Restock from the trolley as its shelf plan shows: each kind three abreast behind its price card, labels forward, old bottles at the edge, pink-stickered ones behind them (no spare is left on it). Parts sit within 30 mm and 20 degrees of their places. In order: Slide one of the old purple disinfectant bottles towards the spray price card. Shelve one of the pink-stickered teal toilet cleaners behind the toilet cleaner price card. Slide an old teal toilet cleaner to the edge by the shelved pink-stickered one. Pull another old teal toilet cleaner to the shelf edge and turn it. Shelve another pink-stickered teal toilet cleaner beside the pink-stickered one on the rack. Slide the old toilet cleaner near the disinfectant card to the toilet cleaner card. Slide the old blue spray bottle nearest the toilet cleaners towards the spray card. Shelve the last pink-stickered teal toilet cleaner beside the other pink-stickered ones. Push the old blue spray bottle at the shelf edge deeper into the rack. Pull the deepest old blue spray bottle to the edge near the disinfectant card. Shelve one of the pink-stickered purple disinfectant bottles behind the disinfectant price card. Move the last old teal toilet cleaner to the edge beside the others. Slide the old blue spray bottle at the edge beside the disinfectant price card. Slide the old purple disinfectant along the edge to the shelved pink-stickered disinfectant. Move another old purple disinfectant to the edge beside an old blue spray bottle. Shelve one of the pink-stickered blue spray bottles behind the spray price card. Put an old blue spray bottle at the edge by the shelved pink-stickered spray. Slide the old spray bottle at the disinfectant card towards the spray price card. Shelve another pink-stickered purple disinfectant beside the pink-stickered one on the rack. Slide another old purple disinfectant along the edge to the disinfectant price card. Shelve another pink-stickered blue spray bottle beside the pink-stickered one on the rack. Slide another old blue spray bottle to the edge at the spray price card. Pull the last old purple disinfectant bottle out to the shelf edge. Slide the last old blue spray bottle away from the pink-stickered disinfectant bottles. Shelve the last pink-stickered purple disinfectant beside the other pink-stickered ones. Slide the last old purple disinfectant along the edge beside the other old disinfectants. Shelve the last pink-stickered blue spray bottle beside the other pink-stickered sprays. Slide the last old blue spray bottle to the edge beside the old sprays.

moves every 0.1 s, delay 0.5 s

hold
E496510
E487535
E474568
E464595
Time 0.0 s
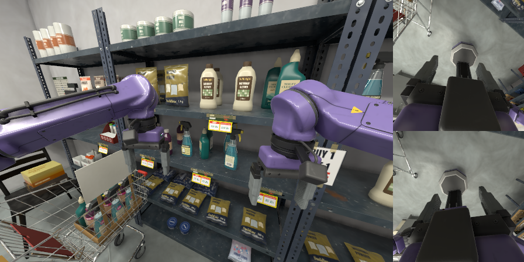C519 R546566307500600500599500489094e602533249 L465562332500600500599500490094e410532274 E506519

E461604
E466590
E478559
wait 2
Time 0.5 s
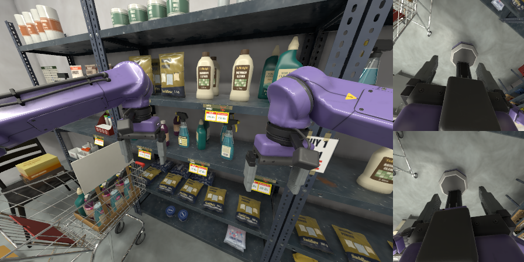C525 R543563309500600500600500493094e601530253 L461559331500600500600500493094e408530271 E503525

hold
hold
hold
hold
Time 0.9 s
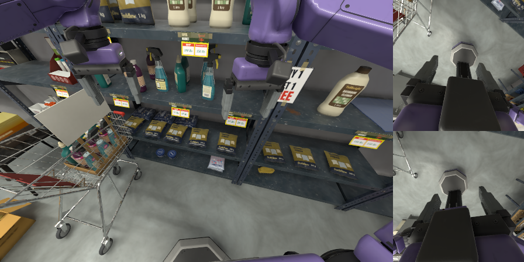C547 R530554317500600500600500508094e596521270 L446550327500600500600500508094e402521259 E495546

R499504504506500501486e506506503
R498508508512500501500e512512505
R497513512519501502500e517515504
R496515515523501502500e519515501
R496515516525501503500
R495515516526501503500
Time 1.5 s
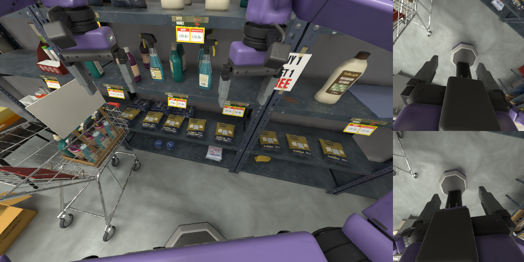C549 R529554318500600500600500509094e595521272 L444550326500600500600500510094e402520258 E494549

R495514516526501503500
R495514516527501502500
R495514516527501502500
R495514516527501502500
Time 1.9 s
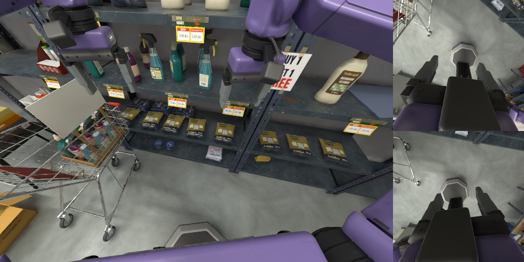C549 R528557321499599515600500509080e599524273 L444549326500600500600500510094e402520258 E494549

R495514515526501502500
R495514515526501502500
R494514515526502502500
R492514514526502502500
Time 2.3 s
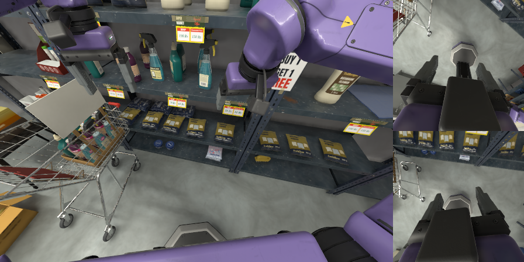C549 R527561326497591541600500507080e604528272 L444549326500600500600500510094e402520258 E494549

R490514513526504502500
R486515512525505501500
R481517511525507500500
R476518510524509500500
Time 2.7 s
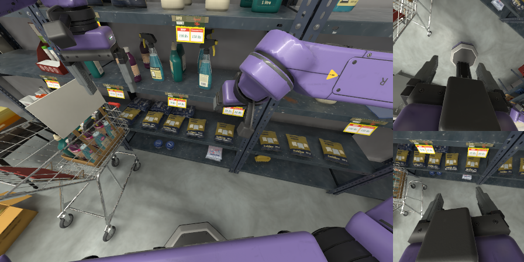C549 R525566331497577564600499506080e607530271 L444549326500600500600500510094e402520258 E494549

R471519508522511499500
R467518506520511499500
R468515504517511499500
R472513502513508499500e430489515
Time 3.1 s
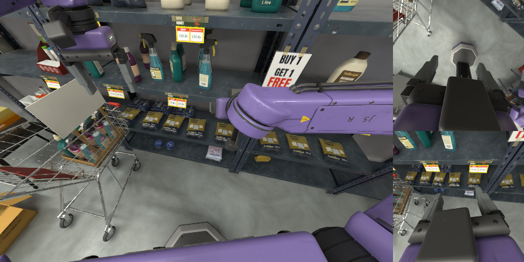C549 R523570335499557582600500502080e605529272 L444549326500600500600500510094e402520258 E494549

R481508501509506499500
hold
R497502500502501500500
hold
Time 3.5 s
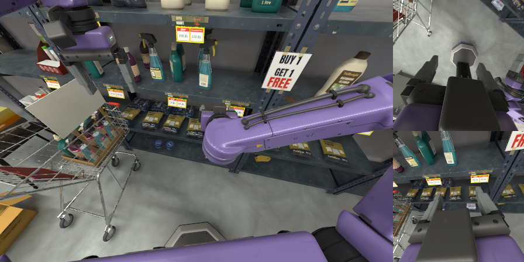C549 R515576338508536593600500491080e586520279 L444549326500600500600500510094e402520258 E494549

hold
hold
L500499500
R500495499e500496500 L500495500e500496500
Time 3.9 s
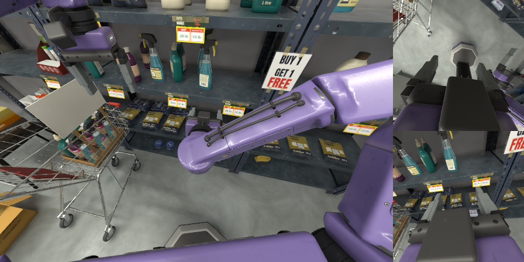C549 R508579339516525596599500483080e568517282 L444550326500600500600500510094e402520258 E494549

R500487499e500488500 L500487500e500488500
R500477499e501479499 L500477500e501478500
R500468500e502472498 L500469499e503471499
R500466500e502470498 L500466499e503468499
R500466500e502469498 L500466499e502468499
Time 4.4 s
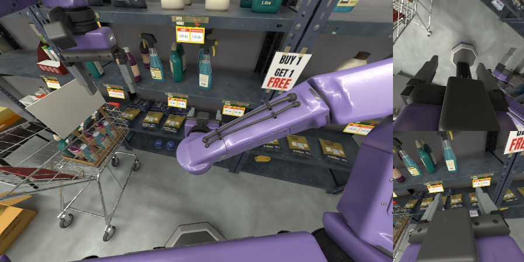C549 R508579339516524596599500483080e568517282 L444550326500600500600500510094e402520258 E494549

R500468500e501470499 L501468500e501469500
R500472500e499470501 L501471500e499471501
R500478500e497473503 L500478500e497475501
L500487500
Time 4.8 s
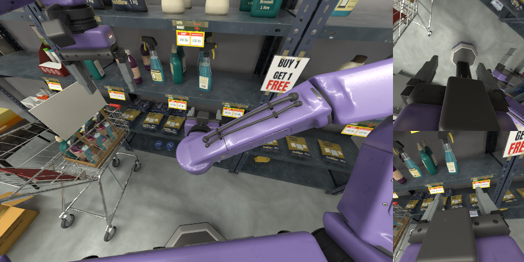C549 R508578339516524596599500483080e568517282 L444549326500600500600500510094e402520258 E494549

hold
hold
hold
hold
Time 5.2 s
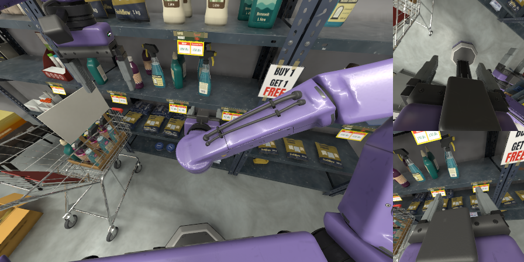C549 R508577339516524596599500483080e569517282 L444548326500600500600500510094e403519258 E494549

hold
B500500502
B500500508
B500500519
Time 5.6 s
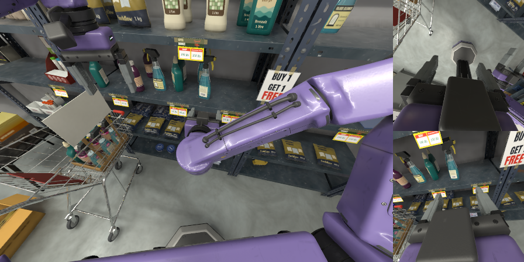C549 R508579339516524596599500483080e568517282 L444550326500600500600500510094e402520258 E494549

R499500500 B500500532
L498500499 B500500545
B500500555
R498500500 B500500564
B500500571
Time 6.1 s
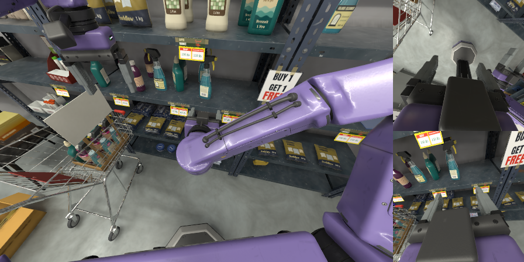C549 R508579339516524596599500483080e568517282 L444549326500600500600500510094e402520259 E494549

L499499499 B500500577
B500500582
R499499499 B500500585
B500500586
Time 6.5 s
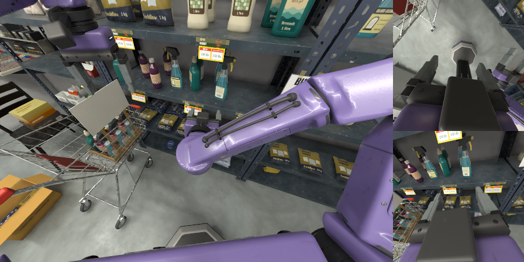C549 R508579339516524596599500483080e569517281 L444550326500600500600500510094e403520260 E494549

B500500585
B500500582
B500500578
B500500571
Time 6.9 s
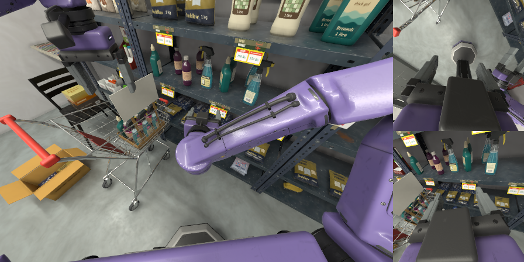C549 R508579339516524596599500483080e569517280 L444549326500600500600500510094e403520261 E494549

R501500500 B500500563
L501500500 B500500554
B500500544
B500500532
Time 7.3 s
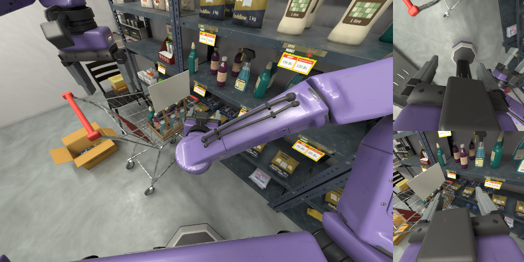C549 R508579339516524596599500483080e569517281 L444549326500600500600500510094e403520261 E494549

R502500500 L502500501 B500500520
B501500508
B506500501
R502500500 L502500501 B516500499
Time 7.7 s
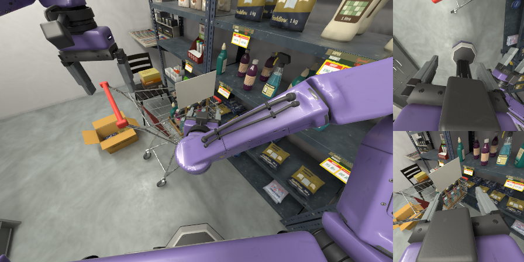C549 R508579339516524596599500483080e569517281 L444549326500600500600500510094e403520260 E494549

B527500499
B538500500
B548500500
B557500500
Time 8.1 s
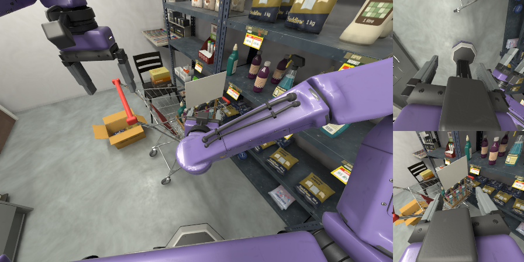C549 R508579339516524596599500483080e568517283 L444549326500600500600500510094e402520258 E494549

B563500499
B568500500
B572500500
B574500500
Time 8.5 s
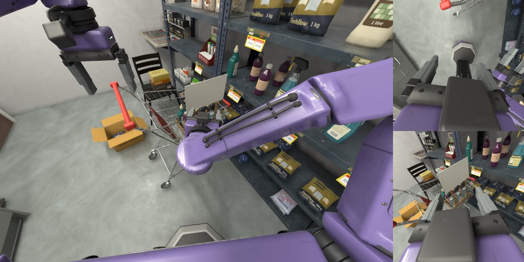C549 R508579339516524596599500483080e568517281 L444549327500600500600500510094e402520257 E494549

B573500500
L500500500 B571500500
B567500500
B562500500
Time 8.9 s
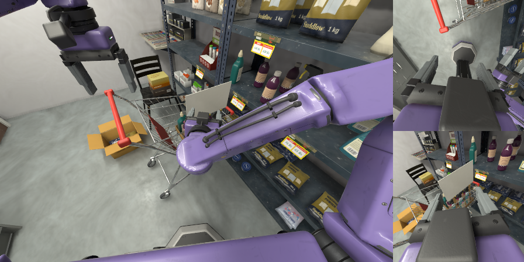C549 R508579339516524596599500483080e568517279 L444549327500600500600500510094e402520255 E494549

B554500500
B545500500
B535500500
B525500500
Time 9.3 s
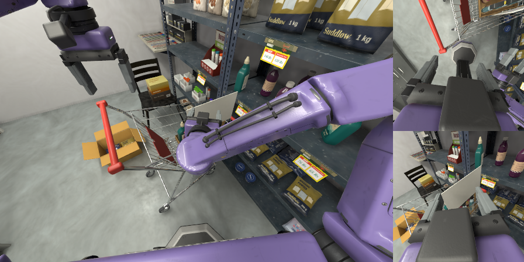C549 R508579339516524596599500483080e568517278 L444550326500600500600500510094e403520255 E494549

B513500500
B504500497
B500500488
B499500476
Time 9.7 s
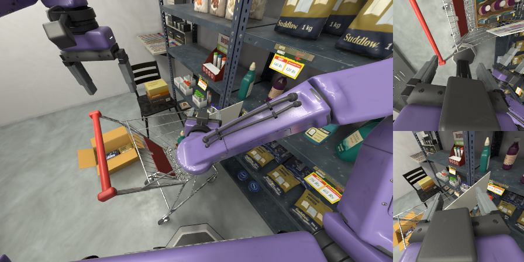C549 R508579339516524596599500483080e568517279 L444550326500600500600500510094e402520256 E494549

B500500463
R502501502 L502501502 B500500451
L502500502 B500500441
R502500500 B500500432
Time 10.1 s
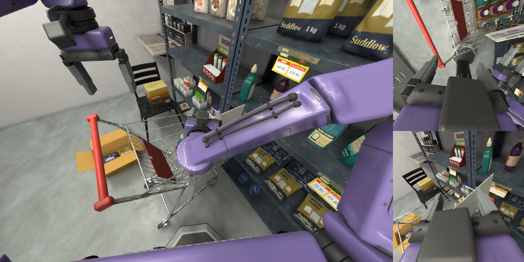C549 R508579339516524596599500483080e568517282 L444550326500600500600500510094e402520258 E494549

L502499499 B500500425
B500500420
B500500417
R501500500 B500500415
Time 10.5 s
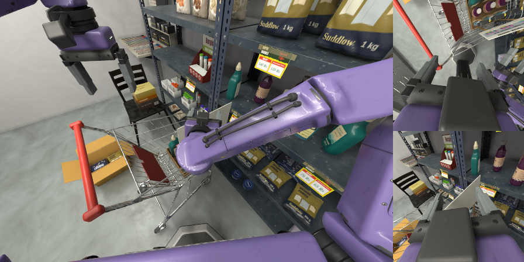C549 R508579339516524596599500483080e567517283 L444550326500600500600500510094e401520256 E494549

L501500500 B500500415
B500500418
B500500423
B500500429
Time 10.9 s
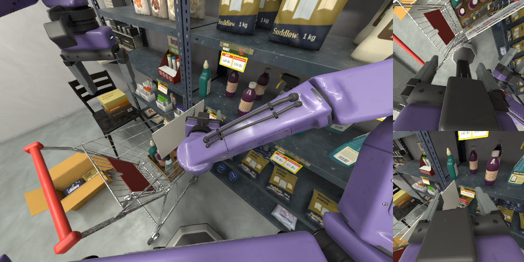C549 R508579339516524596599500483080e566517284 L445549327500600500600500510094e401520256 E494549

R499500500 B500500437
B500500446
L499500499 B500500457
L498500499 B500500469
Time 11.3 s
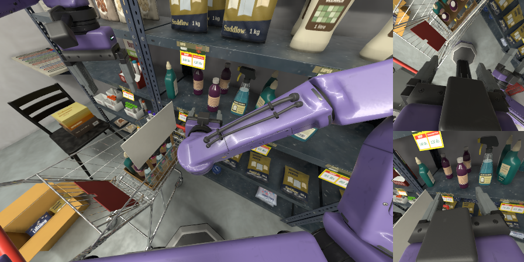C549 R509579339516524596599500483080e566517284 L445549327500600500600500510094e401520256 E494549

B500500482
R498500500
R497500500 L498499499
hold
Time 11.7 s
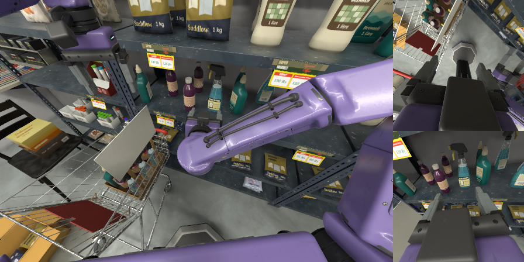C549 R509579339516524596599500483080e567517283 L445550327500600500600500510094e402520257 E494549

hold
hold
L500500500
hold
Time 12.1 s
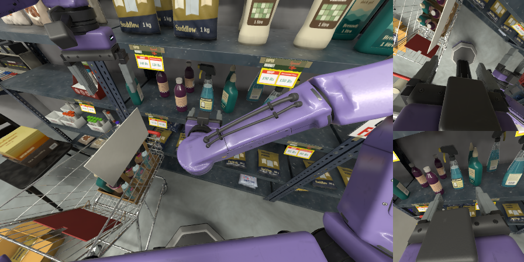C549 R508579339516524596599500483080e568517282 L444550327500600500600500510094e402520258 E494549

hold
L499500501500499500500
L494504507499495498500
L481511521497487494500
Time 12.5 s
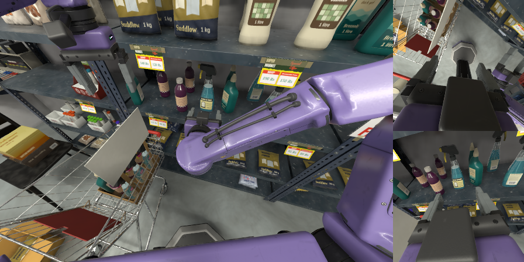C549 R508579339516524596599500483080e568517282 L444549326500600500600500510094e402520258 E494549

L461522538495475489500e497511515
L436534555494463486500e495516521
L412544563494454486500e494521524
L393549563497448488500e493524526
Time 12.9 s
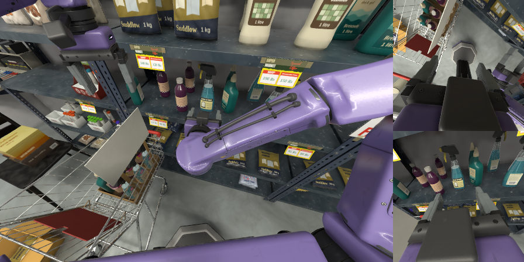C549 R508579339516524596599500483080e568517282 L444549327500600500600500510094e402520258 E494549

L384549554500448493500e492526524
L388542541502452498500e492524520
L405531527503462502500e493520515
L434519515503474503500e495513509
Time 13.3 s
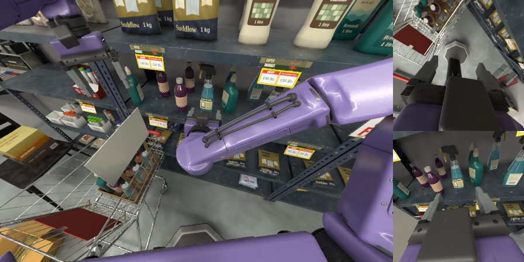C549 R508579339516524596599500483080e568517282 L433556338511599496593491535094e401522262 E494549

L462510507
hold
hold
hold
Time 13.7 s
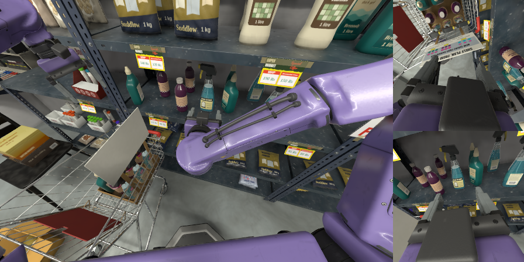C549 R508579339516524596599500483080e568517282 L401570354521598502563485577094e400530270 E494549

hold
hold
B501500505
B502500518
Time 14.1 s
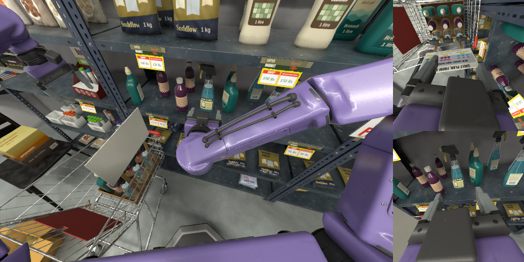C549 R508579339516524596599500483080e568517282 L388574356518598507549485586094e398533272 E494549

B504500536
R498500500 L498500500 B506500553
L497501499 B507500565
R497500500 L497501499 B508501572
B508501574
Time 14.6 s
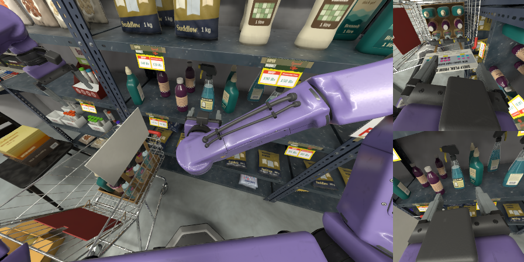C549 R508579339516524596599500483080e568517282 L387574357517598508549485586094e398533272 E494549

B508501572
B507501565
B506500555
L501499500 B504500540
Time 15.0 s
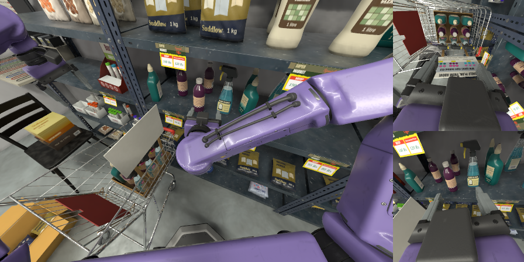C549 R508579339516524596599500483080e569517280 L387574356517598507549485586094e400533274 E494549

B503500523
L503499500
R503500500 L504499501
hold
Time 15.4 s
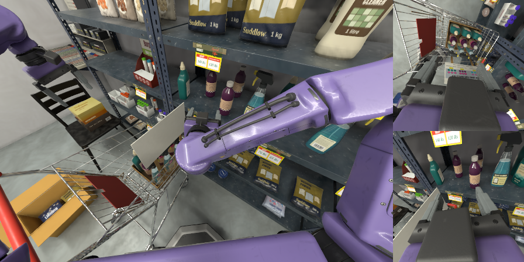C549 R508579339516524596599500483080e569517281 L387574356517598508549485586094e399533274 E494549

hold
hold
hold
R511501515502506500480
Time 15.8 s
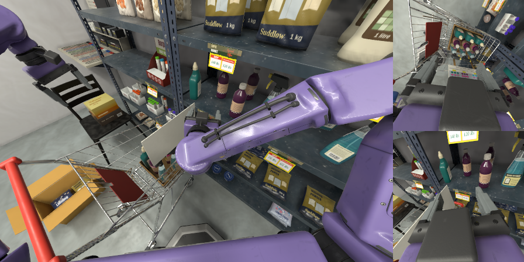C549 R508579339516524596599500483080e568517283 L387574356517598508549485586094e398533272 E494549

R523502531504512499500
R535503547506519498500
R542503556507523498500
R545503560507525497500
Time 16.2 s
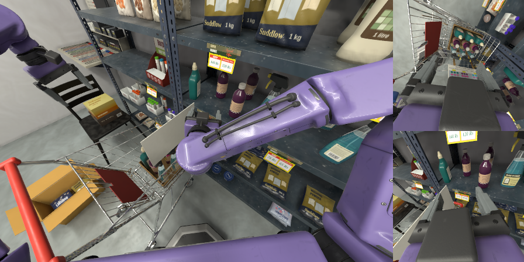C549 R508579339516524596599500483080e568517282 L387574357517598508549485586094e398533272 E494549

R546503560507525497500
R545503558507525496500
R544504555507525496500e477524524
R539504549507524495500e477526524
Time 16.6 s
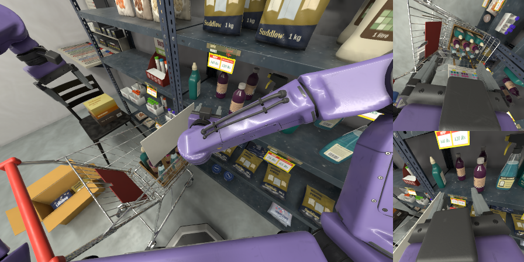C549 R514580348528520594596500472060e566518284 L387573357517598508549485586094e398533272 E494549

R535505544506522495500e477528523
R530505538505521495500
R527506533504520496500
R522505527504518496500
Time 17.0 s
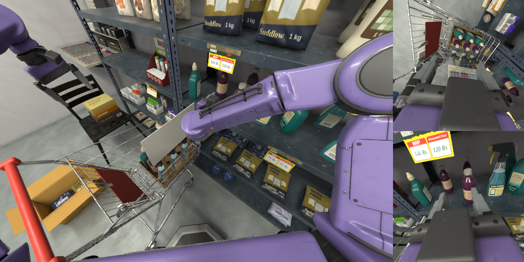C549 R528581366552513585585500448060e560522288 L387574357517598508549485586094e398533272 E494549

R517505521503515497500
R510504513502510498500
hold
hold
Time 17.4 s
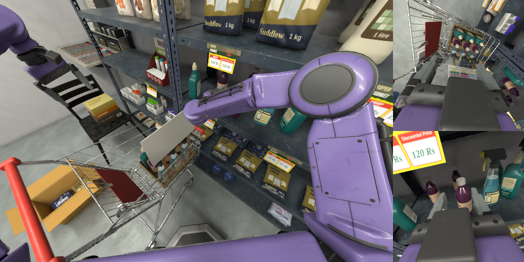C549 R539582379571505571571500429060e553530295 L387574357517598508549485586094e398533272 E494549

R501500500
hold
hold
R510500506
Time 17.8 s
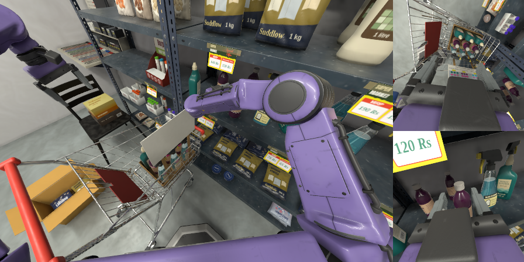C549 R544583386581500559559500419060e547538300 L387574357517598508549485586094e398533272 E494549

R519501512
R528501518500499500500
R531501520
R532500522
R531500521
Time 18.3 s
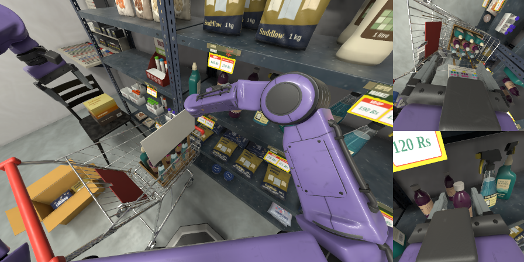C549 R544584386581500558558500419060e546539300 L387573357517598508549485586094e398533272 E494549

R528500519
R523500516
R516500511
hold
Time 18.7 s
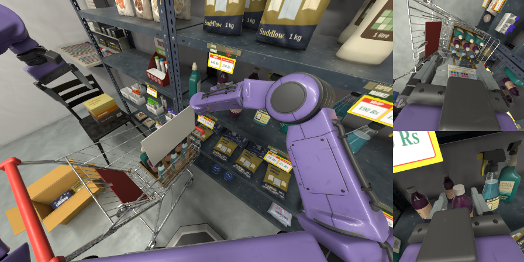C549 R550584390581500558558500419060e550540302 L387574357517598508549485586094e398533272 E494549

hold
R501500501500500500460
R500500500500500500460
R500500500500500500460
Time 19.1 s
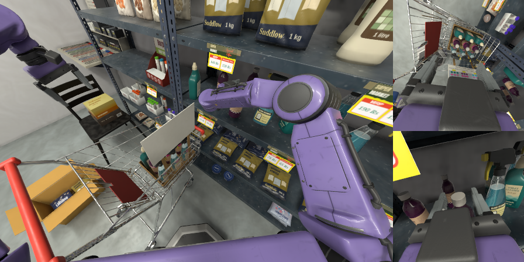C549 R559584396581500559559500419060e555542303 L387574357517598508549485586094e398533272 E494549

R500500500500500500490
R500499500500500500490
R500494500500500500490
R500489500
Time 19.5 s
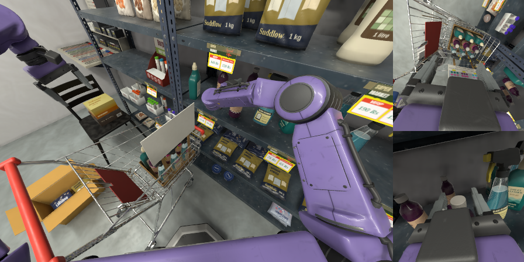C549 R561584398581500559559500419048e556542304 L387574357517598508549485586094e398533272 E494549

R500488500
R500489499
hold
hold
hold
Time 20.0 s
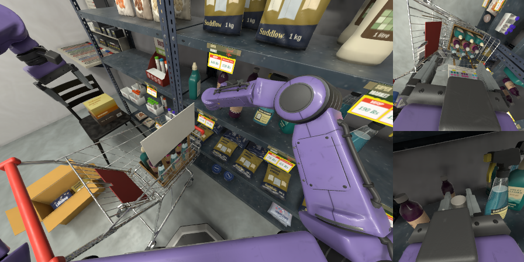C549 R561584398581500559559500419036e556542304 L387574357517598508549485586094e398533272 E494549

hold
hold
hold
R499497498
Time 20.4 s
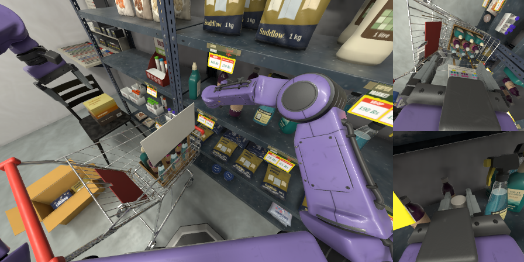C549 R561581398581500559559500419036e556541303 L387573357517598508549485586094e398533272 E494549

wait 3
R500498499
hold
hold
R484498492501494500500 L510515503497496496460
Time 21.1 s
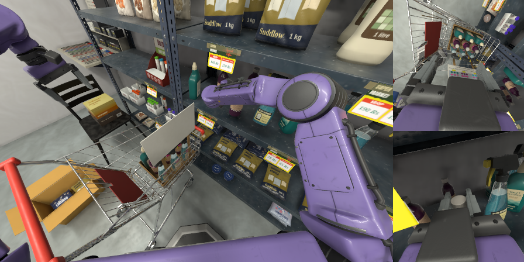C549 R561581397581500559559500419036e556541303 L387574356517598508549485586094e398533272 E494549

R467498484501488500500 L521531507494492491500
R450498477500481500500e502478487 L531549512492488487500
R443499474500477500500 L536559516492485486500
R443499476500475500500 L538564518493482488500
R447500480500474500500 L539567519494481490500
R453500487500474500500 L538568520496480493500
R459500493500473500500 L537570520497479496500
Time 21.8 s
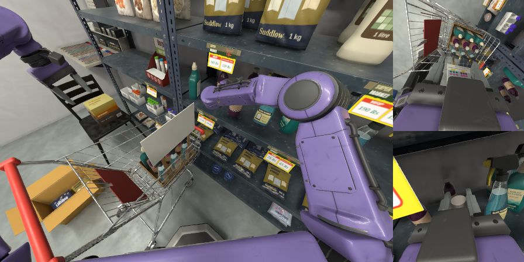C549 R558581396578500562562500422036e556539302 L389577357520598506546485587054e398534273 E494549

R466499500500473500500 L533571519498478500500
R473499506500473500500 L529573517498477504500e513514515
R481498512500473500500 L524575513498477508500
R487499518500473500500 L518577508497477511500
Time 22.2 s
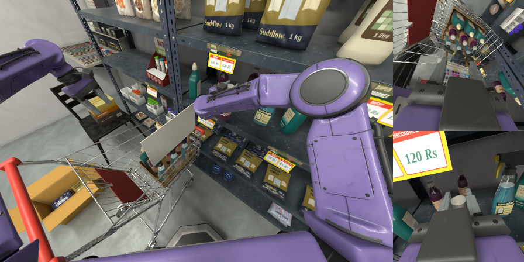C549 R541581389561500579579500439036e558532298 L401595363532595502529488595054e400540279 E494549

R494498524500473500500 L511578502496478513500
R500499529500473500500e548517502 L505577496495479515500
R505499533500473500500e550522502 L499573491494480516500
R508499535501473500500 L495567487493482517500
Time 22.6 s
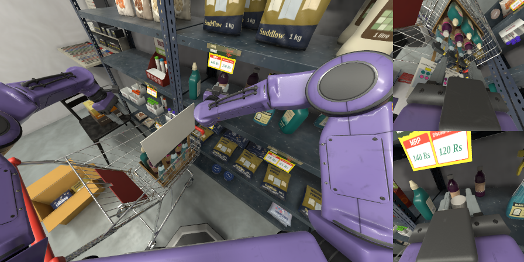C549 R530581388537500593593500463036e562530296 L411616368533594506508491599054e403545284 E494549

R510499534501474500500 L493555487493484515500
R510499531500476499500 L493542488494488512500
R509499526500480499500 L495526492496492508500
R508500520500484499500 L497514495
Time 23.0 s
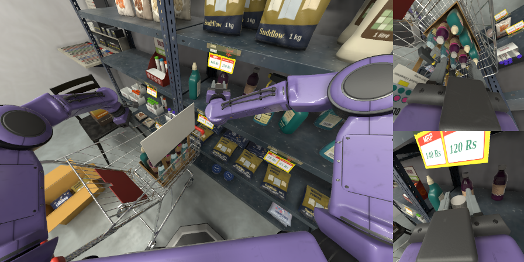C549 R526581395510500599599500490036e574532296 L416640370520598507485496599054e410551290 E494549

R506503513500489499500
R505506507
R503508503
R502508501
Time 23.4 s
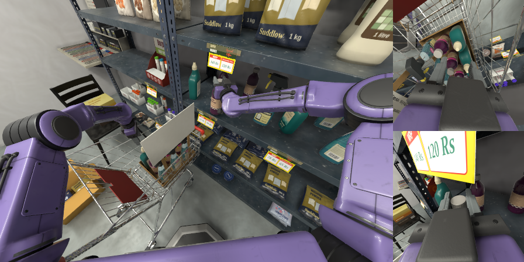C549 R528581405483500599599501517036e587540296 L414658367504600502469499595054e418557295 E494549

R501505500
hold
hold
R500501499500500500524
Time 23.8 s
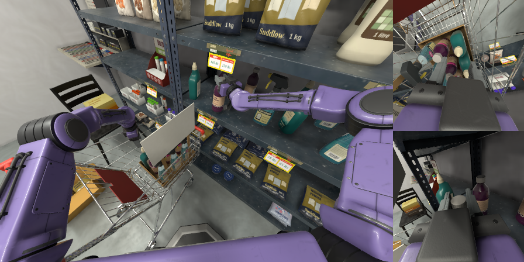C549 R530582410469500595595500531036e592546297 L414662366500600500465500594054e420559296 E494549

hold
hold
hold
hold
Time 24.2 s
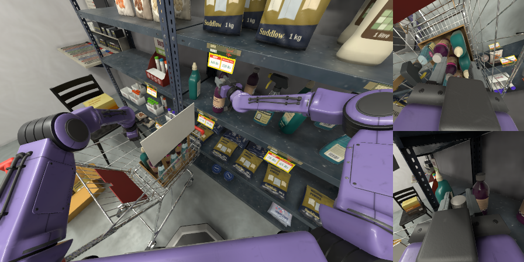C549 R530584411469500595595500531036e593547298 L414662366500600500465500594054e420559296 E494549

hold
hold
hold
hold
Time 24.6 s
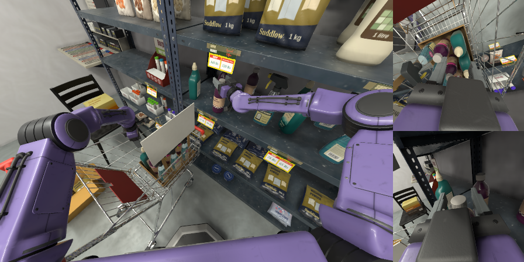C549 R530584411469500595595500531060e593548298 L414662366500600500465500594054e420559296 E494549

hold
R500500501
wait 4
L500511499
L500522499
L501533499
L501538499
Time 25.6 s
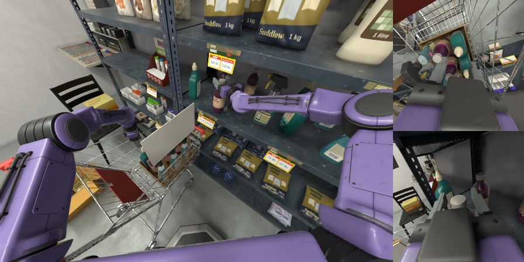C549 R530584411469500595595500531060e593548298 L414662366500600500465500594054e420559296 E494549

L501539499
L500538499500500500500
L500534499
L500529500
L500520500
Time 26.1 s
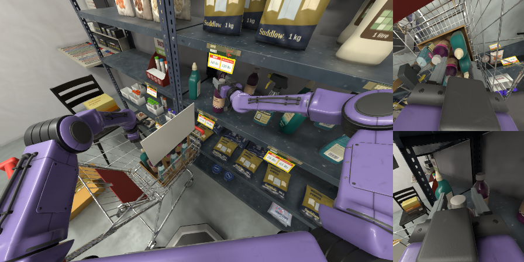C549 R530584411469500595595500531060e593548298 L414666366500600500465500594054e420563297 E494549

hold
hold
L500501500500500500460
L500500500500500500460
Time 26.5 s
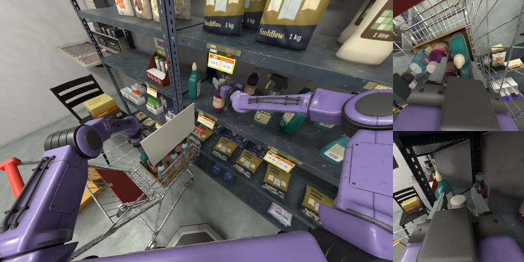C549 R530584411469500595595500531060e593548298 L414678365500600500465500594054e421573298 E494549

L500500500500500500461
hold
hold
hold
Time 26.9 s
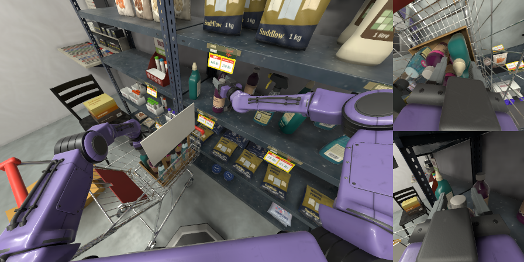C549 R530584411469500595595500531060e593548298 L414683365500600500465500594054e422578299 E494549

R502499493 L500492500
R505498485 L500483500
R508497476 L499467501
R509497467 L500450501e493458496
R506497459500502500500 L501434499500502500500
R496498452499503500500e513486482 L504425498500505500500
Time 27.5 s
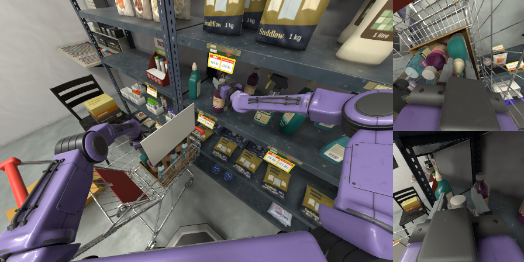C549 R530584411469500595595500531060e593548298 L414683365500600500465500594028e422578299 E494549

R480498448499506500500e499480488 L508420496500511500500
R466498445498508500500 L512419494500517500500
R456499443498509499500 L515419492500522500500
R452499443497510499519 L516419492500526500500
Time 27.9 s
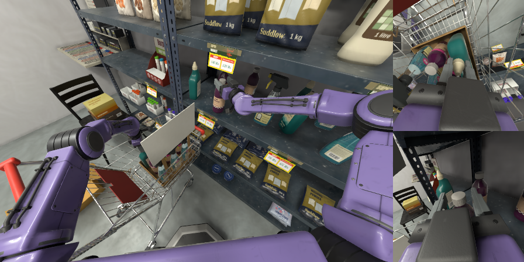C549 R532584405469500595595500531060e597546294 L414676365500600500465500594028e421571298 E494549

R451500442497510499500 L517420491500527500500
R451500442496510499500 L518420491500527500500
R452501440497510499500 L519420491500527500500e496462474
R453502438497509499500 L519419491500528500500
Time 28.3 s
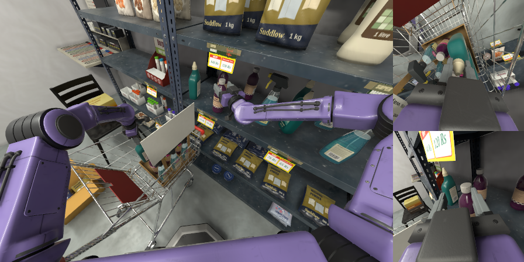C549 R528583391473501596596500527060e598540290 L415654365500600500473500596028e420553294 E494549

R456503435497507499500e443480496 L518419492500528500500
R459505433497506499500e446483493 L518419492500528500500
R464507430497504499500 L518419492500528500500
R470510429497502500500 L519419492500528500500
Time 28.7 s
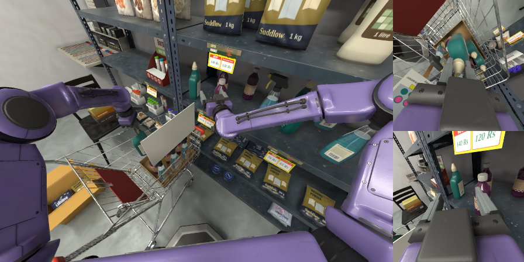C549 R514583375482504598598500518079e585531291 L420631362500600500499500600028e420538287 E494549

R477512429498499500500 L519419491500528500500
R483514432498497500500 L518420491500527500500
R490513442499495500500 L519421491500527500500
R495511453 L519423492501527500500e508492494
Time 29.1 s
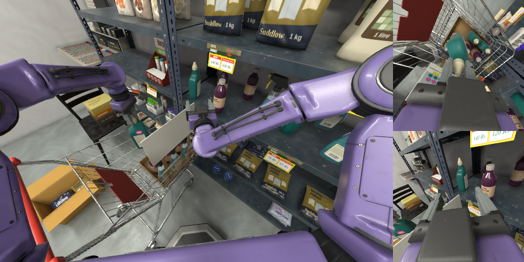C549 R501583356490507599600500510079e568524290 L426608360500600500527500596028e419528280 E494549

R498507470500497500500 L521427492501528500500
R499504483 L521433492501528500500
L522441492500528500500
L523447492500528500500
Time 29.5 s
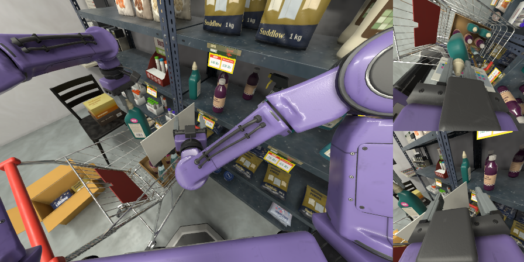C549 R492586335491510599600500509079e555520286 L431584357500600500553501585028e420523274 E494549

L525455492500528499500
L526461492500528499500
L526468491500528499500
L527474491501528500500
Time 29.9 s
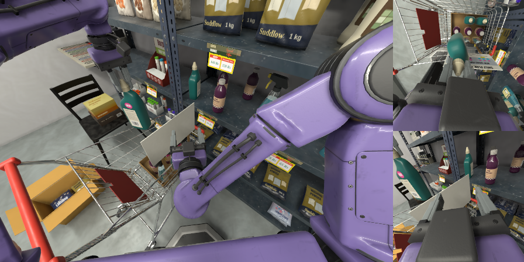C549 R491589324487510599599500513079e549519283 L436563355499600500575500566028e423520273 E494549

L528480491501527500500
L529485491500527500500
L530489491500527500500
L530492491500527500500
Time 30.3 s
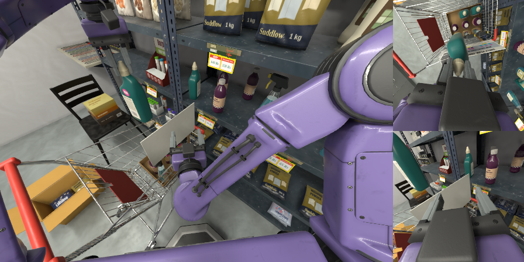C549 R491589323487510599599500513079e549518283 L443548353500600500591500542028e428521274 E494549

L531493491500527500500
L531493491500527500500
L530494491500527500500
L529496491500527500500e507502502
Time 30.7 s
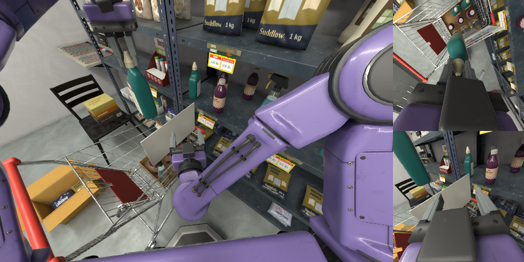C549 R491589323487510599599500513079e549518283 L451542350500600500599500515028e433521275 E494549

L529500491500527500500e504501501
L527504491500528500500e501501501
L526509492500528499500
L525513492500527499500
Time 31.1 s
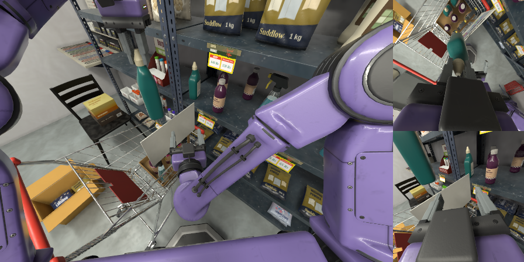C549 R491589323487510599599500513079e549518283 L461540348500600500599500486028e437521275 E494549

L524518492500527499500
L522523492500527500500
L520528492500527500500
L519532493500527500500
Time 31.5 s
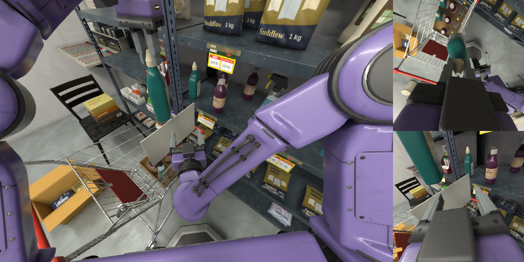C549 R491589323487510599599500513079e549518283 L469540345500600500591500459028e439521276 E494549

L518537493500527500500
L517541493500527500500
L517544493500527500500e483514512
L516545493500527500500
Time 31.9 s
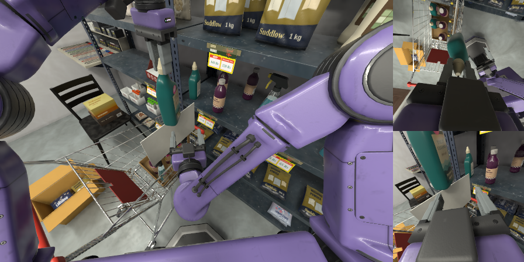C549 R491589323487510599599500513079e549518283 L476545343501600500576500435028e437521276 E494549

L516546494499528500500
L515546494499527500500
L515545494499526500500
L514542494500525500500
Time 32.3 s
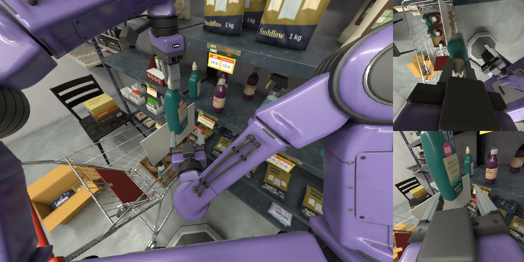C549 R491589323487510599599500513079e549518283 L482556342500600500554500416028e432522277 E494549

L512535494500521499500
L509527496500517499500e494516511
L506517497
L503508498500506500500
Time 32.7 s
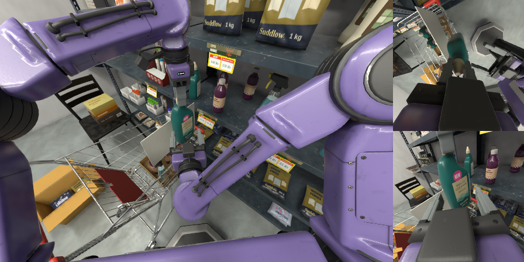C549 R491589323487510599599500513079e549518283 L487570340500600500528500404028e428527281 E494549

hold
hold
hold
hold
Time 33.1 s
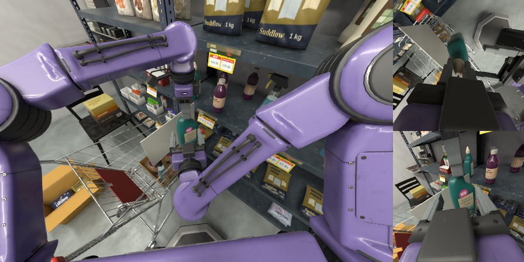C549 R491589323487510599599500513079e549518283 L491582338500600500505500400028e426533285 E494549

hold
hold
B500500498
B500500490
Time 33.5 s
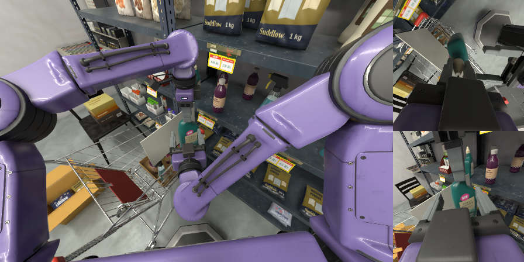C549 R491589323487510599599500513079e549518283 L491585338500600500500500400028e425534286 E494549

B500500477
B500500464
R502500500 L503498500 B500500453
B500500443
R502500499 B500500433
L501498499 B500500426
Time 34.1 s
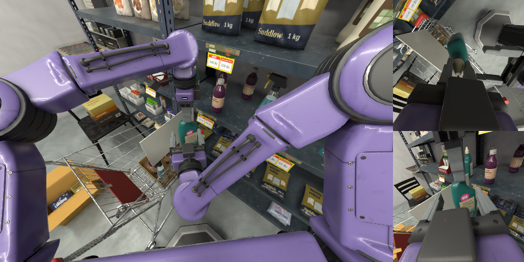C549 R491589323487510599599500513079e549518283 L492585338500600500500500400028e425534286 E494549

B500500420
B500500417
L501498499 B500500415
B500500415
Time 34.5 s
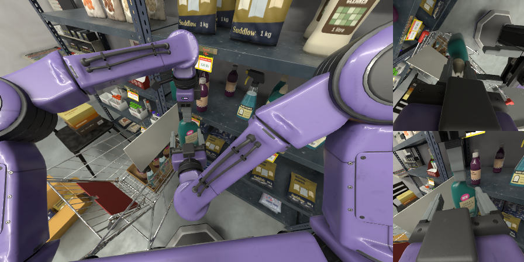C549 R491589324487510599599500513079e547518284 L492585338500600500500500400028e424534285 E494549

B500500417
B500500421
B500500427
B499500435
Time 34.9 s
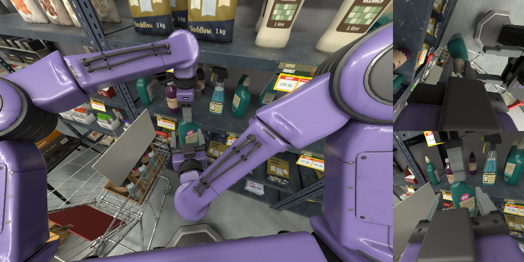C549 R491589323487510599599500513079e547518284 L492585338500600500500500400028e424534284 E494549

B499500444
B500500455
B500500466
R499500500 L498498500 B500500478
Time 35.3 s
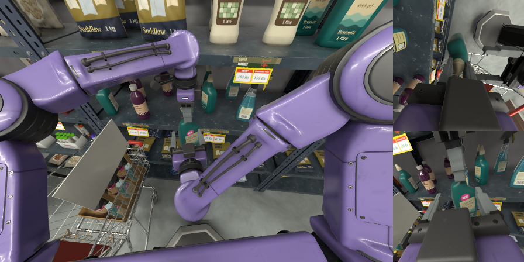C549 R491589323487510599599500513079e547518284 L492585338500600500500500400028e424534284 E494549

hold
R498499499
L498498499
hold
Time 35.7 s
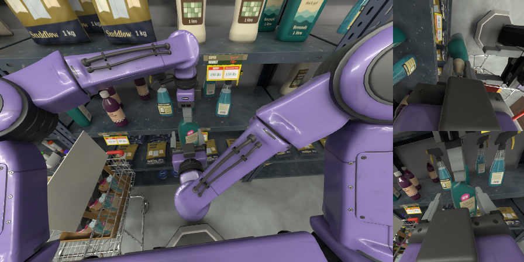C549 R491589323487510599599500513079e548518284 L492585338500600500500500400028e425535286 E494549

hold
hold
R498500514
R495501528
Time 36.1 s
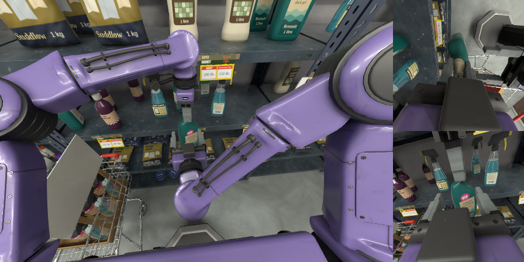C549 R491589323487510599599500513079e549518283 L492585338500600500500500400028e426534286 E494549

R493503542
R493505547
R494504546
R496504539
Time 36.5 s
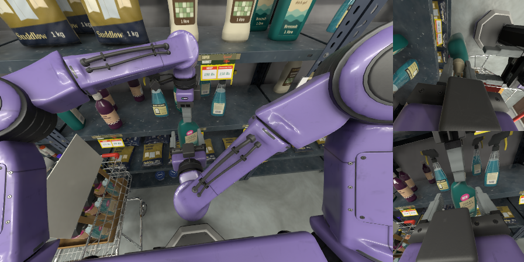C549 R491589323487510599599500513079e549518283 L491585338500600500500500400028e425534286 E494549

R497502527
hold
hold
R500500501500500500460
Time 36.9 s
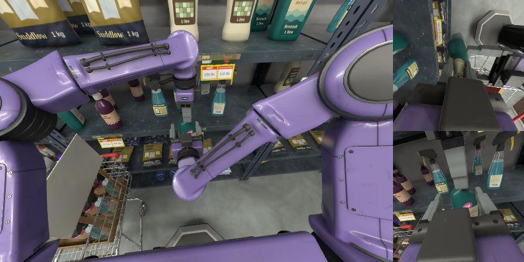C549 R489590335487510599599500513079e550521286 L492585338500600500500500400028e426534286 E494549

R500499500500500500460
R500499499500500500460
R501500500499500501460
R501501500499500501490
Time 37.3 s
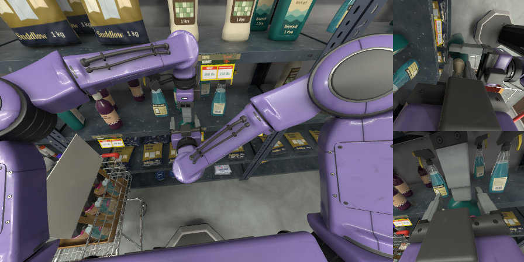C549 R488591344487510599599500513079e552524290 L491585338500600500500500400028e426534286 E494549

R501501500499500501490
R501501500499500501490
hold
hold
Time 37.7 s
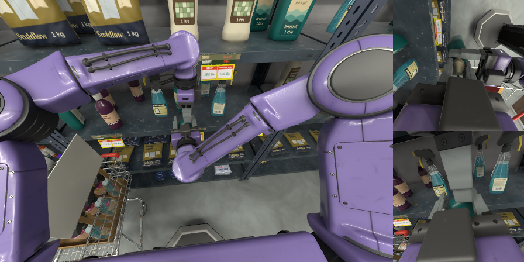C549 R487591344487510599599499513057e552524290 L492586338500600499500499400028e426535287 E494549

hold
hold
L500498499500500500500
hold
hold
hold
L500499499500500500526
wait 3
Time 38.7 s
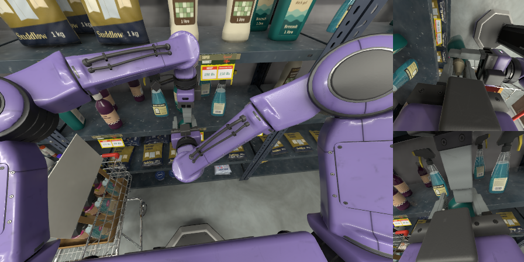C549 R487591344487510599599499513057e552524290 L492586338500600499500499400028e426535287 E494549

hold
hold
hold
hold
hold
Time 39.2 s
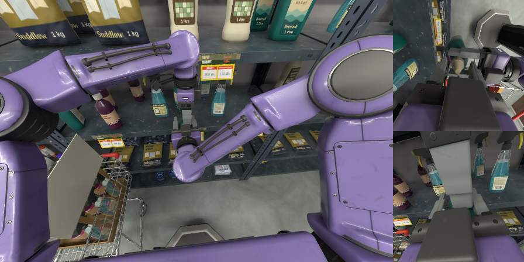C549 R488591344487511599599500513057e552524290 L492585338500600499500499400054e426534286 E494549

L500499499501501499500
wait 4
L500500499500500500503
hold
L500495499
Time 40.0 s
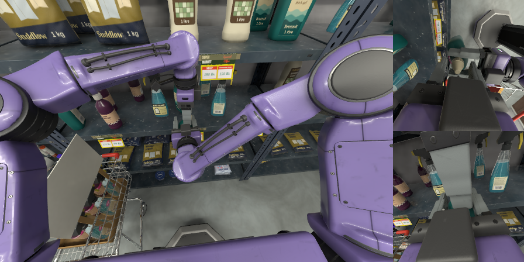C549 R488591344487511599599500513057e552524290 L492585338500600499500499400054e426534286 E494549

L500481499
L500464499
L498449499500498500500
R508497501501502500500 L494448499500494499500e509483488
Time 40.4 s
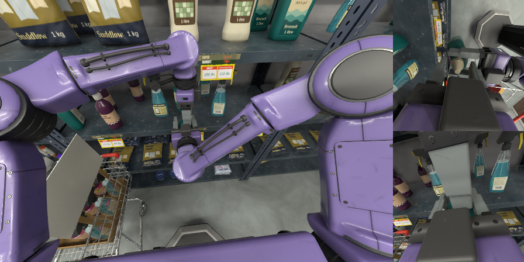C549 R488591344487511599599500513057e552524290 L492585338501600500500500400057e425534286 E494549

R526495506501508500500 L487465499500487498500e497487489
R546493514500513499500 L481486499500481497500e484493490
R563493521500518498500 L475502500501476497500e474495490
R573493527500520498500 L473510500501474496500
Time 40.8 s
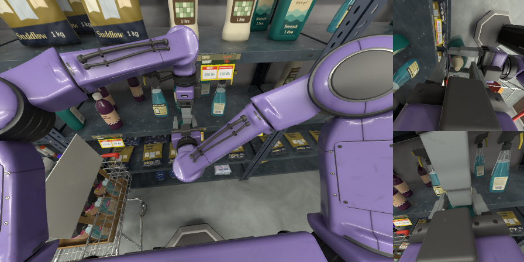C549 R488591344487511599599500513057e553524290 L492582338501600500500500400057e426533285 E494549

R576493531500519498500 L472512500501474496500
R576493535500517499500 L471512499501473496500
R574494539500514499500e544503497 L470513498501473497500
R571495543500511499500e546507498 L469513498502473497500
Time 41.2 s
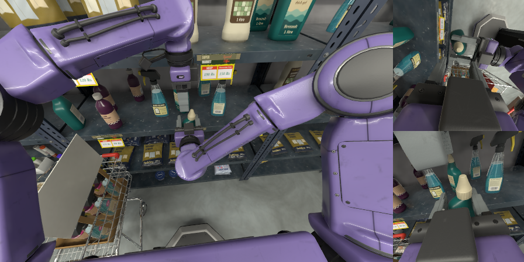C549 R493590346493510599600500507057e554523290 L489569338502600500510500400057e427528282 E494549

R569497546500508499500e547511499 L468513497502473497500
R566497549500506499500e546514498 L467513496502474497500
R563498551 L465513495502473497500
R561498553 L463514494502473497500
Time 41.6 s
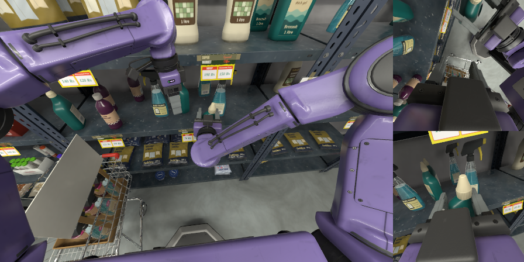C549 R515589354512510599599498488057e564521288 L480573338506600502536500407057e418528279 E494549

R560498555499500499500 L461514492503473498500e469502477
R559499555 L459514491503473498500
R559499553 L457515490503474498500
R557498550500500498500 L456515489503474498500
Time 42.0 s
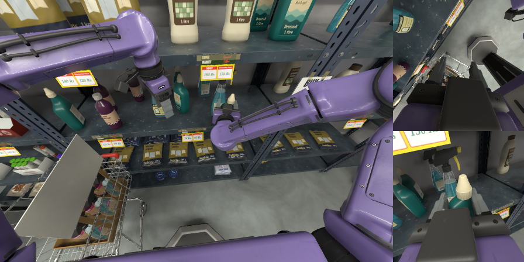C549 R536588368522510597598497478057e578524287 L471577338508599506561500421057e409527273 E494549

R555498545e523522502 L455515487503473499500
R552497542e519521502 L455514486503473499500
R551498539500501499500e517521503 L455514486502474499500
R551497538 L459513487502477500500
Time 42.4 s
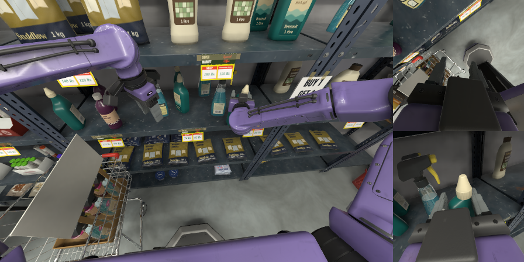C549 R554588384524511597597497477057e590530287 L460581336509599511580500441057e399527266 E494549

R550498537499501499500 L465511489502481500500
R548497535499501499500 L474508492501486500500
R543498531 L484505495501491500500
R535498524500501499500
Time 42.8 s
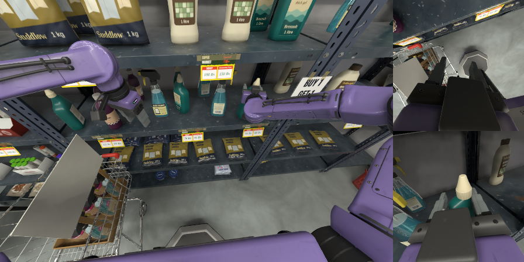C549 R571588399524510597597496476057e597537288 L446586333506598517594500465057e391529257 E494549

R522501516
R511504508
R503506503
R499507501
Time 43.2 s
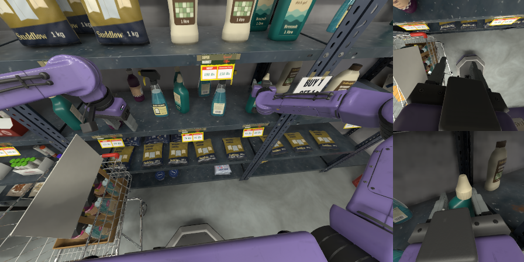C549 R586588411525510596597495475057e601542289 L435589330503598520599500487057e385531250 E494549

L499499499
R500505500
hold
hold
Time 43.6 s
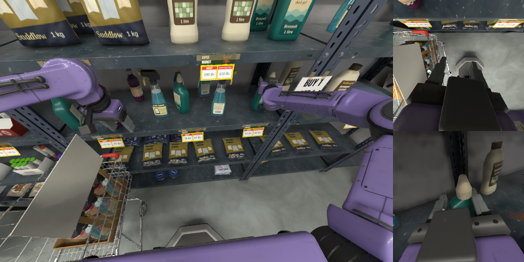C549 R595589417526510596596494474057e601546291 L433590329502598521600500491057e384531249 E494549

hold
hold
hold
hold
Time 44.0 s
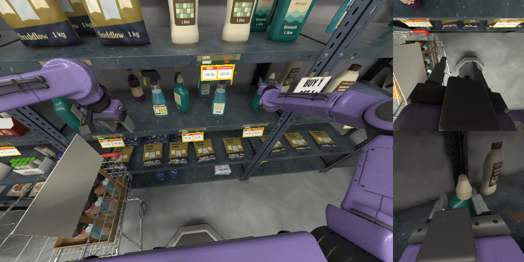C549 R596590418526509596596493474057e601547293 L433590329502598521600500491057e384531250 E494549

L501500503e500502503
Le500502503
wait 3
R501500501500500500500
hold
hold
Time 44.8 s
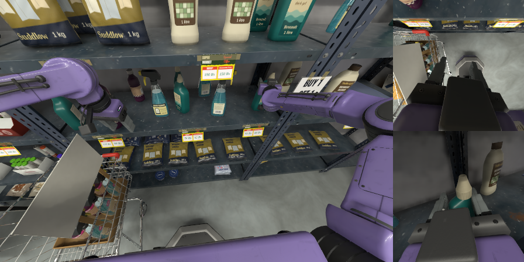C549 R596590418526509596596494474057e601547293 L433590330502598521600500491057e384531250 E494549

hold
hold
R500499500
hold
hold
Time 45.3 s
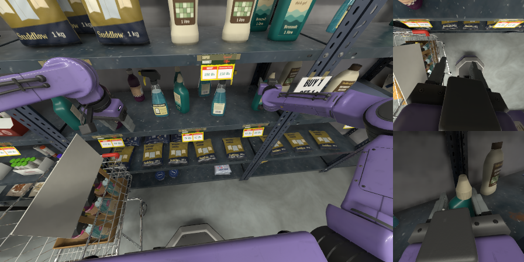C549 R596590417526509596596494474057e601547292 L433590330502598521600500491057e384532250 E494549

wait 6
R500500500500500500510
R500500500500500500505
hold
hold
R500499499500500501500
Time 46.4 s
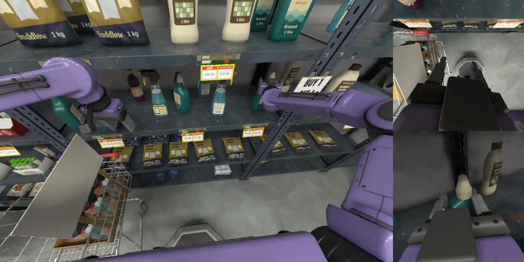C549 R595590417526509596596494474057e601547292 L433590330502598521600500491057e384532250 E494549

R500500499501500504500
R501500499502501507500 L500500500
R501498499503501509500
R501497498503501509500
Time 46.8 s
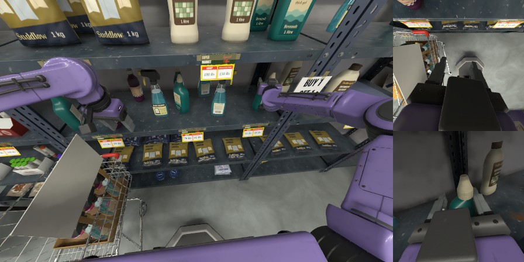C549 R595590417526509596596494474062e601547292 L433590330502598521600500491057e384532250 E494549

hold
R500498499501500503522
hold
hold
hold
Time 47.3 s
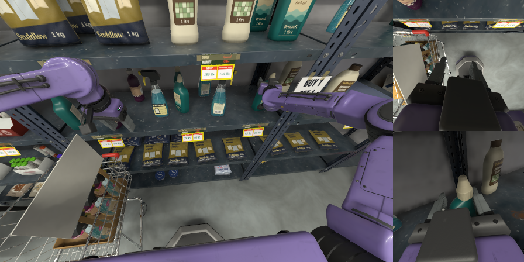C549 R596589417526509596596499474062e602547292 L433590330502598521600500491057e384532250 E494549

hold
hold
R498495493
R496491484
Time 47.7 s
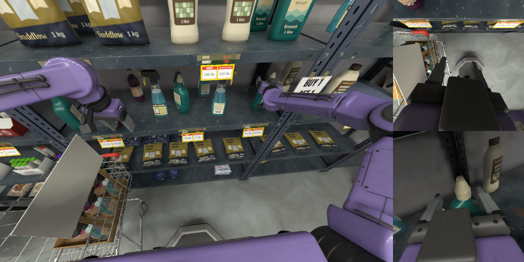C549 R596589417526509596596505473084e603548291 L433590330502598521600500491057e384532250 E494549

R492490471
R487491460
R476494453502500499500
R464496451504500498500e509487481
R452499451506499497500e500487490
R444500452507499496472e490485499
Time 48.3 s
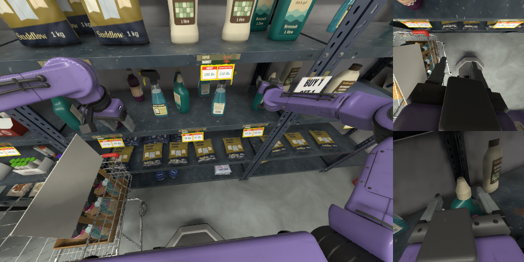C549 R595587415526509596596505474084e603547290 L433590330502598521600500491057e384531250 E494549

R438500453508499496500e480482506
R435500453508499496500
R435500453509499496500
R434500453509498495500
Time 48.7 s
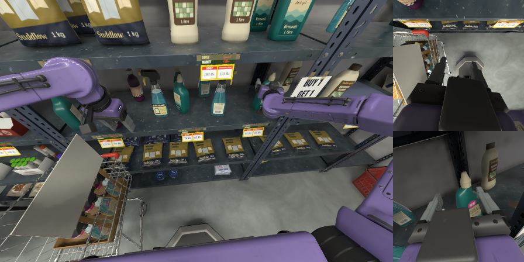C549 R588585401526507596596504474084e607542283 L433590330502598521600500491057e384531250 E494549

R433500455508498495500
R431500458508498496500e440484522
R428500465507499496500e434489522
R425500472506499497500e431494521
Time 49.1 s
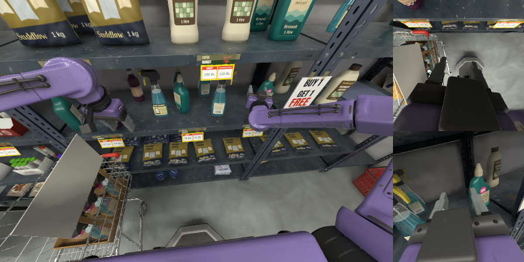C549 R570585387525498597597502475056e603537284 L433590330502598521600500491057e384531250 E494549

R422500482504499498500e432500519
R420499492502498499500e436505517
R420499503e444512516
R422498513499498500500e452518516
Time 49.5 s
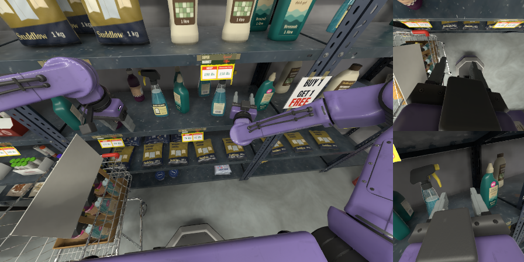C549 R550585374522489597597500477056e589531289 L433590330502598521600500491057e384531250 E494549

R425497523497498501500
R427497531496498501500
R429496536495498502500
R431496539495497502500
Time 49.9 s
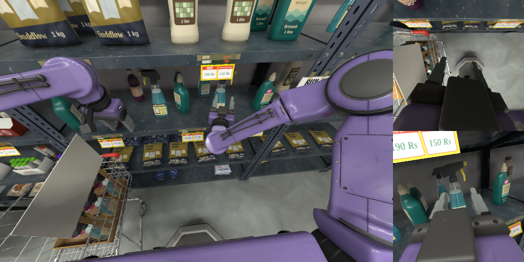C549 R527585369521484596598499478056e569530295 L433590330502598521600500491057e384532250 E494549

R434496539494497502500
R439496537495497502500
R448497532495498501500
R459497525496498501500
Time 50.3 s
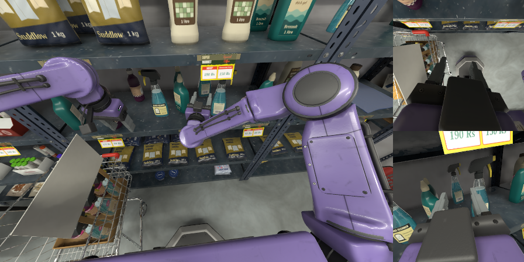C549 R504584376520486597598499480056e555536300 L433590330502598521600500491057e384531250 E494549

R474498517
hold
hold
hold
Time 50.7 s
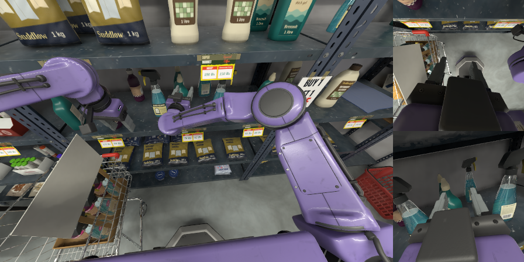C549 R485583387519492598598500481056e543546304 L433590330502598521600500491057e384531250 E494549

hold
hold
R502499514e503510504
R505499529501499500500
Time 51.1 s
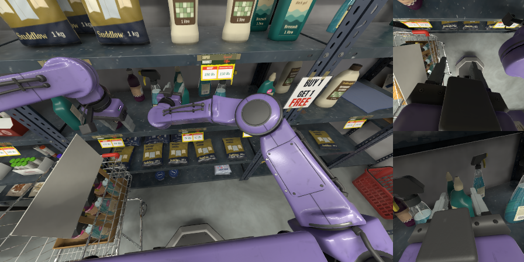C549 R476583392518495598598500482056e536553304 L433590330502598521600500491057e384531250 E494549

R507499542
R508499547
R507498545
R507497539
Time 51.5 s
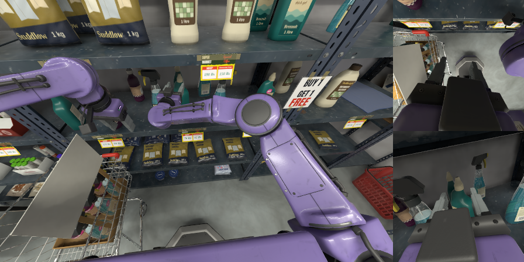C549 R476582393518495598598500482056e536553304 L433590330502598521600500491057e384531250 E494549

R505498526
R503499515
hold
R501499502500499500460
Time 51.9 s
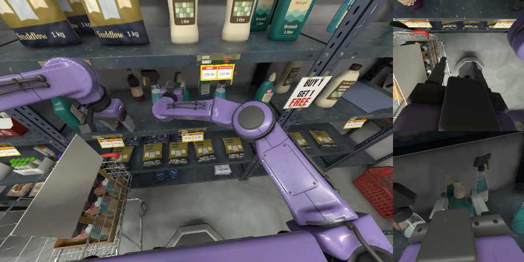C549 R478582404517494598599500483056e535559306 L433590330502598521600500491057e384531250 E494549

R500499500500499500460
R500499500500500500460
R500499500500500500490
R500498500500500500490
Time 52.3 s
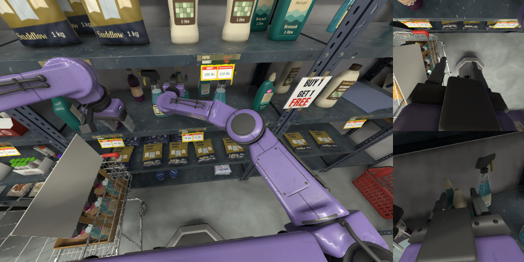C549 R479582413517494598599500483056e533566306 L433590330502598521600500491057e384532250 E494549

R500493500500500500490
R500488500
R501487500
R501489499
R501493498
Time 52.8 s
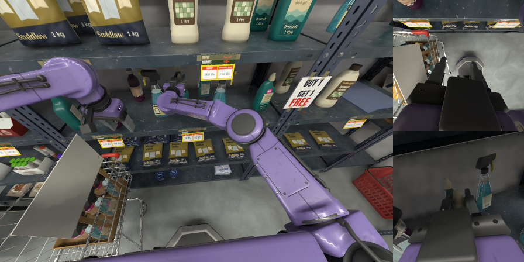C549 R479582413517494598599500483031e533566306 L433590330502598521600500491057e384531250 E494549

hold
hold
hold
hold
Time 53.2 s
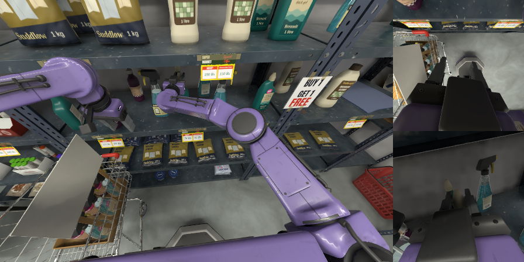C549 R479579413517495598599500483031e533565306 L433590330502598521600500491057e384531249 E494549

hold
R500498499
R500498497500499500500
R501498484500495500500
R504497468500490500500
R506497449500485500500e556456504
R510497434500481500500
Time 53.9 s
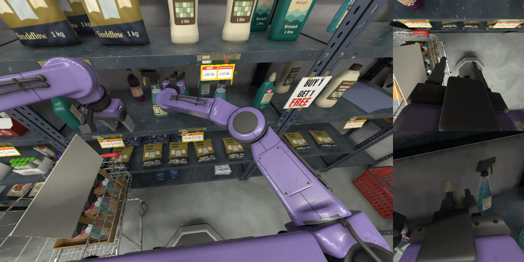C549 R479579413517495598599500483031e533564306 L433590330502598521600500491057e384531250 E494549

R511498425500478500500
R510499420500476500500
R510499422500475500500e562470487
R509499426500474500500 L500500499
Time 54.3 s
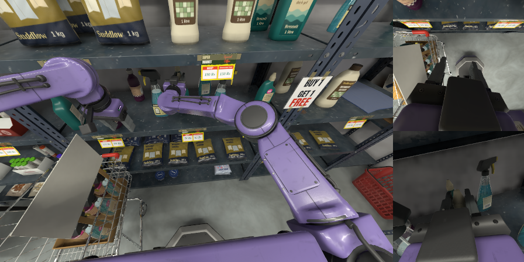C549 R480579408511495599599500489031e538560306 L433590330502598521600500491057e384531249 E494549

R508499438501473500500
R507499451501473501500
R505498473501472501500
R503498496500472501500
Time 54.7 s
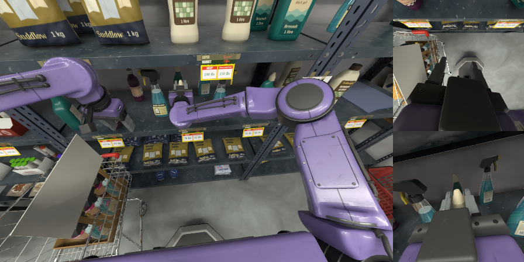C549 R482579387488495599599500512031e557546305 L433590330502598521600500491057e384531250 E494549

R501497521500472500500
R500499542500473500500
R500500550500476499500e523542507
R502501548500481499500
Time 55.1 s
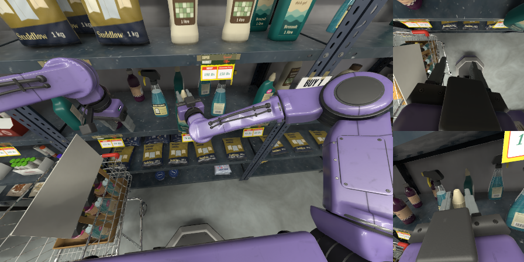C549 R485579369462495592592500538031e575541301 L433590330502598521600500491057e384532250 E494549

R504504536500487498500
R504506522
R503508511
R501509504
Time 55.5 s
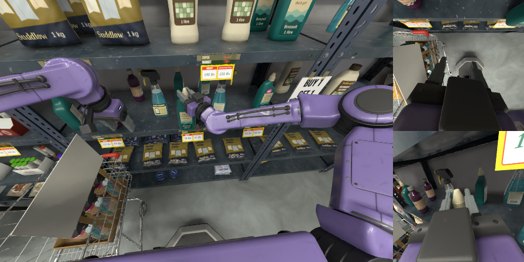C549 R484578374437494578578501563030e588547300 L433590330502598521600500491057e384532250 E494549

R501507501
R500505500
hold
R500503500500499500527
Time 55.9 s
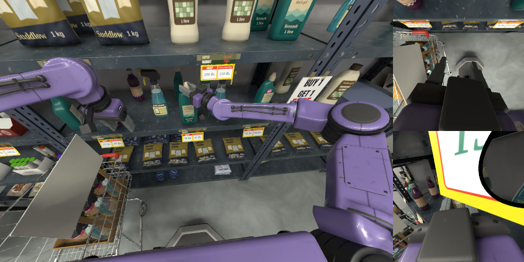C549 R485580385427495568568500573029e592558302 L433590330502598521600500491057e384531249 E494549

hold
hold
R500500500500500500500
hold
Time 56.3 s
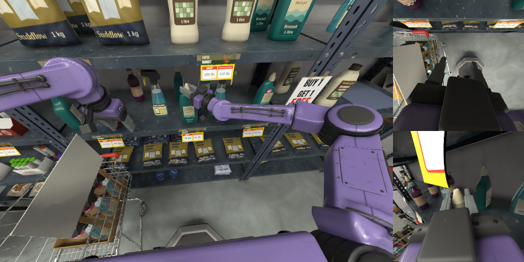C549 R485581386427495568568500573029e592560303 L433590330502598521600500491057e384532250 E494549

hold
R500500500
hold
hold
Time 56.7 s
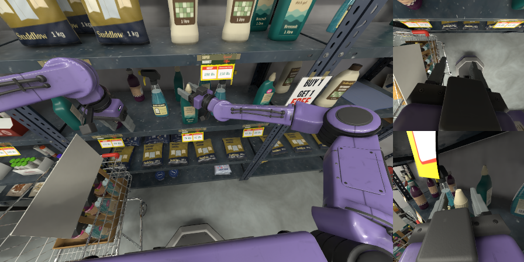C549 R485582386426495567567500574056e592561303 L433590330502598521600500491057e384531250 E494549

hold
R505499495
R511498489
R518498483
R523498479
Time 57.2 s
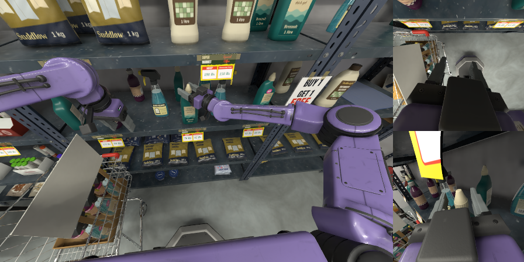C549 R485582386426495567568500574056e592561303 L433590330502598521600500491057e384532250 E494549

R528495482502500502500
R529492487505501505500
R521492490506506506500
R511495489506511506500
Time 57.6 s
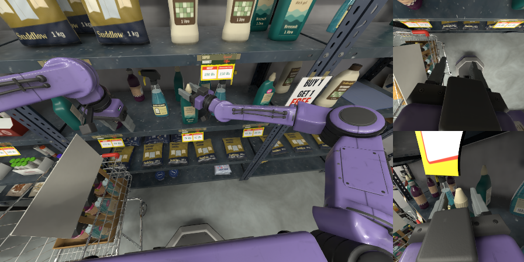C549 R487582384426495568568500574056e593561302 L433590330502598521600500491057e384532250 E494549

R500500483505516505500
R494503479503519503500
R492506476502520502500e481493511
R492508476501521501500e478494513
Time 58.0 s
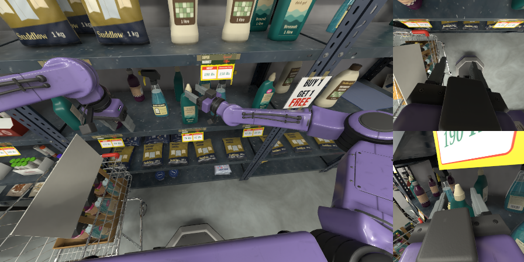C549 R495580379427492568568499573056e601561298 L433590330502598521600500491057e384532250 E494549

R493509477501521500500
R494508479500521500500
R494506481500522500500
R494504483500524500500
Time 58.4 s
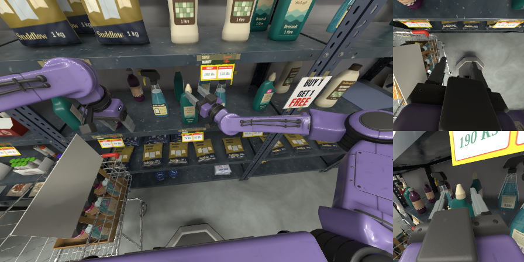C549 R495580374439484577578500562056e601560297 L433590330502598521600500491057e384532250 E494549

R495503485500525500500
R496502488500526500500
R496501492499526500500e445490511
R496499496498527500500e443490508
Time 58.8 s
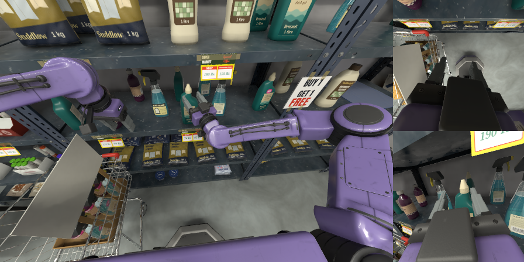C549 R493582368456483588590500544056e594558301 L433590330502598521600500491057e384531250 E494549

R494499500497527500500e442491505
R492499503496527500500
R489500506496526501500
R487500508495525501500
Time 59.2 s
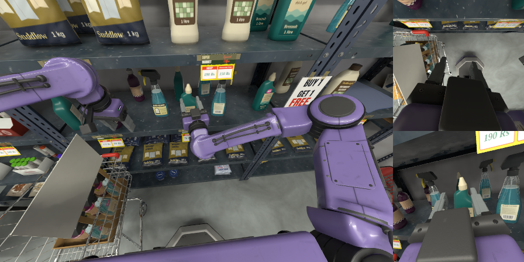C549 R492583363480483596598500521056e581556306 L433590330502598521600500491057e384531250 E494549

R486500510494524502500
R485500511494523502500
R487501511494519502500
R489501509496515502500
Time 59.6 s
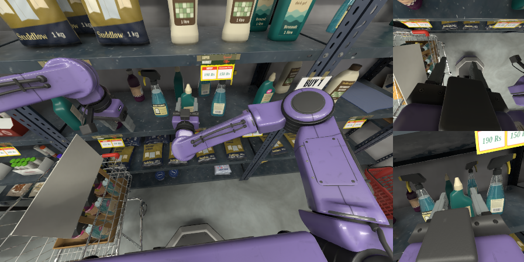C549 R490583364507486599600499493056e564553308 L433590330502598521600500491057e384532250 E494549

R493500506497509501500
hold
hold
hold
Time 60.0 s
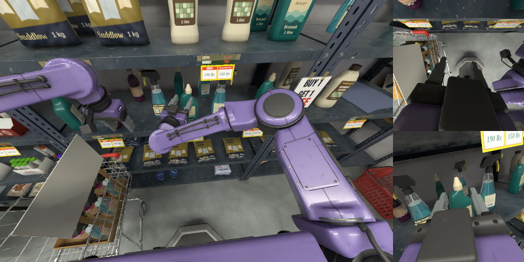C549 R486583367532491594595500468056e547552307 L433590330502598521600500491057e384532250 E494549

hold
hold
R506500509
R511499519500501501500
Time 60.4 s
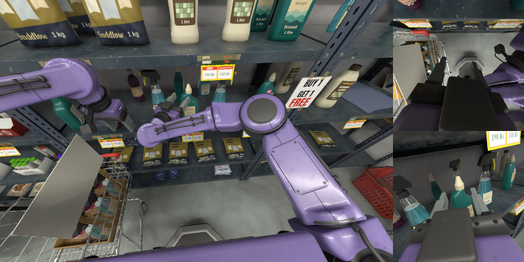C549 R484583369541494591591500458056e538554305 L433590330502598521600500491057e384532250 E494549

R517498528e517514509
R518498533
R518498534
R517498534
R515498531
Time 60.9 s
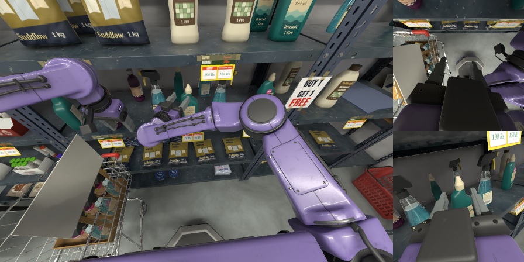C549 R485583370541494591591500459056e538555305 L433590330502598521600500491057e384532250 E494549

R513498526
R509499518
hold
hold
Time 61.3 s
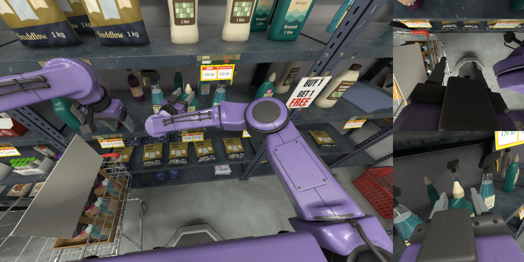C549 R490583379542495590591500457056e543559308 L433590330502598521600500491057e384532250 E494549

R500500501500499500460
R500500500500500500460
R500500500500500500460
R500500500500500500490
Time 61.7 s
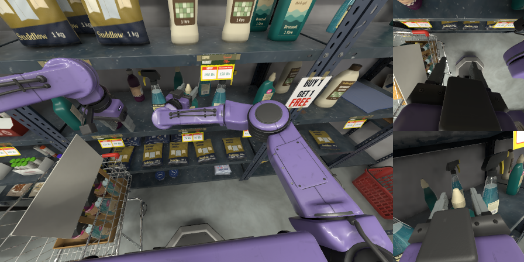C549 R493582387543495590590500457056e546562309 L433590330502598521600500491057e384532250 E494549

R500499500500500500490
R500494500500500500490
R500488500
R500487499
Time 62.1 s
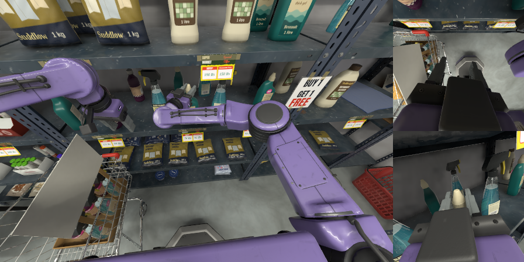C549 R494582388542495591591500458032e547562310 L433590330502598521600500491057e384532250 E494549

hold
R500493498
hold
hold
hold
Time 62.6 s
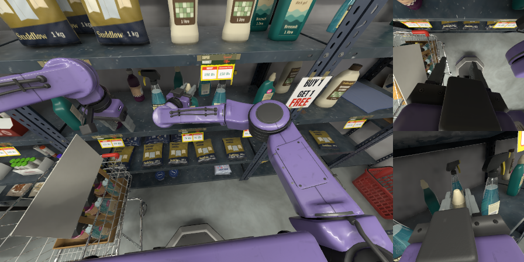C549 R494581387542495590591500458032e546562309 L433590330502598521600500491057e384532249 E494549

hold
hold
R501498499
R501498498
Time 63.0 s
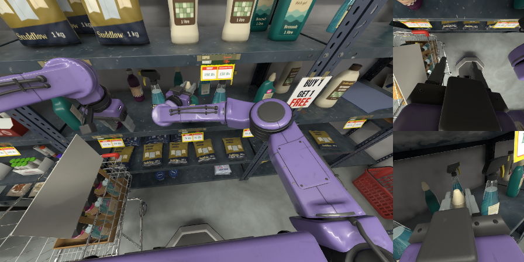C549 R493579387542495590591500458032e546561309 L433590330502598521600500491057e384532250 E494549

hold
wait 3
R516498495500498500500
R532498491500496500500e541491503
R549498488500494500500e561488502
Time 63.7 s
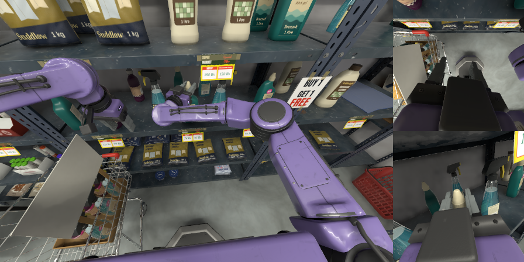C549 R494579387542495591591500458032e547560309 L433590330502598521600500491057e384532250 E494549

R557498487500494500500e568489498
R561498489501494500500e570493494
R561499491501494500500
R561499495501494500500
R562499499500493500500
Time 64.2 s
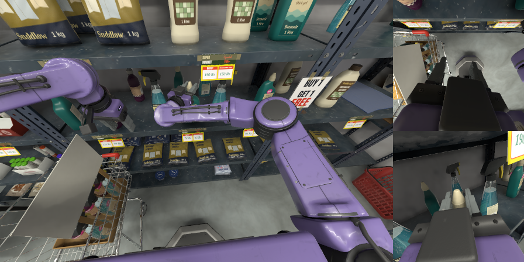C549 R497579386541495591591500459032e551559309 L433590330502598521600500491057e384532250 E494549

R562499502500493500500
R562499504500493500500e566513472
R561499505501494500500e564516468
R561499506501494500500
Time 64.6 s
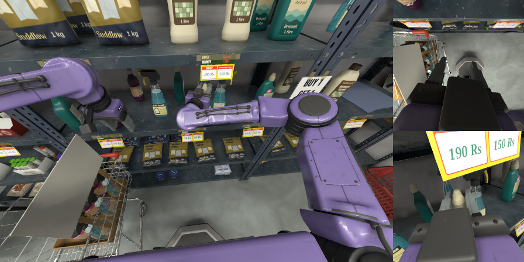C549 R513579383534495594594500466032e571556308 L433590330502598521600500491057e384532250 E494549

R562498507
R562498508
R562498509500500500500
R562498511500503500500
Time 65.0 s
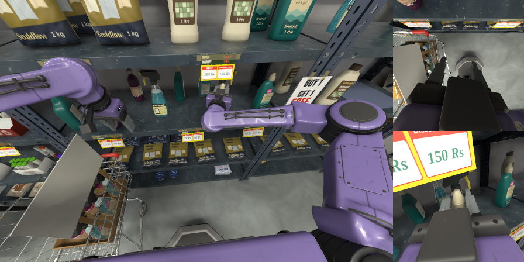C549 R532579383527495596596500473032e592558302 L433590330502598521600500491057e384532250 E494549

R562498513500506500500e524510474
R563498515500507500500e519510478
R563499516500508500500e515510482
R563499516500509500500
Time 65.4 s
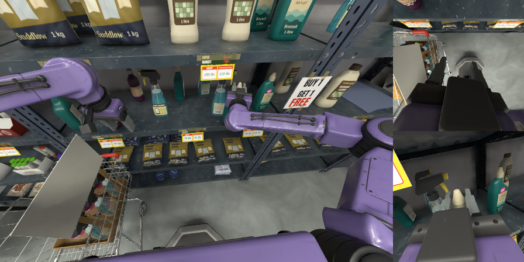C549 R550579385522495597597500478032e609563291 L433590330502598521600500491057e384532250 E494549

R563499515500509500500
R561498514500509500500
R555498513500508500500
R546498511500506500500
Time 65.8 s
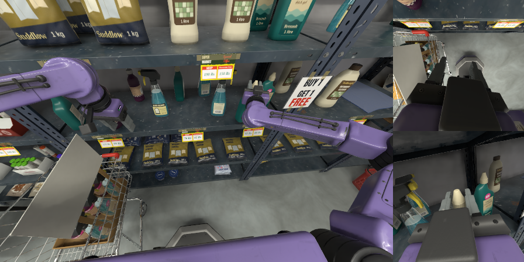C549 R569578389526495596596500474032e617565283 L433590330502598521600500491057e384531250 E494549

R532501507500504500500
R519504504
R508507501
R503508500
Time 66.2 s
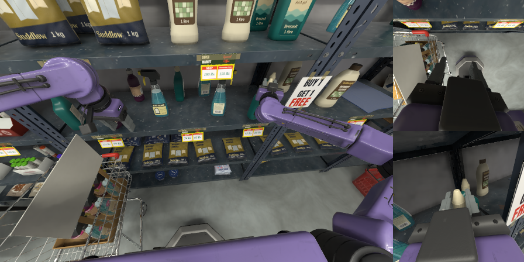C549 R588579394535495594594500465032e621567278 L433590330502598521600500491057e384531250 E494549

R500506499
hold
hold
R500501499500500500525
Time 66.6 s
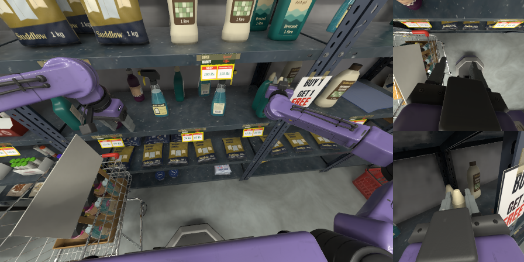C549 R600579397540495592592500460031e622568276 L433590330502598521600500491057e384531250 E494549

hold
hold
R500501500
hold
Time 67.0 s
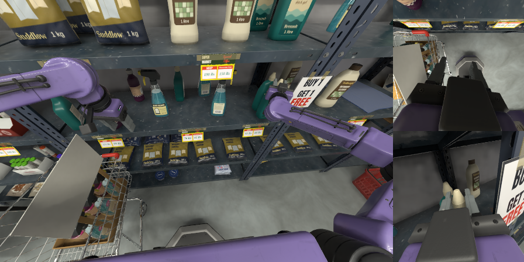C549 R601582398540495591592500460031e622568277 L433590330502598521600500491057e384531250 E494549

hold
hold
hold
hold
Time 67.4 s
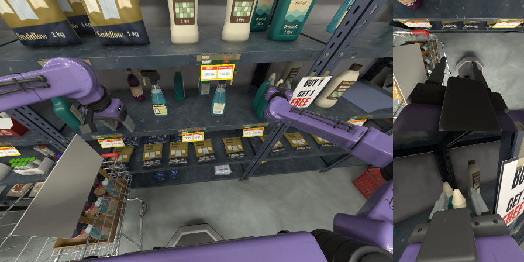C549 R601582398540495591592500460056e622569277 L433590330502598521600500491057e384532250 E494549

hold
R500501501
hold
hold
R499500500
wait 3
R497499493
R494498486
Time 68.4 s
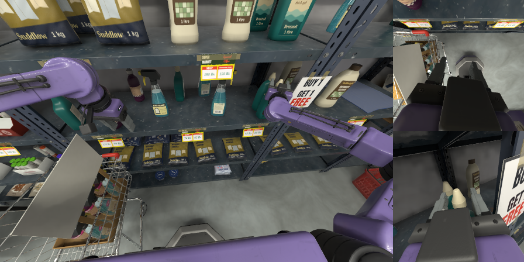C549 R601582398540495591592500460056e622569277 L433590330502598521600500491057e384532250 E494549

R490499476
R485499468
R476502462
R466506459500501500500e505504492
R453510459500502500500e497501506
R443512460499503500500e488498520
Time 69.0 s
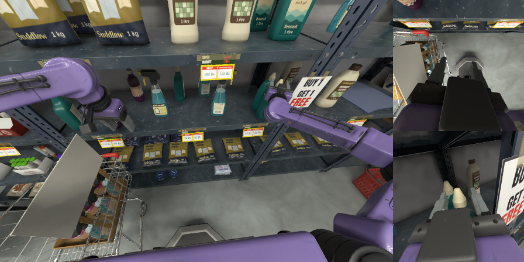C549 R600582397540495591592500460056e622569276 L433590330502598521600500491057e384532250 E494549

R436513461499504500500
R432514461499504501500
R430513461
R430511461
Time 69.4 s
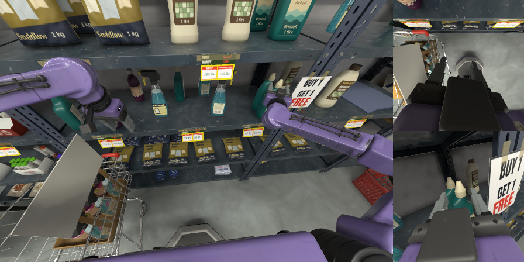C549 R594582387540495592592500460056e624569272 L433590330502598521600500491057e384532250 E494549

R429506462e452478546
R429501462500499500500e445473543
R430493465500496500500e446471536
R434487468501493499500e450470527
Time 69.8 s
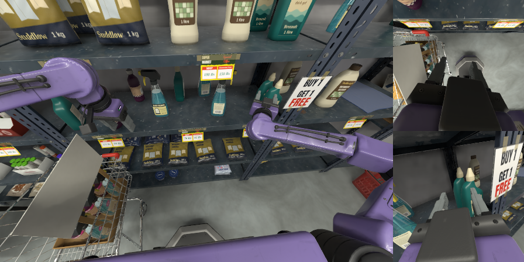C549 R577586375543496590590500457056e620568279 L433590330502598521600500491057e384532250 E494549

R444481474501491499500
R456481479501491499500
R472485487
R485491493
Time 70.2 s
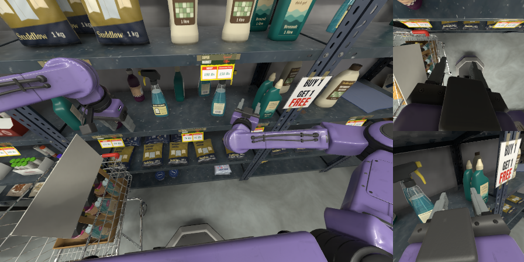C549 R556588363544496590590500456056e608562292 L433590330502598521600500491057e384531250 E494549

hold
R498498499500499500500
hold
hold
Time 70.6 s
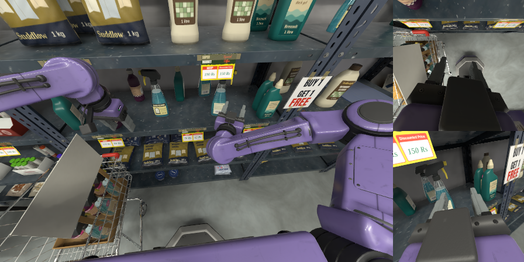C549 R538584355537495593593500463056e595554299 L433590330502598521600500491057e384531250 E494549

hold
B500500501
B500500509
B500500525
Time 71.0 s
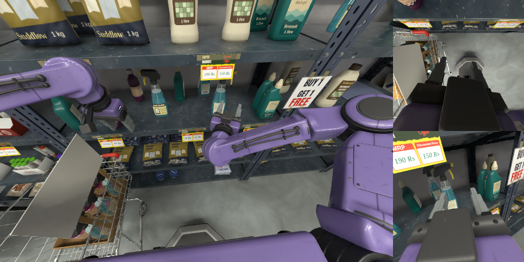C549 R534581353534495594594500466056e593552300 L433590330502598521600500491057e384531250 E494549

R499500500 L499500499 B500500544
R497500500 B500500559
L497500499 B500500569
L498500499 B500500572
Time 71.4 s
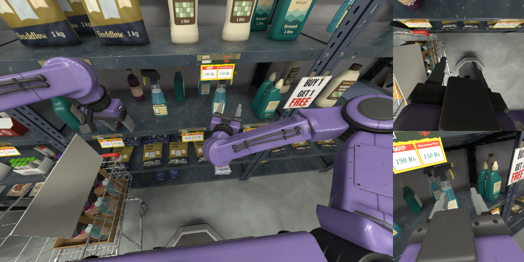C549 R534581353533495594594500467056e593552300 L433590330502598521600500491057e384531250 E494549

B500500569
B500500560
B500500546
B500500528
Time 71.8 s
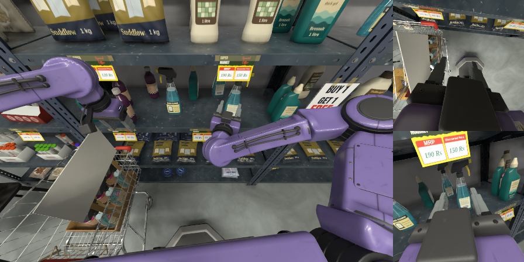C549 R534581353533495594594500467056e595552297 L433590330502598521600500491057e385531252 E494549

R502500500 L502500501
R503500500
hold
hold
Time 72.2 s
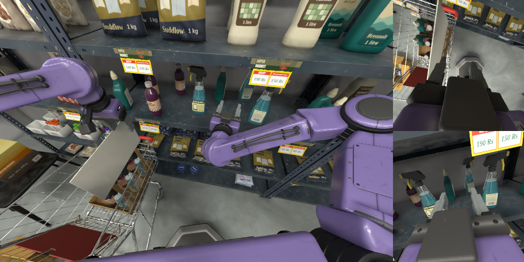C549 R533581353533495594594500466056e594552298 L433590330502598521600500491057e384532252 E494549

hold
hold
R499496512497499501500
R500492526495498502500
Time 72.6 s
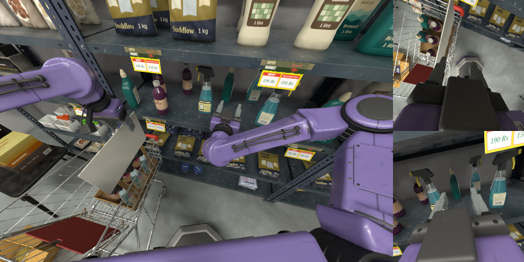C549 R534581353533495594594500466056e593552300 L433590330502598521600500491057e384532250 E494549

R504493545495497502500
R509496560497496501500
R513500570499495500500e517537498
R516503574501495500500
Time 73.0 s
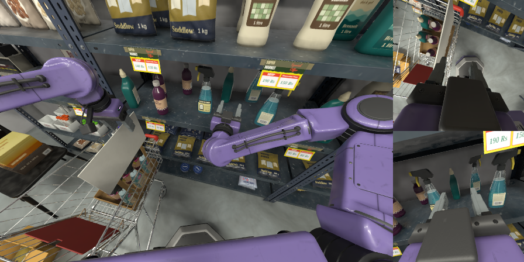C549 R534581353533495594594500467056e593552300 L433590330502598521600500491057e384532250 E494549

R517504575502495500500
R517505575502495500500
R517505575502494499500e496520505
R517506575502494499500e490518508
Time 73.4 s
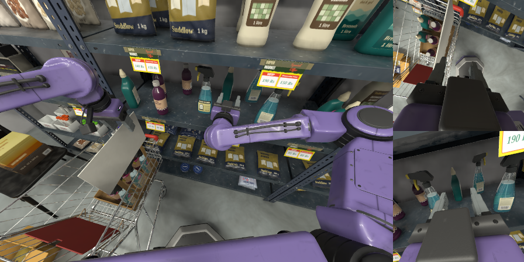C549 R535579366531499595595500469056e597559300 L433590330502598521600500491057e384532250 E494549

R516506572502495499500e487516509
R515506567502495499500e484514510
R513503556e483511510
R510503544501496500500
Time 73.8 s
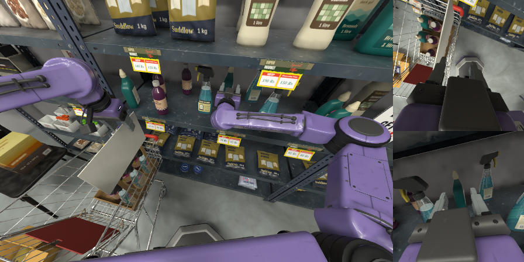C549 R540580388528498596596500472056e600567300 L433590330502598521600500491057e384532250 E494549

R506502528
hold
hold
hold
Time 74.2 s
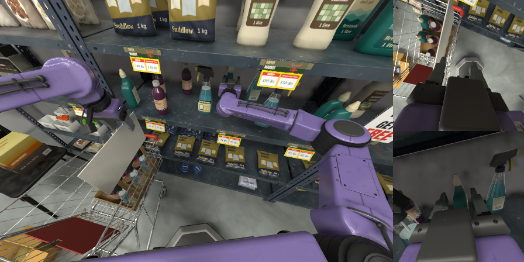C549 R545582410523495597597500477056e596572302 L433590330502598521600500491057e384532250 E494549

hold
hold
R501499512
R503499523
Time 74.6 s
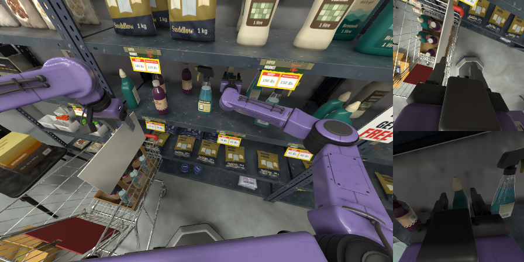C549 R547582419521495598598500479056e592574304 L433590330502598521600500491057e384531250 E494549

R504498533
R505499537
R506498538
R507498538
R507497534
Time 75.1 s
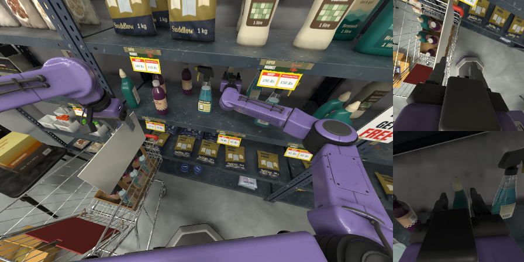C549 R547582421521495598598500479056e592574305 L433590330502598521600500491057e384531250 E494549

R506498529
R504499520
hold
hold
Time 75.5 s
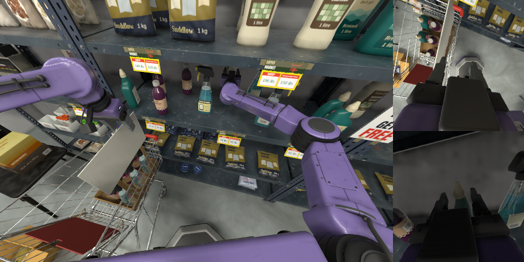C549 R548582431521495598598500479056e584575308 L433590330502598521600500491057e384531250 E494549

R500499501500500500460
R500499500500500500460
R500499500500500500460
R500500500500500500490
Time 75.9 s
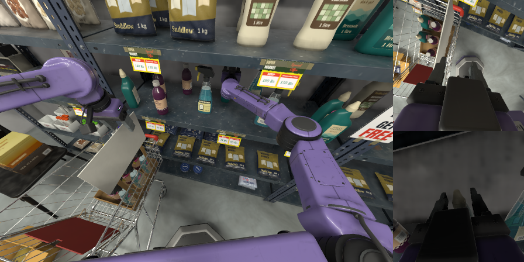C549 R550581440521495598598500479056e575576310 L433590330502598521600500491057e384531250 E494549

R500499500500500500490
R500494500500500500490
R500488500e502498500
R500487500
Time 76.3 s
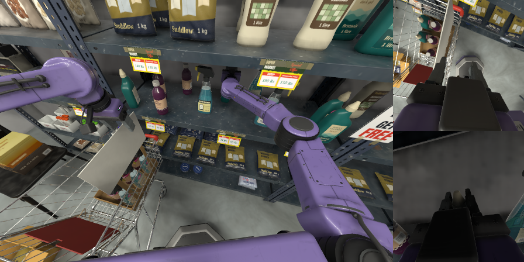C549 R550581441521495598598500479033e573577311 L433590330502598521600500491057e384531250 E494549

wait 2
R500495498
hold
R500497499
hold
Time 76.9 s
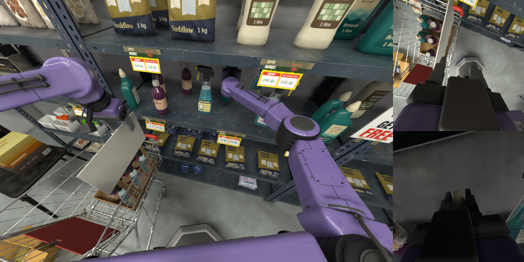C549 R550580441520495598598500479033e574576310 L433590330502598521600500491057e384531249 E494549

hold
hold
hold
R499497498
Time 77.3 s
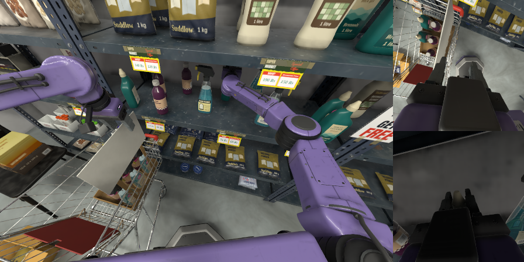C549 R550578441520495598598500479033e574575310 L433589330502598521600500491057e384531249 E494549

hold
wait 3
R492497484500495500500
R484497469500490500500
R477498453500485500500
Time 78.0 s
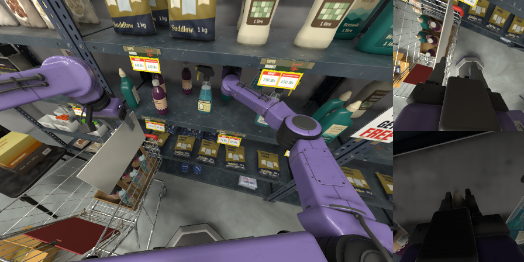C549 R550578440521495598598500479033e574575310 L433589330502598521600500491057e384531249 E494549

R474498445501483500500e558497478
R473500441501481500500e555501476
R472499440501481500500e550503474
R475499441500480500500
R479499442500479500500
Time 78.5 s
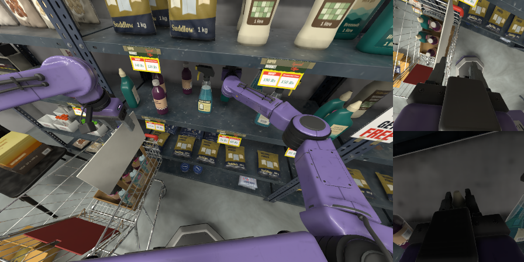C549 R548577436515495599599500485033e579574309 L433589330502598521600500491057e384531249 E494549

R487498445500478500500
R493498447501478500500
R496498446501479500500
R494499446501480500500
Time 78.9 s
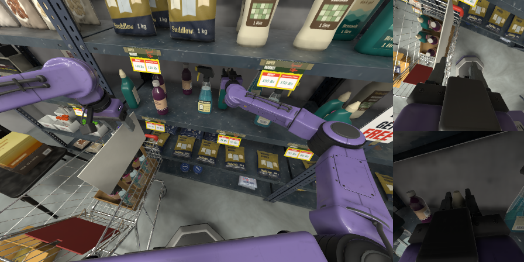C549 R540579419497495600600500503033e595575303 L433590330502598521600500491057e384532249 E494549

R484499452500480500500
R473499460500479500500
R467498472500481500500e505506493
R467499481500483500500
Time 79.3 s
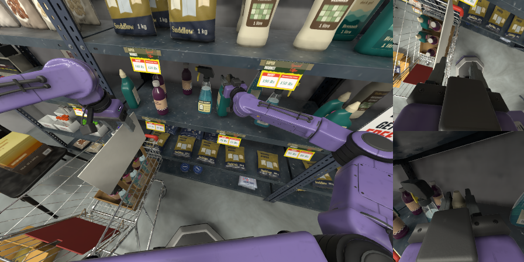C549 R536579403475495597597500525033e608575293 L433590330502598521600500491057e384532250 E494549

R476502489501488500500
R486505494
R494507497
R498509498
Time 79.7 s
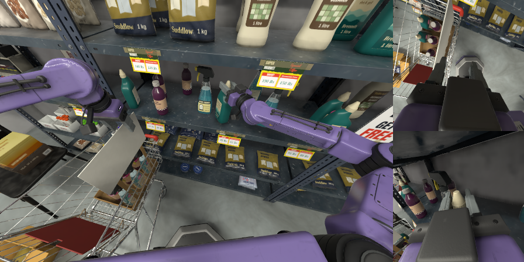C549 R531579389456495590590500544032e617575284 L433590330502598521600500491057e384532250 E494549

R499506499
hold
hold
R500502499500500500524
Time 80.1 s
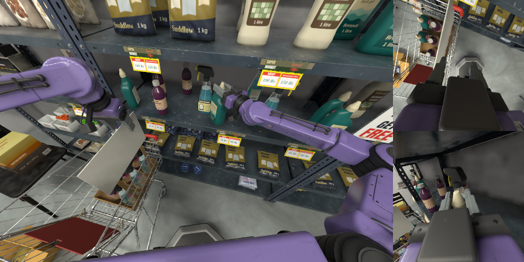C549 R524579386445494583584500555032e617577284 L433590330502598521600500491057e384531249 E494549

hold
hold
hold
hold
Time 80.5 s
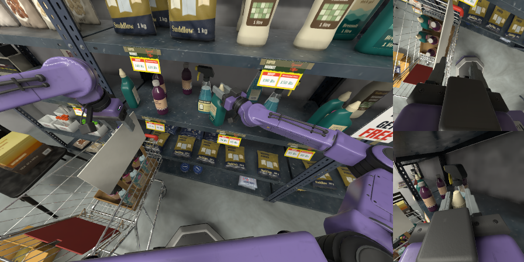C549 R524581386445494583583500555032e617578285 L433590330502598521600500491057e384531250 E494549

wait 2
R500501500
R500501501
R500501501
R500501501
hold
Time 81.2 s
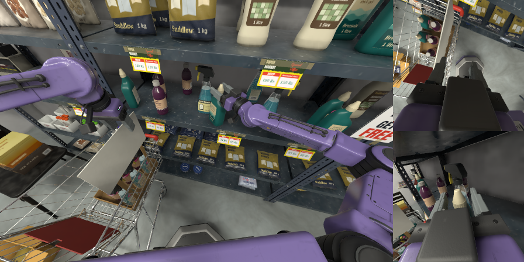C549 R524582386445494583583500555056e617579285 L433590330502598521600500491057e384531250 E494549

hold
hold
R504499494
R509499487
R515499479
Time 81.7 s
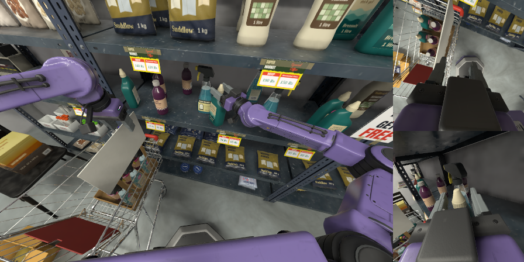C549 R524582386445494583583500555056e617579285 L433590330502598521600500491057e384531250 E494549

R517500472
R511500466500503500500
R500501462500507500500
R482499463500512499500
R468499466499515499500
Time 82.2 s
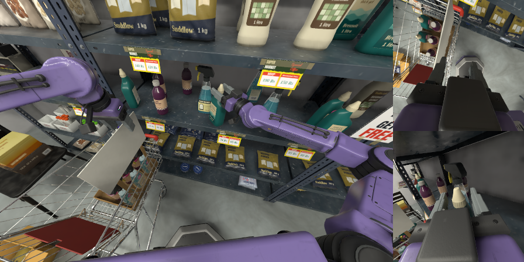C549 R525582384445494583583500555056e618579283 L433590330502598521600500491057e384531250 E494549

R457498469498517499500e472499538
R453499472498518499500
R450500474498517499500
R447500476499516500500
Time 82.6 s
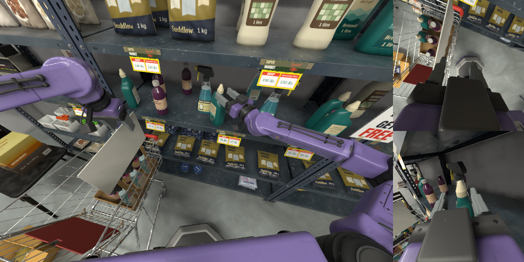C549 R528582374448494585585500552056e622578277 L433590330502598521600500491057e384531250 E494549

R442500477500516500500e426495558
R437500478500516500500e413493555
R434501479500516500500e405492548
R436501481501514501500
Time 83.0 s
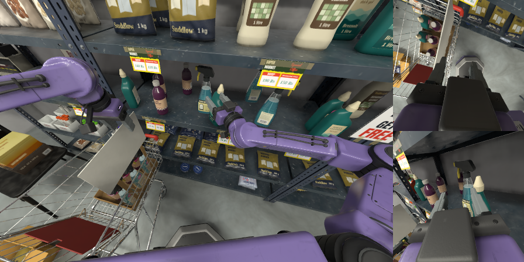C549 R516581365463495593593500537056e617577284 L433590330502598521600500491057e384531250 E494549

R444501484501512501500
R456501487501509501500
R472500492
hold
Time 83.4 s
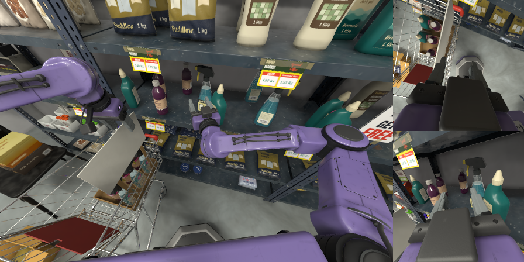C549 R499581359479495598598499521056e598576301 L433590330502598521600500491057e384531250 E494549

hold
hold
hold
hold
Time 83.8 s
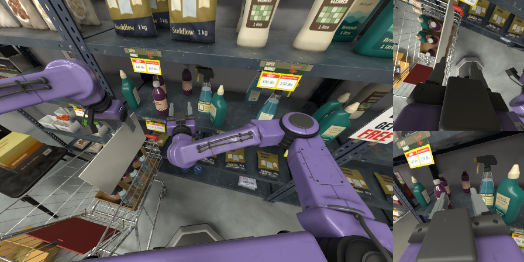C549 R483583354491494599600500509056e572574311 L433591330502598521600500491057e384532250 E494549

B500500499
B500500489
R500500500 B500500472
R501500500 L502500501 B500500454
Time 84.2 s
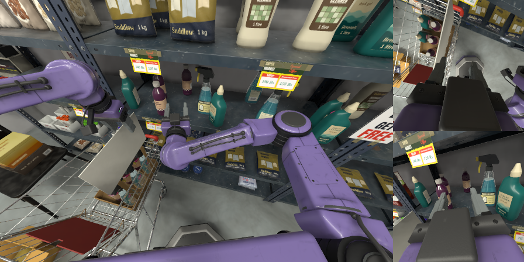C549 R480583354493494600600500507056e566572312 L433591330502598521600500491057e384532250 E494549

R503500501 B500500446
R503500500500501500500 B500500449
B500500463
B500500483
R497499499
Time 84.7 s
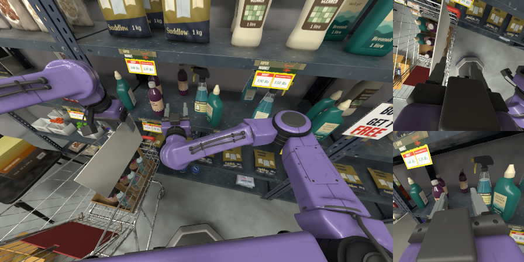C549 R480583354493494600600500507056e565572313 L433591330502598521600500491057e384532248 E494549

L497500498
R498500500
hold
R501500500500499500500
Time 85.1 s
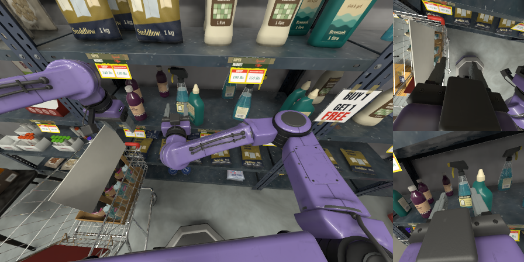C549 R480583354493494600600500507056e565572312 L433591330502598521600500491057e383532249 E494549

hold
hold
hold
hold
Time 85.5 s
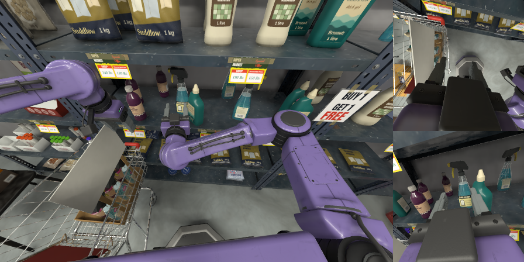C549 R480583354493494600600500507056e566572312 L433591330502598521600500491057e384532250 E494549

R508500508500505500500
R515501516500510500500
R523501525500515500500
R528502529500518500500
R529501530500519500500e495495500
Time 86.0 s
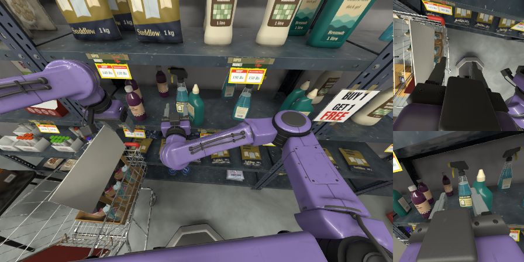C549 R480583354493494600600500507056e566572312 L433591330502598521600500491057e384532250 E494549

R528501527499518501500
R523501523499515501500
R518501518499512501500
R512501511
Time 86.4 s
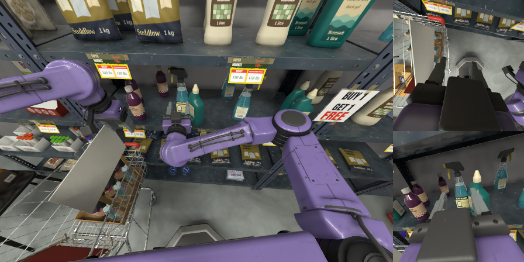C549 R483583357500494600600500500056e565571312 L433591330502598521600500491057e384532250 E494549

R507500506500504500500
hold
hold
hold
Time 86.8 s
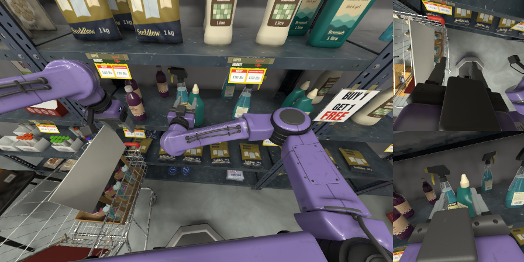C549 R492583366518495598598500482056e564570312 L433591330502598521600500491057e384532250 E494549

hold
R504500511
R507499522
R511499532500500499500
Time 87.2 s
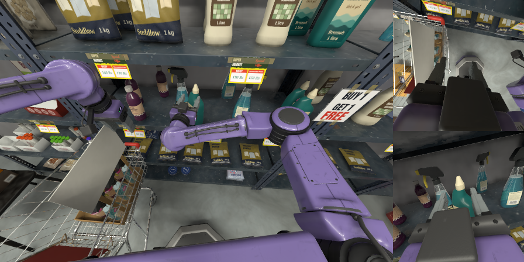C549 R494583369525495597597500475056e563569312 L433591330502598521600500491057e384532250 E494549

R511499535e510515500
R511499537e508517501
R510498536500500500500
R509498533
R508499528
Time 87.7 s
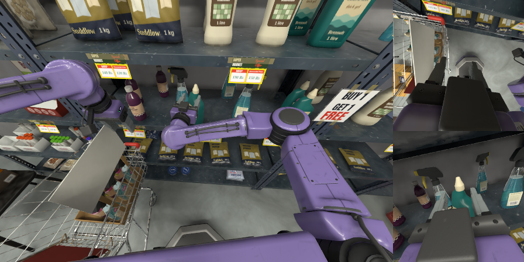C549 R495583371525495597597500475056e564570312 L433591330502598521600500491057e384532250 E494549

R505499519
R503499511
hold
R500499501500500500460
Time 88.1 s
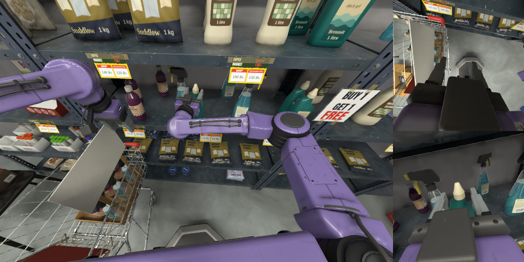C549 R499583382525495597597499475056e566574312 L433591330502598521600500491057e384532250 E494549

R500500500500500500460
R500500500500500500460
R500500500500500500490
R500499500500500500490
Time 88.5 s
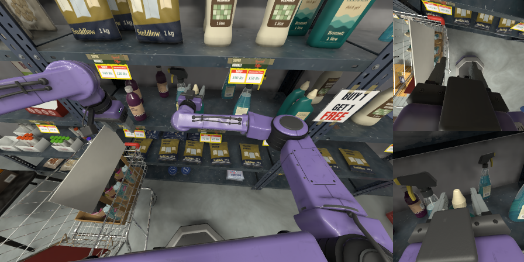C549 R500583389525495597597500475056e567577312 L433591330502598521600500491057e384532250 E494549

R500494500500500500490
R500489500
R500487500
hold
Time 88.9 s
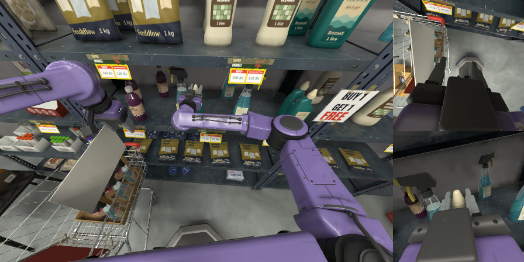C549 R501583389525495597597500475032e567577312 L433591330502598521600500491057e384532250 E494549

hold
R500496499
hold
hold
hold
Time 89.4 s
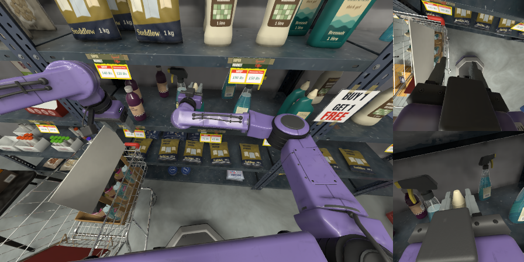C549 R501581389525495597597500475032e567575311 L433591330502598521600500491057e384532249 E494549

hold
R500497498
R500497498
hold
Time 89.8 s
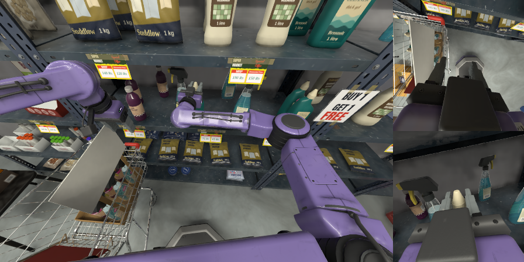C549 R501580389525495597597500475032e567575311 L433591330502598521600500491057e384532250 E494549

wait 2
R499498499500494500500e510506499 L491500508500494500497
R497498499500489500500 L482500517500487500500
R496499499500483500500 L471501526500480500500
R496499499501481500500 L466502530500476500500
R496500499501479500500 L461502531500473500500
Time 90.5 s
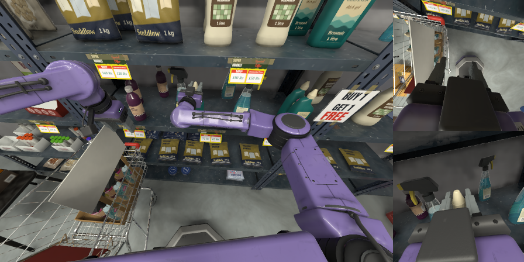C549 R501580389525495597597500475032e567575311 L433591330502598521600500491057e384532250 E494549

R495499499501479500500 L458503529500472500500e509499514
R494500498500479500500 L454504526500472500500e506501513
R494499498500479500500 L452506523500472500500e504503512
R494498497500478500500 L449507519500472501500e503503509
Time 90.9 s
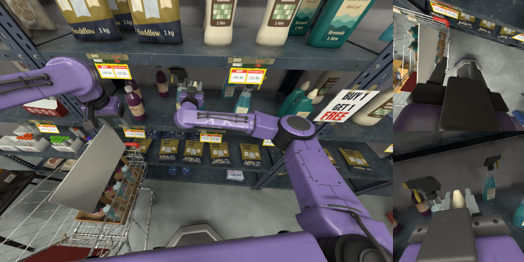C549 R500579389515495599599500485032e571576311 L428591335500598520600500503054e385531251 E494549

R495499498500478500500 L448508514500472501500e501504508
R495498498500478500500 L445510510500473501500
R495498498501479500500 L443511506501473501500
R495498497501479500500 L439514502501473501500
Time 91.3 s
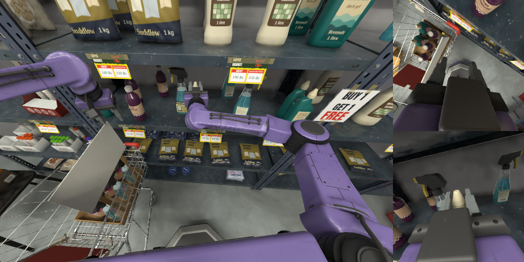C549 R498580389493495600600500507032e580579309 L415592344494598519595499531054e387530255 E494549

R495499497501479500500e520506489 L437516498501472501500
R495498497500479500500e519506489 L436520495501472501500
R496498497500479500500 L437526493501472501500
R497499497500481500500 L439535492500473501500e490517505
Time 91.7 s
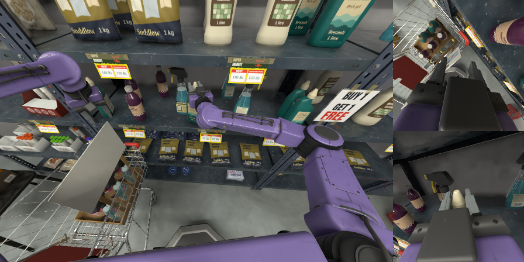C549 R496579389471495596596500529032e589581305 L400595349489598516582500557054e388532258 E494549

R497499497500484500500 L442545491500473501500e489521507
R498502498 L448555490500475500500
R498505499500494500500 L455563490500477501500
R500507499 L464570490501480500500
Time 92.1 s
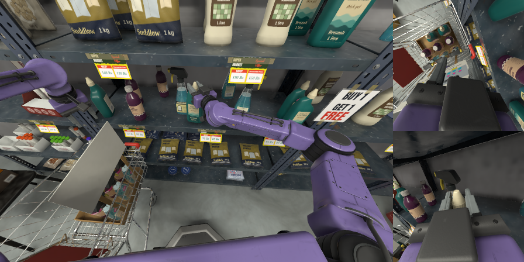C549 R495580388452495587587500548032e596582302 L381600349484598513562500578054e387534258 E494549

R501508500 L473574491501483501500e495528516
R501506500 L480577491501486501500e496531517
L485578491500488501500e497534519
L488576492500489500500
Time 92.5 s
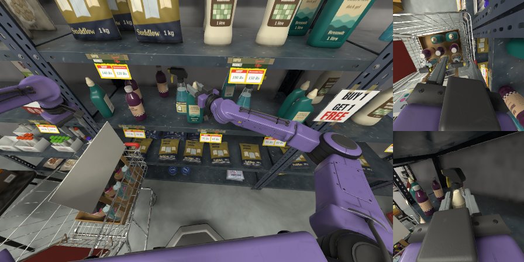C549 R494580387438495579579500562032e599584300 L364614346481598508538500592054e384539260 E494549

R500501499500500500524 L490572492501490500500
L493561494501492500500
L495548495501494500500
L497531497
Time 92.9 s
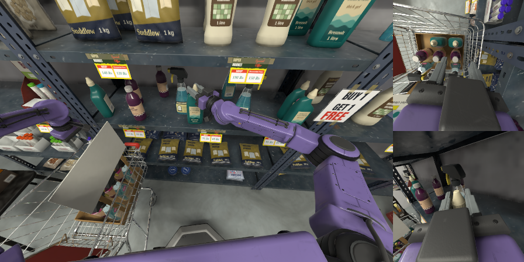C549 R494582388437495578578500563032e599585299 L355636344480598504521500598054e382547265 E494549

hold
hold
hold
hold
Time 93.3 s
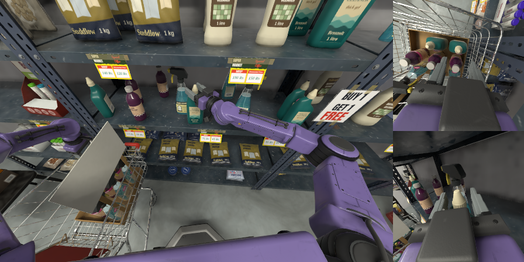C549 R494583387437495578578500563056e599586300 L352657342479598502510501599054e382558272 E494549

hold
hold
R500500500 L500500500
R500501501 L500500499
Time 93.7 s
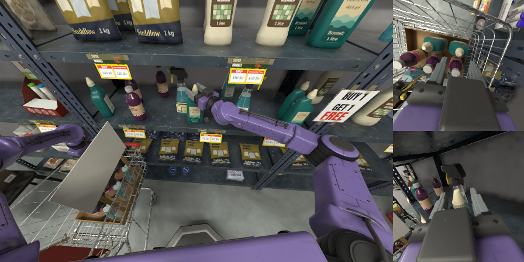C549 R494583388437495578578500563056e599586300 L351663341479598502508500600054e383562274 E494549

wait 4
L498511501
L496522501500499500500
L495533502
L493538502
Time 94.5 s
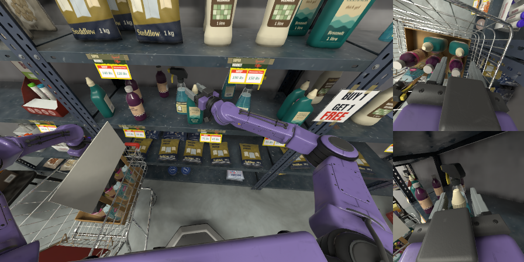C549 R494583388437495578578500563056e599586300 L351663341479598502508500600054e383562274 E494549

L493539502
Re500501500 L492538500e505535507
L493534500
L494529500
L496520500
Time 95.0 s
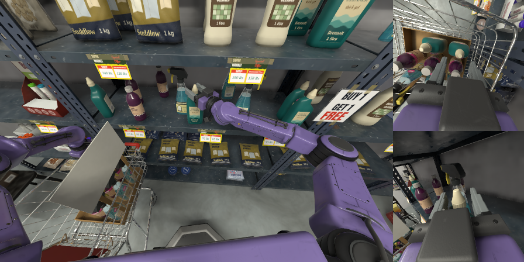C549 R494583388437495578578500563056e599586300 L350668341479598501508500600054e384566276 E494549

hold
L499504500
L500501500500500500460
L500500500500500500460
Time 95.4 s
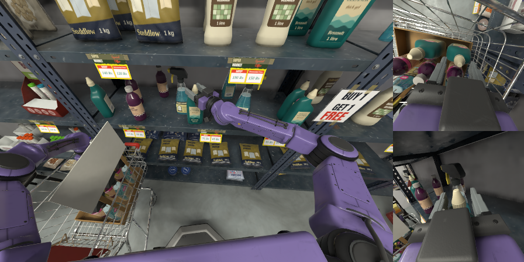C549 R494583388437495578578500563056e599586300 L348679342480598501507500600054e386576279 E494549

L500500500500500500460
L500500500500500500490
L500500500500500500490
L500500500500500500490
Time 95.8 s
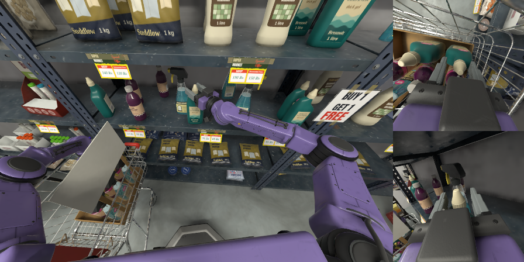C549 R494583388437495578578500563056e599586300 L347684342479598501507500600054e387581279 E494549

hold
hold
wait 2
R505499494 L500492500501500500500
R510498487 L500483500
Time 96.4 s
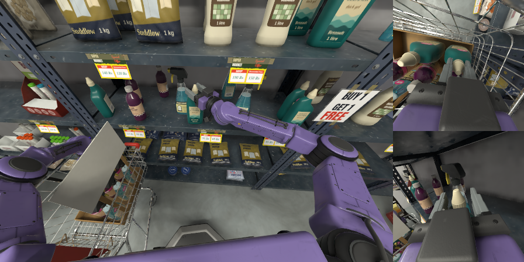C549 R494583388437495578578500563056e599586300 L347684342479598501507500600029e387581280 E494549

R517498479501500500500 L500467500
R521500472 L500450500
R523508465 L501434499500503501500e487453483
R519518458501501501500 L501425499500506500500e485452477
R510531452503503502500 L501422500500512500500e485454473
R501541448504504503500 L501424500500518500500e485460469
R495548445504505503500 L501427501500523501500
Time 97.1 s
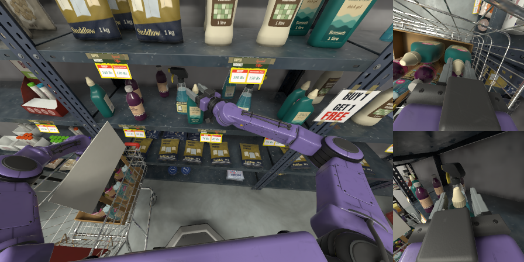C549 R496583385437495578578500563056e603586297 L347681341480598502508500600029e386577278 E494549

R493551445504506504522 L501430501500526501500
R492552444503507503500e495541485 L501431501500527501500
R492552445502509502500e490543486 L501431501500528501500
R490549447497512499500e484541491 L501431501500528501500
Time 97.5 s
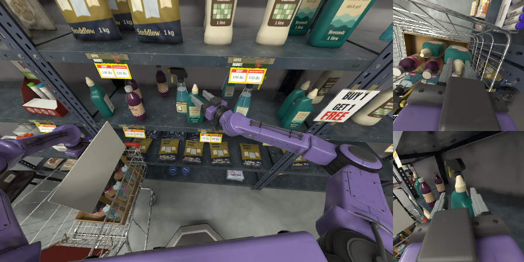C549 R502587374438494578578499562056e610588291 L347662342479598503512500599029e382563273 E494549

R488544449492515496500e475540497 L501431501500528501500
R484539452487517494500e466540501 L502431501500528501500
R482535454485517493500e459541503 L502432501500528500500
R482529459486515493500e458538502 L503431501501528500500
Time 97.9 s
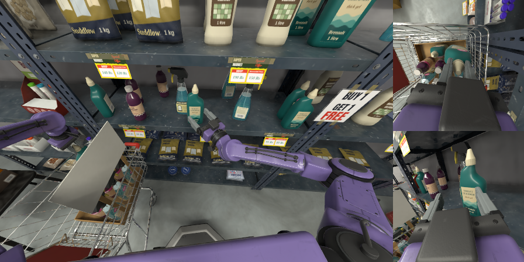C549 R500602358443489581582499557078e611599286 L347641342480598508536500593029e378553263 E494549

R485524466488512495500e461533500 L505432501501528500500
R489515477492508497500e472523499 L508432501501528501500
L512433501501527501500
R498503495498502499500 L518434501501527501500
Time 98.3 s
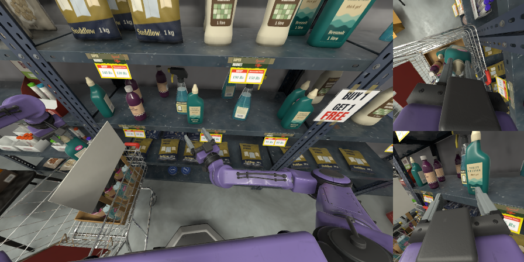C549 R497616343454494589589500546078e605611284 L347621342482598513561500579029e376549255 E494549

L523435501501527501500
L528437500501528500500e507486499
L533439499501528500500
L538440499501528500500
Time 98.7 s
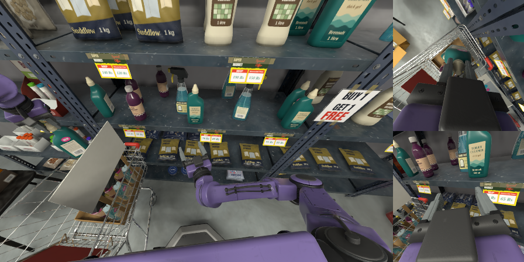C549 R492624332467508594594500533078e594622284 L348602343487597518581500558029e376546251 E494549

L543442499501528500500
L549443499501528500500
L553444499501527500500
L556446499501527500500
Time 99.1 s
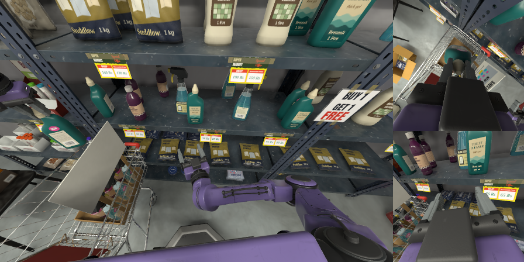C549 R491624331469510594595500531078e592623284 L354583343492597522594500533029e378541250 E494549

L557450498501527500500e518483508
L558455498501528500500e517485509
L558462498501528500500
L557470499500528500500
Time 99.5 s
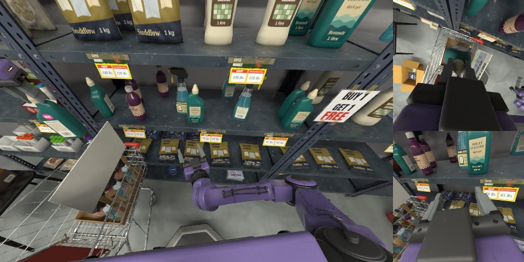C549 R491625331469510594595500531078e592623284 L366566343499597524600500505029e381536250 E494549

L556478499500527500500
L555487500500527500500
L554495500500527500500
L553505500500528499500
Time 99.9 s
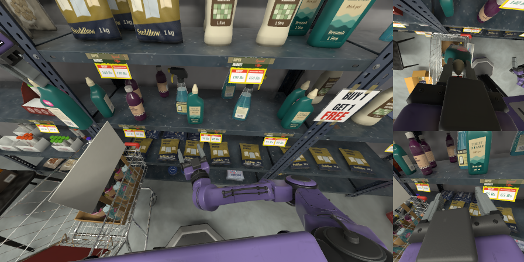C549 R491624331469510594595500531078e592623284 L382551342506597524597500477029e386530252 E494549

L552514500500528499500e500505509
L551523500500527499500e497509510
L550531501500527500500
L549537501500527500500
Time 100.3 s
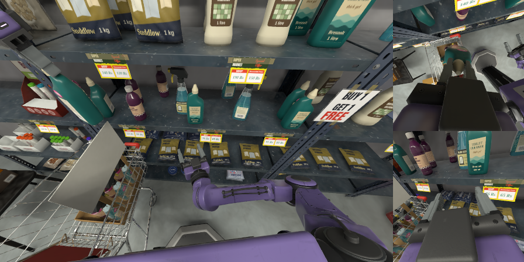C549 R491624331469510594595500531078e592623284 L399544342512597521587500450029e391527255 E494549

L548542501500527500500
L548544501500527500500
L548545501500527500500
L548545501500528501500
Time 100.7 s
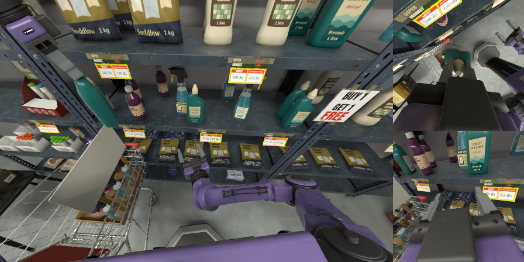C549 R491625331469510594595500531078e592623284 L415547343518597517569500427029e392528257 E494549

L548545501500528501500e506516524
L547546501500527501500
L547546501500527500500
L547546501500527500500
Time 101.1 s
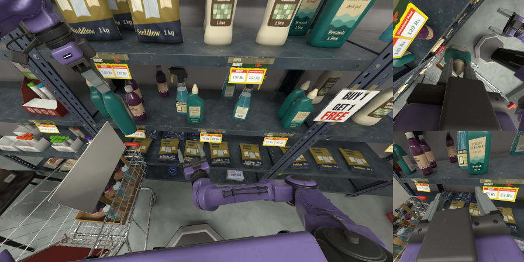C549 R491624331469510594595500531078e592623284 L429559343521597511546500411029e391531261 E494549

L547545501500527500500
L547545501500527500500
L547546501500527501500
L547546501500527500500e525522532
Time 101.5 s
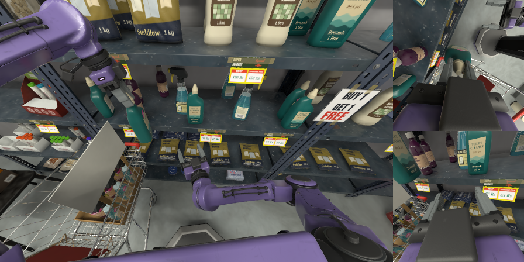C549 R491624331469510594595500531078e592623284 L443574344522597505518500402029e393535268 E494549

L546546501500527501500
L546545501500527500500
L546545502501527500500
L545544502501527500500
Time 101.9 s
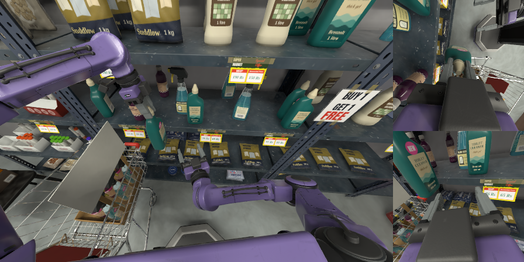C549 R491624331469510594595500531078e592623284 L458588344522598498490500400029e397540277 E494549

L542541502501525500500
L536535501501521500500
L528527501501516500500e525520515
L518516500501510500500
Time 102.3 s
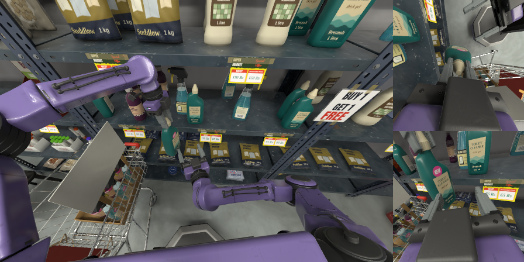C549 R491624331469510595595500531078e592623284 L471602345520598491462499407029e406546286 E494549

hold
L503502500
L500499500500501500500
hold
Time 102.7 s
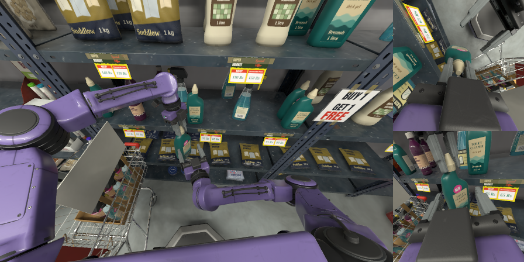C549 R491625331469510594595500531078e591623284 L484616345517598487439500421029e416554293 E494549

hold
R496499509 L500497500500503500500
R493499520 L500497499500506500500
R489500530 L500497499500508500500
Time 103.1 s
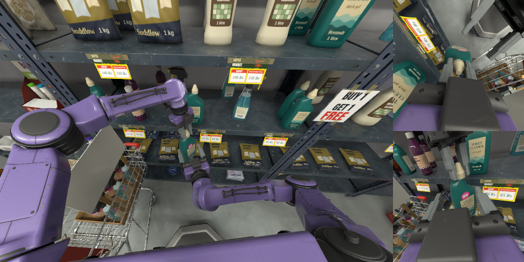C549 R491625331469510594595500531078e592623284 L489620345515598486432500426029e420557295 E494549

R488501535e488496512 L500499500500508500500
R487502535e488497511 L500499500500506500500
R488503534e488497510
R490502531e489496509
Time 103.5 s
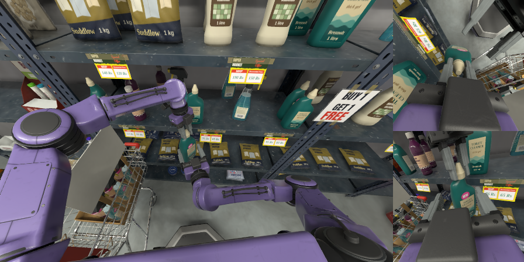C549 R491625331469510594595500531078e591623284 L489620346515598486432500427029e420557296 E494549

R492502526
R494502517
hold
hold
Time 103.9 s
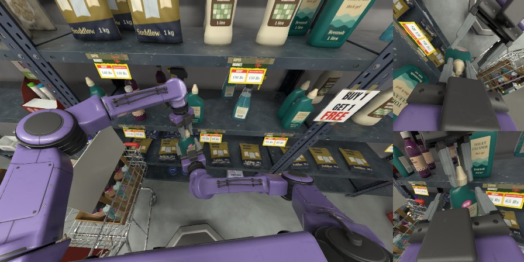C549 R487625340469510595595500531078e588621288 L489620345514598485426500433029e421558296 E494549

R500500500500500500460
R500499500500500500460
R500500499500500500460
R501500500499500501490
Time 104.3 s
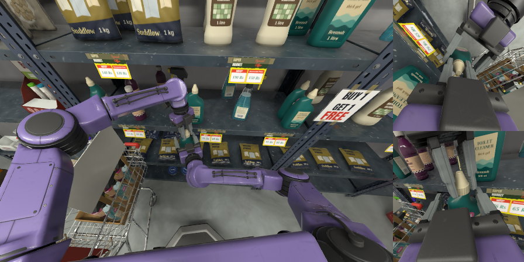C549 R485626349469510595595500531078e585620290 L489620345514598484425500434029e421558296 E494549

R501501500499500502490
R501501500499500502490
hold
R501501500
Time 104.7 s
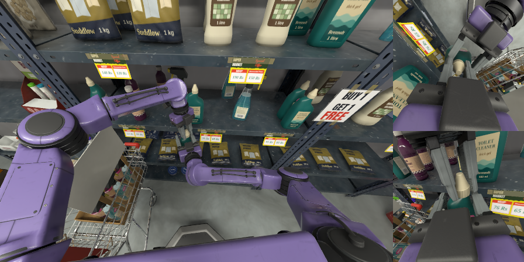C549 R484626350469510595595499531059e585620291 L489621345513598484426499433029e421558296 E494549

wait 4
L500498499500500500500
hold
hold
hold
L500499499501500499526
hold
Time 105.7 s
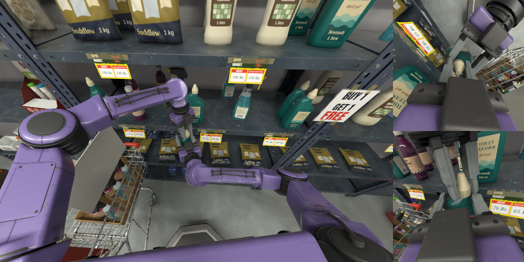C549 R484626350470509595595498531059e584620291 L489621346513598484426499433029e422558296 E494549

hold
R500497499500500501490 L500500499500501499500
R500497499500500500490
R500498499500500500490
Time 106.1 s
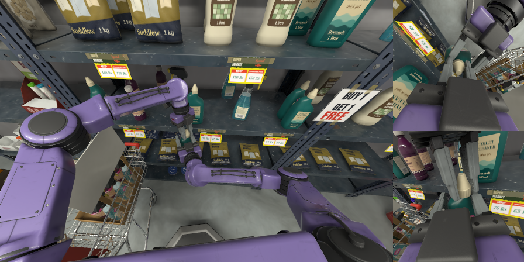C549 R484626350469510595595498531058e584620291 L489621346512598484426498433029e422558296 E494549

hold
hold
hold
hold
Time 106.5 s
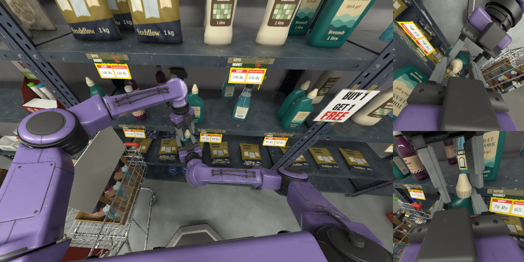C549 R484626350469510595595500531056e585620291 L489620346513598484426499433055e422558296 E494549

hold
hold
L500499499500500499500
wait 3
R500498500
L500500499501500500500
L500494500
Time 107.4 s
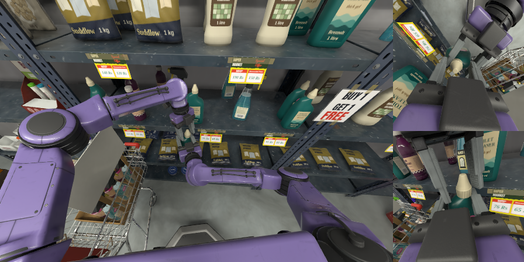C549 R484626350469511595595500531056e585620291 L489621345513598484425499433055e422558296 E494549

L498481502
L495465503
L492452501501500501500
R506494499500502500500 L489456491502499503500
R520483500500508500500 L486478472504498506500e477479485
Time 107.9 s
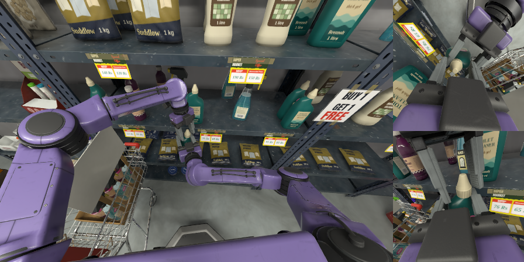C549 R484626350469511595595500531056e585620291 L489621345514598484425500433055e421558296 E494549

R537469502501514499500 L479502456506498507500
R552458503501520499500e513491501 L465517449506497507500
R561451504501523499500e514489501 L450519451506497505500
R566449504500525500500e514487502 L437516458504498504500
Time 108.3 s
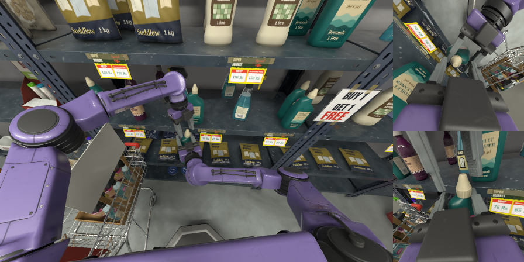C549 R484626350469511595595500531056e585620291 L488613346514598485425500433055e421554295 E494549

R568449504500526500500e514485503 L430514466503498503500
R570451504501526500500e515483503 L425513478503499504500
R572454504501526500500e517481503 L423513487503498504500
R574457504501526500500e520479501 L424511495503497504500
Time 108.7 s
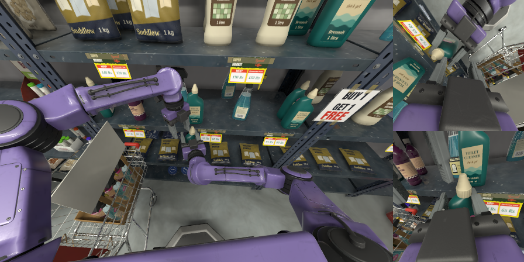C549 R492620351479511597598499521056e587618291 L482609337508599490427499432055e412548290 E494549

R577461504500525500500e524478498 L429509498503496504500
R578467504500524499500e529477493 L440506499502495503500
R580473504500523499500e534478487 L454504499502496503500
R582480505500521499500 L472502499501497502500
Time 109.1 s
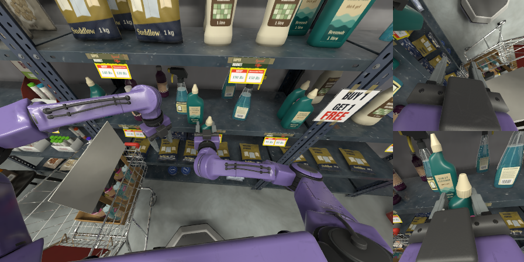C549 R512605352505511599600498496056e592614292 L463614326505600496429500430055e393549279 E494549

R583487508500518499500e544470474
R582493513500515499500e545469468
R579496520500512499500e542465467
R572497527500509499500e536469468
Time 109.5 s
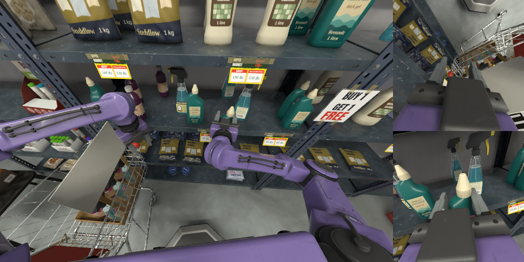C549 R535593353529511595596497471056e600608291 L441617325502600499431500427055e381553267 E494549

R564498533
R555498537
R548498541499499499500
R542499545499497499500
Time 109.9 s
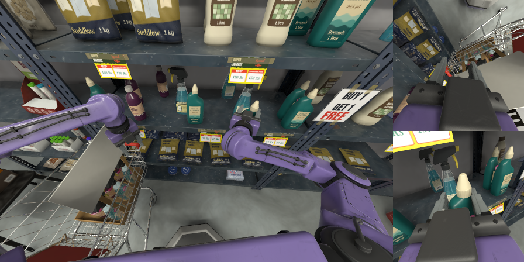C549 R559589356547511587588495453056e612600284 L434617325500600500433500426055e377555263 E494549

R537498548499495499500
R534499550499493500500
R532498551499492500500
R531498551499492500500
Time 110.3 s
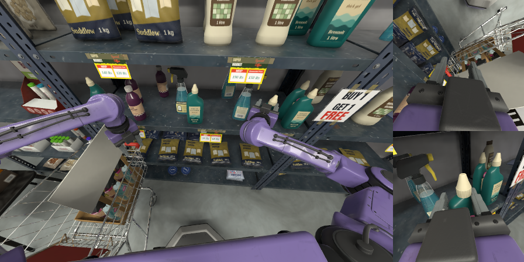C549 R579588365554510583584495446056e621592276 L434617325500600500433500426055e377555263 E494549

R529498549500493499500
R526499543500494499500
R520500534500495499500
R513502521e497496506
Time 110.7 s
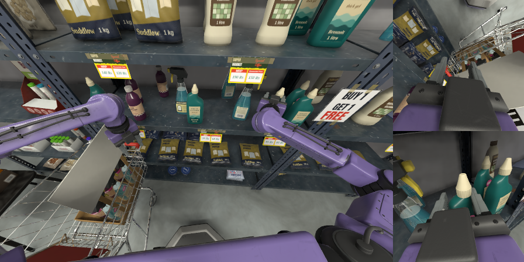C549 R591589379551510585586495449056e622590273 L434617325500600500433500426055e377555263 E494549

R506505511e499495503
R502508504
R500507501
hold
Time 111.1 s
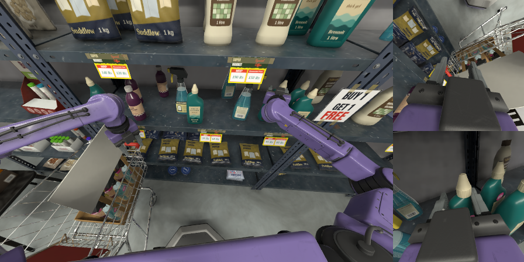C549 R601589394545510589589495455056e621590275 L434617325500600500433500426055e377555263 E494549

R500506500
R501506501
hold
hold
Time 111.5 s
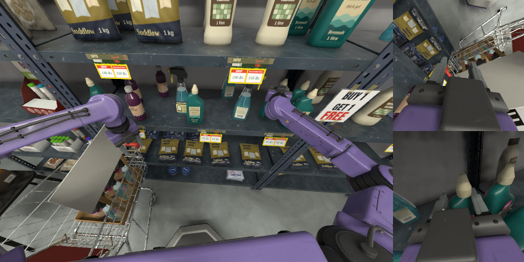C549 R604590400543510590590494458056e621589276 L434617325500600500433500426055e377555263 E494549

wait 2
L501500503
R501506501498500501500
hold
L501500502
hold
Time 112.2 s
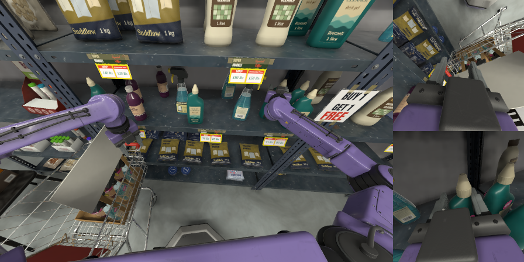C549 R604590400543509590590494458056e621589277 L434617325500600500433500426055e378555264 E494549

hold
R501500501500500500500
hold
hold
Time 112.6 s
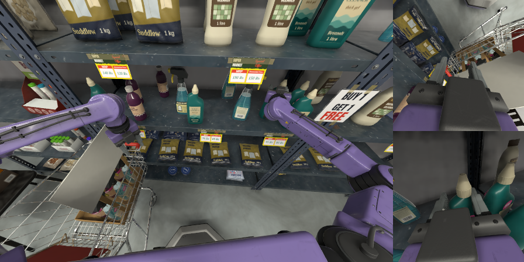C549 R604590400542509590591494458056e621589277 L434617326500600500433500426055e378555264 E494549

hold
hold
R500499500
hold
hold
hold
R500499500500500500510
R500500500500500500505
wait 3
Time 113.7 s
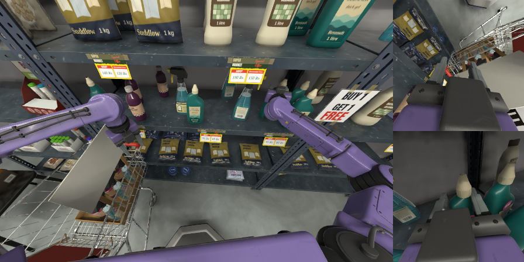C549 R604590400542509590591494458056e621589277 L434617326500600500433500426055e378555264 E494549

R501502500500500502500
R502503499501500505500
R502501499503501507500
R502498497504501509500
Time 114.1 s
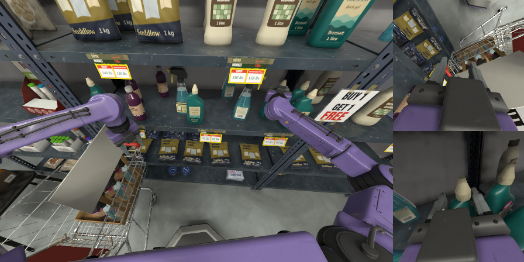C549 R604590400542509590591494458061e621589277 L434617326500600500433500426055e378555264 E494549

R502496497504501507500
R501495498503501505523
hold
hold
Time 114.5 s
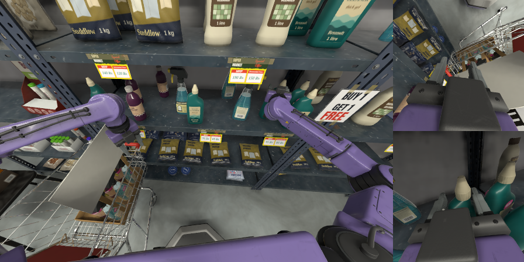C549 R604591400542509590591496458061e621589277 L434617326500600500433500426055e378555264 E494549

hold
R500500500
hold
hold
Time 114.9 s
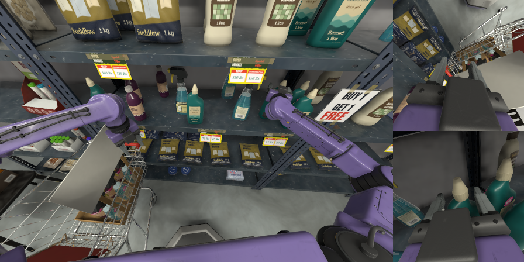C549 R604590399543509590590505457084e621589276 L434617326500600500433500426055e378555264 E494549

R497496493
R493492485
R487490473
R482492462500501499500
R479496454499504498500
R477500449499508498500
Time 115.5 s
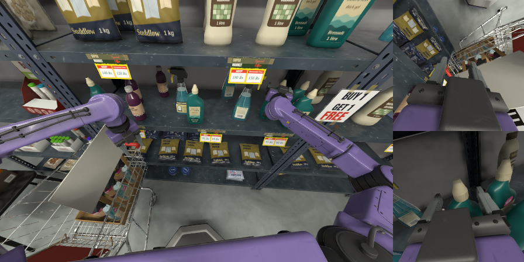C549 R604589399543509590590505457084e621589276 L434617326500600500433500426055e378555264 E494549

R476504446498513497500e501502498
R477507447497515496500
R482507460497513497500e495501509
Re497492508
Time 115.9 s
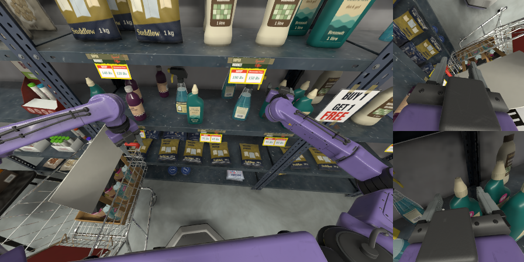C549 R601587393543509590590505457084e623587273 L434617326500600500433500426055e378555264 E494549

Re499482507
Re500479505
Re500478504
Re501479502
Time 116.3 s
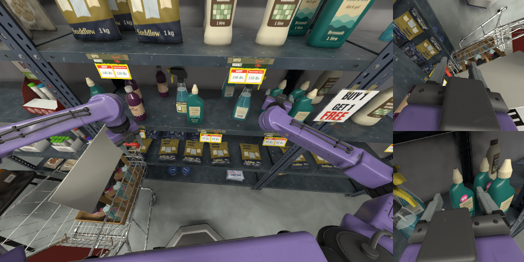C549 R594588377551509585586502448084e625586271 L434617326500600500433500426055e378555264 E494549

Re500478502 Le500499500
Re499478502 Le500500500
Re498478502
Re498479502
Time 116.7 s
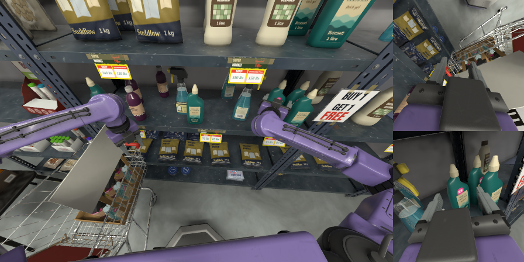C549 R592589372557509581582499442084e624582273 L434617326500600500433500426055e378555264 E494549

Re497476502
Re496476503
Re495474503
Re494473503
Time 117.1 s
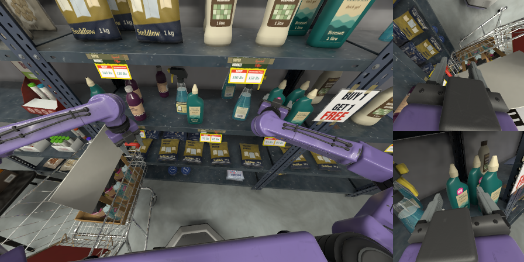C549 R592589372558509581582499442084e624576273 L434617326500600500433500426055e378555264 E494549

Re492469503
Re490466503
Re487462503
R497500496500501500472e483459505
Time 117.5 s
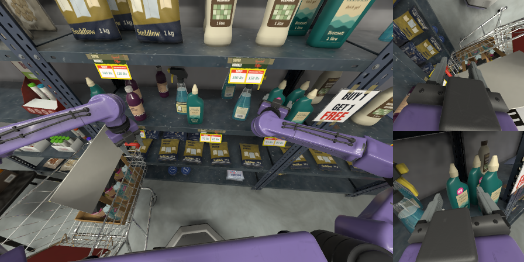C549 R592589372558509581582499442084e624569274 L434617326500600500433500426055e378555264 E494549

R488502485499503498500e476457510
R475503473499504496500
R459503469500501495500
R445502472502495494500
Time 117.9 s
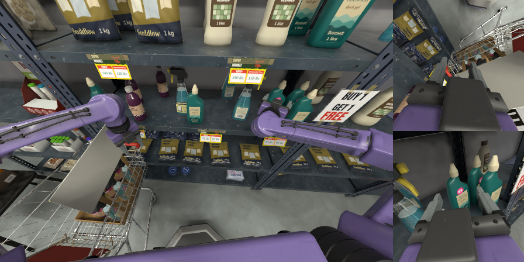C549 R592589372557509581582499442084e622561275 L434618326500600500433500426055e378555264 E494549

R436500481505487495500e466480524
R432499491506480495500
R434497498507476496500
R436496503508474497500
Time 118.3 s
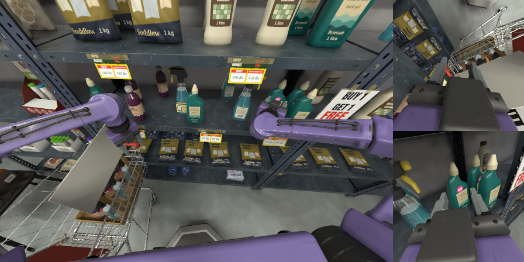C549 R589589369559509580581498441056e616548277 L434617326500600500433500426055e378555264 E494549

R437496505508474498500e486502514
R438495506509474499500e487505514
R438495506509473499500e489506513
R437495506508474499500e487506514
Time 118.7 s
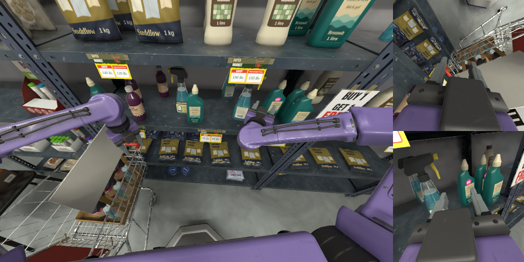C549 R572590362552503585585495448056e606540284 L434617326500600500433500426055e378555264 E494549

R433495506507478500500e476504519
R429494507506485501500e460502525
R429494509503498501500e439501531
R432495509500510501500
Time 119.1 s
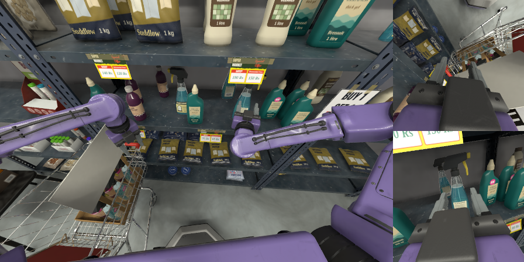C549 R553588363528494596596496472056e600540289 L434617326500600500433500426055e378555264 E494549

R437496508497519501500
R440497506496523502500
R443497505495525503500
R444497504495526503500
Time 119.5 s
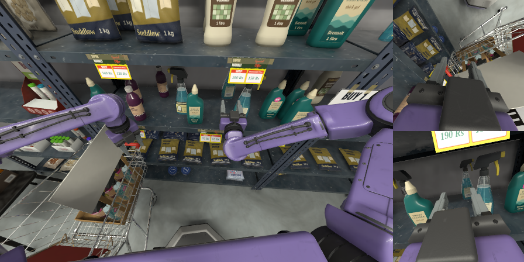C549 R534587365505486599600497494056e593541294 L434617326500600500433500426055e378555264 E494549

R447498504495526503500
R450498503495524503500
R458498502496520503500
R467498501497515503500
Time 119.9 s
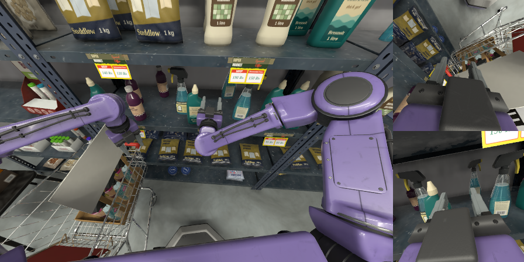C549 R515585368519486597598498481056e569541303 L434617326500600500433500426055e378555264 E494549

R480499500
hold
hold
hold
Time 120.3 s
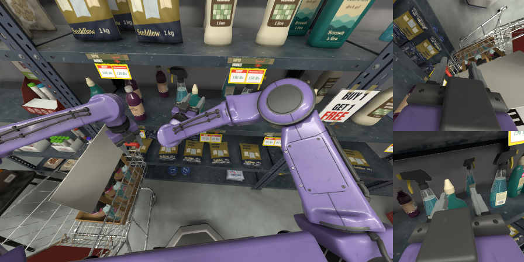C549 R498584370545491589589499455056e543545303 L434617326500600500433500426055e378555264 E494549

hold
R501499502
R507498509e507503505
R513497518e512505508
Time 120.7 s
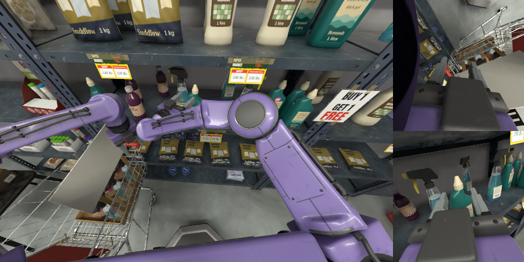C549 R490584370556495582583500444056e530550300 L434617326500600500433500426055e378555264 E494549

R519497526500501500500e517509511
R522497530
R522497531
R522497531
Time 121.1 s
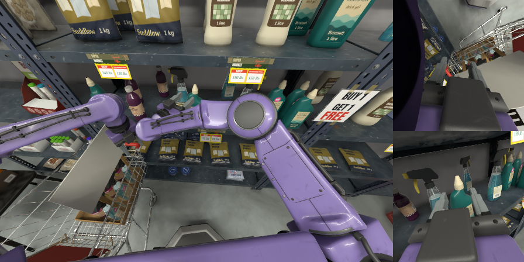C549 R490584371556495582583500444056e530550300 L434617326500600500433500426055e378555264 E494549

R519497528
R517498524
R512499516
hold
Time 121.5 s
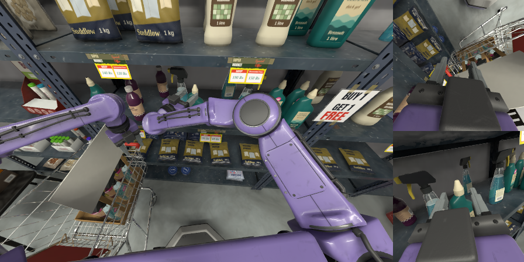C549 R495583378557495582582500443056e534552303 L434617326500600500433500426055e378555264 E494549

hold
R501500500500500500460
R500500500500500500460
R500500500500500500462
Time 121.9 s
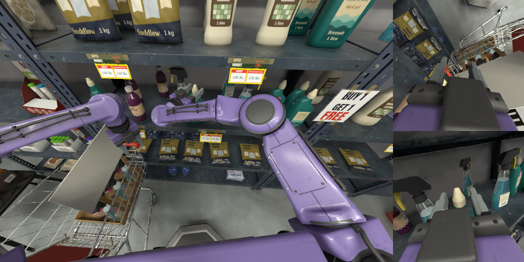C549 R501582386557495582582500443056e539554306 L434617326500600500433500426055e378555264 E494549

hold
R500499500
R500494500
R500489500
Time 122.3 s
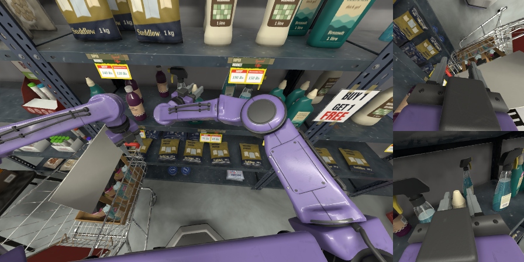C549 R502582388557495582582500443032e540555306 L434617326500600500433500426055e378555264 E494549

R500488500
hold
hold
R500495499
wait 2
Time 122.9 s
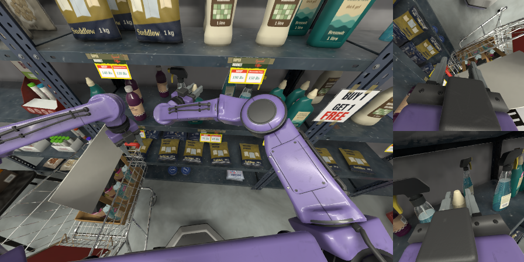C549 R502582388557495582582500443032e540555306 L434617325500600500433500426055e378555264 E494549

hold
hold
R501498498
R501497498
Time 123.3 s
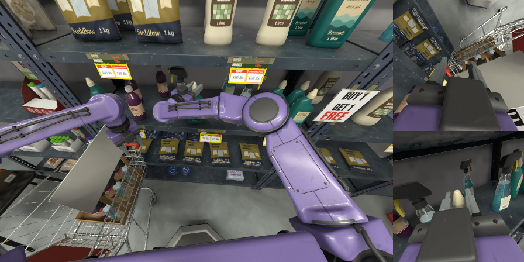C549 R502580388557495582582500443032e540554306 L434617325500600500433500426055e378555264 E494549

hold
hold
hold
hold
R510499486500496499500
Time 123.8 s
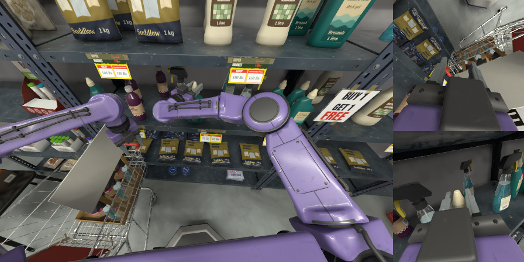C549 R502579388557495582582500443032e540553305 L434617325500600500433500426055e378555264 E494549

R521498472500492499500
R535499458500488500500e557463495
R545498450500487500500e566463491
R553500449500487500500
R557500453500488500500
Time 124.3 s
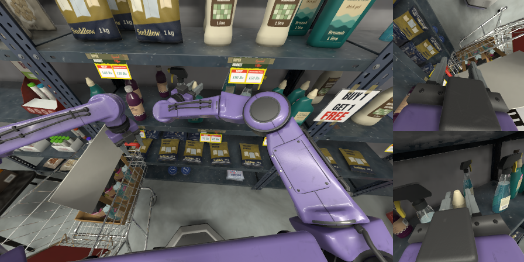C549 R502579387557495582582500443032e541553305 L434617325500600500433500426055e378555264 E494549

R563501460500491500500
R568500468500494500500
R572500478e571494473
R575500487500500501500e571502471
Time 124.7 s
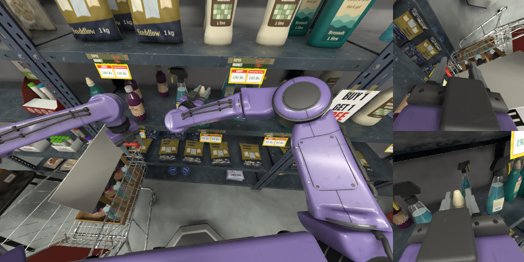C549 R511579376546495589589499454032e554544304 L434617325500600500433500426055e378555264 E494549

R577500498500503501500e569510470
R577499506500506501500e563515470
R577499513501508500500e556519471
R576499518501509500500e549521472
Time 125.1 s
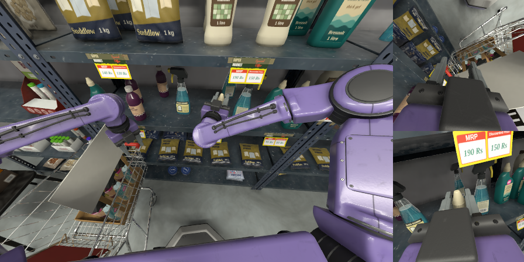C549 R530579364537494593593499463032e575536298 L434617325500600500433500426055e378555264 E494549

R576499521500510500500e543523473
R575499522500510500500e537523474
R575499522500511500500e534524475
R574499522500511500500
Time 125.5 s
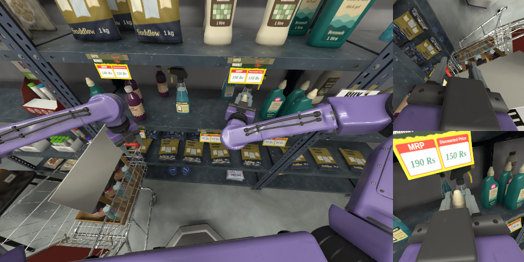C549 R553579364539495592592500461032e596538290 L434617325500600500433500426055e378555264 E494549

R571498521500510500500
R567498520500509500500
R556498516500508500500
R544499512500506500500
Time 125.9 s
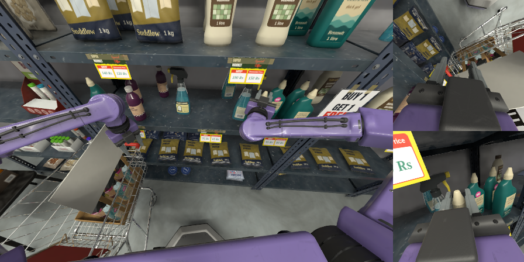C549 R575580370548495587588500452032e610544281 L434617325500600500433500426055e378555264 E494549

R528501507500504500500
R515504504
R505507501
R501508500
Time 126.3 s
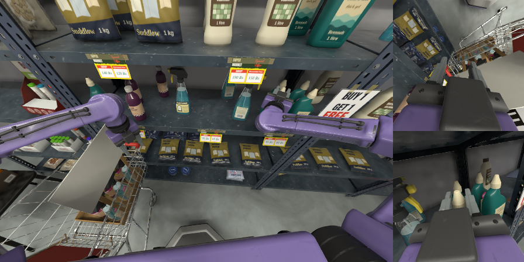C549 R597579377557495582582500443032e618551275 L434617325500600500433500426055e378555264 E494549

R500506500
hold
hold
R500501499500500500524
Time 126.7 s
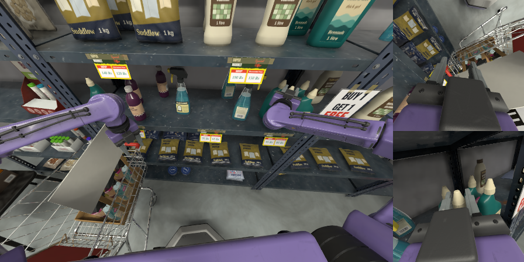C549 R606580379561495579579500439032e620553273 L434617325500600500433500426055e378555264 E494549

hold
hold
hold
hold
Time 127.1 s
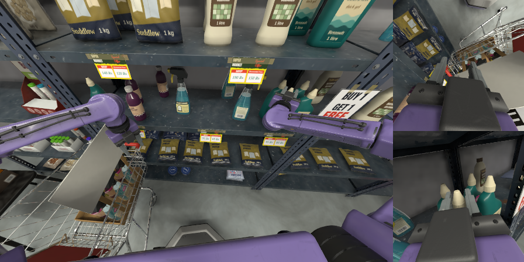C549 R606582380561495579579500439032e620554274 L434617326500600500433500426055e378555264 E494549

hold
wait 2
R500501501
hold
R499501501
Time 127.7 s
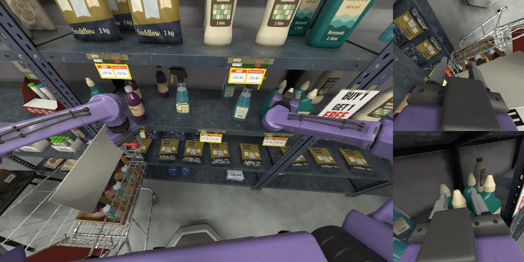C549 R606583380561495579579500439056e620554274 L434617326500600500433500426055e378555264 E494549

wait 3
R496499494
R491498488e503502496
R485498480
R480499476
R471501475
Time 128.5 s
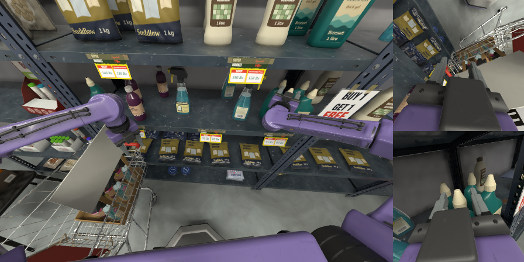C549 R606583380561495579579500439056e620553274 L434617326500600500433500426055e378555264 E494549

R462504477499499500500
R453506486499498501500
R447508496498498501500
R443510504497497502500e463483537
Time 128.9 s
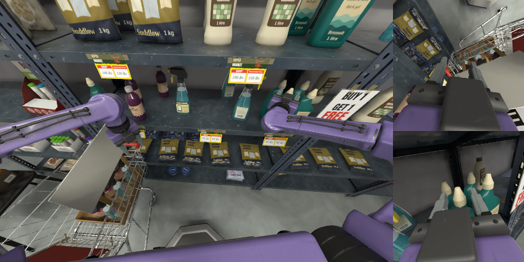C549 R603583376561495579580500439056e620554274 L434617326500600500433500426055e378555264 E494549

R442510508497497502516e460487538
R441511509497496502500e459492536
R441511510497496502500e458495534
R442511511497498502500e457498533
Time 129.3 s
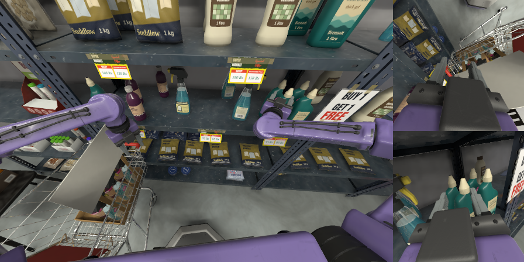C549 R592584370560495580580500440056e618550276 L434617326500600500433500426055e378555264 E494549

R444510512496500503500
R450509512495501504500
R457508510495501504500
R471506507
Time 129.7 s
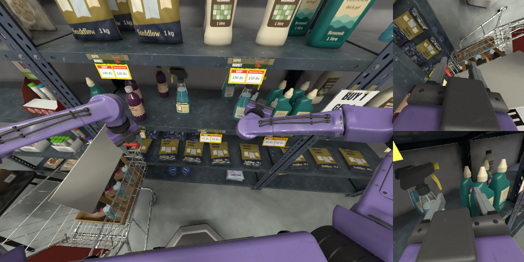C549 R575587372557499582582499443072e606546287 L434618326500600500433500426055e378555264 E494549

hold
hold
hold
hold
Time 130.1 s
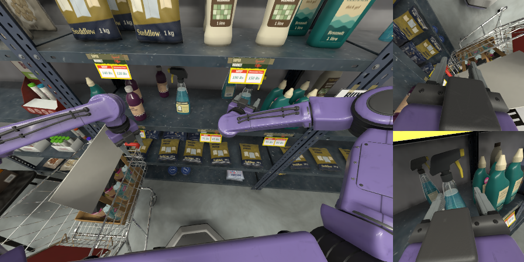C549 R559590376557503582582500443072e593545296 L434617326500600500433500426055e378555264 E494549

hold
R507500509
R514500518499501500500
R521500526
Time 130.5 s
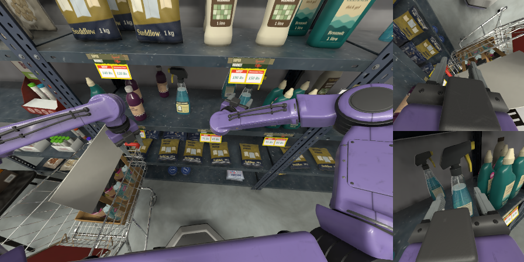C549 R553591377557506582582500442072e587546300 L434617326500600500433500426055e378555264 E494549

R523501529
R523502530
R523502530
R520502527e510516501
R517502524
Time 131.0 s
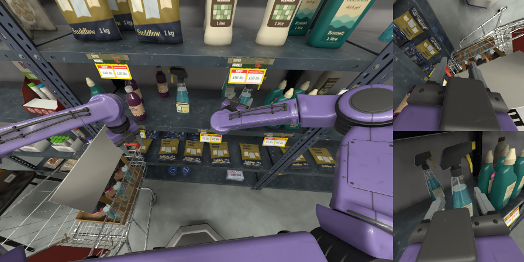C549 R555591379557506582582500443072e588547300 L434617326500600500433500426055e378555264 E494549

R512502516
hold
hold
R500499501500499500460
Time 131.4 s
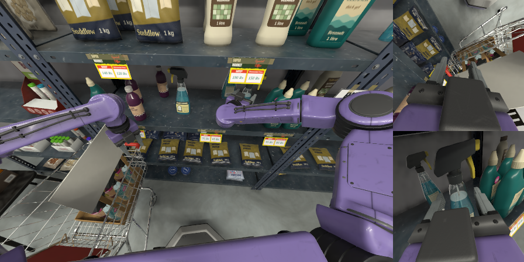C549 R562591388558507581581499442072e591550300 L434617326500600500433500426055e378555264 E494549

R500499500500500500460
R500500500500500500460
R501500500500500500490
R500499500500500501490
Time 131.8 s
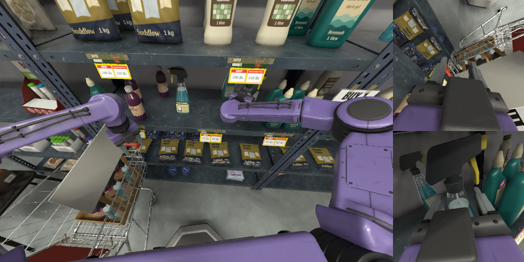C549 R566592394558507581581499442072e593554300 L434617325500600500433500426055e378555264 E494549

R500494500501500501490
R500489500
R500488500
hold
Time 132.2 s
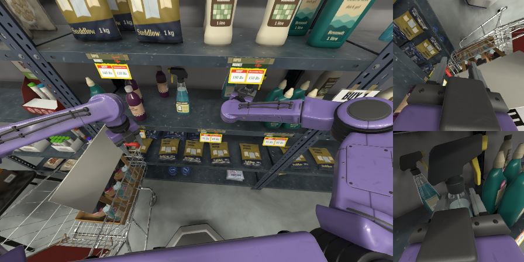C549 R566592394558507581582499442050e593554300 L434617326500600500433500426055e378555264 E494549

hold
R500495499
R500497499
hold
hold
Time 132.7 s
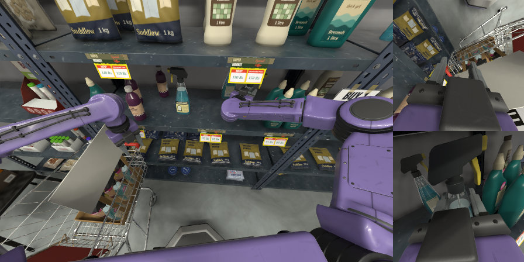C549 R566590394558507581581500442050e593553299 L434617325500600500433500426055e378555263 E494549

hold
hold
hold
R499497499
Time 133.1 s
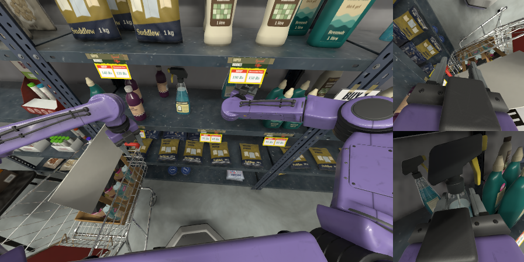C549 R566589394558507581581500442050e593552299 L434617325500600500433500426055e378555264 E494549

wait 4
R483499495500495500500 L495482501499495499500
R466499491500490500500 L488465503499491499500
R450499487500486500500 L476449504499488498500
R442499484500484499500e490497504 L464444502499489498500
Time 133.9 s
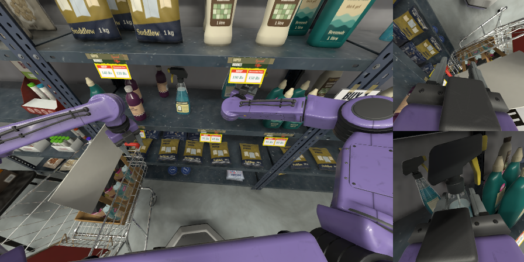C549 R566589394558507581581500442050e593552299 L434617325500600500433500426055e378555264 E494549

R439499483500484499500e487498506 L450450499499494498500
R438500483500484499500e485499507 L439459496499499498500
R438500484500485500500e482498507 L431473492499505499500
R438499483500485500500e479499508 L425484489499509500500
R438498483500486500500 L423495487500513501500
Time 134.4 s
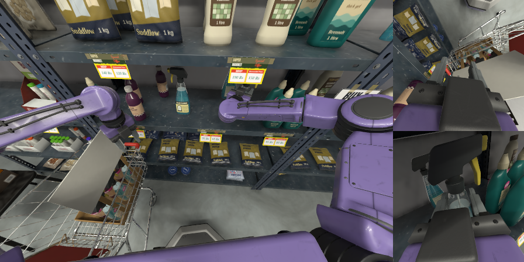C549 R559589393552507585585500448050e592551299 L431610326501600499438500421055e377552262 E494549

R438499484500486500500 L422503486500515501500
R437499487500485500500 L423511486501516502500
R437499491500485500500 L424518486501516502500
R437499495500486500500e472507510 L427527487501516502500
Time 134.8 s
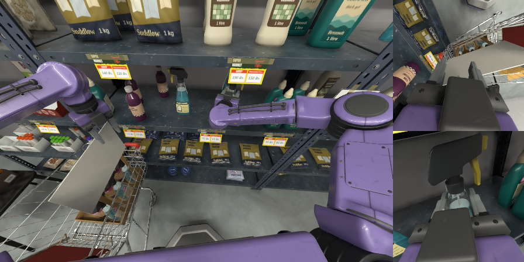C549 R541589388537507593593500463050e588551301 L416596326503600499442501419055e374551254 E494549

R437499499500486499500 L431536487500515502500
R437499502500487499500 L437545488500514501500
R437499505500486499500 L444554489500513501500
R437498506500485500500e471515508 L451561490501511501500
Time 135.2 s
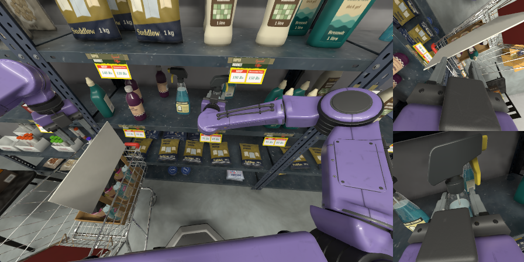C549 R522589384523507597597500477050e581550304 L393595323503600499431501428055e369558245 E494549

R438499506500484500500e475517507 L459567491501509501500
R443498506500482500500 L465571493501508501500
R450499506500481500500 L470573494501507502500
R459499506500479500500 L474574495501506502500
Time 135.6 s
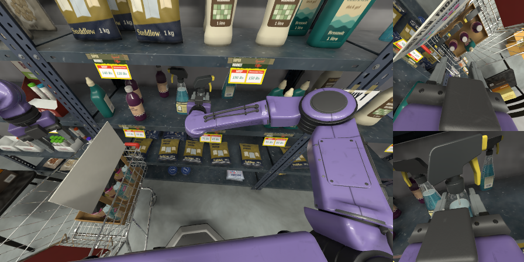C549 R503590383509507599600500491050e572552307 L372605319502600499420501439055e366566238 E494549

R466499506500479500500 L476574495501505502500
R471498506500479499500 L478572495501505501500
R474498505500479499500 L479568495501505501500
R475498505500479499500 L482558495501504501500
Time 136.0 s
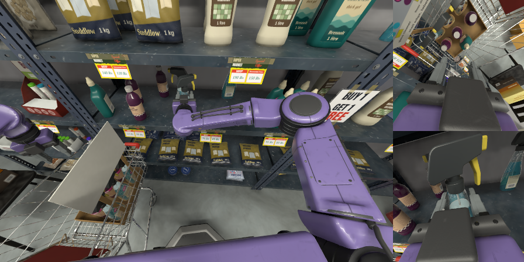C549 R484589385494507600600500506050e564557309 L358623317502600499415501448055e365571234 E494549

R475498504500479500500e509515502 L486546496501504501500
R475498504500479500500 L491530497
R475498504500479500500
R476498504501479500500
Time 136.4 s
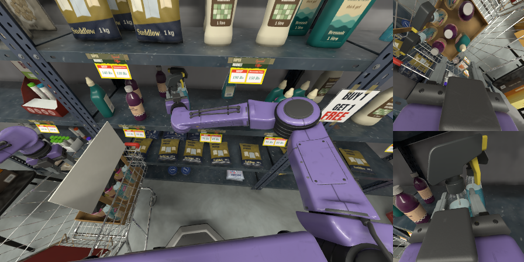C549 R472590387473507596596500527050e564561310 L351645316501600499412500453055e365573235 E494549

R477498504501480499500
R479499503500482499500
R483500502500485499500
R489502501500489500500
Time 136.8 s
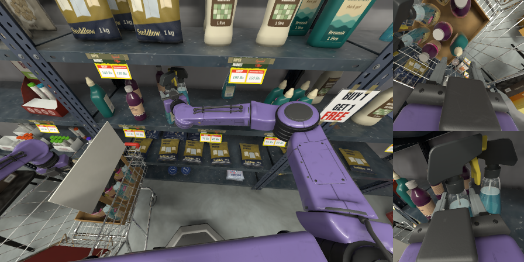C549 R464589389453508588588500547050e566565311 L346661315500600499410500457055e366575240 E494549

R495505500
R499508500
R501509500
hold
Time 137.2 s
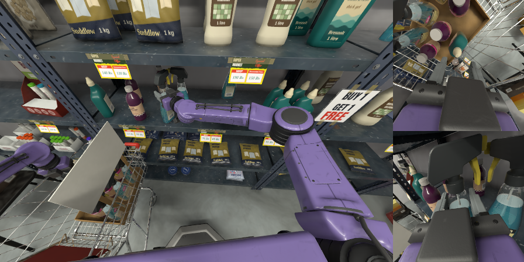C549 R456589390436507576576500565050e565569311 L345663315500600500410500457055e366575240 E494549

hold
hold
R501504500499500500522
hold
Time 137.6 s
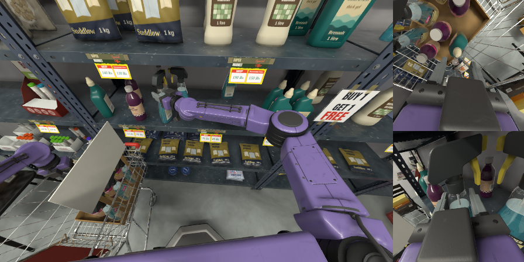C549 R453591390429507570570500571050e565572312 L345663315500600500410500457055e366575240 E494549

hold
R500500500
hold
hold
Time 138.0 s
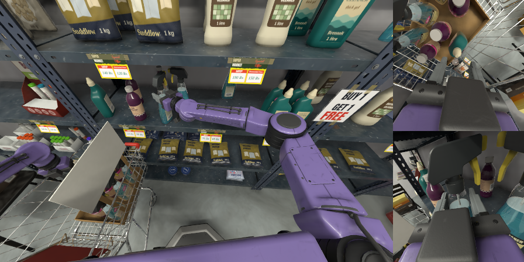C549 R453592391429507570570499572050e564574312 L345663315500600500410500457055e366575241 E494549

hold
hold
hold
hold
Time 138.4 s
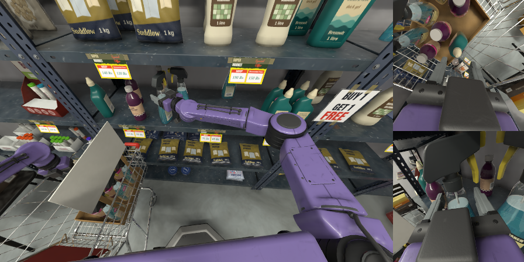C549 R453593390429507570570500572072e565574312 L345663315500600500410500457055e366575240 E494549

L500499499
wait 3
R505499494 L500511500
R511497489 L500523501
R518496482 L501534501
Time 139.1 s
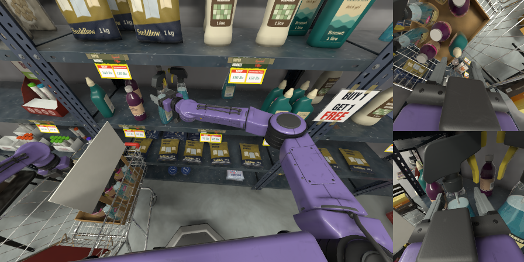C549 R453593391429507570570500572072e564574312 L345663315500600500410500457055e366575240 E494549

R523495476 L501538501
R524497466499503499500e532486494 L501539501e505513516
R523499456498506498500e529482493 L500538500e505514515
R515500444497513497500e515476495 L500535500e504514514
R508503435496518497506e497471497 L500529500501499500500e504510513
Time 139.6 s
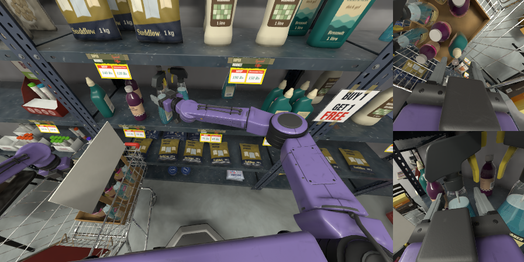C549 R454593389428507569570500572072e566574312 L345665315500600500410500457055e366575241 E494549

R502505429496522497500e478468499 L500520500
R499507426496524497500e461467500 L499511500501500500460
R498509424497526497500e445467499 L500504500501500500460
R498510424499527498500 L500501500500500500460
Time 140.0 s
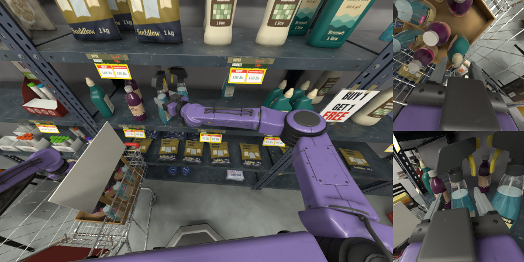C549 R460591380430508571571500570072e575570310 L345676315500600499410500457055e367578247 E494549

R498512426500526499500 L500500499500500500471
R498512431502525500500 L500499500
R497511440502522500500 L500492499
R498510452503519500500 L500483499
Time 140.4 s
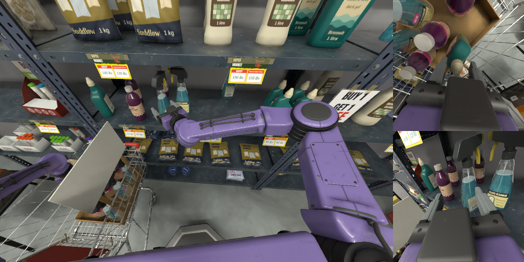C549 R462592361445512583583501555078e573561309 L346684315500600500410500457055e369581250 E494549

R499507468 L500466500
L501450501
L501434505501498500500
L502425510501497501500
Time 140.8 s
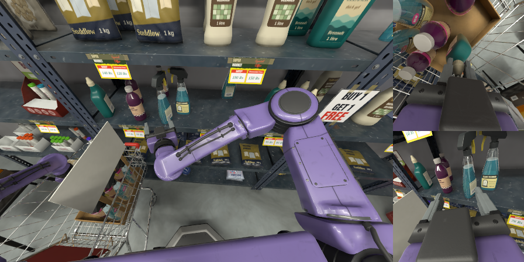C549 R461595339468513594595500532078e552551307 L346684315500600500410500457028e369581250 E494549

L501423521503493502500
L500425531504490502500
L501426539505486503500
L502426543505485503500
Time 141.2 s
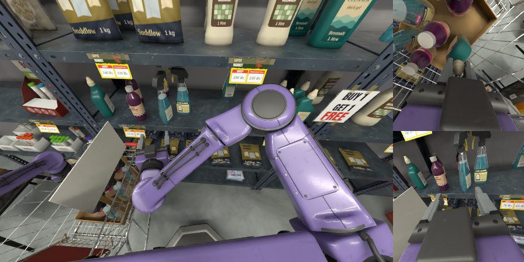C549 R461597327483511598599499517078e535546301 L346678315500600500410500457028e368578247 E494549

L506425541504483503500e507481521
L510424536504481502500e507481521
L514423529502480502500
L517422523501479501500
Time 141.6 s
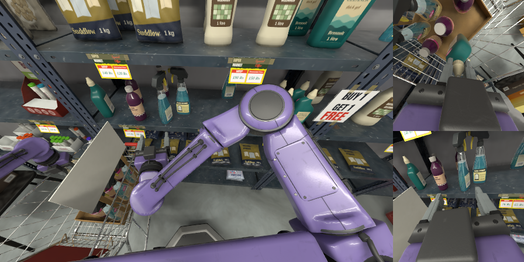C549 R461598327484511598599499516078e534546300 L346656319499600502412500452028e366574241 E494549

L521422518500478500500
L524421514499477499500
L527422510499476498500
L529421507498476497500
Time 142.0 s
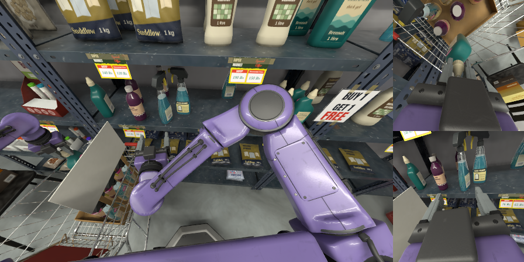C549 R460598326484511598599499516078e534545300 L347635331496600505422500438028e368568247 E494549

L530422505498476497500
L531422504498476496500e523465517
L532422504499475496500
L533422504499475496500
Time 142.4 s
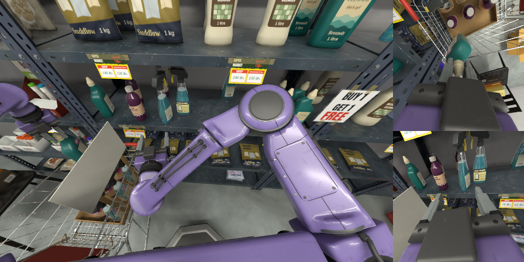C549 R460598326484511598599499516078e534546300 L352612338494600504438500422028e371560253 E494549

R501499499 L536424504499476496500
L539425504499477497500
L545429504500479497500
L551434504500480498500
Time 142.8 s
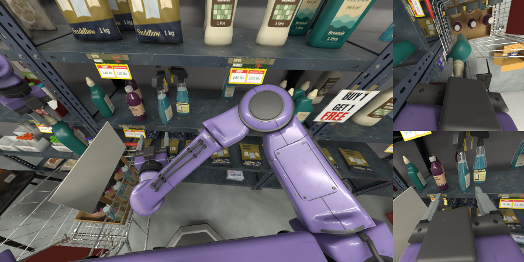C549 R460598326484511598599499516078e534546300 L361589340497600501459500409028e377550258 E494549

L558442504501483499500
L564451504500486500500
L571463504500490502500e532478503
L575476503500493503500e526480499
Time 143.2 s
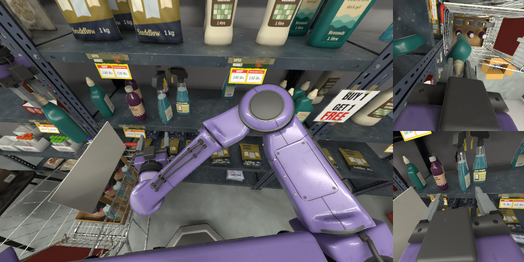C549 R460597326484511598599499516078e534545300 L371567341502600499484500401028e386539263 E494549

L578492502500493503500e519483494
L577506501500491502500
L575521499500488502500
L572532499500485501500
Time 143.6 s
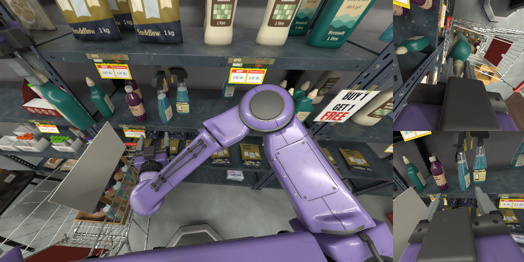C549 R460597326484511598599499516078e534545300 L386549343503600500503500400028e399529267 E494549

L567542498500482501500
L562549497499479500500
L557555497500477500500e507498501
L554558496500476499500
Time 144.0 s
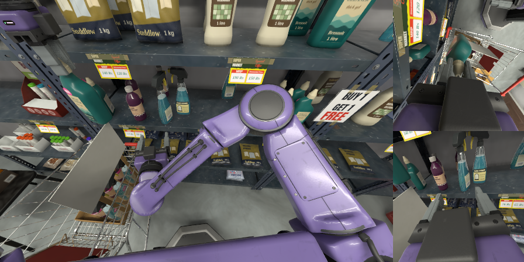C549 R460598326484511598599499516078e534545300 L409545344500600500511500401028e405523266 E494549

L552561496500475499500
L551562496500475499500
L549560496500476499500
L545557496500477499500
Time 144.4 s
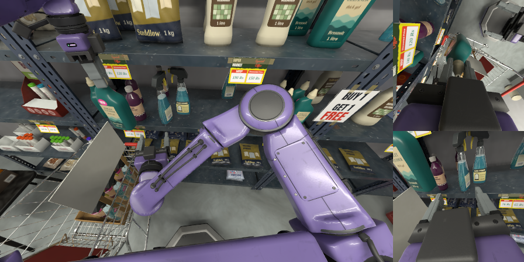C549 R460598326484511598599499516078e534545300 L430556343499600500528500404028e408520265 E494549

L539548497500480499500
L530538497500484500500
L519523498
L510512499501495500500
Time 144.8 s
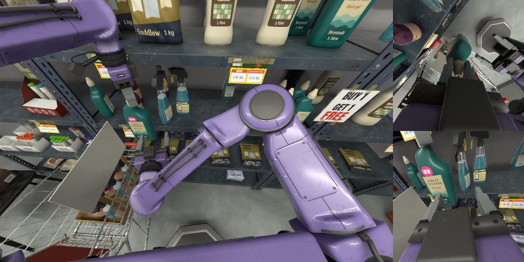C549 R460597326484511598599499516078e534545300 L446574342500600500552500414028e412519266 E494549

hold
L501500499
hold
hold
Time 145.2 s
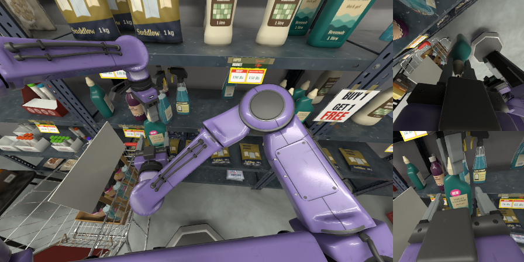C549 R460597326484511598599499516078e534545300 L458590341500600500569500428028e418519269 E494549

hold
hold
R497500510500503501500
R494500521500504501500
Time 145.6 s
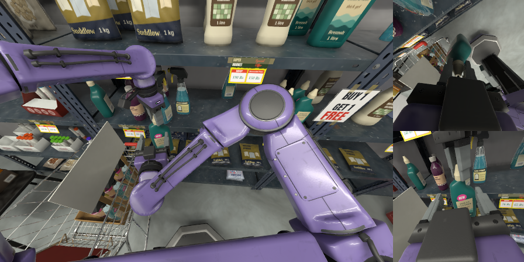C549 R460597326484511598599499516078e534545300 L461593341500600500572500431028e420519270 E494549

R492501531500505501500e500515507
R493502536e504518510
R494503538e507519511 Le497502502
R496503538e510518511
R497503534e508517509
R497502529e506514507
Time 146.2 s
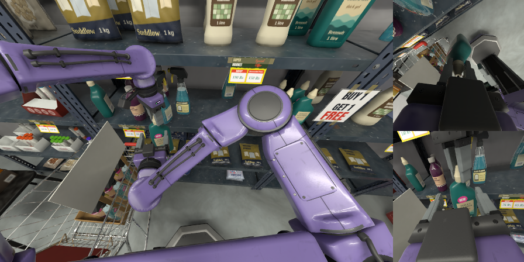C549 R459597330487511599599500514078e533546300 L461593341500600500572500431028e420519270 E494549

R498502519e504510505
hold
hold
R501499500501500500460
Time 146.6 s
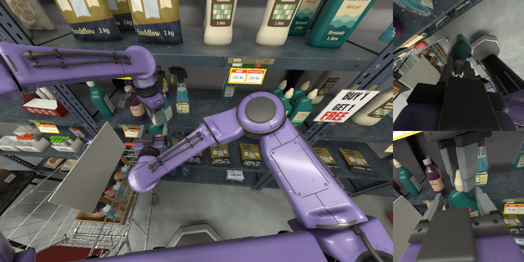C549 R457598341489511599599500511078e535552303 L461594341500600500573500431028e419520270 E494549

R501499500501500500460
R500499499501500500460
R501500500500500501490
R501500500499500502490
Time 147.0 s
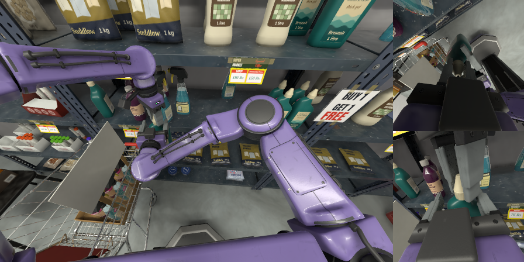C549 R457599347489511599599500511078e537555305 L461594341500600500572500431028e419520271 E494549

R501500500499500502490
hold
hold
hold
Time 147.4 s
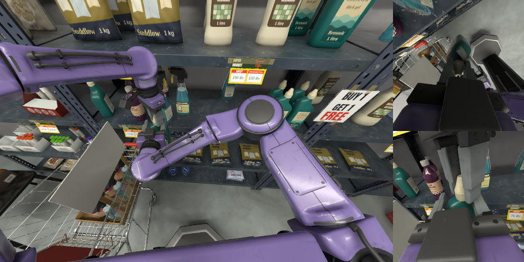C549 R457599347489510599599499511059e536555305 L461594341499600500572501431028e420520271 E494549

hold
L500498499500500500500
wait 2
R501500500
L500499499500500499526
hold
R500499500500500502490
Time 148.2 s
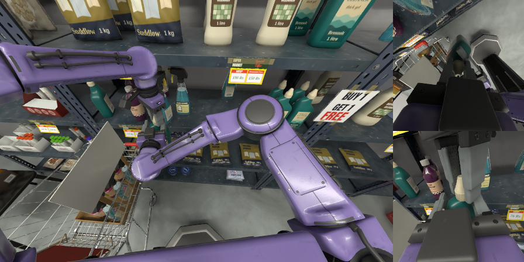C549 R457599347489510599599498511059e537555305 L461594341499600500572501431028e420520271 E494549

R500498499500500501490
R500498499500500500490
hold
hold
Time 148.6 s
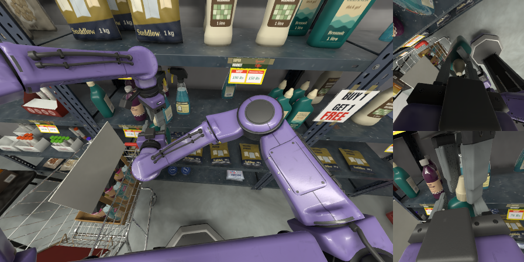C549 R457600347489511599599499511057e537555305 L461594341498600500572502431052e420520271 E494549

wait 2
L500500500500500500503
hold
L501494499
L501480499500500499500
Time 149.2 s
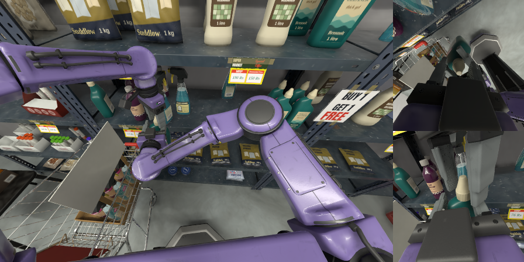C549 R457599347489511599599500511057e537555305 L461594341499600500572501431054e420520271 E494549

L500466499
L498456499502500498500
R507496500500501500500 L490461500502497498500
R524491504500503500500 L475480500502492499500
R543486509500505499500 L459499501501485500500
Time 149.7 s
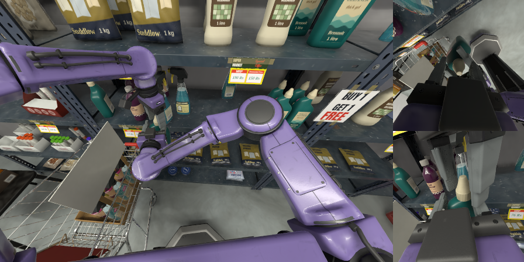C549 R457599347489511599599500511057e537555305 L461594341499600500572501431057e420520271 E494549

R560482513501507499500e545477503 L446509503499479501500e478503491
R571480516501508498500e553477502 L437511505498475501500
R577480517501510498500e556478499 L431511507499473501500
R579482518500511498500e559480496 L427512508500473500500
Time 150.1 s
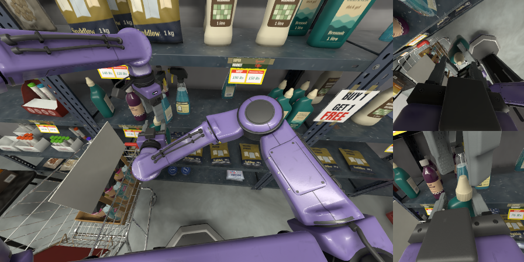C549 R457599347489511599599500511057e537555305 L460583341501600501573500431057e419518268 E494549

R580485519500512498500e558484493 L426513508500473500500
R580488520500512498500e557488491 L426513508501473500500
R581491521500513498500e556491489 L428513508501472500500
R581493522500514498500e553494487 L431513507501472501500
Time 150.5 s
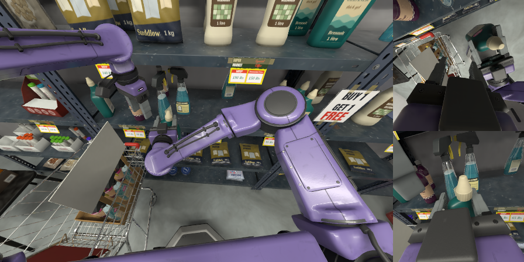C549 R471595350494511599600499506057e548549306 L447583342501600501584500445057e414518265 E494549

R581496522500514498500e551497486 L433512506500472501500
R581497522500515498500e549500484 L435511505500472501500
R581498523500515498500e548503483 L437511504499473500500
R578499525500514499500 L439510503499473500500
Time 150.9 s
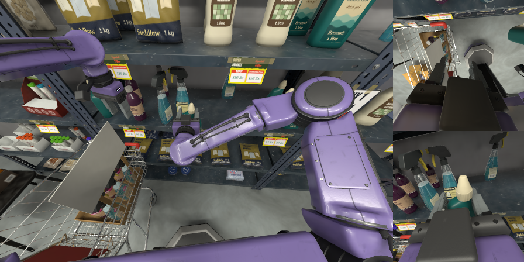C549 R495590356505511599600496495057e566544305 L425587345501600501596500471057e407520263 E494549

R573499527500511499500 L440510503499473500500
R566499530499507499500 L443509503500473500500
R559499533 L445509503500473500500
R553499536e538521483 L450508502500476500500
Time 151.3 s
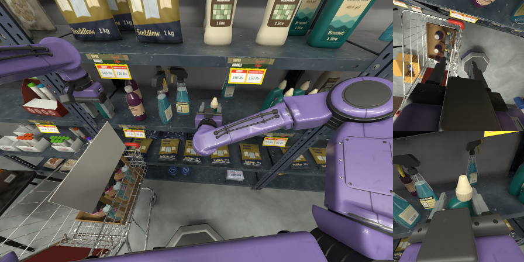C549 R519589363519510598598494482057e582543301 L404591348500600502600500500057e402523264 E494549

R549499538500499500500 L458507502499480500500
R547499539500498500500 L468505501499485501500
R546499540500497500500 L481503501500491501500
R546499540500497499500
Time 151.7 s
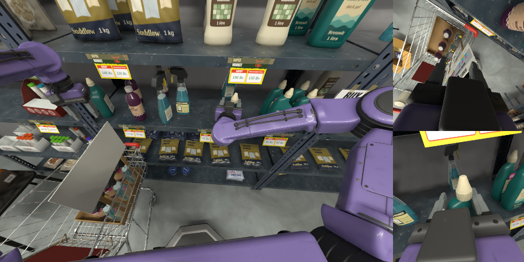C549 R541589371531510595595493470057e595545295 L386594349500600500596500528057e399528266 E494549

R546499539500497499500
R543498537500497499500
R538498533499497500500 L499499499
R529499526499497500500
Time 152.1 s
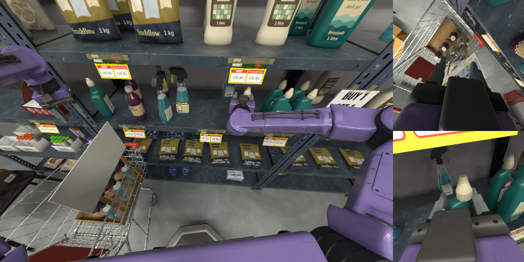C549 R557589382531510594595493469057e606551290 L372596350501600499587500549057e397533270 E494549

R519502517
R509505508
R503507503
R500507500
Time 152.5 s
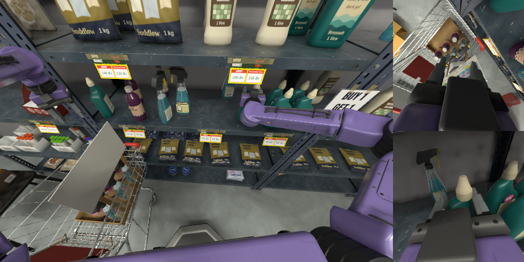C549 R570589395529510595596493472057e611556287 L370597350500600500585500553057e397533271 E494549

R500505500
R500505500
hold
hold
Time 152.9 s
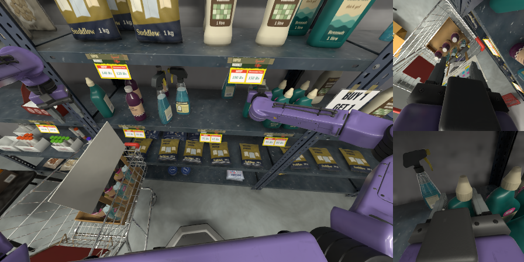C549 R578590402526511596596493474057e613558286 L370597350500600500585500553057e397533271 E494549

hold
hold
L501500502
hold
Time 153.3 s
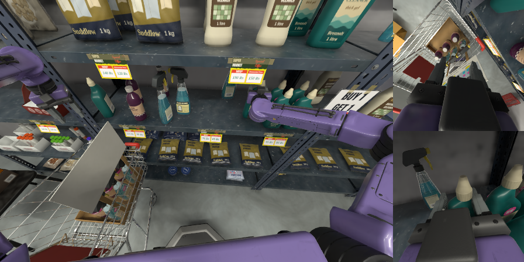C549 R578591402526510596596492474057e613558287 L370597350500600500585500553057e397533271 E494549

L501501503
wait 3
R501500501500500500500
hold
hold
L500499500
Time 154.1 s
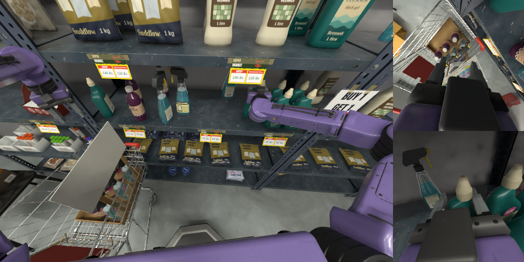C549 R578591402526510596596492474057e613558287 L370597351500600500585500553057e397534272 E494549

hold
R500499500
hold
hold
hold
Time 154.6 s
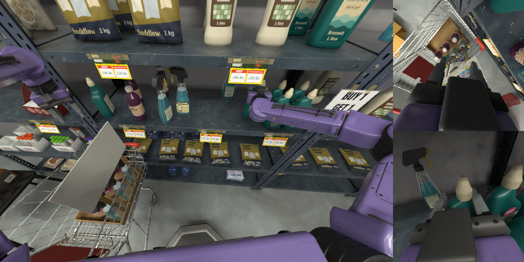C549 R578591402526510596596492474057e613558286 L370597351500600500585500553057e397534271 E494549

R500500500500500500510
R500500500500500500505
hold
R500501499500500503500
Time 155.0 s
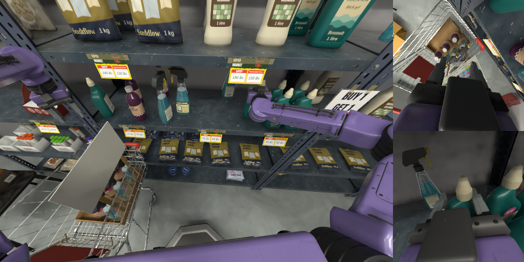C549 R578591402526510596596492474057e613558286 L370597350500600500585500553057e397534271 E494549

R501502499501501506500
R502500498503501509500
R502498496503502511500
R502498496503501509500
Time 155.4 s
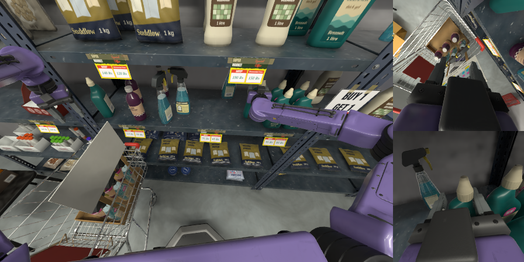C549 R578591402526510596596492474062e613558286 L370597350500600500585500553057e397534271 E494549

R501498497502501506522
hold
hold
hold
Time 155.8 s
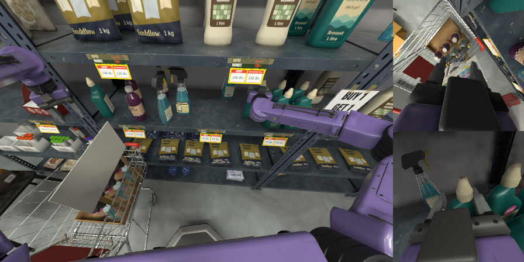C549 R579591402527510596596498474062e613559286 L370597350500600500585500553057e397534271 E494549

hold
hold
hold
hold
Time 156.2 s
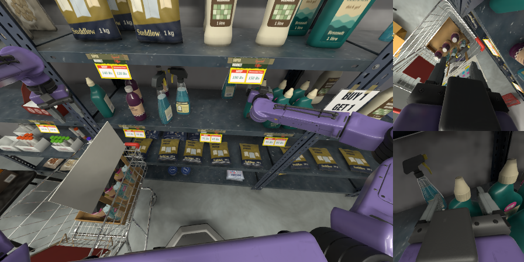C549 R579590401527509596596505473084e614559285 L370597350500600500585500553057e397534271 E494549

R500501500
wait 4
R498495493
R496491484
R492489471
R488491460501499500500
R482493454505496499500
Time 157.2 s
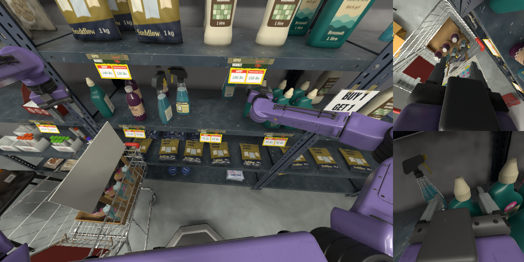C549 R579590401527509596596505473084e614559285 L370597350500600500585500553057e397534271 E494549

R477495453509493497500
R473496455513491496500e515514483
R471498457515491496488
R471501455515496496500
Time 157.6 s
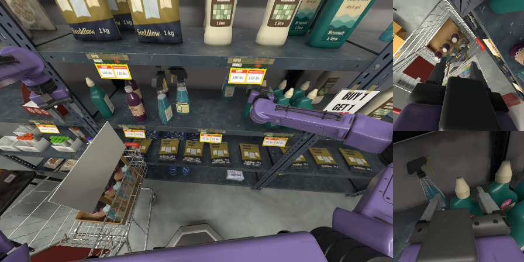C549 R578588396527509596596505473084e615559283 L370597350500600500585500553057e397534271 E494549

R472503454513503497500
R470506455508509497500
R465507458503513498500
R456508464498512499500
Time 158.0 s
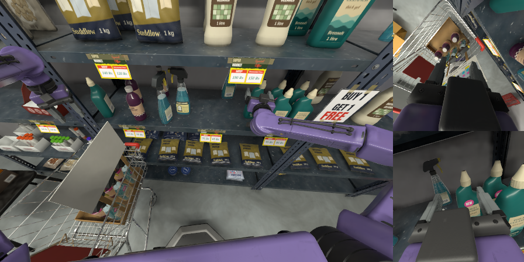C549 R571587382520501598598504480084e620560277 L370597350500600500585500553057e397534271 E494549

R445507468494510501500e441474550
R435507473491506501500e433475548
R428506476489503502500e428479543
R425505479489501502500e429481536
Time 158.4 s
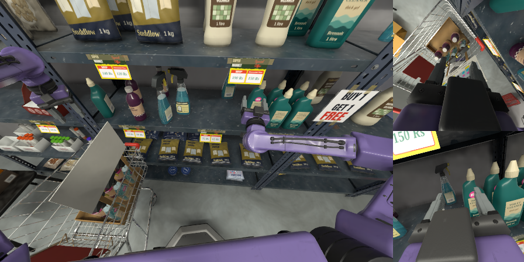C549 R562588369522488597598503478072e620562279 L370597350500600500585500553057e397534271 E494549

R427503481489499502500e434486528
R437503484490499502500e444493521
R450502487492498501500e457497514
R468502492495499501500
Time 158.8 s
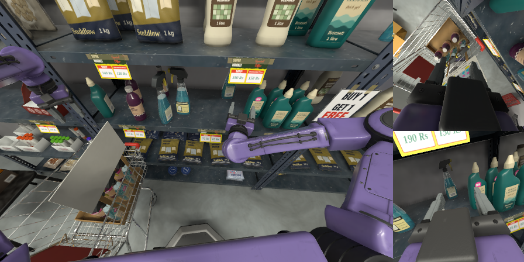C549 R546589359531493595595502469072e605554293 L370597350500600500585500553057e397534271 E494549

hold
R493500498
hold
hold
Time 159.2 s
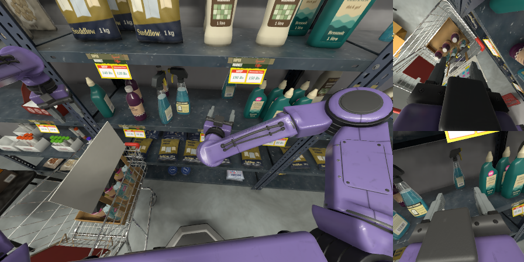C549 R525590354531504595595501469072e585549303 L370597350500600500585500553057e397534271 E494549

hold
B500500505
B500500520
R499500500 B500500539
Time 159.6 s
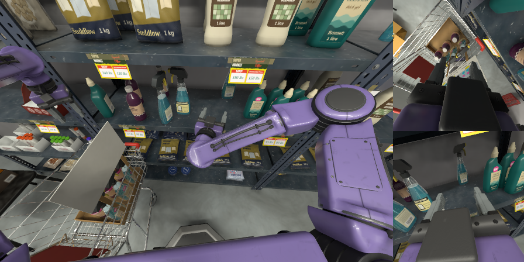C549 R519591353531507595595500469072e577549305 L370597350500600500585500553057e397534271 E494549

L498500498 B500500553
L496501498500499499500 B500500555
B500500546
B500500527
L504499501
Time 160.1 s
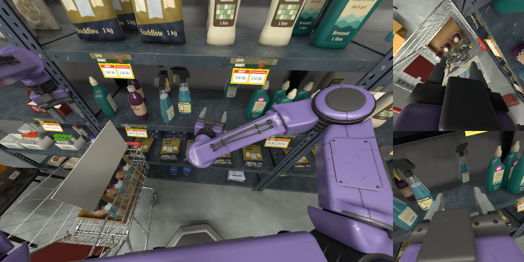C549 R519591353530507595595500469072e578549303 L370596350499600500585501553057e397534273 E494549

R504501501 L505499502
hold
hold
hold
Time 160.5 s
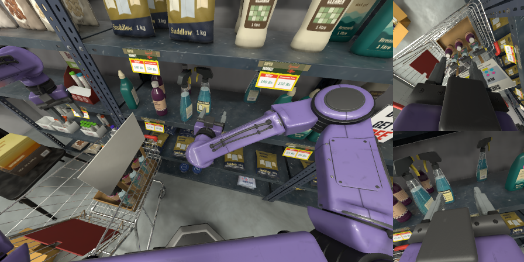C549 R519590353531507595595500469072e579549304 L370597350501600500585500553057e398534273 E494549

hold
hold
R499500502
R486499510500498500500
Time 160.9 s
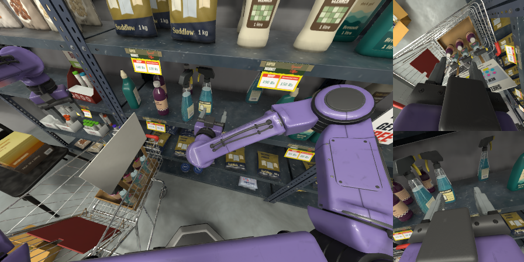C549 R519591353530507595595500469072e577549305 L370597350500600500585500553057e397534271 E494549

R471499519501497500500
R456499529501496500500
R447499536e464525514
R442499539500499500500e455527513
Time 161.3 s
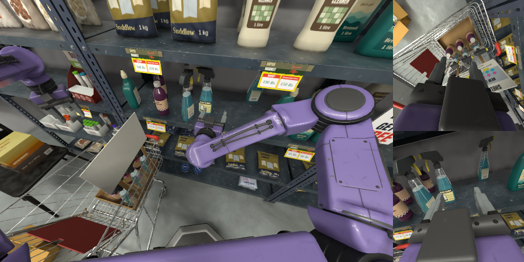C549 R519591353530507595595500469072e577549305 L370597350500600500585500553057e397534272 E494549

R441499539500502500500e447528510
R443500537500505500500
R447500533500508500500
R455500528499510500500
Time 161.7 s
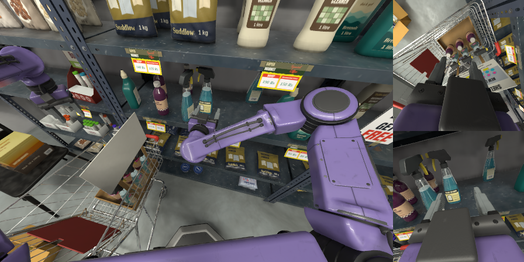C549 R511590358528506596596500472072e573552307 L370597351500600500585500553057e397534272 E494549

R464501521499510500500
R477501513499507500500
R487500506
hold
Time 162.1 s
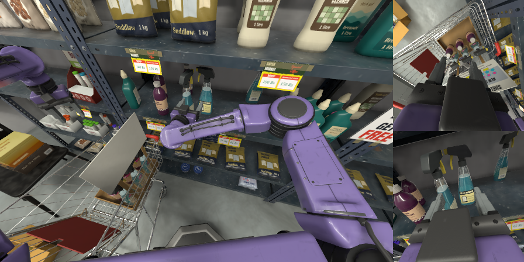C549 R494590370531506595595500469072e558559310 L370597350500600500585500553057e397534271 E494549

hold
hold
hold
R504501511
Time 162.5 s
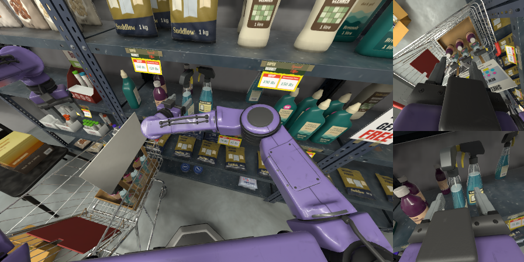C549 R484590377541507591591500459072e541565309 L370597350500600500585500553057e397534271 E494549

R507501521
R512502531500501500500
R513503534e506518503
R515503535
R515503534
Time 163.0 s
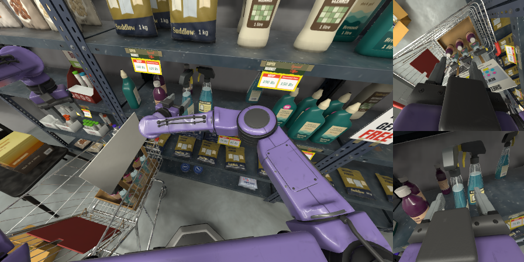C549 R483590377541507591591500459072e539565308 L370597350500600500585500553057e397534272 E494549

R515502531
R513502527
R509501518
hold
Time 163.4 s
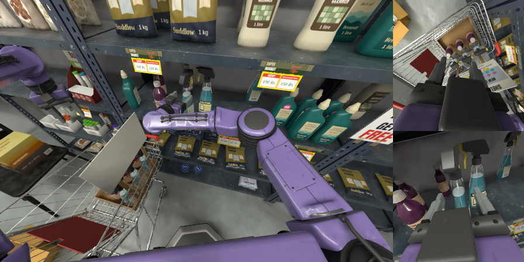C549 R485591384542507591591500458072e540568309 L370597350500600500585500553057e397534272 E494549

hold
R500500501500500500460
R500500500500500500460
R500500500500500500460
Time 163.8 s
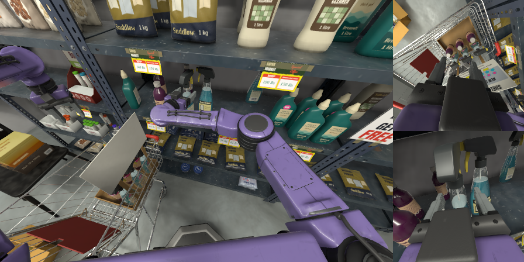C549 R489592394542507590591500458072e541573310 L370597350500600500585500553057e397534272 E494549

R500500500500500500490
R500499500500500500490
R500494500500500500490
R500489500
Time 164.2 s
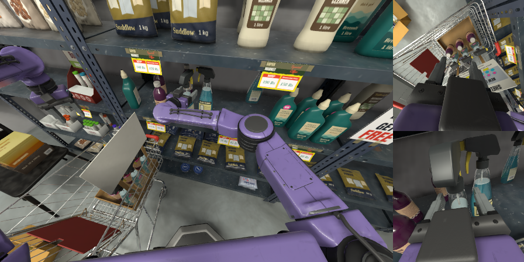C549 R491592397542507591591500458057e542574310 L370597350500600500585500553057e397534272 E494549

R500488500
R500489499
hold
R500496499
hold
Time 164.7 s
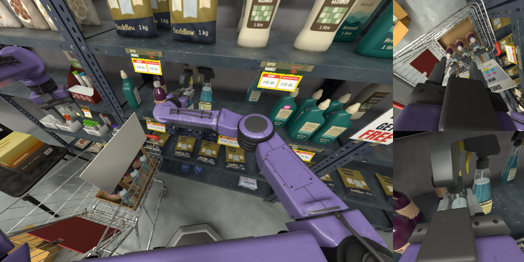C549 R491592397542507590591500458039e542574309 L370597350500600500585500553057e397534271 E494549

hold
hold
hold
hold
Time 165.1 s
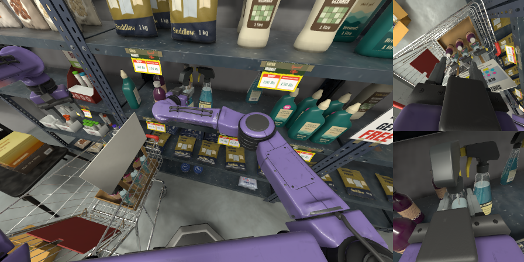C549 R490589397542507590591500458039e542572309 L370597350500600500585500553057e397534271 E494549

hold
R501498498
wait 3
R500498499
hold
hold
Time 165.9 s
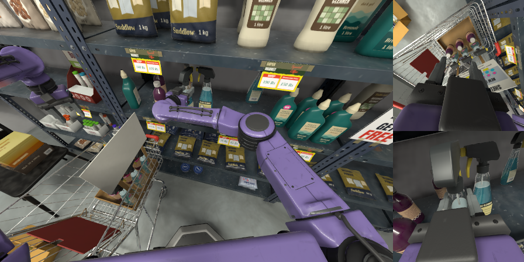C549 R491589396542507591591500458039e542572309 L370597350500600500585500553057e397534271 E494549

R507498486500496500500
R516498474501492500500
R529498466501488500500e566486508
R541498468501486501500e577489504
R550499477500486501500
R554500487500486501500
R556500495500486500500
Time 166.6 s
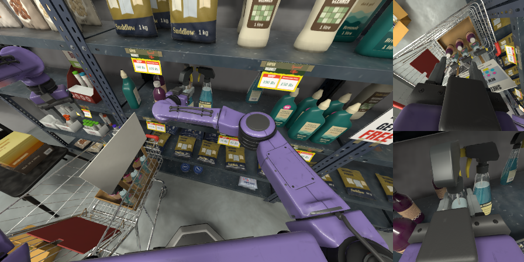C549 R491589396542507591591500458039e543572309 L370597350500600500585500553057e397534271 E494549

R557499499501487500500
R558498501501487500500e576511473
R558499502501487500500
R555499508500486500500
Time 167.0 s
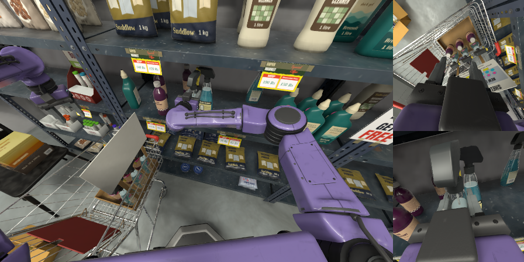C549 R500589387528507596596500471039e563568311 L370597350500600500585500553057e397534271 E494549

R551499515500485499500
R539498529500484499500
R527499541500485499500
R513498550500486500500e504507497
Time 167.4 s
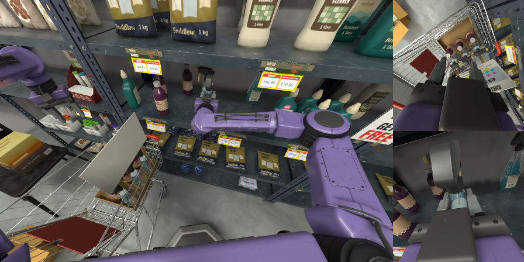C549 R517589386515507599599501485039e587569306 L370597350500600500585500553057e397534271 E494549

R504498556500487500500e492508507
R498498557500488500500
R496498556500489499500
R496498549500490499500
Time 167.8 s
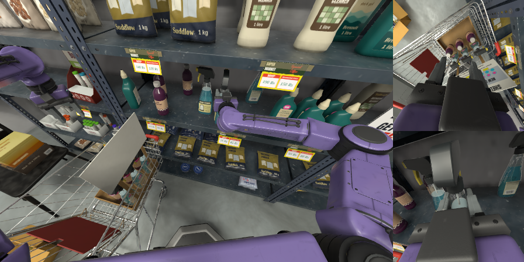C549 R532589390500507600600501500039e605572296 L370597350500600500585500553057e397534271 E494549

R496499540500492499500
R497501527500494500500
R498504515
R499506506
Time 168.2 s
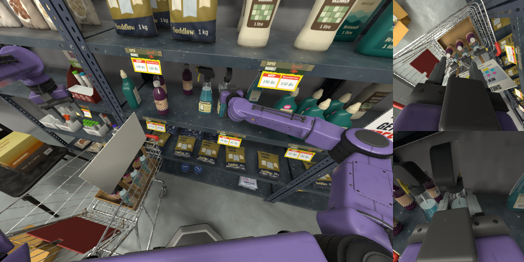C549 R535589406486507599599501514039e605574296 L370597350500600500585500553057e397534271 E494549

R499507501
R499505500
hold
R500502500
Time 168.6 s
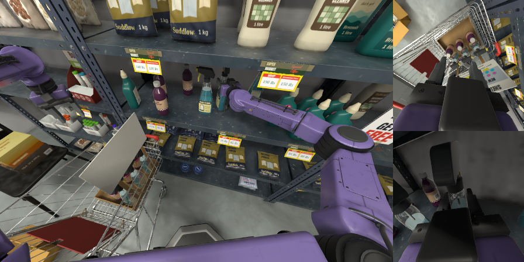C549 R534590420476506597597500524039e599576300 L370597350500600500585500553057e397534271 E494549

R500503500499500500533
hold
hold
hold
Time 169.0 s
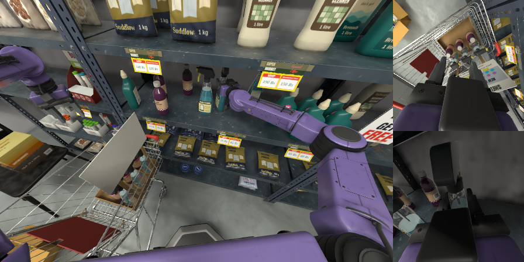C549 R534592421475506597597500525039e598577301 L370597350500600500585500553057e397534271 E494549

hold
hold
hold
hold
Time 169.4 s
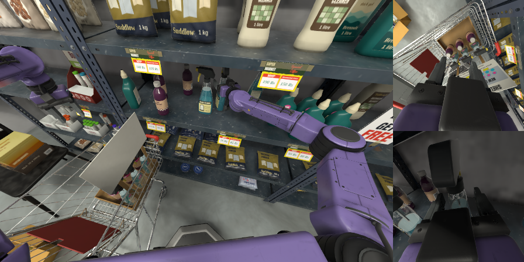C549 R534592421475507597597500525072e598577301 L370597350500600500585500553057e397534271 E494549

hold
R500500501
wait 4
R502498493
R504496485
R507495475e522499485
R509495467
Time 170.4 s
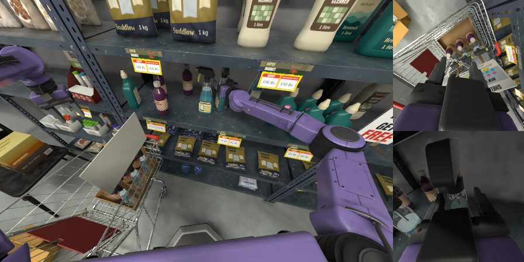C549 R534593422475507597597501525072e597577302 L370597350500600500585500553057e397534272 E494549

R513497460501503500500
R516498458502506500500
R521499465503511500500
R526500477504515501500
R530501489504519501500
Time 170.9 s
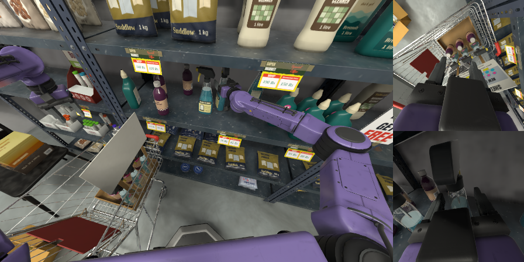C549 R535592418475507597597500525072e600577300 L370597350500600500585500553057e397534271 E494549

R532502496503521501500
R533501500503522500500e495504504
R532500500503522500500
R531500501503522500500
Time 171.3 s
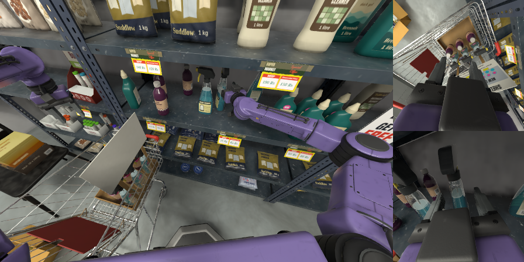C549 R539591407480506598598500520072e609577293 L370597350500600500585500553057e397534272 E494549

R531499501502522500500
R532499504501522500500
R533498508500522500500
R537498514498522500500
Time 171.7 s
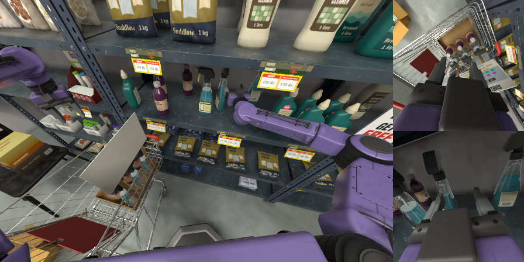C549 R549592404499502600600501501072e610577292 L370597350500600500585500553057e397534271 E494549

R541499520497522501500
R545499525496522502500e479499515
R546500527496521502500e478500515
R542500526496518503500e478503513
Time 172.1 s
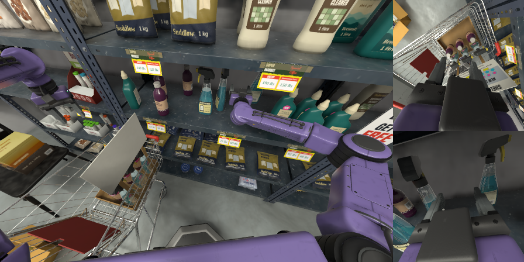C549 R558592405521500598598501479072e607578295 L370598350500600500585500553057e397534272 E494549

R536500522496515502500
R524500514497510502500
hold
hold
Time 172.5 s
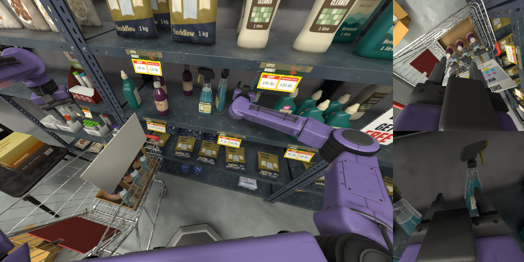C549 R570592410543502590590500457072e602577299 L370598350500600500585500553057e397534272 E494549

hold
hold
hold
R508500509
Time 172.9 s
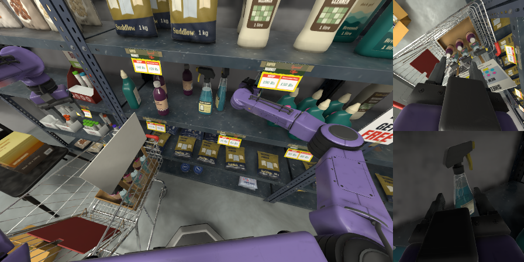C549 R581591417558506581581500442072e596577303 L370597350500600500585500553057e397534271 E494549

R515500517
R522500525
R524500529500501499500
R525501530
R523502530
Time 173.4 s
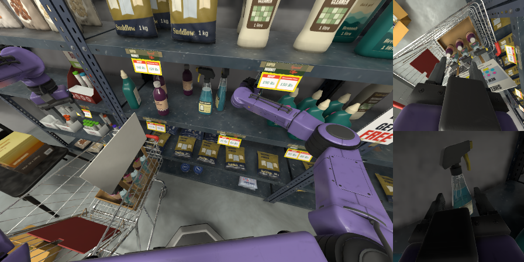C549 R583591417559507580580500440072e595577303 L370597350500600500585500553057e397534272 E494549

R521503527
R517502523
R512501516
hold
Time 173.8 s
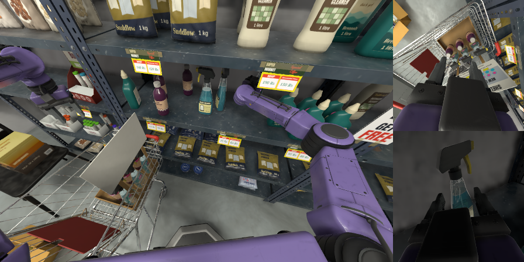C549 R588591423560507580580500440072e592578305 L370597350500600500585500553057e397534272 E494549

hold
R501500500500499500460
R500500500500499500460
R501500500500500500460
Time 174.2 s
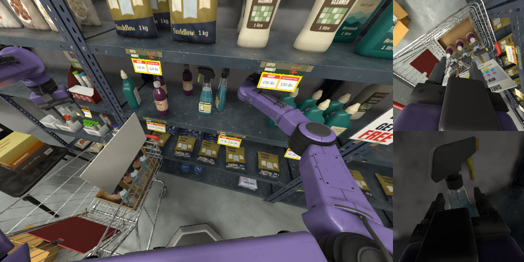C549 R594592432560507579580500439072e584579308 L370597350500600500585500553057e397534271 E494549

R500500500
hold
R500500500500500500460
R500499500500500501490
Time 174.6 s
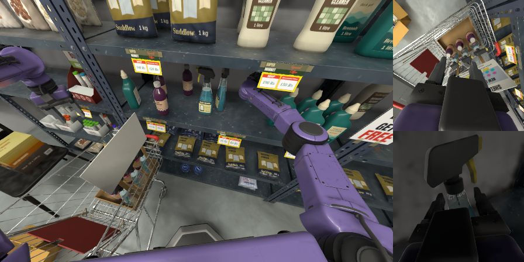C549 R596592434560507580580500440072e581580309 L370597350500600500585500553057e397534272 E494549

R501494500501500501490
R500489500501500501490
R500488499
hold
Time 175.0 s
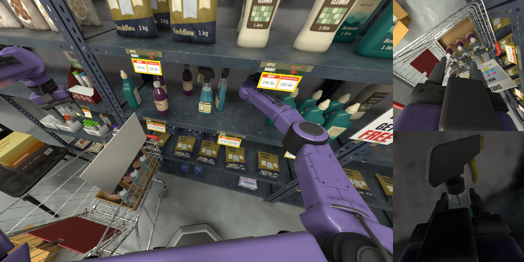C549 R596592434560507580580499440050e581580309 L370597350500600500585500553057e397534272 E494549

hold
R500494499
hold
hold
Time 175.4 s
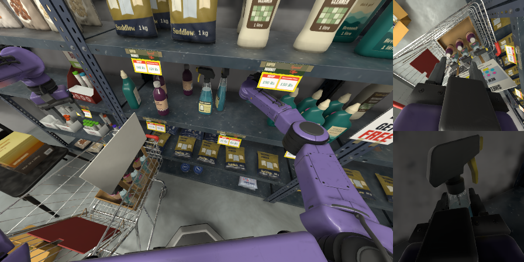C549 R596592434560507580580500440050e581580308 L370597350500600500585500553057e397534271 E494549

R499498499
hold
hold
hold
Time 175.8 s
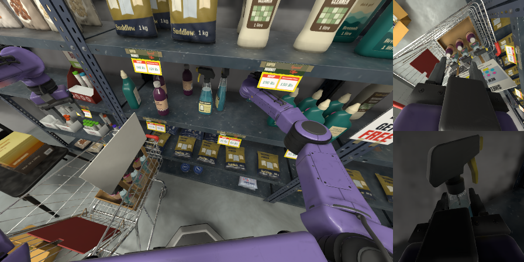C549 R596590434560507580580500440050e582579308 L370597350500600500585500553057e397534271 E494549

hold
hold
hold
R499496498
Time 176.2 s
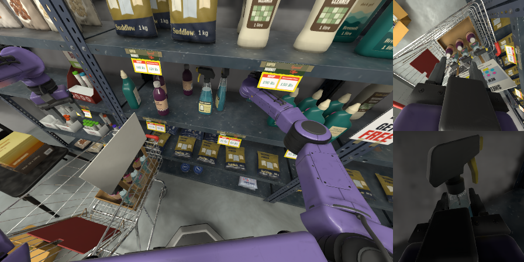C549 R596589434560507580580500440050e581579308 L370597350500600500585500553057e397534271 E494549

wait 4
R485498492500494500500 L503516498497495497500
R471499485500489500500e533500487 L507533497493490495500
R458499477500484500500e544500481 L512552496489485492500
R454499471500481499500 L514563496488482490500
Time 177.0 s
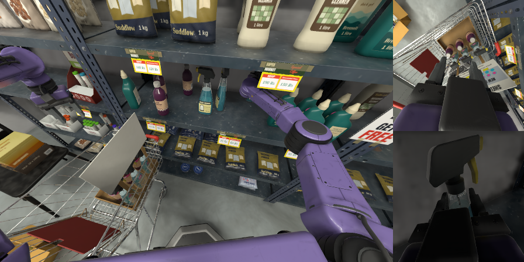C549 R596589434560507580580500440050e582578308 L370597350500600500585500553057e397534271 E494549

R453499467500480500500 L515570495488480489500
R454499464500480499500 L515574492490478489500
R454499462500480500500 L515576488492477491500
R455498462501480500500 L514577486495476493500
R455498462501479500500e528501478 L512577483497475496500
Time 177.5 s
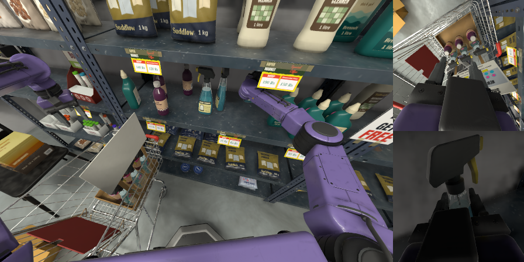C549 R590589431553507584585500447050e589578306 L371604350504600494580500560057e397537275 E494549

R455497462501479500500e525502479 L510576480499475498500
R455498463500479500500e522504480 L508573477501476501500
R455497463500479500500 L506568476502477504500
R456497463500479500500 L503557477503481505500
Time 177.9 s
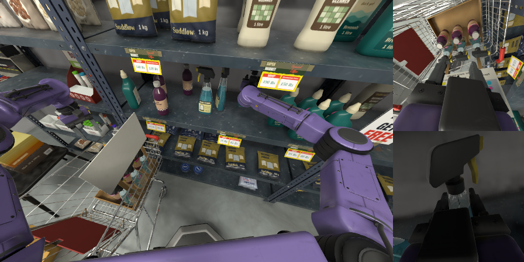C549 R576589421535507593594500465050e601577299 L376626348518597485566500576057e396549281 E494549

R456498463501479499500 L502546480503484506500
R457498464501479500500 L501529487
R457498467501479500500
R459498471500479500500 L500505497
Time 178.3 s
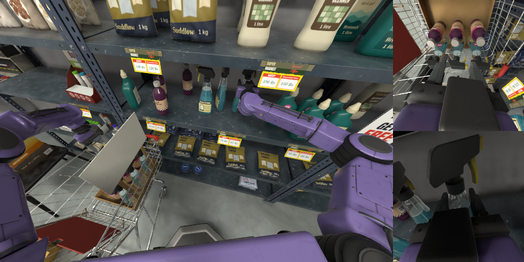C549 R562589410514507599599500486050e609577292 L380649343525596487544500590057e394555282 E494549

R460498475500479500500
R462498479500479499500
R463498482501479500500
R465498485501479500500e501503499
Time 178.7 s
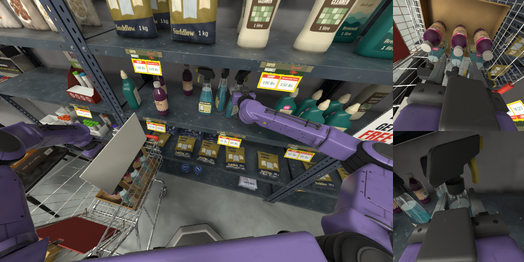C549 R549590400493507599600500507050e614578287 L381665337521598494527500596057e393556282 E494549

R466499486500480500500e500503500
R470499488500482499500e499505501
R476498490500485499500e498503502
R484501493e498503502
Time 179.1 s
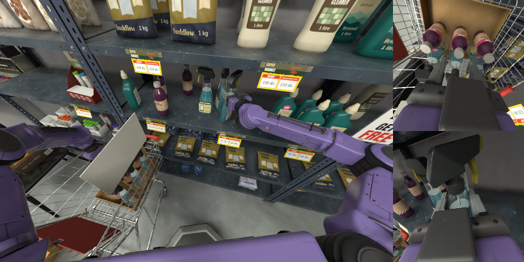C549 R537590392472508596596500528050e616578285 L381667337520598495525500597057e393556282 E494549

R491505496500494500500e499503501
R496507498
R498508499
R499506499
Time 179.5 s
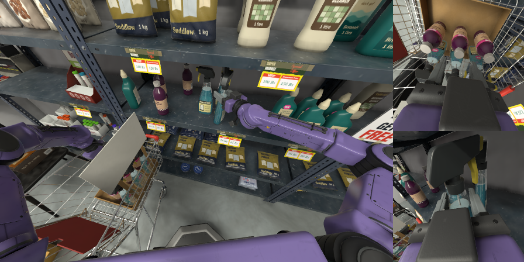C549 R527589388453507588588500547050e617578285 L381666336520598495525500597057e393556281 E494549

hold
hold
R500503499500500500523
hold
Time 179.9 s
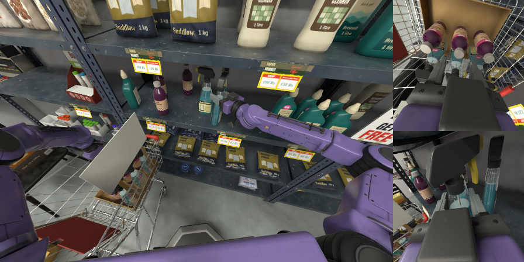C549 R523591386445508583584500555050e616579285 L381666336520598495525500597057e393556282 E494549

hold
hold
hold
hold
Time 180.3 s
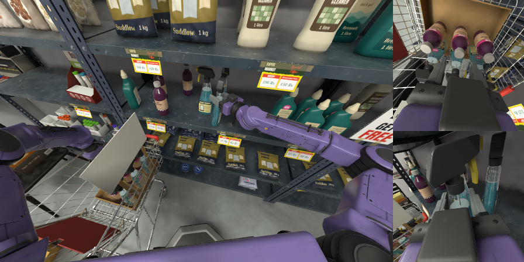C549 R523592386445507583583499555050e616580286 L381666337520598495525500597057e393556282 E494549

L500500500
hold
hold
R500499500
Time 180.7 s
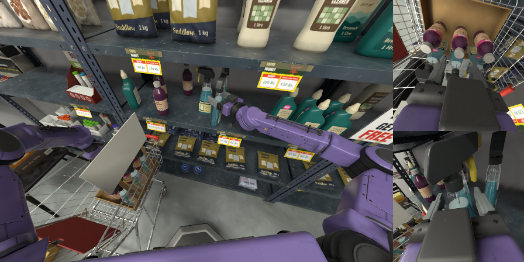C549 R523593386445507583583499555073e616581285 L381666337520598495525500597057e393556282 E494549

hold
L500500499
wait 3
L503511500
L507521500
L511532500
L512537500
L510539499
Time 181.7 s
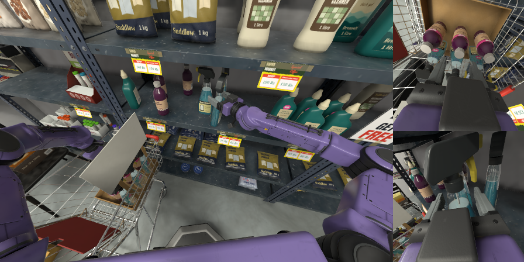C549 R523593386445507583583500555073e616581285 L381666336520598495525500597057e393556282 E494549

L509538499500499500500
L508534499
L506529499
L504520499
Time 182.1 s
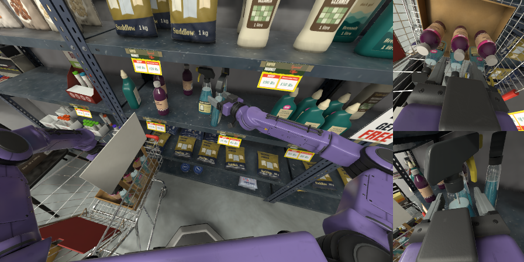C549 R523593386445507583583500555073e616581285 L383672336520598495525500597057e394559283 E494549

hold
hold
L500501500500500501460
L500500500500500501460
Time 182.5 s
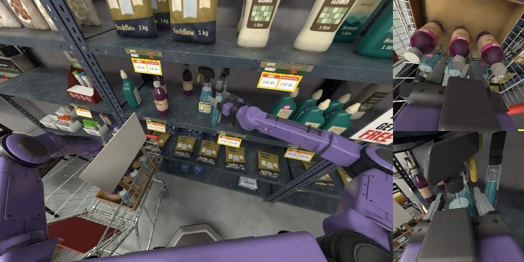C549 R523593386445507583583500555073e616581285 L386684336521598495525500597057e395567286 E494549

L500500500500500500460
L500500500500500500490
L500500500500500500490
L500500500500500500490
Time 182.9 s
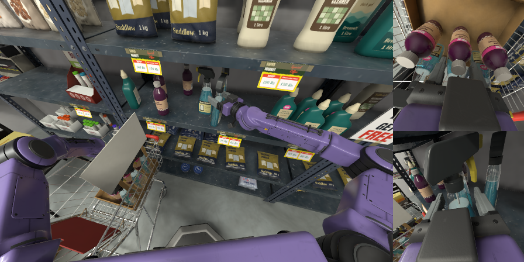C549 R523593386445507583583500555073e616581285 L386688336521598495525500597057e396571287 E494549

Le496500496
hold
hold
hold
hold
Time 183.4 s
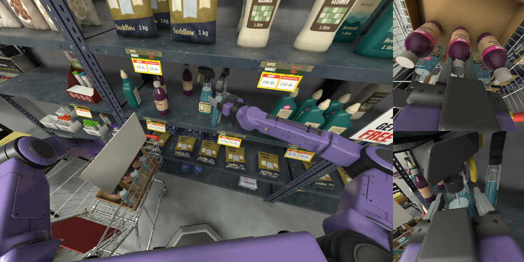C549 R523593386445507583583500555073e616581285 L386688336520598495525500597032e396571287 E494549

hold
hold
R504498493 L500492500
R509496486 L501482500
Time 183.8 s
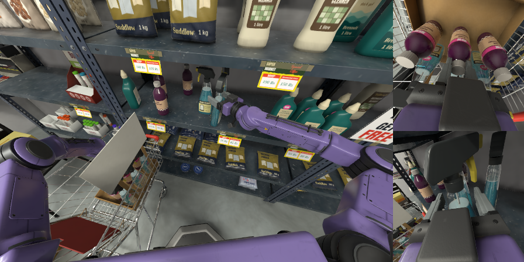C549 R523592386445507583583500555073e616580285 L386687336520598495525500597032e395571287 E494549

R515495477 L500466500
R518494470 L501450499
R514495464498504499500 L501434500500502500500
R504496461495507497500 L501425500500506500500
R490498464492512495500 L501420502500512500500
R479501468490514494500 L501419503500518500500
R468505470489515494500 L501418504500523500500
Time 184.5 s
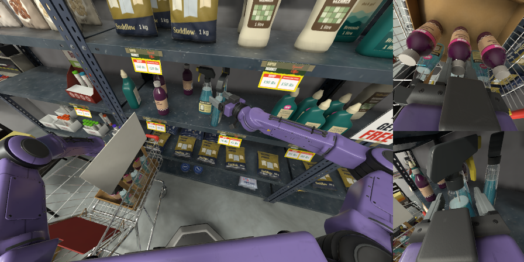C549 R525592383445507583583499555073e619580282 L387684336520598494525500597032e395568285 E494549

R460509470489513495500e472490538 L501418505500526500500
R451515468491508496500e466496542 L502417505500527500500
R444522467495501498512 L502417505500528501500
R439530466499492500500 L502417505500528501500
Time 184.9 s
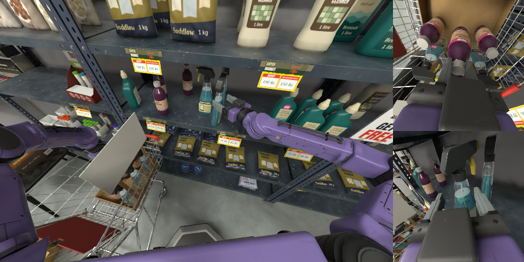C549 R527590373450511586586500550073e622577277 L386664336520598494529500596032e395552282 E494549

R439539465503485502500 L502417505500528501500
R445545462505481503500 L504417505500528500500
R453551459505480503500e484536510 L506418504500528500500e507482488
R462554456505481503500e490540503 L507419502500528500500
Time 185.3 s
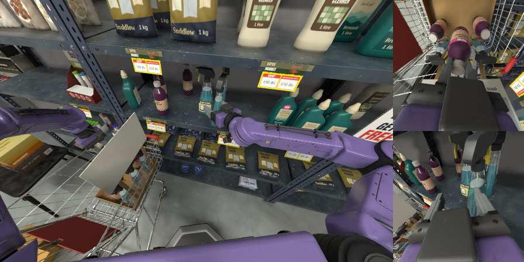C549 R516592364463523590592500538073e616573286 L387640337518598490551500586032e396540276 E494549

R470553456505483503500 L509420500500528501500
R478547460504486503500 L511421497501528501500
R485537468503490503500 L513423495501528501500
R492524478502493502500 L517424493501528500500
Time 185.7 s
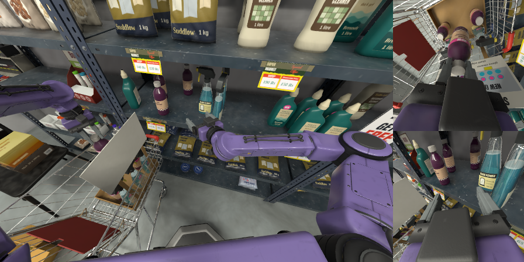C549 R498603354454522586588500547085e606578296 L388616339514598486573500568032e399532271 E494549

R496513488 L519426491501528500500
L522430491501528500500
L525435491501529500500
R500500499 L528443492500529500500
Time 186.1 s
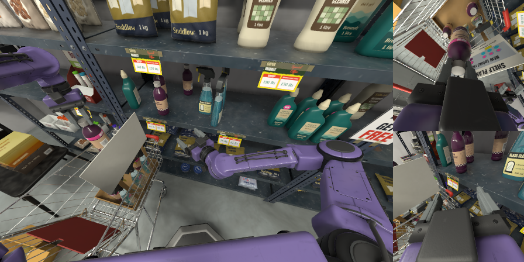C549 R488618342439516577578499562085e603589296 L390593339509598483589500545032e402526267 E494549

L531449494500529500500
L533458497500528500500
L535465501500528500500e516495504
L537473504499528500500e517498507
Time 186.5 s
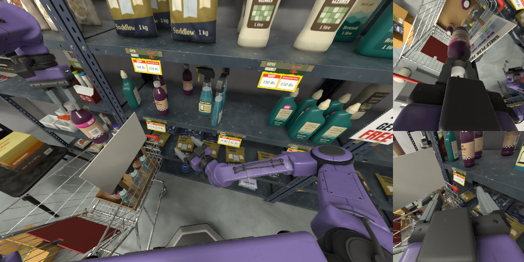C549 R485624336434514574574500567085e603593296 L395571337503598482598500518032e406521264 E494549

L539480506499528501500
L541487508499528501500
L543492510499527501500
L544498511498527501500
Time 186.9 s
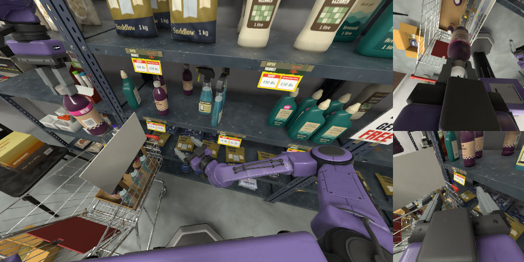C549 R485625336434514574574500567085e602593296 L403555335498598482599500488032e412517263 E494549

L545502512498527501500
L546509511499527501500
L547516511499528500500
L549527509500527500500e504506509
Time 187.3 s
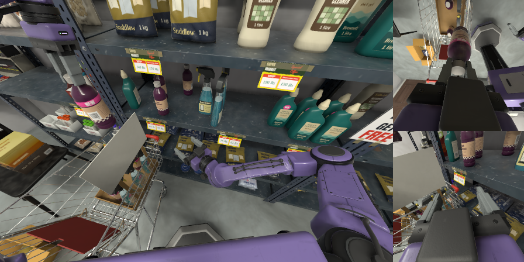C549 R485625336434514574574500567085e602593296 L414549337492598483591500460032e417517265 E494549

L550537508500527500500
L548547506500527499500
L545552506500527499500
L541553505500527499500
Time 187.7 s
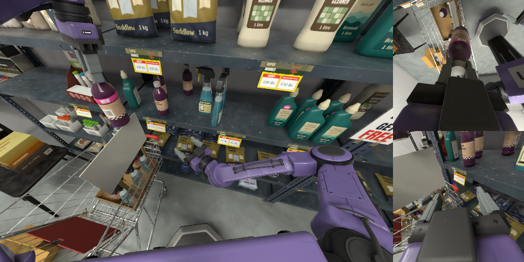C549 R485625336434514574574500567085e602593296 L427549340486598484576500436032e423517269 E494549

L537551505501527499500
L532549504501528499500e493515515
L529546504500528499500e493517516
L526544504500528499500
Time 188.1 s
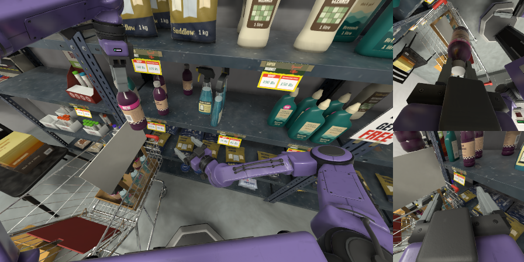C549 R485624336434514574574500567085e602593296 L442559343482598488555500417032e424519272 E494549

L525543505500527500500
L524542505500527500500
L524542505500527500500
L524541504500528500500
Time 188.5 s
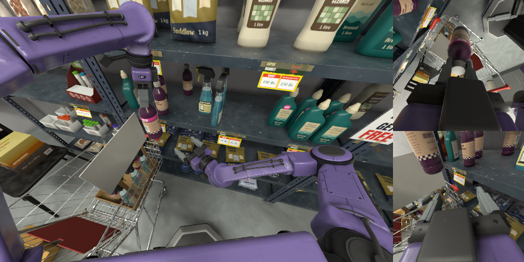C549 R485624336434514574574500567085e602593296 L454575345480598494530500405032e423523275 E494549

L523541504500528500500e499523517
L523540504500527499500
L521537504500525499500
L518531504500521499500
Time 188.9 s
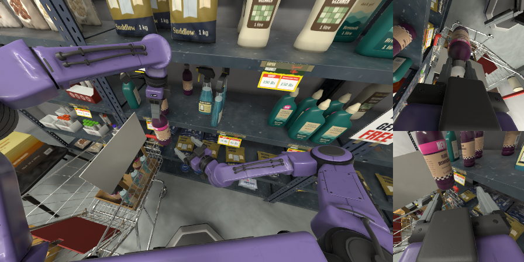C549 R485625336434514574574500567085e602593296 L461589346479598500501500400032e422528280 E494549

L514524503500517500500
L509515501
hold
hold
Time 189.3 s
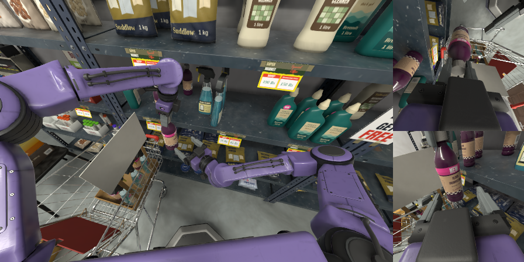C549 R485624336434514574574500567085e602593296 L468602348480598505472500404032e422535286 E494549

L501499499
hold
hold
hold
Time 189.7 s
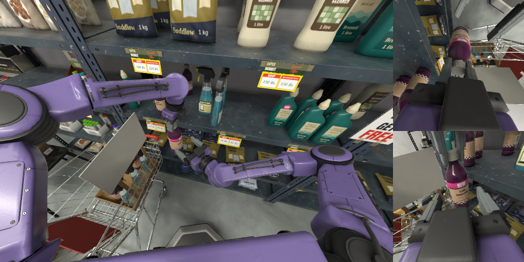C549 R485624336434514574574500567085e602593295 L473611349481598509454499411032e423540289 E494549

hold
R500500500
hold
hold
R501500500
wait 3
R493500508500499500500
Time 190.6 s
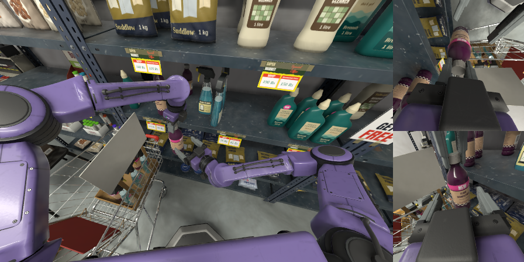C549 R485624336434514574574500567085e602593296 L474612349482598509453499412032e423540289 E494549

R485500517500497500500
R478501525
R475503528e478504513
R474504528e476506513
R474504527500499500500e474505513 L500498499
R476504524
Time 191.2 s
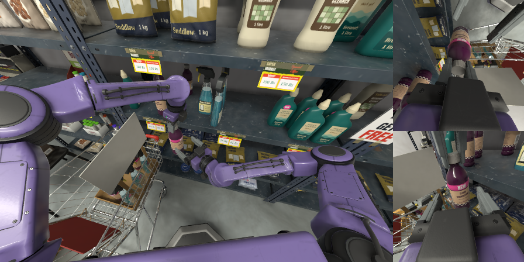C549 R485625337434514573574500567085e602593296 L474612349482598509453499412032e423540289 E494549

R480504520
R486502513
R493501507
hold
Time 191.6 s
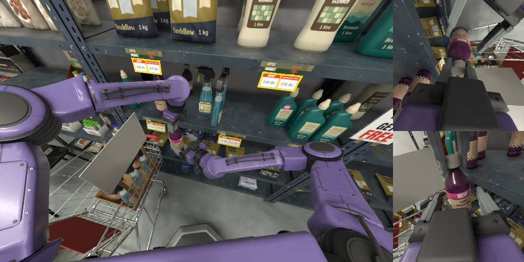C549 R478625345432514572573500569085e596594299 L474612349481598509453499412032e423540289 E494549

R499500500500500500460
R500500499500500500460
R500500499500500500460
R500500500500500500490
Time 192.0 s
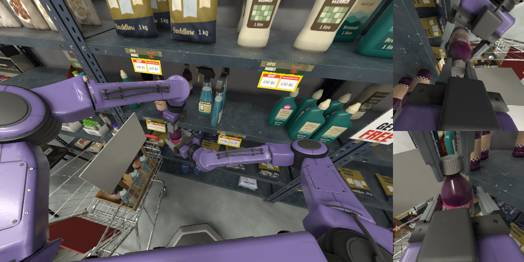C549 R472627352431514571572500569085e589594303 L474612349482598509453499412032e423540289 E494549

R500499500500500500490
R500499500500500500490
hold
hold
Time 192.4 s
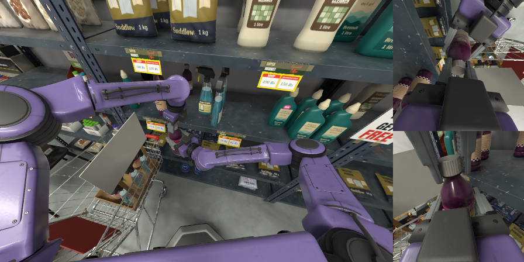C549 R471627352431514571572500569069e588594303 L474612349482598509453500412032e423540289 E494549

hold
hold
L500499499500500500524
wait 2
R500498499
L501493498
L504479497
L505462495
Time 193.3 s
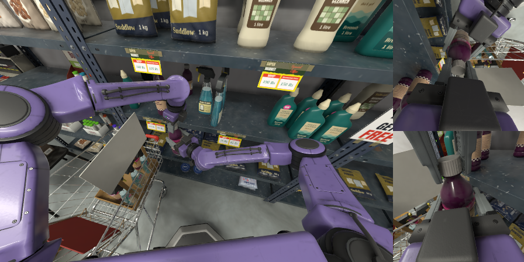C549 R471627352432514571572500569069e588594303 L474611349482598510453500412047e423540289 E494549

L505448492500499498500e501481488
R508492501500503501500 L493451490498495495500
R520481505500509500500 L475468487496489491500
R534469509500516500500 L457487486495484487500
R546461513500522500500e520480495 L446500485494480485500
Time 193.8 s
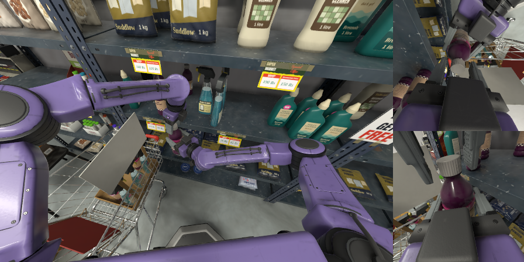C549 R471627352431514571572500569069e589594303 L474610349482598510453500412056e423539289 E494549

R553457513500526500500e519481494 L442505485494479484500
R557457512501528500500 L442507486495478484500
R559459509501528500500 L445507487496478484500e442518470
R560462506501528501500 L448506488497477484500
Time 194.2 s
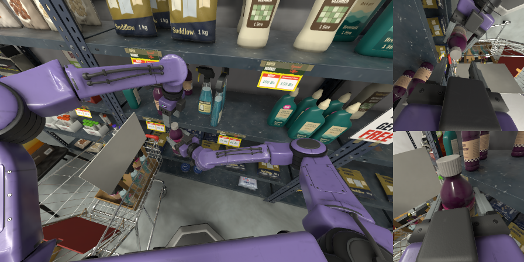C549 R473626353433514573574500568069e589593303 L473596347485599508456500410056e420534285 E494549

R561467503500528501500 L452504489498477485500
R561473498500528501500 L458503490499476487500
R562481495500528501500e511486494 L466501492500475489500
R565488494500529500500e510489494 L476499495501474492500
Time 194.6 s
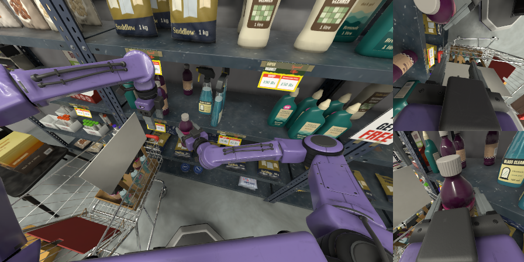C549 R487614356452515587588500548069e595587302 L457597343500600501476501403056e403535278 E494549

R569494501501528500500e513491491 L483497497501473494500
R573497512501528500500e517494488 L489495499500473497500
R576498525501526501500 L492494500500473499500
R576499534500524501500 L492494500499473500500
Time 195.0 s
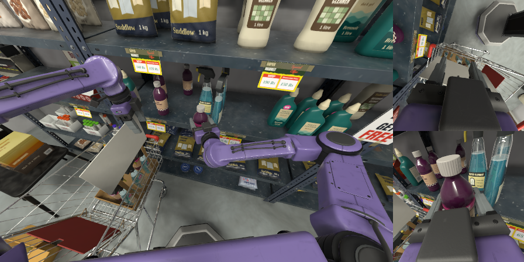C549 R505604358478515597598500522069e600581300 L442598339516599500500501400056e388541268 E494549

R574499541500522500500 L491495500499472501500
R571499544500520500500e515500486 L489495500499472502500e500492492
R569498546500519500500e512501489 L488495500498472503500
R568498547500518500500e508504492 L486495500498473503500
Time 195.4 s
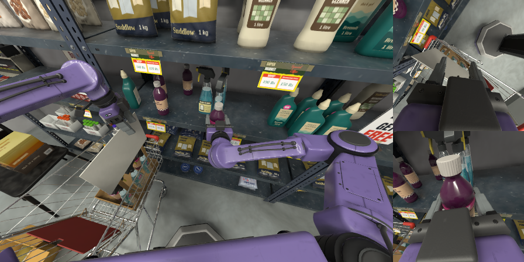C549 R525601358506514599600499494069e604578297 L435598338523597507527500404056e382542261 E494549

R566499547500517500500 L486496500497473503500
R563499545500516500500 L485496500497473503500
R556499540500514500500 L485496500497473503500
R547498533500512500500 L484495499497473502500
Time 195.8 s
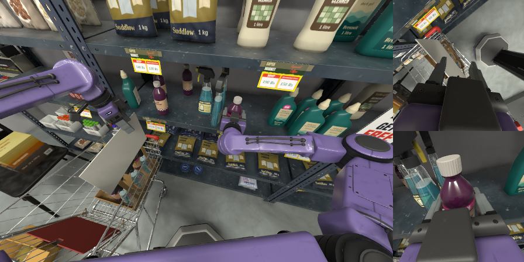C549 R547601369529514595596500470069e609577293 L432596339520597512554500416056e381540258 E494549

R534500524500509500500 L484495499496473502500
R521502514 L484495498496472502500
R510506507 L485495498496472502500
R504508502 L485496498496472502500e509489500
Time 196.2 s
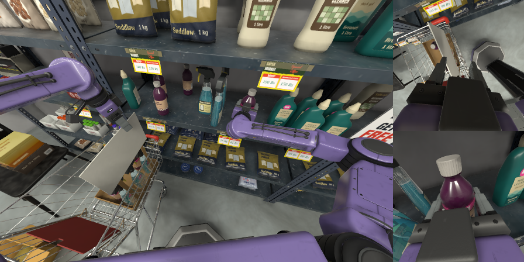C549 R567601383546514588589500453069e611578291 L428595339513598514575500434056e383537256 E494549

R501508500 L485496498496473501500
L485496499496473501500
L485496499496473500500
L485495499495473500500
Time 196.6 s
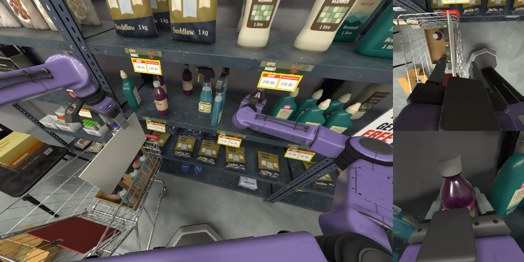C549 R579602392555515582583500444069e610578292 L424594339507599513591500458056e385533255 E494549

L486495498495473500500
L486495499495473500500e509492502
L487496498496473499500
L487496499496474499500
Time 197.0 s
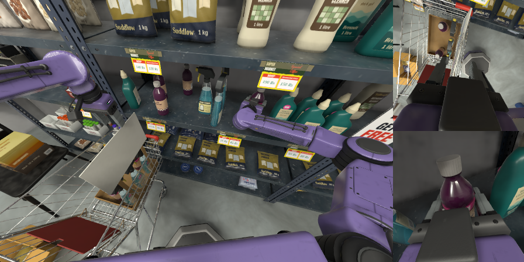C549 R580604393556514582582500443069e610579292 L419593338502599510599500486056e388530255 E494549

L488497499496477499500
L490497499497481499500
L494498500498486499500
L497498500
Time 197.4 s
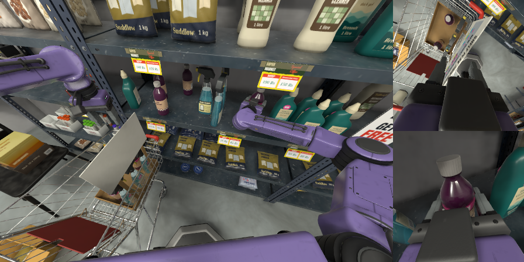C549 R580604393556514582582499443069e610579292 L415591338499600505599500514056e391527255 E494549

hold
hold
hold
R500499500500500500500
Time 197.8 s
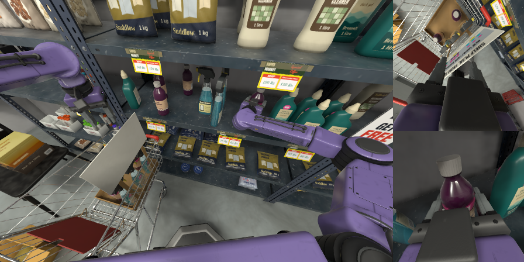C549 R580605393556514582582499443069e610579292 L411591338500600501592500539056e393525256 E494549

hold
hold
hold
R500500500500500500513
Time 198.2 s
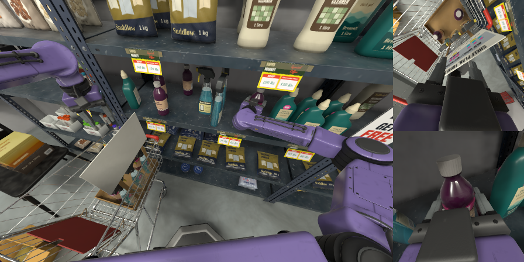C549 R580605393556514582582499443069e610579292 L410590338500600501589499545056e394524256 E494549

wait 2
R497499495
R493498489
R488496481
R484495475
R477493469500499500500
R469492465499498500500
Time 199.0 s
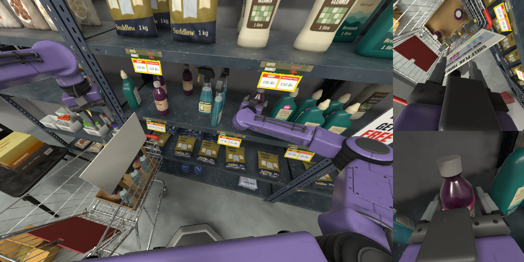C549 R580605393556514582582499443082e610579292 L410590338500600501589499545056e394524256 E494549

R458492463499494501500e497493504
R447492463499491501474e493494507
R439491463499487501500e488496510
R434491463498486501500
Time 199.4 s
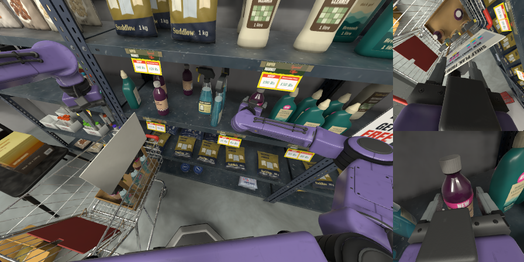C549 R577604388556514582583499444082e610578292 L410590338500600501589499545056e394524256 E494549

R432491463498485501500
R431492463498485501500
R431492463498485501500e472490520
R431492462498485501500e468491521
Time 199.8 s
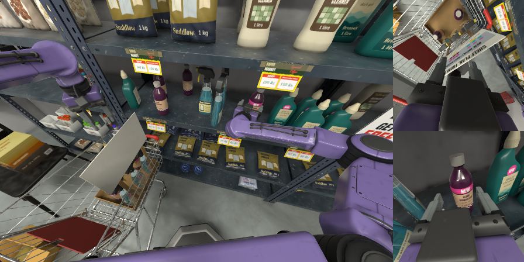C549 R566601378552515584585499448080e610576292 L410590338500600500589499545056e394524256 E494549

R432491462499484501500e465491520
R432492462499484500500e462489520
R432493462501484500500e458488520
R432493461502484499500e454487519
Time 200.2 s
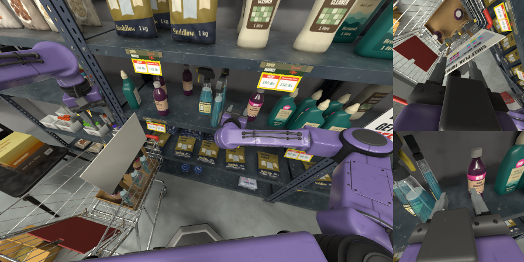C549 R546599367539517591592499461056e605573297 L410591338500600500589500545056e394525256 E494549

R432494461504483500500e451488517
R432494460506483500500e448487515
R432495459508482500500e445488512
R432495459509482500500e442488509
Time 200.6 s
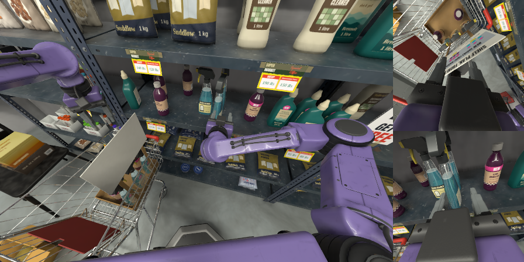C549 R526597356523518595597500476056e595570303 L410591338500600500589500545056e394525256 E494549

R434496459511482501500e440490505
R438497461512483501500e442491502
R447498465512485502500
R457498471510487502500
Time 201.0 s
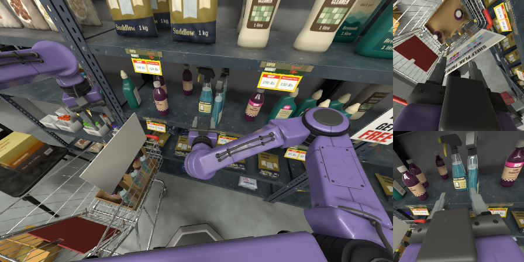C549 R505595344507515599600500493056e581566308 L410590338500600501589500545056e394524256 E494549

R471499480507491502500
R484499489
hold
hold
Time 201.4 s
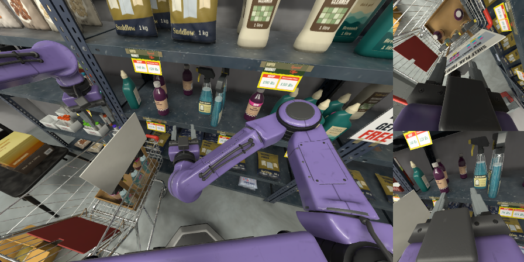C549 R485593332489505599599500511056e563562311 L410590338500600501589500545056e394524256 E494549

hold
hold
B500500505
R500500500 B500500515
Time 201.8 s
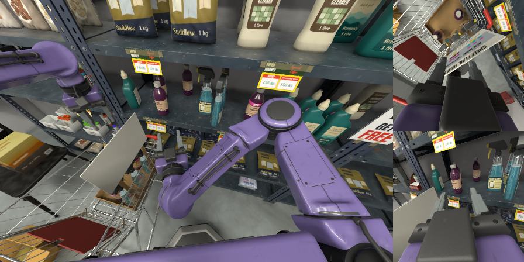C549 R474593325478496597598500522056e552561310 L411590338500600501589499545056e394524256 E494549

B500500530
R498500499 L498500499 B500500543
L497500498 B500500555
B500500565
B500500573
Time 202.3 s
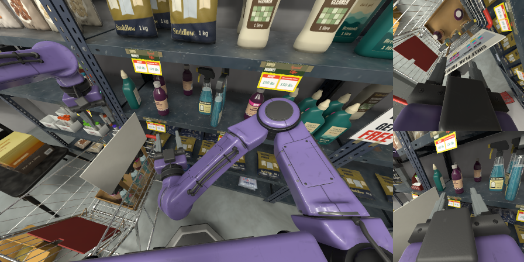C549 R473593325478495597597500523056e552561310 L410590338500600501589499545056e394525256 E494549

R499500499 B500500578
L500500499 B500500582
B500500583
L499500499 B500500582
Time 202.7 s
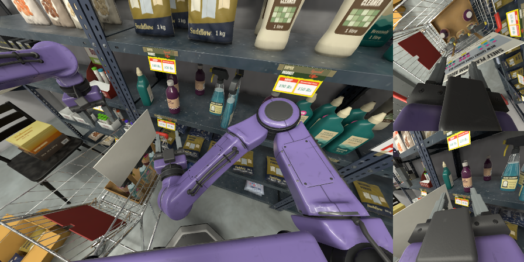C549 R473593325477495597597500523056e551561310 L410590338500600500589500545056e394524256 E494549

B500500577
B500500571
L501499500 B500500562
B500500552
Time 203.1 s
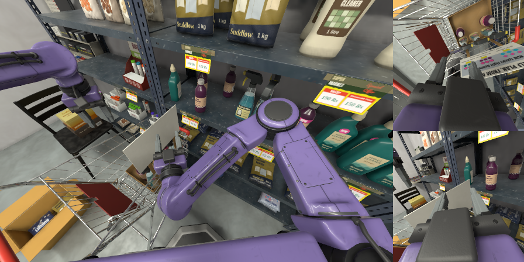C549 R473593324478495597597500523056e551561310 L410590338500600500589499545056e394525256 E494549

B500500540
R502499501 L502500501 B500500527
B500500513
R503500501 L503500502
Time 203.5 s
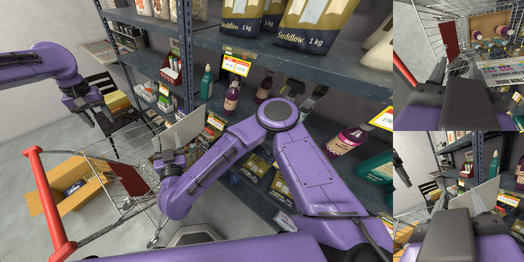C549 R473593324478495597597500522056e551561310 L410591338501600501589499545056e394525256 E494549

hold
hold
hold
hold
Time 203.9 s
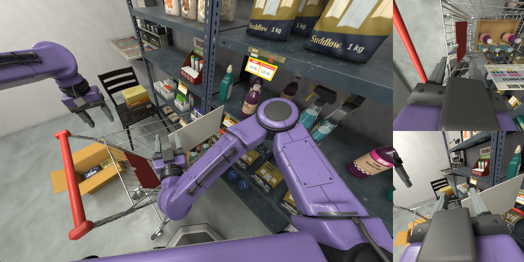C549 R473593324478495597597500522056e551561310 L410590338501600501589499545056e394525256 E494549

R491490512496505499500
R484480525492510499500
R479470542489516498500e491510501
R480467554487518498500e487512500
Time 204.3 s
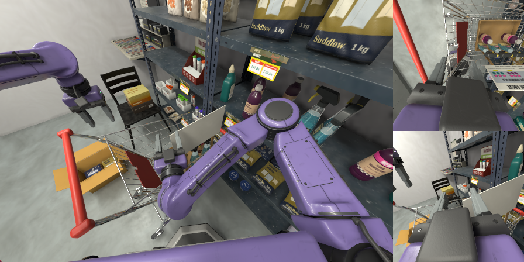C549 R473593325477495597597500523056e551561310 L410590338500600501589499545056e394524256 E494549

R489468564487519499500e491515501
R499472570488518500500
R512477574490516500500
R521483575492515500500e507517503
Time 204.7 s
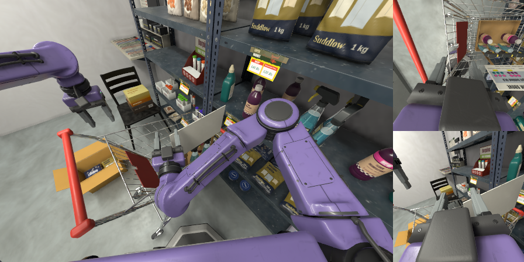C549 R472591327481498598598500519056e551561310 L410590338500600501589499545056e394524256 E494549

R529488575494513501500
R533492574495512501500
R537494574496511501500
R539495574496510501500e506515502
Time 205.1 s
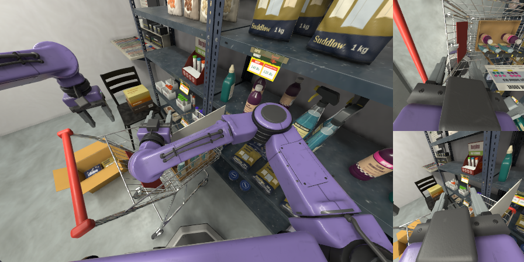C549 R467582344501510599600500499056e548565310 L410591338500600501589499545056e394524256 E494549

R539496573497510501500e502515501
R539496573497509501500e497513500 Le500500500
R539496572497509500500e490507498
R540497571497509500500e484505497
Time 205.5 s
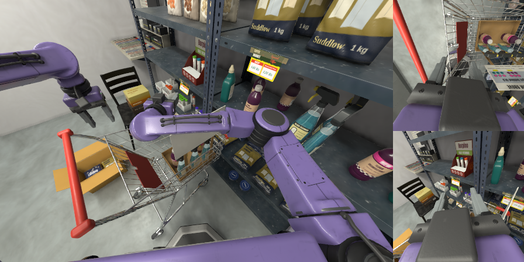C549 R474577367515518597599500484056e549570311 L410591338500600501589499545056e394525256 E494549

R543498569498508500500
R546499567500507500500
R553501562502504500500
R559503555504501499500
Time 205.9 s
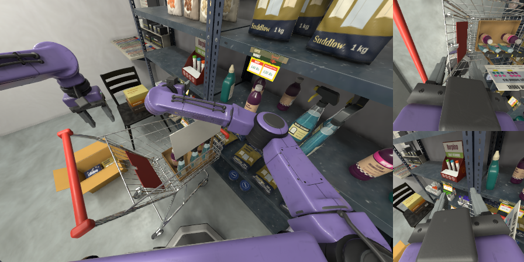C549 R485576389526522594596500474056e550574311 L410591338500600501589499545056e394525256 E494549

R565507544507497498500e536516506
R571510532509493497500
R575514518512489496500
R575515506514486496500
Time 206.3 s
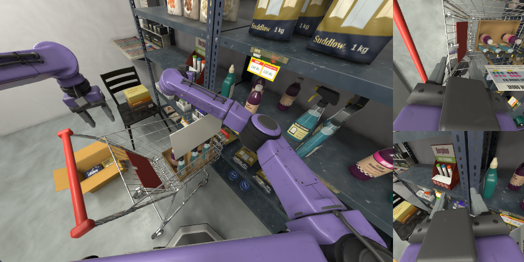C549 R497574410534525590594499465056e545574310 L410591338500600501589499545056e394524256 E494549

R572517496516485496500e597536483
R566517489516484496500
R555515487514486497500
R542512487511488498500
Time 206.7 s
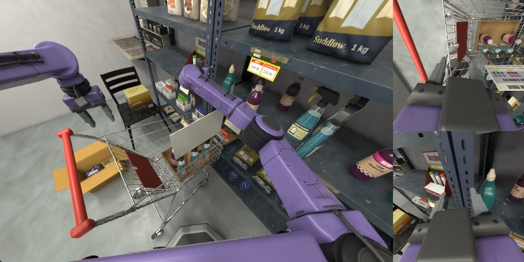C549 R515576425534520592594500465056e551577311 L410591338500600501589499545056e394524256 E494549

R526507491507492499500
R514504495
hold
hold
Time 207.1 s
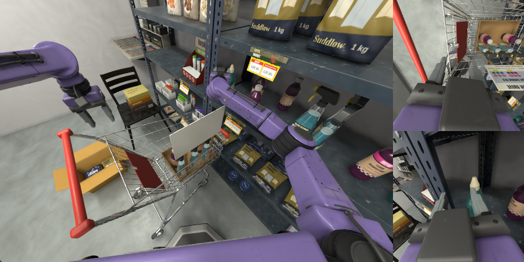C549 R537581426521505598598500478056e579587308 L410590338500600501589499545056e394525256 E494549

hold
hold
R502500511
R504499522
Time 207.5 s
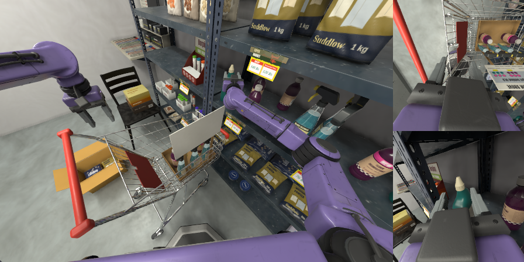C549 R548584423511496599599500489056e593591302 L410590338500600501589499545056e394525256 E494549

R504499532e476499511
R504498536
R504498538
R504498537
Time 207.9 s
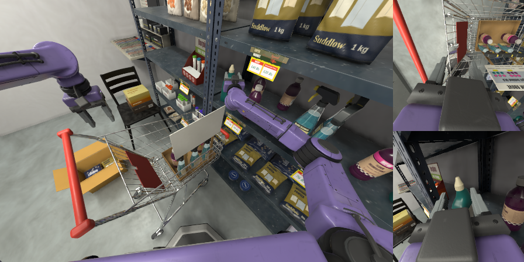C549 R548584422511495599599500489056e594592302 L410590338500600501589499545056e394524256 E494549

R503498533
R502498528
R501499519
hold
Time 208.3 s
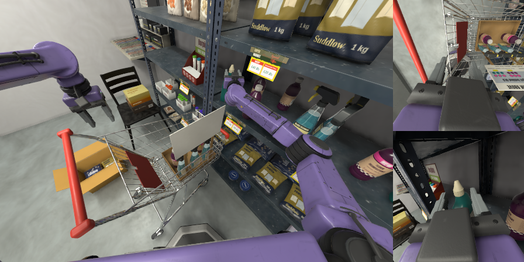C549 R550584431511495599599500489056e588591304 L410590338500600501589499545056e394524256 E494549

hold
R501499501501500500460
R500499500501500500460
R500500500500500500460
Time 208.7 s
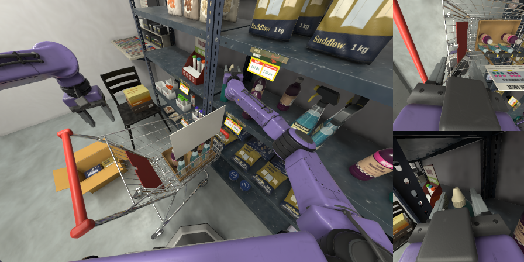C549 R551583442511495599599500489056e577588309 L410590338500600501589499545056e394524256 E494549

R500500500500500500490
R500499500500500500490
R500494500500500500490
R500489498500501500500 L501499500501501500500
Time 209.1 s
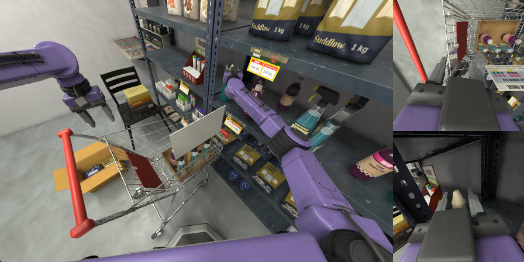C549 R551583443511495599599500489033e574587310 L410590338500600501589499545056e394524256 E494549

R498488491500505500500 L507497502504505502500
R495488481501511500500e505501499 L513494503507510503500
R493492471501516500500e504504499 L520491505511515505500
R492495465500520500500e500505499 L524491506513516505500
R492496464500521500500 L523493507513515505500
R491498463500522500500 L520495507511512504500
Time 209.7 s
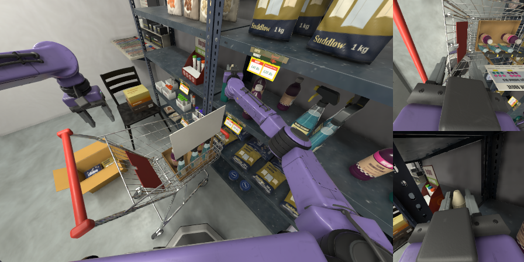C549 R551583443511495599599500489032e574587309 L410590338500600501589499545056e394524256 E494549

R491498463501522500500 L513496504508509502500
R490498461501522500500
R490497460501522500500
R488496458500522500500e479494504
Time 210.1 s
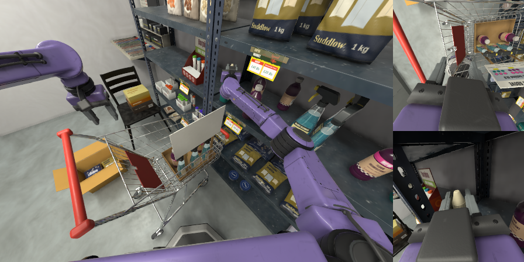C549 R550580437524495597597500476032e576587309 L415589340497600509594500534056e394523254 E494549

R485493454500521500500e478493505
R481488450500519500500
R474479448501511500500 L500500499
R469471449501502500500
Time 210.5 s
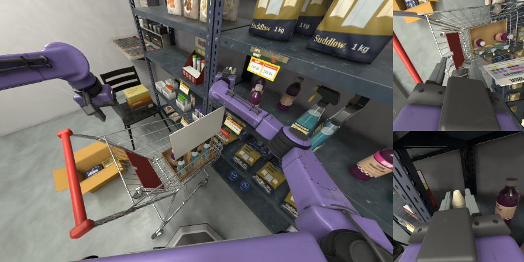C549 R547580426544495590590500456032e573587310 L420587341495598520597500523056e394523252 E494549

R467465458501491501500
R469462467501483500500
R471462477501477500500e529495495
R473463483501474500500e529501494
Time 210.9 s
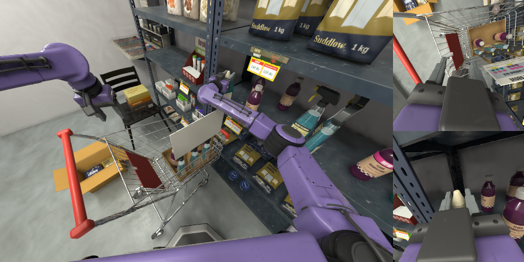C549 R543579413562495578578499438032e568585310 L420587341496598520597500523056e394523252 E494549

R474464487501473500500
R475464488501472500500
R476465487501472499500
R478466485501472499500
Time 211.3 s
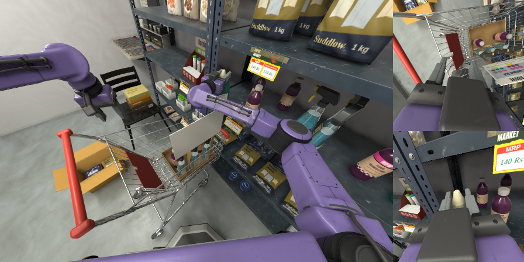C549 R534571400559495580580500440032e572580311 L421587342496598520597499523056e394523252 E494549

R480467484501472500500e529503489
R483468482500472500500e529503488
R487469480500471500500e530505486
R492471476500471500500
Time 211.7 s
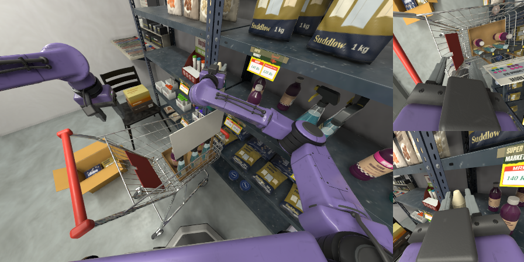C549 R526561396536495593593500464032e580580309 L420587342496598520597500523056e394523252 E494549

R501472467501472500500
R509473457501473500500
R517475444501475500500e558489458
R521480435501480500500e559482451
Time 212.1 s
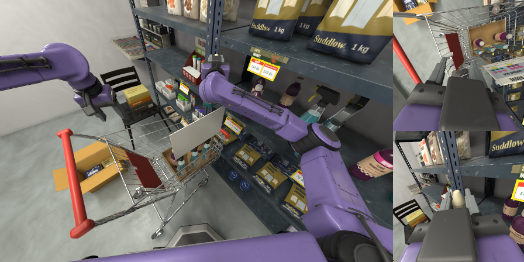C549 R519552392508495600600500492032e588580306 L420587342496598520597500523056e394523252 E494549

R517498431501490500500e551483453
R510519434500500500500
R499541444500511499500
R491555455500519500500
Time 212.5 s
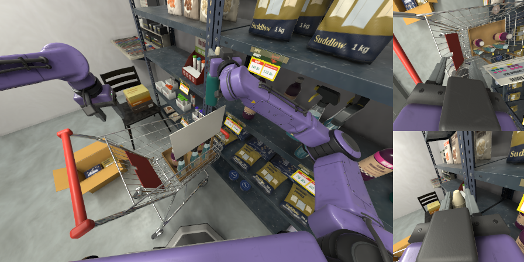C549 R518544383479495598598500521032e600581300 L421587342496598520597499523056e394523252 E494549

R486563464500524500500e472509530
R483566469500526501500e454511543
R482565472500526501500e443507547
R482562474500525502500e436499546
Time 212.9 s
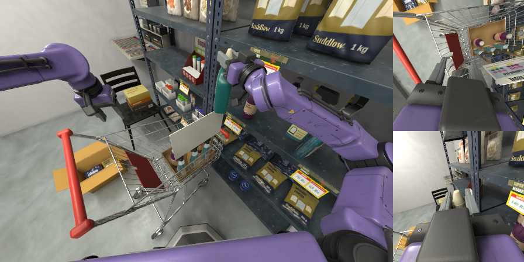C549 R523542364465495593594500535032e615577287 L420587342496598520597500523056e393523253 E494549

R484553478500522501500e440492539 Le501501499
R486543483500518501500e448488530 Le501500499
R490528489e463488520
Re479492510
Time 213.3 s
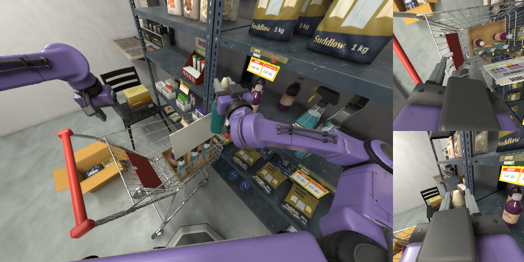C549 R520559352485495599599498515032e611579291 L421587342496598520597500523056e394523252 E494549

hold
hold
hold
hold
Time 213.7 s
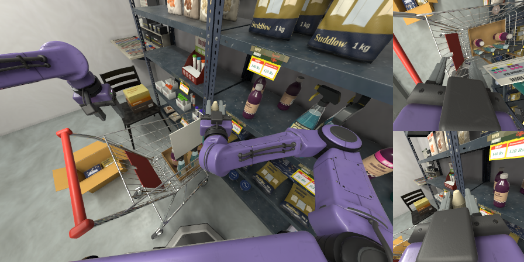C549 R516575345509495599600499491032e594577303 L421586342496598520597500523056e394523252 E494549

hold
hold
hold
hold
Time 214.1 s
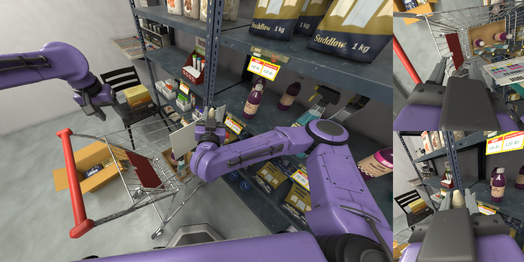C549 R514580344514495599599500486032e589576306 L420587342496598520597500523056e394522252 E494549

B500500499
B500500498
B500500496
B500500496
B500500495
B500500495
B500500493
B500500493
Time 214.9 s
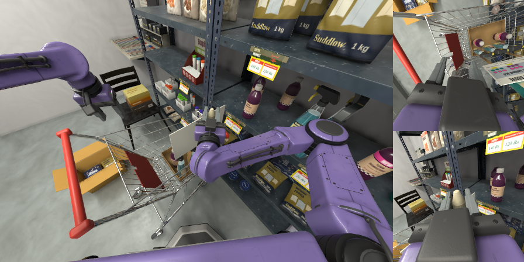C549 R514580344514495599599500486032e589576306 L421587342496598520597500523056e394523252 E494549

B500500492
B500500493
B500500492
B500500492
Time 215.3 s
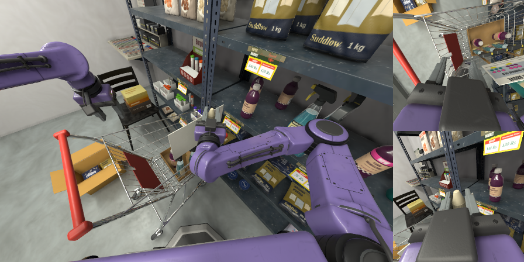C549 R514580344514495599599500486032e589576306 L420587342496598520597500523056e394523252 E494549

B500500491
B500500491
B500500490
B500500490
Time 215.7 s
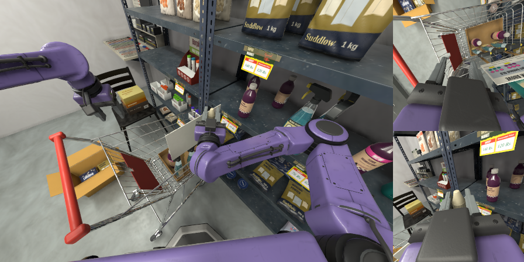C549 R514580344514495599599500486032e588576306 L420587342496598520597500523056e394523252 E494549

B500500490
B500500491
B500500491
B500500491
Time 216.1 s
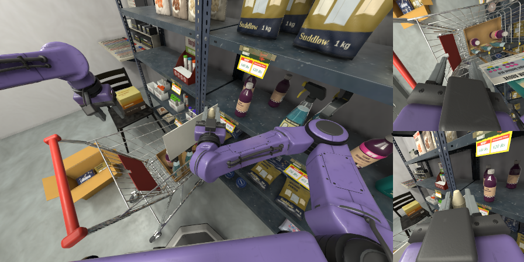C549 R514580344514495599599500486032e588576306 L420587342496598520597500523056e394523252 E494549

B500500490
B500500490
B500500491
B500500492
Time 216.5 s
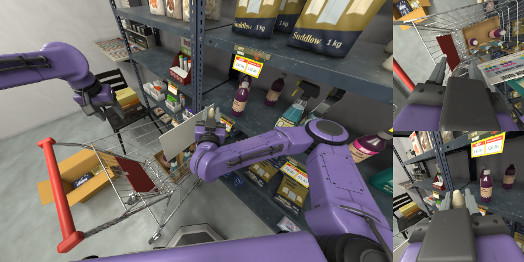C549 R514580344514495599599500486032e588576306 L420587342496598520597500523056e394523252 E494549

B500500493
B500500493
B500500493
B500500493
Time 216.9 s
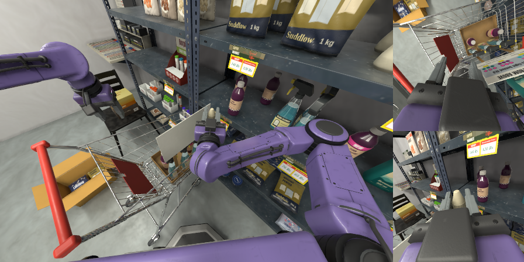C549 R514580344514495599599500486032e588576306 L420587342496598520597500523056e394523252 E494549

B500500494
B500500496
B500500496
hold
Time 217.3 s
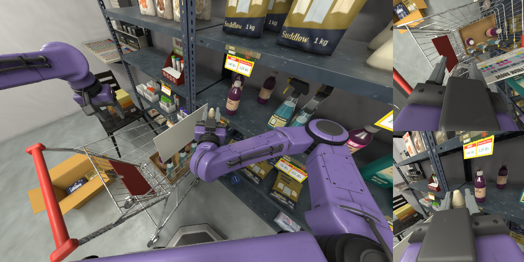C549 R514580344514495599599500486032e589576306 L421587342496598520597500523056e394523252 E494549

B500500497
hold
hold
hold
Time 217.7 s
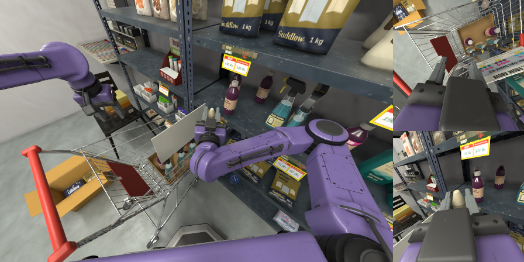C549 R514580344514495599599500486032e589576306 L420587342496598520597500523056e394523252 E494549

B500500499
hold
B500500497
B500500497
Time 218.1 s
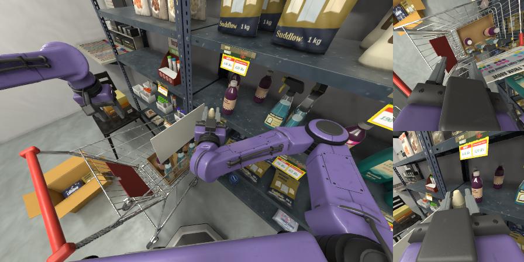C549 R514580344514495599599500486032e589576306 L420587342496598520597500523056e394523252 E494549

B500500495
B500500495
B500500494
B500500494
B500500493
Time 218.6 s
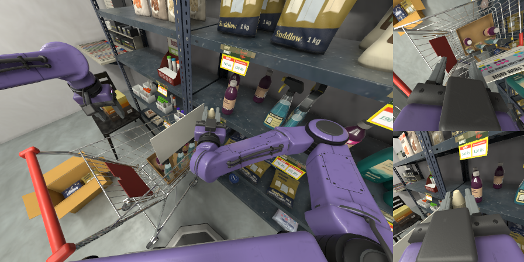C549 R514580344514495599599500486032e589576306 L420587342496598520597500523056e394523252 E494549

B500500493
B500500492
B500500492
B500500491
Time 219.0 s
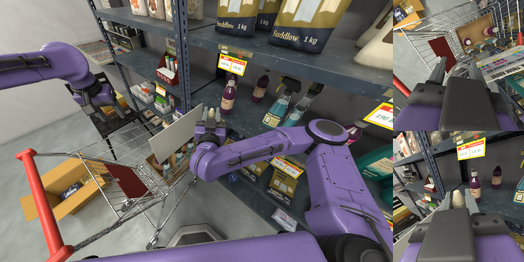C549 R514580344514495599599500486032e589576306 L420587342496598520597500523056e394523252 E494549

B500500491
B500500490
B500500490
B500500491
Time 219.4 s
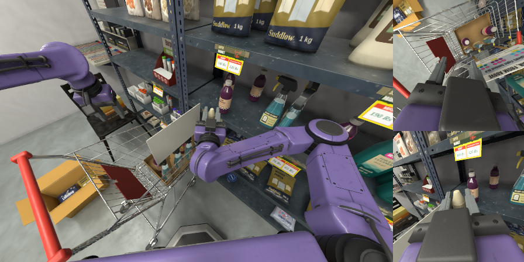C549 R514580344514495599599500486032e589576306 L420587342496598520597500523056e394523252 E494549

B500500491
B500500491
B500500490
B500500490
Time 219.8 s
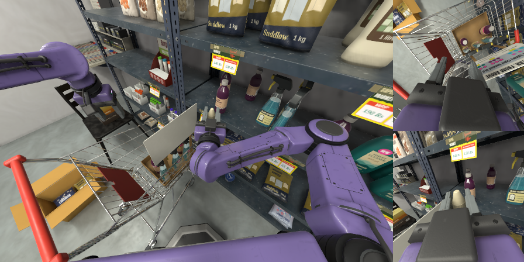C549 R514580344514495599599500486032e589576306 L420587342496598520597500523056e394523252 E494549

B500500491
B500500492
B500500492
B500500492
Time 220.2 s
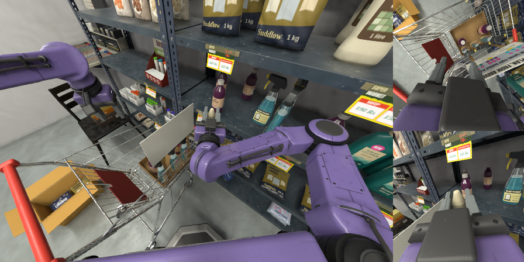C549 R514580344514495599599500486032e589576306 L421587342496598520597500523056e394523252 E494549

B500500492
B500500493
B500500494
B500500495
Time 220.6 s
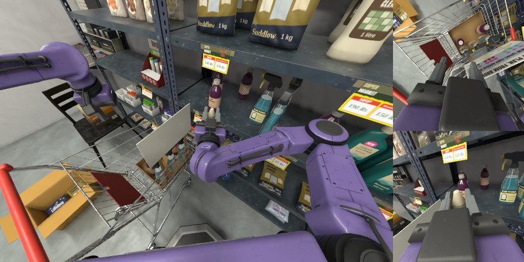C549 R514580344514495599599500486032e589576306 L420587342496598520597500523056e394523252 E494549

B500500495
B500500496
B500500497
B500500498
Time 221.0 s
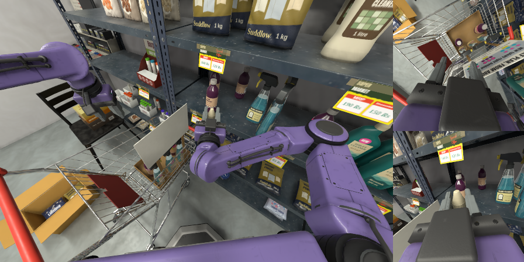C549 R514580344514495599599500486032e589576306 L420587342496598520597500523056e394523252 E494549

hold
hold
B500500499
hold
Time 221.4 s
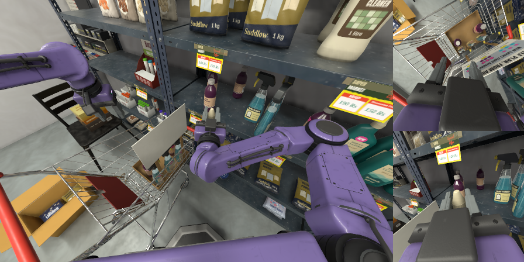C549 R514580344514495599599500486032e589576306 L421587342496598520597500523056e394523252 E494549

B500500498
B500500498
B500500496
B500500495
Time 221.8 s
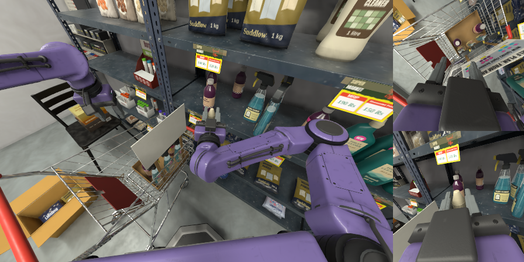C549 R514580344514495599599500486032e589576306 L420587342496598520597500523056e394523252 E494549

B500500495
B500500495
B500500494
B500500492
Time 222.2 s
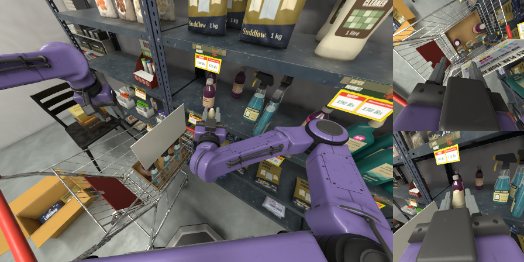C549 R514580344514495599599500486032e589576306 L420587342496598520597500523056e394523252 E494549

B500500492
B500500492
B500500492
B500500491
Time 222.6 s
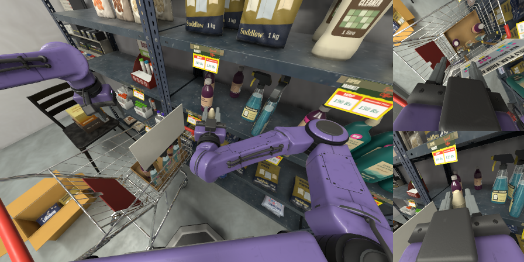C549 R514580344514495599599500486032e589576306 L420587342496598520597500523056e394523252 E494549

B500500491
B500500491
B500500490
B500500490
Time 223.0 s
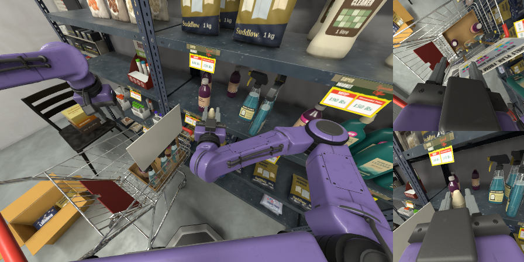C549 R514580344514495599599500486032e589576306 L420587342496598520597500523056e394523252 E494549

B500500490
B500500491
B500500491
B500500491
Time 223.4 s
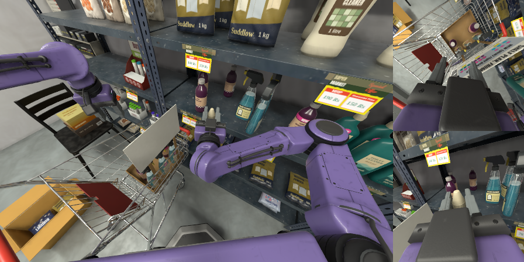C549 R514580344514495599599500486032e589576306 L420587342496598520597500523056e394523252 E494549

B500500491
B500500491
B500500492
B500500492
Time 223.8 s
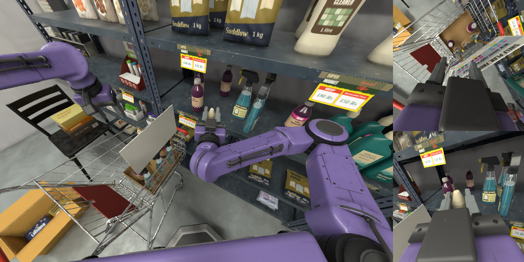C549 R514580344514495599599500486032e589576306 L420587342496598520597500523056e394523252 E494549

B500500493
B500500493
B500500494
B500500494
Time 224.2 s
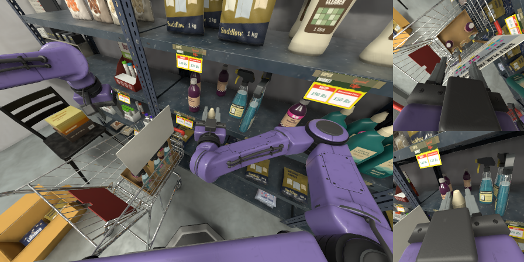C549 R514580344514495599599500486032e589576306 L420587342496598520597500523056e394523252 E494549

B500500495
B500500496
hold
B500500498
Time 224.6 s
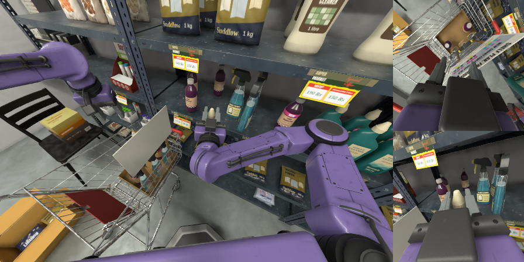C549 R514580344514495599599500486032e589576306 L420587342496598520597500523056e394523252 E494549

hold
hold
hold
B500500499
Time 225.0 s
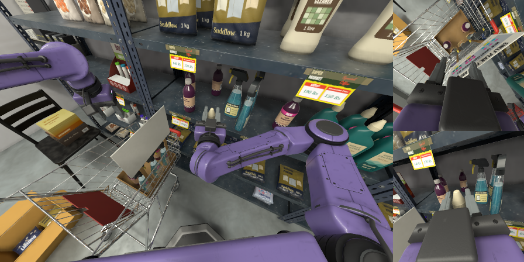C549 R514580344514495599599500486032e589576306 L420587342496598520597500523056e394523252 E494549

B500500498
B500500497
B500500496
B500500495
B500500495
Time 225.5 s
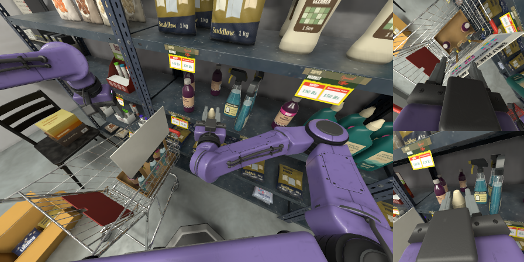C549 R514580344514495599599500486032e589576306 L420587342496598520597500523056e394523252 E494549

B500500494
B500500494
B500500493
B500500492
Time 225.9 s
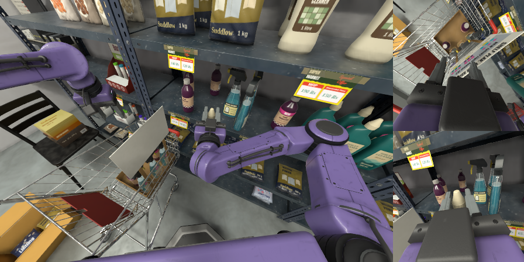C549 R514580344514495599599500486032e589576306 L421587342496598520597500523056e394523252 E494549

B500500491
B500500491
B500500492
B500500491
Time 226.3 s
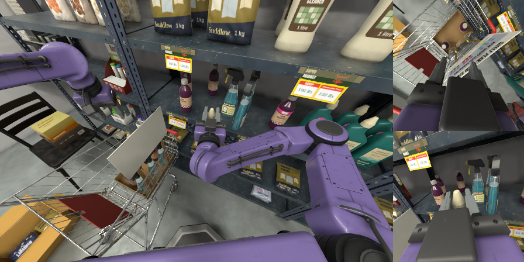C549 R514580344514495599599500486032e589576306 L421587342496598520597500523056e394523252 E494549

B500500491
B500500490
B500500490
B500500490
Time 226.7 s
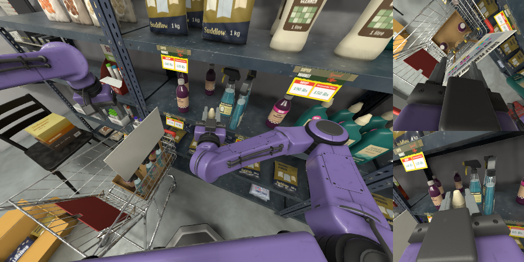C549 R514580344514495599599500486032e589576306 L420587342496598520597500523056e394523252 E494549

B500500491
B500500491
B500500491
B500500491
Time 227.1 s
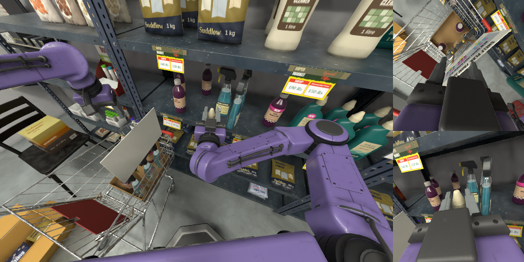C549 R514580344514495599599500486032e589576306 L420587342496598520597500523056e394523252 E494549

B500500491
B500500492
B500500492
B500500493
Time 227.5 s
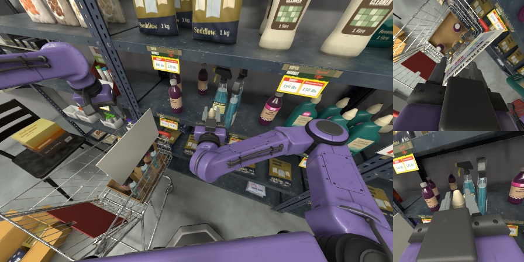C549 R514580344514495599599500486032e589576306 L420587342496598520597500523056e394523252 E494549

B500500493
B500500495
B500500495
B500500496
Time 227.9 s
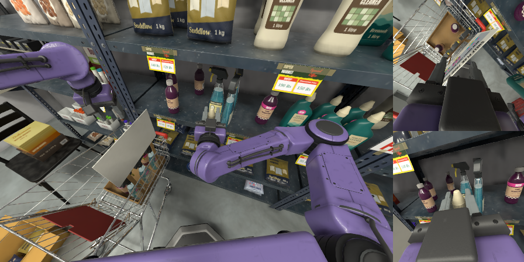C549 R514580344514495599599500486032e589576306 L420587342496598520597500523056e394523252 E494549

B500500496
B500500497
hold
hold
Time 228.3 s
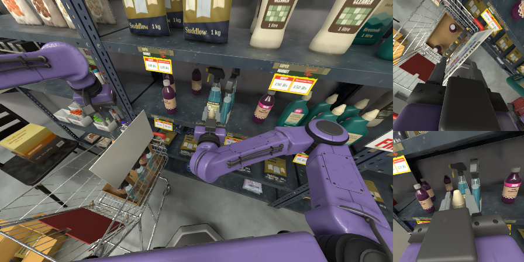C549 R514580344514495599599500486032e589576306 L420587342496598520597500523056e394523252 E494549

B500500499
hold
hold
B500500498
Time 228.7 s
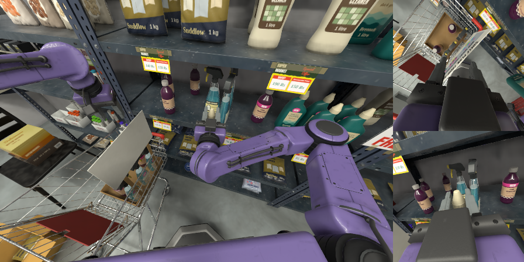C549 R514580344514495599599500486032e589576306 L420587342496598520597500523056e394523252 E494549

B500500497
B500500496
B500500495
B500500494
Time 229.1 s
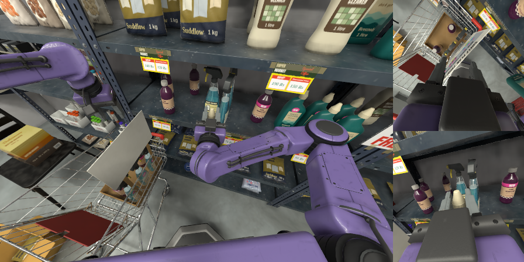C549 R514580344514495599599500486032e589576306 L421587342496598520597500523056e394523252 E494549

B500500494
B500500494
B500500493
B500500492
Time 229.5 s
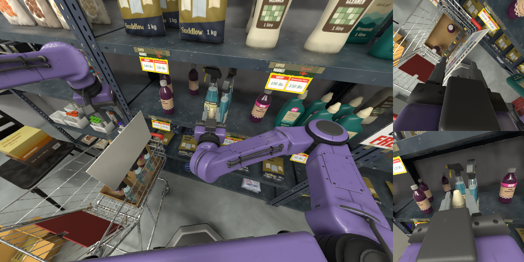C549 R514580344514495599599500486032e589576306 L420587342496598520597500523056e394523252 E494549

B500500491
B500500491
B500500491
B500500491
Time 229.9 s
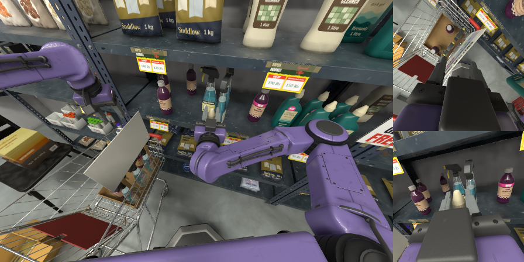C549 R514580344514495599599500486032e589576306 L420587342496598520597500523056e394523252 E494549

B500500491
B500500490
B500500490
B500500490
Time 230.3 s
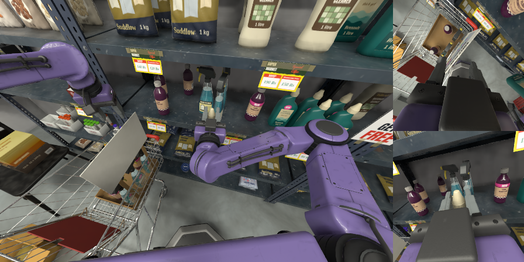C549 R514580344514495599599500486032e589576306 L420587342496598520597500523056e394523252 E494549

B500500491
B500500491
B500500491
B500500491
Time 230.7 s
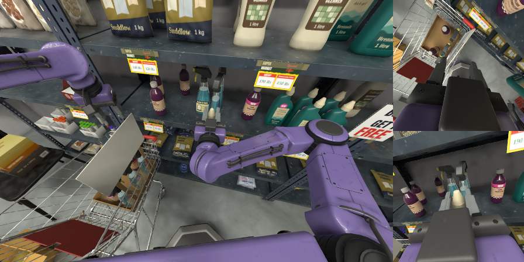C549 R514580344514495599599500486032e589576306 L421587342496598520597500523056e394523252 E494549

B500500492
B500500492
B500500492
B500500493
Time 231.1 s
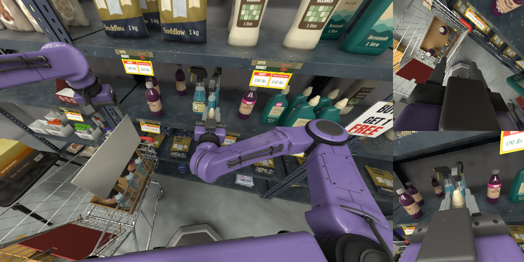C549 R514580344514495599599500486032e589576306 L420587342496598520597500523056e394523252 E494549

B500500494
B500500495
B500500495
B500500496
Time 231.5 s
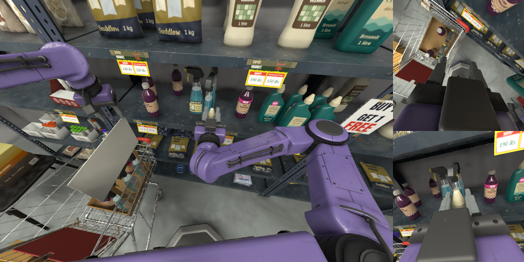C549 R514580344514495599599500486032e589576306 L420587342496598520597500523056e394523252 E494549

B500500496
hold
B500500498
hold
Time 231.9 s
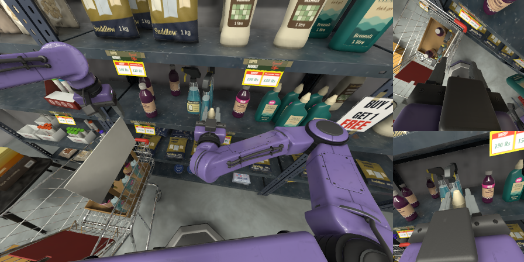C549 R514580344514495599599500486032e589576306 L420587342496598520597500523056e394523252 E494549

hold
B500500499
hold
B500500498
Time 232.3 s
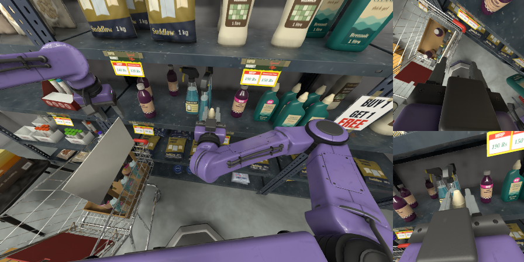C549 R514580344514495599599500486032e589576306 L420587342496598520597500523056e394523252 E494549

B500500497
B500500495
B500500495
B500500494
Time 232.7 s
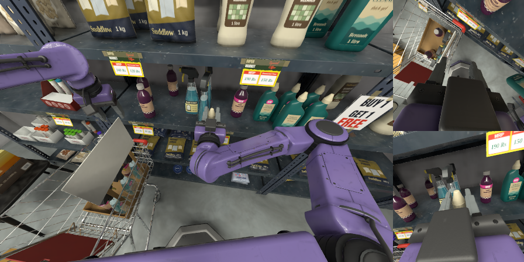C549 R514580344514495599599500486032e589576306 L420587342496598520597500523056e394523252 E494549

B500500494
B500500493
B500500493
B500500492
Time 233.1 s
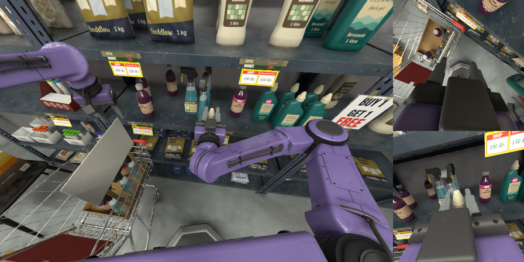C549 R514580344514495599599500486032e589576306 L421587342496598520597500523056e394523252 E494549

B500500491
B500500491
B500500491
B500500491
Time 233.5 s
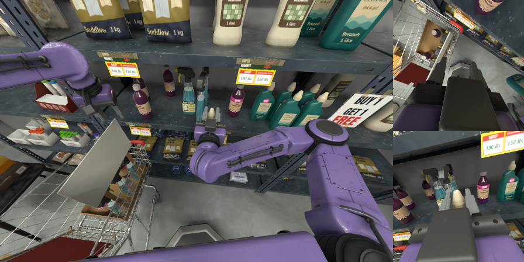C549 R514580344514495599599500486032e589576306 L420587342496598520597500523056e394523252 E494549

B500500490
B500500490
B500500490
B500500491
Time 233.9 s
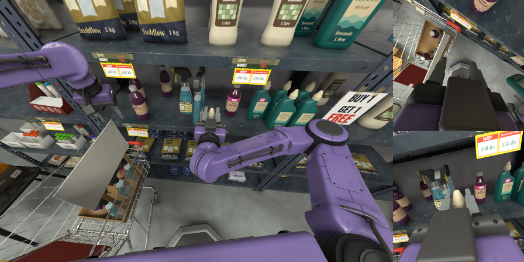C549 R514580344514495599599500486032e589576306 L420587342496598520597500523056e394523252 E494549

B500500491
B500500491
B500500491
B500500491
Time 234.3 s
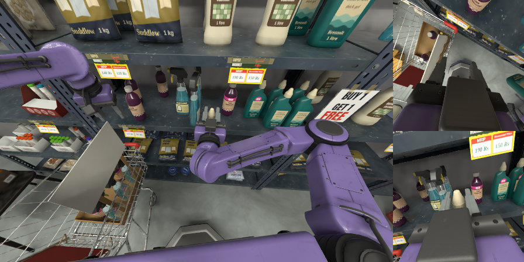C549 R514580344514495599599500486032e589576306 L421587342496598520597500523056e394523252 E494549

B500500492
B500500492
B500500493
B500500493
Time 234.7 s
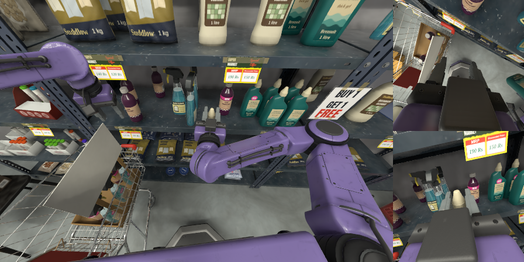C549 R514580344514495599599500486032e589576306 L421587342496598520597500523056e394523252 E494549

B500500494
B500500494
B500500495
B500500496
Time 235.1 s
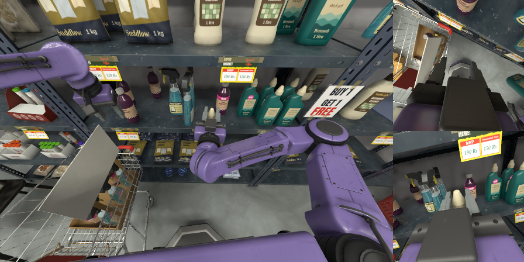C549 R514580344514495599599500486032e589576306 L420587342496598520597500523056e394523252 E494549

hold
B500500498
hold
hold
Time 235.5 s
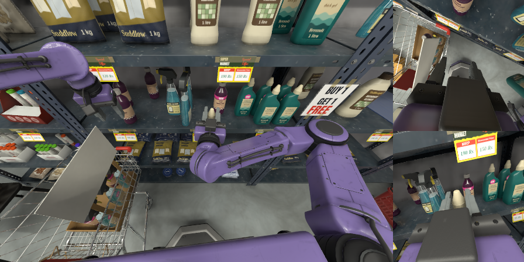C549 R514580344514495599599500486032e589576306 L420587342496598520597500523056e394523252 E494549

B500500499
hold
B500500497
B500500496
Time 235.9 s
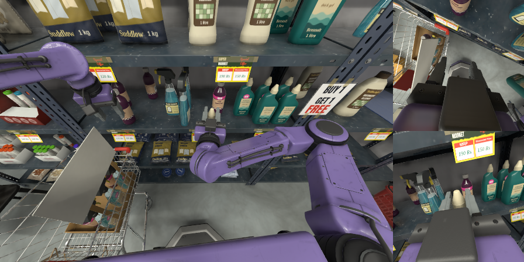C549 R514580344514495599599500486032e589576306 L420587342496598520597500523056e394523252 E494549

B500500494
B500500494
B500500493
B500500492
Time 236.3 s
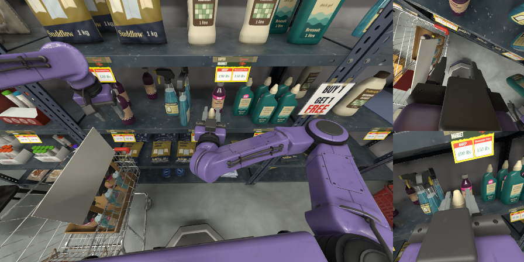C549 R514580344514495599599500486032e589576306 L420587342496598520597500523056e394523252 E494549

B500500491
B500500491
B500500491
B500500491
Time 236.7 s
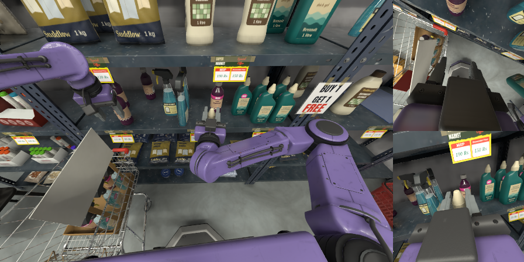C549 R514580344514495599599500486032e589576306 L420587342496598520597500523056e394523252 E494549

B500500491
B500500491
B500500491
B500500491
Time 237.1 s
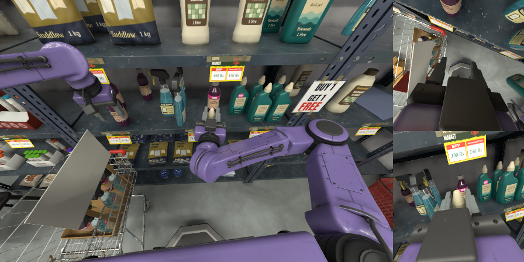C549 R514580344514495599599500486032e589576306 L420587342496598520597500523056e394523252 E494549

B500500492
B500500493
B500500494
B500500495
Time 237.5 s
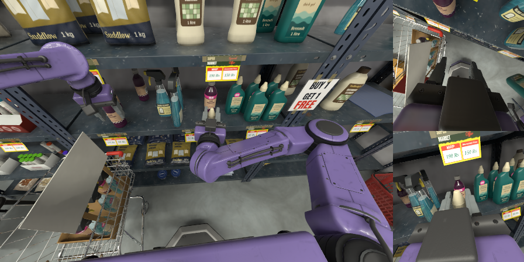C549 R514580344514495599599500486032e589576306 L420587342496598520597500523056e394523252 E494549

B500500496
B500500497
hold
hold
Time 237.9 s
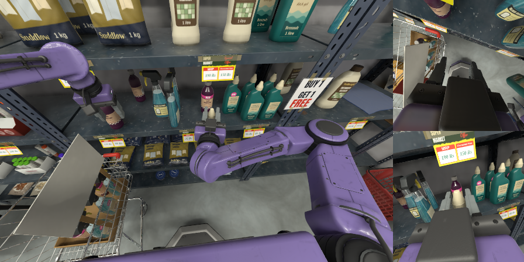C549 R514580344514495599599500486032e589576306 L420587342496598520597500523056e394523252 E494549

hold
R501497517500497500500
R501497535500494500500
R504498554500489500500
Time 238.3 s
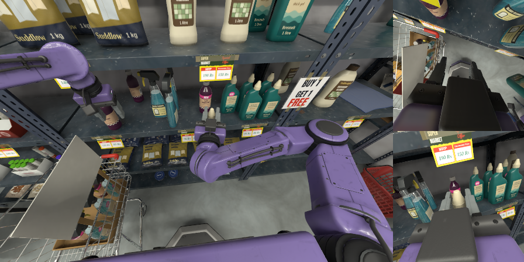C549 R514580344514495599599500486032e589576306 L420587342496598520597500523056e394523252 E494549

R506499563500486500500e537526478
R510501563500483501500
R513501559500482501500
R516500554500481501500
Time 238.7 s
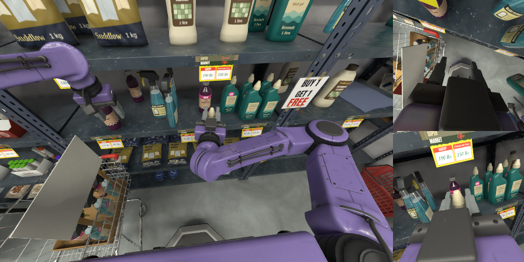C549 R514580346513495599599499487032e589576306 L421587342496598520597500523056e394523252 E494549

R518499550500480500500
R518499546500479500500
R518499541500479500500e524500478
R515499536500479500500
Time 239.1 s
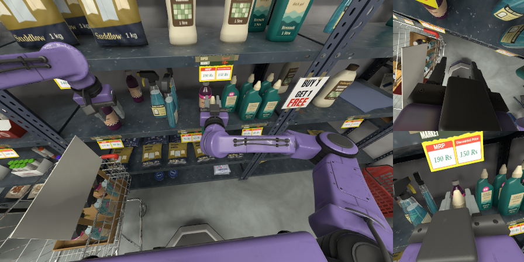C549 R516580364501495600600500499032e598584300 L420587342496598520597500523056e394523252 E494549

R512498531500480500500
R509498524500482500500
R507498518500486500500
R505502511500490500500
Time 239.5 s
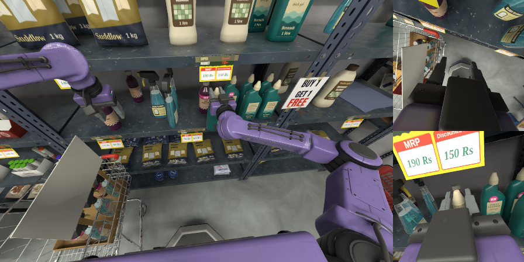C549 R521580379481494598598500519032e608585293 L420587342496598520597500523056e394523252 E494549

R503504506
R502507502
R501508501
hold
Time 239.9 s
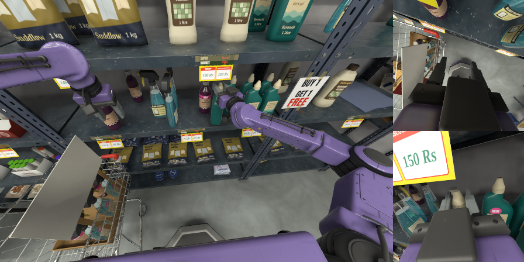C549 R524580389462494592592500538032e613585288 L420587342496598520597500523056e394522252 E494549

R500502499500500500500
hold
R500502500499500500524
hold
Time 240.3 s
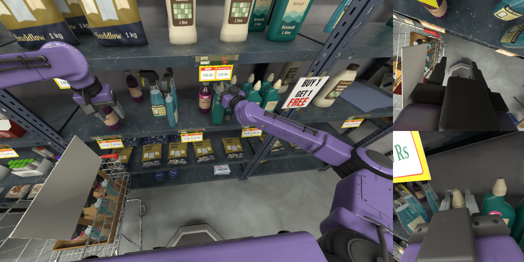C549 R525582391456494590590500544032e614585287 L420587342496598520597500523056e394522252 E494549

hold
R500501500500500500500
hold
hold
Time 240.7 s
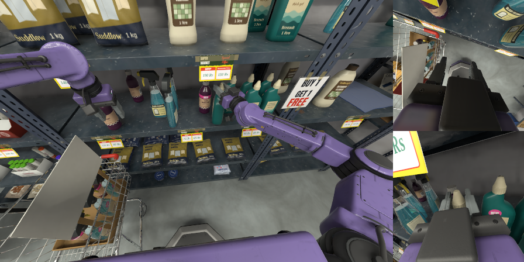C549 R526582391456494590590500544032e614586287 L420587342496598520597500523056e394522252 E494549

hold
hold
R503499493
R507498485
R512498475
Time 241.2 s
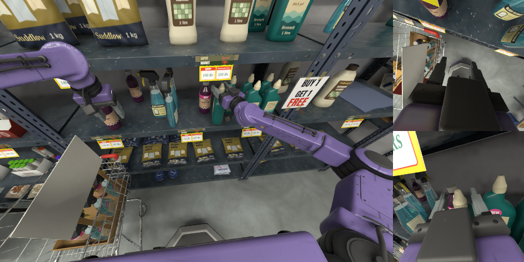C549 R526583391456495589590500544056e614586287 L420587342496598520597500523056e394523252 E494549

R514499468500501500500
R510501462501505501500e518500477
R503504458502509501500e511504484
R492505460504514501500e500511498
R485504463505517501500
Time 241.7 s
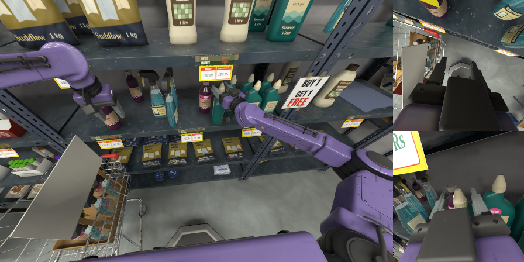C549 R526583390456495590590500544056e615586286 L421587342496598520597500523056e394522252 E494549

R481503469505520501500
R483502473504521501500
R486500477503524501500
R489499479503525501500
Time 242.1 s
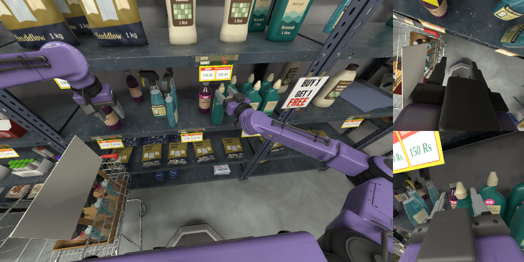C549 R529583380459494591591500541056e619585280 L420587342496598520597500523056e394523252 E494549

R491498482502527501500e454516537
R494497486502528501500e450516535
R495497493500528501500
R496498499499528501500
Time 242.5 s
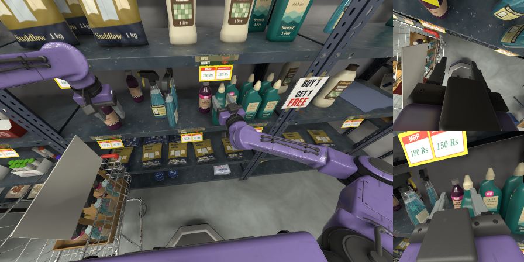C549 R525584369476489597597499524056e616589284 L420587342496598520597500523056e394523252 E494549

R496499507497528501500
R496501514496528501500e444503525
R495502520495527502500
R495502522495525503500
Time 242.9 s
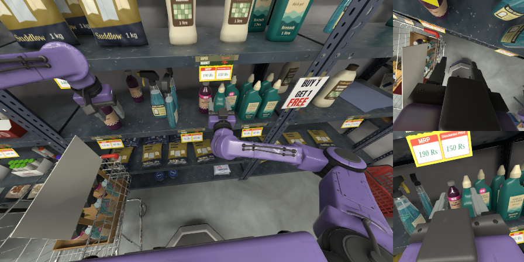C549 R522583364502486599600500498056e604593294 L420587342496598520597500523056e394523252 E494549

R495502521495521503500e453502512
R496502518496516503500e462505507
R498502512497510502500e475506503
hold
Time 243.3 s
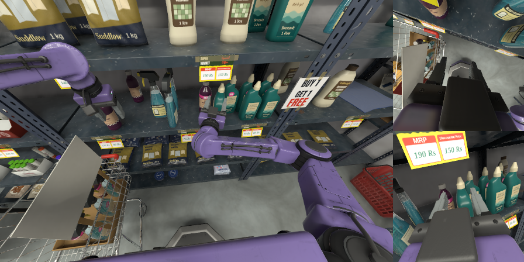C549 R522583365530488594595500469056e588595303 L421587342496598520597500523056e394523252 E494549

hold
hold
hold
hold
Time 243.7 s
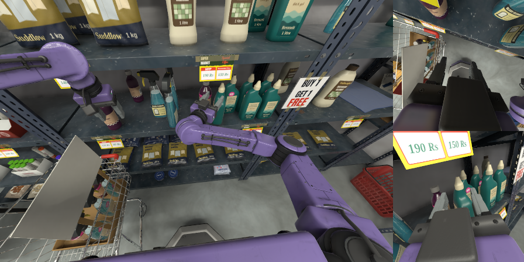C549 R520583371552493585585500448056e574596308 L421587342496598520597500523056e394522252 E494549

R507499509
R514498518500500499500
R520497526
R522497530
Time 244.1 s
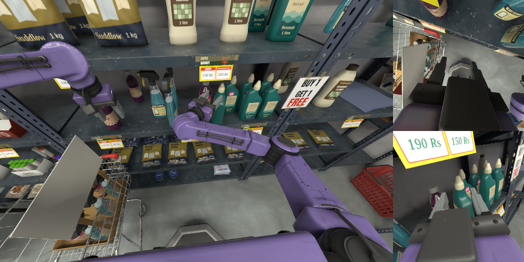C549 R520584373556495583583500444056e570597308 L420587342496598520597500523056e394522252 E494549

R523498531
R522498531
R520498529
R518498525e506502498
R512499517
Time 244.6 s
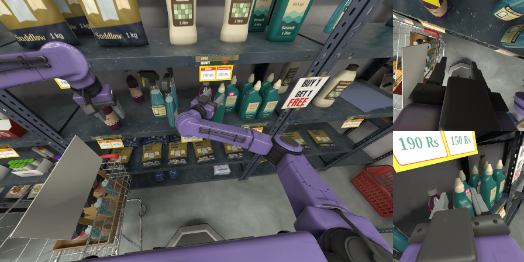C549 R523583377556494582583500444056e572595308 L421587342496598520597500523056e394523252 E494549

hold
hold
R501500501500500500460
R500499500500500500460
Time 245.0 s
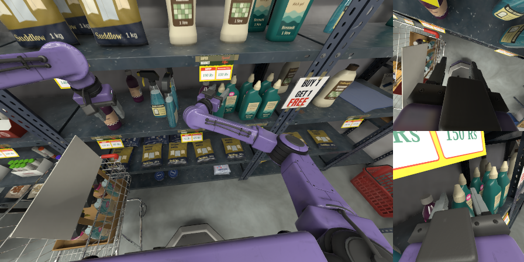C549 R530583386557494582582500443056e575594308 L421587342496598520597500523056e394523252 E494549

R500499500500500500460
hold
hold
R500493500
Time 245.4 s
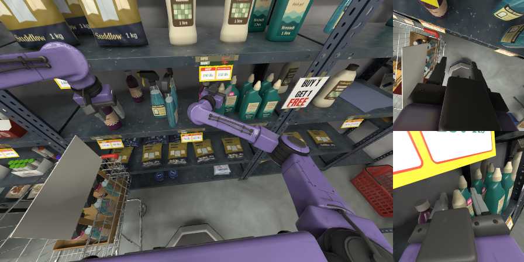C549 R533583390556494582583500444056e576595307 L420587342496598520597500523056e394523252 E494549

R500488500
R500487500
hold
R500493499
hold
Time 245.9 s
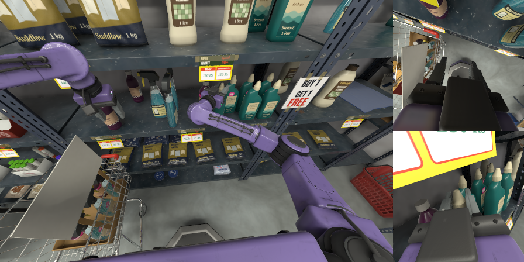C549 R533583391556495582583500444032e576595307 L420587342496598520597500523056e394523252 E494549

hold
hold
hold
hold
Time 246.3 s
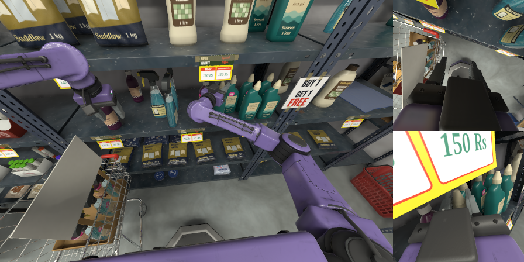C549 R533580391556495582583500444032e576594308 L420587342496598520597500523056e394523252 E494549

R500498498
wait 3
R503498493500496500500
R505498489500491500500
R504499488500485500500
R501499491500482500500e533510486
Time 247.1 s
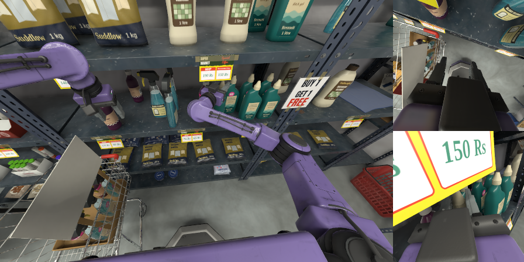C549 R533579390556495583583500444032e576593308 L420587342496598520597500523056e394523252 E494549

R498499494501480500500
R495499497501480500500
R494499497501479500500
R493499497500479500500
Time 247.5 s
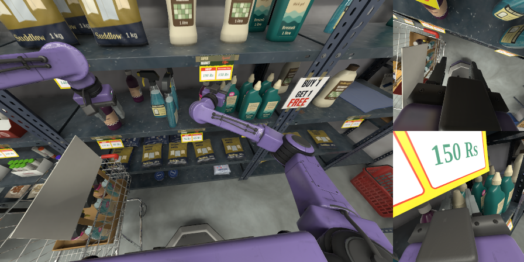C549 R534579389552495585585499448032e579594307 L421587341496598520597499523056e394523252 E494549

R494499497500479500500
R494498497500479500500
R494499498500479500500e528501481
R493498500500479500500e526501481
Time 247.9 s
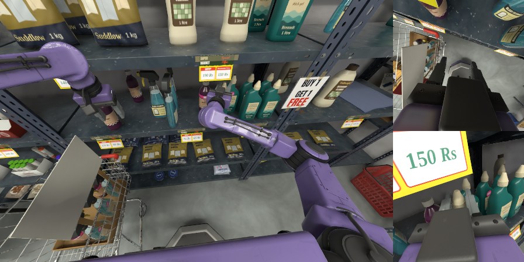C549 R533579387534494594594500466032e589596303 L420587342496598520597500523056e394523252 E494549

R493498501500478500500
R493498503500479500500
R493498504500479500500
R493499505500479500500
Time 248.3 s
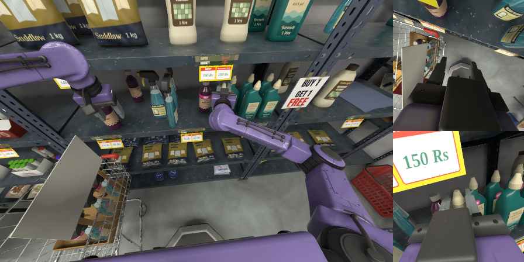C549 R531580387513495599599500487032e597597298 L420587342496598520597500523056e394523252 E494549

R494498506501479500500
R494498506501479500500
R494498506501479500500
R495498505500479500500
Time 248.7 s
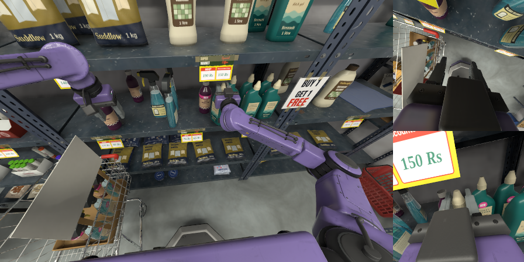C549 R529580387491495600600500509032e605597292 L420587342496598520597500523056e394523252 E494549

R495498504500481500500
R497499503500485500500
R498502502500490500500e503500497
R499504501500494500500
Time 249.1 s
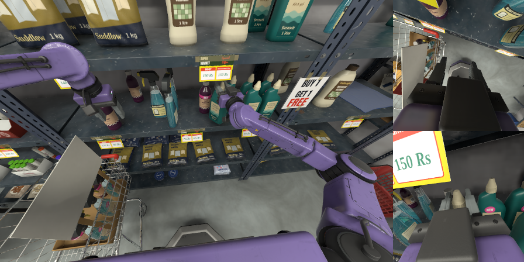C549 R527580389470494595595500530032e610595288 L420587342496598520597500523056e394523252 E494549

R499507500
R499508500
R500506500
hold
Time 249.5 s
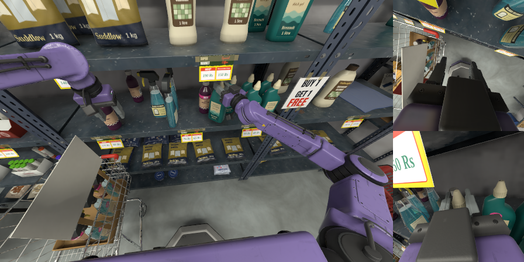C549 R525580391453495588588500547032e613592286 L420587342496598520597500523056e394523252 E494549

hold
R500501499500500500524
hold
hold
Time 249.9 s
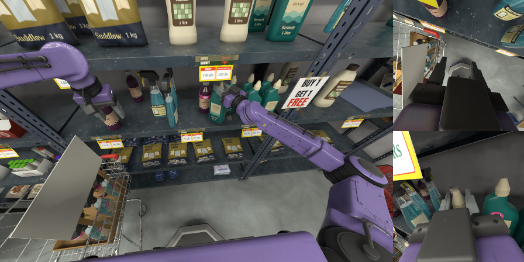C549 R525582391449495586586500551032e613594285 L420587342496598520597500523056e394522252 E494549

hold
hold
hold
hold
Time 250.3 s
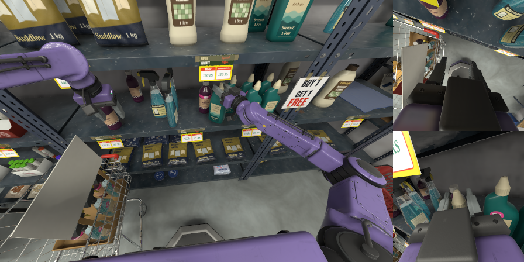C549 R525582391449494586586500551053e613594286 L420587342496598520597500523056e394523252 E494549

hold
R500501501
hold
hold
R500500500
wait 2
R504499493
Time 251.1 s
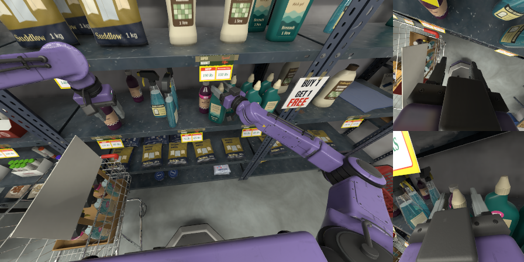C549 R525583391449495586586500551056e613594286 L420587342496598520597500523056e394523252 E494549

R508498486
R514499477
R517498470
R518495465497503498500
R515489463494507497500e521478477
R508487468492512496500e513480488
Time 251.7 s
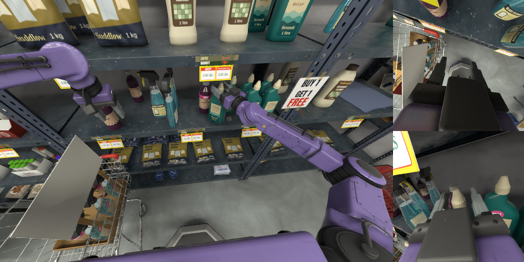C549 R525583391449495586586500551056e613594285 L421587342496598520597500523056e394523252 E494549

R502488475492516496500
R496494483495521497500
R492500490498524498500
R490505494501526500500
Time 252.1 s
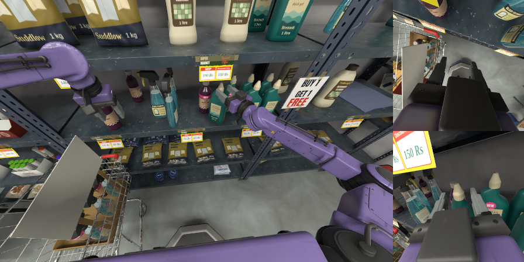C549 R530582382450496587587500550056e619592279 L420587342496598520597500523056e394523252 E494549

R489507496503527501500
R489508496505528501500e458518540
R489508495505528501500e454518539
R490508495505527501500e452517536
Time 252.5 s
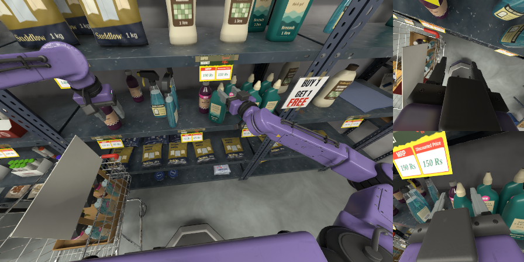C549 R531579375465504594594500535056e621587277 L420587342496598520597500523056e394523252 E494549

R490508494505525501500
R491507495504522500500
R492506495503518500500
hold
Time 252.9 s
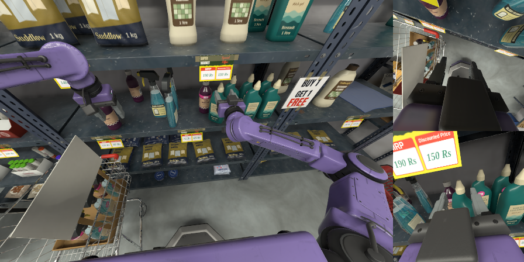C549 R528581373492501600600499508056e612591287 L420587342496598520597500523056e394523252 E494549

R497502498501506500500
hold
R500500500
hold
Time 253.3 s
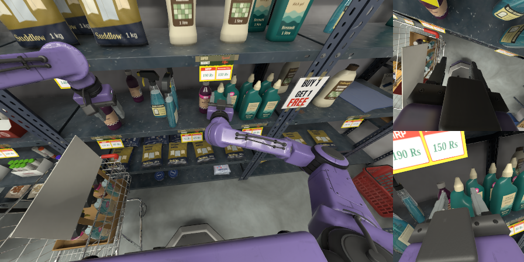C549 R526583372517496598599500483056e599596297 L421587342496598520597500523056e394522252 E494549

hold
hold
hold
R502499511
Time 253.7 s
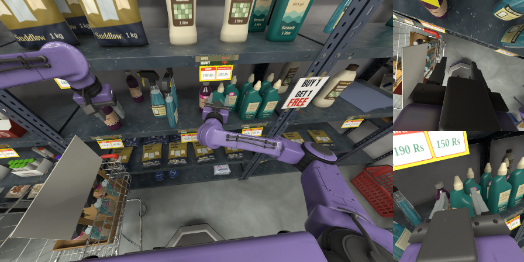C549 R525584371524495597597500476056e593596301 L421587342496598520597500523056e394523252 E494549

R505498522
R507497532
R508497536e498500501
R509497536500500500500e495501502
R509497536
R509497533
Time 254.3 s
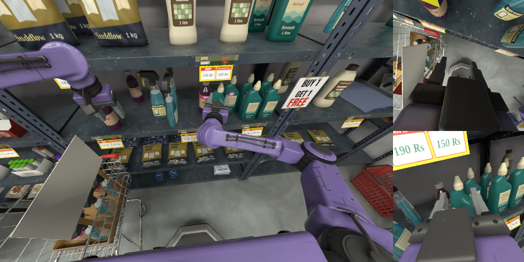C549 R525584372524495597597500476056e593596301 L420587342496598520597500523056e394523252 E494549

R508498528
R505499519
hold
R501500504
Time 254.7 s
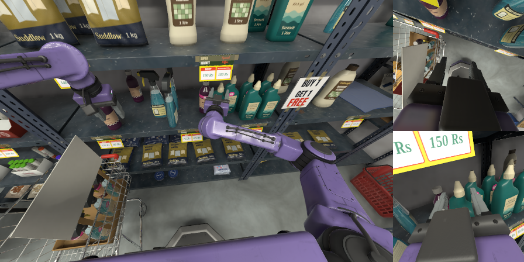C549 R527583382525495597597500475056e592595301 L421587342496598520597500523056e394522252 E494549

R500500501500500500460
R500500500500500500460
R500500500500500500460
R500500500500500500490
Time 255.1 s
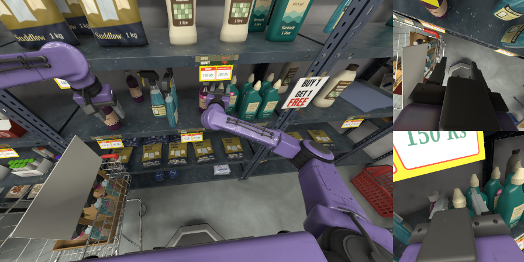C549 R529582391525495597597500475056e591595302 L420587342496598520597500523056e394523252 E494549

R500499500500500500490
R500494500500500500490
R500489500
R500487500
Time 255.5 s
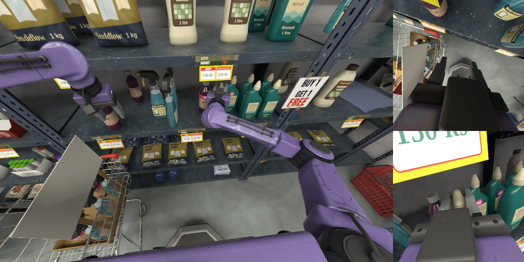C549 R530582392525495597597500475032e591595302 L420587342496598520597500523056e394523252 E494549

hold
hold
R500495499
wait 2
R500498499
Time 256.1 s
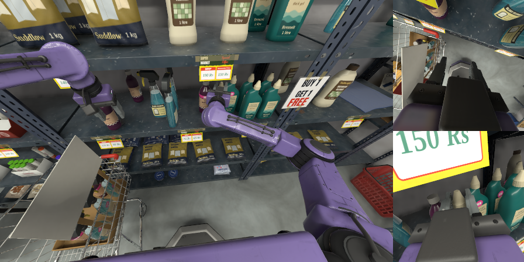C549 R530581392525495597597500475032e591594302 L420587341496598520597500523056e394522252 E494549

hold
hold
hold
hold
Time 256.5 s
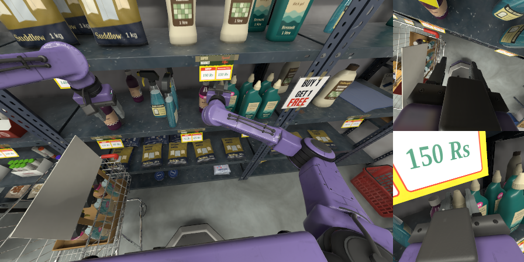C549 R530579392525495597597500475032e591593302 L420587342496598520597500523056e394522252 E494549

R500498499
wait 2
R505498492500495500500
R510498486500489500500e530504482
R514498484500484500500
R516499485501481500500
R515499491501480500500
R514500496501479500500
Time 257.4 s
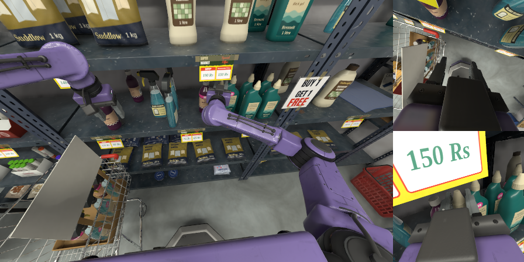C549 R530579392525495597597500475032e591593302 L420587342496598520597500523056e394522252 E494549

R513499499500479500500
R513499501500478500500
R513498502500478500500
R514498504500479500500
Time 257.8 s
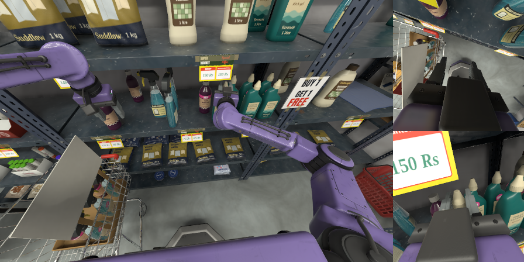C549 R533579388510495599600500490032e600594297 L420587342496598520597500523056e394523252 E494549

R515499508500479500500
R516499511500480500500
R516498513500481500500
R515499512500484500500
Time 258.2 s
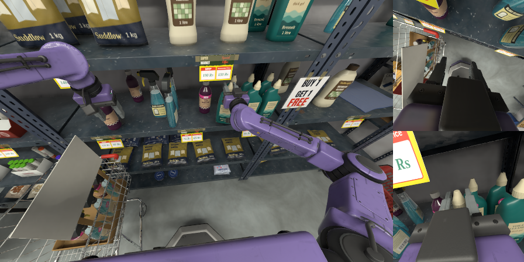C549 R537579387488495599599500512032e612592287 L420587342496598520597500523056e394523252 E494549

R511501509
R507505505501494500500
R503508502
R501508501
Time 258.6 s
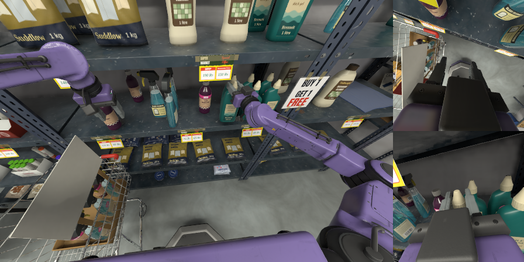C549 R542580390467495594594500533032e619589280 L420587342496598520597500523056e394522252 E494549

R500506500500500500500
hold
hold
R499501499500500500524
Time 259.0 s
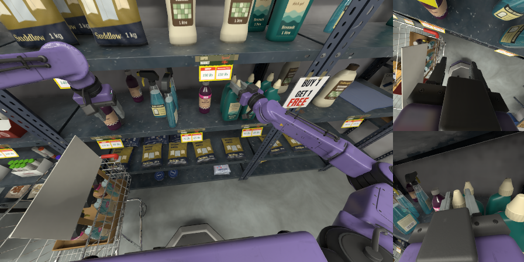C549 R545581393456494590590500544032e621588277 L420587342496598520597500523056e394522252 E494549

hold
hold
hold
hold
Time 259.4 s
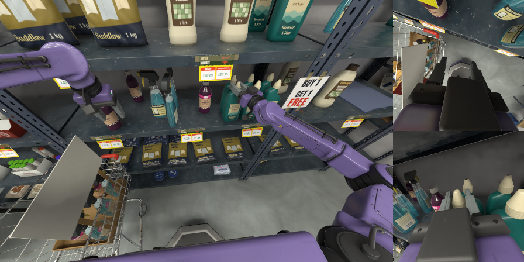C549 R545582393456494590590500544032e620589277 L420587342496598520597500523056e394523252 E494549

hold
hold
R504499493
R507498485e509500485
R512498475
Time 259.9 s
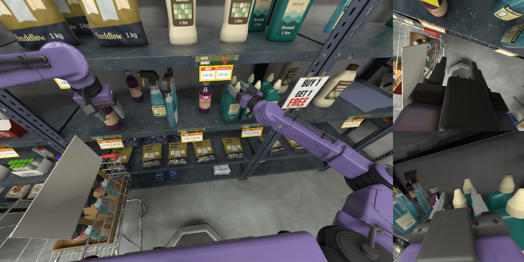C549 R545583393456494590590500544056e620589277 L420587342496598520597500523056e394523252 E494549

R513499468500501500500
R504502464499505499500
R490505465497509498500
R473507471495514498500
R461508477493517497500
R454509482491519497500
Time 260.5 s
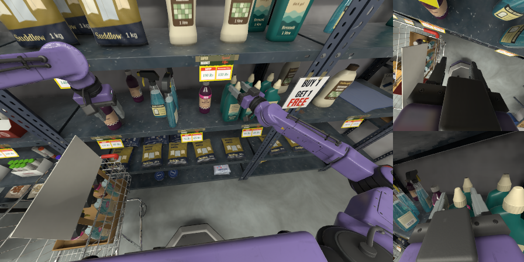C549 R547582390456494590590500544056e622589274 L421587342496598520597500523056e394523252 E494549

R451510484490519497500e463520550
R449510484490519498500e452522555
R447509484491519499516
R444508484492519499500
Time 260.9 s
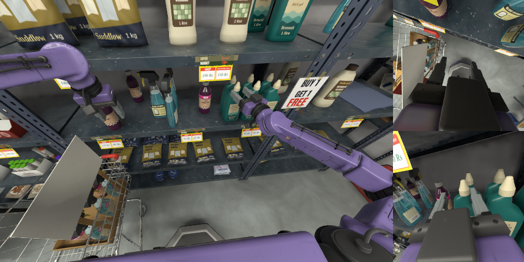C549 R546583380463496593593500538056e625587269 L420587342496598520597500523056e394523252 E494549

R442507485493518500500
R440507486495516500500e424502549
R438506487497515500500e420496543
R434505488498514500500e416493536
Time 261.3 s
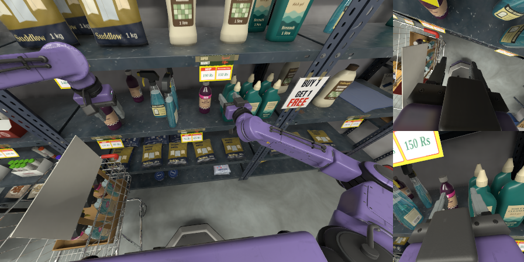C549 R532586375481505598598500519056e616592282 L420587342496598520597500523056e394523252 E494549

R429504489500513500500e410485530
R425504490502512500500e407484521
R423503492503511500500e406484511
R424502493505509500500e410488501
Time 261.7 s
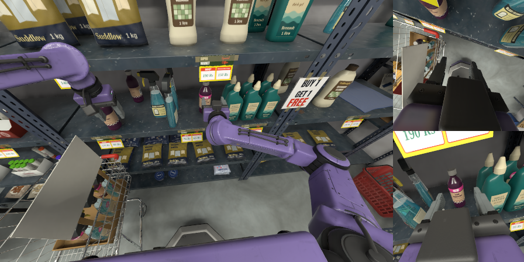C549 R515588371500513599600500500072e597595299 L421587342496598520597500523056e394523252 E494549

R429501494505507499500e416491493
R440501495505505499500e430496488
R452500496504503499500
R470500498
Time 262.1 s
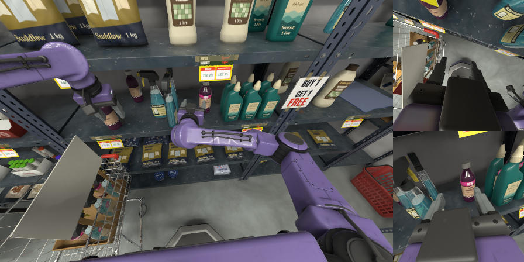C549 R495590368514514598599500486072e571592309 L420587342496598520597500523056e394522252 E494549

R484500499501501500500
hold
hold
hold
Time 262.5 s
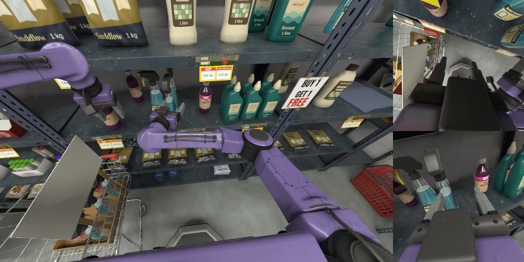C549 R473591366523509597597500477072e544589309 L421587342496598520597500523056e394523252 E494549

hold
hold
hold
R501501501
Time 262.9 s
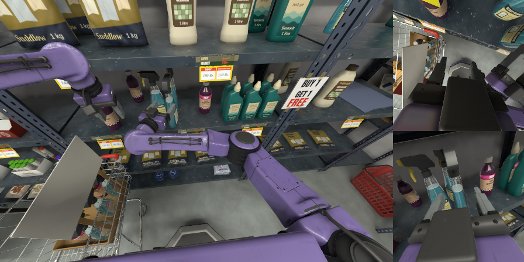C549 R466591366525506597597500475072e535588306 L421587342496598520597500523056e394523252 E494549

hold
hold
R500500501
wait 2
R500500500
hold
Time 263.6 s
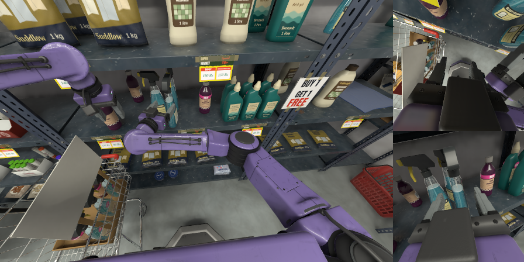C549 R465591366525507597597500475072e535589306 L421587342496598520597500523056e394523252 E494549

R501501506
R502501516500499500500
R504501527
R506501533
R508502536e502509499
R509503536
R508503534
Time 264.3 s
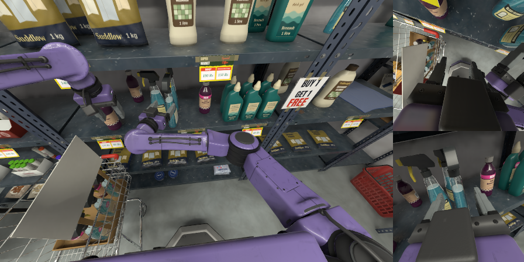C549 R465591367525507597597500475072e535589306 L421587342496598520597500523056e394523252 E494549

R508502530
R506502523
R504501514
hold
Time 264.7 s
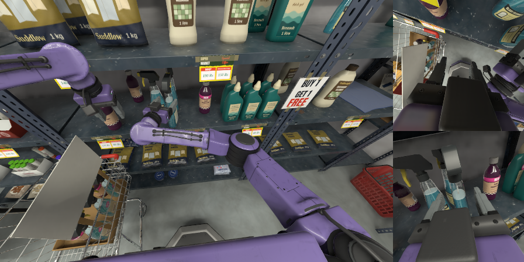C549 R467591376525507597597500475072e536590306 L421587342496598520597500523056e394522252 E494549

hold
R500500501500500500460
R500500500500500500460
R500500500500500500460
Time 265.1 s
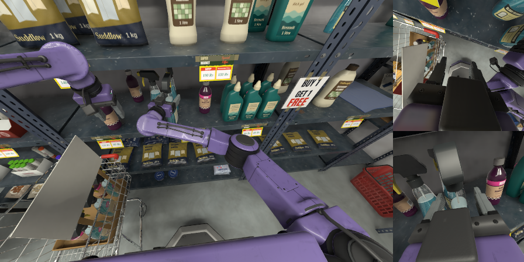C549 R469592385525507597597500475072e536591306 L421587342496598520597500523056e394523252 E494549

R500500500500500500490
R500497500500500500490
R500491500500500500490
R500488500
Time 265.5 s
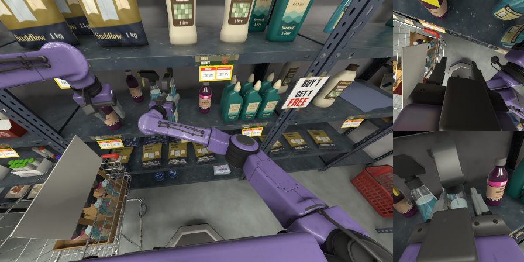C549 R470592386525507597597500475043e536592306 L421587342496598520597500523056e394523252 E494549

R500487499
hold
hold
hold
hold
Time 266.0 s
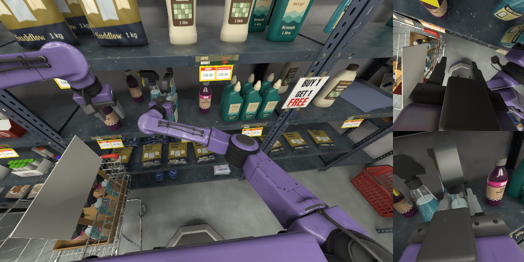C549 R470591386525507597597500475039e536591306 L421587342496598520597500523056e394522252 E494549

hold
hold
hold
hold
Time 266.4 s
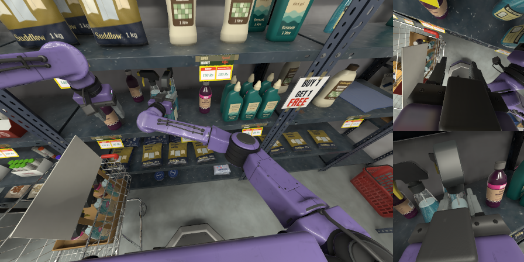C549 R470589386525507597597500475039e536590306 L421587342496598520597500523056e394522252 E494549

R500498499
R500497498
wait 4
R515499502500494500500e526508507
R529499505500489501500e551515510
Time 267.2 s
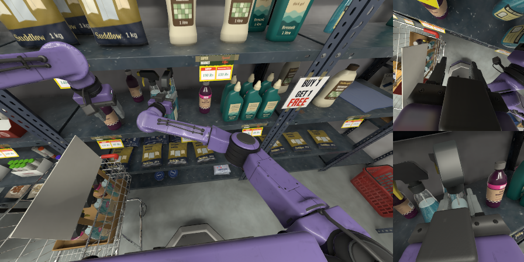C549 R470589386525507597597500475039e536590306 L421587342496598520597500523056e394522252 E494549

R538500506500483500500e570520511
R538499506500481500500e572519506
R529499504501479500500
R519499501501479500500
R509498500501478500500
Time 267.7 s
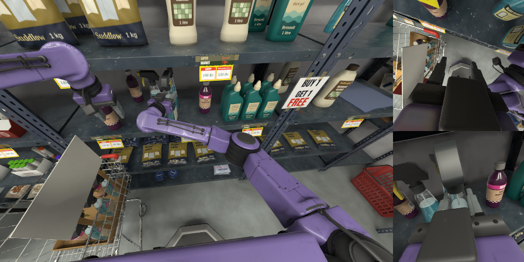C549 R470589386524507597597500476039e537590306 L421587342496598520597500523056e394522252 E494549

R505498499500478500500
R503498499500478500500e538509492
R503499498500478500500
R502498498501478500500
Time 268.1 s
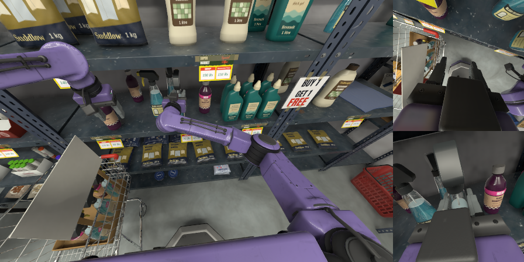C549 R480589388506508600600500494039e556596309 L420587341496598520597500523056e394522252 E494549

R502498498501478500500
R502498498501478500500
R502498497500478500500
R502498497500479499500
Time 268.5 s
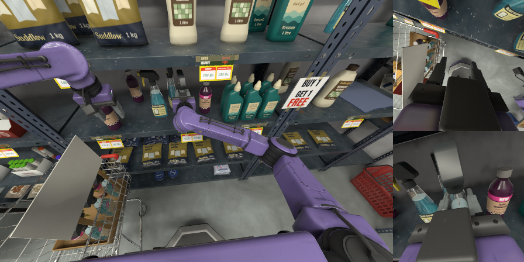C549 R483589388483508598599501517039e570598307 L421587342496598520597499523056e394523252 E494549

R502498496500479499500e525492493
R502497497501481500500
R503498497501484500500
R502500498501488500500
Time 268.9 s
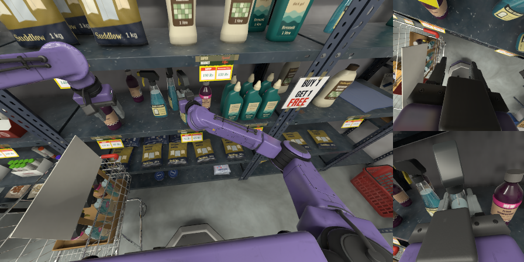C549 R483589388462507592592501538039e580600305 L421587342496598520597499523056e394523252 E494549

R502504498
R501507499
R500509499
hold
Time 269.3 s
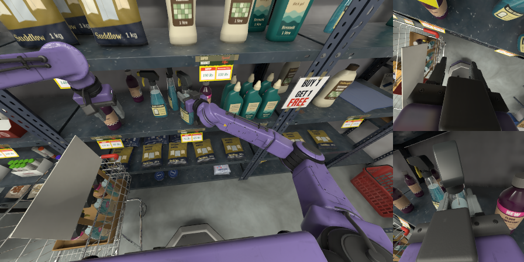C549 R483589387443508582582501557039e588598302 L420587342496598520597500523056e394523252 E494549

R500503499
R500501499
R500502499500500500533
hold
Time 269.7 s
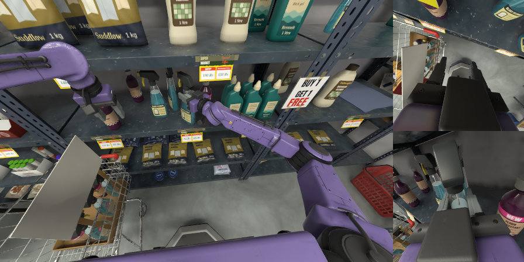C549 R484590387435507576576500565039e591596301 L420587342496598520597500523056e394522252 E494549

R500502500
hold
hold
hold
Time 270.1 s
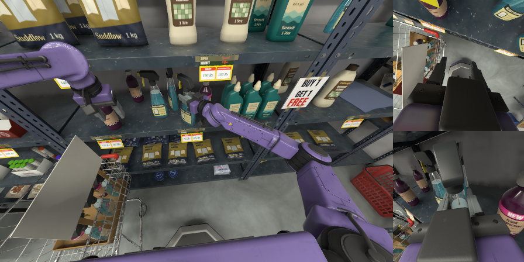C549 R484592387435506575575500566039e591598301 L420587342496598520597500523056e394523252 E494549

hold
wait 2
R500500501
hold
hold
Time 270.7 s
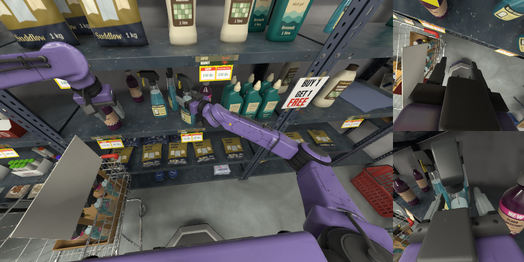C549 R484592387435507575575500566072e591598301 L420587342496598520597500523056e394523252 E494549

R500500500
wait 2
R505498494
R510497488
R517496481
R522496476
R525493470499504500500e527500483
R525490464499507500500e526502482
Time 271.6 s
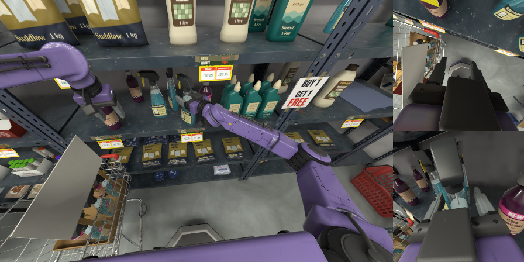C549 R484593387435507575575500566072e591598301 L420587342496598520597500523056e394523252 E494549

R517487457499508500500e519503485
R507488450500507500500e514504488
R495490443503501502500e510509488
R487496440504495503488
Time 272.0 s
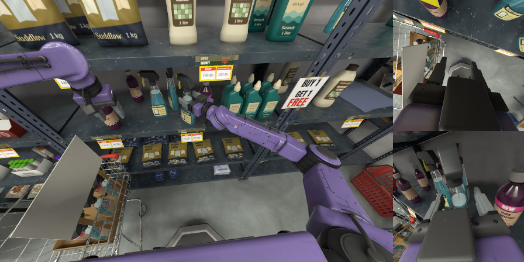C549 R489592382435507575576500566072e596597299 L420587342496598520597500523056e394523252 E494549

R484499444505492504500
R485501454505491504500
R490501469
hold
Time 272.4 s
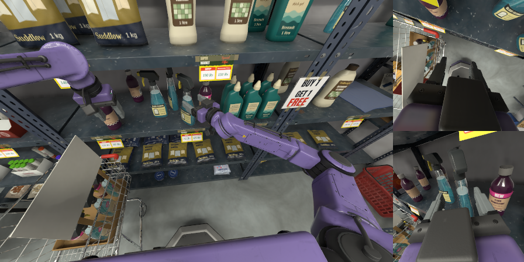C549 R494588369440507580580500560072e603598294 L420587342496598520597500523056e394523252 E494549

R497500493501498501500
hold
hold
hold
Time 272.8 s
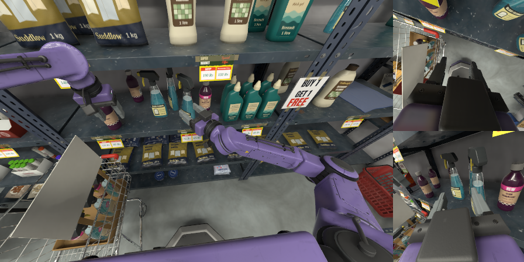C549 R489588353435501576576500565060e605601290 L420587342496598520597500523056e394523252 E494549

hold
hold
B500500504
B500500516
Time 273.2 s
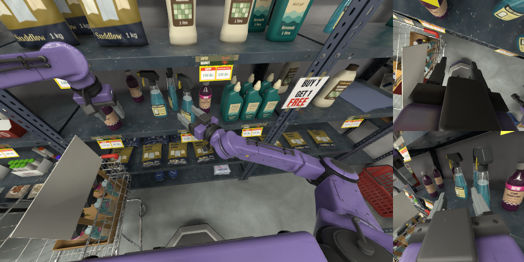C549 R488588350433500574574500567060e606602289 L420587342496598520597500523056e394523252 E494549

B500500534
R498500499 L498500499 B500500551
B500500564
R497500499500499500500 L497500498 B500500571
B500500572
B500500567
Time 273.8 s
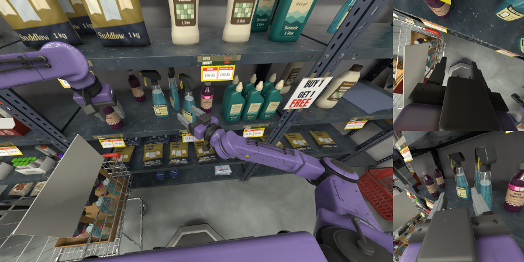C549 R488588350433500574574501567060e606602288 L420587342496598520597500523056e394522253 E494549

R501499500500500500500 B500500557
B500500542
L501500501 B500500524
R502500500 L502500501
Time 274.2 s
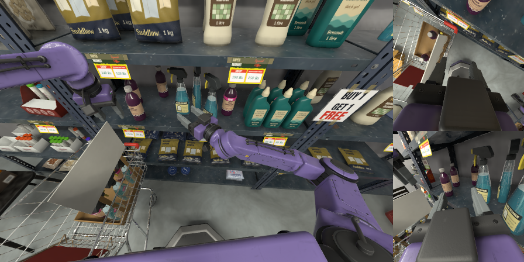C549 R488588350433500574574500567060e608602287 L420587341496598520597500523056e395523255 E494549

R503500500 L503500502
hold
hold
hold
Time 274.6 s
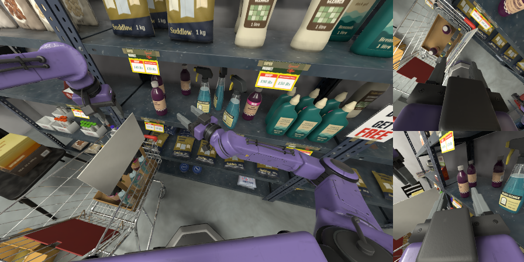C549 R488588350432500574574500568060e607602289 L420587341496598520597499523056e394523253 E494549

hold
R492491513497503498500
R485481528494507495500
R475471543491511493500e457470543
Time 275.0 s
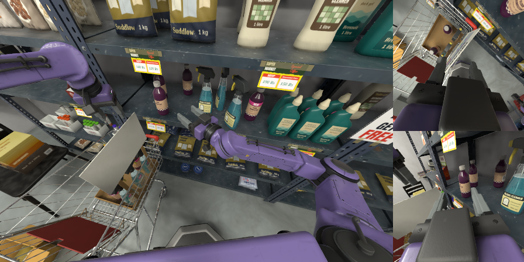C549 R488588350432500574574501568060e606602289 L420587342496598520597500523056e394523252 E494549

R468468552489514491500e446465546
R463472555489516491500
R460479557490519493500
R458496554494522496500
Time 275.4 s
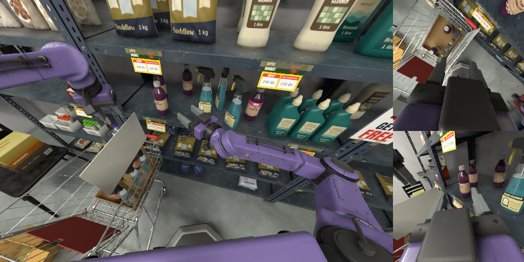C549 R488587352433501575575501567060e605602290 L420587342496598520597500523056e394523252 E494549

R456512549499523499500e419490520
R453521540506521502500e421505510
R452522531512518504500e425513502
R457517520515513505500
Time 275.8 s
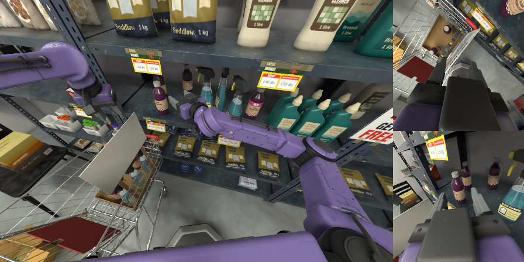C549 R479578367445514582583501556060e591593303 L421587342496598520597500523056e394523252 E494549

R464511512514509504500
R476506506511505503500
hold
hold
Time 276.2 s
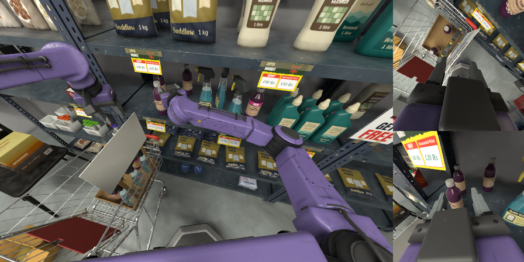C549 R466581382465516592593500536060e568587311 L421587342496598520597500523056e394522252 E494549

hold
hold
hold
hold
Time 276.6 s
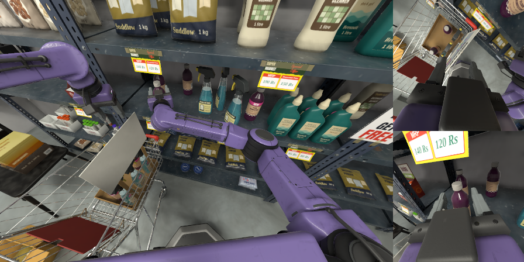C549 R455584387474502597597500526060e551590310 L421587342496598520597500523056e394522252 E494549

hold
hold
R499500499
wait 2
R500499500
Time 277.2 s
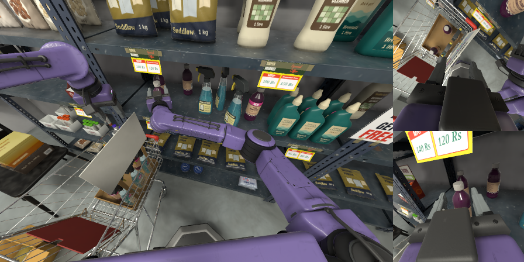C549 R454584387474500597597500526060e549590310 L420587342496598520597500523056e394522252 E494549

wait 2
R498500511
R495500522
R492500531e480498496
R491500536e475496495
R490499537e471496493
R491500536
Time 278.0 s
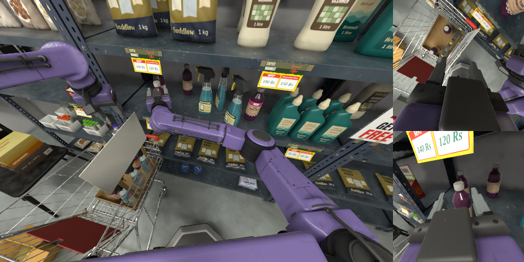C549 R454584387474500597597500526060e549590310 L420587342496598520597500523056e394522252 E494549

R492500532
R493500527
R495500518
hold
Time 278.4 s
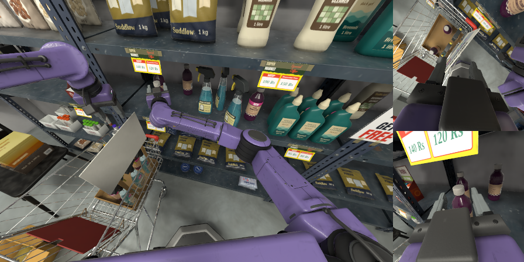C549 R452584394474500597597500526060e544589309 L420587342496598520597500523056e394522252 E494549

R499500504
R501500502500500500460
R501500501500500500460
R500500500500500500460
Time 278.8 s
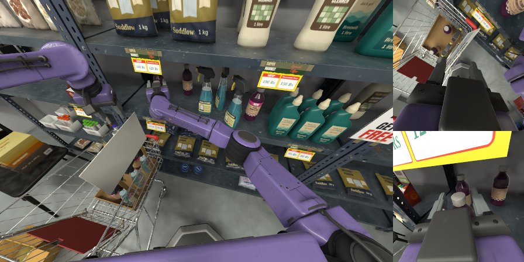C549 R450584404474500597597500526060e535587306 L420587342496598520597500523056e394522252 E494549

R500500500500500500490
R500499500500500500490
R500494500500500500490
R501488497 L503499501499501500500
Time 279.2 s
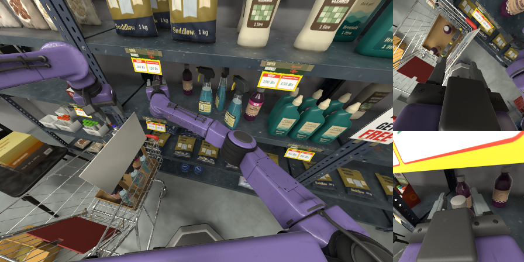C549 R449584407474500597597500526048e531586305 L420587342496598520597500523056e394522252 E494549

R507487484500501500500 L515495506495503499500
R515488466500502501500e537507512 L530490511490507498500
R525493448500501501500e557513514 L544482509485512498500
R533496437500498501500e565515513 L551475502483516498500
R537498431500496500500e570513509 L542470485484520499500
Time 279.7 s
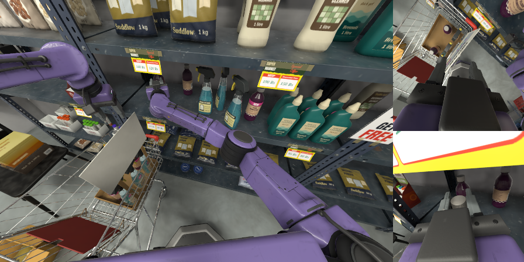C549 R449584407474500597597500526036e531586305 L420587342496598520597500523056e394522252 E494549

R537498427501495500500 L527467468488523499500
R536498425501495500500 L505470454493524499500
R535498425501495500500e555503498 L489475447498524499500e471498463
R534498429500495500500e550502495 L480483450501521500500e464504460
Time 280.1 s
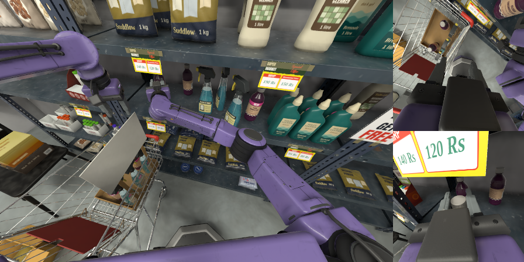C549 R453581397475500597597500525036e540587308 L429584344498599510599500516056e400522258 E494549

R533499434500495500500e544502494 L479489458502518500500e462511465
R529498444e535500494 L485494473
R523499456501497500500 L491497485501507500500
R515498471
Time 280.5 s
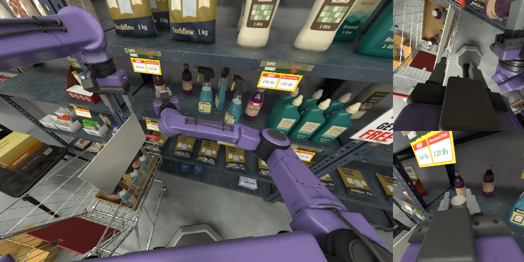C549 R463582376470500595595500530036e560590310 L436575336500600498600500493056e404520260 E494549

hold
hold
hold
hold
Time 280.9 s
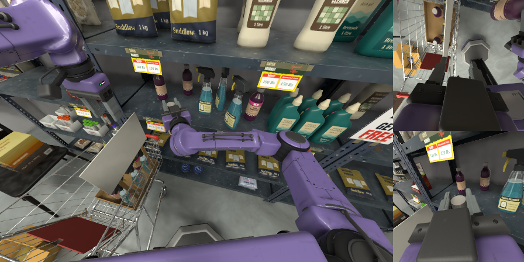C549 R473582357465501594594500535036e575591309 L431571324500600500597500475056e394522250 E494549

hold
hold
hold
hold
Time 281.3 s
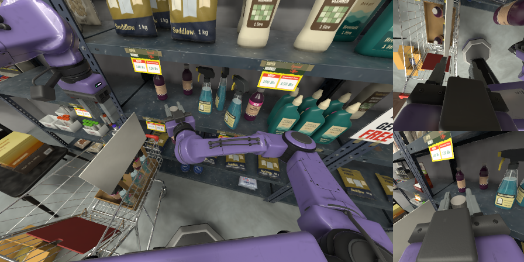C549 R476581351464500593593500536036e579590308 L430571323500600500596500473056e392522248 E494549

R500498499
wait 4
B500500499
B500500498
B500500496
B500500495
B500500495
B500500495
B500500494
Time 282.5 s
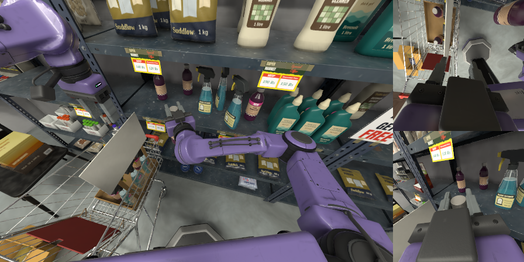C549 R476581351464500593593500536036e579590308 L430571323500600500596500473056e392522248 E494549

B500500493
B500500492
B500500492
B500500491
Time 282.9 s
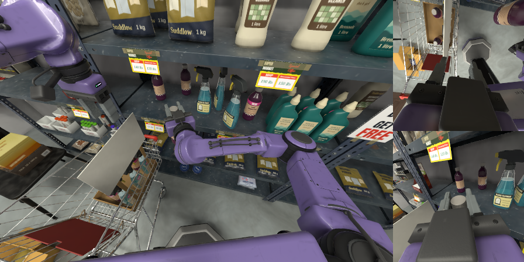C549 R476581351464500593593500536036e579590308 L430571323500600500596500473056e392522248 E494549

B500500491
B500500491
B500500491
B500500491
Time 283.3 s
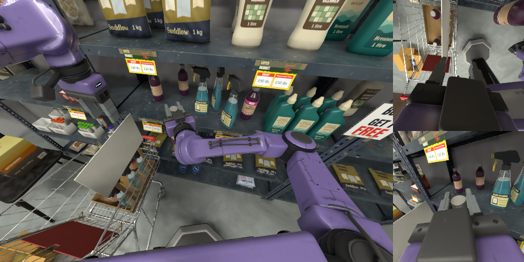C549 R476581351464500593593500536036e579590308 L430571323500600500596500473056e392522248 E494549

B500500490
B500500490
B500500490
B500500491
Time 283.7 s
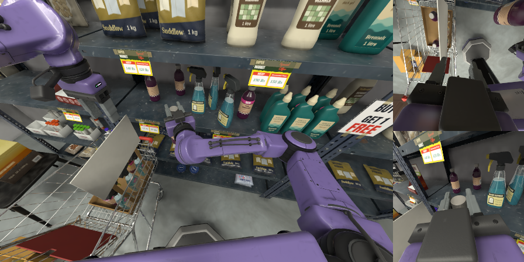C549 R476581351464500593593500536036e579590308 L430571323500600500596500473056e392522248 E494549

B500500491
B500500491
B500500491
B500500492
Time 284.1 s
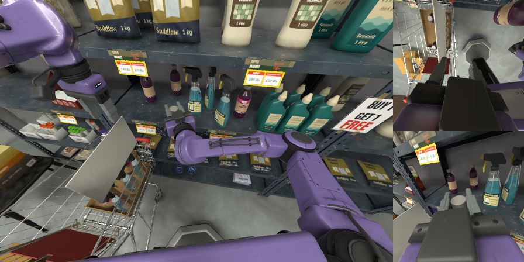C549 R476581351464500593593500536036e579590308 L430571323500600500596500473056e392522248 E494549

B500500492
B500500493
B500500493
B500500494
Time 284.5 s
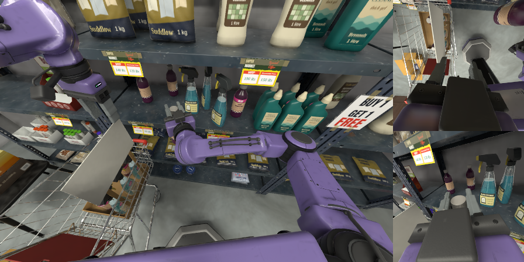C549 R476581351464500593593500536036e579590308 L430571323500600500596500473056e392522248 E494549

B500500494
B500500495
B500500496
B500500497
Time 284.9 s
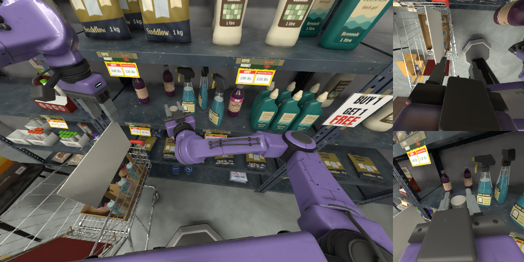C549 R476581351464500593593500536036e579590308 L430571323500600500596500473056e392522248 E494549

B500500498
B500500498
hold
B500500499
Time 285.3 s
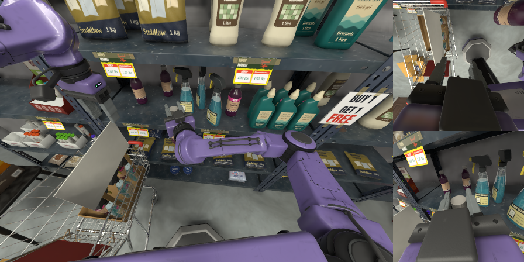C549 R476581351464500593593500536036e579590308 L430571323500600500596500473056e392522248 E494549

B500500497
B500500494
B500500491
B500500489
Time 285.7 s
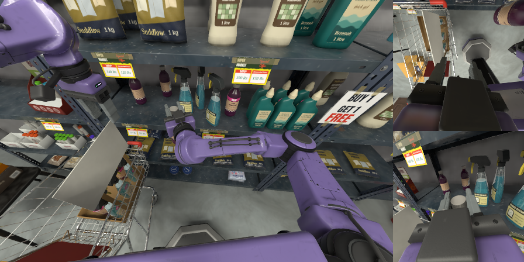C549 R476581351464500593593500536036e579590308 L430571323500600500596500473056e392522248 E494549

B500500487
B500500485
B500500483
B500500482
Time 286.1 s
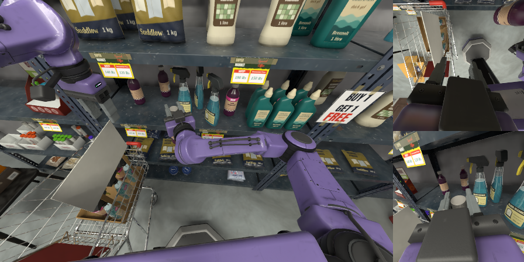C549 R476581351464500593593500536036e579590308 L430571323500600500596500473056e392522248 E494549

B500500481
B500500482
B500500482
B500500484
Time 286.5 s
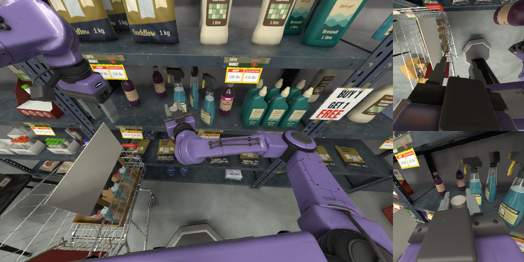C549 R476581351464500593593500536036e578590308 L430571323500600500596500473056e392522248 E494549

B500500485
B500500487
B500500489
B500500492
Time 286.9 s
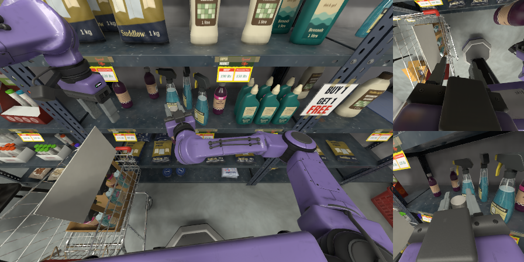C549 R476581351464500593593500536036e578590308 L430571323500600500596500473056e392522248 E494549

B500500495
hold
B500500497
B500500493
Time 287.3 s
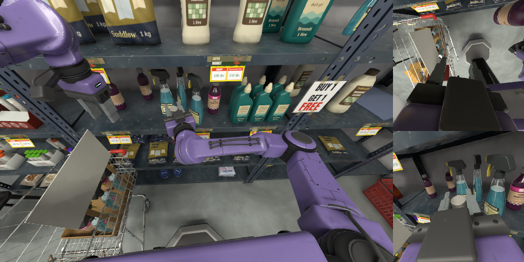C549 R476581351464500593593500536036e578590308 L430571323500600500596500473056e392522248 E494549

B500500488
B500500486
B500500487
B500500490
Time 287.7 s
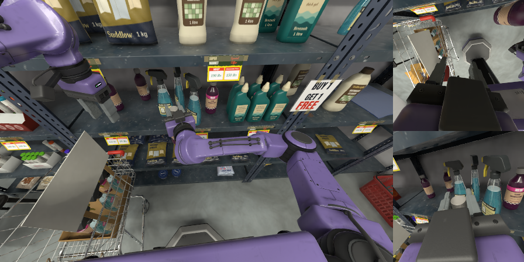C549 R476581351464500593593500536036e579590308 L430571323500600500596500473056e392522248 E494549

hold
hold
hold
R514499508500494500500
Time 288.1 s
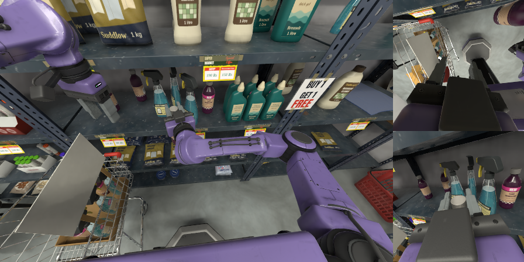C549 R476581351464500593593500536036e578590308 L430571323500600500596500473056e392522248 E494549

R530499518500488500500
R548499528500486500500e571502469
R560500533500487500500e575501461
R566500536500493500500
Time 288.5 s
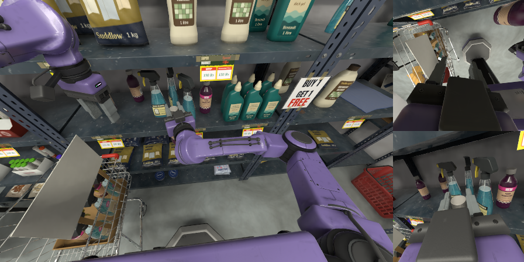C549 R476581351464500593593500536036e579590308 L430571323500600500596500473056e392522248 E494549

R567500538500498500500
R561499542
R551499546501499500500
R538498551501495500500e515495487
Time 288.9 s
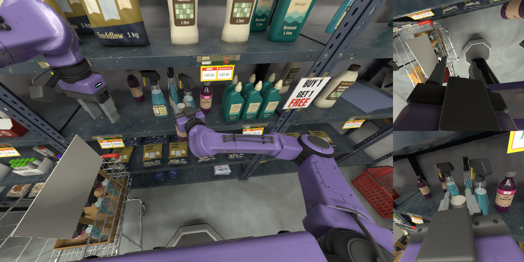C549 R484581357455500589589500545036e590591304 L430571323500600500596500473056e392523248 E494549

R527498553500491500500e506496495 L501500500
R518498548500490500500
R512499540500490500500
R507501527500493500500
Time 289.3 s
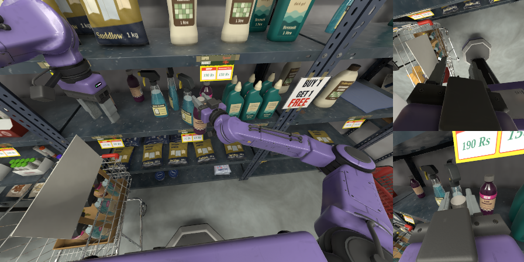C549 R503582369452500588588500548036e607589293 L430571323500600500596500473056e392523248 E494549

R504504515500495500500
R501507506
R500508502
R500507500
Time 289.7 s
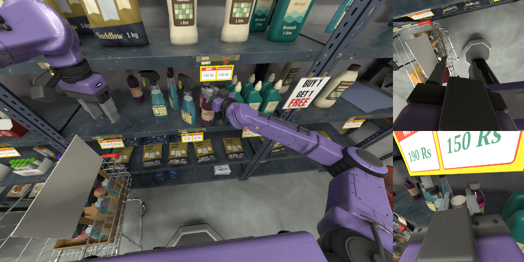C549 R512582384445500583583500555036e611588290 L430571323500600500596500473056e392523248 E494549

hold
hold
R499501499500500500525
hold
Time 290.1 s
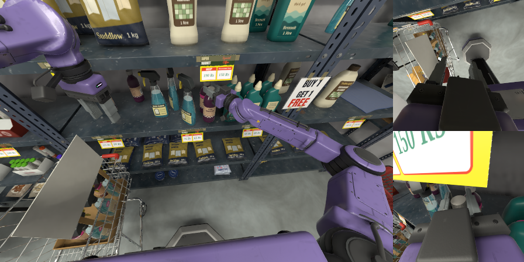C549 R513584389440500580580500560036e610587291 L430571323500600500596500473056e392522248 E494549

hold
R500501500
hold
hold
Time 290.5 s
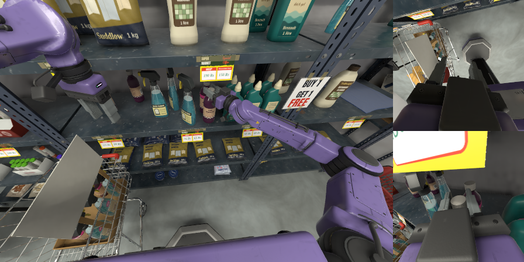C549 R513585390440500580580499560036e610589291 L430571323500600500596500473056e392523249 E494549

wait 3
R500501500
hold
hold
R500500500
hold
hold
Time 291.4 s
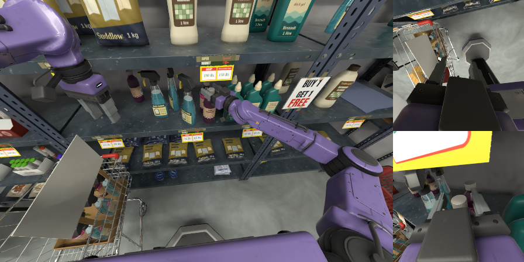C549 R513585390440500580580500560061e610589291 L430571323500600500596500473056e392523249 E494549

R505498494
R510497487
R516497479
R519497472500501500500
R515498464499504499500
R506497458498508498500e515497482
R490497456497512498500e505497495
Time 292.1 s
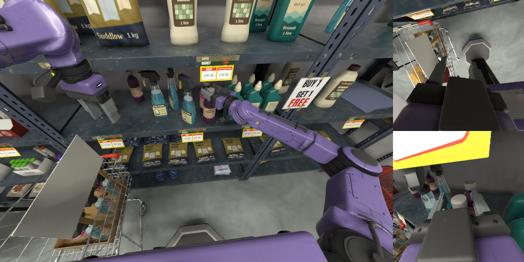C549 R513585389440500580580500560061e610589291 L430571323500600500596500473056e392523249 E494549

R474497455496514497500e491500511
R459498454496513498500e476503526
R449500453496512498500e463506537
R446502454499513500500e453510543
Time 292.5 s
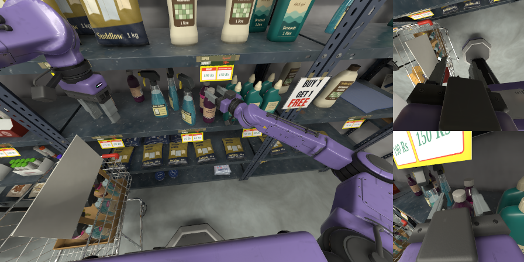C549 R518584382441500581581500559061e615587285 L430571323500600500596500473056e392523249 E494549

R447503457502514501500e442513545
R454503464505514502500
R462502471505513502500
R475501481504509502500
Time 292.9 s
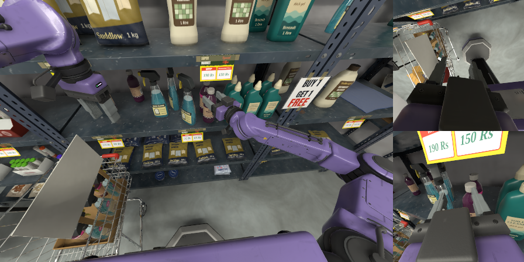C549 R513583369452504588588499548061e615587285 L430571323500600500596500473056e392522249 E494549

R486501489
hold
hold
hold
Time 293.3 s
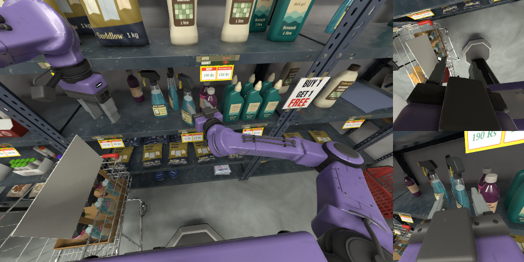C549 R498584356464504593593499536061e601590298 L430571323500600500596500473056e392522249 E494549

hold
R499499500 L499500500
B500500504
B500500513
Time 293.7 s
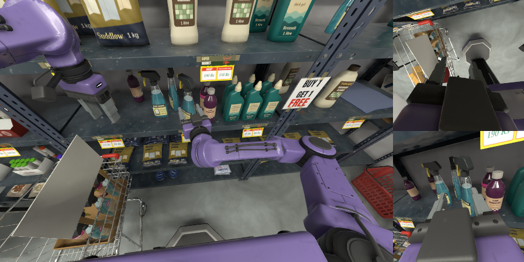C549 R492585352471500596596500529061e591591303 L430571323500600500596500473056e392523249 E494549

B500500525
R498500500 L498500499 B500500536
B500500545
B500500554
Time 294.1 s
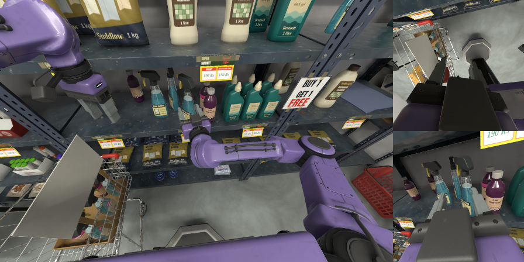C549 R491585352472500596596500528061e591591303 L430571323500600500596500473056e392523249 E494549

R499500499 L499499499 B500500562
B500500569
R499500499 B500500575
L499500499 B500500580
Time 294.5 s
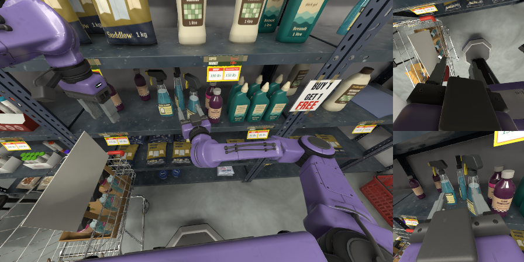C549 R491584352471500596596500529061e590591303 L430571323500600500596500473056e392523249 E494549

B500500584
B500500587
L500500499 B500500588
B500500588
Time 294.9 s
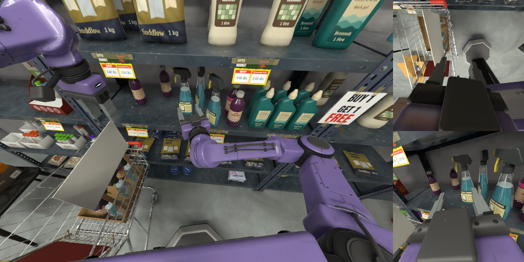C549 R491585352471500596596500529061e590591304 L430571323500600500596500473056e392523248 E494549

B500500587
R500499500 B500500584
B500500580
B500500575
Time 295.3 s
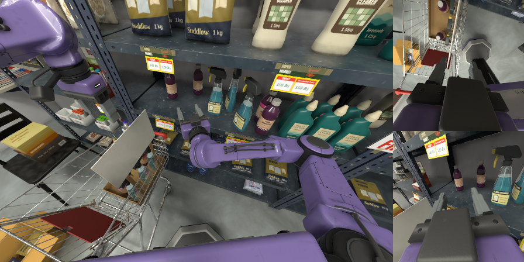C549 R491585351471500596596500529061e590591304 L430571323500600500596500473056e392523248 E494549

B500500569
B500500561
B500500552
R501500500 B500500543
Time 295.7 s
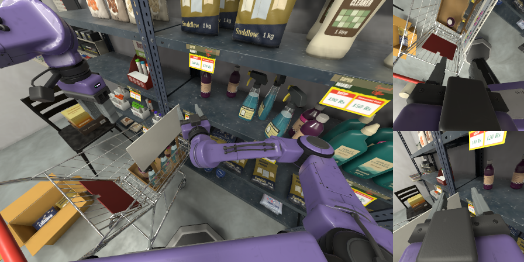C549 R491585352471500596596500529061e590591304 L430571323500600500596500473056e392523248 E494549

R502500500 B500500534
L502500501 B500500524
B500500513
R502500500
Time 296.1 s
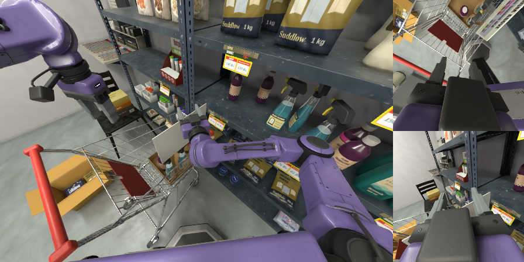C549 R491584352471500596596500529061e590591304 L430571323500600500596500473056e392523248 E494549

hold
hold
hold
hold
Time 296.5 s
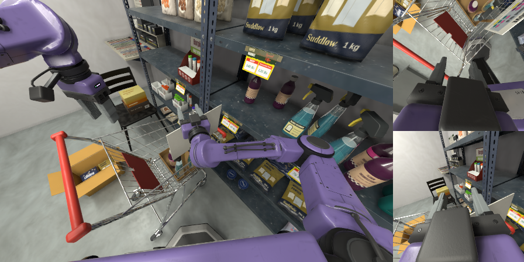C549 R491584352472500596596500528061e590591304 L430571323500600500596500473056e392523248 E494549

R516500510500503500500
R533501521500507500500
R551502533499511500500e530495485
R561502539499513500500e533497481
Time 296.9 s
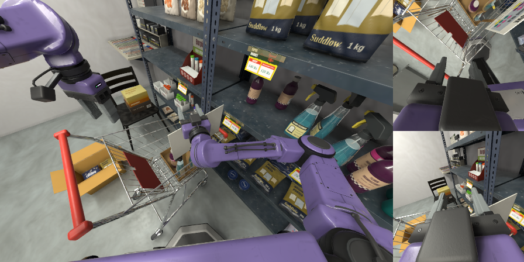C549 R491585352472500596596500528061e590591303 L430571323500600500596500473056e392523248 E494549

R566502542499515500500e533497480
R568502544499516500500e531496480
R568502545500517500500e525494483
R568502546500517500500e520495485
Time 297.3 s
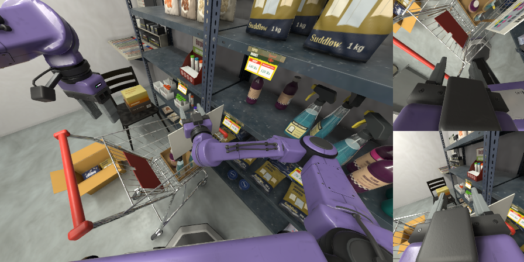C549 R494585354474500596596500526061e593591303 L430571323500600500596500473056e392523248 E494549

R568501546500518500500e516495488
R568500547500519500500e512497491
R567499547500520500500e506496496
R566499548500520500500e499498501
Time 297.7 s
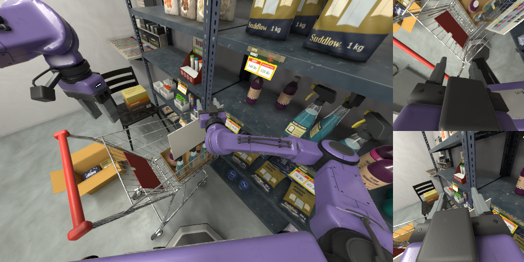C549 R513585366487501599599500513061e602589297 L430571323500600500596500473056e392523248 E494549

R565499549500521500500e495498505
R565499549500522500500e490498509
R564498550500523500500e485497513
R563497549501524500500e480498516
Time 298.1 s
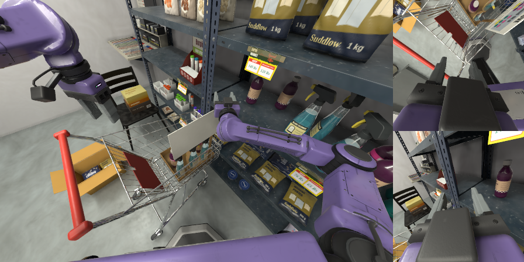C549 R533586380506501600600500494061e608588293 L430571323500600500596500473056e392523248 E494549

R560497547501523500500e475498519
R555498544501521500500e473499519
R546498537501518500500e474498517
R536498529500514500500e476498515
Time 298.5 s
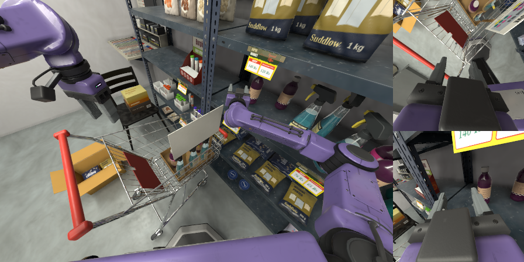C549 R553585394527501596596500473061e607587293 L430571323500600500596500473056e392523248 E494549

R523498518500509499500
R512499509
R504499503500502500500
hold
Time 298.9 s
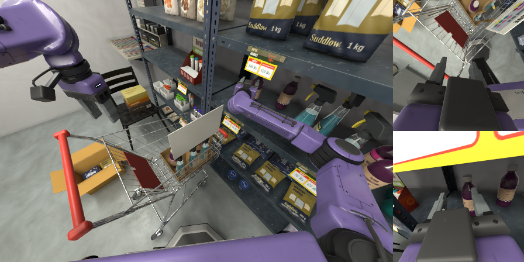C549 R572585409549500587587500451061e601587298 L430571323500600500596500473056e392523248 E494549

hold
hold
hold
hold
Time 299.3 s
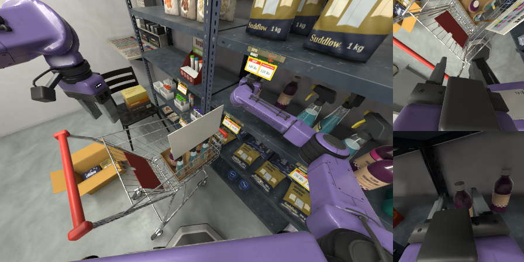C549 R581585416559500580580500441061e595586302 L430571323500600500596500473056e392523248 E494549

R499500500
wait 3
R507500509
R514501517
R520501525500499500500
R522501528
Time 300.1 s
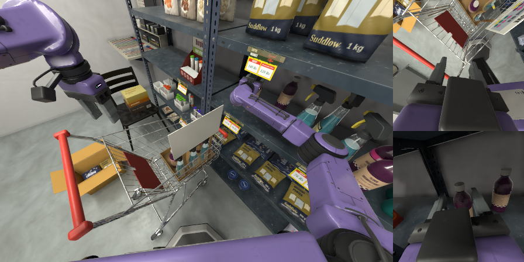C549 R581585417560500580580500440061e594586302 L430571323500600500596500473056e392523248 E494549

R522500530
R522499529
R520499527
R517500522
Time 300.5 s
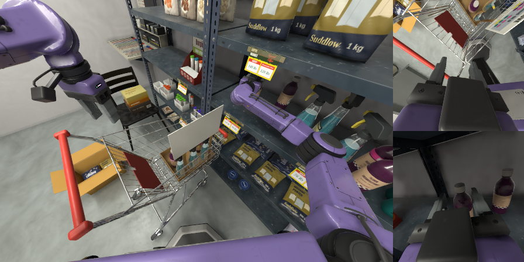C549 R583585420560500580580500440061e593586303 L430571323500600500596500473056e392523249 E494549

R512501515
hold
hold
R501499501500500500460
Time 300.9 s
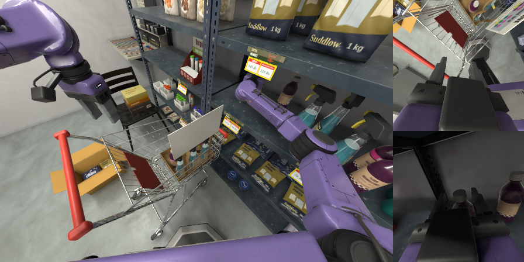C549 R590585428559500580580500441061e589586305 L430571323500600500596500473056e392523248 E494549

R500499500500500500460
R500499500500500500460
R500500500500500500464
R500499500
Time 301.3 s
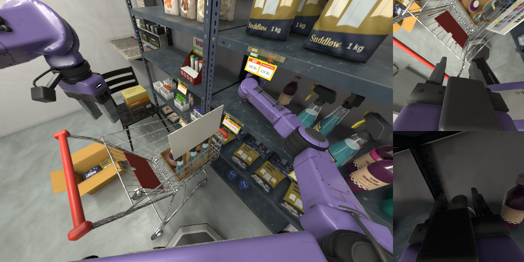C549 R594585433559500581581500441061e583585308 L430571323500600500596500473056e392523248 E494549

R500493500
R498488498
R489487487500497499500e520503492
R477489471500494499500
R465493455501491500500
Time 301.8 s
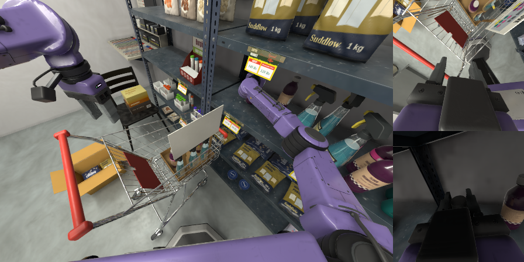C549 R594585433559500581581500441036e583585308 L430571323500600500596500473056e392523248 E494549

R457495445501490500500
R453498440500489500500
R451499438500488500500e538502475
R450499438500488500500e531503477
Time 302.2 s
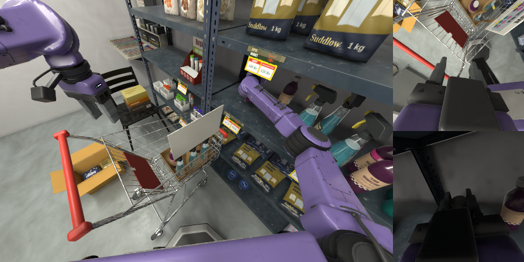C549 R592583432558500581581500442036e584584307 L430572323500600500596500473056e392523248 E494549

R450499437500488500500
R450498437501488500500
R450498437501488500500
R450499438501489500500
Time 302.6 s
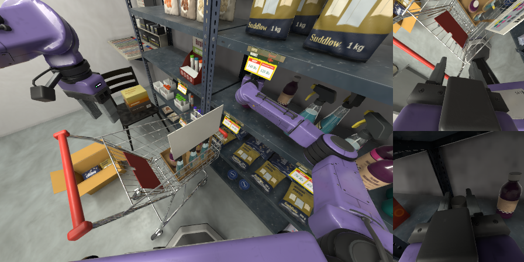C549 R580582417549500587587500451036e598586300 L430571323500600500596500473056e392523248 E494549

R449499439500489500500e506500494
R448499440500490500500
R448498440500491500500
R447498440500491500500
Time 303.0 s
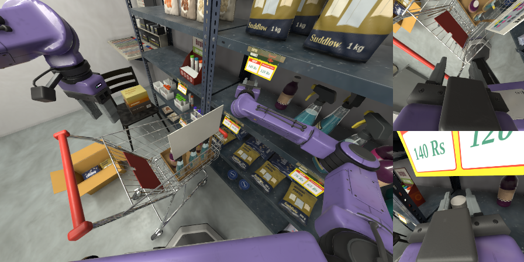C549 R565582398538500593593500462036e607586293 L430571323500600500596500473056e392523248 E494549

R446498441501492500500e484501514
R445498442501493500500e476501520
R444498443501494500500e469501525
R445498445500495500500
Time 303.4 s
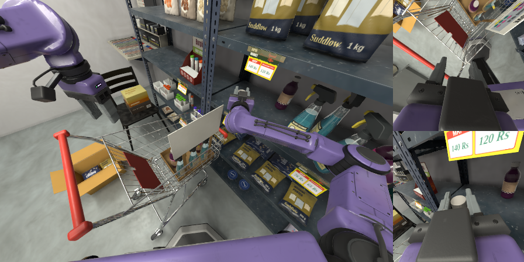C549 R550582380527500596596500473036e611586290 L430571323500600500596500473056e392523248 E494549

R447498448500496500500
R454498456500497500500
R463498466500497500500
R476499478
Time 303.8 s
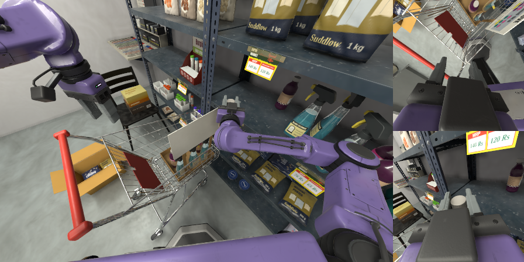C549 R534582363519500598598500481036e607586293 L430571323500600500596500473056e392523248 E494549

R487499488e487495507
Re494499503
hold
hold
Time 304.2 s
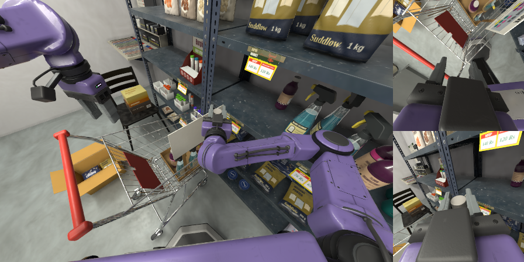C549 R519582348515500599599500485036e596583302 L430571323500600500596500473056e392523248 E494549

hold
hold
hold
R501498499
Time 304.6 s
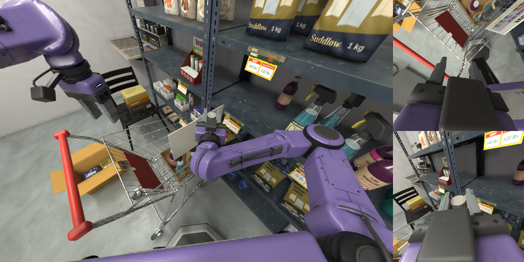C549 R514582344513500599599500487036e589580305 L430571323500600500596500473056e392522248 E494549

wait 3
R500498499
hold
hold
B500500498
B500500497
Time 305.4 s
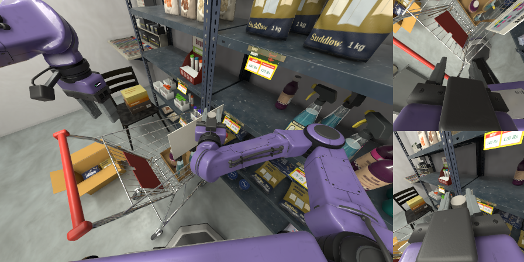C549 R514581344513500599599500487036e589580305 L430571323500600500596500473056e392522248 E494549

B500500496
B500500495
B500500494
B500500494
B500500494
B500500493
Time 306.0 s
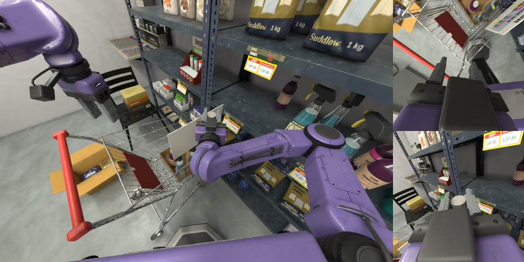C549 R514581343513500599599500487036e589580306 L430571323500600500596500473056e392522248 E494549

B500500492
B500500491
B500500491
B500500491
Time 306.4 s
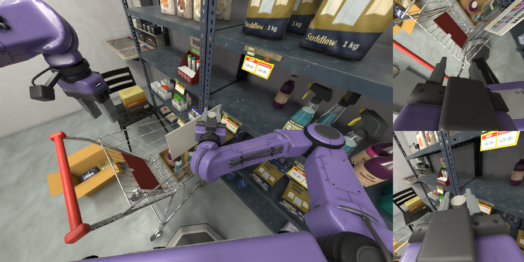C549 R514581343513500599599500487036e589580306 L430571323500600500596500473056e392522248 E494549

B500500491
B500500491
B500500491
B500500490
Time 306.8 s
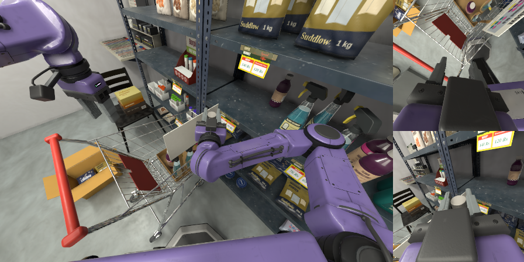C549 R514581343513500599599500487036e589580306 L430571323500600500596500473056e392522248 E494549

B500500490
B500500490
B500500491
B500500491
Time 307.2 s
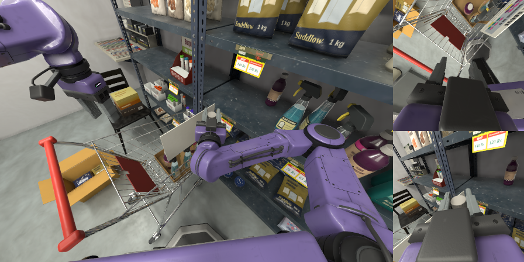C549 R514581343513500599599500487036e589580306 L430571323500600500596500473056e392522248 E494549

B500500491
B500500492
B500500492
B500500493
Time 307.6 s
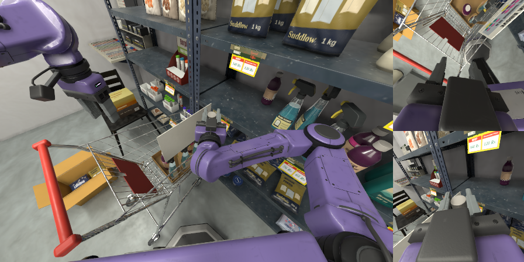C549 R514581343513500599599500487036e589580306 L430571323500600500596500473056e392522248 E494549

B500500493
B500500494
B500500494
B500500495
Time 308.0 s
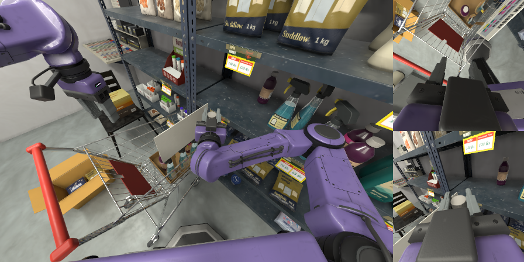C549 R514581343513500599599500487036e589580306 L430571323500600500596500473056e392522248 E494549

B500500496
B500500497
B500500497
hold
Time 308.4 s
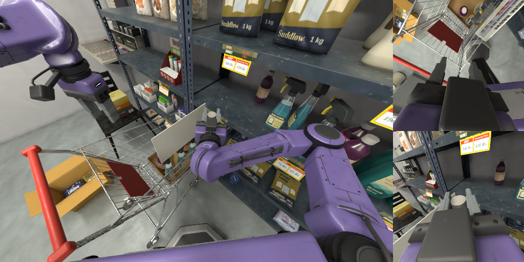C549 R514581343513500599599500487035e589580306 L430571323500600500596500473056e392522248 E494549

hold
B500500498
B500500495
B500500490
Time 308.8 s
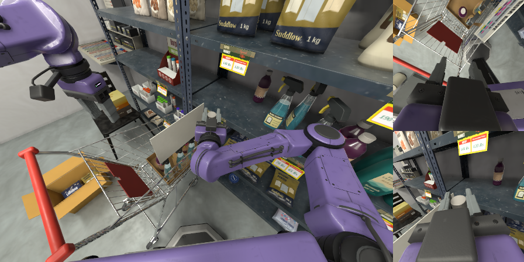C549 R514581343513500599599500487035e589580306 L430571323500600500596500473056e392522248 E494549

B500500486
B500500484
B500500484
B500500487
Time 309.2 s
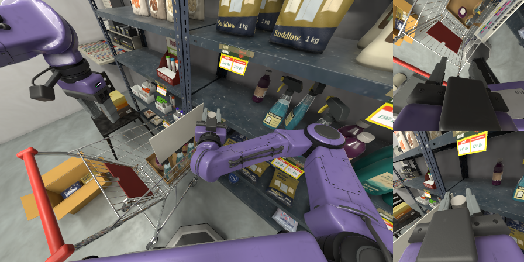C549 R514581343513500599599500487035e589580306 L430571323500600500596500473056e392522248 E494549

B500500490
hold
hold
hold
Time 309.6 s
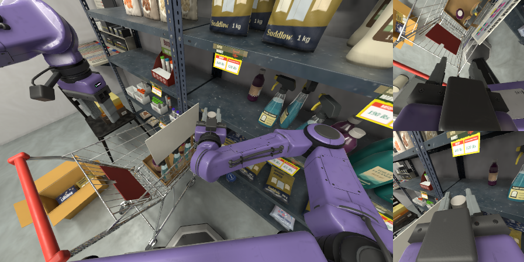C549 R514581343513500599599500487035e589580306 L430571323500600500596500473056e392522248 E494549

R512493511500502500500 L497511498498506500519
R524487524500504500500 L494524497495512499500
R539485538500505500500 L490539496493519499500
R547486545e541513474 L488549497491523500500
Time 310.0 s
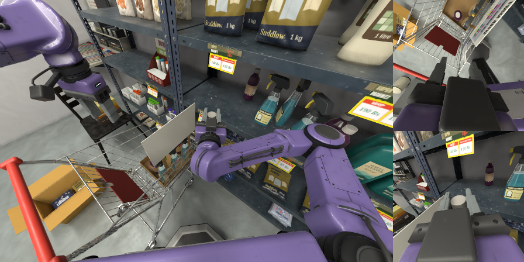C549 R514581343513500599599500487035e589580305 L430571323500600500596500473056e392522248 E494549

R552491548501501500500e547516467 L488559499491525500500
R554495547501498500500e550514461 L489567501491525501500
R556500546501494500500e549510455 L492572505493522501500
R557503545500492500500 L495576508495520501500e492531530
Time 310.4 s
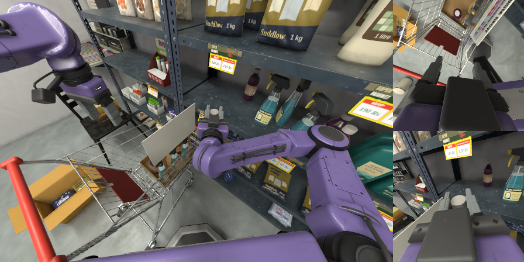C549 R518579347516501599599500484035e592580305 L429574323500600498594499467075e391523249 E494549

R557506544500489500500 L499578512497516501500e496532532
R556508542500488500500 L502579515499513500500e499532532
R553509539500488500500 L506578517500510500500e503532533
R548508535500489500500 L510577519502507499500e506532533
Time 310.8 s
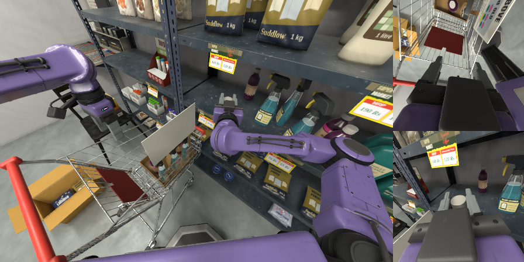C549 R533576361517500598598500483035e604584296 L425592323498599488583495445075e387530254 E494549

R540507529500491500500 L518575521504503497500e509532533
R531506522500493500500 L526571524506499495500e512532532
R519506513500495500500 L533564527508494493500e516531532
R510508506 L536557530508491493500e519530531
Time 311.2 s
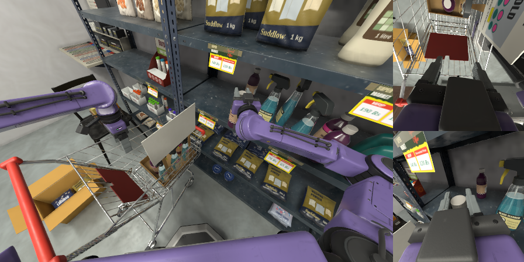C549 R550579375507500600600500493035e618585282 L425615326495599484573493432075e386540264 E494549

R504508502 L534545529508490494500
R501508500 L529534525507490495500
R500506500 L519521517
L511510510
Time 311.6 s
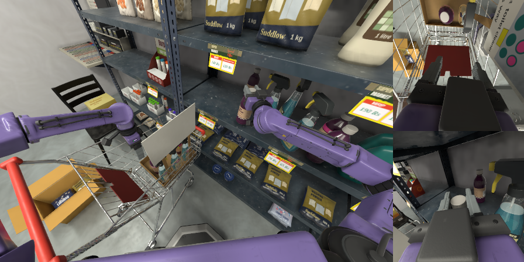C549 R562581384498500600600500502035e624583272 L430638333497599487570493429075e388549274 E494549

hold
R500502499500500500525
hold
R500502500
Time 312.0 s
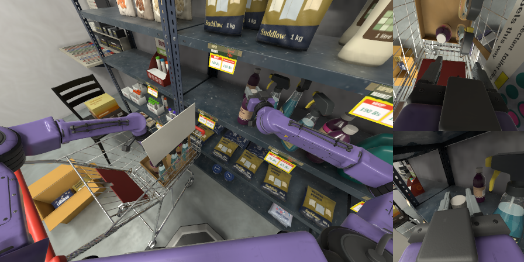C549 R564584385496500600600500504035e625583270 L440652341504600493576493435075e394557283 E494549

hold
hold
hold
hold
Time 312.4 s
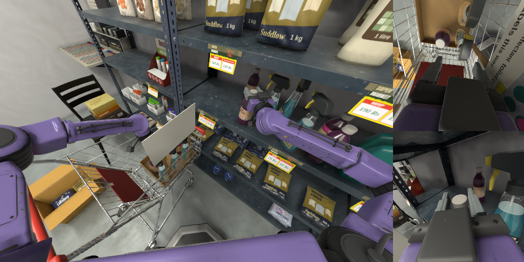C549 R564585385496500600600500504058e625584271 L442654343505600496577493437075e396559285 E494549

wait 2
R500498492 L501511499500503500500
R500497484 L502522499500507500500
R501497474 L503533498500509500500
R500498468 L503538498500509500500
R495498463501503500500 L503539497
R487497464501505500500 L502539497e506524508
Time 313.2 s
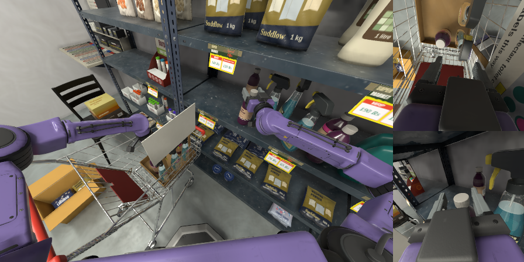C549 R564585385496500600600500504060e625584271 L442654343505600496577493437075e396559285 E494549

R473495477501505500500 L502535498
R460493493501504500500 L501530499
R449492507 L501520499
R444492514e466520554 L500511500500500500460
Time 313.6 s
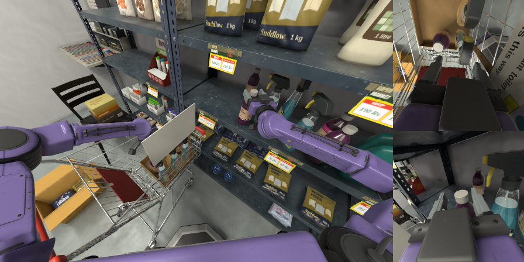C549 R564584379496500600600500504060e627582267 L443661343505600495573493432075e398563287 E494549

R442492513500500500500 L500505500500500500460
R441491509499499500510 L500501500500500500460
R440492502499497500500 L500500499500500500461
R438492496499496500500e460506539 L500499499
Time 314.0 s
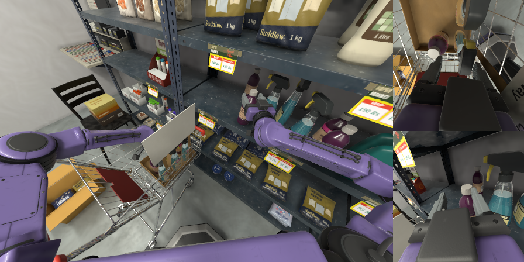C549 R558583371501499600600500499060e626582268 L443672342505600495571493430075e400569290 E494549

R434494487499494500500e460505535 L500492500
R431494479498493500500e459504533 L500483500
R429494471498492500500e457501531 L500467500
R429494465498492500500e454498530 L500452500
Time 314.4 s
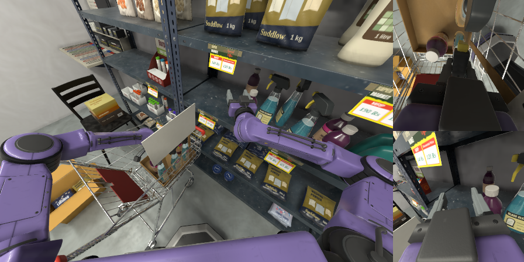C549 R541581375501499600600500499063e616588284 L443675342505600495571493430030e400571290 E494549

R430495461499492500500e454499527 L499436500501498499500
R431496458499491500500e451498524 L497427501501496499500
R432496457499491500500e449496522 L493421503502491500500
R433496456498491499500e448492520 L488420504502487500500
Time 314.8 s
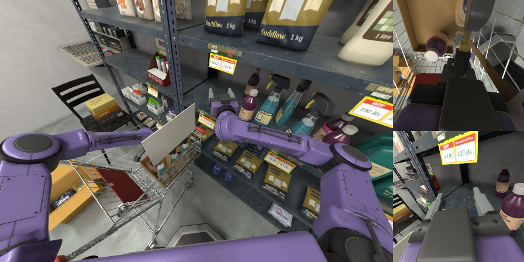C549 R522579373497500600600500503070e604589295 L443674341505600495571493430028e400570289 E494549

R433496456498491499500e444492517 L484421505503483501500
R433497456498491499500e443491514 L482421506503480501500
R433496456498491500500e440491510 L481421506503479501500
R433497455498490500500e439491506 L481421506502478501500
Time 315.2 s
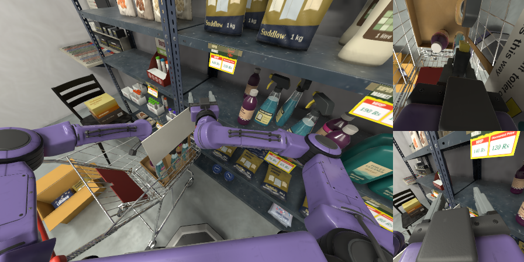C549 R501577363488502599599500512070e590589304 L443659342505600494572492431028e397561286 E494549

R433496455498490500500e438491502 L481420506502478501500
R433496455499490499500e438491498 L481420506502478502500
R436496457499491499500e442493495 L481421506503477502500
R440497459499492499500e444496491 L482422505503476502500
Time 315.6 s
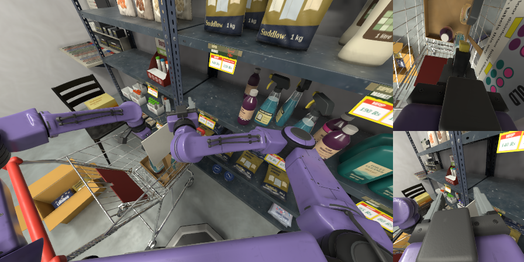C549 R481576350479504598598500521070e574586310 L439636343504600496581494442028e394550279 E494549

R450497465499493500500 L484425504503475502500
R460497472499494500500 L487430503502474502500
R475498482 L490437501502473502500
L493445500502473501500e514479489
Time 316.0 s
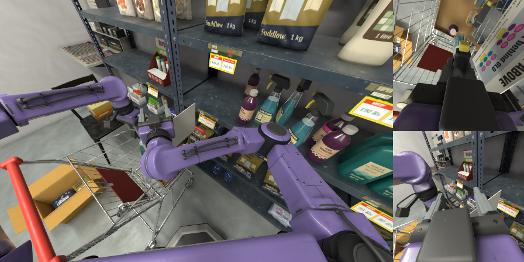C549 R460575337470506595595500530070e556583311 L433612345504600497592496462028e393540273 E494549

L496453498502473501500
L499461497502473501500
L502469495501473501500
L505475494501473501500
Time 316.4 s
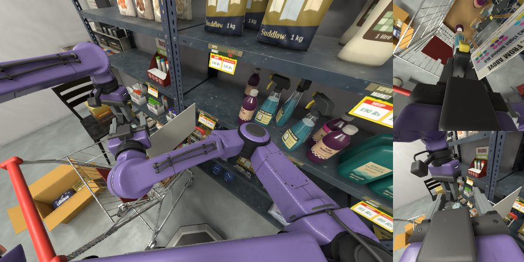C549 R444574326463507593593500537070e540582309 L428591346502600499599498486028e397531268 E494549

L507481493500473500500
L508485492500473500500
L509486492500472500500e510489492
L509488492500473501500e510489491
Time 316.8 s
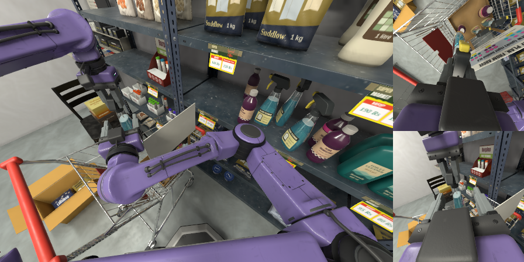C549 R440574324461507592592500539070e537582308 L426576345501600500599499514028e401525265 E494549

L509488492500473501500e511489491
L509488492500473500500
L509487492501473500500
L509488491501473500500
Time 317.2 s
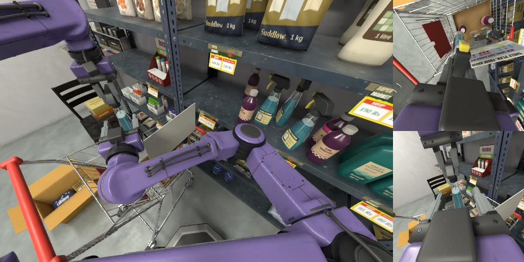C549 R440574324461507592592500539070e537582308 L427570344500600500591500541028e405520263 E494549

L509487491501473500500
L509488491500473500500
L509488492500474500500
L509489493500476501500
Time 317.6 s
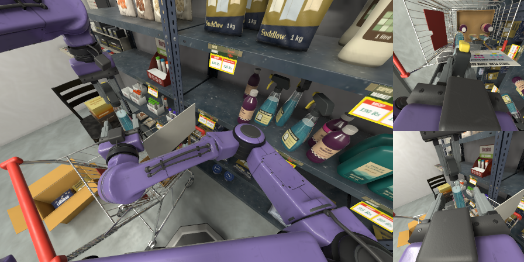C549 R440574324461507592592500539070e537582308 L430567341500600500576500565028e409517260 E494549

L507490494500480501500e510494494
L505492495500484501500e507496495
L503494496501490500500e503498497
L502496498
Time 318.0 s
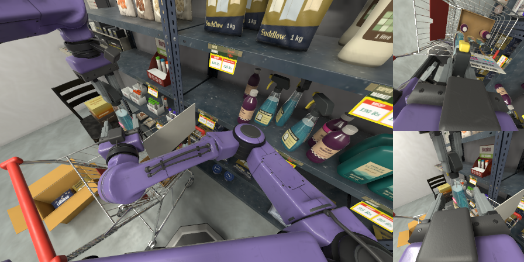C549 R440574324461507592592500539070e537582308 L432564339501600500554500584028e413514257 E494549

hold
L501497499500499500500
hold
hold
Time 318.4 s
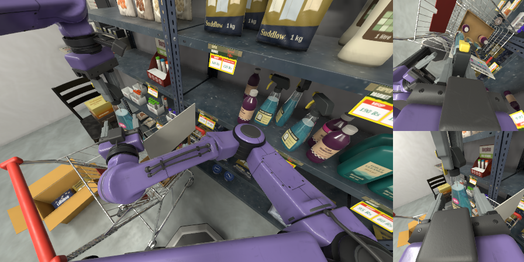C549 R440574324461507592592500539070e537582308 L435561337500600499534501594028e417511255 E494549

hold
hold
R500499499 L500498499 B500500504
B500500518
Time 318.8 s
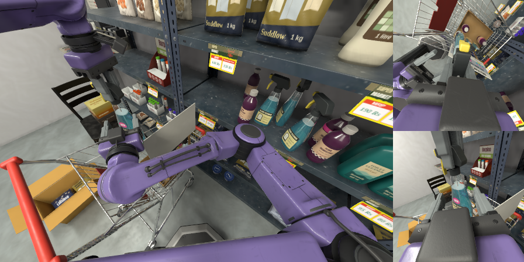C549 R440574324461507592592500539070e537582308 L435561337500600500529500596028e417511254 E494549

R499499499 B500500538
R498500498500499500500 L498498498 B500500555
L496498497 B500500562
R498500498 B500500559
B500500547
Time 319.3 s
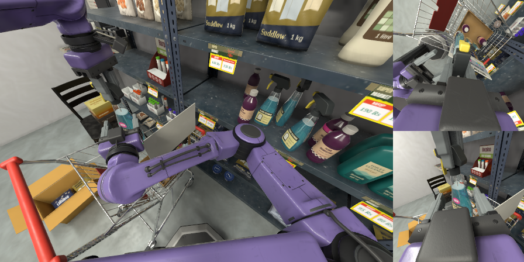C549 R440574324461507592592500539070e537582308 L435561337500600500529500596028e417511254 E494549

B500500528
R503499500 L504498500
R503499501 L504498501
hold
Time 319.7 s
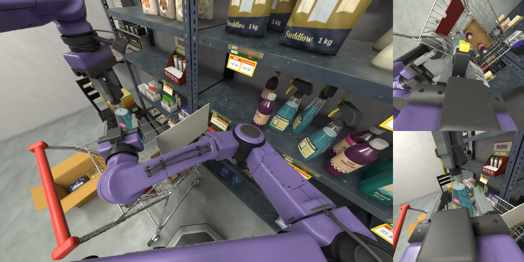C549 R440574324461507592592500539070e537582308 L435561337500600500529500596028e417511254 E494549

hold
hold
hold
R496499510
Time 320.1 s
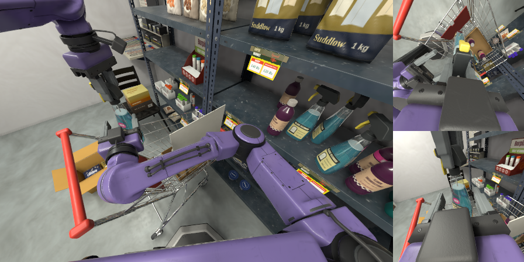C549 R440574324461507592592500540070e537582308 L435561336500600500529500596028e417511254 E494549

R491499521500501500500
R487499531
R484500535e493512496
R484502536e494513496
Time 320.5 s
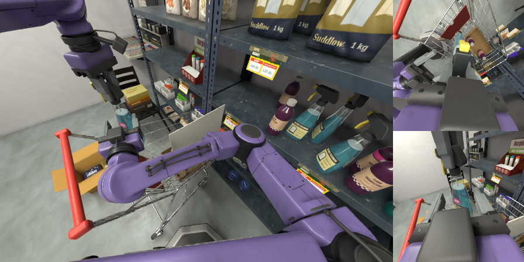C549 R440574324460507592592500540070e537582308 L435561337500600500529500596028e417511254 E494549

R485502536e494513496
R487502533e493510496
R489502527
R493501518
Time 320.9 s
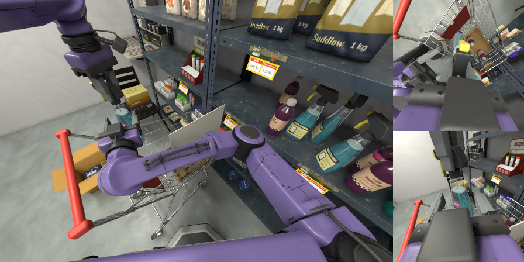C549 R438574328461507592592500539070e537583308 L435561337500600500529500596028e417511254 E494549

hold
R499500504
R500499501500500500460
R501499500500500500460
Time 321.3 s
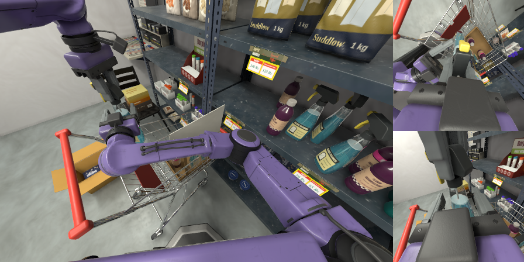C549 R433574339462507592592500538070e535586306 L435561337500600500529500596028e417511254 E494549

R500499499500500500460
R501499499501500500490
R501499499501500500490
R501499499501500500490
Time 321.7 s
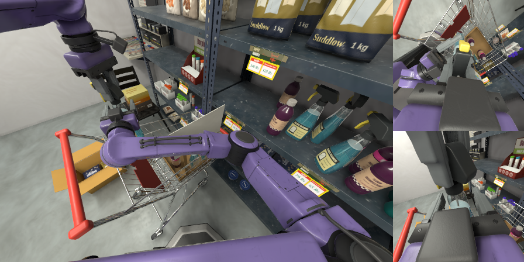C549 R431575344461507592592500539070e534588306 L435561337500600500529500596028e417511254 E494549

hold
hold
R501500500500501500500
hold
hold
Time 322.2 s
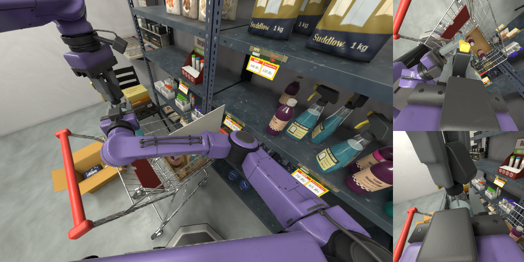C549 R431575344461507592592500539049e534587306 L435561337501600500529500596028e417511254 E494549

hold
L500500499500499500528
hold
R500498499
hold
L501497499
L501485499
L501470499
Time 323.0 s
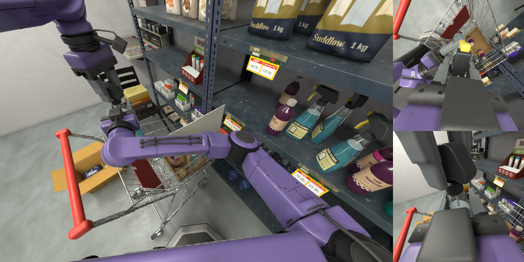C549 R431575344462507592592499538048e534587306 L435560337501600500529500596056e417511254 E494549

L500452499500501500500
R503498501 L498444499500502501500
R515498511500505500500 L486461502502506505500
R530497524500511500500e513496505 L474490506503511509500e494502501
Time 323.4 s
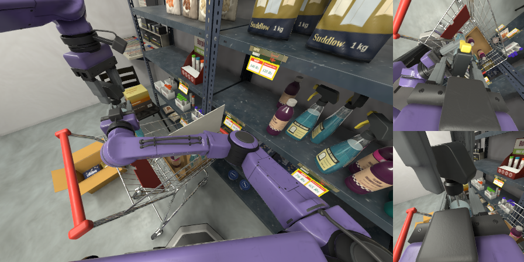C549 R431575344462507592592499538048e534587306 L435560337501600500529500596056e417511254 E494549

R546498537500517500500e518493507 L468526508504513511500e481504496
R555499545500521500500e521493508 L470553508504513511500e473506493
R561499549500523500500e523491508 L475568507504511509500e472507493
R565497551501524500500e522490508 L480576504503509508500e474508496
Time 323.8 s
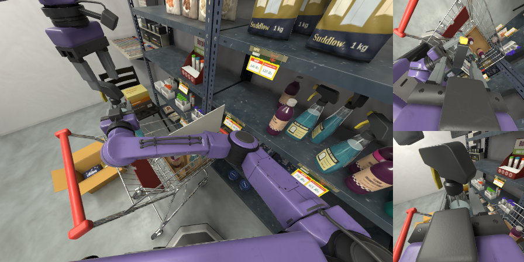C549 R431575344462507592592500538048e534587306 L435547337500600500530500596056e420510255 E494549

R566498550500524501490e521491506 L485576504503508507500e476509499
R566499550500525500490e519491505 L488573503503507506500e480510503
R566499550500525500490e517492504 L491563502503506504500
R566500550500525500500e514493503 L493550501502505503500
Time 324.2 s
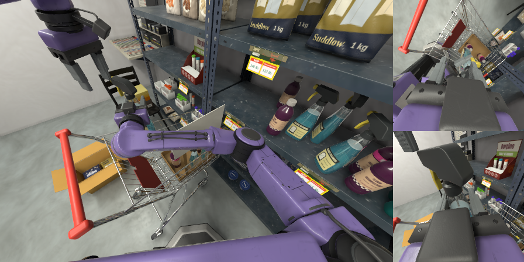C549 R444575355477507597597499523047e538586308 L426553339491599505541500591056e418511255 E494549

R566500549501524500500 L496531500
R566500548501523500500
R566500547500521500500e513497502 L500506499
R566500546500519500500e514498502
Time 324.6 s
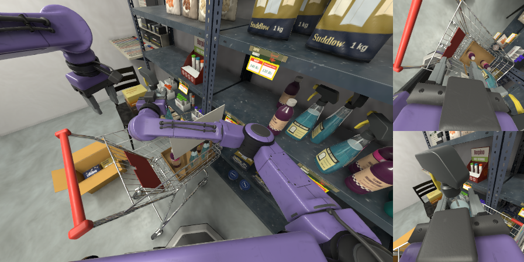C549 R463575370501507600600499499046e545583310 L421576340484598508548500588056e410514254 E494549

R566502545500516500500e516503502
R565503544500512500500e520504502
R565504543500509500500e524507501
R565506542500506500500e526508501
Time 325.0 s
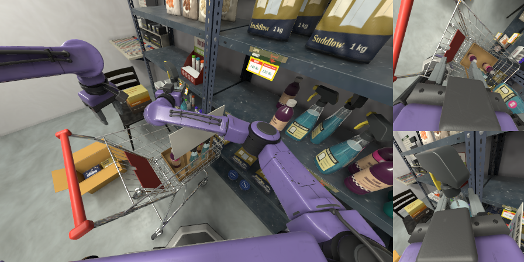C549 R483576385526506596597499474046e549582311 L419587341482598510551500586056e407516256 E494549

R565507541e531509499
R565509541500500500500e534512498
R565509540499496500500
R565510539499493499500
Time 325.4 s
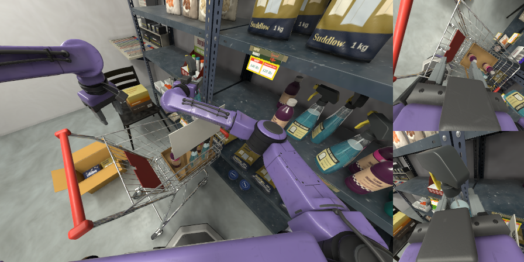C549 R502577399541506591591499459046e554582311 L419587341482598510551500586056e407516256 E494549

R565511538499491499500
R564511537500490499500e540511491
R564511537500489500500e536512490
R563511537500488499500
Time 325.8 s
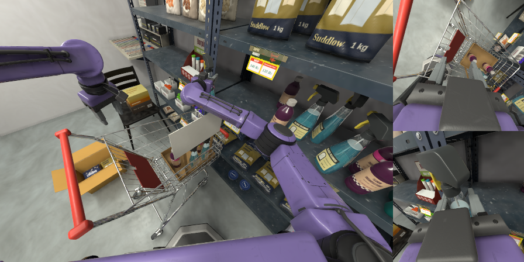C549 R522579411545506589589500455046e562584311 L419587341482598510551500586056e407516256 E494549

R560511535500489499500
R556510532500490499500
R547508526499491500500
R537506520499493500500
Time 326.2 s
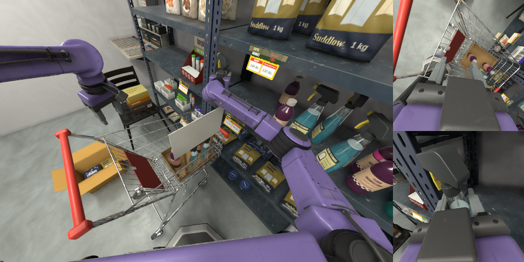C549 R541583423537507593593499463046e574587309 L419587341482598510551500586056e407516256 E494549

R523506512
R512506506
R505507502e499506498
R501508500
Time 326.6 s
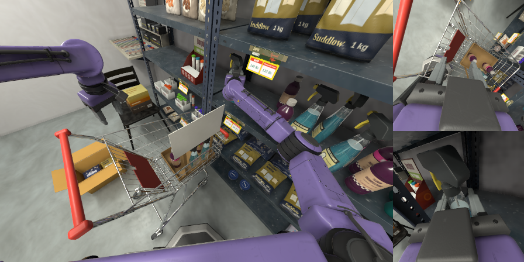C549 R559587434527506596596499473046e581590307 L419587341482598510551500586056e407516256 E494549

R500506500
hold
hold
hold
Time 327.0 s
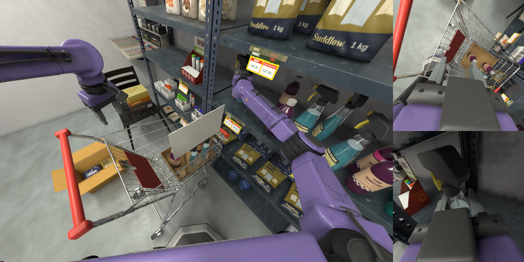C549 R566589439522507597597499478046e583589306 L419587341482598510551500586056e407516256 E494549

hold
hold
hold
L500501502
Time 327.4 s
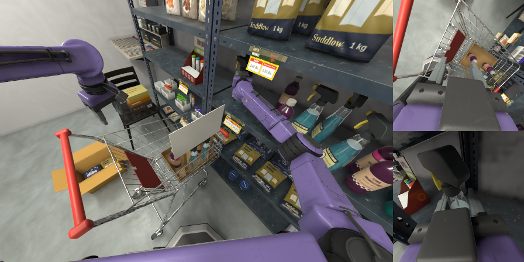C549 R567590439522506597598499478046e583591307 L419587341482598510551500586056e407516256 E494549

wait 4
R500501501500500500500
hold
hold
hold
R500500500
hold
hold
hold
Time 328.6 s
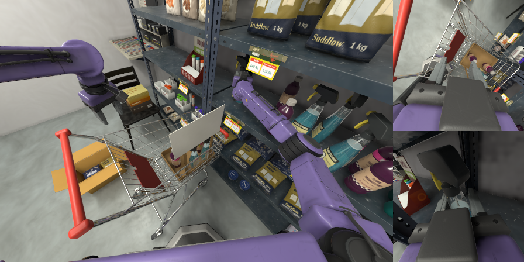C549 R567590439522507597598499478046e583591307 L419587341482598510551500586056e407516256 E494549

R500500500500500500524
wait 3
R499500498
R497499492
R495499483
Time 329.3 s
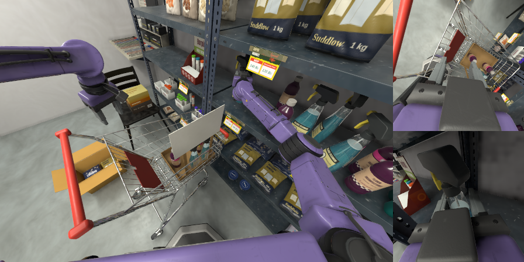C549 R567590439522506597598499478064e583591306 L419587341482598510551500586056e407516256 E494549

R494497473
R493495465
R493493456499500500500e536504481
R492493449498500500500e538503478
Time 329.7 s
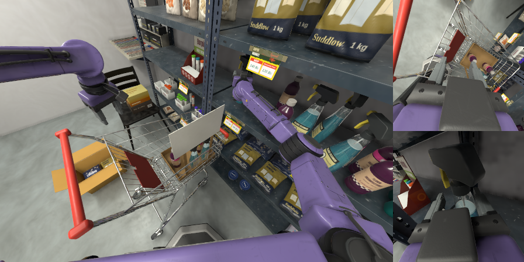C549 R567590439522506597598499478070e583591306 L419587341482598510551500586056e407516256 E494549

R491493443496500500500e539500476
R488493441495499501503e536496477
R478494441494499501500e527494482 L500499500
R467494443494499501500e515494490
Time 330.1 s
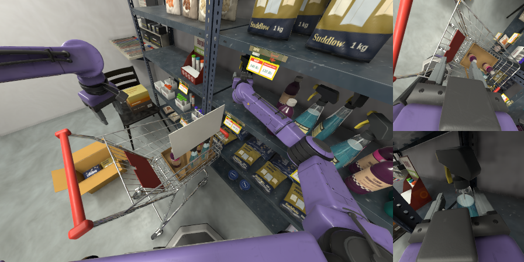C549 R565589431522506597598499478070e590592303 L419587341482598510551500586056e407516256 E494549

R453495447495499501500e502494500
R443496451496499501500e490495509
R436497453497499501500e481497515
R432498454497498501500e476497518
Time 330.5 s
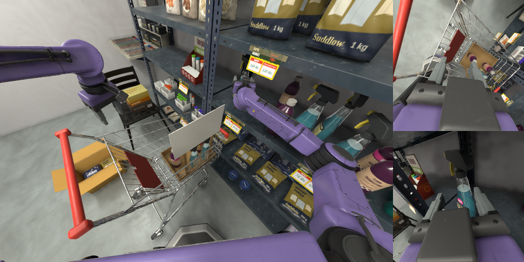C549 R562587414521510597598499479073e601592297 L419587341482598510551500586056e407516256 E494549

R432499455499497500500e472498519 L500500500
R431501455500495500500e470497519
R431503455501494500500e469499518
R431504455502493500500e468500517
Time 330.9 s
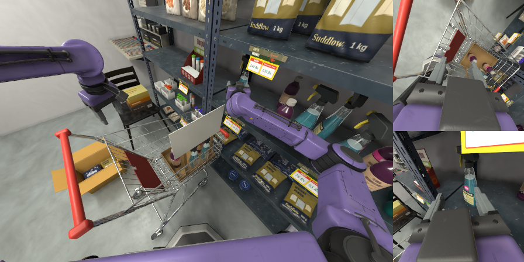C549 R549586399520515597598499480073e604591295 L419587341482598510551500586056e407516256 E494549

R431506455503492500500e464500517
R431506455504491500500e463503515
R431508454504490500500e461503514
R432508455504489500500e458504512
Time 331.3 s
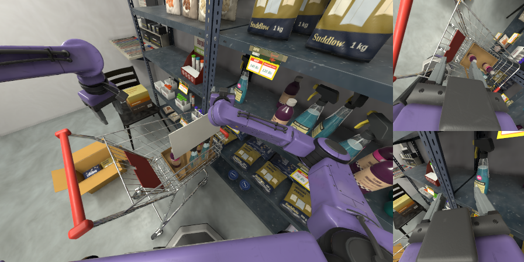C549 R528586385517516597599499483073e597590300 L419587341482598510551500586056e407516256 E494549

R435508456504489500500e457501511
R439508459504490501500e458502509
R449506465504492501500e462503506
R460505473503493501500e471501504
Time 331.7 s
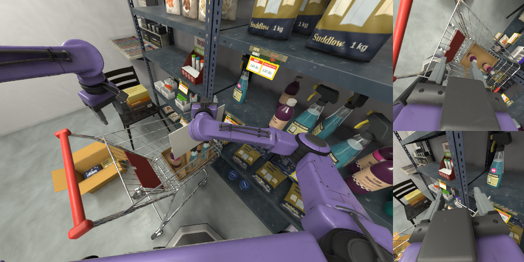C549 R507587372508513599600499492073e587590305 L419587341482598510551500586056e407516256 E494549

R475503483e481501502
R487502491e490500501
hold
hold
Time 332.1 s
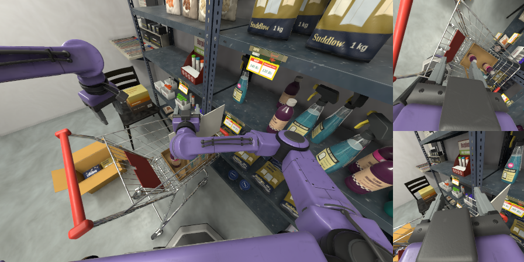C549 R488590359498509600600500502073e574591309 L419587341482598510551500586056e407516256 E494549

hold
hold
B500500497
B500500489
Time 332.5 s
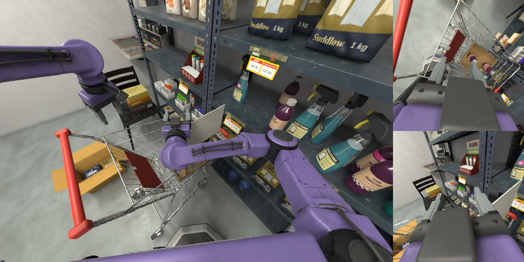C549 R480591353493507600600500507073e567591310 L419587341482598510551500586056e407516256 E494549

B500500477
L502500501 B500500465
R502500501 B500500454
B500500443
R502500500 B500500434
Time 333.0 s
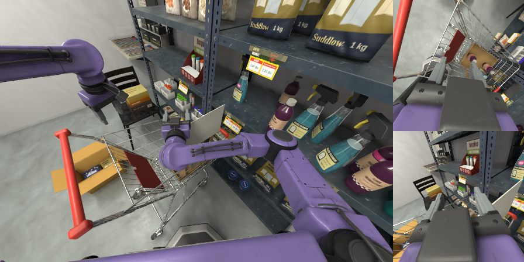C549 R480591353493507600600500507073e567591310 L419587341482598510551500586056e407516256 E494549

R502500500 L501499500 B500500427
L502499500 B500500422
R502500500500501500500 B500500418
B500500415
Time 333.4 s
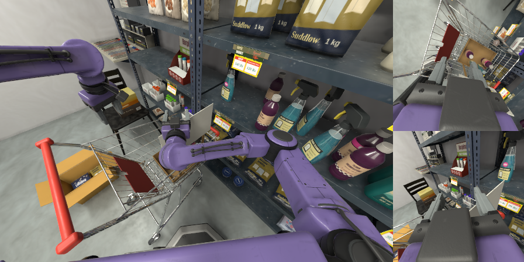C549 R480591353493507600600500507073e565591311 L420587341482598510551500586056e406516255 E494549

B500500414
L500500500 B500500415
B500500417
B500500421
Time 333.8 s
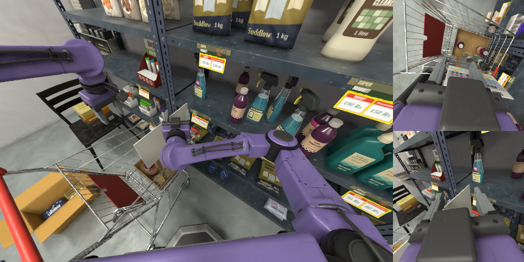C549 R480591353493507599600500507073e564591312 L420587341482598510551500586056e406516254 E494549

B500500427
B500500436
R499499499 B500500445
L499500499 B500500454
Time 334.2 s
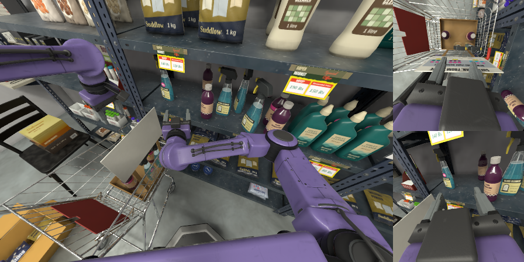C549 R480591353494507600600500506073e564591312 L420587341482598510551500586056e406516254 E494549

B500500465
R499500500 L498500499 B500500477
R498500500 B500500489
R497500499500499500500 L498500498
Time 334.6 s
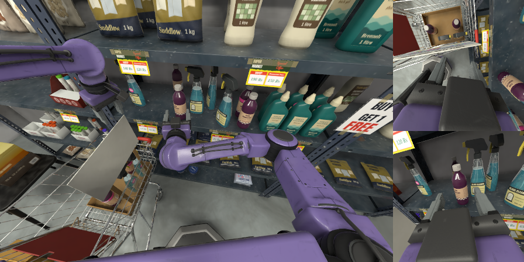C549 R480591353494507600600500506073e565591311 L420587342482598510551500586056e406516255 E494549

hold
R499500499 L499500499
hold
hold
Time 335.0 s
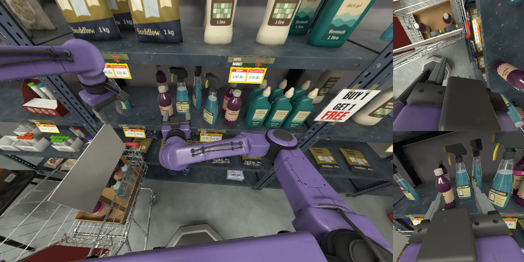C549 R480591353494507600600500506073e566591310 L420587341482598510551500586056e407516256 E494549

R504497518504502500500
R507495536507504500500
R509494555508505500500e503504499
R508495563e501508498
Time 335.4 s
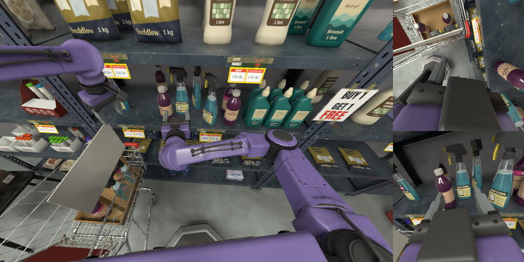C549 R480591353493507599600500507073e567591310 L419587341482598510551500586056e407516256 E494549

R504498565501501500500
R501500562497499500500
R498502554494497500500
R496503544493497500500e493501500
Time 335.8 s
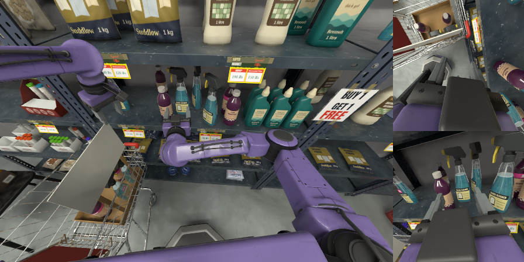C549 R481590359495503600600500505073e567591310 L419587341482598510551500586056e407516256 E494549

R497502530
hold
hold
hold
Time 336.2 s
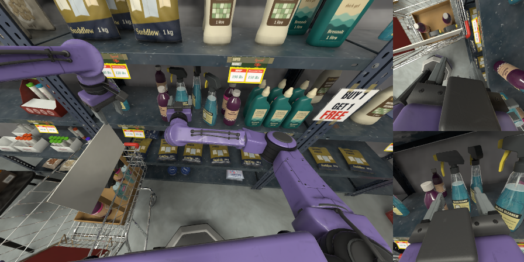C549 R482589378497502600600500503073e566592310 L419587341482598510551500586056e407516256 E494549

hold
hold
hold
hold
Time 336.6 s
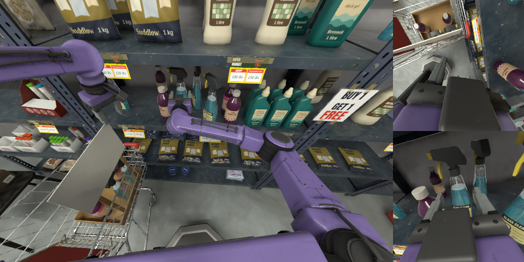C549 R481590387495507600600500505073e564593310 L419587341482598510551500586056e407516256 E494549

hold
R501500501
hold
hold
R500500500
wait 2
Re502491502
Re502475505
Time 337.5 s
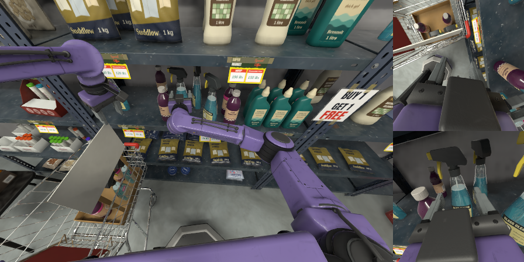C549 R481590388495507600600500505073e565593310 L419587341482598510551500586056e407516256 E494549

Re502457507
Re502447506
Re498443504 Le500500500
R501500500e493443501
Re490442497
R501500500499500500500e486443494
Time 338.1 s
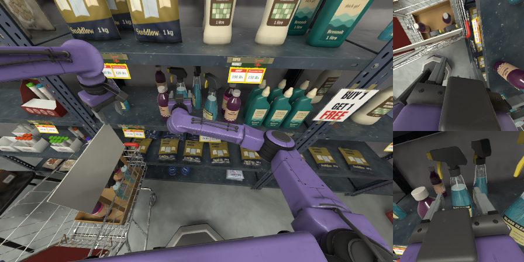C549 R481590388495507600600500505073e565591310 L419587341482598510551500586056e407516256 E494549

Re483445491
R502499501e485457491
Re490472493
hold
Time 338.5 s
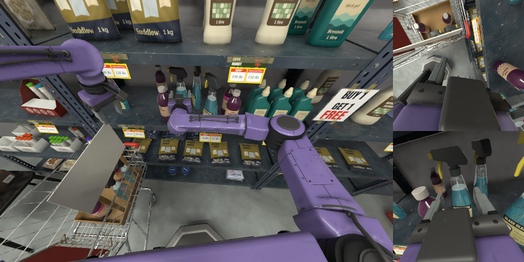C549 R481590388495506600600500505073e564575312 L419587341482598510551500586056e407516256 E494549

hold
hold
hold
hold
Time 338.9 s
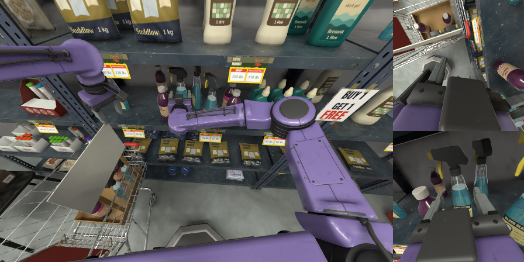C549 R481590388494507600600500506073e560558310 L419587341482598510551500586056e407516256 E494549

R498500510
R497500522
R496501532
R496502536
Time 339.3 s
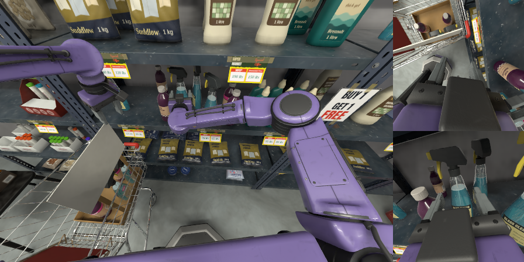C549 R481590388495507600600500506073e559555309 L419587341482598510551500586056e407516256 E494549

R497503537
R498503537
R499502533
R499502529
R499501519
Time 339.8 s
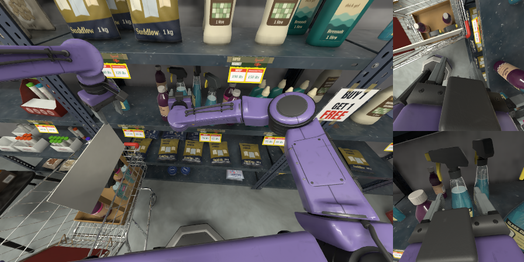C549 R480590392495507600600500505073e557557310 L419587341482598510551500586056e407516256 E494549

hold
hold
R500500501500500500460
R500500500500500500460
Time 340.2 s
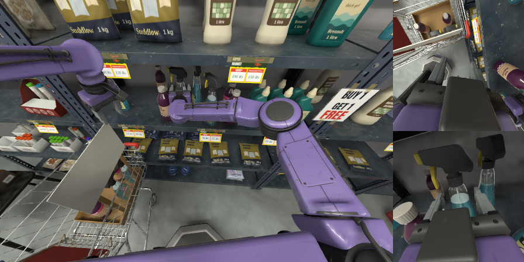C549 R480591404495507600600500505073e553562310 L419587341482598510551500586056e407516256 E494549

R500500500500500500460
R500500500500500500490
R500499500500500500490
R500494500500500500490e503502501
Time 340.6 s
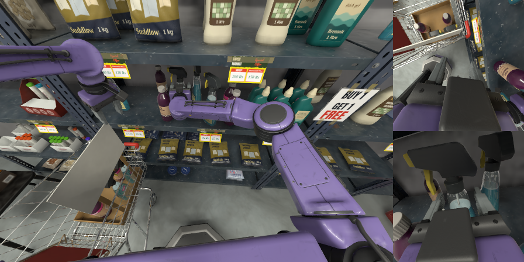C549 R479591408495507600600500505073e551564310 L419587341482598510551500586056e407516256 E494549

R501489498500499500490e507496500
R507488485501497500500e520488500
R514489469501495500500e535479498
R522493451501495500500e545474496
R527494438e548473493
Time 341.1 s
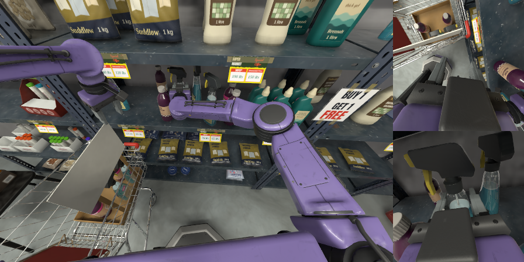C549 R479591408495507600600500505051e551564311 L419587341482598510551500586056e407516256 E494549

R529496431
R529497427
R529498425501502501500
R529499424501504501500e520470485
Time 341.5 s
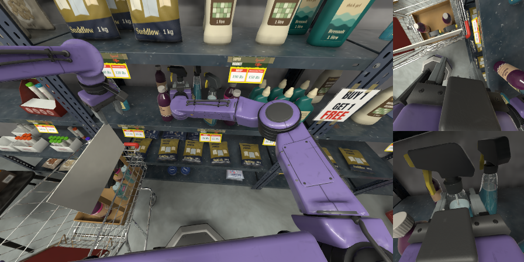C549 R481589405492507599600500508050e555562310 L419587341482598510551500586056e407516256 E494549

R530499423500507501500e510469485
R531498423500510501500e499467484
R533499424500515501500e485463483
R533499424501518500500e471460481
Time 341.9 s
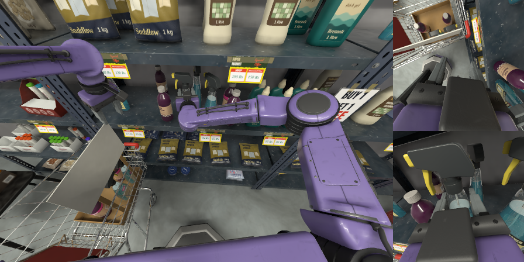C549 R488588386489507599599499511050e569553308 L419587341482598510551500586056e407516256 E494549

R533499427501521500500
R532499431501523500500
R528499441501521501500
R522499453501518501500
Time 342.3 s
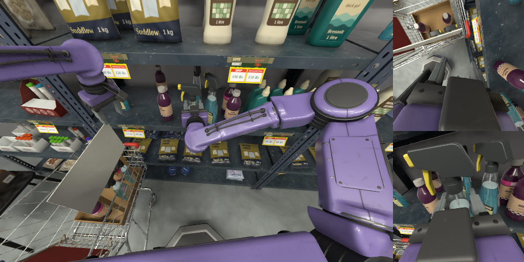C549 R497588363494508600600500506050e574544303 L419587341482598510551500586056e407516256 E494549

R515499470501513501500
hold
hold
R502499498
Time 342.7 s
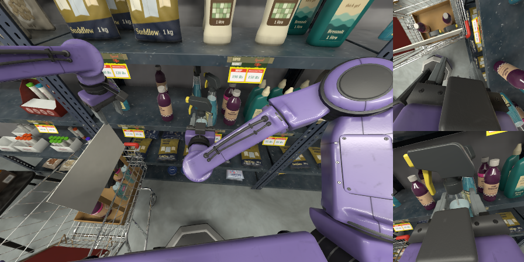C549 R506588341512508599599499488050e565532297 L419587341482598510551500586056e407516256 E494549

hold
hold
hold
hold
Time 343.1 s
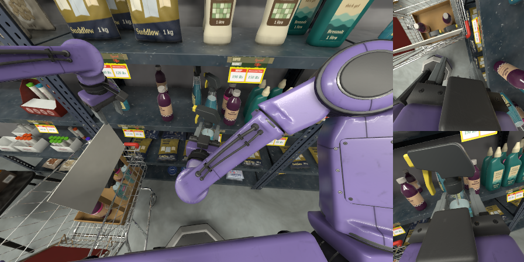C549 R512588330527507596596500473050e556526293 L419587341482598510551500586056e407516256 E494549

R499499499
hold
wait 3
B500500502
B500500508
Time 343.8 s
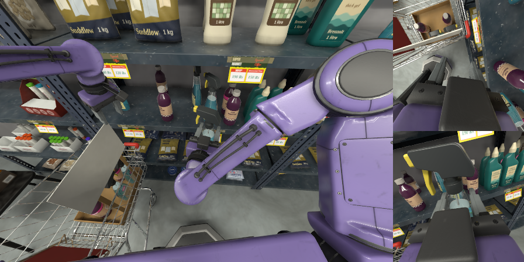C549 R512588329528507596596500471050e555526292 L419587341482598510551500586056e407516256 E494549

B500500518
B500500529
B500500539
R498498499 L498500498 B500500548
B500500556
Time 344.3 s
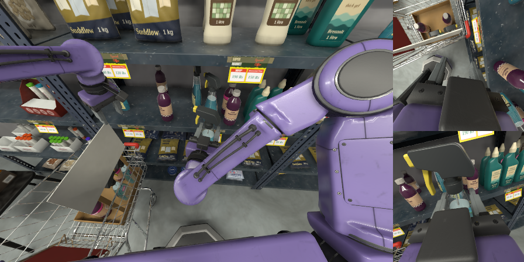C549 R512588329528507596596500471050e555526292 L419587341482598510551500586056e407516256 E494549

B500500564
R499499499 B500500570
R499499499500499500500 B500500576
L499499499 B500500581
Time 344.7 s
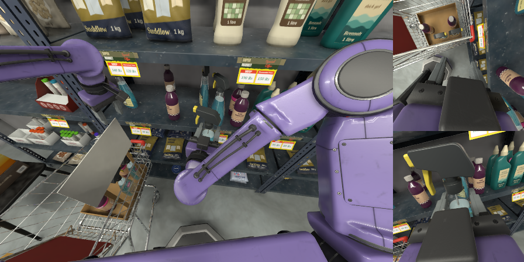C549 R512588329528507596596500471050e555526292 L419587341482598510551500586056e407516256 E494549

B500500585
B500500587
B500500588
B500500589
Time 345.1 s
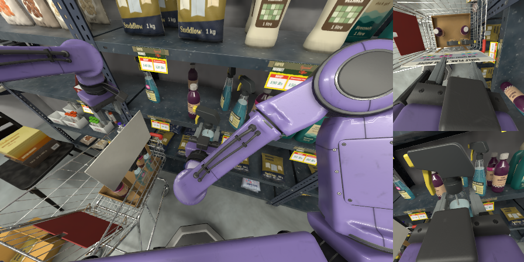C549 R512588329528507596596500471050e555526292 L419587341482598510551500586056e407516256 E494549

L500500498 B500500588
B500500585
B500500581
B500500577
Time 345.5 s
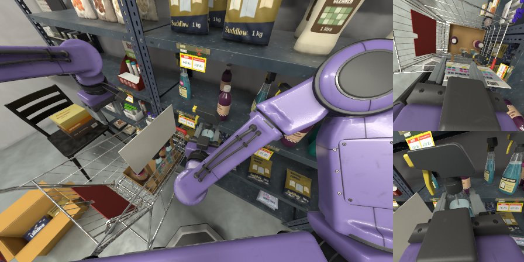C549 R512588329528507596596500472050e555526292 L419587341482598510551500586056e407516256 E494549

L501499500 B500500572
B500500565
B500500556
B500500548
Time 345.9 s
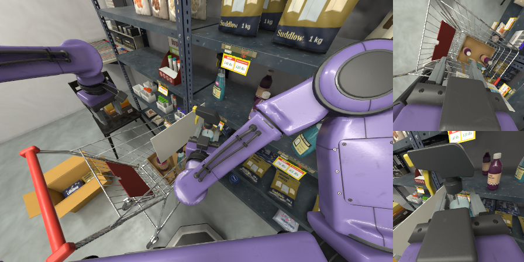C549 R512588329528507596596500472050e555526292 L419587341482598510551500586056e407516255 E494549

B500500539
L502500500 B500500530
R501499499 B500500519
R502499499 B500500509
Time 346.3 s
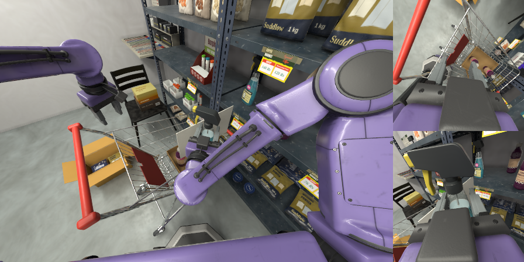C549 R512588329528507596596500472050e555526292 L419587341482598510551500586056e407516256 E494549

L502499501
hold
L501499500
hold
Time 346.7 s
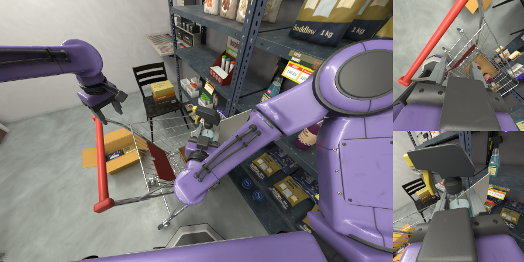C549 R512588329528507596596500472050e555526292 L419587341482598510551500586056e407516256 E494549

hold
R503481495500505500500e502486486
R508462490500510500500
R513442488500516500500
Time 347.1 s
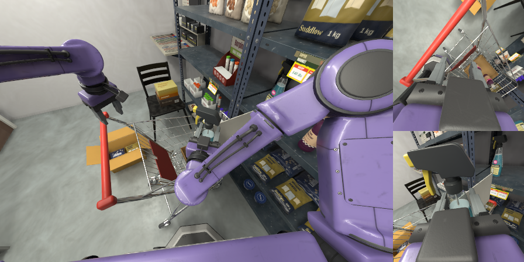C549 R512588329528507596596500472050e555526292 L419587341482598510551500586056e407516256 E494549

R518432488501519501500
R523428496501521501500
R528430507501522501500
R534439523501521501500
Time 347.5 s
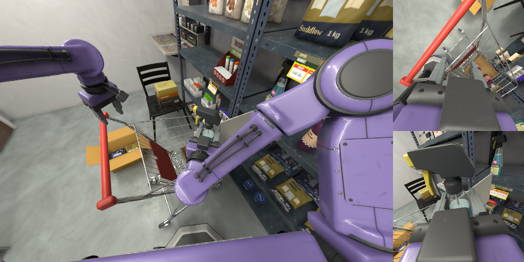C549 R512588329528507596596500472050e555525292 L419587341482598510551500586056e407516256 E494549

R538449537501519501500
R540464550501516500500e523502501
R540476559501512500500
R540486564500510500500
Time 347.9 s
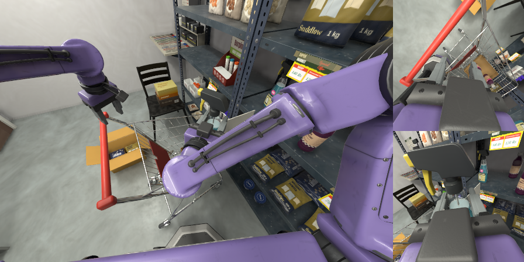C549 R517570326544508589590500456050e560516281 L419587341482598510551500586056e407516256 E494549

R540492567500507500500
R539496568500506500500
R539497568500505500500
R539498568
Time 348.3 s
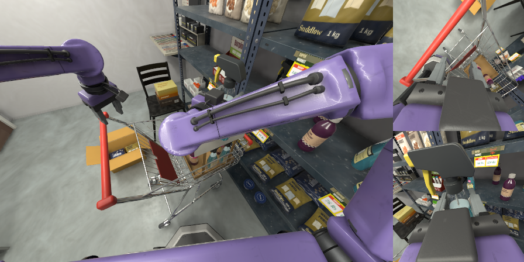C549 R527553335562507578578500438050e566512274 L419587341482598510551500586056e407516256 E494549

R540500568e520529527
R542508564500500499500e523532526
R545518558
R548531548500501499500
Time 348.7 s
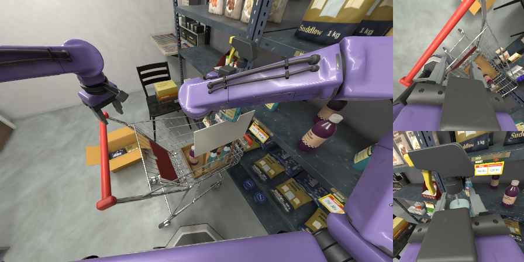C549 R539550354569507572572501431050e572517280 L419587341482598510551500586056e407516256 E494549

R550541540500503499500
R550549531499506499500
R550554526499507499500
R549557522499508500500e512535517
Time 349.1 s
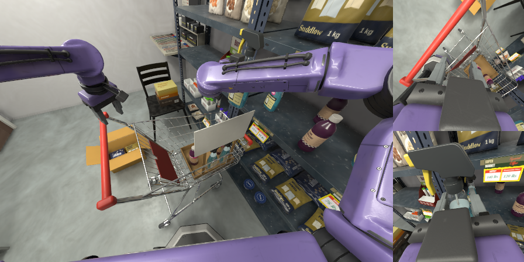C549 R551550374571507570570501428050e577525288 L419587341482598510551500586056e407516256 E494549

R549558520500508500500
R550555521500508500500
R549549524500507500500
R548536528499505500500
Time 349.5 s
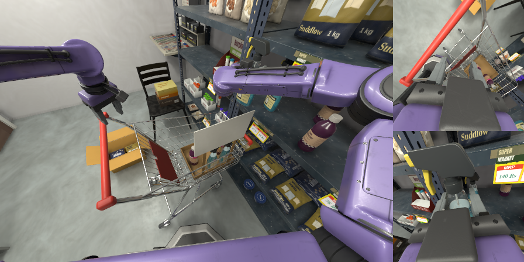C549 R565561388573507568568501427050e583534294 L419587341482598510551500586056e407516256 E494549

R545524532499504500500
R540512531
R532505528
R522504519
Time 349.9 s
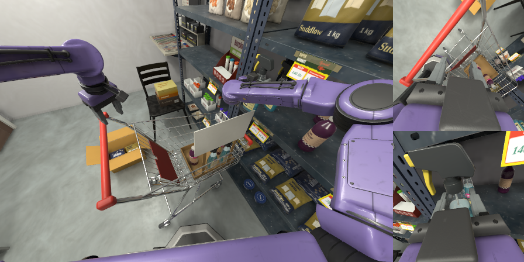C549 R580578395579507561561501421050e586545300 L419587341482598510551500586056e407516256 E494549

R512505511
R505507504
R501508501
hold
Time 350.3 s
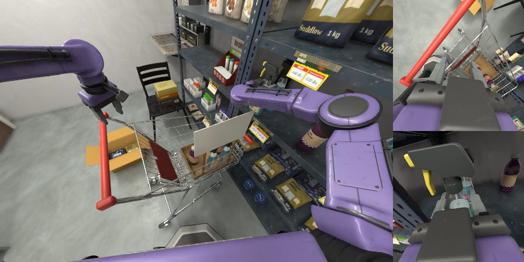C549 R594588404582507557557500418050e586554303 L419587341482598510551500586056e407516256 E494549

hold
hold
R500503500500500500522
hold
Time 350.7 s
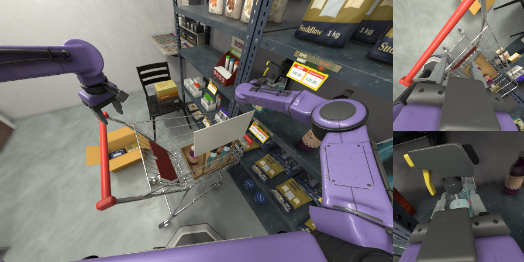C549 R600590409582507557557500418050e586558305 L419587341482598510551500586056e407516256 E494549

hold
hold
hold
hold
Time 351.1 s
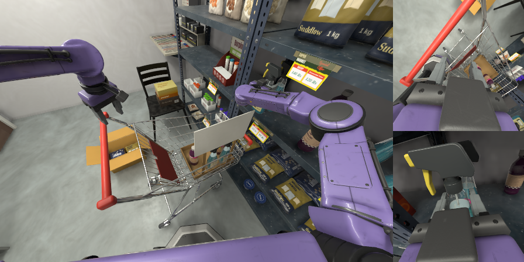C549 R600591409582507557557500418050e586559305 L419587341482598510551500586056e407516256 E494549

hold
hold
R499500501
hold
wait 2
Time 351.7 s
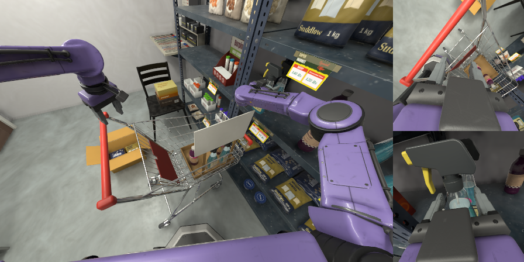C549 R600592409582507557557500418072e586559305 L419587341482598510551500586056e407516256 E494549

hold
R494498496
R488496491
R479495485
R473495482e497488498
R464498483498502503500e489491501
R455499487496503506500e480494505
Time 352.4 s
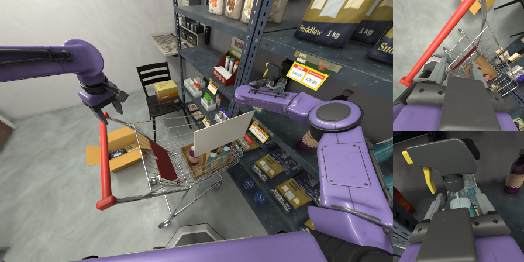C549 R599592410582507557557500418072e585560306 L419587341482598510551500586056e407516256 E494549

R449501494492504511500
R446500498489503516500
R453495492487501519500
R461490483486497520500
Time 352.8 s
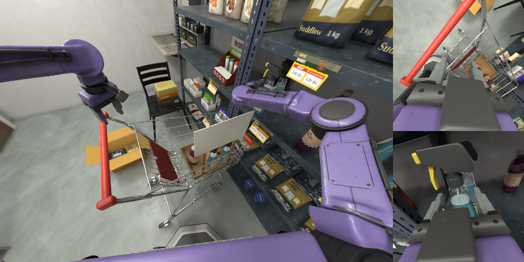C549 R595591406582507557557500418072e585557305 L419587341482598510551500586056e407516256 E494549

R471484471486493520500
R478480463485490520500
R483477457485488519500
R485476453485487518500
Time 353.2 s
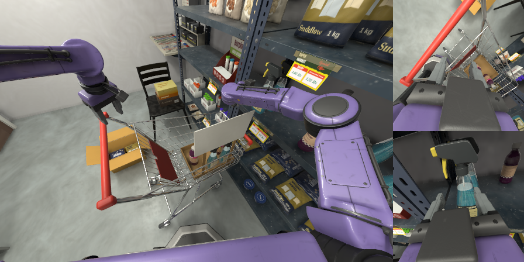C549 R581591404583517554555500416072e579555307 L419587341482598510551500586056e407516256 E494549

R483476448486485517500e546485469
R479477444486484515500e543489469
R471481441490482510500
R464488442495481504500
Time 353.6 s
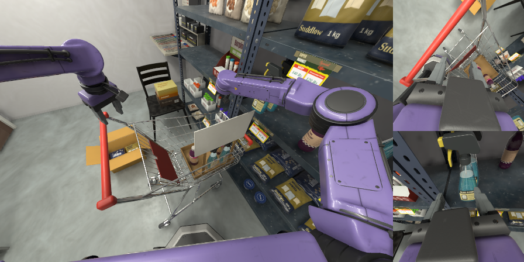C549 R570587397574541553558500419072e581549304 L419587341482598510551500586056e407516256 E494549

R456497449502481498500 L500500500
R452506457509483493500
R452512468515485490500
R453517475518487489500
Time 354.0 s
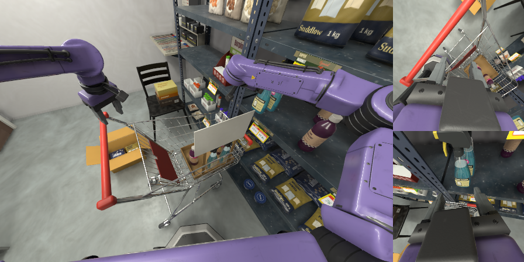C549 R565580383556561555570500428072e595543295 L419587341482598510551500586056e407516256 E494549

R455518481520488489500e474493513
R455519483521489489500e466492516
R455519484522489490500e458491518
R455519484522490490500e450489518
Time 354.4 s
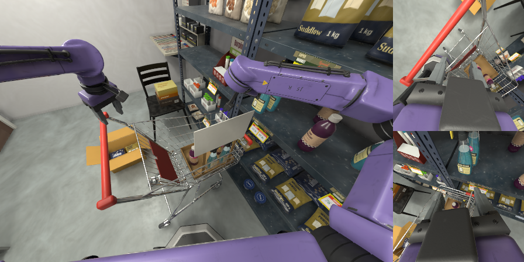C549 R553578367544563564582500443072e601541289 L419587341482598510551500586056e407516256 E494549

R457518484521490491500
R460517485520491492500
R466514487517492494500
R473511490514493495500
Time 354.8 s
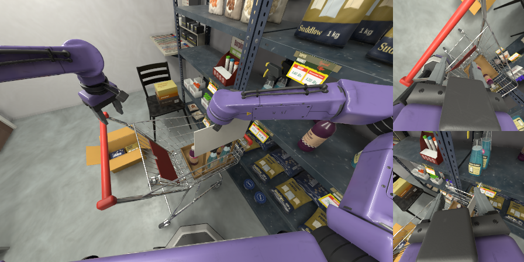C549 R539583360541544580589500454072e594538292 L419587341482598510551500586056e407516256 E494549

R483507493
hold
R497501498502499500500
hold
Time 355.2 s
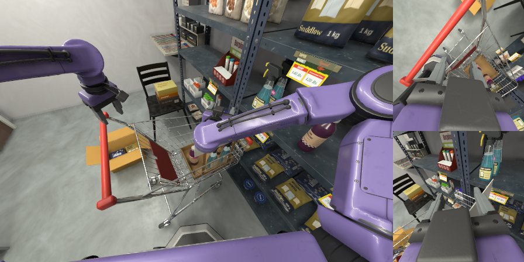C549 R526588355536520591593500464072e579535297 L419587341482598510551500586056e407516256 E494549

R500500500
hold
hold
B500500496
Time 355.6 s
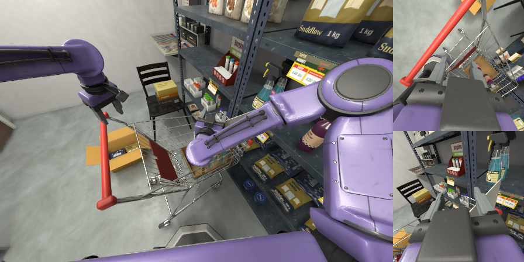C549 R519591353531508595595500469072e567533298 L419587341482598510551500586056e407516256 E494549

B500500487
B500500476
R502500500 B500500466
L502500501 B500500456
L502500501 B500500447
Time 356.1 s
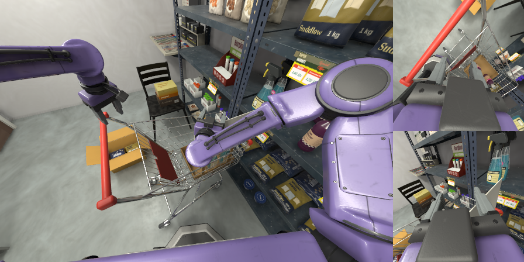C549 R519591353530507595595500470072e567533298 L419587341482598510551500586056e407516256 E494549

B500500439
R501500500 B500500433
L501499500 B500500426
L501499500 B500500421
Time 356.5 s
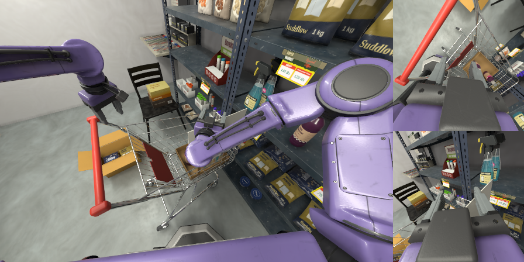C549 R519591353530507595595500469072e566533299 L419587341482598510551500586056e407516255 E494549

R502500499 B500500417
B500500414
R501500499500501500500 L501500500 B500500412
B500500411
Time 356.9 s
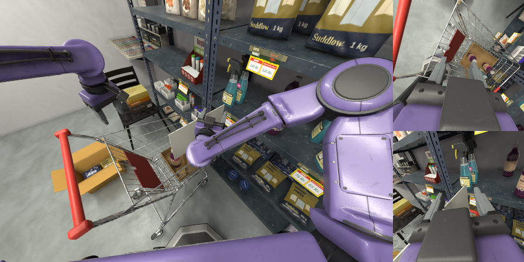C549 R519591353530507595595500470072e565533300 L420587341482598510551500586056e407516254 E494549

B500500412
B500500414
B500500417
B500500421
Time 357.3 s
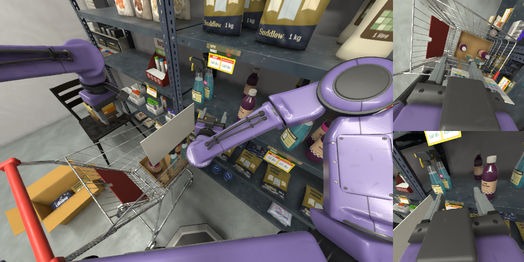C549 R519591353530507595595500470072e565533300 L420587341482598510551500586056e406516254 E494549

B500500427
B500500434
B500500441
L499500499 B500500449
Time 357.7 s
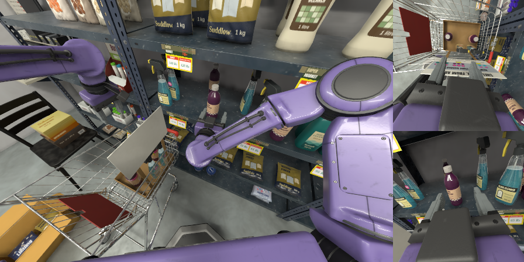C549 R519591353531507595595500469072e564533300 L420587342482598510551500586056e407516254 E494549

R499499500 B500500457
B500500467
L498499499 B500500477
R498500500 B500500488
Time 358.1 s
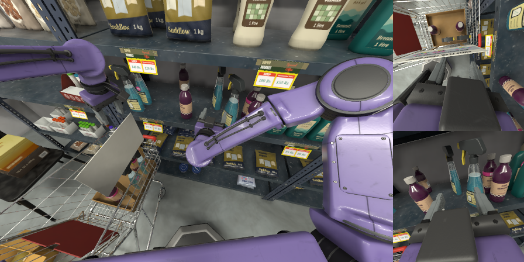C549 R519591353531507595595500469072e565533299 L420587342482598510551500586056e407516255 E494549

R498500500500499500500
L498500499
hold
R500500500
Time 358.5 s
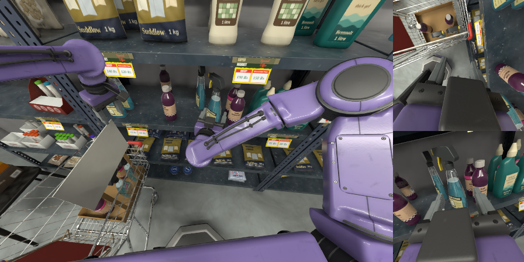C549 R519591353531507595595500469072e566533299 L420587341482598510551500586056e407516256 E494549

hold
hold
R498499511500499500500
R496498523500498500500
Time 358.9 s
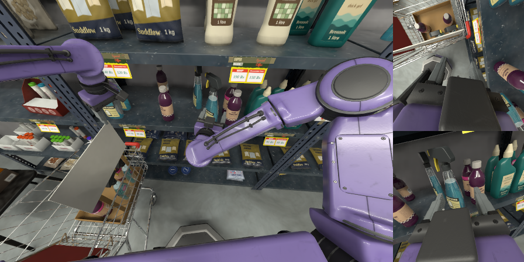C549 R519591353530507595595500469072e567533298 L419587341482598510551500586056e408516256 E494549

R494497533500497500500
R493497537500497500500
R494497534500497500500
R495497528500497500500
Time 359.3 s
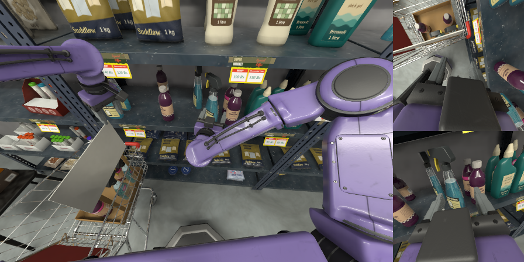C549 R519591353530507595595500470072e567533298 L419587341482598510551500586056e407516256 E494549

R496498518
hold
hold
hold
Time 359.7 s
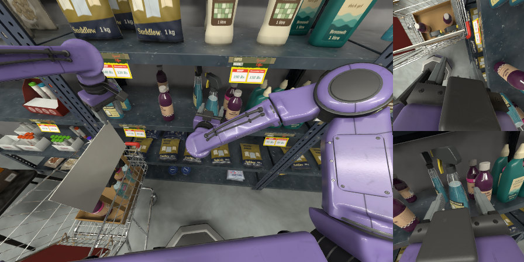C549 R517590362528507596596500472072e569536300 L419587341482598510551500586056e407516256 E494549

hold
hold
hold
hold
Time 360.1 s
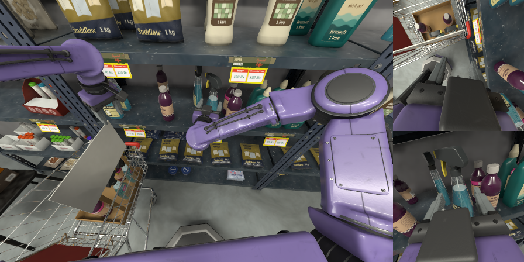C549 R516590368526507596597500474072e570539301 L419587341482598510551500586056e407516256 E494549

R501500500
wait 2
R504501513e506508503
R508502527e510514506
R512503539e512519508
R513503545500500499500e511519508
R513503543e509518507
R510502537e507516506
R507501526
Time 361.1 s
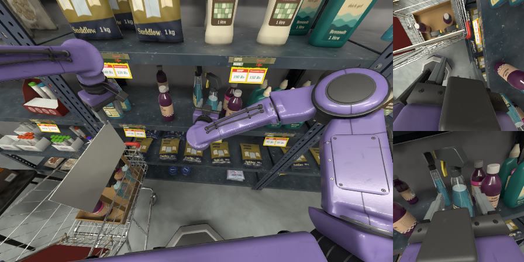C549 R516590368526507596597500474072e570539301 L419587341482598510551500586056e407516256 E494549

hold
hold
R501500501500500500460
R500500500500500500460
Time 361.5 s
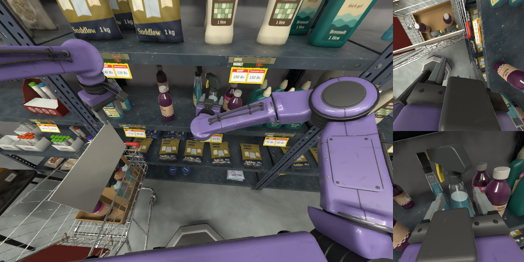C549 R520591380526507596596500474072e574545304 L419587341482598510551500586056e407516256 E494549

R500500500500500500460
R500500500500500500490
R500499500500500500490
R500494500500500500490
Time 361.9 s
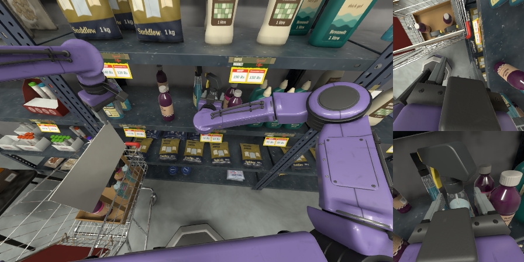C549 R522591387526507596596499474072e575547305 L419587341482598510551500586056e407516256 E494549

R500489500501500501490
R500488500
R499489499
R499494498500500500500
R500496499
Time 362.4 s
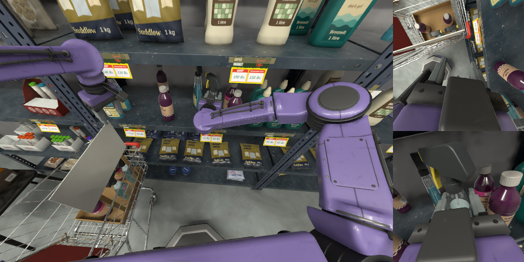C549 R522591387526507596596499474048e575547305 L419587341482598510551500586056e407516256 E494549

R500497499
hold
hold
hold
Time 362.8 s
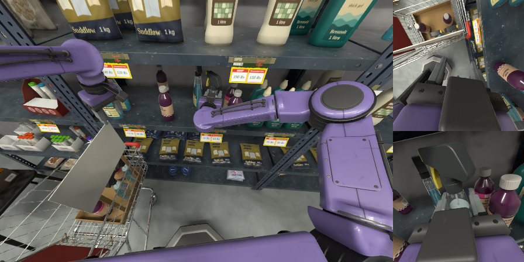C549 R522589387526507596596500474048e575546304 L419587341482598510551500586056e407516256 E494549

hold
hold
R493498503501494500500 L483505502499501497503
R486498506501488500500 L465510504497501495500
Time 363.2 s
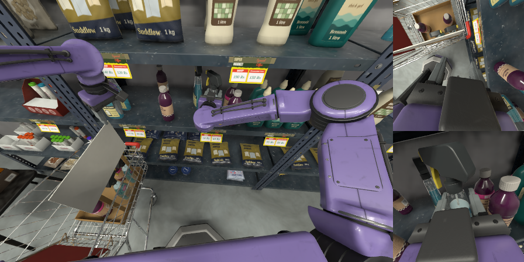C549 R521588387526507596596500474048e576546304 L419587341482598510551500586056e407516256 E494549

R480499508500483500500 L445516507495501492500e467524506
R476499509500480500500 L433520508494502491500e464530509
R474499510500479499500 L428523508494502490500e464534512
R473500510500478499500 L427526508494502490500e468536514
R471499511500478499500 L430532506494502491500e472537517
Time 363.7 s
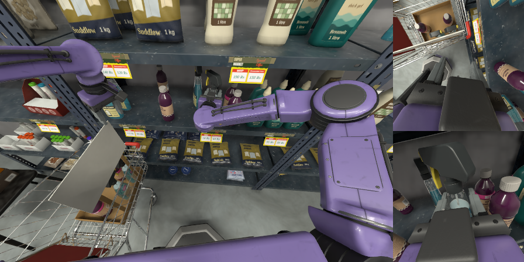C549 R521588387524507597597500476048e575546304 L418587341483598510551500586059e407516256 E494549

R468499513500478500500 L434539505495502492500e476539519
R463499516500478500500 L440549503496502493500
R459499518501478500500 L447557501497502494500
R455498520501478499500 L457565499
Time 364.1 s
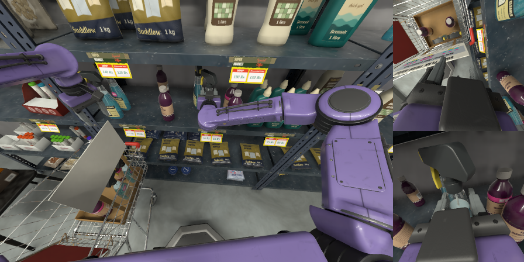C549 R514588390505507600600500495048e581549304 L399593344493600504553500585059e397524259 E494549

R453498521500478499500 L467571497499501498500
R452498521500478499500e482520510 L479575495500501500500e488532510
R452498521500478499500 L488578493501501502500e490530508
R456498519500480500500 L496579492502501503500e491528506
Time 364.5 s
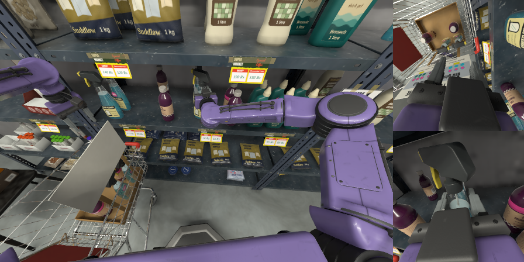C549 R504589395482507598598500518048e583553304 L379605346502600498555500584059e389535264 E494549

R463499515500483500500 L500579491502501503500
R475502510500488500500 L502576492503501503500
R486505505 L503572492503501503500
R494507502 L503561493
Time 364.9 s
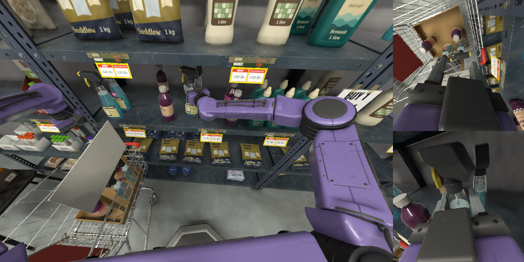C549 R490588402461506592592500539048e579558307 L369626345505600496556500583059e385546269 E494549

R498508500 L503548494502501502500
L503531496
hold
hold
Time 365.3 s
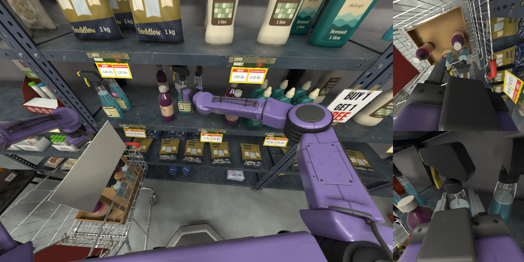C549 R479589407446506584584500554048e574565310 L368650343502600498557501582059e383555271 E494549

R500502499499500500524
hold
R500502500 L500500500
hold
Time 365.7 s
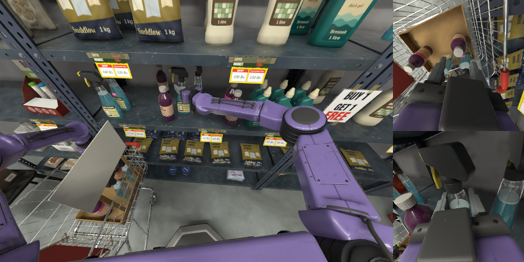C549 R478591407445506583583499556048e572567310 L369664341500600499557500582059e384561274 E494549

hold
hold
hold
hold
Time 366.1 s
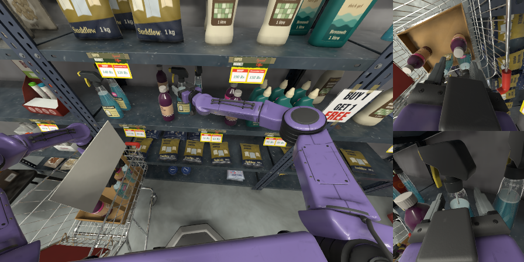C549 R478592407445506583583500556072e572568311 L369665341500600500558500582059e384562275 E494549

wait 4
L501511500
L501522500500499501500e501515505
L501533500
L501538501
L501540500501500500500
L501539500
L500535500
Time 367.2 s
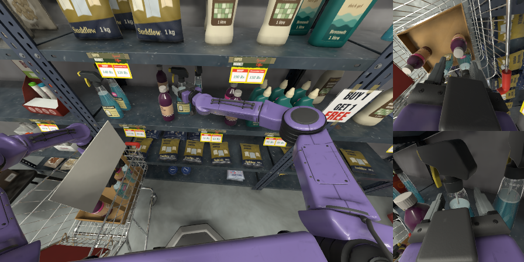C549 R478592407445507583583500556072e572568311 L369666342500600500557500582059e384562275 E494549

L500530500
L500520500
hold
L500504500
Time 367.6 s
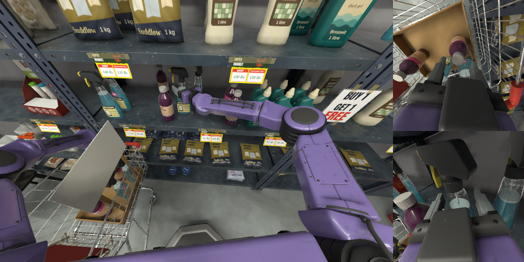C549 R478592407445507583583500556072e572568311 L369677342500600500557501582059e385569278 E494549

L500501500500500500460
L500500500500500500460
L500500500500500500460
L500500500500500500490
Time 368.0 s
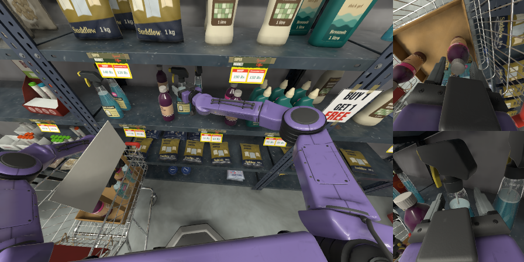C549 R478592407445507583583500556072e572568311 L369686342500600500557500582059e387576280 E494549

L500500500500500500490
L500500500500500500490
hold
hold
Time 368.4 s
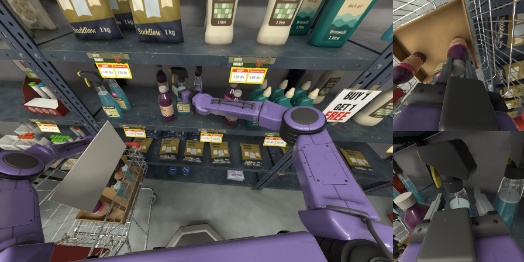C549 R478592407445507583583500556072e572568311 L369687342500600500557500582032e387577280 E494549

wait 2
R504498493 L500492501
R509497486 L500483501
R515495477 L500466501
R520495470 L501449500
R522496460 L500432501500503500500e488457482
R521498452501499500500 L499423502500506500500
R513502444501497500500e536495486 L496420506499513499500
R504507438500494500512e532499487 L494420508499518499500
R494512431499491500500e526503489 L495419507499522499500
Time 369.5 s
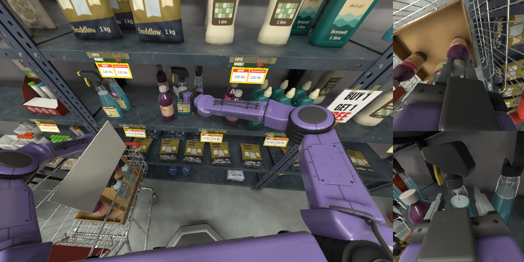C549 R481591403445507583583500555072e576566309 L369682341500600500557500582032e387574279 E494549

R486516426498487499500e522504490 L498418504499522499500
R481519422498485498500 L503417498500520500500
R478521420498483498500 L507417494500518500500
R477522419498482498500 L510417490501517501500e496468471
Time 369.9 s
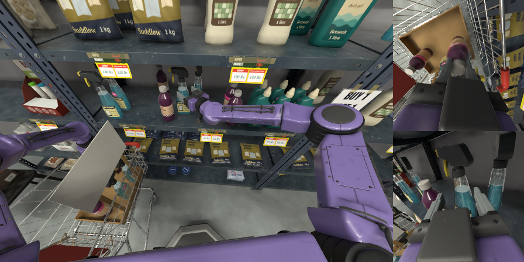C549 R486591389444506582582499557072e586562306 L369661343500600500563500578032e384562274 E494549

R478522420498482498500 L511417488501516501500e496471471
R478522422498483498500 L511417487501517501500
R479520426498484497500e499508502 L511417488502518501500
R482517437498486498500e499510502 L511417489502521501500
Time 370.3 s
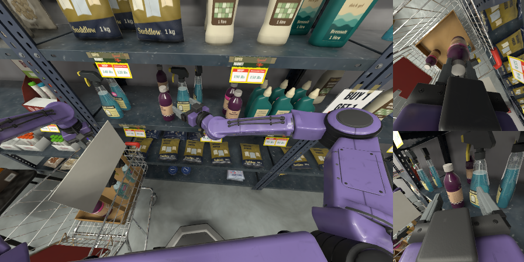C549 R482595368434508575575499566084e594563302 L368637344501600499578500562032e382552268 E494549

R486513450499488498500e498508502 L512418490503523501500
R492509467 L511420492504525502500
L510423493505527502500
L509428495505527501500
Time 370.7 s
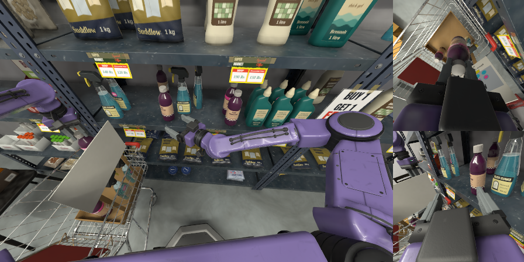C549 R475602344422511562562500578084e596565302 L371613340500600500588500548032e381543260 E494549

L509433496505528501500
L510437498505528500500
L512441499505528500500e507490500
L517445499504528500500
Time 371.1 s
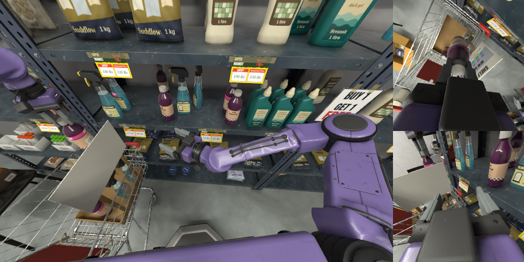C549 R471606330416514552553499585084e595567302 L374589338499600503596500527032e382537253 E494549

L521450499503528500500
L528455500502528500500
L534460501501528500500
L544467501500528501500
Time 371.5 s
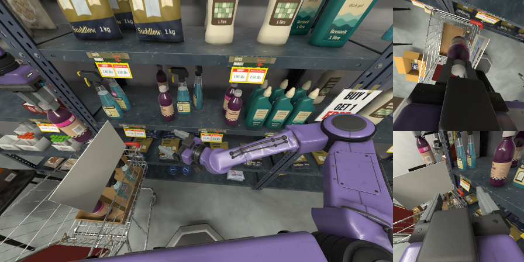C549 R471606329416514552552499585084e595567302 L377570337500600508600500498032e384532250 E494549

L553474502499527501500
L562484502498527502500e519490511
L567493503496527502500e519492513
L568502502496528503500
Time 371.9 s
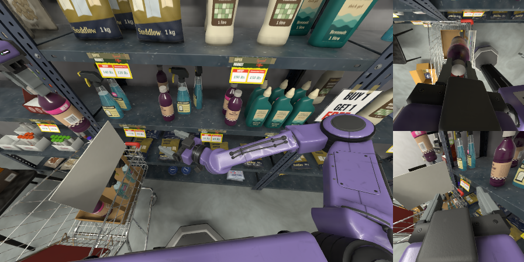C549 R471607329416514552552499585084e595567302 L383555337503599510595500469032e387529252 E494549

L564510502496527503500
L559516501497528503500
L554522500498527502500
L548526500499528502500
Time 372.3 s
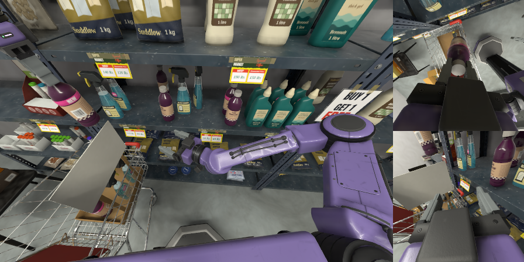C549 R471606329416514552552499585084e595567302 L398548337504600508583501444032e393525255 E494549

L544530499499527501500e498510512
L540534499499528501500
L538536499499528501500
L536538499500528500500
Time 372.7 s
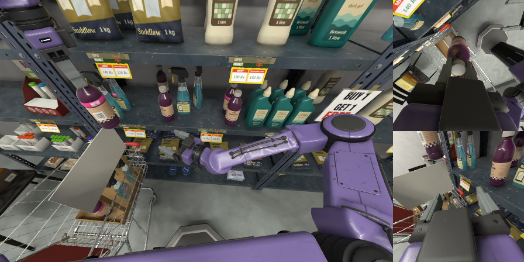C549 R471607329416514552552499585084e595567302 L417551338502600502563500422032e397523258 E494549

L535539498500528500500
L534539498500528500500
L533539498500527500500
L533539498500527501500e500518519
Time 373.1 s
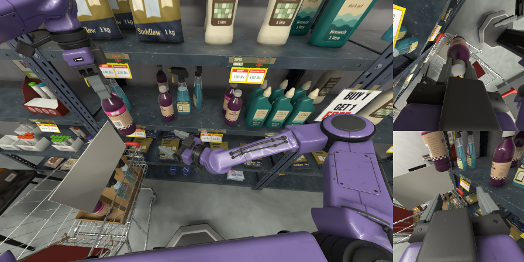C549 R471606329416514552552499585084e595567302 L430561338501600501538500408032e398525262 E494549

L533540498500527501500
L533538498500527501500
L531536498500525500500
L526530498500522500500
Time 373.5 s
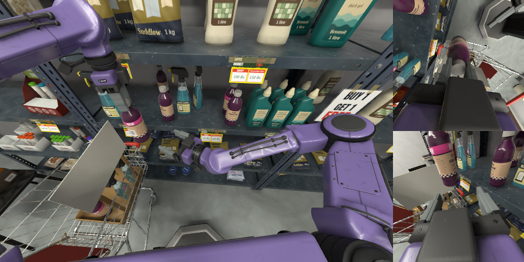C549 R471606329416514552552499585084e595567302 L441573338500600500510500400032e397529266 E494549

L521524498500517500500
L513514499500511500500
hold
hold
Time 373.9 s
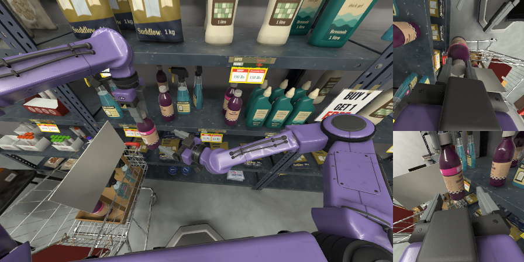C549 R471606329416514552552499585084e595567302 L451585337499600500482500402032e397535272 E494549

hold
hold
R490499505 L501498499500503500500
R480499511499500500500 L500497499500505500500
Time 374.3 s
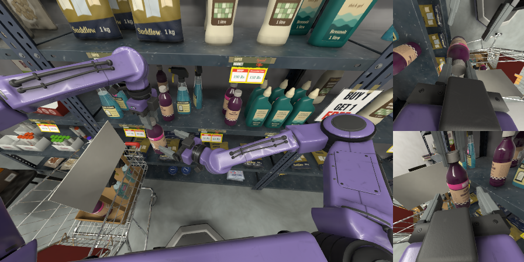C549 R471606329416514552552499585084e595567302 L457593337499600500465500406032e399538276 E494549

R471499516 L500498499500507500500
R467501519 L499498500500506500500
R466503519 L499499500500505500500
R467504519
R471504517
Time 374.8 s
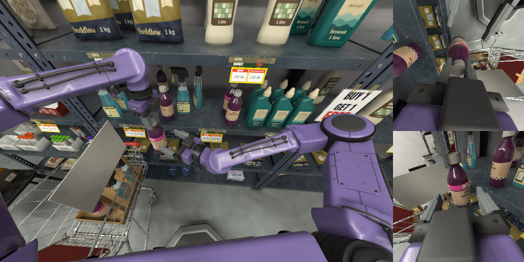C549 R470606329416514552552499585084e595567303 L457593337500600500463500407032e399539277 E494549

R476503515
R484502509
hold
R497500501 L501498499
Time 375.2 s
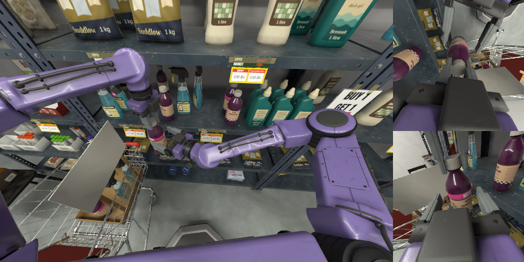C549 R461607334415514551552500585084e586567307 L457593337500600500457500410032e399539277 E494549

R500499501500500500460
R500499500500500500460
R500500500500500500460
R500500499500500500490
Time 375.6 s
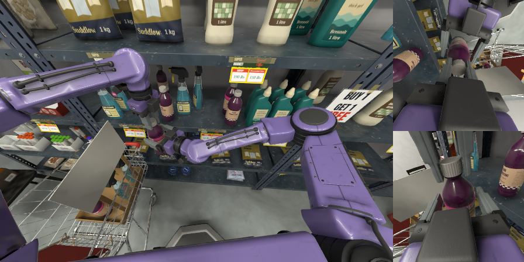C549 R453608339415514552552500585084e577568309 L457594337500600500456500410032e399539277 E494549

R500500499500500500490
R500499499500500500490
hold
hold
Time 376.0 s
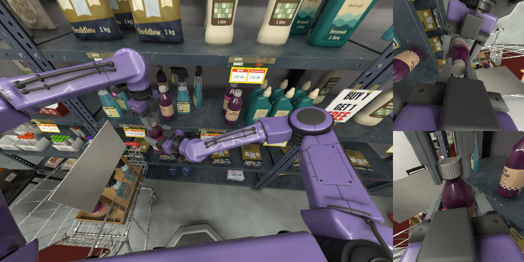C549 R452608340416514552552500585069e576568310 L457594337499600500456500410032e399539277 E494549

hold
hold
L501500499500499499524
hold
hold
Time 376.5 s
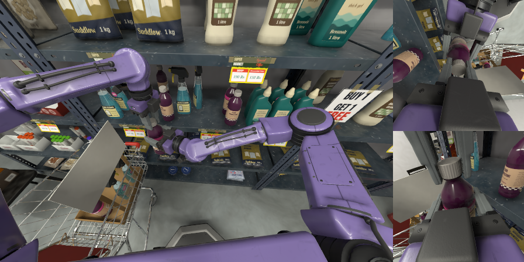C549 R452608340415514551552500586069e577568309 L457593337499600500455500410032e399539277 E494549

R500498500
L500493500
L500479500
L500462500e507487496
Re502504500 L500447499500499501500e511481493
R507496503500504500500 L498449499500495501500
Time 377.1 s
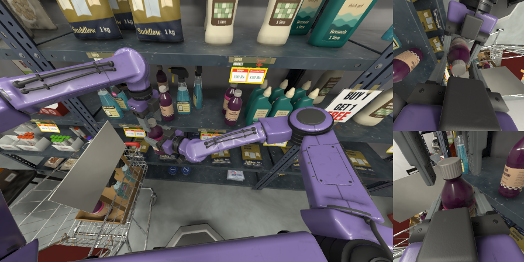C549 R452608340415515551552500585068e576568310 L457593337500600500456500410056e399539277 E494549

R518493510500510500500 L496463499500488501500
R530489519500516500500 L493482499500481501500
R539487525500521500500 L491495499500476500500
R543485528500524500500e511484494 L490501499500474500500
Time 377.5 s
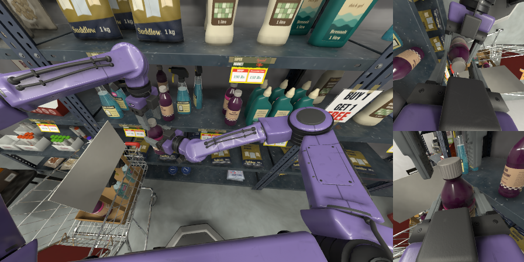C549 R452608340415515551552500585068e576568309 L457589337500600500456500410056e399538276 E494549

R545486530500526500500 L490504499500473500500
R544487530500528501500 L490505498500473500500
R543488530500528501500 L491506497500473501500
R539490530500528500500 L491507497500473501500e497496494
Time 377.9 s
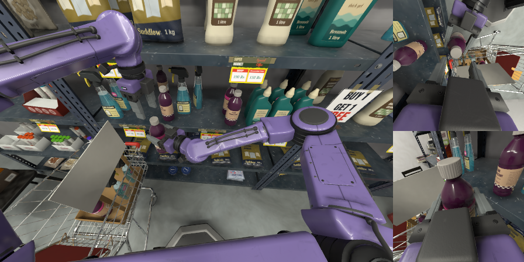C549 R456607342419515557558500581068e578566309 L456577337499600500465500406056e402532274 E494549

R536492530501528500500 L490508497500473501500
R532495529501528500500e481492503 L490508497500473500500
R529497529501528500500 L490508496500474500500
R527498528500527500500 L491508496500474500500
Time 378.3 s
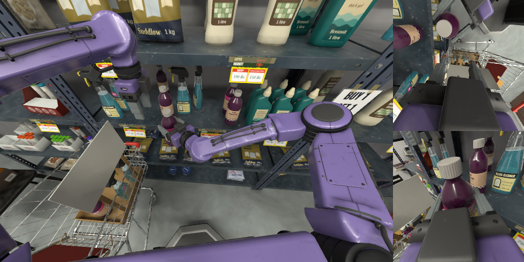C549 R469603351436515576577500564068e581561307 L453577337499600500491500400056e402530272 E494549

R526498527500526500500 L491508495499474501500
R526498525500525500500 L491508496499473501500
R526498524500524500500 L491508495499473501500
R526498524500523500500 L491508496500473501500
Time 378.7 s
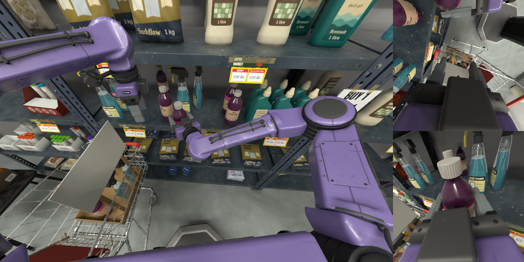C549 R480601360461514591592500540068e578558307 L450580336499600499520500402056e401529270 E494549

R526498524500522500500e482501502 L490508495500473501500e497496493
R526498523501521500500 L490508496500474500500
R526499523501521500500 L489509495500474500500
R527499524501521500500 L489511496500474500500
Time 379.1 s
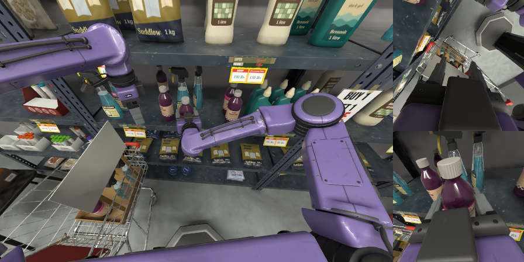C549 R489601368487515598599500513068e571556308 L448582335498600498546499411056e400527267 E494549

R529499525500522500500 L488511495500473500500
R530498527500522501500 L487512495500473500500
R533498530500522501500 L486512495500473500500
R534498532500521500500 L484513496501473500500e495499492
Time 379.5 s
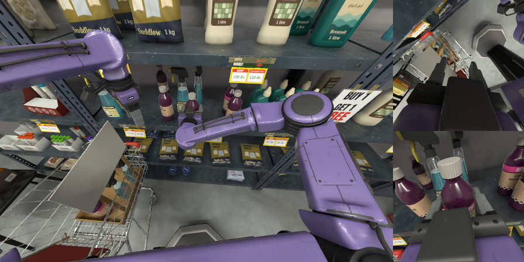C549 R496601376510515598600500490068e565556309 L445585334498600498569500427056e400526265 E494549

R536499534500521500500 L483515496501473500500e494500492
R537499535500521500500 L482515496501474500500e493501491
R537499536500521500500 L481516496501474500500e493500491
R535498533500519500500 L480517495501474500500e493500491
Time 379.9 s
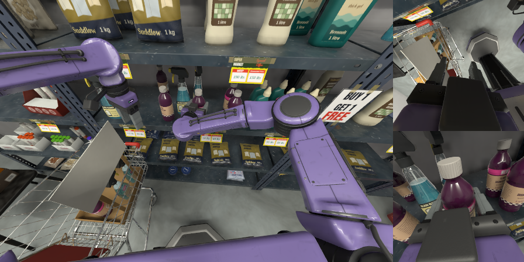C549 R505601383532514594595500468068e560557309 L441589333499600497586499449056e399525262 E494549

R531498529500517500500 L480516496501475500500
R524500522501513500500 L482515496501478500500
R515503514 L485512496501482500500
R507506507 L489508497501487500500
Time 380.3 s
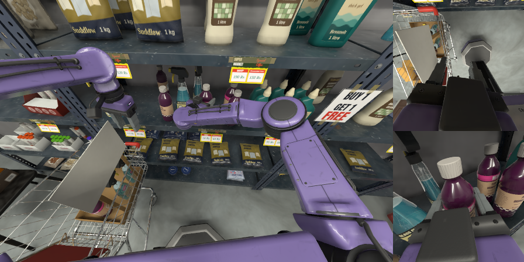C549 R515601394552514584585500448068e555560310 L436593332500600498597500475056e397524260 E494549

R503508502500501500500 L494505497
R501507500
hold
hold
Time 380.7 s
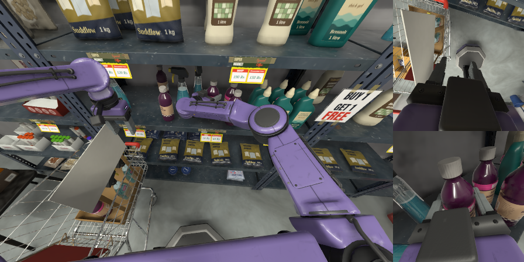C549 R525601403567515572573500432068e549567310 L430598331500600499600500501056e396524257 E494549

L500500501
hold
hold
hold
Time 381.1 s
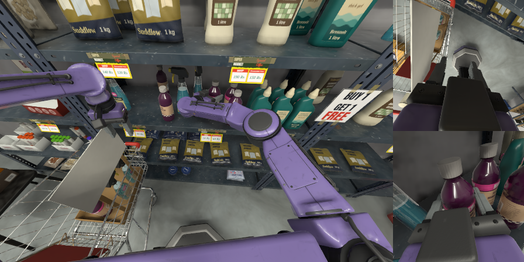C549 R527603405570514570571500430068e546570310 L428600330501600500599499512056e395524256 E494549

hold
L501500502
hold
hold
hold
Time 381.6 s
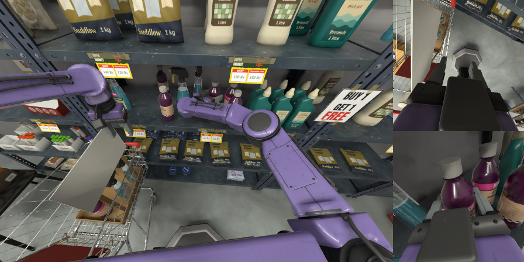C549 R527603405570514571571500430068e546570311 L428600331501600500599500513056e395524257 E494549

hold
R500500501500500500500
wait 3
R500499500
hold
hold
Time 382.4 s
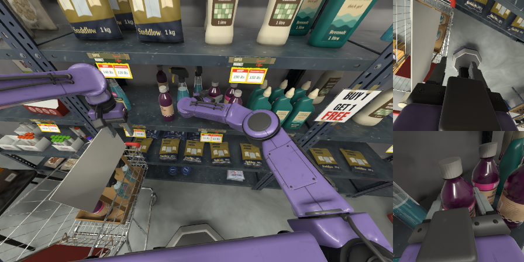C549 R527603405570514571571500430068e546570311 L428600331501600500599500512056e395524257 E494549

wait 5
R500500499500500500514
hold
hold
hold
hold
R496500495
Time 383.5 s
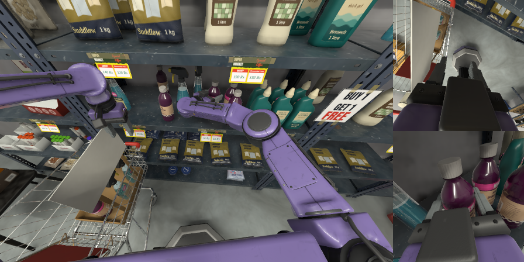C549 R527603405570514570571500430068e546570310 L428600331500600500599500512056e395524256 E494549

R491499490
R483497482
R476494475
R469491469501496500500
R464488465501492499500
R464486464502487498500
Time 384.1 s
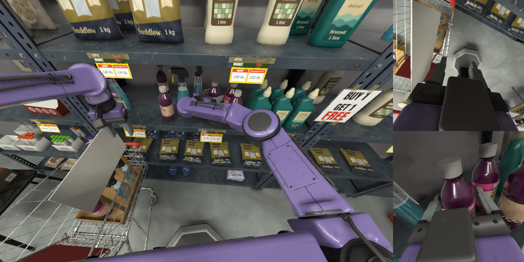C549 R527603405570514570571500430082e546570310 L428600331500600500599500512056e395524257 E494549

R466486465502483498500
R467486466503481498500
R467487467503480498478e514476496
R463489466503480498500e509481496
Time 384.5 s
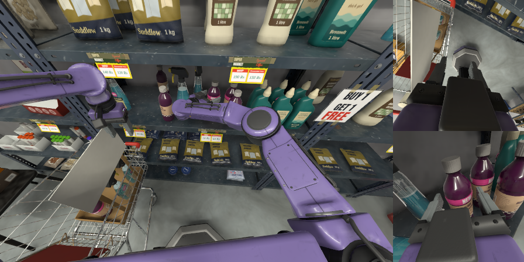C549 R521602399569514571572500430082e544566310 L428600331500600500599500512056e395524257 E494549

R458491465503479499500e504485496
R450490469503478499500e498489496
R442487475503477499500e494494497
R436484483503475499500
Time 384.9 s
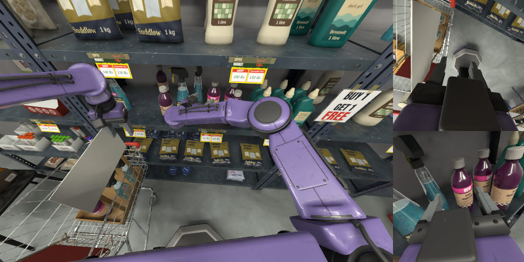C549 R510598388557511581582500442082e547558309 L428600331501600500599500512056e395524257 E494549

R433481489504474499500
R433480493504474499500
R436479494504475499500
R445482495504478500500e496507501
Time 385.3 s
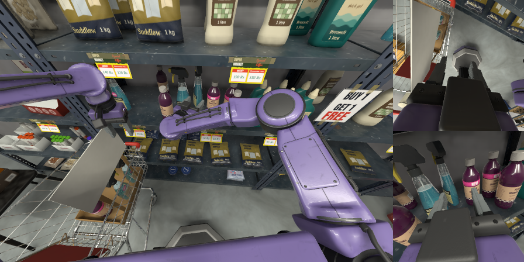C549 R498595378539508592592500461060e549552307 L428600331500600500599500512056e395524257 E494549

R455485496503481500500e498508502
R470490497e500507502
hold
hold
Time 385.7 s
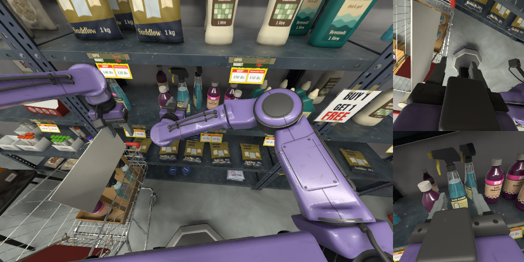C549 R479590374514504599599500486060e546552307 L428600331500600500599500512056e395524257 E494549

R498499500
hold
hold
R498500512501499500500
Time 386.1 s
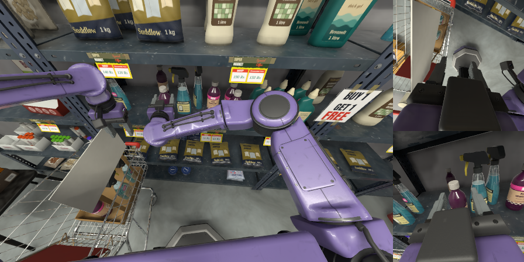C549 R464585373494501600600500506060e545554307 L428600331501600500599500512056e395524257 E494549

R497499523
R495499533
R495500538
R495500539
R496500539
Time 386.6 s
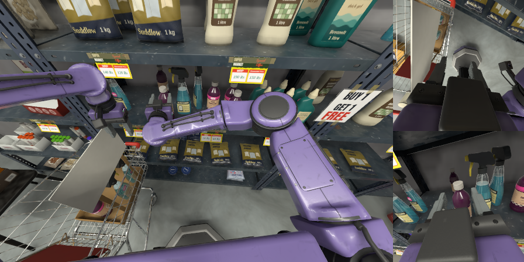C549 R462584372491501600600500509060e545555307 L428600331500600500599500512056e395524257 E494549

R497500536
R497500530
R498500521
Re498510501
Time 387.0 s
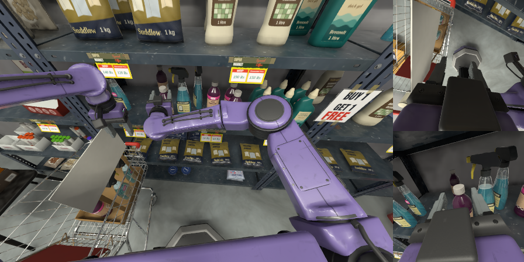C549 R460584380491500600600500509060e543558308 L428600331500600500599500512056e395524257 E494549

hold
R501499501500500500460
R501499501500500500460
R501499500500500500460
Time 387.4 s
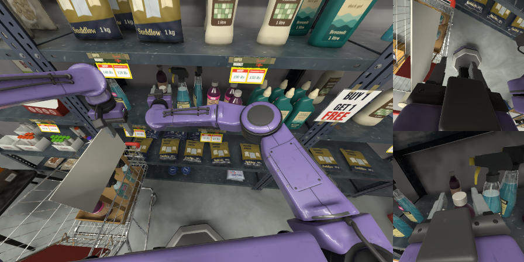C549 R459584391491500600600500509060e540562308 L428600331500600500599500512056e395524257 E494549

R500500500500500500490
R500499500500500500490
R500494500500500500490
R500488500
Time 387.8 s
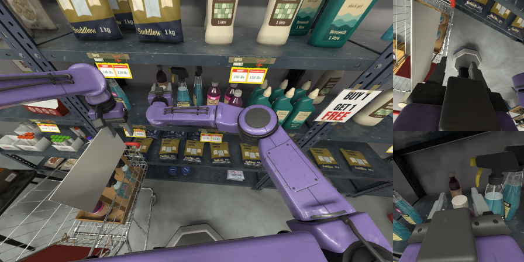C549 R459584394491500600600500509051e540565308 L428600331500600500599500512056e395524257 E494549

R500487500
hold
R500493498
R500496499
hold
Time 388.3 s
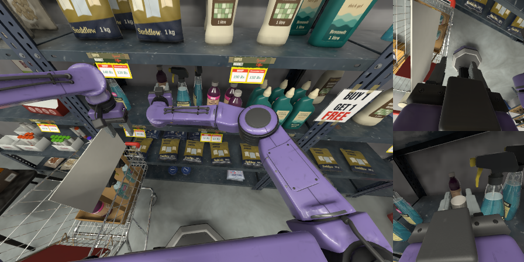C549 R459584394491500600600500509036e540565308 L428600331500600500599500512056e395524256 E494549

hold
hold
R503498498 L498498500500500500531
R517498493500502500500 L487491507500501499500
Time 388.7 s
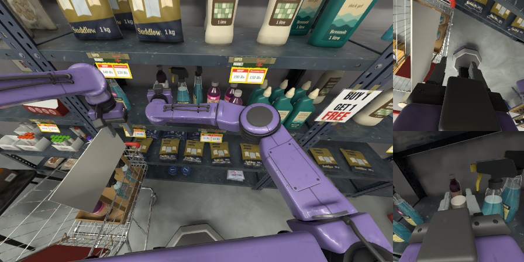C549 R459581394491500600600500509036e540563308 L428600331500600500599500512056e395524256 E494549

R533498488500505500500 L472482515499503498500
R548499483 L455475522498506496500
R555500480500502500500 L443472525497510496500
R557500479500497500500e563482501 L435476522497516495500e486520511
R556500479501492500500e572487498 L431483516497521496500e484524511
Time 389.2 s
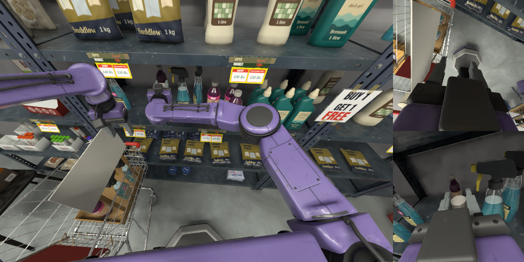C549 R459581394491500600600500509036e540563308 L428600331500600500599500512071e395524256 E494549

R556499479500487500500e580493493 L430497506499524497500e477527503
R554499479501483500500 L431511496502525497500e471529493
R550498479500481500500 L437529485505522498500e463533478
R547498480501479500500 L446543478508518498500
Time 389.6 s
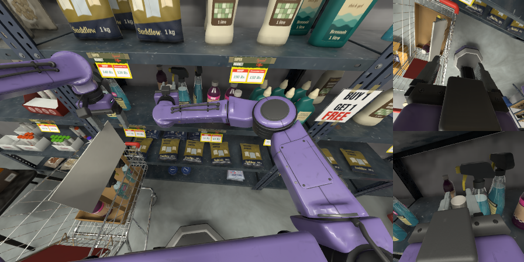C549 R470581390494500600600500506036e550558309 L417594336504600498600496508087e393526258 E494549

R546498489500479500500 L459558478508512498500
R547498499500479500500 L471567484507506498500
R550498510500481500500 L483574492504499499500
R551499516500482500500 L492578500502494500500e489528503
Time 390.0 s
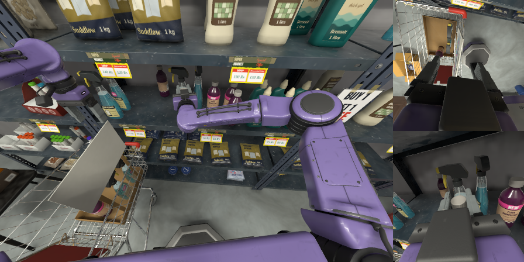C549 R487581384483500599599500517036e572554307 L397591340507600494599492485087e387534259 E494549

R547500518501485500500 L498579505500490501500e496523515
R540501516500487500500 L502579509499488501500e502521525
R528503511 L504575511498487501500e507518532
R516506506500495500500 L505571512497487501500e511518535
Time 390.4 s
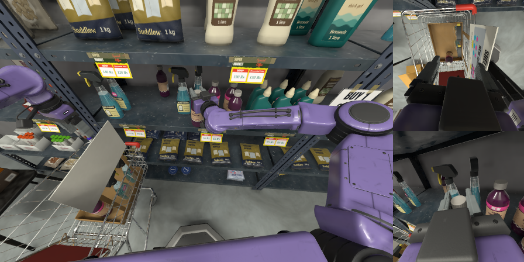C549 R501581381463500593593500537036e596557300 L382606335510600501595491469087e376545251 E494549

R507508502 L505560511498488501500
R503509500 L505548509498490500500
R501506500 L504531506
R501503499
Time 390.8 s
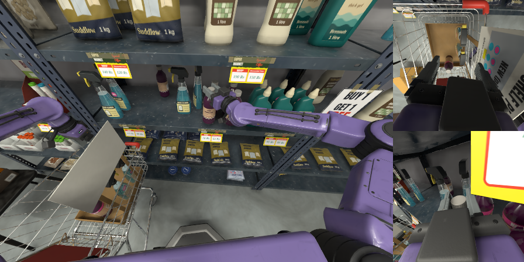C549 R514581385448500585585500552036e610563291 L380629335510600502597491477087e373552253 E494549

hold
R500502499500500500524
hold
hold
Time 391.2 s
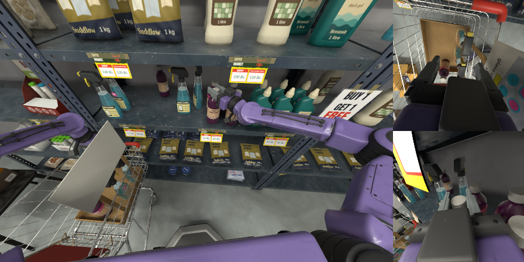C549 R518583387444500583583500556036e613567288 L381649338509600500599491489087e377557263 E494549

L500500500
hold
hold
hold
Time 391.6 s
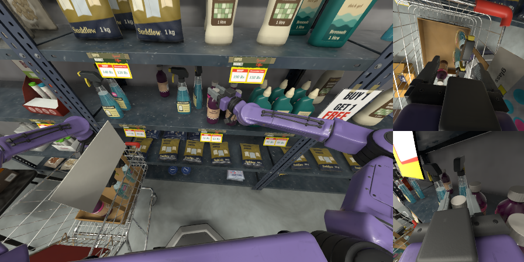C549 R519584387444499583583500556051e613567289 L382653340509600500599491492087e378559266 E494549

hold
hold
hold
L499499499
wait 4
R504499494 L502511500
R508498488 L503523500500499500500
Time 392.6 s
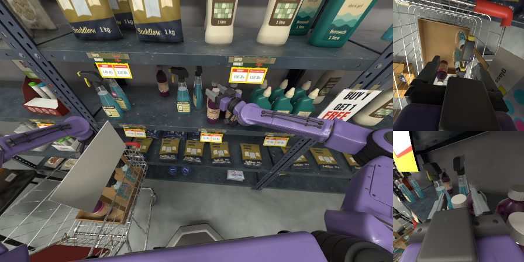C549 R519584387444500583583500556060e613568289 L382653340509600500599491492087e378559266 E494549

R514497481 L505534500
R516498475 L505538500
R513498468500502500500 L505539500
R507498462500506500500 L504539499
R492498460500511500500 L503535499
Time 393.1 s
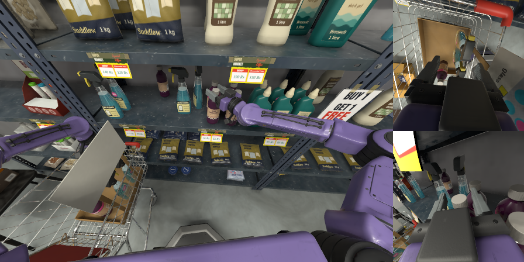C549 R519584386444500583583500556060e613568289 L382654339509600500599491492087e378559266 E494549

R478498462500515500500e491490511 L502530499
R468499464500517500500e476486527 L501520500
R462501464499518499500e464483537 L501512501500500500460e500508502
R460502463499518499500 L501505501500500500460
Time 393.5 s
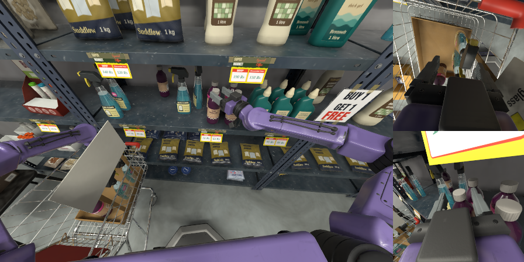C549 R523584379445500583583500555060e618567283 L383666339509600499599491493087e379563270 E494549

R459503460498516499511 L500501500500500500460
R455507456497513499500 L500500499500500500460
R453510452496510499500 L500498500500500500468
R457514445496508499500e429477532 L500492500
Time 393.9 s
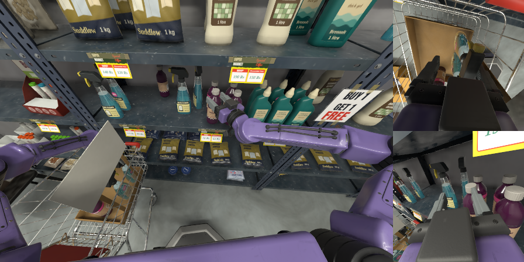C549 R518583368457499590590500543060e617565283 L384674339509600499599491493086e381568273 E494549

R464515440496507499500e428476524 L500482500
R476514437496507499500e431473515 L500465500
R486512437497507499500e433469507 L501449500
R495510444498507499500e440469500 L501435501501499500500
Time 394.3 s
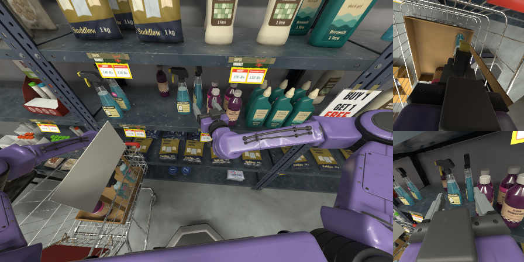C549 R505584356472501596596500528071e603559296 L384675339509600499599491493027e381569273 E494549

R500508454499506500500e448473495 L501424502
R501506470499505500500e464481495 L501419506502497501500
R502503484e479489496 L501416509502496502500
Re490496498 L502416511503495503500
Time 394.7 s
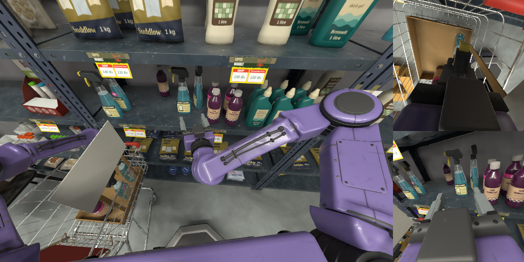C549 R495588339479505598598500521071e583551304 L385670339509600498599491493028e381567272 E494549

L503416512503494503500
L502416512503493503500
L501416513503493503500
L501416512503493503500e513471495
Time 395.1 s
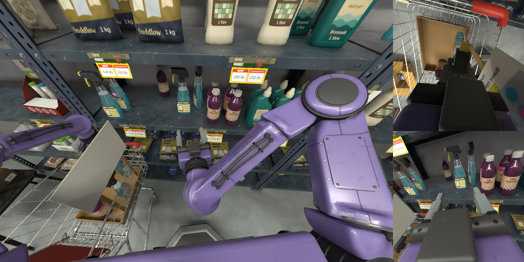C549 R494591326485507599599500515071e567543304 L384649340508600499599492494028e379558266 E494549

L502416512504494503500e514473496
L502416511504494503500e516474497
L501416509504493503500e518474499
L501415507503493503500
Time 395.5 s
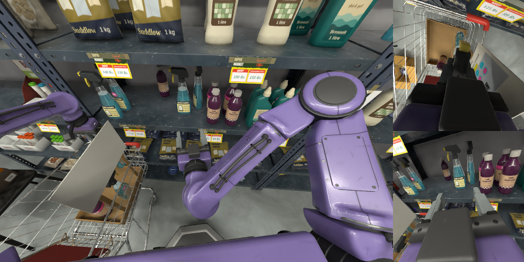C549 R494591325486507599599500514071e564542303 L385625343505600500600495500028e380548262 E494549

L501415504503492502500
L501415501503492502500
L501415498503492502500
L501415495504492502500e524479502
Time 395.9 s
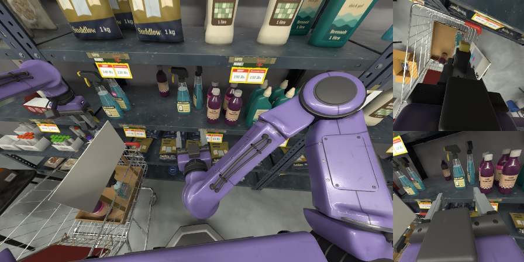C549 R494591325486507599599500514071e564541303 L385600347502600503600497507028e384539261 E494549

L502415491504491502500
L507417488504490502500
L515422485503487502500
L533435485503484502500
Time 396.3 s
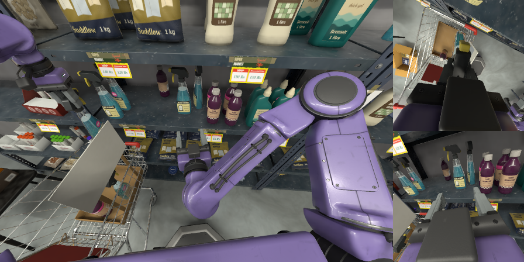C549 R494591325486507599599500514071e564541303 L385576348501600504599499515028e391531262 E494549

L551453486502481501500
L567476489501480501500e525476481
L575496491500479500500
L577513494500480500500
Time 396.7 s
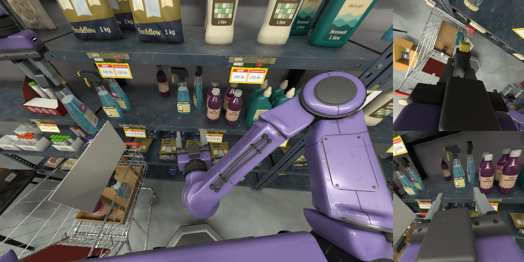C549 R494591325486507599599500514071e565542303 L386552345499600505597500524028e399525264 E494549

L576523496499481499500
L575529496499482499500e523486490
L575531497498483499500e526489495
L576532497499483499500e528491499
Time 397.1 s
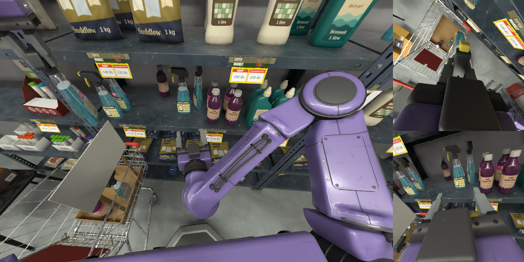C549 R494591325486507599599500514071e564542303 L399539341497600506591501542028e408518262 E494549

L576532497499483499500
L576532497499483499500
L575532497498483499500
L575532497498483499500
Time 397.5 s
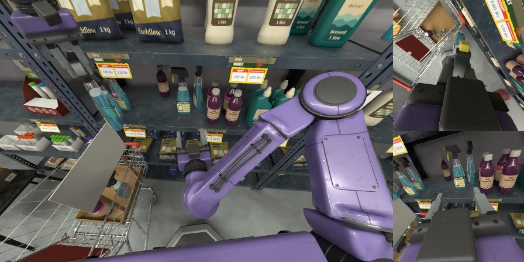C549 R494591325486507599599500514071e564542303 L422546340497600505581500559028e415513257 E494549

L575533497498483499500
L575533498499483499500e542503511
L574532498499483499500e542506512
L572531498499483499500e541509513
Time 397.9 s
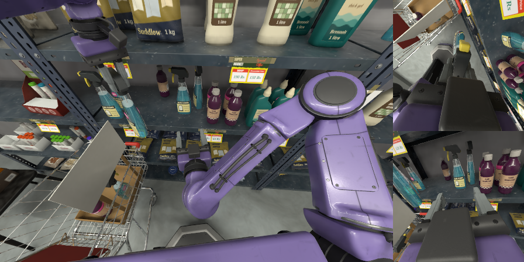C549 R494591325486507599599500514071e564542303 L445556339497600503569500572028e424510257 E494549

L568529498499484499500e540511513
L558525498500487499500e531512513
L547519498500490499500e520511513
L530511498e510508510
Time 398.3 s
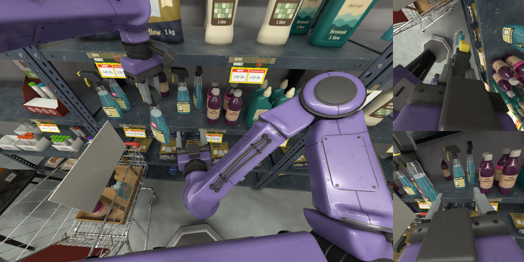C549 R494591325486507599599500514071e564542303 L467566339498600501555500583028e436510259 E494549

L516505498
hold
hold
hold
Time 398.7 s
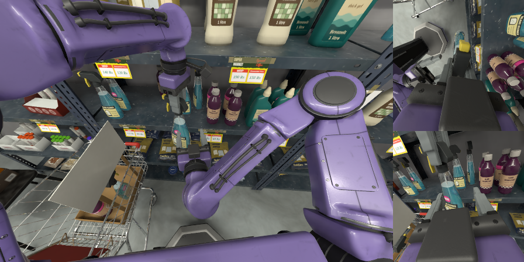C549 R494591325486507599599500514071e564542303 L486575338499600500541500591028e448513263 E494549

hold
B500500503
B500500512
B500500526
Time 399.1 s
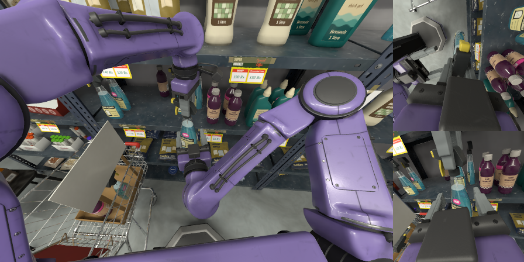C549 R494591325486507599599500514071e564542303 L492578338500600500538500593028e451515265 E494549

R498500499 L498498500500499500500 B500500541
B500500554
L497498499 B500500565
R498499499 L498498499 B500500573
B500500578
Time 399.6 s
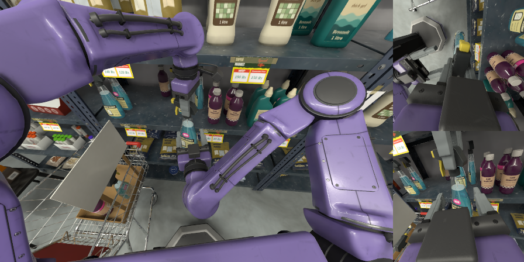C549 R494591325486507599599500514071e565542303 L492578338500600500538500593028e450515266 E494549

B500500581
B500500581
L499498499 B500500578
B500500573
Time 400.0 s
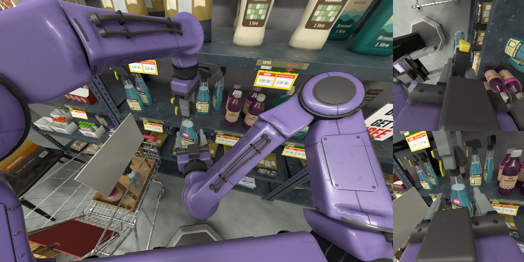C549 R494591325486507599599500514071e566542302 L492578338500600500537500593028e452515267 E494549

B500500565
B500500555
R501500499 L502498499 B500500542
B500500528
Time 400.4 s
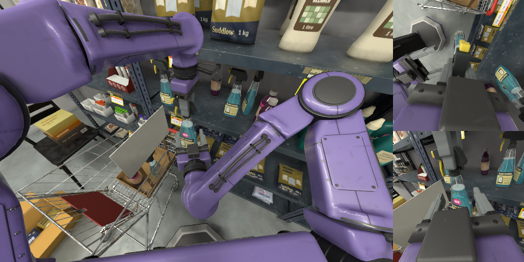C549 R493591325486507599599500514071e566542301 L492578338500600500537500593028e452515267 E494549

R502500499 B500500514
L503498499
hold
hold
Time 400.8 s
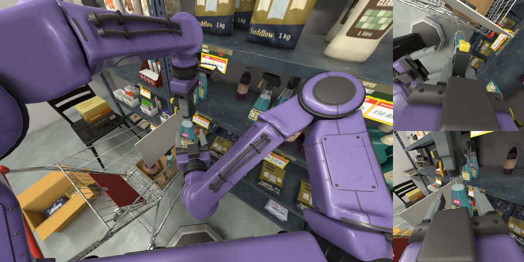C549 R494591325486507599599500514071e565542302 L492578338500600500537500593028e451515266 E494549

hold
hold
R497500511
R494500522
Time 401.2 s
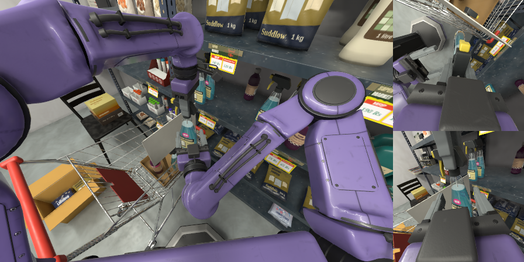C549 R494591324486507599599500514071e564541303 L492578338500600500537500593028e450515265 E494549

R492500533
R492501538
R493501539e518524508
R494502539e517524507
R495502535e514521506
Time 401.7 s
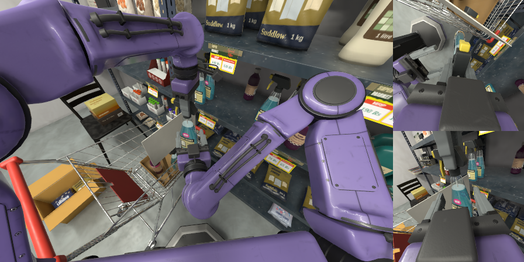C549 R494591325486507599599500514071e564542303 L492578338500600500537500593028e451515266 E494549

R496502529e510517504
R498501519
hold
hold
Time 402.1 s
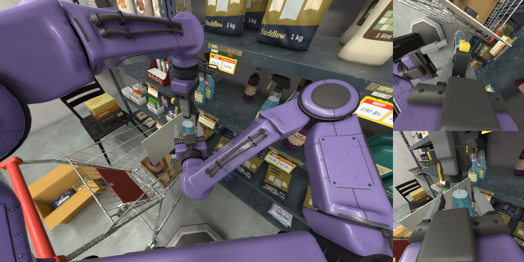C549 R491591335486507599599500514071e568547306 L492578338500600500537500593028e451515265 E494549

R500499501500500500460
R500499500500500500460
R500500500500500500460
R499500500500500500490
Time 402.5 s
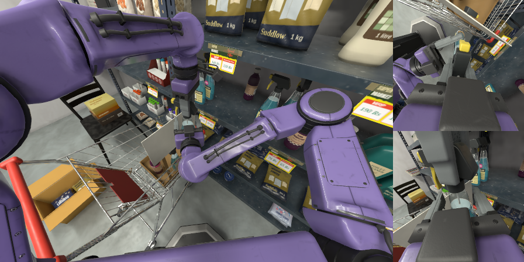C549 R490592345486507599599500514071e572553307 L492578338500600500537500593028e451515265 E494549

R499500499500500500490
R499500499500500500490
hold
hold
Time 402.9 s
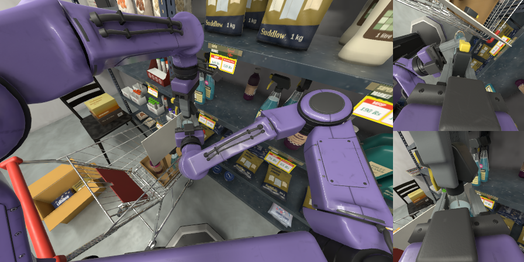C549 R490592346486507599599500514051e573553307 L492578338500600500537500593028e451515266 E494549

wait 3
L501499499500500499527
hold
R500498500
R500497500501500500490
R500498500501500500490 L500493499
R500498499501500500490 L500479499
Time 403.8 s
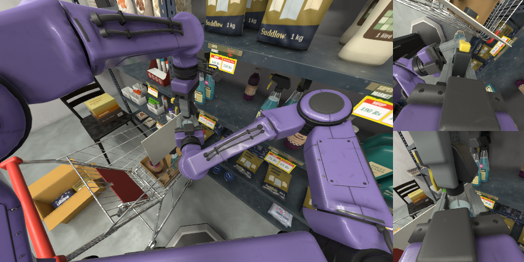C549 R490592346486507599599501514052e572553307 L492578338499600500537500593029e451515265 E494549

R500498499500500500500 L500461500
R500498499 L499445500500500501500
R508497501500503500500 L496444502499498499500
R523497504500509500500 L488457507498495497500
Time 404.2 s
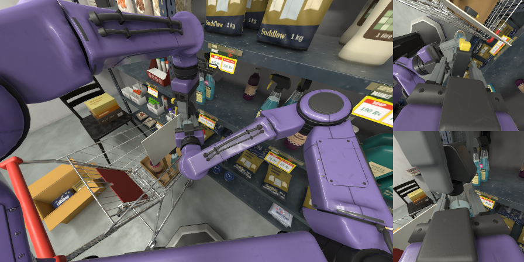C549 R490592346486507599599500514050e572553307 L492578338500600500537500593056e451515265 E494549

R540496508500517500500e506488495 L473479511
R553496511500522500500 L452500514500500501500
R560496513500526500500 L436511515502506504500
R564496513500528500500 L426514514503509506500e463494496
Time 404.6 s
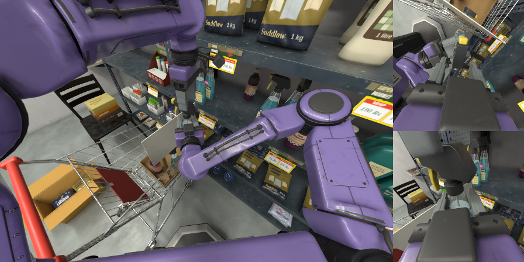C549 R490592346486507599599500514050e572553307 L492566338500600500537500593056e451515265 E494549

R565495512500529500500 L422511511502508504500
R566495511500529500500 L423509509500505500500
R566495511500528500500e509484490 L425515506499502498500
R566495511500528500500e510486490 L429526504498502497500
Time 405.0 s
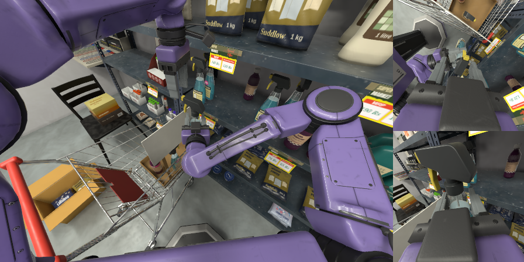C549 R501591349501507600600500499050e574551306 L484560341502600499534501594056e448515267 E494549

R566496512500528500500e512491492 L433539501499503498500
R567496515500528500500e512493492 L437547500500505499500
R565496524500526500500e513496493 L440551499500506500500
R560495536500522500500e516503496 L443551499501506501500
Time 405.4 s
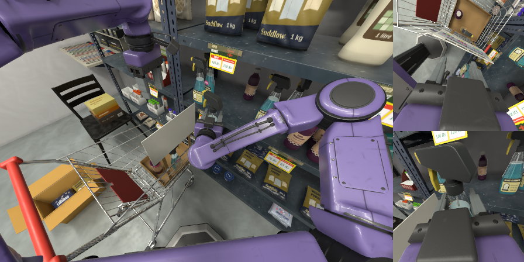C549 R520590352530507595596499470050e576544303 L461563345499600501541500591056e436514266 E494549

R548496548500515500500 L450547499501505501500
R534496556500507500500 L459540499501505501500
R519498560499498500500 L471529499
R506498561499492500500 L483517499
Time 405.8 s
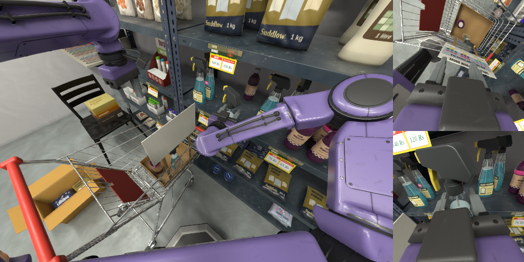C549 R540589357555507583583498445050e579541300 L441574346501600499544500590056e423515265 E494549

R496498562500487500500e514534508
R490498562500484500500
R485498562500481500500
R482498562500480499500
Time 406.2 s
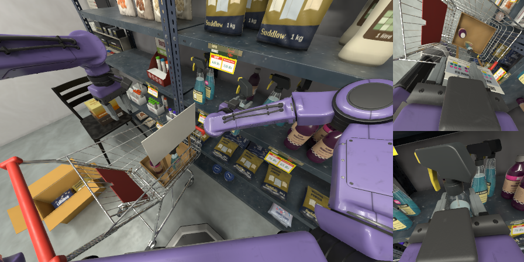C549 R554588370568506573573499432050e584544300 L426588346501600500549500587056e413518265 E494549

R479498562499479499500
R478499561499479499500e495526508
R477498561499479499500
R477499560499479500500
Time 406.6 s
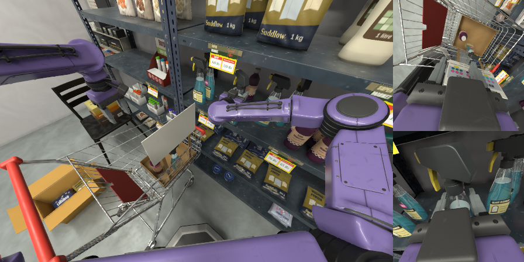C549 R553588389559507581581499441050e587553303 L423591346500600500550500586056e411519265 E494549

R479499556500480499500
R481499548499482500500
R486501535499486499500
R490503522
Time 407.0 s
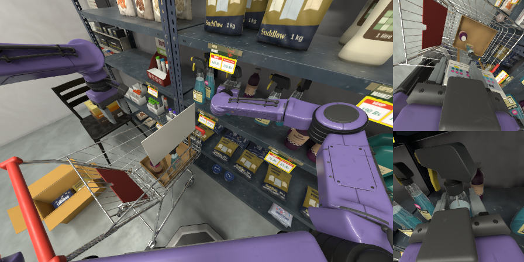C549 R547588408542507591591499458050e587561305 L423591346500600500550500586056e411519265 E494549

R495506510
R497508504500497500500
R498507500
hold
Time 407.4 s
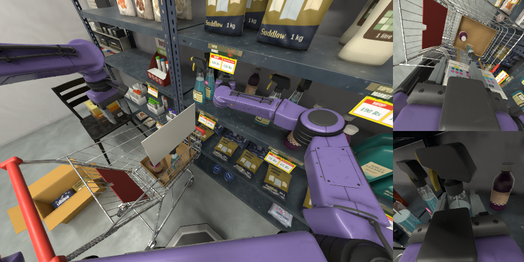C549 R542588425523506597597499477050e582568308 L423592346500600500550500586056e411519264 E494549

R500501499
hold
hold
hold
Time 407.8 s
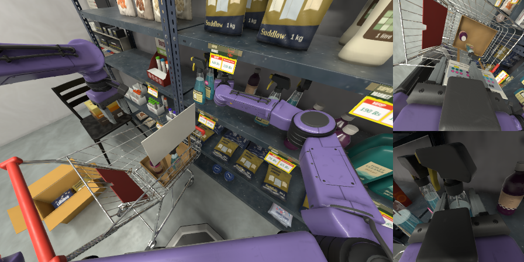C549 R540591429518507598598498483050e579570309 L423591346500600500550500586056e411519265 E494549

hold
hold
L499499499
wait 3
L500500500
hold
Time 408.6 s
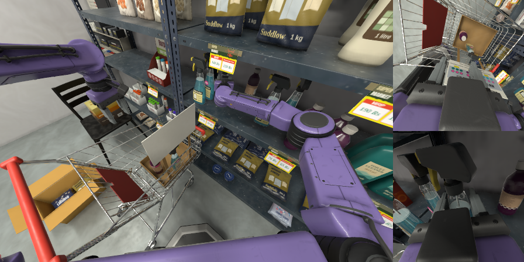C549 R540591430517506598599499483050e579571309 L423591346500600500550500586056e411519265 E494549

hold
R500499500500500500500
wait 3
R500500500500500500521
hold
hold
L500500500
R499500497
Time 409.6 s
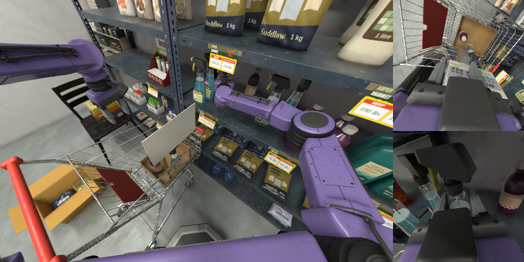C549 R540591430517507598599499483050e579571309 L423591346500600500550500586056e411519265 E494549

R498499490
R496497481
R495496471
R490496466499500500500
R481499465497501500500
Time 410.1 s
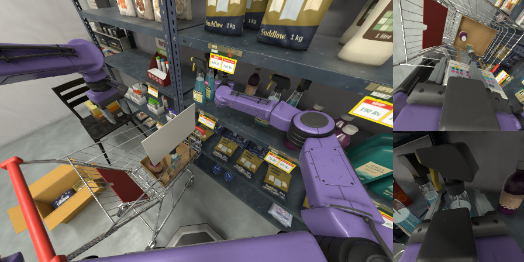C549 R540591430517507598599499483071e579571309 L423591346500600500550500586056e411519265 E494549

R471499466495503500500e496489500
R464500463494508501500
R463498458495513501500
R465497453496518501500
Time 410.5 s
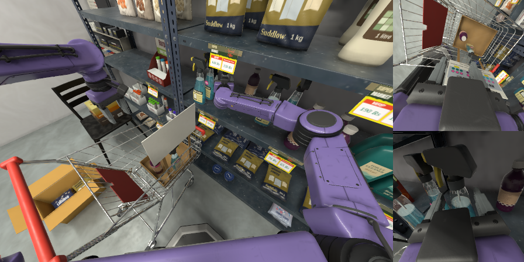C549 R539590424517507598599499483071e582569308 L423591346500600500550500586056e411519265 E494549

R470497448497520501500
R478500444497521501500
R491506440498522501500
R510513438500521500500e480477496
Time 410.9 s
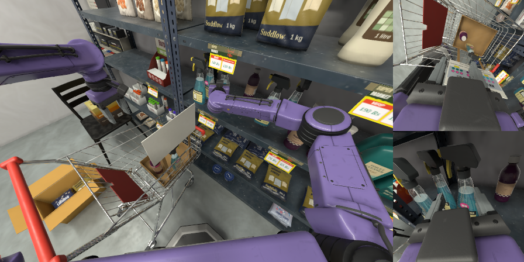C549 R531590414520511597598499480071e583565307 L423591346500600500550500586056e411519265 E494549

R529520439502520499500e493479494
R546524444505516498500e507482493
R557523453507512497500e516484492
R563518464510508495500e523486491
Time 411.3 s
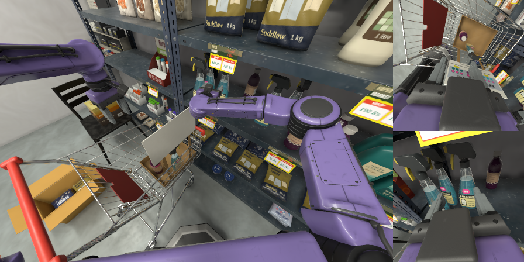C549 R522589398538514591592499461071e573559309 L423592346500600500550500586056e411519265 E494549

R563511476512503493500
R561503487514499491500
R558497496515496490500
R555492502515493490500
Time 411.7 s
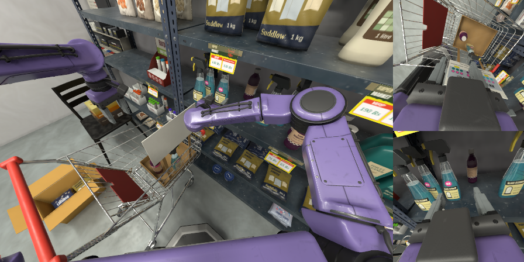C549 R529595381554512583584499445071e569552308 L423591346500600500550500586056e411519265 E494549

R553489504513492491500e536494484
R554487502509490494500
R554487496503490498500
R553488489495490502500
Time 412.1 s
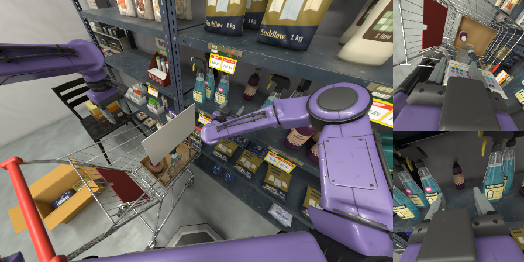C549 R548598373557497582582500443071e577548304 L423591346500600500550500586056e411519265 E494549

R549489484489490505500
R544490481485490507500
R539491481484491508500
R532493483486492507500e563540426
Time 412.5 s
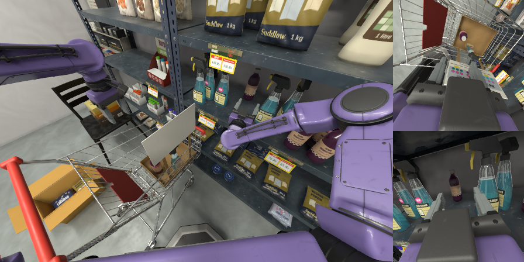C549 R564595374549482585587500450071e587545300 L423591346500600500550500586056e411519265 E494549

R523495486489493506500e548547438
Re530541461
hold
hold
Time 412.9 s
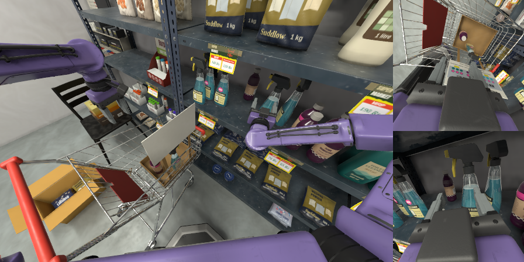C549 R579591370541493591591499459071e609545283 L423591346500600500550500586056e411519265 E494549

hold
hold
hold
R504501510
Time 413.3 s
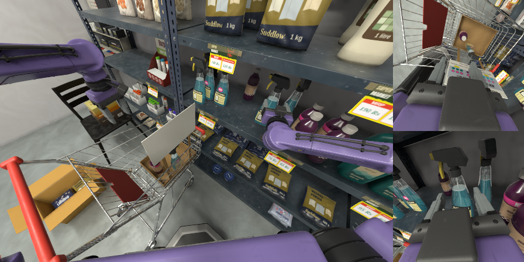C549 R587590366534506594594500466071e626557263 L423591346500600500550500586056e410519265 E494549

R508502521499500500500
R510503531
R512503535
R512503535
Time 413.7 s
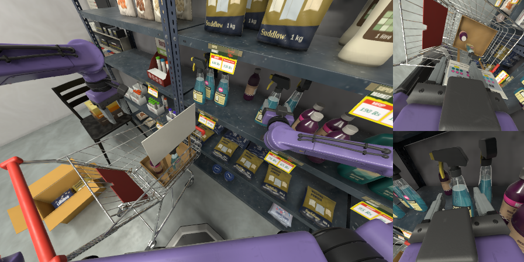C549 R587590366534507594594500466071e628560261 L423591346500600500550500586056e411519265 E494549

R512502534
R511502531
R509502527
R506501518
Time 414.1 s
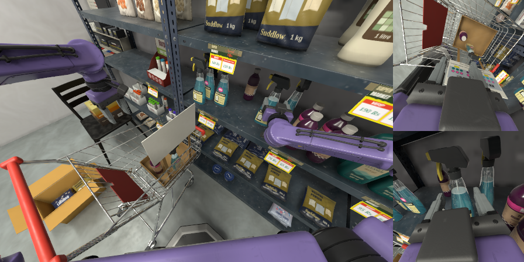C549 R589590372534507594594500466071e626557264 L423591346500600500550500586056e411519265 E494549

hold
R502500504
R501499501500500500460
R500500500500500500460
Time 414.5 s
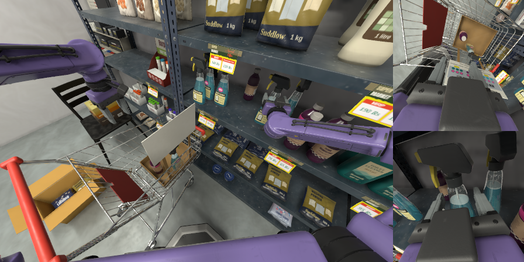C549 R592591382534507594594500466071e622553270 L423591346500600500550500586056e411519265 E494549

R500500500500500500460
R500500500500500500490
R500499500500500500490
R500494500500500499490
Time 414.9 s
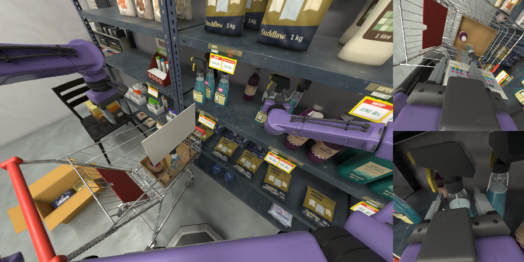C549 R594592385534507594594500466071e621552272 L423591346500600500550500586056e411519265 E494549

R500489500500500499490
R500488500
R499489499
hold
R499495499
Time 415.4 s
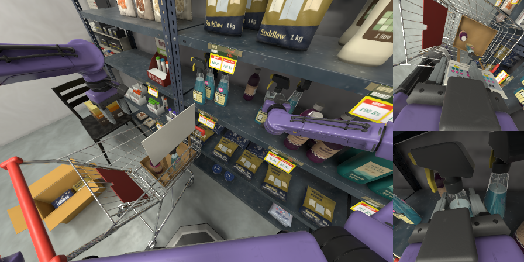C549 R594592385534507594594500466050e621552272 L423591346500600500550500586056e411519265 E494549

hold
hold
hold
hold
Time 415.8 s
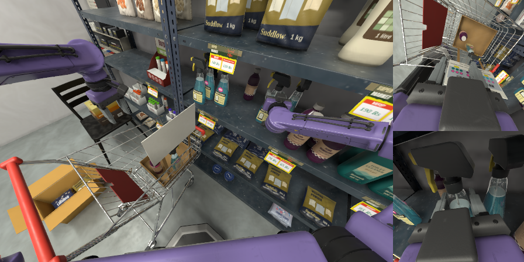C549 R594589385534507594594499466050e621552271 L423591346500600500550500586056e411519265 E494549

hold
hold
R499498499
hold
R499497498
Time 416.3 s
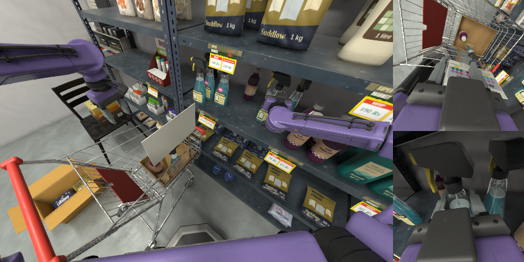C549 R594589385534507594594500466050e621552271 L423591346500600500550500586056e411519265 E494549

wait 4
R484498504500502500500e488492515
R468498509500504500500
R452498514500505500500
R443500517500506500500
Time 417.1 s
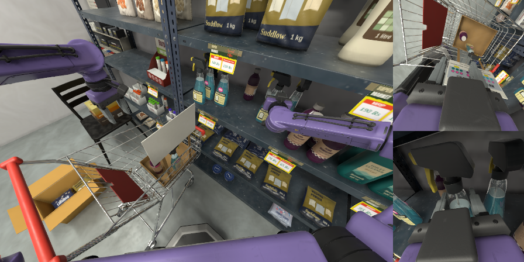C549 R594588385534507594594500466050e621552271 L423591346500600500550500586056e411519265 E494549

R440500517500506500500
R439501517500506500500
R439500516500505500500e443494540
R439500517
R439500519500499501500
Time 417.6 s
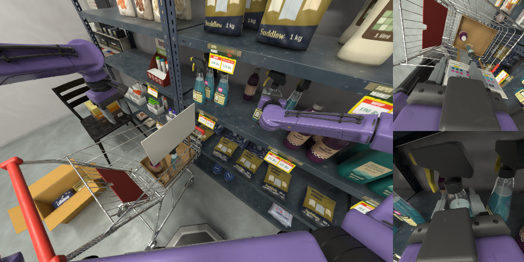C549 R587588387537507593593500463050e615548278 L423591346500600500550500586056e410519265 E494549

R440500523500496501500
R442500527500494500500
R445500531500494500500
R446501534500494500500
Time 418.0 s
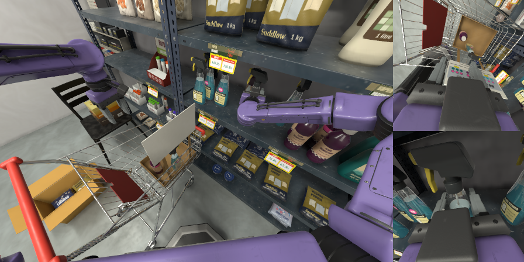C549 R570588393543507590590499457050e598542292 L423591346500600500550500586056e411519265 E494549

R449502535500495500500
R454502532500496500500
R462501527e468523512
R474503518500497500500
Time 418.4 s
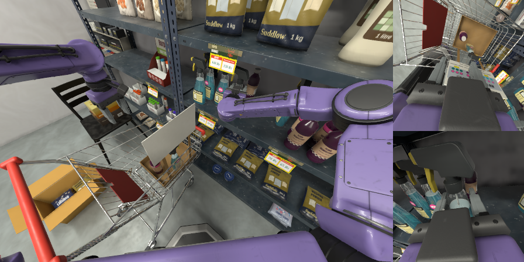C549 R552589400542507590591500458050e584544300 L423592346500600500550500586056e411519265 E494549

R485504510
R494503505
hold
hold
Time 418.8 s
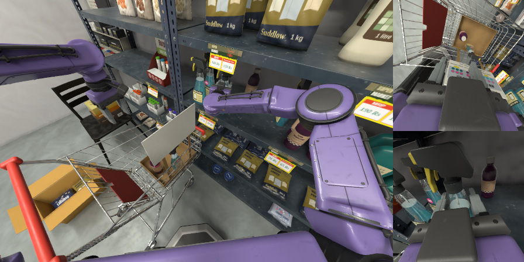C549 R536590410537507592593500462050e570550306 L423592346500600500550500586056e411519264 E494549

R501501500500500499522
hold
hold
R500501500
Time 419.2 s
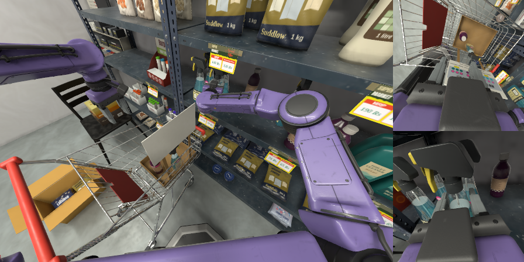C549 R529591415535507593593501464050e565555309 L423591346500600500550500586056e411519265 E494549

hold
hold
hold
hold
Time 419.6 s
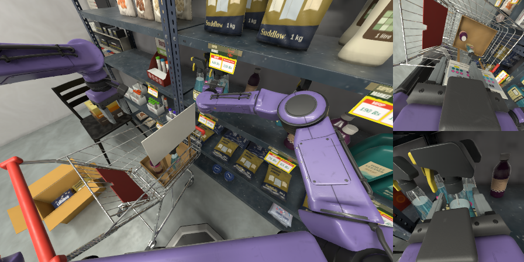C549 R530591415535507593594500465072e565555309 L423591346500600500550500586056e411519265 E494549

R501500500
R501501500
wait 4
R498498493
R495496486
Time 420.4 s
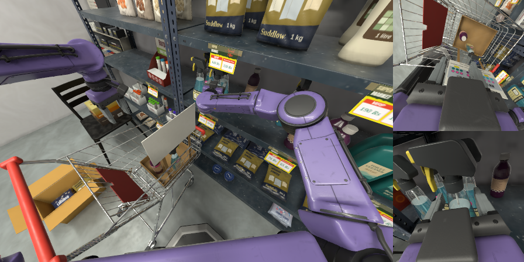C549 R530592416535507593594500465072e564555309 L423591346500600500550500586056e411519265 E494549

R491495476
R489495469
R488497461501499500500
R492498456502499500500
R511498455504499499500
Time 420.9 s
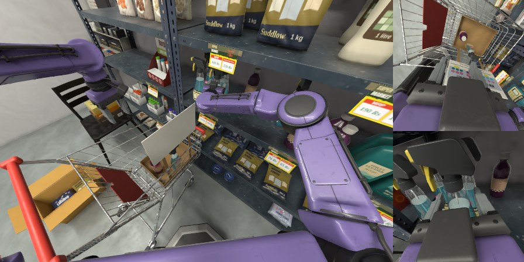C549 R529592415535507593594500465072e565555309 L423591346500600500550500586056e411519265 E494549

R532496458506499498500e531476485
R549493473505497498500
R556492490504494499500
R556492509502494500500
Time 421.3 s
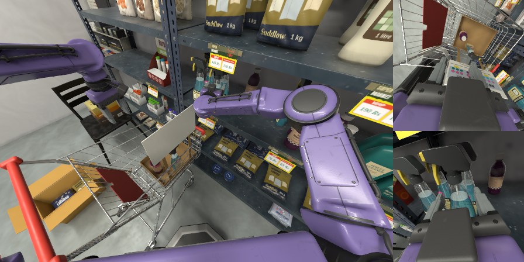C549 R526591406534507594594500465072e565550307 L423591346500600500550500586056e411519265 E494549

R554494522501495500500
R552495530
R551495533500498500488
R551496534e529515493
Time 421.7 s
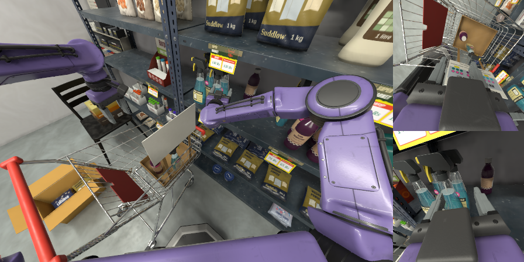C549 R534590394532501595595500468072e573543303 L423591346500600500550500586056e411519265 E494549

R552496534500499500500
R552496534500498500500
R552495534
R551496534
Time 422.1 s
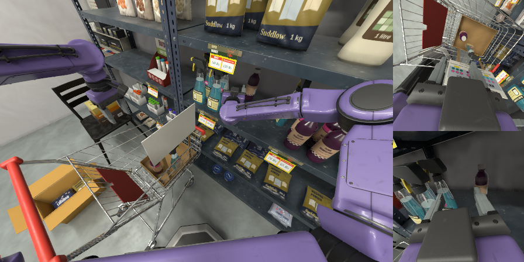C549 R550587400527500596596500473069e587543299 L423591346500600500550500586056e411519265 E494549

R549496533500499500500
R544496529500499500500
R536497524
R524497515
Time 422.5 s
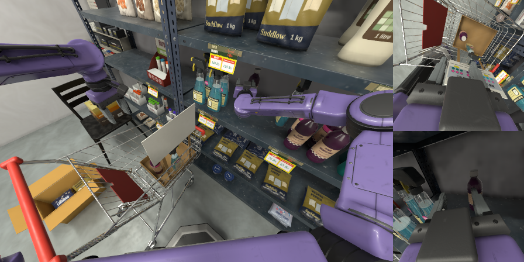C549 R566586411526500597597500474060e594548297 L423591346500600500550500586056e411519265 E494549

R513498508
R505499503
hold
hold
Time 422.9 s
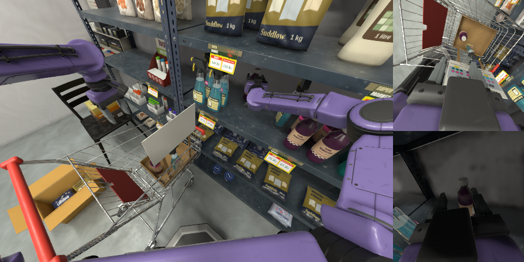C549 R580585420525500597597500475060e598552297 L423591346500600500550500586056e411519265 E494549

hold
R502499511
R504498522
R506497532
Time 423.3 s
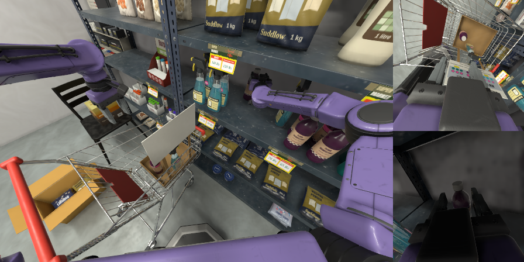C549 R585585423525500597597500475060e599553297 L423591346500600500550500586056e411519265 E494549

R507498535501499500500
R508499536
R509500535
R507500532500500500500
R506500527
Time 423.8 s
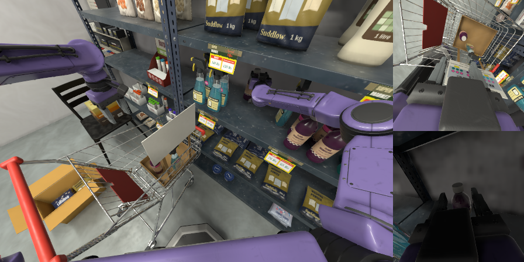C549 R586584427525500597597500475060e597554298 L423591346500600500550500586056e411519265 E494549

R503500518
hold
hold
R501500501500500500460
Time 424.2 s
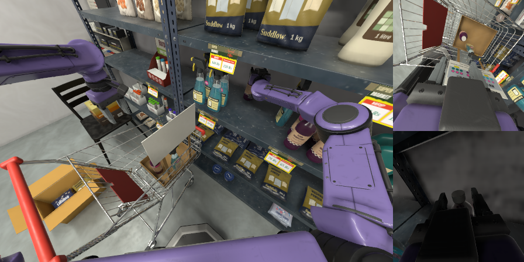C549 R588584438524499597597500476060e590560304 L423591346500600500550500586056e411519265 E494549

R500499500500500500460
R500500500500500500460
R500499500500500500490
R500498500500500500490
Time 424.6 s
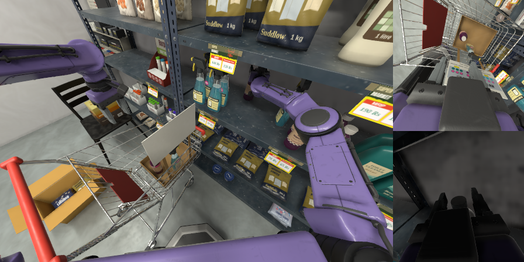C549 R589584443524500597597500476060e582566308 L423592346500600500550500586056e411519265 E494549

R500493500500500500490
R500488500
R500487500
hold
R500493498
hold
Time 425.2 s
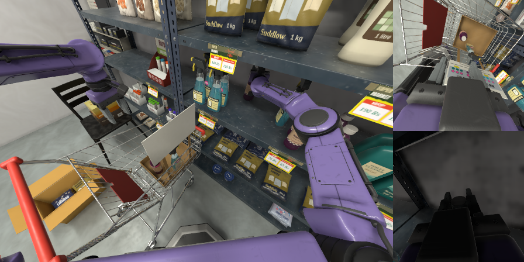C549 R589584443524500597597500476036e582567308 L423591346500600500550500586056e411519265 E494549

hold
hold
hold
hold
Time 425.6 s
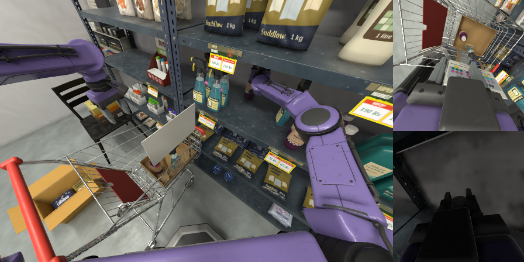C549 R589582443524500597597500476036e582565308 L423592346500600500550500586056e411519264 E494549

R499496498
R499496498
R499496498
hold
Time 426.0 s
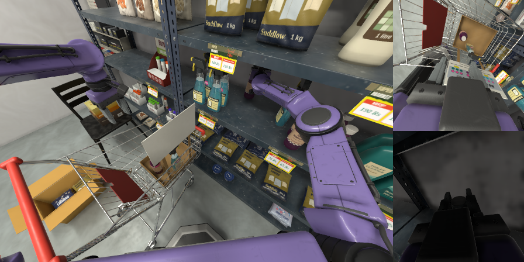C549 R589581443524500597597500476036e582565308 L423592346500600500550500586056e411519264 E494549

hold
hold
R488498487500497500500e518490492
R475499474500495500500
R462499463500491501500
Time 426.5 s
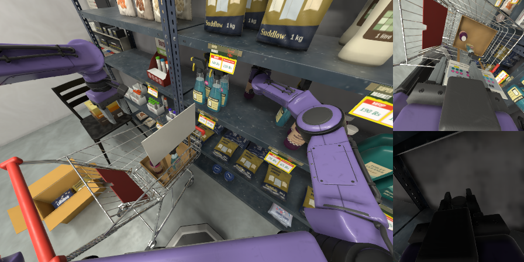C549 R589581443524500597597500476036e582564307 L423592346500600500550500586056e411519265 E494549

R454498458501488501500
R449498457501484501500
R447499457501482500500
R448499457500480500500
R450499455500479500500
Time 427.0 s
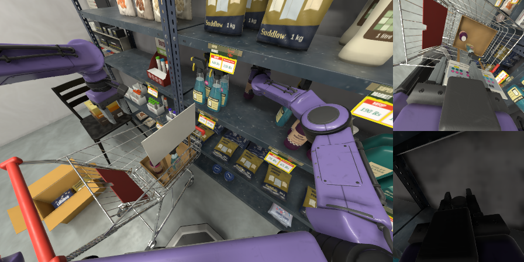C549 R587581441523500597597499477036e585562305 L423592346500600500550500586056e411519264 E494549

R454498452500478500500
R458497449500478500500e535505473
R462497448501478500500
R465497449501478500500
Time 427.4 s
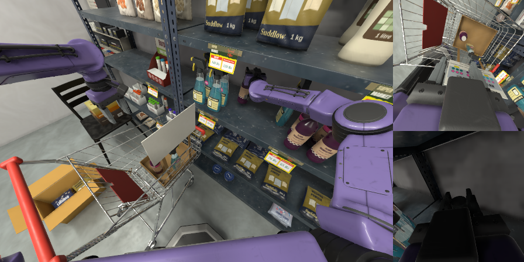C549 R573581429509500600600500491036e596555299 L423591346500600500550500586056e411519265 E494549

R470498453501480500500
R475498460500483500500
R482501471500488500500
R488504482500492500500
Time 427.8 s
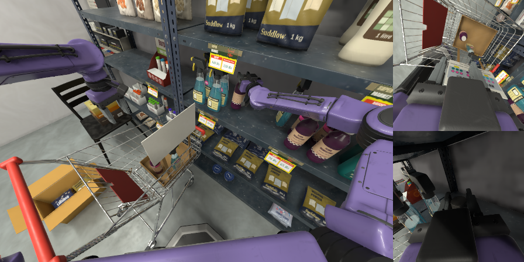C549 R559581415488500599599500512036e605553292 L423591346500600500550500586056e411519265 E494549

R494508491
R497509497
R499507499
hold
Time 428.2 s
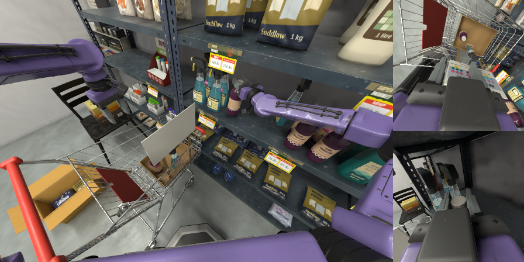C549 R550581401468500595595501532036e614556284 L423591346500600500550500586056e411519265 E494549

hold
R500501499500500500524
R500501499500500500500
hold
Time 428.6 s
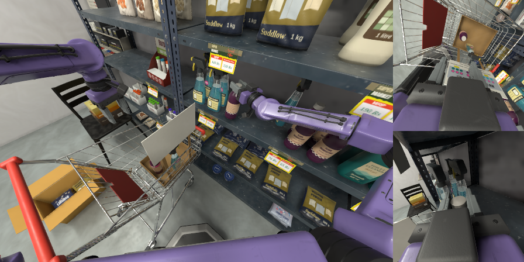C549 R547583397462500592592501538036e616559282 L423591346500600500550500586056e411519265 E494549

hold
hold
R500500500
hold
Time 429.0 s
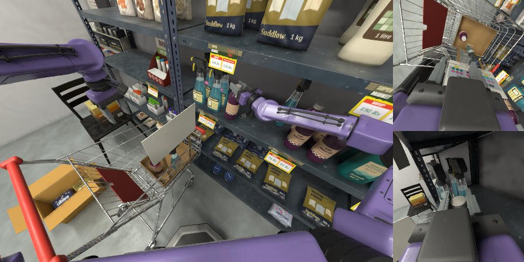C549 R547584397462500592592500538042e617559282 L423591346500600500550500586056e411519265 E494549

hold
hold
R500500500
R500501501
R500502501
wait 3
R503499493
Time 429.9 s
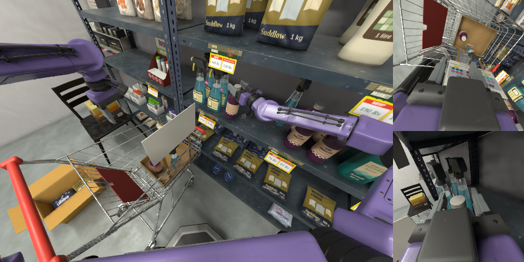C549 R547584397462500592592500538060e617560282 L423591346500600500550500586056e411519265 E494549

R506498486
R511497476
R512497469
R510499464500504500500
R505500462501508501500
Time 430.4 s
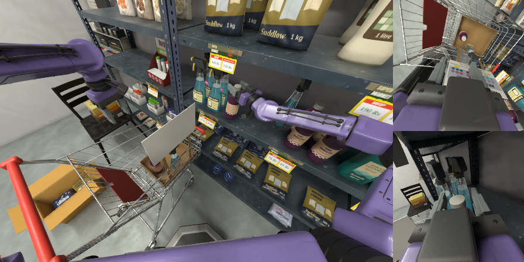C549 R547585397462500592592500538060e616560282 L423591346500600500550500586056e411519265 E494549

R495501465501514501500
R487501470501517501500
R479502474501520500500e482481522
R473503475501521500500e472476533
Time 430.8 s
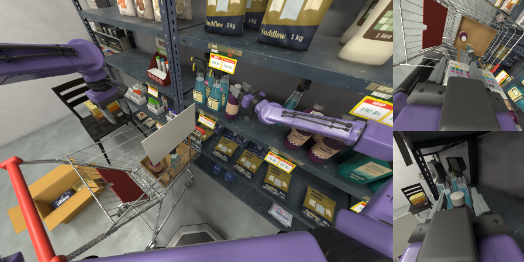C549 R549584392462500592592500538060e620560277 L423591346500600500550500586056e411519265 E494549

R468504474500522500500e460472542
R464505471500522500512
R459505467498522500500
R456507461497523500500
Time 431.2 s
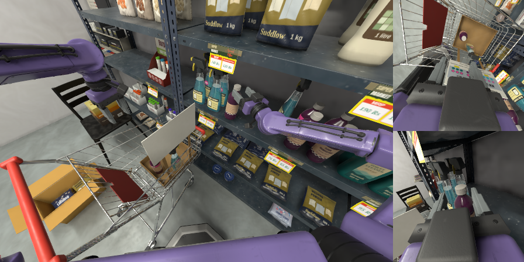C549 R549584381472498596596501528060e623560273 L423591346500600500550500586056e411519265 E494549

R454507457495523500500
R454508454493523500500
R458507456493520501500
R465506462494517501500
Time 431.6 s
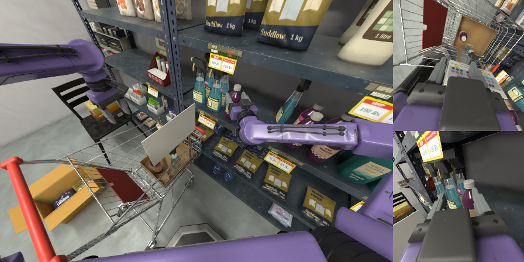C549 R541585374493497600600501507072e613553283 L423591346500600500550500586056e411519265 E494549

R477504474496511501500
hold
hold
R499501498
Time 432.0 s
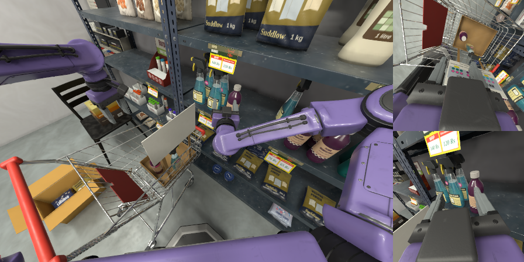C549 R528586362515501599599501485072e590541296 L423591346500600500550500586056e411519265 E494549

hold
hold
hold
hold
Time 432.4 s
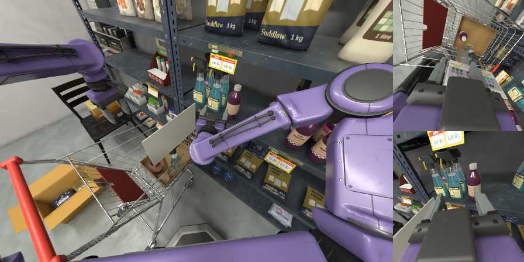C549 R520588353529506595596500471072e573536299 L423591346500600500550500586056e411519265 E494549

B500500495
B500500482
L501500500 B500500462
R502500500 B500500446
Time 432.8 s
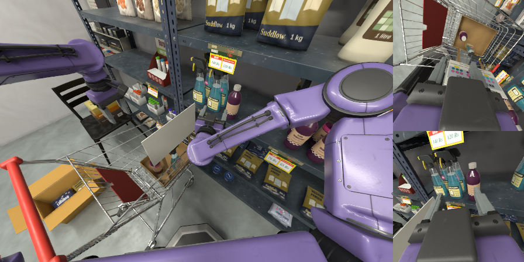C549 R519588353530507595595500470072e571536299 L423591346500600500550500586056e411519265 E494549

L504499501 B500500438
R503500500 B500500440
B500500450
B500500468
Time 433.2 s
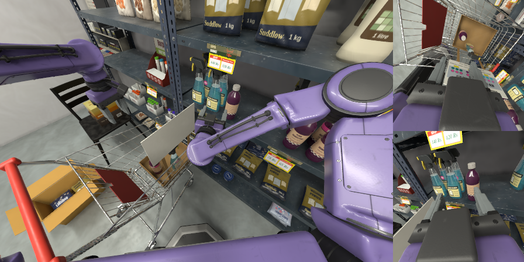C549 R519588353530507595595500470072e572536299 L423591346500600500550500586056e411519265 E494549

L497500499
R497499500
L497501499
hold
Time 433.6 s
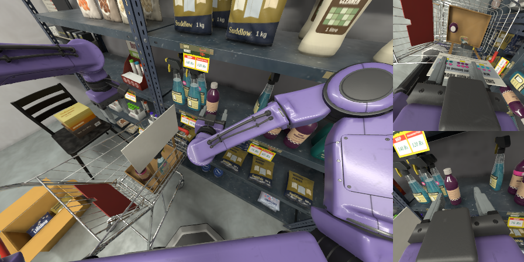C549 R519588353530507595595500470072e571536299 L423591346500600500550500586056e411519265 E494549

hold
hold
R514500513500506500500
R529501528500512500500
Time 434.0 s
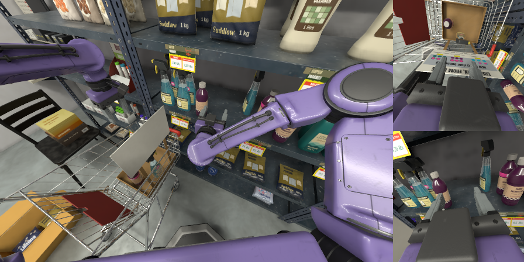C549 R519588353530507595595500470072e571536299 L423591346500600500550500586056e411519265 E494549

R545502543500518500500
R554503551500522500500
R559503555500524500500e511518508
R560503556500525500500e508521510
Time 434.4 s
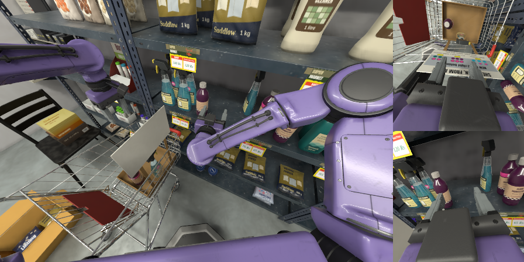C549 R519588353530507595595500470072e571536299 L423591346500600500550500586056e411519265 E494549

R560502556500525500500e505523511
R560503555500525500500e500525512
R558503553500524500500e495526513
R554503550500523500500e492528513
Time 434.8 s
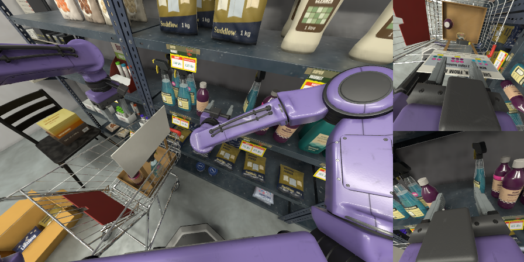C549 R529588363544507590590500456072e574538300 L423591346500600500550500586056e411519265 E494549

R545502542500519500500
R536501533499515500500
R523500521500509500500
R512500511500505500500
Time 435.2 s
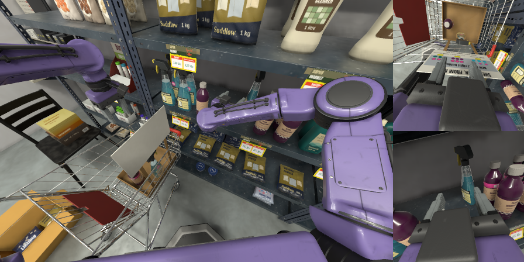C549 R547589380565507575576500434072e576544303 L423591346500600500550500586056e411519265 E494549

hold
hold
hold
hold
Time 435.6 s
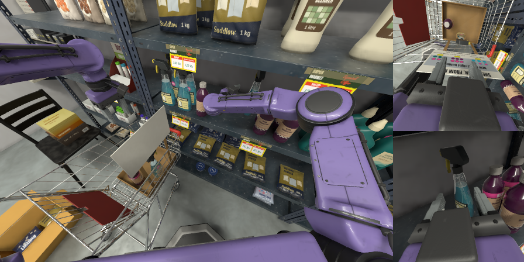C549 R562590393580507559559500419072e573552307 L423591346500600500550500586056e411519265 E494549

R513501506
R525502513
R536503520
R539503523
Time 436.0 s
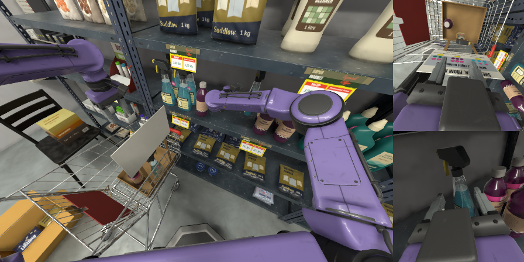C549 R565590396583507555555500417072e572554308 L423591346500600500550500586056e411519265 E494549

R538503523
R532503521
R522502514
R512501508
R505500503499499500500
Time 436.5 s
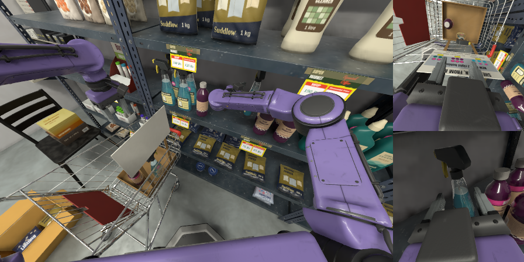C549 R570590399583507555555500417072e574556308 L423591346500600500550500586056e411519265 E494549

R502500501499499501460
R501500500500499500460
R500500500500500500460
R500500500500500500490
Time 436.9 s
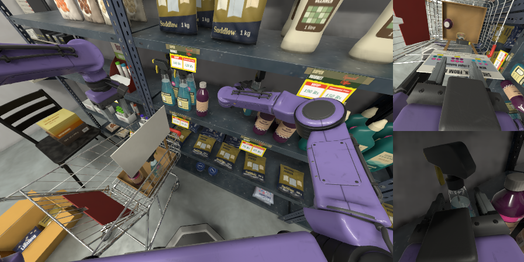C549 R581591405583507555555500417072e577560308 L423591346500600500550500586056e411519265 E494549

R500499500500500500490
R500494500500500500490
R500489500
R500488500
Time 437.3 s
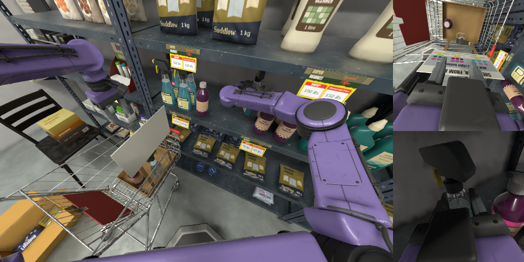C549 R582591406583507556556500417048e578560308 L423591346500600500550500586056e411519265 E494549

hold
R499493499
hold
hold
hold
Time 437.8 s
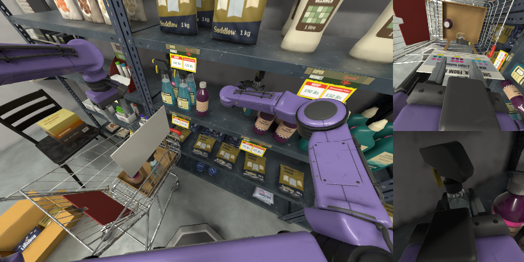C549 R582591406583507556556500417047e578559307 L423591346500600500550500586056e411519264 E494549

hold
hold
R499497498
R499497498
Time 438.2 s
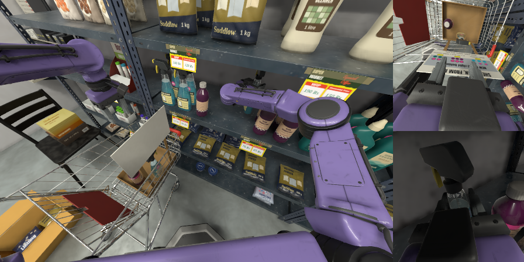C549 R582589406583507556556500417047e578558307 L423591346500600500550500586056e411519265 E494549

R500497498
R500497498
hold
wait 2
R487498507500494500500e500505502 L499516506498497496503
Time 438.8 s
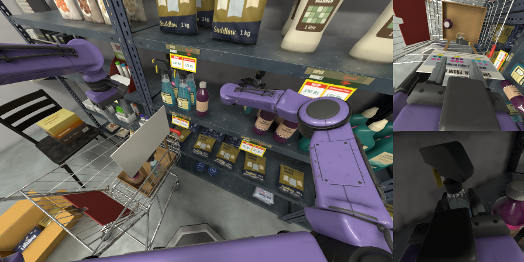C549 R582588406583507556556500417047e578558307 L423591346500600500550500586056e411519265 E494549

R474498515500488500500 L499534513496494492500
R465499521500483500500 L498554519494490488500
R463500523500480499500 L495566522493487486500
R467500520500479499500 L492573519494485487500
R473500515500478499500 L489575513496484489500e484542528
R480499511500478500500 L486576504498484492500e484537520
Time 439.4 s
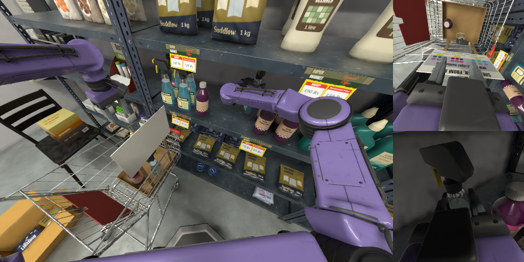C549 R582588406582507556556500417047e579558307 L423592346501600500550500587058e410519265 E494549

R484498508500478500500 L483575496500483496500e482531512
R486498506500478500500 L478574486501483500500
R486498506500478500500 L475572478502483504500
R487498505500478499500 L471568469502483508500
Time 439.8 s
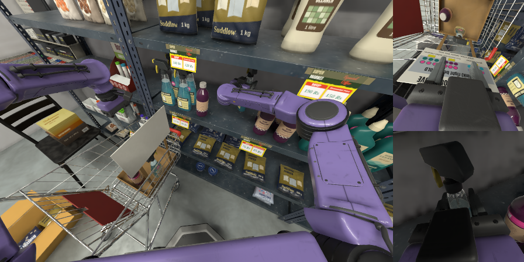C549 R572588413571507570571500429047e579560307 L422609352514599493540501592059e408530275 E494549

R487497505500478499500 L469564463502483511500
R489498504500480499500 L469558459501484513500
R490498503500483500500e520507491 L470552459501485514500
R493501502500488500500 L474543464501488512500
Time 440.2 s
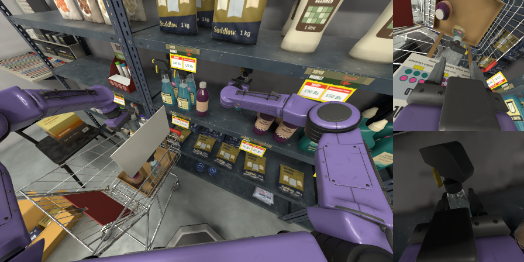C549 R566589416553507584585500447047e585561306 L418632353521598494524501597059e404540281 E494549

R495505501 L478534470500491510500
R498507500 L486521480500494507500
R499508499 L492511489
R500506499
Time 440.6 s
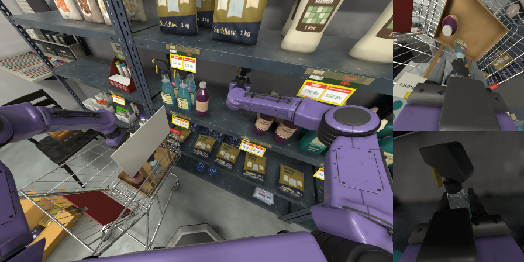C549 R562589418533507594594500467047e593561302 L409652344513599499506500600059e402542281 E494549

hold
hold
R500502499500499500525
hold
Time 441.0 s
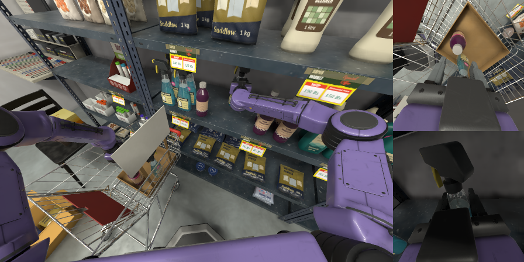C549 R560590419523507597597500477047e596564301 L402664334502600500495500600059e405542284 E494549

L500500500
hold
hold
hold
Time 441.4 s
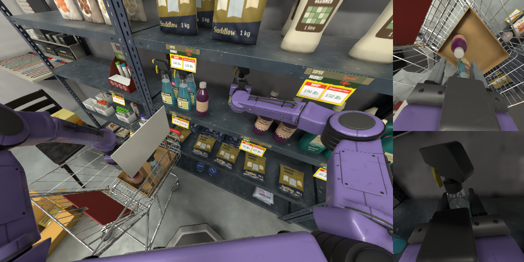C549 R560591419523507597597500477047e596564302 L401665333500600500494500600059e406542284 E494549

hold
hold
hold
hold
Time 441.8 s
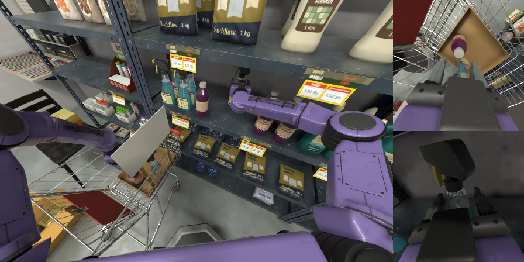C549 R560592419522507597597500478072e596564301 L401665333500600500494500600059e407542284 E494549

R500500501 L501500500
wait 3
L500500500
hold
hold
L500511500
R501500500 L501522500
L501533500500500499500
L501538500e496530512
R500500500 L500540501e495532511
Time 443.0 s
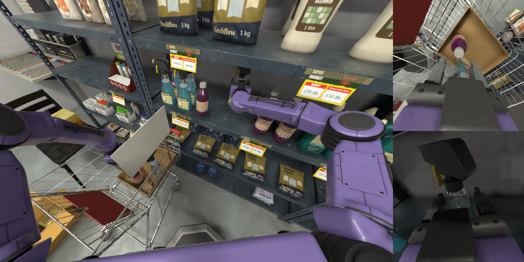C549 R560592419522507597597500478072e596565301 L401665333500600500494500600059e407542285 E494549

L500539500
L500535500
L500529500
L501520500
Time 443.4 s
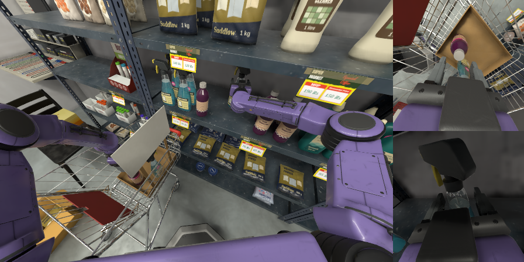C549 R560592419522507597598500478072e596565301 L401672333500600500494500600059e407546287 E494549

hold
hold
L500501499500500500460
L499500500500500500460
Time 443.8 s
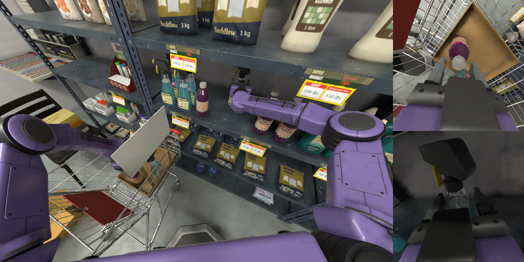C549 R560592419522507597597500478072e596565301 L401683334501600500494500600059e406555290 E494549

L499500500500500500460
L500500500500500500468
hold
hold
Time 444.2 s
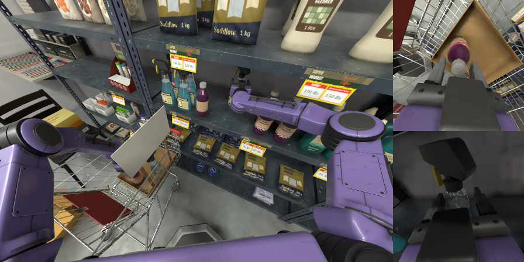C549 R560592419522507597597500478072e596565301 L402687334501600500494500600059e406560291 E494549

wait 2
R498498493 L499492500
R496496485 L499483499
R494495474 L499466500
R492496465 L500450500
R488499457502501500500 L501434501501501500500e499451479
R483505453503503499500 L502425502500503500500e497448473
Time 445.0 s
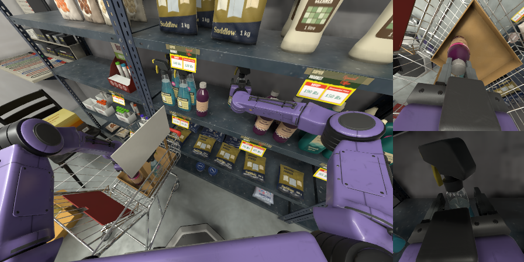C549 R560592419522507597597500478072e596565301 L402687334501600500494500600032e406560291 E494549

R477512452505505498500 L503420505500506498500
R471517452507507498500e484499510 L505419507500509497500
R468520453508508498500e476500515 L507419510500512496500
R466523452508507498512 L508419512500515497500
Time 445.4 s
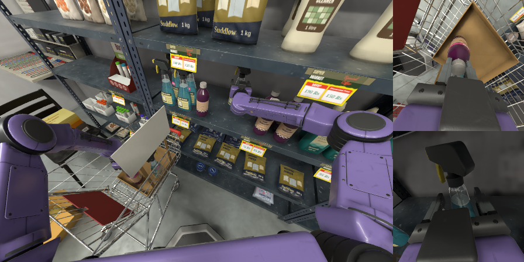C549 R559591413522507597598500478072e600563299 L401680333501600500494500600032e406554289 E494549

R464525452507504498500 L509419513500518498500
R461528450504499499500 L510420515500521499500
R456532448501493500500 L511425515501524501500
R452535447498488501500e478504510 L512431516501526502500e503485484
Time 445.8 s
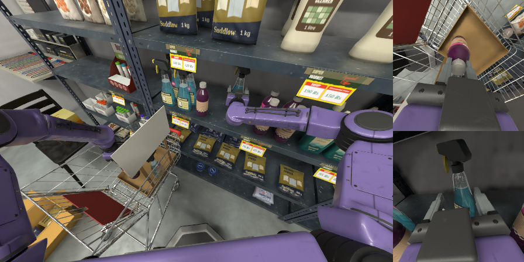C549 R553594400526503597597500474072e600561298 L402658334502600500498500600032e405538281 E494549

R450538445495483501500e481509509 L513438515502527503500
R449539445494481501500e484511508 L513443515502527504500
R448539445493479501500 L513446513502527503500
R447539444493479500500 L513448511502527503500
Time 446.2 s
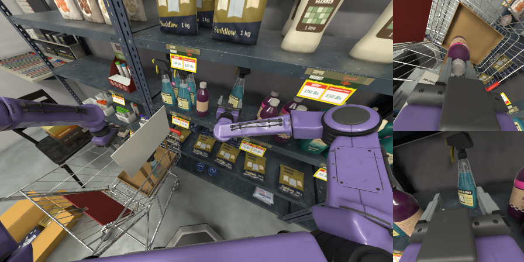C549 R542601386530495595595500470084e591560303 L404634338504600499515500599032e404528272 E494549

R447539444493479500500 L512447509502528502500
R448538444493479500500e474517510 L512448507502528502500
R450537445493479500500e475519509 L512447505502528502500
R453535448493480499500e474522507 L513447504501527501500
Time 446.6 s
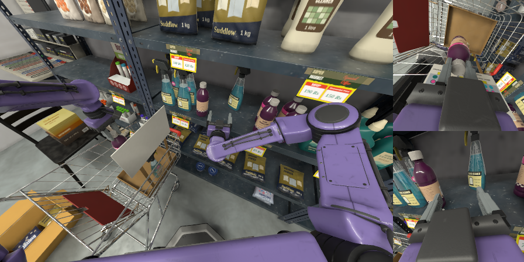C549 R528611370516499599599500484084e585562306 L408615343502600499541500591032e405524267 E494549

R460530455494483499500 L513447503501527501500
R469524464495487499500 L512446502501527500500
R480515477 L512447502501528500500
R489508487498495500500 L512447501501528500500e501496499
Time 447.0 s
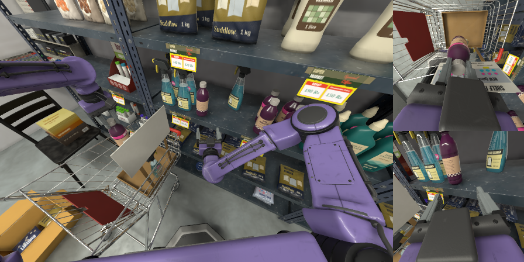C549 R512623353495506600600500505084e578565309 L411599346499600501565500576032e406521264 E494549

L513447501501528500500e503497501
L514449501501527500500e504497503
L515452502501527500500
L517456502501527500500
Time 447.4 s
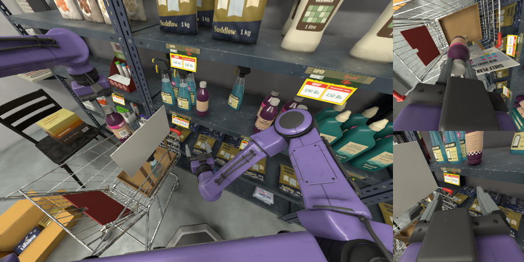C549 R498632339477512596597500524084e570571311 L415584347499600502584500554032e407520263 E494549

L519460503501528500500
L521465503501528500500
L522469504501528501500
L524474504501527500500
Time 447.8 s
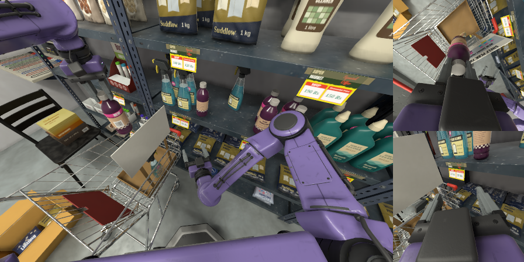C549 R496635336473514595596500528084e568572311 L419569348500600503596499528032e408519262 E494549

L526478505501527500500
L529482506501527500500
L530487507501527500500
L532490507501528500500
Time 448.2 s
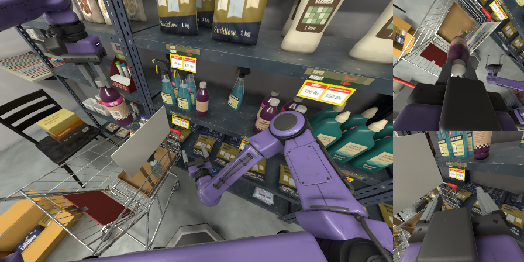C549 R496635336472514595596500528084e568573311 L424557348501600504600499499032e411519265 E494549

L533493507501528500500
L533494507501528500500
L534495507501527500500
L534496507500527499500
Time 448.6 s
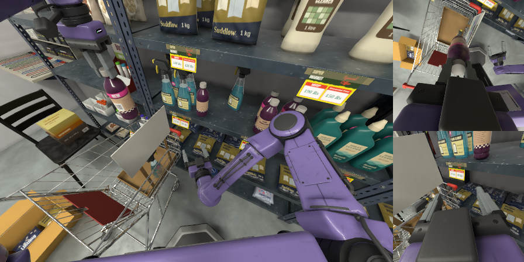C549 R496635336472514595596500528084e568572311 L431550350502600504596500471032e416520269 E494549

L535499507500527500500
L536502507500527500500
L537507508500528501500e522515518
L539511508500528501500e523516518
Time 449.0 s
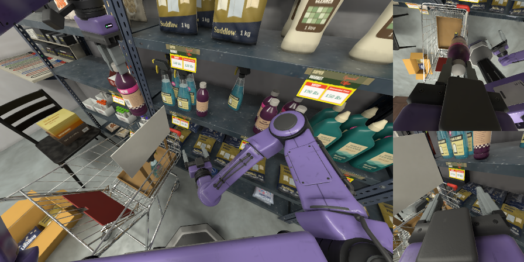C549 R496635336472514595596500528084e568572311 L441548352503600504583500444032e421521273 E494549

L540520508499527502500e523517517
L542530507498527503500e523517515
L542543505498527504500
L542553503499527504500
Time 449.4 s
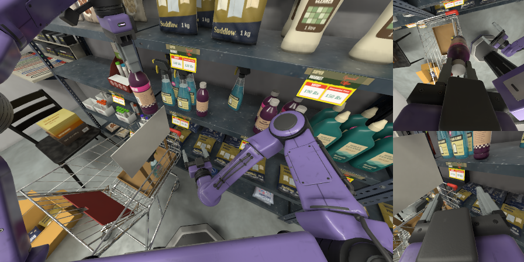C549 R496635336472514595596500528084e568572311 L451547355504600503564500423032e428524278 E494549

L538560500500527504500
L533564497500527503500
L528566494500527501500
L525567492500527500500e486515510
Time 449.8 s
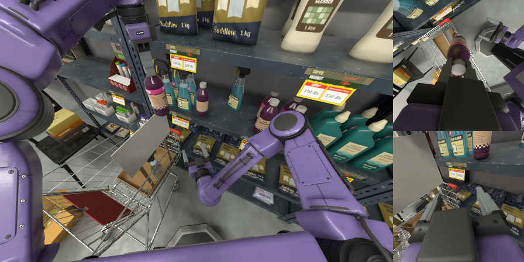C549 R496635336472514595596500528084e568572311 L463553357503600501540500408032e435529283 E494549

L523567491500528499500e485519512
L522567490500528499500e486523513
L521567489500528499500
L520566489499527499500
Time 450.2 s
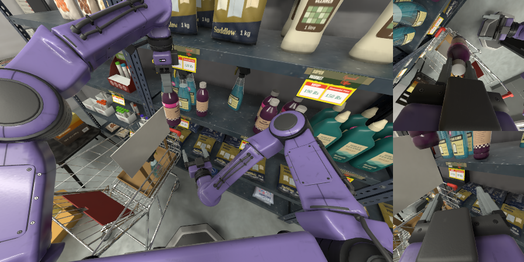C549 R496635336472514595596500528084e568572311 L475570358498600500512500401032e436532286 E494549

L519564489499526498500
L517560490499525498500
L514551491500521499500
L511540492500517499500e499521509
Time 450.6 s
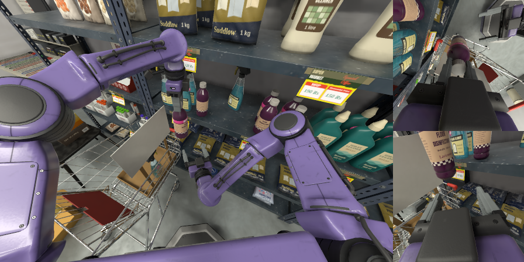C549 R496635336472514595596500528084e568572311 L482591356498600501484500401032e432537289 E494549

L507524494
L504512496500506500500
hold
L501499499500501500500
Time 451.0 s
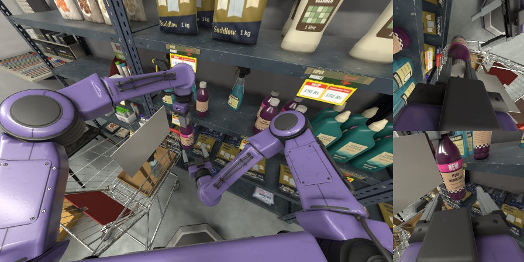C549 R496635336472514595596500528084e568572311 L488611353500600500457500410032e430545293 E494549

hold
hold
L500498500
hold
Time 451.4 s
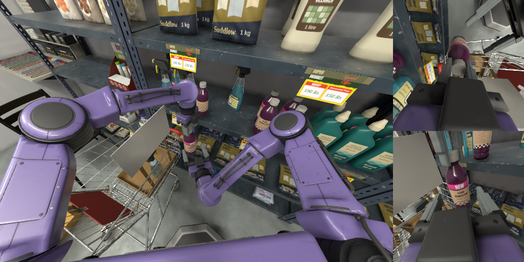C549 R496635336472514595596500528084e568572311 L491621351500600500444500417032e430550295 E494549

R499499505
R496499515
R493499526
R490501533e505507499
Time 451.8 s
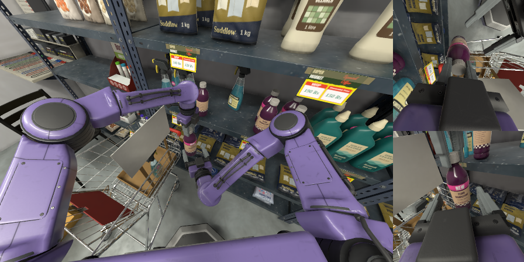C549 R496635336472514595596500528084e568572311 L491621351500600500444500417032e430550295 E494549

R490503536500500499500e506509500
R490504536
R491503534
R491504529500500500500
R493503522
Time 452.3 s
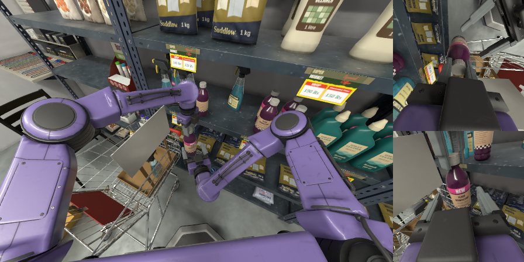C549 R494635341472514595596500528084e569572311 L491621352500600500444500417032e430551295 E494549

R496502513
R498500506
L500498499
R500499500500500500460
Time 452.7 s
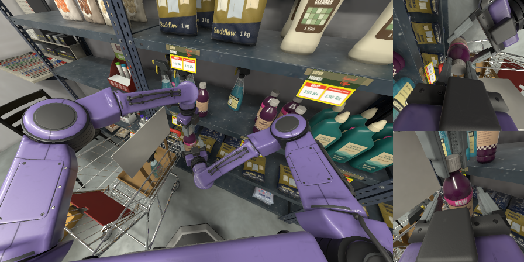C549 R491637352473514595596499528084e570576311 L491622352500600500444500417032e430551296 E494549

R500499500500500500460
R500500500500500500460
R500500500500500500490
R500500500500500500490
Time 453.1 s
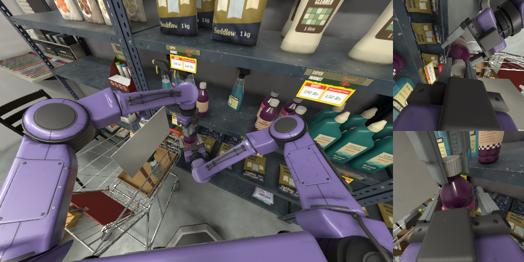C549 R490637356473514595596500527084e570577311 L491622352500600500444500417032e430551295 E494549

R500499500500500500490
hold
hold
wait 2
L500500499500500500524
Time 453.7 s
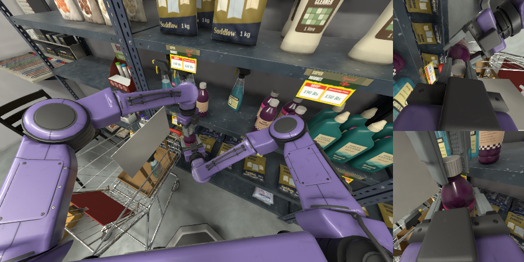C549 R490637356473514595596499528069e570577311 L491622352500600500444500417032e430551296 E494549

hold
R500499499
hold
L500492499
L500479499
L499461500e500487494
L496446500500499500500
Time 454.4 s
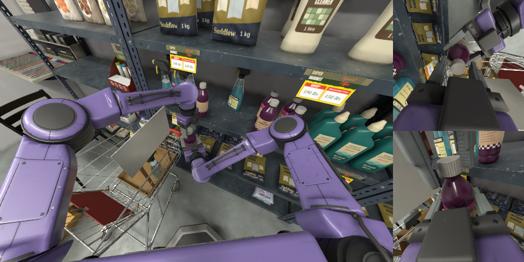C549 R490638356473514595596499528069e570577311 L491622352500600500444500417056e430551295 E494549

R508491498500503500500 L488446500500494500500
R522478496500509500500 L474456500500486500500
R538463493500515500500 L462470500499480500500
R551453491501521500500e519466494 L454480501499475499500
R558445490501524500500 L451485501499474499500
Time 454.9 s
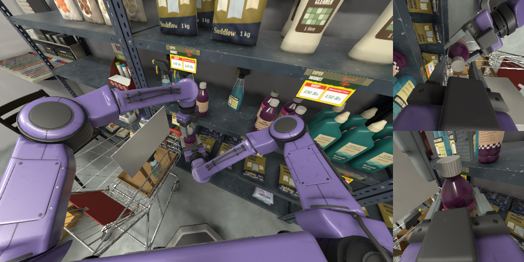C549 R490638356473514595596500528069e570577311 L491618351500600500444500417056e430549295 E494549

R562443490501526500500 L450487501500473499500
R562441492501527500500 L450488501500473500500e470490485
R561443495501528500500 L450488500500473500500
R558448500501529501500e514462485 L450488500499473500500
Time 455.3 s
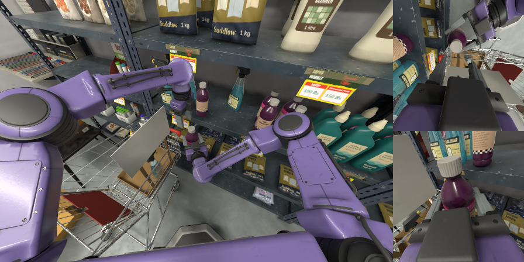C549 R494633355479515597598499522069e572573311 L485603352501600500453501412056e427542291 E494549

R555457508501529501500e512471486 L450489501499473500500
R555468519501527501500e515483488 L451490501499473500500
R555481532501523500500e519496491 L453492501500473500500
R554490541501519500500e525507493 L455495501500473500500
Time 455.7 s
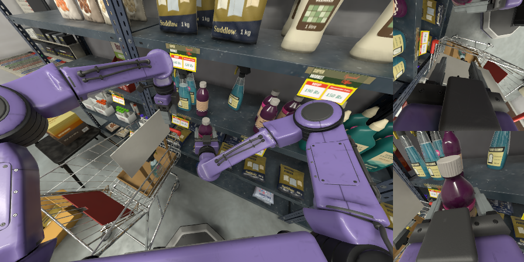C549 R512616353503515599600499497069e579559308 L471598353502600500478501402056e418537286 E494549

R552496545500514500500 L457497501500473500500
R549498545500511500500 L458500501500473500500
R547498545500508500500 L459502501500473500500
R545498544500507500500 L461505500500473500500
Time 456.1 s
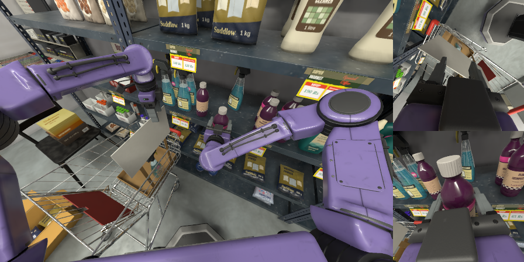C549 R529603354531514594595499469069e583550303 L456595353502600500507500400056e410536282 E494549

R545498544500506500500 L463507500500473500500
R544499544500506500500e517518495 L465510500500473501500
R545499544500506500500e513518497 L467512501499473501500
R542499541500506500500e510516498 L468514501499473501500
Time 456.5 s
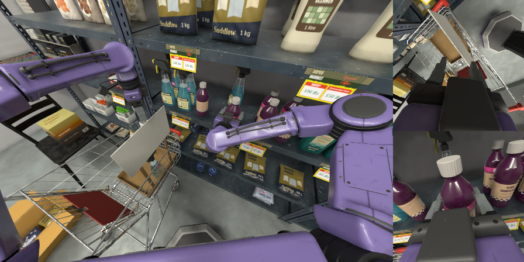C549 R545601367547514587588500452069e591553301 L442594354502600501534500406056e404534277 E494549

R537498536500505499500 L469515501499473500500e491505497
R528500527 L469517500500473500500
R517502517500502500500 L469517500500473500500
R509506508 L469517500500473500500
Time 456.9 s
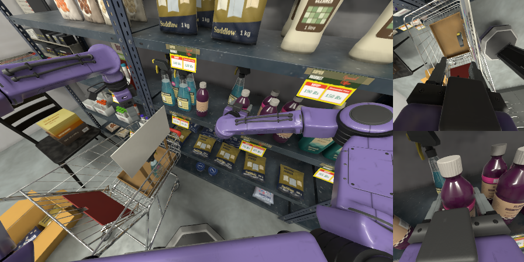C549 R558600380553514583584500446069e597558299 L431596354502600501559500419056e401534275 E494549

R503508503 L470516500500473501500
R501508500 L470516500500473501500
L470517500499473501500
L469517500500473500500
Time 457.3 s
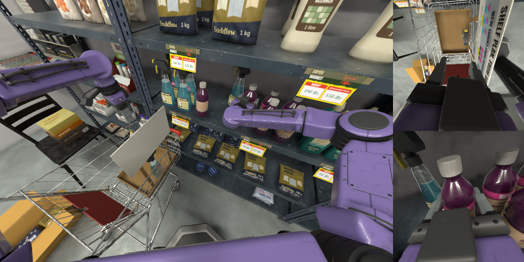C549 R570601392558514580581500441069e599562299 L421601354501600501579500439056e398535273 E494549

R500499499501500499500 L469517500499473500500e494508500
L470516500500473500500
L472516500500474500500
L475514500500477500500
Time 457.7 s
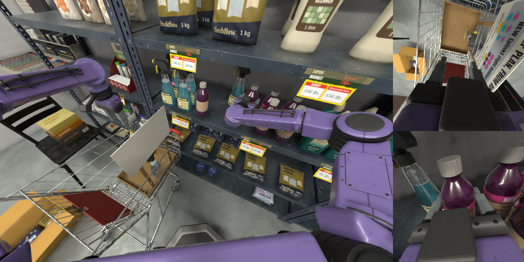C549 R572603394559514580580500441069e599564299 L412606355501600501593500464056e397536273 E494549

L480512500500481500500
L485508500500487500500
hold
hold
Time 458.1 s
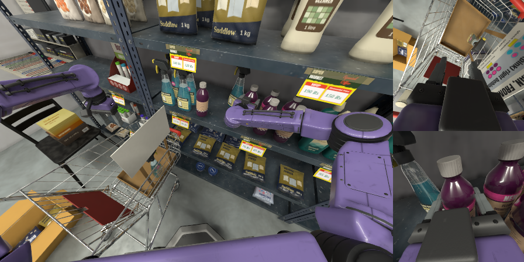C549 R572604394559514580580500441069e599564300 L403611355500600500600500492056e396538273 E494549

hold
hold
hold
R500500500500500500513
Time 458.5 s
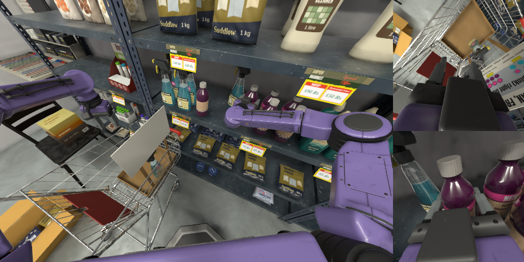C549 R572604394559514580580500441069e599564300 L397615355500600500599500514056e395539274 E494549

hold
hold
hold
R499500499
R496498493
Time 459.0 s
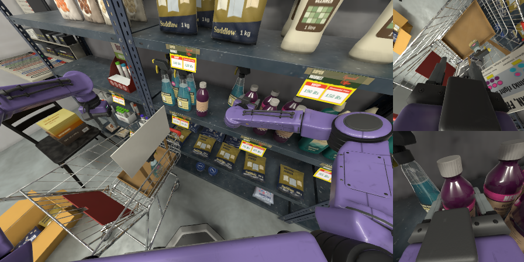C549 R572604394559514580580500441069e599564300 L395616355500600500599500516056e395539274 E494549

R491496486
R485494478
R479493472500501499500
R470491469502502498500
R461490470503503497500e472482511
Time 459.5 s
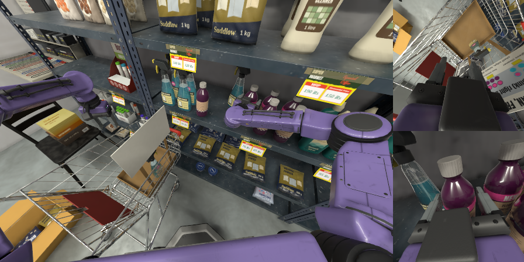C549 R572604394559514580580500441082e599564300 L396616355500600500599500516056e395539274 E494549

R452488474505504496500e456482517
R446488478507505494500e444481519
R443486482508507493500e432481519
R441486484509507493478
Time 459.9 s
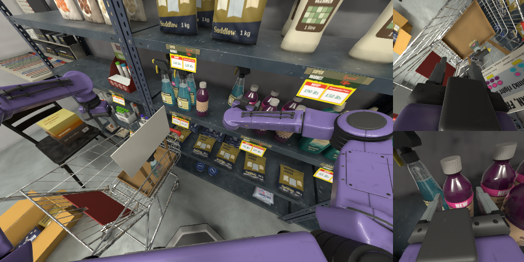C549 R569602389559513580581500441082e598561299 L395616355500600500599500516056e395539274 E494549

R440485486509507493500
R440485488508505494500
R439485491506504495500
R439484496505502496500
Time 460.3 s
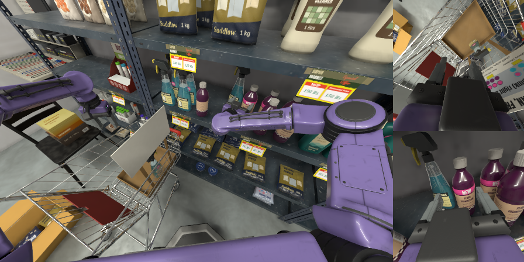C549 R556599381562508578579499438082e588556303 L395616355500600500599500516056e395539274 E494549

R436483502503500498500e445507497
R432482509501497500500
R432481517498494502500
R435482523495492504500
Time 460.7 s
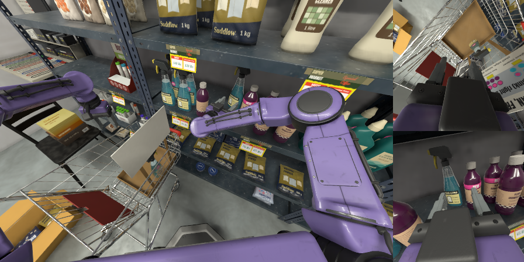C549 R538595377567496574574500433060e566551308 L396616355500600500599500516056e395539274 E494549

R445484525494491504500
R457487523494491504500
R473491517496493503500
hold
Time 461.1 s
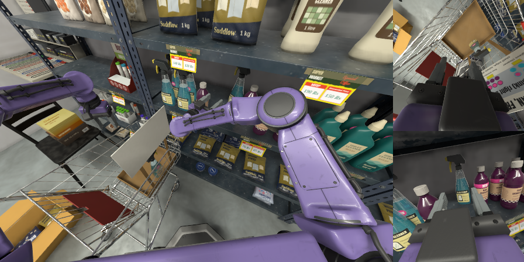C549 R520590377568491573573500432060e548552307 L396616355500600500599500516056e395539274 E494549

hold
hold
hold
hold
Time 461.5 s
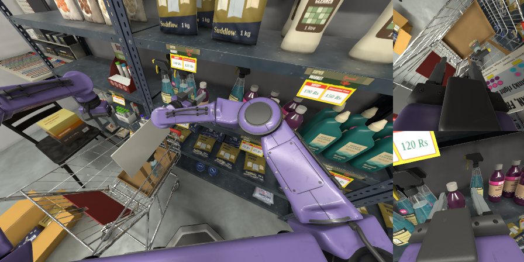C549 R502585383563497578578500437060e538558306 L396616355500600500599500516056e395539274 E494549

R508501508
R516501516
R524502524e519510507
R526501528
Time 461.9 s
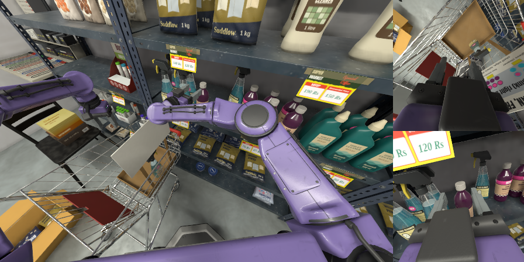C549 R498584386560500580580500440060e537560306 L396616355500600500599500516056e395539274 E494549

R527501530
R525500530
R522500528
R518500524
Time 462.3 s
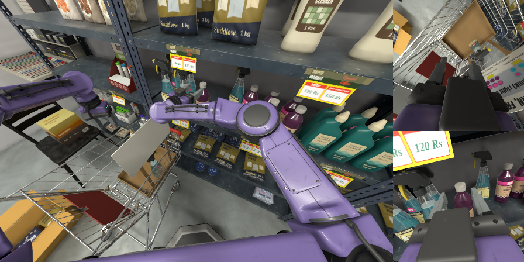C549 R500584389560500580580500440060e539560307 L396616355500600500599500516056e395539274 E494549

R512500517500499500500
hold
hold
R501499501500500500460
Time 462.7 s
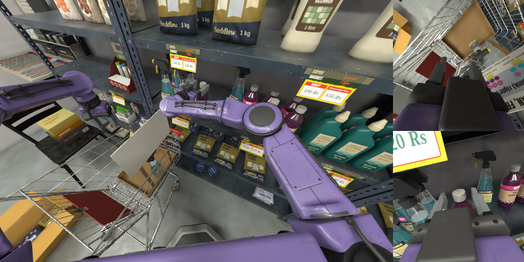C549 R508584397560500580580500440060e543563309 L396616355500600500599500516056e395539274 E494549

R501500500500500500460
R501500500500500500460
R500500500500500500490
R500499500500500500490
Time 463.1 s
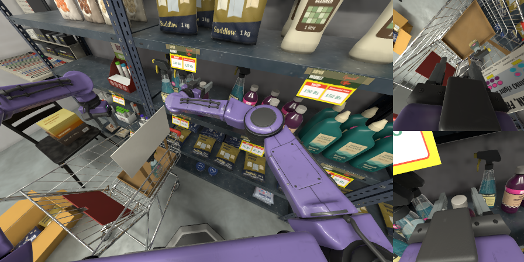C549 R512584402559500580580500441060e545566310 L396616355500600500599500516056e395539274 E494549

R500494500500500500490
R500489500
R500488500
R500489499
R500493498
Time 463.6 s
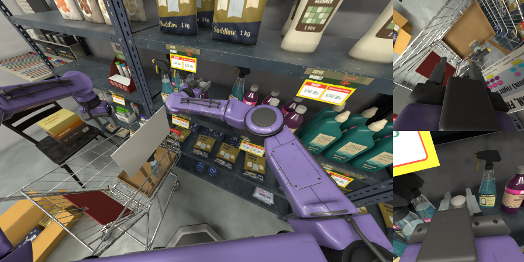C549 R512584403559500580580500441035e545566310 L396616355500600500599500516056e395539274 E494549

hold
hold
hold
R499498488500494499500
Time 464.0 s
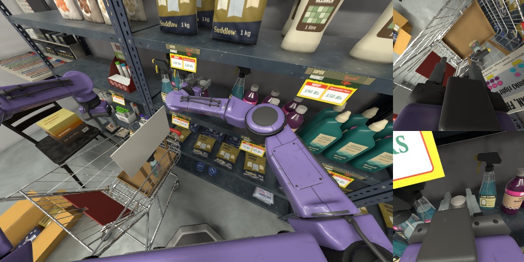C549 R512582403559500580580500441035e545565309 L396616355500600500599500516056e395539274 E494549

R497497475500488499500
R495498462500481500500e551476501
R494498455500478500500e556478498
R494499454500476500500
R493499457500475500500
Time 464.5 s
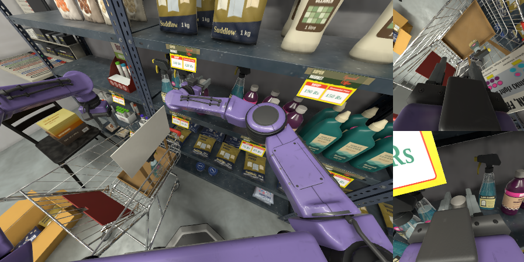C549 R512581402559500580580500441035e546564309 L396616355500600500599500516056e395539274 E494549

R493499464500475500500
R492499471500475500500
R493499480501475500500
R493498488501474501500
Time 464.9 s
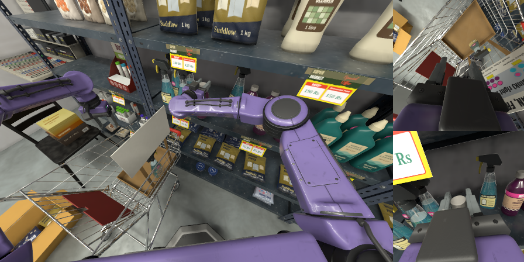C549 R510581394546500589589499454035e558558310 L396616355500600500599500516056e395539274 E494549

R493499498501474500500e546518490
R493498507500474500500
R493498519500474500500
R494498528500473500500
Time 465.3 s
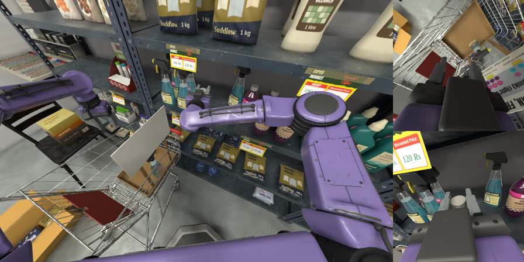C549 R508581383522500598598499478035e573555308 L396616355500600500599500516056e395539274 E494549

R495499537500473500500
R496499541500473500500
R497499541500475500500
R498499538500477500500
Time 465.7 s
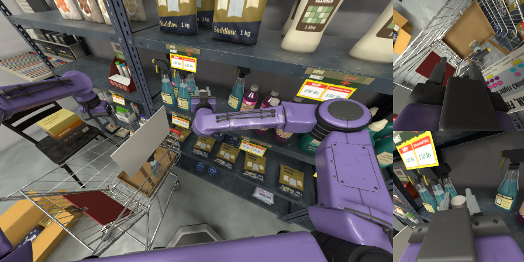C549 R506581381496500600600500504035e586559305 L396616355500600500599500516056e395539274 E494549

R498499531500481500500
R499500524500485499500
R500502515500490499500
R500505508
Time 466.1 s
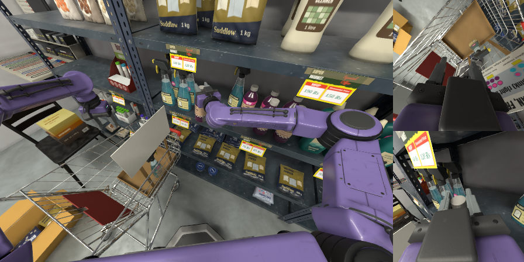C549 R504581391470500595595500530035e595564302 L396616355500600500599500516056e395539274 E494549

R500507503
R500508501e501512500
R500506500e501511500
Re499508501
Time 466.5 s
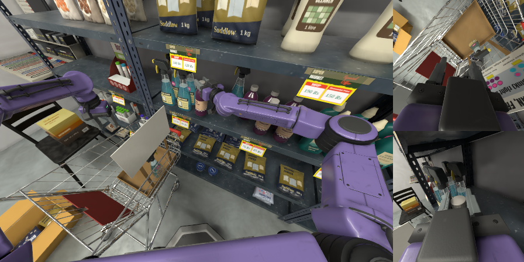C549 R503581401450500587587500550035e596569302 L396616355500600500599500516056e395539274 E494549

hold
R500502499500500500525
hold
hold
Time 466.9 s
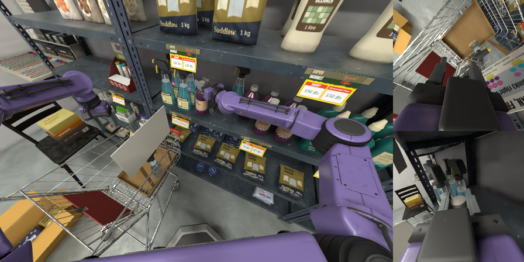C549 R503583404446500584584499554035e596571302 L396616355500600500599500516056e395539274 E494549

hold
hold
hold
R504499494
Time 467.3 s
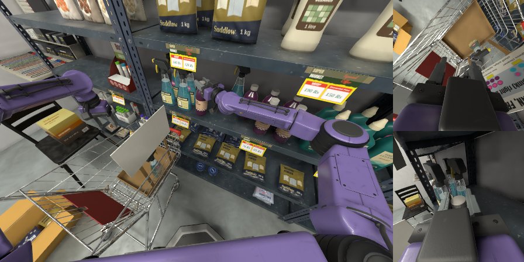C549 R503583404446500584584499554038e596573303 L396615355500600500599500516056e395539274 E494549

R508497488
R514497479
R517497473500501500500
R518498467501505500500
R516499465501510500500
R509498467502516501500
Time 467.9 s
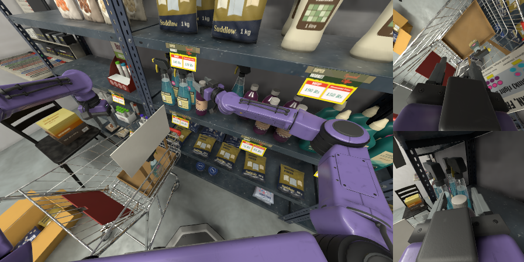C549 R503584403446500584584499554060e596572302 L396615355500600500599500516056e395539274 E494549

R502498472502521501500e495492503
R497498475502524501500e482494512
R494499477502525501500
R494499478503526501500
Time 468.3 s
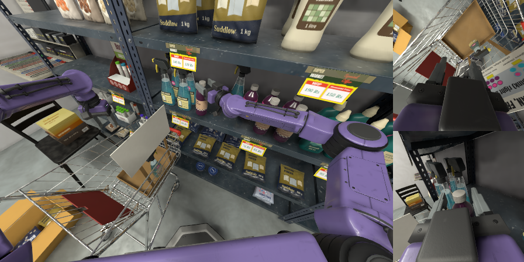C549 R508583397447500585585499553060e602571298 L396615355500600500599500516056e395539274 E494549

R494499478503527501500
R494499478503527500500
R493499480502527500500
R493500483502527500500
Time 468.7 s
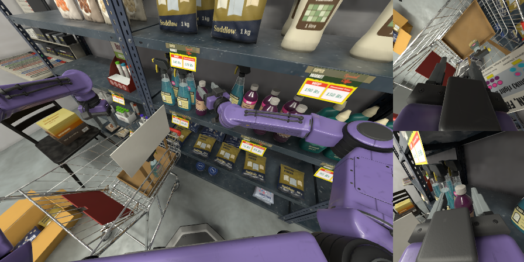C549 R510582387463498593593499537060e603568298 L395615355500600500599500516056e395539274 E494549

R492500487501527500500e439483516
R491501492500527500500e435486513
R489501498499527501500
R487502504498527501500
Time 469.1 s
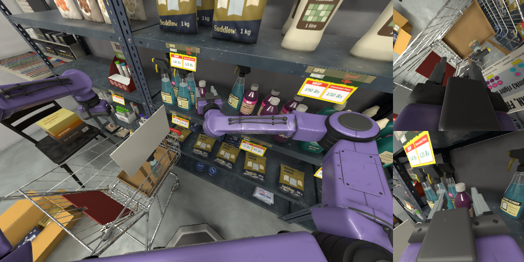C549 R508581381489495599599499511060e593565303 L395615355500600500599500516056e395539274 E494549

R486502510498527502500
R485503516497526502500
R485503520497524502500
R486504521496520502500
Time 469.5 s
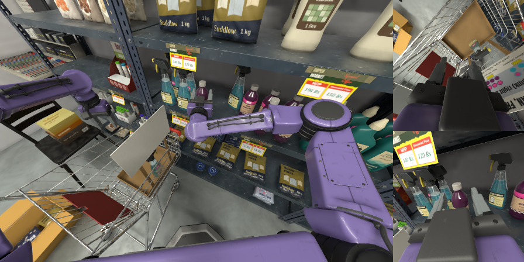C549 R506582377516493598599499484060e577560308 L396615355500600500599500516056e395539274 E494549

R489503519497515502500
R493502513497509502500
hold
R499501503
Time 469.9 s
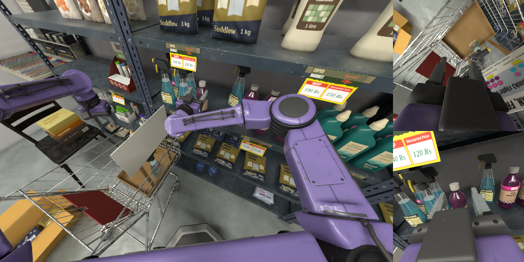C549 R503582379543495590590500457060e556558310 L396615355500600500599500516056e395539274 E494549

hold
hold
hold
R506499510
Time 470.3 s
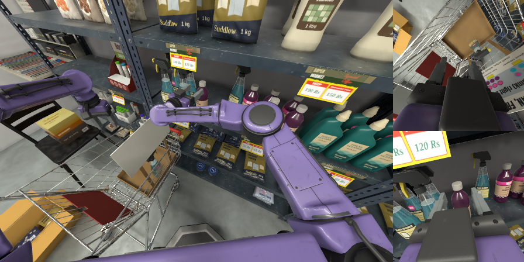C549 R499583385559499581581500441060e541563308 L396615355500600500599500516056e395539274 E494549

R513499519
R519499527
R522500531e512516505
R523500532
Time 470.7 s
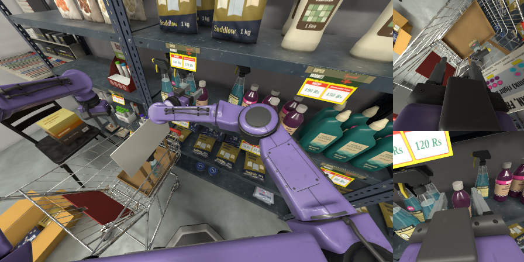C549 R499583386560500580580499440060e540564308 L396615355500600500599500516056e395539274 E494549

R523499531
R522499528
R519500524
R513500516
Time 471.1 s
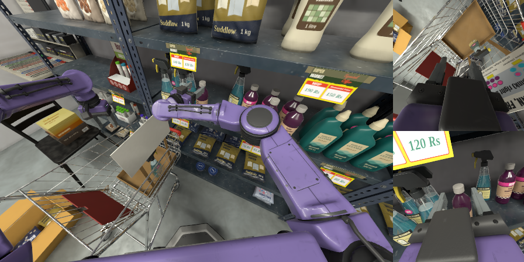C549 R502583391560500580580499440060e541565309 L396615355500600500599500516056e395539274 E494549

R507500509
hold
R500500501501499500460
R500500500501500501460
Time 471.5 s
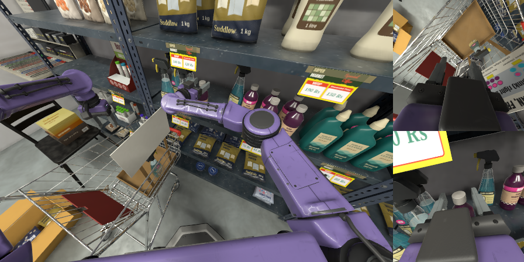C549 R509583400560500580580499440060e544569310 L396615355500600500599500516056e395539274 E494549

R500500500500500501460
R500500500500500500490
R500499500500500500490
R500494500500500500490
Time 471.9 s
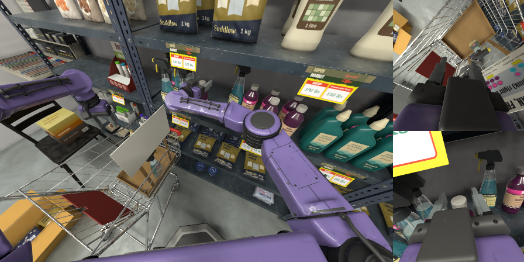C549 R511583404560500580580499440058e545571310 L396615355500600500599500516056e395539274 E494549

R500489500
R500488500
hold
hold
R500495499
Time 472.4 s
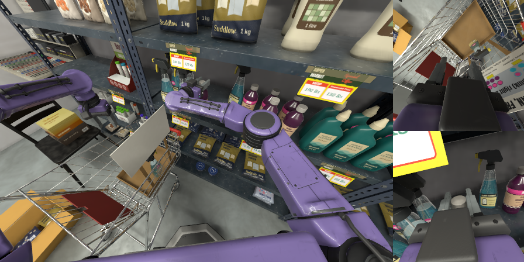C549 R511583404560500580580500440036e545571310 L396615355500600500599500516056e395539274 E494549

hold
hold
hold
hold
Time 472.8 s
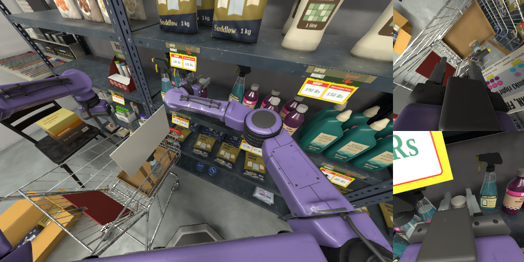C549 R511580404560500580580500440036e545569310 L396615355500600500599500516056e395539274 E494549

hold
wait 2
R501498498
hold
hold
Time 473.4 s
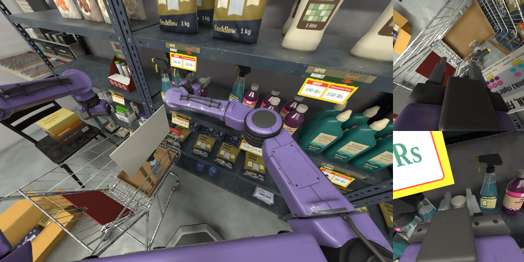C549 R511580404560500580580500440036e545569310 L396615355500600500599500516056e395539274 E494549

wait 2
R512498490501497500500 L496506483501500500538
R524499480501494500500 L492513465503501500500
R539499472500492500500e570481503 L489520446504502499500
R547499466500493500500e574482498 L489524435506503498500
R552499465500495500500 L490528430506504498500
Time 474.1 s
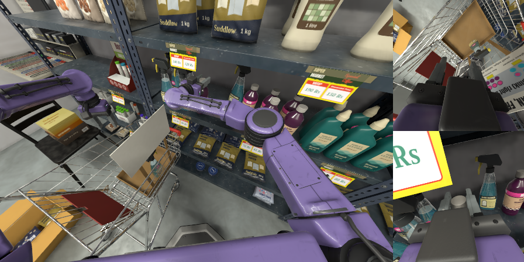C549 R511580403560500580580500440036e546569310 L396615355500600500599500516056e395539274 E494549

R552500466500496500500 L492534431507504498500e459514431
R552500467500497500500 L499542437508506498500
R551500466500496500500 L509549448508509497500
R552499468500493500500 L525553471508511497500e481526480
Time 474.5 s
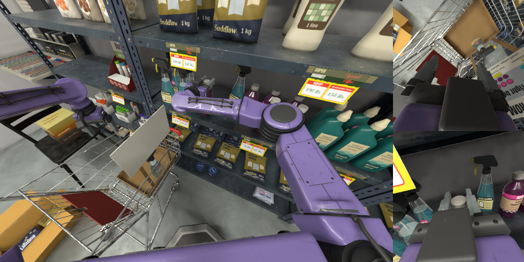C549 R518580398555500584584500445036e556565311 L393619346500600503599499515094e390537266 E494549

R553499472500490500500 L538553495506511498500e493521514
R555500480500487500500 L546550516501509498500
R555500487500485500500 L551545531496507499500
R550500491501485500500 L552537541492509498500
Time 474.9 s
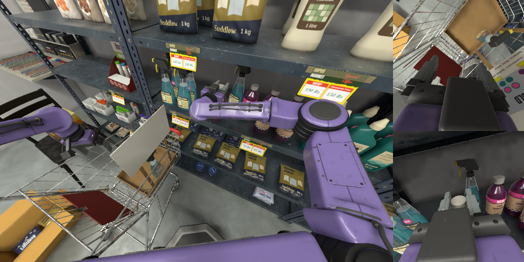C549 R533580389550500586586500450036e578561308 L390629326502599511599496511094e377539246 E494549

R541500493501486500500e555522451 L553529547490512498500
R528502494501490500500 L548519549491517498500
R516504496500494500500 L540510547492521498500
R507507498 L531503543494524498500
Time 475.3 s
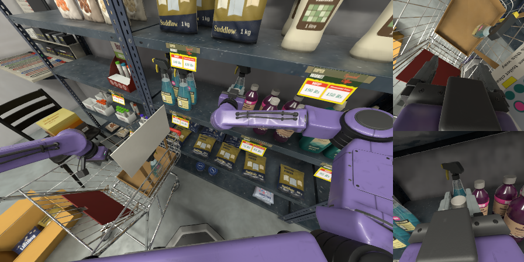C549 R549580381541500591591499459036e598560299 L400645324506599515600494500094e373546245 E494549

R502508499 L524498538495524498500
R500506499 L517496531497521498500
L512495524498517498500e514516518
L508496515499511499500e508511510
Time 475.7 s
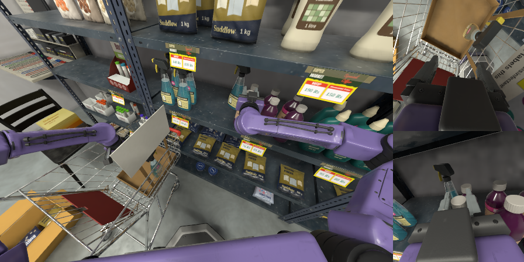C549 R561581379528500596596500472036e615566285 L414653337508600504599493488094e383549269 E494549

R500503499500500500524
hold
hold
hold
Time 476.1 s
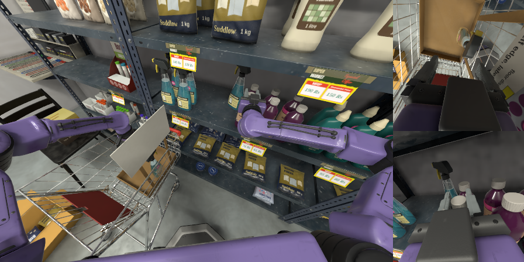C549 R562583379527500596596500473036e618568283 L421653348509599496593490465094e393555281 E494549

R500500500
hold
hold
hold
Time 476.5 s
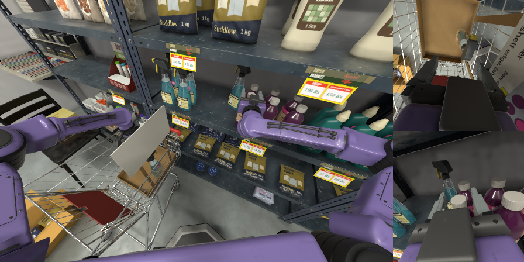C549 R562584378527500596596500473060e618568283 L423653351510599495590489458094e395558284 E494549

hold
hold
R500500501
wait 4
R498499493 L502511499500500499500
R496498485 L504522498500501499500
R493497476 L506533497
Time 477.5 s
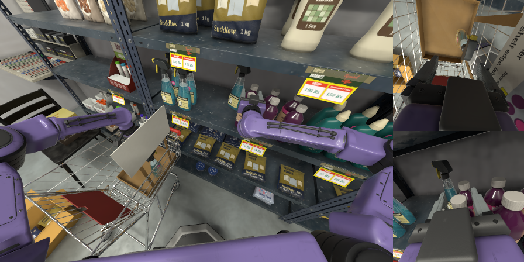C549 R562584379527500596596500473060e618568283 L423653351510599495590489458094e395558284 E494549

R490498470 L506537497
R482500466499499500500 L506539497
R470502465497499501500 L505539498
R454505470495498501500 L504535499
R439507477493497502500e464487538 L503529499
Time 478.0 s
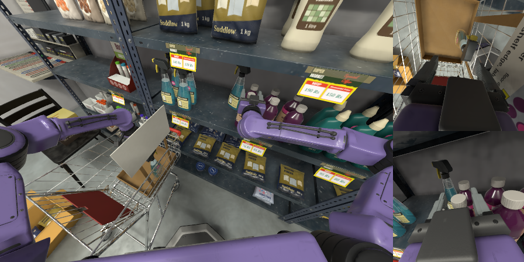C549 R561584377527500596596500473060e618568283 L423655351510599495590489458094e395559284 E494549

R429508482492496502500 L502520499
R425509483491494502511 L501511499501500500460
R424508479492491501500 L500504500501500500460
R425507474495488501500e450489531 L500501499500500500460
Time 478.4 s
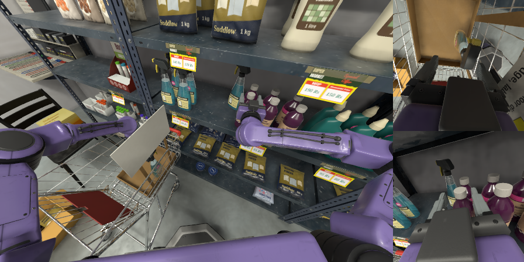C549 R557583368526501597597500474060e618567282 L425666350510599495590488458094e397564287 E494549

R426506469497485500500e454494526 L500500500500500500460
R427506466499483500500e456499523 L500498500500500500460
R429505463501481500500e459500519 L500492500500500500490e496497497
R430505460502479500500e462501517 L500482500500500500490
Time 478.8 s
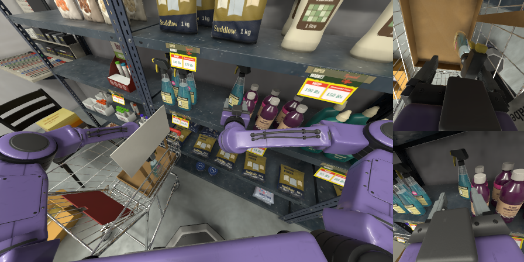C549 R538586362522508597597500478060e607563294 L426674350510599495590488458085e399568289 E494549

R433504458503477501500e464503513 L500465500500500500490
R437503457504477501500e466504511 L501449500
R448503462504480501500e472505509 L500435500501498499500
R459502469504484501500 L498424499501496500500
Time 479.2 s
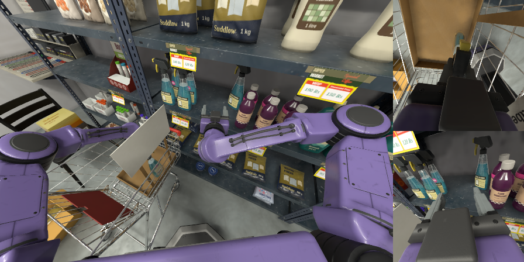C549 R516588354509513599600500491071e592560303 L426674350510599495590489458028e399568289 E494549

R474501480 L496419499501492500500
R486500489502494500500 L493417497500488502500e491457475
L492417496500485502500
L491417495500483503500
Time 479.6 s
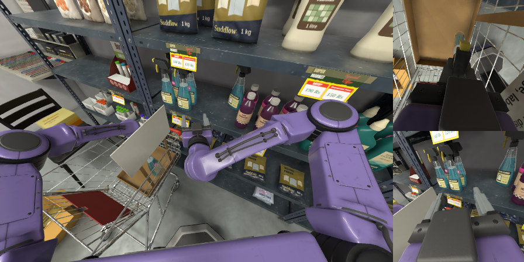C549 R495589342487510599599500513071e580560307 L426667349510599494590489458028e398564287 E494549

L490416496500482502500
L490416495500482502500e501464475
L490416495500481502500e503467476
L491416495500481503500
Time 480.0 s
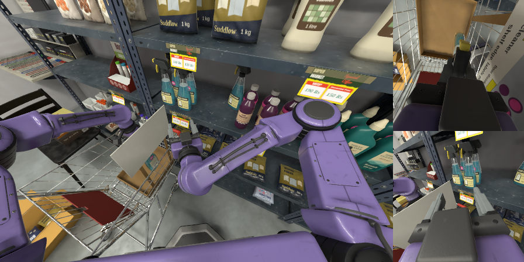C549 R485590334474507596597500526071e574561309 L425645349510599495592489463028e395552281 E494549

L493416495501481503500
L495416495501481503500
L498416494502481502500e515470481
L500416493502481503500e518472482
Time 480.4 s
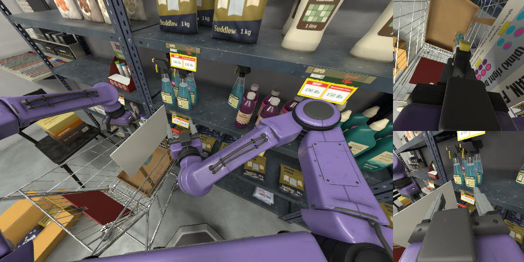C549 R484590334473506596596500527071e574561309 L422620348508600495598491480028e394540274 E494549

L504416492503481503500
L507417490504481503500
L512418489505481504500
L516418488507481504500
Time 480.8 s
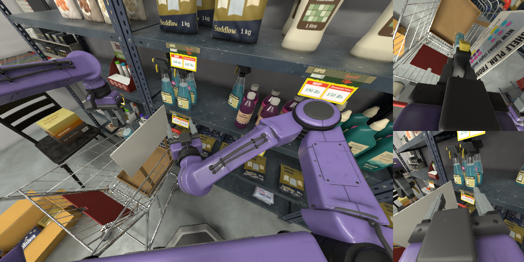C549 R484590334473506596596500527071e574561309 L419596346506600495600494500028e397530268 E494549

L520419486508480505500e531474481
L523421485510480505500e533476480
L533430486509478505500e537479484
L543442488507476504500
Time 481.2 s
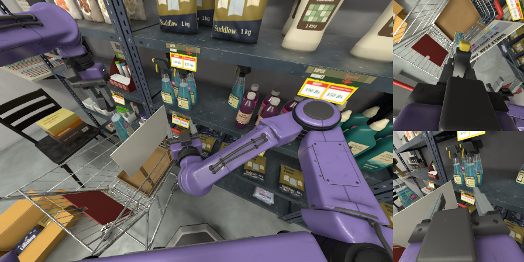C549 R484590334473507596596500527071e574561309 L420572344504600496598497519028e403522263 E494549

L556460493503474502500
L564476499499474499500
L565492503497474497500
L558504505496474495500
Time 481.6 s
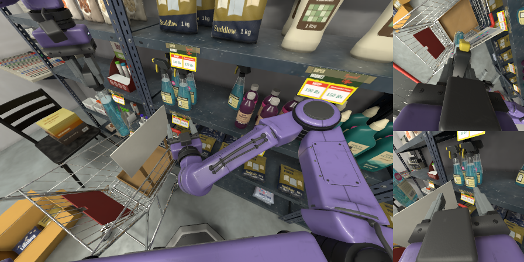C549 R484590334473506596596500527071e574561309 L424549340499600503592500538028e413514258 E494549

L545514505497473496500
L531522503498472497500
L521530502499472499500
L518537503499472499500e509498494
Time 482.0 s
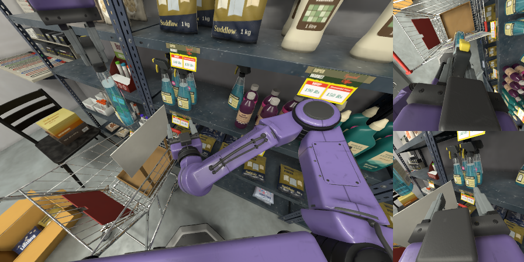C549 R484590334473506596596500527071e574561309 L438534337496600505580500560028e426510257 E494549

L521544505499472500500e512499498
L527548508499472500500e517502503
L534552511499472500500
L540553513499472500500
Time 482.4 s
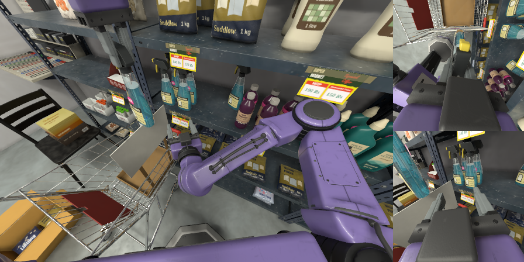C549 R484590334473507596596500527071e574561309 L454537338500600501560500580028e436511261 E494549

L543554514499473500500
L544553514499474501500e526516520
L539545512499478501500e520516520
L532536510499482500500
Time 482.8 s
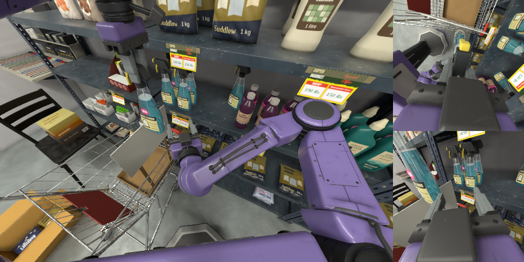C549 R484590334473507596596500527071e574561309 L460550340501600501535499594028e440510260 E494549

L521522506
hold
L505503500500497500500
hold
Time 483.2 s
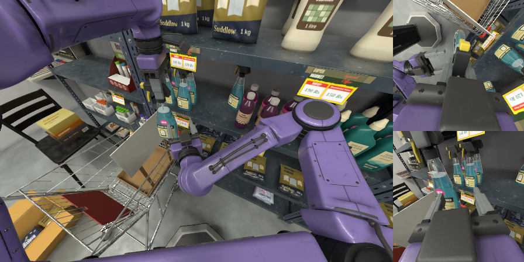C549 R484590334473507596596500527071e574561309 L472566344501600501507499600028e448513263 E494549

hold
hold
R495499509
R490498519499501500500
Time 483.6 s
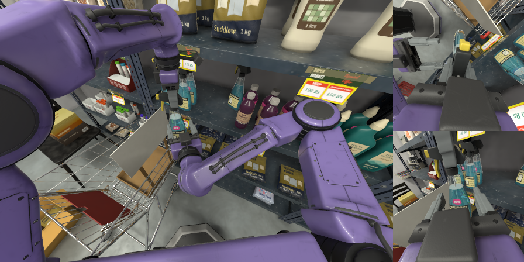C549 R484590334473507596596500527071e574561309 L480576347501600500492500600028e452517268 E494549

R487498529
R486500534e500516503
R488501536
R489502536
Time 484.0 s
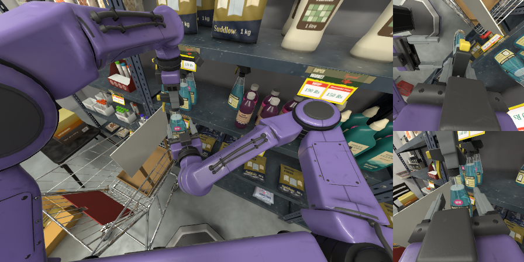C549 R484590334473507596596500527071e574561309 L481576347501600500490500600028e453517268 E494549

R491502532 L500498499
R493502527
R495501518
hold
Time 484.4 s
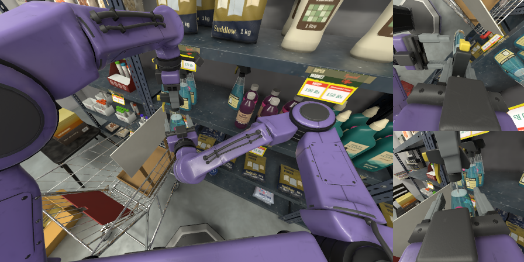C549 R480589342474507596597500526071e573563310 L481576347501600500490500600028e453517268 E494549

hold
R500499500500500501460
R500499499500500501460
R500499499500500500460
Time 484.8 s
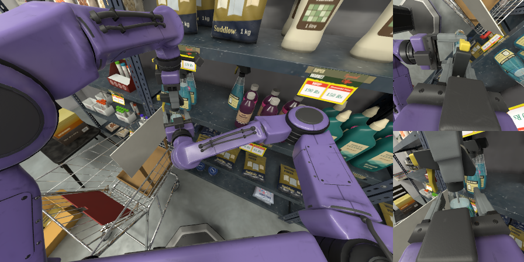C549 R478590352474507596597500526071e573567310 L481576347501600500490500600028e453517268 E494549

R500500499500500500490
R500500499500500500490
R500500499500500500490
hold
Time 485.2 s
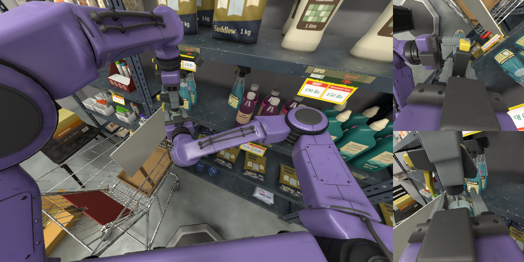C549 R477590354474507596597500526053e573568310 L481576347501600500490500600028e453517268 E494549

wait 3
L500500499500500500527
hold
L500500499
R500497500500500501490
R500497500500500501490 L500492499
R500498500500500500490 L500479499
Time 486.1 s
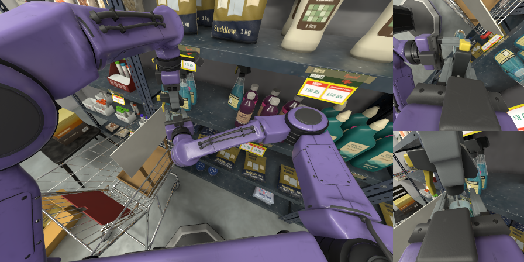C549 R477590354474508596597500526052e573568310 L481576347501600500490500600030e453517268 E494549

R500498499 L500461499
L499445499
R509497504501503500500e504501499 L491444498500504500500
R526496515501507500500e514500497 L476456495500511500500
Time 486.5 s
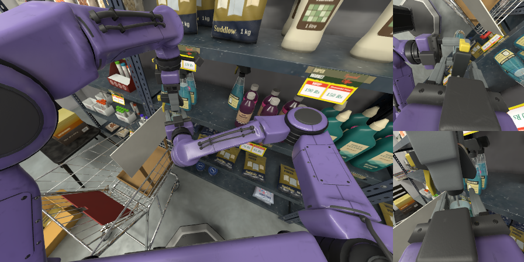C549 R477591354474508596597500526050e573568310 L481576347501600500490500600056e453517268 E494549

R545495527501513500500e524500495 L459474494500518500500
R560494536500517500500 L445490494500524499500
R567495540500519500500 L436504498500524499500
R571493542500520500500e533495489 L431514506500521498500
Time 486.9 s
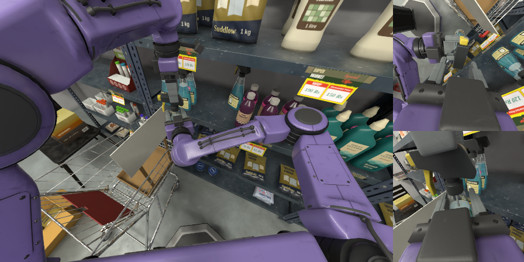C549 R477590354474508596597500526050e573568310 L481565347501600500490500600056e452517268 E494549

R569493543500520500500e527498490 L429522514499516498500
R564493544500519500500e523500491 L430528520499511498500
R556496545500518500500e512500495 L430532520499510499500
R548497547500517500500e506503498 L429535515500510500500
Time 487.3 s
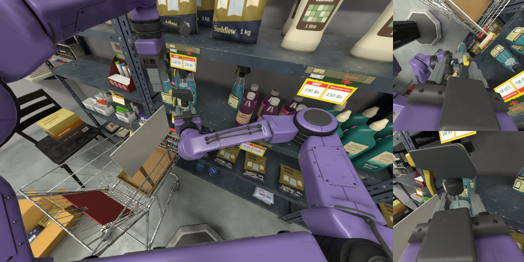C549 R490590362486507599599500514050e578568309 L469557346501600500508500600056e446515267 E494549

R537498549500515500500 L429535508501512502500
R525498552500512500500 L430535501502514503500
R512498555500509500500 L437531497502514503500e465506495
R501498557500506500500 L448526495502512503500e470506494
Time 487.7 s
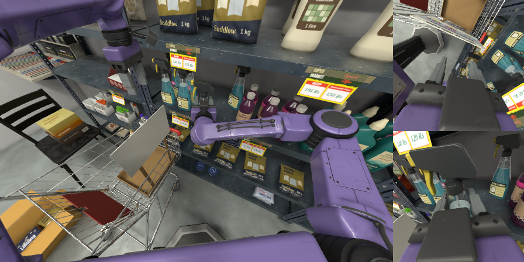C549 R510588375506507600600499494050e587567306 L448563350504600499525500597056e433515267 E494549

R492499558499504500500 L463518496501509502500e478505495
R487499558499503500500 L479510497
R486499554499502500500 L490504498
R488498546 L497501499500501501500
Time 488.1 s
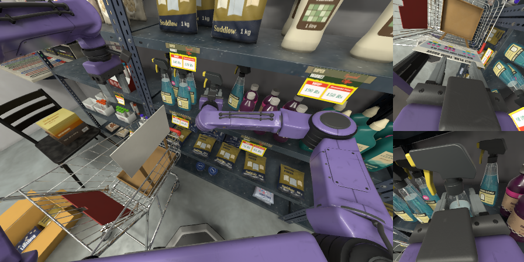C549 R521588390522507597598499478050e587568306 L427573353502600499537500593056e423518270 E494549

R490500534500501500500
R493502521e478510503
R495506510
R497509503
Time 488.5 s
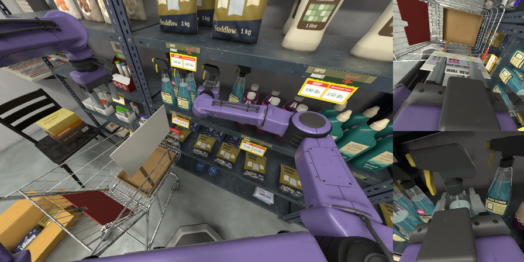C549 R520588408527507596596499473050e577571310 L416579352501600500546500589056e415520268 E494549

R498507500
hold
hold
hold
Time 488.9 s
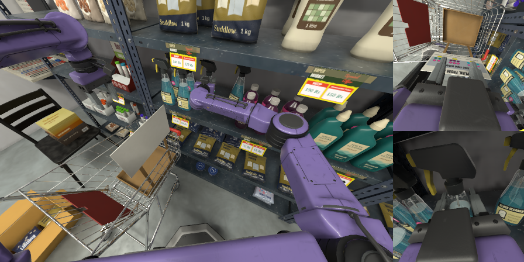C549 R518588419529507596596499471050e566574311 L415579352500600500546500589056e415520268 E494549

hold
L501500500
hold
R500499500500500500500
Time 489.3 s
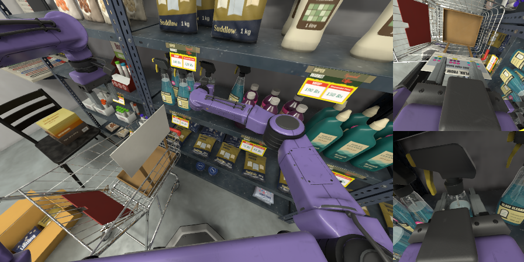C549 R517590420529506596596499471050e564576312 L415579352500600500546500589056e415520269 E494549

hold
hold
hold
hold
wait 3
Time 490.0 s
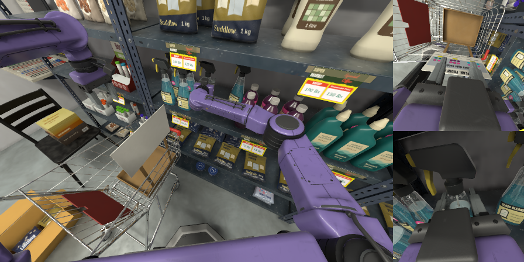C549 R517590420529507596596499472050e564576312 L415579352500600500546500589056e415520268 E494549

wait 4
R500500499500500500520
hold
hold
R500500500
R500500500
R499501494
R497501486
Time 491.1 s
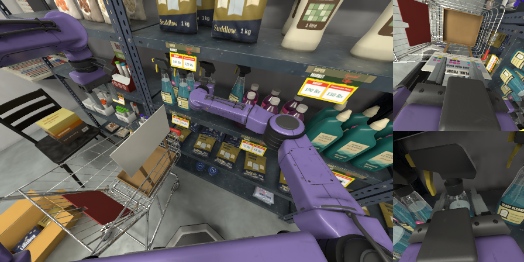C549 R517589420529507596596499471069e564576312 L415579352500600500546500589056e415520268 E494549

R494499476
R492497468
R489496463500504500500
R489497460500509501500
R498499460500514501500e490487500
R511501461500517501500
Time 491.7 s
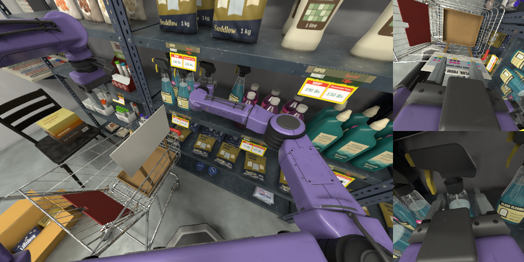C549 R517590418528507596596499472070e565576312 L415579352500600500546500589056e415520268 E494549

R529502465500518500500
R544502472499518501500
R555501485500518501500
R560500498499519501500e515495498
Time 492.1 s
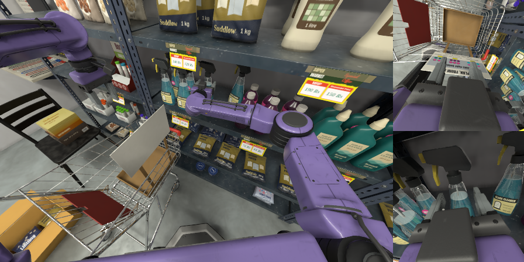C549 R514589408531507595595499469070e567572312 L415579352500600500546500589056e415520268 E494549

R561500511500520500500
R560499518500520500503
R553499519500518500500
R544499517500515500500
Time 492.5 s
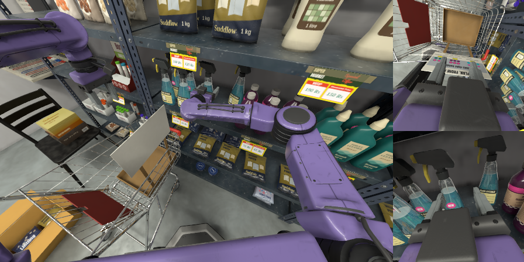C549 R520589398546507589589500454070e567567311 L415579352500600500546500589056e415520268 E494549

R529499511500510500500
R516499506
hold
hold
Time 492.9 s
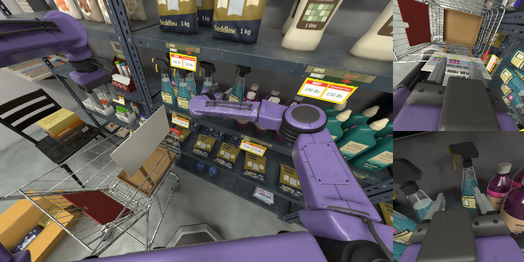C549 R537589399562507578578500438073e571566311 L415579352500600500546500589056e415520268 E494549

R501500500
hold
hold
hold
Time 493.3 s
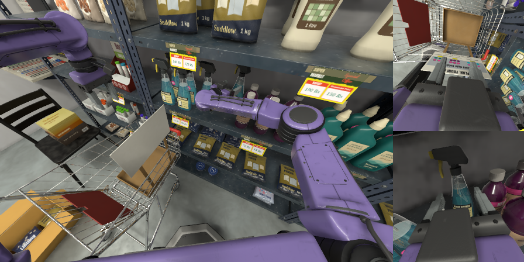C549 R548589403572507569569500428073e570567311 L415579352500600500546500589056e415520268 E494549

R508500508
R516501516
R524501523
R527502526
R527502526
R527502525
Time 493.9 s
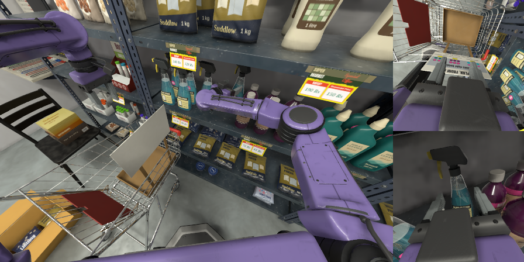C549 R549589403572507569569500428073e571567311 L415579352500600500546500589056e415520268 E494549

R524502523
R521502520e500513501
R514501514
hold
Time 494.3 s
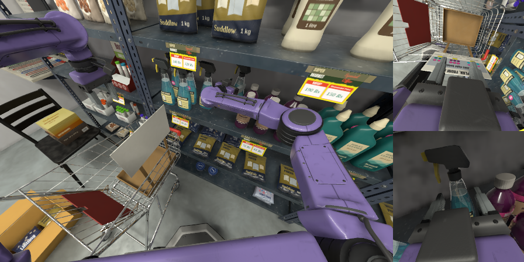C549 R555589409572507568569500427073e571569311 L415579352500600500546500589056e415520268 E494549

hold
R501500500500500500460
R500500500500500500460
R500500500500500500460
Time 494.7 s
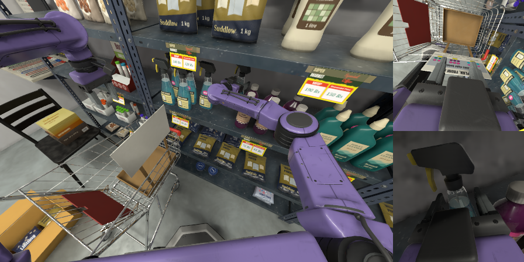C549 R563590416572507569569500427073e571573311 L415579352500600500546500589056e415520268 E494549

R500500500500500500490
R500499500500500500490
R500494500501500500490
R500489500501500500490
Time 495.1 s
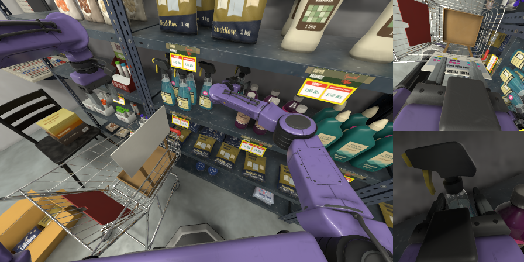C549 R564591418572507569569500427054e571575311 L415580352500600500546500589056e415520268 E494549

R500488500
R500489499
hold
R499495499500500500500
hold
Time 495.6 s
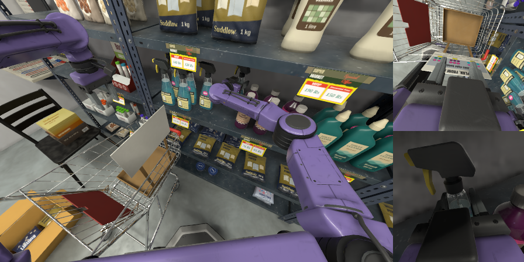C549 R564591418572507569569500427050e571575311 L415580352500600500546500589056e415520268 E494549

R500497499
hold
hold
hold
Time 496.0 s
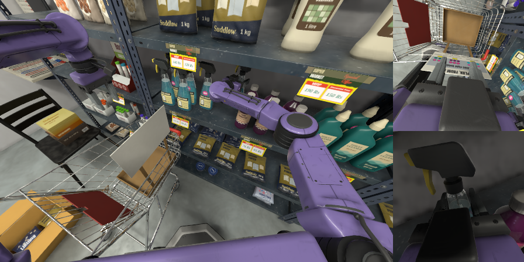C549 R564588418572507569569500427050e571573311 L415580352500600500546500589056e415520268 E494549

hold
hold
hold
hold
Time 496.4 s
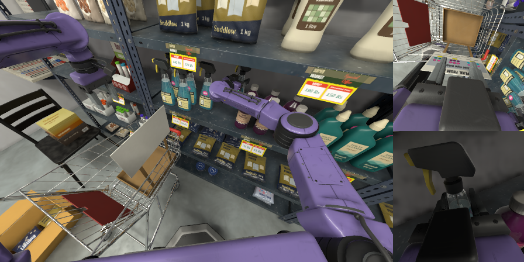C549 R564588417572507569569500427050e571573311 L415580352500600500546500589056e415520268 E494549

hold
R485497489500495500500
R471497479500489500500
R458497469500484500500
R452498464501482500500
R450498462501481500500e523490493
R448500462501481500500e518494494
R447500463501482500500e511495496
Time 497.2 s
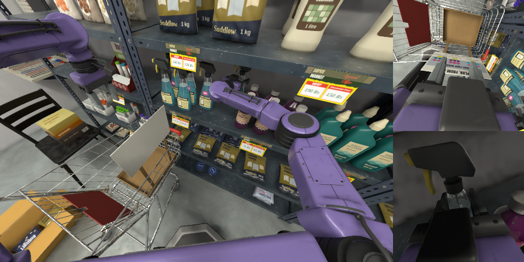C549 R562588416571507570570500429050e572573311 L415580352500600500546500589056e415520268 E494549

R445499466501482500500e505496498
R443498475501483500500e496498501
R441498486500484500500e484501505
R440498501500487500500e473506508
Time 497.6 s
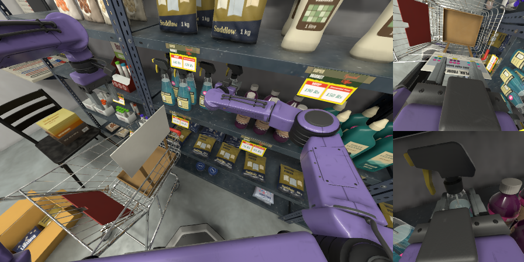C549 R548587407557507582582500443051e580569309 L415579352500600500546500589056e415519268 E494549

R441498513500489500500
R448499519500491500500
R456500518500493500500
R470502512
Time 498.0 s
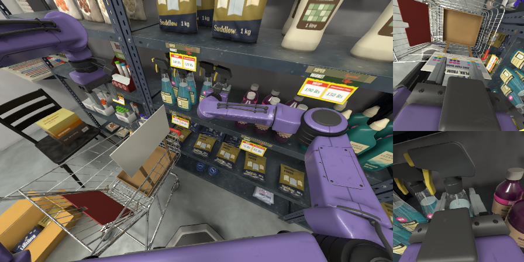C549 R532587397541507591591500459050e582567308 L415579352500600500546500589056e415520268 E494549

R482504506
R492507502
R497508501
hold
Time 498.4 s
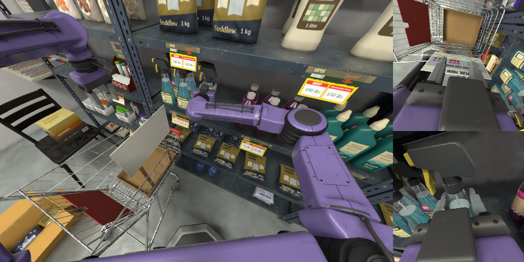C549 R515587401530507595595500469051e574569310 L415579352500600500546500589056e415520268 E494549

hold
R500501499
R500501499500500500522
hold
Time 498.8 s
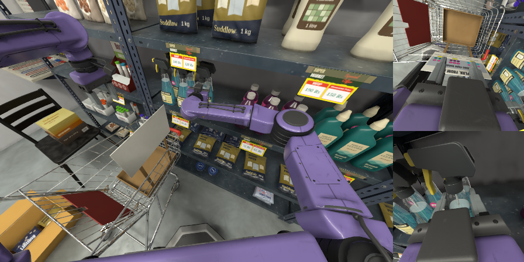C549 R509589403528507596596500472050e567571311 L415579352500600500546500589056e415520268 E494549

hold
hold
hold
hold
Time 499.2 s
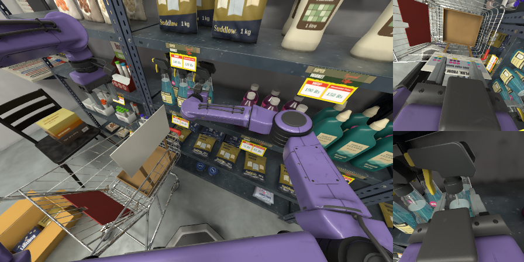C549 R509590404528507596596500472052e567572312 L415579352500600500546500589056e415520268 E494549

hold
hold
R501501500
hold
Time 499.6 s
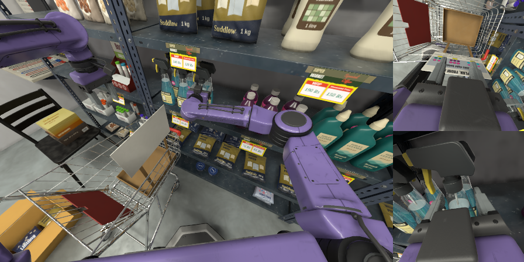C549 R509590404528507596596500472072e567572312 L415579352500600500546500589056e415520268 E494549

hold
R498498493
R496496486
R493495476e504493499
R491495469e503490499
R489500460499499500500e504491499
R487504454498498501500
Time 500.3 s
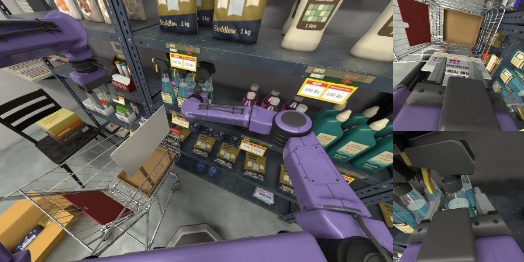C549 R509591404528507596596500472072e567572312 L415579352500600500546500589056e415520268 E494549

R487504456498496500500
R486501460500496500500
R482498459501499499500
R478496456502502500500
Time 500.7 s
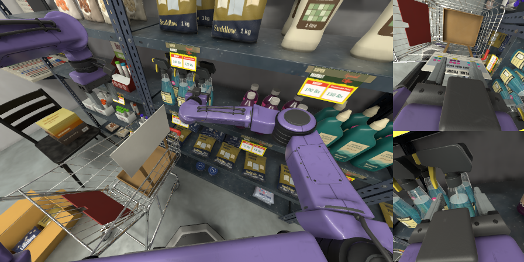C549 R507589397527507596596500473072e568570311 L415579352500600500546500589056e415520268 E494549

R477498457501504499500e471482499
R480498463501504500500e474484498
R487499475
hold
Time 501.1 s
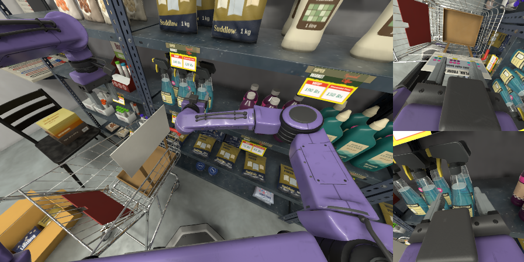C549 R503590384524508597597500476072e569567311 L415579352500600500546500589056e415520268 E494549

hold
hold
hold
hold
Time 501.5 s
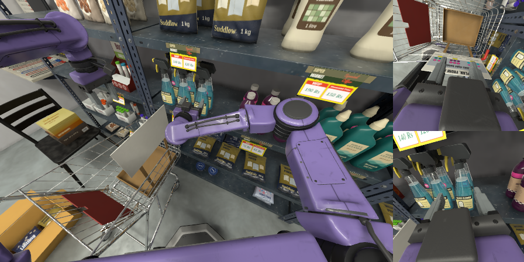C549 R497590372526507596596500474072e563561311 L415579352500600500546500589056e415520268 E494549

hold
hold
hold
hold
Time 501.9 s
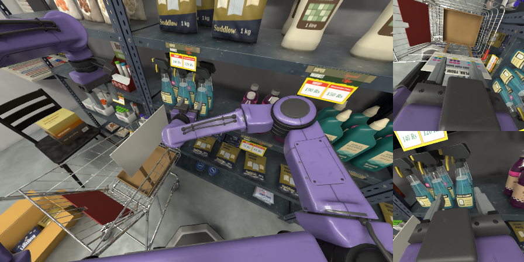C549 R495589370527507596596500473072e560559310 L415579352500600500546500589056e415520268 E494549

hold
hold
hold
hold
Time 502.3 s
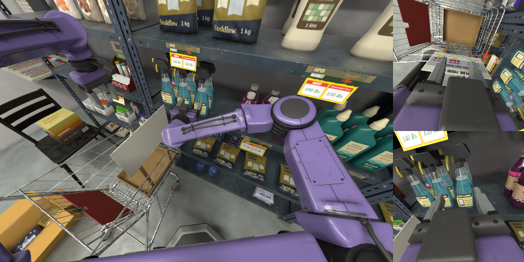C549 R495589370527507596596500473072e560559310 L415579352500600500546500589056e415520268 E494549

hold
hold
hold
hold
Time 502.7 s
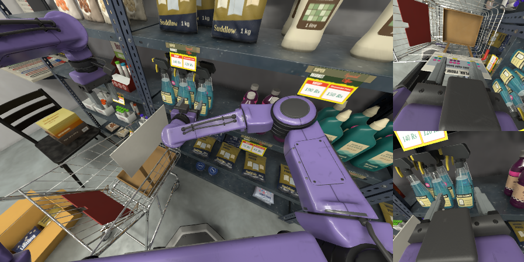C549 R495589370527507596596500473072e560559310 L415579352500600500546500589056e415520268 E494549

done
